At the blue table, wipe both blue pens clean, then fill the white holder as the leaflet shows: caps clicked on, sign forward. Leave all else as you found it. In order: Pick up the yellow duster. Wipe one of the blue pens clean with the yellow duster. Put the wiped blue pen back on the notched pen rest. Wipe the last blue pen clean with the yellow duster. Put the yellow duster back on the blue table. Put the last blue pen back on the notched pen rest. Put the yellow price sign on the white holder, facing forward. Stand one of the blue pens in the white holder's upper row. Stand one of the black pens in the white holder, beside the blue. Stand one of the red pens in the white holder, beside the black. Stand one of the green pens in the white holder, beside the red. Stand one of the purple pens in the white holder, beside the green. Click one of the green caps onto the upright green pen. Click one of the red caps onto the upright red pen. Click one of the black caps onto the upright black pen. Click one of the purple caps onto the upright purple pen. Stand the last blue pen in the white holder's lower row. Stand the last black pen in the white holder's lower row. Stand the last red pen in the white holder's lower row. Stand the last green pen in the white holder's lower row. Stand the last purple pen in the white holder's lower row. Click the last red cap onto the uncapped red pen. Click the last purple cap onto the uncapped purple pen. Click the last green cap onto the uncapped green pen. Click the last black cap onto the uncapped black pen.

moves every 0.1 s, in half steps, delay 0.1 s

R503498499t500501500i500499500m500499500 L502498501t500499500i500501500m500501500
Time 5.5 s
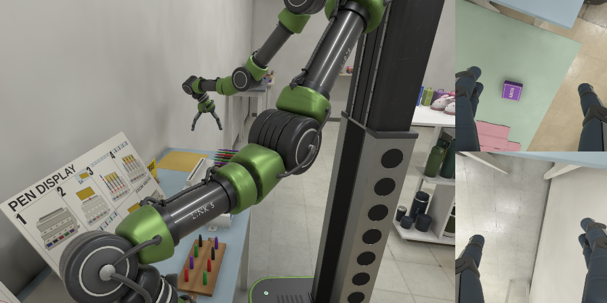C523 R471614610500600500400500497126t500425646i512574647m488574647e520542556 L480614313500600500600500503126t500575645i512426647m488426647e525542370

R503506495500504504500t500509500i500491500m500491500 L497500508497498505500t500491500i500509500m500509500
R504518486502508513500t500512500i500488500m500488500 L491502518493496512500t500488500i500512500m500512500
R501530479505518522500t500511500i500489500m500489500 L478502538485490524500t500489500i500511500m500511500
R495532474512530531500t500510499i500490499m500490499 L467498564480486537500t500489500i500511500m500511500
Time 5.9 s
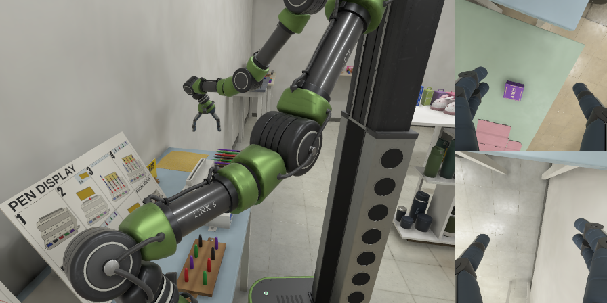C523 R471616609497600500400497500112t500435646i512564647m488564647e521543555 L479615315497600498600503504113t500566646i512436647m488436647e526543371

R485522472519544538500t500511500i500489500m500489500 L455478592474478552500t500489500i500511500m500511500
R475502473527558543500t500511500i500489500m500489500 L447452620472472565500t500489500i500511500m500511500
R467478473531570545500t500512500i500488500m500488500 L444424635475468571500t500489500i500511500m500511500
R466456472532578543500t500511500i500489500m500489500 L447402639480468570500t500489500i500511500m500511500
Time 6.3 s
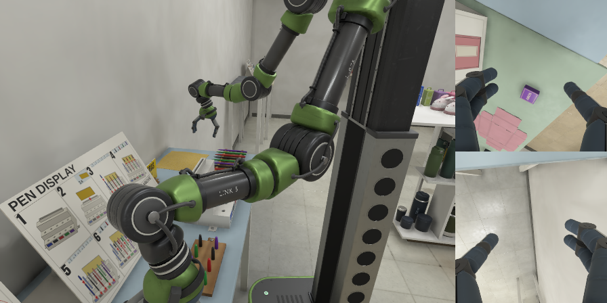C523 R468619605479597515405476522088t500447646i512552647m488552647e529550548 L471611329471594482594532513088t500553646i512448647m488448647e538553386

R469440467526582542500t500511500i500489500m500489500 L452388638488468568500t500489500i500511500m500511500
R473426460521584541500t500511500i500488500m500488500 L458382636497468566500t500489500i500511500m500511500
R481418448517586541500t500512500i500488500m500488500 L463380635504468561500t500489500i500511500m500511500
R489412434511588540500t500512500i500488500m500488500 L470378635512468560500t500492499i500506499m500506499
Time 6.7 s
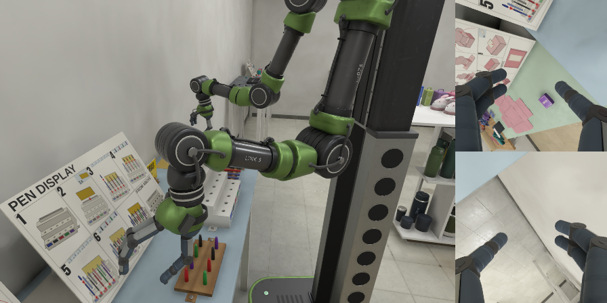C523 R462609600470586541431451554061t500460646i512538647m488538647e537555539 L462594351444576467572564525063t500540646i512461647m488461647e554560401

R499410415503590537500t500512500i500488500m500488500 L474378637519468557500t500497500i500503500m500503500
R506410395496590537500t500513500i500488500m500488500 L479380640527468555500t500492498i500506499m500506499
R514414375486586534500t500513500i500487500m500487500 L483386645536468548500t500484496i500512498m500512498
R519420356478582531500t500504500i500498500m500498500 L487394650545468545500t500496500i500503500m500503500
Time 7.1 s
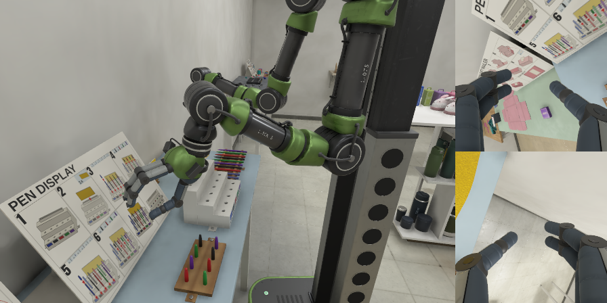C523 R461595587477579556476439576033t500475646i512525647m488525647e544558531 L458574372430560462544579543048t500532645i512467646m488467646e564561408

R524428343471572527500t500509497i500492498m500492498 L490404656554468538500t500505502i500498501m500498501
R529438336466564521500t500505500i500495500m500495500 L493416663561468531500t500510502i500494501m500494501
R533450332463552515500t500509497i500493498m500493498 L495432671569470522500t500506501
R537458330461540509500t500515494i500488496m500488496 L496448677573472512500
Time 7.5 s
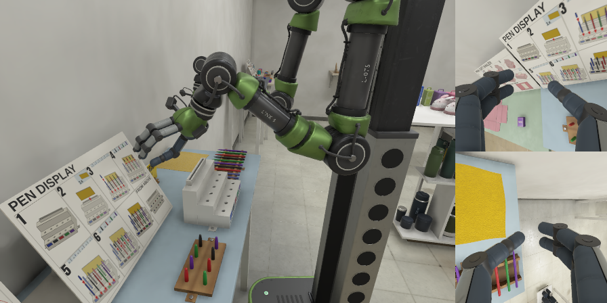C523 R465584563487585551516451585017t500484645i512517646m488517646e550560524 L456559397425556465518569570048t500533646i512468647m488468647e568561409

R540466329461528502500t500502499i500498499m500498499 L494466680575472500500
R546472328461520499500t500506498i500494498m500494498 L495480683576474491500
R547480329461510495500t500492504i500505503m500505503 L492496683574476480500
R553486331461500490500 L489508684570476471500
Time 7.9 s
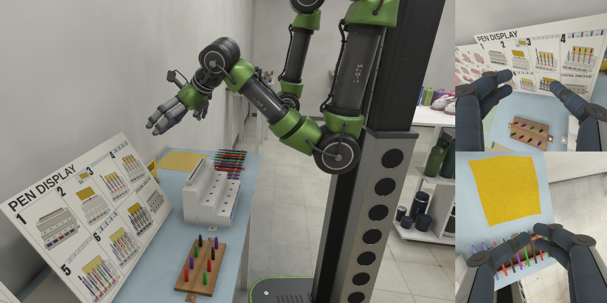C523 R471579535492593535532469590003t500491642i512511644m488511644e556561521 L455554425429567478504536593050t500534646i512467646m488467646e563561410

R558494331463488487500t500493503i500504502m500504502 L485520684565476463500
R563502334465478485500 L481528682560474457500
R566512336467466484500 L472540678552472450500
R570522338469456485500 L463552673546470444500
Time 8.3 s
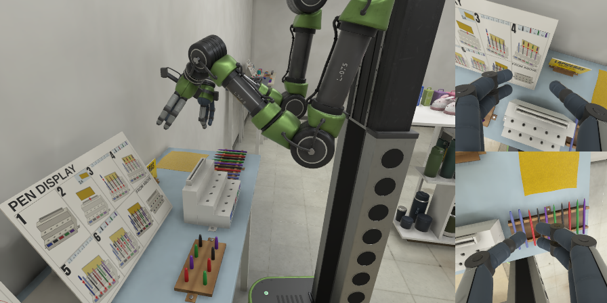C523 R479578508496599516524485596013t500484645i512515646m488515646e561561519 L454557454447584495494502600050t500534646i512467646m488467646e552560414

R575532342469446485500 L443570656537464441500
R577544345470436488500 L424588634526458439500
R576552359470434491500 L412600596515456441500
R570554376473436495500 L412602554504460448500
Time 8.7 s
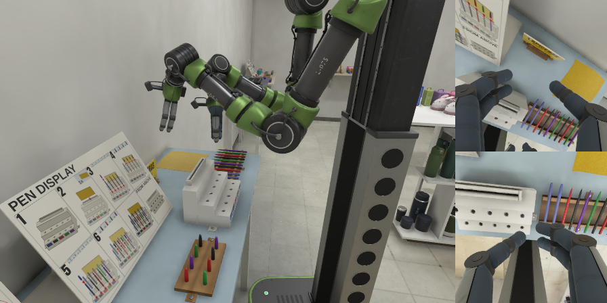C523 R491583482501600500495500600014t500484645i512515646m488515646e565561519 L445569479477597504472489595050t500534646i512467646m488467646e536555424

R558548402476448497500 L427588516496468460500
R547538428482460498500 L443568493494476472500
R533526455487474499500 L463544487495484485500
hold
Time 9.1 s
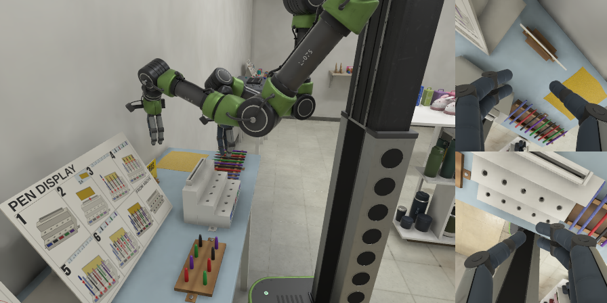C523 R500590466505599489466512593014t500484645i512515646m488515646e568561521 L434584482499600500454499589050t500534646i512467646m488467646e520545431

R509506489
L499502497
hold
hold
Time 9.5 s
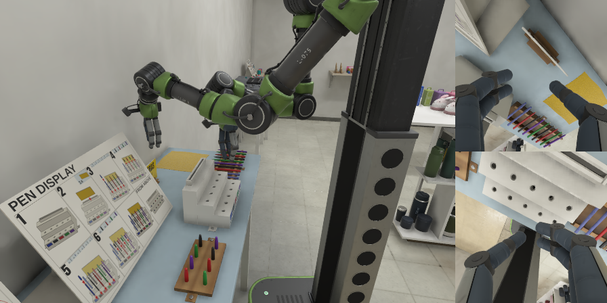C523 R501591465505599487464514592014t500484645i512515646m488515646e569561521 L433585482500600500452500588050t500534646i512467646m488467646e519545431

hold
hold
R504498498 L504498498
hold
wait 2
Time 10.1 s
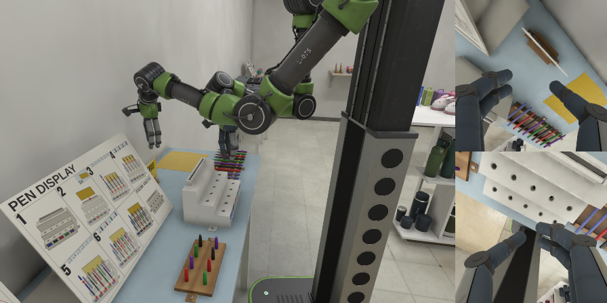C523 R501591465505599487464514592014t500484645i512515646m488515646e568561521 L433585482500600500452500588050t500534646i512467646m488467646e519545431

hold
B500500496
B499500486
B498500472
B497501459
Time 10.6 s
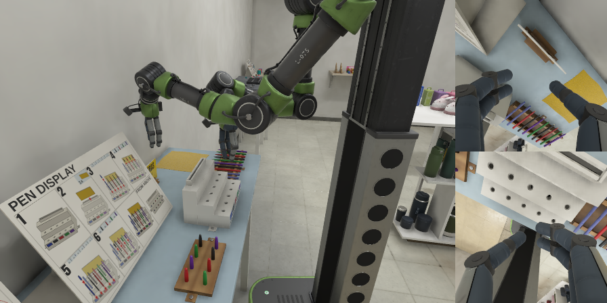C523 R501591467505599487466514593014t500484645i512515646m488515646e570561521 L433585485500600500455500589050t500534646i512467646m488467646e519545432

B496501447
B495501437
B495501430
B495501425
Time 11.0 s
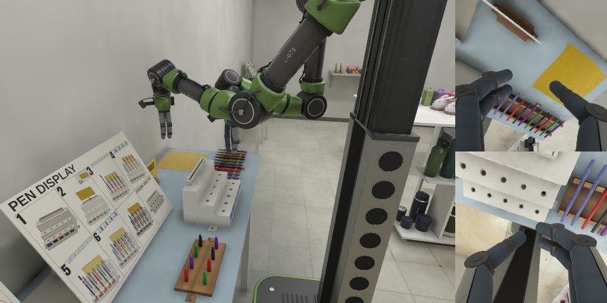C523 R505591480503599486482514597014t500484645i512515646m488515646e580561523 L441585510500600500470500595050t500534646i512467646m488467646e516545442

B495501423
L501498498 B494501425
B495501430
B495501436
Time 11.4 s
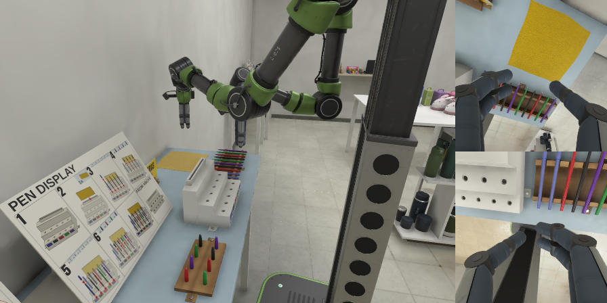C523 R512591498500599486504514599014t500484645i512515646m488515646e595561522 L457585541500600500492500600050t500534646i512467646m488467646e515545458

B496501445
B497500457
B498500471
B499500485
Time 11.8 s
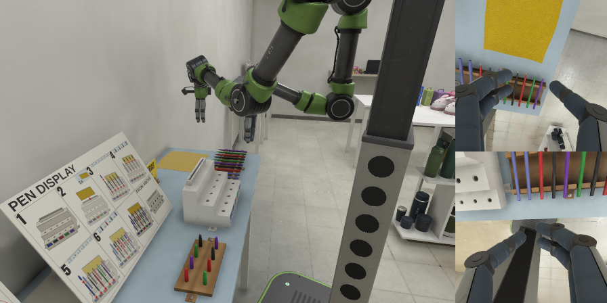C523 R520591508497599486519514597014t500484645i512515646m488515646e606561520 L471585559500600500507500600050t500534646i512467646m488467646e517545469

hold
hold
hold
hold
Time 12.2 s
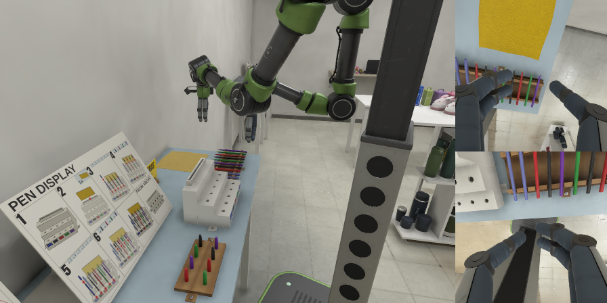C523 R520591509497599486520514597014t500484645i512515646m488515646e608561519 L473585561500600500508500600050t500534646i512467646m488467646e517545471

hold
hold
R501504498 L501504498
R501518498e497518501 L501518498e499516502
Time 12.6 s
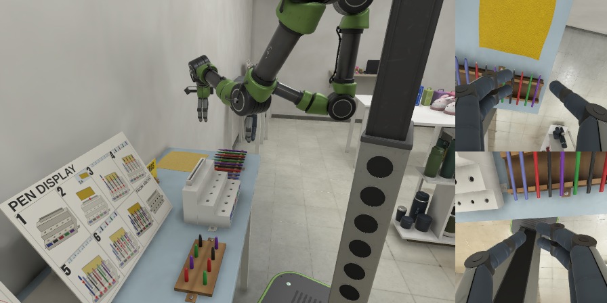C523 R521591509497599486520514597014t500484645i512515646m488515646e608561519 L473585561500600500508500600050t500534646i512467646m488467646e517545471

R501532498e497534501 L501532498e499534502
R501540498e497546501 L501540498e499544502
R501532498e497538501 L501532498e499536502
hold
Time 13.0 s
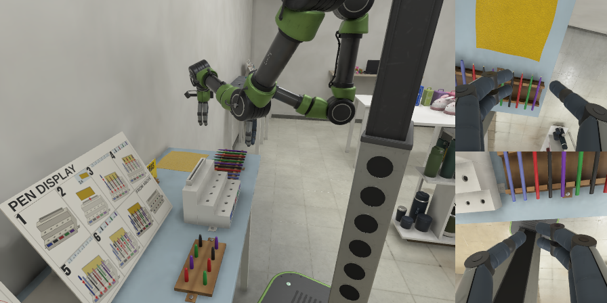C523 R521596509497599486520514597014t500484645i512515646m488515646e608565519 L473590561500600500508500600050t500534646i512467646m488467646e517549471

R501508498
hold
hold
hold
hold
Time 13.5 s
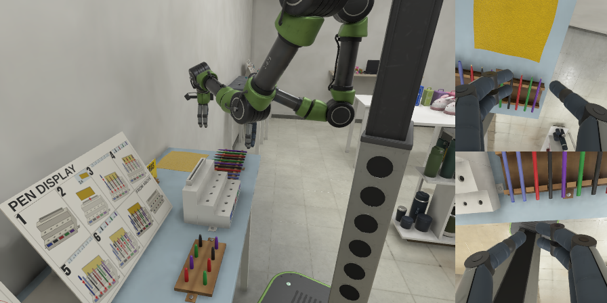C523 R521598509497599486520514597014t500484645i512515646m488515646e608568519 L473592561500600500508500600050t500534646i512467646m488467646e517551471

L490504494
R499500497 L477510488
R488504497 L459520479
R471508498 L442530471500498500500
R448516501 L426540464
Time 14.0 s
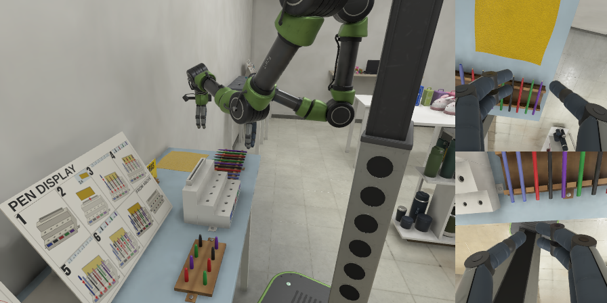C523 R520598509497599486520514597014t500484645i512515646m488515646e607568519 L470593559500600500508500600050t500534646i512467646m488467646e516551471

R429522501500498500500 L415544459
R416526499 L414544456
R413526500 L421540460
R423522499 L437534465500498500500
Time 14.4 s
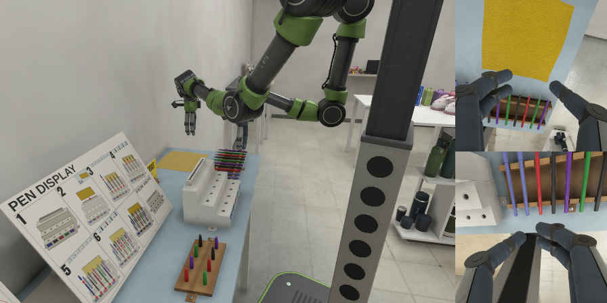C523 R510601509498599486520514597014t500484645i512515646m488515646e598568521 L457600554500600500508500600050t500534646i512467646m488467646e510550469

R441518501 L452524475
R465510499 L472514485
hold
hold
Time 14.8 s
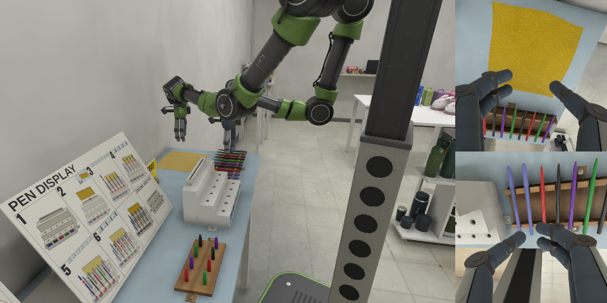C523 R499605510498599486519514597014t500484645i512515646m488515646e589567522 L448605550500600500507500600050t500534646i512467646m488467646e506548469

hold
R501500498
R501500498500498500500
hold
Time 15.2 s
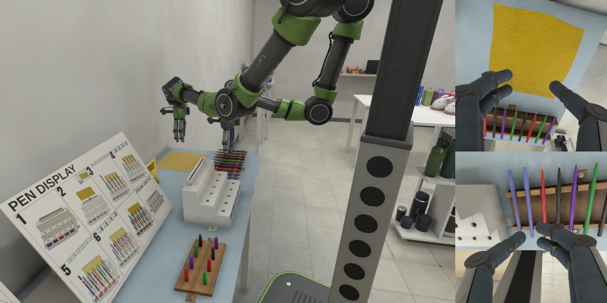C523 R499605510497599486519514597014t500484645i512515646m488515646e588567522 L448605549500600500507500600050t500534646i512467646m488467646e506548469

hold
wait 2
L504498498
R503498499 L506498499
hold
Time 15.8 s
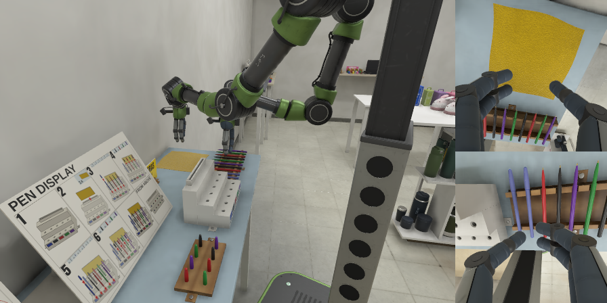C523 R499605510498599486518514597014t500484645i512515646m488515646e588567522 L447605549500600500507500600050t500534646i512467646m488467646e506548469

L503498499
hold
hold
L500514500
L498532499
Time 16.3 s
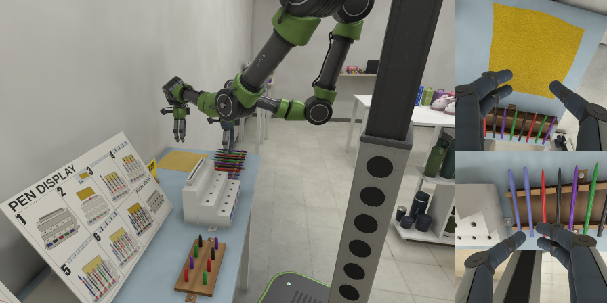C523 R499605510498599486519514597014t500484645i512515646m488515646e588567522 L448605549500600500507500600050t500534646i512467646m488467646e506548469

L498562499
L497582498
L496592500
L496590500
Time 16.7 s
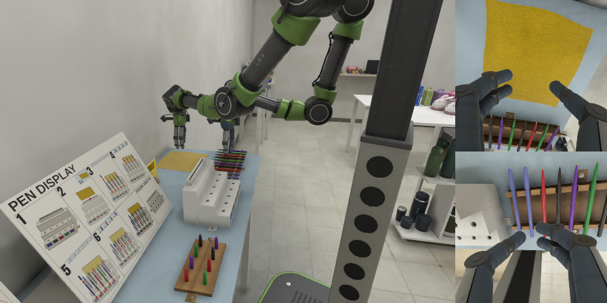C523 R499605510498599486519514597014t500484645i512515646m488515646e588567522 L447615549501600500507500600050t500534646i512467646m488467646e505547469

L498576499
L499562497
L502548497
L502538497
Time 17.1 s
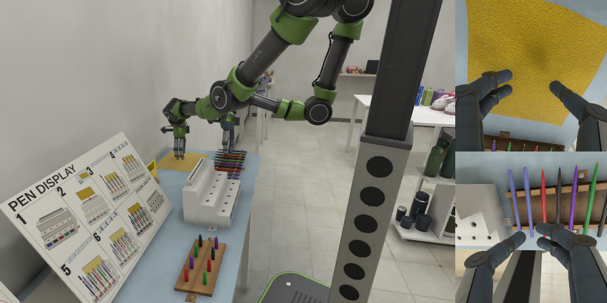C523 R499605510498599486519514597014t500484645i512515646m488515646e588567522 L446627550501600499507500600050t500534646i512467646m488467646e502543473

L502526497
hold
hold
hold
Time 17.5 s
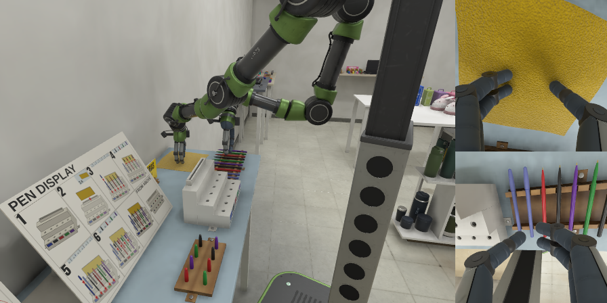C523 R499605510498599486519514597014t500484645i512515646m488515646e588567522 L446631550500600500507500600050t500534646i512467646m488467646e499540475

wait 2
Lt500495500i500505500m500505500
hold
Lt500495500
Lt500495500i500505500m500505500
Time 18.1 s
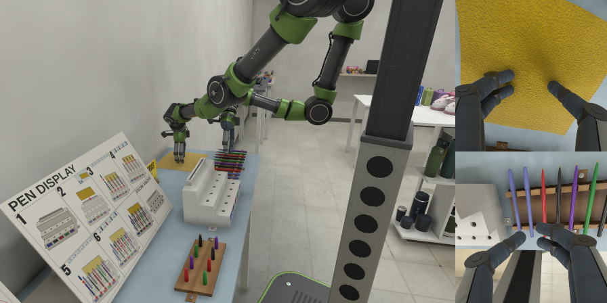C523 R499605510498599486519514597014t500484645i512515646m488515646e588567522 L446631550500600500507500600044t500531646i512470646m488470646e499539475

Lt500495500i500505500m500505500
Lt500495500
Lt500495500i500505500m500505500
Lt500495500i500505500m500505500
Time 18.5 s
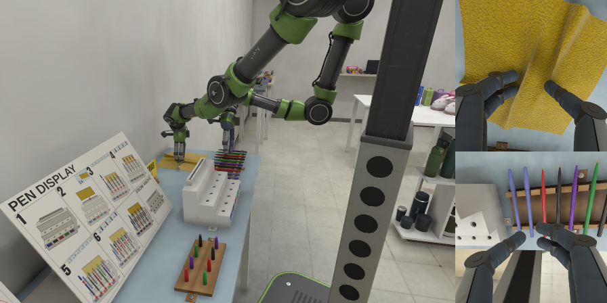C523 R499605510498599486519514597014t500484645i512515646m488515646e588567522 L446631550500600500507500600034t500526646i512475646m488475646e499539475

Lt500495500
Lt500495500i500504500m500504500
Lt500495500i500504500m500504500
Lt500495500i500504500m500504500
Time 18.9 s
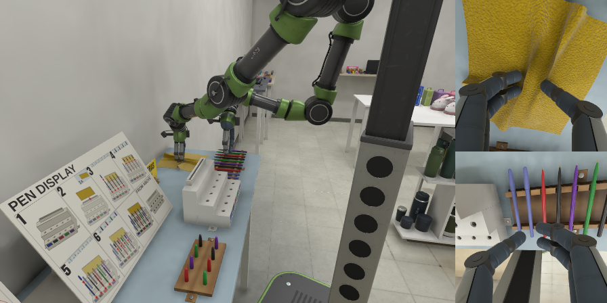C523 R499605510498599486519514597014t500484645i512515646m488515646e588567522 L446631550500600500507500600024t500521645i512479646m488479646e499539475

Lt500495500i500504500m500505500
Lt500495500i500504500
Lt500495500i500504500m500505500
Lt500495500i500504500m500505500
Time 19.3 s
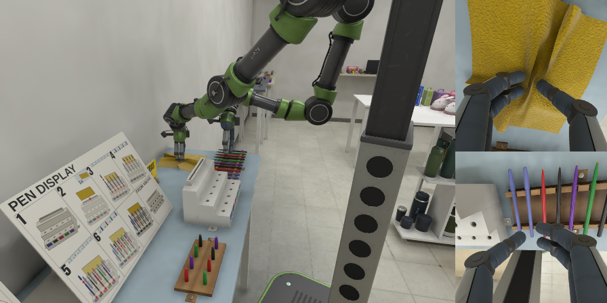C523 R499605510498599486519514597014t500484645i512515646m488515646e588567522 L446631550500600500507500600014t500515645i512484646m488484646e499539475

Lt500495500i500505500
Lt500495500m500505500
Lt500496500i500505500m500505500
Lt500496500i500505500m500505500
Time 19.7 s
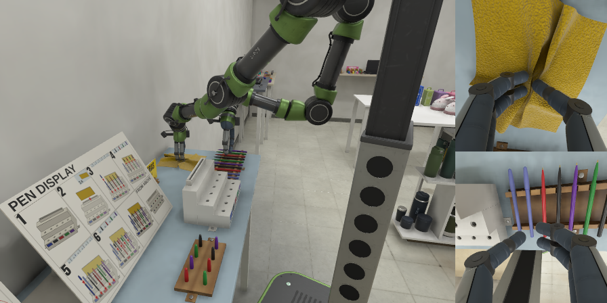C523 R499605510498599486519514597014t500484645i512515646m488515646e588567522 L446631550500600500507500600004t500509645i512488646m488489647e499539475

Lt500496500i500505500m500505500
Lt500496500i500505500m500505500
Lt500495500i500505500m500505500
Lt500497500i500506500m500506500
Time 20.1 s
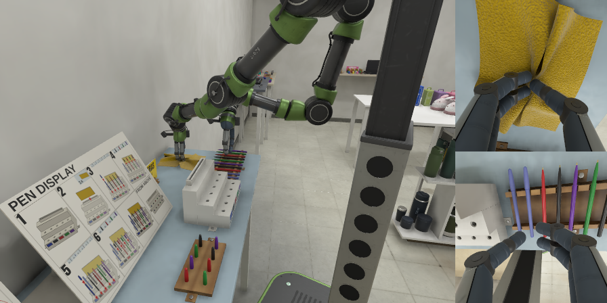C523 R499605510498599486519514597014t500484645i512515646m488515646e588567522 L446631550500600500507500600000t500506646i512493647m488493647e499539475

Lt500500499i500506499m500507499
Lt500493497i500506497m500506497
L505504496500500500500t500482491i500514493m500514493
Lt500472484i500520489m500520489
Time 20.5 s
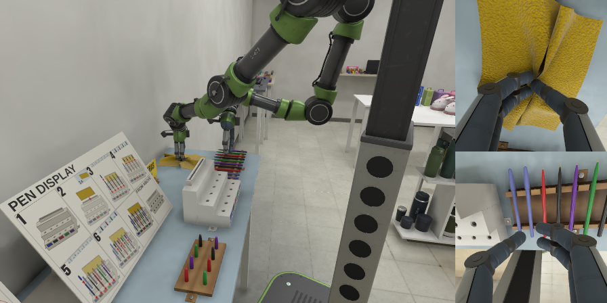C523 R499605510498599486519514597014t500484645i512515646m488515646e588567522 L446631550500600500507500600000t500507646i512495647m488495647e499539475

Lt500470481i500523487m500523487
L505502496
L505492496
L504476498
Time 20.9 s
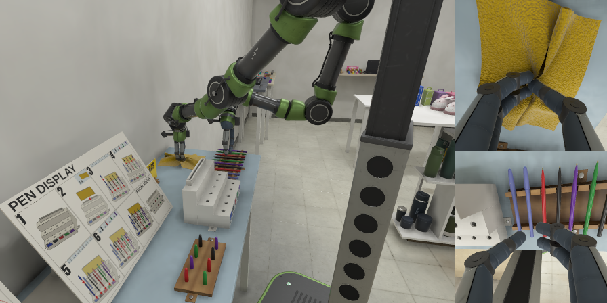C523 R499605510498599486519514597014t500484645i512515646m488515646e588567522 L446631550500600500507500600000t500505645i512495647m488495647e499540475

L504454498
L504436498
L505428496
L504430498
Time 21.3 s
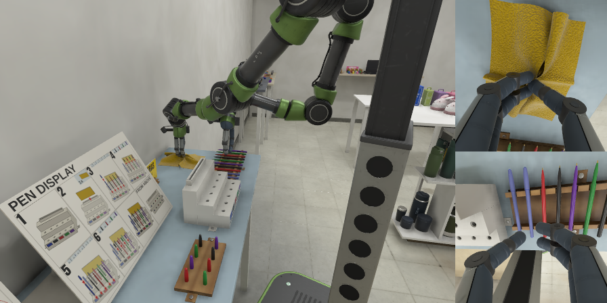C523 R499605510498599486519514597014t500484645i512515646m488515646e588567522 L446625550500600500507500600000t500505645i512495647m488495647e502543472

L504444498
hold
hold
hold
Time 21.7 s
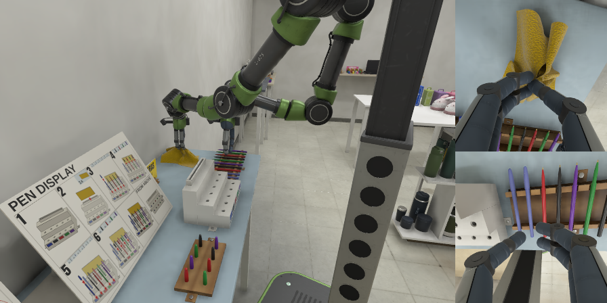C523 R499605510498599486519514597014t500484645i512515646m488515646e588567522 L447617549500600500507500600000t500505645i512495647m488495647e504546470

hold
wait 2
Lt500473483i500522488m500522488
Lt500485490i500511493m500511493
Lt500507498i500493498m500492498
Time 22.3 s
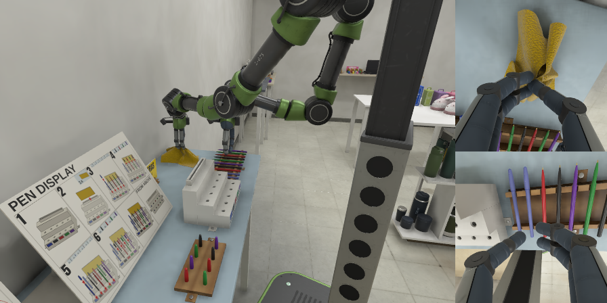C523 R499605510498599486519514597014t500484645i512515646m488515646e588567522 L447616549500600500507500600000t500505645i512495647m488495647e504546470

Lt500521500i500482499m500482499
Lt500522501i500479500m500482500
Lt500519502i500483501m500483501
Lt500508501i500492501m500491501
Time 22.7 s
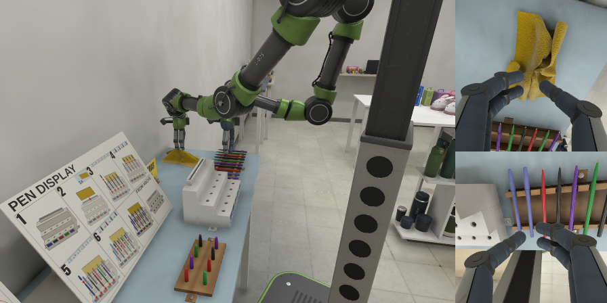C523 R499605510498599486519514597014t500484645i512515646m488515646e588567522 L447616549500600500507500600026t500523645i512479646m488480646e504546470

Lt500502500
Lm500499500
L501508498
L501520498i500501500
L501530498
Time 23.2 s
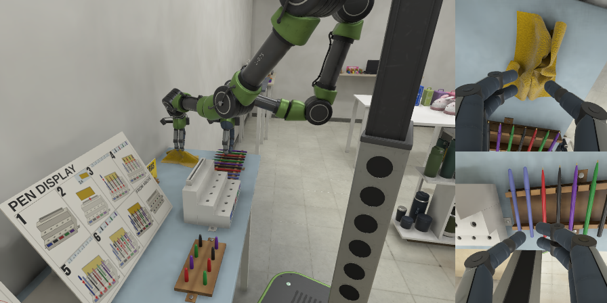C523 R499605510498599486519514597014t500484645i512515646m488515646e588567522 L447617549500600500507500600036t500527645i512474647m488475646e504546470

L503536499
L503536499
L503532499
L501520498
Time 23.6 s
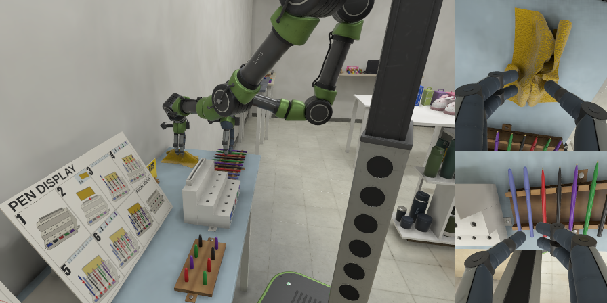C523 R499605510498599486519514597014t500484645i512515646m488515646e588567522 L447622550500600500507500600035t500527645i512475647m488475646e503545471

L502510497
hold
hold
hold
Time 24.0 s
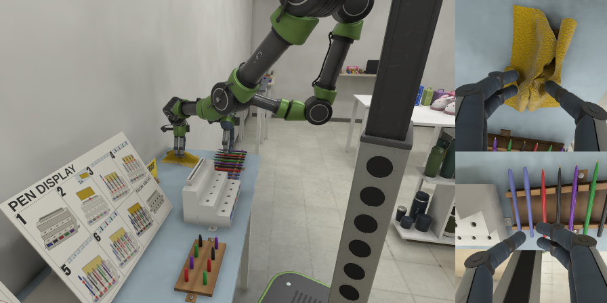C523 R499605510498599486519514597014t500484645i512515646m488515646e588567522 L446625549500600500507500600035t500527645i512475647m488475646e503544472

hold
Lt500496500i500505500m500504500
hold
Lt500496500i500505500m500504500
Lt500496500i500505500m500504500
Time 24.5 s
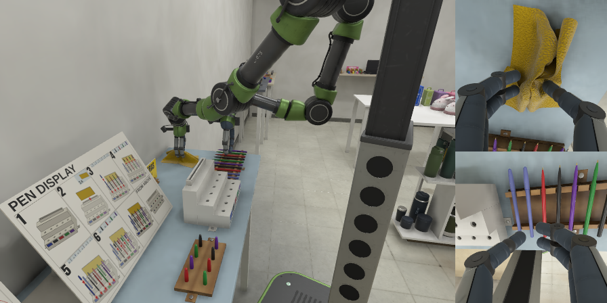C523 R499605510498599486519514597014t500484645i512515646m488515646e588567522 L446625549500600500507500600029t500524645i512478647m488478646e503544472

Lt500496500i500505500m500504500
Lt500496500i500505500m500504500
Lt500496500i500505500m500504500
Lt500496500i500505500m500504500
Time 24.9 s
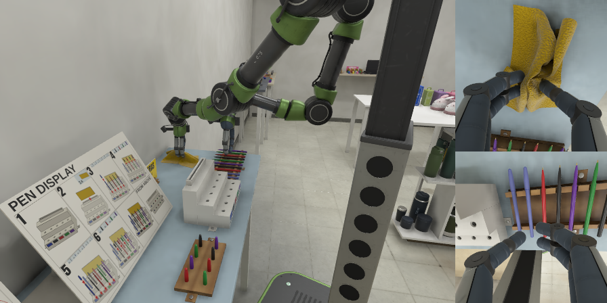C523 R499605510498599486519514597014t500484645i512515646m488515646e588567522 L446625549500600500507500600020t500519645i512484647m488482646e503544472

Lt500496500i500505500m500504500
Lt500496500i500505500m500504500
Lt500496500i500505500m500504500
Lt500496500i500505500m500504500
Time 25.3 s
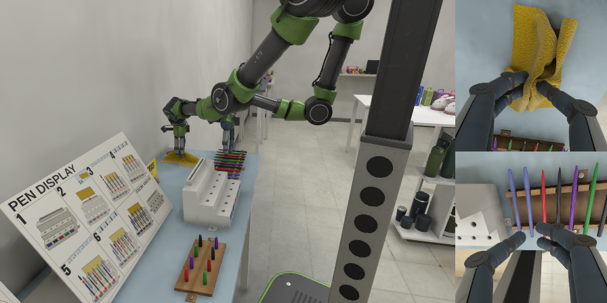C523 R499605510498599486519514597014t500484645i512515646m488515646e588567522 L446625549500600500507500600010t500515645i512489647m488486646e503544472

Lt500496500i500505500m500505500
Lt500496500i500505500m500505500
Lt500496500i500505500m500505500
Lt500496500i500506500m500505500
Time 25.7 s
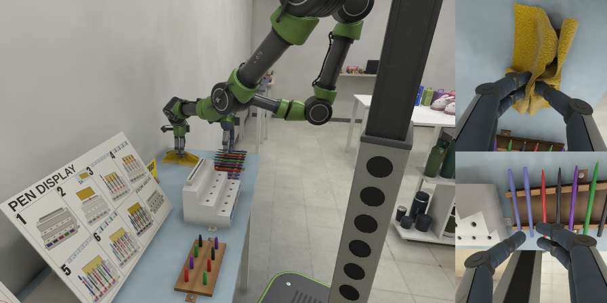C523 R499605510498599486519514597014t500484645i512515646m488515646e588567522 L446625549500600500507500600001t500510645i512494647m488491647e503544472

Lt500495500m500505500
Lt500495500m500505500
Lt500494500m500506500
Lt500492496i500509496m500505497
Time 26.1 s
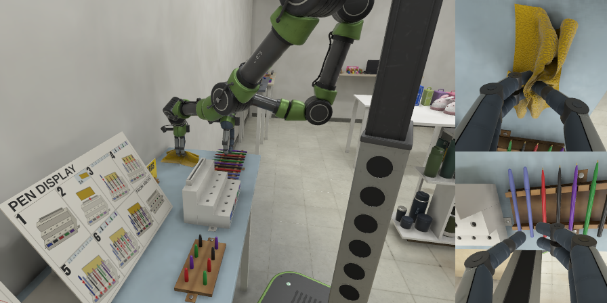C523 R499605510498599486519514597014t500484645i512515646m488515646e588567522 L446625549500600500507500600000t500508647i512496648m488495647e503544472

Lt500481490i500517492m500514493
Lt500472482i500525486m500522487
L502488497t500470481i500526485m500523487
L502472497
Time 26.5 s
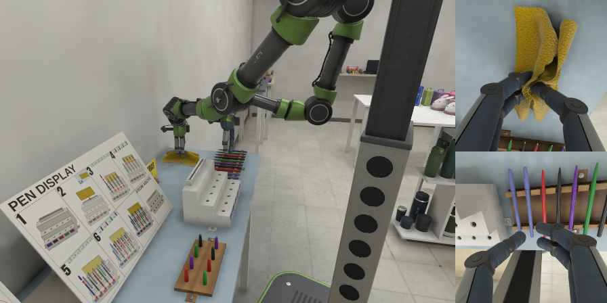C523 R499605510498599486519514597014t500484645i512515646m488515646e588567522 L446625549500600500507500600000t500507646i512497648m488497646e503544472

L501448491
L500426486503500499500t500472482
L498410473513500498500
L496404457530502497500
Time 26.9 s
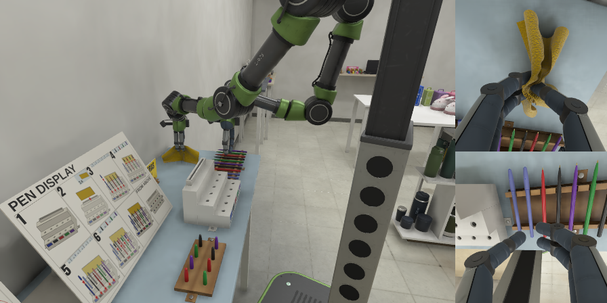C523 R499605510498599486519514597014t500484645i512515646m488515646e588567522 L446615548500600502507498600000t500506646i512497648m488497646e505548468

R498508496504500500500 L495412440547504496500
R490524494507500500500 L493428428561506496500
R481546488513500498500 L495446424567506495500
R472568485518500497500 L493458428567506495500
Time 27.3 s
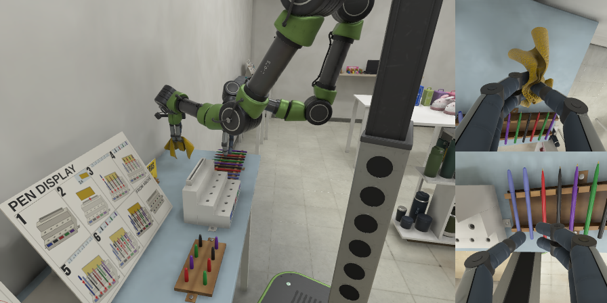C523 R498607509498599488519512598014t500484645i512515646m488515646e587567522 L445604540502597525508474596000t500506645i512497648m488497646e509555457

R470574484518500497500 L493466439560504495500
R473570486518500497500 L495474452548504495500
R482550491513500498500 L497482467533502497500
L499488483520502498500
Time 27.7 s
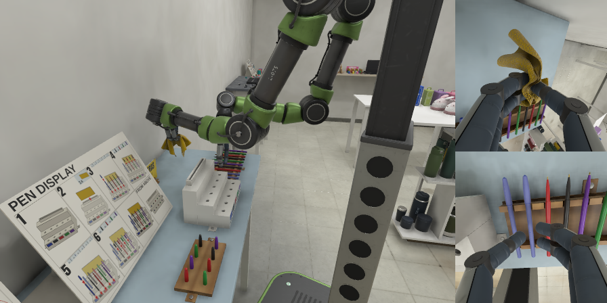C523 R493619507500600499519501598014t500484645i512515646m488515646e582566521 L444598531507583555509444583000t500506645i512497648m488497646e515561443

hold
R501502498
L503498499500500500500
hold
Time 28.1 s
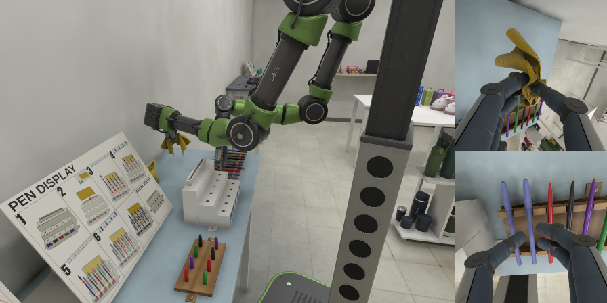C523 R492621507500600500519500598014t500484645i512515646m488515646e582565521 L444598530507581559510441580000t500506645i512497648m488497646e515561442

hold
hold
hold
hold
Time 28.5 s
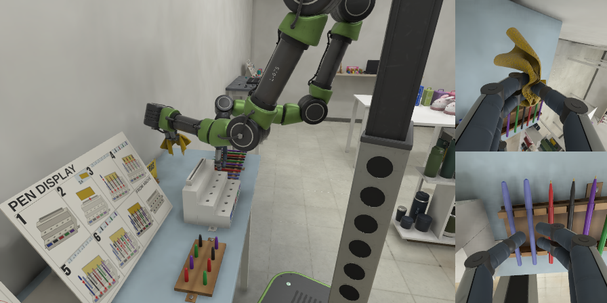C523 R492621507500600500519500598014t500484645i512515646m488515646e582565521 L444598530507581558509441580000t500506645i512497648m488497646e515561442

R502512501
R502524501
R500534500
R500536500
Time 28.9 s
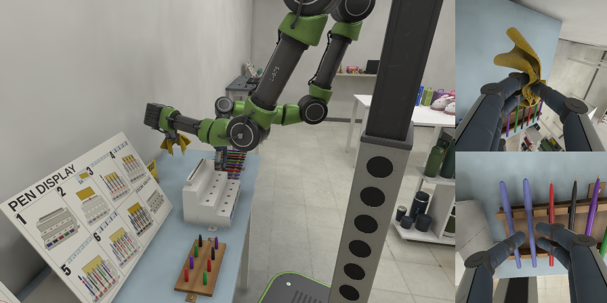C523 R492623507500600500519500598014t500484645i512515646m488515646e582565521 L444598530507581558509441580000t500506645i512497648m488497646e515561442

R501526498
R503514499
hold
hold
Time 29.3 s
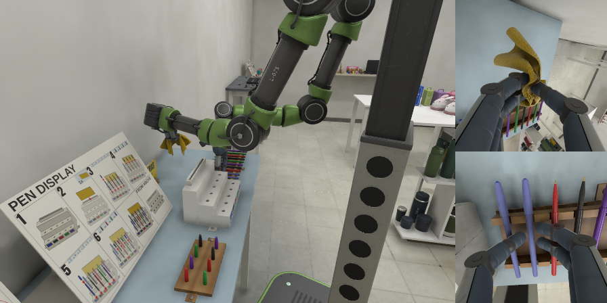C523 R492627507500600500519500598014t500484645i512515646m488515646e581565521 L444598530507581558509441580000t500506645i512497648m488497646e515561442

hold
hold
Rt500504500i500496500m500496500
hold
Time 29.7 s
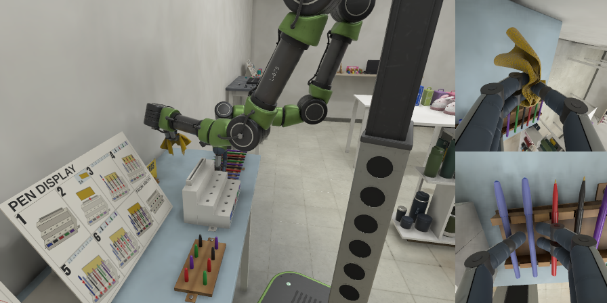C523 R492627507500600500519500598014t500484645i512515646m488515646e582565521 L444598530507581558509441580000t500506645i512497648m488497646e515561442

Rt500504500i500496500m500496500
Rt500504500i500495500m500495500
Rt500500501
Rt500502499i500499499m500498499
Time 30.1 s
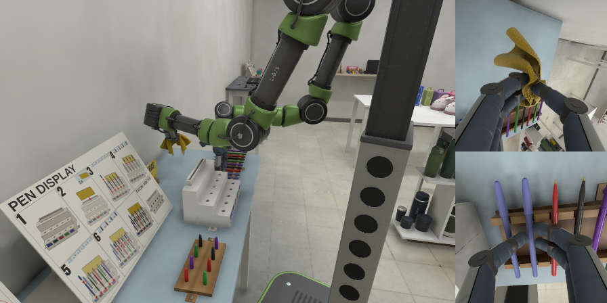C523 R492627507500600500519500598006t500488646i512511647m488511647e582565521 L444598530507581558509441580000t500506645i512497648m488497646e515561442

Rt500508496i500495497m500495497
Rt500515492i500491495m500491495
Rt500516492i500489495m500489495
Rt500514493
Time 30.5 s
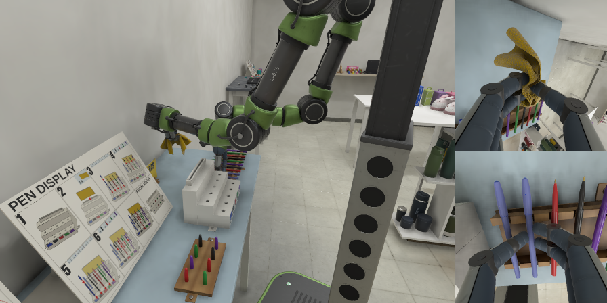C523 R492627507500600500519500598003t500490644i512510646m488510646e582565521 L444598530507581558509441580000t500506645i512497648m488497646e515561442

R503496499t500513494
R502482501i500489495
R501466503502502501500
R489456517501512503500
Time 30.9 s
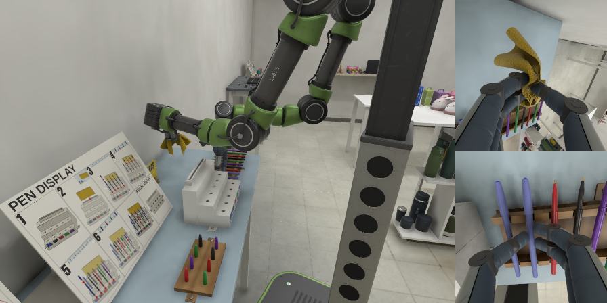C523 R492626507500600500519500598003t500490644i512510646m488510646e582565521 L444598530507581558509441580000t500506645i512497648m488497646e515561442

R478454536500526507500
R458466564501544510500
R443480587502560515500
R432492606501570517500
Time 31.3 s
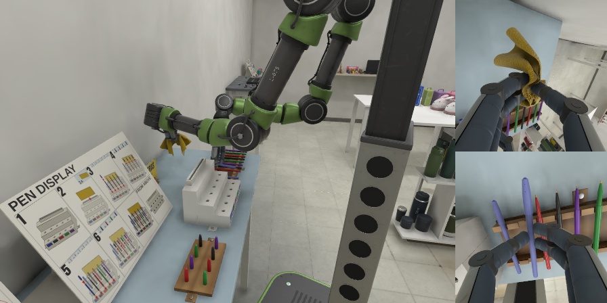C523 R488620513497600501533501594003t500490644i512510646m488510646e582565522 L444598530507581558509441580000t500506645i512497648m488497646e515561442

R427498614500576519500
R425502621500576519500
R426504623500574519500
R429510625498572518500
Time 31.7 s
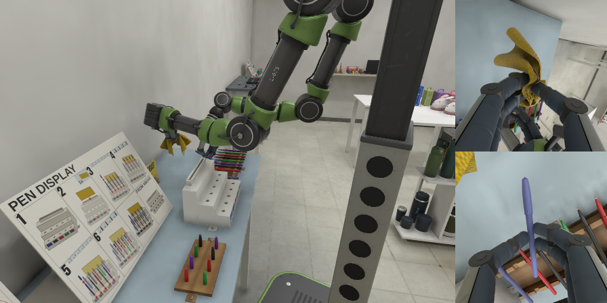C523 R476620531488599503568505573003t500490644i512510646m488510646e580565524 L444598530507581558509441580000t500506645i512497648m488497646e515561442

R431512627498570518500
R434518629497570517500
R438522626497566517500
R445526619495560516500
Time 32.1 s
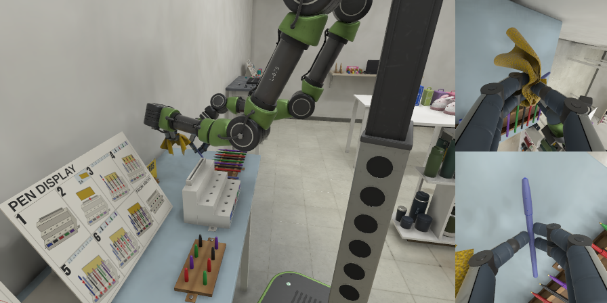C523 R464622551482598507590513542003t500490644i512510646m488510646e574563529 L444598530507581558509441580000t500506645i512497648m488497646e515561442

R454530601497550512500
R469536573499534509500
R481538542501520506500
R493530519
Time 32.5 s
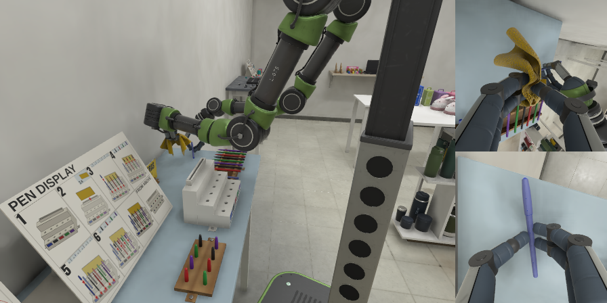C523 R457627567479597510596519518003t500490644i512510646m488510646e566559534 L444598530507581558509441580000t500506645i512497648m488497646e515561442

hold
hold
R503500499
hold
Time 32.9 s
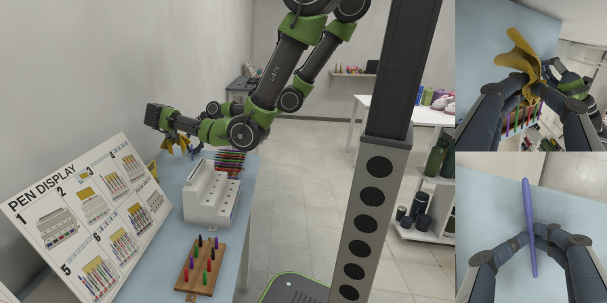C523 R456630569478597511597520515003t500490644i512510646m488510646e564558535 L444598530507581558509441580000t500506645i512497648m488497646e515561442

hold
hold
hold
hold
L518506497
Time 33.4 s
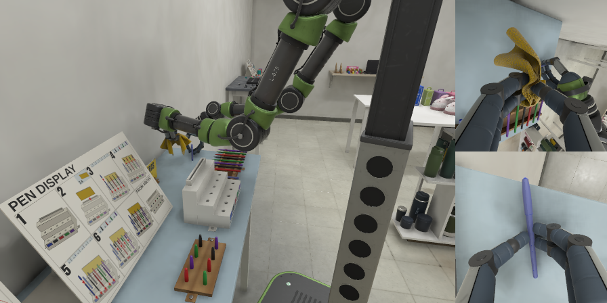C523 R456630569478597511597520515003t500490644i512510646m488510646e564558535 L444598530507581558509441580000t500506645i512497648m488497646e515561442

L536516494
L565530491
L583542488
L588560491
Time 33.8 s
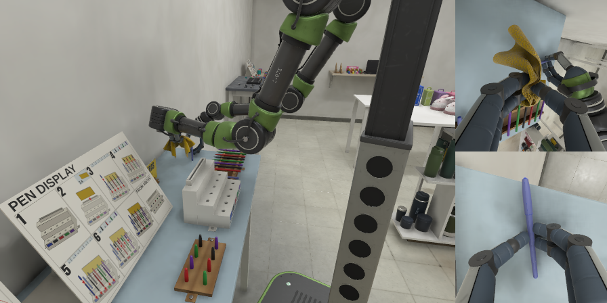C523 R456630569478597511597520515003t500490644i512510646m488510646e565558535 L450601529507581558509441580000t500506645i512497648m488497646e519563441

L578576496
L551588508
L526592523
L506582539
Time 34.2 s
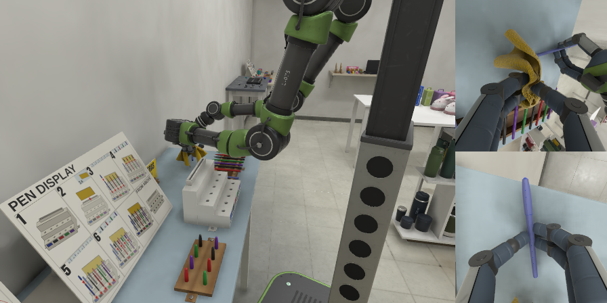C523 R457630568478597511597520515003t500490644i512510646m488510646e564558535 L461614530507581558510441580000t500506645i512497648m488497646e528566437

L497566554
L494548562
L494536562
L496528556
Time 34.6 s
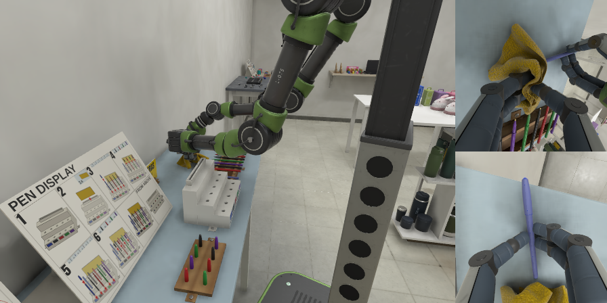C523 R456630569478597511597520515003t500490644i512510646m488510646e564558535 L460623537507581558509441580000t500506645i512497648m488497646e523564442

L495524549
L498522541
L499520532
L500520526
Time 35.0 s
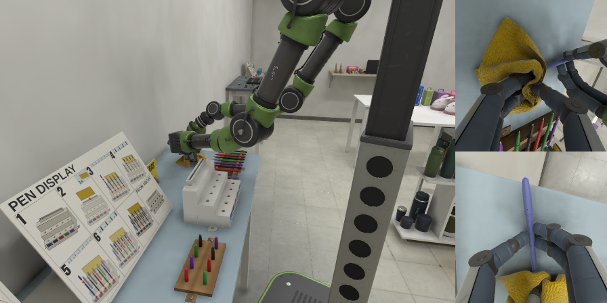C523 R456630569478597511597520515003t500490644i512510646m488510646e564558535 L459628545507581558510441580000t500506645i512497648m488497646e517561448

L500516526
L501510529
L502502534
L504500540
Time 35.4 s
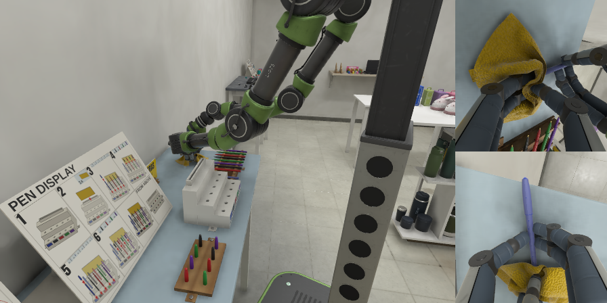C523 R457630569478597512597520516003t500490644i512510646m488510646e564558535 L459630551507581558509441580000t500506645i512497648m488497646e513558453

L502498546
L502498550
L501498548
L504498535
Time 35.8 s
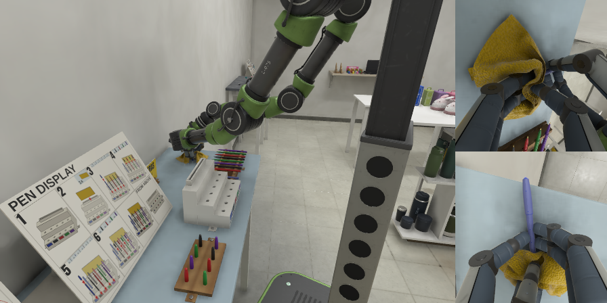C523 R457631569478597512597520515003t500490644i512510646m488510646e564558535 L458629557506581558510441580000t500506645i512497648m488497646e511555458

hold
R499494497499500502500
hold
hold
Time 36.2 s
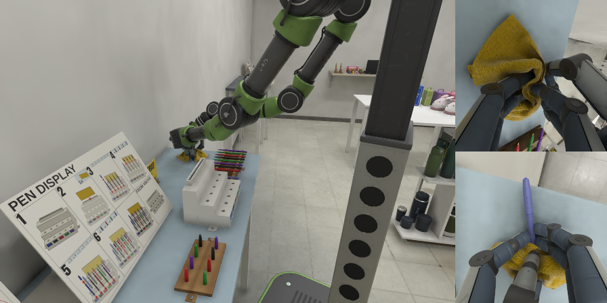C523 R457631569478597511597520515003t500491644i512511646m488511646e565558535 L458629561506581558509441580000t500506645i512497648m488497646e508553461

hold
hold
L506502499
L497502498
L492502495
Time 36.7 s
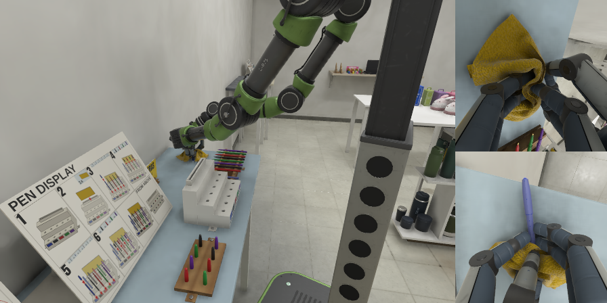C523 R457631569478597511597520515003t500491644i512511646m488511646e565558535 L458629561506581558510441580000t500506645i512497648m488497646e508553462

L490502489
L495504481
L502504471
L505506461
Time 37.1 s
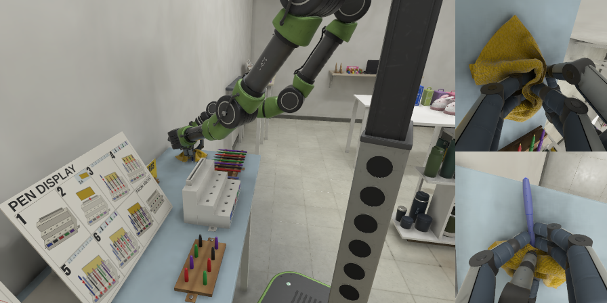C523 R456630569477597511597521515003t500491644i512511646m488511646e564558535 L456629559507581558510441580000t500506645i512497648m488498646e507552462

L508506453
L508506453
L508506458
L505506465
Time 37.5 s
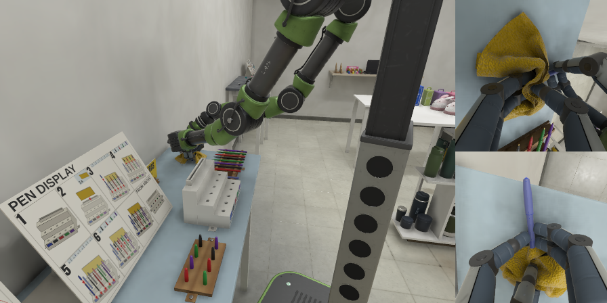C523 R456630568477597511597521515003t500491644i512511646m488510646e565558535 L457630553507581558509441580000t500506645i512497648m488498646e510555457

L505504477
hold
L503500499
L501500510
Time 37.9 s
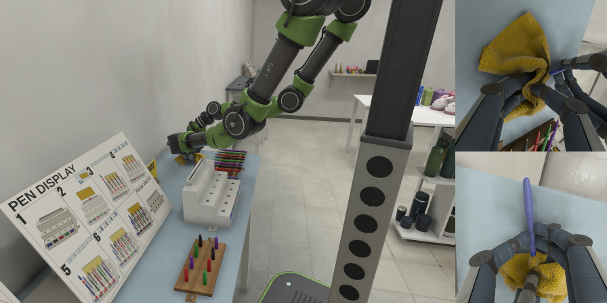C523 R456630568477597511597521515003t500491644i512511646m488510646e564558535 L458630550507581558510441580000t500506645i512497648m488498646e512557454

L500498523
L498496534
L496494540
L497494543
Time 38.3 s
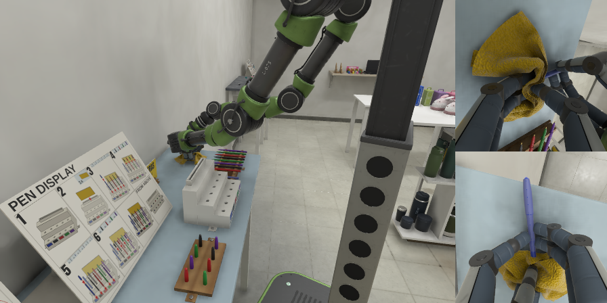C523 R456630568477597511597521515003t500491644i512511646m488510646e564558535 L457630554507581558509441580000t500506645i512497648m488498646e510556456

L496494537
L500496531
L507498519
L515498509
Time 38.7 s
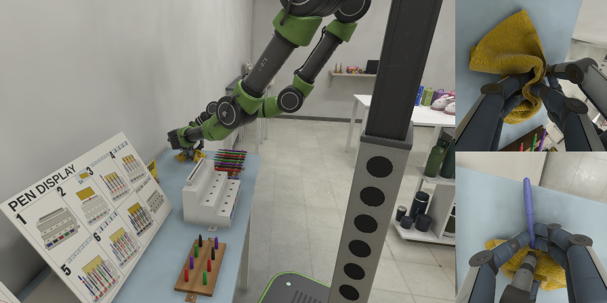C523 R456630569477597511597521515003t500491644i512511646m488510646e564558535 L456629560507581558509441580000t500506645i512497648m488498646e507552461

L518500497
L516500486
L514504473
L512504462
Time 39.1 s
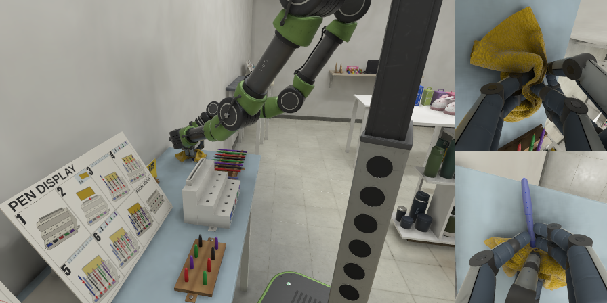C523 R457630568478597511597521515003t500491644i512511646m488511646e565558535 L458629560507581558509441580000t500506645i512497648m488498646e508553461

L511506455
L511506452
L509506459
L509504466
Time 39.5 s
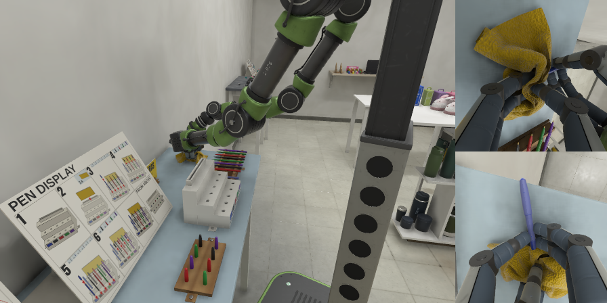C523 R456630568478597511597521516003t500491644i512510646m488511646e565558535 L459630553507581558510441580000t500506645i512497648m488498646e512557456

L507504478
hold
hold
hold
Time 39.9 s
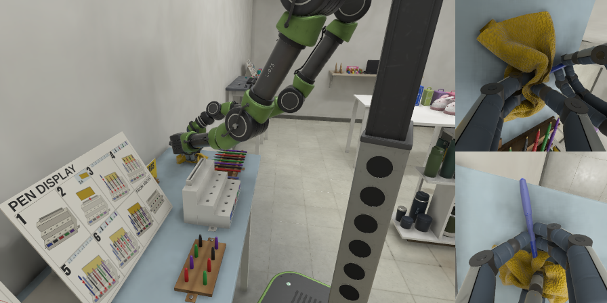C523 R456630568477597511597521516003t500491644i512510646m488511646e565558535 L460630550507581558510441580000t500506645i512497648m488498646e514558453

hold
L502500504
L502500513
L499498525
L498496534
L498494541
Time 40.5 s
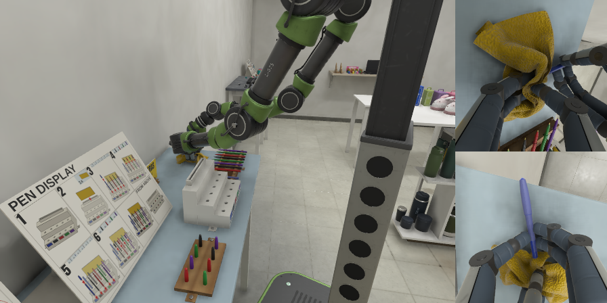C523 R456630568477597511597521516003t500491644i512510646m488511646e564558535 L459630552507581558510441580000t500506645i512497648m488498646e512557455

L497494543
L499494539
L500494531
L494496517
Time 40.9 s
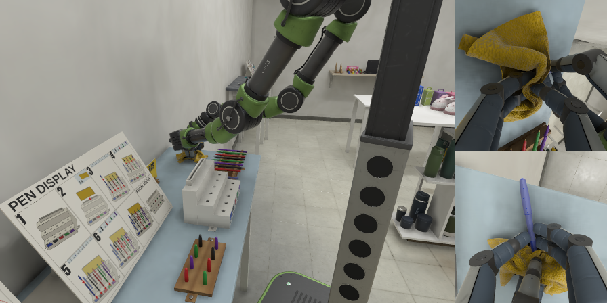C523 R456630569478597511597521516003t500491644i512510646m488512647e565558535 L458630559507581558509441580000t500506645i512497648m488498646e509553460

L490498505
L490500494
L494500482
L501502472
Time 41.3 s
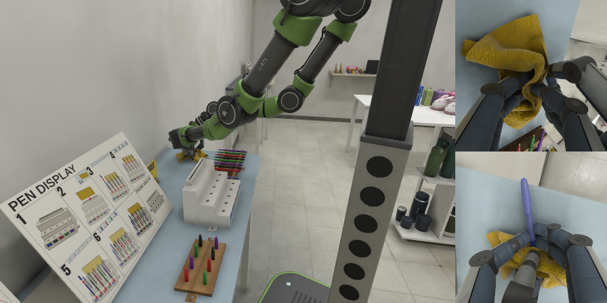C523 R456630569477597511597521515003t500491644i512510646m488511646e564558535 L457629560507581558510441580000t500506645i512497648m488498646e507552462

L504504463
L506506457
L508506453
L507506455
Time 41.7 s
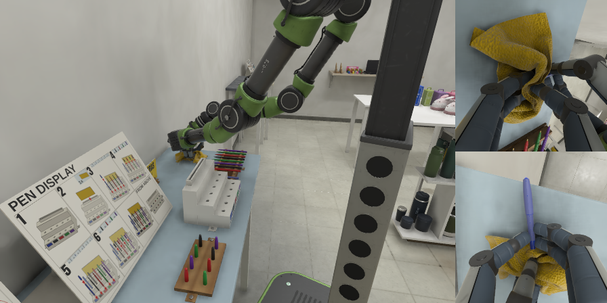C523 R456630568477597511597521515003t500491644i512511646m488511646e565558535 L457630556507581558510441580000t500506645i512497648m488498646e509554458

L508504460
L509492466
L511476471
L511450471t500474484i500523487m500520489
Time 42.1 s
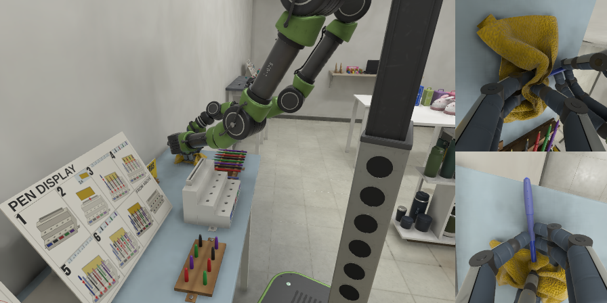C523 R456630568477597511597521515003t500491644i512511646m488511646e565558535 L458630549507581558509441580000t500506645i512497648m488498646e513558453

L510430469t500480489i500518490m500515492
L496412460t500485493i500514493m500510495
L482402453t500486493
L461400445
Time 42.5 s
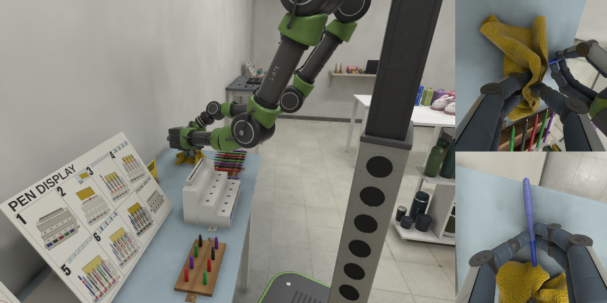C523 R456630569477597511597521515003t500491644i512511646m488511646e565558535 L459621545507581558510441580000t500506645i512497648m488497646e519562447

L445406440t500483491i500516492m500513494
L439416443t500480490i500518491m500515493
L441424447t500478487i500520489m500517491
L453438459t500479488i500519490m500516492
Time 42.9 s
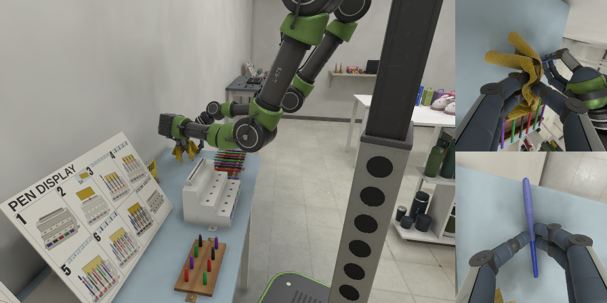C523 R456630568477597511597521515003t500491644i512511646m488511646e564558535 L451606536507581558509441580000t500506645i512497648m488497646e519562443

L466454467t500485493i500515493m500511495
L479470480t500486493i500514493
L490484489
hold
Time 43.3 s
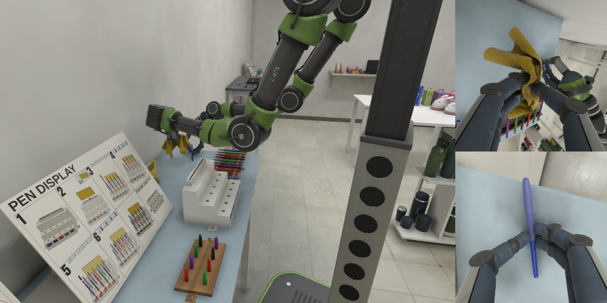C523 R456630568478597511597521515003t500491644i512511646m488511646e565558535 L445598530507581558509441580000t500506645i512496648m488497647e515562442

hold
hold
hold
hold
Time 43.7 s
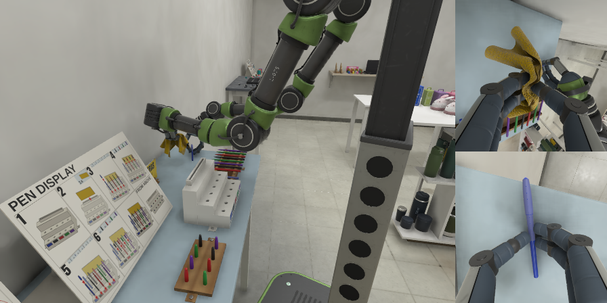C523 R456630568478597511597521515003t500491644i512511646m488511646e565558535 L444598530507581558509441580000t500506645i512496648m488497647e515561442

hold
hold
hold
hold
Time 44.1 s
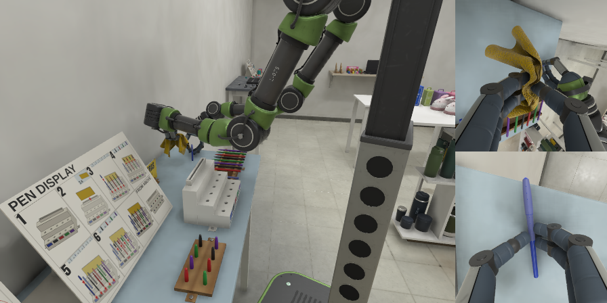C523 R456630568477597511597521515003t500491644i512511646m488511646e565558535 L444598530507581558509441580000t500506645i512496648m488497647e515561442

R505482496
R507468488501496498500
R520458461502484497500
R534460434503472495500
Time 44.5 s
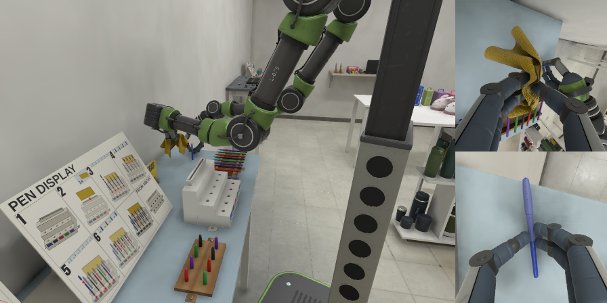C523 R457628568478597511597521516003t500491644i512511646m488511646e565559534 L444598530507581558509441580000t500506645i512496648m488497647e515561442

R549466406503458492500
R560470389504450490500
R565474380505444489500
R570478379504440486500
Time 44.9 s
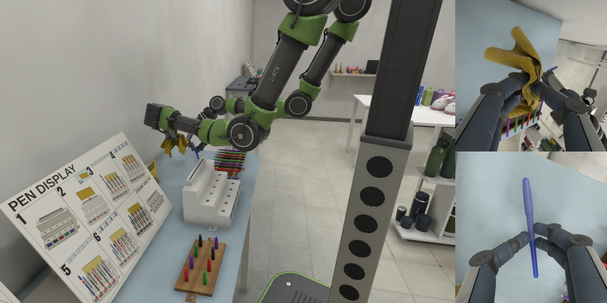C523 R463623555479597509593517534003t500491644i512511646m488511646e573562530 L444598530507581558509441580000t500506645i512496648m488497647e515561442

R577482380504438486500
R582486384502438485500
R588490385502436485500
R593494388502434482500
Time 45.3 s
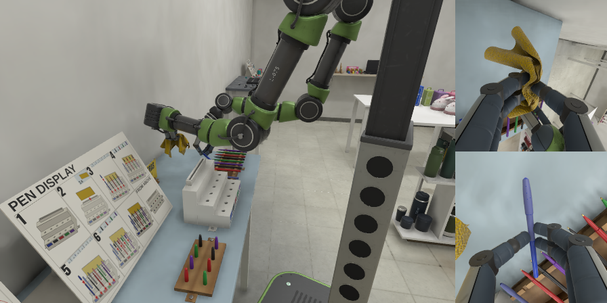C523 R474620536484599506578509562003t500491644i512511646m488511646e581565525 L444598530507581558509441580000t500506645i512496648m488497647e515561442

R596496390502432482500
R598500396500432481500
R593500403499432483500
R586502410498436485500
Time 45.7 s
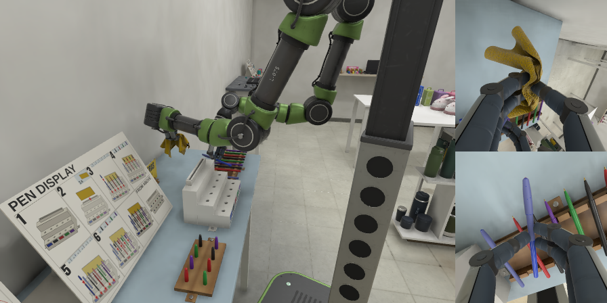C523 R488619519491600503551502586003t500491644i512511646m488511646e588567522 L444598530507581558509441580000t500506645i512496648m488497647e515561442

R568510429498448487500
R548518450497464489500
R528518470
R516512486498490496500
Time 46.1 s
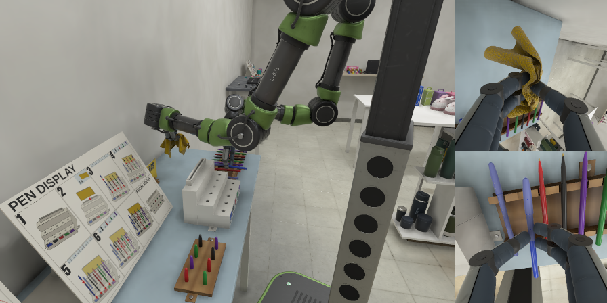C523 R500620506498600501523500597003t500491644i512511646m488511646e592567520 L444598530507581558509441580000t500506645i512496648m488497647e515561442

R508504495
hold
hold
R503506499
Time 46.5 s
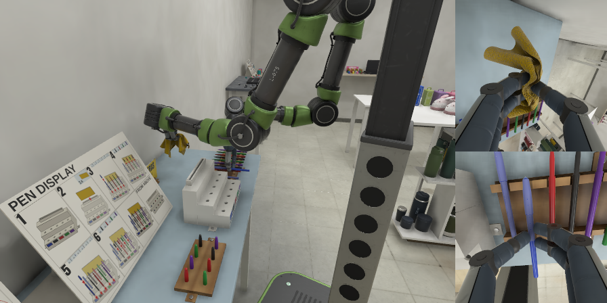C523 R502622505500600500519500598003t500491644i512511646m488511646e592567520 L444598530507581558509441580000t500506645i512496648m488497647e515561442

R503514499501500498500
R503522499
R502524501
R502524501501500498500
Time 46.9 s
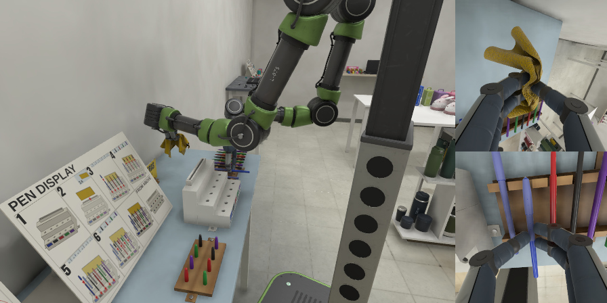C523 R502624505500600500519500598003t500491644i512511646m488511646e591567520 L444598530507581558509441580000t500506645i512496648m488497647e515561442

R502522501
R504518500
hold
hold
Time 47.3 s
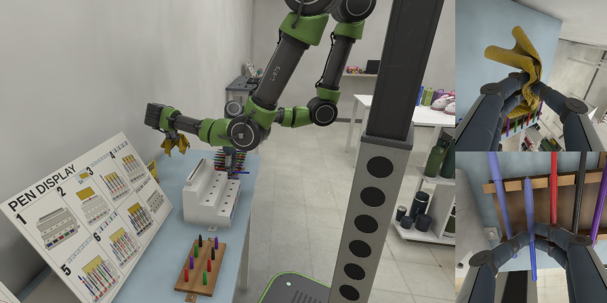C523 R502626505501600501519499598003t500491644i512511646m488510644e591567520 L444597530507581558510441580000t500506645i512496648m488497647e515561442

hold
hold
hold
hold
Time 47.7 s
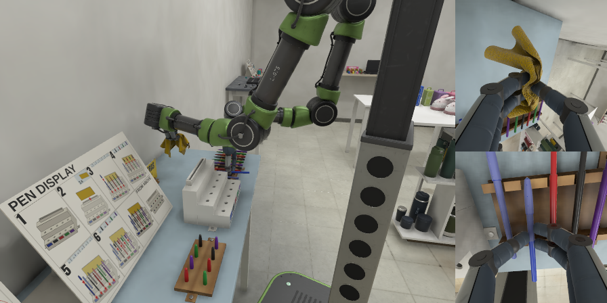C523 R502626505501600501519499598003t500490644i512510646m488510644e591567520 L444598530507581558510441580000t500506645i512496648m488497647e515561442

Rt500510496i500491497m500492498
Rt500503499i500497499m500497500
Rt500499500i500501500m500501500
Rt500498500i500502500m500502501
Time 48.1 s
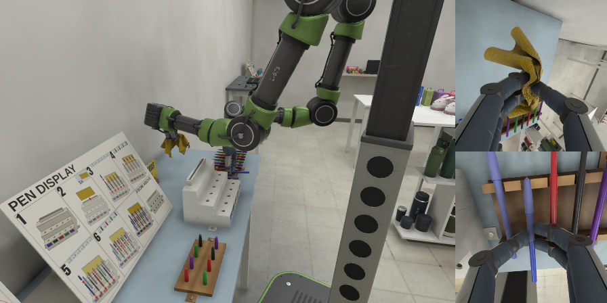C523 R502626505501600501519499598004t500489644i512511646m488510644e591567520 L444598530507581558510441580000t500506645i512496648m488497647e515561442

R504510498
R504496498
R507484497500500500500t500501499
R519474493508500498500
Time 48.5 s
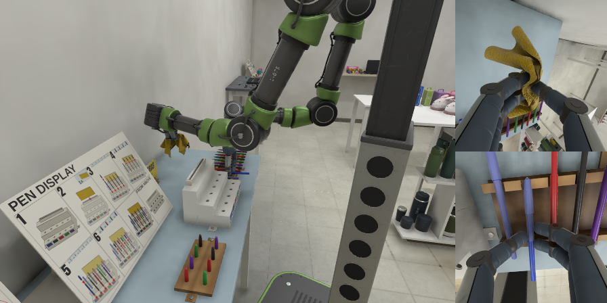C523 R502626505501600501519499598007t500487645i512512646m488510643e591567520 L444598530507581558509441580000t500506645i512496648m488497647e515561442

R536468487518500497500
R559472478531500496500
R573480473540500496500
R571488473538500495500
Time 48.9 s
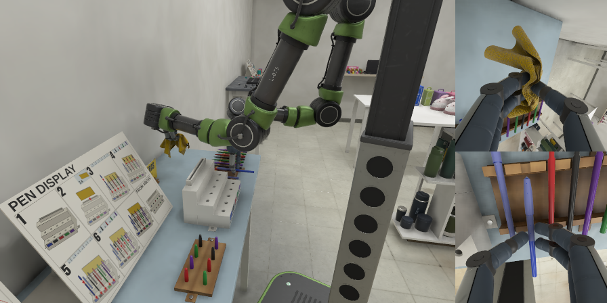C523 R507622503503599511518489598007t500488644i512513646m488512645e594568520 L444598530507581558509441580000t500506645i512496648m488497647e515561442

R559494478533500497500
R539496487521500497500
R520498494
hold
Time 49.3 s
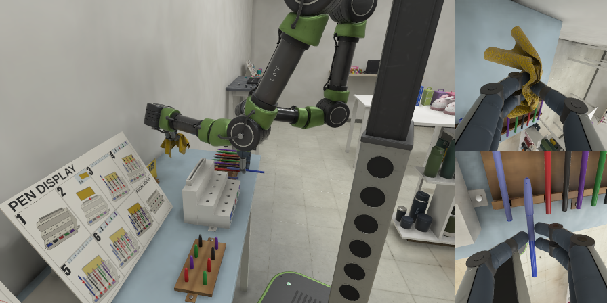C523 R516621500505596528518472594007t500488644i512513646m488512645e601568519 L444598530507581558509441580000t500506645i512496648m488497647e515561442

hold
hold
R493506503
R486512508
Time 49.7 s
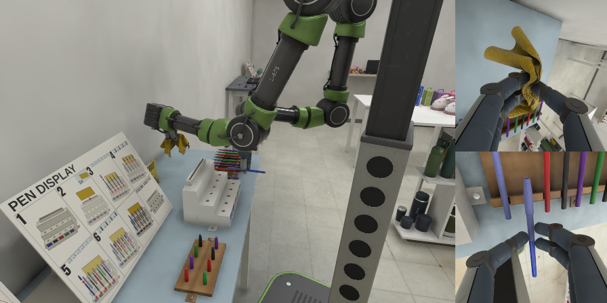C523 R516621500505596529518471594007t500488644i512513646m488512645e601568519 L444598530507581558509441580000t500506645i512496648m488497647e515561442

R477518511
R473520514
R473520514500498500500
R473520514
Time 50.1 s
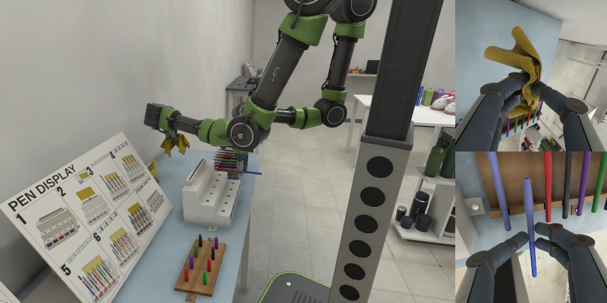C523 R512624502506596529518471594007t500488644i512513646m488512645e597568519 L444598530507581558509441580000t500506645i512496648m488497647e515561442

R474522515
R475518513
R482512510
hold
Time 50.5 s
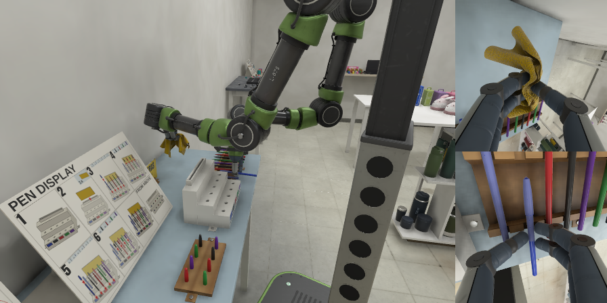C523 R509626504506596529517471594007t500488644i512512645m488512645e594568518 L444597530507581558509441580000t500506645i512496648m488497647e515561442

hold
hold
hold
Rt500500501
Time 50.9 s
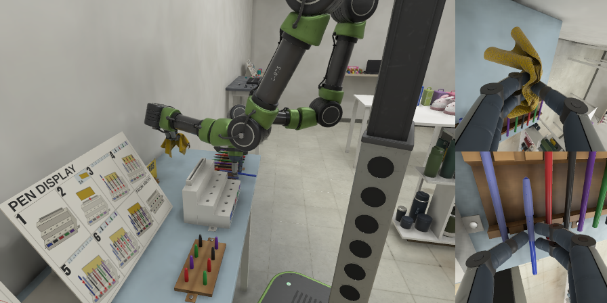C523 R509626504506596529517471594007t500488643i512512645m488512645e593567518 L444597530507581558510441580000t500506645i512496648m488497647e515561443

hold
Rt500500502i500499502m500499502
Rt500496502
R495508504i500498501
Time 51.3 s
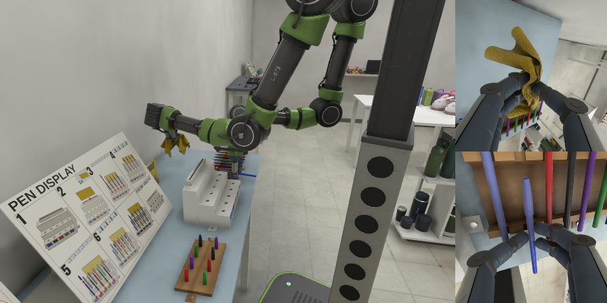C523 R508626504506596529517471594007t500488644i512512645m488512646e593567518 L444597530507581558510441580000t500506645i512496648m488497647e515561443

Ri500497501m500496500
Ri500497501m500495500
Rm500495500
Ri500497501m500495500
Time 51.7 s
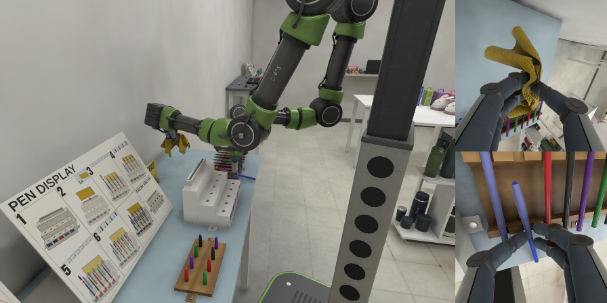C523 R509626504506596529517471594006t500487645i512511646m488509647e593567518 L444597530507581558510441580000t500506645i512496648m488497647e515561443

Ri500496501
hold
hold
Ri500495500
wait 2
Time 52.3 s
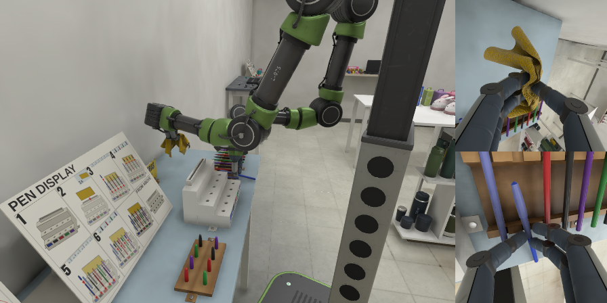C523 R509626504505595529517470594004t500486645i512510646m488505647e593567518 L444597530507581558510441580000t500506645i512496648m488497647e515561443

hold
hold
hold
Rt500503499i500497499m500497499
Rt500509496i500492497m500492496
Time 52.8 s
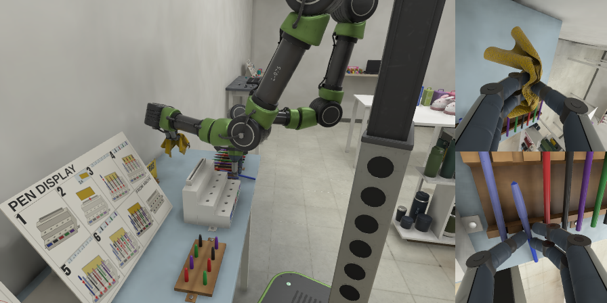C523 R509626504505595529517470594004t500486645i512510646m488504647e593567518 L444597530507581558510441580000t500506645i512496648m488497647e515561443

Rt500514493i500488495m500488494
Rt500510496i500489496m500492496
Rt500505498i500491497m500494497
Rt500506498m500493497
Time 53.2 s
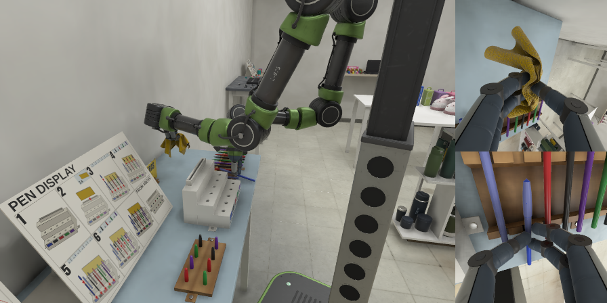C523 R508626504505596529517470594000t500492642i512509645m488502645e593567518 L444597530507581558510441580000t500506645i512496648m488497647e515561443

R497506501t500507497i500491497
R496492495i500490497m500492496
R494478494501498503500t500508497m500491496
R486462503505490508500t500509496i500491496m500490495
R477450519509478515500i500493497
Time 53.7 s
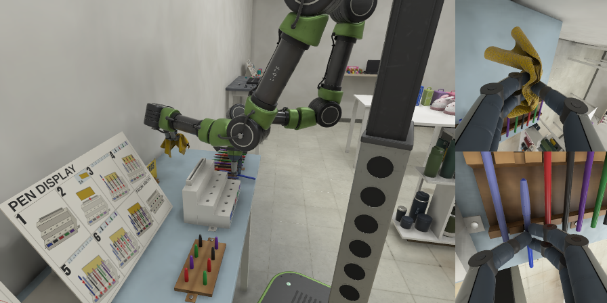C523 R508625504505596529516470594000t500493642i512503644m488501645e593568518 L444598530507581558509441580000t500506645i512496648m488497647e515561443

R471460543515462521500t500508497i500494498
R463470567521450527500t500507497
R454480585526442530500t500497504i500502503m500504502
R448484595530438531500
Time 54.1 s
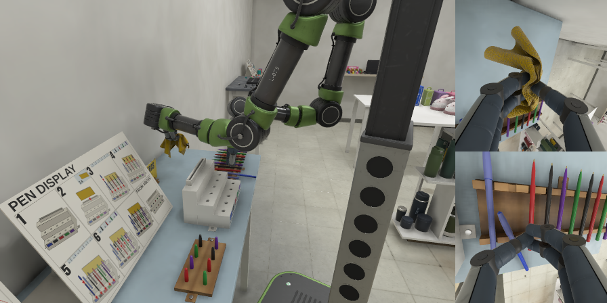C523 R502619511487592536501464593000t500494642i512502644m488500645e594568519 L444598530507581558509441580000t500506645i512496648m488497647e515561442

R443488599534434526500t500498503
R439490601536434522500t500502501
R443492592533438516500t500504498i500497498m500497498
R461494563522458509500t500510495i500492496m500492496
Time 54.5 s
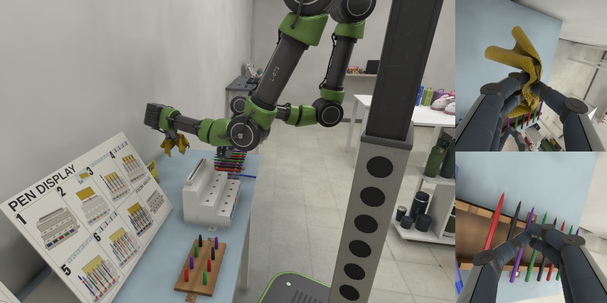C523 R492617527461582542476447581000t500493645i512504646m488504647e596568520 L444598530507581558509441580000t500506645i512496648m488497647e515561442

R480496532t500514492i500488494m500488494
R495498511506492501500t500507496i500493497m500493497
Rt500500501i500499500m500499500
Rt500499501i500500501m500500501
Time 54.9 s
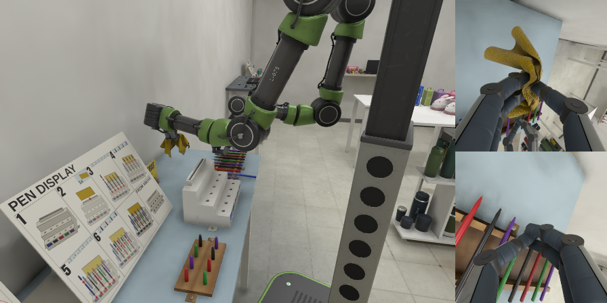C523 R488616533453577542467440573000t500495643i512502645m488501645e595568520 L444598530507581558509441580000t500506645i512496648m488497647e515561442

hold
Rm500499500
R508498495497502501500t500500499i500500499m500500499
R520496487492504502500t500496500i500505500m500506500
R539494472485506502500t500491501i500511501m500512500
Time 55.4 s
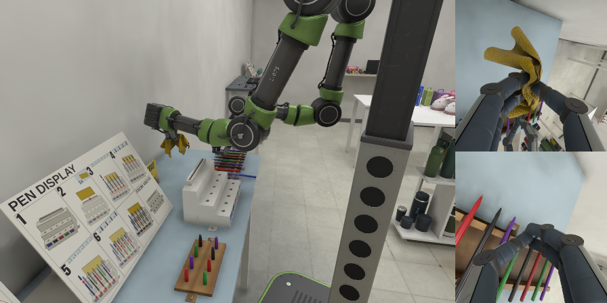C523 R488616533453578542467440573000t500493644i512503646m488502646e595568520 L444598530507581558509441580000t500506645i512496648m488497647e515561442

R559492459476508504500t500490501i500513501m500513500
R579496445470512503500
R592500435463514498500m500505500
R603508430459518494500
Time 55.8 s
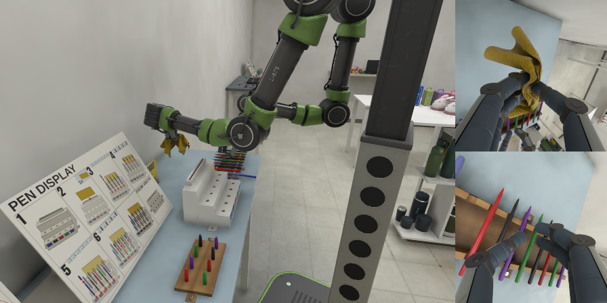C523 R497615526454582534472450582014t500484645i512515647m488515646e603568520 L444598530507581558509441580000t500506645i512496648m488497647e515561442

R605516429458518488500
R602524431458520484500
R593530438461518480500
R580530446465516481500
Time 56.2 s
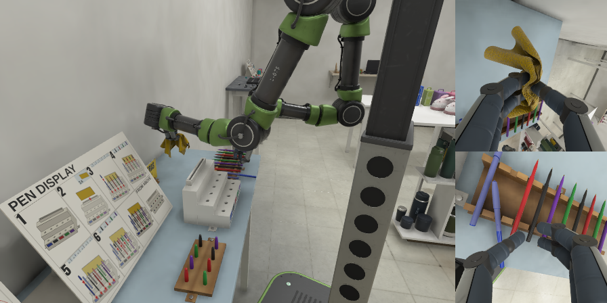C523 R515619513463591517479474594016t500483645i512516647m488516646e618567520 L444598530507581558509441580000t500506645i512496648m488497647e515561442

R563528459473514483500
R543520473480510487500
R524512484
R511504493
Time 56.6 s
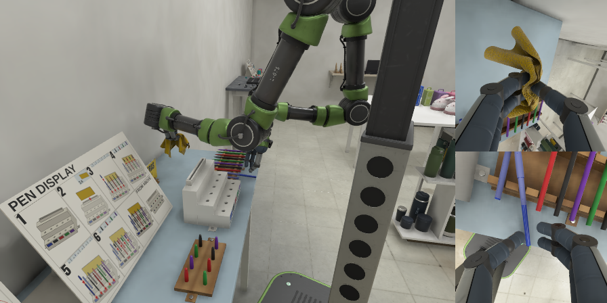C523 R523623508471595508484487598016t500483645i512516647m488516646e623566520 L444598530507581558509441580000t500506645i512496648m488497647e515561442

hold
hold
hold
R501510498
R498520499
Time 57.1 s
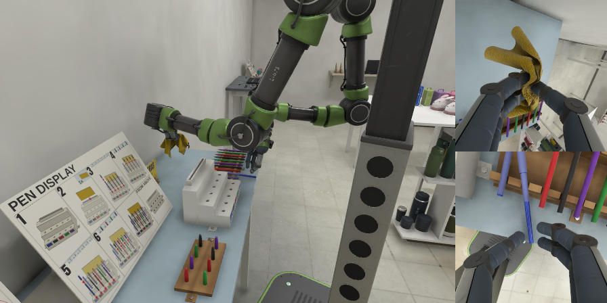C523 R524623507472596507484489598016t500483645i512516647m488516646e623566520 L444598530507581558509441580000t500506645i512496648m488497647e515561442

R496530500501500498500
R494532499
R493534500
R494532499
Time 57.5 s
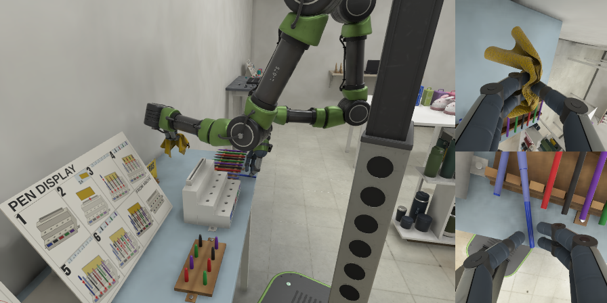C523 R523628507473596507484488598016t500483645i512516647m488516646e622566520 L444598530507581558509441580000t500506645i512496648m488497647e515561442

R497522501500498500500
hold
R500504500
hold
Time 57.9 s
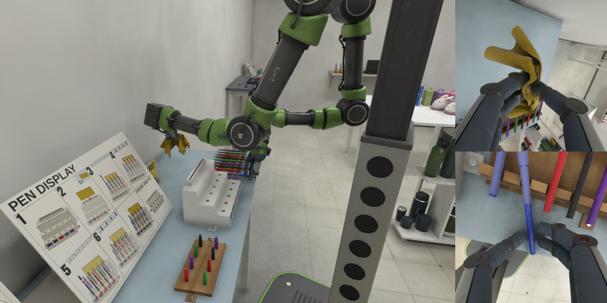C523 R522631507473596507483488598016t500483645i512516647m488516646e621567520 L444598530507581558509441580000t500506645i512496648m488497647e515561442

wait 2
Rt500504501i500495500m500496501
hold
Ri500495500m500496500
Rt500505500i500495500m500494500
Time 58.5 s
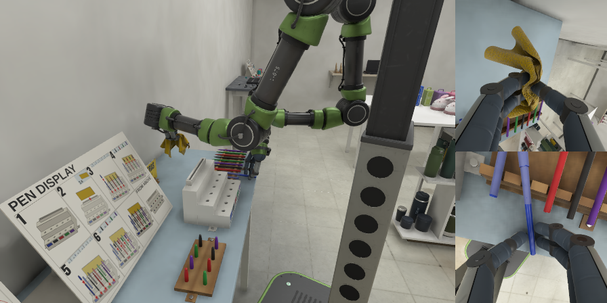C523 R522631507473596506483489598010t500486646i512513647m488513647e620567520 L444598530507581558509441580000t500506645i512496648m488497647e515561442

Rt500506500i500495500m500494500
Rt500501500i500499500
R503502499t500504498i500497498m500497498
Rt500510495i500492496m500493496
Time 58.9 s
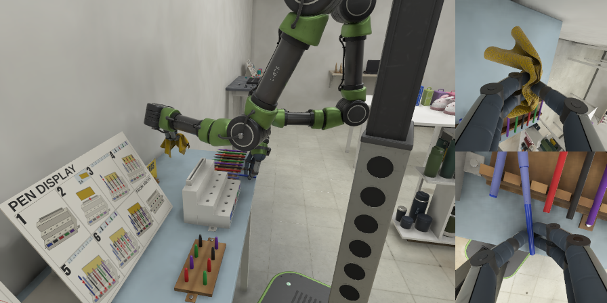C523 R522631507472596507483488598005t500488646i512511647m488510648e620567520 L444598530507581558509441580000t500506645i512496648m488497647e515561442

Rt500516492i500488495m500489494
Rt500516492i500488495m500488495
Ri500488495m500488495
hold
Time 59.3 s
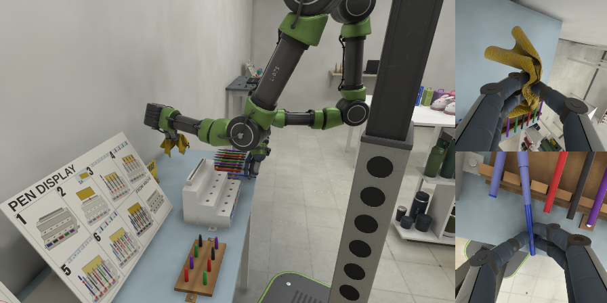C523 R522631507473596507483488598003t500490645i512510646m488510646e620567520 L444598530507581558509441580000t500506645i512496648m488497647e515561442

hold
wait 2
R500484500
R500466500
R497446501t500512495i500489496m500489496
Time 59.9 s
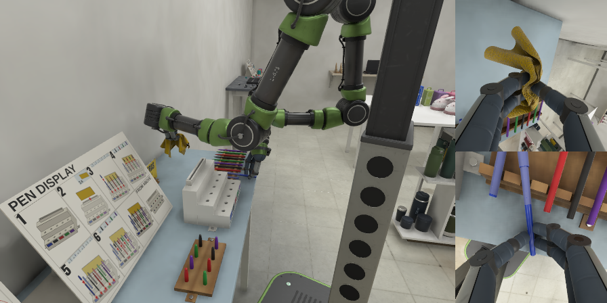C523 R522631507473596507483488598003t500490645i512510646m488510646e620567520 L444598530507581558509441580000t500506645i512496648m488497647e515561442

R495438504503498502500t500509496i500491496m500491496
R478440517509492508500
R456450534517482518500t500510496
R431464554528470527500
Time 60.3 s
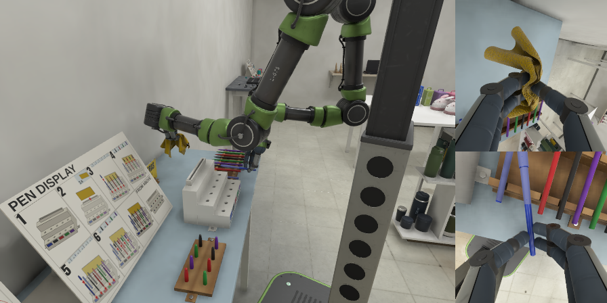C523 R521622508471595508482487597003t500490645i512510646m488510646e620567520 L444598530507581558509441580000t500506645i512496648m488497647e515561442

R413476571536462534500
R403482581543456534500
R398486585545452533500t500511495
R398488588547450527500t500513494i500490496m500490496
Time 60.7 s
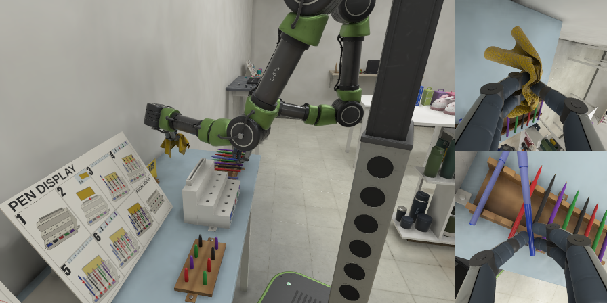C523 R508617518454588516468467589003t500489645i512510646m488510646e614567519 L444598530507581558509441580000t500506645i512496648m488497647e515561442

R399492590546450521500t500514493i500489495m500489495
R401494594547450515500t500515493i500488495m500488495
R402498597546450510500
R404502601546448502500
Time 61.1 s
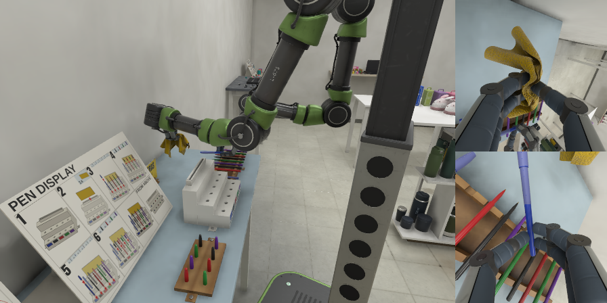C523 R491616533438576522453442566003t500490645i512510646m488510646e603568520 L444598530507581558509441580000t500506645i512496648m488497647e515561442

R406506602544448497500
R408512603541446490500
R409518601538444484500
R409526597533444473500
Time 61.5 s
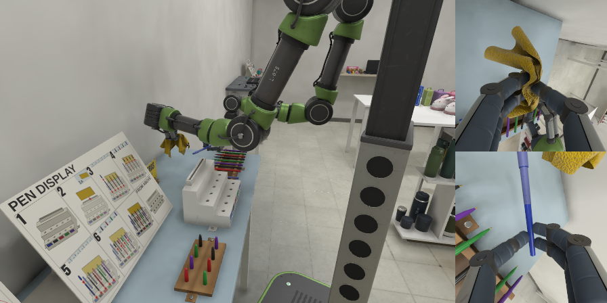C523 R476617549432570520438430535003t500490645i512510646m488510646e587566524 L444598530507581558509441580000t500506645i512496648m488497647e515561442

R415534588527444465500
R424540573518450459500
R439544556511458460500
R461544537505470470500
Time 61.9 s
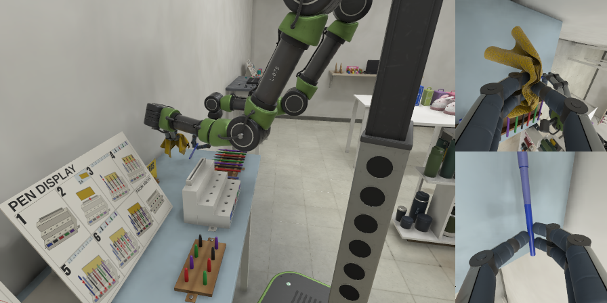C523 R462622564439578512421438502003t500490645i512510646m488510646e564558532 L444598530507581558509441580000t500506645i512496648m488497647e515561442

R481540519503482480500
R496528507
hold
Rt500509496i500491496m500491496
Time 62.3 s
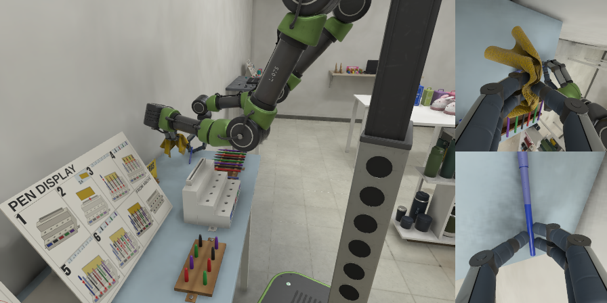C523 R456630569449586506414450490003t500490645i512510646m488510646e549549538 L444598530507581558509441580000t500506645i512496648m488497647e515561442

R503500499
hold
Rt500510496
hold
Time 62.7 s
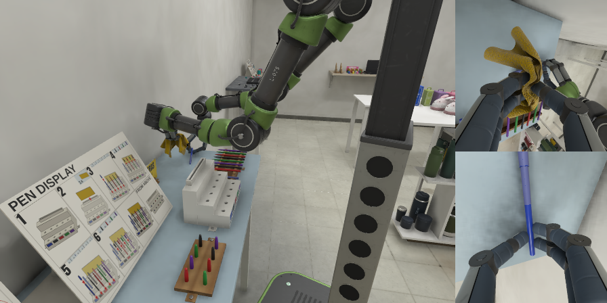C523 R457630569450586506414450489003t500489645i512510646m488509646e549548538 L444598530507581558509441580000t500506645i512496648m488497647e515561442

hold
hold
L514502511
L527510524
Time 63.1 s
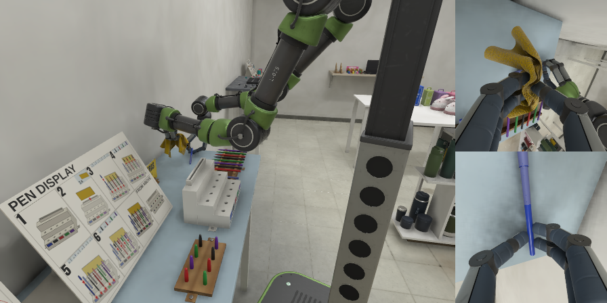C523 R456630569450586506414450490003t500489645i512510646m488509646e549548538 L444598530507581558509441580000t500506645i512496648m488497647e515561442

L549520547
L563528562
L565544566
L558562557
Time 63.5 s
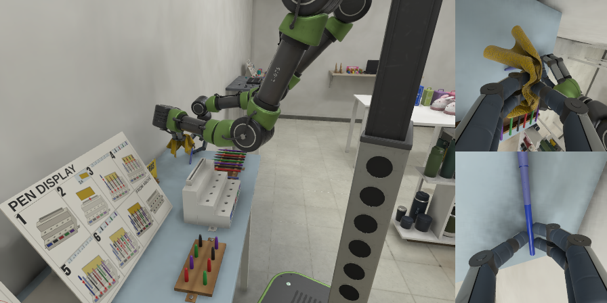C523 R456630569450586506414450490003t500489645i512509646m488509646e549548538 L451601537507581558510441580000t500506645i512496648m488497647e518562443

L541576537
L523584519
L509584508
L503580502
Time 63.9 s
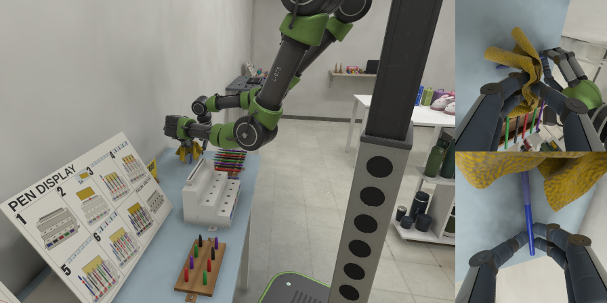C523 R457630569450586506414450490003t500489645i512509646m488509646e549548538 L457615543507581558509441580000t500506645i512496648m488497647e519562446

L502568501
L502556501
L501546503
L501542503
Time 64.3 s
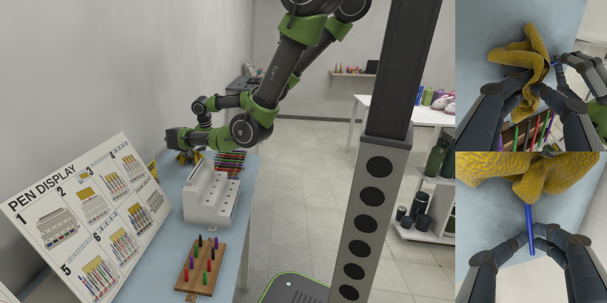C523 R456630569450586506414450490003t500489645i512509646m488509646e549548538 L457624544507581558510441580000t500506645i512496648m488497647e517561447

L498532511
L496522521
L496512533
L494504543
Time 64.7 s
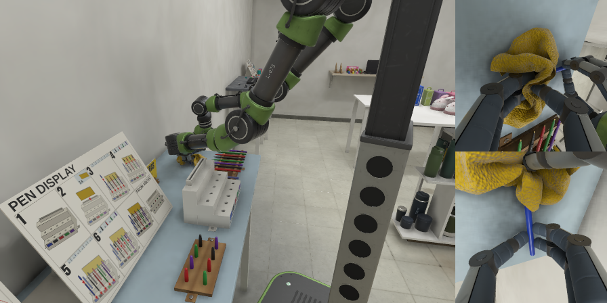C523 R457630569450586506414450490003t500489645i512509646m488509646e549548538 L456629546507581558509441580000t500506645i512496648m488497647e514559450

L495500549
L498500548t500483491i500516492m500513494
Rt500512495 L499500535t500480490i500518491m500515493
Rt500513494i500490496m500490496 Lt500478487i500520489m500517491
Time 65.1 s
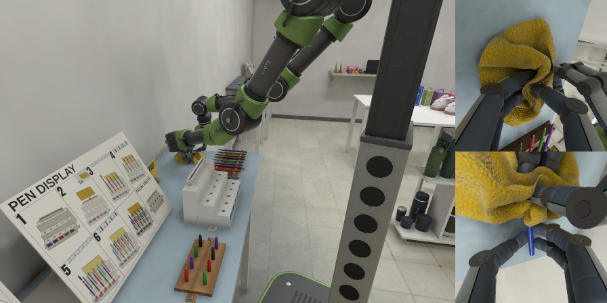C523 R457631569450586506414450490003t500489645i512510646m488509646e548548538 L455629554507581558510441580000t500506645i512497648m488497646e508554458

Rt500515493i500489495m500489495 Lt500475486i500522488m500519490
Rt500516493i500488495 Lt500473483i500524486m500520488
Lt500472483i500525486m500521488
hold
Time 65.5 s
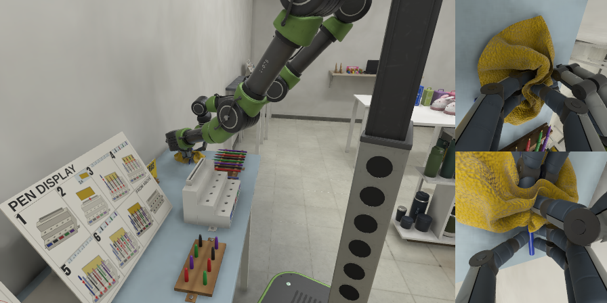C523 R456630569450586506414450490003t500490645i512510646m488509646e548548538 L455629555507581558510441580000t500506645i512497648m488498646e508554458

Lt500472482
L504498498
L506486499
L508470498
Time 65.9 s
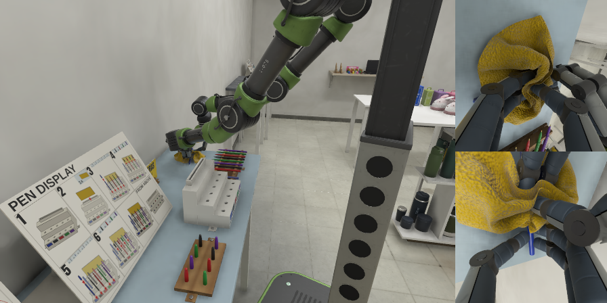C523 R456630569450586506414450490003t500490645i512510646m488509646e548548538 L455629555507581558510441580000t500506645i512497648m488498646e508554458

Rt500513494i500490496m500490496 L509450496
Rt500510496i500491497m500492497 L509432494t500477487i500521489m500517491
L505420492t500482491i500516492m500513494
L506410487t500486493i500513493m500510495
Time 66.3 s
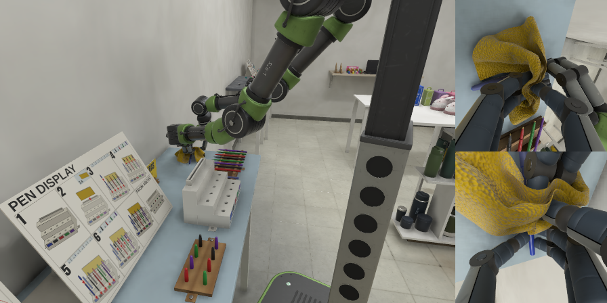C523 R456630569450586506414450490003t500490645i512510647m488510646e549548538 L456622555507581558510441580000t500506645i512497648m488498646e512557455

L505398477
L504390463
L506416430t500484493i500515493m500511495
L508450397t500481490i500517491m500514493
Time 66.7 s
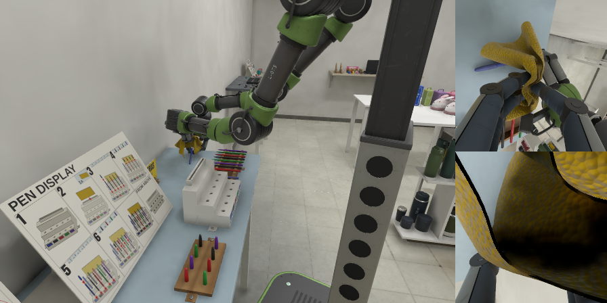C523 R456630569450586506414450490003t500490645i512510647m488510646e549548538 L456606551507581558510441580000t500506645i512496648m488497646e517560450

L509488372t500479488i500519490m500516492
L511514361t500477486i500521488m500518490
L510536370t500474484i500523487m500520489
L509556390t500472482i500525485m500522487
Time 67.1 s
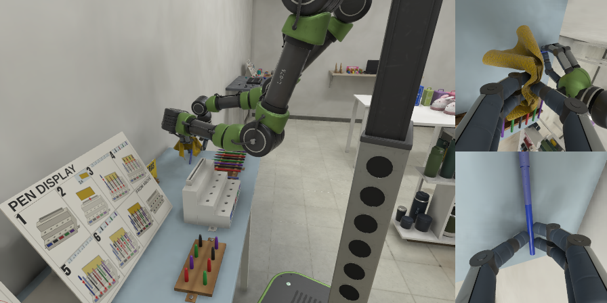C523 R457630569450586506414450490003t500490645i512510647m488510646e549548538 L457604531506581558509441580000t500506645i512496648m488497646e524565440

L506574433m500522488
L505588477t500474484i500523487m500520489
L502582520t500480489i500519490m500515492
L499572547t500486493i500514493m500511495
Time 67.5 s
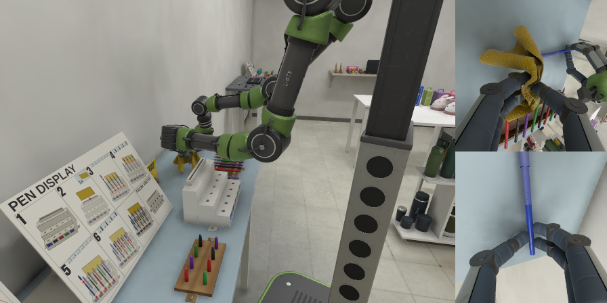C523 R457630568450586506414450490003t500490645i512510647m488510646e548548538 L458617522507581559509441580000t500506645i512496648m488497646e528566435

L498554560t500485493i500515493
L499544563t500482490i500517491m500514493
L500534557t500479489i500519490m500516492
L500528549t500477486i500521488m500518490
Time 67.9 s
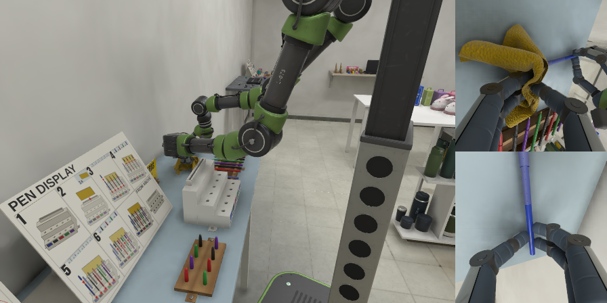C523 R456630569450586506414450490003t500490645i512510647m488510646e548548538 L457625532507581558510441580000t500506645i512496648m488497646e522564441

L502524539t500478487i500521489m500517491
L502522532t500483491i500516492m500512494
L502520527t500486493i500514493m500510495
L503516525
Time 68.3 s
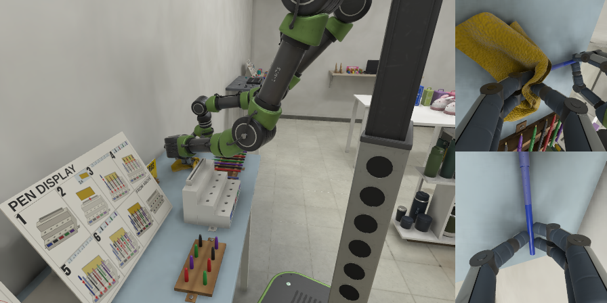C523 R456630569450586506414450490003t500490645i512510647m488510646e549548538 L457629537507581558509441580000t500506645i512496648m488497646e519562444

L503510530
L502502534
Rt500511495i500491496m500491496 L504500540t500483491i500516492m500513494
Rt500510495i500492496m500492496 L502500542t500480490i500518491m500514493
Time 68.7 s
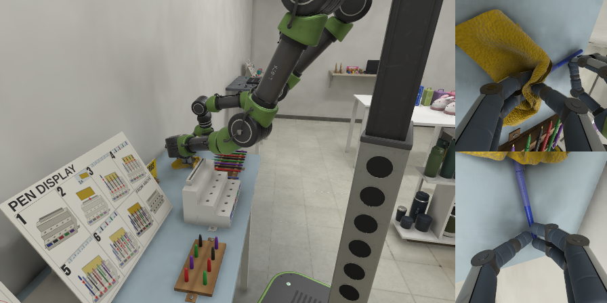C523 R457630568449586506414450490000t500495643i512505645m488505645e548548538 L457630542507581558509441580000t500506645i512496648m488498646e516561447

Rt500507497i500494498m500494498 L500494549t500481490i500517491
Rt500507497i500494498m500494498 L503494552t500486493i500514493m500510495
Rt500496503i500501502m500502502 L502494553
Ri500502501m500503501 L502494550
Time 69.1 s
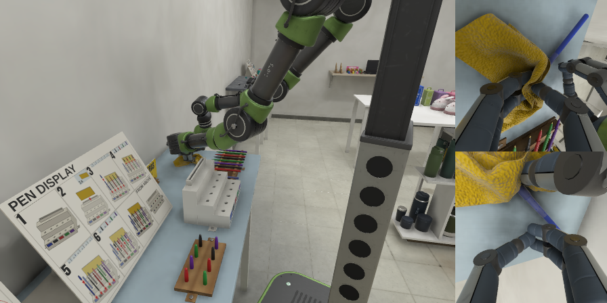C523 R456630569450586506414450490000t500497642i512504645m488504644e548548538 L457630549507581558509441580000t500506645i512496648m488498646e513558452

Rt500502499i500497499m500498499 L501496536
Rt500506498i500495498m500495499 L502496520
Rt500510495i500492496m500492497
Rt500507497i500494498m500494498
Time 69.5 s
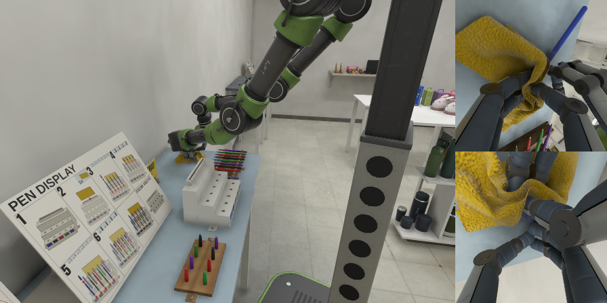C523 R456630569450586506414450490000t500496643i512504645m488504645e549548538 L457630555507581558509441580000t500506645i512496648m488498646e510555457

Rt500501500i500498500m500499500
Rt500498501i500500501m500501501
Rt500499501
hold
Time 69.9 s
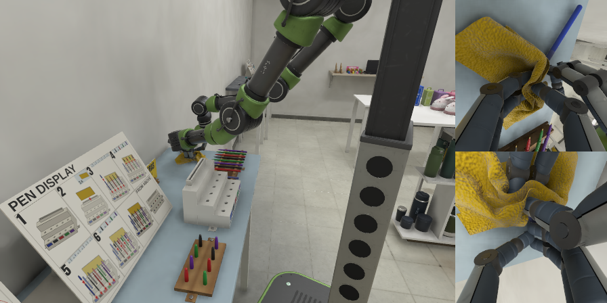C523 R457630569450586506414450490000t500495644i512504646m488505646e549548538 L457630555507581558509441580000t500506645i512496648m488498646e510555458

Rt500501500m500499500
Ri500499499
Ri500498499
hold
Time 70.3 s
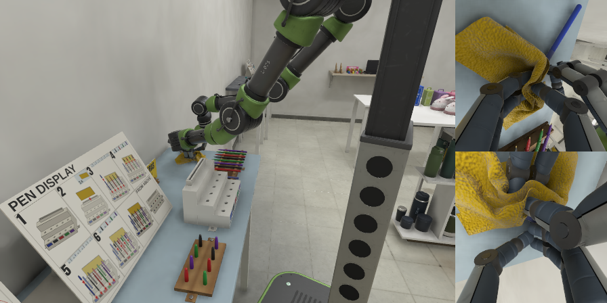C523 R456630569450586506414450490000t500495645i512504646m488505646e549548538 L457630555507581558509441580000t500506645i512496648m488498646e510555458

hold
hold
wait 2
R504492500 L501496491
R508488503t500499500i500501500m500501500 L501494484
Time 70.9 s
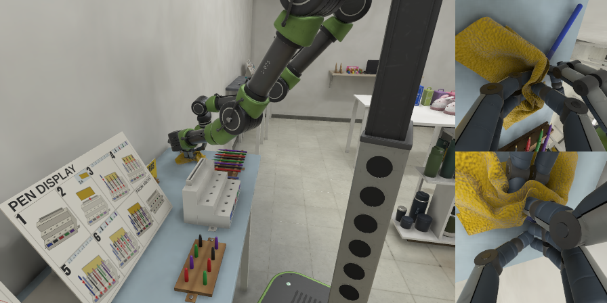C523 R456630569450586506414450490000t500495645i512504646m488505646e549548538 L457630555507581558510441580000t500506645i512496648m488498646e510555457

R511484505t500493500i500507500m500507500 L499494478
R513482506t500488501i500512501m500512501 L499492476
R513478506t500488501i500512501m500512501 L499492476
R513476506 L498492477
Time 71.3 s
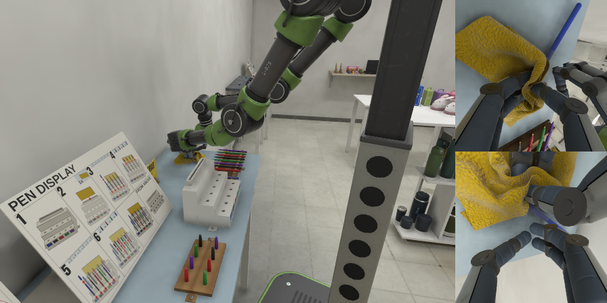C523 R458628569450586506414450489003t500490645i512509646m488509646e550549538 L457629553507581558510441580000t500506645i512496648m488498646e511556455

R513472506m500504500 L498492477
R512468507 L496490476
R512466507 L497488475
R513466506 L496484476
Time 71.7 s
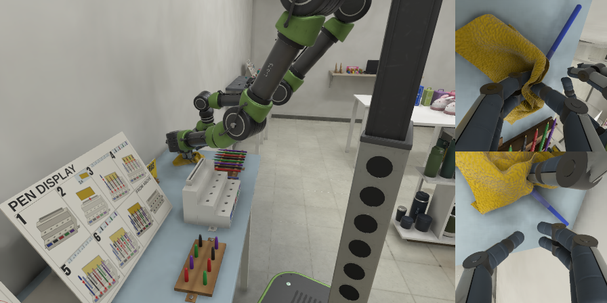C523 R459624570450586506414450490019t500482646i512517647m488517647e553551537 L456628549507581558509441580000t500506645i512496648m488498646e513558453

R513466506 L496482476
R513466506 L497480479
R512466507 L494476480
R513468506 L493472481
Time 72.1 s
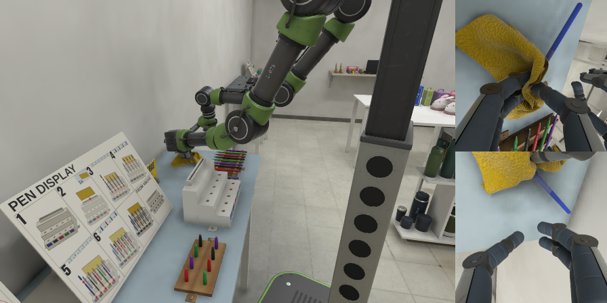C523 R461619572449586506414450490019t500482646i512517647m488518647e555553537 L455626545507581558510441580000t500506645i512496648m488498646e514559450

R510476506 L493472481
L494472482
L494472482
L493474484
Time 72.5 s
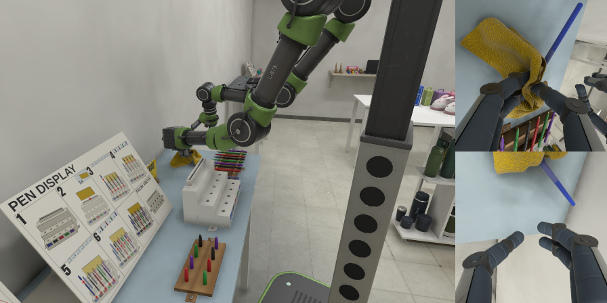C523 R462615573450586506414450490019t500482646i512517647m488518647e557554537 L454621542507581558509441580000t500506645i512496648m488498646e516561447

L496480488
hold
hold
hold
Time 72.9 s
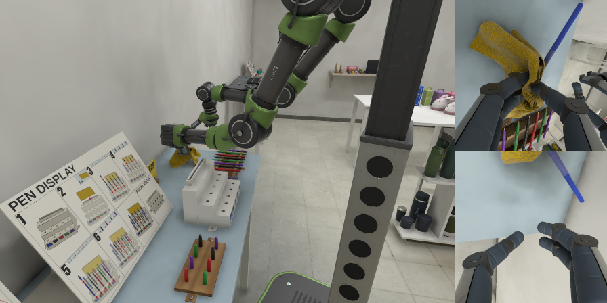C523 R462615573450586506414450490019t500482646i512517647m488518647e557554537 L453619541507581558510441580000t500506645i512496648m488498646e516561446

L503498499
hold
hold
hold
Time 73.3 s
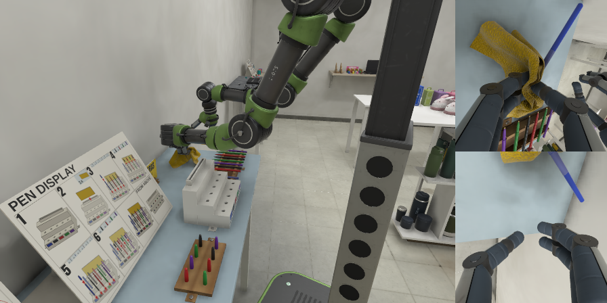C523 R462615573450586506414450490019t500482646i512517647m488518647e557554537 L453618541507581558509441580000t500506645i512496648m488498646e516561446

Rt500501500i500498500m500498500
Rt500503499i500497499m500497499 L504500498500504500500
Rt500506498i500495498m500495498 L505500496500508500500
Rt500501500i500499500m500499500 L507502493500516500500
R501498498 L508504491500522500500
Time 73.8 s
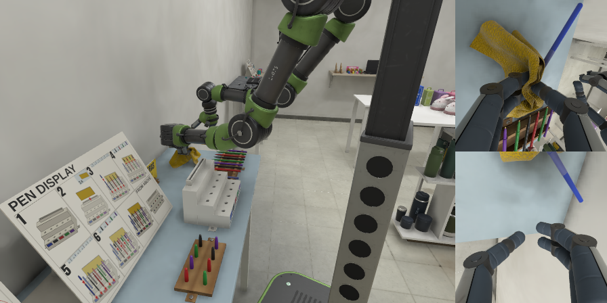C523 R462615573450586506414450490014t500484645i512515646m488515646e557554537 L453619540508581558511441580000t500506645i512496648m488498646e516561446

R497498493498494499500i500502501 L510504487500528500500
R491498488497486501500 L511506486500532500500
R484496481496474500500 L514506485500534500500
R479496473494466499500 L514508485500536500500
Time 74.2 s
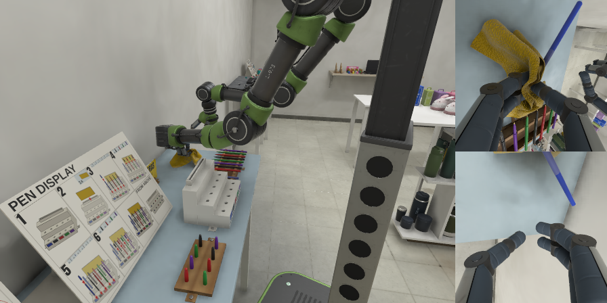C523 R462615572450586504414450488015t500484645i512515647m488516647e556553537 L455620539516581557521441578000t500506645i512496648m488497646e512559448

R474496470492460497500 L514508485500536500500
R472500469491460499500 L513508487500536500500
R478512475492468497500 L513506487500534500500
R487520483496478500500 L512504489500530500500
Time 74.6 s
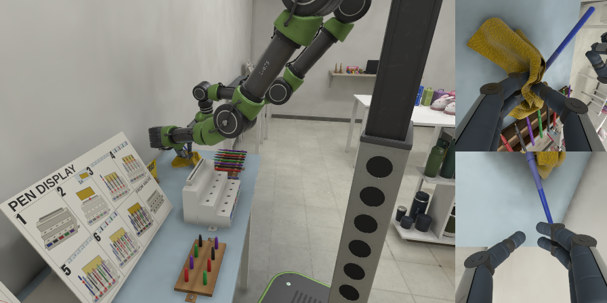C523 R458615568451587491418450473015t500484645i512515647m488516647e552550538 L457621537526581553536441572000t500506645i512496648m488497646e504554452

R496518491 L511502490500526500500
R500510496 L510502492500520500500
hold
hold
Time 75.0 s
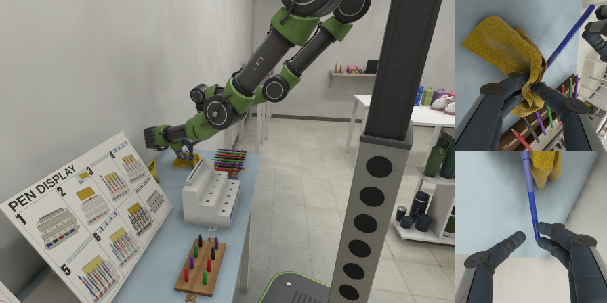C523 R456618565452587485420450466015t500484645i512515647m488516647e550549539 L458623535534581548547441565000t500506645i512496648m488497646e497549456

L504496498
hold
hold
hold
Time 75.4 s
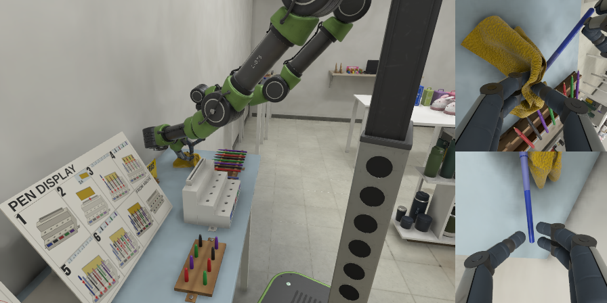C523 R456618565452587485420450466015t500484645i512515647m488516647e550549539 L458623535535581548548441565000t500506645i512496648m488497646e497548456

hold
hold
hold
R501500498502502501500
R501500498506504501500
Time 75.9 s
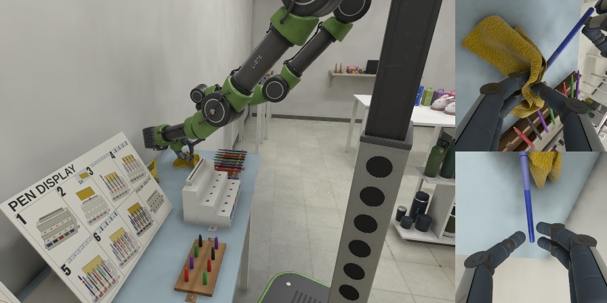C523 R456618565452587485420450466015t500484645i512515647m488516647e550549539 L459623535535581547548441565000t500506645i512496648m488497646e497548456

R500502496510506504500
R499504494513508506500
R499506494513508506500
R499506494511506505500
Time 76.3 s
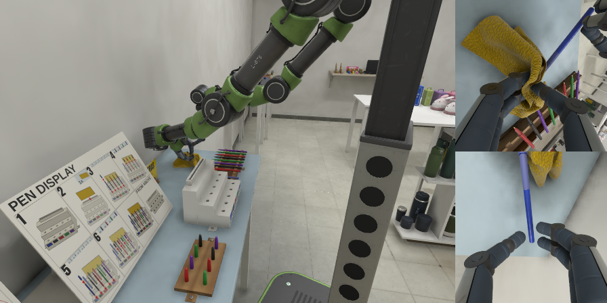C523 R455619565450586491420450466015t500484645i512515647m488516647e551550537 L459623535535581547548441565000t500506645i512496648m488497646e497548456

R496510495508504503500
R495512497
hold
R498504499
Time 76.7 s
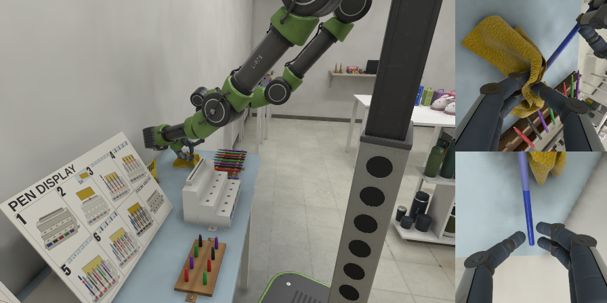C523 R454620564449586495420451466015t500484645i512515647m488516647e551550536 L459623535535581547548441565000t500506645i512496648m488497646e497548456

hold
hold
hold
Rt500505500i500495500m500495500
R502500497
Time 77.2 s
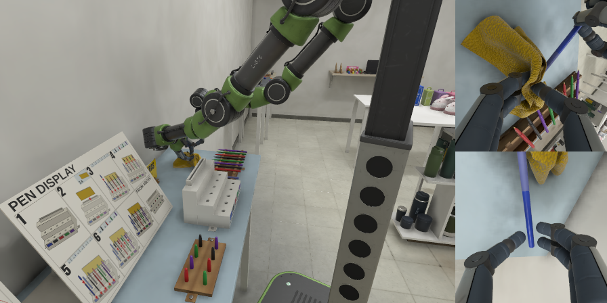C523 R454621564449586496420451466015t500484645i512515647m488516647e550550536 L459623535535581547548441565000t500506645i512496648m488497646e497548456

Rt500505500i500495500m500495500
Rt500505500i500494500m500494500
R503498499t500499500i500497500m500494500
Rt500504498i500497498m500497498
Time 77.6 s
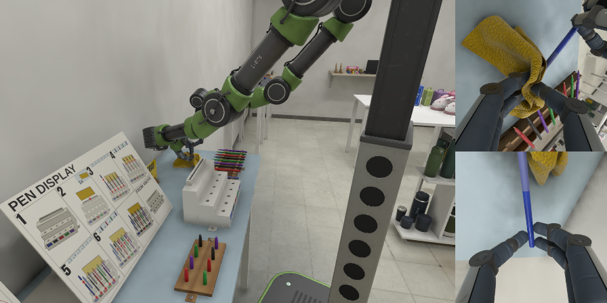C523 R454621564449586496420451466006t500488646i512511647m488511647e550550536 L459623535535581547548441565000t500506645i512496648m488497646e497548456

Rt500510495i500493496m500493496
Rt500517492i500490495m500491495
Ri500489495m500489495
hold
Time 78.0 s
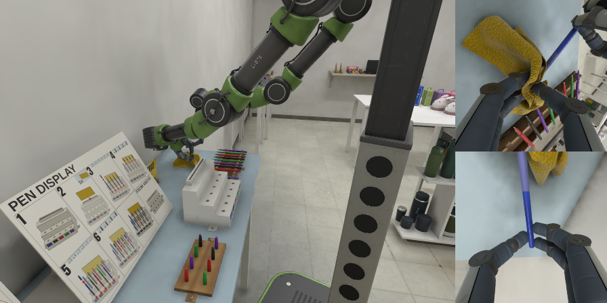C523 R454621564449586496420451466003t500489645i512510646m488510646e550550536 L459623535535581547548441565000t500506645i512496648m488497646e497548456

hold
hold
Li500514494m500510496
Lt500490495i500509495m500506497
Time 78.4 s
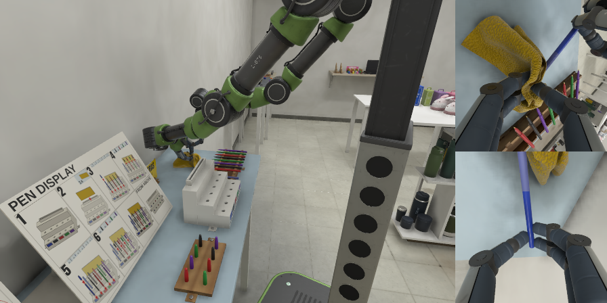C523 R454621564449586496420451466003t500490645i512510646m488510646e550550536 L459623535535581547548441565000t500506645i512496648m488497646e497548456

Lt500500498i500498497m500497499
Lt500508500i500490499m500490501
Lt500510500i500489499m500488501
Lt500510501i500490500m500489501
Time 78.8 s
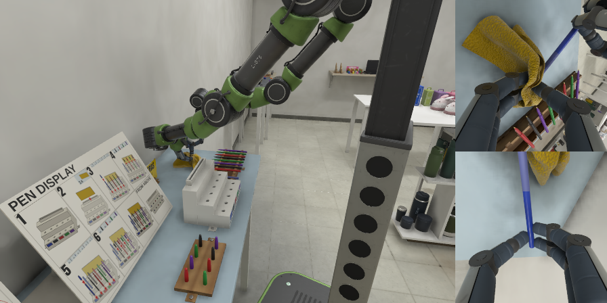C523 R454621564449586496420451466003t500490645i512510646m488510646e550550536 L459623535535581547548441565001t500510645i512492646m488492646e497548456

Lt500504500i500495500m500495500
Lt500501500i500499500
hold
Lt500499500m500502500
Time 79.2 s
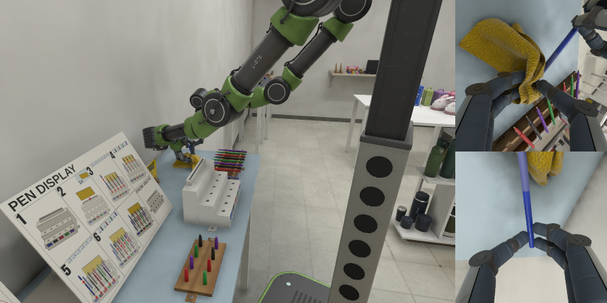C523 R454621564449586496420451466003t500490645i512510646m488510646e550550536 L459623535535581547548441565014t500516645i512485646m488485647e497548456

Lt500495499i500503499m500504499
Lt500500501i500500501m500501500
Li500500501m500499500
Lt500502501i500499501
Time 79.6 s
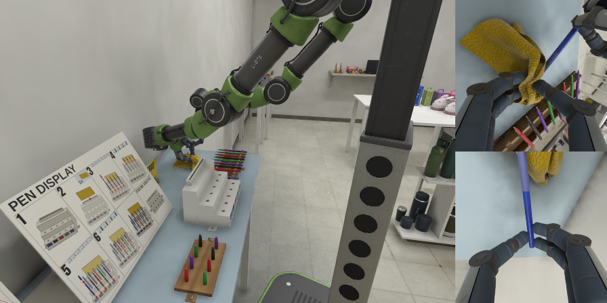C523 R454621564449586496420451466003t500490645i512510646m488510646e550550536 L459623535535581547548441565010t500514645i512486647m488487646e497548456

Lt500501500
hold
hold
R502498501
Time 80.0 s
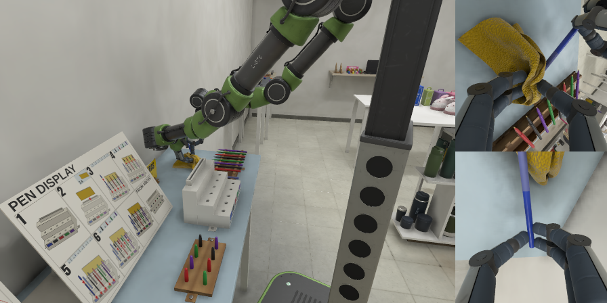C523 R454621564449586496420451466003t500490645i512510646m488510646e550550536 L459623535535581547548441565013t500516646i512486647m488485647e497548456

R501498506
R499496509
R498496511
R498496511
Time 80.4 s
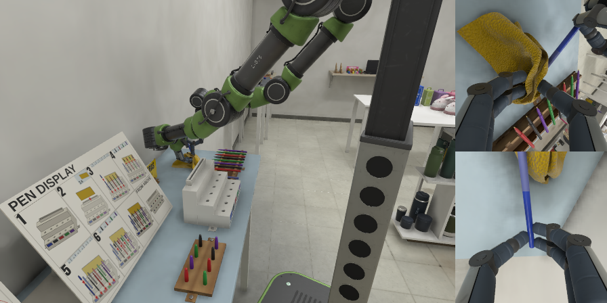C523 R454621565449586496420451466003t500490645i512510646m488510646e550550536 L459623535535581547548441565013t500516646i512486647m488485647e497548456

R498496511
R499496509
hold
hold
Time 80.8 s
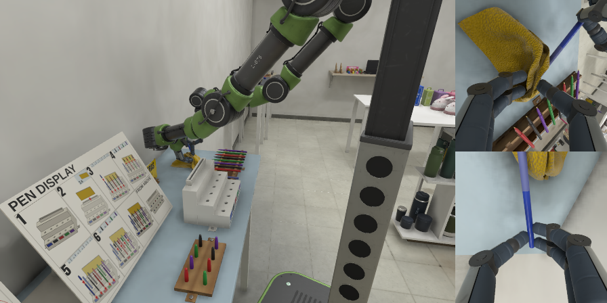C523 R453621567449586496420451466003t500490645i512510646m488510646e549549537 L458623535535581547548441565013t500516646i512486647m488485647e497548456

hold
hold
hold
hold
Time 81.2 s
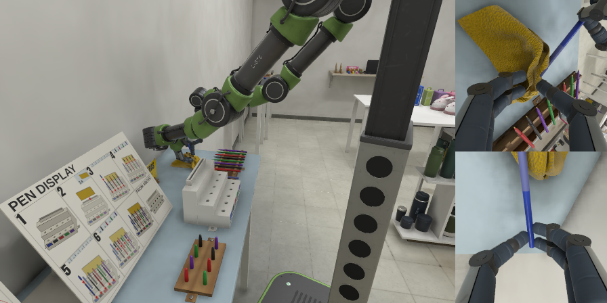C523 R453621567449586496420451466003t500490645i512510646m488510646e549548537 L459623535535581547548441565013t500516646i512486647m488485647e497548456

hold
hold
hold
hold
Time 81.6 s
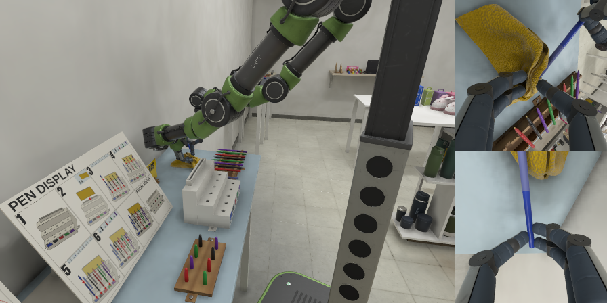C523 R453621567449586496420451466003t500490645i512510646m488510646e549548537 L459623535535581547548441565013t500516646i512486647m488485647e497548456

hold
hold
Rt500514494i500488495m500488494
hold
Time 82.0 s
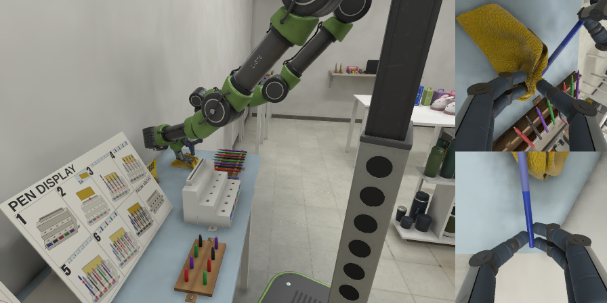C523 R453621567449586496420451466003t500490645i512510646m488510646e549548537 L459623535535581547548441565013t500516646i512486647m488485647e497548456

hold
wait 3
R502498501
R501498506
R497496512
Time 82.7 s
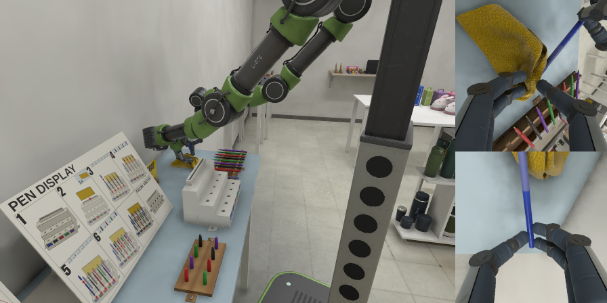C523 R453621567449586496420451466003t500489645i512509646m488509646e549548537 L459623535535581547548441565013t500516646i512486647m488485647e497548456

R497496517
R496496518
R498494522
R501490524500502500500
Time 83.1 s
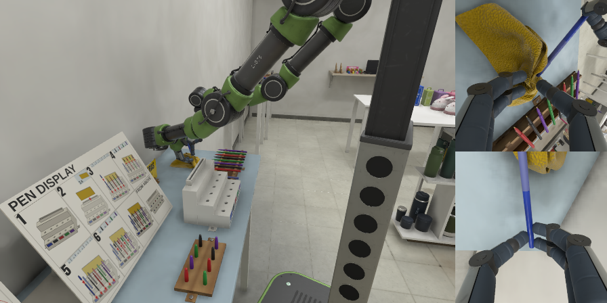C523 R452621569449586496420451466003t500489645i512509646m488509646e548547539 L459623535535581547548441565013t500516646i512486647m488485647e497548456

R516486527500506500500
R534482526500508500500
R549478523499510502500
R557474521497512501500
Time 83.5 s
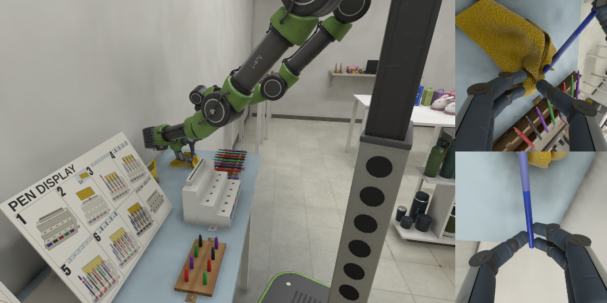C523 R454619573449586497419451468003t500489645i512510646m488509646e548547540 L458623535535581547548441565013t500516646i512486647m488485647e497548456

R561474519497512501500
R561474519498512499500
R557476519498512499500
R549478516498510499500
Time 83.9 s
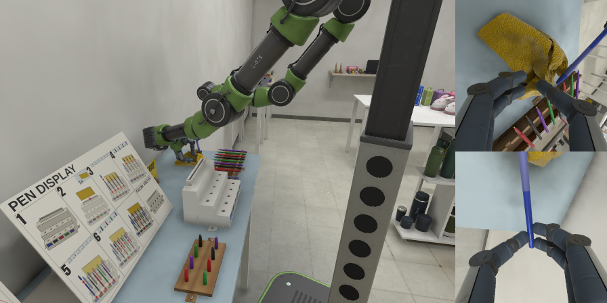C523 R462615577448586499418450473003t500489645i512510646m488509646e557553539 L459623535535581547548441565013t500516646i512486647m488485647e497548456

R531484510
R518492504
R509496501500502500500
hold
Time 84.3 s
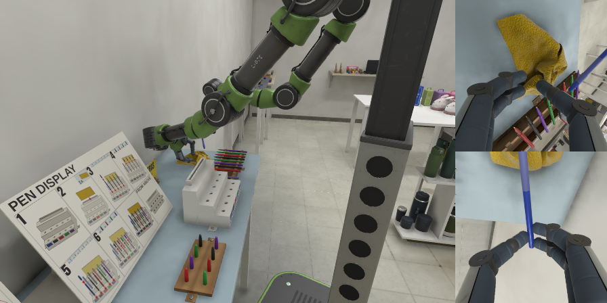C523 R468613579449586501416450477003t500489645i512510646m488509646e561556539 L459623535535581547548441565013t500516646i512486647m488485647e497548456

R503498499
hold
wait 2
L503492502493496503500t500508500i500492499m500492500
L504484505484490507500t500516500i500484499m500484500
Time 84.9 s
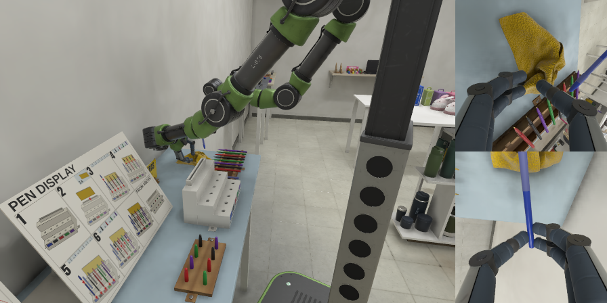C523 R469613579449586501416450478003t500489645i512510646m488509646e562556539 L459623535535581547548441565013t500516646i512486647m488485647e497548456

L507474511474482512500
Rm500489496 L510466518464472516500
L514470527455466519500
L514480535449460522500
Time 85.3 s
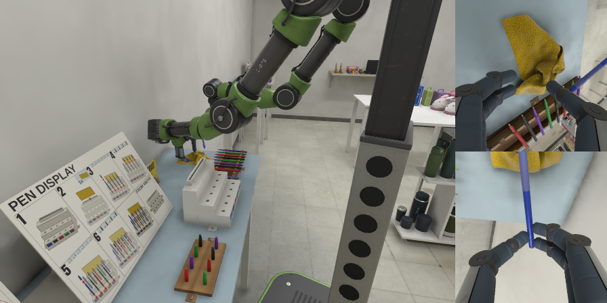C523 R469613579449586501416450478003t500489645i512509646m488509646e562556539 L459620536527588540546452575042t500530646i512471646m488471647e504554454

L515492540447458524500
L513500543449458525500
L512508538456464522500
L510514532465470518500
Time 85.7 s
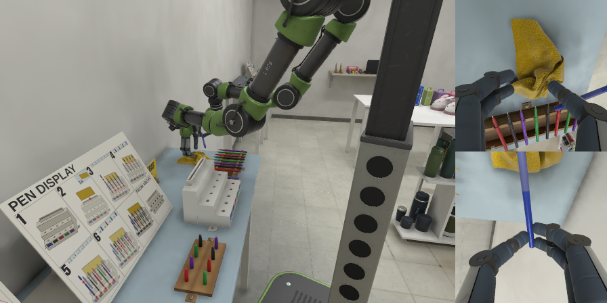C523 R469613579449586501416450478003t500490645i512510646m488510646e562556539 L460619541510598517531481593045t500532646i512470646m488470647e513556457

L506526520475480513500
L505536510
L502542504
L503544499
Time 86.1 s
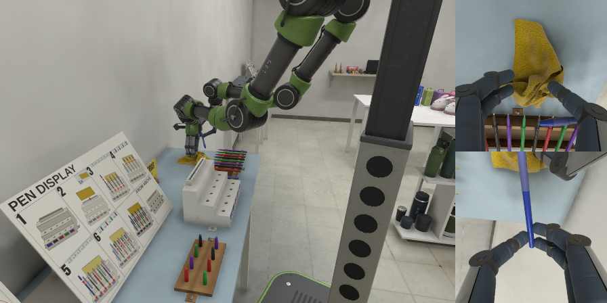C523 R469613579449586501416450478003t500490645i512510646m488510646e562556539 L461622545500600501519499598045t500532646i512470646m488470647e514555463

L503544499
L501540498
L501528498
hold
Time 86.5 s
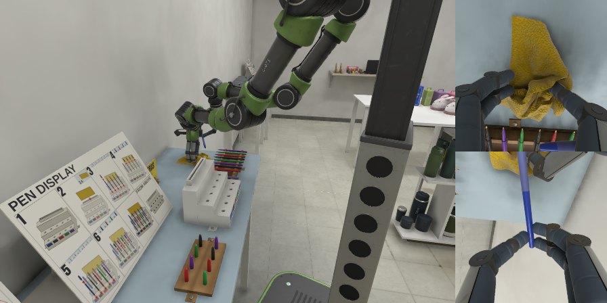C523 R469613579449586501416450478003t500490645i512510646m488510646e562556539 L461630546500600500519500598045t500532646i512470646m488470647e513554464

L502504497
hold
hold
hold
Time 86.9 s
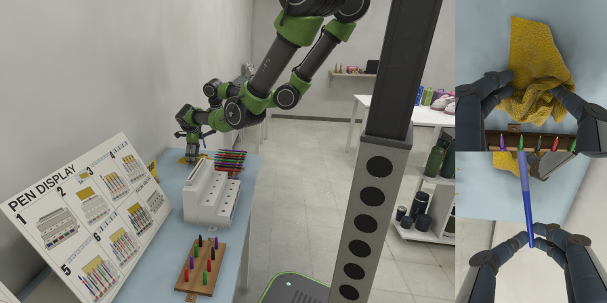C523 R469613579449586501416450478003t500490645i512510646m488510646e562556539 L461631545500600500519500598045t500532645i512470646m488470647e513553464

Lt500496500i500503500m500504500
Lt500495500i500504500m500505500
hold
Lt500495500i500504500m500505500
Lt500495500i500504500m500505500
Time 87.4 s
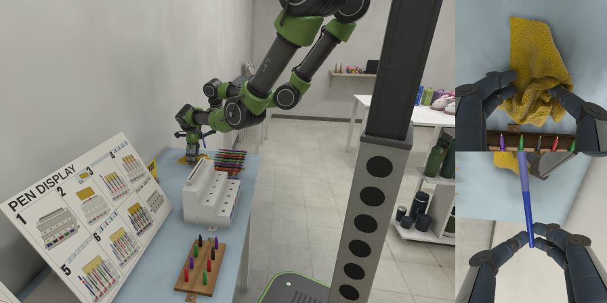C523 R469613579449586501416450478003t500490645i512510646m488510646e562556539 L461631546500600501519499598038t500528645i512473646m488473647e513553464

Lt500495500i500504500m500505500
Lt500495500i500504500m500505500
Lt500495500i500504500m500505500
Lt500495500i500504500m500505500
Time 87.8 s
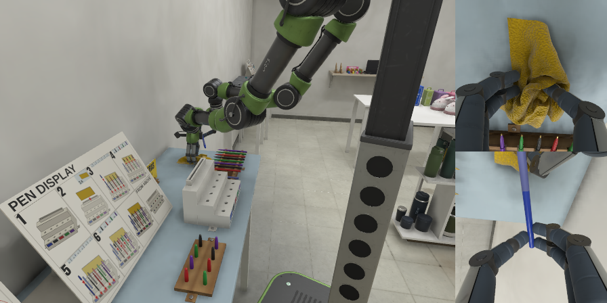C523 R469613579449586501416450478003t500490645i512510646m488510646e562556539 L461631545500600501519499598029t500523645i512477646m488478647e513553464

Lt500495500i500504500m500505500
Lt500495500i500504500m500505500
Lt500495500i500504500m500505500
Lt500495500i500504500m500505500
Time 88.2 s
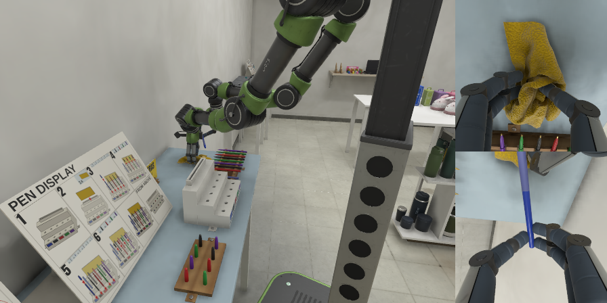C523 R469613579449586501416450478003t500490645i512510646m488510646e562556539 L461631545500600501519500598019t500518645i512481646m488484647e513553464

Lt500495500i500504500m500505500
Lt500495500i500504500m500505500
Lt500495500i500504500m500506500
Lt500495500i500504500m500506500
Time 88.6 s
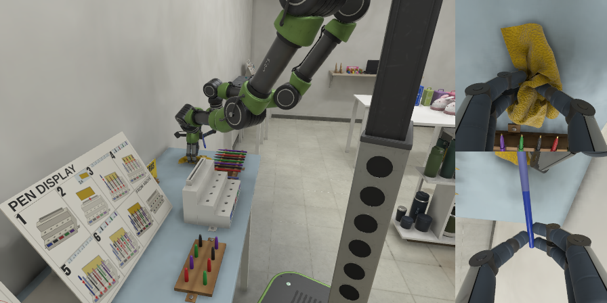C523 R469613579449586501416450478003t500490645i512510646m488510646e562556539 L461631545500600500519500598009t500513645i512485646m488489647e513553464

Lt500495500i500504500m500506499
Lt500495500i500504500m500506499
Lt500495500i500505500m500507499
Lt500500499i500505500
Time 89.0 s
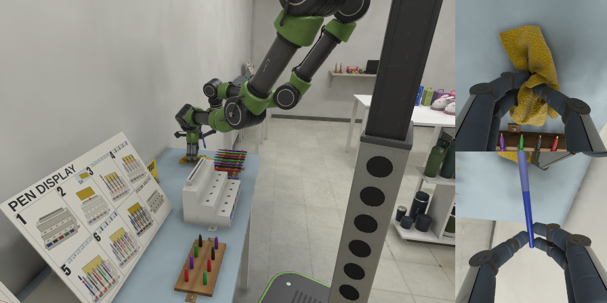C523 R469613579449586501416450478003t500490645i512510646m488510646e562556539 L461631546500600500519500598001t500509646i512489647m488493647e513553464

Lt500500499i500506500m500505499
Li500506499m500503498
Li500507500
Rt500513494m500488495 L503502499t500499500i500507499
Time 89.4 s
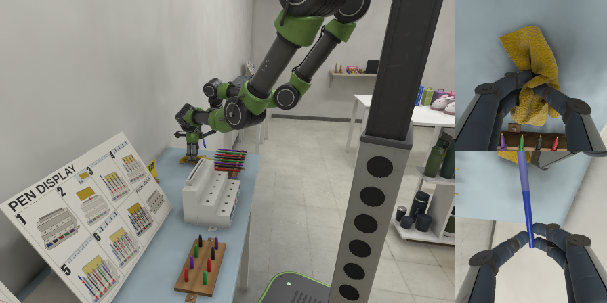C523 R469612579449586501416450478003t500490645i512510646m488510646e562556539 L461631545500600500519500598000t500510646i512493647m488495648e513553464

Lt500494498i500505498m500506498
Lt500484492i500512493m500515493
Lt500474485i500520488m500523488
Lt500472483i500522487m500525487
Lm500524487
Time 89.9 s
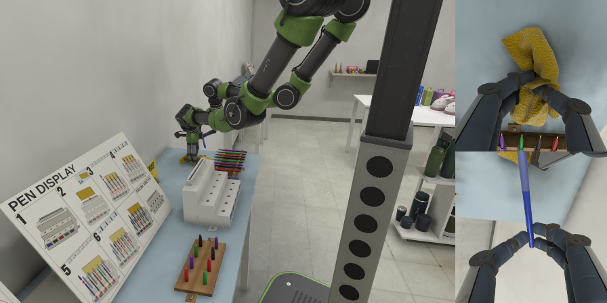C523 R469613579449586501416450478003t500489645i512510646m488510646e562556539 L461631545500600500519500598000t500509645i512496647m488495647e513553464

L502498497
L495486492
L489472488
L479452485
L473436479
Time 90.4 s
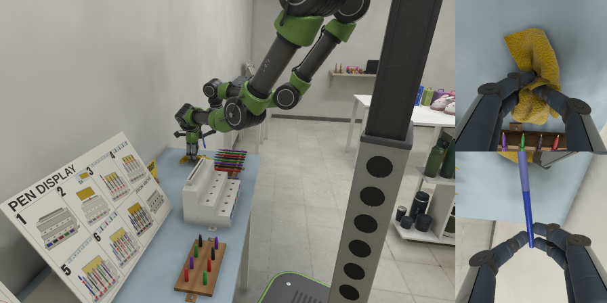C523 R469613579449586501416450478003t500489645i512510646m488510646e562556539 L461630545500600500519500598000t500508645i512497646m488496647e513554464

L468424475503498499500
L464420471508498498500
L461416464521498497500
L459414456536496494500
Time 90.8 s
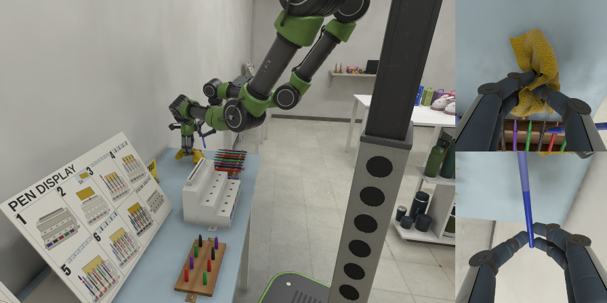C523 R469613579449586501416450478003t500489645i512510646m488510646e562556539 L456619542500600502518498598000t500508645i512497646m488496647e512555461

L460420451552494492500
L462428451563494490500
L466438453566494492500
L469444459564494492500
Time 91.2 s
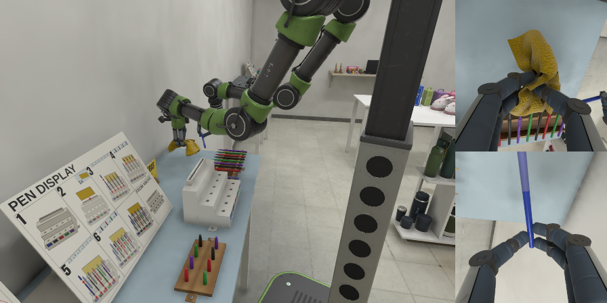C523 R469613579449586501416450478003t500489645i512510646m488510646e562556539 L449605535504595530515470594000t500508645i512497646m488496647e514559449

L474456465554494493500
L481466474541494495500
L489480484525496497500
hold
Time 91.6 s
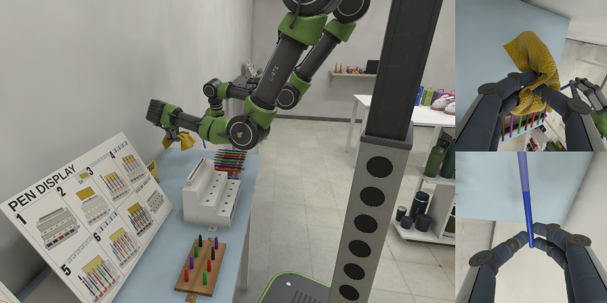C523 R469612579449586501416450478003t500489645i512510646m488510646e562556539 L445599530506584554511446583000t500508645i512497646m488496647e515561443

L499496497
hold
hold
hold
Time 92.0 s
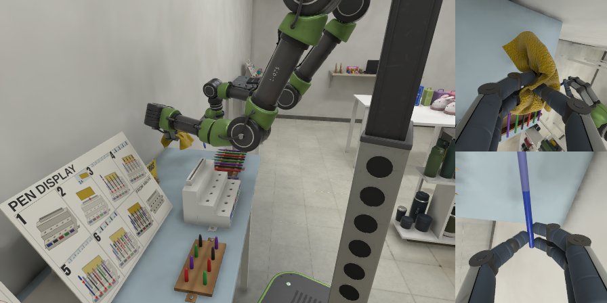C523 R469613579449586501416450478003t500489645i512510646m488510646e562556539 L444598530506581558510441580000t500508645i512497646m488496647e515561442

hold
L503498499
R501500498
R494508491500502500500
R484516483500506500500
R471530470500510500500
R459542460500514500500
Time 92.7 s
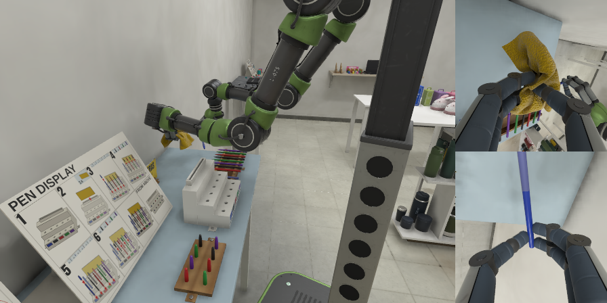C523 R468614578449586501416450479003t500489645i512510646m488510646e561556539 L444598530506581558510441580000t500508645i512497646m488496647e515561442

R451550453498516499500
R450554452497516501500
R459552460497514501500
R475548473
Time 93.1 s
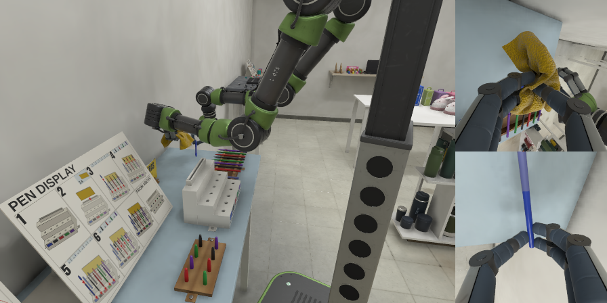C523 R460621572450586505414451486003t500489645i512510646m488510646e554552538 L444598530506581558510441581000t500508645i512497646m488496647e515561442

R488540485
R497532493500502500500
R501522498
hold
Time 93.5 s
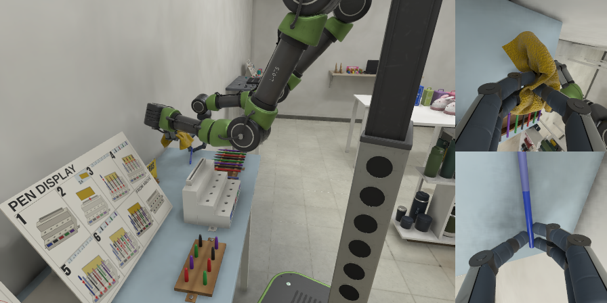C523 R457629569450586506414450490003t500490645i512509646m488510646e549549537 L444598530506581558510441580000t500508645i512497646m488496647e515562442

R503502499
hold
hold
L515506488
L529514473
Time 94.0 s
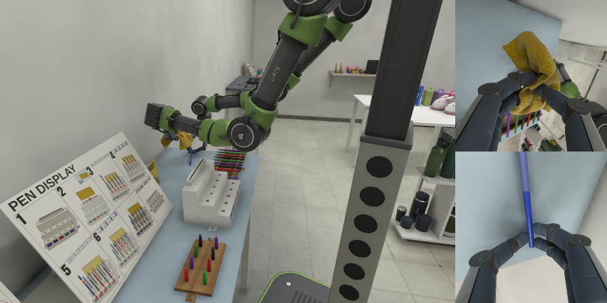C523 R456630569450586507414450490003t500489645i512510646m488509646e549548538 L444598530506581558510441580000t500508645i512497646m488496647e515562442

L551526452
L568538436
L574556433501500498500
L569574442
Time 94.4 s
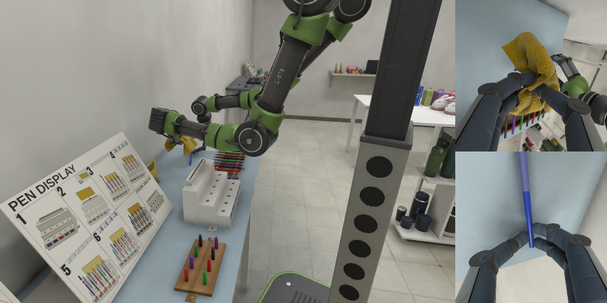C523 R456630569450586507414450490003t500489645i512510646m488509646e549548538 L450601524506581558510441580000t500508645i512497646m488496647e522564438

L548588468
L526592500
L509584531
L501568552
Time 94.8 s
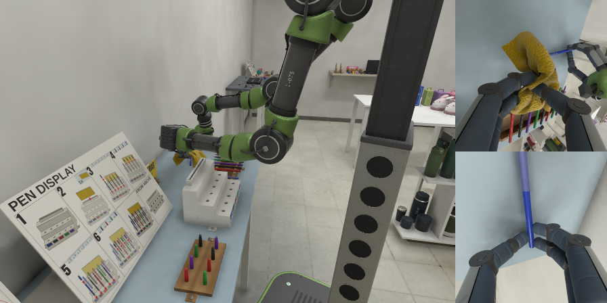C523 R457630568450586507414450490003t500489645i512510646m488509646e549548538 L458614517507581559509441580000t500508645i512497646m488496647e530566433

L499552563
L498536567
Rm500487494 L499528566
L500522561
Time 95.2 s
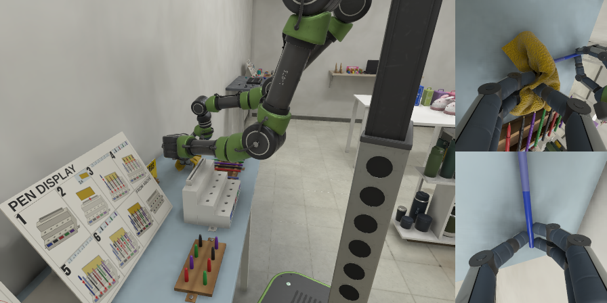C523 R456630569450586507414451490003t500489645i512510646m488509646e549548538 L458624526507581559509441580000t500508645i512497646m488496647e525565438

L500520549
L499520539
L499518532
L496518528
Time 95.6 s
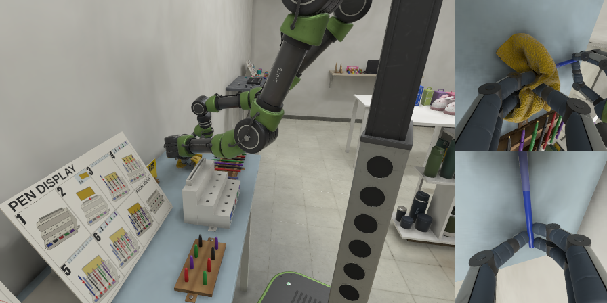C523 R457630569450586507414450490003t500489645i512510646m488509646e549548538 L458628535507581558509441580000t500508645i512497646m488496647e520563443

L498512529
L498504534
L495498542
L495498546
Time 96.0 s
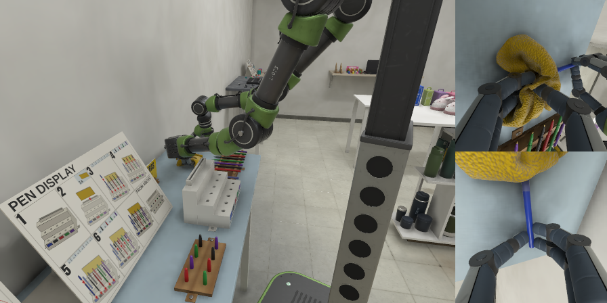C523 R457630569450586507414450490003t500489645i512509646m488509646e549548538 L457630540507581559509441580000t500508645i512497646m488496647e516561447

L495498553
L496498556
L497496557
L498496553
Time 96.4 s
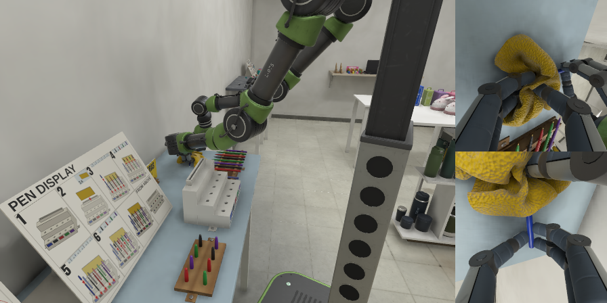C523 R457630569450586507414450490003t500489645i512510646m488509646e549548538 L456630548507581559509441580000t500508644i512497646m488496647e512558452

L499496539
Lt500475485
R502498497t500515493m500489495 L502498508
hold
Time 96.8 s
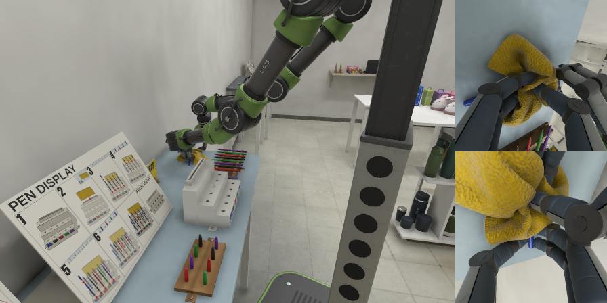C523 R457630569450586507414450490003t500489645i512510646m488509646e549548538 L455629554507581558509441580000t500507644i512497646m488496647e509554458

hold
hold
hold
L503498499
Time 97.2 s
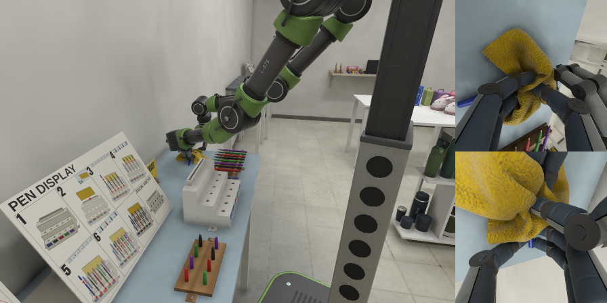C523 R457630568450586507414450490003t500489645i512510646m488509646e549548538 L455629555507581559509441580000t500507644i512497646m488497647e508554458

L504484498
L507468497
L509448496t500477487i500518490m500521489
L510434495t500482491i500513493m500516492
L507420493t500488495i500509496m500511495
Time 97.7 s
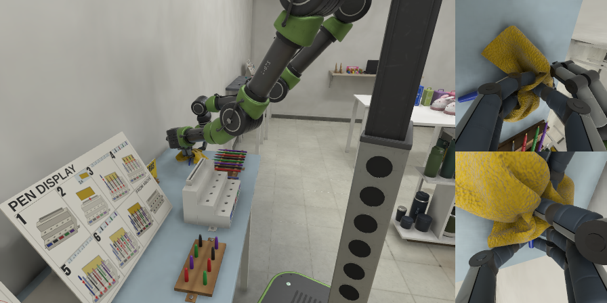C523 R456630569450586507414450490003t500490645i512510646m488509646e549548537 L456626555507581558509441580000t500507644i512497646m488496647e511556456

L505412489t500489495
L503404483i500509496
L503400476
L503408476
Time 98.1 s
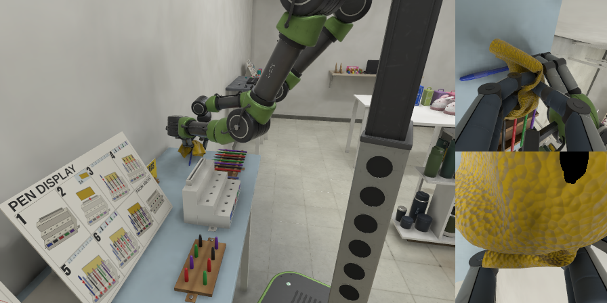C523 R457630568450586507414450490003t500490645i512510646m488509646e549548538 L456613554507581558509441580000t500508645i512497646m488496647e516559452

L504426479
L504452486t500485493i500511494m500514493
Lt500488495i500509496m500511495
hold
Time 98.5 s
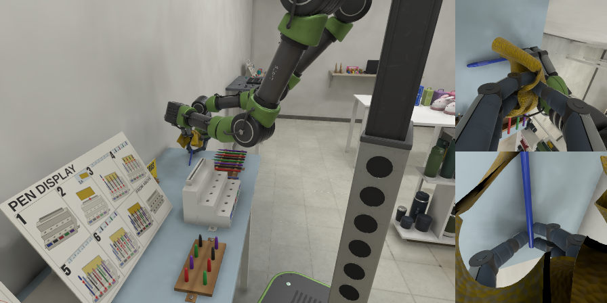C523 R457630568450586507414450490003t500490645i512510646m488509646e549548538 L457600550507581559509441580000t500508645i512497646m488496647e518561448

hold
hold
hold
hold
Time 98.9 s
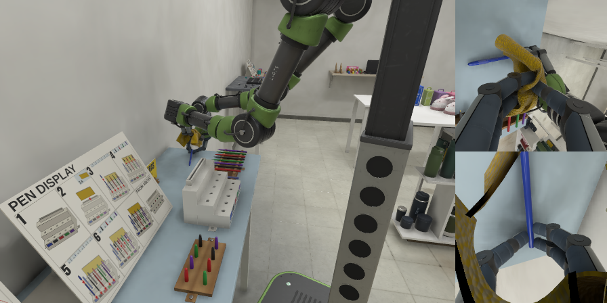C523 R457630569450586507414450490003t500490645i512510646m488509646e549548538 L457599550507581559509441580000t500507645i512496646m488496647e519561448

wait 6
L503500483
L504506463
L506512433
L508518408
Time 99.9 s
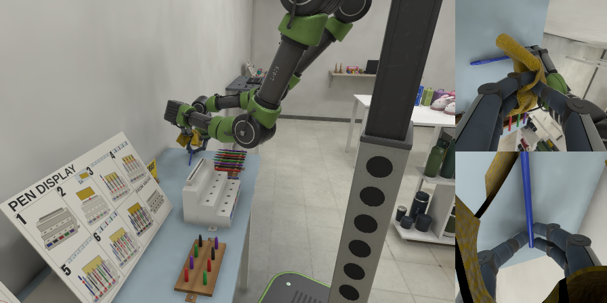C523 R457630569450586507414450490003t500490645i512510646m488509646e549548538 L457599548507581559509441580000t500507645i512496646m488496647e519562447

L510522386
L511526373
L512534371t500486493i500511494m500514493
L510546381t500483491i500513493m500516492
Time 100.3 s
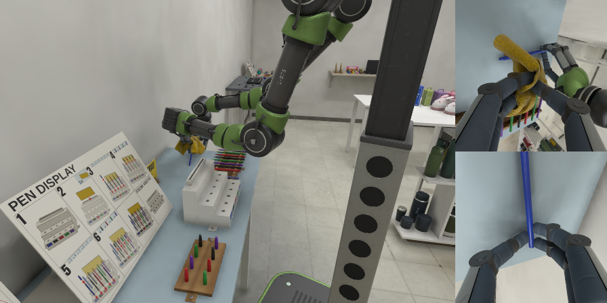C523 R457630568450586507414450490003t500490645i512510646m488509646e549548538 L458603532507581559509441580000t500507645i512496646m488496647e526565439

L508566418t500481489i500515492m500518490
L504580463t500478487i500517490m500520489
L503584507t500483491i500513493m500516492
L500576538t500489495i500509496m500511495
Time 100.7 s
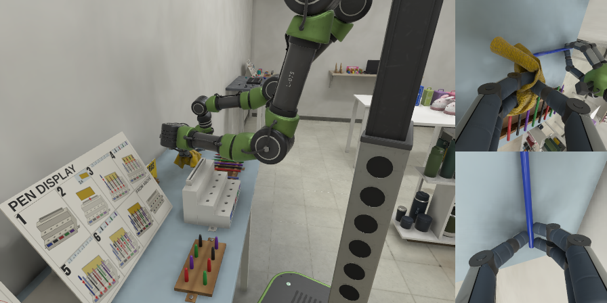C523 R457630568450586507414450490003t500490645i512510646m488509646e549548538 L459612517507581559509441580000t500507644i512497646m488496647e531567433

L498560556
L499546563t500486493i500511495m500514493
L499532563t500483491i500513493m500516492
L501526559t500481489i500515492m500518490
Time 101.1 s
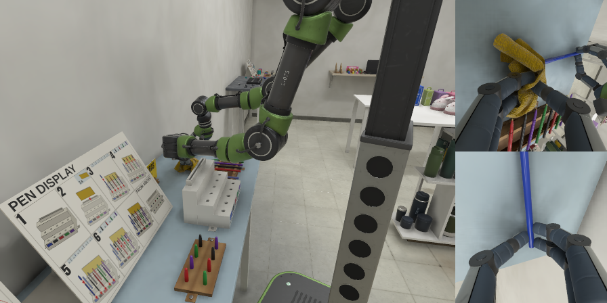C523 R456630569450586507414451490003t500490645i512510646m488509646e548548538 L458623524507581559509441580000t500507645i512497646m488496647e526565437

L502522550t500478487i500517490m500520489
L502520542t500483491i500513493m500516492
L502520532t500489495i500509496m500511495
L504518528
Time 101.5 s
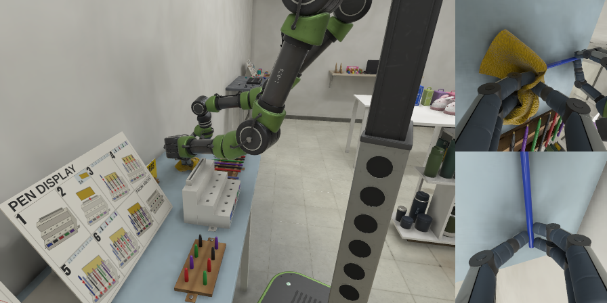C523 R457630568450586507414450490003t500490645i512510646m488509646e549548538 L458627533507581558509441580000t500507644i512497646m488496647e521563442

L504516528
L503510530
L502502534
L503502537
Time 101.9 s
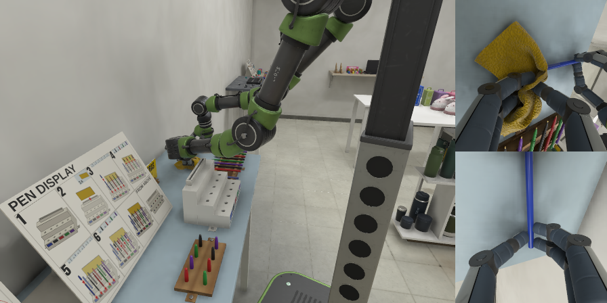C523 R457630569450586507414450490003t500490645i512510647m488509646e549548538 L458630538507581559509441580000t500508645i512497646m488496647e519562445

L501502543t500486493i500511495m500514493
L502502550t500483491i500513494m500516492
L501502555t500481489i500515492m500518490
L504500559t500478487i500517491m500520489
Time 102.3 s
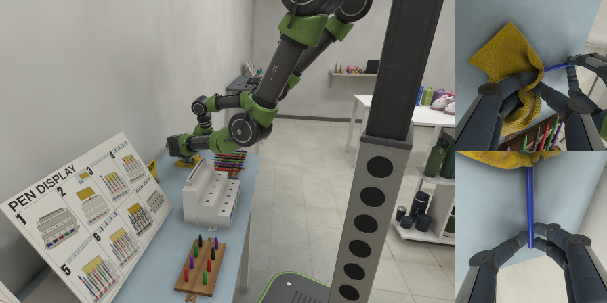C523 R457630569450586507414450490003t500489645i512510647m488509646e548548538 L458629543506581559509441580000t500507644i512497646m488496647e516560449

L502500558t500476486i500518490m500522488
L502500550t500475485i500519490m500522488
L503500537m500522487
Lt500477487i500517491m500520489
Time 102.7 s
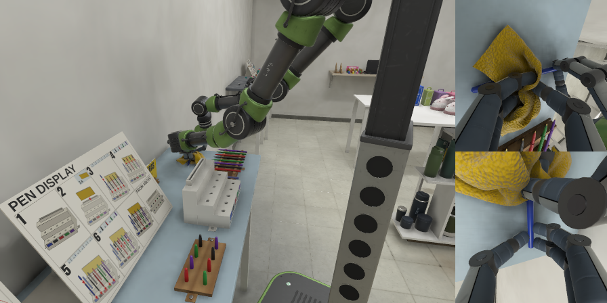C523 R457630569450586507414451490003t500489645i512510647m488508646e548548538 L457629552507581559509441580000t500507644i512498645m488497647e512557455

Lt500475485i500518490m500522487
hold
hold
hold
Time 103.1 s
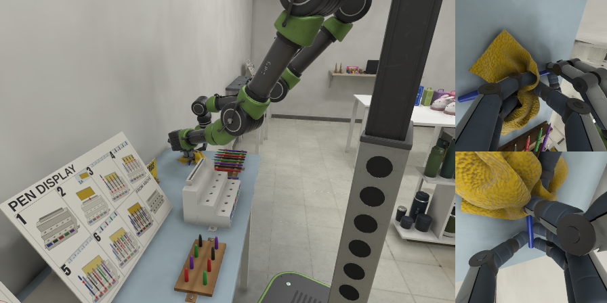C523 R457630569450586507414451490003t500489645i512510646m488509646e549548538 L457629555506581559509441580000t500507644i512498645m488497647e511556457

hold
L504498498
L499484497
L498468496
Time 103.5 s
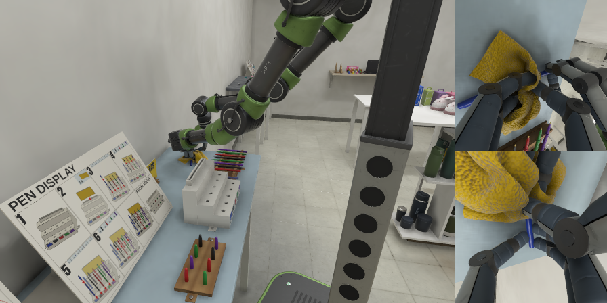C523 R457630568450586506414451490003t500489645i512509646m488509646e549548538 L458629555507581559509441580000t500507644i512498645m488497647e511556457

L496448495t500477487i500517491m500521489
L497434493t500483491i500512494m500516492
L498422492t500488495i500508497m500511495
L500412488t500489495
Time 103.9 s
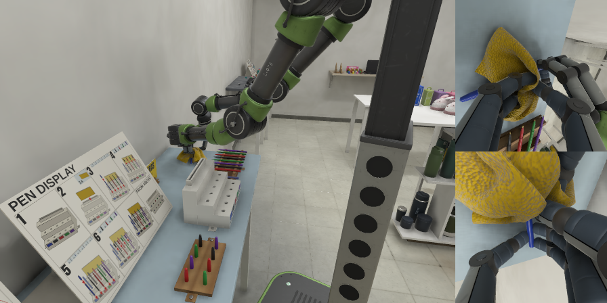C523 R456630568450586506414450490003t500490645i512509646m488509646e549548537 L457622555507581558509441580000t500507644i512498645m488496647e513557455

L502402482
L502398478i500508496
L503408476
L504426479
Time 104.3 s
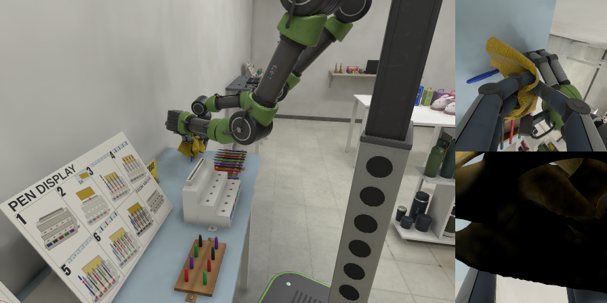C523 R457630569450586506414450490003t500490645i512509646m488509646e549548538 L457607552506581559509441580000t500508645i512498646m488496647e517560450

L504452486
L503474492
hold
hold
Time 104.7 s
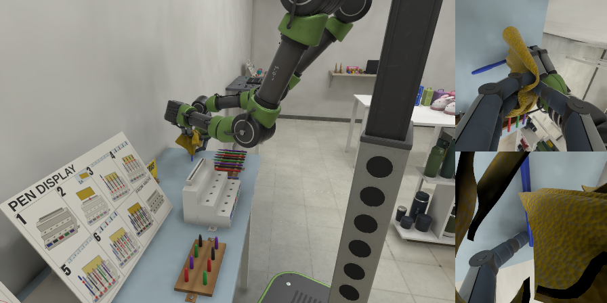C523 R457630568450586506414450490003t500490645i512509646m488509646e549548538 L457599550507581559509441580000t500508645i512498646m488496647e519561448

hold
L503498499
hold
hold
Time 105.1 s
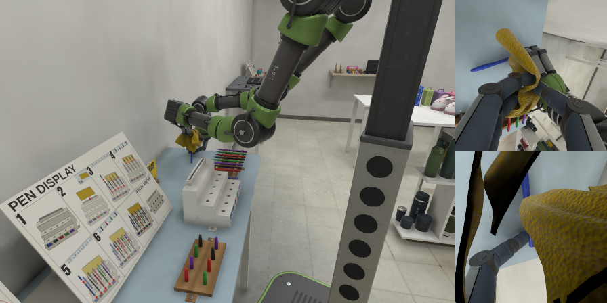C523 R457630568450586507414450490003t500490645i512509646m488509646e549548538 L457599550507581559509441580000t500508645i512498646m488496647e519561448

hold
hold
L494498487
L485496472
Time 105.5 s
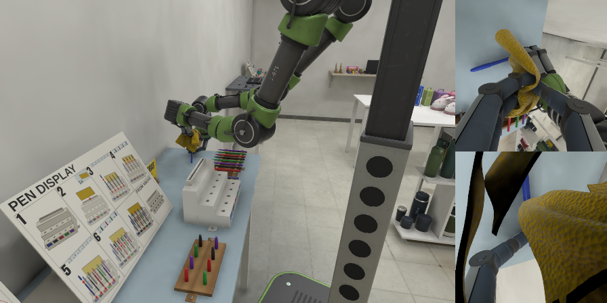C523 R457630568450586507414450490003t500490645i512509646m488509646e549548538 L457599550507581559509441580000t500508645i512498646m488496647e519561448

L471494449
L461492431
L452492418
L450492417
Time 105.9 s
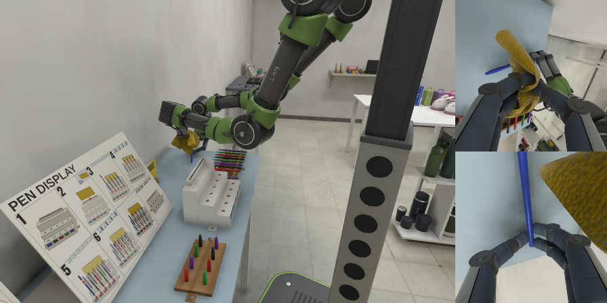C523 R457630569450586507414450490003t500490645i512509646m488509646e549548538 L452599542507581559509441580000t500508645i512498646m488496647e518562446

L455492428
L467494444
L480496464
hold
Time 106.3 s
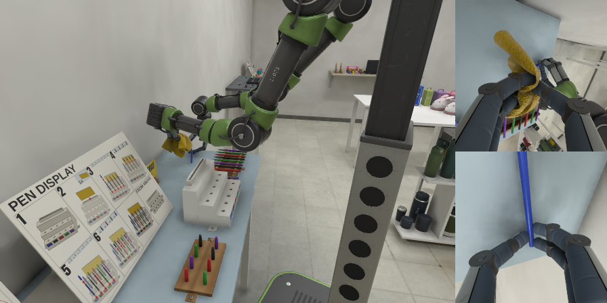C523 R456630568450586507414451490003t500490645i512509646m488509646e549548538 L445598531507581559509441580000t500508645i512498646m488496647e516562443

hold
hold
hold
hold
hold
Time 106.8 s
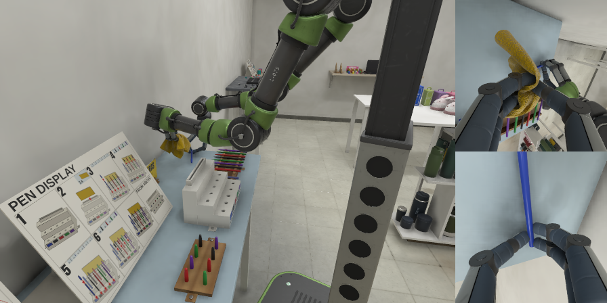C523 R457630568450586507414450490003t500490645i512509646m488509646e549548538 L444598530507581559509441580000t500508645i512498646m488496647e515561442

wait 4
R505482496507502504500
R510468492514506508500
R523456481516518517500
R538452469511532528500
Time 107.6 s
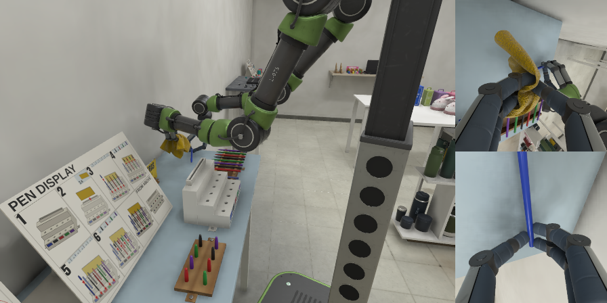C523 R457628568448585511415449489003t500490645i512509646m488509646e551550536 L444598530507581559509441580000t500508645i512498646m488496647e515561442

R555452454502546534500
R567456441493556538500
R575464429483562534500
R579470422477564530500
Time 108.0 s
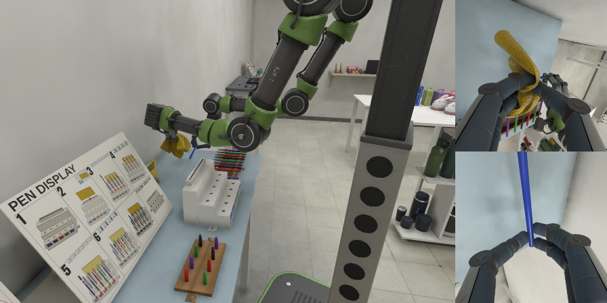C523 R465620561439574526425435508003t500490645i512509646m488509646e567560529 L444598530507581559509441580000t500508645i512498646m488496647e515561442

R582478414471566524500
R582482410467566519500
R582488405464566513500
R581490404464566506500
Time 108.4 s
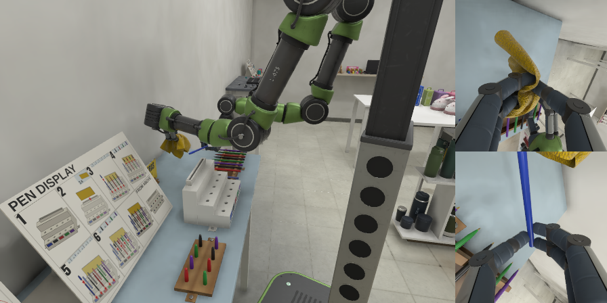C523 R477617548440571537443430543003t500490645i512509646m488509646e584566523 L444598530507581559509441580000t500508645i512498646m488496647e515561442

R582496402461566499500
R581498404461566495500
R581502404461564487500
R578502405461562483500
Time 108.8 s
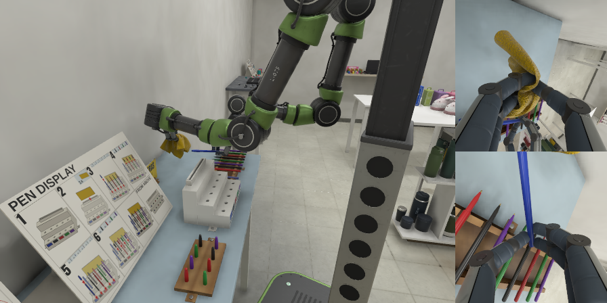C523 R490616532455579541465442573003t500490645i512509646m488509646e594568520 L444598530507581559509441580000t500508645i512498646m488496647e515561442

R575504405463562477500
R574508407463562472500
R572510411466560467500
R570510414468558464500
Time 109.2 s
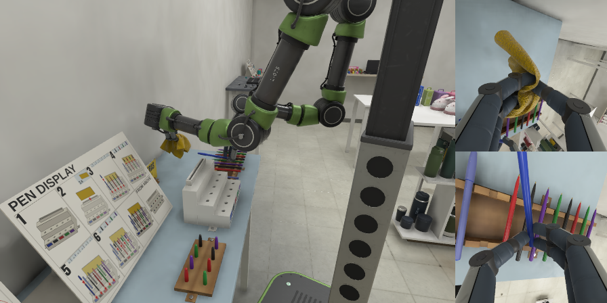C523 R502617517478591535488462592003t500490645i512509646m488509646e598568520 L444598530507581559509441580000t500508645i512498646m488496647e515561442

R564508420472554461500
R558510430477550462500
R547516447482538468500
R534520464487528475500
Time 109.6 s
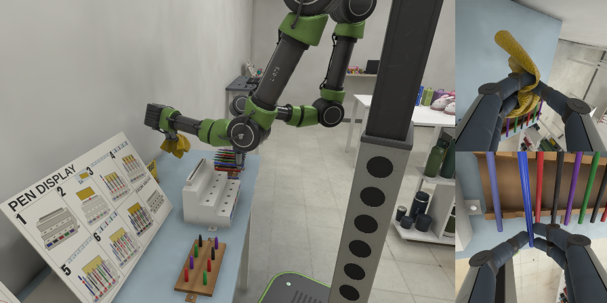C523 R512619505506597524510476597003t500490645i512509646m488509646e596568519 L444598530507581559509441580000t500508645i512498646m488496647e515561442

R522518480
hold
R507504497
hold
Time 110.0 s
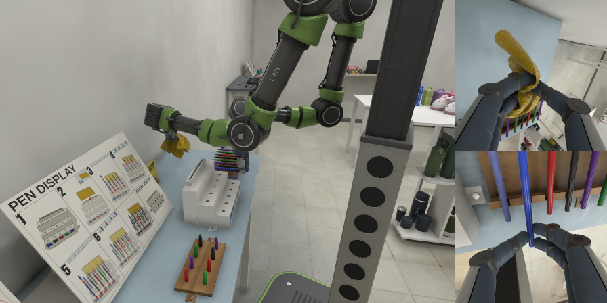C523 R516622501516597518517479596003t500490645i512509646m488509646e595568519 L444598530507581559509441580000t500508645i512498646m488496647e515561442

hold
hold
R502504501
R503512502
R505518503
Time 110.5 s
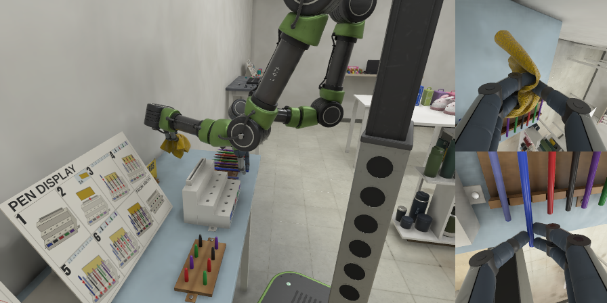C523 R516622501516597518517479596003t500490645i512509646m488509646e595568519 L444598530507581559509441580000t500508645i512498646m488496647e515561442

R507520504499500502500
R506522506
R506520506
R505514503
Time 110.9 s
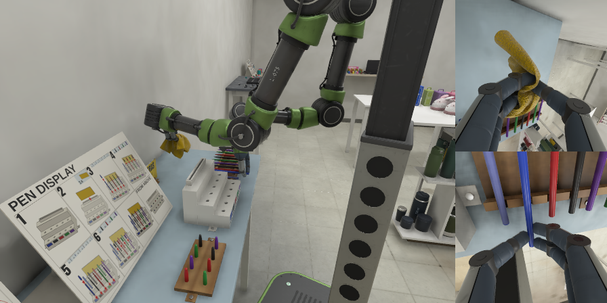C523 R516626502516597518517479596003t500490645i512509646m488509646e596568519 L444598530507581559509441580000t500508645i512498646m488496647e515561442

hold
hold
hold
hold
Rt500507497i500494498m500494498
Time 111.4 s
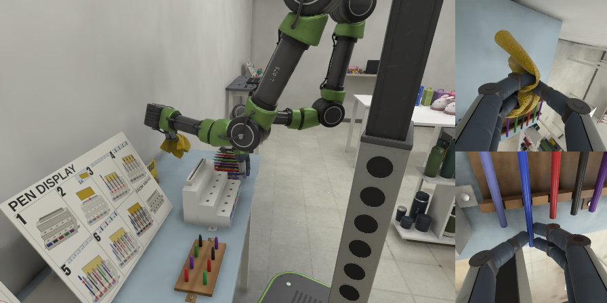C523 R517627502516597518517480596003t500490645i512509646m488509646e597568519 L444598530507581559509441580000t500508645i512498646m488496647e515561442

Rt500501500i500499500m500499500
Rt500498500i500501500m500502500
Rt500497500i500503500m500503500
Ri500503499m500503499
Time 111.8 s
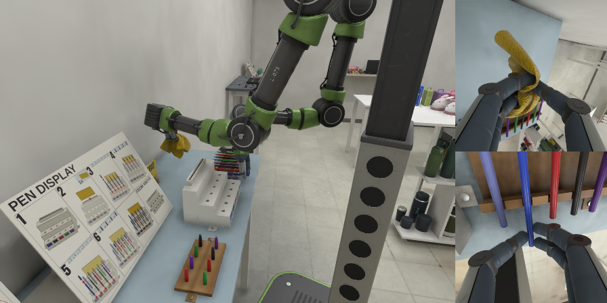C523 R517627502516597518517480596007t500487645i512511647m488511646e597568519 L444598530507581559509441580000t500508645i512498646m488496647e515561442

Rm500502500
Rt500499500i500502500m500502500
Rt500499500i500502500m500502500
R500494500t500498500
R498482496m500502500
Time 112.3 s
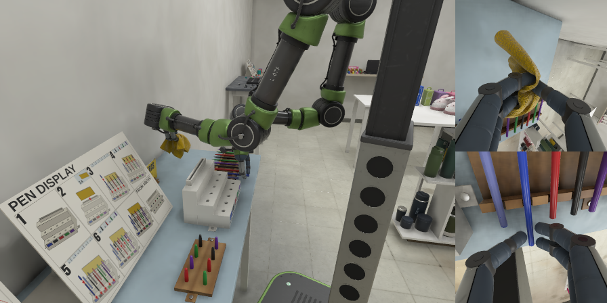C523 R517627502516597518517480596011t500485645i512514646m488514646e597568519 L444598530507581559509441580000t500508645i512498646m488496647e515561442

R489470495499500502500m500501501
R477464500495500504500
R455468508490500508500
R431474516484500514500
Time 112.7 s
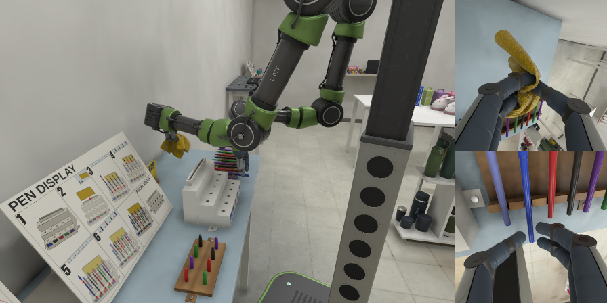C523 R514623502515598517517481597014t500484645i512515646m488515647e596568519 L444598530507581559509441580000t500508645i512498646m488496647e515561442

R416482521479500518500
R411486525478500520500
R421490521479500518500
R436492519484500514500
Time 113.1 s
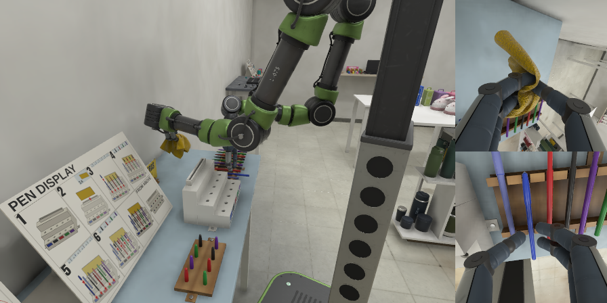C523 R501620505506600506518493598014t500484645i512515646m488515647e589567520 L444598530507581559509441580000t500508645i512498646m488496647e515561442

R457494513489500510500
R477496507
hold
hold
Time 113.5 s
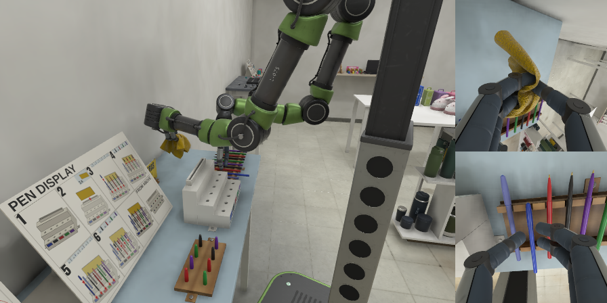C523 R494619507501600500518500598014t500484645i512515646m488515647e583566521 L444598530507581559509441580000t500508645i512498646m488496647e515561442

hold
R496502488494500501500
R491504476491500504500
R487504464486500503500
R485504463486500503500
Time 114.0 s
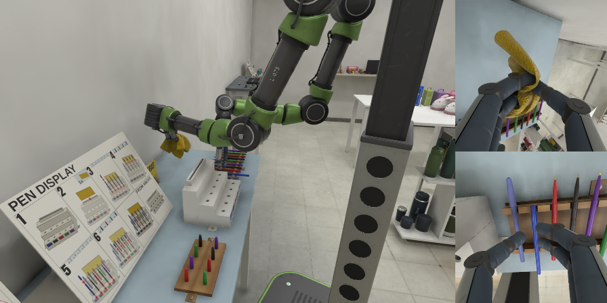C523 R493620505500600497518503598014t500484645i512515646m488515647e583566521 L444598530507581559509441580000t500508645i512498646m488496647e515561442

R490502470489500503500
hold
hold
hold
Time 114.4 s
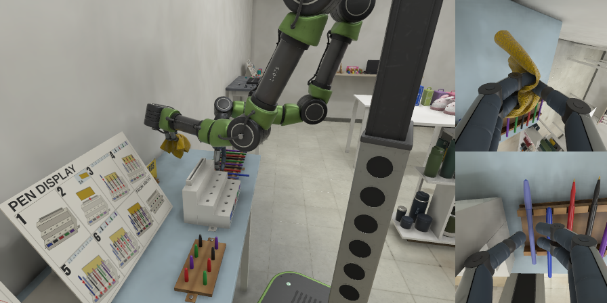C523 R491620500499600492518508598013t500485645i512515646m488515647e581565520 L444598530507581559509441580000t500508645i512498646m488496647e515561442

Rt500499501
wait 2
R501508498
R502518497503500499500t500499500
R502526497506500499500
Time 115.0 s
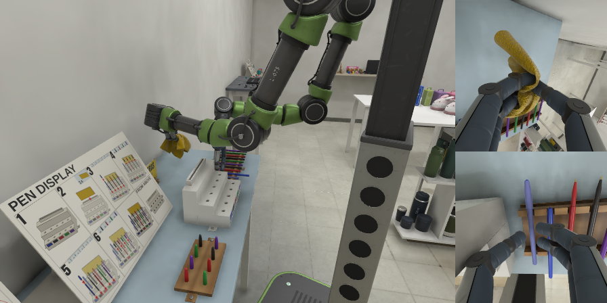C523 R491621500498600491518509598014t500484646i512515646m488515647e581565520 L444598530507581559509441580000t500508645i512498646m488496647e515561442

R502530497
R500530496506502499500
R500530496506502499500t500498500 L501498498
hold
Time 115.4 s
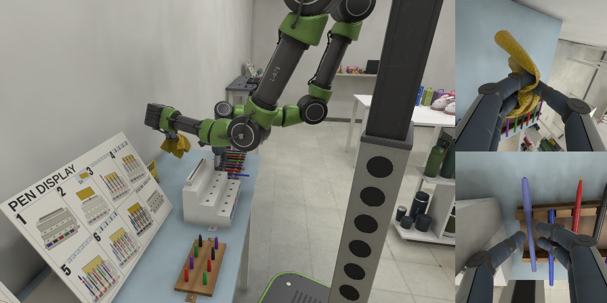C523 R491626500499600493518507598013t500485646i512515646m488515647e581565520 L444598530507581559509441580000t500508645i512498646m488496647e515561442

R498512496
hold
Ri500501501
Rm500501500
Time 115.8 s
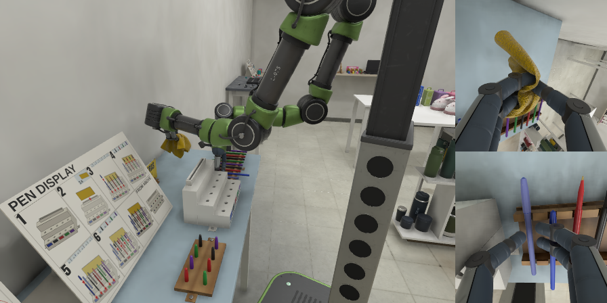C523 R491626500498600493518507598013t500484645i512514646m488514647e581565520 L444598530507581558509441580000t500508645i512498646m488496647e515561442

hold
Rt500497501i500502501
Rt500503501i500497501m500496500
Rt500504500i500496500
Rt500506500i500495500m500495500
Rt500506500i500495500m500495500
Rt500503499i500498499m500498499
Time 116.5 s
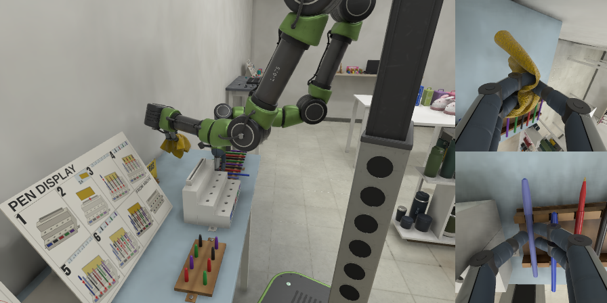C523 R491627500499600493518507598005t500489646i512511647m488511647e581565520 L444598530507581559509441580000t500508645i512498646m488496647e515561442

Rt500508496i500493497m500493497
Rt500514492i500488494m500488494
Rt500515492i500486494m500487494
Ri500486494m500486494
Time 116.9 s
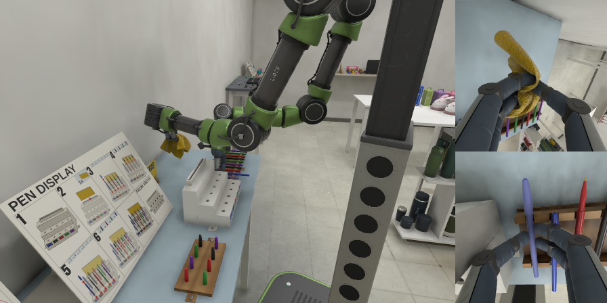C523 R491627500499600494519506598003t500490645i512511647m488511647e581565520 L444598530507581559509441580000t500508645i512498646m488496647e515561442

hold
R504500498
R504486498
R502470501502502501500
R494456513501508503500
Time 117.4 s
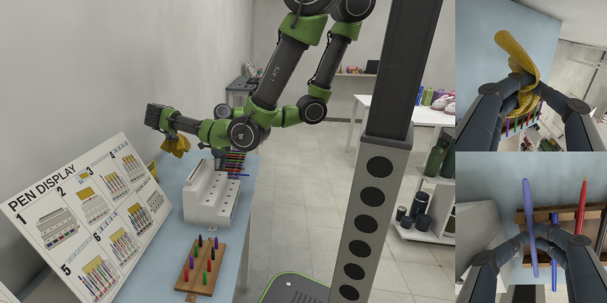C523 R491627500499600494519506598003t500491645i512510647m488511646e581565520 L444598530507581559509441580000t500508645i512498646m488496647e515561442

R486452534502520504500
R470464564502538508500
R456476590504554512500
R447488608503564514500
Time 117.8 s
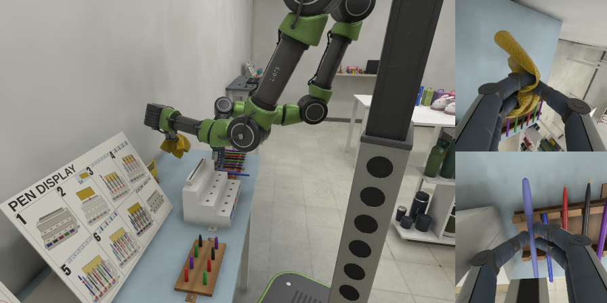C523 R488621504497600496527505596003t500491645i512510646m488511646e582565521 L444598529507581559509441580000t500508645i512498646m488496647e515561442

R442494617502568515500
R441498618502568515500
R441500621502568515500
R441502621500566514500
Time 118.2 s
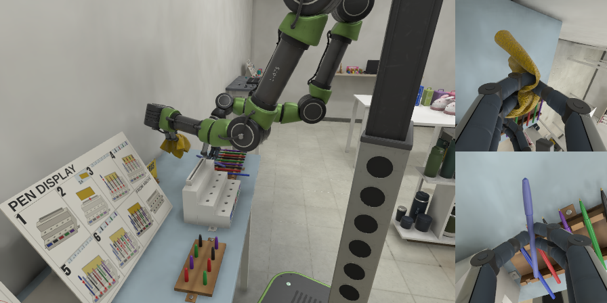C523 R479619522489599499559507581003t500491645i512510646m488511646e582565523 L444598530507581559509441580000t500508645i512498646m488496647e515561442

R440506623500564514500
R440510623499562513500
R440514623499560513500
R443518622499558513500
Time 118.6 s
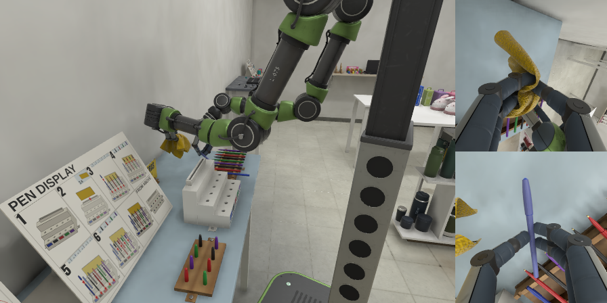C523 R469620541482598504582513555003t500491645i512510646m488511646e578564527 L444598530507581559509441580000t500508645i512498646m488496647e515561442

R445522619498556511500
R451526609499548509500
R457530591499540506500
R471536562500528504500
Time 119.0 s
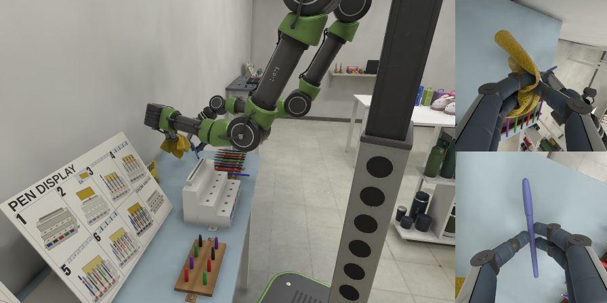C523 R459624562479597509595519525003t500491645i512510646m488511646e568560533 L444598530507581559509441580000t500508645i512498646m488496647e515561442

R485536535
R495528516501508503500
hold
hold
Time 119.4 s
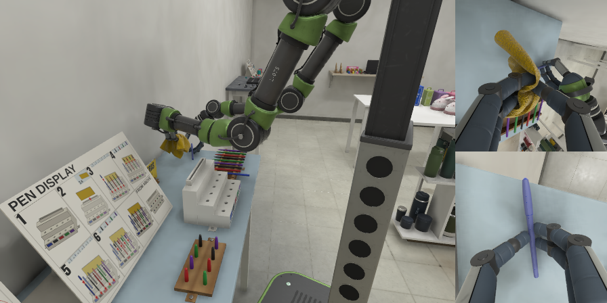C523 R456630568478597510597520516003t500491645i512510646m488511646e564558535 L444598530507581559509441580000t500508645i512498646m488496647e515561442

hold
hold
hold
L517506499
L536514494
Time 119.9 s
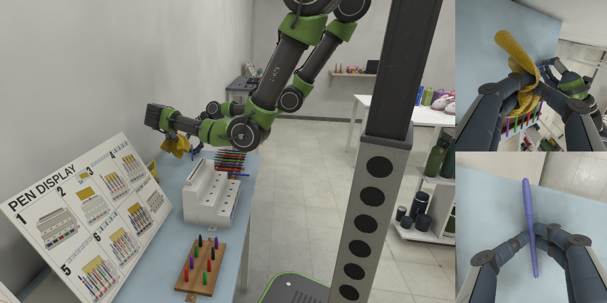C523 R456630568478597511597521515003t500491645i512510646m488511646e564558535 L444598530507581559509441580000t500508645i512498646m488496647e516562442

L565528491
Rt500513494i500485494m500486494 L585540489
L590560492
L579576497
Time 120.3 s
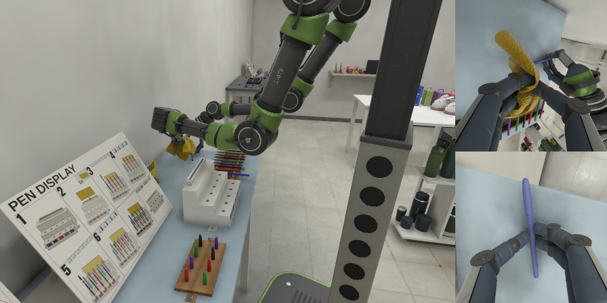C523 R456630568478597511597521515003t500491645i512510646m488510646e564558535 L451601529507581558509441580000t500508645i512498646m488496647e522564439

L553588509
L527590521
L507582538
L496566552
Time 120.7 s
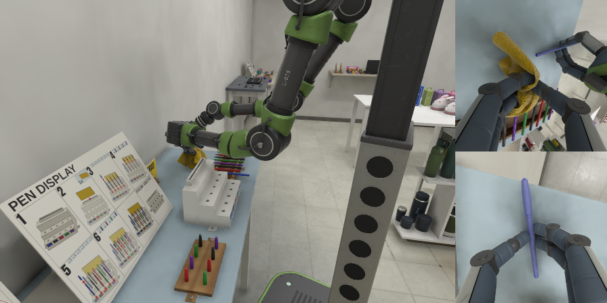C523 R456630568478597511597521515003t500490645i512510647m488510646e564558535 L461614530507581559509441580000t500508645i512498646m488496647e528566437

L495550561t500486493i500510495m500514493
L494538562t500483491i500512494m500516492
L495528558t500480489i500514492m500518490
L494524551t500478487i500516491m500520489
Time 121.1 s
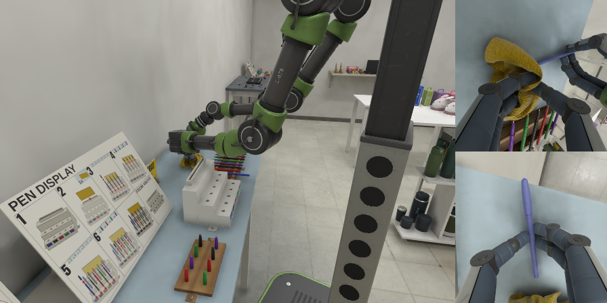C523 R456630569478597511597521515003t500490645i512510647m488510646e564558535 L460625540507581559509441580000t500507644i512498646m488496647e521563445

L498522541t500476486i500518490m500522488
L499522532t500481490i500514493m500517491
L499520528t500487494i500509496m500513494
L500516526t500489495i500508497m500511495
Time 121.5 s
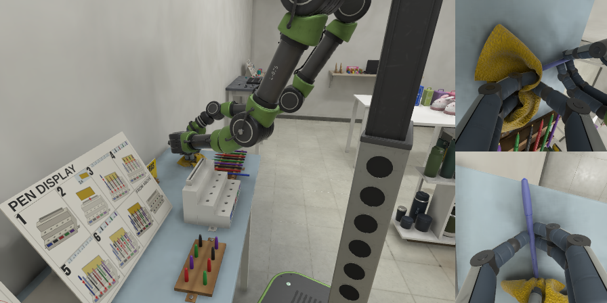C523 R456630568478597511597521515003t500490645i512510647m488510646e564558535 L460628546507581559509441580000t500507644i512498645m488497647e517561449

L501510529
L501502533i500508496
L501498540t500487494i500509496m500512494
L499496547t500484492i500511494m500515492
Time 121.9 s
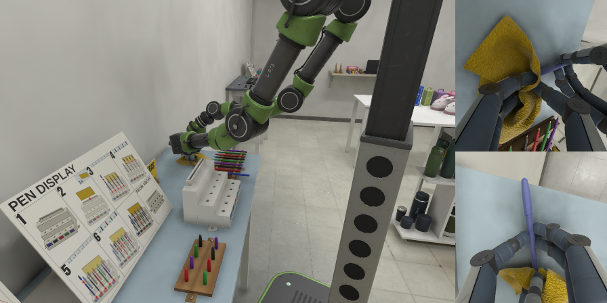C523 R456630568478597511597521515003t500490645i512510647m488510646e564558535 L459630551507581559509441580000t500508645i512498646m488496647e513558454

L499496551t500482490i500513493m500517491
L498496548t500479488i500515492m500519490
L502498534t500477487i500517491m500521489
Lt500475484i500519489m500522487
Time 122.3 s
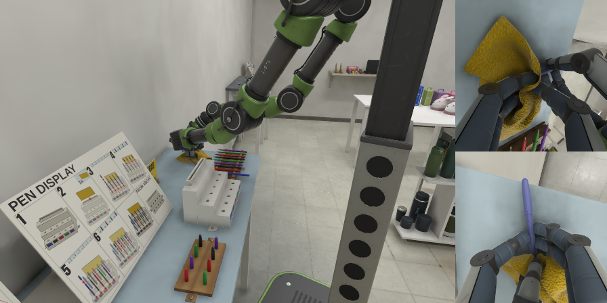C523 R456630569478597511597520515003t500490645i512510647m488510646e564558535 L458629558506581559509441580000t500507644i512498645m488496647e510554459

Rt500515493i500487495m500487495
hold
Lt500475485
Li500518490
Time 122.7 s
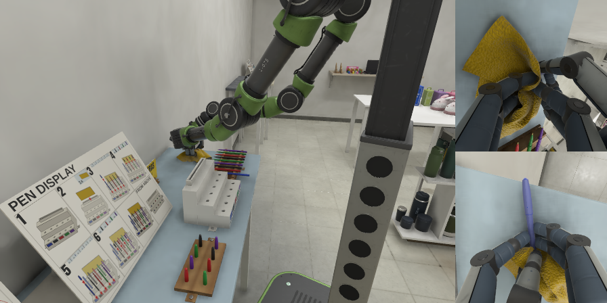C523 R456630569478597511597521515003t500491645i512511647m488511647e564558535 L458629561506581559509441580000t500507644i512498645m488497647e509553461

L504502498
hold
L499502497
L493500496
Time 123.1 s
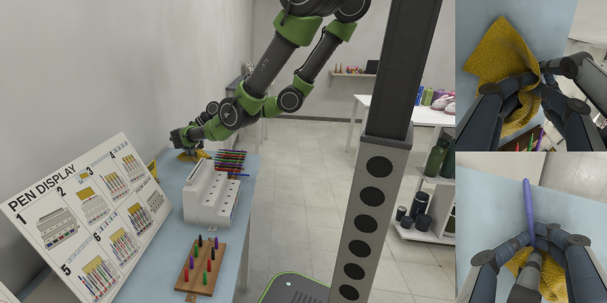C523 R456630569478597511597521515003t500491645i512511647m488511647e564558535 L458629561506581559509441580000t500507644i512498645m488497647e508553461

L489500491
L493502484
L500504474
L506506464
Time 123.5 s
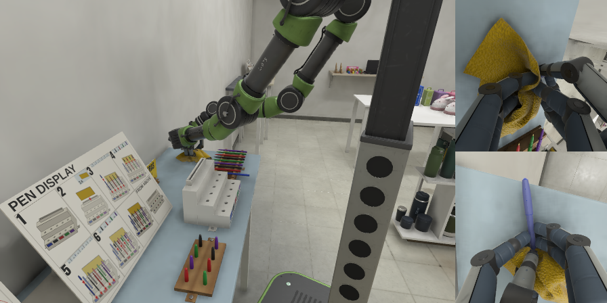C523 R456630569478597511597521515003t500491645i512511647m488511647e564558535 L457629560507581559509441580000t500507644i512498645m488497647e507552462

L508506458
L508506453
L509506456
L507506462
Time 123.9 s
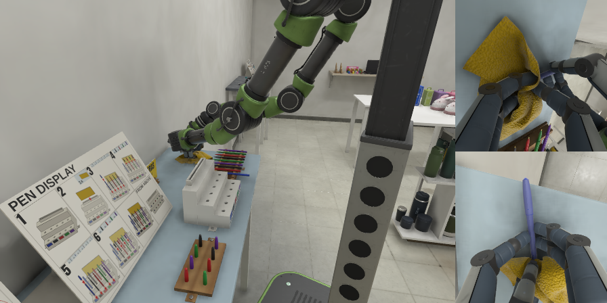C523 R456630568478597511597521515003t500491645i512511647m488511647e564558535 L457630555507581559509441580000t500507644i512498645m488497647e510555457

L505504473
L503502483
L503502495
L501500506
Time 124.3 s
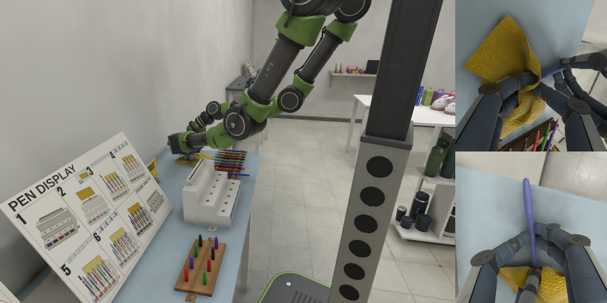C523 R456630568478597511597521515003t500491645i512511647m488511647e564558535 L458630550507581559509441580000t500507644i512498645m488497647e513558453

L498498518
L497496531
L496496540
L494494543
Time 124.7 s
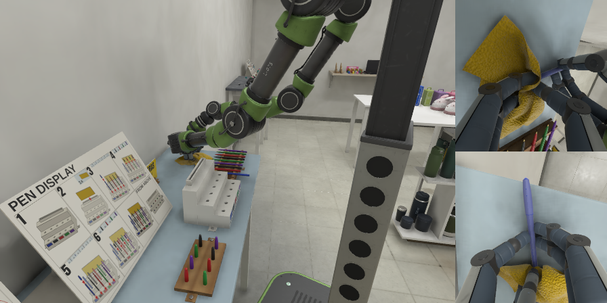C523 R456630568478597511597521515003t500491645i512511647m488511647e564558535 L458630552507581559509441580000t500507644i512498645m488497647e511557455

L496496540
L496496533
L504496524
L513498513
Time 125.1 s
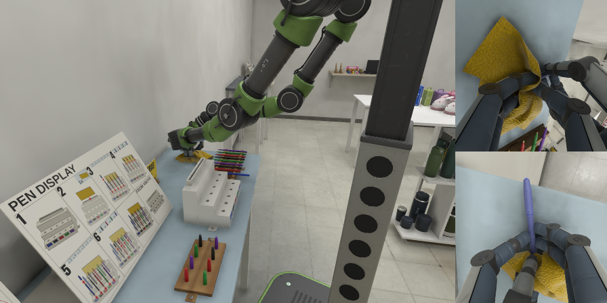C523 R456630569478597511597521515003t500491645i512511647m488511647e564558535 L457629559507581559509441580000t500507644i512498645m488497647e507553461

L516498501
L516500489
L512502477
L512504465
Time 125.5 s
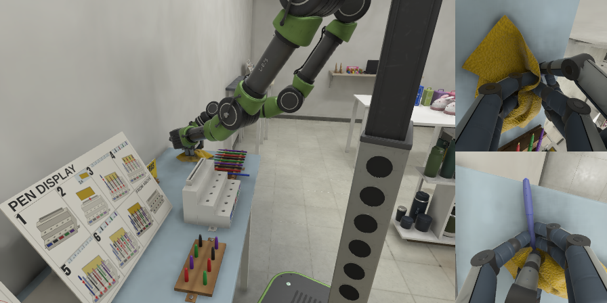C523 R456630568478597511597520515003t500491645i512511647m488511647e564558535 L458629560507581559509441580000t500507644i512498645m488497647e509554460

L510506457
L511506452
L510506457
L509506463
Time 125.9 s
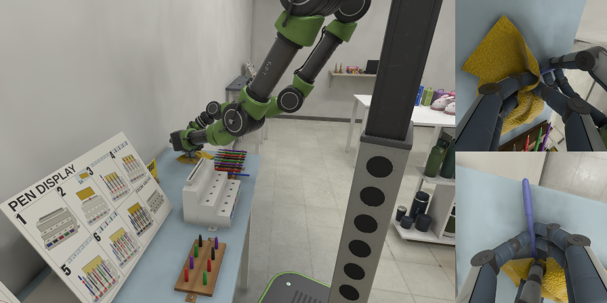C523 R456630568478597511597521515003t500491645i512511647m488511647e564558535 L459629555506581559509441580000t500507644i512498645m488497647e512557456

L507506474
L506504483
hold
hold
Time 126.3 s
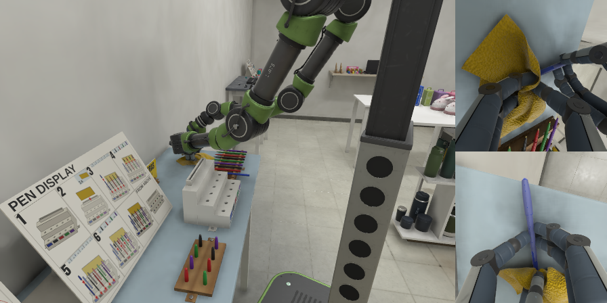C523 R456630568478597511597521515003t500491645i512510647m488511647e564558535 L460630550506581559509441580000t500507644i512498645m488497647e514559452

L504502498
hold
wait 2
L503500507
L502500513
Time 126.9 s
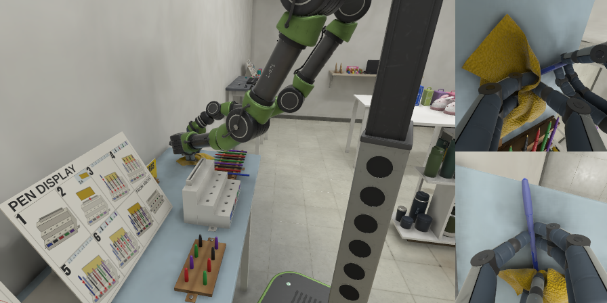C523 R456630568478597511597521515003t500491645i512510647m488511647e564558535 L460630550507581559509441580000t500507644i512498645m488497647e515559452

L500498526
L498496534
L498496541
L497496543
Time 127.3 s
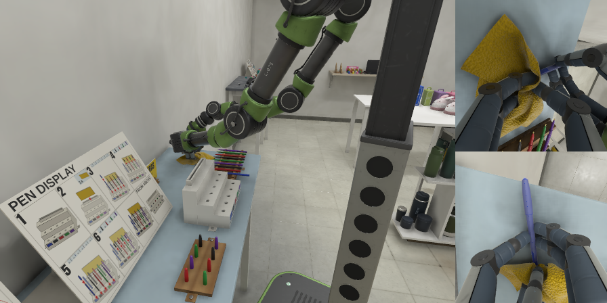C523 R456630568478597511597521515003t500491645i512511647m488511647e564558535 L459630554507581559509441580000t500507644i512498645m488497647e513557455

L499496539
L500496531
L494498517
L490498505
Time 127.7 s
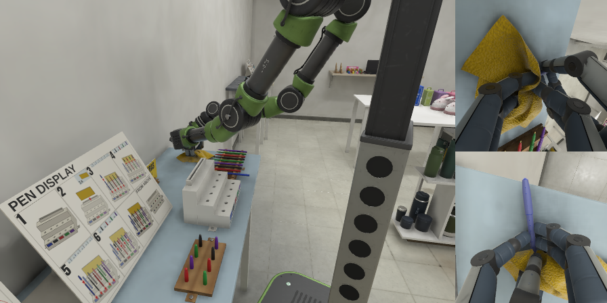C523 R456630569478597511597521515003t500491645i512511647m488511647e564558535 L458629560507581559509441580000t500507644i512498645m488497647e509553461

L490500494
L496500483
L502502471
L505504461
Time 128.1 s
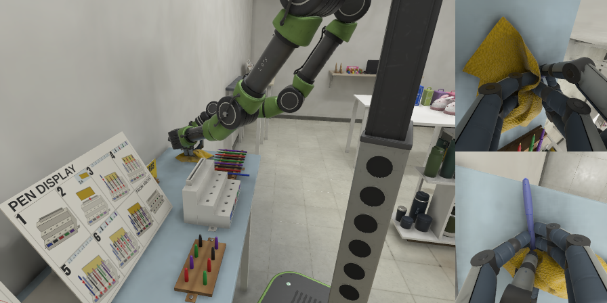C523 R456630569478597511597521515003t500491645i512511647m488511647e564558535 L457629559507581559509441580000t500507644i512498645m488497647e508553461

L507506455
L508506453
L508506453
L508502458
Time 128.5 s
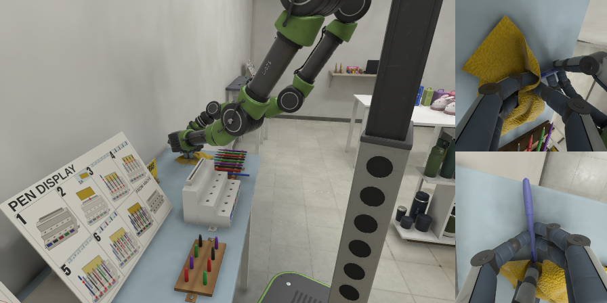C523 R456630568478597511597521515003t500491645i512511647m488511647e564558535 L458630553507581559509441580000t500507644i512498645m488497647e511556456

L509492466
L511476471
L511450471t500477487i500517491m500520489
L508428468t500483491i500512494m500516492
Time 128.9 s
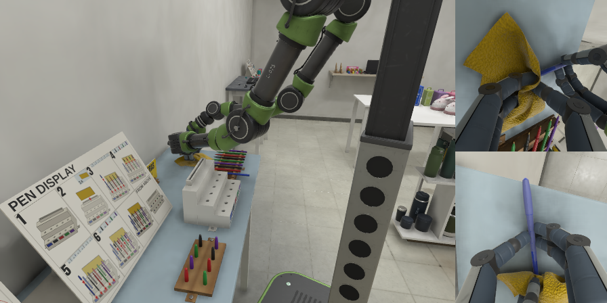C523 R456630569478597511597521515003t500491645i512511647m488511647e564558535 L459628548507581559509441580000t500507644i512498645m488497647e515559451

L496412460t500488495i500508497m500511495
L480402452t500487494i500508496m500512494
L458402446t500484493i500511495m500514493
L443408441t500482490i500513493m500516491
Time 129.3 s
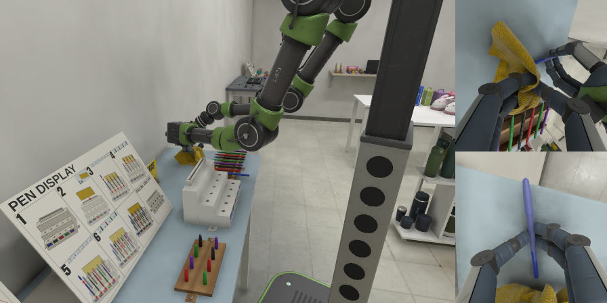C523 R456630568478597511597521515003t500491645i512511647m488511647e564558535 L456613540506581559509441580000t500507644i512498646m488496647e521563444

L439416443t500479489i500515492m500518490
L442426450t500477486i500517490m500521488
L453440459t500478487i500516491m500520489
L465454469t500484491i500512494m500515492
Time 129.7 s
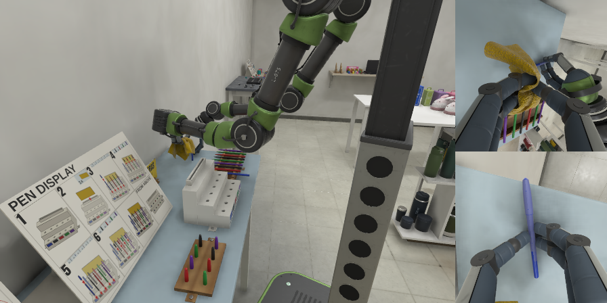C523 R456630568478597511597521515003t500491645i512511647m488511647e564558535 L448602533507581559509441580000t500507644i512498645m488497647e518562443

L479472480t500489495i500508497m500511495
L490484489
hold
Li500508496
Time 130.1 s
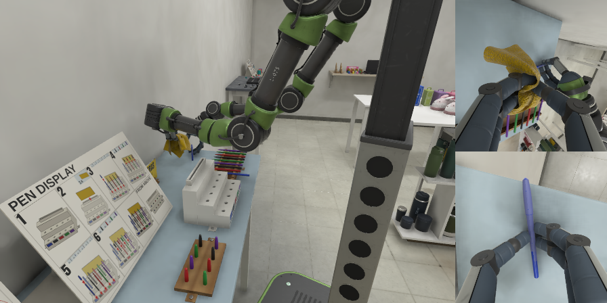C523 R456630568478597511597521515003t500491645i512511647m488511647e564558535 L444598530507581559509441580000t500508645i512498646m488496647e515561442

hold
hold
hold
hold
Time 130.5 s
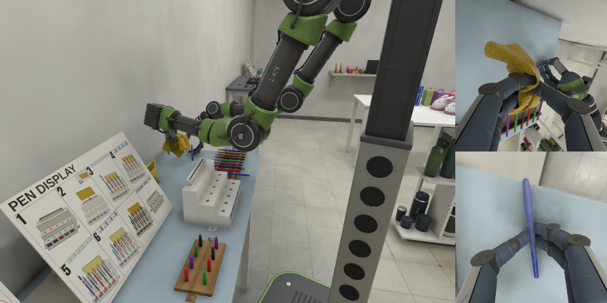C523 R456630568478597511597521515003t500491645i512511647m488511647e564558535 L444597530507581559509441580000t500508645i512498646m488496647e515561442

hold
hold
hold
hold
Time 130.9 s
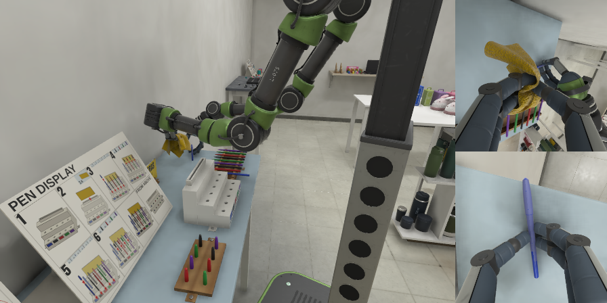C523 R456630568478597511597521515003t500491645i512511647m488511647e564558535 L444597530507581559509441580000t500508645i512498646m488496647e515561442

L518506497
L536514494
L566530489
L586542487
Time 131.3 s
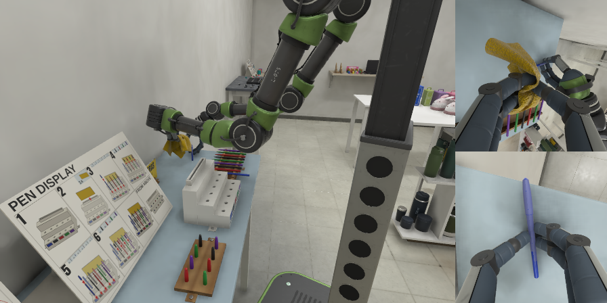C523 R456630568478597511597521515003t500491645i512511647m488511647e564558535 L447599529507581559509441580000t500508645i512498646m488496647e517562441

L589562489
L580576496
L554588508
L527592521
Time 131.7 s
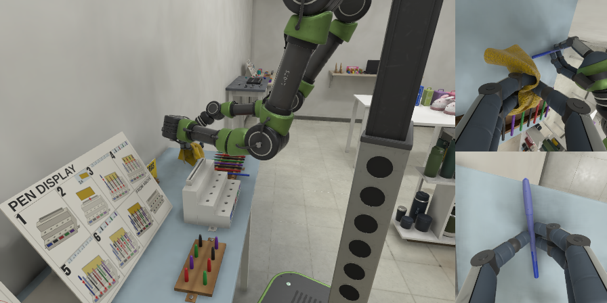C523 R456630568478597511597521515003t500491645i512511647m488511647e564558535 L460609528507581559509441580000t500508645i512498646m488496647e527566437

L506582539
L495566553
L494550562t500486493i500510495m500513493
L493536564t500483491i500512494m500516492
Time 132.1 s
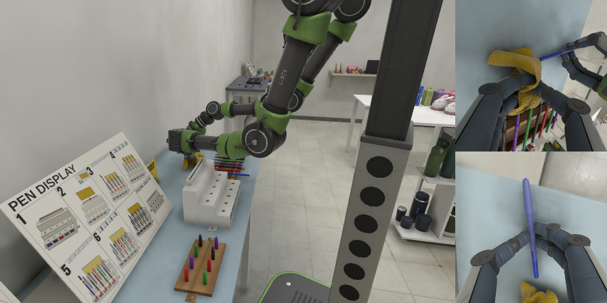C523 R456630569478597511597521515003t500491645i512511647m488511647e564558535 L461622534507581559509441580000t500508645i512498646m488496647e526565439

L495528558t500480489i500514492m500518490
L495524549t500478487i500516491m500520489
L498522541t500476486i500518490m500521488
L499522532t500481490i500514493m500517491
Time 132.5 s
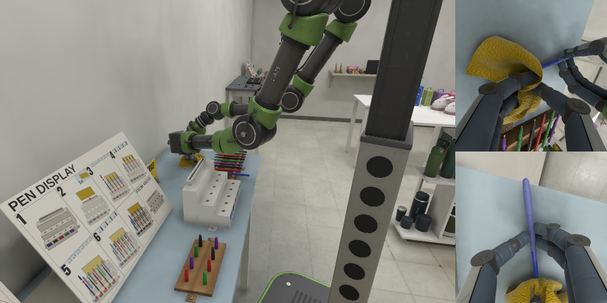C523 R456630568478597511597521515003t500491645i512511647m488511647e564558535 L460627543507581559509441580000t500507644i512498645m488497647e519562446

L499518528t500487494i500509496m500513494
L502516527t500489495i500507497m500511495
L503510530
L502502534
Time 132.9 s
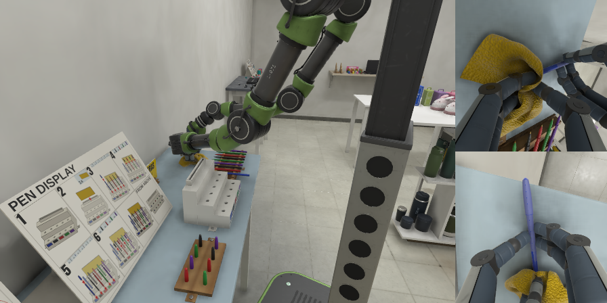C523 R456630568478597511597521515003t500491645i512511647m488511647e564558535 L460630548507581559509441580000t500508645i512498646m488496647e515559451

L501498540t500487494i500509496m500512494
L499498547t500484492i500511494m500514492
L499498551t500482490i500513493m500517491
L500498549t500479488i500515492m500519490
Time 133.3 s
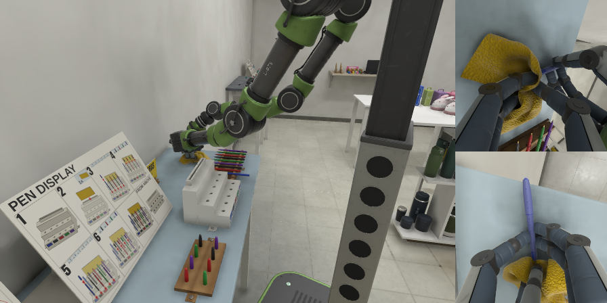C523 R456630569478597511597521515003t500491645i512511648m488511647e564558535 L459629555506581559509441580000t500507644i512498645m488496647e512557456

L502498534t500477487i500517491m500520489
Lt500475484i500519489m500522487
L506500506
Lt500475485
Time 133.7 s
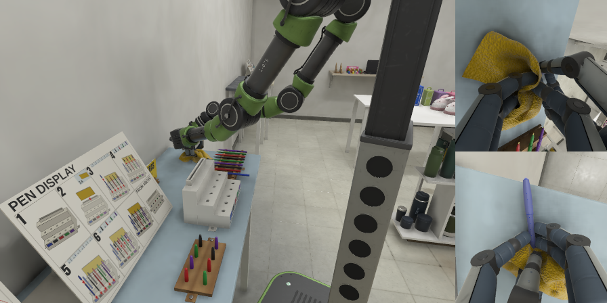C523 R456630569478597511597520515003t500491645i512511648m488511647e564558535 L458629560506581559509441580000t500507644i512498645m488497647e509553461

hold
hold
hold
hold
L496502495
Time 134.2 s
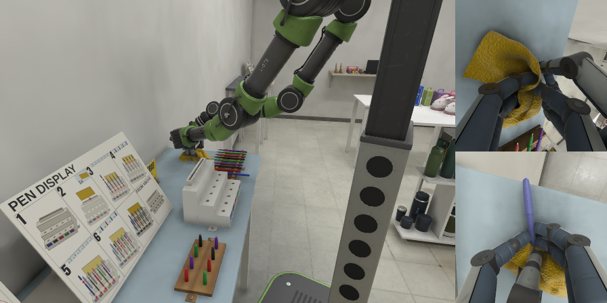C523 R456630569478597511597521515003t500491645i512511648m488511647e564558535 L458629561506581559509441580000t500507644i512498645m488497647e509553461

L488502493
L487502487
L494502480
L501506468
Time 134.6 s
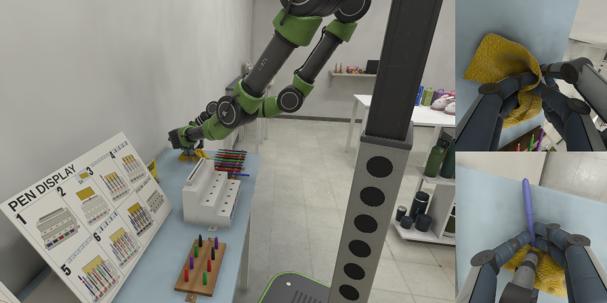C523 R456630569478597511597521515003t500491645i512511648m488511647e564558535 L457629560507581559509441580000t500507644i512498645m488497647e507552462

L506506459
L508508453
L509508451
L509508456
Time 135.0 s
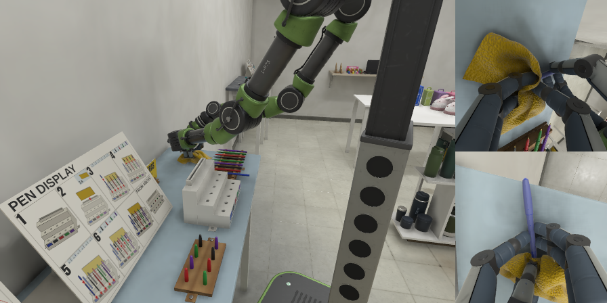C523 R456630568478597511597521515003t500491645i512511648m488511647e564558535 L457629555507581559509441580000t500507644i512498645m488497647e509555458

L506506464
L504504474
L503504488
L500502500
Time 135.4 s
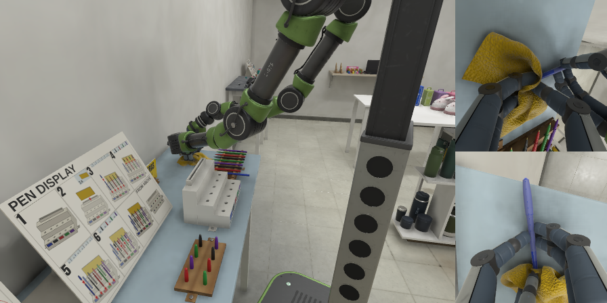C523 R456630568478597511597521515003t500491645i512511648m488511647e564558535 L458630549507581559509441580000t500507644i512498645m488497647e513558453

L500500512
L497498524
L495498535
L495496542
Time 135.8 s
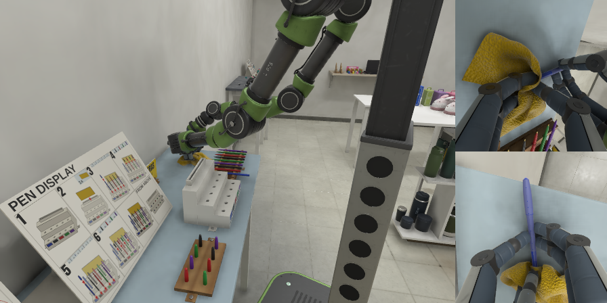C523 R456630569478597511597521515003t500491645i512511648m488511647e564558535 L458630552507581559509441580000t500507644i512498645m488497647e512557454

L494496543
L495496539
L497498531
L508498521
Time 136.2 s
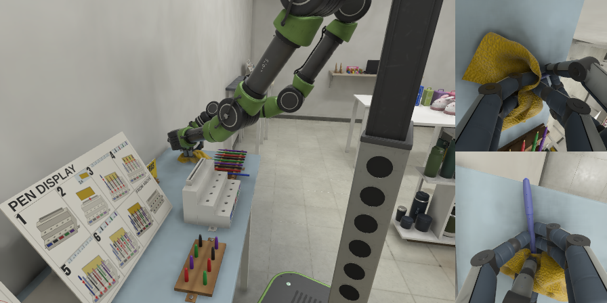C523 R456630569478597511597521515003t500491645i512511648m488511647e564558535 L456629558507581559509441580000t500507644i512498645m488497647e508553460

L518500509
L521502497
L517502484
L513504471
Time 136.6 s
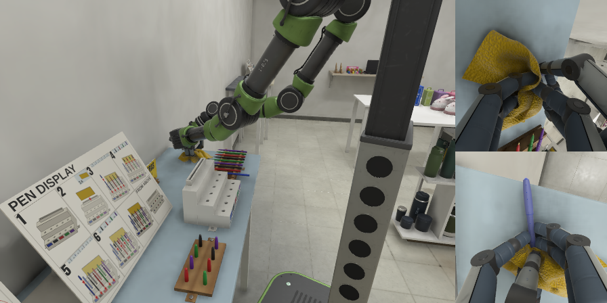C523 R456630569478597511597520515003t500491645i512511648m488511647e564558535 L458629560507581559509441580000t500507644i512498645m488497647e508553461

L513506461
L512506454
L512506451
L511506452
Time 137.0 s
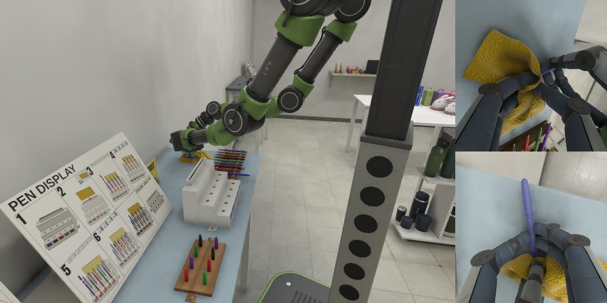C523 R456630568478597511597521515003t500491645i512510648m488511647e564558535 L459630555506581559509441580000t500507644i512498645m488497647e512556457

L510504457
L504492463
L500476469
L497452470t500477487i500517491m500520489
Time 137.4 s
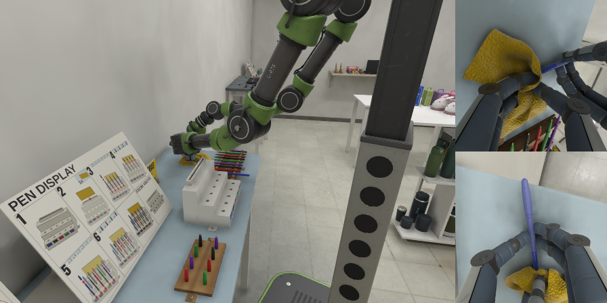C523 R456630568478597511597521515003t500491645i512510648m488511647e564558535 L460630548507581559509441580000t500507644i512498645m488497647e515559451

L497430467t500483491i500512494m500516492
L489412458t500489495i500508497m500511495
L477402450i500507497
L458402446t500486493i500510495m500513493
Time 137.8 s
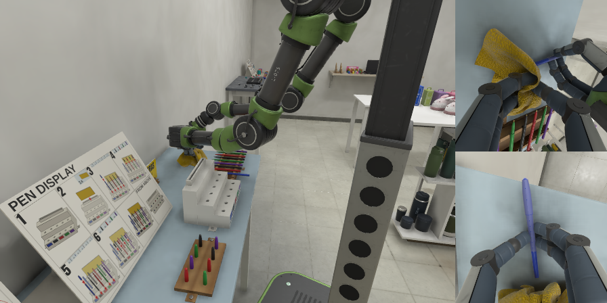C523 R456630569478597511597521515003t500491645i512510648m488511647e564558535 L458617542507581559509441580000t500507644i512498646m488496647e521563445

L443408444t500483491i500512494m500515492
L438416445t500481490i500514493m500518491
L441426451t500482490i500513493m500517491
L452440460t500488494i500508496m500512494
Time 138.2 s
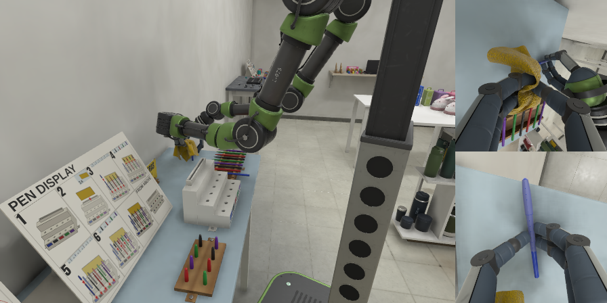C523 R456630568478597511597521515003t500491645i512510648m488511647e564558535 L450605535507581559509441580000t500507644i512498645m488497647e519563443

L465454469t500489495m500511495
L479470480
hold
hold
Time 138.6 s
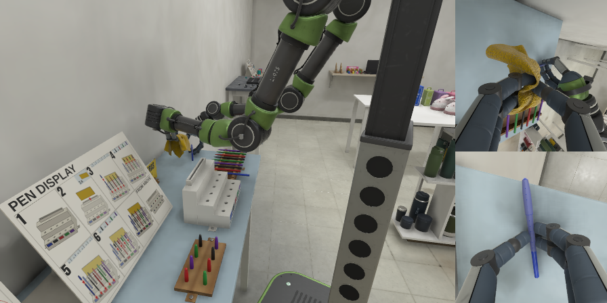C523 R456630568478597511597521515003t500491645i512510648m488511647e564558535 L444598530507581559509441580000t500507644i512498645m488496647e516562442

hold
hold
hold
hold
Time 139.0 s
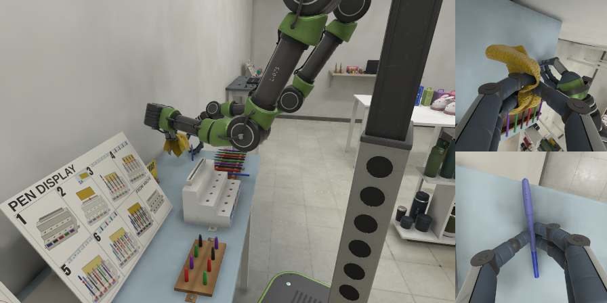C523 R456630568478597511597521515003t500491645i512510648m488511647e564558535 L444597530507581559509441580000t500507644i512498645m488496647e515561442

hold
hold
hold
hold
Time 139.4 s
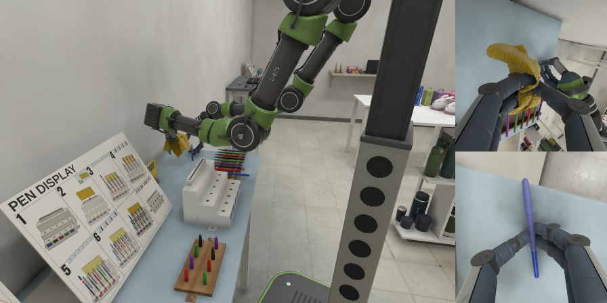C523 R456630568478597511597521515003t500491645i512510648m488511647e564558535 L444597530507581559509441580000t500507644i512498645m488496647e515561442

R505482496500498500500
R508466486498494499500
R521456459498484499500
R537458429499472497500
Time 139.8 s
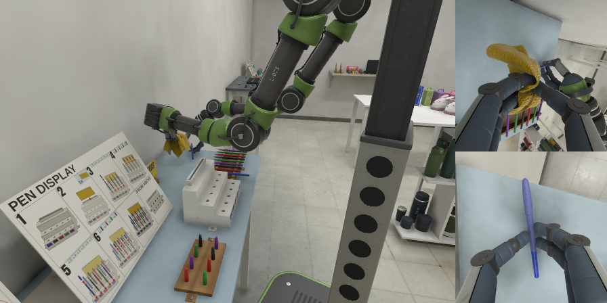C523 R457627567478597510596520517003t500491645i512510648m488511647e565559535 L444597530507581559509441580000t500507644i512498645m488496647e515561442

R552466401500460496500
R560470384501452494500
R565474376503446492500
R569478373504442490500
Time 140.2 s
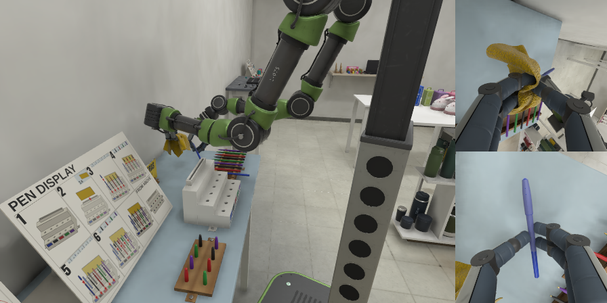C523 R464622552478597506591518537003t500491645i512510648m488511647e573562530 L444597530507581559509441580000t500507644i512498645m488496647e515561442

R574482374502440489500
R577488376500438488500
R579492377498436487500
R581494376498434487500
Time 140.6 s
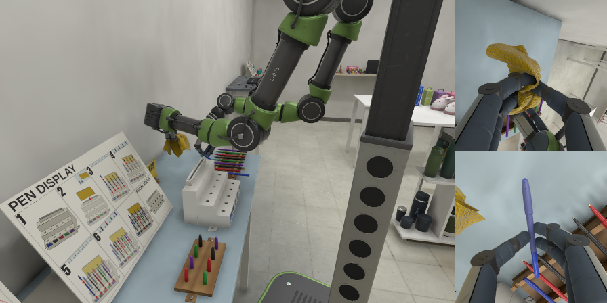C523 R475619532482598501575513564003t500491645i512510648m488511647e582565525 L444597530507581559509441580000t500507644i512498645m488496647e515561442

R583498377497432486500
R584498380497430486500
R582500386495432485500
R574502395494436487500
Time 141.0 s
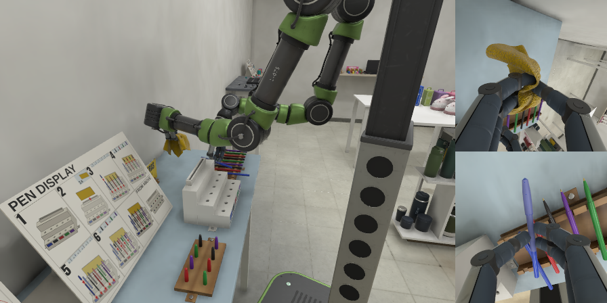C523 R490619511491599495544508589003t500491645i512510648m488511647e589567521 L444597530507581559509441580000t500507644i512498645m488496647e515561442

R559510417496448488500
R542518439496462491500
R527518465499478494500
hold
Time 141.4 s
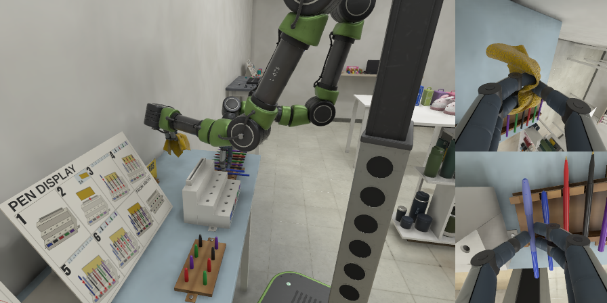C523 R497621500498600492523508597003t500491645i512510648m488511647e589567520 L444597530507581559509441580000t500507644i512498645m488496647e515561442

R506504494
hold
hold
R503506499497500501500
R501514498
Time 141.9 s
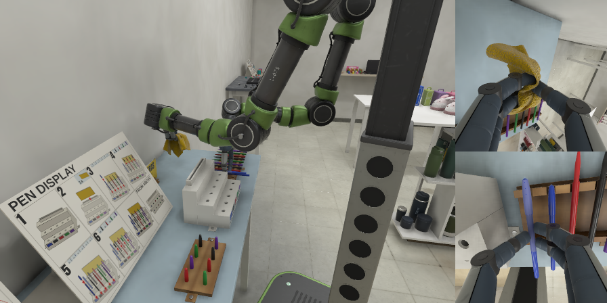C523 R498622499498600492520508598003t500491645i512510648m488511647e589567520 L444597530507581559509441580000t500507644i512498645m488496647e515561442

R500520500496500500500
R500522500
R500524500496500500500
R503524499
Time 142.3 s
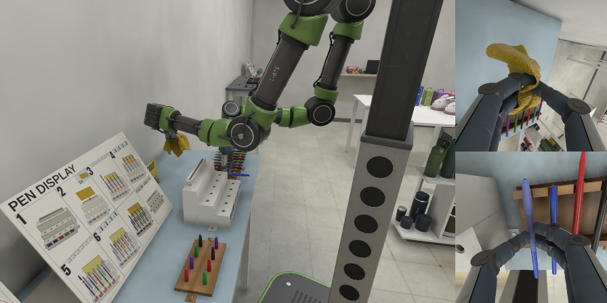C523 R498624498499599490520510597003t500491645i512510648m488511647e588567520 L444597530507581559509441580000t500507644i512498645m488496647e515561442

R503516499497500501500
R503508499
hold
hold
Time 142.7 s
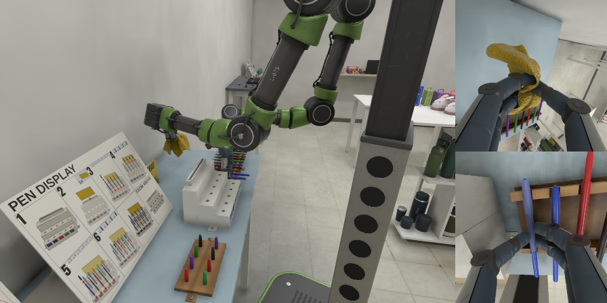C523 R498627498499599488520512597003t500491645i512510647m488511647e588567520 L444597530507581559509441580000t500507644i512498645m488496647e515561442

hold
Ri500487494m500487494
Rt500507497i500494497m500494497
Rt500499500i500501500m500501500
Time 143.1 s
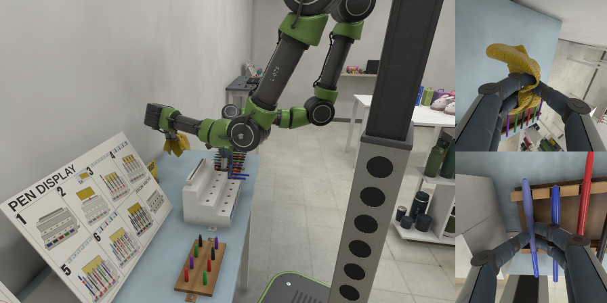C523 R498627498498599488520512597003t500491645i512510647m488511647e588567520 L444597530507581559509441580000t500507644i512498645m488496647e515561442

Rt500498500i500502500m500502500
Rt500497500i500503500m500503500
Rt500497500i500504500m500504500
Rt500497500i500505500m500505500
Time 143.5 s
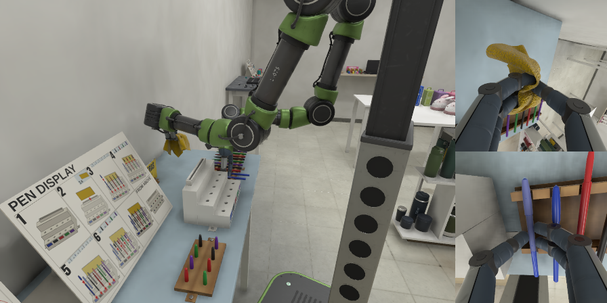C523 R498627498498599489520512597007t500488645i512512647m488512647e588567520 L444597530507581559509441580000t500507644i512498645m488496647e515561442

Rt500496500i500505501
Ri500506501m500506501
Rt500496500i500507501m500507501
Ri500508502m500508502
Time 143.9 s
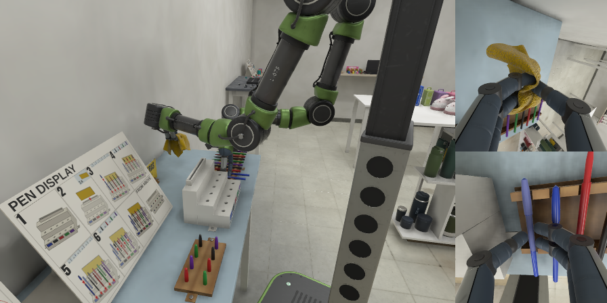C523 R498627498498599488520512597008t500487645i512512646m488513646e588567520 L444597530507581559509441580000t500507644i512498645m488496647e515561442

Rt500496500i500508502m500508502
Ri500508502m500509502
Ri500509502m500509502
hold
Rt500497501m500509503
Rt500497501i500509503m500509503
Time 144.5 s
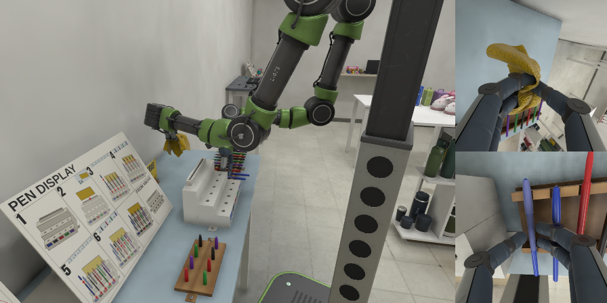C523 R497627498498599488520513597013t500485644i512515647m488515646e588567520 L444597530507581559509441580000t500507644i512498645m488496647e515561442

Rm500509503
R503496502m500509502
R504484505m500509502
R515474502507498500500i500508502m500509502
R530468497513498498500t500501500
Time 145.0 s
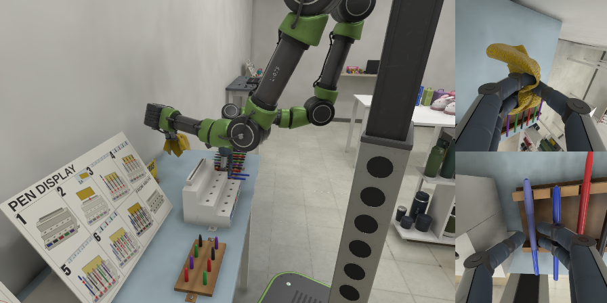C523 R497626498498599488520512597018t500483645i512518648m488518648e588567520 L444597530507581559509441580000t500507644i512498645m488496647e515561442

R553470486524498496500t500502500i500503500m500503501
R570476478534498495500i500497498m500496499
R575486474536498494500i500494498m500492498
R566490477532498494500i500493498m500492498
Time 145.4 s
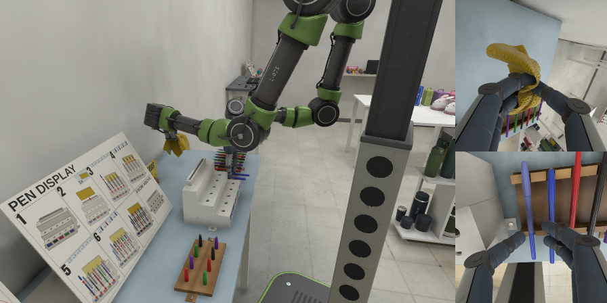C523 R504622497500600498519502598022t500484645i512522649m488524649e594568519 L444597530507581559509441580000t500507644i512498645m488496647e515561442

R547494485522500495500m500494498
Rt500499500
hold
hold
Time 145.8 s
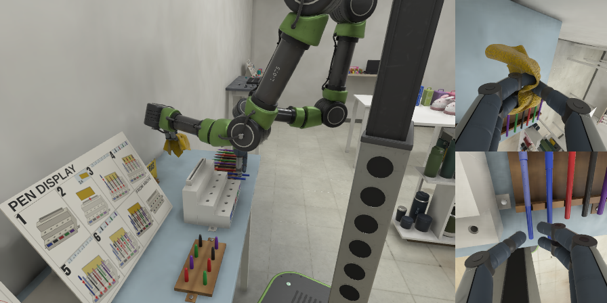C523 R512621494503599513518487597015t500485645i512516647m488516647e599568519 L444597530507581559509441580000t500507644i512498645m488496647e515561442

hold
hold
hold
R503508499
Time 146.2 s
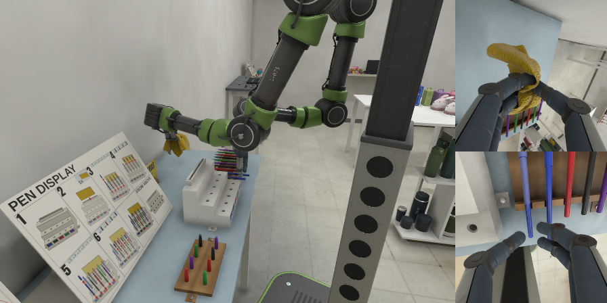C523 R513620494503599514518486597015t500484645i512516647m488515646e599568519 L444597530507581559509441580000t500507644i512498645m488496647e515561442

R504518500
R504526500502500501500
R505528503
R505530503
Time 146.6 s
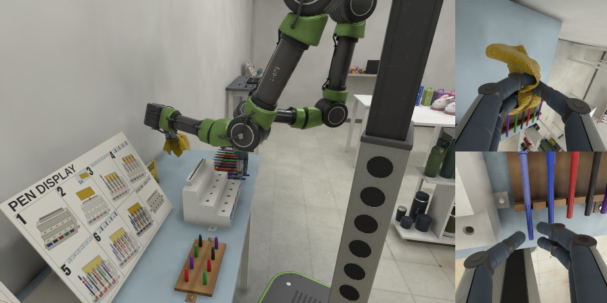C523 R513623494503599514518486597015t500484645i512516647m488515646e599568519 L444597530507581559509441580000t500507644i512498645m488496647e515561442

R505528503
R504520500499500502500
hold
hold
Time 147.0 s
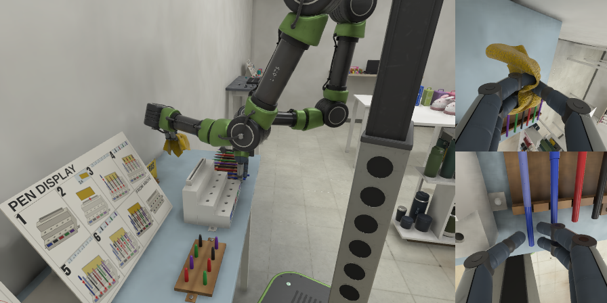C523 R513627495503599514519486597015t500484645i512516647m488515646e600568519 L444597530507581559509441580000t500507644i512498645m488496647e515561442

hold
hold
Rt500504500i500494499m500495500
hold
Rt500504500i500494500
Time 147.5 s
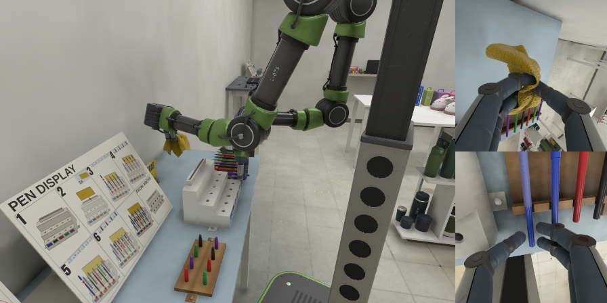C523 R513628495502599514519486597011t500485645i512513647m488514647e600568519 L444597530507581559509441580000t500507644i512498645m488496647e515561442

Rt500504500i500495500m500495500
Rt500502500i500501500m500495500
Rt500499500m500495500
Rt500504498i500496498m500498498
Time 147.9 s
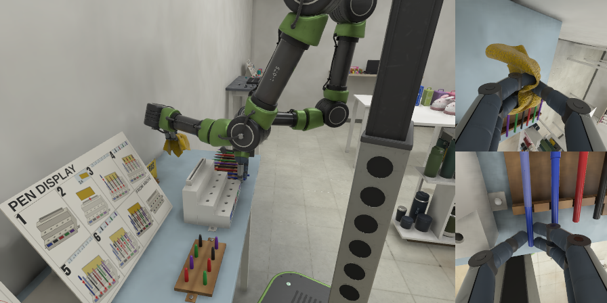C523 R513628495502599514519486597006t500487646i512511647m488510647e600568519 L444597530507581559509441580000t500507644i512498645m488496647e515561442

Rt500510495i500491497m500494496
Rt500516492i500486495m500489494
Rt500516493
Rm500489495
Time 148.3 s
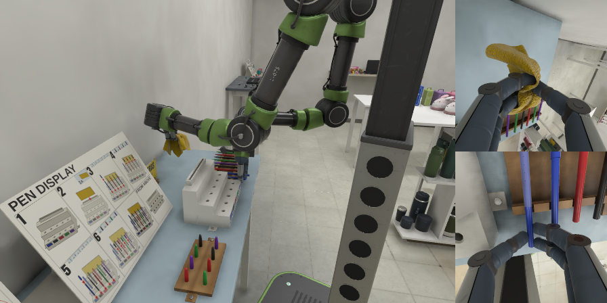C523 R513628495502599514519486597003t500489644i512509646m488509646e600568519 L444597530507581559509441580000t500507644i512498645m488496647e515561442

Rt500514494
R501490498
R500474496
R495458504504496505500
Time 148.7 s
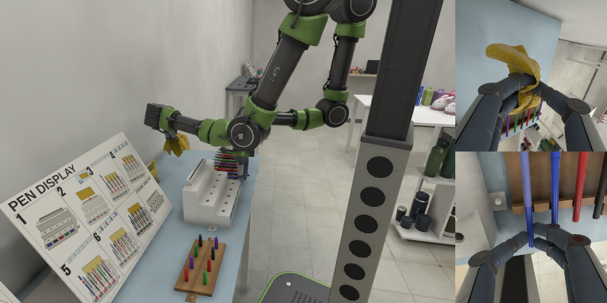C523 R513627495502599514519486597003t500489644i512509646m488509646e600568519 L444597530507581559509441580000t500507644i512498645m488496647e515561442

R487450518509486512500
R474456542517474522500
R461468567523460531500
R451478587532450536500
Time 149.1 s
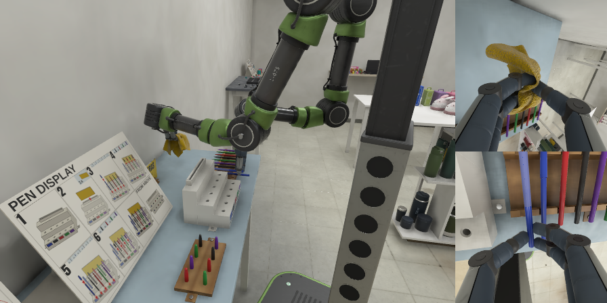C523 R510620498494598519512482598003t500489644i512509646m488509646e601568519 L444597530507581559509441580000t500507644i512498645m488496647e515561442

R443484599536444537500
R439486606540440534500
R435488608542440531500
R433490611545438526500
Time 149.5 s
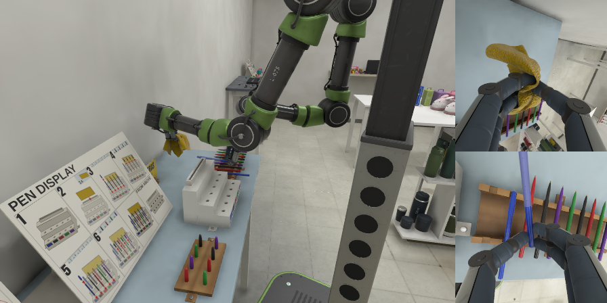C523 R500617514467589531487464592003t500489644i512509646m488509646e602568520 L444597530507581559509441580000t500507644i512498645m488496647e515561442

R430492612546436521500
R425494613547434515500
R422496614546434510500i500487494
R420502613544432501500
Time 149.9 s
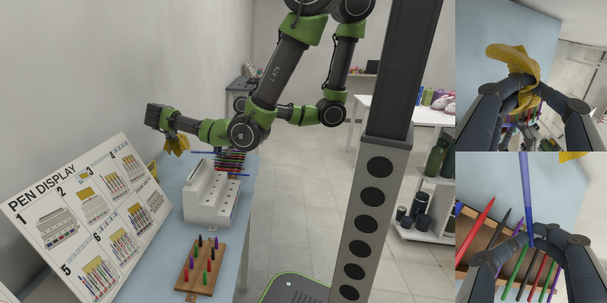C523 R488616533446576536464441572003t500489644i512509646m488509646e599568520 L444597530507581559509441580000t500507644i512498645m488496647e515561442

R417504611543432496500
R415510607540430489500
R413514602536430484500
R415520595529430476500
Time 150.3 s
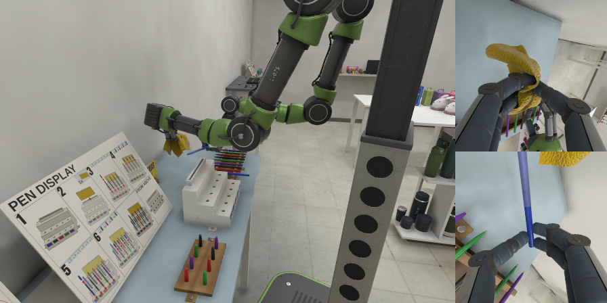C523 R473618552434570528438429534003t500489644i512509646m488509646e583566524 L444597530507581559509441580000t500507644i512498645m488496647e515561442

R417526588522432469500
R425534576514436462500
R435540563508444460500
R453542546503456464500
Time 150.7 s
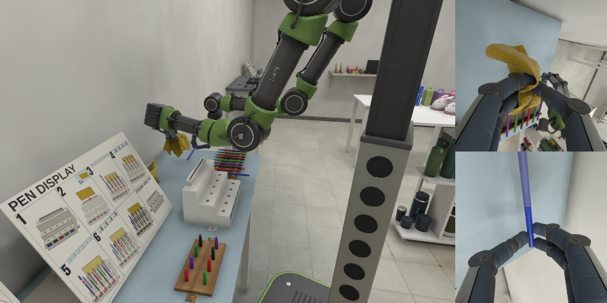C523 R461622564439578514422438505003t500489644i512509646m488509646e567560531 L444597530507581559509441580000t500507644i512498645m488496647e515561442

R473542528501472475500
R490534513501484484500
R500522504
R502508501
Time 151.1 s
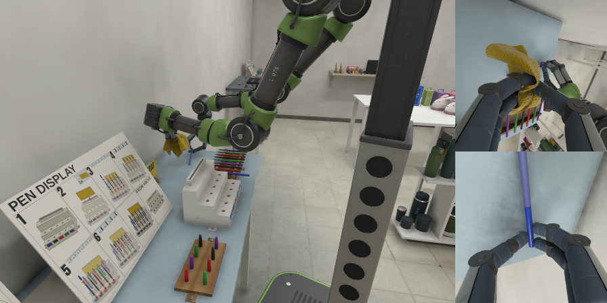C523 R456629568449586506414450491003t500489644i512509646m488509646e550549537 L444598530507581559509441580000t500507644i512498645m488496647e515561442

hold
hold
hold
L512506489
L526512474
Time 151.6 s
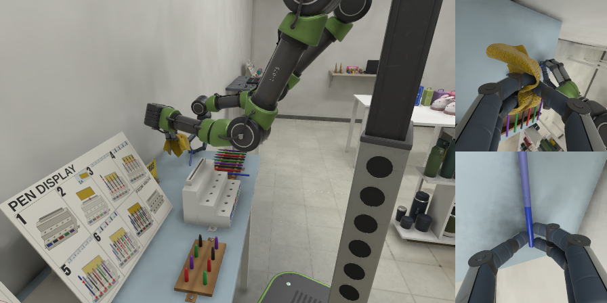C523 R456630569450586505414451490003t500489644i512509646m488509646e548548538 L444597530507581559509441580000t500507644i512498645m488496647e515561442

L547524454
L564536439
Rt500513495i500486494 L573552432
L570566437
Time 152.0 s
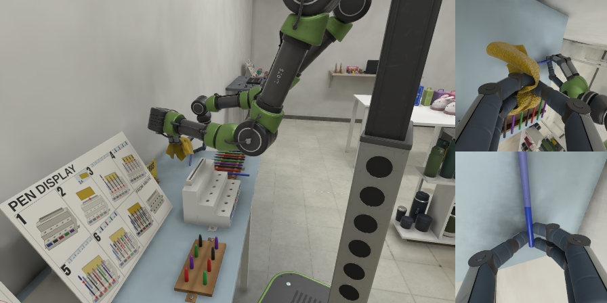C523 R456630568450586505414450490003t500489644i512509646m488509646e548548538 L451602523507581559509441580000t500507644i512498645m488496647e525565436

L552580462
L530590490
L512586522
L503574544
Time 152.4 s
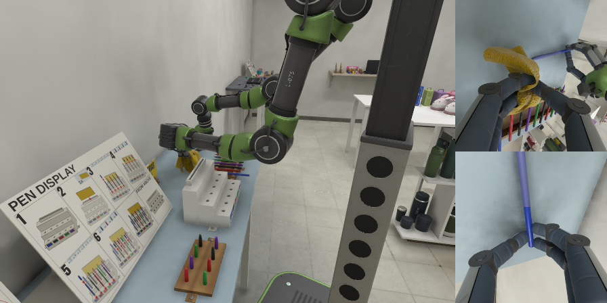C523 R457630568450586505414450490003t500489645i512509646m488509646e548548538 L458613517507581559509441580000t500507644i512498645m488496647e530567433

L501556559t500487494i500509496m500512494
L500542564t500484493i500511495m500514493
L500532561t500482490i500513493m500517491
L498526556t500480489i500515492m500519490
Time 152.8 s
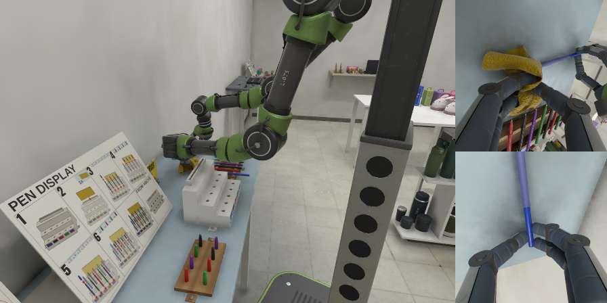C523 R456630569450586505414451490003t500489645i512508646m488509646e548548538 L458623525507581559509441580000t500507644i512498646m488496647e526565437

L498522546t500481489i500514492m500518490
L498520537t500487493i500510495m500513493
L496522528t500489495i500508497m500511495
L498520527
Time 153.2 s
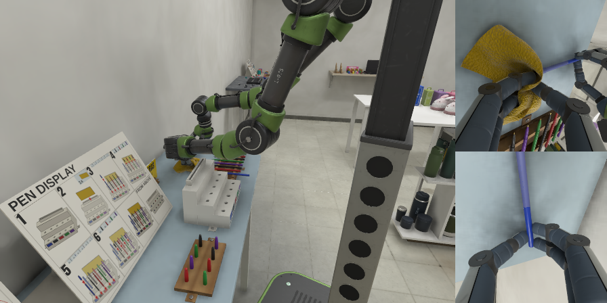C523 R456630568450586505414450490003t500489645i512508646m488509646e548548538 L458627533507581559509441580000t500507644i512498645m488496647e521563442

L498514527
L497506531i500508496
L498500534
L500502538t500486493i500510495m500513493
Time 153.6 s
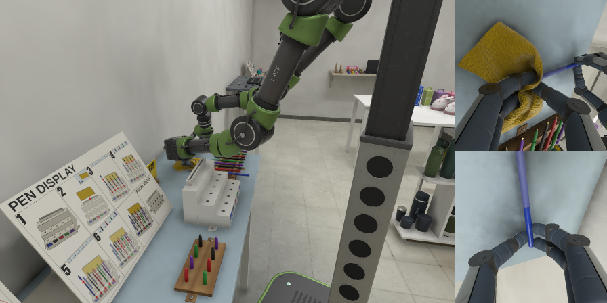C523 R456630569450586506414450490003t500489645i512508646m488509646e548548538 L457630537507581559509441580000t500507645i512498646m488497647e517562445

L499500544t500483491i500512494m500515492
L497502550t500481490i500514493m500517491
L496500556t500478487i500516491m500519489
L497500557t500476486i500518490m500521488
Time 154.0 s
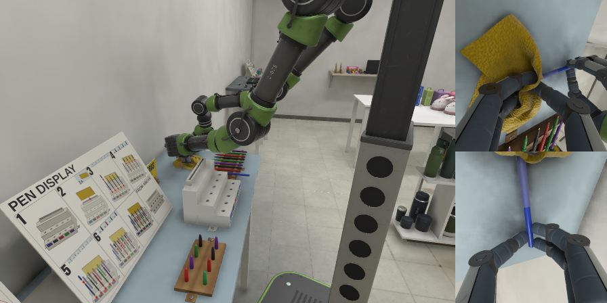C523 R457630569450586506414450490003t500489645i512508646m488509646e548548538 L456629543507581559509441580000t500507644i512498646m488497647e514559449

L497500557t500475484i500519489m500522487
L497498550t500475485
L499496535
Rt500514493m500490496
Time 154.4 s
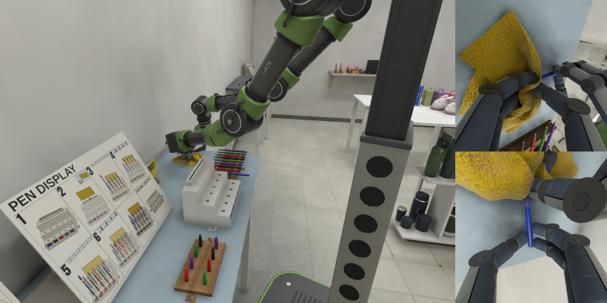C523 R456630569450586505414450490003t500489645i512509646m488508646e548548538 L456629553507581558509441580000t500507644i512498645m488497647e510555456

hold
hold
L503500499
hold
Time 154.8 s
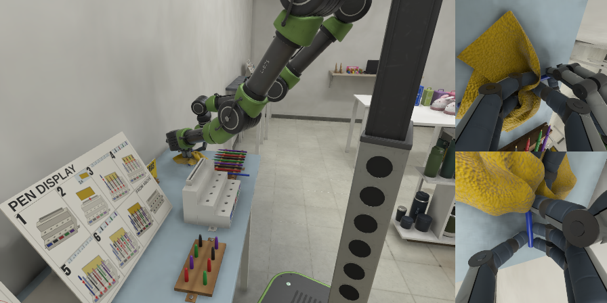C523 R456630569450586505414450490003t500489645i512509646m488508646e548548538 L455629555507581558509441580000t500507644i512498645m488497647e509554458

hold
hold
L504484498
L507468497
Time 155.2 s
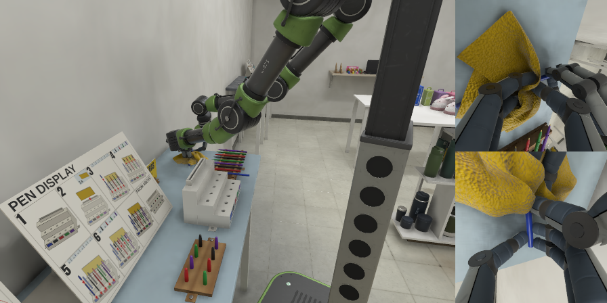C523 R456630569450586505414450490003t500489645i512509646m488508646e548548538 L455629555507581558509441580000t500507644i512498645m488497647e509554458

L509448496
L509432496t500480489i500515492m500518490
L507420493t500486493i500510495m500513493
L505412489t500489495i500507497m500511495
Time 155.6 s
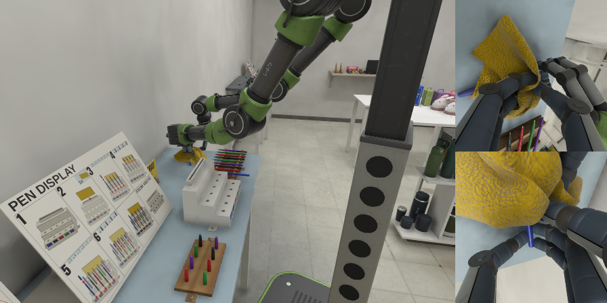C523 R456630568450586505414450490003t500489645i512509646m488509646e548548538 L456621555507581558509441580000t500507644i512498645m488497647e512557455

L503404480
L503400476
L503408476
L505426480t500486493i500510495m500513493
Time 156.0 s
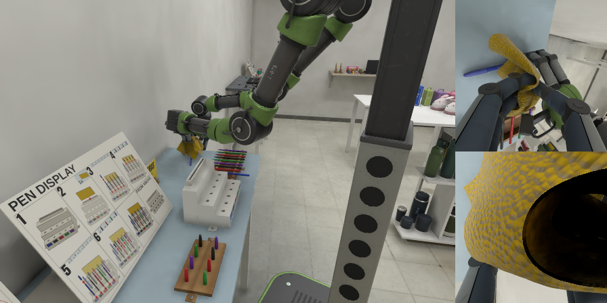C523 R456630569450586505414450490003t500489645i512508646m488509646e548548538 L457605552507581559509441580000t500507644i512498646m488496647e518561449

L504452486t500483491i500512494m500516492
Rt500515493i500488495m500489495 Lt500489495i500508497m500511495
L502490497
hold
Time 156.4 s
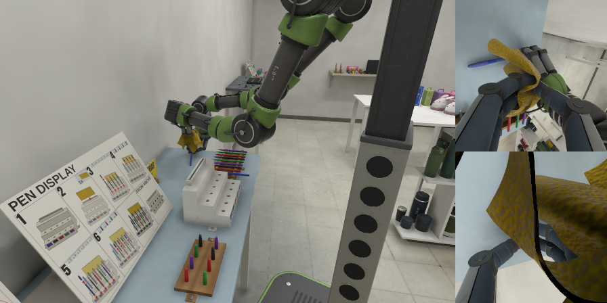C523 R456630568450586505414450490003t500489645i512509646m488509646e548548538 L457599550507581559509441580000t500507644i512498646m488496647e519561448

Li500508496
hold
hold
hold
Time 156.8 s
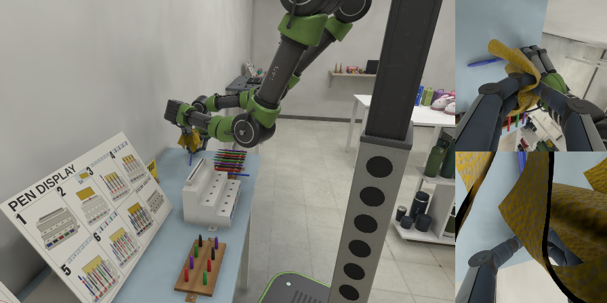C523 R456630569450586505414450490003t500489645i512509646m488509646e548548538 L457599550507581559509441580000t500507644i512498646m488496647e519561448

hold
hold
hold
hold
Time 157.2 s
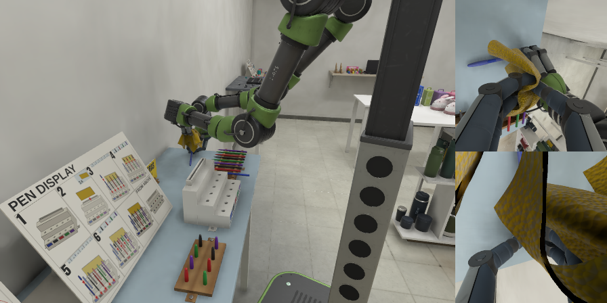C523 R456630569450586505414450490003t500489645i512509646m488509646e548548538 L457599550507581559509441580000t500507644i512498646m488496647e519561448

hold
hold
hold
L502502482
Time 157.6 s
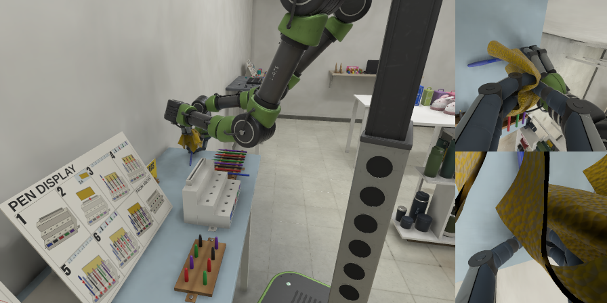C523 R456630569450586505414450490003t500489645i512509646m488509646e548548538 L457599550507581559509441580000t500507644i512498646m488496647e519561448

L503506462
L506514430
L507518405
L509524383
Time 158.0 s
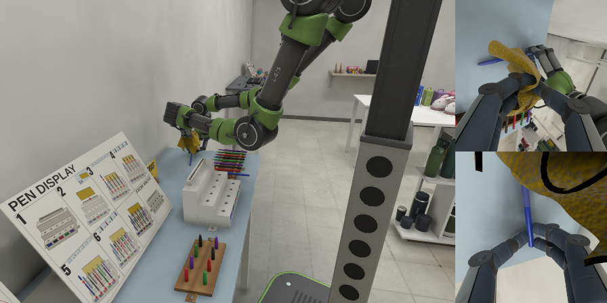C523 R456630569450586505414450490003t500489645i512509646m488509646e548548538 L457600544507581559509441580000t500507644i512498646m488496647e520562445

L510526370
L510536370t500486493i500510495m500513493
L509550383t500483491i500512494m500516492
L507568424t500481490i500514493m500518491
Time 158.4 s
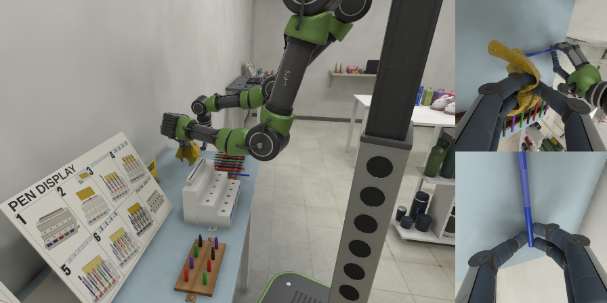C523 R456630568450586505414450490003t500489645i512509646m488509646e548548538 L458605524506581559509441580000t500507644i512498646m488496647e528566436

L506582468t500478487i500516491m500520489
L502584513t500483491i500512494m500515492
L500574542t500489495i500508497m500511495
L497558557t500487494i500509496m500512494
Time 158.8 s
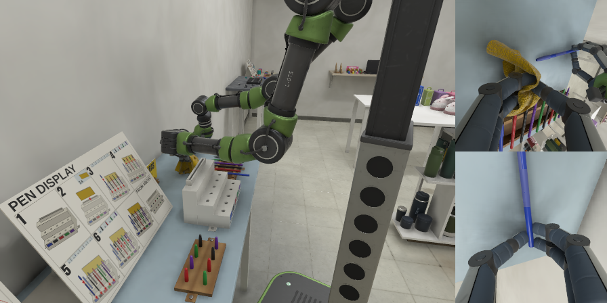C523 R456630568450586505414450490003t500489645i512509646m488509646e548548538 L458618519507581559509441580000t500507644i512498645m488497647e530566434

L499544563t500485493i500511495m500514493
L500534561t500482490i500513493m500516491
L501528555t500480488i500515492m500518490
L502524546t500477486i500517490m500520488
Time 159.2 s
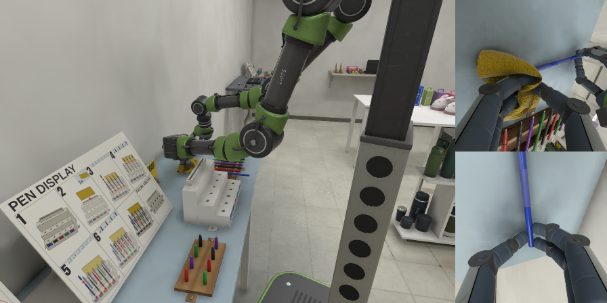C523 R456630569450586505414450490003t500489645i512509646m488509646e548548538 L458625528507581559509441580000t500507644i512498646m488497647e524565439

L502522534t500482490i500513493m500516491
L502522527t500488494i500508496m500511494
L503520525t500489495i500507497m500511495
L504514528
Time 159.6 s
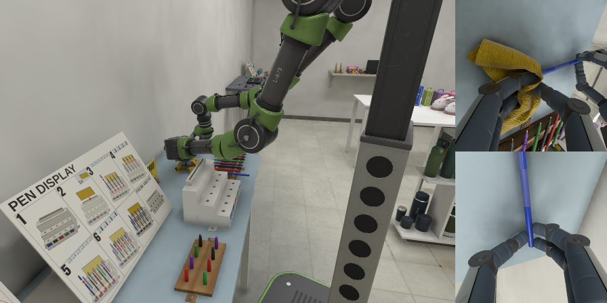C523 R456630568450586505414450490003t500489645i512509646m488509646e548548538 L458629534507581559509441580000t500507644i512498645m488496647e520563443

L501504533
L501500536t500487494i500509496m500512494
L502500539t500485493i500511495m500514493
L500498545t500487494i500509496m500512494
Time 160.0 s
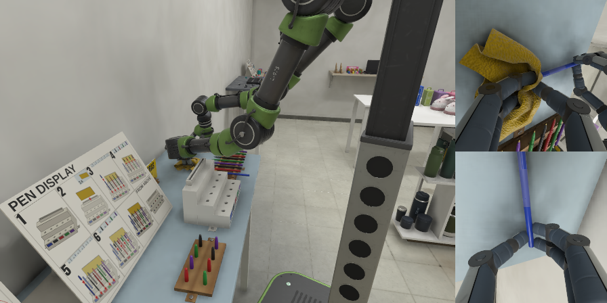C523 R457630569450586506414450490003t500489645i512509646m488509646e548548538 L458630539507581559509441580000t500507644i512498646m488496647e518561446

L501498548t500485493i500511495m500514493
L501498555t500482490i500513493m500517491
L501498559t500480489i500515492m500519490
L502496558t500477487i500517491m500521489
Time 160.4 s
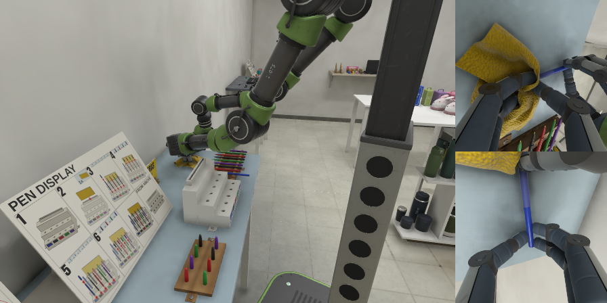C523 R457630569450586506414451490003t500489645i512509646m488509646e548548538 L457630547507581559509441580000t500507644i512498645m488496647e514559450

L502498553t500475484i500519489m500522487
L503498537
Lt500475485
hold
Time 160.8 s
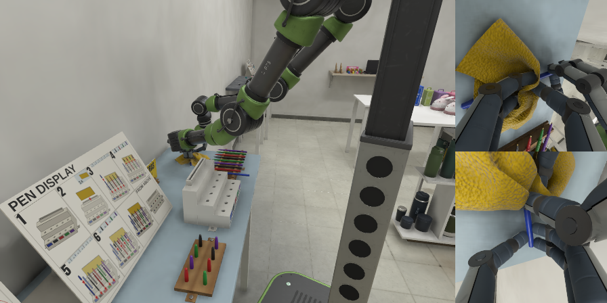C523 R457630569450586505414451490003t500489645i512508646m488509646e548548538 L457629555507581558509441580000t500507644i512498645m488497647e510556457

hold
hold
hold
hold
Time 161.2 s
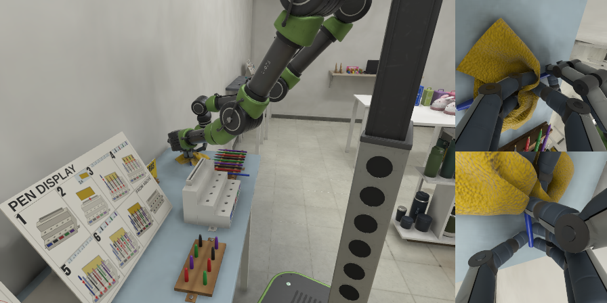C523 R457630569450586505414451490003t500489645i512508646m488509646e548548538 L457629555507581559509441580000t500507644i512498645m488497647e510555457

L501484498
L499468497
L499448494
L499432494t500480489i500515493m500518491
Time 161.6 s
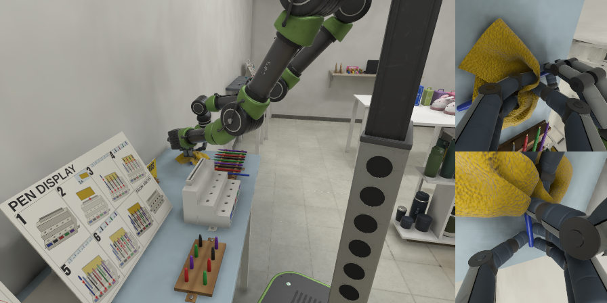C523 R456630569450586505414450490003t500489645i512509646m488509646e548548538 L457627555507581558509441580000t500507644i512498645m488497647e511556457

L499420490t500486493i500510495m500513493
L500412488t500489495i500507497m500511495
L502404482
L503400476
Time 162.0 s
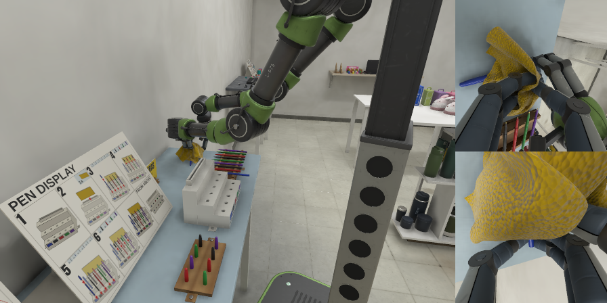C523 R456630568450586505414450490003t500489645i512509646m488509646e548548538 L456613554507581559509441580000t500507644i512498645m488496647e516559452

L503408476t500487494i500509496m500512494
L504426479t500485492i500511495m500514493
L504452486t500482490i500513493m500517491
Lt500487494i500509496m500512494
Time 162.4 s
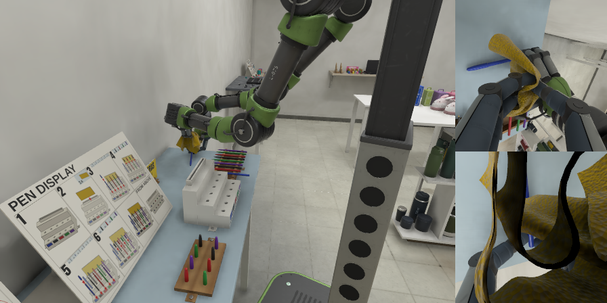C523 R456630568450586505414450490003t500489645i512509646m488509646e548548538 L456601551506581559509441580000t500507644i512498645m488496647e518561449

L502490497t500489495i500508497m500511495
hold
hold
Li500508496
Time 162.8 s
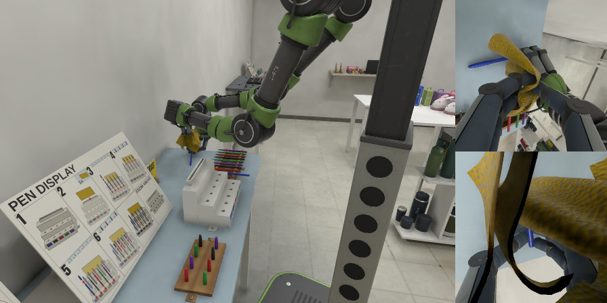C523 R456630569450586505414450490003t500489645i512509646m488509646e548548538 L457599550507581559509441580000t500507645i512498646m488496647e519561448

hold
hold
hold
hold
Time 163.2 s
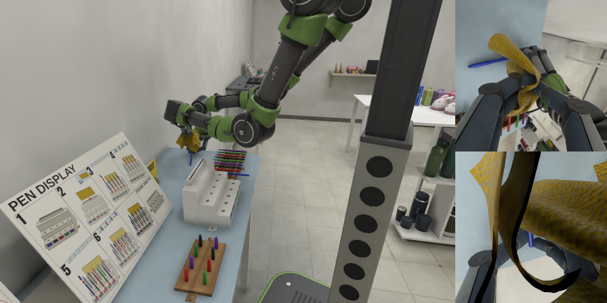C523 R456630569450586505414450490003t500489645i512509646m488509646e548548538 L457599550507581559509441580000t500507645i512498646m488496647e518561448

L494498487
L485496472
L471494449
L461492431
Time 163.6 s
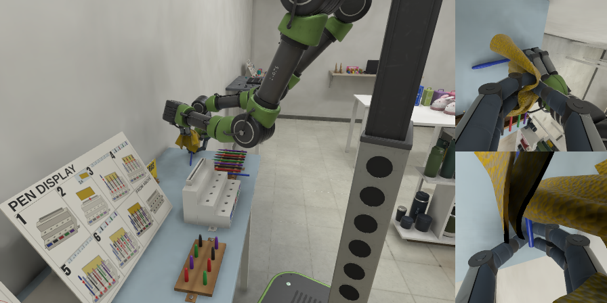C523 R456630569450586505414450490003t500489645i512509646m488509646e548548538 L455599548507581559509441580000t500507645i512498646m488496647e518561448

L454492419
L451492416
L458492427
L468494442
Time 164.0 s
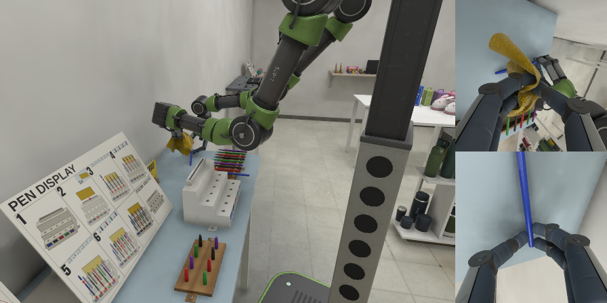C523 R456630568450586505414450490003t500489645i512509646m488509646e548548538 L448598536507581559509441580000t500507645i512498646m488496647e517562444

L480494464
hold
L497498493
hold
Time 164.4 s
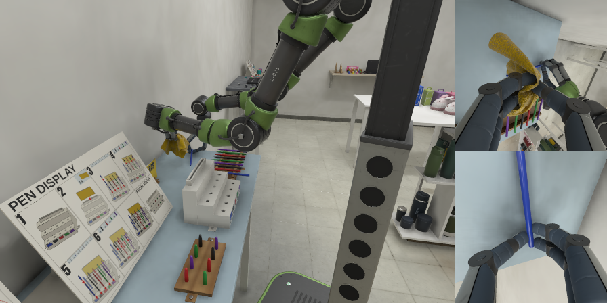C523 R456630568450586505414450490003t500489645i512509646m488509646e548548538 L444597530507581559509441580000t500507645i512498646m488496647e515561442

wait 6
L504498498
L515504488
L527512475
L546526456
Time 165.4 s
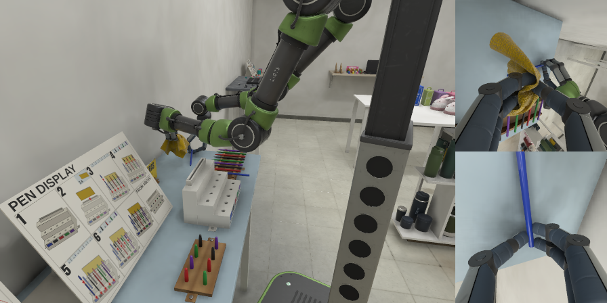C523 R456630569450586505414450490003t500489645i512509646m488509646e548548538 L445598529507581559509441580000t500507645i512498646m488496647e516562442

L561538439
L570554433
L568568436
L552582462
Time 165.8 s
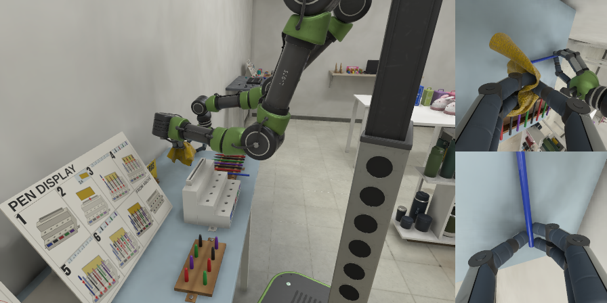C523 R456630568450586505414450490003t500489645i512509646m488509646e548548538 L453604520506581559509441580000t500507645i512498646m488496647e525565436

L531590491
L511586523
L502574546
L499556558t500487494i500509496m500512494
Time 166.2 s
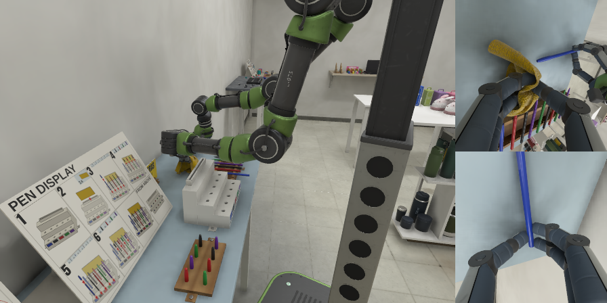C523 R457630568450586505414450490003t500489645i512509646m488509646e548548538 L458618519507581559509441580000t500507645i512498646m488496647e530566434

L500542564t500485492i500511495m500514493
L501532559t500482490i500513493m500517491
L500526554t500480488i500515492m500519490
L500524542t500477487i500517491m500520489
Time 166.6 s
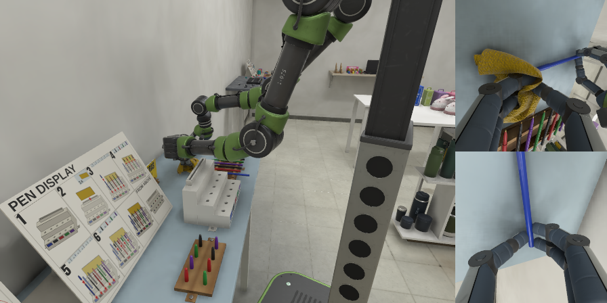C523 R456630569450586505414450490003t500489645i512509646m488509646e548548538 L458626528507581559509441580000t500507644i512498645m488497647e524565439

L499522535t500482491i500513494m500516492
L501522529t500488494i500508496m500511494
L500520526t500489495m500511495
L502514527
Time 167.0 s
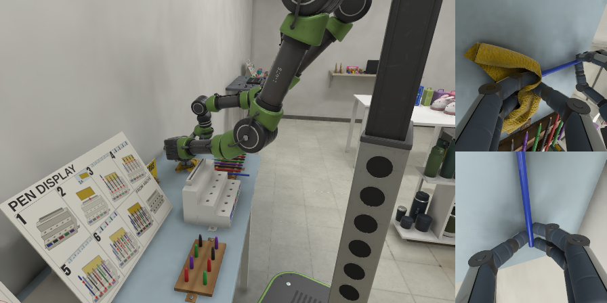C523 R456630568450586505414450490003t500489645i512509646m488509646e548548538 L457629534507581559509441580000t500507644i512498646m488496647e520563443

L501504533
L501498536
L499498539t500486493i500510495m500513493
L499498544t500483491i500512494m500515492
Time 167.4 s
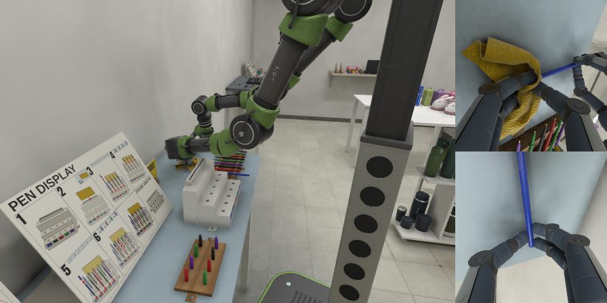C523 R457630569450586506414450490003t500489645i512509646m488509646e548548538 L457630539507581559509441580000t500507644i512498646m488496647e517561446

L498498548t500481490i500514493m500518491
L500498554t500478487i500516491m500519489
L500498557t500476486i500518490m500521488
L500498557t500475484i500519489m500522487
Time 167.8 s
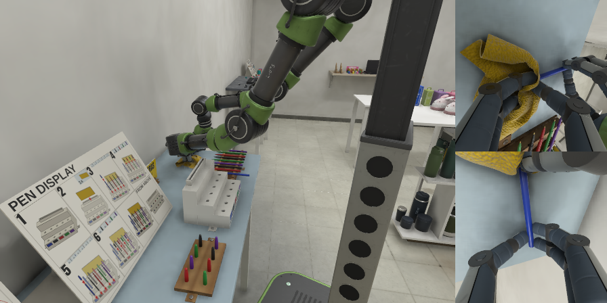C523 R456630569450586506414450490003t500489645i512509646m488509646e548548538 L457630547507581558509441580000t500507644i512498645m488497647e514559451

L501498552t500475485
L501498536
hold
L503500507
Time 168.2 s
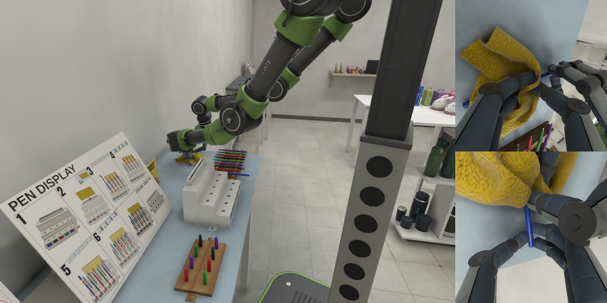C523 R457630569450586505414451490003t500489645i512509646m488509646e548548538 L456629554507581558509441580000t500507644i512498645m488497647e510555457

hold
hold
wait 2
L504486498
L502470497
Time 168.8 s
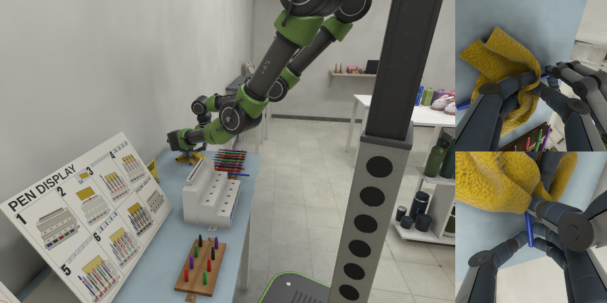C523 R457630569450586505414450490003t500489645i512509646m488509646e548548538 L456629555507581559509441580000t500507644i512498645m488497647e509555458

L502448497
L500432496t500480489i500515493m500518491
L503420492t500486493i500510495m500513493
L503412488t500489495i500507497m500511495
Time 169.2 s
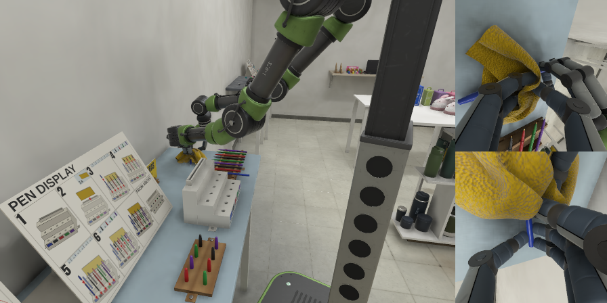C523 R456630569450586505414450490003t500489645i512509646m488509646e548548538 L456623555507581558509441580000t500507644i512498645m488497647e512557455

L504404482
L503400476
L503408476t500487494i500509496m500512494
L504426479t500488494i500508496
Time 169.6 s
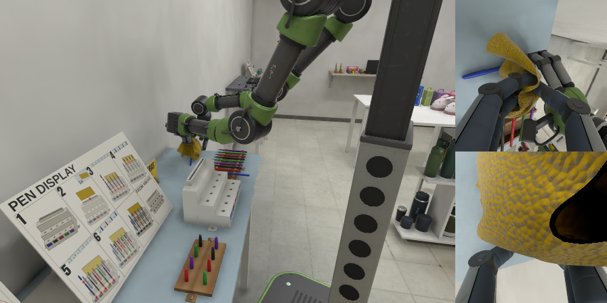C523 R456630569450586505414450490003t500489645i512509646m488509646e548548538 L456609553506581559509441580000t500507644i512498646m488496647e517560450

L504452486t500486493i500510495m500513493
Lt500489495i500508497m500511495
hold
hold
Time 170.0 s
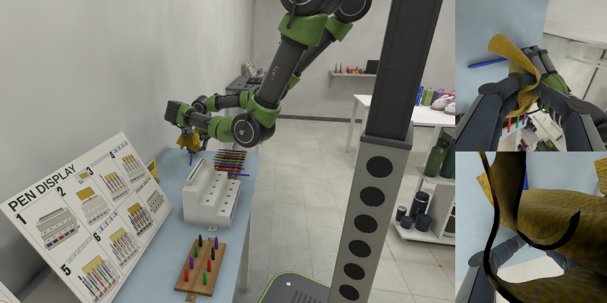C523 R456630568450586505414450490003t500489645i512509646m488509646e548548538 L457600550507581559509441580000t500507644i512498646m488496647e519561448

Li500508496
hold
hold
hold
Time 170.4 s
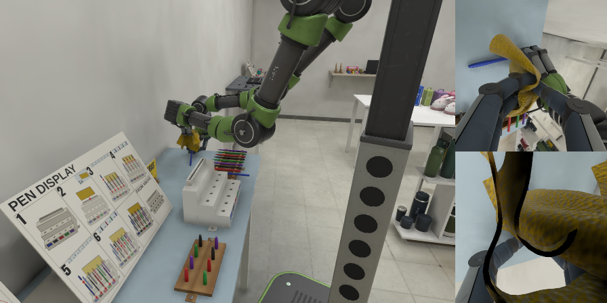C523 R456630569450586505414450490003t500489645i512509646m488509646e548548538 L457599550507581559509441580000t500507645i512498646m488496647e519561448

hold
hold
L494496487
L485496472
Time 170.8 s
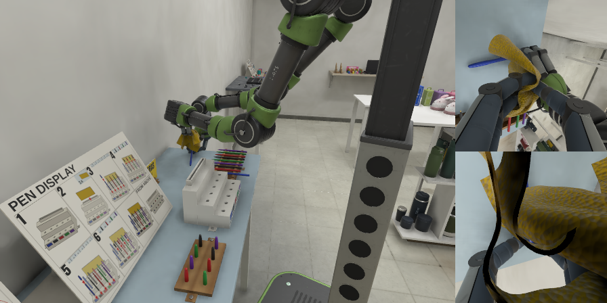C523 R456630569450586505414450490003t500489645i512509646m488509646e548548538 L457599550507581559509441580000t500507645i512498646m488496647e519561448

L471494449
L460492432
L451492420
L450490417
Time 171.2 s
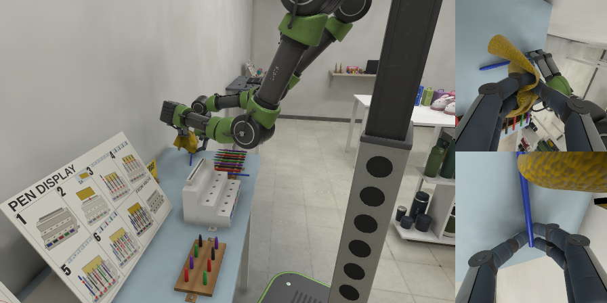C523 R456630569450586505414450490003t500489645i512509646m488509646e548548538 L453599544507581559509441580000t500507645i512498646m488496647e518562446

L458492427
L468492442
L480496464
hold
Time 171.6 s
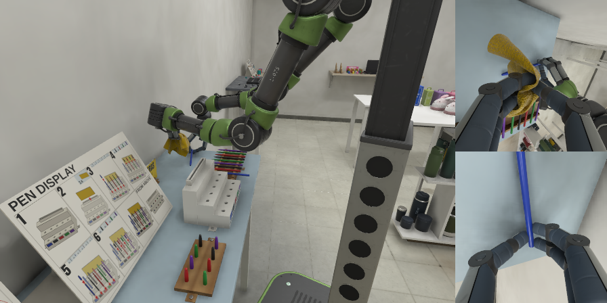C523 R456630568450586505414450490003t500489645i512509646m488509646e548548538 L445598532507581559509441580000t500507645i512498646m488496647e516562443

hold
L501498498
hold
hold
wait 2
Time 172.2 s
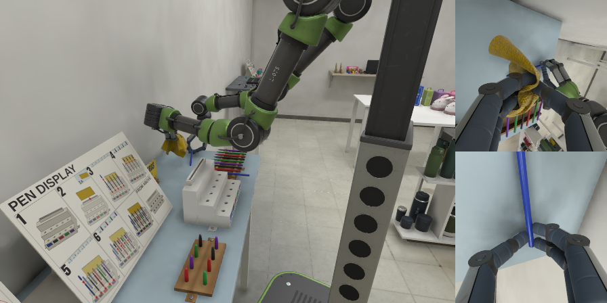C523 R456630568450586505414450490003t500489645i512509646m488509646e548548538 L444597530507581559509441580000t500507645i512498646m488496647e515561442

hold
R505482496501504503500
R510464492500508507500
R528452477499522521500
R545448462499536532500
R566452442495550539500
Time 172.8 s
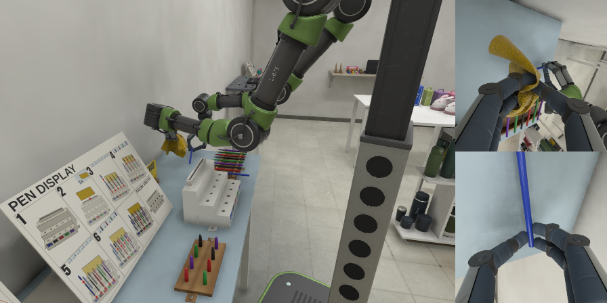C523 R457626568447584508415447494003t500489645i512509646m488509646e553552536 L444598530507581559509441580000t500507645i512498646m488496647e515561442

R580454427489560540500
R589462414482566536500
R592470404475570529500
R593480395467572522500
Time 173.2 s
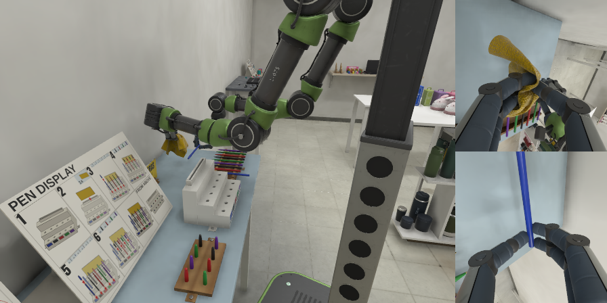C523 R468619558435573522430432520003t500489645i512509646m488509646e575563527 L444597530507581559509441580000t500507645i512498646m488496647e515561442

R595486389463572515500
R595492385458570507500
R593494384455570500500
R589498383455568493500
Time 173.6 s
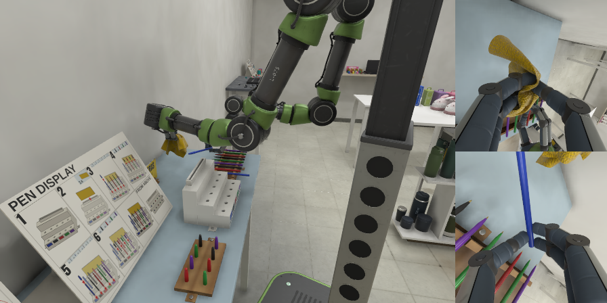C523 R482616541440572534452433556003t500489645i512509646m488509646e593567521 L444598530507581559509441580000t500507645i512498646m488496647e515561442

R587502382454566488500
R583506382455564481500
R582508384454564476500
R575508387455562470500
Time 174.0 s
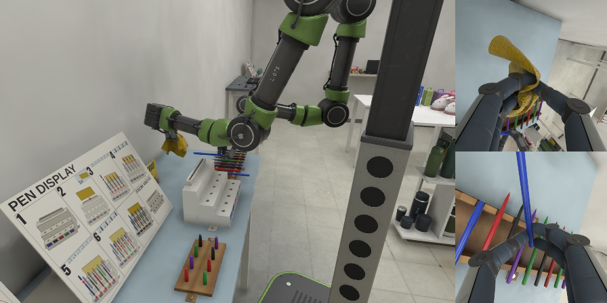C523 R496616522456583535475452584003t500489645i512509646m488509646e602568520 L444597530507581559509441580000t500507645i512498646m488496647e515561442

R573508390458562465500
R569508397463558461500
R562510407466552460500
R550516427473542467500
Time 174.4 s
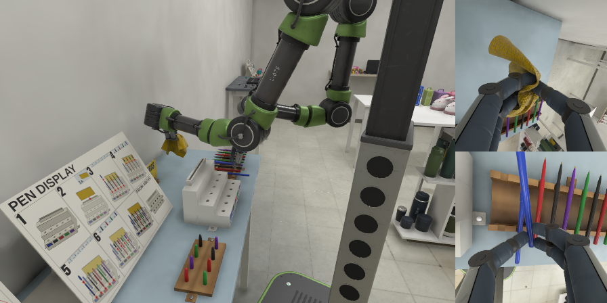C523 R508618505482595525501474597003t500489645i512509646m488509646e603568520 L444597530507581559509441580000t500507645i512498646m488496647e515561442

R536522449480530476500
R522518472488518485500
hold
hold
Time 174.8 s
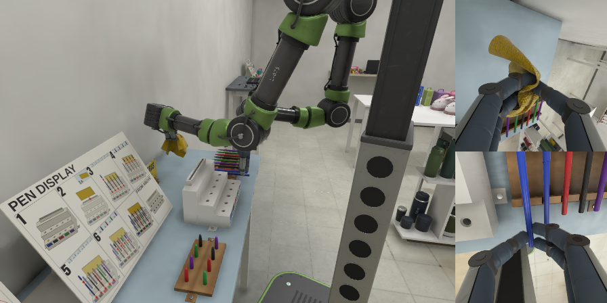C523 R515621495501599515517485597003t500489645i512509646m488509646e602568520 L444598530507581559509441580000t500507645i512498646m488496647e515561442

hold
R501500498
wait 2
R502506501
R503514502
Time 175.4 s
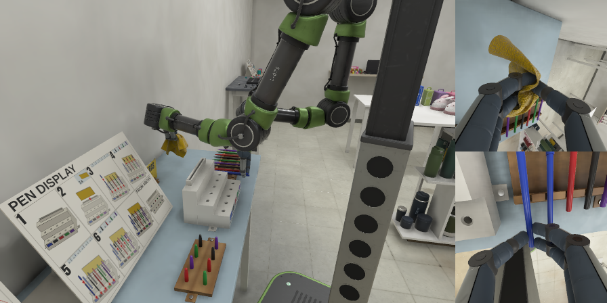C523 R515622494503599513518486597003t500489645i512509646m488509646e602568520 L444598530507581559509441580000t500507645i512498646m488496647e515561442

R505520503
R505524503
R502524504500502500500
R502522504
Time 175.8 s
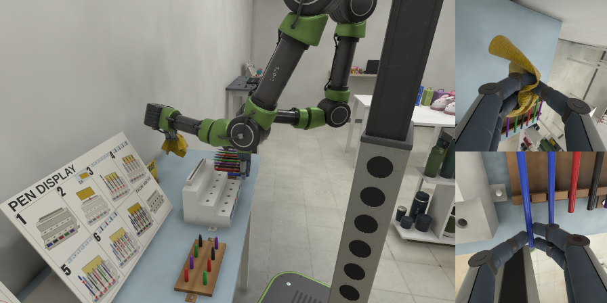C523 R516624494503599514518486597003t500489645i512509646m488509646e602568520 L444598530507581559509441580000t500507645i512498646m488496647e515561442

R503516502
R502508501
hold
hold
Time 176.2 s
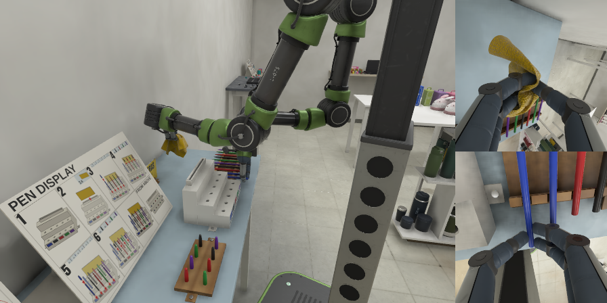C523 R516627495503599513519486597003t500489645i512509646m488509646e602568520 L444598530507581559509441580000t500507645i512498646m488496647e515561442

hold
Rt500511495i500491496m500491496
Rt500504499i500497499m500497499
Rt500499500i500501500m500501500
Rt500498500i500502500m500502500
Rt500497500i500503500m500503500
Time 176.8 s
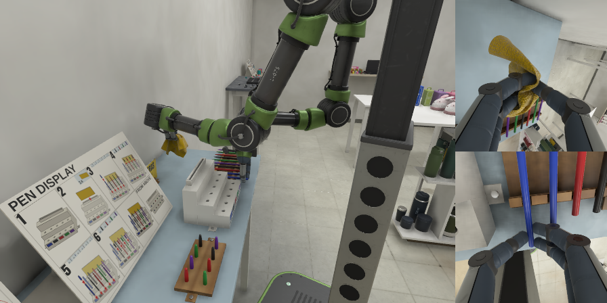C523 R516627495503599513519486597005t500488645i512510647m488510647e602568520 L444598530507581559509441580000t500507645i512498646m488496647e515561442

hold
hold
Ri500503500m500502500
R503498499t500499500m500502500
R502486497
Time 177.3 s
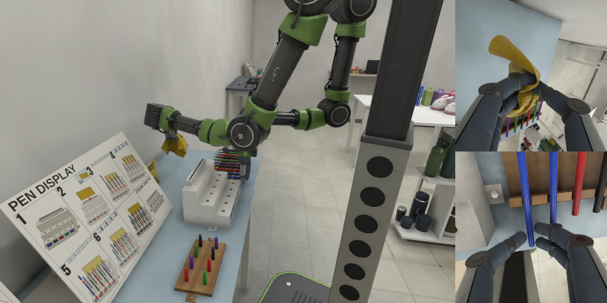C523 R516627495503599513519486597011t500485645i512513647m488513647e602568520 L444597530507581559509441580000t500507645i512498646m488496647e515561442

R499474497
R486464500497500501500m500501500
R466464505492500502500
R439470514483500504500
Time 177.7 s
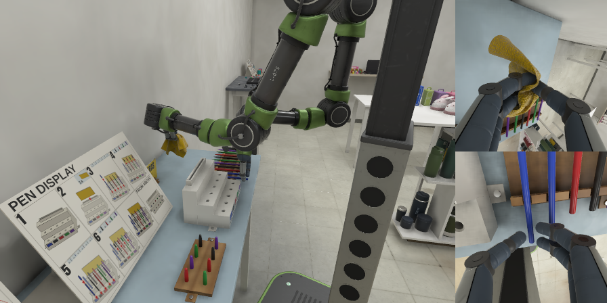C523 R515624495503599513519487597013t500485645i512515647m488515647e601568519 L444597530507581559509441580000t500507645i512498646m488496647e515561442

R416478521476500504500
R406486526474500505500
R409488526474500505500
R425490522478500505500
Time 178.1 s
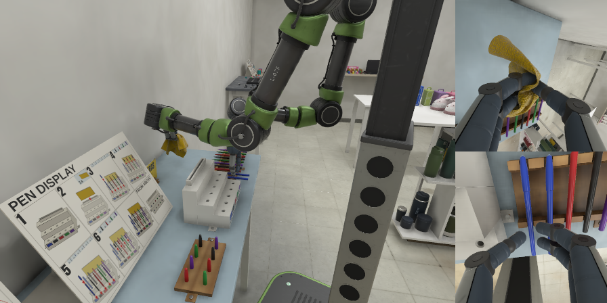C523 R502621498501600501519499598013t500484645i512515647m488515647e589567519 L444598530507581559509441580000t500507645i512498646m488496647e515561442

R443492516483500504500
R466494509491500504500
hold
hold
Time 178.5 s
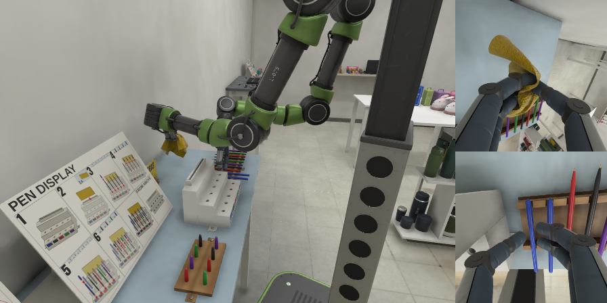C523 R493620500499600492519508598013t500484645i512515647m488515647e583566520 L444598530507581559509441580000t500507645i512498646m488496647e515561442

hold
hold
R505486508 L503506511490500501500
R504470517497500501500 L504516524480498502500
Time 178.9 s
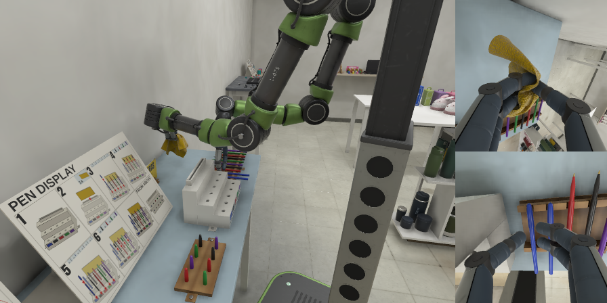C523 R492619500499600492519509598013t500484645i512515647m488515647e583566520 L444598530507581558509441580000t500507645i512498646m488496647e515561442

R503448533492502502500 L507530542465498504500
R498436548481504505500 L511546558453496504500
R488438561464508508500 L511562570443496505500t500487494i500509496m500512494
R478450569449512513500 L510574572439496507500t500484492i500511495m500514493
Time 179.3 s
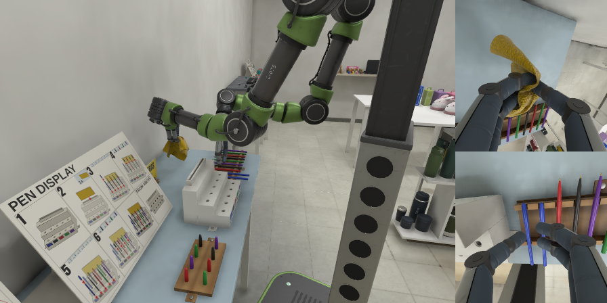C523 R492612505497599486520515597013t500484645i512515647m488515647e583566521 L445603536505591542509458590000t500507645i512498646m488496647e513559447

R473464570438516516500 L510580560445496506500t500482490i500513493m500516491
R470472571435518518500 L509582546454496506500t500479488i500515492m500518490
R472476565436516519500 L508580529464496506500t500477487i500517491m500520489
R473478559442516518500 L506578518472498504500t500475484i500519489m500522487
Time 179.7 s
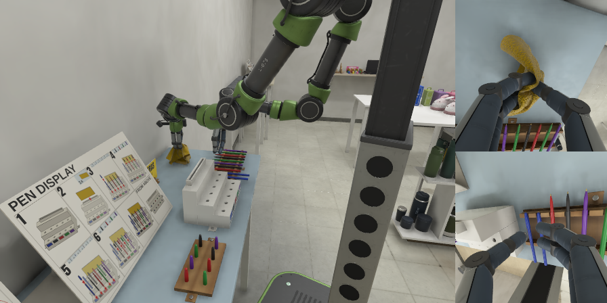C523 R487606515487588455525547585014t500484645i512515647m488515647e582565527 L445617545502599514508486599000t500507644i512498645m488497647e507553460

R479482546454512514500 L505570510479498503500
R483486534465510511500 L505558508483498504500
R490492520479506508500 L504538505t500475485
R496496510 L502518501494500501500
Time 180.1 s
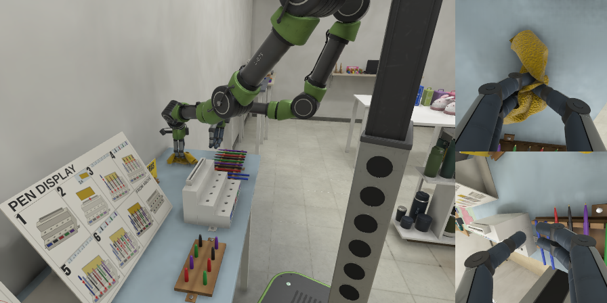C523 R483603523476572435525569567014t500484645i512515647m488515647e578564533 L446629547500600501506499600000t500507644i512498645m488497647e503545470

Lt500477487i500517491m500520489
Lt500483491i500512494m500516492
Lt500489495i500508497m500511495
Li500507497
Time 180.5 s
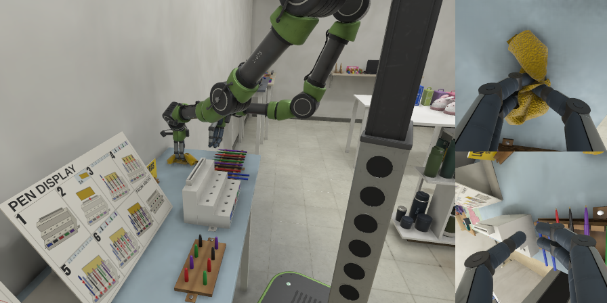C523 R483603523475571434525571566014t500484645i512515647m488515647e578564533 L446630547500600500507500600000t500507644i512498645m488497647e502544471

hold
Lt500489495m500511495
Lt500496497i500500498m500503497
Lt500509500i500487501m500489500
Lt500518501i500478501m500480500
Lt500520501i500477501m500478500
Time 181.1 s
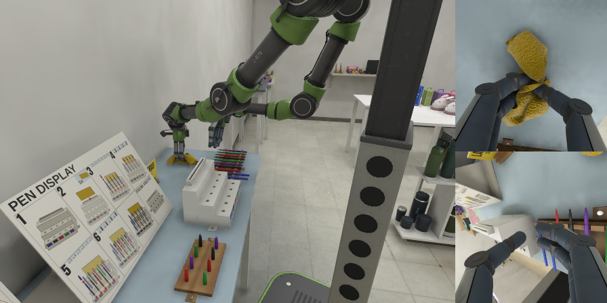C523 R483603523475571434525571566014t500484645i512515647m488515647e578564533 L446630547500600500507500600001t500510644i512493645m488493646e502544471

Lt500513501i500485501m500485500
hold
Lm500498500
L503496499
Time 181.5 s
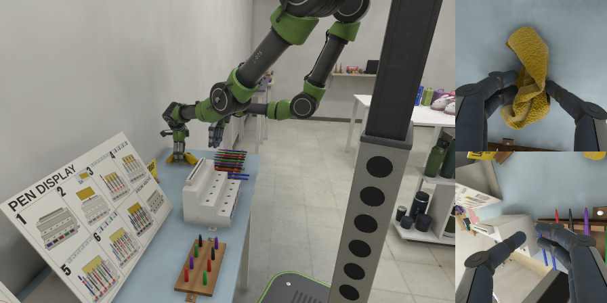C523 R483603523475571434525571566014t500484645i512515647m488515647e578564533 L446630547500600500507500600035t500527645i512474647m488475646e502544471

L503486499
L503470499
L502450497
L502432497
L502420497
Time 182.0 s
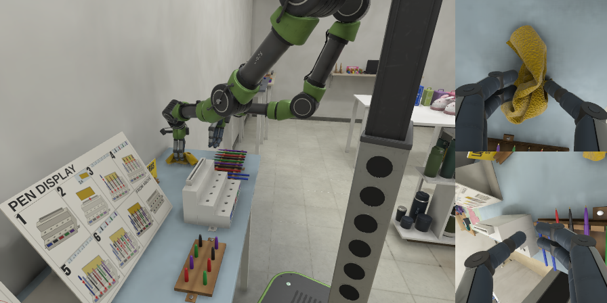C523 R483603523475571434525571566014t500484645i512515647m488515647e578564533 L446626547500600500507500600035t500527645i512474647m488475646e503545470

L502420497499500502500
L501432491494508506500
L503452483488518509500
L503476469478534517500
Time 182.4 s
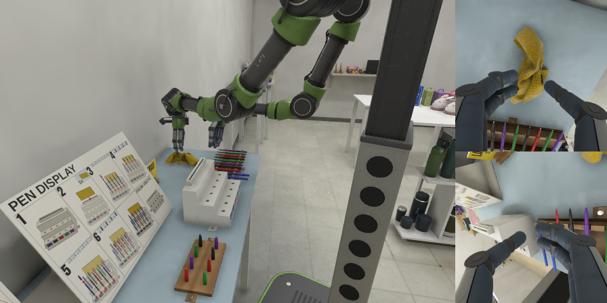C523 R483603523475571434525571566014t500484645i512515647m488515647e578564533 L446614547499600500508500600035t500527645i512474647m488475646e505548468

L502494459466550524500
L499504445455568531500
L494506437447582536500
L490500437442594537500
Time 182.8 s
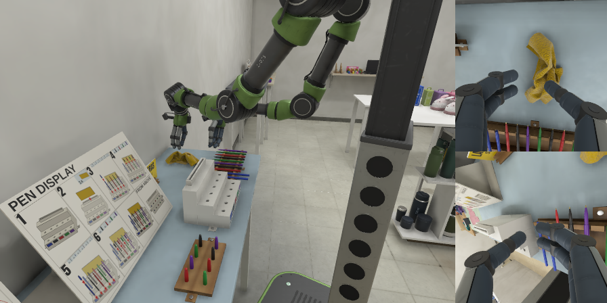C523 R483603523475571434525571566014t500484645i512515647m488515647e578564533 L446612541486598486530518594035t500527645i512474647m488475646e507549468

L486492442441600534500
L483484452441604527500
L482480461441606522500
L482476472446608516500
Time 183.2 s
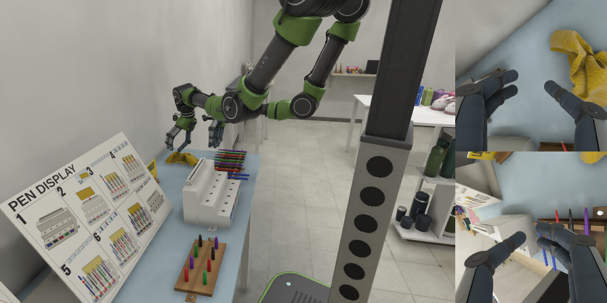C523 R483603523475571434525571566014t500484645i512515647m488515647e578564533 L442611530452584473567555550035t500527645i512474647m488475646e512550469

L484476483447610509500
L489480491451612503500
L494486499454614495500
L499492502458616488500
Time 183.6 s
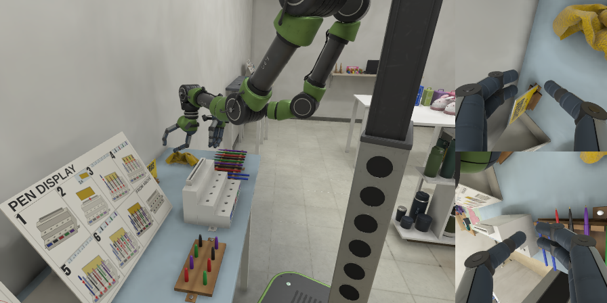C523 R483603523475571434525571566014t500484645i512515647m488515647e578564533 L439608528435575484576565496035t500527645i512474647m488475646e514551469

L504496505462616481500
L511502505467616477500
L517506503472616473500
L522508499476618471500
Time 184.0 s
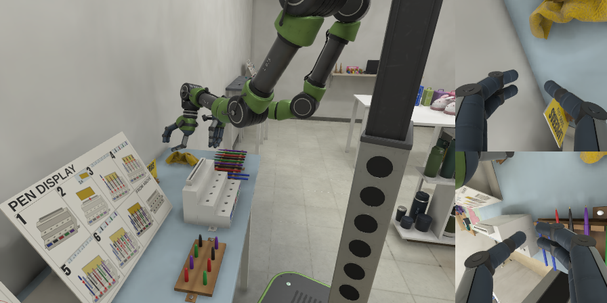C523 R483603523475571434525571566014t500484645i512515647m488515647e578564533 L439607530439579509559552438035t500527645i512474647m488475646e515553467

L523506493479618470500
L523504486483618471500
L522502476485620472500
L519498465487620475500
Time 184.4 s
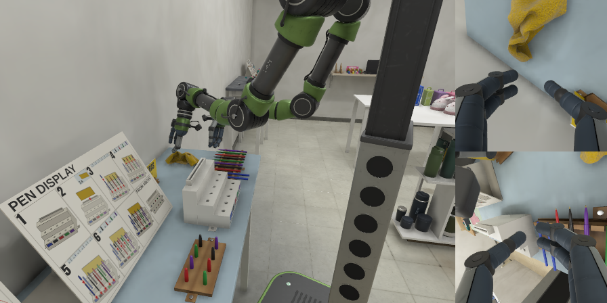C523 R483603523475571434525571566014t500484645i512515647m488515647e578564533 L443609530466589530514537408035t500527645i512474647m488475646e515555463

L513492456488622478500
L503490443489622484500
L493486432487622490500
L479484421488622497500
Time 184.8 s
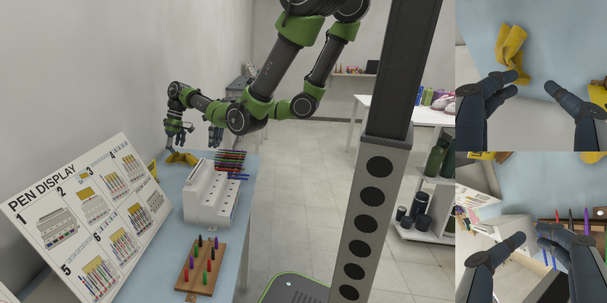C523 R483603523475571434525571566014t500484645i512515647m488515647e578564533 L445608524500594535458532415035t500527645i512474647m488475646e514556458

L463482411487622506500
L444480401486622515500
L429478395484618523500
L420476398482606529500
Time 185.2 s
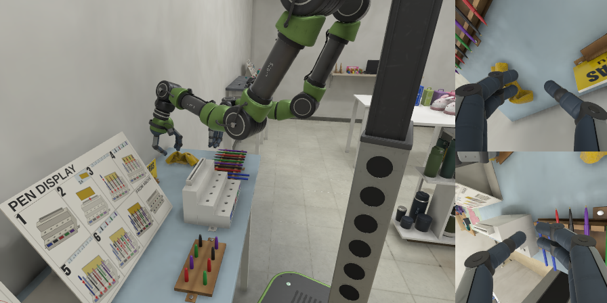C523 R483603523475571434525571566014t500484645i512515647m488515647e578564533 L439605509520596519410526465035t500527645i512474647m488475646e512558451

L419476407480590532500
L433478426484568530500
L449482445485548524500
L471488468
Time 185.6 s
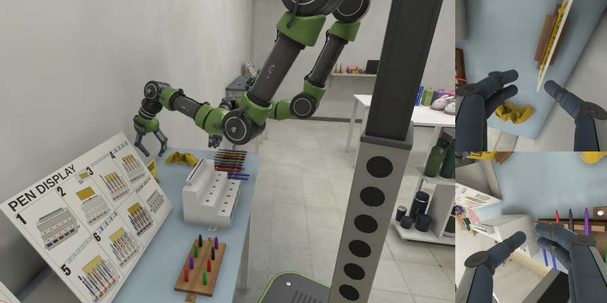C523 R483603523475571434525571566014t500484645i512515647m488515647e578564533 L428602496511599503401511507035t500527645i512474647m488475646e512559447

L484492483495514508500
hold
hold
hold
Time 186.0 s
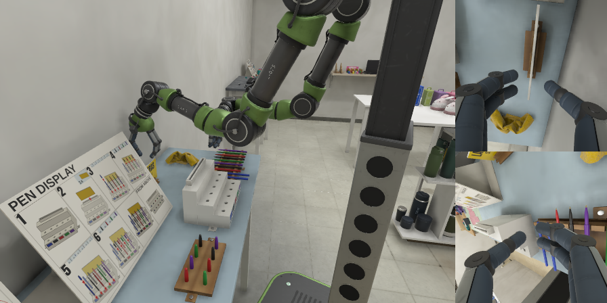C523 R483603523475571434525571566014t500484645i512515647m488515647e578564533 L424601492505600498402505519035t500527645i512474647m488475646e512559446

hold
L503510499501500498500t500492500i500505500m500508500
L504524500t500490500m500510500
L504542500t500495500i500505500m500505500
L506554499501500498500t500495500i500505500m500505500
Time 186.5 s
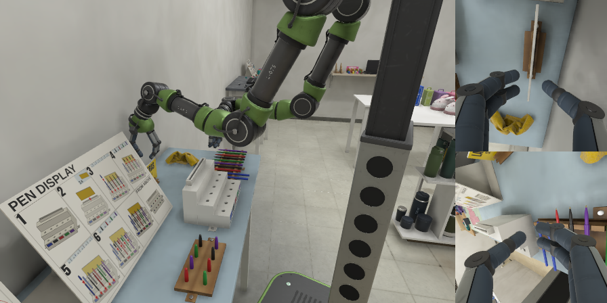C523 R483603523475571434525571566014t500484645i512515647m488515647e578564533 L424602492505600499402506519026t500521645i512477647m488479647e512559446

L506556499i500505500
L506552499501502498500t500498500i500501500m500501500
L506546499t500493497i500505498m500506498
L506540499t500498499i500502499m500502499
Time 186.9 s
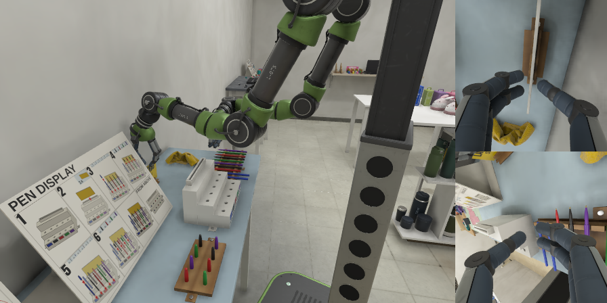C523 R483603523475571434525571566014t500484645i512515647m488515647e578564533 L424612492507600499402507519017t500517645i512482647m488484647e513560445

L504526498t500500501i500502500m500501500
Lt500503502m500498501
hold
L503500499t500501500
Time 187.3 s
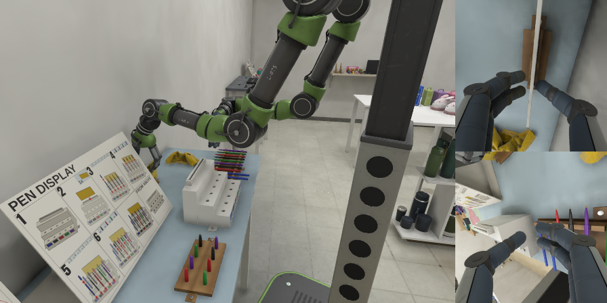C523 R483603523475571434525571566014t500484645i512515647m488515647e578564533 L424616492507600499402507520014t500516645i512484646m488486646e513560445

hold
hold
Lt500495500i500505500m500505500
hold
Lt500495500
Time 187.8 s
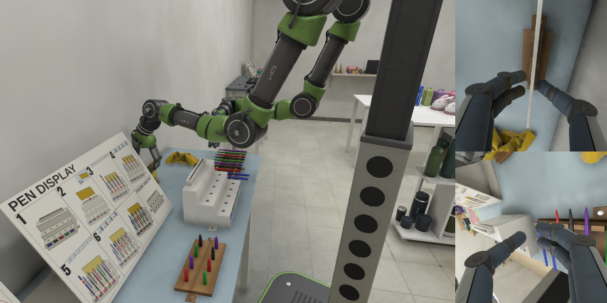C523 R483603523475571434525571566014t500484645i512515647m488515647e578564533 L425616492507600499402507520009t500513646i512487647m488487647e513560445

Lt500495500i500505500m500505500
Lt500495500i500505500m500505500
Lt500495500i500505500m500505500
Lt500500499i500502500m500501500
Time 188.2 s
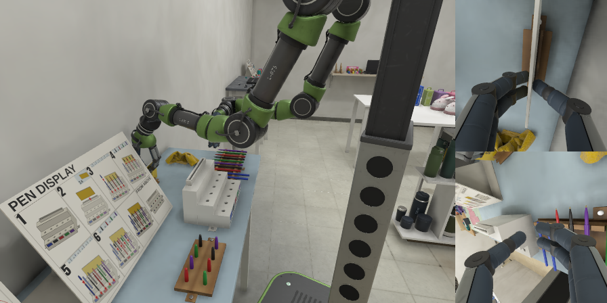C523 R483603523475571434525571566014t500484645i512515647m488515647e578564533 L425616492507600499402507520002t500510646i512491647m488491647e513560445

Lt500494497i500504498m500504498
Lt500488494i500509496m500509496
Lt500483492i500512494m500512494
L501490498
L501476498m500512494
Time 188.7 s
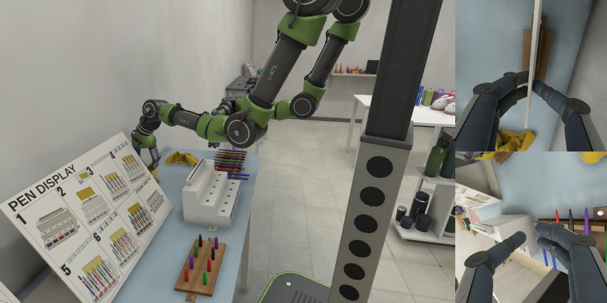C523 R483603523475571434525571566014t500484645i512515647m488515647e578564533 L425616492507600499402507520000t500508645i512492646m488492646e513560445

L503460499
L504446498
L516436493
L535426486
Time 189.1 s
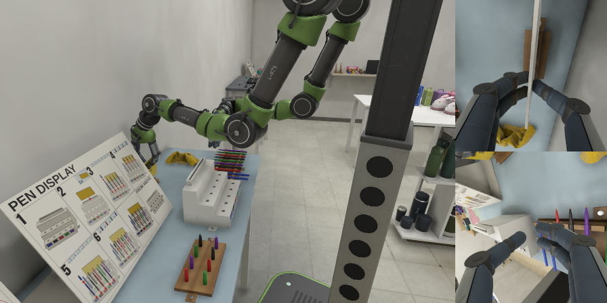C523 R483603523475571434525571566014t500484645i512515647m488515647e578564533 L425609491507600499402507520000t500508645i512492646m488492646e513560445

L557418477
L578412469
L593408464
L600408461
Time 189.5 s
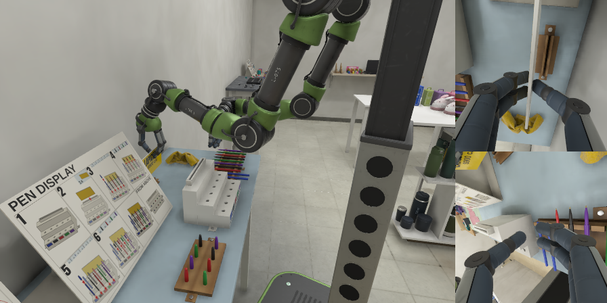C523 R483603523475571434525571566014t500484645i512515647m488515647e578564533 L433598488506600499402506520000t500508645i512492646m488492646e518562442

L604410458
L607418453498500499500
L610432448496498500500
L615450440
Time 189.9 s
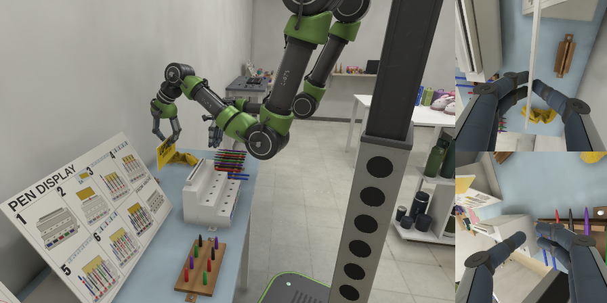C523 R483603523475571434525571566014t500484645i512515647m488515647e578564533 L449584481506600499402506520000t500508645i512492646m488492646e528566437

L616470435493498500500
L610488432493500500500
L595500439492500502500
L576504450
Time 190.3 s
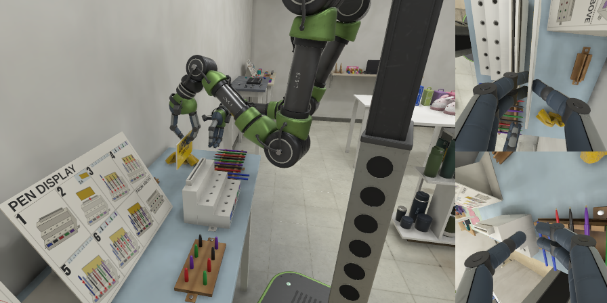C523 R483603523475571434525571566014t500484645i512515647m488515647e578564533 L467579471505600496402505519000t500508645i512492646m488492646e540568430

L552504466
L530502481
hold
L507500497498500499500
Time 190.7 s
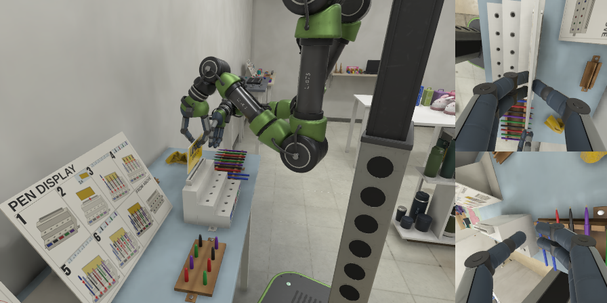C523 R483603523475571434525571566014t500484645i512515647m488515647e578563533 L474580466504600495402505519000t500508645i512492646m488492646e550568423

hold
hold
hold
L501500498498500499500
L500500500497500498500
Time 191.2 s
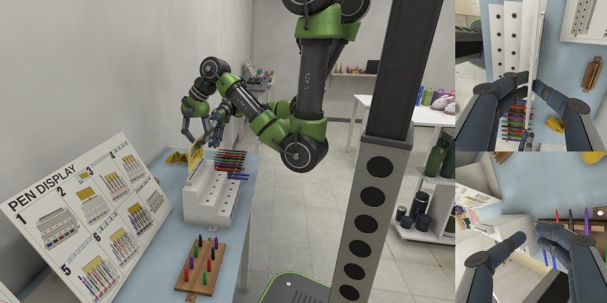C523 R483603523475571434525571566014t500484645i512515647m488515647e578564533 L475580466504600494402505518000t500508645i512492646m488492646e550568423

L500502500495500497500
L501504503494500499500
L501504503492500497500
L501504503
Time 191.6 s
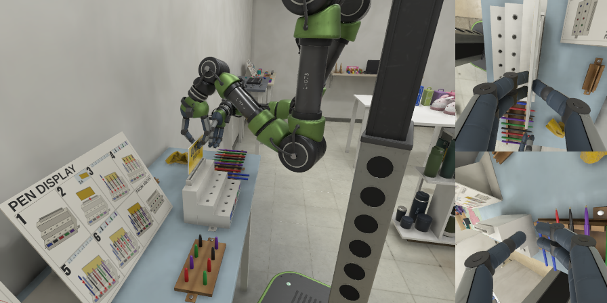C523 R483603523475571434525571566014t500484645i512515647m488515647e578564533 L475581466506599491402507518000t500508645i512492646m488492646e549568424

L500506500495502497500
L501508498
L501512498
L503512499
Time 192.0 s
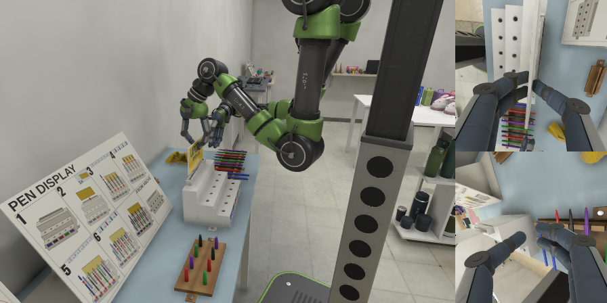C523 R483603523475571434525571566014t500484645i512515647m488515647e578564533 L474582466507599488402509519000t500508645i512492646m488492646e548568424

L503512502
L504510505
L504508509t500486493i500513494m500512495
L503506511
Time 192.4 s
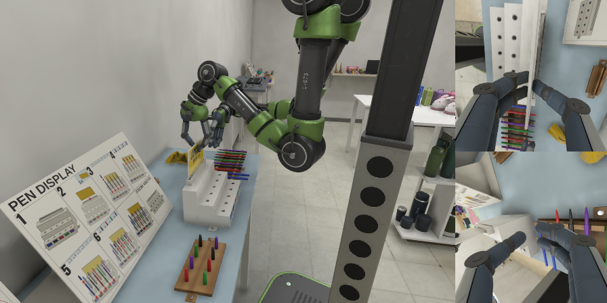C523 R483603523475571434525571566014t500484645i512515647m488515647e578564533 L475584466507599488402509519000t500508645i512492646m488492646e549568424

L504504509
L504502505503500499500
L503502499504500500500
L502502497507500500500
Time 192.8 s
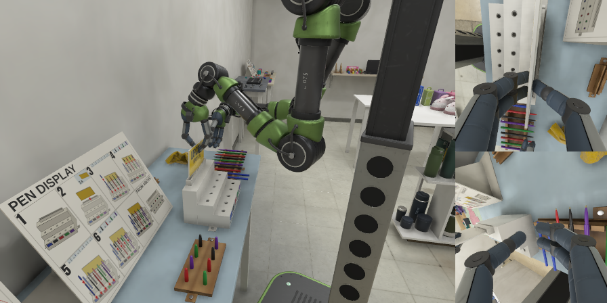C523 R483603523475571434525571566014t500484645i512515647m488515647e578564533 L475585468507599489402509519000t500508645i512492646m488492646e548568424

L501504494507500500500
L500504493508500498500
L501506494508500498500
L501506494508500498500
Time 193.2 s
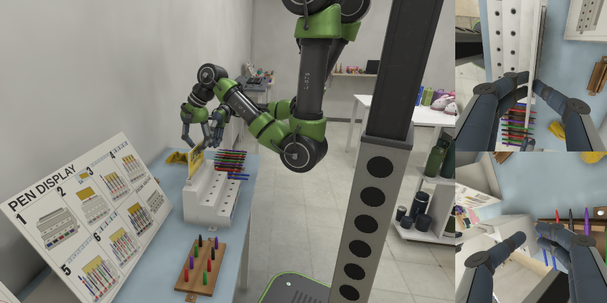C523 R483603523475571434525571566014t500484645i512515647m488515647e578564533 L475586467508599493402509519000t500508645i512492646m488492646e550568423

L501506494
L500506496506500499500
L500508496
L500510496
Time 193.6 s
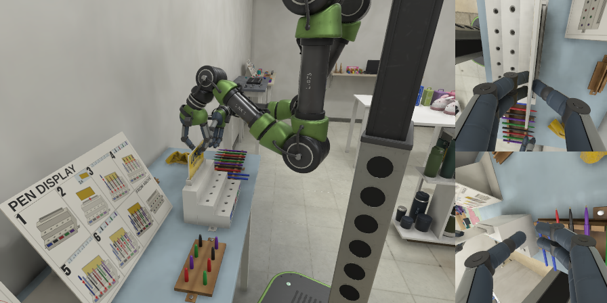C523 R483603523475571434525571566014t500484645i512515647m488515647e578564533 L474587466509600496402510520000t500508645i512492646m488492646e551568422

L502508497
hold
L503502499
hold
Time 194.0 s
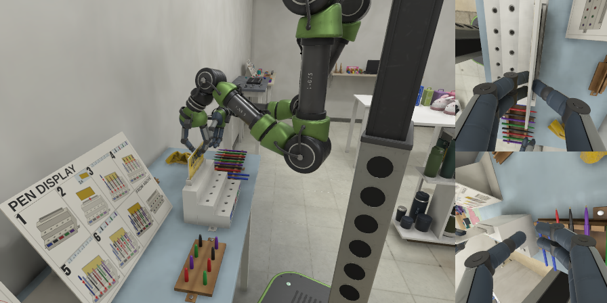C523 R483603523475571434525571566014t500484645i512515647m488515647e578563533 L474588466509600497402510520000t500508645i512492646m488492646e552568422

hold
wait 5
R507500516506502499500 Lt500493497i500507497m500506497
R514500535513504498500 Lt500499500i500501500m500501500
R525502562524508496500 L500488500t500502500i500498500m500498500
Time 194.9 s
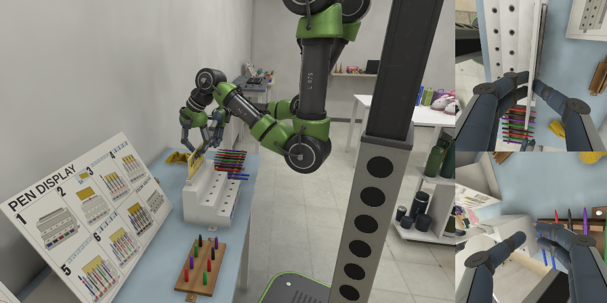C523 R483603524475572435525570567014t500484645i512515647m488515647e578564533 L474588466509600497402510520000t500508645i512492646m488492646e552568422

R535504588534512495500 L500474500t500503500i500497500m500497500
R541506608540516492500 L497460501t500504500i500496500m500496500
R546506623545518488500 L497450501t500508500i500492500m500492500
R547508628546520484500 L497450501t500512500i500488500m500488500
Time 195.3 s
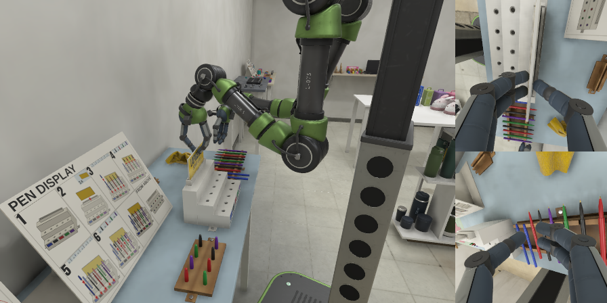C523 R488604538473583450532556576014t500484645i512515647m488515647e582564533 L474584466509600497402510520006t500512645i512488647m488489647e551568423

R547506633544520478500 L497454501t500511500
R547508633542520474500 L499468502m500493500
R547506633540520473500 L500482500
R546508627537520471500
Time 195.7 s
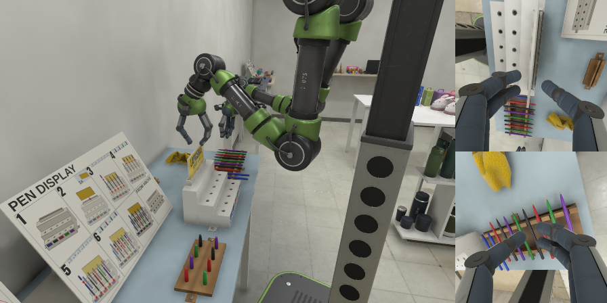C523 R496606560480594474546533583014t500484645i512515647m488515647e584565535 L473578466509600497402509520028t500523645i512478647m488478647e546568426

R541506620532520471500
R534506597526516474500
R525502574520512479500
R516502546
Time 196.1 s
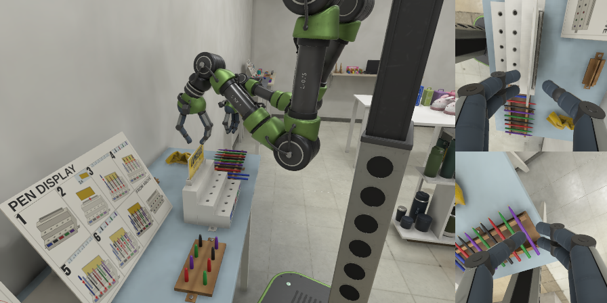C523 R503607580494599492558510581014t500484645i512515647m488515647e581563541 L473577467509600497402510520030t500524645i512477647m488477647e546568426

hold
hold
hold
hold
hold
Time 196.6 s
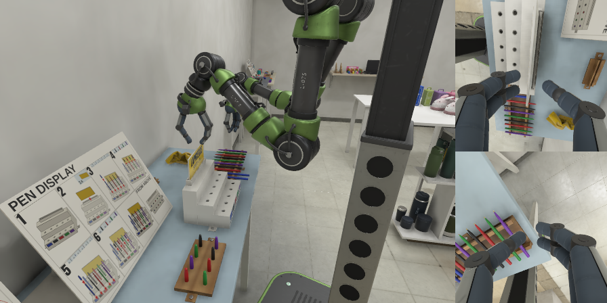C523 R504607583496600495559506580014t500484645i512515647m488515647e580562542 L473577467509600497402510520030t500524645i512477647m488477647e546568426

hold
B497500504
B490501514
B480503530
L507496493 B469504545
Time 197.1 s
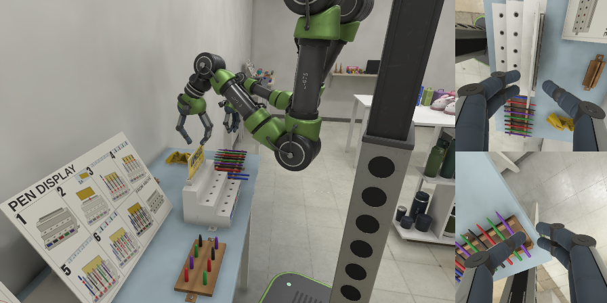C523 R503608581497600495558506581014t500484645i512515647m488515647e580562541 L474578464509599496402510518030t500524645i512477647m488477647e548568424

B460504557
B453505566
B450505571
B449505573
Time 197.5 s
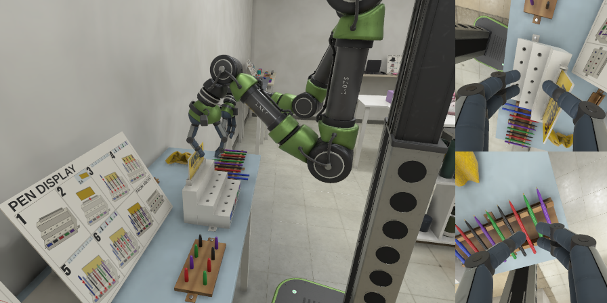C523 R499607555497600494544506589014t500484645i512515647m488515647e581563528 L489577435510600498400510502030t500524645i512477647m488477647e568568408

B451504570
B456504564
B463503554
B472503541
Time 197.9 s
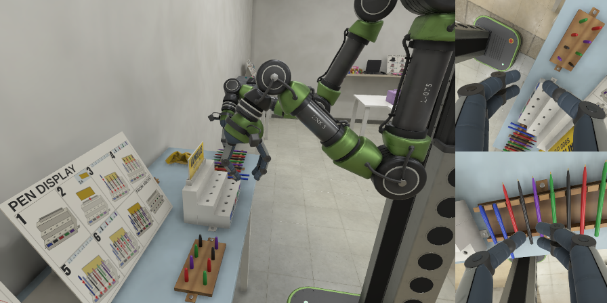C523 R499607522498600494525506597014t500484645i512515647m488515647e584562513 L514577403510600501402510482030t500524645i512477647m488477647e596568393

B482502526
hold
hold
hold
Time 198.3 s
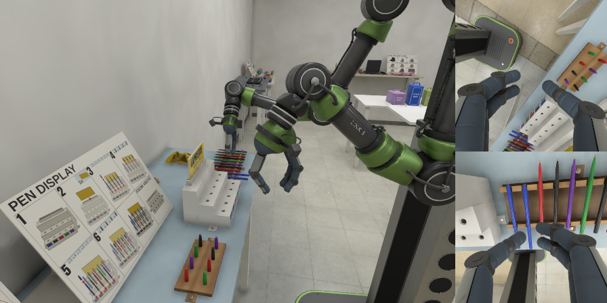C523 R501607509499600494517506598014t500484645i512515647m488515647e587562507 L527577391509600501404509474030t500524645i512477647m488477647e609568388

hold
hold
hold
hold
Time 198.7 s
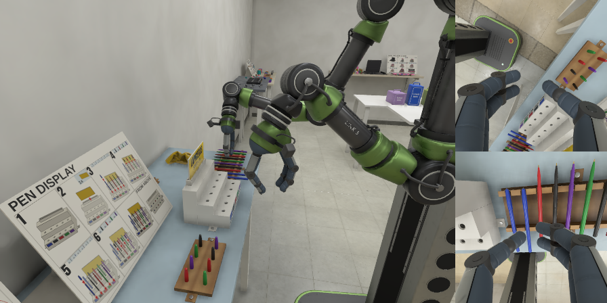C523 R500608510499600494517506598014t500484645i512515647m488515647e587562507 L525577392510600501404510474030t500524645i512477647m488477647e608568388

hold
hold
R498502499
R498510487 L498504499504492498500
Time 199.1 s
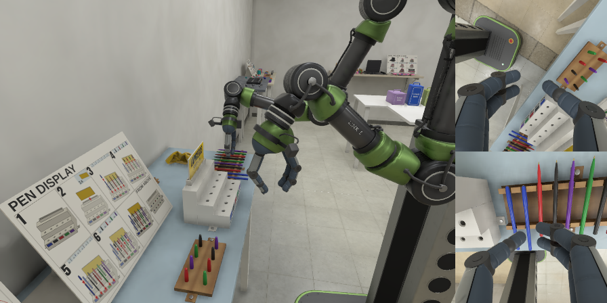C523 R501607510499600494517506598014t500484645i512515647m488515647e587562507 L526577392510600501404510474030t500524645i512477647m488477647e608568388

R496520472500502500500 L496510495509484494500
R492540455 L490518489515470488500
R489554446 L481526486521456485500
R489560449 L470536484527440479500
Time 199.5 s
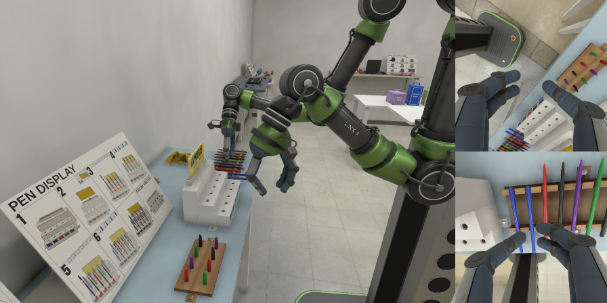C523 R500610506499600494518506598014t500484645i512515647m488515647e587562506 L525579392512599505406513467030t500524645i512477647m488477647e606568388

R491554461 L462542481535428474500
R496538476 L456544484540420473500
L455544486543418473500
L453542492545418474500
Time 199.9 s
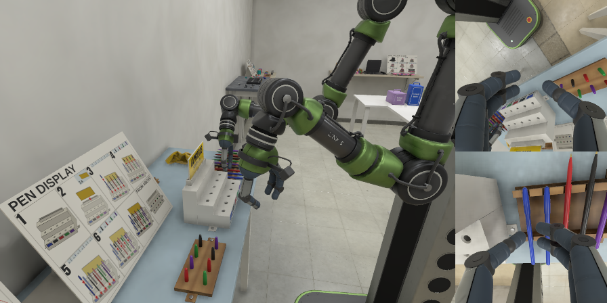C523 R498619500500600494518506598014t500484645i512515647m488515647e586562504 L519585390519594528426533441030t500524645i512477647m488477647e598567388

L454540495546418475500
L452538498549418474500
L452538501550420472500
L453536504551422471500
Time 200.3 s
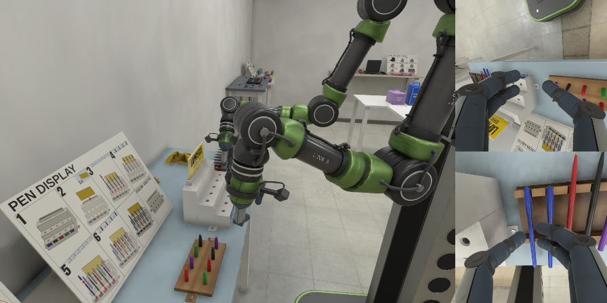C523 R498620499499600494518506598014t500484645i512515647m488515647e587563504 L511591390512580558464558427030t500524645i512477647m488477647e590566385

L454534506553422472500
L455532508554422470500
L458530507555424468500
L461526506556426467500
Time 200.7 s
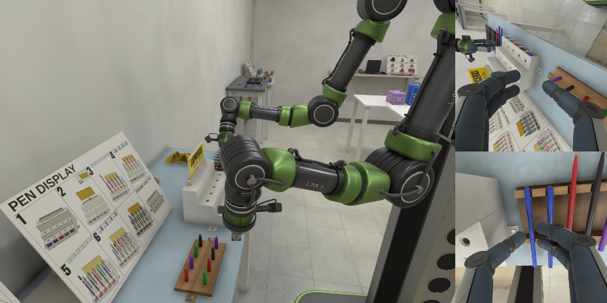C523 R498620499499600494518506598014t500484645i512515647m488515647e587563504 L502597391491556582509583445030t500524645i512477647m488477647e587565381

L464524506557428465500
L465522504558430463500
L467522501558430463500
L470522495559432461500
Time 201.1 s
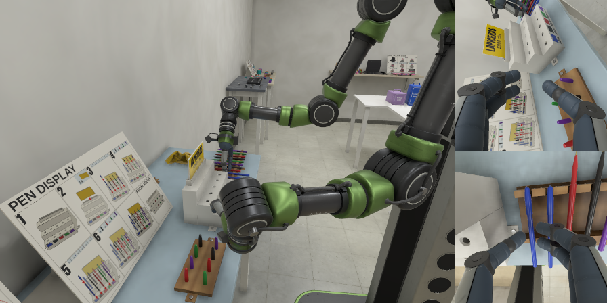C523 R498620499499600494518506598014t500484645i512515647m488515647e587563504 L495601393465533588541589483030t500524645i512477647m488477647e587565379

L474522493560434460500
L478522491564436457500
L481524488565438456500
L486528484566442454500
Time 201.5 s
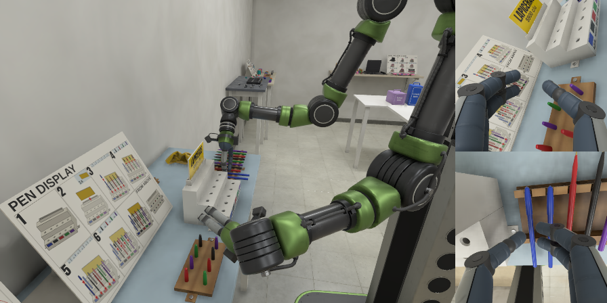C523 R498620499499600494518506598014t500484645i512515647m488515647e587563504 L490604391440516578559575530030t500524645i512477647m488477647e590566379

L489530479565444453500
L493534477567446452500
L497536475566448451500
L503536476562452456500
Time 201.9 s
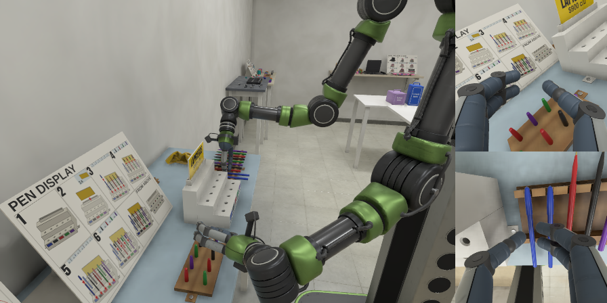C523 R498620499499600494518506598014t500484645i512515647m488515647e587563504 L487608388423509563560546566030t500524645i512477647m488477647e592566380

L507534478554460463500
L506526483541470471500
L506520487530478479500
L505512492519488488500
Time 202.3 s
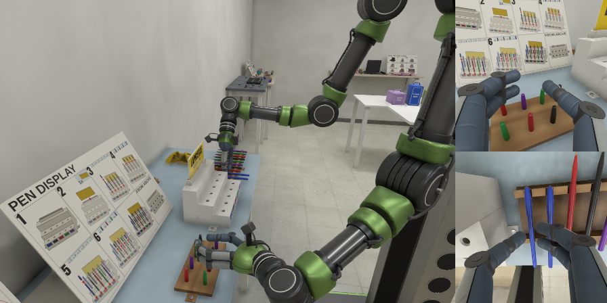C523 R498620499499600494518506598014t500484645i512515647m488515647e587563504 L487614384412511547548510587030t500524645i512477647m488477647e595567381

hold
L503500499504498498500
hold
L502498501
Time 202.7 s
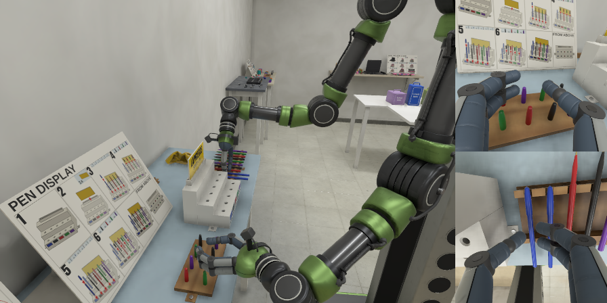C523 R498620499499600494518506598014t500484645i512515647m488515647e586563504 L487615383411512543543500590030t500524645i512477647m488477647e595567381

hold
Lt500492500i500492500m500492500
Lt500488498i500490501m500490501
Lt500484494i500490501m500490501
Lt500485494i500490501m500490501
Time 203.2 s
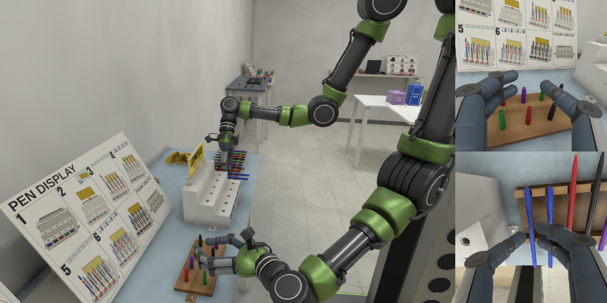C523 R498620499499600494518506598014t500484645i512515647m488515647e586563504 L487615383411512543543500590029t500518645i512472647m488472647e596567381

Lt500485493i500490500m500491500
Lt500486492i500491500m500491500
Lt500486491i500492499m500492499
Lt500487490i500493499m500492499
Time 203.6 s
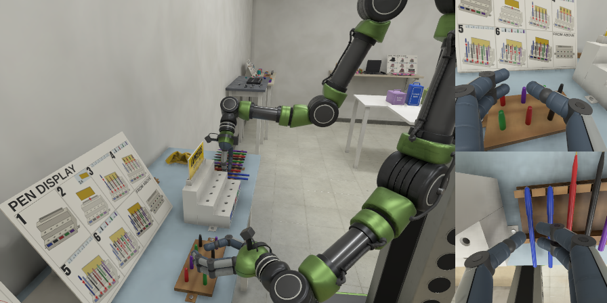C523 R498620499499600494518506598014t500484645i512515647m488515647e587563504 L487615383411512543543500590022t500500637i512461648m488462648e596567381

Lt500489492m500495499
Lt500490493
Lt500491494
Lt500492494
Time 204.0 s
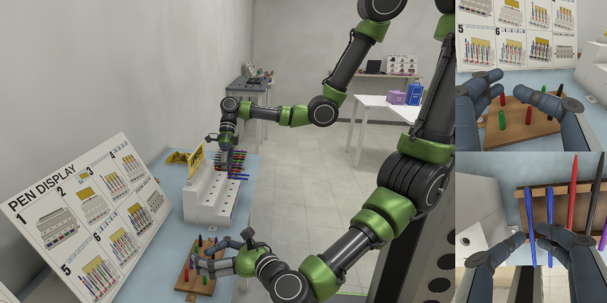C523 R498620499499600494518506598014t500484645i512515647m488515647e587563504 L487615383411512543543500590015t500486627i512455647m488455647e596567381

Lt500492494
hold
hold
hold
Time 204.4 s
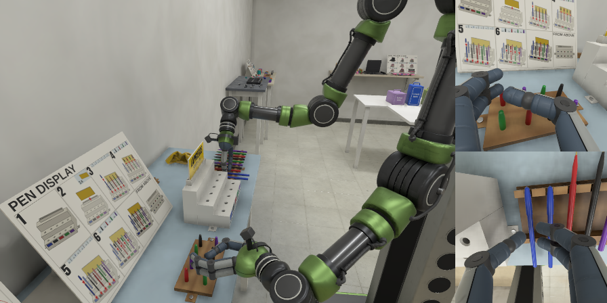C523 R498620499499600494518506598014t500484645i512515647m488515647e587563504 L487615383411512543543500590005t500476620i512454647m488454647e596567381

hold
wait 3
R503508499
R503518499
R504528498
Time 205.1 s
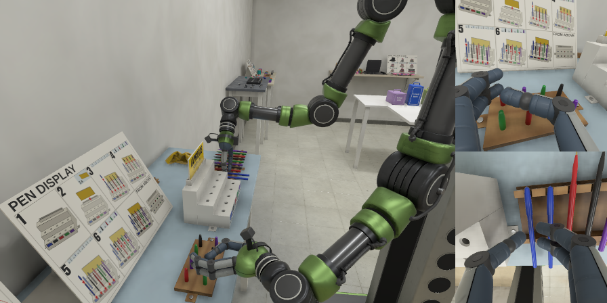C523 R498621499499600494518506598014t500484645i512515647m488515647e586563504 L487615383411512543543500590004t500476619i512454647m488454647e596567381

R504532498
R503532499
R503530499
R503520499502500501500
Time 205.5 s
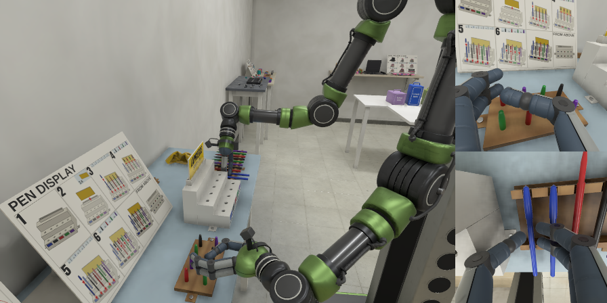C523 R498626499499600494518506598014t500484645i512515647m488515647e586562504 L487615383411512543543500590004t500476619i512454647m488454647e596567381

L503498499
Rt500499501
hold
Rt500498501m500502501
Ri500502500m500503501 L500498500
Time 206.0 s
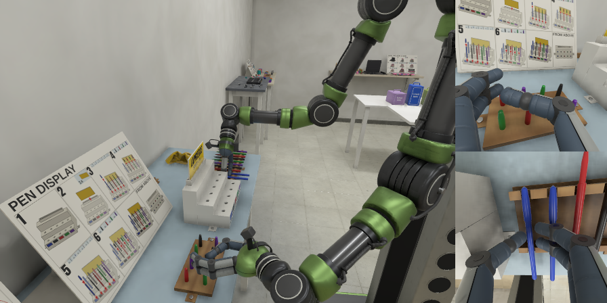C523 R498627499498600493518507598011t500485646i512513646m488513646e586562504 L488615383411512543543500590004t500476619i512454647m488454647e595567381

Rt500504500i500497501m500498501
Rt500505500m500497501
Rt500506500i500497501m500497501
Rt500501499i500500499m500501500
Rt500506497i500495498m500496498
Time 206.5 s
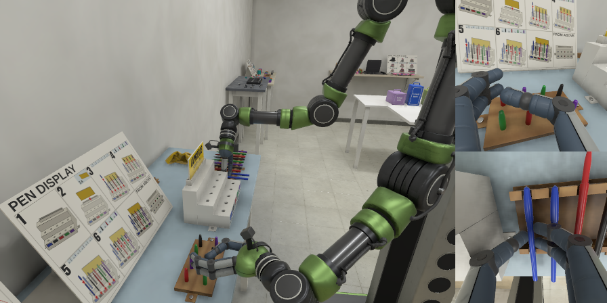C523 R498627499499600494518506598006t500489646i512511647m488511647e586562504 L487615383411512543543500590004t500476619i512454647m488454647e596567381

Rt500511494i500490496m500491496
Rt500515492i500488495m500488495
hold
R503498499i500488495
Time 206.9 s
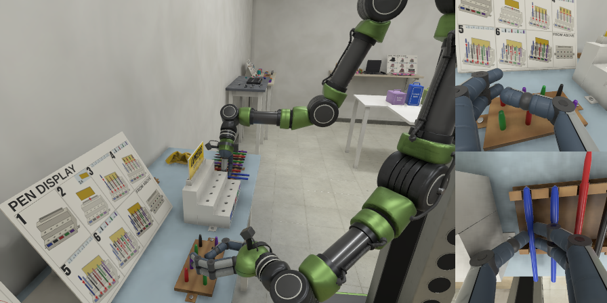C523 R498627499499600494518506598003t500490645i512510646m488510646e586562504 L487615383411512543543500590004t500476619i512454647m488454647e596567381

R504484500t500513494m500488495
R504466500501500503500
R507448500498500518500
R513440498498498534500
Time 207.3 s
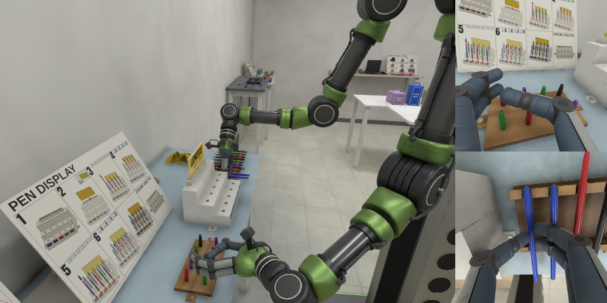C523 R498626499499600494518506598003t500491644i512510646m488510646e587563504 L487615383411512543543500590004t500476619i512454647m488454647e596567381

R519440495496496552500
R523442493497494566500
R525442490497494576500
R525438487500494580500
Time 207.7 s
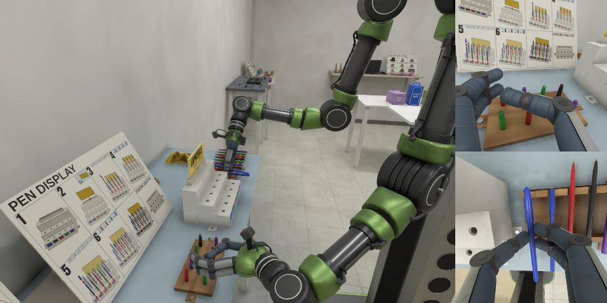C523 R499617498476597493514511598003t500491644i512510646m488510646e600566502 L487615383411512543543500590004t500476619i512454647m488454647e596567381

R524434484502494581500
R521430482506496581500
R517426480508498582500
R515422476512500583500
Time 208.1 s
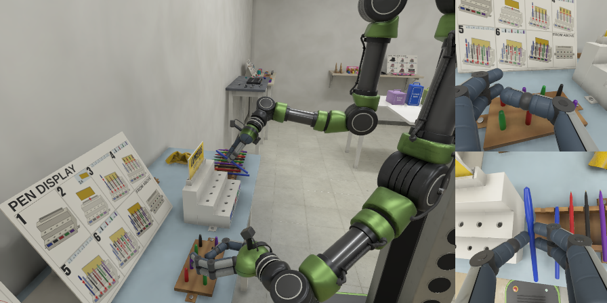C523 R502606495438578492505515599003t500491644i512510646m488510646e622568497 L487615383411512543543500590004t500476619i512454647m488454647e596567381

R511420474516502581500
R507420469520504578500
R498434454519502568500
R490450437515500556500
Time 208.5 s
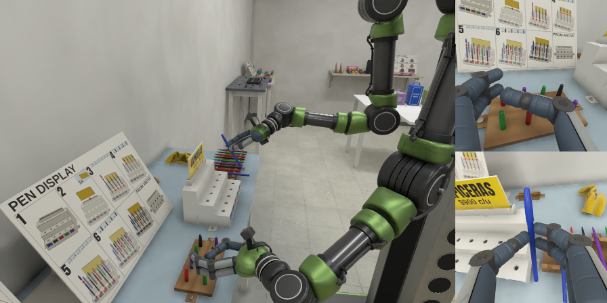C523 R503593491411545497500508600003t500491644i512510646m488510646e637566494 L487615383411512543543500590004t500476619i512454647m488454647e595567381

R482472423509496539500
R477490415503494525500
R476500414501492517500
R476504414500492514500
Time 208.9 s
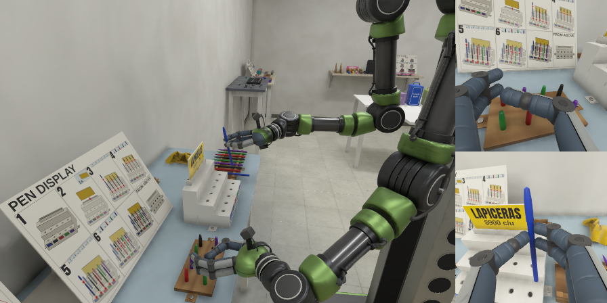C523 R500587480402521498498501600003t500491644i512510646m488510646e640565498 L487615383411512543543500590004t500476619i512454647m488454647e595567381

R477504413499492513500
R477506413499490513500
R475506411498490511500
R474506413500490512500
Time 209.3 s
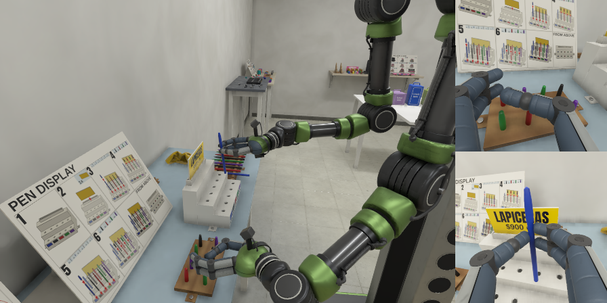C523 R495588465401513494494501600003t500491644i512510646m488510646e632567501 L487615383411512543543500590004t500476619i512454647m488454647e596567381

R474504413498490511500
R474504413500490512500t500512495i500487494m500487494
R476506414498490511500
R477506415500492512500
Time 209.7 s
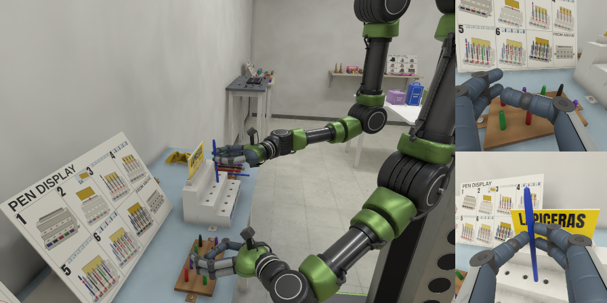C523 R491588452401507489489501599003t500491644i512510646m488510646e625568500 L487615383411512543543500590004t500476619i512454647m488454647e596567381

R479504424498492511500
R482502435499494509500
R489502458
hold
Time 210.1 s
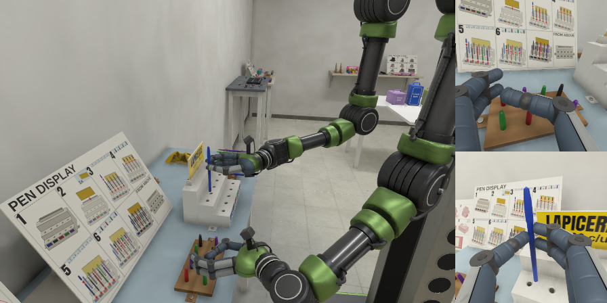C523 R487589440401501485485500599003t500490645i512510646m488510646e617568498 L487615383411512543543500590004t500476619i512454647m488454647e596567381

R500500493499498502500
hold
hold
hold
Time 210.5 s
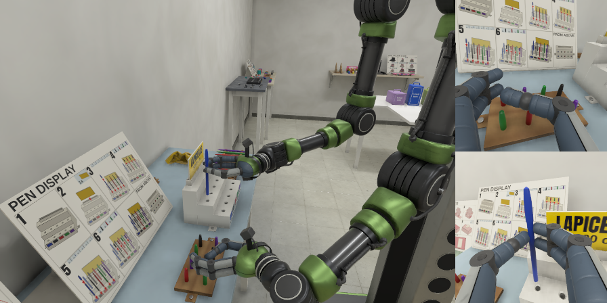C523 R486589437401500484484500599003t500490645i512510646m488510646e615568497 L487615383411512543543500590004t500476619i512454647m488454647e596567381

R502510501
R502520504
R502528504502498501500
R502528504
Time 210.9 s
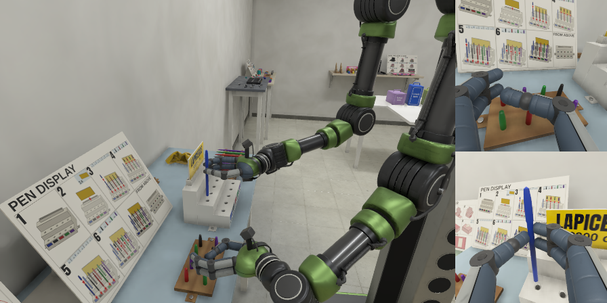C523 R486591437401500484484501599003t500490645i512510646m488510646e614568497 L487615383411512543543500590004t500476619i512454647m488454647e596567381

R501524503
R502520501500500500500
R502518501
R502520501
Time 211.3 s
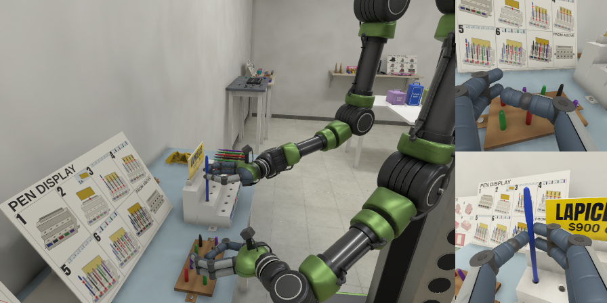C523 R486595437401499483483500599003t500490645i512510646m488510646e613568496 L487615383411512543543500590004t500476619i512454647m488454647e596567381

R502526501
R502532501
R502536501
R502536501
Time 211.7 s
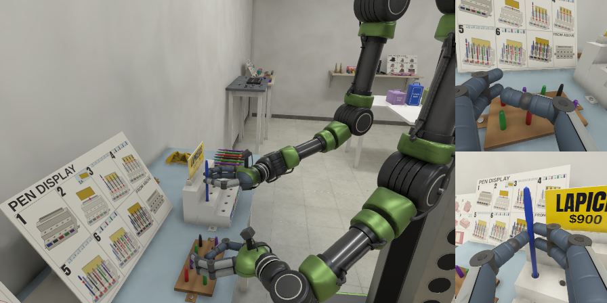C523 R485600437401500483483500599003t500490645i512510646m488510646e611568495 L487615383411512543543500590004t500476619i512454647m488454647e596567381

R502526501
hold
hold
hold
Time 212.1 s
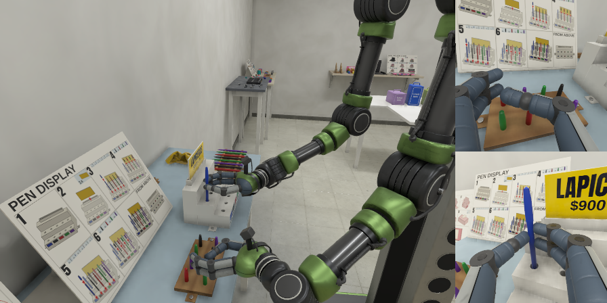C523 R485604437401500483483500599003t500490645i512510646m488510646e610568495 L487615383411512543543500590004t500476619i512454647m488454647e596567381

hold
Rt500506497i500493497m500493497
Rt500501500i500499500m500499500
Rt500499500i500502500m500502500
Rt500498500i500503500m500503500
Rt500497500i500503500m500503500
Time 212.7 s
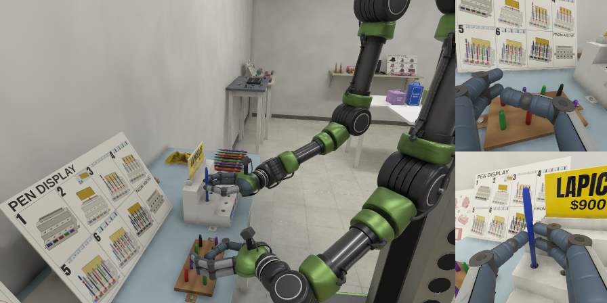C523 R485604437401500483483500599006t500489645i512511646m488511646e610568495 L487615383411512543543500590004t500476619i512454647m488454647e596567381

hold
Rt500498500i500501500m500501500
Rt500498500i500501500m500501500
R512498503
R527498505i500501500
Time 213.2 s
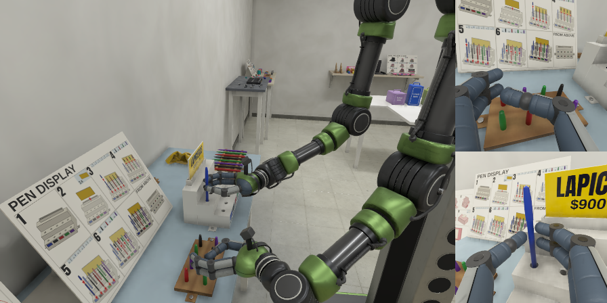C523 R485604437401500483483500599012t500485645i512514646m488514646e610568495 L487615383411512543543500590004t500476619i512454647m488454647e596567381

R546496521501502498500t500499500
R559494546500504496500
R560494577501506491500m500501500
R552490605501510487500
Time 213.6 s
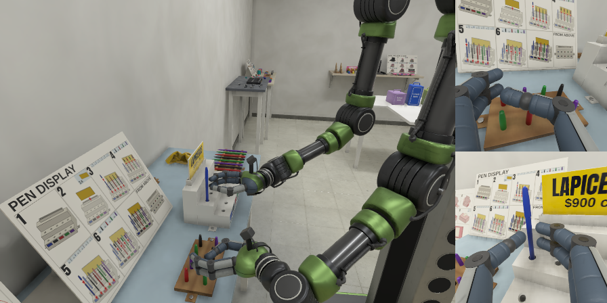C523 R491604439401501484484500599013t500484645i512515646m488514646e616568497 L487615383411512543543500590004t500476619i512454647m488454647e596567381

R542488625501512484500
R536488635500514481500
R534488639500516481500
R534488639502516482500
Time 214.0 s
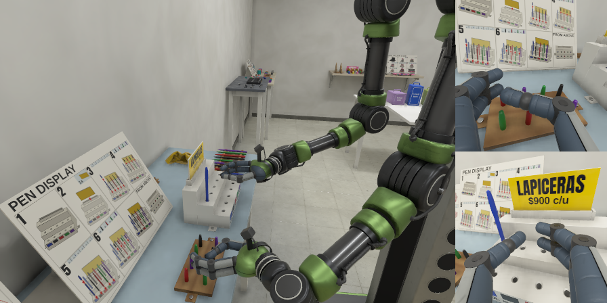C523 R498602457401509489489501599014t500484645i512515646m488515646e630567501 L487615383411512543543500590004t500476619i512454647m488454647e595567381

R534490639501516479500
R531492639500516477500
R517498635497512467500
R498508628491508454500
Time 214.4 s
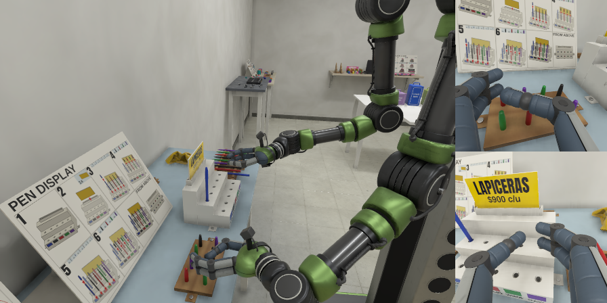C523 R503601479402520497497501600014t500484645i512515646m488515646e640565498 L487615383411512543543500590004t500476619i512454647m488454647e595567381

R482520620489504439500
R472530610488504429500
R471534600492506422500
R472538586496508420500
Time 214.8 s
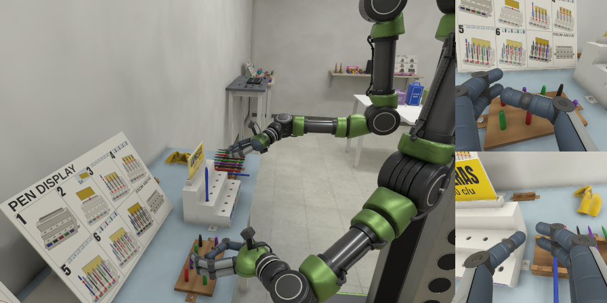C523 R502604498412547497500507600014t500484645i512515646m488515646e633567494 L487615383411512543543500590004t500476619i512454647m488454647e595567381

R476536577498508419500
R478534569502510421500
R479534560505512420500
R479534553505512420500
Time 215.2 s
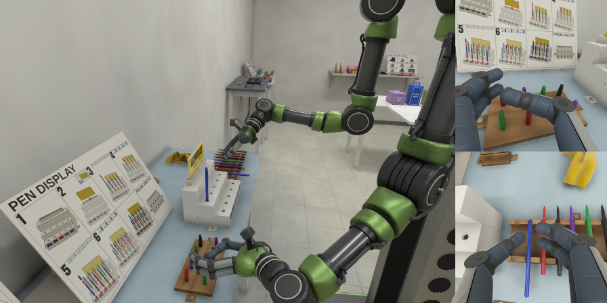C523 R498611511439579498507507599014t500484645i512515646m488515646e615568499 L487615383411512543543500590004t500476619i512454647m488454647e596567381

R480532544505512423500
R482528536505512428500
R488520528506510438500
R492514521505508451500
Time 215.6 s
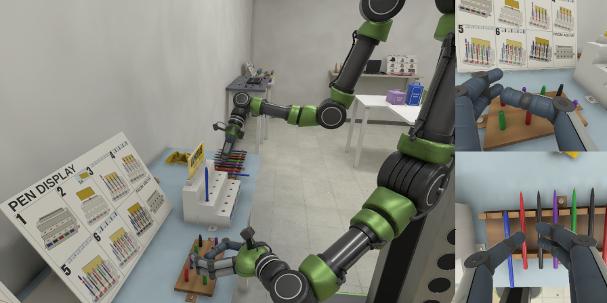C523 R496618519477597503515501599014t500484645i512515646m488515646e593564507 L487615383411513543543500590004t500476619i512454647m488454647e596567381

R496508514502506466500
hold
R501500503501502491500
hold
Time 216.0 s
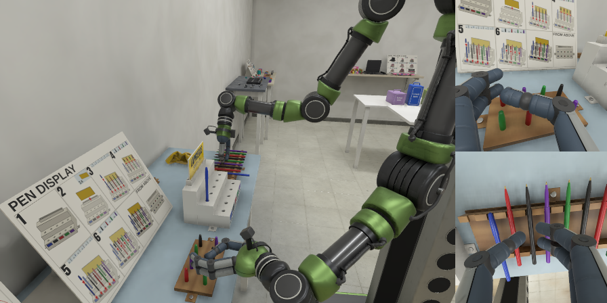C523 R495620522499600505519495598014t500484645i512515646m488515646e581560510 L487615383411512543543500590004t500476619i512454647m488454647e596567381

R500498500
hold
hold
hold
R502508501
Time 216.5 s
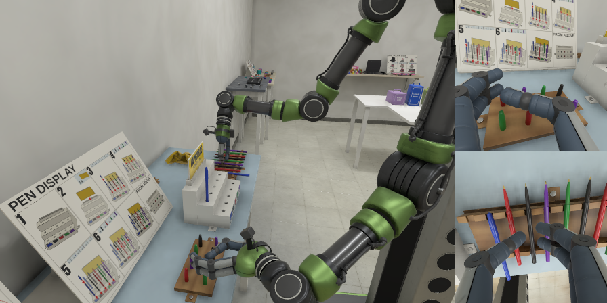C523 R495620522501600505519494598014t500484645i512515646m488515646e580559510 L487615383411512543543500590004t500476619i512454647m488454647e596567381

R502518501
R502528501
R502530501
R502530501
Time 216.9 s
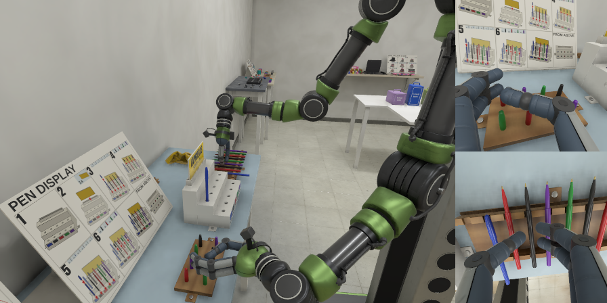C523 R495623522501600505519495598014t500484645i512515646m488515646e580559510 L487615383411512543543500590004t500476619i512454647m488454647e596567381

R502528501499498502500
R503520499
hold
R503504499500500500500
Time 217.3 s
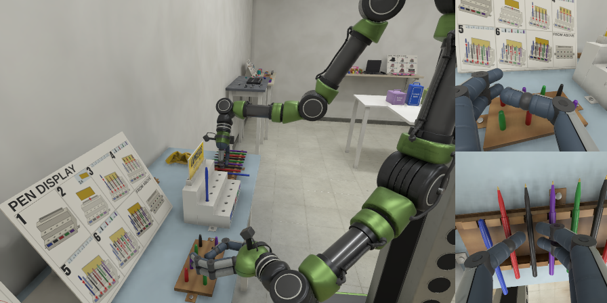C523 R495627522501600505518495598014t500484645i512515646m488515646e579559510 L487615383411512543543500590004t500476619i512454647m488454647e596567381

hold
hold
Rm500500501
hold
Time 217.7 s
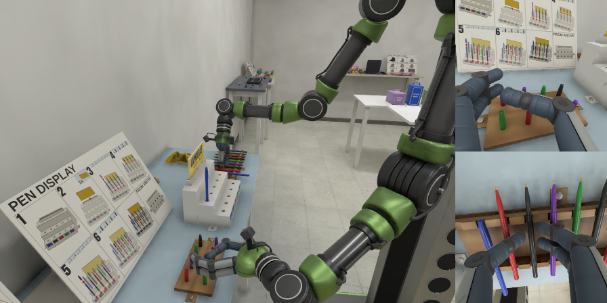C523 R495627522501600505518495598014t500484645i512514646m488515646e579559510 L487615383411512543543500590004t500476619i512454647m488454647e596567381

Rm500501501
Rt500504500i500497500m500497500
Ri500496500m500495500
Rt500504500m500495500
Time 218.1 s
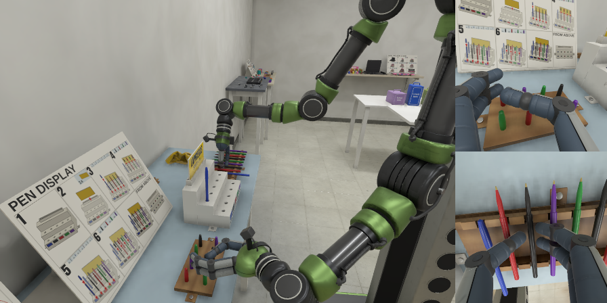C523 R495627522501600505518495598011t500486645i512513646m488513647e579559510 L487615383411512543543500590004t500476619i512454647m488454647e596567381

Rt500504500i500496500m500495500
Rt500499500i500496500m500497500
Rt500501500i500500501m500499500
Rt500506497i500496498m500495497
Rt500513494i500493496m500491495
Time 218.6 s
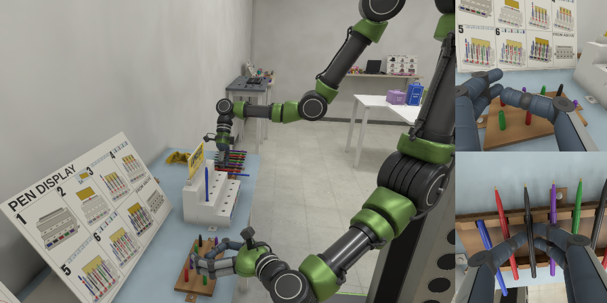C523 R495627522501600505518495598006t500487646i512510647m488510647e579559510 L487615383411512543543500590004t500476619i512454647m488454647e596567381

Rt500517492i500489494m500487494
Rt500515493i500489495m500488495
R502496501
R503482499
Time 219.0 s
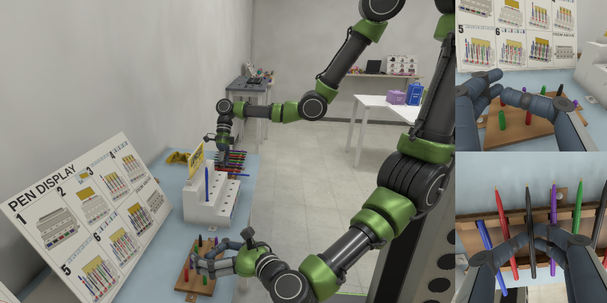C523 R495628522501600505518495598003t500490644i512510646m488509646e579559510 L487615383411512543543500590004t500476619i512454647m488454647e596567381

R504466498501500503500
R506452490499498516500
R511446483499496532500
R517446473499494551500
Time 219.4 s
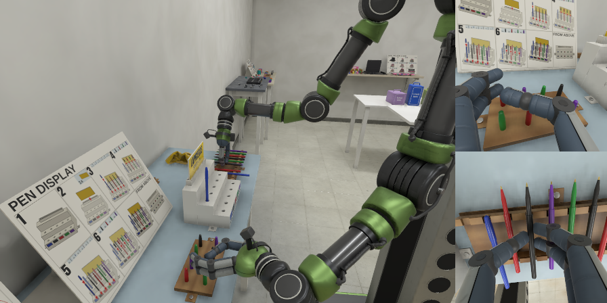C523 R495623521497600505518496598003t500490644i512510646m488509646e581560510 L487615383411512543543500590004t500476619i512454647m488454647e596567381

R522448464498492564500
R525448456499490574500
R525446452499488577500
R525442445499488577500
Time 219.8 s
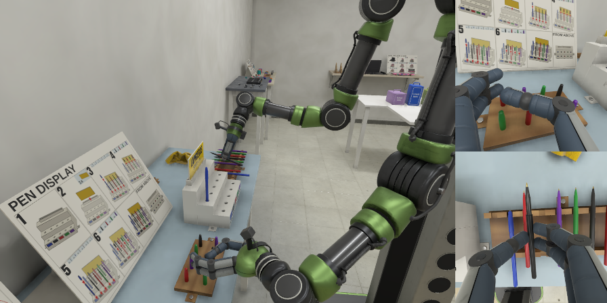C523 R497614516463593503514502599003t500490644i512510646m488509646e599566504 L487615383411512543543500590004t500476619i512454647m488454647e596567381

R524438439501490578500
R523434432501490578500
R524430428503492579500
R522426422504494580500
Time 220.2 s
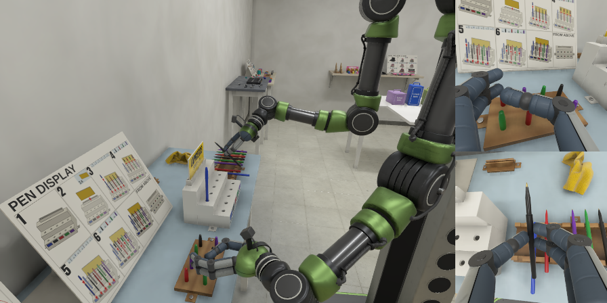C523 R499604506429570501506505600003t500490644i512510646m488509646e620568497 L487615383411512543543500590004t500476619i512454647m488454647e596567381

R522426415507494580500
R516432409508496574500
R507444405509496562500
R494466407506494546500
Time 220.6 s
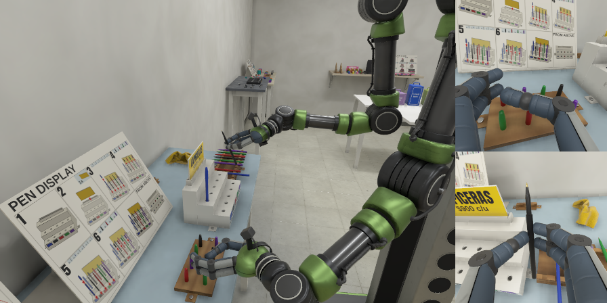C523 R501592492406535500501503600003t500490644i512510646m488509646e637566494 L487615383411512543543500590004t500476619i512454647m488454647e595567381

R485486411503492533500
R477500415500490523500
R475504416498490518500
R473506418498488515500
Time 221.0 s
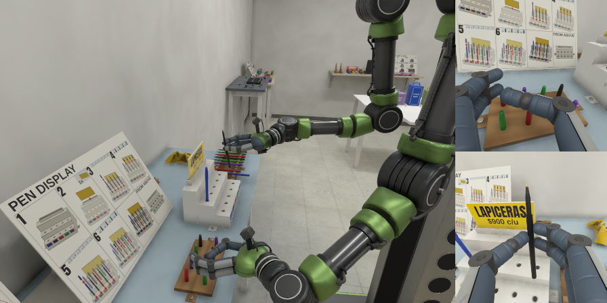C523 R498589477402517497497501600003t500490644i512510646m488509646e639566498 L487615383411512543543500590004t500476619i512454647m488454647e595567381

R475506416499488513500
R473506418499488513500
R473506418499490513500
R473506418498490515500
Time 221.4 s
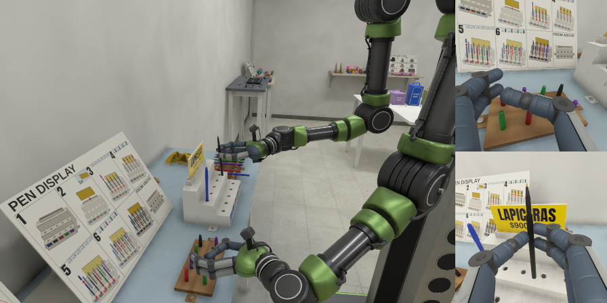C523 R494590464401510491491501600003t500490644i512510646m488509646e632567500 L487615383411512543543500590004t500476619i512454647m488454647e596567381

R473506418498490515500
R477506427499490513500
R480504441501492510500
R487502461500494507500
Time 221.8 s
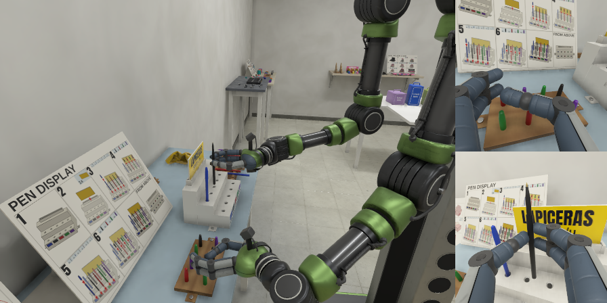C523 R489591451401502486486501599003t500490644i512510646m488509646e623568500 L487615383411512543543500590004t500476619i512454647m488454647e596567381

hold
R500500493
hold
hold
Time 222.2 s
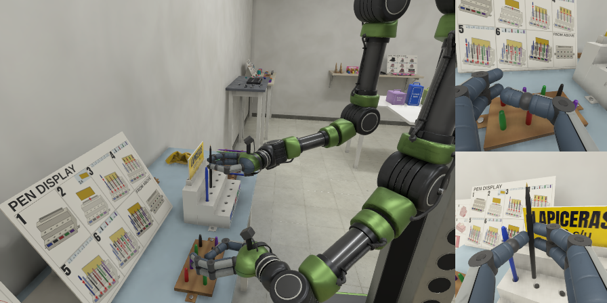C523 R488591447401500484484500599003t500490644i512510646m488509646e619568499 L487615383411512543543500590004t500476619i512454647m488454647e596567381

hold
R503510502t500513495i500488495
R502522504503498502500
R504528505
R504528505502500504500
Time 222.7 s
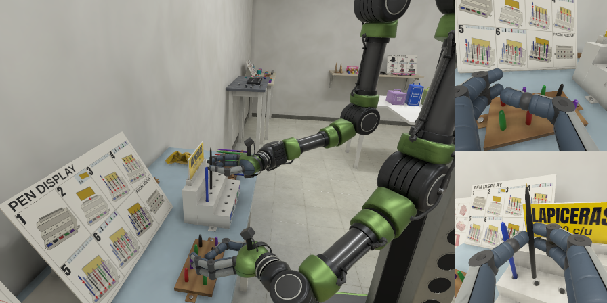C523 R488593448401499484484499599003t500489645i512510646m488509646e619568499 L487615383411512543543500590004t500476619i512454647m488454647e596567381

R503524502
R502520501
R503518499
R502522501
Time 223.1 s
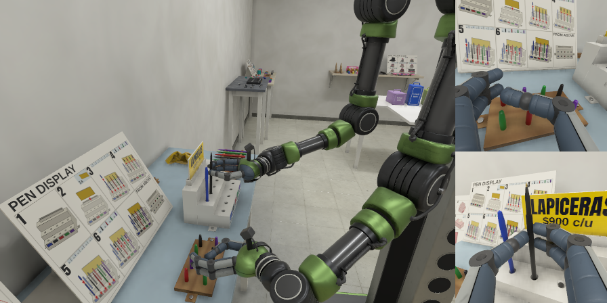C523 R488597448401498484484498599003t500489645i512510646m488509646e618568498 L487615383411512543543500590004t500476619i512454647m488454647e596567381

R503526502
R503532502
R503536502
R502536501
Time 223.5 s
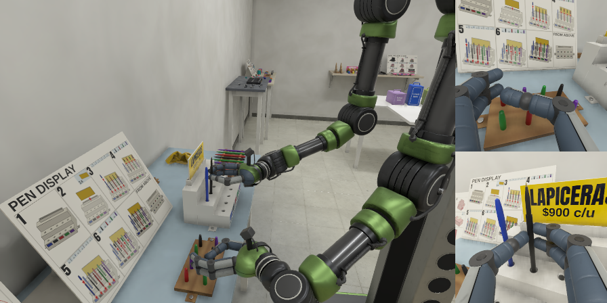C523 R488602448401498484484498599003t500489645i512510646m488509646e616568498 L487615383411512543543500590004t500476619i512454647m488454647e596567381

R502524501
hold
hold
hold
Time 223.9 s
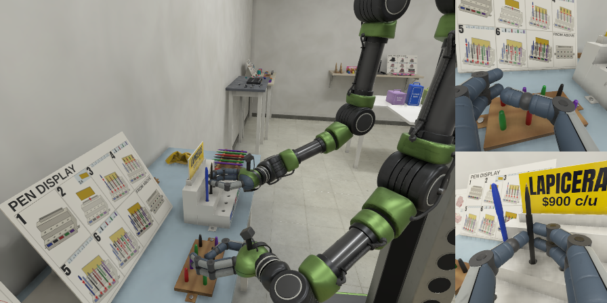C523 R488606448401498484484498599003t500489645i512510646m488509646e614568497 L487615383411512543543500590004t500476619i512454647m488454647e596567381

R502500501
hold
Rt500510495i500491496m500491496
Rt500503499i500497499m500497499
Rt500499500i500501500m500501500
Rt500498500i500502500m500502500
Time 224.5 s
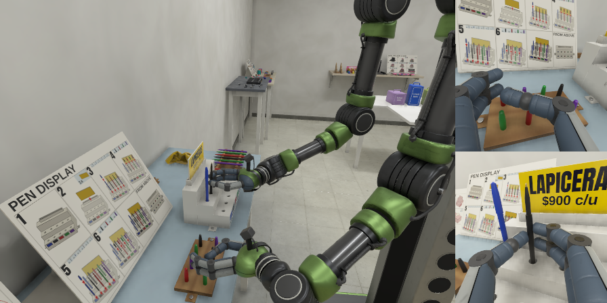C523 R488606448401498484484498599005t500488645i512510646m488510647e614568497 L487615383411512543543500590004t500476619i512454647m488454647e596567381

Rt500497500i500503500m500503500
hold
Ri500502500m500502500
Rt500499500m500503500
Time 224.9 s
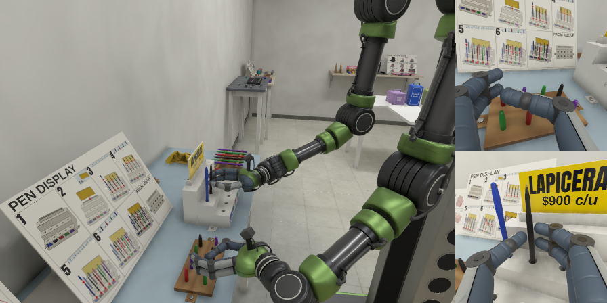C523 R488606448401498484484498599010t500486645i512513646m488512647e614568497 L487615383411512543543500590004t500476619i512454647m488454647e596567381

R506500501t500499500i500502500
R518500504
R536500510
R553496533500502496500t500499500
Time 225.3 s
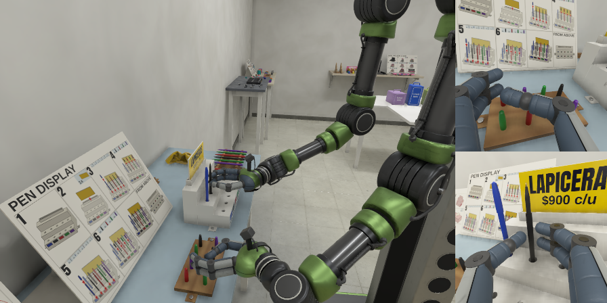C523 R490606448401498484484498599013t500485645i512515646m488515647e616568498 L487615383411512543543500590004t500476619i512454647m488454647e596567381

R562492560501506491500
R558490592501512484500
R549488615499514478500
R540486629499518476500
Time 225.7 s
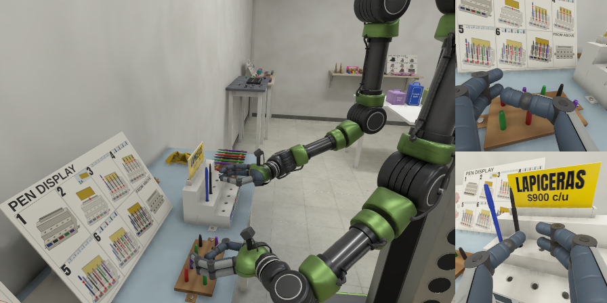C523 R498605458401504487487499599014t500484645i512515646m488515647e626568500 L487615383411512543543500590004t500476619i512454647m488454647e596567381

R536486635500518474500
R534486639499520471500
R529488638498518468500
R512496628491512457500
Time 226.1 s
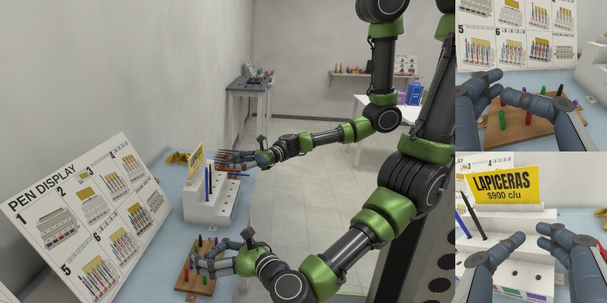C523 R503604479402519496496501600014t500484645i512515646m488515647e638566499 L487615383411512543543500590004t500476619i512454647m488454647e595567381

R495506614485506444500
R478516599484504431500
R471524588488502424500
R470530575493504420500
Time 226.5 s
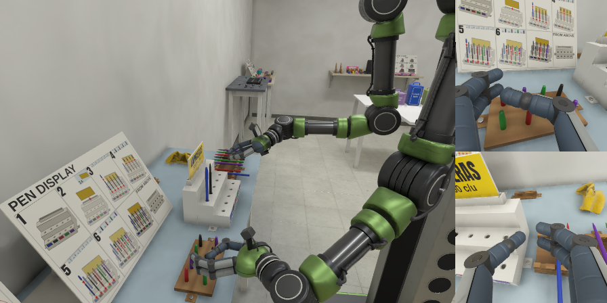C523 R503605497412546496500508600014t500484645i512515646m488515647e636566493 L487615383411512543543500590004t500476619i512454647m488454647e595567381

R471534566497506418500
R472534556501508418500
R475532548503510419500
R475530541506512422500
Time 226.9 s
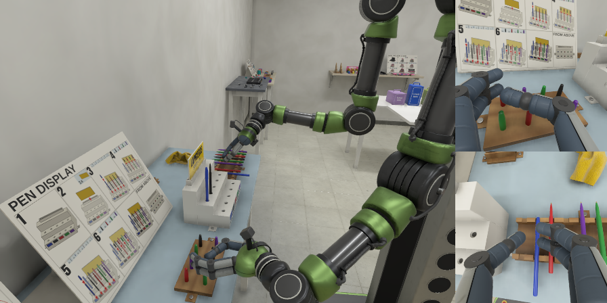C523 R498612507439579497506509599014t500484645i512515646m488515647e618568498 L487615383411512543543500590004t500476619i512454647m488454647e595567381

R474530534506512422500
R476528527508512427500
R479524522507512432500
R485516517507510443500
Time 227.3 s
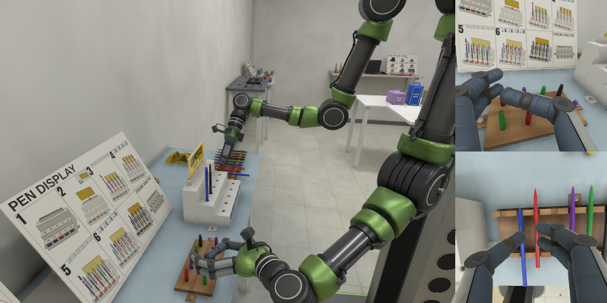C523 R495618513481598503516500599014t500484645i512515646m488515647e592564506 L487615383411513543543500590004t500476619i512454647m488454647e596567381

R488510511506508457500
R496504507504504474500
hold
hold
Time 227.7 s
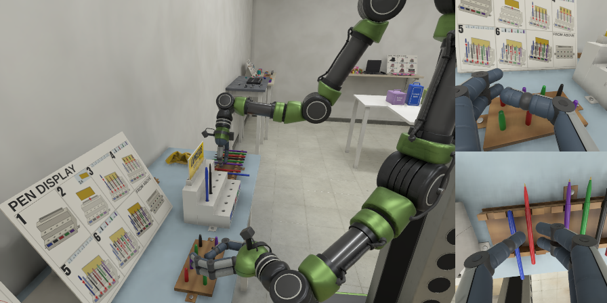C523 R494620514500600505519495598014t500484645i512515646m488515647e581560508 L487615383411512543543500590004t500476619i512454647m488454647e596567381

hold
hold
hold
R500508500
R500518500
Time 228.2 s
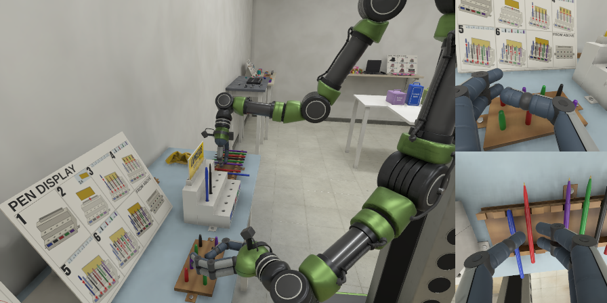C523 R494620514501600506519494598014t500484645i512515646m488515647e581560508 L487615383411512543543500590004t500476619i512454647m488454647e596567381

R500528500
R501530498498500499500
R501532498
R500528500
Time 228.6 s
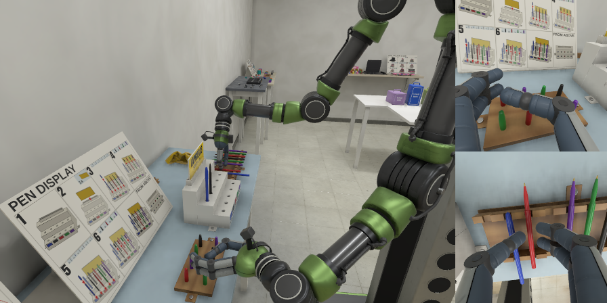C523 R494624514501600505519495598014t500484645i512515646m488515647e580560508 L487615383411512543543500590004t500476619i512454647m488454647e596567381

R500520500
hold
hold
Rt500499501
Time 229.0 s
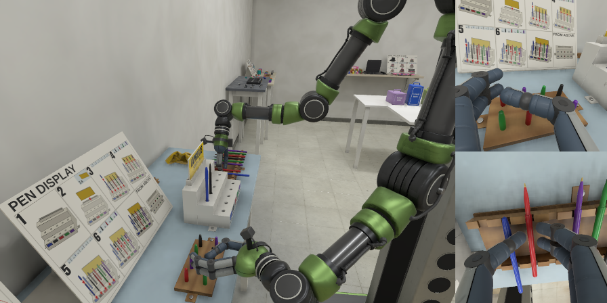C523 R493627514501600505519495598013t500485645i512515646m488515647e579559508 L487615383411512543543500590004t500476619i512454647m488454647e596567381

hold
Rt500498501
hold
Rt500497501
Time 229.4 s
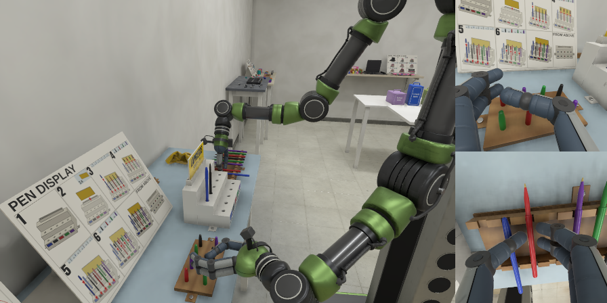C523 R493627514501600505519495598012t500486645i512515646m488515647e579559508 L487615383411512543543500590004t500476619i512454647m488454647e596567381

Rt500502501i500497500m500496500
Rt500503501i500496501m500495500
Rt500504500m500495500
Rt500505500i500496500m500495500
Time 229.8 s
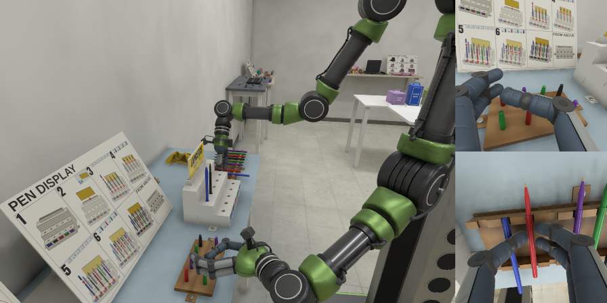C523 R493628514501600505519495598008t500487646i512513647m488512647e579559508 L487615383411512543543500590004t500476619i512454647m488454647e596567381

Rt500501500i500494500m500499500
Rt500501499i500498499m500498499
Rt500507496i500494497m500494497
Rt500514493i500491495m500490495
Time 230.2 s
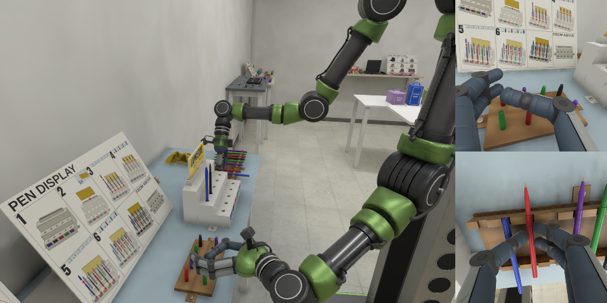C523 R493627514501600505519495598006t500488646i512510647m488511647e579559508 L487615383411512543543500590004t500476619i512454647m488454647e596567381

Rt500517492i500488495m500488495
Rm500488495
R503496499t500515493
R503480499i500488495
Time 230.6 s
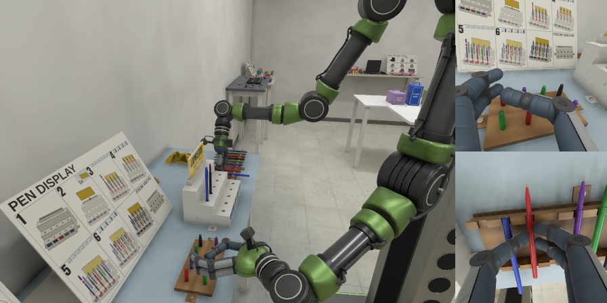C523 R493628514501600505519495598003t500490645i512510647m488510646e579559508 L487615383411512543543500590004t500476619i512454647m488454647e596567381

R504464498500500504500
R509450494500498519500
R517446487498496537500
R527446479497492554500
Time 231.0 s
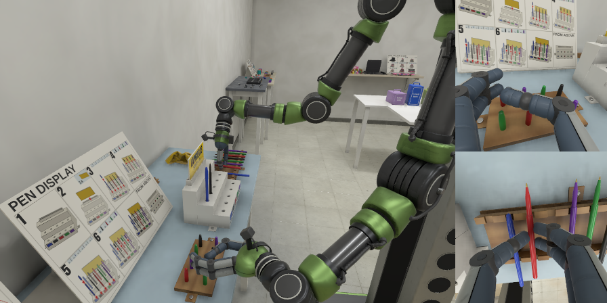C523 R494621513493600505518497598003t500490645i512510647m488510646e585562507 L487615383411512543543500590004t500476619i512454647m488454647e596567381

R531448472496490568500
R533446466495488577500
R533444462497488581500
R532438456499488582500
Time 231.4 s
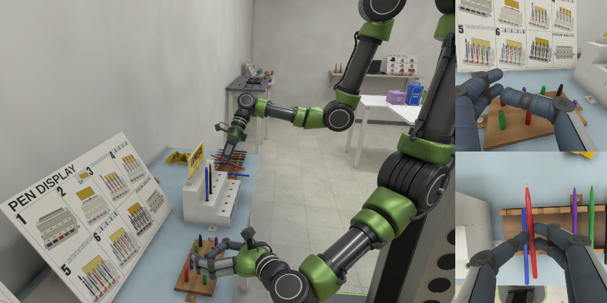C523 R497614509461592502513504599003t500490644i512510647m488510646e601566503 L487615383411512543543500590004t500476619i512454647m488454647e596567381

R532434452500490583500
R529430445503492582500
R528426440505494583500
R524422435508496582500
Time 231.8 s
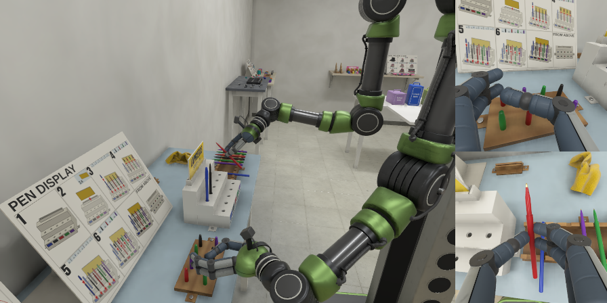C523 R500603501426567499505507600003t500490644i512510647m488510646e624568496 L487615383411512543543500590004t500476619i512454647m488454647e596567381

R518422429510498582500
R506436422511496570500
R492456415509494557500
R478480414504490543500
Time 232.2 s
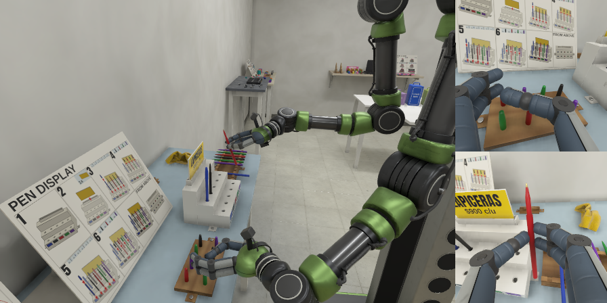C523 R502591489405531499500502600003t500490644i512510647m488510646e639566495 L487615383411512543543500590004t500476619i512454647m488454647e595567381

R471496414502488532500
R468506414499486525500
R468508414498486522500
R470510415499484521500
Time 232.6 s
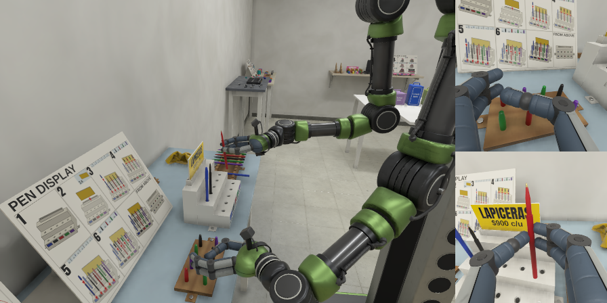C523 R497590475401514494494501600003t500490644i512510647m488510646e637566498 L487615383411512543543500590004t500476619i512454647m488454647e595567381

R469508417497486520500
R473508427498486518500
R477506439498488515500
R485504460
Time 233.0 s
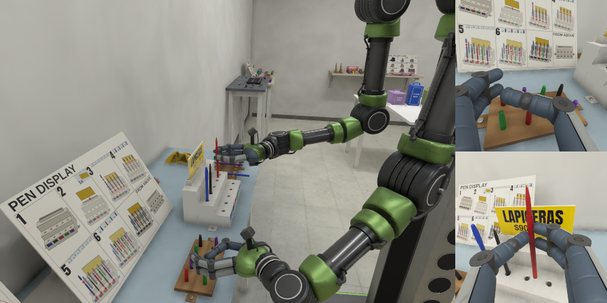C523 R492591462401503486486500599003t500490644i512510647m488510646e628567500 L487615383411512543543500590004t500476619i512454647m488454647e596567381

Rt500514494m500487495
hold
hold
hold
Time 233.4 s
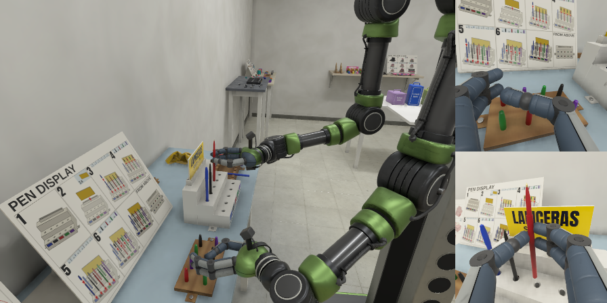C523 R490591458401500484484500599003t500490645i512510647m488510647e624568499 L487615383411512543543500590004t500476619i512454647m488454647e596567381

R502512501
R501522503502500501500
R499530502
R501528503
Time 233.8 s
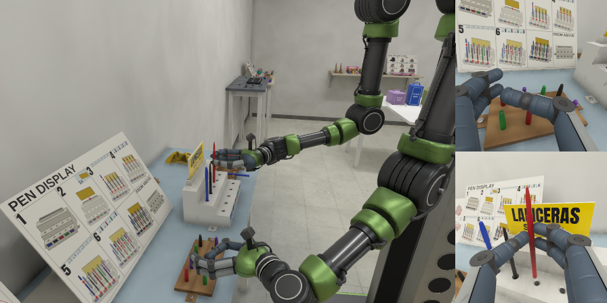C523 R490593458401500484484500599003t500490645i512510647m488510647e624568499 L487615383411512543543500590004t500476619i512454647m488454647e596567381

R502524501502500501500
R502520501
R503520499
R503520499
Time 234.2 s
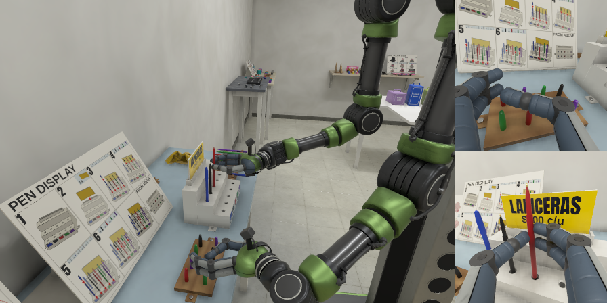C523 R490597458401500484484499599003t500490645i512510647m488510647e622568499 L487615383411512543543500590004t500476619i512454647m488454647e596567381

R502526501
R502532501
R502536501
R502536501
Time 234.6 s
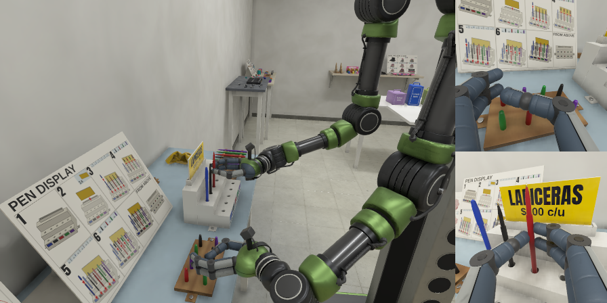C523 R490602458401499484484499599003t500490645i512510647m488510647e620568499 L487615383411512543543500590004t500476619i512454647m488454647e596567381

hold
R502514501
hold
hold
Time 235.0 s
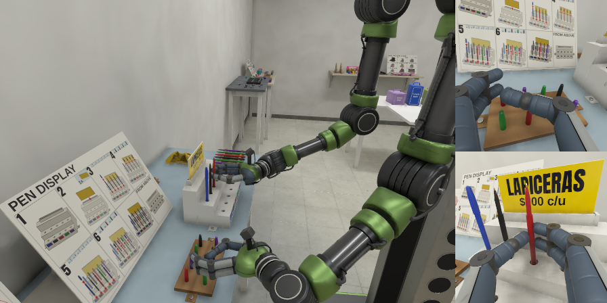C523 R490606458401499484484499599003t500490645i512510647m488510647e618568498 L487615383411512543543500590004t500476619i512454647m488454647e596567381

hold
Rt500510496i500490496m500490496
Rt500503499i500497499m500497499
Rt500499500i500501500m500501500
Rt500498500i500502500m500502500
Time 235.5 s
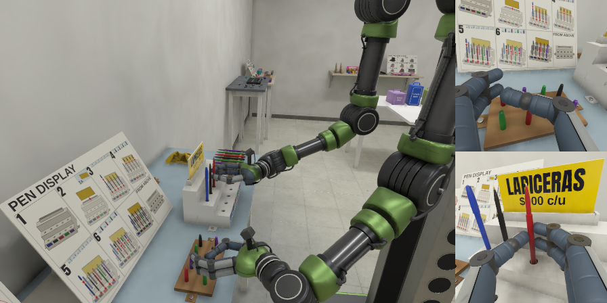C523 R490606458401499484484499599005t500489645i512511647m488511647e618568498 L487615383411512543543500590004t500476619i512454647m488454647e595567381

Rt500497500i500503500m500503500
Ri500503500m500503500
hold
Rt500498500m500502500
R506496501
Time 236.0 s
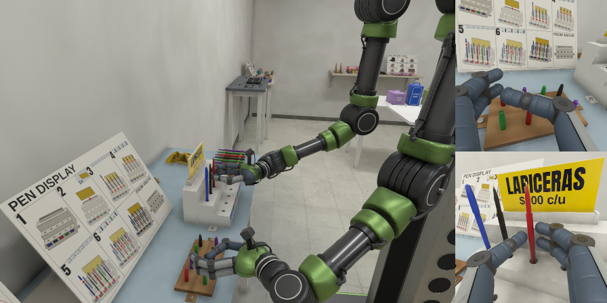C523 R490606458401500484484499599011t500486645i512514647m488514647e618568498 L487615383411512543543500590004t500476619i512454647m488454647e596567381

R521498504
R538498512501500498500t500499500
R553496535500504493500
R561490564501510487500
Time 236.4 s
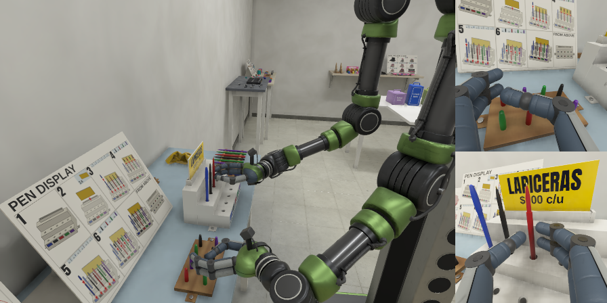C523 R493606459401500484484499599013t500485645i512515647m488515647e621568499 L487615383411512543543500590004t500476619i512454647m488454647e596567381

R559486595501516479500
R551484619501520472500
R543482632499524467500
R529484638497524463500
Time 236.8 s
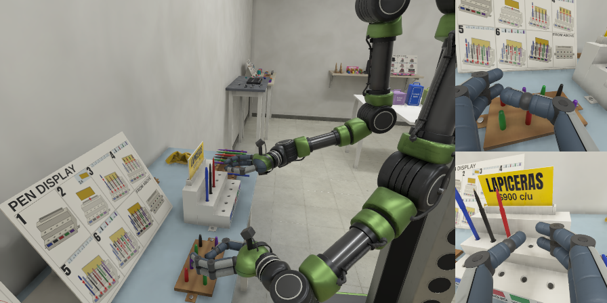C523 R502604474401512491491500600013t500484645i512515647m488515647e634567499 L487615383411512543543500590004t500476619i512454647m488454647e596567381

R507492641495518455500
R483502640492512448500
R467512640492506436500
R463522639493506428500
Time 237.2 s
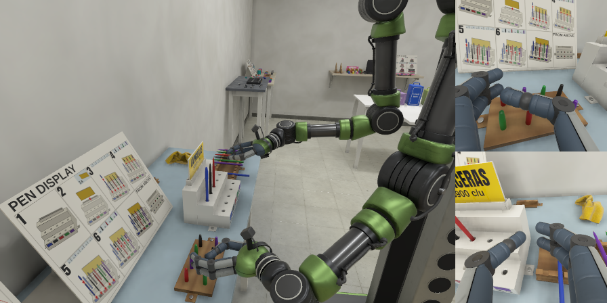C523 R502604496406535499500504600014t500484645i512515647m488515647e638566494 L487615383411512543543500590004t500476619i512454647m488454647e595567381

R467528633496508422500
R475532623498510419500
R484532610501510418500
R488532599502512417500
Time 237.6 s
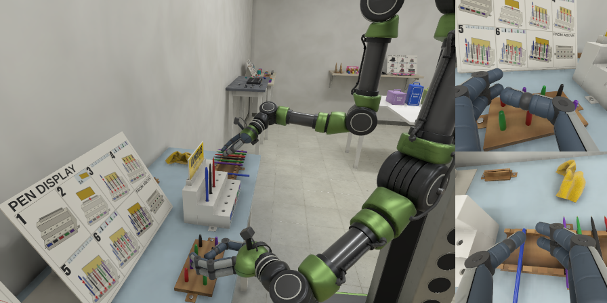C523 R498609516428570500505506600014t500484645i512515647m488515647e620568497 L487615383411513543543500590004t500476619i512454647m488454647e595567381

R492532585504514418500
R494532574503514419500
R497530562502514421500
R498526553502512428500
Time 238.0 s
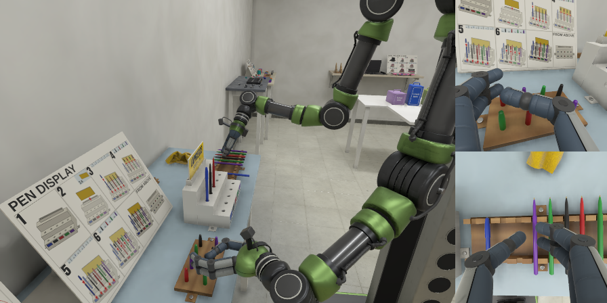C523 R497616530465594504514501599014t500484645i512515647m488515647e600566507 L487615383411512543543500590004t500476619i512454647m488454647e596567381

R501518540501510442500
R501512529500508455500
R502506515501504472500
hold
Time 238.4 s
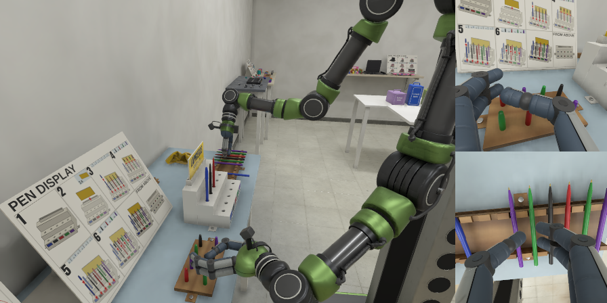C523 R498620536497600505518496598014t500484645i512515647m488515647e583560514 L487615383411513543543500590004t500476619i512454647m488454647e596567381

hold
R502498501
R502498501
hold
R502500501
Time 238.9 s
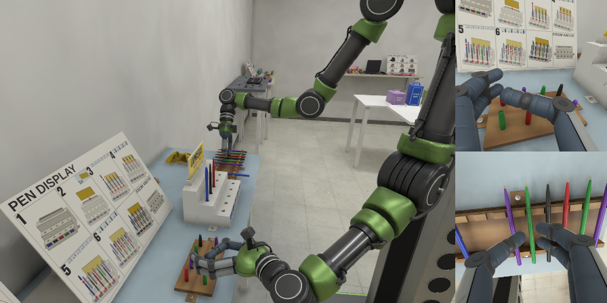C523 R498620537501600506518494598014t500484645i512515647m488515647e579558515 L487615383411512543543500590004t500476619i512454647m488454647e596567381

R502508501
R502518501
R502526501498502499500
R502530501
R502530501
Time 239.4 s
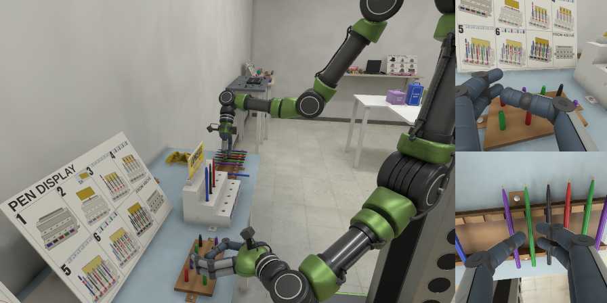C523 R498622537501600505518494598014t500484645i512515647m488515647e579558516 L487615383411512543543500590004t500476619i512454647m488454647e596567381

R503528499
R503520499
hold
hold
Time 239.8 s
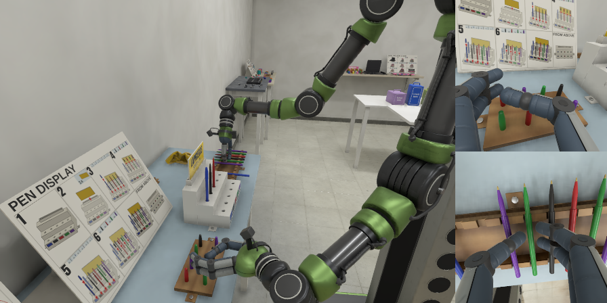C523 R498627537501600505519495598014t500484645i512515647m488515647e578557516 L487615383411512543543500590004t500476619i512454647m488454647e596567381

Ri500501500
hold
Rm500501500
hold
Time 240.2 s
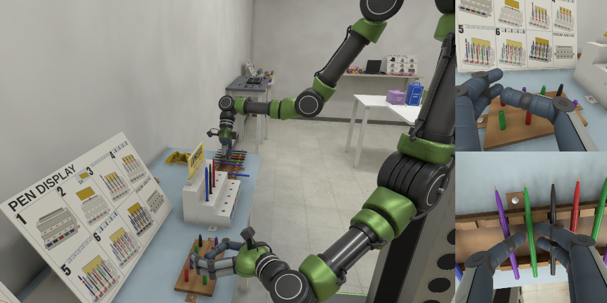C523 R498627537501600505519495598013t500484645i512514647m488514647e578557516 L487615383411512543543500590004t500476619i512454647m488454647e596567381

Ri500502500
Rt500504500i500497500m500496500
Ri500496500
Rt500504500m500495500
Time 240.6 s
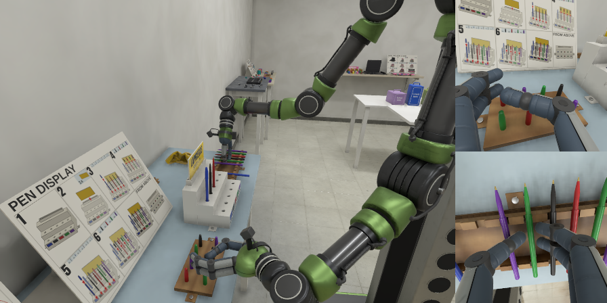C523 R498627537501600505519495598012t500485645i512514646m488514646e578557516 L487615383411512543543500590004t500476619i512454647m488454647e596567381

Rt500505500i500495500m500495500
Rt500499500i500495500m500498500
Rt500501500i500499500
Rt500507497i500496498m500495498
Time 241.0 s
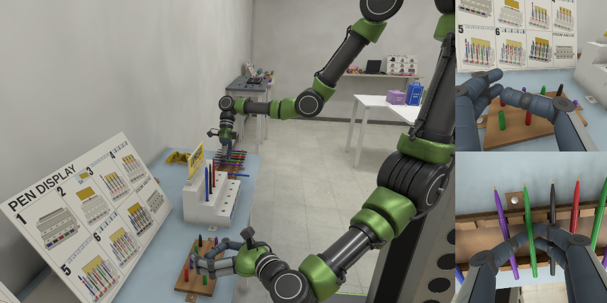C523 R498627537501600505519495598006t500488646i512510647m488510647e578557516 L487615383411512543543500590004t500476619i512454647m488454647e596567381

Rt500514494i500492496m500491496
Rt500517491i500489494m500488494
Rt500515492
R502496501t500515493i500488494m500487494
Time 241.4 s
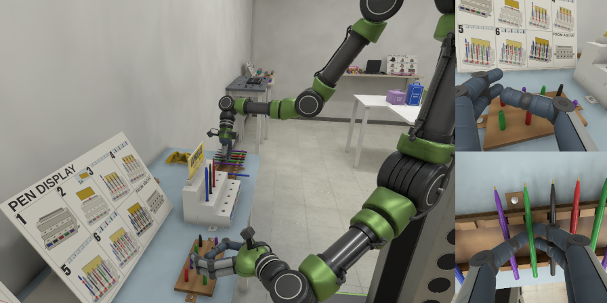C523 R498628537501600505519495598003t500490645i512510646m488510647e578557516 L487615383411512543543500590004t500476619i512454647m488454647e596567381

R503480499t500514494i500488495
R502464497501498503500
R502452485503496518500
R504446472504494535500
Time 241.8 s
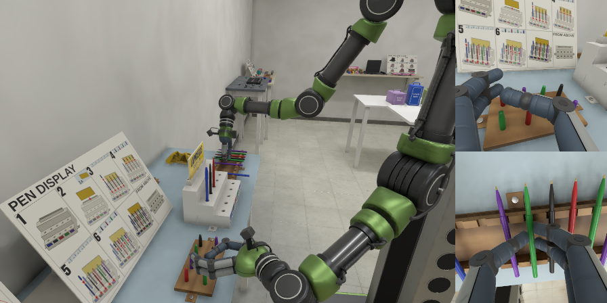C523 R498625537501600505519495598003t500490644i512510646m488510646e579558516 L487615383411512543543500590004t500476619i512454647m488454647e596567381

R506448457504492554500
R507448443503490568500
R509448433501488574500
R507446424501486578500
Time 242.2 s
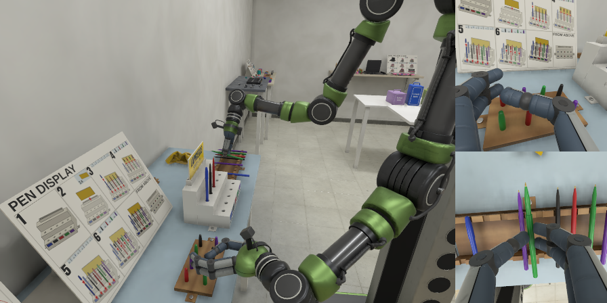C523 R497617531477597507516497599003t500490644i512510646m488510646e592564510 L487615383411512543543500590004t500476619i512454647m488454647e596567381

R510442416500488580500
R510438408502488581500
R516432399502490581500
R521428391502490581500
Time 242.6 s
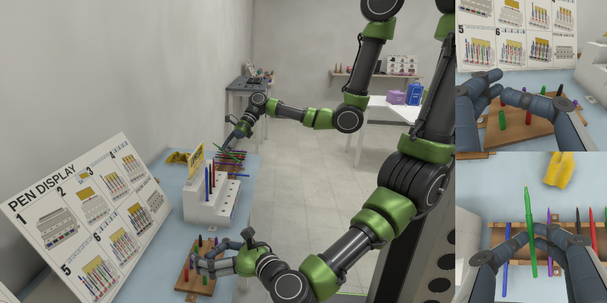C523 R497608518439579504509502600003t500490644i512510646m488510646e613568500 L487615383411512543543500590004t500476619i512454647m488454647e596567381

R527426388503492579500
R531428385505492576500
R526436387504492569500
R515448389504490561500
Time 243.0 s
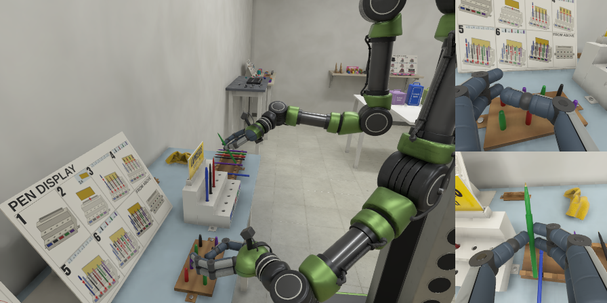C523 R500595498409542501502502600003t500490644i512510646m488510646e636566494 L487615383411512543543500590004t500476619i512454647m488454647e595567381

R495470398502488550500
R480492407498484541500
R467506416497482536500
R461512422497480531500
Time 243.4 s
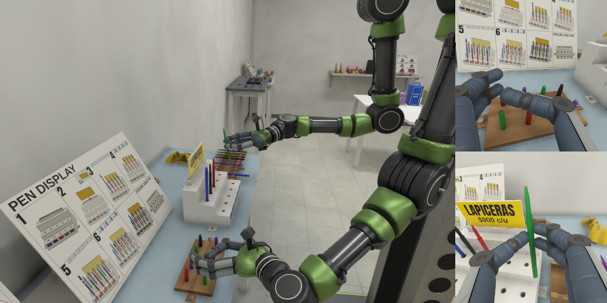C523 R499589483402519496497501600003t500490644i512510646m488510646e638566497 L487615383411512543543500590004t500476619i512454647m488454647e595567381

R465512431498482527500
R472508443498484522500
R483504463
R491502480
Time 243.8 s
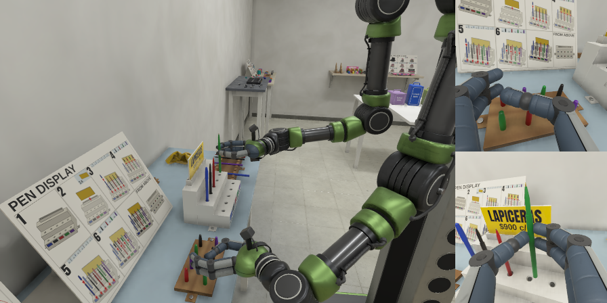C523 R493591472401503487487501599003t500490644i512510646m488510646e630567498 L487615383411513543543500590004t500476619i512454647m488454647e595567381

R497500493501496503500
hold
R502498501
hold
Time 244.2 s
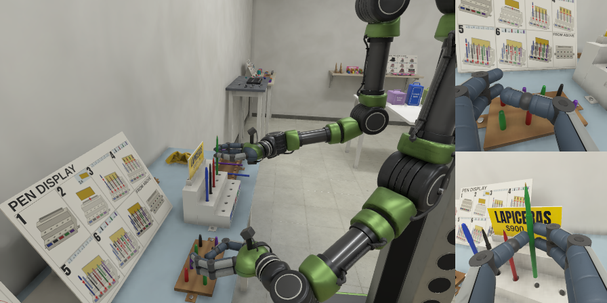C523 R492591469401500484484500599003t500490644i512510646m488510646e627568498 L487615383411512543543500590004t500476619i512454647m488454647e596567381

R502502501
R502512501
R503522502
R503528502499500502500
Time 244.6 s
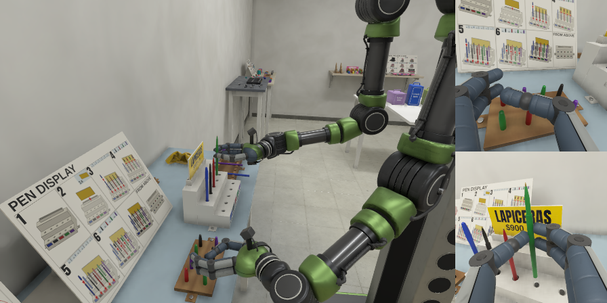C523 R492593469401500484484500599003t500490644i512510646m488510646e627568498 L487615383411512543543500590004t500476619i512454647m488454647e596567381

R503528502
R502526501
R502522501
R502520501
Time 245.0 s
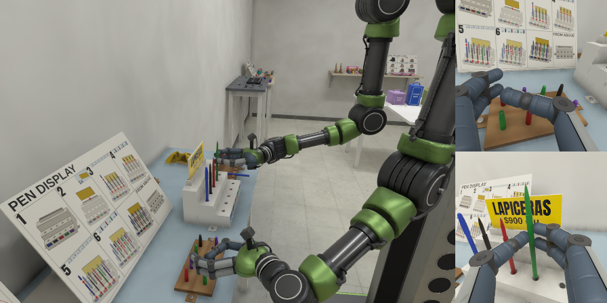C523 R492597469401499484484500599003t500490644i512510646m488510646e625568498 L487615383411512543543500590004t500476619i512454647m488454647e596567381

R502520501
R502526501
R502532501
R502536501
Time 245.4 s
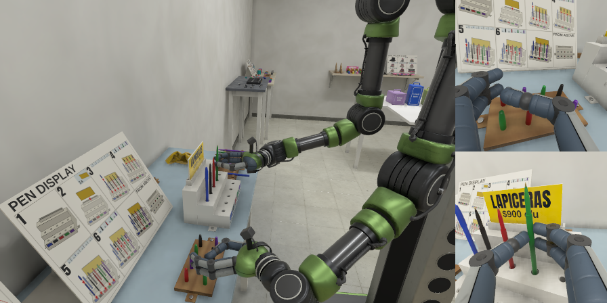C523 R492601469401499484484500599003t500490644i512510646m488510646e624568498 L487615383411512543543500590004t500476619i512454647m488454647e596567381

R503536499
R503524502
hold
R502504501
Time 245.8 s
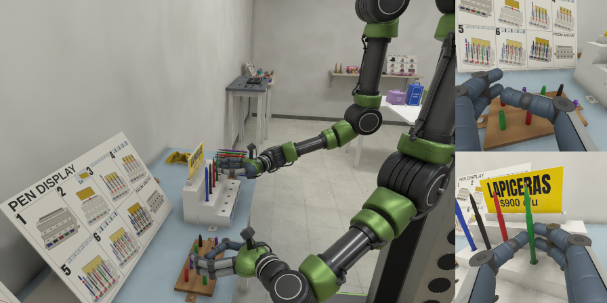C523 R492606470401499484484500599003t500490644i512510646m488510646e621568498 L487615383411512543543500590004t500476619i512454647m488454647e596567381

hold
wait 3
Rt500510496i500490496m500489496
Rt500503499i500497499m500496499
Rt500499500i500501500m500501500
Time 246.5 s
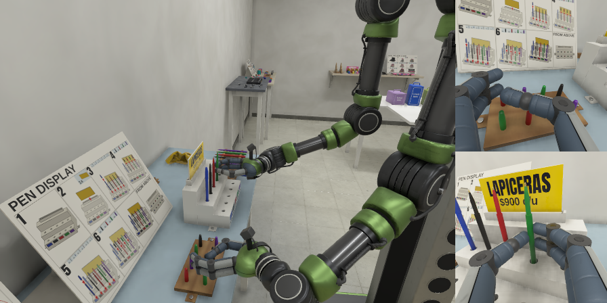C523 R492606469401499484484500599003t500490645i512510646m488510646e621568498 L487615383411512543543500590004t500476619i512454647m488454647e595567381

Rt500498500i500502500m500502500
Rt500497500i500503500m500503500
hold
Ri500502500
Rt500499500i500502500m500502500
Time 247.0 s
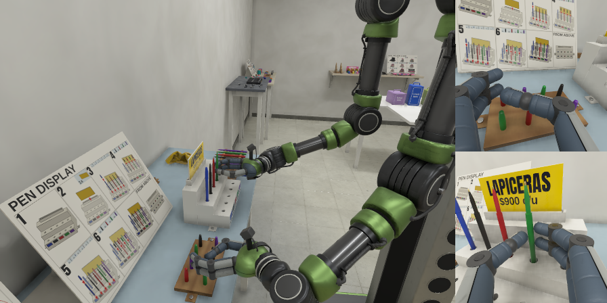C523 R492606469401499484484500599009t500486645i512513646m488513647e621568498 L487615383411512543543500590004t500476619i512454647m488454647e595567381

R506498501t500499500
R520498503t500499500
R538498512501502498500t500499500m500501500
R554494534502508489500
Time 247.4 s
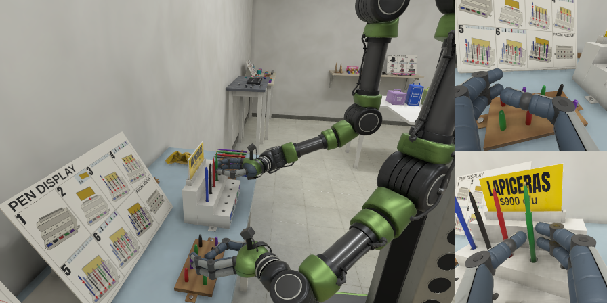C523 R493606470401499484484500599012t500485645i512514646m488514647e623568498 L487615383411512543543500590004t500476619i512454647m488454647e596567381

R565488559501514479500
R560482589502522466500
R548478612501528453500
R520484628497524444500
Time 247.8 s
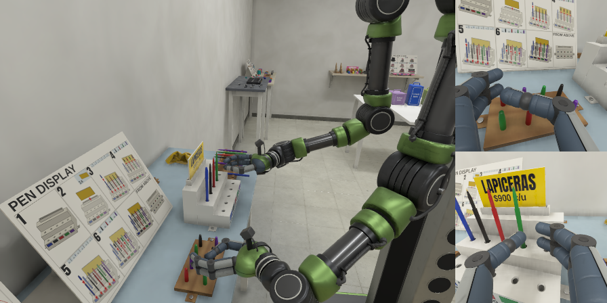C523 R501605477401509489489501599013t500485645i512514646m488515647e634567498 L487615383411512543543500590004t500476619i512454647m488454647e596567381

R494494635492518436500
R474510632490510428500
R467522625492506422500
R469528615494506419500
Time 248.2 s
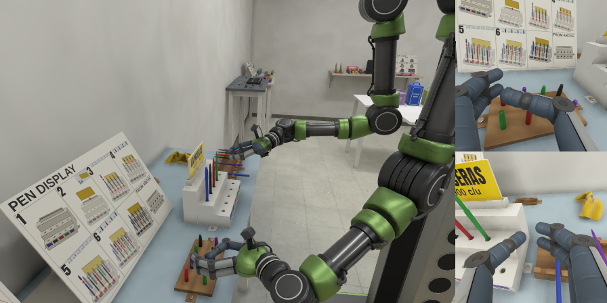C523 R503604497408539498500505600013t500485645i512514646m488515647e635566493 L487615383411512543543500590004t500476619i512454647m488454647e595567381

R475532605497508418500
R481532592501510418500
R483532581504512418500
R485532570504514418500
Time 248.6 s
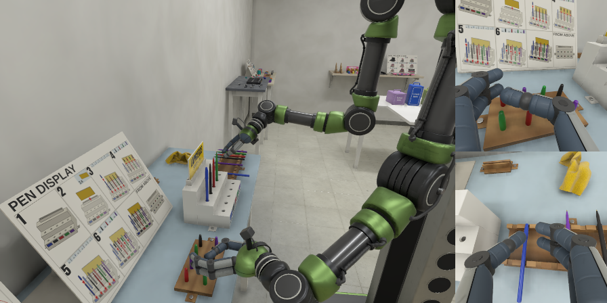C523 R498610514433574498506507600013t500485645i512514646m488515647e616568499 L487615383411513543543500590004t500476619i512454647m488454647e596567381

R485532562505514420500
R487530551504514425500
R489524540504512429500
R493518531504510441500
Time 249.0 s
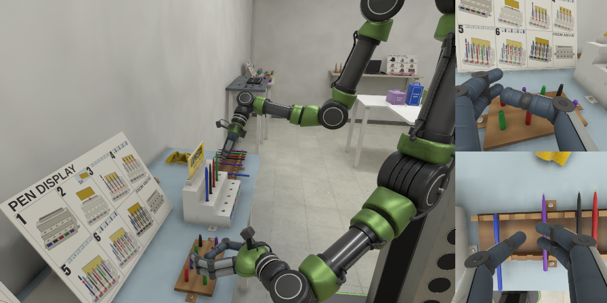C523 R497617524471596503515501599013t500485645i512514646m488515647e596565507 L487615383411512543543500590004t500476619i512454647m488454647e596567381

R495512523502506454500
R499506513501504472500
hold
hold
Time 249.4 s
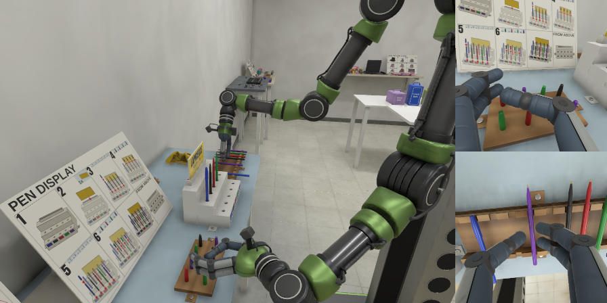C523 R496620529499600505518495598013t500485645i512514646m488515647e581559512 L487615383411513543543500590004t500476619i512454647m488454647e596567381

hold
hold
hold
R503508499
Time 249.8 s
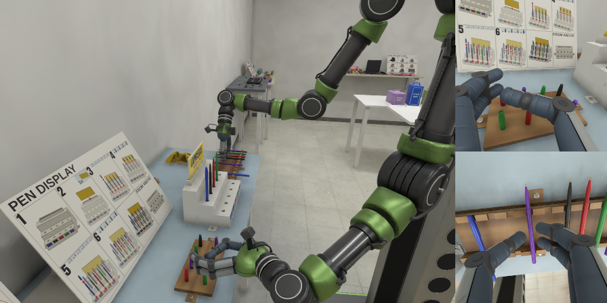C523 R496620529501600505519495598013t500485645i512514646m488515647e580559513 L487615383411512543543500590004t500476619i512454647m488454647e596567381

R503518499
R504528500
R504532500
R503530502
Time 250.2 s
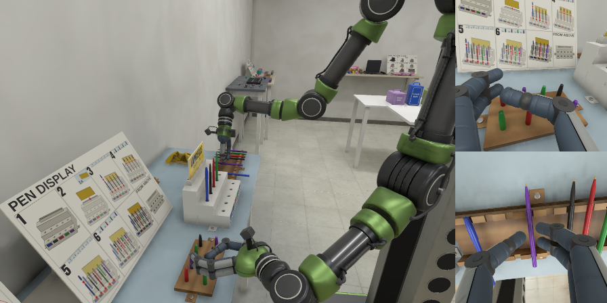C523 R496623529501600505519495598013t500485645i512514646m488515647e580559513 L487615383411512543543500590004t500476619i512454647m488454647e596567381

R502528501
R502520501
hold
hold
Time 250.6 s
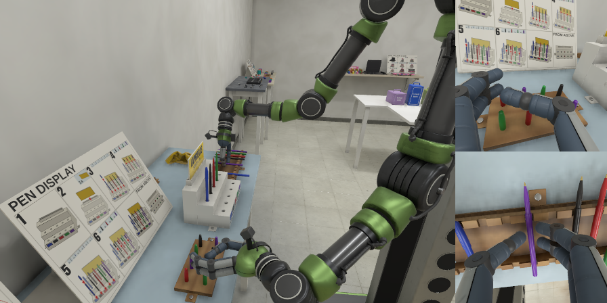C523 R496627529501600505519495598013t500485645i512514646m488515647e579558513 L487615383411512543543500590004t500476619i512454647m488454647e596567381

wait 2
Rt500504500i500496500m500494499
Rm500494499
Ri500495500m500495500
Rt500504500i500495500m500496500
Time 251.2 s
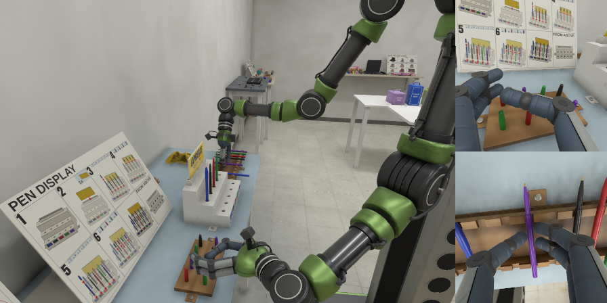C523 R496628529501600505519495598007t500487645i512512646m488511646e579558513 L487615383411512543543500590004t500476619i512454647m488454647e596567381

Rt500499500i500495500m500501500
Rt500505498i500496498m500496498
Rt500511495i500493496m500492496
Rt500516492i500490495m500488495
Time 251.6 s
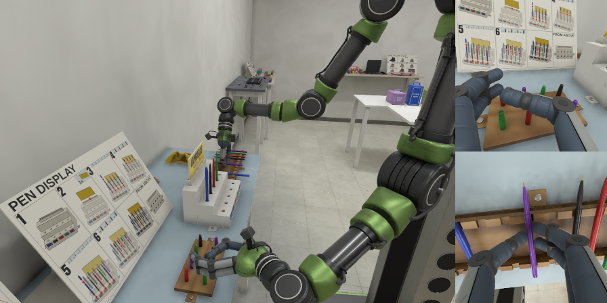C523 R496627529501600505519495598005t500488645i512509647m488510646e579558513 L487615383411512543543500590004t500476619i512454647m488454647e596567381

Ri500490495
Ri500489495
R503490499t500513494m500488495
R503474499
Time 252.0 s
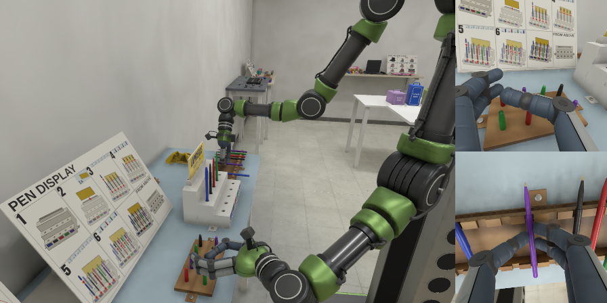C523 R496628529501600505519495598003t500490644i512510646m488510646e579558513 L487615383411512543543500590004t500476619i512454647m488454647e596567381

R504458493501498510500
R505448484501496524500
R510448473501494540500
R513448461500492557500
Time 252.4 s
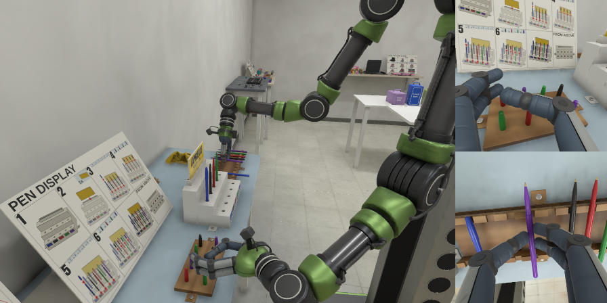C523 R496622528494600506518496598003t500490644i512510646m488510646e582560512 L487615383411512543543500590004t500476619i512454647m488454647e596567381

R516450451499490566500
R516448444500488573500
R517446438500488575500
R517444431499488577500
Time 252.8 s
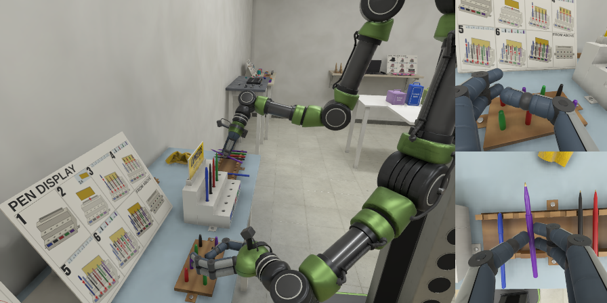C523 R497614520460592504513501599003t500490644i512510646m488510646e600566505 L487615383411512543543500590004t500476619i512454647m488454647e596567381

R519440424501490578500
R520436418501490578500
R522432412503492579500
R524426404504494578500
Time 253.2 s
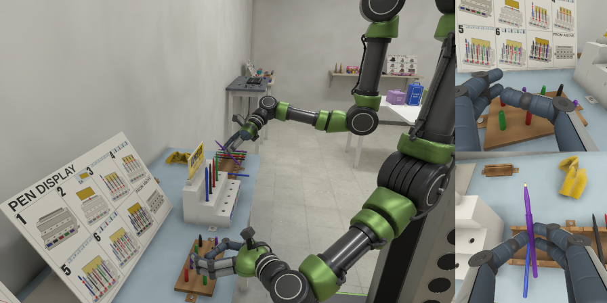C523 R499604508426567502506504600003t500490644i512510646m488510646e620568497 L487615383411512543543500590004t500476619i512454647m488454647e596567381

R522428401506494577500
R516434399506492574500
R500456406503486570500
R477482420500478564500
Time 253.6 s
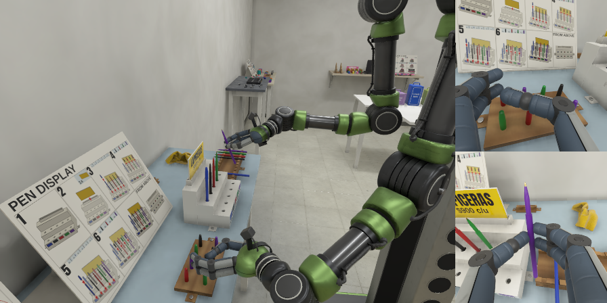C523 R501592492405532499500502600003t500490644i512510646m488510646e637566494 L487615383411512543543500590004t500476619i512454647m488454647e595567381

R464504437498474553500
R462512455498476541500
R471510470498482529500
R484504483
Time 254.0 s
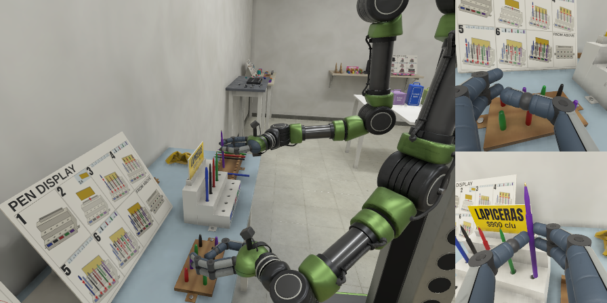C523 R495591481401505487487501599003t500490644i512510646m488510646e633567496 L487615383411513543543500590004t500476619i512454647m488454647e595567381

L504498500
hold
Rt500512495i500488495
hold
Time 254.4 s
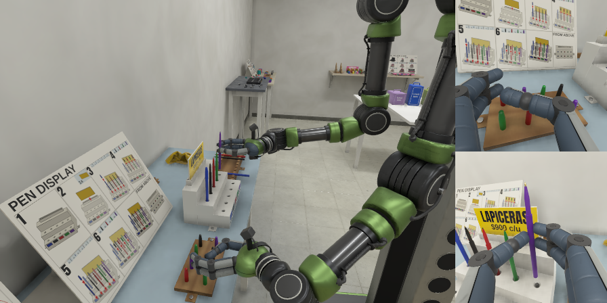C523 R494591480401500484484500599003t500490644i512510646m488510646e629567497 L487615383411512543543500590004t500476619i512454647m488454647e596567381

hold
R502512501
R502522504
R502528504497500501500
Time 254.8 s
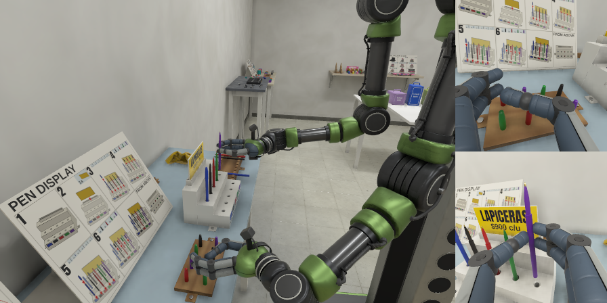C523 R494593480401500484484500599003t500490644i512509646m488509646e628567497 L487615383411512543543500590004t500476619i512454647m488454647e596567381

R502528504
R502524501
R502522501
R502520501
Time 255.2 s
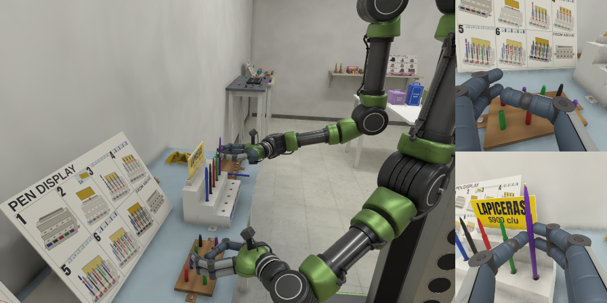C523 R494597480401499484484501599003t500490644i512509646m488509646e627568497 L487615383411512543543500590004t500476619i512454647m488454647e596567381

R502522501
R502526501
R503532499
R503536499
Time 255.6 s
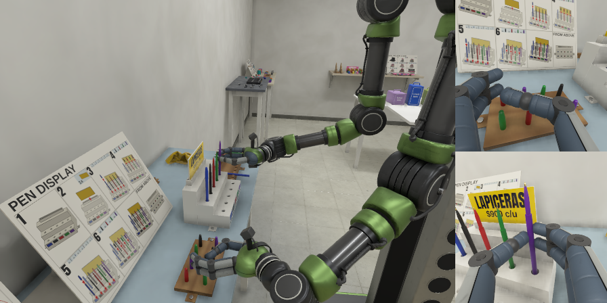C523 R494601480401499484484501599003t500490644i512509646m488509646e625568497 L487615383411512543543500590004t500476619i512454647m488454647e596567381

R503536499
R502526501
hold
hold
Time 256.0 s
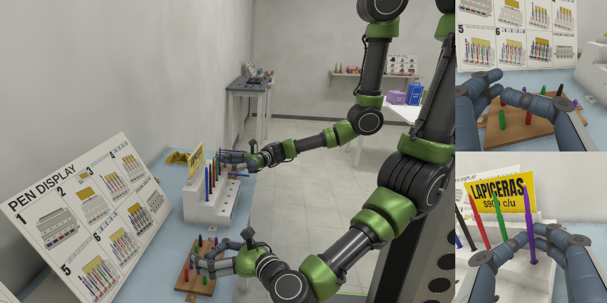C523 R494606480401499484484501599003t500490644i512509646m488509646e623568498 L487615383411512543543500590004t500476619i512454647m488454647e596567381

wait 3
Rt500509496i500491496m500491496
Rt500503499i500497499m500497499
Rt500499500i500501500m500501500
Rt500498500i500502500m500502500
Rt500498500i500503500m500503500
hold
Rt500499500
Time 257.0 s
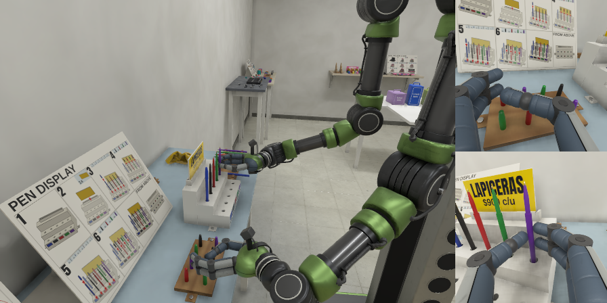C523 R494606480401500484484501599008t500487645i512511646m488512646e623568498 L487615383411512543543500590004t500476619i512454647m488454647e596567381

Rt500499500i500502500m500502500
R504498500t500498500i500502500
R518498504
R535498508501500498500t500498501m500501500
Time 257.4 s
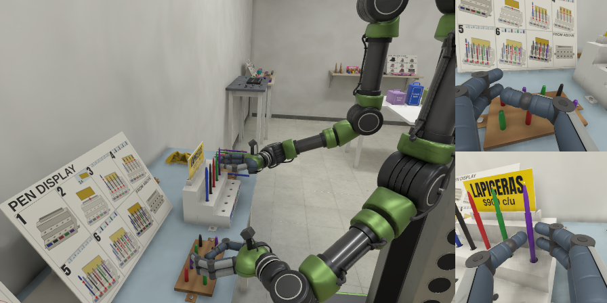C523 R494606480401500484484501599011t500486645i512514646m488514646e623568498 L487615383411512543543500590004t500476619i512454647m488454647e596567381

R554492519503508488500
R560486532504516474500
R553480547502524459500
R537476561498528447500
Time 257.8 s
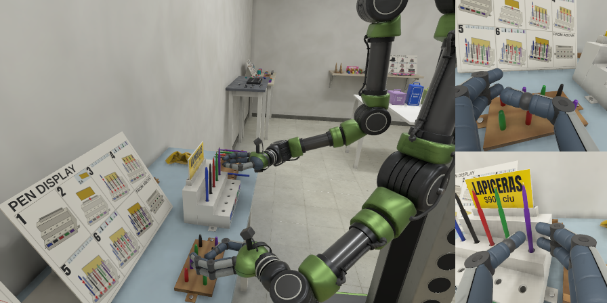C523 R500606483401506487487501599014t500484646i512515646m488515646e631567496 L487615383411512543543500590004t500476619i512454647m488454647e596567381

R512482576492520436500
R493492587488510432500
R482504590487504426500
R483514588489502423500
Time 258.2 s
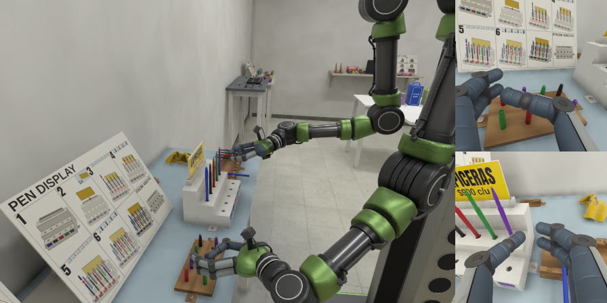C523 R504604493407536496498506600014t500484646i512515646m488515646e638566493 L488615383411512543543500590004t500476619i512454647m488454647e595567381

R487518581495504421500
R491520575499506422500
R494518567504508422500
R495520561505510423500
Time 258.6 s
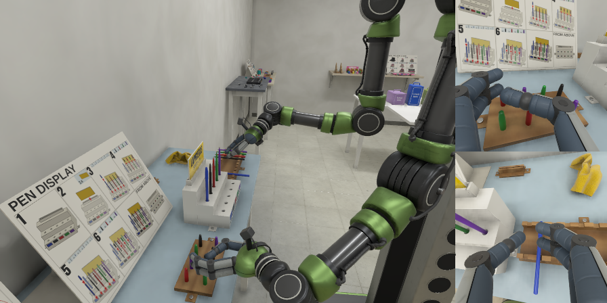C523 R502607506429570494502510599014t500484646i512515646m488515646e623568496 L487615383411512543543500590004t500476619i512454647m488454647e595567381

R496520552506512422500
R498520546508514423500
R497518538508514427500
R499516532508514434500
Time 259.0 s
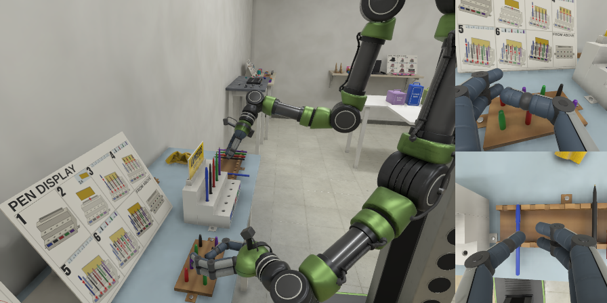C523 R502612515464593500511505599014t500484646i512515646m488515646e605567503 L487615383411512543543500590004t500476619i512454647m488454647e596567381

R500512523508510446500
R501508517506508459500
R503504511504504474500
hold
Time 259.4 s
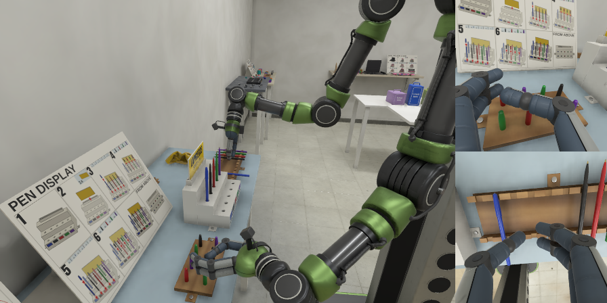C523 R502614519495600505518496598014t500484646i512515646m488515646e590563507 L487615383411513543543500590004t500476619i512454647m488454647e596567381

hold
hold
hold
L502514501
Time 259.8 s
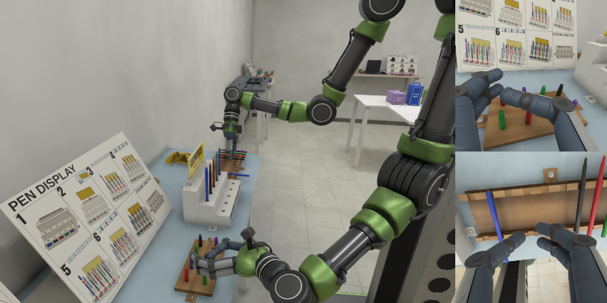C523 R502615520501600506518494598014t500484646i512515646m488515646e587562508 L487615383411512543543500590004t500476619i512454647m488454647e596567381

L500530500
L500546500
L500554500
L502552501
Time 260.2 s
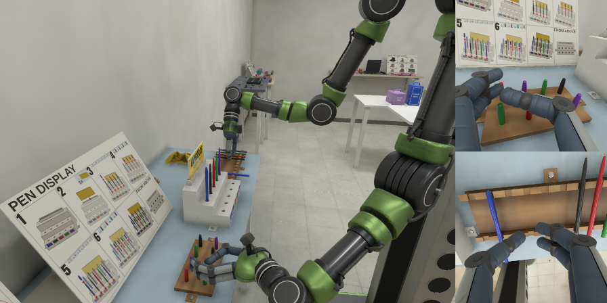C523 R502615520501600506518494598014t500484646i512515646m488515646e587562508 L487621383410512543543500590004t500476619i512454647m488454647e592566379

L503546499
L503530499
hold
hold
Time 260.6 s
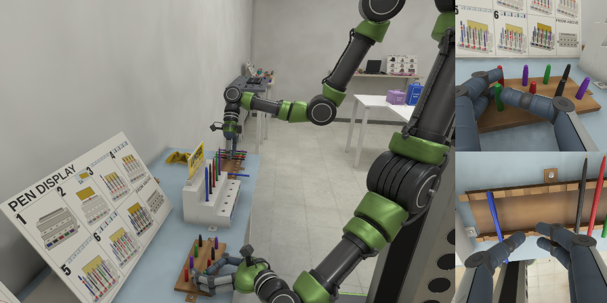C523 R502615520501600506518494598014t500484646i512515646m488515646e587562508 L487627383410512543543500590004t500476619i512454647m488454647e588565376

hold
hold
L502498501i500508500m500508500
Li500507501m500506501
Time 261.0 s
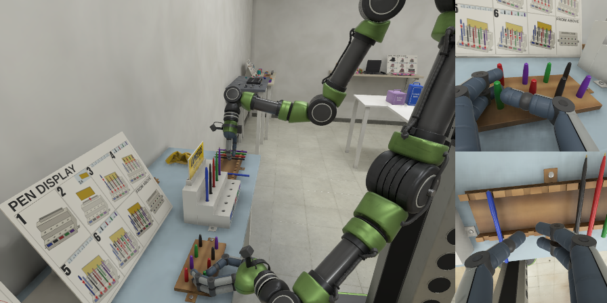C523 R502615520501600506518494598014t500484646i512515646m488515646e587562508 L487628383411512543543500590004t500476619i512454647m488454647e587565376

hold
Li500505501m500505501
Li500506500m500506500
Li500506500m500506500
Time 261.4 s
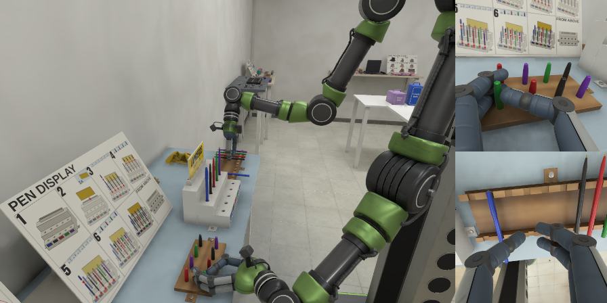C523 R502615520501600506518494598014t500484646i512515646m488515646e587562508 L487628383411512543543500590000t500476619i512462648m488462648e587565376

Li500506500m500506500
Li500505500m500505500
Li500505500
Li500505501
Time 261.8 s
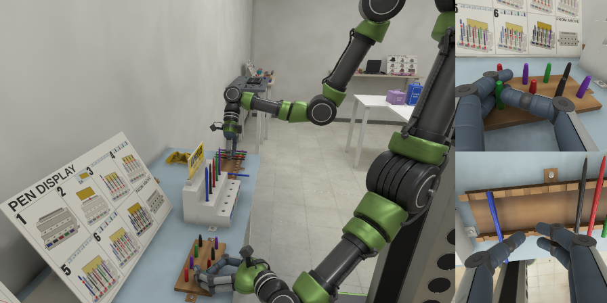C523 R502615520501600506518494598014t500484646i512515646m488515646e587562508 L487627383411512543543500590000t500476619i512468648m488466648e587565376

Lt500499500
Lt500499499
Lt500498499
Lt500498498m500504500
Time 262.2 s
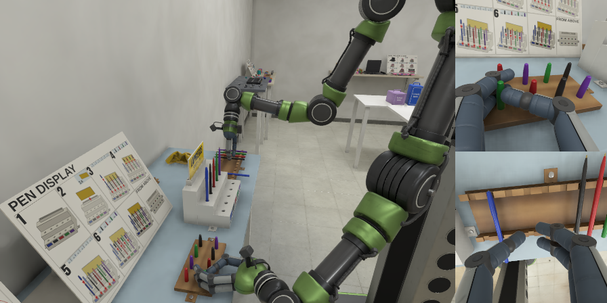C523 R502615520501600506518494598014t500484646i512515646m488515646e587562508 L487627383411512543543500590000t500476620i512469649m488466648e587565376

L502496501
L502484501
L502468501
L503450502
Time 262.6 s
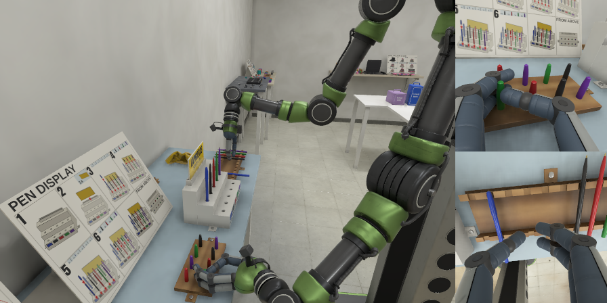C523 R502615520501600506518494598014t500484646i512515646m488515646e587562508 L487626383411513543543500590000t500475619i512469649m488466648e587565376

L503438507
L506432528
L508430555501500503500
L511432585
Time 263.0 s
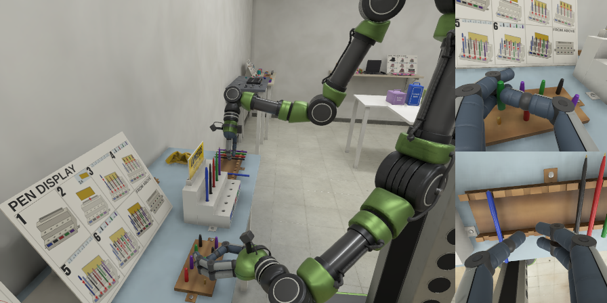C523 R502615520501600506518494598014t500484646i512515646m488515646e587562508 L487617385411513543543500590000t500475619i512469649m488467648e594567380

L515434606502502504500
L516436618503502502500
L517436624
L517436624503502502500
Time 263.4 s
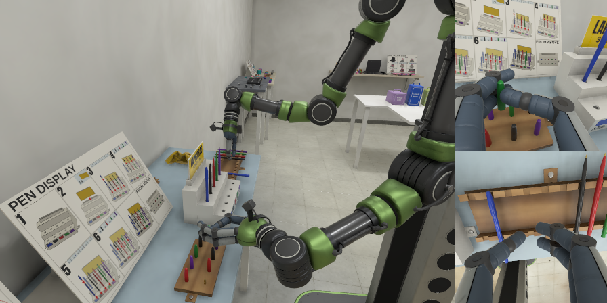C523 R502615520501600506518494598014t500484646i512515646m488515646e587562508 L489607402411512543544500590000t500475619i512469649m488467648e606568387

L517436624
L517436624
L517436624503504502500
L516436625
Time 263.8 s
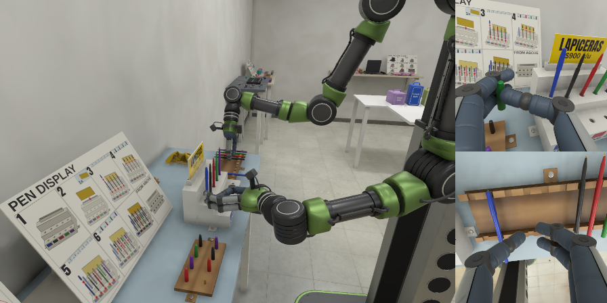C523 R502615520501600506518494598014t500484646i512515646m488515646e587562508 L491597421411511544544499590000t500475619i512469649m488467648e615568389

L518436627
L516436625503502502500
L517438624
L514444622503502502500
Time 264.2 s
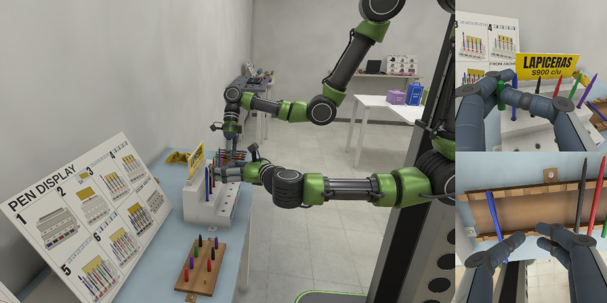C523 R502615520501600505518494598014t500484646i512515646m488515646e587562508 L494587441411510545545498589000t500475619i512469649m488467648e619567387

L508454620
L499468615
L492482608
L485494599
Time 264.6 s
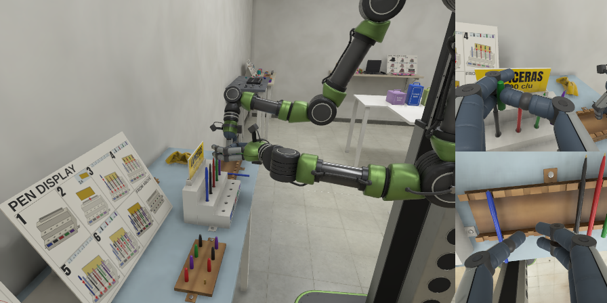C523 R502615520501600506518494598014t500484646i512515646m488515646e587562508 L494580463411509545545497589000t500475619i512469649m488467648e614568385

L484502591
L485506578500502500500
L488506561
L492504540
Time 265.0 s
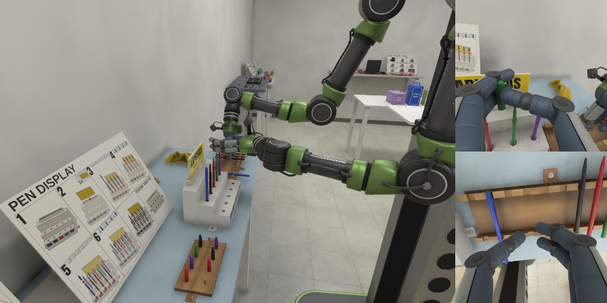C523 R502615520501600505518494598014t500484646i512515646m488515646e587562508 L492581475411509546546497589000t500475619i512469649m488467648e608568388

hold
hold
hold
hold
hold
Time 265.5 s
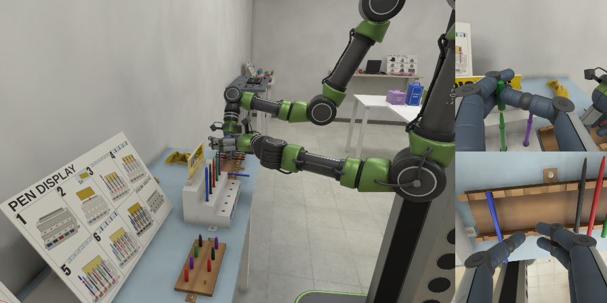C523 R502615520501600505518495598014t500484646i512515646m488515646e587562508 L491582479412509546546497589000t500475619i512469649m488467648e605568391

hold
L502500497
hold
hold
L502498497
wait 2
L501504498501502506500t500500501
L501508498502502508500
L501512498
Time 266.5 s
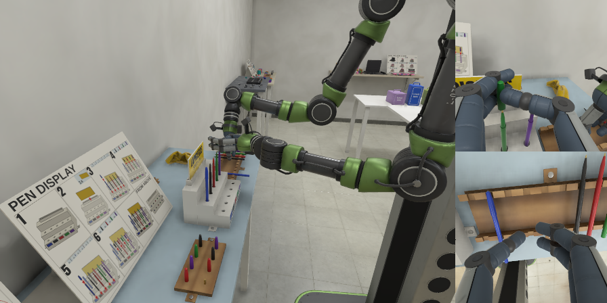C523 R502615520501600505518495598014t500484646i512515646m488515646e587562508 L491582478412509546546497589000t500475619i512469649m488467648e605568390

L502514497
L502516497t500499498
L501518498t500499497
L503520499
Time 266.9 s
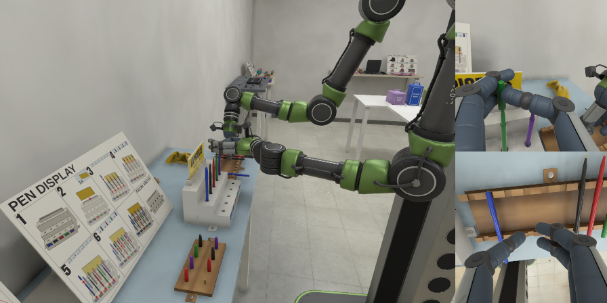C523 R502615520501600505518495598014t500484646i512515646m488515646e587562508 L491584478412506547547498588000t500476620i512469649m488467648e604568391

L503524499
L503528499
L501528498
L501522498
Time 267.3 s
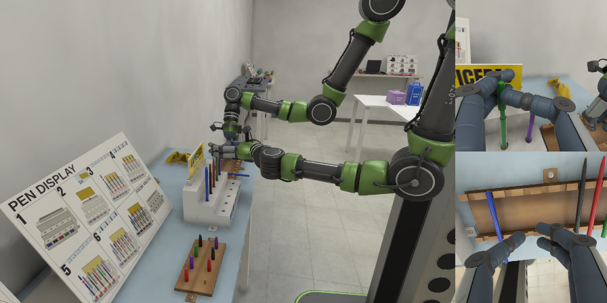C523 R502615520501600505518495598014t500484646i512515646m488515646e587562508 L491588478412506547547498588000t500476618i512469649m488468648e603568391

hold
hold
hold
hold
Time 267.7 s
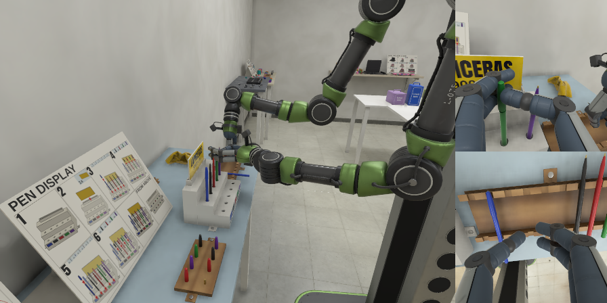C523 R502615520501600505518495598014t500484646i512515646m488515646e587562508 L491591478412506547547498588000t500476618i512470649m488468648e603568391

Lt500499502i500516498m500514499
Lt500499503m500514500
Lt500498503
Lt500496500
Lt500494496
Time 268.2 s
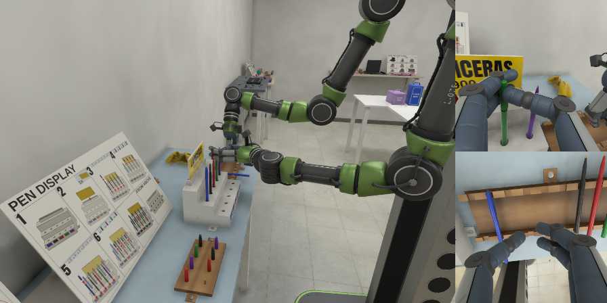C523 R502615520501600505518495598014t500484646i512515646m488515646e587562508 L491591478412506547547498588000t500478622i512474649m488471649e603568391

Lt500491491m500511498
Lt500491489
hold
hold
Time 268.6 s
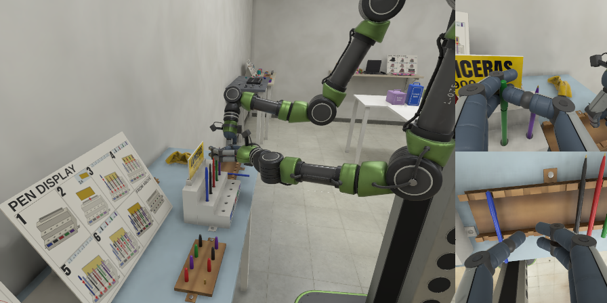C523 R502615520501600505518495598014t500484646i512515646m488515646e587562508 L491591478412506547547498588000t500477622i512473649m488470649e603568391

hold
L503504499
L503508499
L503512499
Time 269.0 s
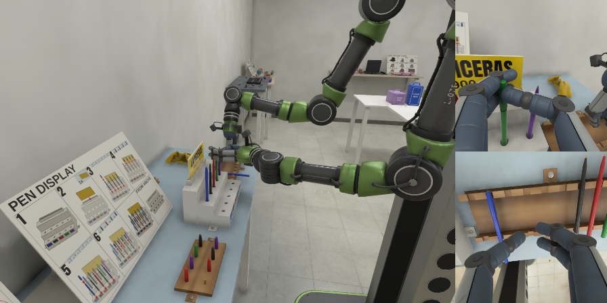C523 R502615520501600505518495598014t500484646i512515646m488515646e587562508 L491591478412506547547498588000t500476621i512473649m488470649e603568391

L501514498
L504518498
L502520497
L502520497
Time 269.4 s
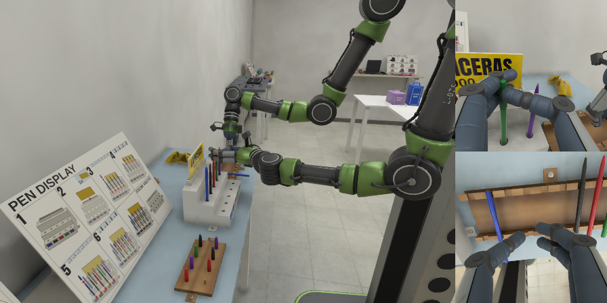C523 R502615520501600505518495598014t500484646i512515646m488515646e587562508 L491592478412505547547499588000t500476621i512473649m488470649e602568392

hold
hold
hold
L504506498
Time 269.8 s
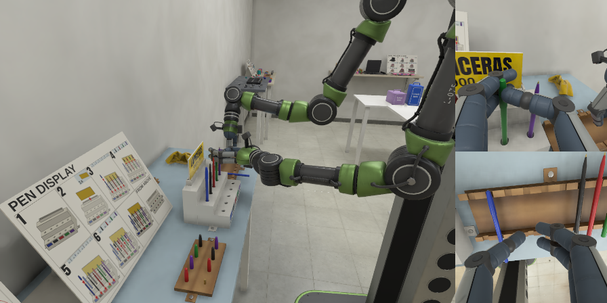C523 R502615520501600505518494598014t500484646i512515646m488515646e587562508 L491592478412505547547500588000t500476621i512472649m488470649e602568392

L505496496
L505484496
L504478498
L503478499
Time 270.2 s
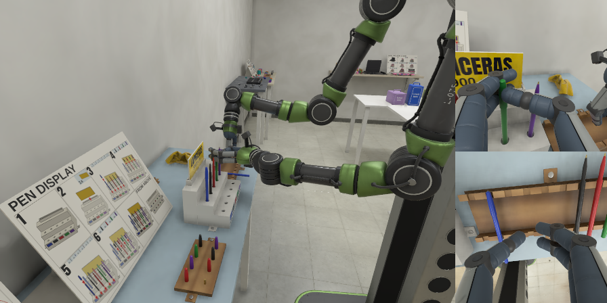C523 R502615520501600505518494598014t500484646i512515646m488515646e587562508 L491592478412506547547499588000t500476621i512472649m488470649e603568392

hold
hold
L504496498502500501500
hold
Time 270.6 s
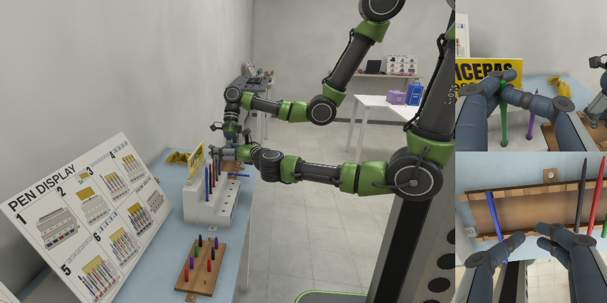C523 R502615520501600505518495598014t500484646i512515646m488515646e587562508 L491590478412506547547498588000t500476621i512472649m488470649e603568391

hold
hold
L501504498
L501508498
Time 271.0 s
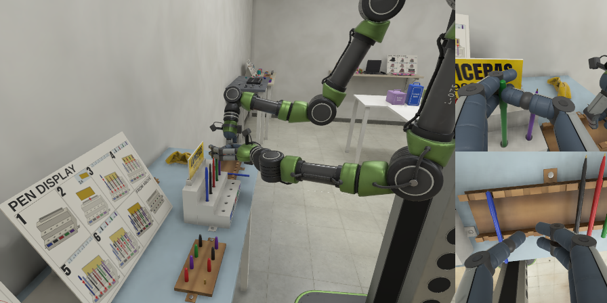C523 R502615520501600505518495598014t500484646i512515646m488515646e587562508 L491590478412505547547498588000t500476621i512472649m488470649e603568391

L501512498
L503514499
L503510499
hold
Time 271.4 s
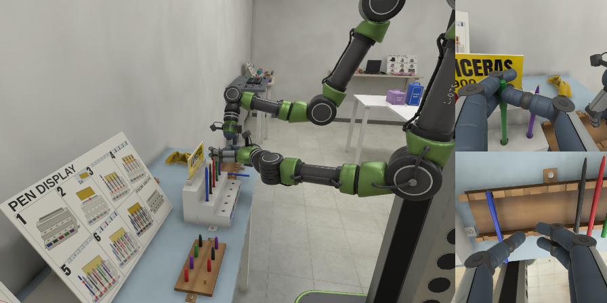C523 R502615520501600505518495598014t500484646i512515646m488515646e587562508 L491591478412505547547498588000t500476621i512472649m488470649e603568391

hold
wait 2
L501500498
Lt500499497i500482500m500483500
Lt500498496i500480501m500480500
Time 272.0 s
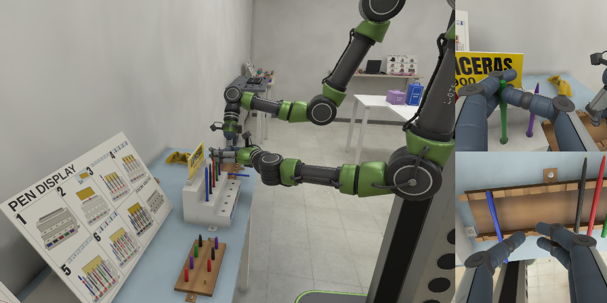C523 R502615520501600505518495598014t500484646i512515646m488515646e587562508 L491592478412505547547498588000t500476620i512470649m488468649e603568392

Lt500498495i500479500m500479500
Lt500499498i500481498m500484498
Lt500500501i500495498m500498498
Lt500501503i500502498m500504498
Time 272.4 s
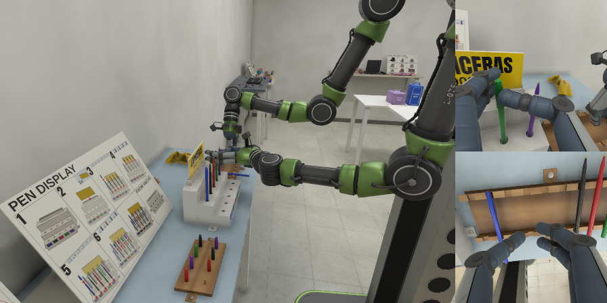C523 R502615520501600505518495598014t500484646i512515646m488515646e587562508 L491592478412505547547498588009t500474616i512448649m488447649e603568392

Lm500507499
Li500505499m500504499
hold
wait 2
L502486501i500500499
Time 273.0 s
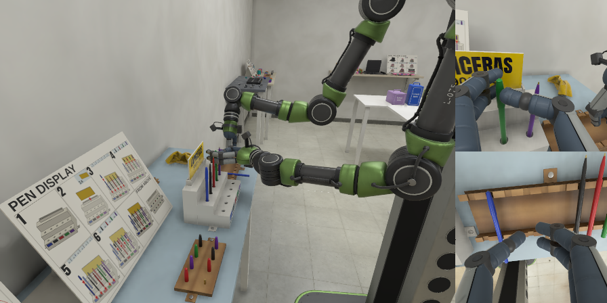C523 R502615520501600505518495598014t500484646i512515646m488515646e587562508 L491592478412505547547498588004t500475619i512454647m488454647e603568392

L502472504
L502452504
L503438499
L506434475
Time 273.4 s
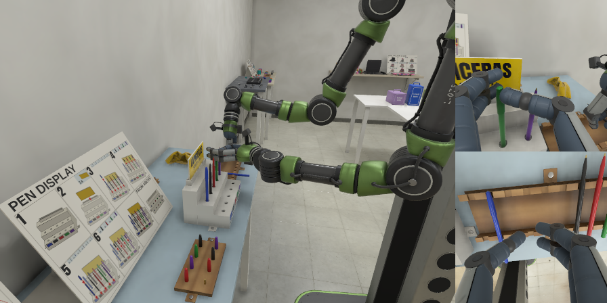C523 R502615520501600505518495598014t500484646i512515646m488515646e587562508 L491589479412505547547498588004t500475619i512454646m488454647e603568391

L510442450
L514462412
L517484386
L515506370498498499500
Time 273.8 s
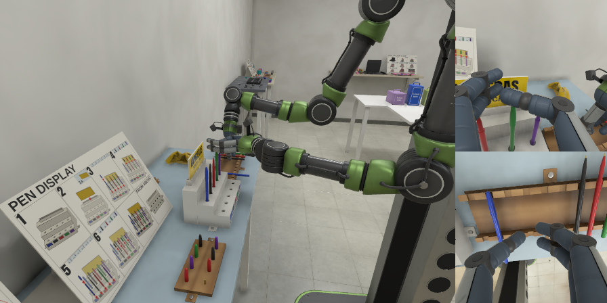C523 R502615520501600505518495598014t500484646i512515646m488515646e587562508 L492580473412505547547498588004t500475619i512454646m488454647e608568388

L508522366
L502536367498498499500
L499546370498498499500
L496554370497496498500
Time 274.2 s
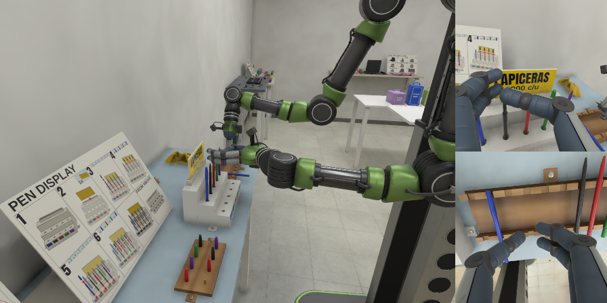C523 R502615520501600505518495598014t500484646i512515646m488515646e587562508 L493582452412507547547498588004t500475619i512454646m488454647e616568386

L496554370
L495566368497496493500m500494499
L492556368m500496499
L492556368498496496500m500499500
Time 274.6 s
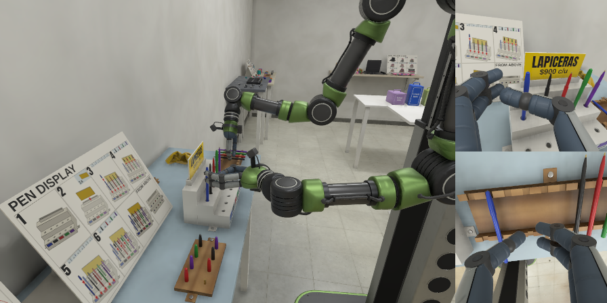C523 R502615520501600505518495598014t500484646i512515646m488515646e587562508 L492592429411508546546499589004t500475619i512454646m488454646e617568389

L494556369
L495556372498496496500
L494556374
L494562385498496496500
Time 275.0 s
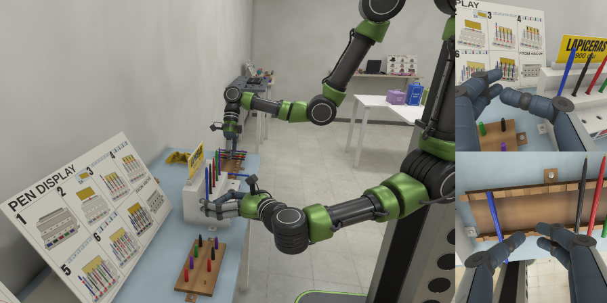C523 R502615520501600505518495598014t500484646i512515646m488515646e587562508 L491601408411510544545500590004t500475619i512454646m488454647e610568389

L494566404
L496566434
L500558462
L501540484
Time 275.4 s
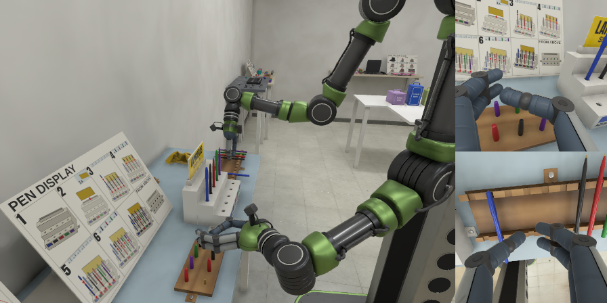C523 R502615520501600505518494598014t500484646i512515646m488515646e587562508 L489610395411511543544500590004t500475619i512454646m488454647e604568386

hold
L501506498498500499500
hold
hold
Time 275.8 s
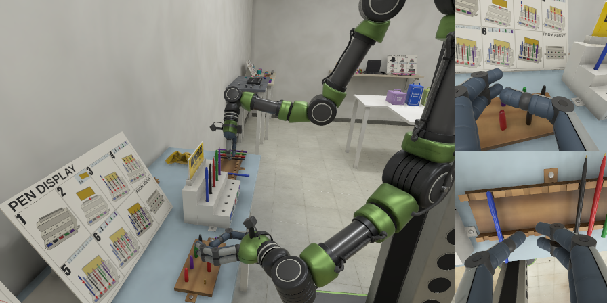C523 R502615520501600505518494598014t500484646i512515646m488515646e587562508 L489615393411512543543500590004t500475619i512454646m488454647e601568385

hold
L502516501
L502532501
L501548503
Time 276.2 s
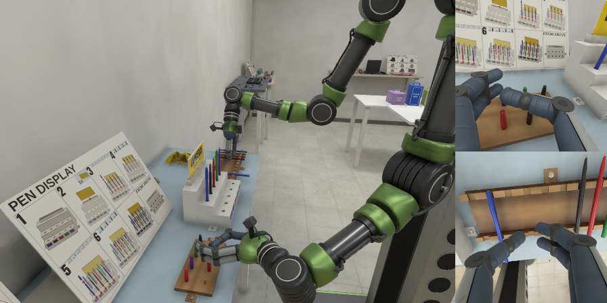C523 R502615520501600505518494598014t500484646i512515646m488515646e587562508 L489616393411512543543500590004t500475619i512454646m488454647e600568384

L501552503
L502552501
L502544501
L503530499
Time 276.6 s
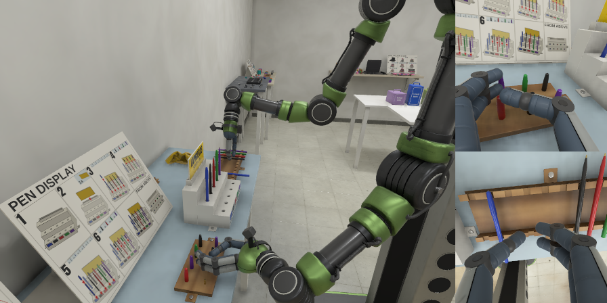C523 R502615520501600505518494598014t500484646i512515646m488515646e587562508 L489624393411512543543500590004t500475619i512454646m488454647e596567382

hold
hold
hold
hold
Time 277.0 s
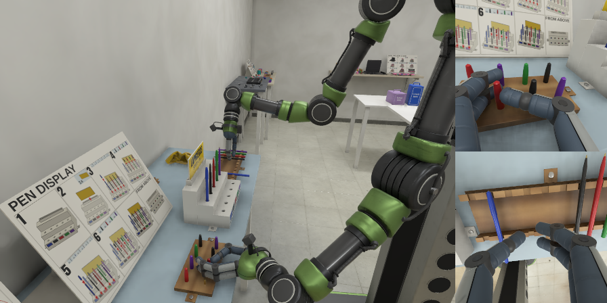C523 R502615520501600506518494598014t500484646i512515646m488515646e587562508 L489628393411512543543500590004t500475619i512454646m488454647e593566381

Li500508500m500508500
Li500506500m500507500
Li500505501m500506501
Li500504501m500505501
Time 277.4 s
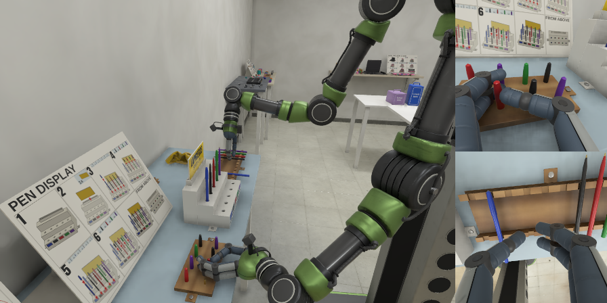C523 R502615520501600505518494598014t500484646i512515646m488515646e587562508 L489628393411512543543500590000t500475619i512459646m488459647e593566381

Li500504501m500505501
Li500505500m500506500
Li500505500m500506500
Li500505500m500506500
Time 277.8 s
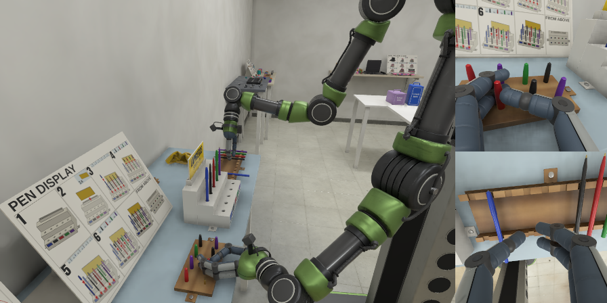C523 R502615520501600505518494598014t500484646i512515646m488515646e587562508 L489627393411512543543500590000t500475619i512464647m488465648e593566381

Li500505500m500506500
L502500501i500505500
Li500505500m500504500
Li500504501
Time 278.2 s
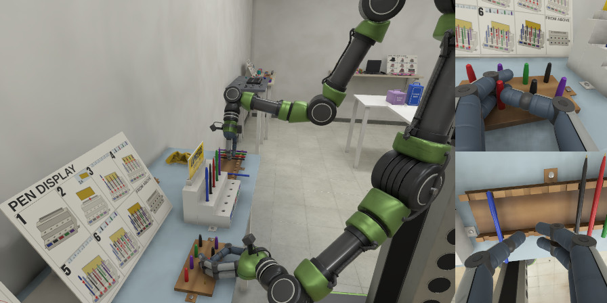C523 R502615520501600506518494598014t500484646i512515646m488515646e587562508 L489628393411512543543500590000t500476619i512468647m488467648e593566381

hold
Li500502501
L502496501
L502482501
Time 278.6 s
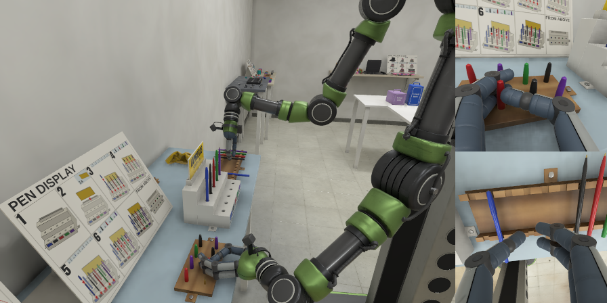C523 R502615520501600506518494598014t500484646i512515646m488515646e587562508 L489628393411512543543500590000t500476620i512468649m488467648e593566381

L502466501
L502448501
L504436505
L505428526
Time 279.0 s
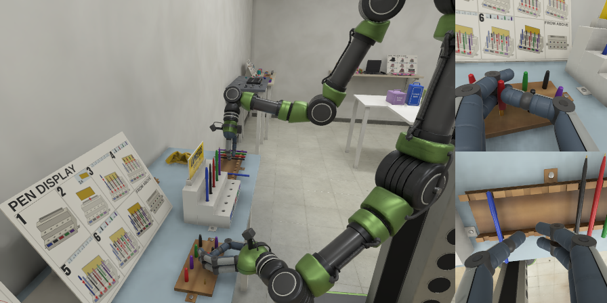C523 R502615520501600506518494598014t500484646i512515646m488515646e587562508 L489621393411513543543500590000t500476620i512469649m488468648e597567383

L507422554
L509420584502502501500
L512418602503502502500
L514416614
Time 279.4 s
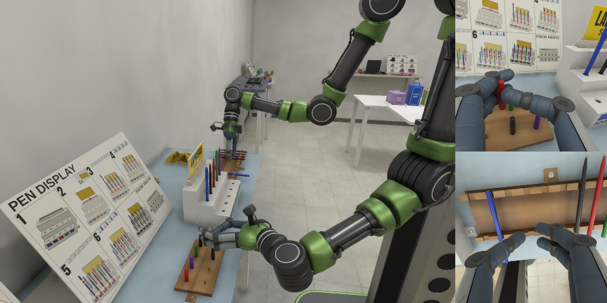C523 R502615520501600506518494598014t500484646i512515646m488515646e587562508 L490611402411513543544500590000t500476620i512469649m488468648e605568387

L514416617505502503500
L513416619
L513416619
L513416619502504504500
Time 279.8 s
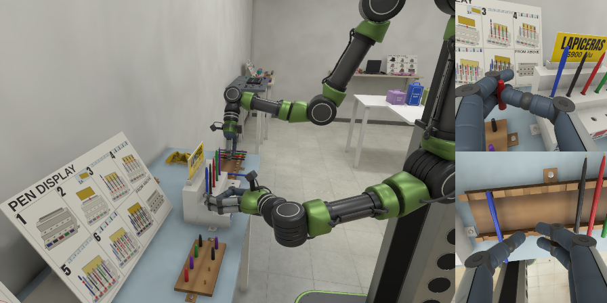C523 R502615520501600505518494598014t500484646i512515646m488515646e587562508 L492596423411511544544499590000t500476620i512469649m488468648e617568389

L513418619503504502500
L511424620503504502500
L507436617503504502500
L499452615
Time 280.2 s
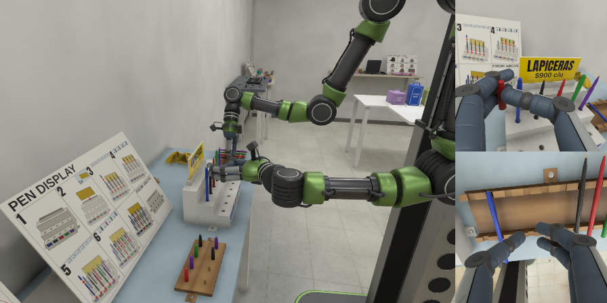C523 R502615520501600505518494598014t500484646i512515646m488515646e587562508 L493585439411510545545498589000t500476620i512469649m488468648e619567387

L492468611
L486486602
L482498593
L484504579
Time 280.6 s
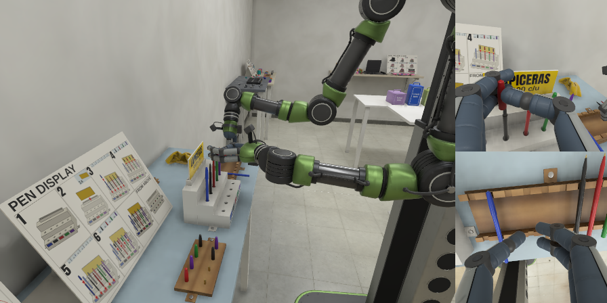C523 R502615520501600505518494598014t500484646i512515646m488515646e587562508 L491581457412509546546498589000t500476620i512469649m488468648e615568386

L486508564
L491504541
L496502521
hold
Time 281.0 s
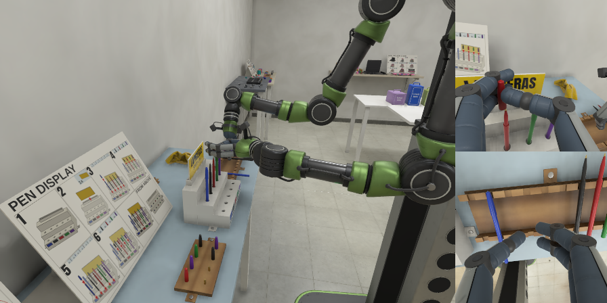C523 R502615520501600505518494598014t500484646i512515646m488515646e587562508 L489582467412509546546498589000t500476620i512469649m488468648e608568388

hold
hold
L503504499501500506500
L501510498502500508500t500499499
L503514499502500508500t500498498
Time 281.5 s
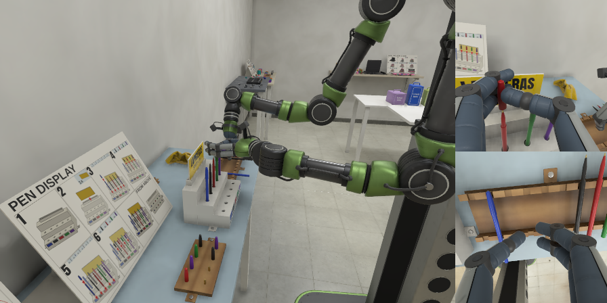C523 R502615520501600505518494598014t500484646i512515646m488515646e587562508 L489582467412509546546498589000t500476620i512469649m488468648e608568389

L501516498
L503516499t500497497
L503518499
L503522499
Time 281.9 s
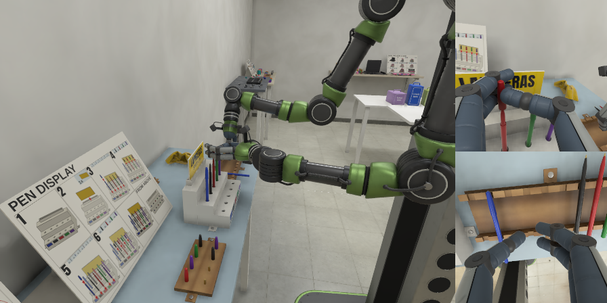C523 R502615520501600505518494598014t500484646i512515646m488515646e587562508 L489584467412505546546499589000t500476619i512468649m488468648e607568389

L501526498
L501530498499500502500
L501530498
L503522499
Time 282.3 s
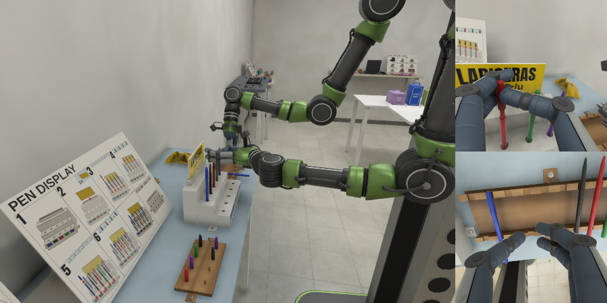C523 R502615520501600505518494598014t500484646i512515646m488515646e587562508 L489589467412505546546499589000t500475619i512468649m488467648e606568389

L503512499
hold
hold
hold
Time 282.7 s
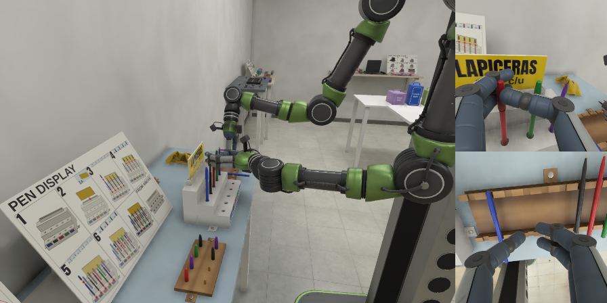C523 R502615520501600505518494598014t500484646i512515646m488515646e587562508 L489591467412505546546499589000t500475619i512468649m488467648e606568389

Lt500500501i500509498m500508499
Lt500501501i500516498m500514499
hold
hold
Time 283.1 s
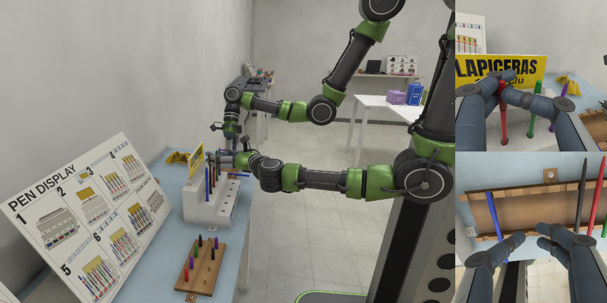C523 R502615520501600505518494598014t500484646i512515646m488515646e587562508 L489591467412505546546499589000t500477621i512473648m488471648e606568389

Lt500497497i500510499
Lt500494495m500509499
Lt500491494
hold
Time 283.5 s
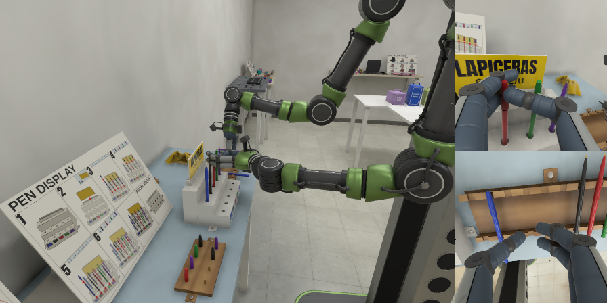C523 R502615520501600505518494598014t500484646i512515646m488515646e587562508 L489591467412505546546499589000t500478621i512474649m488472648e606568389

hold
L501504498t500498497
L501508498t500497495
L501512498t500497493
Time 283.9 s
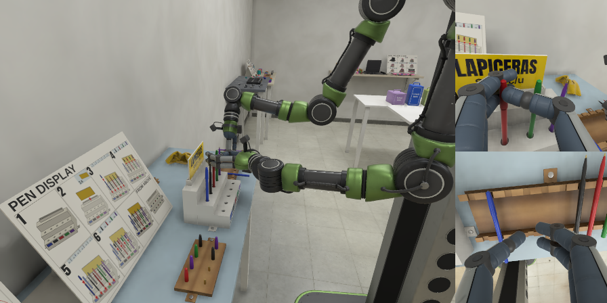C523 R502615520501600505518494598014t500484646i512515646m488515646e587562508 L489592467412505546546499589000t500477621i512473649m488471649e606568389

L503516499t500495491
L503520499t500492490
L504522498t500490489
L504522498
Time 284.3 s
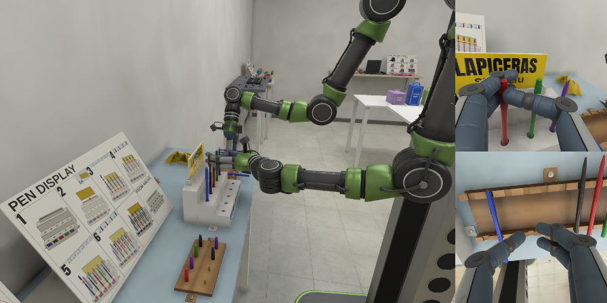C523 R502615520501600505518495598014t500484646i512515646m488515646e587562508 L489592468412504546546500589000t500478620i512474649m488472649e605568390

hold
hold
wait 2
L505508496
L505498496
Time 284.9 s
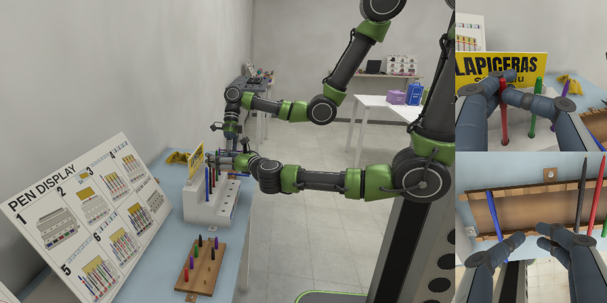C523 R502615520501600505518494598014t500484646i512515646m488515646e587562508 L488593468411504546546501589000t500477619i512473649m488471649e605568390

L505488496
L504480498
L504480498
hold
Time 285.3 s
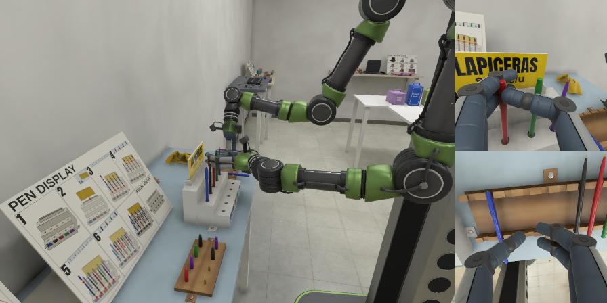C523 R502615520501600505518494598014t500484646i512515646m488515646e587562508 L489592467412505546546500589000t500477619i512473649m488471649e606568389

hold
L503496499
hold
hold
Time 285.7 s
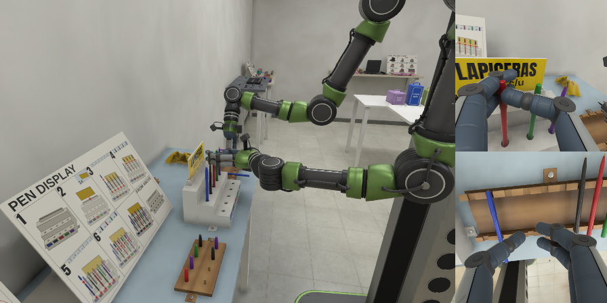C523 R502615520501600505518495598014t500484646i512515646m488515646e587562508 L489590467412505546546499589000t500476619i512473649m488471649e606568389

hold
hold
hold
hold
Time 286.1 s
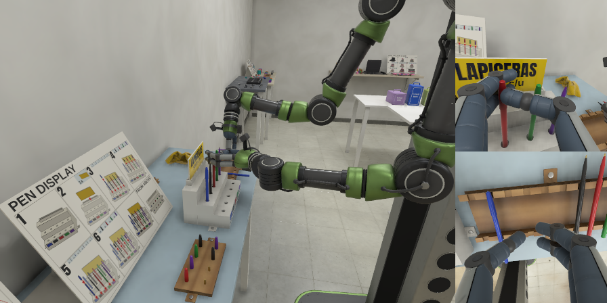C523 R502615520501600505518494598014t500484646i512515646m488515646e587562508 L489590467412505546546499589000t500476618i512472649m488470649e606568389

L503504499t500499502
L503508499t500499504
L503514499t500499505
L503514499t500498504
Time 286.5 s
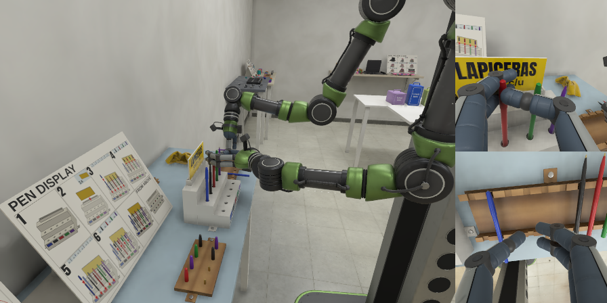C523 R502615520501600505518494598014t500484646i512515646m488515646e587562508 L489591467412505546546499589000t500476620i512473649m488471649e606568389

Lt500497502
Lt500496498
hold
L501502498
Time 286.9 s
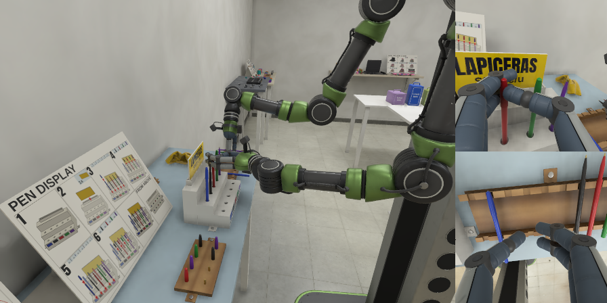C523 R502615520501600505518494598014t500484646i512515646m488515646e587562508 L489592467412505546546499589000t500477624i512472649m488470649e606568389

hold
hold
Lt500499495i500490500m500490500
Lt500498493i500481500m500481500
Lt500498494i500479500m500479500
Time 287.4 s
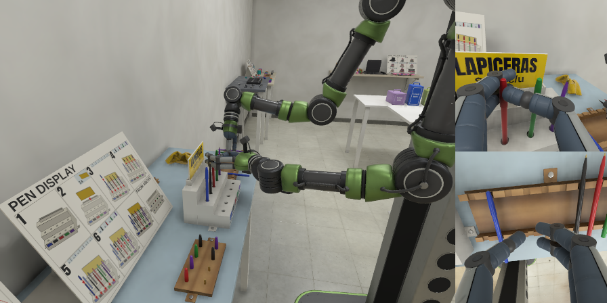C523 R502615520501600505518494598014t500484646i512515646m488515646e587562508 L489592467412505546546500589000t500477621i512468649m488466649e605568389

Li500479499m500480499
Li500492498m500495498
Li500501498m500503498
hold
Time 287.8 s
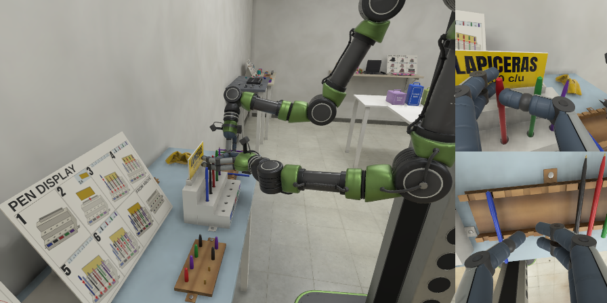C523 R502615520501600505518494598014t500484646i512515646m488515646e587562508 L489593467412505546546499589010t500475617i512449649m488448648e605568390

Li500504499m500505499
Li500502499
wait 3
L502486501
L502472504
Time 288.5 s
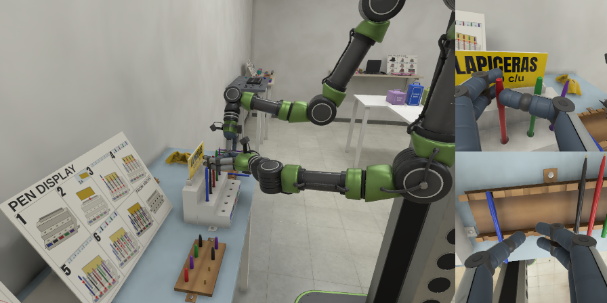C523 R502615520501600505518494598014t500484646i512515646m488515646e587562508 L489593467412505546546499589004t500475617i512454647m488454647e605568389

L502450504
L504434498
L507434474
L511444441
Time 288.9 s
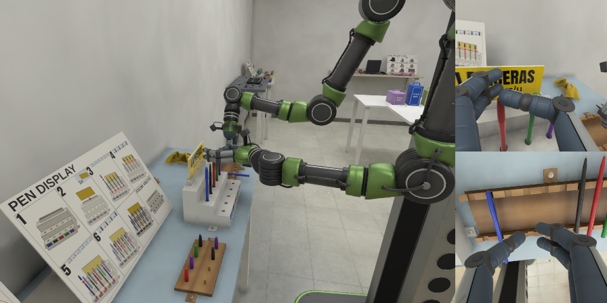C523 R502615520501600505518495598014t500484646i512515646m488515646e587562508 L489585468412505547547499589004t500475617i512454647m488454647e606568389

L517468405
L518490380
L516518369498498499500
L511540365499498497500
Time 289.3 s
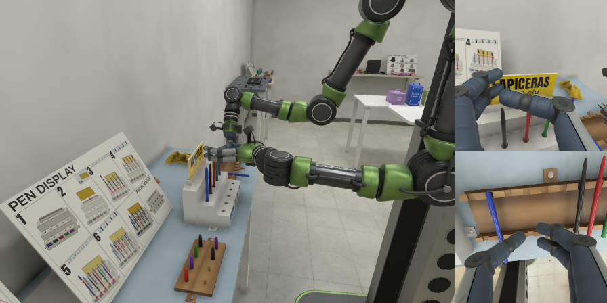C523 R502615520501600505518495598014t500484646i512515646m488515646e587562508 L491581451412506547547499588004t500475617i512454647m488454647e615568386

L506556369498496496500
L504568373
L503572374498496496500
L501576373498496496500
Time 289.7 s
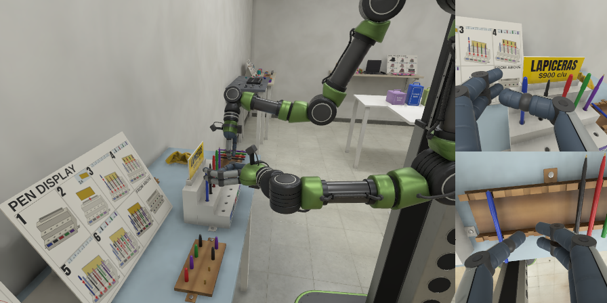C523 R502615520501600505518495598014t500484646i512515646m488515646e587562508 L492589433411508546546499589004t500475617i512454647m488454647e618568387

L501576373496496495500
L500576378
L502580391498496496500
L500582408498496496500
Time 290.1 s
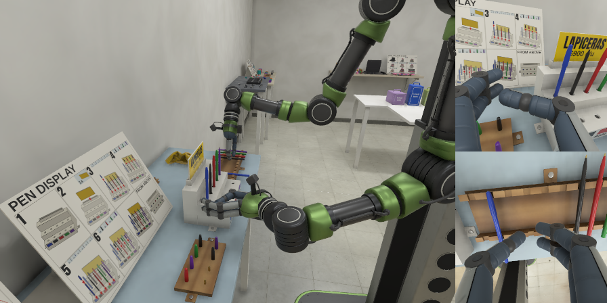C523 R502615520501600505518495598014t500484646i512515646m488515646e587562508 L491603411411510544544500590004t500475617i512454647m488454647e612568389

L501578437
L502564463
L502542482
L501522494
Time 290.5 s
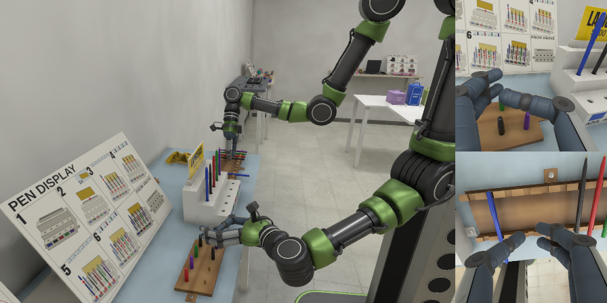C523 R502615520501600505518494598014t500484646i512515646m488515646e587562508 L491613403410511543543500590004t500475617i512454647m488454647e607568388

hold
hold
hold
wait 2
L501514498
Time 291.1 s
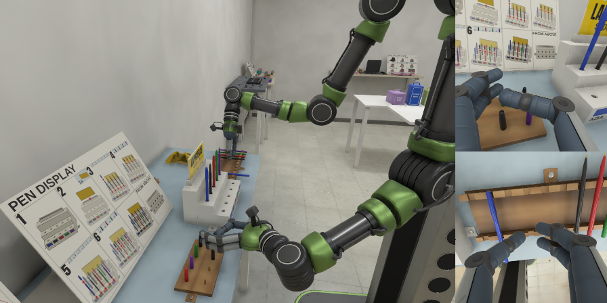C523 R502615520501600505518494598014t500484646i512515646m488515646e587562508 L491615403410512543543500590004t500475617i512454647m488454647e606568387

L500532500
L500546500
L502554501
L503552499
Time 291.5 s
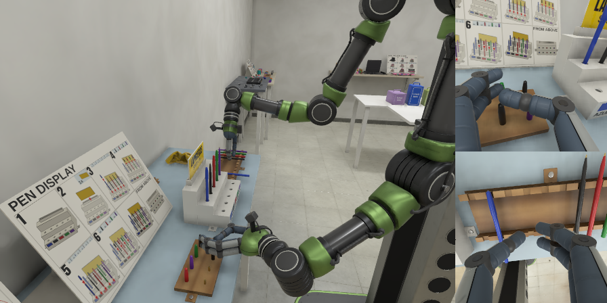C523 R502615520501600505518494598014t500484646i512515646m488515646e587562508 L491620403410512543543500590004t500475617i512454647m488454647e603568387

L503544499
L503530499
hold
hold
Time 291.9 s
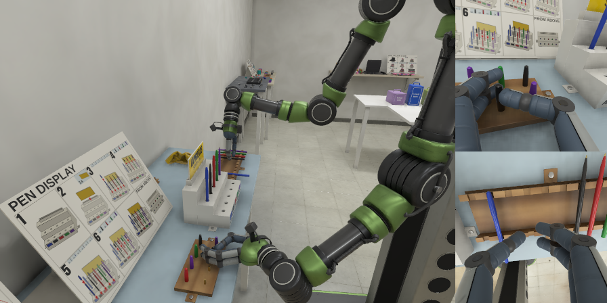C523 R502615520501600505518494598014t500484646i512515646m488515646e587562508 L491627403410512543543500590004t500475617i512454647m488454647e598567385

hold
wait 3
Li500508500m500508500
Li500507501m500507501
Lm500507501
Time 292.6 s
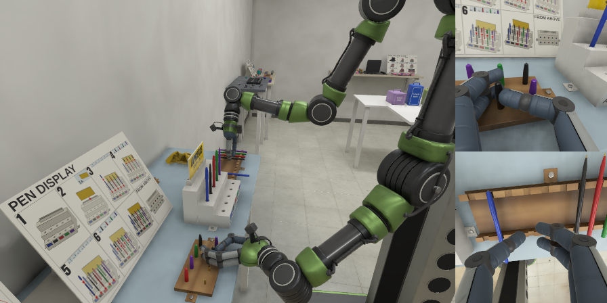C523 R502615520501600505518494598014t500484646i512515646m488515646e587562508 L491627403410512543543500590001t500475617i512457647m488457647e598567385

Li500505501m500506501
Li500506500m500507500
Li500506500m500507500
Li500506500m500507500
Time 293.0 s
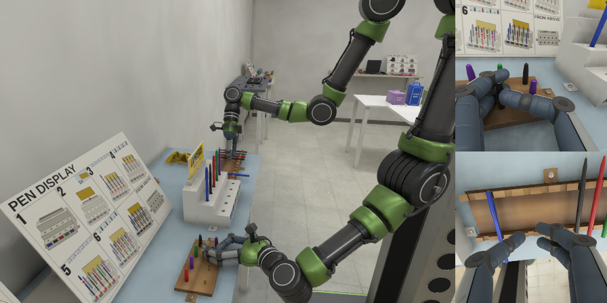C523 R502615520501600505518494598014t500484646i512515646m488515646e587562508 L491627403410512543543500590000t500475617i512464648m488464648e598567385

Li500506500m500507499
Li500506500m500507499
Li500506500
Li500506500m500505500
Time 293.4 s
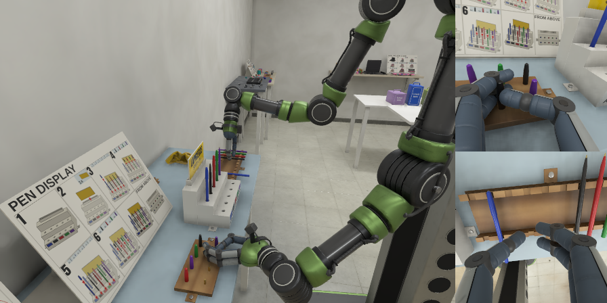C523 R502615520501600506518494598014t500484646i512515646m488515646e587562508 L491627403410512543543500590000t500475617i512469648m488467648e598567385

Lt500499499i500505500
Li500504500
hold
L502496501
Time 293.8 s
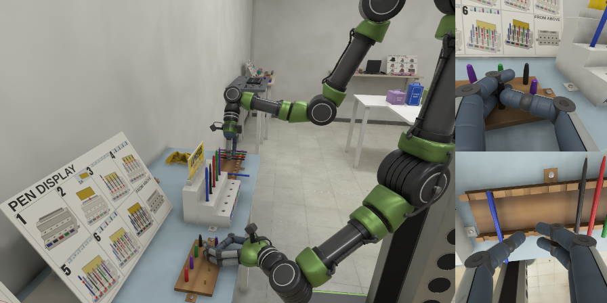C523 R502615520501600506518494598014t500484646i512515646m488515646e587562508 L491627403410512543543500590000t500476617i512470648m488467648e598567385

L502484501
L502468501
L502450501
L502440504
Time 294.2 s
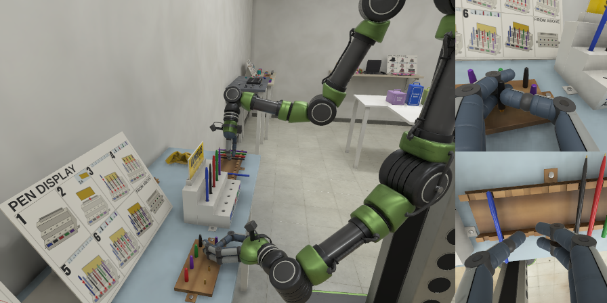C523 R502615520501600506518494598014t500484646i512515646m488515646e587562508 L491625403410512543543500590000t500476618i512470648m488467648e599568385

L503428518500502500500
L504418535
L504408559502502501500
L505402576503502502500
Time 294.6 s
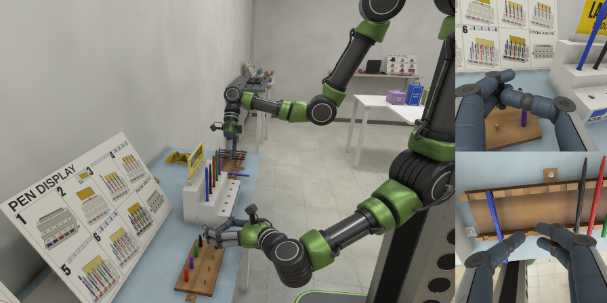C523 R502615520501600505518494598014t500484646i512515646m488515646e587562508 L491614406411513543544500590000t500476618i512470648m488468648e606568388

L504398588505502503500
L507396591
L506396593505504503500
L506398593
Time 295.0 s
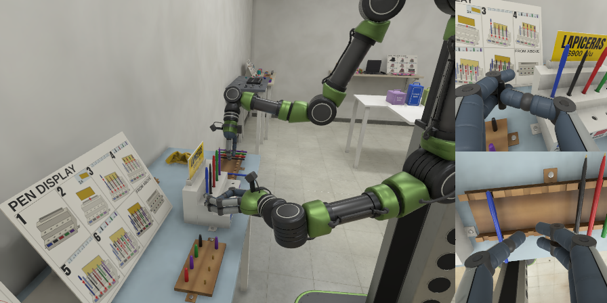C523 R502615520501600505518494598014t500484646i512515646m488515646e587562508 L491598420411512544544499590000t500476618i512470648m488468648e615568389

L502406595505504503500
L498420598
L494440600
L488460599
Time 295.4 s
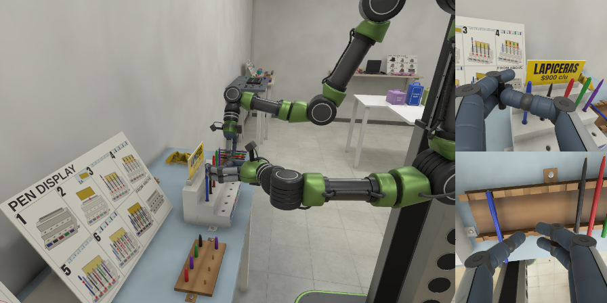C523 R502615520501600505518494598014t500484646i512515646m488515646e587562508 L491584435412510546546498589000t500476618i512470648m488468648e618568388

L484480594
L481496587
L484504575
L485506562
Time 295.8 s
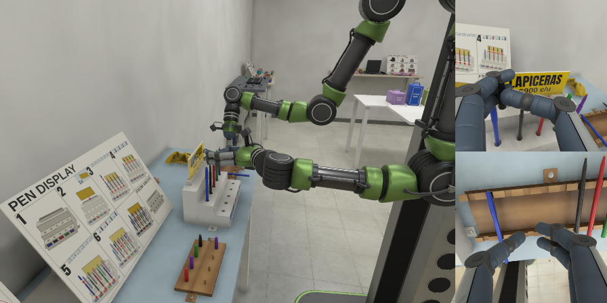C523 R502615520501600505518494598014t500484646i512515646m488515646e587562508 L488581450412509546546497589000t500476618i512470648m488468648e614568387

L492504540
hold
hold
hold
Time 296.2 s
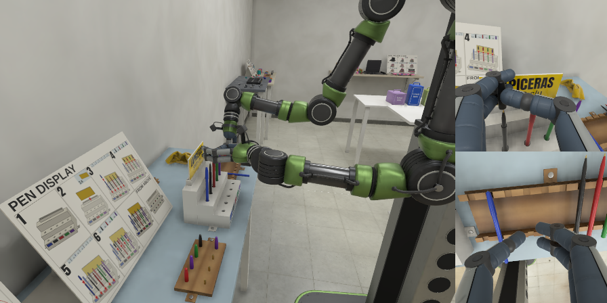C523 R502615520501600505518494598014t500484646i512515646m488515646e587562508 L487581456412509546546497589000t500476618i512470648m488468648e610568388

hold
L503506499499502502500
L503512499498502503500
L503516499
L501516498
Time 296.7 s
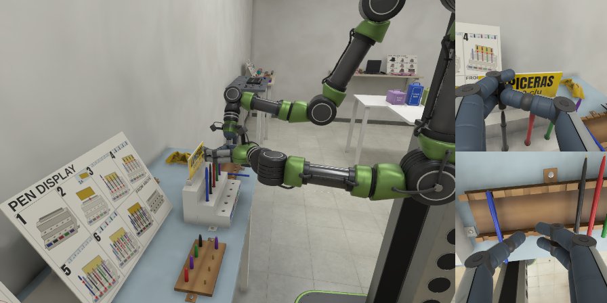C523 R502615520501600505518494598014t500484646i512515646m488515646e587562508 L487583457412509547547498588000t500476618i512470648m488468648e609568388

L501516498499500502500
L501518498
L503522499
L503526499
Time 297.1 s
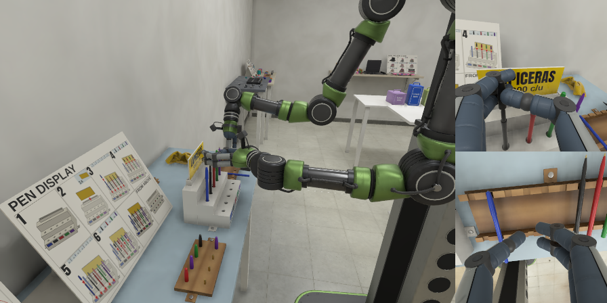C523 R502615520501600505518494598014t500484646i512515646m488515646e587562508 L487586456412508547547499588000t500476618i512470648m488468648e609568388

L503530499
L503530499
L501522498
hold
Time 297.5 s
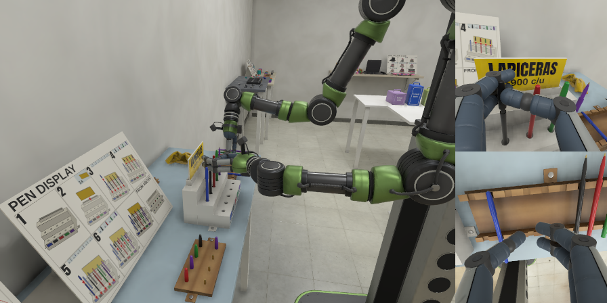C523 R502615520501600505518494598014t500484646i512515646m488515646e587562508 L487590457412508547547499588000t500476618i512470648m488468648e608568388

hold
hold
hold
Li500509498m500509498
Li500515498m500514499
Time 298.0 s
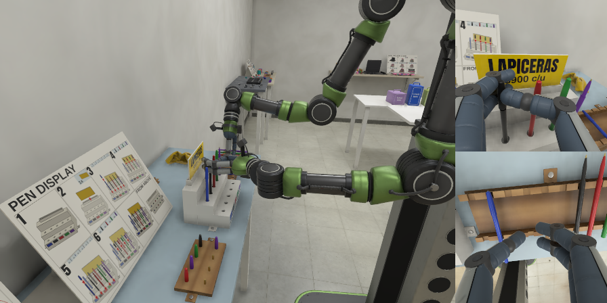C523 R502615520501600505518494598014t500484646i512515646m488515646e587562508 L487591456412508547547499588000t500476618i512470648m488468648e608568388

Li500514499
Li500511499m500512500
Lt500496496i500509500m500510500
hold
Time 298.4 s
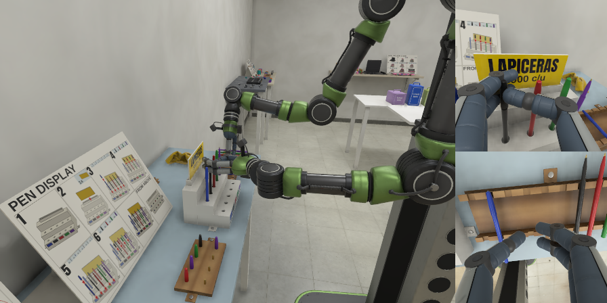C523 R502615520501600505518494598014t500484646i512515646m488515646e587562508 L487591456412508547547499588000t500478620i512474649m488471649e608568388

Lt500495495i500509499
hold
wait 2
L503504499
L503508499
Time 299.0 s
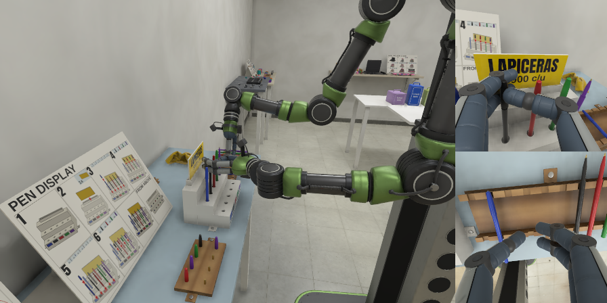C523 R502615520501600505518494598014t500484646i512515646m488515646e587562508 L487591456412508547547499588000t500478620i512473649m488471650e608568388

L503512499
L503516499
L503520499
L504522498
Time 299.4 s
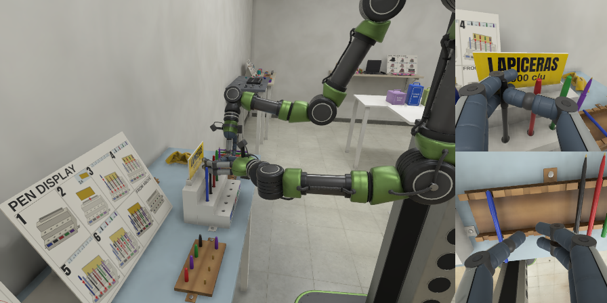C523 R502615520501600505518495598014t500484646i512515646m488515646e587562508 L487592457412508547547500588000t500478620i512473649m488470650e608568388

L504522498
hold
hold
hold
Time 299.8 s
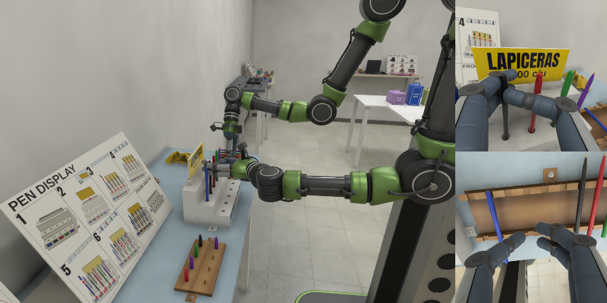C523 R502615520501600505518494598014t500484646i512515646m488515646e587562508 L487594456412508547547501588000t500478620i512472649m488471650e607568389

hold
L503512499
L503516499
L503518499
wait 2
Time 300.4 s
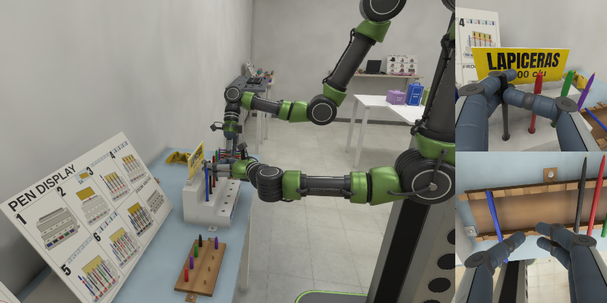C523 R502615520501600505518495598014t500484646i512515646m488515646e587562508 L487594457412507546547501588000t500478620i512472649m488471650e607568389

hold
L504508498
L504500498
L504492498
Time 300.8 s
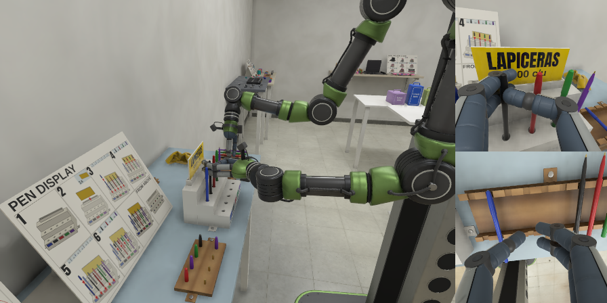C523 R502615520501600505518495598014t500484646i512515646m488515646e587562508 L487594457412508546547501588000t500478620i512472649m488471650e607568389

L504482498
L504476498
L504472498
L503478499
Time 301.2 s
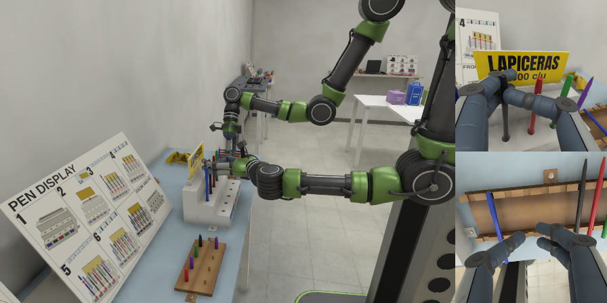C523 R502615520501600505518494598014t500484646i512515646m488515646e587562508 L487592456412509547547500588000t500478620i512472649m488470650e608568388

hold
hold
hold
L503498499
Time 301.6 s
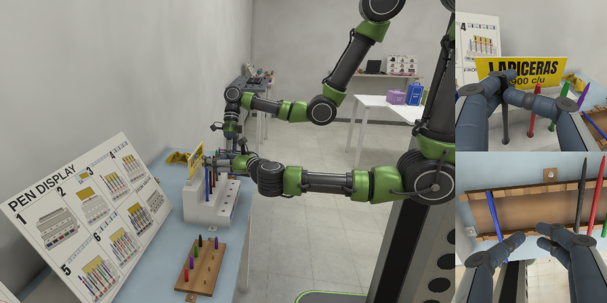C523 R502615520501600505518494598014t500484646i512515646m488515646e587562508 L487590456412508547547500588000t500478620i512472649m488470650e608568388

hold
hold
L503504499
L503508499
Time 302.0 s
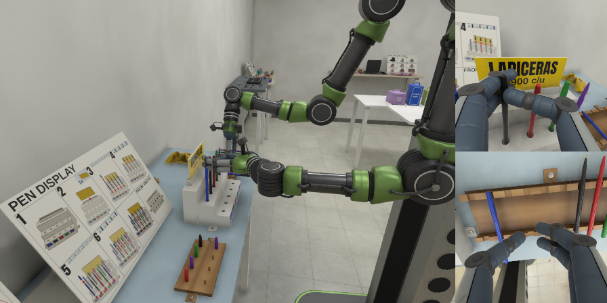C523 R502615520501600505518494598014t500484646i512515646m488515646e587562508 L487590456412508547547500588000t500478620i512472649m488470650e608568388

L501514498
L501514498
L503512499
L503506499
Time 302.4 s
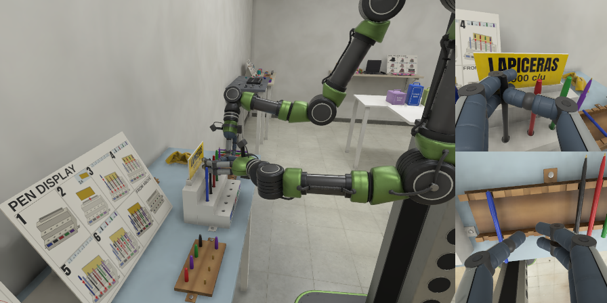C523 R502615520501600505518494598014t500484646i512515646m488515646e587562508 L487592456412508547547499588000t500478620i512472649m488470650e608568388

hold
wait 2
Lt500505506i500482500m500482500
Lt500508509i500480501m500479501
Lt500511511i500479500m500479500
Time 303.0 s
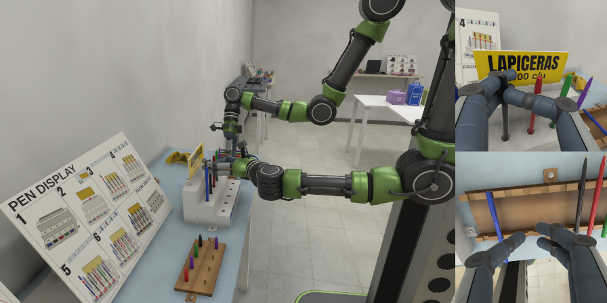C523 R502615520501600505518494598014t500484646i512515646m488515646e587562508 L487593456412508547547500588000t500479620i512471650m488469650e608568388

Lt500502503i500485498m500487498
Lt500494495i500496497m500498497
Lt500490492i500501498
Lt500492493i500504498m500504498
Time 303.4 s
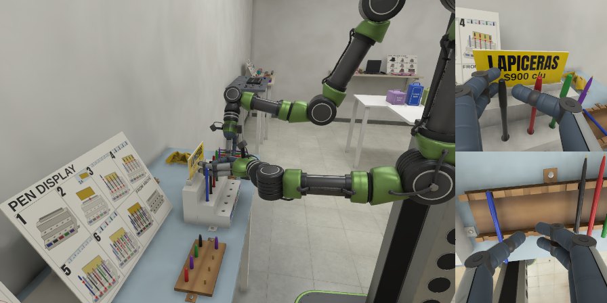C523 R502615520501600505518494598014t500484646i512515646m488515646e587562508 L487593456412508547547499588018t500484627i512450649m488449649e608568388

Lm500504499
Lt500497497m500503499
hold
Lt500499499
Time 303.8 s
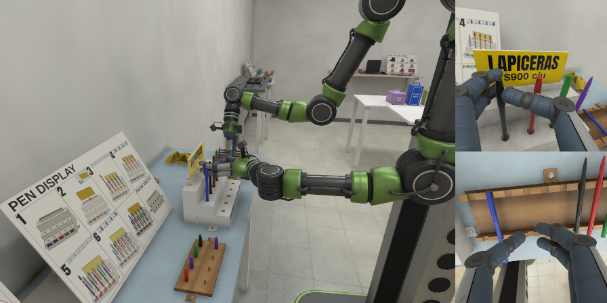C523 R502615520501600505518494598014t500484646i512515646m488515646e587562508 L487593456412508547547499588005t500476620i512454647m488454647e608568388

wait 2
L502486501
L502472504
L502452504
L503438499
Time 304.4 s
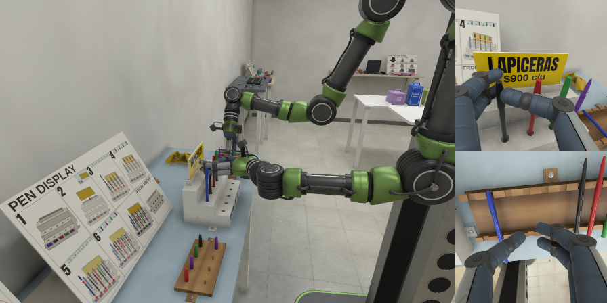C523 R502615520501600505518494598014t500484646i512515646m488515646e587562508 L487591457412508547547499588004t500476620i512454647m488454647e608568388

L507434478
L511442452
L516466418
L518490391
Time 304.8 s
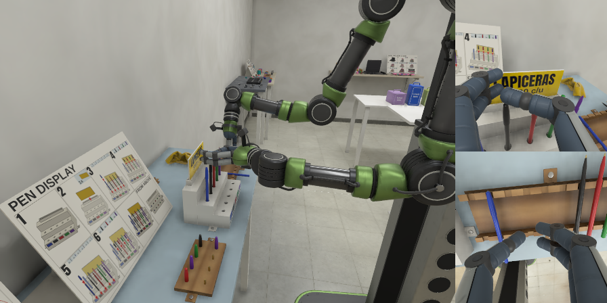C523 R502615520501600505518495598014t500484646i512515646m488515646e587562508 L488581453412508547547499588004t500476620i512454647m488454647e612568387

L520522381498498499500
L519550382
L516574390498496499500
L516590399499496497500
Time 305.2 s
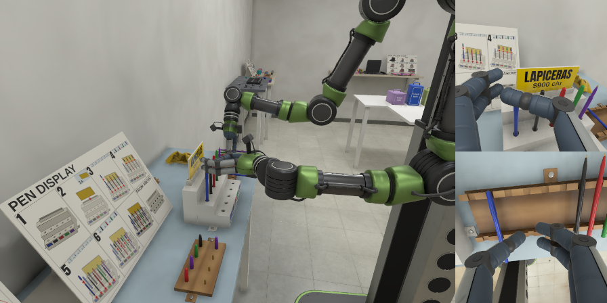C523 R502615520501600505518495598014t500484646i512515646m488515646e587562508 L490583437412509546547500589004t500476620i512454647m488454647e616568387

L515596403499494497500
L515600408498494496500
L514600421
L511596436
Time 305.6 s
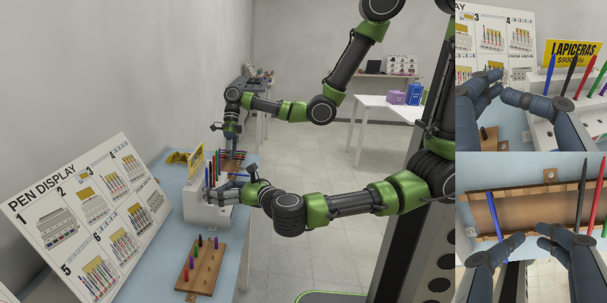C523 R502615520501600505518495598014t500484646i512515646m488515646e587562508 L492598421411511544545500589004t500476620i512454647m488454647e616568389

L508584458
L503566476498498499500
L504542490
L502522497
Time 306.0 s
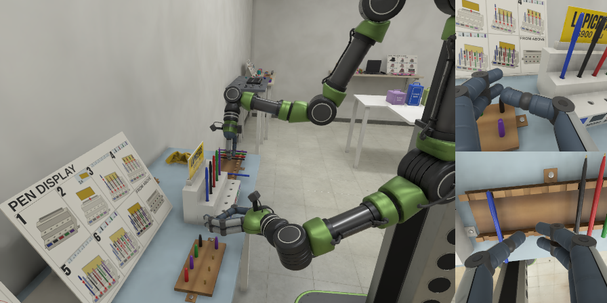C523 R502615520501600505518494598014t500484646i512515646m488515646e587562508 L493612413411511543544500590004t500476620i512454647m488454647e611568389

hold
hold
hold
hold
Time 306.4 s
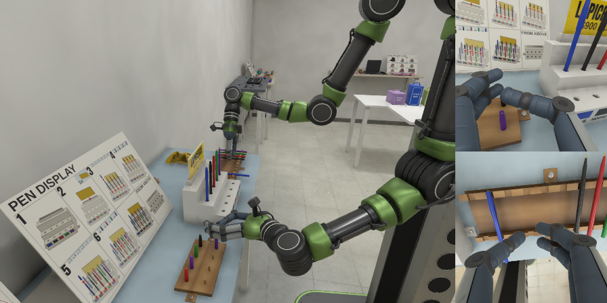C523 R502615520501600505518494598014t500484646i512515646m488515646e587562508 L493615412410512543543500590004t500476620i512454647m488454647e610568389

L503514499
L502532501
L502546501501500498500
L500552500
L500552500
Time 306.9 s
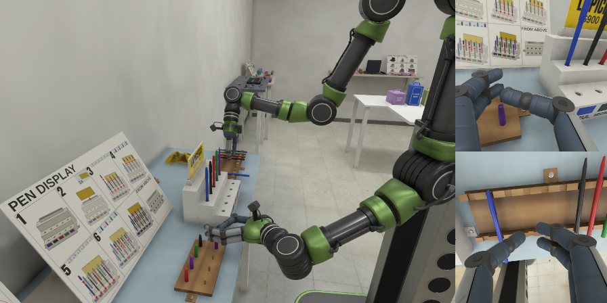C523 R502615520501600505518494598014t500484646i512515646m488515646e587562508 L493619413410512543543500590004t500476620i512454647m488454647e608568388

L503546499
L503530499
hold
hold
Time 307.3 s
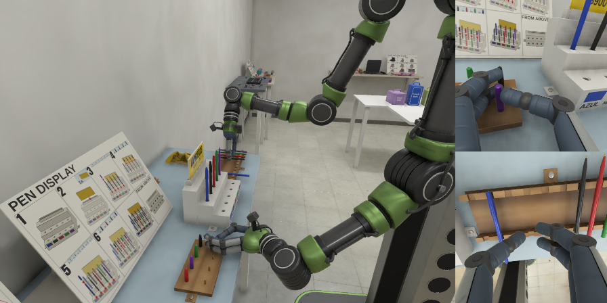C523 R502615520501600505518494598014t500484646i512515646m488515646e587562508 L493627413411512543543500590004t500476620i512454647m488454647e603568387

hold
hold
Li500508500m500508500
Li500507501m500507501
hold
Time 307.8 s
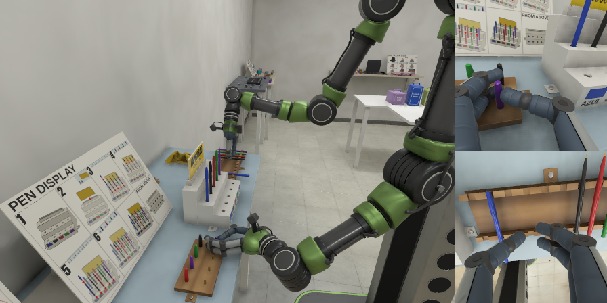C523 R502615520501600505518494598014t500484646i512515646m488515646e587562508 L493627413411512543543500590003t500476620i512455647m488455647e602568387

Li500505501m500505501
Li500506501m500506501
Li500506500m500506500
Li500507500m500507500
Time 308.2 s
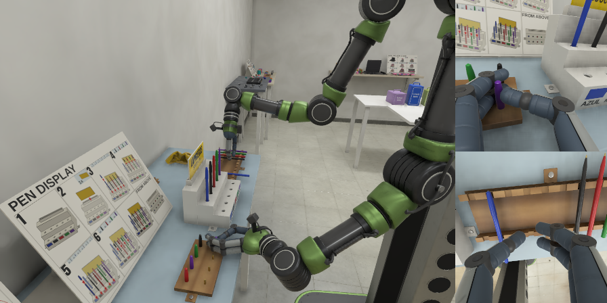C523 R502615520501600505518494598014t500484646i512515646m488515646e587562508 L493627413411512543543500590000t500476620i512464648m488464648e602568387

Li500507500m500508500
Li500506500
Lt500500499i500507499m500506499
Li500507499
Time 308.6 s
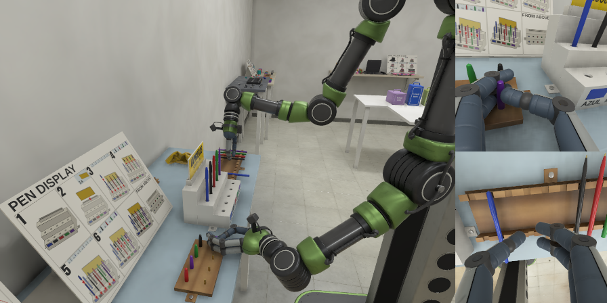C523 R502615520501600506518494598014t500484646i512515646m488515646e587562508 L493627412410512543543500590000t500476620i512469648m488466648e602568387

Lt500499498
Lt500498498
hold
L503498502
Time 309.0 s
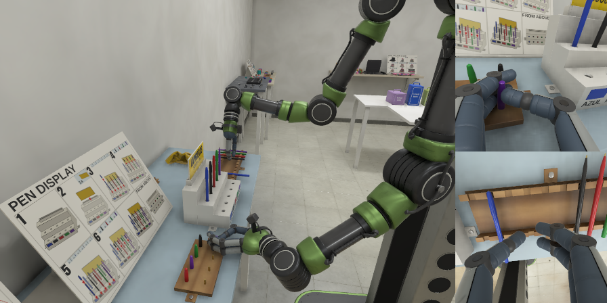C523 R502615520501600506518494598014t500484646i512515646m488515646e587562508 L493627412411512543543500590000t500476619i512472648m488467648e602568387

L502484501
L502466501
L502448501
L503436507
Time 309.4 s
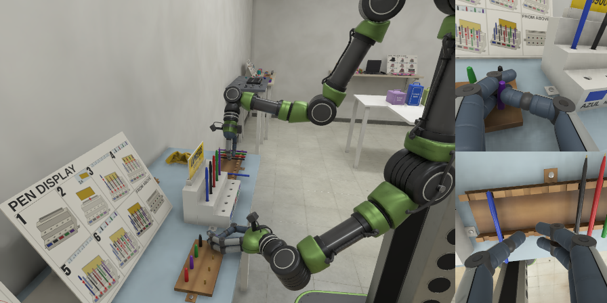C523 R502615520501600506518494598014t500484646i512515646m488515646e587562508 L493626412411513543543500590000t500476619i512472648m488467648e604568387

L505428529t500499500
L507422556502502501500t500499501
L510420586t500498501
L512418606503502502500
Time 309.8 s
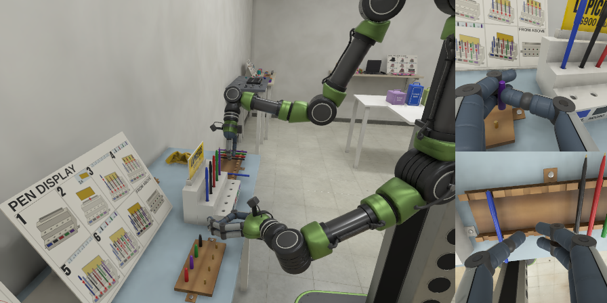C523 R502615520501600505518494598014t500484646i512515646m488515646e587562508 L493615416411513543543500590000t500476620i512472648m488468648e611568389

L513416616502502504500t500497499
L514416622t500497497
L514418622503504502500
L514418622
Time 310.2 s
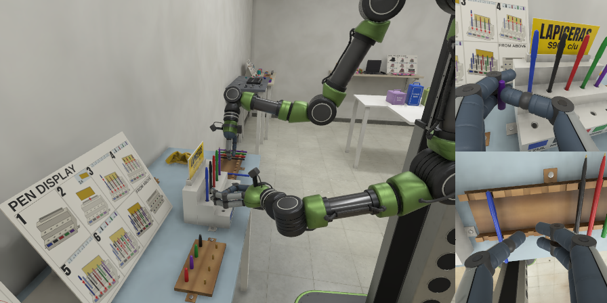C523 R502615520501600505518494598014t500484646i512515646m488515646e587562508 L495602434411512544544499590000t500475620i512471648m488468648e618568387

L514418622503504502500
L514420622
L511424622503502502500
L508434620503502502500
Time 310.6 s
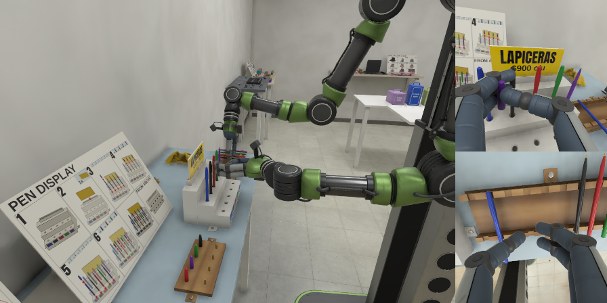C523 R502615520501600505518494598014t500484646i512515646m488515646e587562508 L496590453411511545545498589000t500475620i512471648m488467648e618567385

L500450618503502502500
L494466612
L487484605502502501500
L483498595
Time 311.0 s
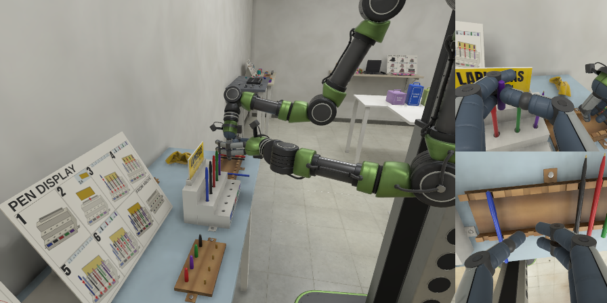C523 R502615520501600505518494598014t500484646i512515646m488515646e587562508 L497581472411509545545497589000t500475620i512471648m488467648e612568386

L483504581
L485508566
L491504541
L496502521
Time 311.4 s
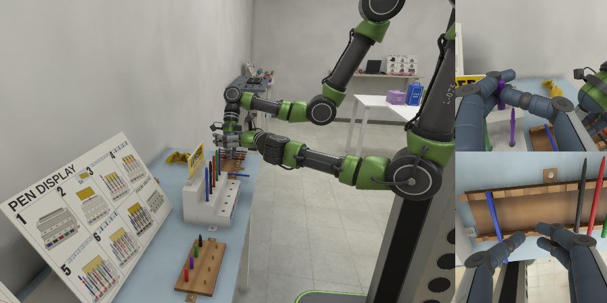C523 R502615520501600505518494598014t500484646i512515646m488515646e587562508 L494581486412509546546497589000t500475620i512471648m488467648e603568392

hold
hold
hold
L503502499505502503500t500501499
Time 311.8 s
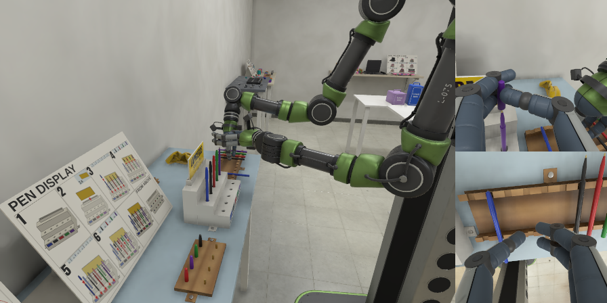C523 R502615520501600505518495598014t500484646i512515646m488515646e587562508 L493582489412509546546497589000t500475620i512471648m488467648e601568394

L501508498510502504500
L502512497t500501498
L502514497
L502514497t500498498
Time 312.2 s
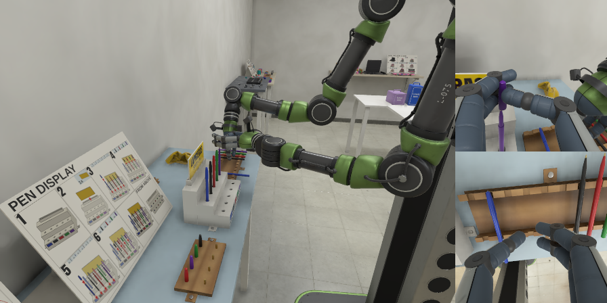C523 R502615520501600505518495598014t500484646i512515646m488515646e587562508 L493583489412506547547495588000t500477619i512472648m488469647e601568394

L501518498502500501500t500496499
L501520498
L501526498
L502530497t500499500
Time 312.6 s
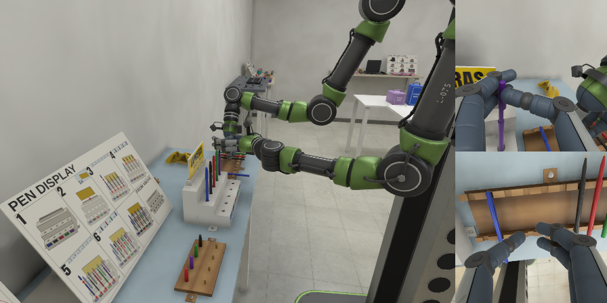C523 R502615520501600505518495598014t500484646i512515646m488515646e587562508 L493586489412505547547494588000t500476620i512472648m488468647e600568394

L502530497t500499499
hold
L503510499t500498498
Lt500498497
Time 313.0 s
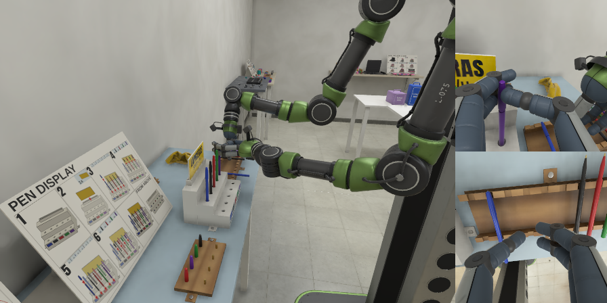C523 R502615520501600505518495598014t500484646i512515646m488515646e587562508 L493590489412505547547494588000t500476620i512471648m488468647e600567395

L503500499
hold
hold
Lt500499500i500513499m500513500
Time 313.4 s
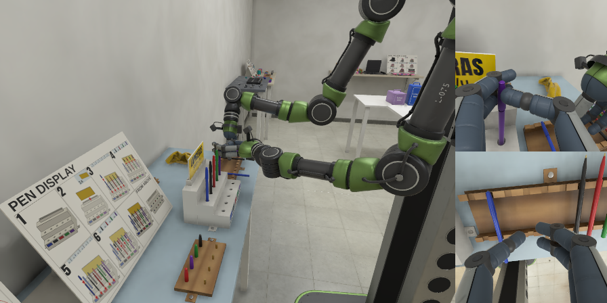C523 R502615520501600505518495598014t500484646i512515646m488515646e587562508 L493591489412505547547494588000t500476619i512471648m488468647e600567395

hold
Lt500498500
Lt500495498
Lt500493496
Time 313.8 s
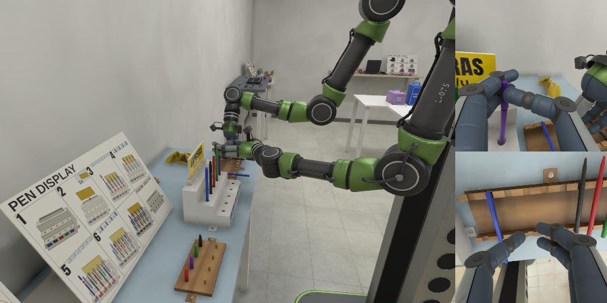C523 R502615520501600505518495598014t500484646i512515646m488515646e587562508 L493591489412505547547494588000t500478622i512475648m488472649e600567395

Lt500491493
Lt500490491
hold
hold
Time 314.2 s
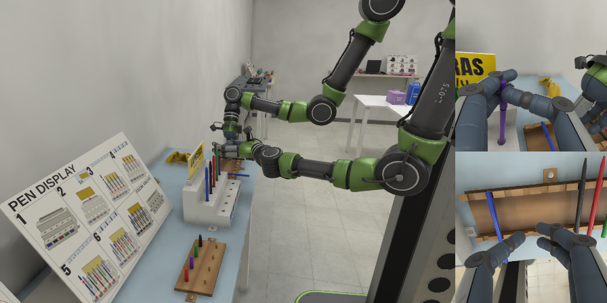C523 R502615520501600505518495598014t500484646i512515646m488515646e587562508 L493591489412505547547494588000t500476621i512472649m488469649e600567395

L501504498
L501508498
L501512498
L503514499
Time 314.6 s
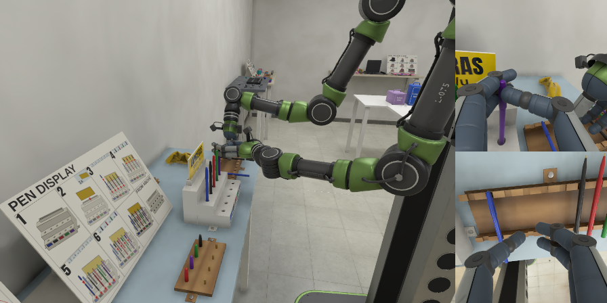C523 R502615520501600505518495598014t500484646i512515646m488515646e587562508 L493591489412505547547494588000t500476621i512472649m488469649e599567395

L504520498
L504522498
hold
hold
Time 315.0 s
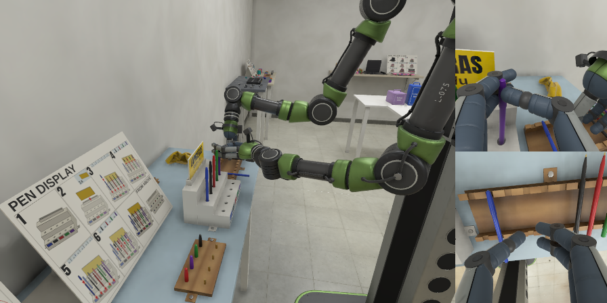C523 R502615520501600505518495598014t500484646i512515646m488515646e587562508 L493592489412504547547495588000t500476621i512472649m488469649e599567396

L502518497
hold
hold
hold
L503508495
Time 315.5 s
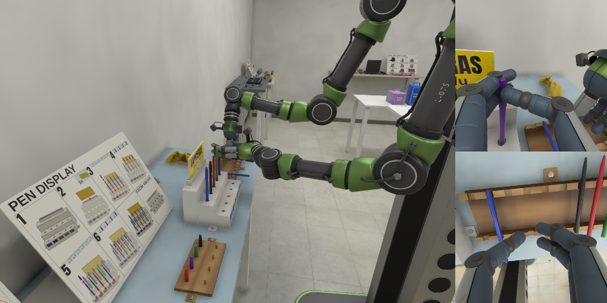C523 R502615520501600505518494598014t500484646i512515646m488515646e587562508 L493592489412505547547496588000t500475621i512471649m488469649e598567396

L503496495
L503488495
L504480498
L504480498
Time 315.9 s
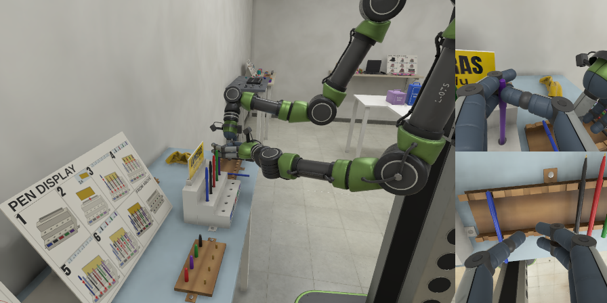C523 R502615520501600505518494598014t500484646i512515646m488515646e587562508 L493592489412506547547496588000t500475621i512472649m488469649e599567395

hold
hold
hold
hold
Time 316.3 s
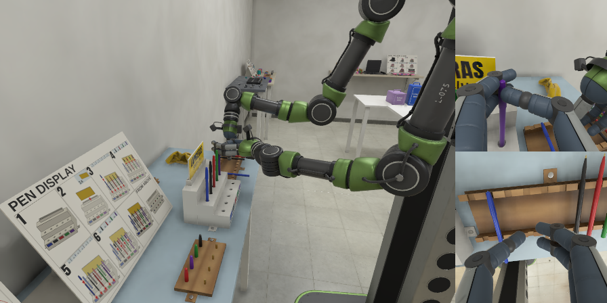C523 R502615520501600505518495598014t500484646i512515646m488515646e587562508 L493589489412505547547494588000t500475621i512472649m488469649e600567395

hold
L501504498
L503508499
L503512499
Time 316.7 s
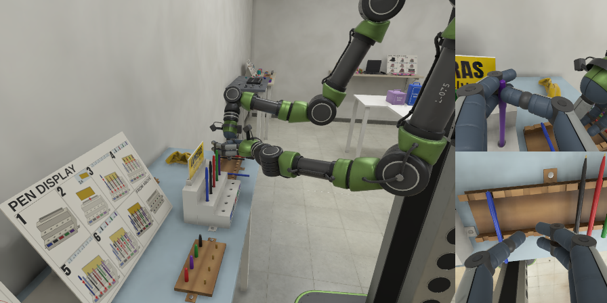C523 R502615520501600505518495598014t500484646i512515646m488515646e587562508 L493590489412505547547494588000t500475621i512472649m488468649e600567395

L503512499
L503510499
hold
hold
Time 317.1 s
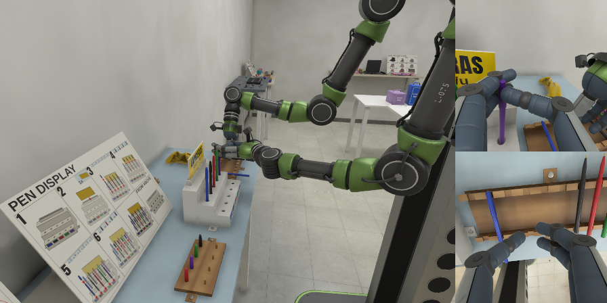C523 R502615520501600505518495598014t500484646i512515646m488515646e587562508 L493591489412505547547494588000t500475621i512472649m488468649e599567395

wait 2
Lt500500497i500482501m500482500
Lt500501495i500480501m500479500
L502502497t500501493i500479500m500479499
Lt500501497i500484498m500486498
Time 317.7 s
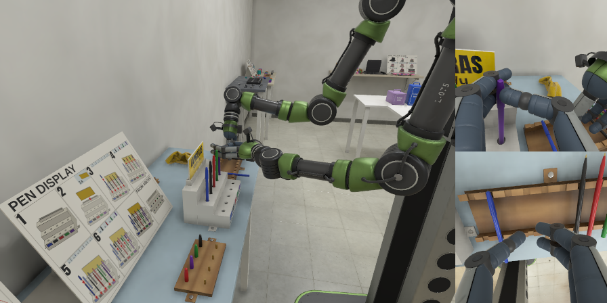C523 R502615520501600505518495598014t500484646i512515646m488515646e587562508 L493592489412505547547494588000t500475618i512461650m488457650e599567395

Lt500500501i500495497m500500498
Lt500500504i500502498m500505499
Lm500507499
Li500504499m500505499
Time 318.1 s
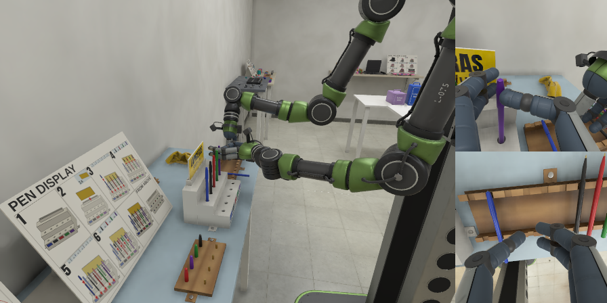C523 R502615520501600505518495598014t500484646i512515646m488515646e587562508 L493592489412505547547494588009t500476617i512450648m488449648e599567395

Li500503499
hold
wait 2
L502484501
L502470504
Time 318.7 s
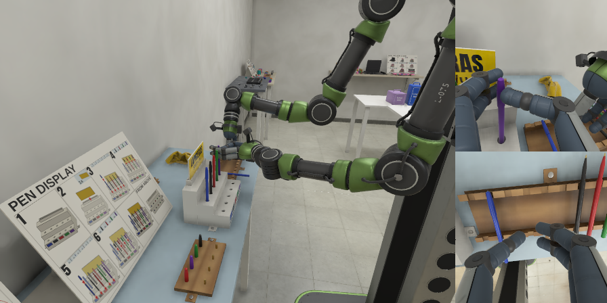C523 R502615520501600505518495598014t500484646i512515646m488515646e587562508 L493592489412505547547494588005t500476619i512454647m488454647e599567395

L502448504
L502434497
L507434469
L511444436
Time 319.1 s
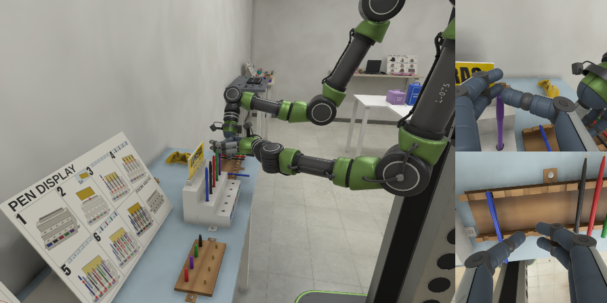C523 R502615520501600505518495598014t500484646i512515646m488515646e587562508 L493586490412505547547494588005t500476619i512454647m488454647e600567395

L514466398
L511486373
L502508360498498499500
R500500496 L493524359497498501500
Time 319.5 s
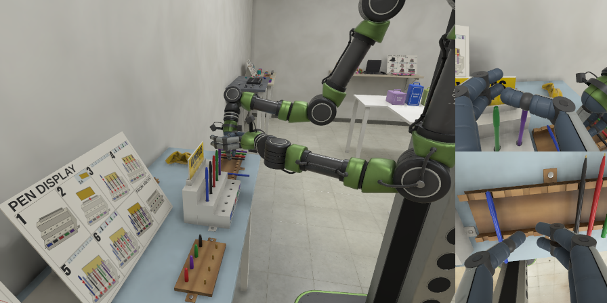C523 R502615520501600505518495598014t500484646i512515646m488515646e587562508 L494579477412506547547494588005t500476619i512454647m488454647e608568389

R498504485 L483534360
R494510468 L476540360497498501500
R492518445 L473544361497498498500
R489522430 L473550358497496498500m500494500
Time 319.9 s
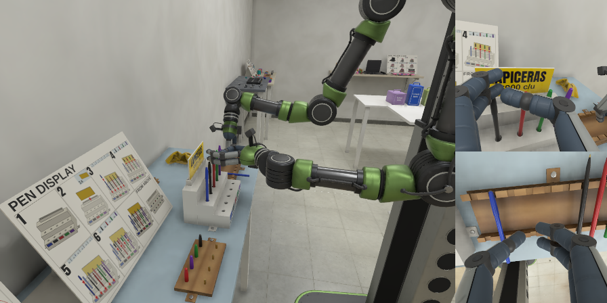C523 R502615518501600505518495598014t500484646i512515646m488515646e587562508 L492583455412506547547495588002t500476619i512454647m488459647e614568386

R487524426 L469562353496494495500m500480501
R488518436 L467548357497496498500m500481499
R491512457 L465548356m500480501
L469546361497498498500m500492500
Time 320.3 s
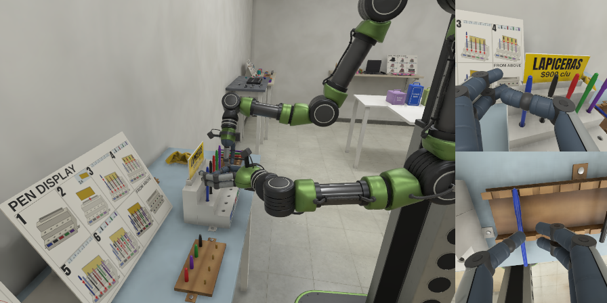C523 R499619507501600506518494598014t500484646i512515646m488515646e587563504 L487592430411508546546497589006t500476619i512454647m488451647e611568388

L472544363497496498500m500503500
L474544364m500504500
L472546363496496500500m500505500
L471546364494498499500
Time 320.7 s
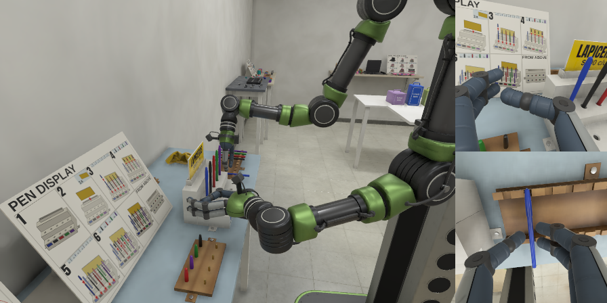C523 R499620505501600506518494598014t500484646i512515646m488515646e587563504 L482600408411510545545498590006t500476619i512454647m488451646e602568386

L472554374
L478560392497498498500
L485562425
L494556456
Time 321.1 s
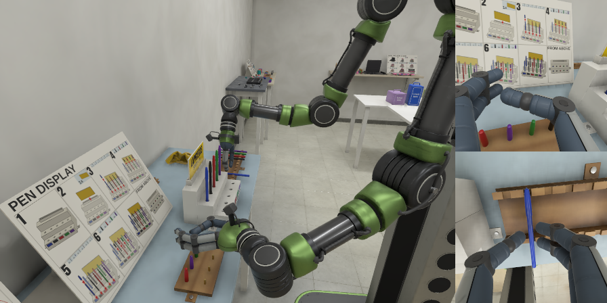C523 R499620505501600506518494598014t500484646i512515646m488515646e587563504 L477609389411511544544500590005t500476619i512454647m488453646e590566380

L499538483
L501520494
hold
hold
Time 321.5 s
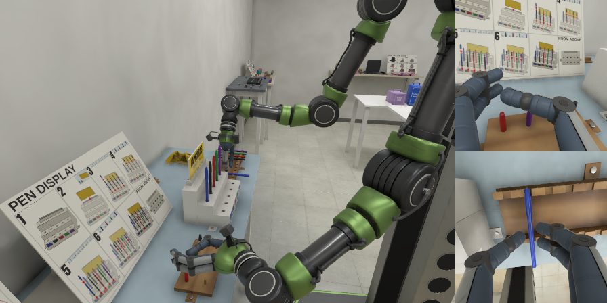C523 R499620505501600506518494598014t500484646i512515646m488515646e587563504 L476615385411511543544500590005t500476619i512454647m488454646e586565377

hold
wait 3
L502498504
hold
hold
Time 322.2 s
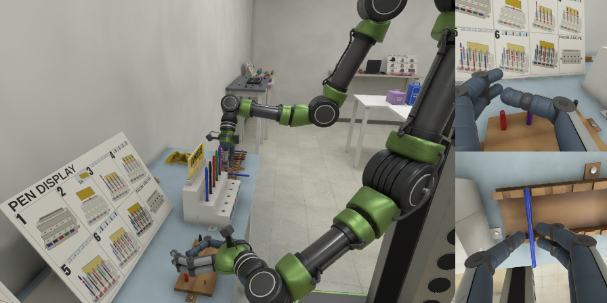C523 R499620505501600506518494598014t500484646i512515646m488515646e587563504 L476615385411512543543500590005t500476619i512454647m488454646e586565377

hold
hold
R503508499
R503518499500502500500
R503528502
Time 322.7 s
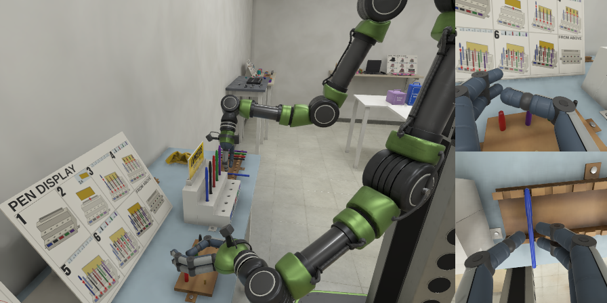C523 R499620505501600506518494598014t500484646i512515646m488515646e587563504 L476615385411512543543500590005t500476619i512454647m488454646e586565377

R503530502
R503530502
R502528501
R502520501
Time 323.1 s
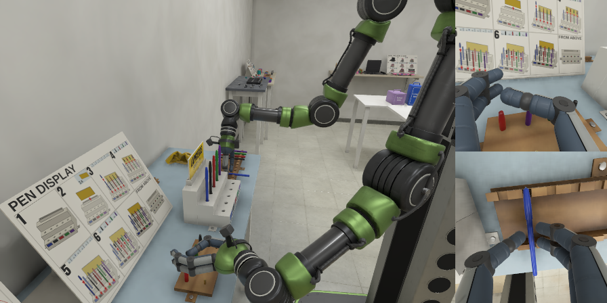C523 R499625505501600505519494598014t500484646i512515646m488515646e587563504 L476615385411512543543500590005t500476619i512454647m488454646e586565377

hold
hold
hold
hold
Rt500505500i500496500m500496500
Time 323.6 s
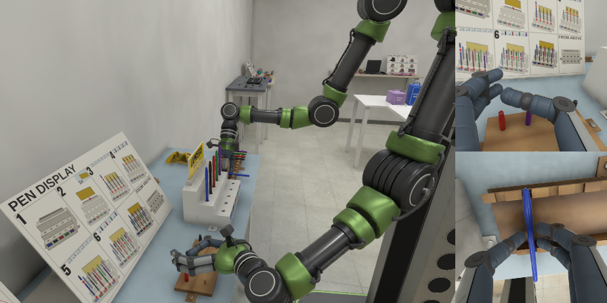C523 R499627505501600506519494598014t500484646i512515646m488515646e587563504 L476615385411512543543500590005t500476619i512454647m488454646e586565377

hold
Rt500505500i500496500m500496500
Rt500505500i500495500m500495500
Rt500501500i500495500m500495500
Rt500504498i500498499m500498499
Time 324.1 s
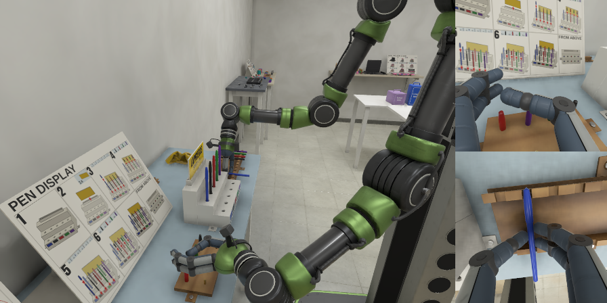C523 R499627505501600506519494598006t500488646i512511647m488511647e587563504 L476615385411512543543500590005t500476619i512454647m488454646e586565377

Rt500510495i500494497m500494497
Rt500516492i500490495m500490495
Rt500516492i500488495m500489495
Ri500488495m500488495
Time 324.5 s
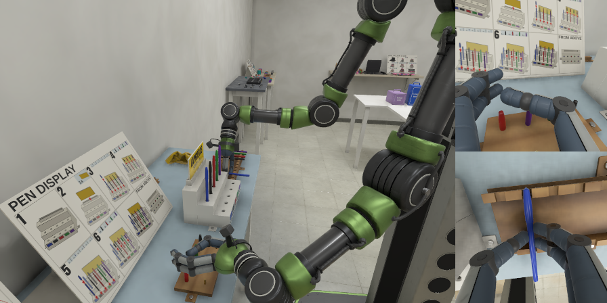C523 R499627505501600506519494598004t500490645i512510646m488510646e587563504 L476615385411512543543500590005t500476619i512454647m488454646e586565377

R502490501
R501474498
R504458498498500511500
R509448494495496527500
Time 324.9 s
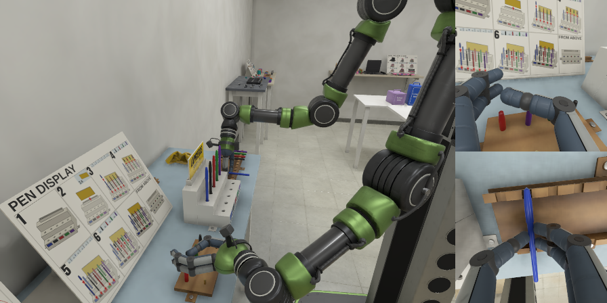C523 R499626505501600506519494598003t500490645i512510646m488510646e587563504 L476615385411512543543500590005t500476619i512454647m488454646e586565377

R515446491493492545500
R520448487493488561500 L503498499
R524450484491488572500
R524450480492488577500
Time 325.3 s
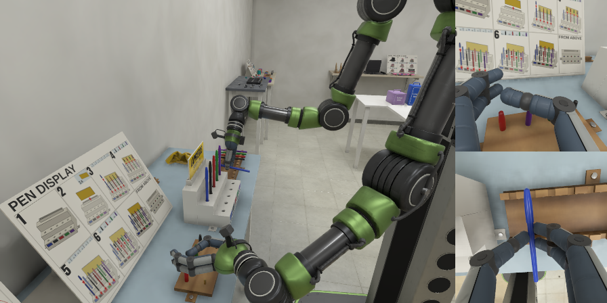C523 R500618504481598502516501599003t500490645i512510646m488510646e598566502 L476615385411512543543500590005t500476619i512454647m488454646e586565377

R526448476493490580500
R526446474497492581500
R527444467500492583500
R528442463505496583500
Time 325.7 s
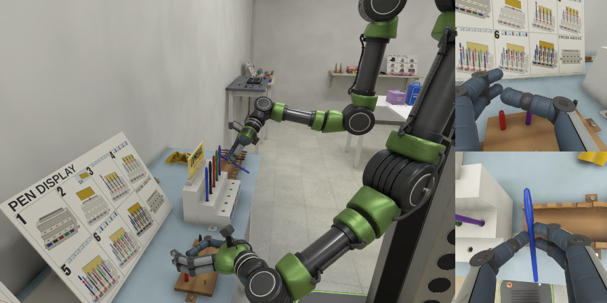C523 R503610500443582496508510599003t500490644i512510646m488510646e620568498 L476615385411512543543500590005t500476619i512454647m488454646e586565377

R529440457508498582500
R531438451513500581500t500514494i500487494m500488494
R527444441516500573500
R519458427515500563500
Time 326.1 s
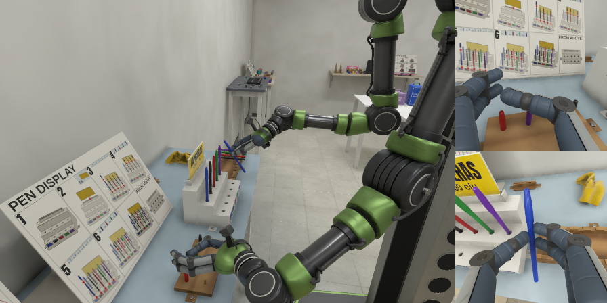C523 R506600493413549497501508600003t500490645i512510646m488510646e638566493 L476615385411512543543500590005t500476619i512454647m488454646e586565377

R507474417511498547500
R498490412506496532500
R491500412502492520500
R488504410499492516500
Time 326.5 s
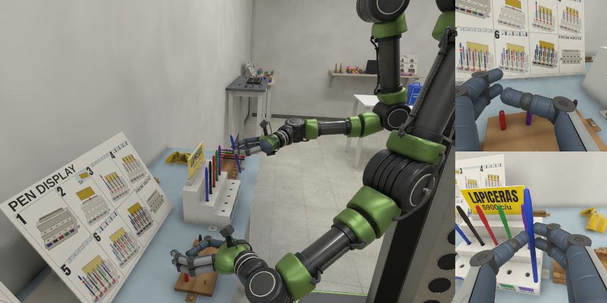C523 R507594481403522499499501600003t500490645i512510646m488510646e646564498 L476615385411512543543500590005t500476619i512454647m488454646e586565377

R485506411499490513500
R486506409499490513500
R487506412500490512500
R487504412500490512500
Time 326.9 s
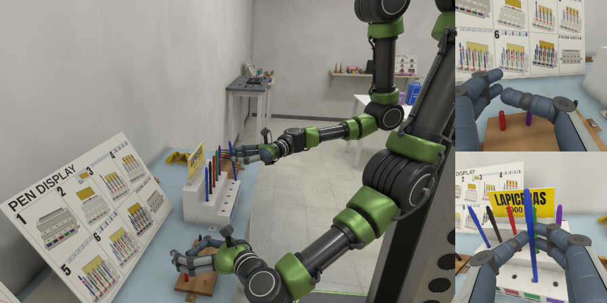C523 R504594467401514495495501600003t500490645i512510646m488510646e641565502 L476615385411512543543500590005t500476619i512454647m488454646e586565377

R485506411498490511500
R485506411498490511500
R485506411498490511500
R485506411500492512500
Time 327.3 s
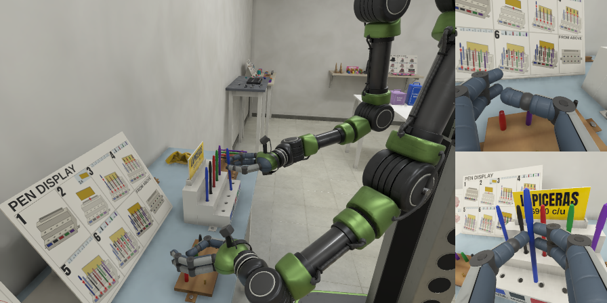C523 R501595452401508490490501599003t500490645i512510646m488510646e633567504 L476615385411512543543500590005t500476619i512454647m488454646e586565377

R486504416500492512500
R489504427498492511500
R492502445
R496502469500496504500
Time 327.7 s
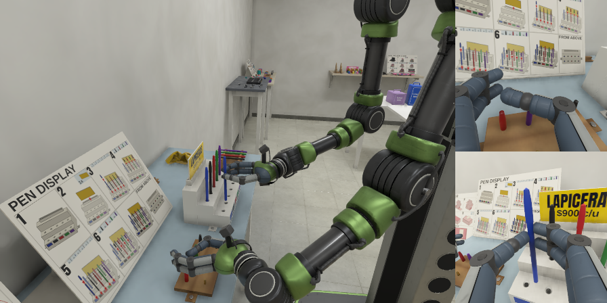C523 R499596439401502486486500599003t500490645i512510646m488510646e624568502 L476615385411512543543500590005t500476619i512454647m488454646e586565377

hold
R502500497
hold
hold
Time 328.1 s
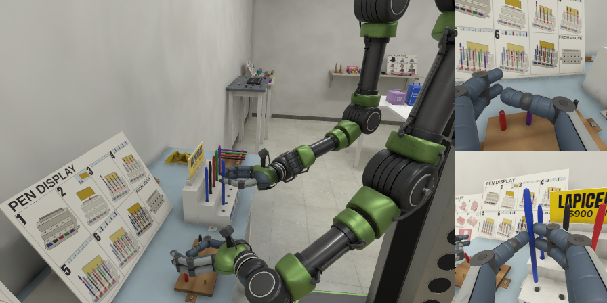C523 R498596434401500484484500599003t500490645i512510646m488510646e622568500 L476615385411512543543500590005t500476619i512454647m488454646e586565377

hold
R502510501
R503520502
R503528502
R503526502
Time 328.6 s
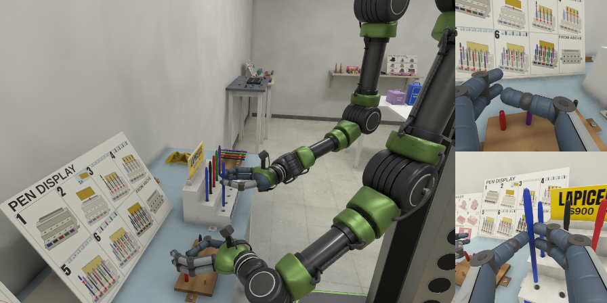C523 R498598434401500484484500599003t500490645i512510646m488510646e621568500 L476615385411512543543500590005t500476619i512454647m488454646e586565377

R503522502
R503520502
R502520501
R502522501
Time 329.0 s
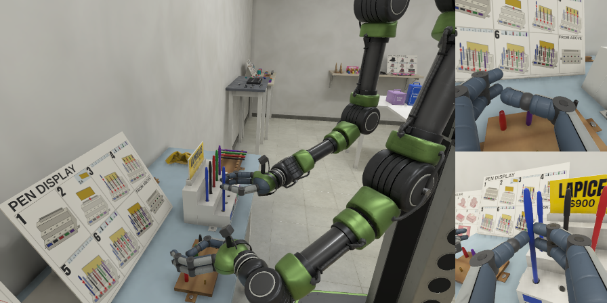C523 R498602435401500484484500599003t500490645i512510646m488510646e620568499 L476615385411512543543500590005t500476619i512454647m488454646e586565377

R502526501
R502530501
R502534501
R503534499
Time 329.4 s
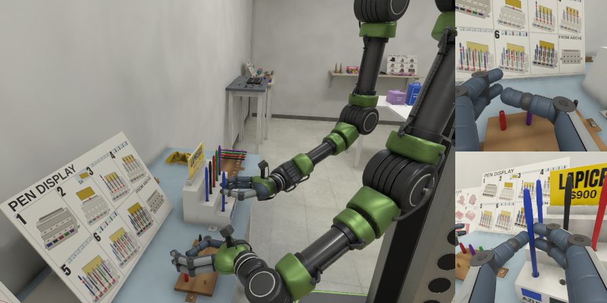C523 R498606435401500484484500599003t500490645i512510646m488510646e618568498 L476615385411512543543500590005t500476619i512454647m488454646e586565377

R504526500
Rt500513494m500488495
R502504501
hold
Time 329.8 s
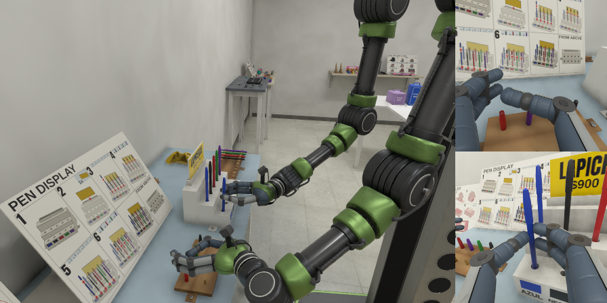C523 R498610434401500484484500599003t500490645i512510646m488510646e616568497 L476615385411512543543500590005t500476619i512454647m488454646e586565377

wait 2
Rt500510496i500490496m500491496
Rt500503499i500497499m500497499
Rt500499500i500501500m500501500
Rt500498500i500502500m500502500
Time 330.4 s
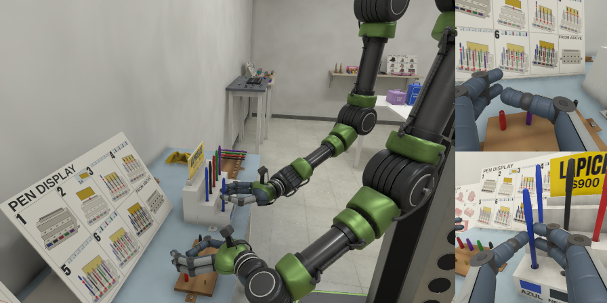C523 R498611434401500484484500599004t500490645i512510646m488510646e616568497 L476615385411512543543500590005t500476619i512454647m488454646e586565377

Rt500497500i500503500m500503500
hold
Rm500502500
Rt500498500i500502500
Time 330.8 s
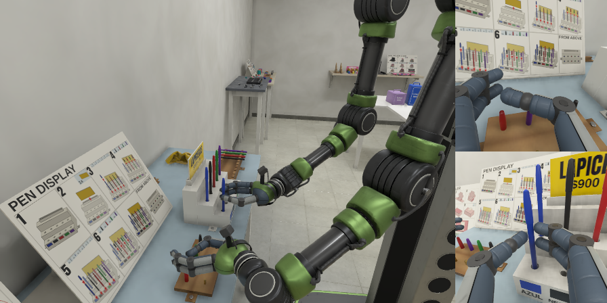C523 R498611434401500484484500599009t500486645i512513646m488513646e616568497 L476615385411512543543500590005t500476619i512454647m488454646e586565377

R506498501m500501500
R518498504
R535498512t500499500m500501500
R547498534499502497500
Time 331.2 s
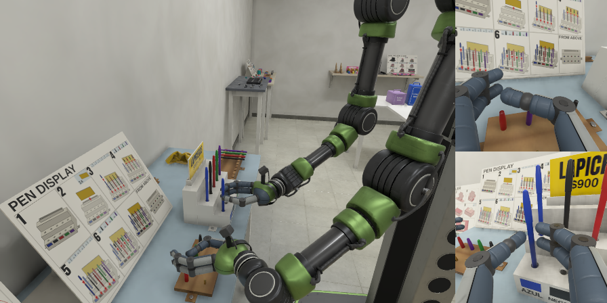C523 R499611435401500484484500599013t500485645i512514646m488514646e617568498 L476615385411512543543500590005t500476619i512454647m488454646e586565377

R552496560501504494500
R541492594502508489500
R526490617501510487500
R515488632501514484500
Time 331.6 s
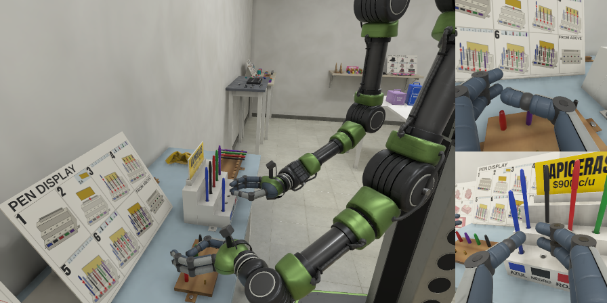C523 R506610444401504486486500599014t500484645i512514646m488515646e626568502 L476615385411512543543500590005t500476619i512454647m488454646e586565377

R511488638502514482500
R510488640500516481500
R508490639501516479500
R508490639501516479500
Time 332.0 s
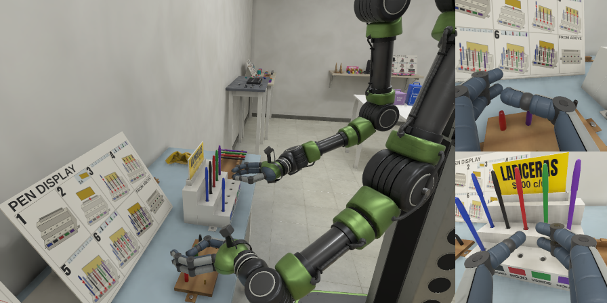C523 R508609466401514493493501600014t500484645i512515646m488515646e638566503 L476615385411512543543500590005t500476619i512454647m488454646e586565377

R501490639501514479500
R487490638497512475500
R470492635494508468500
R455494632493504458500
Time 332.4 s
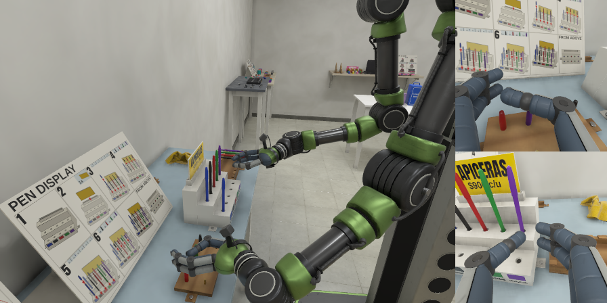C523 R507607488403526499500502600014t500484645i512515646m488515646e642565496 L476615385411512543543500590005t500476619i512454647m488454646e586565377

R448498633493502451500
R452502635496504441500
R459508635499506433500
R470514627500508427500
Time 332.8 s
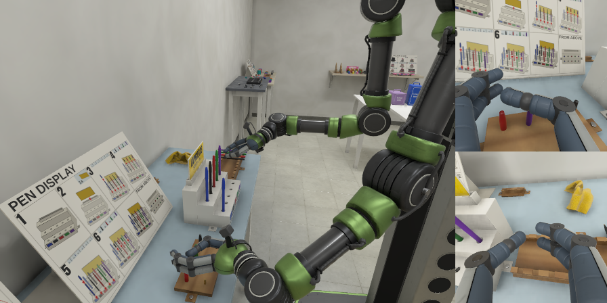C523 R499608511416554499502505600014t500484645i512515646m488515646e625568495 L476615385411512543543500590005t500476619i512454647m488454646e586565377

R480520619503510424500
R489524609504512422500
R497526599504514422500
R503528586504514422500
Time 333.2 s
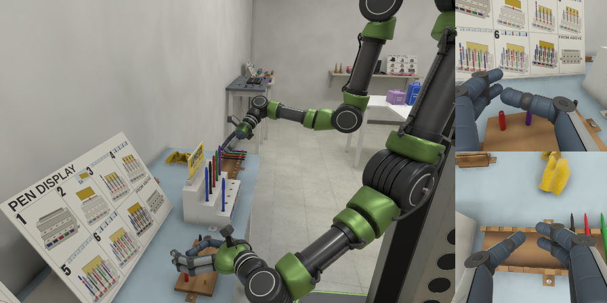C523 R497612527440580502508503600014t500484645i512515646m488515646e610568502 L476615385411512543543500590005t500476619i512454647m488454646e586565377

R505528576501514423500
R506526563500514427500
R507522554499512433500
R506516539500510446500
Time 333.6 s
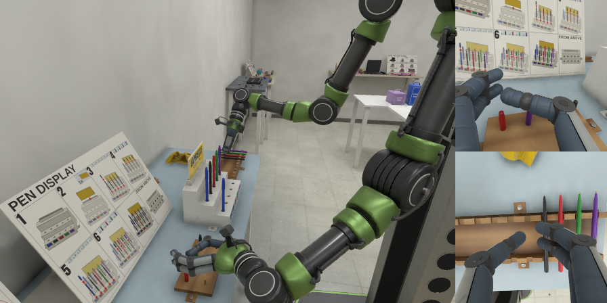C523 R498618539478597506516498599014t500484645i512515646m488515646e592563512 L476615385411512543543500590005t500476619i512454647m488454646e586565377

R505510529499508460500
R504504517499504476500
hold
R502498504500500496500
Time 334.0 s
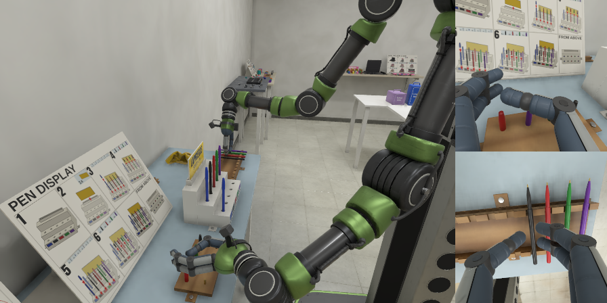C523 R499620544500600505519495598014t500484645i512515646m488515646e580558518 L476615385411512543543500590005t500476619i512454647m488454646e586565377

hold
hold
hold
R503510499
R503520499
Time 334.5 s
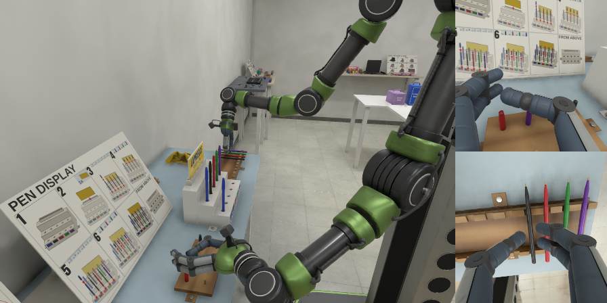C523 R499620544501600505518495598014t500484645i512515646m488515646e579557519 L476615385411512543543500590005t500476619i512454647m488454646e586565377

R503528499
R502530501
R502530501
R502530501
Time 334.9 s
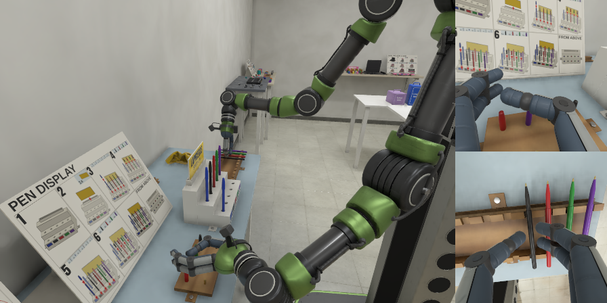C523 R499624544501600505518495598014t500484645i512515646m488515646e578557519 L476615385411512543543500590005t500476619i512454647m488454646e586565377

R502520501
hold
hold
hold
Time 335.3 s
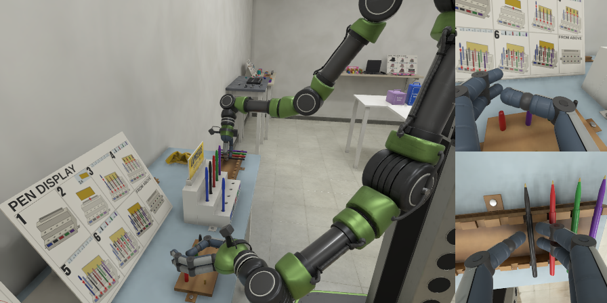C523 R499627544501600505518495598013t500484645i512514646m488514646e578556519 L476615385411512543543500590005t500476619i512454647m488454646e586565377

Ri500501501m500501501
hold
hold
Rt500505500i500495500m500496500
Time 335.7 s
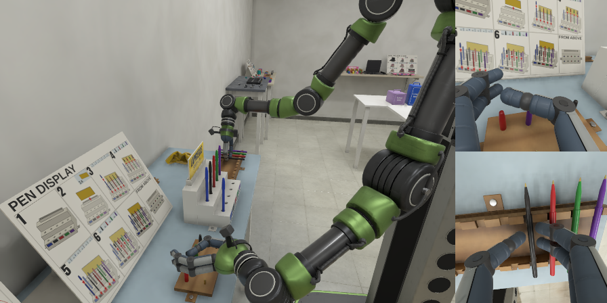C523 R499627544501600505518494598013t500484645i512514647m488514646e578556519 L476615385411512543543500590005t500476619i512454647m488454646e586565377

hold
Ri500495500m500495500
Ri500495500m500495500
Rt500499500i500499500m500495500
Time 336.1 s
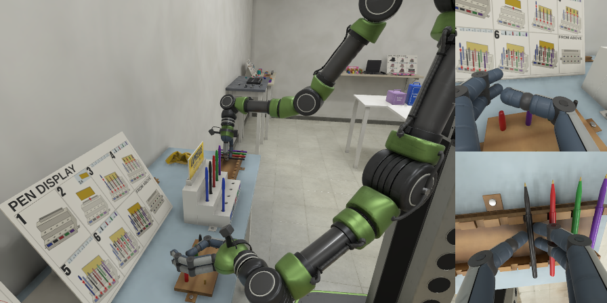C523 R499628544501600505518495598006t500488646i512511647m488511647e578556519 L476615385411512543543500590005t500476619i512454647m488454646e586565377

Rt500506498i500496498m500497499
R503500499t500512495i500492496m500493497
Rt500518491i500488494m500490494
Rt500516492
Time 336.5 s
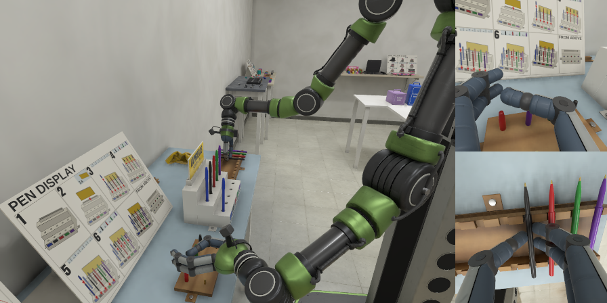C523 R499628544501600505518495598004t500488645i512509647m488509647e578556519 L476615385411512543543500590005t500476619i512454647m488454646e586565377

Ri500487495m500488495
R503490499m500488495
R503474499
R500458493500500507500
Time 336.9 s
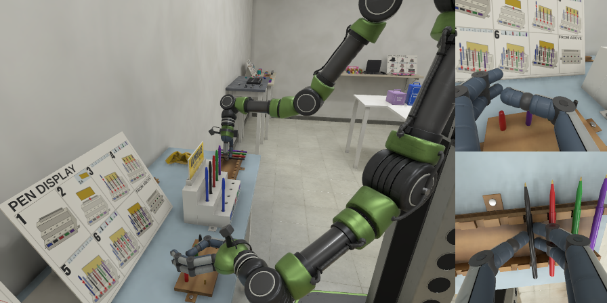C523 R499627544501600505518495598003t500490644i512509647m488509646e578557519 L476615385411512543543500590005t500476619i512454647m488454646e586565377

R499448478501496524500
R498448461503494544500
R499452445504490561500
R500454432504488573500
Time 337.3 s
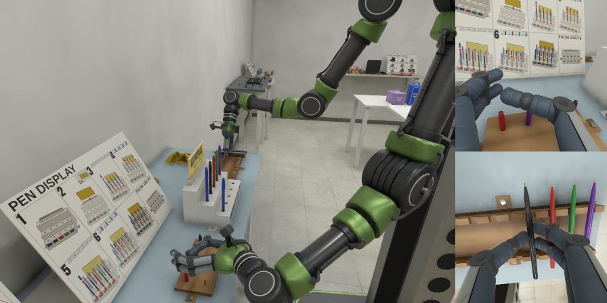C523 R498621542491599506518496598003t500490644i512509647m488509646e584560516 L476615385411512543543500590005t500476619i512454647m488454646e586565377

R500452420503486579500
R502452409502486581500
R507450398500486583500
R515448389500488583500
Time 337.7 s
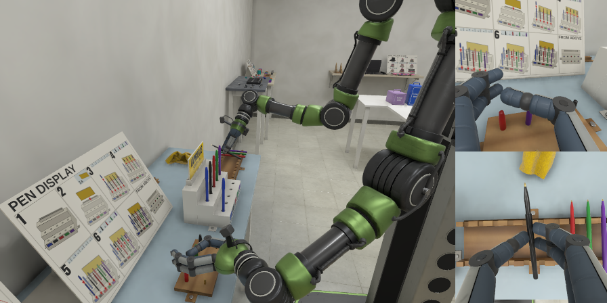C523 R497612528447585506511500599003t500490644i512509647m488509646e608567503 L476615385411512543543500590005t500476619i512454647m488454646e586565377

R527448378500490580500
R539448373501492578500
R551452369502494572500
R557456371504496566500
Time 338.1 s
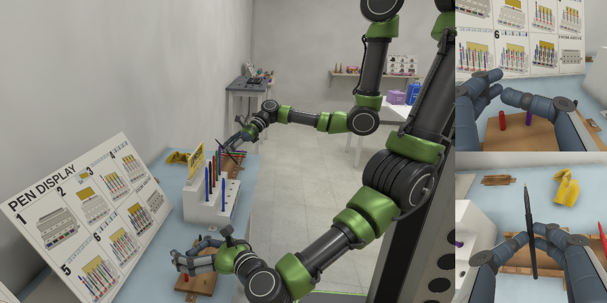C523 R499605512420559502505503600003t500490644i512509647m488509646e624568495 L476615385411512543543500590005t500476619i512454647m488454646e586565377

R559460372504496559500
R547470379503494549500t500514494i500486493
R529484389503492537500
R509496398502490527500
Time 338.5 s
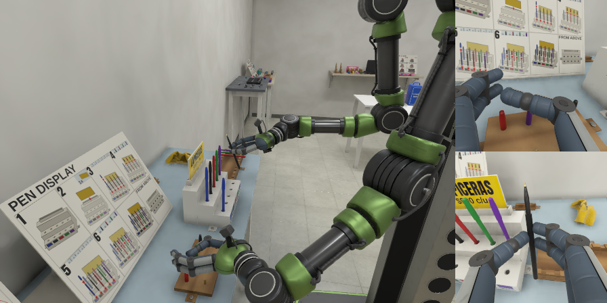C523 R507597488404527501501501600003t500490645i512509647m488509646e645564495 L476615385411512543543500590005t500476619i512454647m488454646e586565377

R495504402499488521500
R488506405498488518500
R486508409498488515500
R486508409499488516500
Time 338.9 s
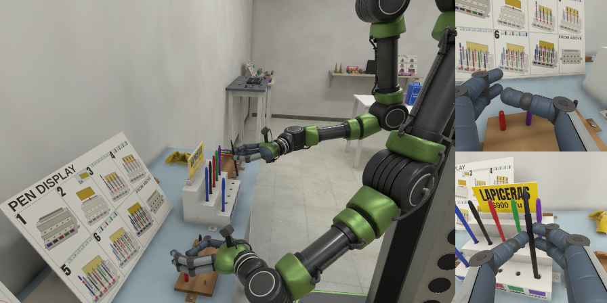C523 R506597475401517496496501600003t500489645i512509646m488509646e643565500 L476615385411512543543500590005t500476619i512454647m488454646e585565377

R485508411499488516500
R485506411499488516500
R485506411498488515500
R484506415499490513500
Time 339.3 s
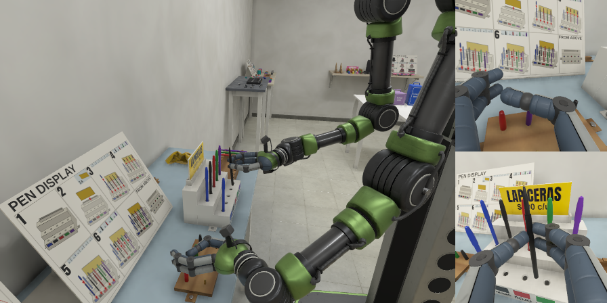C523 R503598460401508490490500600003t500489645i512509646m488509646e636566503 L476615385411512543543500590005t500476619i512454647m488454646e586565377

R486506423498490511500
R489504442499492509500
R496502465
hold
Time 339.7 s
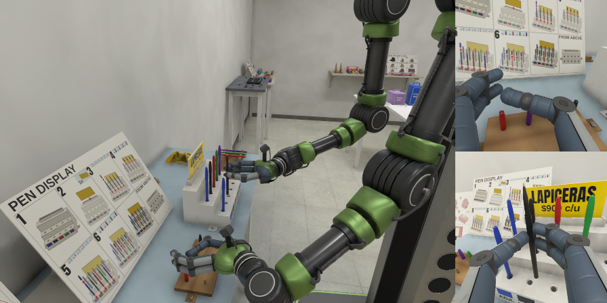C523 R500599447401501485485500599003t500489645i512509646m488509646e628567502 L476615385411512543543500590005t500476619i512454647m488454646e586565377

Ri500487494m500487494
hold
hold
R502512501497498501500
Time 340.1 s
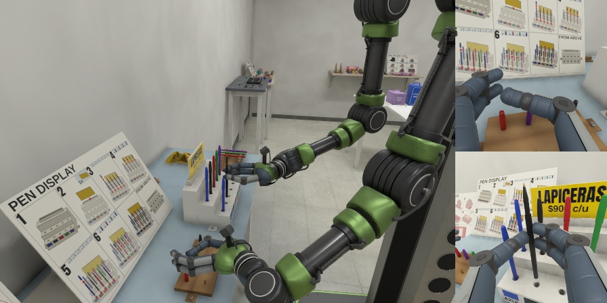C523 R500599445401500484484500599003t500489645i512509646m488509646e627568502 L476615385411512543543500590005t500476619i512454647m488454646e586565377

R502522501496498502500
R501528503496500502500
R501526503496500502500
R501524503
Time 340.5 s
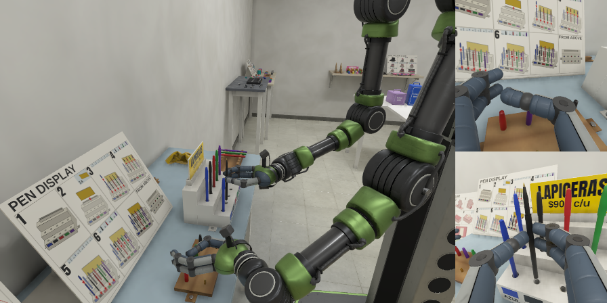C523 R500602445401499484483502599003t500489645i512509646m488509646e626568501 L476615385411512543543500590005t500476619i512454647m488454646e586565377

R502520501
R502520501
R503520499
R503526499
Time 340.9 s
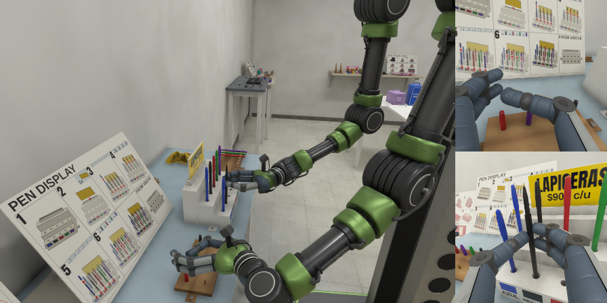C523 R500606445401498483483502599003t500489645i512509646m488509646e624568501 L476615385411512543543500590005t500476619i512454647m488454646e586565377

R503532499
R503536502
R503534502
R502524501
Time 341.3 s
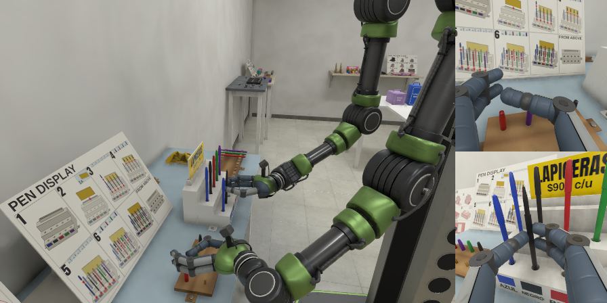C523 R500611445401498483483502599003t500489645i512509646m488509646e621568500 L476615385411512543543500590005t500476619i512454647m488454646e586565377

R502514501
hold
hold
hold
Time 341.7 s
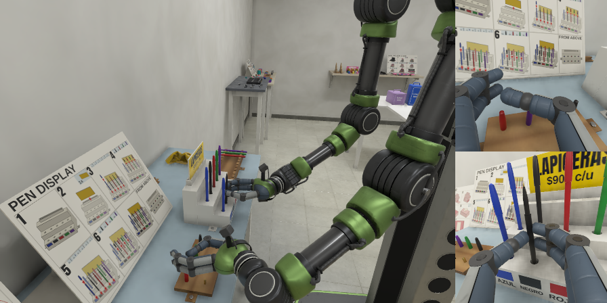C523 R500613445401499483483502599003t500489645i512509646m488509646e620568499 L476615385411512543543500590005t500476619i512454647m488454646e586565377

Rt500510496i500490496m500490496
Rt500504499i500497499m500496499
Rt500499500i500501500m500501500
Rt500498500i500502500m500502500
Rt500497500i500503500m500503500
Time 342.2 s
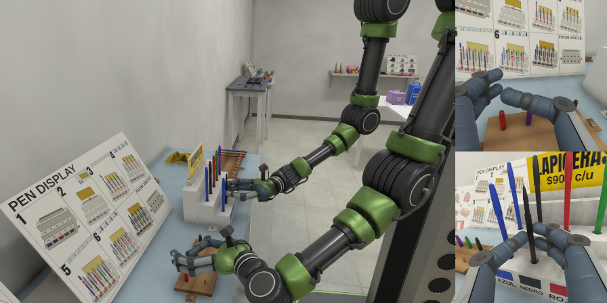C523 R500613445401499483483502599006t500488645i512510647m488511647e620568499 L476615385411512543543500590005t500476619i512454647m488454646e586565377

Rm500503500
hold
Ri500503500m500502500
Rt500499500
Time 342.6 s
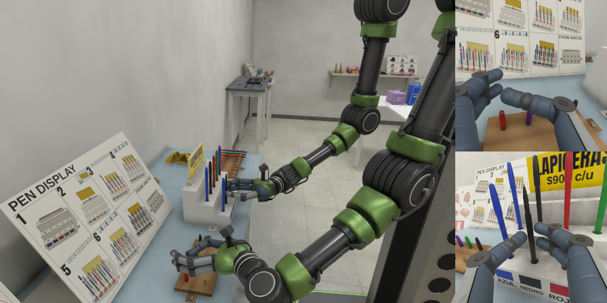C523 R500613445401499483483502599011t500486645i512512647m488514647e620568499 L476615385411512543543500590005t500476619i512454647m488454646e586565377

hold
R506498501t500499500m500501500
R518498504t500499500
R535498512
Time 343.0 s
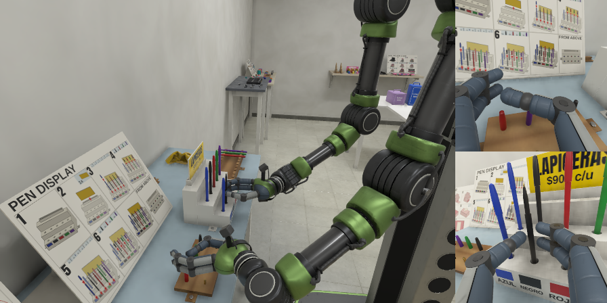C523 R500613445401499483483502599013t500485645i512515647m488515647e620568499 L476615385411512543543500590005t500476619i512454647m488454646e586565377

R546498536500504496500
R549494566502508489500
R538490599503512483500
R523488622504514479500
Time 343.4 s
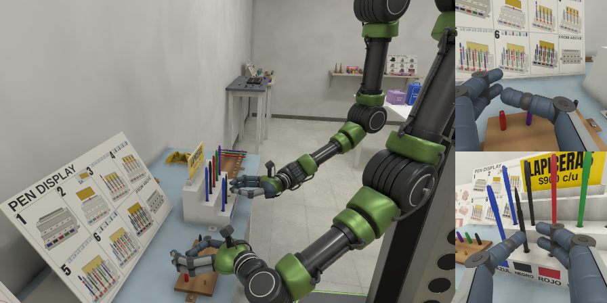C523 R507613452401502486486502599014t500484645i512515647m488515647e627568502 L476615385411512543543500590005t500476619i512454647m488454646e586565377

R510486636503518476500
R504486641504518474500
R500486644504520474500
R495486645502518473500
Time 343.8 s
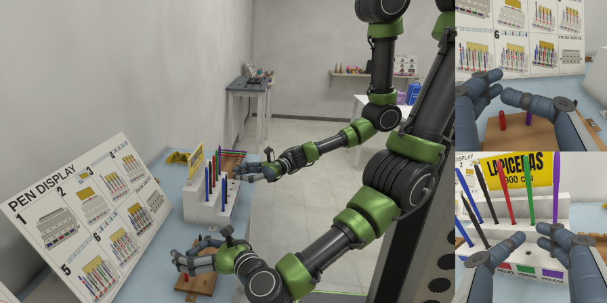C523 R508611473401515494494502600014t500484645i512515647m488515647e639566501 L476615385411512543543500590005t500476619i512454647m488454646e586565377

R479486640499514471500
R463486639495510466500
R451486636494506461500
R445488638495502455500
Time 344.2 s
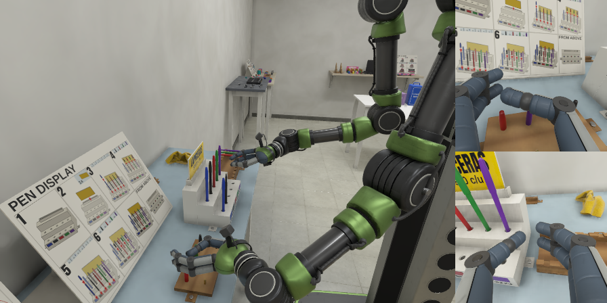C523 R505610495405531500501503600014t500484645i512515647m488515647e639565494 L476615385411512543543500590005t500476619i512454647m488454646e586565377

R450492638498502447500
R456498640500504439500
R468506638503508431500
R482512635504510425500
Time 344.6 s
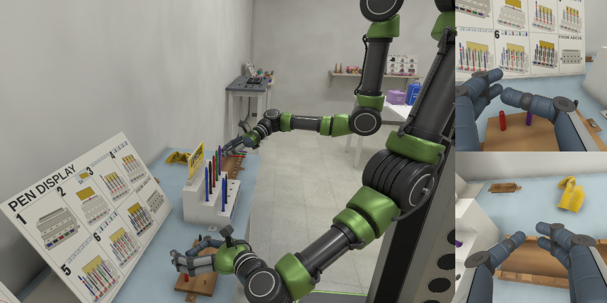C523 R497609516417556499502504600014t500484645i512515647m488515647e623568496 L476615385411512543543500590005t500476619i512454647m488454646e586565377

R496518624504512422500
R505524614502514421500
R512526599502516421500
R513528586502516421500
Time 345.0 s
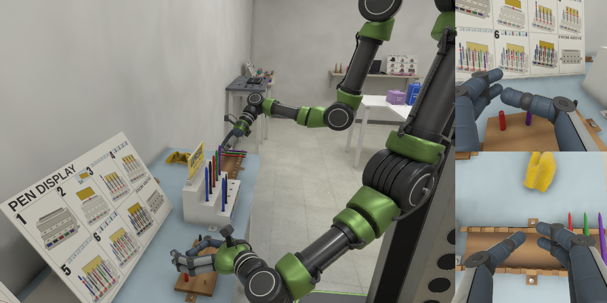C523 R496614536447585504509501600014t500484645i512515647m488515647e605567506 L476615385411512543543500590005t500476619i512454647m488454646e586565377

R514524572500514425500
R511522561498514431500
R511516547498510442500
R509510534499508457500
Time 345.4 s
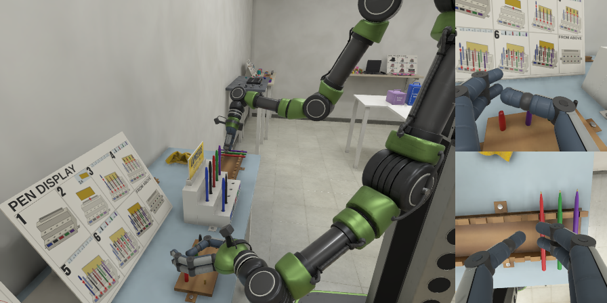C523 R499619548489599506517496598014t500484645i512515647m488515647e583559519 L476615385411512543543500590005t500476619i512454647m488454646e586565377

R507504519498504473500
hold
hold
hold
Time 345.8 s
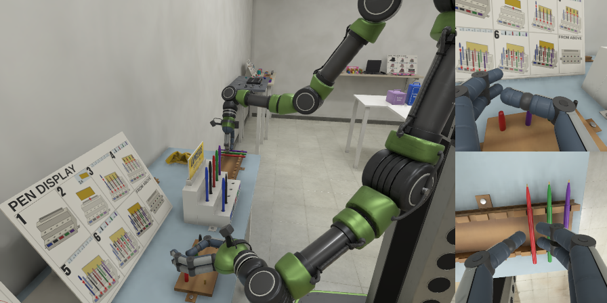C523 R500620551501600505518495598014t500484645i512515647m488515647e578556522 L476615385411512543543500590005t500476619i512454647m488454646e586565377

hold
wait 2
R502508501
R502518501
R503528502
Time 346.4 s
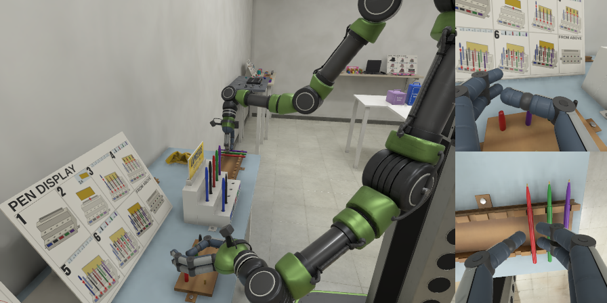C523 R500620551501600505518495598014t500484645i512515647m488515647e578556522 L476615385411512543543500590005t500476619i512454647m488454646e586565377

R503532502
R503532502
R501528503
R502520501
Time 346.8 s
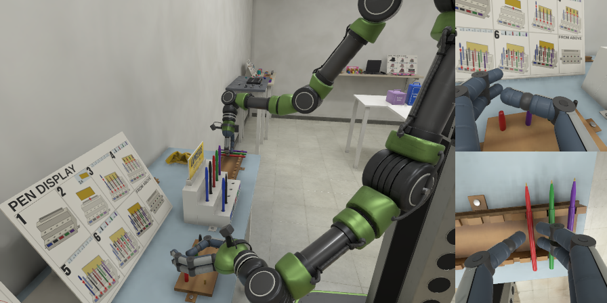C523 R500625551501600505518495598014t500484645i512515647m488515647e577555522 L476615385411512543543500590005t500476619i512454647m488454646e586565377

hold
R503504499500502500500
hold
hold
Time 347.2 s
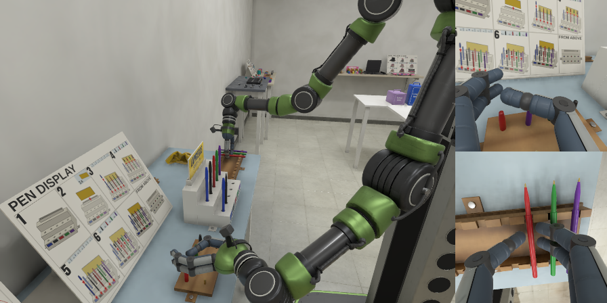C523 R500627551501600505519495598014t500484645i512515647m488515647e577555523 L476615385411512543543500590005t500476619i512454647m488454646e586565377

hold
Rt500505500i500495500m500495500
hold
Ri500495500m500495500
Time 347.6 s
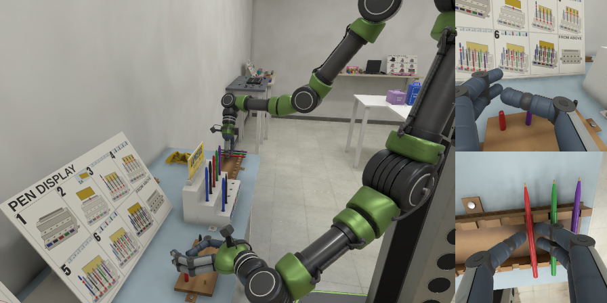C523 R500628551501600505519495598010t500486645i512513647m488513647e577555523 L476615385411512543543500590005t500476619i512454647m488454646e586565377

Rt500505500i500494500m500495500
Rt500503499i500497499m500498499
Rt500509496i500493497m500493497
Rt500514492i500489494m500489494
Rt500516492i500488494m500488494
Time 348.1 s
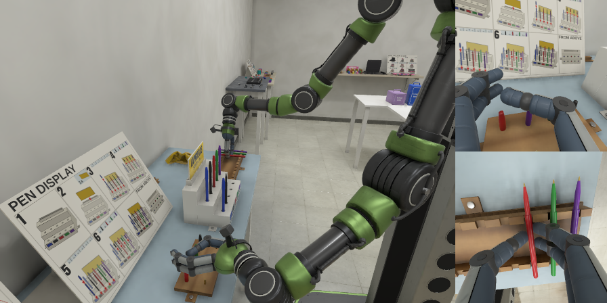C523 R500628551501600505519495598005t500489646i512510647m488510647e577555523 L476615385411512543543500590005t500476619i512454647m488454646e586565377

Ri500487495m500487495
Ri500487495
R503488499
R501472498i500487494
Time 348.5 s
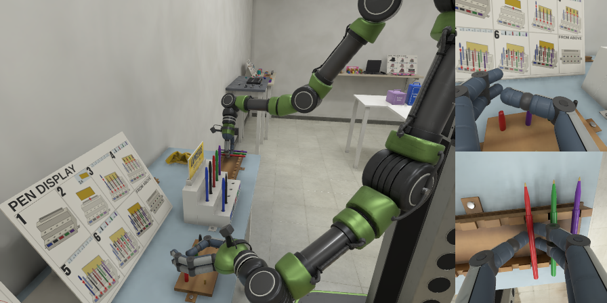C523 R500628551501600505519495598003t500490644i512510647m488510647e577555523 L476615385411512543543500590005t500476619i512454647m488454646e586565377

R500458488501498510500
R497450475505496526500
R495450455506492546500
R493452439506490563500
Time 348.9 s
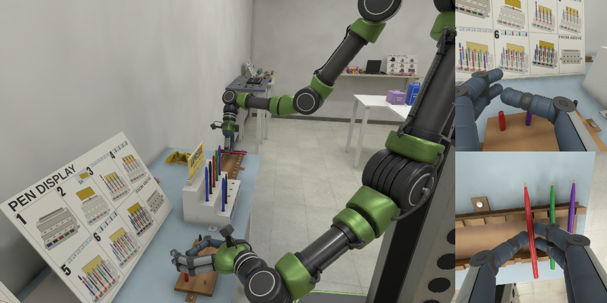C523 R500623550496600506519495598003t500490644i512509647m488510647e580557521 L476615385411512543543500590005t500476619i512454647m488454646e586565377

R491454424507486572500
R489454411504486578500
R492454399504486580500
R497450387502486581500
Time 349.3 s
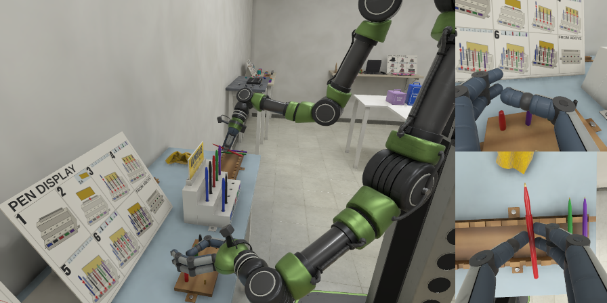C523 R497615539461592508514497599002t500490644i512509647m488510647e597565510 L476615385411512543543500590005t500476619i512454647m488454646e586565377

R508450378500486580500
R519448371499488577500
R535452368500492573500
R546454369501494567500
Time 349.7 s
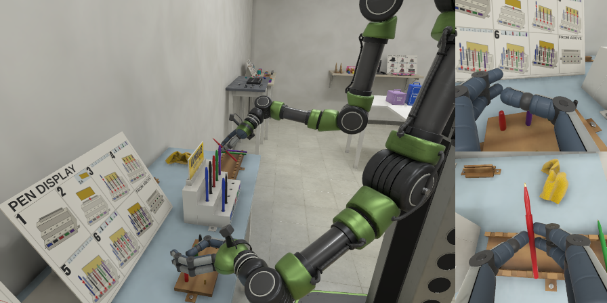C523 R496607521426568504506501600002t500490644i512509647m488510647e616568499 L476615385411512543543500590005t500476619i512454647m488454646e586565377

R557458371500496561500t500513494m500487494
R561460371501496555500
R555468377501494548500
R541478382502492542500
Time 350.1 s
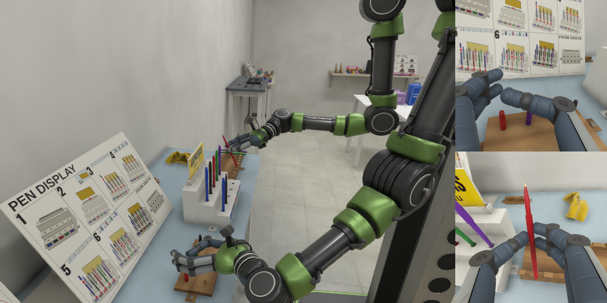C523 R503599500408539502503501600002t500490644i512509647m488510647e637566493 L476615385411512543543500590005t500476619i512454647m488454646e586565377

R521490391501488533500
R504502399499486528500
R493506406499486525500
R488510410498486522500
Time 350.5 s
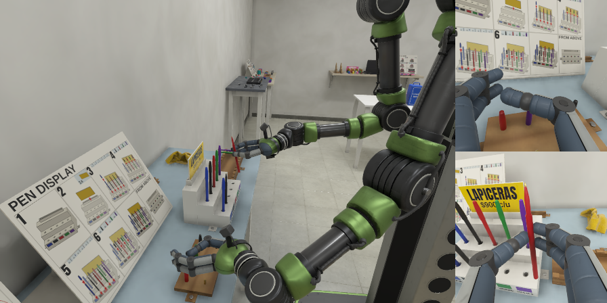C523 R507597479402518497497501600002t500490644i512509647m488509647e644564499 L476615385411512543543500590005t500476619i512454647m488454646e586565377

R487510412499484521500
R487510412499484521500
R486508416498486518500
R487508426498488518500
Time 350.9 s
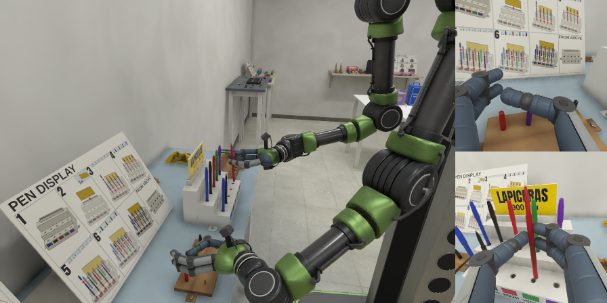C523 R504598467401508490490501600002t500490644i512509647m488509647e639566501 L476615385411512543543500590005t500476619i512454647m488454646e586565377

R489506446499490513500
R494504468
hold
R502498497500498500500
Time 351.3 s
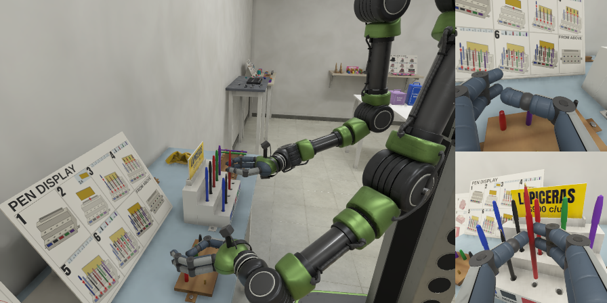C523 R502599457401500485485500599002t500490644i512509647m488509647e632567502 L476615385411512543543500590005t500476619i512454647m488454646e586565377

hold
hold
R502500501
R502506501
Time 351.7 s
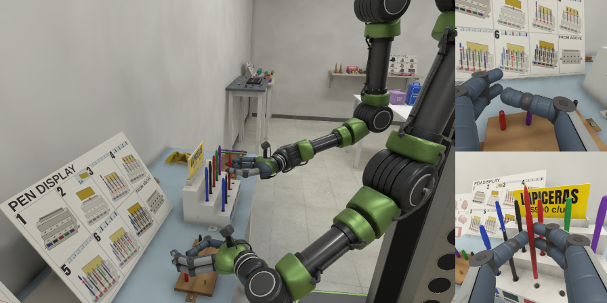C523 R502599456401500484484500599002t500490644i512509647m488509647e632567502 L476615385411512543543500590005t500476619i512454647m488454646e586565377

R502518501
R502526501499500502500
R501528503
R502526501
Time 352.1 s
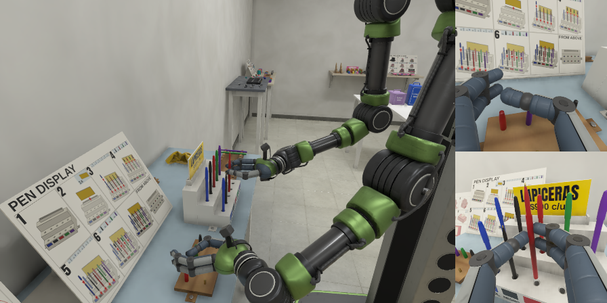C523 R502601456401500484484500599002t500490644i512509647m488509647e631567501 L476615385411512543543500590005t500476619i512454647m488454646e586565377

R502522501
R502520501
R502520501
R502524501t500512495i500486493m500486493
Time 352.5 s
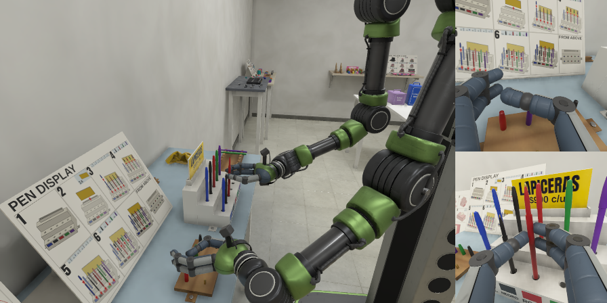C523 R502605456401499484484500599002t500490644i512509647m488509647e629567501 L476615385411512543543500590005t500476619i512454647m488454646e586565377

R502530501
R502534501
R502536501
R502530501
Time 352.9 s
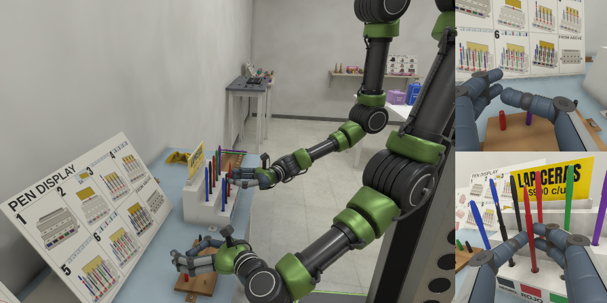C523 R502610456401499484484500599002t500490645i512509646m488509646e626568500 L476615385411512543543500590005t500476619i512454647m488454646e586565377

hold
hold
hold
hold
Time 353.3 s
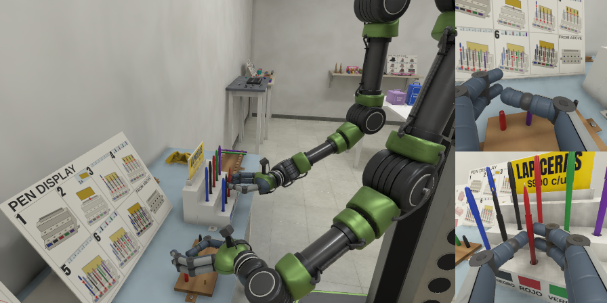C523 R502613456401499484484500599002t500490645i512509646m488509646e625568500 L476615385411512543543500590005t500476619i512454647m488454646e586565377

Rt500510496i500490496m500490496
Rt500503499i500497499m500497499
Rt500499500i500501500m500501500
Rt500498500i500502500m500502500
Rt500497500i500503500m500503500
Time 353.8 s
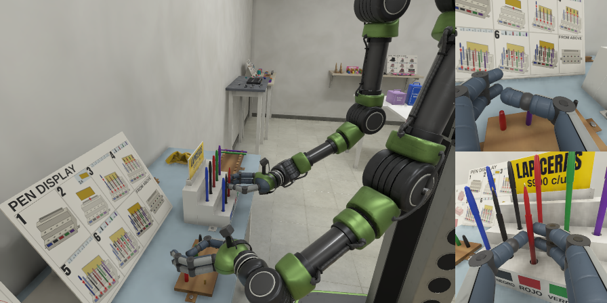C523 R502613456401499484484500599005t500488645i512510647m488510647e625568500 L476615385411512543543500590005t500476619i512454647m488454646e586565377

hold
Rt500498500
Ri500502500m500502500
R504500500t500499500i500502500
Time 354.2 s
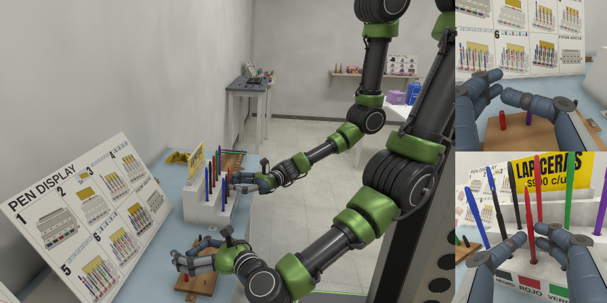C523 R502613456401499484484500599010t500486645i512513647m488513647e625568500 L476615385411512543543500590005t500476619i512454647m488454646e586565377

R518500504m500502500
R533500511
R545496533500504493500i500501500
R547492560500508488500t500499501
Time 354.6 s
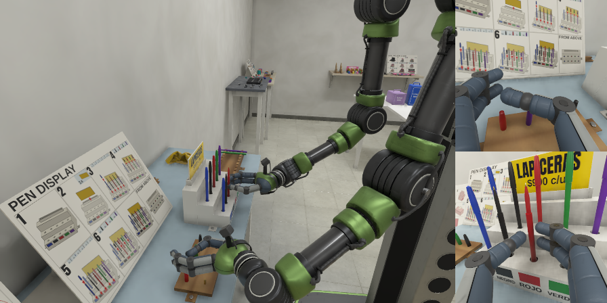C523 R505614457401499484484500599013t500485645i512514647m488515647e629567501 L476615385411512543543500590005t500476619i512454647m488454646e586565377

R533488591501514479500
R516484614502520473500t500499500
R502482629502522471500
R494482635503522469500
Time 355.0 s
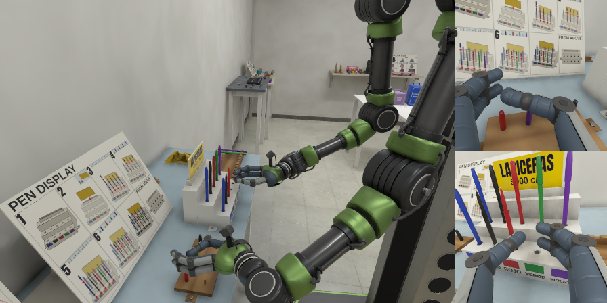C523 R509612468401509489489501599014t500484646i512515647m488515647e638566500 L476615385411512543543500590005t500476619i512454647m488454646e586565377

R482484635500520469500
R470484635498516468500
R462486634497512467500
R454486634496508465500
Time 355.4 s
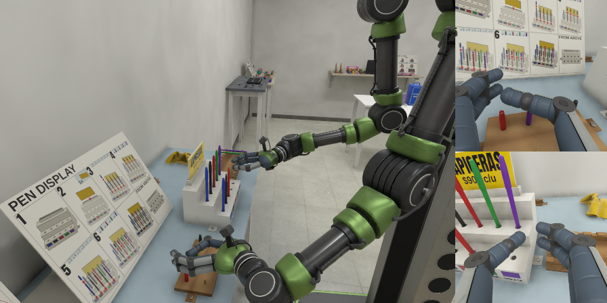C523 R507610490403525499500502600014t500484645i512515647m488515647e640565494 L476615385411512543543500590005t500476619i512454647m488454646e586565377

R454488634498504461500
R456492635500504455500
R462496637501504449500
R471502637503506443500
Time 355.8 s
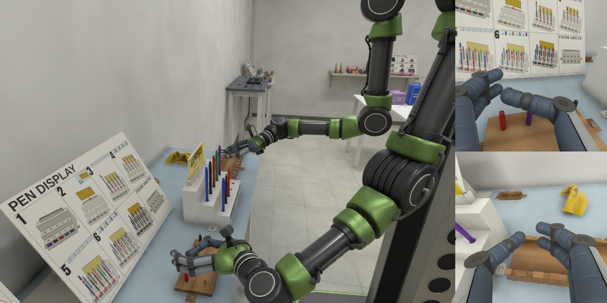C523 R500609510410544501503503600014t500484645i512515647m488515647e628567494 L476615385411512543543500590005t500476619i512454647m488454646e586565377

R484510636505508435500
R493516632504512429500
R504522623503514427500
R510526612501516426500
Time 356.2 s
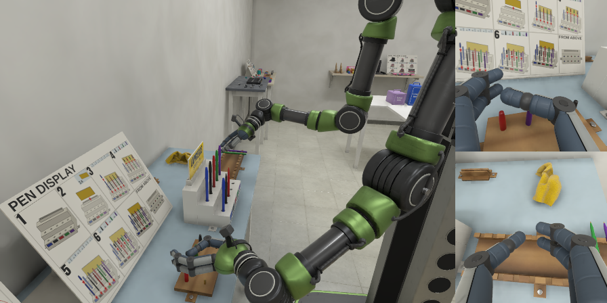C523 R496611532429571504506500600014t500484645i512515647m488515647e611568502 L476615385411512543543500590005t500476619i512454647m488454646e586565377

R516526599500516425500
R518526589498514423500
R516522576495514429500
R515518563493512435500
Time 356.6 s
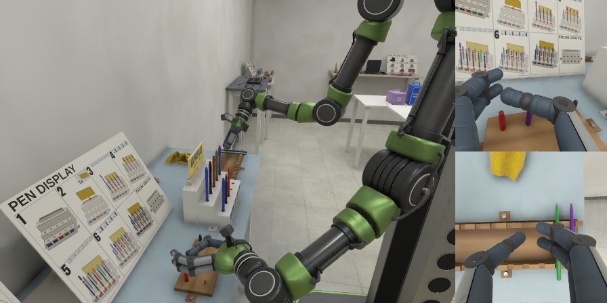C523 R499616549464593508514497599014t500484645i512515647m488515647e594564514 L476615385411512543543500590005t500476619i512454647m488454646e586565377

R511512547493510446500
R509508534495506459500
R506504520497504475500
hold
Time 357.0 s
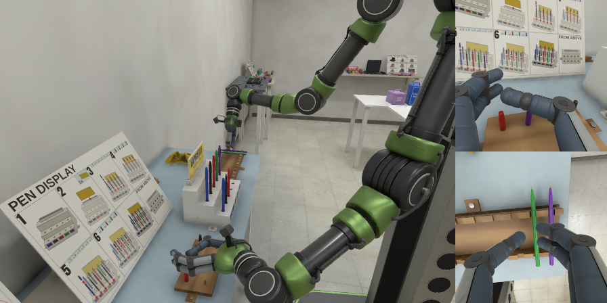C523 R501619558495600506518495598014t500484645i512515647m488515647e579556524 L476615385411512543543500590005t500476619i512454647m488454646e586565377

hold
R503498499
hold
hold
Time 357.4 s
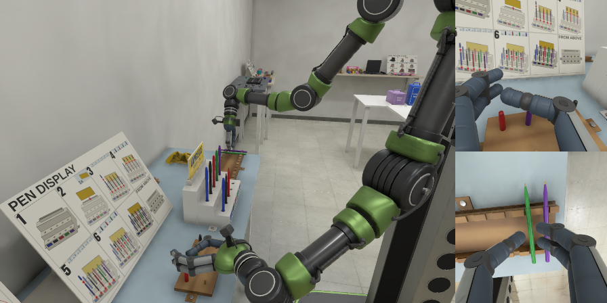C523 R502620559501600505519495598014t500484645i512515647m488515647e577554526 L476615385411512543543500590005t500476619i512454647m488454646e586565377

hold
R501508498
R503518499
R503526499
R502530501
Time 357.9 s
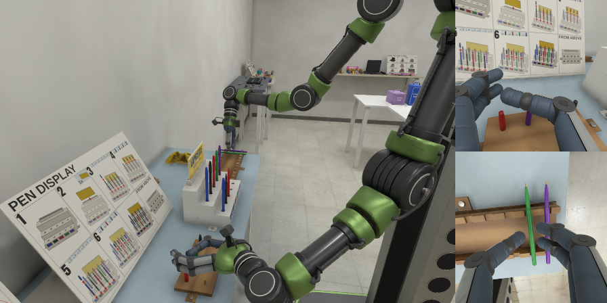C523 R502622559501600505519495598014t500484645i512515647m488515647e576554526 L476615385411512543543500590005t500476619i512454647m488454646e586565377

R500530500
R501530498500498500500
R501520498
hold
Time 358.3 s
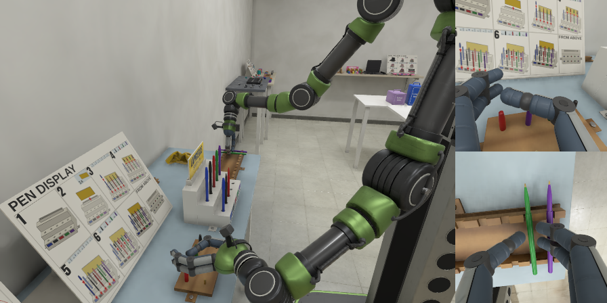C523 R502626559501600505519495598014t500484645i512515647m488515647e576553526 L476615385411512543543500590005t500476619i512454647m488454646e586565377

hold
R503500499
hold
hold
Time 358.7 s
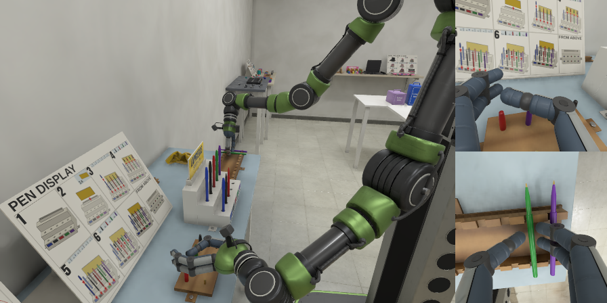C523 R502627559501600505518495598014t500484645i512515647m488515647e575553527 L476615385411512543543500590005t500476619i512454647m488454646e586565377

Rt500504500i500495500m500495500
hold
Rt500504500i500495500m500495500
Rt500504500i500494500m500494500
Rt500499500i500494500m500494500
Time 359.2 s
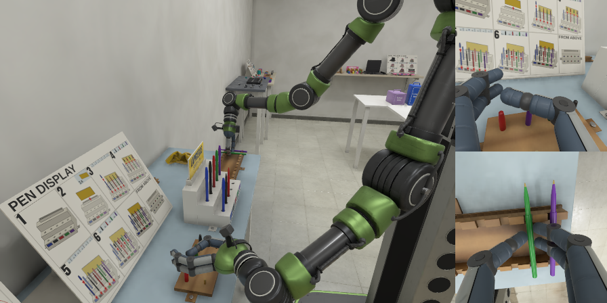C523 R502627559501600505518495598007t500487645i512511647m488511647e575553527 L476615385411512543543500590005t500476619i512454647m488454646e586565377

Rt500503498i500497498m500497498
Rt500510495i500493496m500493496
Rt500517492i500491494m500491494
Ri500490495m500490495
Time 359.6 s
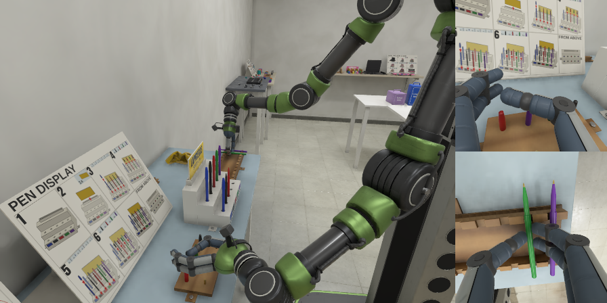C523 R502627559501600505518495598004t500488645i512509646m488508646e575553527 L476615385411512543543500590005t500476619i512454647m488454646e586565377

Ri500489495m500489495
R503490499t500513494
R503472499
R500458488503500511500
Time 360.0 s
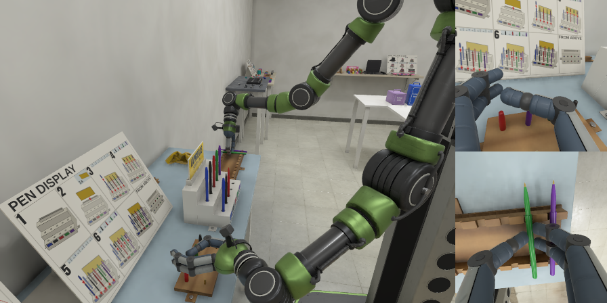C523 R502627559501600505518495598003t500489644i512509646m488509646e575553527 L476615385411512543543500590005t500476619i512454647m488454646e586565377

R498450473505498526500
R495452452509494546500
R491456435510490560500
R488458417510488572500
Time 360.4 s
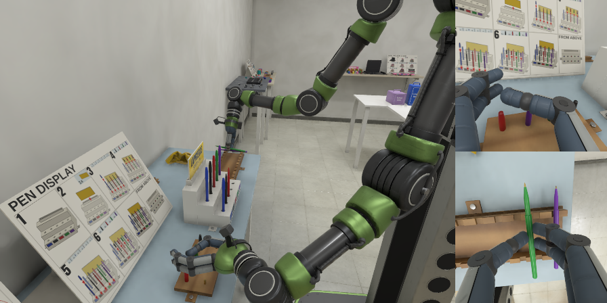C523 R500620555486599508517494598003t500489644i512509646m488509646e582558522 L476615385411512543543500590005t500476619i512454647m488454646e586565377

R486456404508486578500
R488454391505486579500
R492452380503486579500
R500450371502486577500
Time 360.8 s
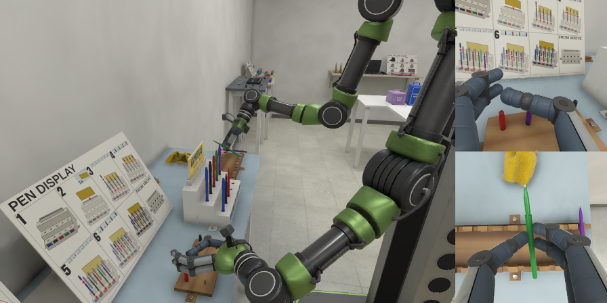C523 R497612537443582509511497599003t500489644i512509646m488509646e605567506 L476615385411512543543500590005t500476619i512454647m488454646e586565377

R512452366501488574500
R525454365500490568500
R537458365499492563500
R547460367497494557500
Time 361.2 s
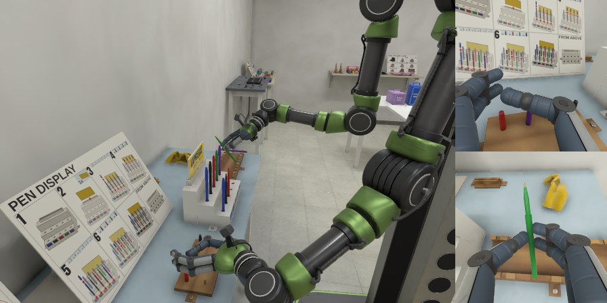C523 R498605518419558506506499600003t500489644i512509646m488509646e620568497 L476615385411512543543500590005t500476619i512454647m488454646e586565377

R553462368499494551500
R554466371499494547500
R549472372500492542500
R536482381499488539500
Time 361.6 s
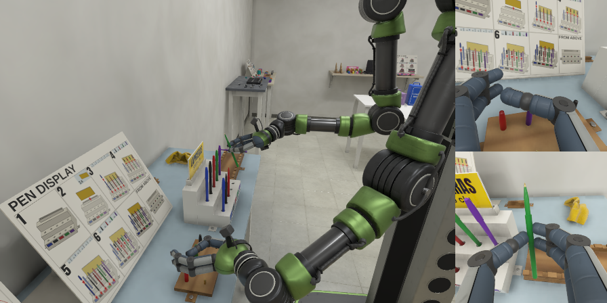C523 R504598497406534503503500600003t500489644i512509646m488509646e638566492 L476615385411512543543500590005t500476619i512454647m488454646e586565377

R518496391498482537500
R500506401498480534500
R489512408498478534500
R485512418498480529500
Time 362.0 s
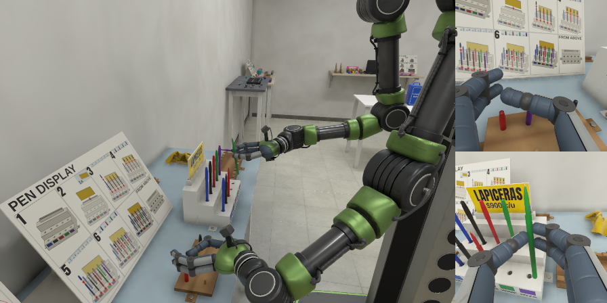C523 R507597479401515495495501600003t500489644i512509646m488509646e644564497 L476615385411512543543500590005t500476619i512454647m488454646e586565377

R488512429498482527500
R491508447497486520500
R496504469
hold
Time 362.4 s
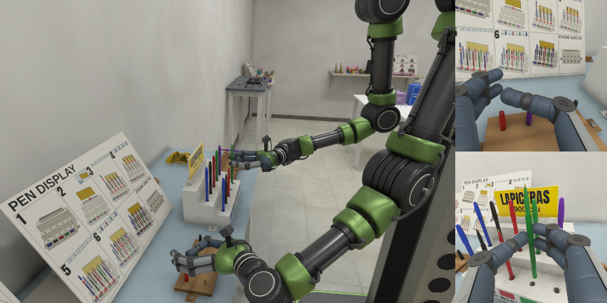C523 R504599468401501486486501599003t500489644i512509646m488509646e638566499 L476615385411512543543500590005t500476619i512454647m488454646e586565377

hold
R503500499500498500500
hold
hold
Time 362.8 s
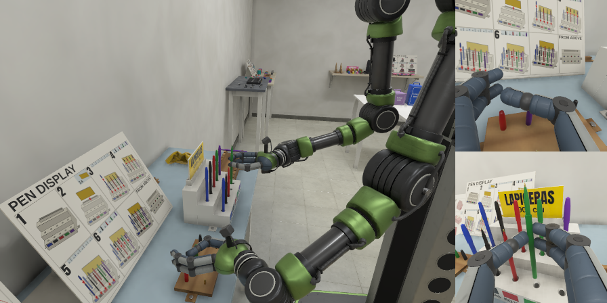C523 R504599467401500484484501599003t500489644i512509646m488509646e636566500 L476615385411512543543500590005t500476619i512454647m488454646e586565377

R502498501
R502504501
R500516500
R499526502502500501500
R499528502
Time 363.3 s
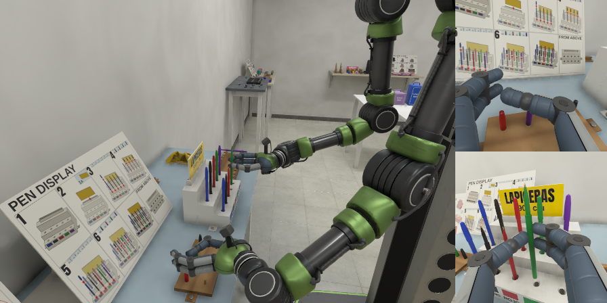C523 R504601467401500484484500599003t500489644i512509646m488509646e635566499 L476615385411512543543500590005t500476619i512454647m488454646e586565377

R502528501
R502522501
R502520501
R502518501
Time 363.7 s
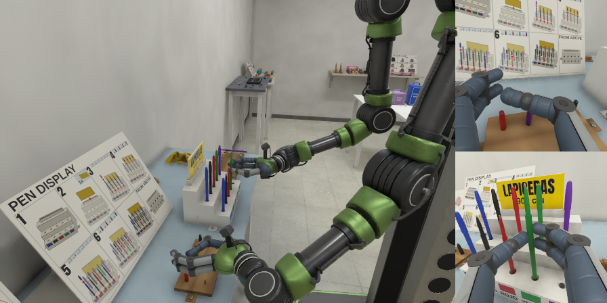C523 R504605467401500484484500599003t500489644i512509646m488509646e634567499 L476615385411512543543500590005t500476619i512454647m488454646e586565377

R502524501t500512495m500488494
R502530501
R502536501
R503536499
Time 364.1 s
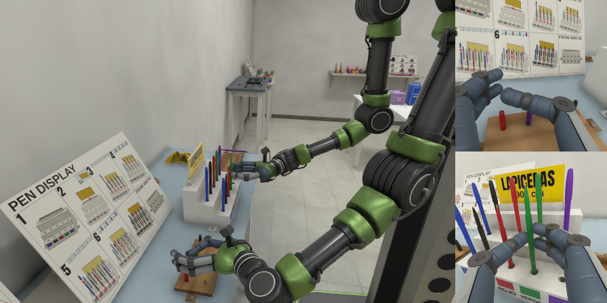C523 R504609467401500484484500599003t500489644i512509646m488509646e632567499 L476615385411512543543500590005t500476619i512454647m488454646e586565377

R503530499
hold
hold
R503502502
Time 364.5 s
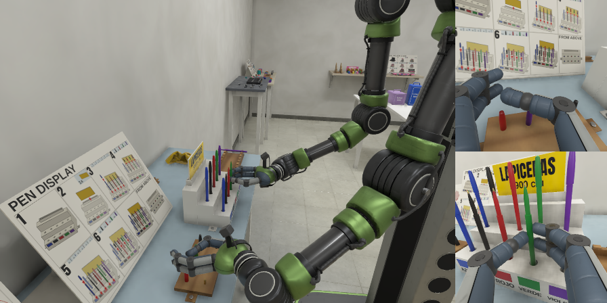C523 R504613467401499484484500599003t500489644i512509646m488509646e629567499 L476615385411512543543500590005t500476619i512454647m488454646e586565377

hold
hold
R502500501
Rt500506498i500494498m500494498
Rt500499500i500499500m500499500
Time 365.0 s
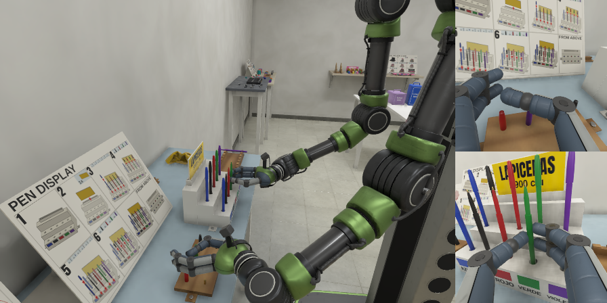C523 R504613467401500484484500599003t500489644i512509646m488509646e629567499 L476615385411512543543500590005t500476619i512454647m488454646e586565377

Rt500499500i500502500m500502500
Rt500498500i500503500m500503500
hold
hold
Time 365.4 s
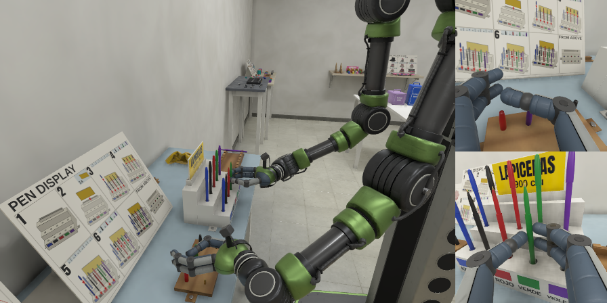C523 R504613467401500484484500599007t500487645i512511646m488511646e629567499 L476615385411512543543500590005t500476619i512454647m488454646e586565377

Rt500499500i500502500m500502500
Ri500503500m500502500
R511498502t500499501m500502500
R527498505t500499501m500502500
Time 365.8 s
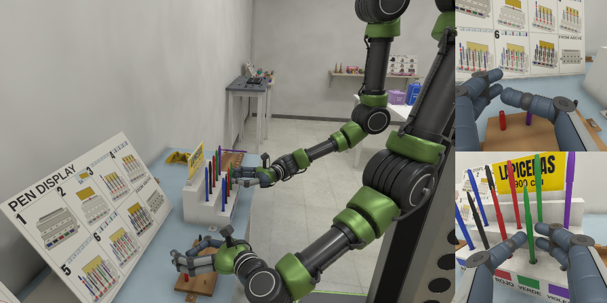C523 R504614467401500484484500599011t500486645i512514646m488513646e629567499 L476615385411512543543500590005t500476619i512454647m488454646e586565377

R540496523501504494500t500499501
R542492550501512484500t500499500
R529484582501520472500
R508478609502526463500
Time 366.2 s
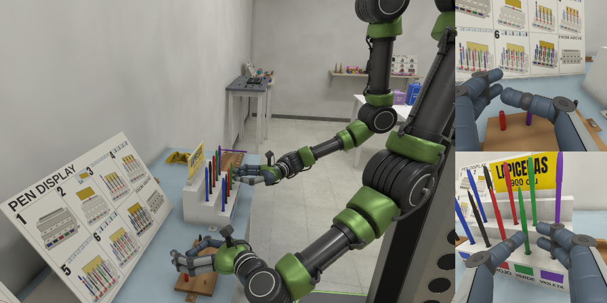C523 R509613471401505487487500599013t500484645i512515647m488515646e635567499 L476615385411512543543500590005t500476619i512454647m488454646e586565377

R486476625501528461500
R470478635500524462500
R461482638498518466500
R456486640498512466500
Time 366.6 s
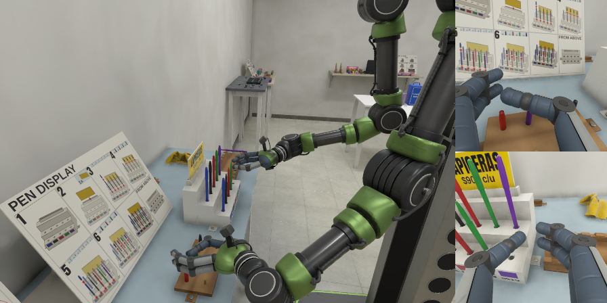C523 R507610491403525499500501600014t500484645i512515647m488515646e641565495 L476615385411512543543500590005t500476619i512454647m488454646e586565377

R456488640499508464500
R457490641501506461500
R462494641502506454500
R470498644503506450500
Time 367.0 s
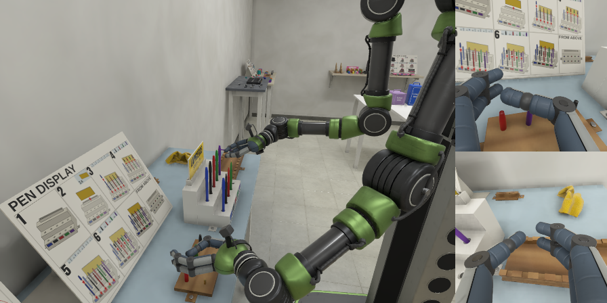C523 R500609513410543503504502600014t500484645i512515647m488515646e630567493 L476615385411512543543500590005t500476619i512454647m488454646e586565377

R479506644504508444500
R490512645504510437500
R501520639504514429500
R510524631503516424500
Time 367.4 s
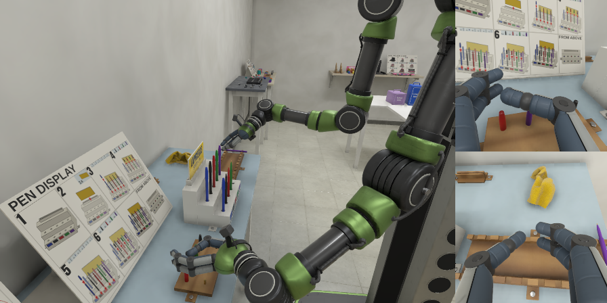C523 R497611535427568507507498600014t500484645i512515647m488515646e613568501 L476615385411512543543500590005t500476619i512454647m488454646e586565377

R518528619499516422500
R521528607495516421500
R520526593494514423500
R517520579490514428500
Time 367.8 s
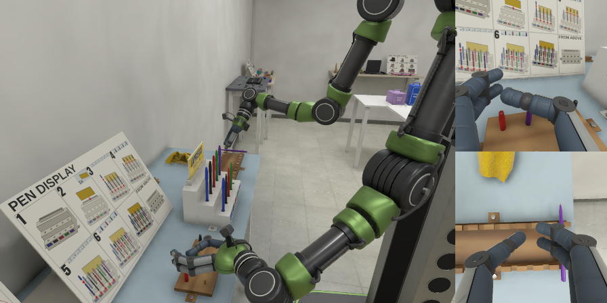C523 R500617554462592510514495599014t500484645i512515647m488515646e596564514 L476615385411512543543500590005t500476619i512454647m488454646e586565377

R515514563491510438500
R511510547493508451500
R510504530495506466500
R507502516497504479500
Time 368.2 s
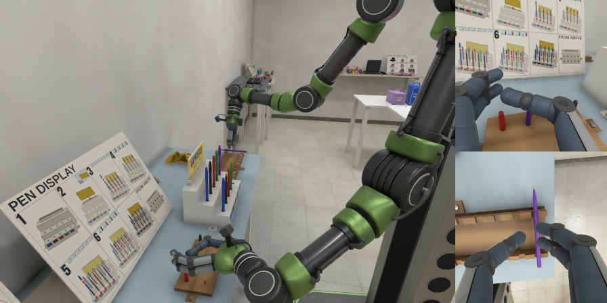C523 R503620564495600506518495598014t500484645i512515647m488515646e580555526 L476615385411512543543500590005t500476619i512454647m488454646e586565377

hold
hold
hold
R501498498
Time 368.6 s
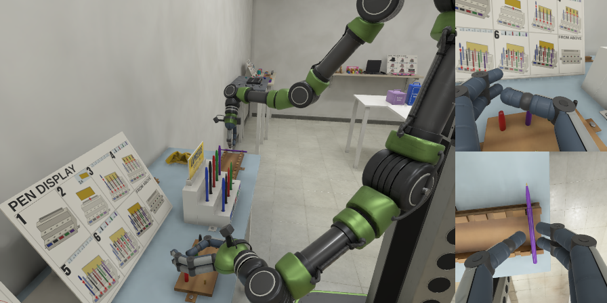C523 R503620566501600505519495598014t500484645i512515647m488515646e575552529 L476615385411512543543500590005t500476619i512454647m488454646e586565377

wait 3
R501498498
hold
hold
R501508498
R503518499
R502526501
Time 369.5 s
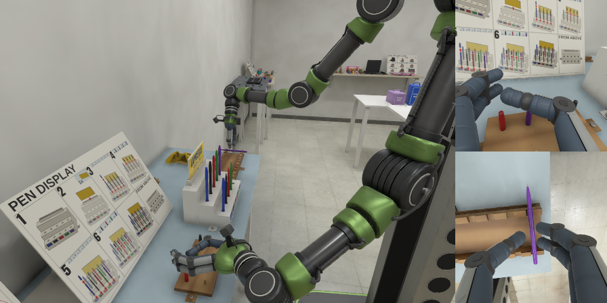C523 R503621566501600505519495598014t500484645i512515647m488515646e575552529 L476615385411512543543500590005t500476619i512454647m488454646e586565377

R503530502502498501500
R503530502
R503528502
R502520501
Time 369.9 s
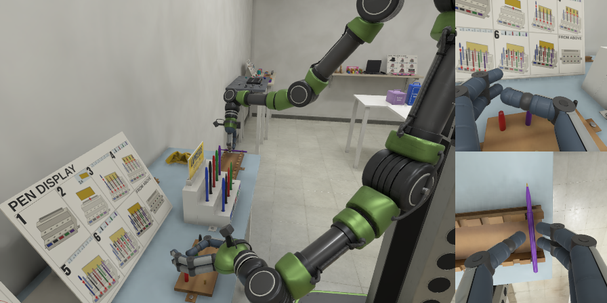C523 R503626566501600505518494598014t500484645i512515647m488515646e574551530 L476615385411512543543500590005t500476619i512454647m488454646e586565377

hold
hold
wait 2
Rt500504500i500495500m500496500
hold
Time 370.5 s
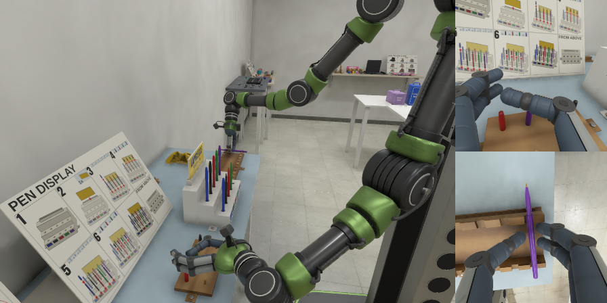C523 R503628566501600506518494598014t500484645i512515647m488515646e574551531 L476615385411512543543500590005t500476619i512454647m488454646e586565377

Rt500504500i500495500m500496500
Rt500504500i500495500m500496500
Rt500499500i500495500m500495500
Rt500501500i500499500m500499500
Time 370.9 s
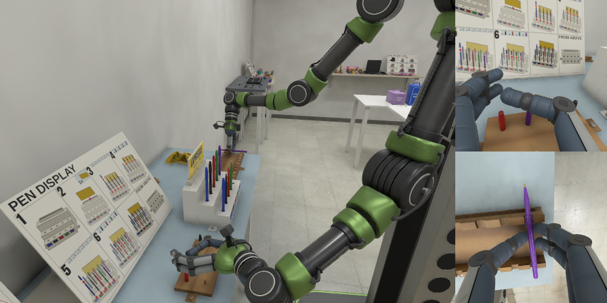C523 R503628566501600506518494598006t500488645i512511647m488511647e574551530 L476615385411512543543500590005t500476619i512454647m488454646e586565377

Rt500507497i500495497m500496498
Rt500514494i500492496m500493496
Rt500517492i500488494m500489495
Rt500515493
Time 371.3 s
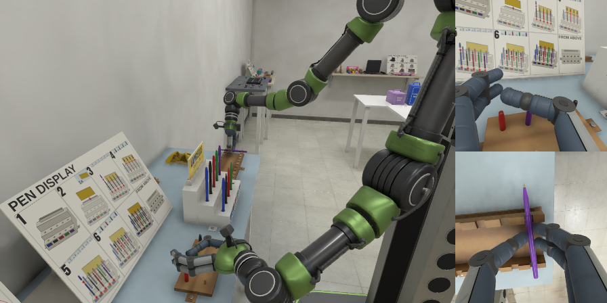C523 R503628566501600506518494598004t500489645i512509647m488510646e574551530 L476615385411512543543500590005t500476619i512454647m488454646e586565377

hold
Rm500488495
R503488499
R503474499
R501460491502500508500
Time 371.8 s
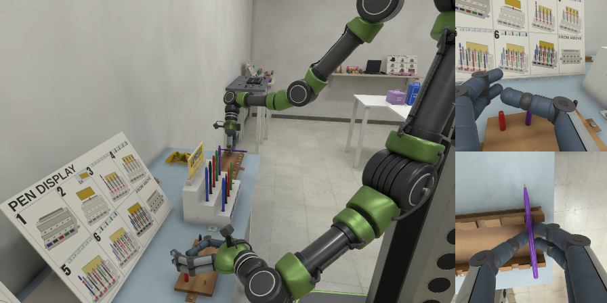C523 R503627566501600506518494598003t500490645i512509646m488510646e574551530 L476615385411512543543500590005t500476619i512454647m488454646e586565377

R498452477505498522500
R495454455509496539500
R492458436511492554500
R489462420513490567500
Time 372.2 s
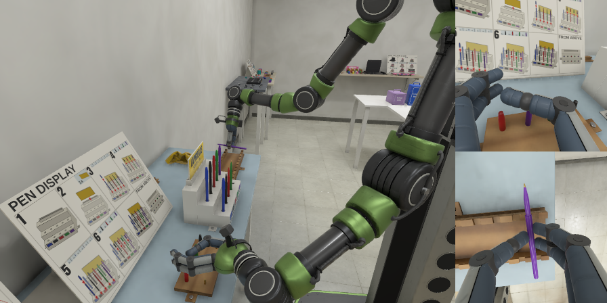C523 R502620563488599509518493598003t500490645i512509646m488510646e580556526 L476615385411512543543500590005t500476619i512454647m488454646e586565377

R485462406511488573500
R484458393508486574500
R486456383506486574500
R491456374503486570500
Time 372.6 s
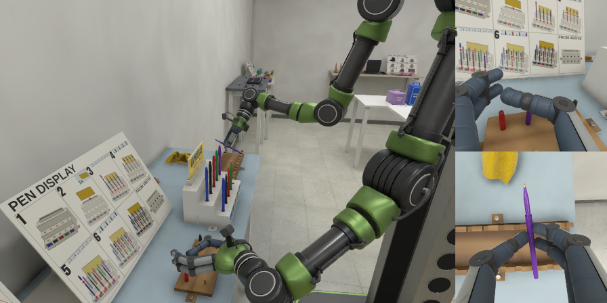C523 R498614548452587513514493599003t500490645i512509646m488510646e597565512 L476615385411512543543500590005t500476619i512454647m488454646e586565377

R499456370502488569500
R509458369500488564500
R520460369499490558500
R531464371497492554500
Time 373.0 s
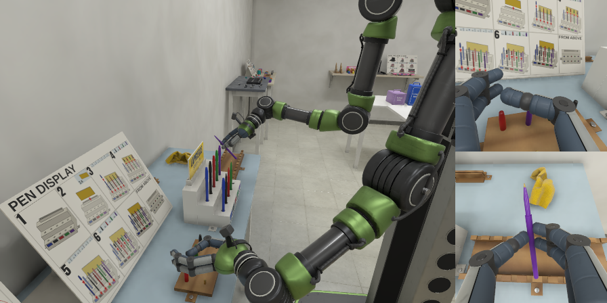C523 R497607528424564510509496600003t500490645i512509646m488510646e615568500 L476615385411512543543500590005t500476619i512454647m488454646e586565377

R540466372497494550500
R544468372498494546500
R548468374498492541500
R546472376496490540500
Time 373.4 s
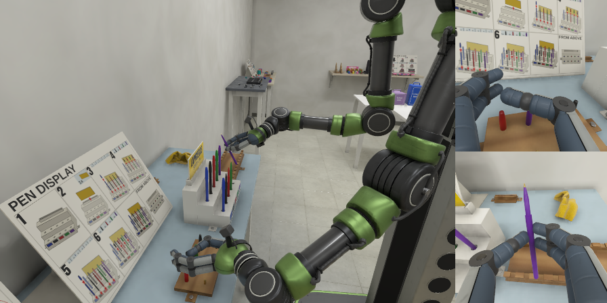C523 R502601507409542506506499600003t500490645i512509646m488510646e632567493 L476615385411512543543500590005t500476619i512454647m488454646e586565377

R542478380496486540500
R529488389497480543500
R512502404498474546500
R500512425497472543500
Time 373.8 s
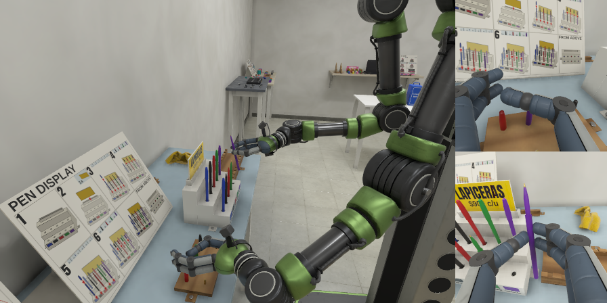C523 R507597487402521498498501600003t500490645i512509646m488510646e644564494 L476615385411512543543500590005t500476619i512454647m488454646e586565377

R493514446497474538500
R493510465498482527500
hold
hold
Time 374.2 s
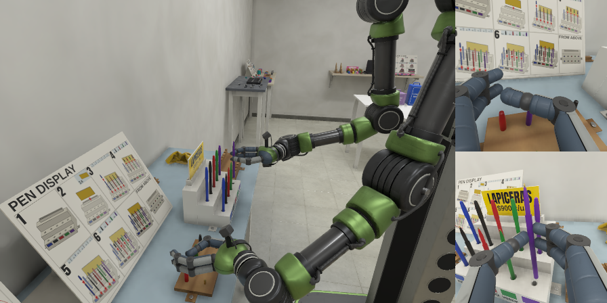C523 R506599478401502486486500599003t500490645i512509646m488510646e639566496 L476615385411512543543500590005t500476619i512454647m488454646e586565377

hold
R503498499499498502500
hold
hold
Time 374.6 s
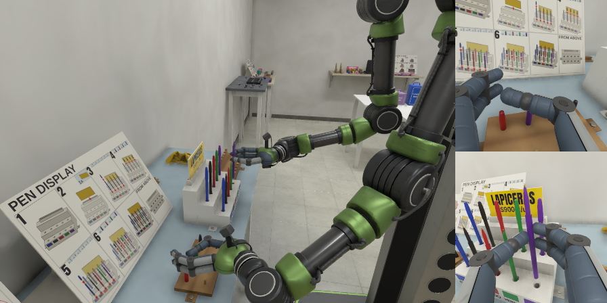C523 R506599478401500484484501599003t500490645i512509646m488510646e638566496 L476615385411512543543500590005t500476619i512454647m488454646e586565377

hold
R502510501
R503522502
R503528502
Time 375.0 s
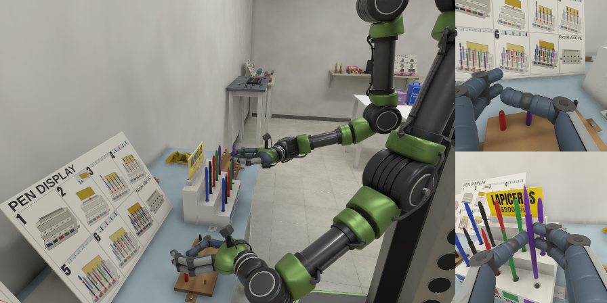C523 R506600478401500484484501599003t500490645i512509646m488510646e637566496 L476615385411512543543500590005t500476619i512454647m488454646e586565377

R502528501497500501500
R501524503
R502520501
R502520501
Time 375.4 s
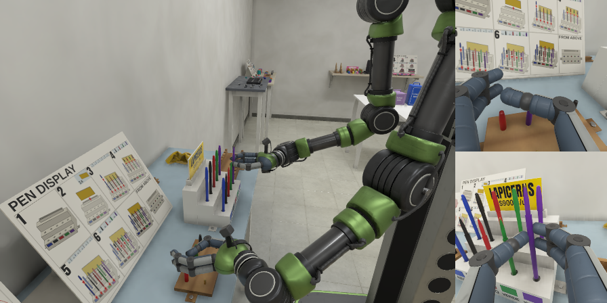C523 R506604478401499484484502599003t500490645i512509646m488510646e635566496 L476615385411512543543500590005t500476619i512454647m488454646e586565377

R502520501
R502526501
R502532501
R502536501
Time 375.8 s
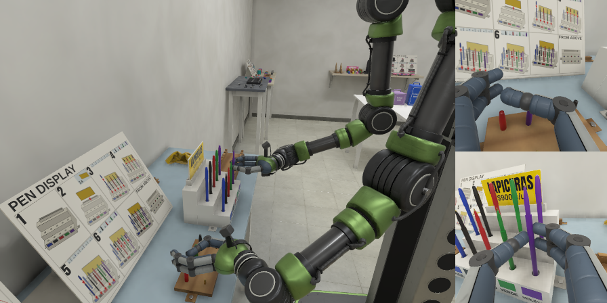C523 R506608478401499484484502599003t500490645i512509646m488510646e634567497 L476615385411512543543500590005t500476619i512454647m488454646e586565377

R502534501
R503524499
hold
R502504501
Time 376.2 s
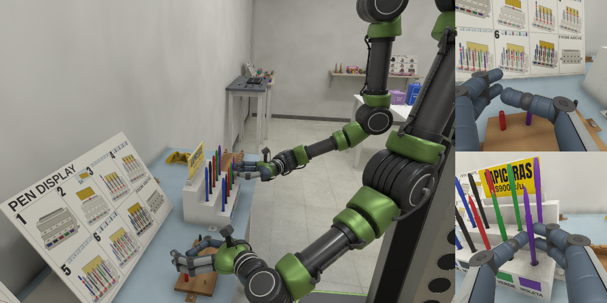C523 R506613478401499484484502599003t500490645i512509646m488510646e631567497 L476615385411512543543500590005t500476619i512454647m488454646e586565377

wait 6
R503500502
Rt500513494i500487494m500488494
hold
R502500501
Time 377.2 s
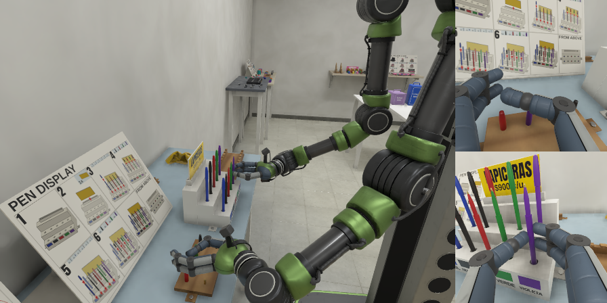C523 R506613478401499484484502599003t500490645i512509646m488510646e630567497 L476615385411512543543500590005t500476619i512454647m488454646e586565377

hold
hold
Rt500507498i500494498m500494498
Rt500501500i500499500m500500501
Rt500498500i500502500m500502500
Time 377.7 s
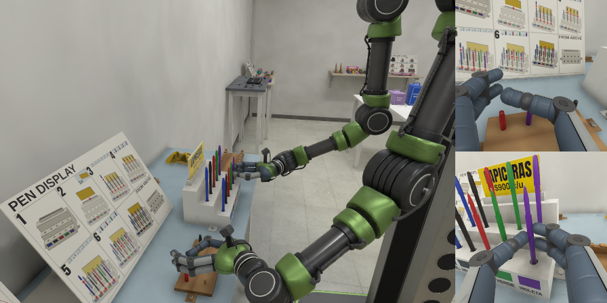C523 R506613478401499484484502599004t500489645i512509646m488510646e630567497 L476615385411512543543500590005t500476619i512454647m488454646e586565377

Rt500497500i500503500m500503500
Rt500497499
hold
Rt500499500i500503500m500501500
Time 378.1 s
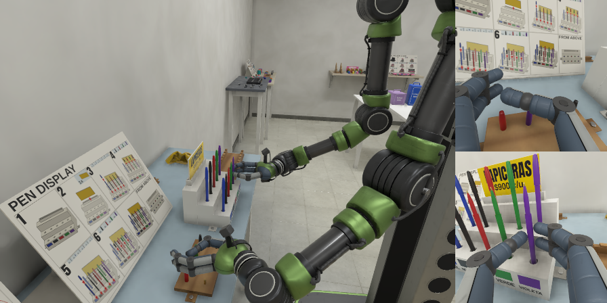C523 R506614478401499484484502599010t500486645i512512647m488513646e630567497 L476615385411512543543500590005t500476619i512454647m488454646e586565377

Rt500499501m500502500
R511498502
R527498505
R535496515503504492500t500499500
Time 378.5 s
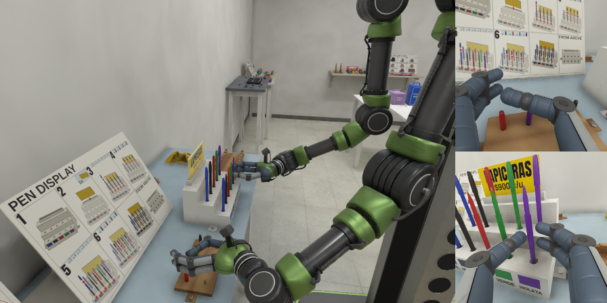C523 R506613478401499484484502599013t500485645i512515647m488514646e630567497 L476615385411512543543500590005t500476619i512454647m488454646e586565377

R534488533504514479500
R514480549502522463500
R490472565498526450500
R470466578491520443500
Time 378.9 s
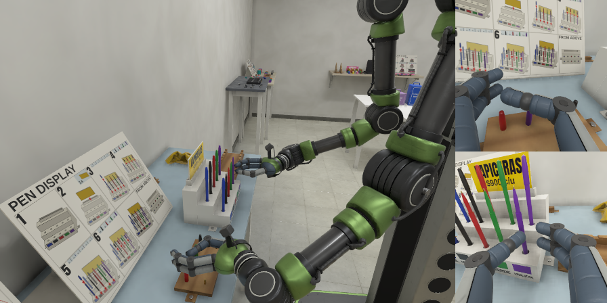C523 R510612483401512491491502600014t500484645i512515647m488515646e638566495 L476615385411512543543500590005t500476619i512454647m488454646e586565377

R462466587482510437500
R462470592478500432500
R467474590480494426500
R472478586487494422500
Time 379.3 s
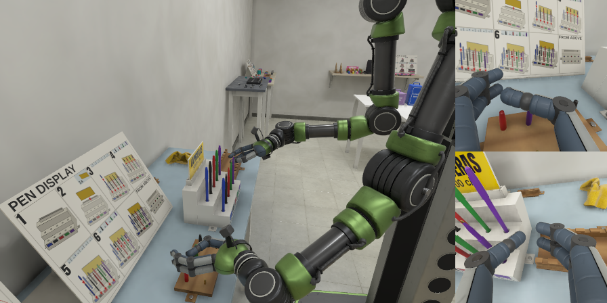C523 R504608496410543492497513599014t500484645i512515647m488515646e636566493 L476615385411512543543500590005t500476619i512454647m488454646e586565377

R478480581495496421500
R482480574502500421500
R486480569506504422500
R488480561509506421500
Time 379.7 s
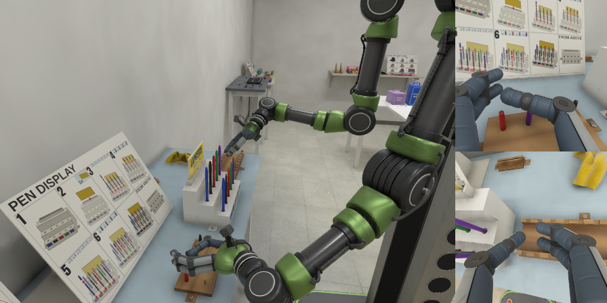C523 R501606508436576488501517599014t500484645i512515647m488515646e619568498 L476615385411512543543500590005t500476619i512454647m488454646e586565377

R491482556511510422500
R493484550511512425500
R496486545513514430500
R498488537512512439500
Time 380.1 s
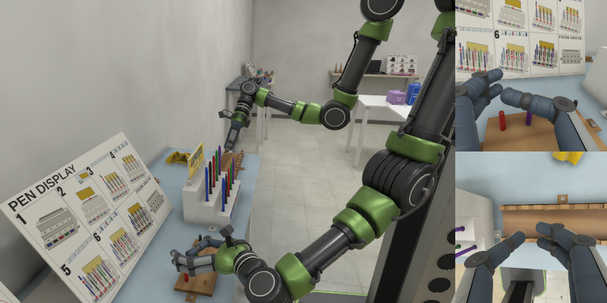C523 R500604518477597496513508599014t500484645i512515647m488515646e595565507 L476615385411512543543500590005t500476619i512454647m488454646e586565377

R500490526509510451500
R501492517507508466500
hold
R502496504501502491500
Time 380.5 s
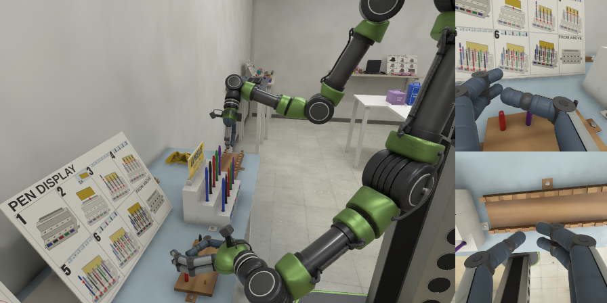C523 R501603522498600500518500598014t500484645i512515647m488515646e586562510 L476615385411512543543500590005t500476619i512454647m488454646e586565377

hold
hold
hold
L502514501498500499500
L502530501
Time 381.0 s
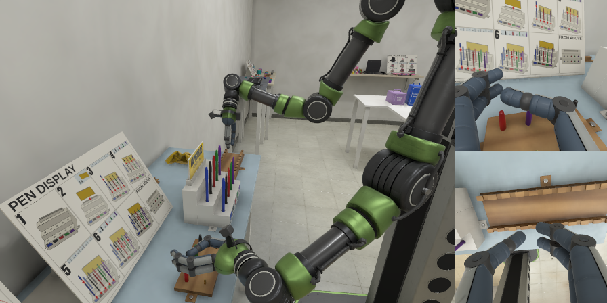C523 R501603522500600500519500598014t500484645i512515647m488515646e584561510 L476615385411512543543500590005t500476619i512454647m488454646e586565377

L502546501
L500554500
L502552501
L502544501
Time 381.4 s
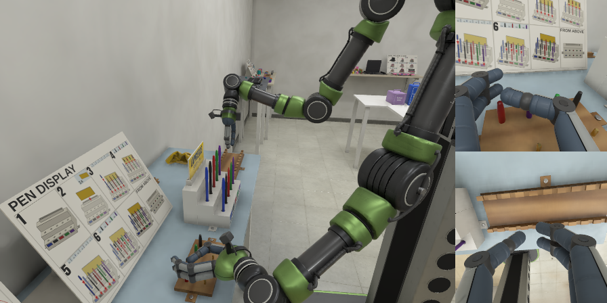C523 R501603522500600500519500598014t500484645i512515647m488515646e584561510 L476621385411512543543500590005t500476619i512454647m488454646e582563375

L503528499
L503514499
hold
hold
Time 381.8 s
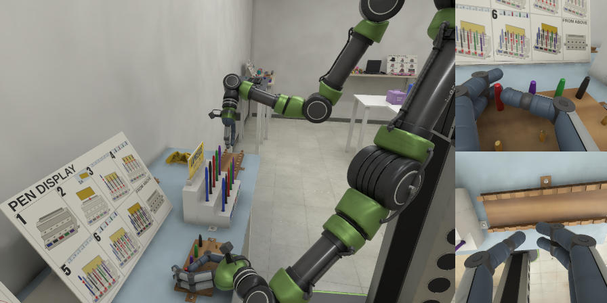C523 R500603522500600500519500598014t500484645i512515647m488515646e584561510 L476627385411512543543500590005t500476619i512454647m488454646e575561372

hold
L502498501
Li500508500m500508500
Li500507500m500507500
Li500506501m500505501
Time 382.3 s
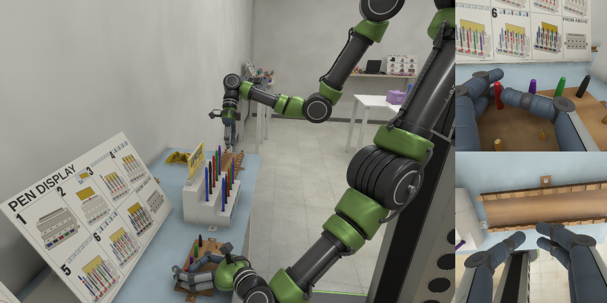C523 R501603522500600500519500598014t500484645i512515647m488515646e584561510 L476627385411512543543500590002t500476619i512457647m488457646e575561372

Li500505501m500504501
Li500505501m500504501
Li500506501m500505501
Li500506500m500505500
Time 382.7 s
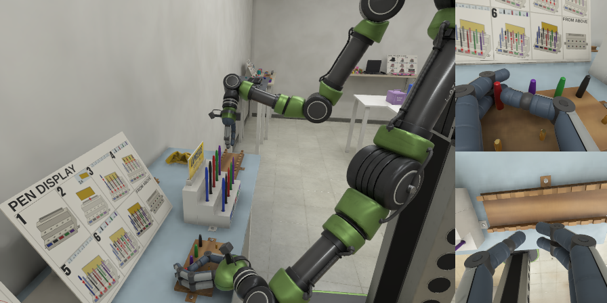C523 R501603522500600500519500598014t500484645i512515647m488515646e584561510 L476627385411512543543500590000t500476619i512464648m488462647e575561372

Li500506500m500506500
Li500506500m500506500
Lt500499501i500506500
Li500506500
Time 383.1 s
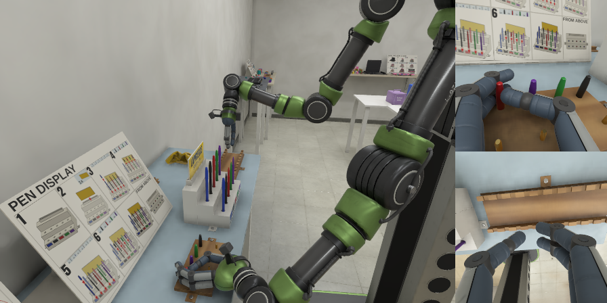C523 R501603522500600500519500598014t500484645i512515647m488515646e584561510 L476627385411512543543500590000t500476619i512469648m488466648e575561372

Lt500498501i500506500
Lt500498499m500504500
Lt500497498
Lt500497496
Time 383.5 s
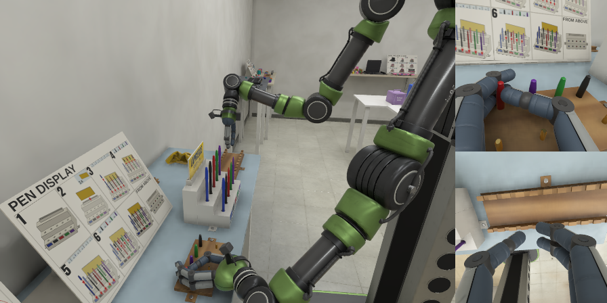C523 R501603522500600500519500598014t500484645i512515647m488515646e584561510 L476627385411512543543501590000t500476621i512470648m488466648e575561372

L502496501
L502484501
L502468501
L502450501
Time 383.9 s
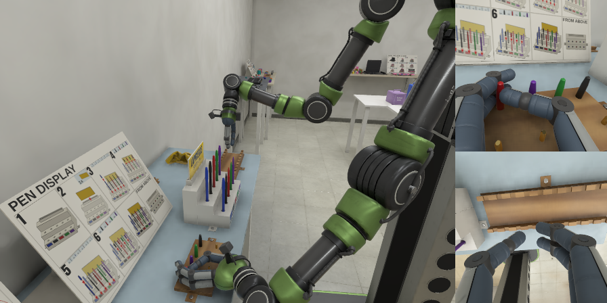C523 R501603522500600500519500598014t500484645i512515647m488515646e584561510 L476627385411513543543500590000t500475619i512470648m488466648e576561373

L506440506
L516434524
L527434547502500501500
L540436576
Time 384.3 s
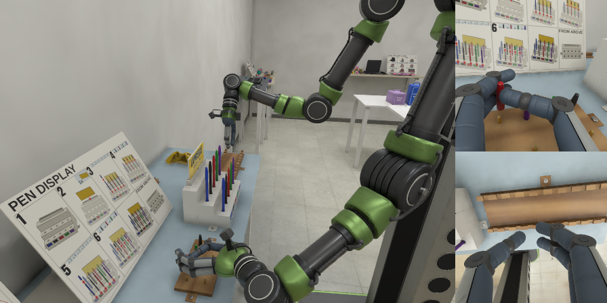C523 R501603522500600500519500598014t500484645i512515647m488515646e584561510 L477618387411513543543500590000t500475619i512470648m488466648e585564377

L549436596503502502500
L556438610
L559440614503502502500
L560442615503502502500
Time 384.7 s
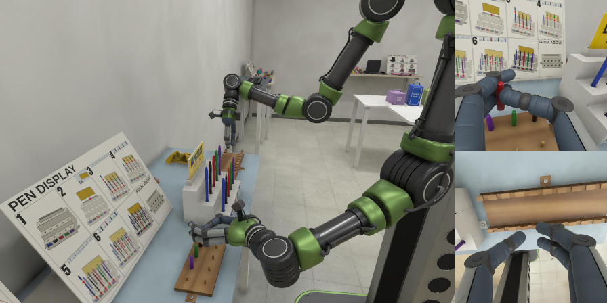C523 R501603522500600500519500598014t500484645i512515647m488515646e584561510 L484608402411513544544500590000t500475619i512470648m488466648e600568385

L560440612505502503500
L560442612
L560442612503504502500
L559442614503504502500
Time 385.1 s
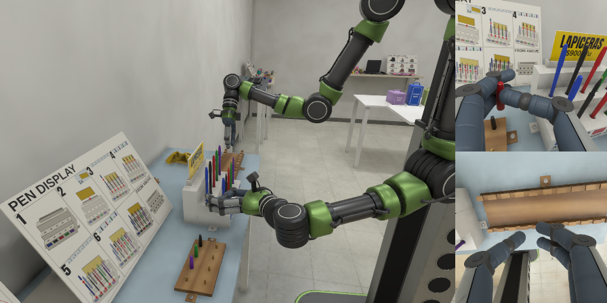C523 R501603522500600500519500598014t500484645i512515647m488515646e584561510 L493599420411511544544498590000t500475619i512470648m488466648e616568389

L559442614
L551448614502502504500
L543456614502502504500
L526470610
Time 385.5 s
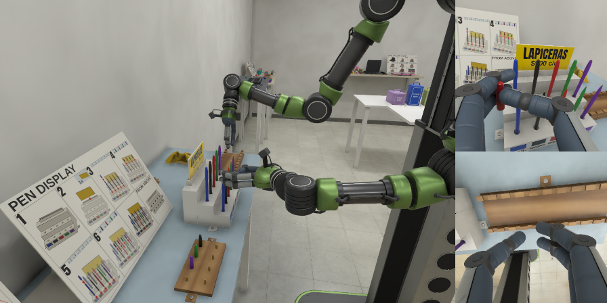C523 R501603522500600500519500598014t500484645i512515647m488515646e584561510 L502590439411510545545498589000t500475619i512470649m488466648e626566386

L512482606
L498496598502502501500
L489504590
L486506576
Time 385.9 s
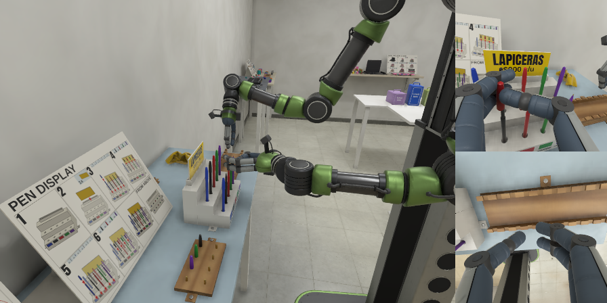C523 R501603522500600500519500598014t500484645i512515647m488515646e584561510 L503588455411509546546498589000t500475619i512470649m488466648e624566382

L487506563
L494504541
hold
hold
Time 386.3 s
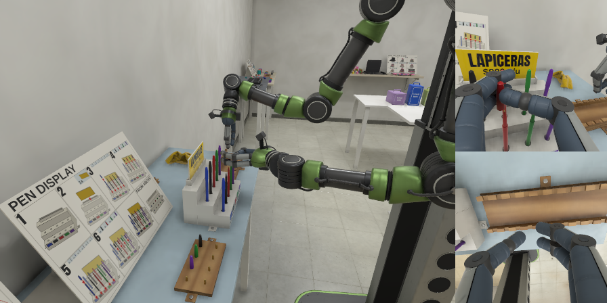C523 R501603522500600500519500598014t500484645i512515647m488515646e584561510 L501589465412509546546498589000t500475619i512470649m488466648e617567383

hold
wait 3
L501500498
L500500496
hold
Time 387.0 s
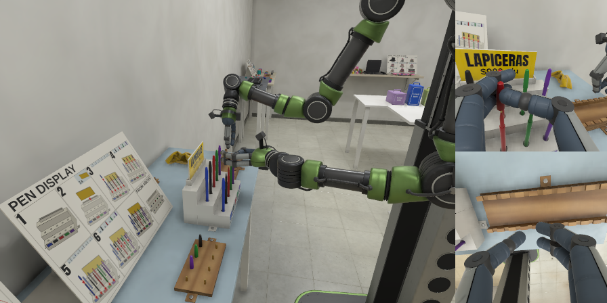C523 R501603522500600500519500598014t500484645i512515647m488515646e584561510 L501589465412509546546497589000t500475619i512470649m488466648e617568383

hold
hold
L503498499
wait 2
L503498499505500496500t500502502
L504500500510502495500
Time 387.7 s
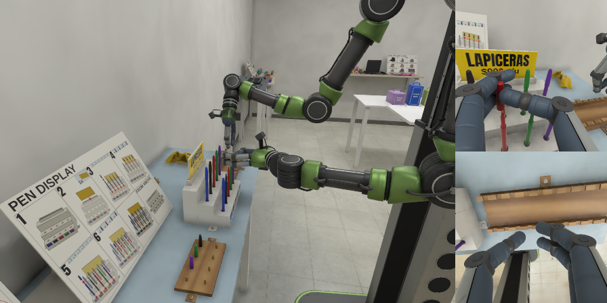C523 R501603522500600500519500598014t500484645i512515647m488515646e584561510 L501589465412509546546497589000t500475619i512470649m488466648e617568383

L503504502t500503502
L502510501507500497500t500501501
L502514501t500498499
L503516499t500496497
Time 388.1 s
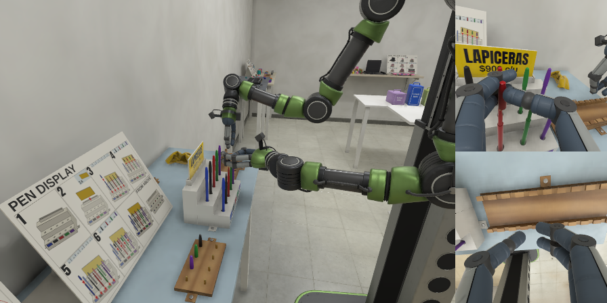C523 R501603522500600500519500598014t500484645i512515647m488515646e584561510 L501590465412509547546492588000t500478621i512472648m488468648e617568384

L503522499
L501526498
L501528498
L502530497t500497497
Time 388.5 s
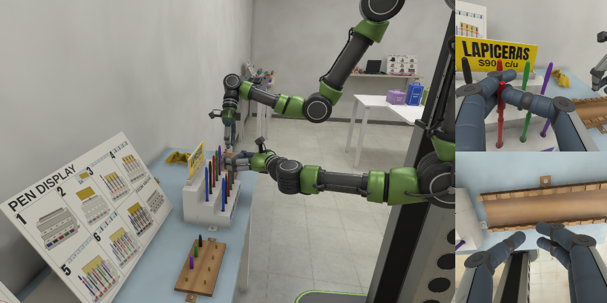C523 R501603522500600500519500598014t500484645i512515647m488515646e584561510 L501593466412509547546492588000t500477620i512472648m488467648e616568384

L504522498t500496496
Lt500495495
L503504499t500495495
hold
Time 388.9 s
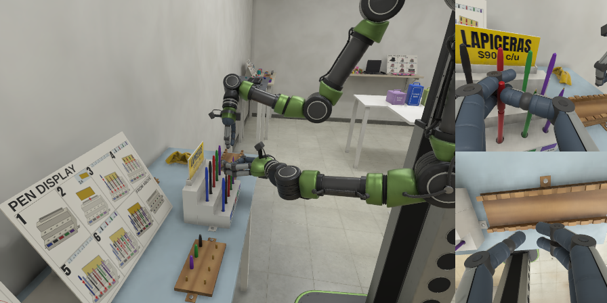C523 R501603522500600500519500598014t500484645i512515647m488515646e584561510 L501597465412509547546492588000t500475619i512471648m488467648e615568384

hold
hold
Lt500502501i500515498m500515499
Lt500502502
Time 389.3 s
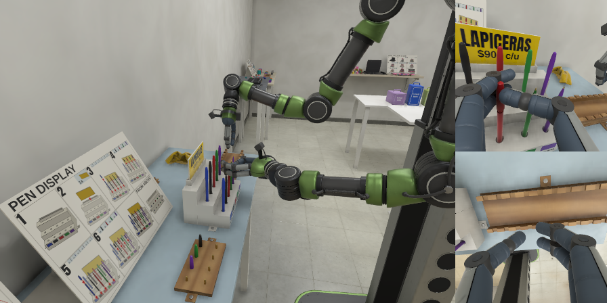C523 R501603522500600500519500598014t500484645i512515647m488515646e584561510 L501597465412509547546492588000t500475619i512470649m488466648e615568384

Lt500503502i500515498m500513499
Lt500499500
Lt500496498
Lt500492496i499508499m500509499
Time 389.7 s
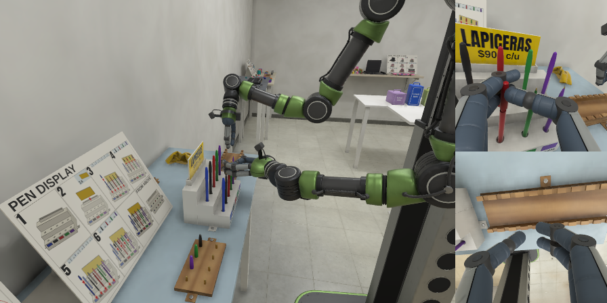C523 R501603522500600500519500598014t500484645i512515647m488515646e584561510 L501597465412509547546492588000t500479622i512477648m488472648e615568384

Lt500489493i499508499
hold
hold
Lt500499496
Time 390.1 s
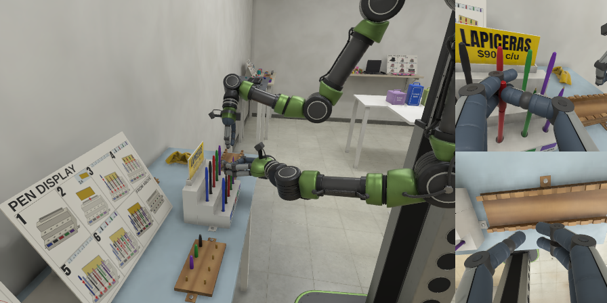C523 R501603522500600500519500598014t500484645i512515647m488515646e584561510 L501597465412509547546492588000t500476621i512472649m488469649e615568384

Lt500499494
L501502498t500499492
L501506498t500497492
L503510499t500494491
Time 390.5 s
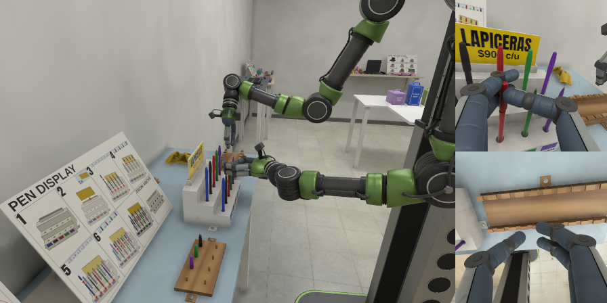C523 R501603522500600500519500598014t500484645i512515647m488515646e584561510 L501598465412509547546492588000t500479619i512476649m488471649e615568384

L503512499t500491492
L502514501
L503516499
L503518499
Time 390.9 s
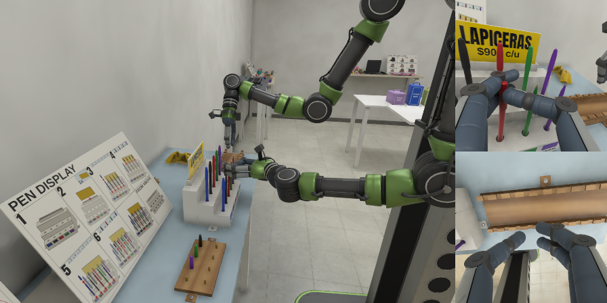C523 R501603522500600500519500598014t500484645i512515647m488515646e584561510 L501599465412509547546492588000t500478619i512475649m488471649e614568385

Lt500496500
Lt500494500
Lt500493499
Lt500491497
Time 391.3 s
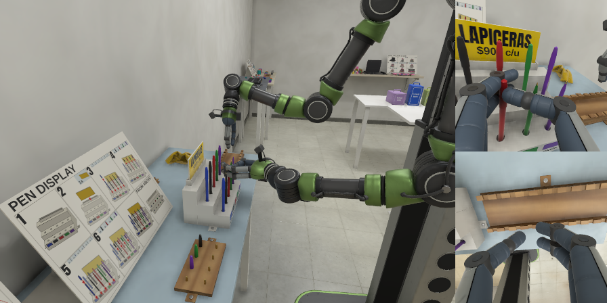C523 R501603522500600500519500598014t500484645i512515647m488515646e584561510 L501599465412509547546494588000t500477621i512474649m488470649e614568385

Lt500491495
Lt500492493
L504514498
L504518498
hold
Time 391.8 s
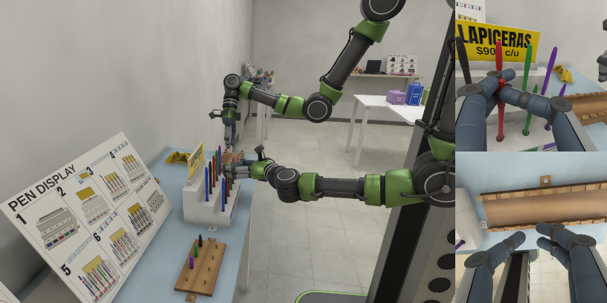C523 R501603522500600500519500598014t500484645i512515647m488515646e584561510 L501600466412509547546494588000t500474621i512470650m488467649e614568385

hold
L505518496
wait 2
L503506495
L503494495
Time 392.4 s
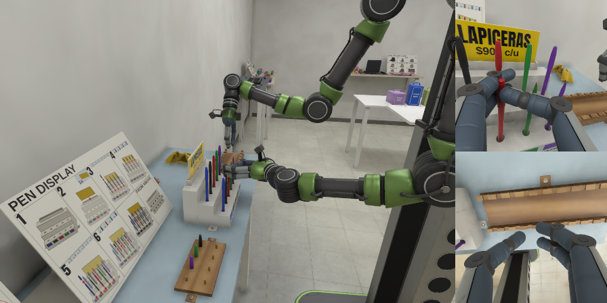C523 R501603522500600500519500598014t500484645i512515647m488515646e584561510 L501600466412509547546495588000t500474621i512470650m488467649e614568385

L503482495
L504474498
L503474499
hold
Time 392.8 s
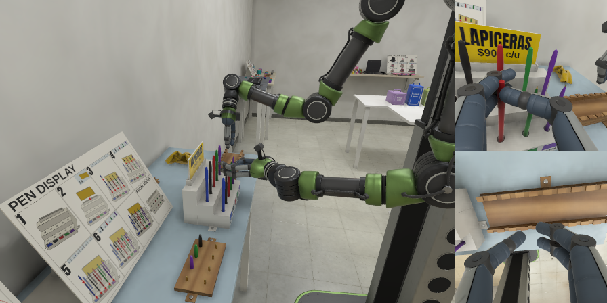C523 R500603522500600500519500598014t500484645i512515647m488515646e584561510 L501597465412510547546493588000t500474621i512470650m488467649e615568385

hold
hold
hold
L501498498
hold
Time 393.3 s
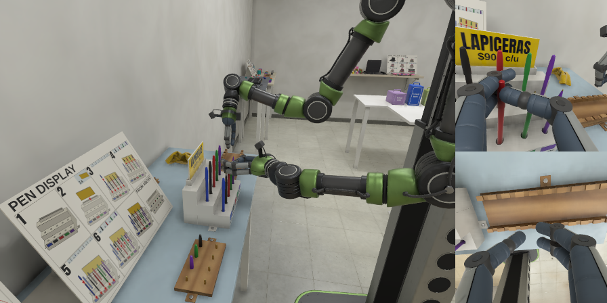C523 R501603522500600500519500598014t500484645i512515647m488515646e584561510 L501596465412509547546492588000t500474621i512470650m488467649e615568384

L503502499
L503508499
L503514499
L503516499
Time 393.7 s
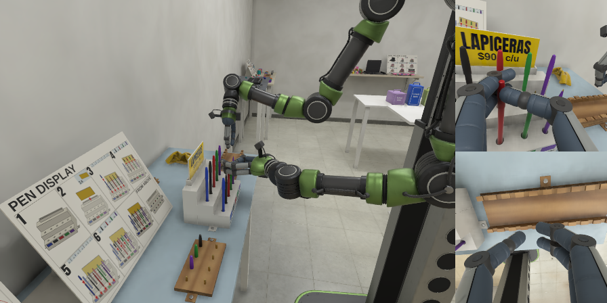C523 R501603522500600500519500598014t500484645i512515647m488515646e584561510 L501596465412509547546492588000t500474621i512470650m488467649e615568384

hold
hold
hold
hold
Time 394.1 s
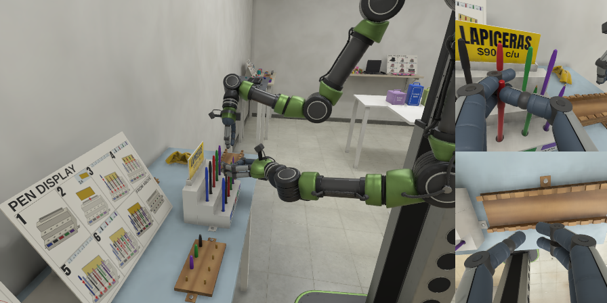C523 R501603522500600500519500598014t500484645i512515647m488515646e584561510 L501599465412509547546492588000t500474621i512470650m488467649e615568385

Lt500501498i500490500m500490500
Lt500502497i500481500m500481500
Li500479500m500479499
Li500479499m500479498
Li500494498m500497498
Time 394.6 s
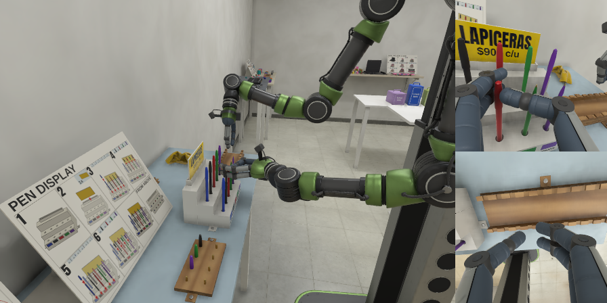C523 R501603522500600500519500598014t500484645i512515647m488515646e584561510 L501599465412509547546492588005t500475618i512456650m488452649e615568385

Li500502498m500506499
Li500504498m500508499
Li500505498m500507499
hold
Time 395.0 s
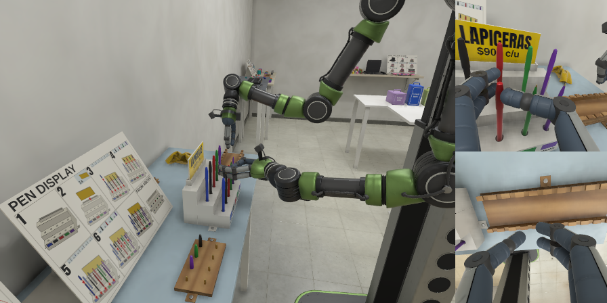C523 R501603522500600500519500598014t500484645i512515647m488515646e584561510 L501599465412509547546492588008t500476618i512451648m488450648e615568385

hold
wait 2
L502486501
L501472503
L502452504
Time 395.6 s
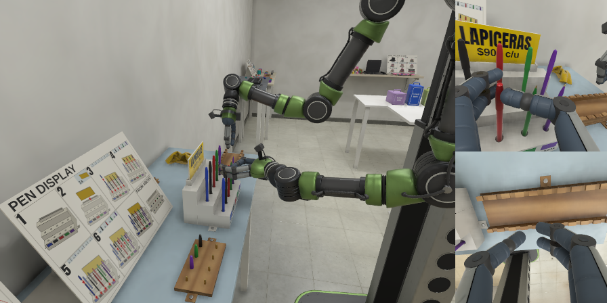C523 R501603522500600500519500598014t500484645i512515647m488515646e584561510 L501598466412509547546492588005t500476618i512454647m488454647e615568385

L503438499
L506436475
L508442449
L511462415
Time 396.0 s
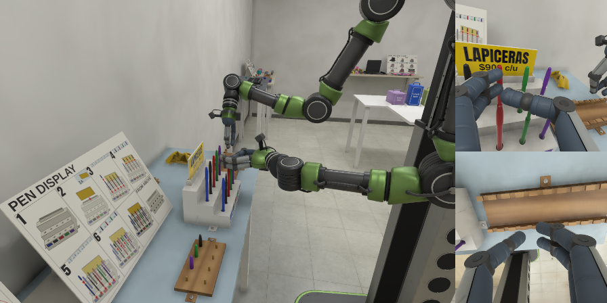C523 R501603522500600500519500598014t500484645i512515647m488515646e584561510 L502589464412509547546492588005t500476618i512454647m488454647e617568383

L509482388
L496504373497500501500
L482522369497498501500
L466536373496498502500
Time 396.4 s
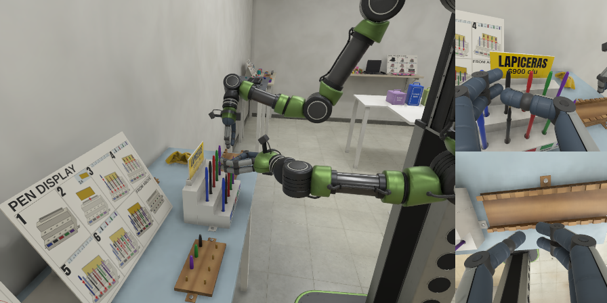C523 R501603522500600500519500598014t500484645i512515647m488515646e584561510 L502586447412510547546492588005t500476618i512454647m488454647e624567383

L454544377494496501500
L446548379
L443550380494496501500
L444550378494496501500
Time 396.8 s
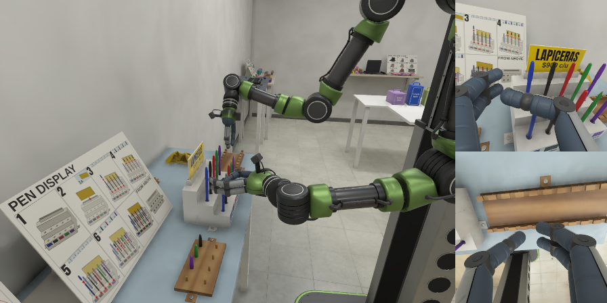C523 R501603522500600500519500598014t500484645i512515647m488515646e584561510 L494593428412510546546495589005t500476618i512454647m488454647e621567388

L446550379494496501500
L446550379493496500500
L446552382
L452556395494498499500
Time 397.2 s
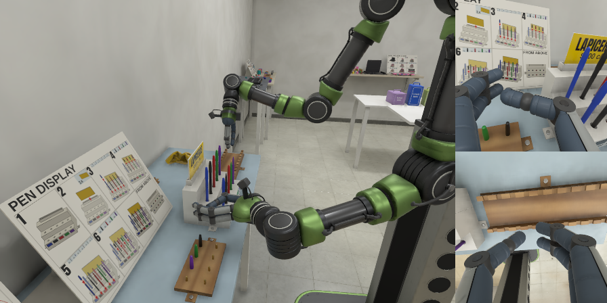C523 R501603522500600500519500598014t500484645i512515647m488515646e584561510 L485602409411511544544498590005t500476618i512454647m488454647e609568388

L461562412496498500500
L473562441
L486556465
L495538485
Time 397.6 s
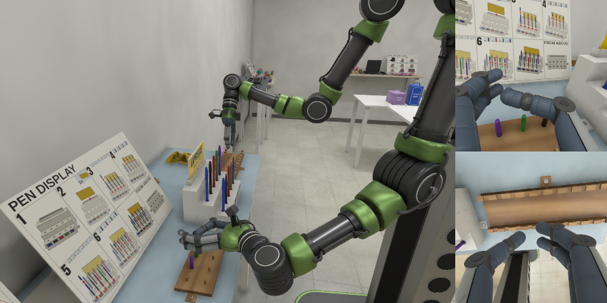C523 R500603522500600500519500598014t500484645i512515647m488515646e584561510 L479611396411511543544500590005t500476618i512454647m488454647e595567383

hold
hold
hold
hold
L502514501
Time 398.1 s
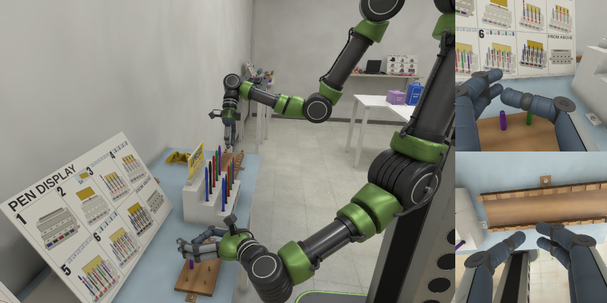C523 R501603522500600500519500598014t500484645i512515647m488515646e584561510 L478615395411512543543500590005t500476618i512454647m488454647e591566382

L502532501
L501546503498500499500
L502554501
L502552501
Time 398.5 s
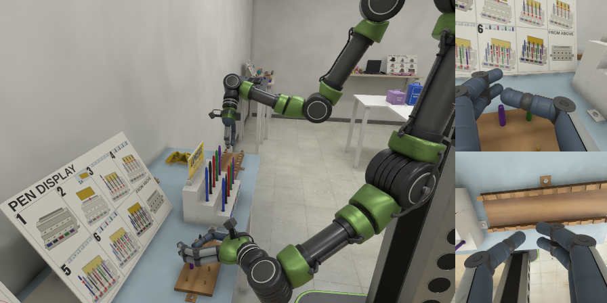C523 R501603522500600500519500598014t500484645i512515647m488515646e584561510 L478619395411512543543500590005t500476618i512454647m488454647e589566381

L503546502
L502530501
hold
hold
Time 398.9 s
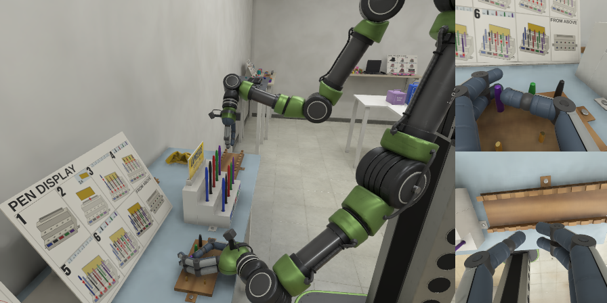C523 R501603522500600500519500598014t500484645i512515647m488515646e584561510 L478627395411512543543500590005t500476618i512454647m488454647e582564378

hold
L503498499
hold
Li500508500m500508500
Li500507500m500507500
Li500506501m500506501
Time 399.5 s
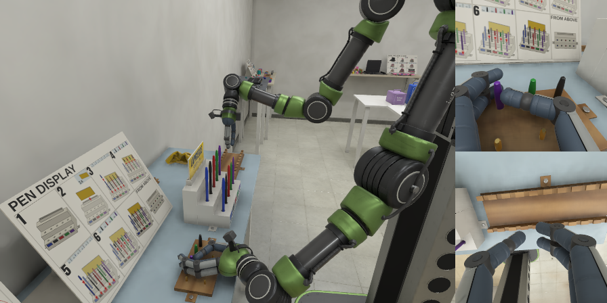C523 R501603522500600500519500598014t500484645i512515647m488515646e584561510 L478628395411513543543501590004t500476618i512455647m488455647e582564378

Li500505501m500505501
Li500505501m500505501
Li500506501m500506501
Li500506500m500506500
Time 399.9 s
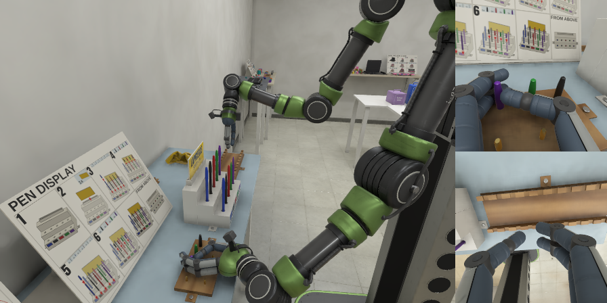C523 R501603522500600500519500598014t500484645i512515647m488515646e584561510 L478628395411513543543501590000t500476618i512463648m488462648e582564378

Li500506500m500507500
Li500506500
Li500506500
Li500506500
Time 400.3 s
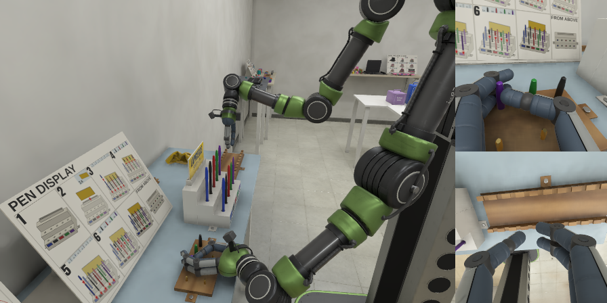C523 R501603522500600500519500598014t500484645i512515647m488515646e584561510 L478628395411513543543501590000t500476618i512469648m488466648e582564378

Li500506500
Lt500500499i500504500
hold
hold
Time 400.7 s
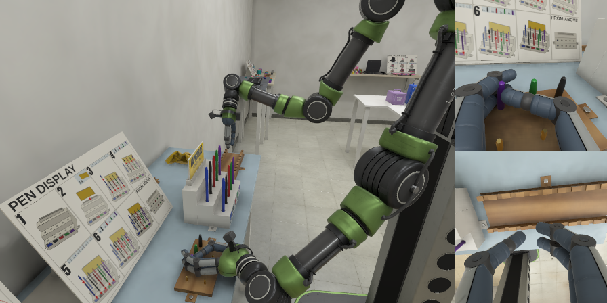C523 R501603522500600500519500598014t500484645i512515647m488515646e584561510 L478627395411513543543501590000t500477619i512472648m488467648e582564378

L503484502
L503468502
L503450502
L506440506
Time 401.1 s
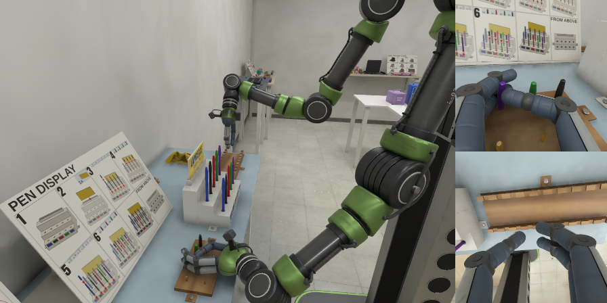C523 R500603522500600500519500598014t500484645i512515647m488515646e584561510 L478626395411513543544501590000t500477618i512472648m488467648e583564379

L513434525
L524436548502500501500
L537440577m500502500
L547444600503500502500
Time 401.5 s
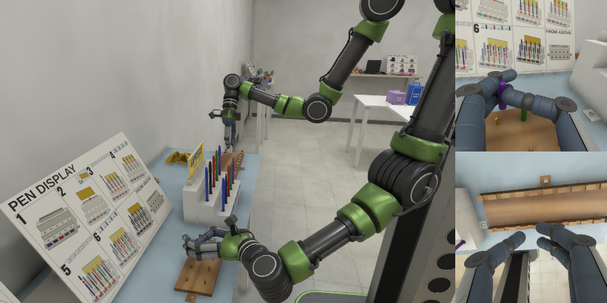C523 R501603522500600500519500598014t500484645i512515647m488515646e584561510 L479617398411513543544501590000t500477618i512472648m488468648e593567383

L552446613503502502500
L555448616503502502500
L557448617503502502500
L557448617503502502500
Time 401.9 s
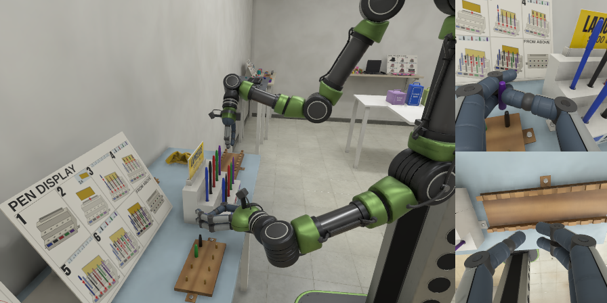C523 R501603522500600500519500598014t500484645i512515647m488515646e584561510 L487608415411512543544500590000t500477618i512472648m488468648e608568388

L555450619
L555448619503504502500
L555450619
L557448617503504502500
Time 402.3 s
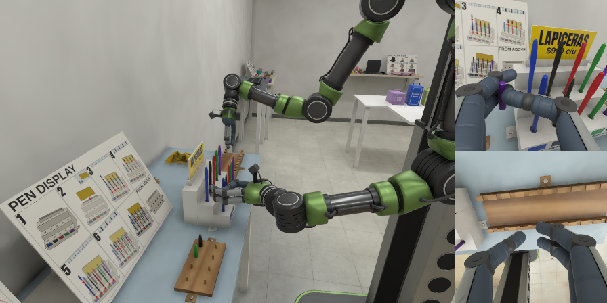C523 R501603522500600500519500598014t500484645i512515647m488515646e584561510 L495600434411512544544499590000t500477618i512472648m488468648e619567387

L555448616
L555450616503502502500
L553456623503504502500i501496501m502512500
L552468629i500503500m500521502
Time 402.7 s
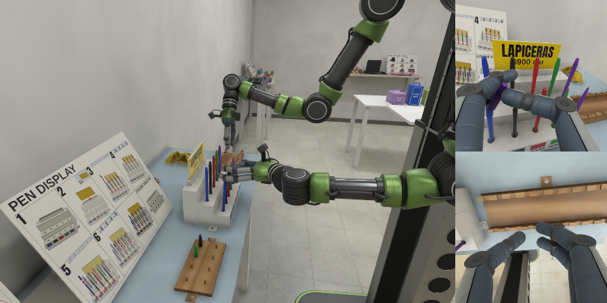C523 R500603522500600500519500598014t500484645i512515647m488515646e584561510 L502592451411510545545498589001t500477618i512473648m488445647e623567383

L528474621i500505500m500505500
L510486610i500508499m500499500
L494498597i500505499
L486506588i500503499m500501500
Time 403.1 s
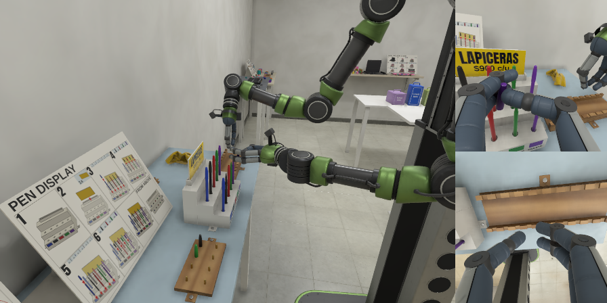C523 R501603523500600500519500598014t500484645i512515647m488515646e584561510 L509588471412509546546498589000t500477618i512474649m488464649e619567381

L484508575
L488506561
L494504541
hold
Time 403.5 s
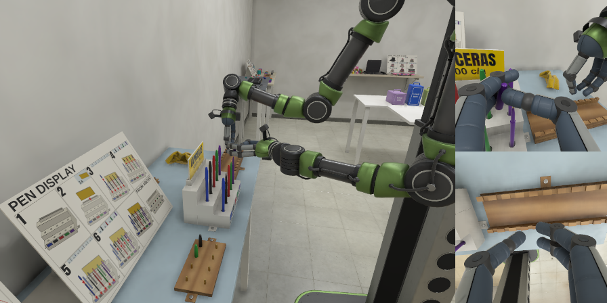C523 R500603522500600500519500598014t500484645i512515647m488515646e584561510 L506589484412509546546497589000t500477618i512475648m488464649e611568386

hold
hold
hold
L500496496509500496500m500502500
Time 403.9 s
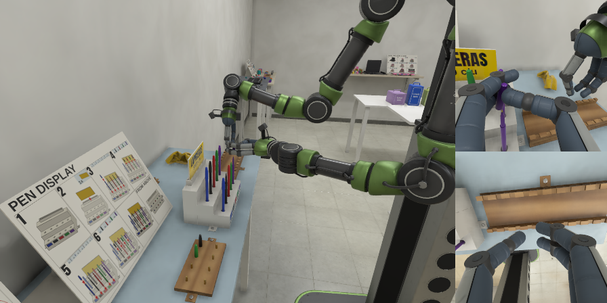C523 R501603522500600500519500598014t500484645i512515647m488515646e584561510 L505589487412509546546497589000t500477618i512475648m488464649e609568388

L500496496519500493500m500503500
L500494496526500488500m500504500
L500496496530500486500
L499498497525500490500
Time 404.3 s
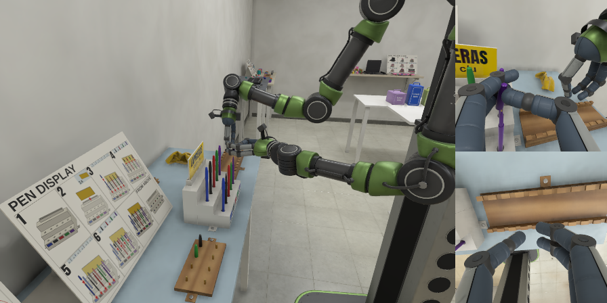C523 R501603522500600500519500598014t500484645i512515647m488515646e584561510 L505589486412509547546489588000t500477618i512475648m488465649e609568388

L499504497516500493500m500504499
L499510497
L501514498
L504520498
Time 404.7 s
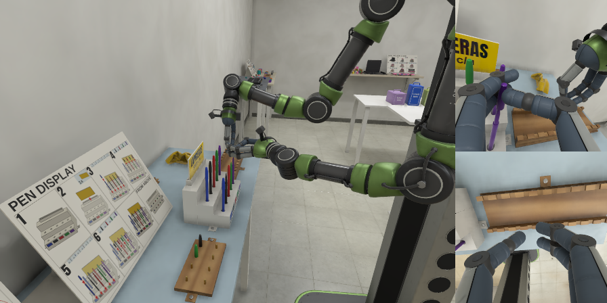C523 R501603522500600500519500598014t500484645i512515647m488515646e584561510 L505589486413508548545478586000t500478618i512475648m488466648e608568388

L504526498
L504530498
L501532498
L501524498
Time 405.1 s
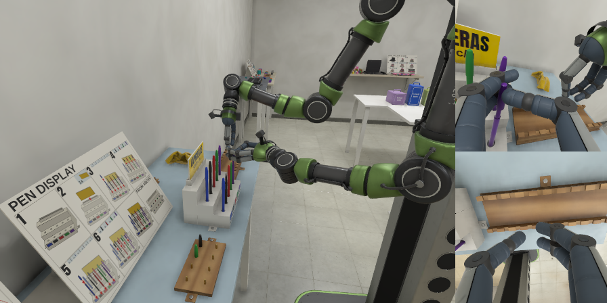C523 R501603522500600500519500598014t500484645i512515647m488515646e584561510 L505594486413508548545477586000t500478618i512475648m488467648e607568389

hold
hold
hold
hold
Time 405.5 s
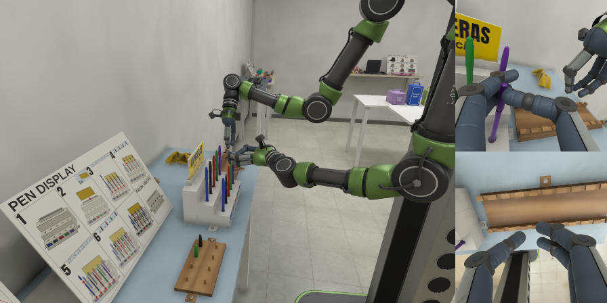C523 R501603522500600500519500598014t500484645i512515647m488515646e584561510 L505596486413508548545477586000t500478618i512475648m488467648e607568389

Li500509498m500509498
Li500515498m500515499
Li500514498
Li500511499m500510500
Lt500496497i500508499m500508500
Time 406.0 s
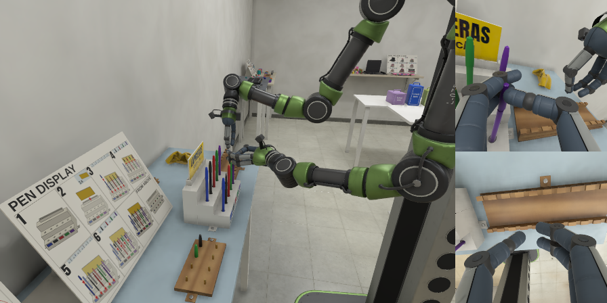C523 R501603522500600500519500598014t500484645i512515647m488515646e584561510 L505596486413508548545477586000t500480620i512480648m488471648e607568389

hold
hold
hold
hold
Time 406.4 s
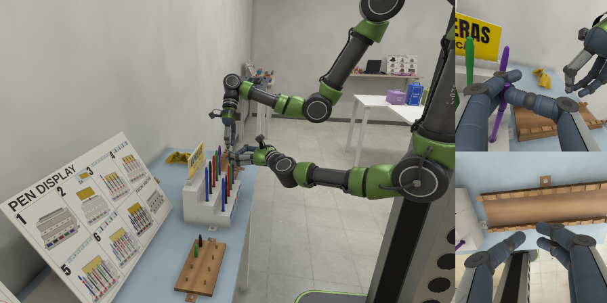C523 R501603522500600500519500598014t500484645i512515647m488515646e584561510 L505596486413508548545477586000t500480620i512479649m488470649e607568389

L503504499
L503508499
L503512499
L501514498
L501518498
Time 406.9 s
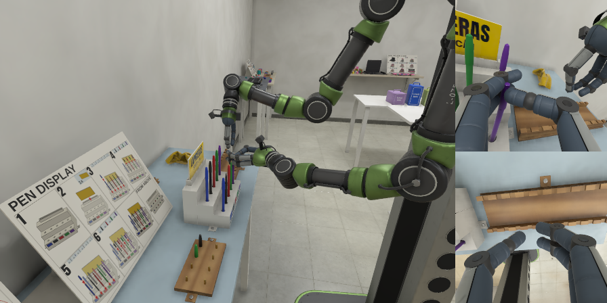C523 R501603522500600500519500598014t500484645i512515647m488515646e584561510 L505597486413508548545478586000t500480620i512479649m488470649e606568390

L502520497501500498500
L502520497
hold
hold
hold
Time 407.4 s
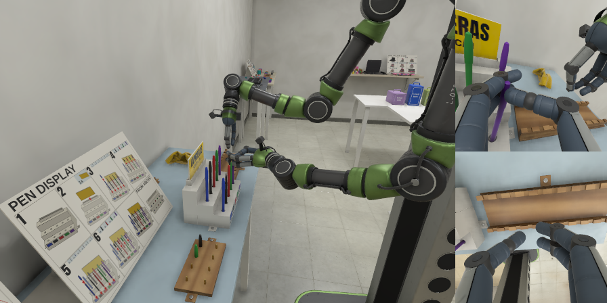C523 R501603522500600500519500598014t500484645i512515647m488515646e584561510 L505598486412508548545479586000t500480620i512479649m488470649e606568390

L502506497
L503496495
L502486497
L502478497
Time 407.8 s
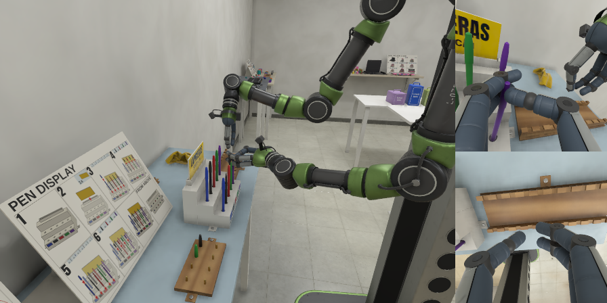C523 R501603522500600500519500598014t500484645i512515647m488515646e584561510 L505598486413509548545478587000t500480620i512479649m488470649e606568390

hold
L504484498
hold
L503494499502500501500
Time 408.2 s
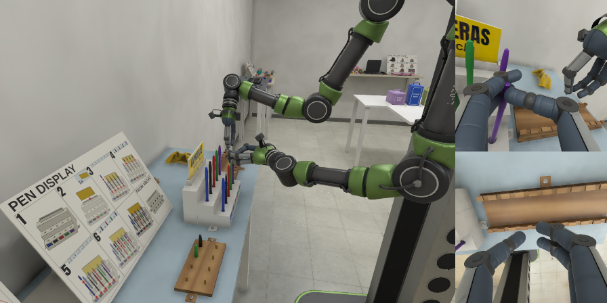C523 R501603522500600500519500598014t500484645i512515647m488515646e584561510 L505595486413509548545477586000t500480620i512479649m488470649e607568389

hold
hold
L503504499
L503510499
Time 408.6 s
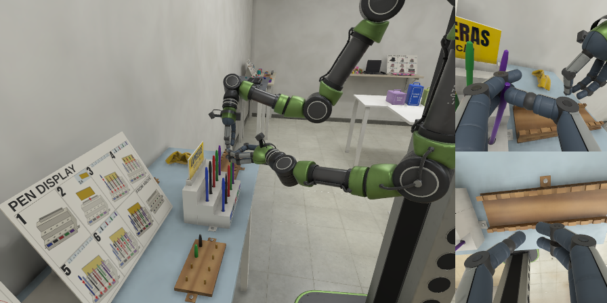C523 R501603522500600500519500598014t500484645i512515647m488515646e584561510 L505595486413508548545477586000t500480620i512479649m488470649e607568389

L503514499
L501514498
L501510498
hold
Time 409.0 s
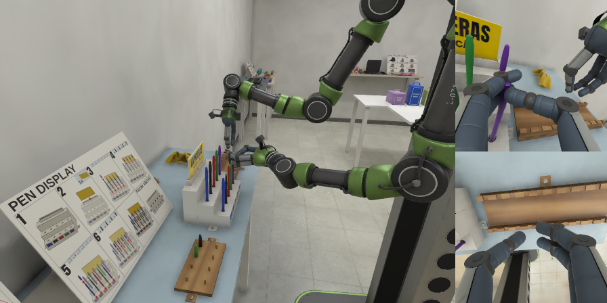C523 R501603522500600500519500598014t500484645i512515647m488515646e584561510 L505597486413508548545477586000t500480620i512479649m488470649e607568390

hold
hold
Lt500504504i500490500m500490500
Lt500507507i500483501m500481500
Lt500510510i500480502m500479500
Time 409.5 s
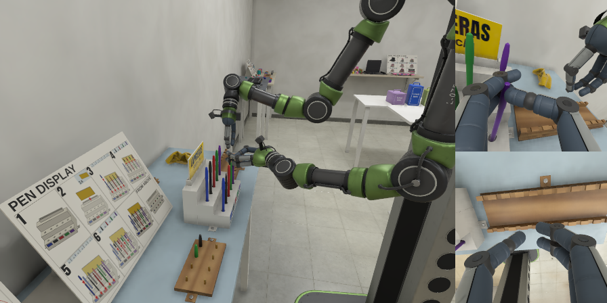C523 R501603522500600500519500598014t500484645i512515647m488515646e584561510 L505597486413508548545477586000t500480621i512476649m488466650e606568390

Lt500506507i500481501m500480499
Lt500496498i500487498m500495498
Lt500490493i500493497m500503498
Lt500490492i500497497m500505499
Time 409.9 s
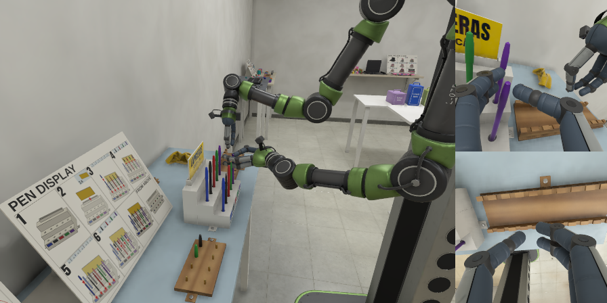C523 R501603522500600500519500598014t500484645i512515647m488515646e584561510 L505598486413508548545477586017t500485627i512455650m488448649e606568390

Lt500493494i500500498m500505499
Lm500503499
Lt500498498i500500499m500502499
hold
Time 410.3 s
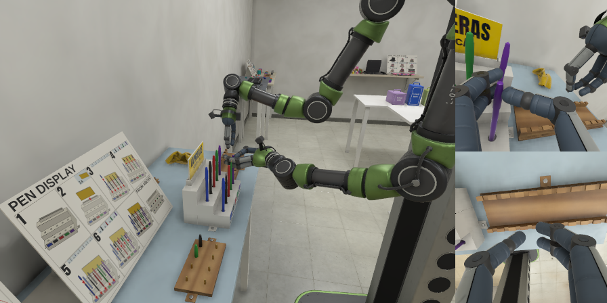C523 R501603522500600500519500598014t500484645i512515647m488515646e584561510 L505598486413508548545477586005t500476620i512454647m488454647e606568390

hold
L502488501
L502474504
L502452504
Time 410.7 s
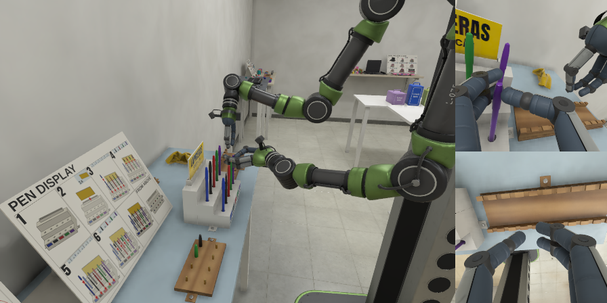C523 R501603522500600500519500598014t500484645i512515647m488515646e584561510 L505597486413508548545477586005t500476620i512454647m488454647e606568390

L504438498
L507434478
L509442451
L512460416
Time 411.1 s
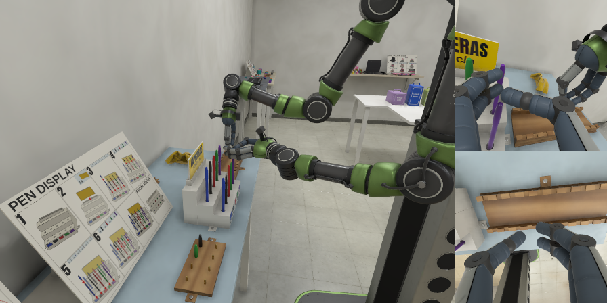C523 R501603522500600500519500598014t500484645i512515647m488515646e584561510 L505588485413508548545477586005t500476620i512454647m488454647e608568388

L510480389499500502500
L499500372496500502500
L485516368493500503500
L471530369491498504500
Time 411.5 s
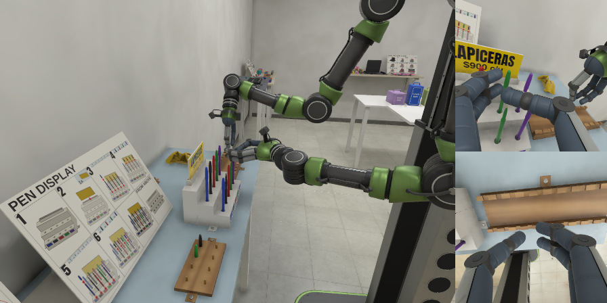C523 R501603522500600500519500598014t500484645i512515647m488515646e584561510 L506585469413508548546478586005t500476620i512454647m488454647e617567382

L459538373489498503500
L455544375488496504500
L451544378488496504500
L451546378488496504500
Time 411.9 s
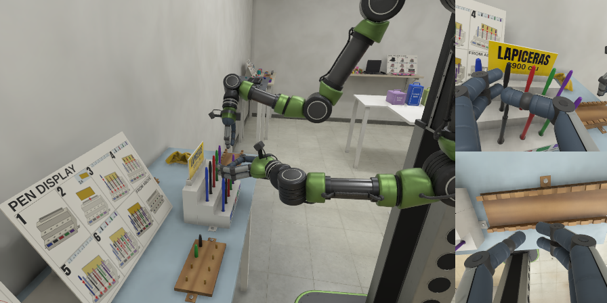C523 R501603522500600500519500598014t500484645i512515647m488515646e584561510 L498592447412509547546485588001t500476620i512454647m488461647e621567385

L447548373486496503500m500491499
L437556362487496502500m500479503
L424560349489496503500m500480505
L408556356491498504500m500482507
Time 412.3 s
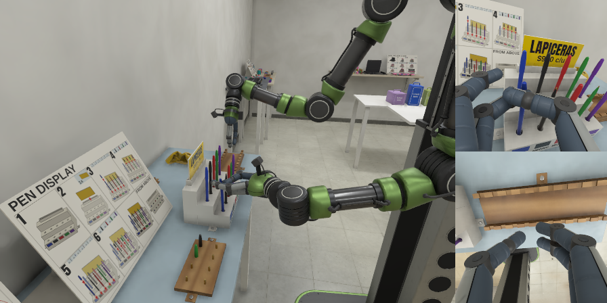C523 R503602523499600500519501598014t500484645i512515647m488515646e584561511 L495597431411511544544492590000t500477620i512454647m488485643e619567388

L427552375489500503500m500480502
L454552396489498503500m500481501
L473552418489498503500
L488554443m500491499
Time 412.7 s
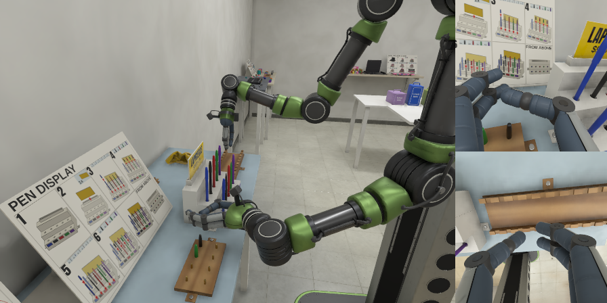C523 R499603521501600500519500598014t500484645i512515647m488515646e584561510 L481607410411512544544497590002t500476620i512454647m488459648e604568387

L491552466494498501500
L493540481
hold
hold
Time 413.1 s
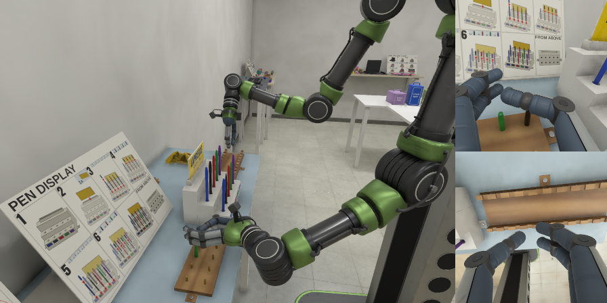C523 R501603522500600500519500598014t500484645i512515647m488515646e584561510 L480614405411512543543500590005t500476620i512454647m488454647e596567385

hold
hold
hold
hold
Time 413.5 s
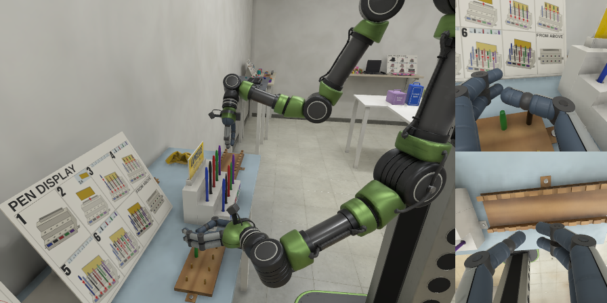C523 R501603522500600500519500598014t500484645i512515647m488515646e584561510 L480615405410512543543500590005t500476620i512454647m488454647e596567385

hold
hold
L502498501
hold
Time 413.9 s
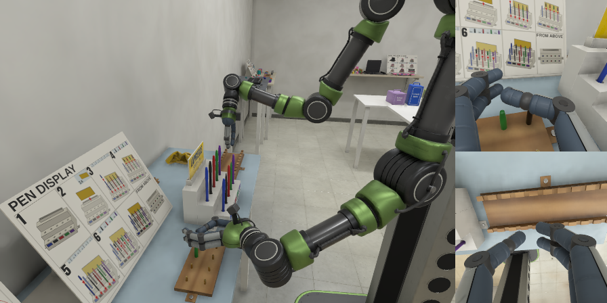C523 R501603522500600500519500598014t500484645i512515647m488515646e584561510 L480615405410512543543500590005t500476620i512454647m488454647e596567385

L503498502
hold
hold
hold
L500516500
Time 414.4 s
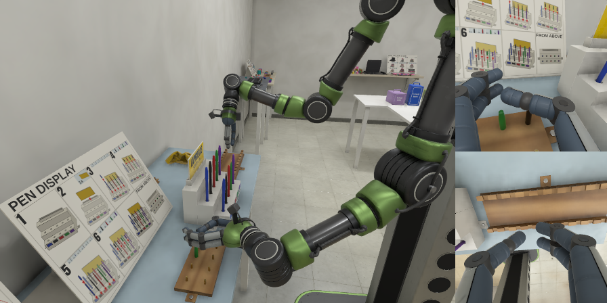C523 R501603522500600500519500598014t500484645i512515647m488515646e584561510 L480615405410512543543500590005t500476620i512454647m488454647e596567385

L500532500
L500546500
L501552498
L501552498
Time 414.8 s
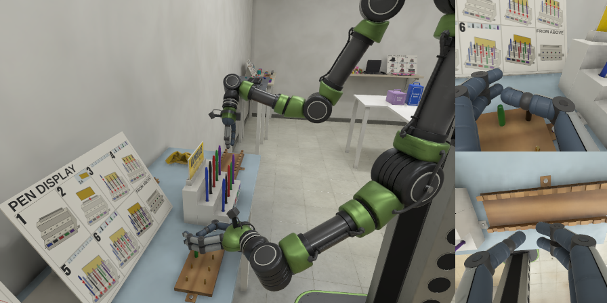C523 R501603522500600500519500598014t500484645i512515647m488515646e584561510 L480619405410512543543500590005t500476620i512454647m488454647e594567384

L503546499
L503530499
hold
hold
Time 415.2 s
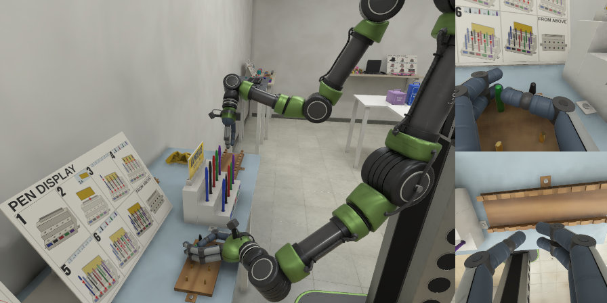C523 R501603522500600500519500598014t500484645i512515647m488515646e584561510 L480627405410512543543500590005t500476620i512454647m488454647e587566382

hold
hold
Li500508500m500508500
Li500507500m500507500
L500498500502500501500i500506501m500506501
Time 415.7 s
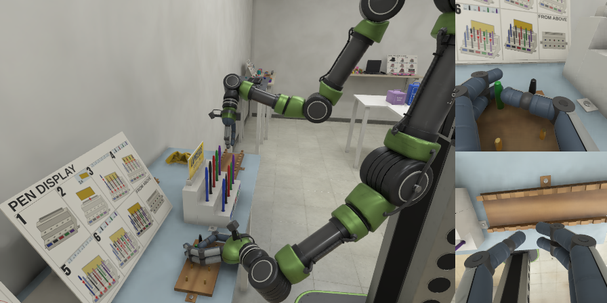C523 R501603522500600500519500598014t500484645i512515647m488515646e584561510 L480627405410512543543500590004t500476620i512455647m488455647e587565382

Li500505501m500505501
Li500505501m500505501
Li500505501m500506501
Li500506501m500506501
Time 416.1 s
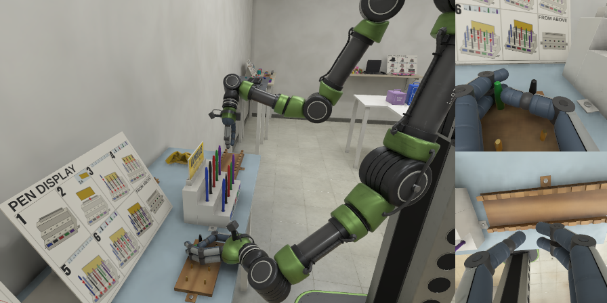C523 R501603522500600500519500598014t500484645i512515647m488515646e584561510 L480627405410512543543500590000t500476620i512462647m488462647e586565382

Li500506500m500506500
Li500506500m500507500
Lt500499499i500507499
Lt500498499i500507500
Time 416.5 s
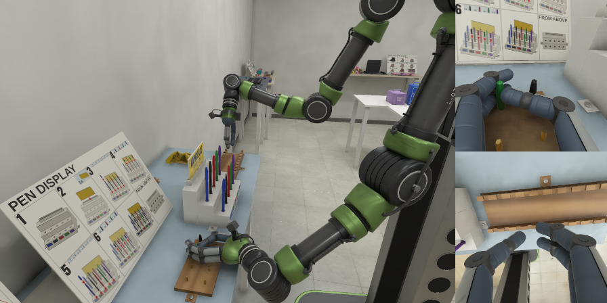C523 R501603522500600500519500598014t500484645i512515647m488515646e584561510 L480627405410512543543500590000t500476620i512468648m488466648e586565382

Lt500497498i500507499
Lm500505499
L503500502t500497497i500505499
L503496502
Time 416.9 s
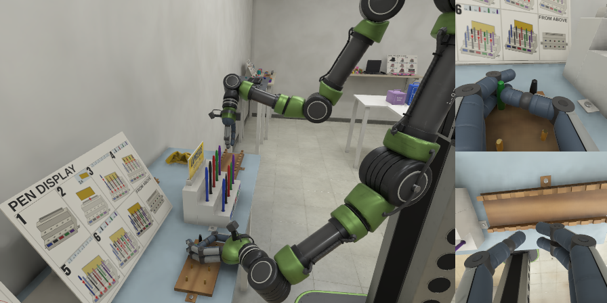C523 R501603522500600500519500598014t500484645i512515647m488515646e584561510 L480627405410512543543500590000t500476620i512471648m488467648e586565382

L503484502
L503466502
L503448502
L508438505500500500500
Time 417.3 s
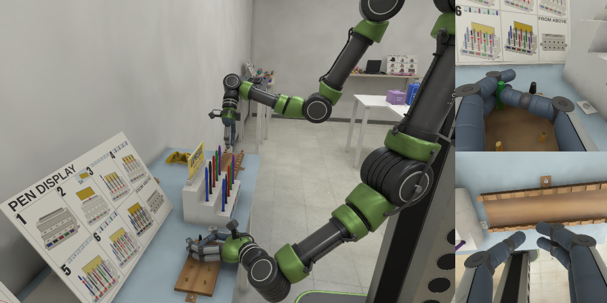C523 R500603522500600500519500598014t500484645i512515647m488515646e584561510 L480625405411512543543500590000t500475619i512471648m488467648e590566383

L517432525
L530430550502502501500
L544430577
L554430595
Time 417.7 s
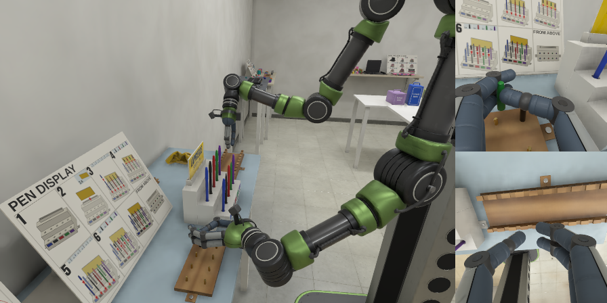C523 R501603522500600500519500598014t500484645i512515647m488515646e584561510 L482616408411512543543500590000t500475619i512471648m488467648e598567386

L559432605503502502500
L563432610
L564432613
L564432613503502502500
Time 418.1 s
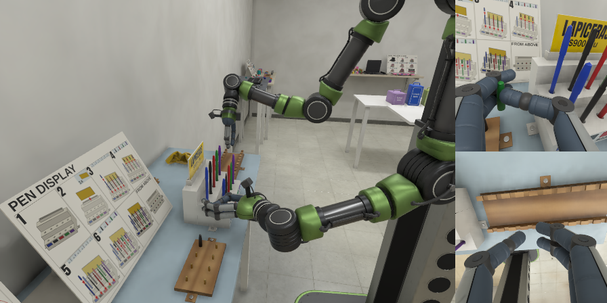C523 R501603522500600500519500598014t500484645i512515647m488515646e584561510 L490605424411512544544499590000t500475619i512471648m488467648e613568388

L563434610503504502500
L563434610505504503500
L558440611
L550446613
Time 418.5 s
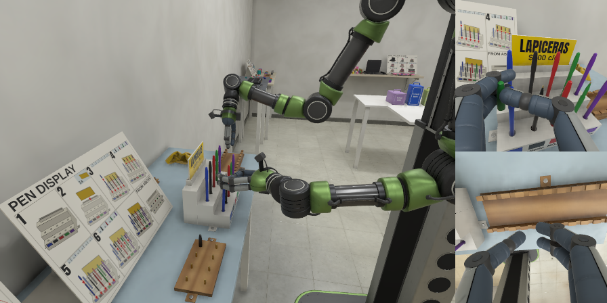C523 R501603522500600500519500598014t500484645i512515647m488515646e584561510 L500595442411511545545498589000t500475619i512471648m488467648e624567385

L537462615502504501500t500501502i500502500m501509500
L521476610t500502502i500504499m500504500
L501490604t500503502i500505499m500501500
L490502595m500502500
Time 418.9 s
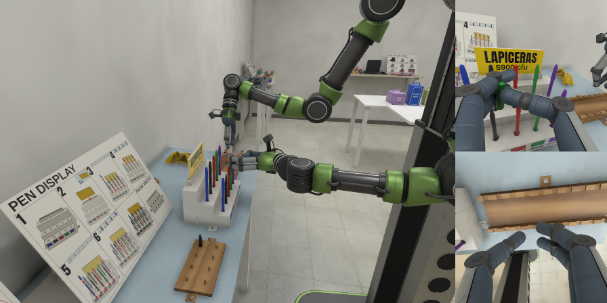C523 R501603522500600500519500598014t500484645i512515647m488515646e584561510 L506588460412509546546498589000t500476620i512471648m488465648e623567381

L484506579t500500499i500503500
L485508562t500498498m500503500
L492504540
hold
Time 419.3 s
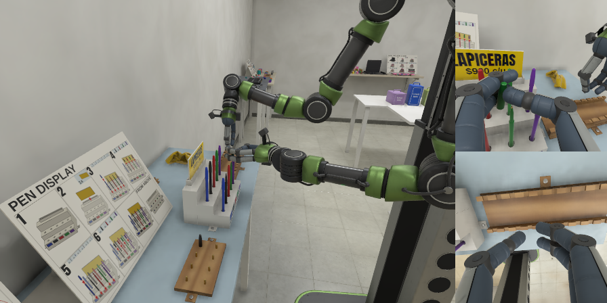C523 R500603522500600500519500598014t500484645i512515647m488515646e584561510 L504589473412509546546497589000t500478620i512474647m488465648e615568383

hold
L502500501
hold
hold
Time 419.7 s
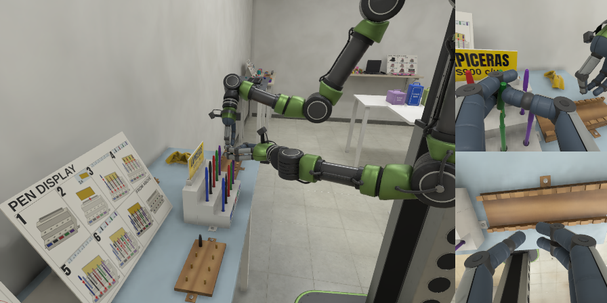C523 R501603522500600500519500598014t500484645i512515647m488515646e584561510 L504589476412509546546497589000t500477620i512473647m488466648e613568385

L499498497508500495500t500498499m500503500
L500498496514500492500t500496499m500504500
L499498494519500488500t500495498m500505500
L499500494519500488500t500495497
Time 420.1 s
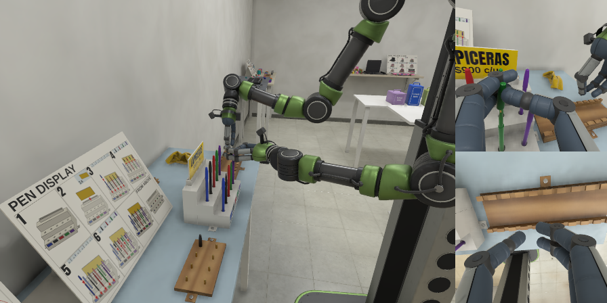C523 R501603522500600500519500598014t500484645i512515647m488515646e584561510 L503589476412509547546493588000t500476620i512473648m488465648e613568385

L500504496514500492500m500506499
L502510497t500497495
L503514499
L503516499
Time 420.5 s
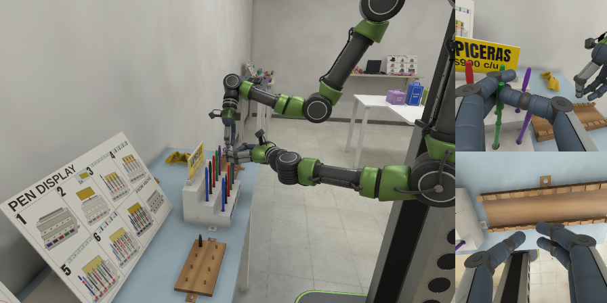C523 R501603522500600500519500598014t500484645i512515647m488515646e584561510 L503590476413510547546484588000t500474619i512471648m488465648e613568385

L503520499
L501526498
L501530498
L501530498
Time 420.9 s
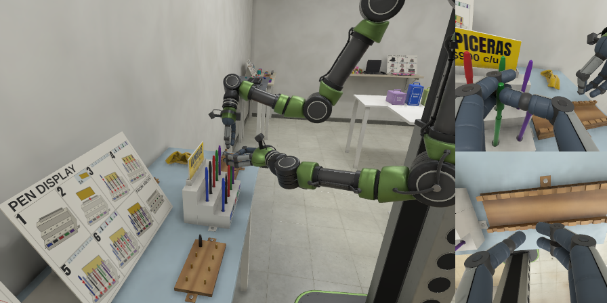C523 R501603522500600500519500598014t500484645i512515647m488515646e584561510 L503594476413510547546484587000t500475619i512471648m488466648e612568385

L502522497
hold
hold
L503500499
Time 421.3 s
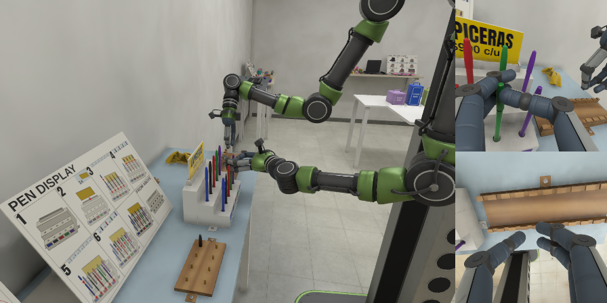C523 R501603522500600500519500598014t500484645i512515647m488515646e584561510 L503597475413510547546484588000t500475618i512471648m488466648e611568386

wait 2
Lt500501501i500509499m500508499
Lt500502502i500514499m500515499
Lt500502502i500513499
hold
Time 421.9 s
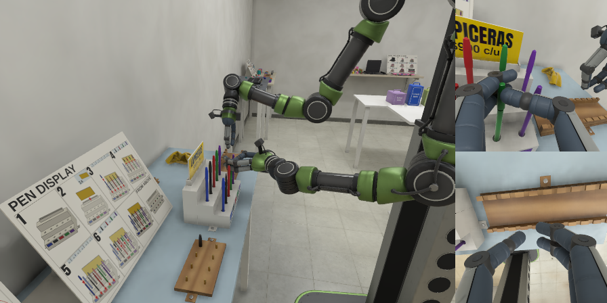C523 R501603522500600500519500598014t500484645i512515647m488515646e584561510 L503597475413510547546484588000t500476620i512474648m488468648e611568386

Lt500497499i499508499
Lt500494496i499507499
Lt500491494i499507499
hold
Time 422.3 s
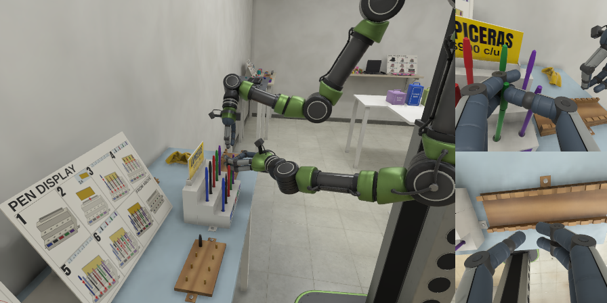C523 R501603522500600500519500598014t500484645i512515647m488515646e584561510 L503597475413510547546484588000t500478622i512477648m488471649e611568386

hold
hold
Lt500499496
L501500498t500498494
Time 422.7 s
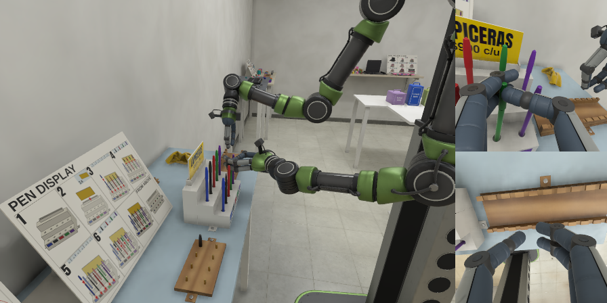C523 R501603522500600500519500598014t500484645i512515647m488515646e584561510 L503597475413510547546484588000t500476622i512475649m488469649e611568386

L501506498t500497492
L503510499t500495491
L503514499t500492491
L503516499t500489491
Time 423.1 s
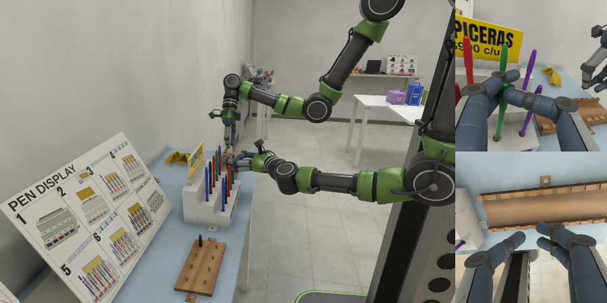C523 R501603522500600500519500598014t500484645i512515647m488515646e584561510 L503598475412510547546484588000t500479620i512477649m488471649e611568386

L503520499
L502522497
Lt500497499
Lt500497498
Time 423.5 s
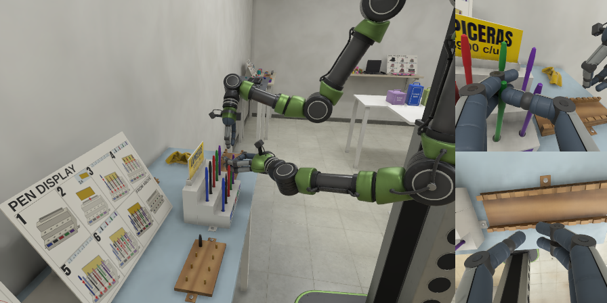C523 R501603522500600500519500598014t500484645i512515647m488515646e584561510 L503598476412509547546485588000t500476620i512474649m488469649e610568387

Lt500496497
Lt500494495
Lt500493493
Lt500492492
L505510496
L505500496
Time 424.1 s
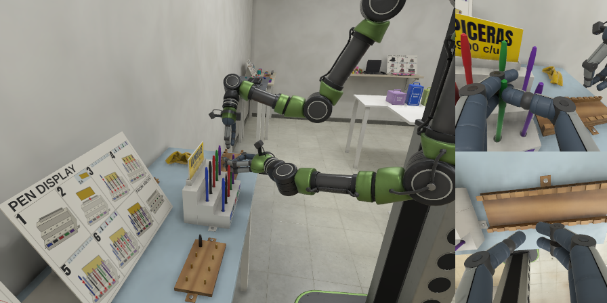C523 R501603522500600500519500598014t500484645i512515647m488515646e584561510 L503599476412509547546486588000t500477621i512474649m488469649e610568387

L505490496
L504480498
L503478499
L503480499
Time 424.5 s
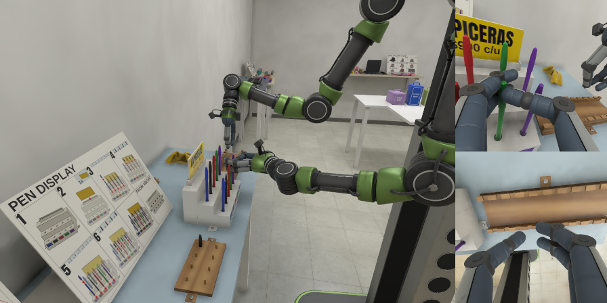C523 R500603522500600500519500598014t500484645i512515647m488515646e584561510 L503598475413510547546485588000t500476621i512474649m488469649e611568386

hold
hold
hold
hold
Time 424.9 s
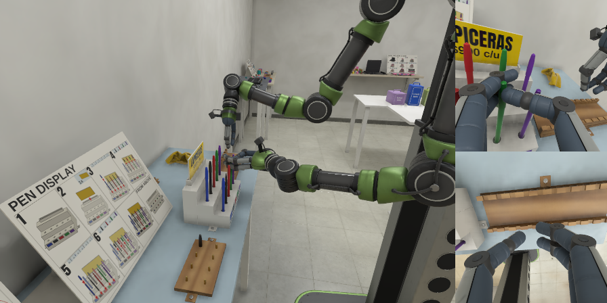C523 R501603522500600500519500598014t500484645i512515647m488515646e584561510 L503596475413510547546484588000t500476621i512474649m488469649e611568386

L503504499
L503510499
L503514499
L503514499
hold
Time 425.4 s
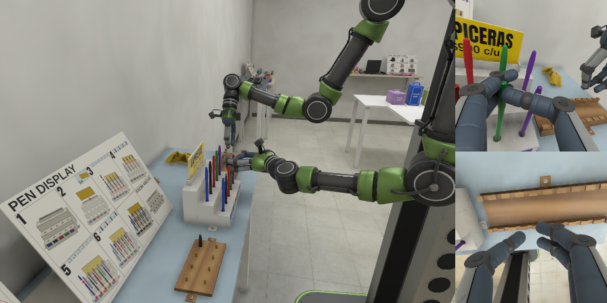C523 R501603522500600500519500598014t500484645i512515647m488515646e584561510 L503597475413510547546484588000t500476621i512474649m488469649e611568386

hold
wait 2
Lt500498498i500483501m500483500
Lt500498496i500480501m500480500
Lt500497496i500479501m500479500
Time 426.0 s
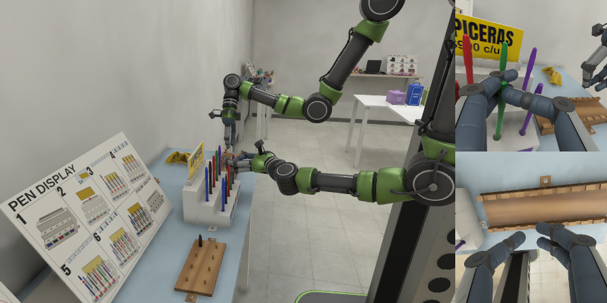C523 R501603522500600500519500598014t500484645i512515647m488515646e584561510 L503598475413510547546484588000t500475619i512468650m488462649e611568386

Lt500499498i500481498m500483498
Lt500501501i500493498m500498499
Lt500502502i500501498m500506499
Li500506499m500510500
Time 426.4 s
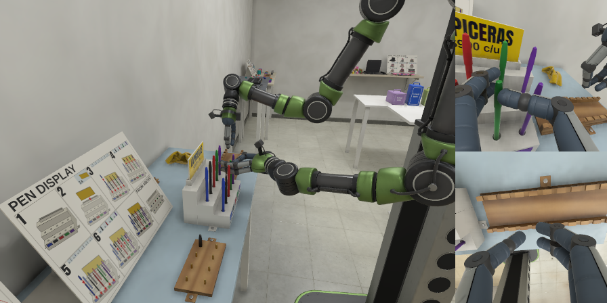C523 R501603522500600500519500598014t500484645i512515647m488515646e584561510 L503598475413510547546484588010t500474617i512449649m488445648e611568386

hold
Lt500500501i500502499m500503499
hold
Li500500499
hold
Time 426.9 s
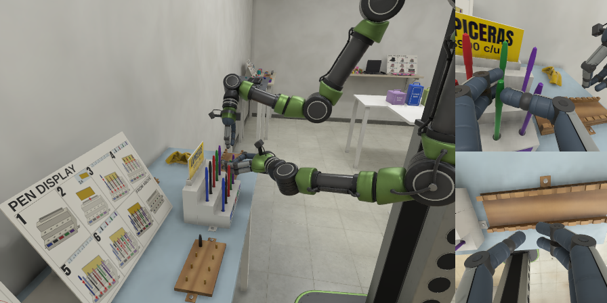C523 R501603522500600500519500598014t500484645i512515647m488515646e584561510 L503598475413510547546484588004t500475619i512454648m488455647e611568386

hold
L502488501
L502472504
L502452504
L503436499
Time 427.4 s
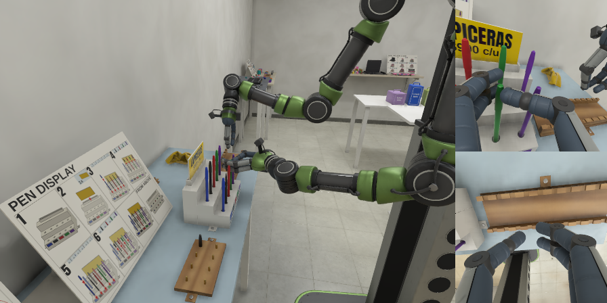C523 R501603522500600500519500598014t500484645i512515647m488515646e584561510 L503595476413510548546484587004t500475619i512454647m488455647e611568386

L506434475
L509442444
L510464408
L506486381497500501500
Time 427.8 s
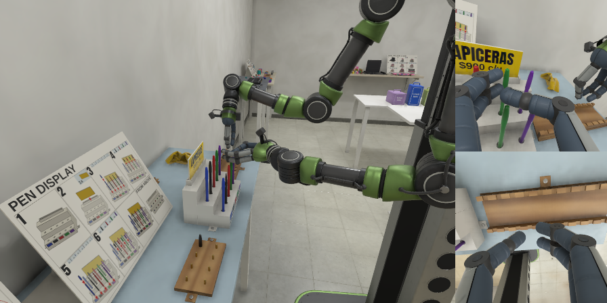C523 R501603522500600500519500598014t500484645i512515647m488515646e584561510 L504587472413510547546484587004t500475619i512454647m488455647e615568384

L491512370496498502500
L475530369493498503500
L459546376491498504500
L447554380490496505500
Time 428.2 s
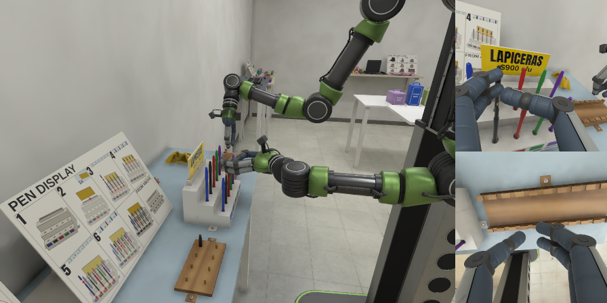C523 R501603522500600500519500598014t500484645i512515647m488515646e584561510 L501589449412511547546487588004t500475619i512454647m488455647e622567384

L442558384488496504500
L438566379489494503500m500488499
L426580372490496501500m500479503
L416592363491496499500m500480505
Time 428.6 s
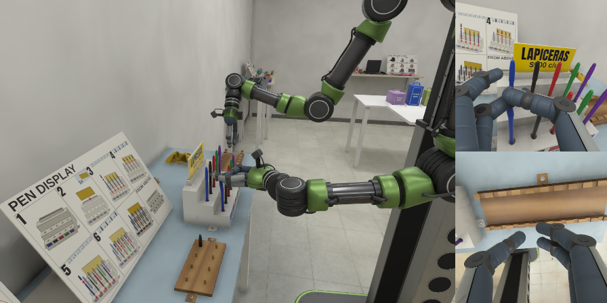C523 R503602524499600500519501598014t500484645i512515647m488515646e584561511 L497594436411511545545495589000t500477621i512454647m488494638e619567387

L407598374491496499500m500483508
L487508494500502500500m500475514 B500500500
L502476508501504506500
R511496505 Lm500480508
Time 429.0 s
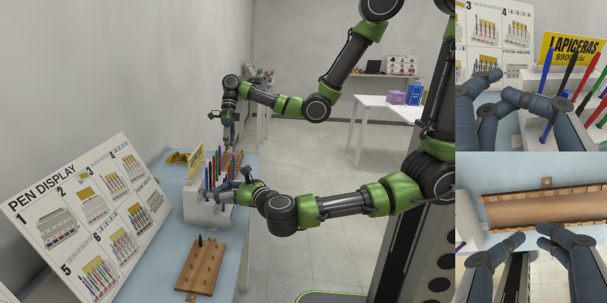C523 R499603521501600500519499598014t500484645i512515647m488515646e584561510 L489599429412511546545495589000t500476621i512454647m488504633e613568388

L522482514
hold
hold
Lm500489507
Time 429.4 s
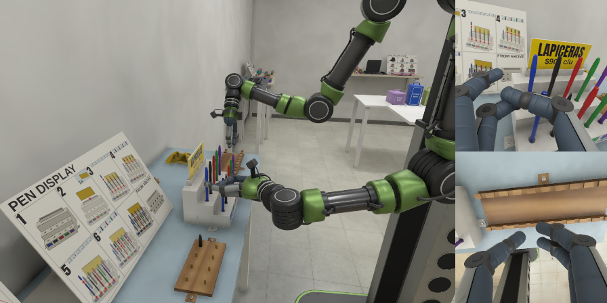C523 R502602523500600500519500598014t500484645i512515647m488515646e585561511 L493596432412509546546496589000t500475621i512454647m488504633e616568388

Lm500483508
hold
Lm500483509
hold
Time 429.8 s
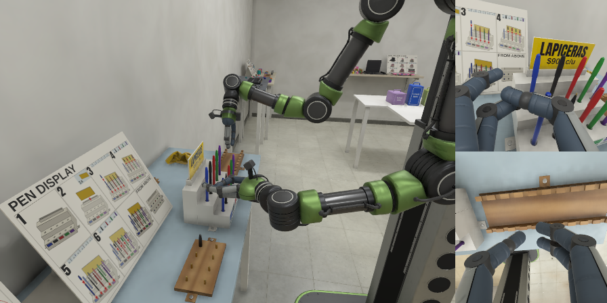C523 R501603523500600500519500598014t500484645i512515647m488515646e585561511 L491597431412509546546495589000t500476621i512454647m488504632e616568388

hold
hold
hold
hold
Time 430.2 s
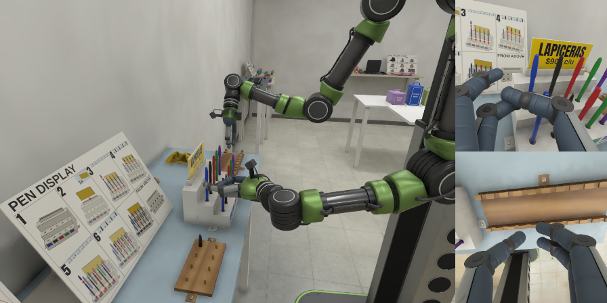C523 R501603523500600500519500598014t500484645i512515647m488515646e585561511 L492597431412509546546496589000t500476621i512454647m488504633e616568388

hold
hold
L501498484
L499498467
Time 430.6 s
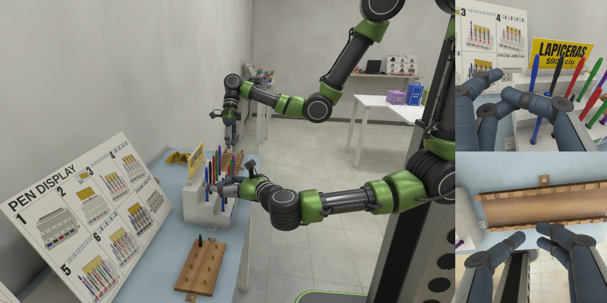C523 R501603523500600500519500598014t500484645i512515647m488515646e585561511 L492597431412509546546495589000t500476621i512454647m488504633e616568388

L495502447
L488508436
L473528434496498500500
L459552437493496500500
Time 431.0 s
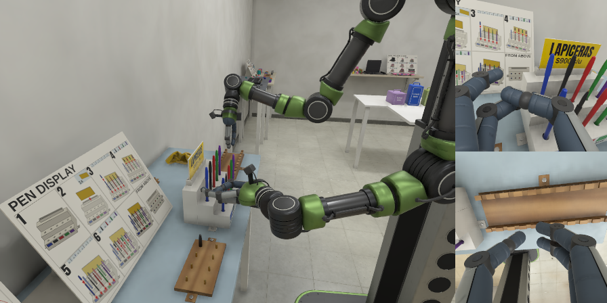C523 R501603523500600500519500598014t500484645i512515647m488515646e585561511 L490597423412509546546495589000t500476621i512454647m488504633e614568389

L456572449491494499500
L460582461
L474576477494496499500
L487562487
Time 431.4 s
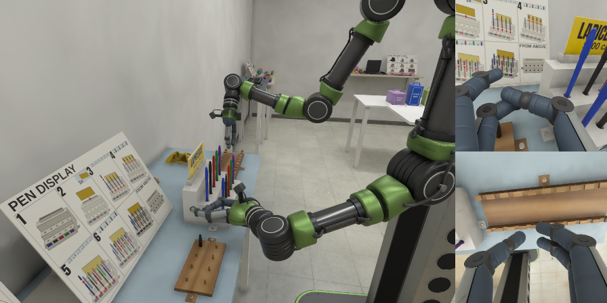C523 R501603523500600500519500598014t500484645i512515647m488515646e585561511 L483608416411511544544499590000t500476621i512454647m488504633e605568388

L496540495
hold
hold
hold
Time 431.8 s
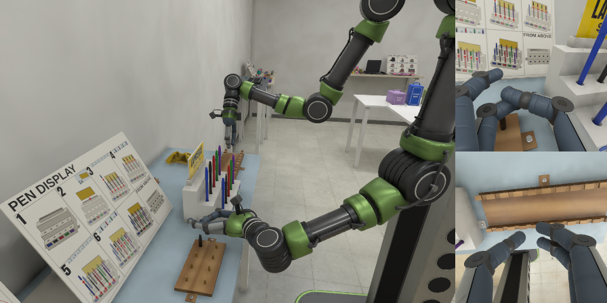C523 R501603523500600500519500598014t500484645i512515647m488515646e585561511 L482615415411512543543500590000t500476621i512454647m488504633e600568387

hold
Lt500510510m500499504
Lt500522518m500483508
Lt500522518m500483508
L503498499t500522517m500483509
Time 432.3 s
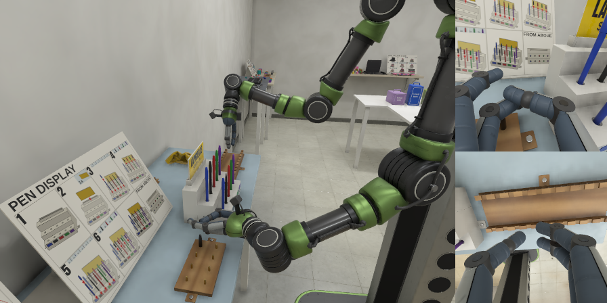C523 R501603523500600500519500598014t500484645i512515647m488515646e585561511 L482615415411512543543500590000t500479625i512454647m488505634e600568387

Lt500522515m500482508
Lm500482508
Lt500522515m500482508
Lt500522515
Lt500522515m500482508
Lt500522515
Lt500522515m500482508
hold
Lt500522514
Lt500522514m500482508
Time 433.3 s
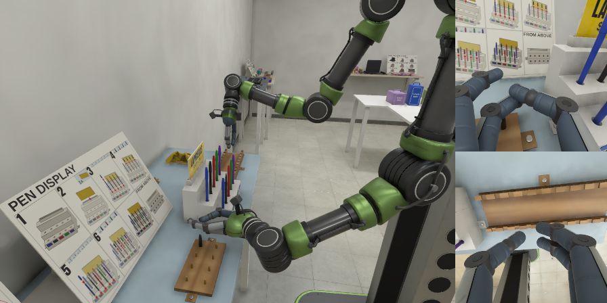C523 R501603523500600500519500598014t500484645i512515647m488515646e585561511 L482615415411512543543500590000t500483629i512454647m488503639e600568387

Lt500538517i500522500m500478507
Lt500544517i500516499m500471506
Lt500548516i500510499m500462506
Lt500535508
Lt500517501
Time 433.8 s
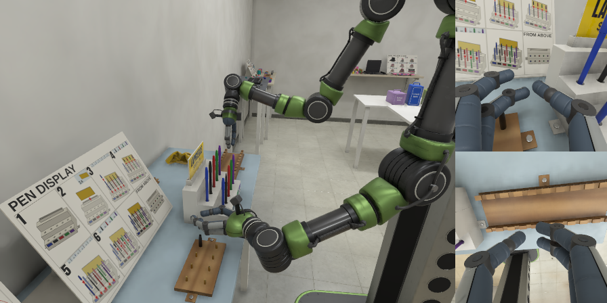C523 R501603523500600500519500598014t500484645i512515647m488515646e585561511 L482615415411512543543500590025t500519645i512469647m488483645e600568387

hold
Lm500498500
Lt500501500
Lt500499500m500501500
hold
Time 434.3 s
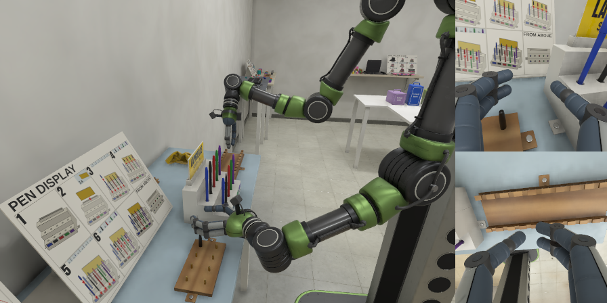C523 R501603523500600500519500598014t500484645i512515647m488515646e585561511 L482615415411512543543500590051t500535646i512467646m488466646e600568387

Lm500501501
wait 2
Lt500483500i500487500m500488500
Lt500480498
Lt500473492
Lt500474489
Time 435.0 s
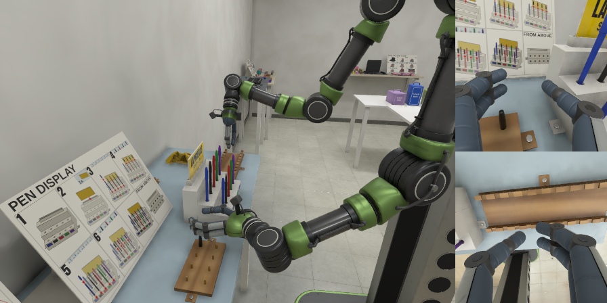C523 R501603523500600500519500598014t500484645i512515647m488515646e585561511 L482615415411512543543500590045t500520645i512457647m488457647e600568387

Lt500475486
Lt500479487
Lt500482488m500499500
Lt500484489
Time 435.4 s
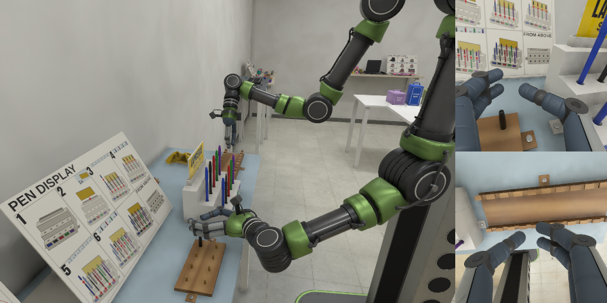C523 R501603523500600500519500598014t500484645i512515647m488515646e585561511 L482615415411512543543500590019t500491630i512455646m488455647e600568387

Lt500487491
hold
hold
hold
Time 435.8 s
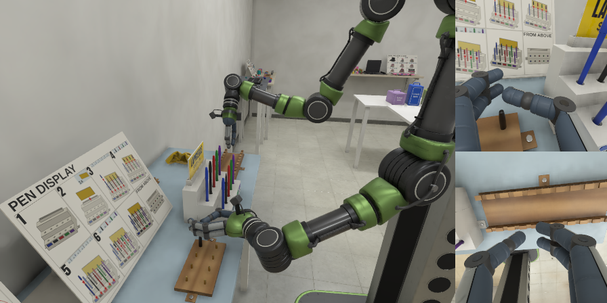C523 R501603523500600500519500598014t500484645i512515647m488515646e585561511 L482615415411512543543500590005t500476620i512455646m488454647e600568387

L500514500
L500532500
L500546500
L502554501
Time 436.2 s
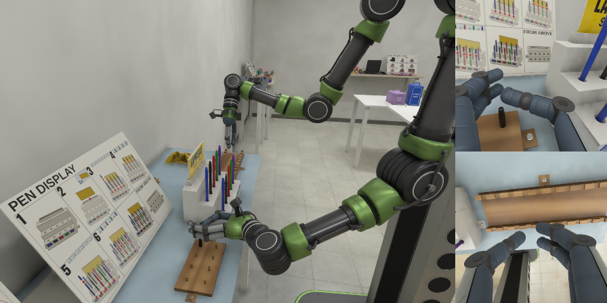C523 R501603523500600500519500598014t500484645i512515647m488515646e585561511 L482618415411512543543500590004t500476619i512455646m488454647e598567387

L500550500
L503544499
L503530499
hold
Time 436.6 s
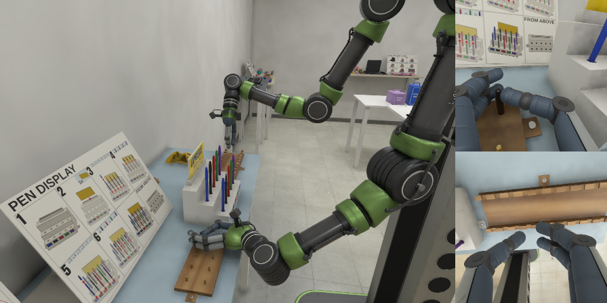C523 R501603523500600500519500598014t500484645i512515647m488515646e585561511 L482626415411512543543500590004t500476619i512455646m488454647e592567386

hold
hold
hold
Li500508500m500508500
Li500506501m500506501
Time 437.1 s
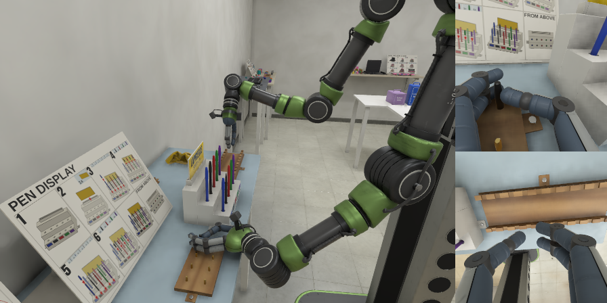C523 R501603523500600500519500598014t500484645i512515647m488515646e585561511 L482627415411512543543500590003t500476619i512455646m488455647e591566386

Lm500506501
Li500505501m500505501
Li500505501m500506501
Li500506501m500506501
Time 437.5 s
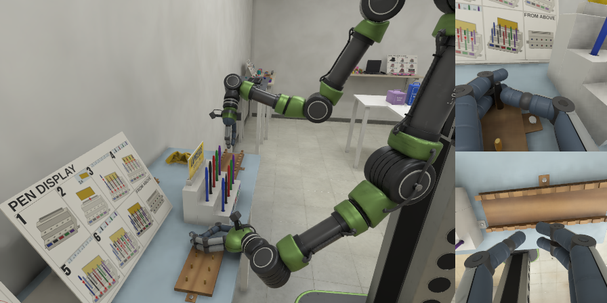C523 R501603523500600500519500598014t500484645i512515647m488515646e585561511 L482627415411512543543500590000t500476619i512463648m488463648e591566386

Li500506500m500506500
Li500506500m500507500
Li500506500
Lt500499499i500506500m500506499
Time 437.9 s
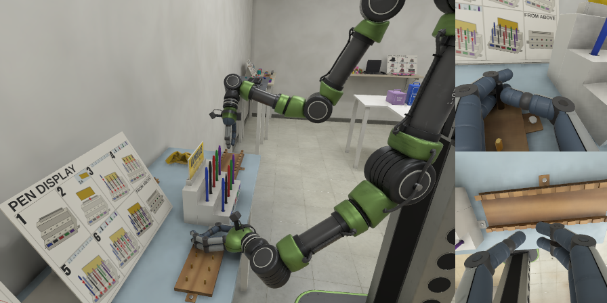C523 R501603523500600500519500598014t500484645i512515647m488515646e585561511 L482627415411512543543500590000t500476620i512468648m488466648e591566386

Li500507500
hold
Lt500498498
Lm500505500
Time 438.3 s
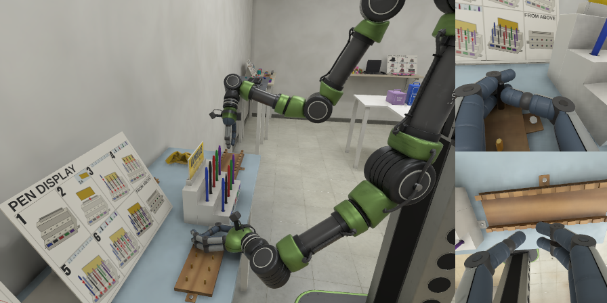C523 R501603523500600500519500598014t500484645i512515647m488515646e585561511 L482627415411512543543500590000t500476620i512470648m488467648e591566385

L502496501
L502480501
L502462501
L503438499
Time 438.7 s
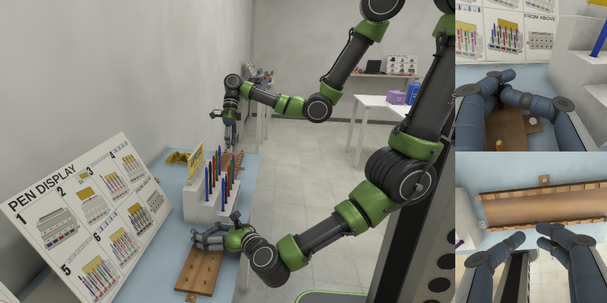C523 R501603523500600500519500598014t500484645i512515647m488515646e585561511 L482625415411512543543500590000t500476619i512471648m488467648e592567386

L504422500
L506410501
L510404506t500499500
L525402520502502501500
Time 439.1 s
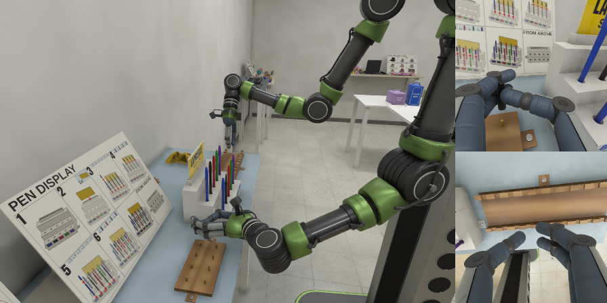C523 R501603523500600500519500598014t500484645i512515647m488515646e585561511 L482614415411513543543500590000t500476619i512471648m488468648e599568387

L543404536503502502500
L564408556505502503500
L581414571505504503500t500498499
L586420582505504503500t500498498
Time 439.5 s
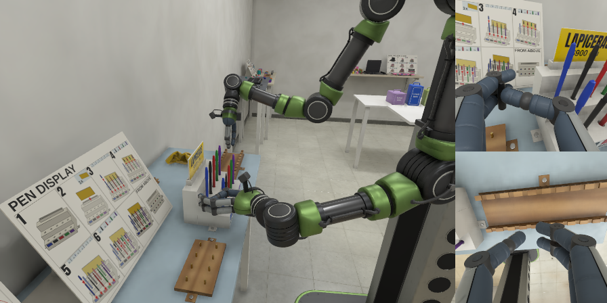C523 R501603523500600500519500598014t500484645i512515647m488515646e585561511 L489600421411512544544499590000t500476620i512471648m488468648e611568389

L582430588505504503500
L562446597505504503500
L540462602
L515482601
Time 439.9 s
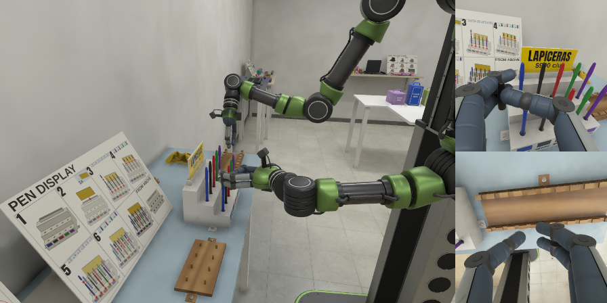C523 R501603523500600500519500598014t500484645i512515647m488515646e585561511 L500589435412510546546498589000t500476619i512471648m488468648e625566388

L498496595
L490506581502502501500
L489508566
L492504542
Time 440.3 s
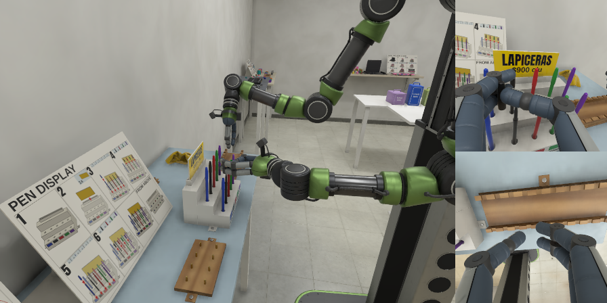C523 R501603523500600500519500598014t500484645i512515647m488515646e585561511 L500588450412509546546497589000t500476619i512471648m488468648e623567384

R503498499
L500500507
hold
hold
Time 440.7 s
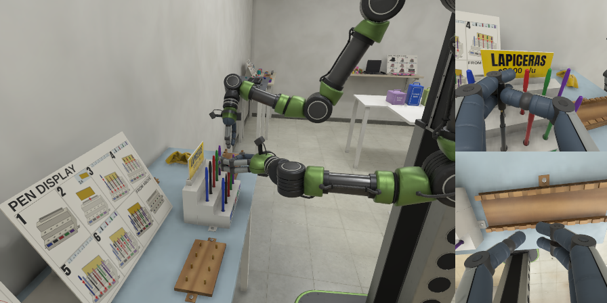C523 R501603523500600500519500598014t500484645i512515647m488515646e585561511 L499589454412509547547497588000t500476619i512471648m488468648e620567384

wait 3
L501498498
hold
hold
L500504496501500503500t500499500
L500510496502498504500
L500514496
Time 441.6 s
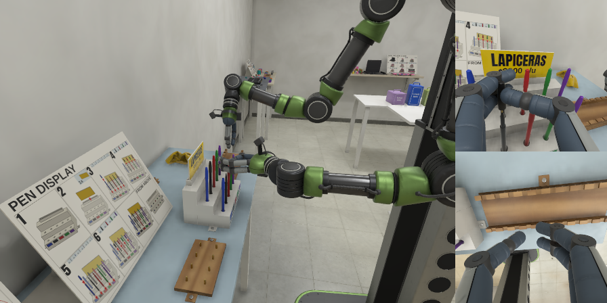C523 R501603523500600500519500598014t500484645i512515647m488515646e585561511 L499589454412508547547497588000t500476620i512471648m488468648e620567384

L501516498t500499499
L501516498t500498498
L503518499
L503520499
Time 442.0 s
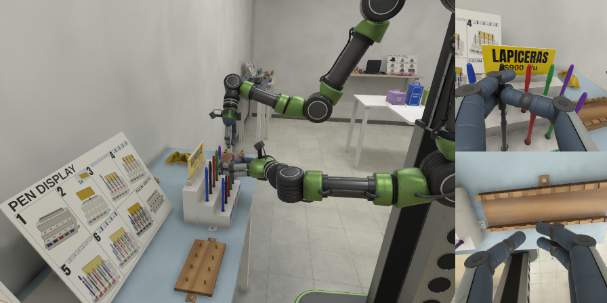C523 R501603523500600500519500598014t500484645i512515647m488515646e585561511 L499592454412507546546497589000t500476620i512471648m488468648e620567385

L503526499
L501528498
L501528498
L501520498
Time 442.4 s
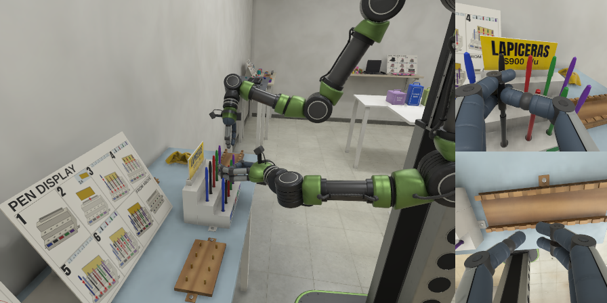C523 R501603523500600500519500598014t500484645i512515647m488515646e585561511 L499597454412507546546497589000t500476620i512471648m488468648e618567385

L503512499
hold
hold
hold
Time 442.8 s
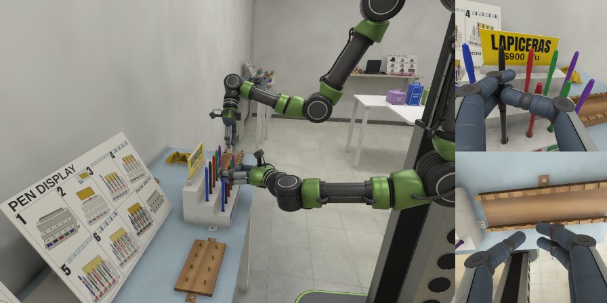C523 R501603523500600500519500598014t500484645i512515647m488515646e585561511 L499598454412507546546497589000t500476620i512471648m488468648e618567385

Lt500500499i500508498m500509498
Lt500499499i500515498m500514499
hold
Lt500497499
Lt500495497
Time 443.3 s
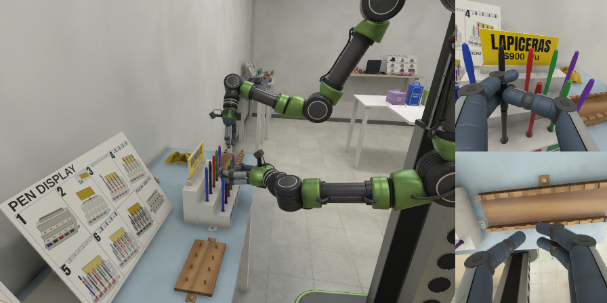C523 R501603523500600500519500598014t500484645i512515647m488515646e585561511 L499598454412507546546497589000t500478621i512475648m488472648e618567385

Lt500492495
Lt500490493
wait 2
L501504498
L501508498
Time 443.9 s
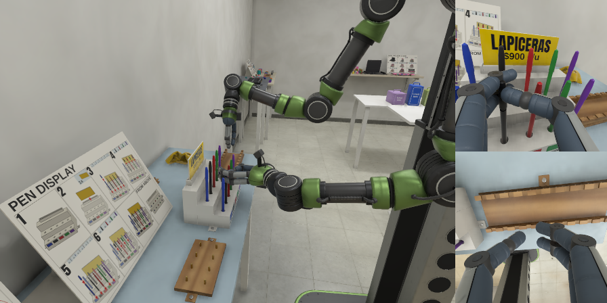C523 R501603523500600500519500598014t500484645i512515647m488515646e585561511 L499598454412507546546497589000t500476621i512472649m488469649e618567385

L501512498
L503514499
L503518499500500500500
L503520499
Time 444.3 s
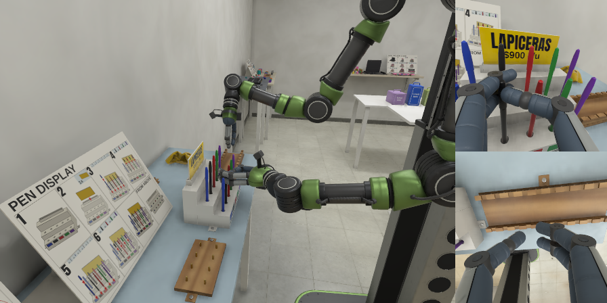C523 R501603523500600500519500598014t500484645i512515647m488515646e585561511 L499599454412507546546497589000t500475621i512472649m488469649e617568385

hold
hold
L504516498
hold
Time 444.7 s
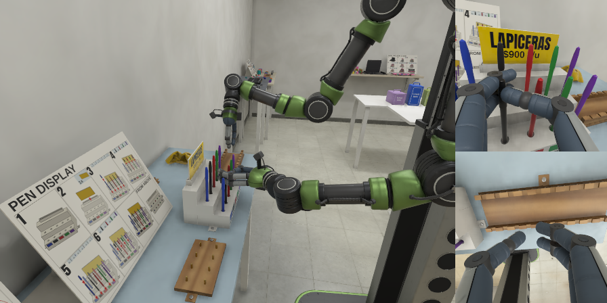C523 R501603523500600500519500598014t500484645i512515647m488515646e584561511 L499600454411506546546499589000t500475621i512472649m488469649e616568386

hold
L505506496
L505496496
L505486496
L504478498
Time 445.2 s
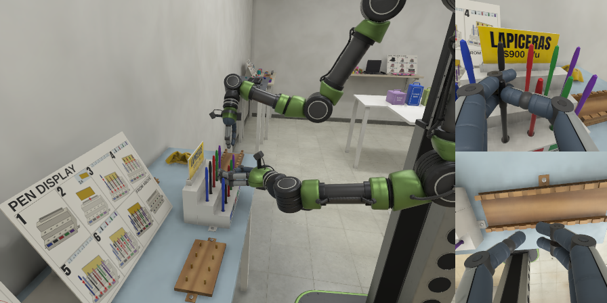C523 R501603523500600500519500598014t500484645i512515647m488515646e584561511 L499600454411507546546499589000t500475621i512472649m488469649e617568385

L503478499
hold
hold
hold
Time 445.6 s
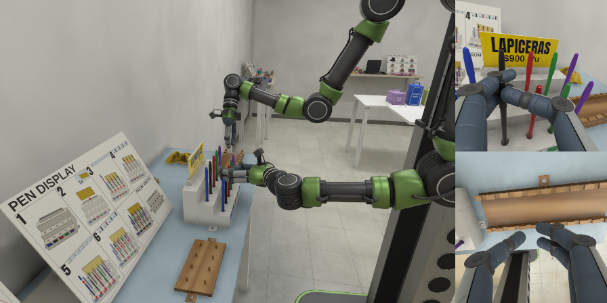C523 R501603523500600500519500598014t500484645i512515647m488515646e585561511 L499597454412507546546497589000t500475621i512472649m488469649e618568385

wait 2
L501504498
L503508499
L503512499
L503514499
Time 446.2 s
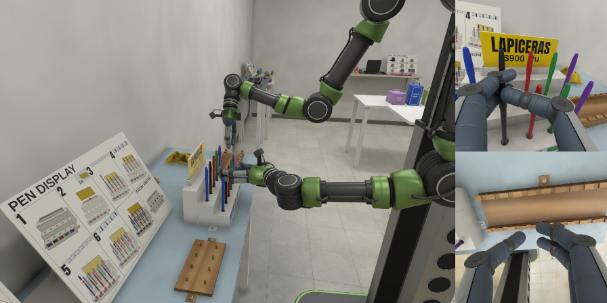C523 R501603523500600500519500598014t500484645i512515647m488515646e585561511 L499598454412507546546497589000t500475621i512472649m488469649e618567385

hold
hold
hold
hold
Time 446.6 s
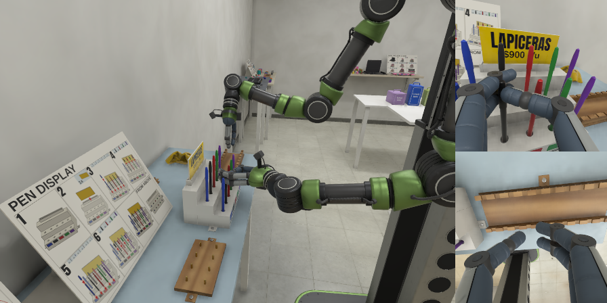C523 R501603523500600500519500598014t500484645i512515647m488515646e585561511 L499599454412507546546497589000t500475621i512472649m488469649e617568385

Lt500500496i500483500m500483500
Lt500500495i500480501m500480501
Lt500501494i500479501m500479500
Lt500501497i500481498m500486498
Lt500501502i500495498m500499498
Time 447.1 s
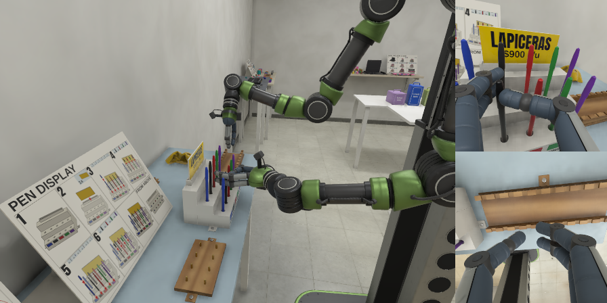C523 R501603523500600500519500598014t500484645i512515647m488515646e585561511 L499600454412507546546497589007t500475616i512452650m488450650e617568385

Li500501497m500504498
Lt500500504i500506499m500506499
Li500505499m500504499
hold
Li500502499
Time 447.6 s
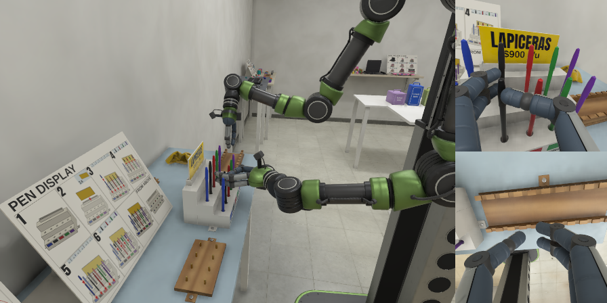C523 R501603523500600500519500598014t500484645i512515647m488515646e585561511 L499599454412507546546497589006t500476619i512453647m488453647e617568385

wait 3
L502486501
L502472504
L502450504
L503434499
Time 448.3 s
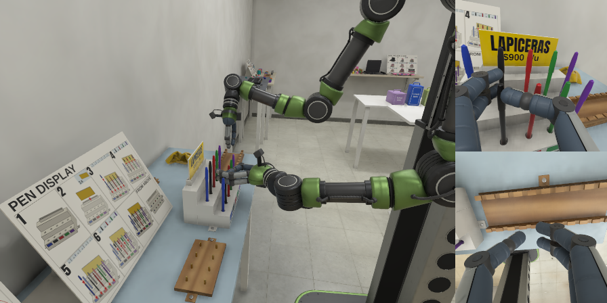C523 R501603523500600500519500598014t500484645i512515647m488515646e585561511 L499597454412507546546497589005t500476620i512454647m488454647e618567385

L507428481
L515434457
L523452429
L528472409
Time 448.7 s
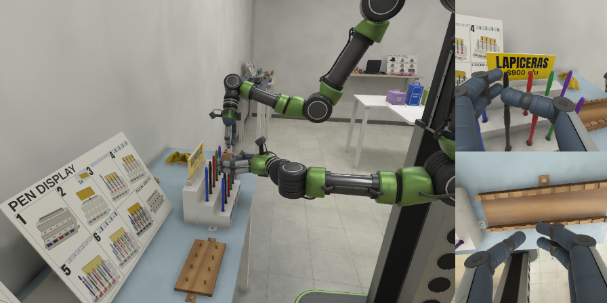C523 R501603523500600500519500598014t500484645i512515647m488515646e585561511 L500587451412507546546497589005t500476620i512454647m488454647e621567384

L528486409
L523492425
L515496453
hold
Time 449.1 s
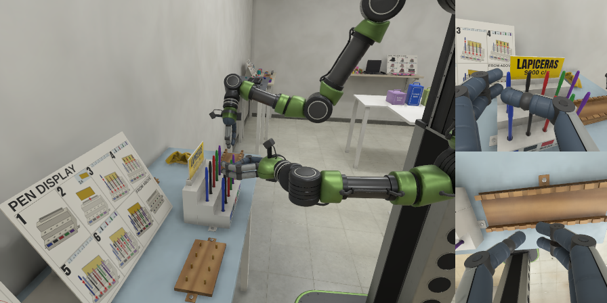C523 R501603523500600500519500598014t500484645i512515647m488515646e585561511 L504584438412507546546497589005t500476620i512454647m488454647e629566386

hold
hold
L504498498
hold
R502498501t500496500i500504500m500505500 L502498497t500514512i500515500m500515499
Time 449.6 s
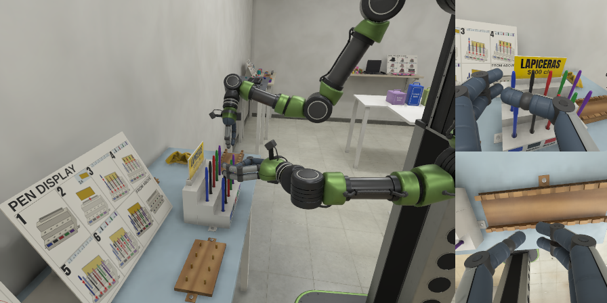C523 R501603523500600500519500598014t500484645i512515647m488515646e585561511 L504584436412507546546497589005t500476620i512454647m488454647e630565386

R499498509t500487500i500513500m500513500 L498502485t500551525i500506500m500507499
R497500520t500480500i500521500m500521500 L491504469t500560523i500501500m500501500
R495500527t500481500i500520500m500519500 L482506446498500499500t500549515
R494498529m500513500 L474508425t500531504
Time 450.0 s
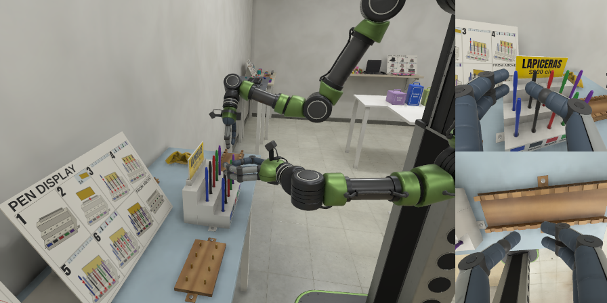C523 R501603525500600500519500598042t500470646i512528647m488528647e584560512 L504584433412507546546497589045t500523644i512460647m488460647e629566388

R493498522 L468510404497498498500m500498500
L463514390
L459512380497496498500
L459514376497496498500
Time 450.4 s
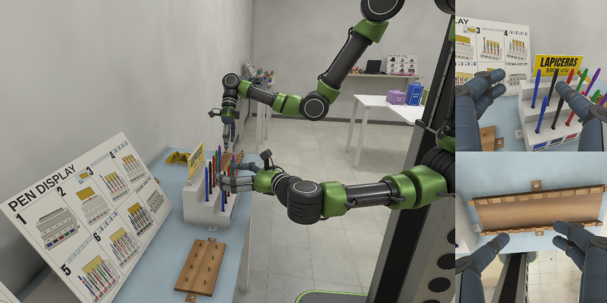C523 R500603528500600500519500598059t500461645i512538647m488537647e582560513 L499586421412508546546498589069t500543646i512458647m488457647e625567391

R503498499 L458514375497496498500
L458514378495498497500
L460512386
L466510396497498498500
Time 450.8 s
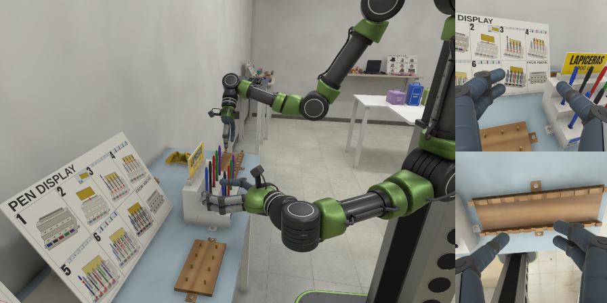C523 R500603528500600500519500598060t500461645i512538647m488537647e582560513 L492589401411510545545499589069t500544646i512457647m488457647e613568390

L473508415
L481506436
L489504460498498499500
hold
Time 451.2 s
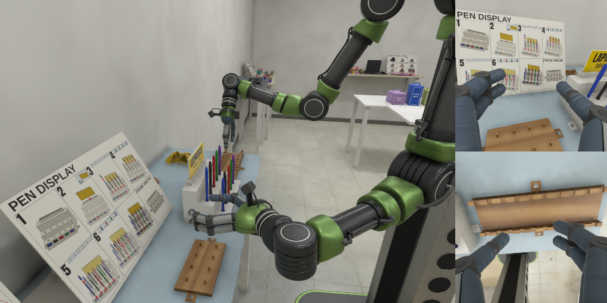C523 R500603528500600500519500598060t500461645i512538647m488537647e582560513 L486590387411511544544500590069t500544646i512457647m488457647e604568386

L500500493
L501498498
hold
hold
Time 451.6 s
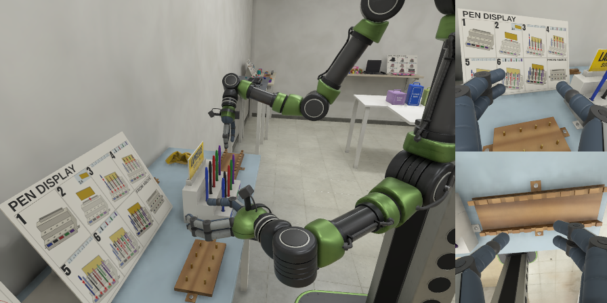C523 R500603528500600500519500598060t500461645i512538647m488537647e582560513 L486591384411512543544500590069t500544646i512457647m488457647e602568385

hold
hold
hold
hold
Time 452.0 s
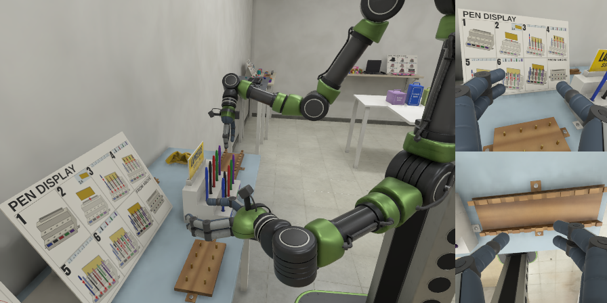C523 R500603528500600500519500598060t500461645i512538647m488537647e582560513 L486591384411512543544500590069t500544646i512457647m488457647e602568385

hold
hold
hold
hold
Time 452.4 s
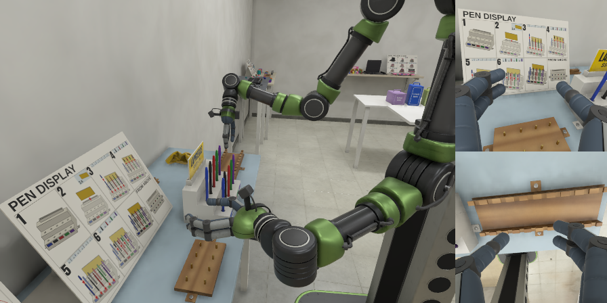C523 R500603528500600500519500598060t500461645i512538647m488537647e582560513 L486591384411512543544500590069t500544646i512457647m488457647e602568385

done
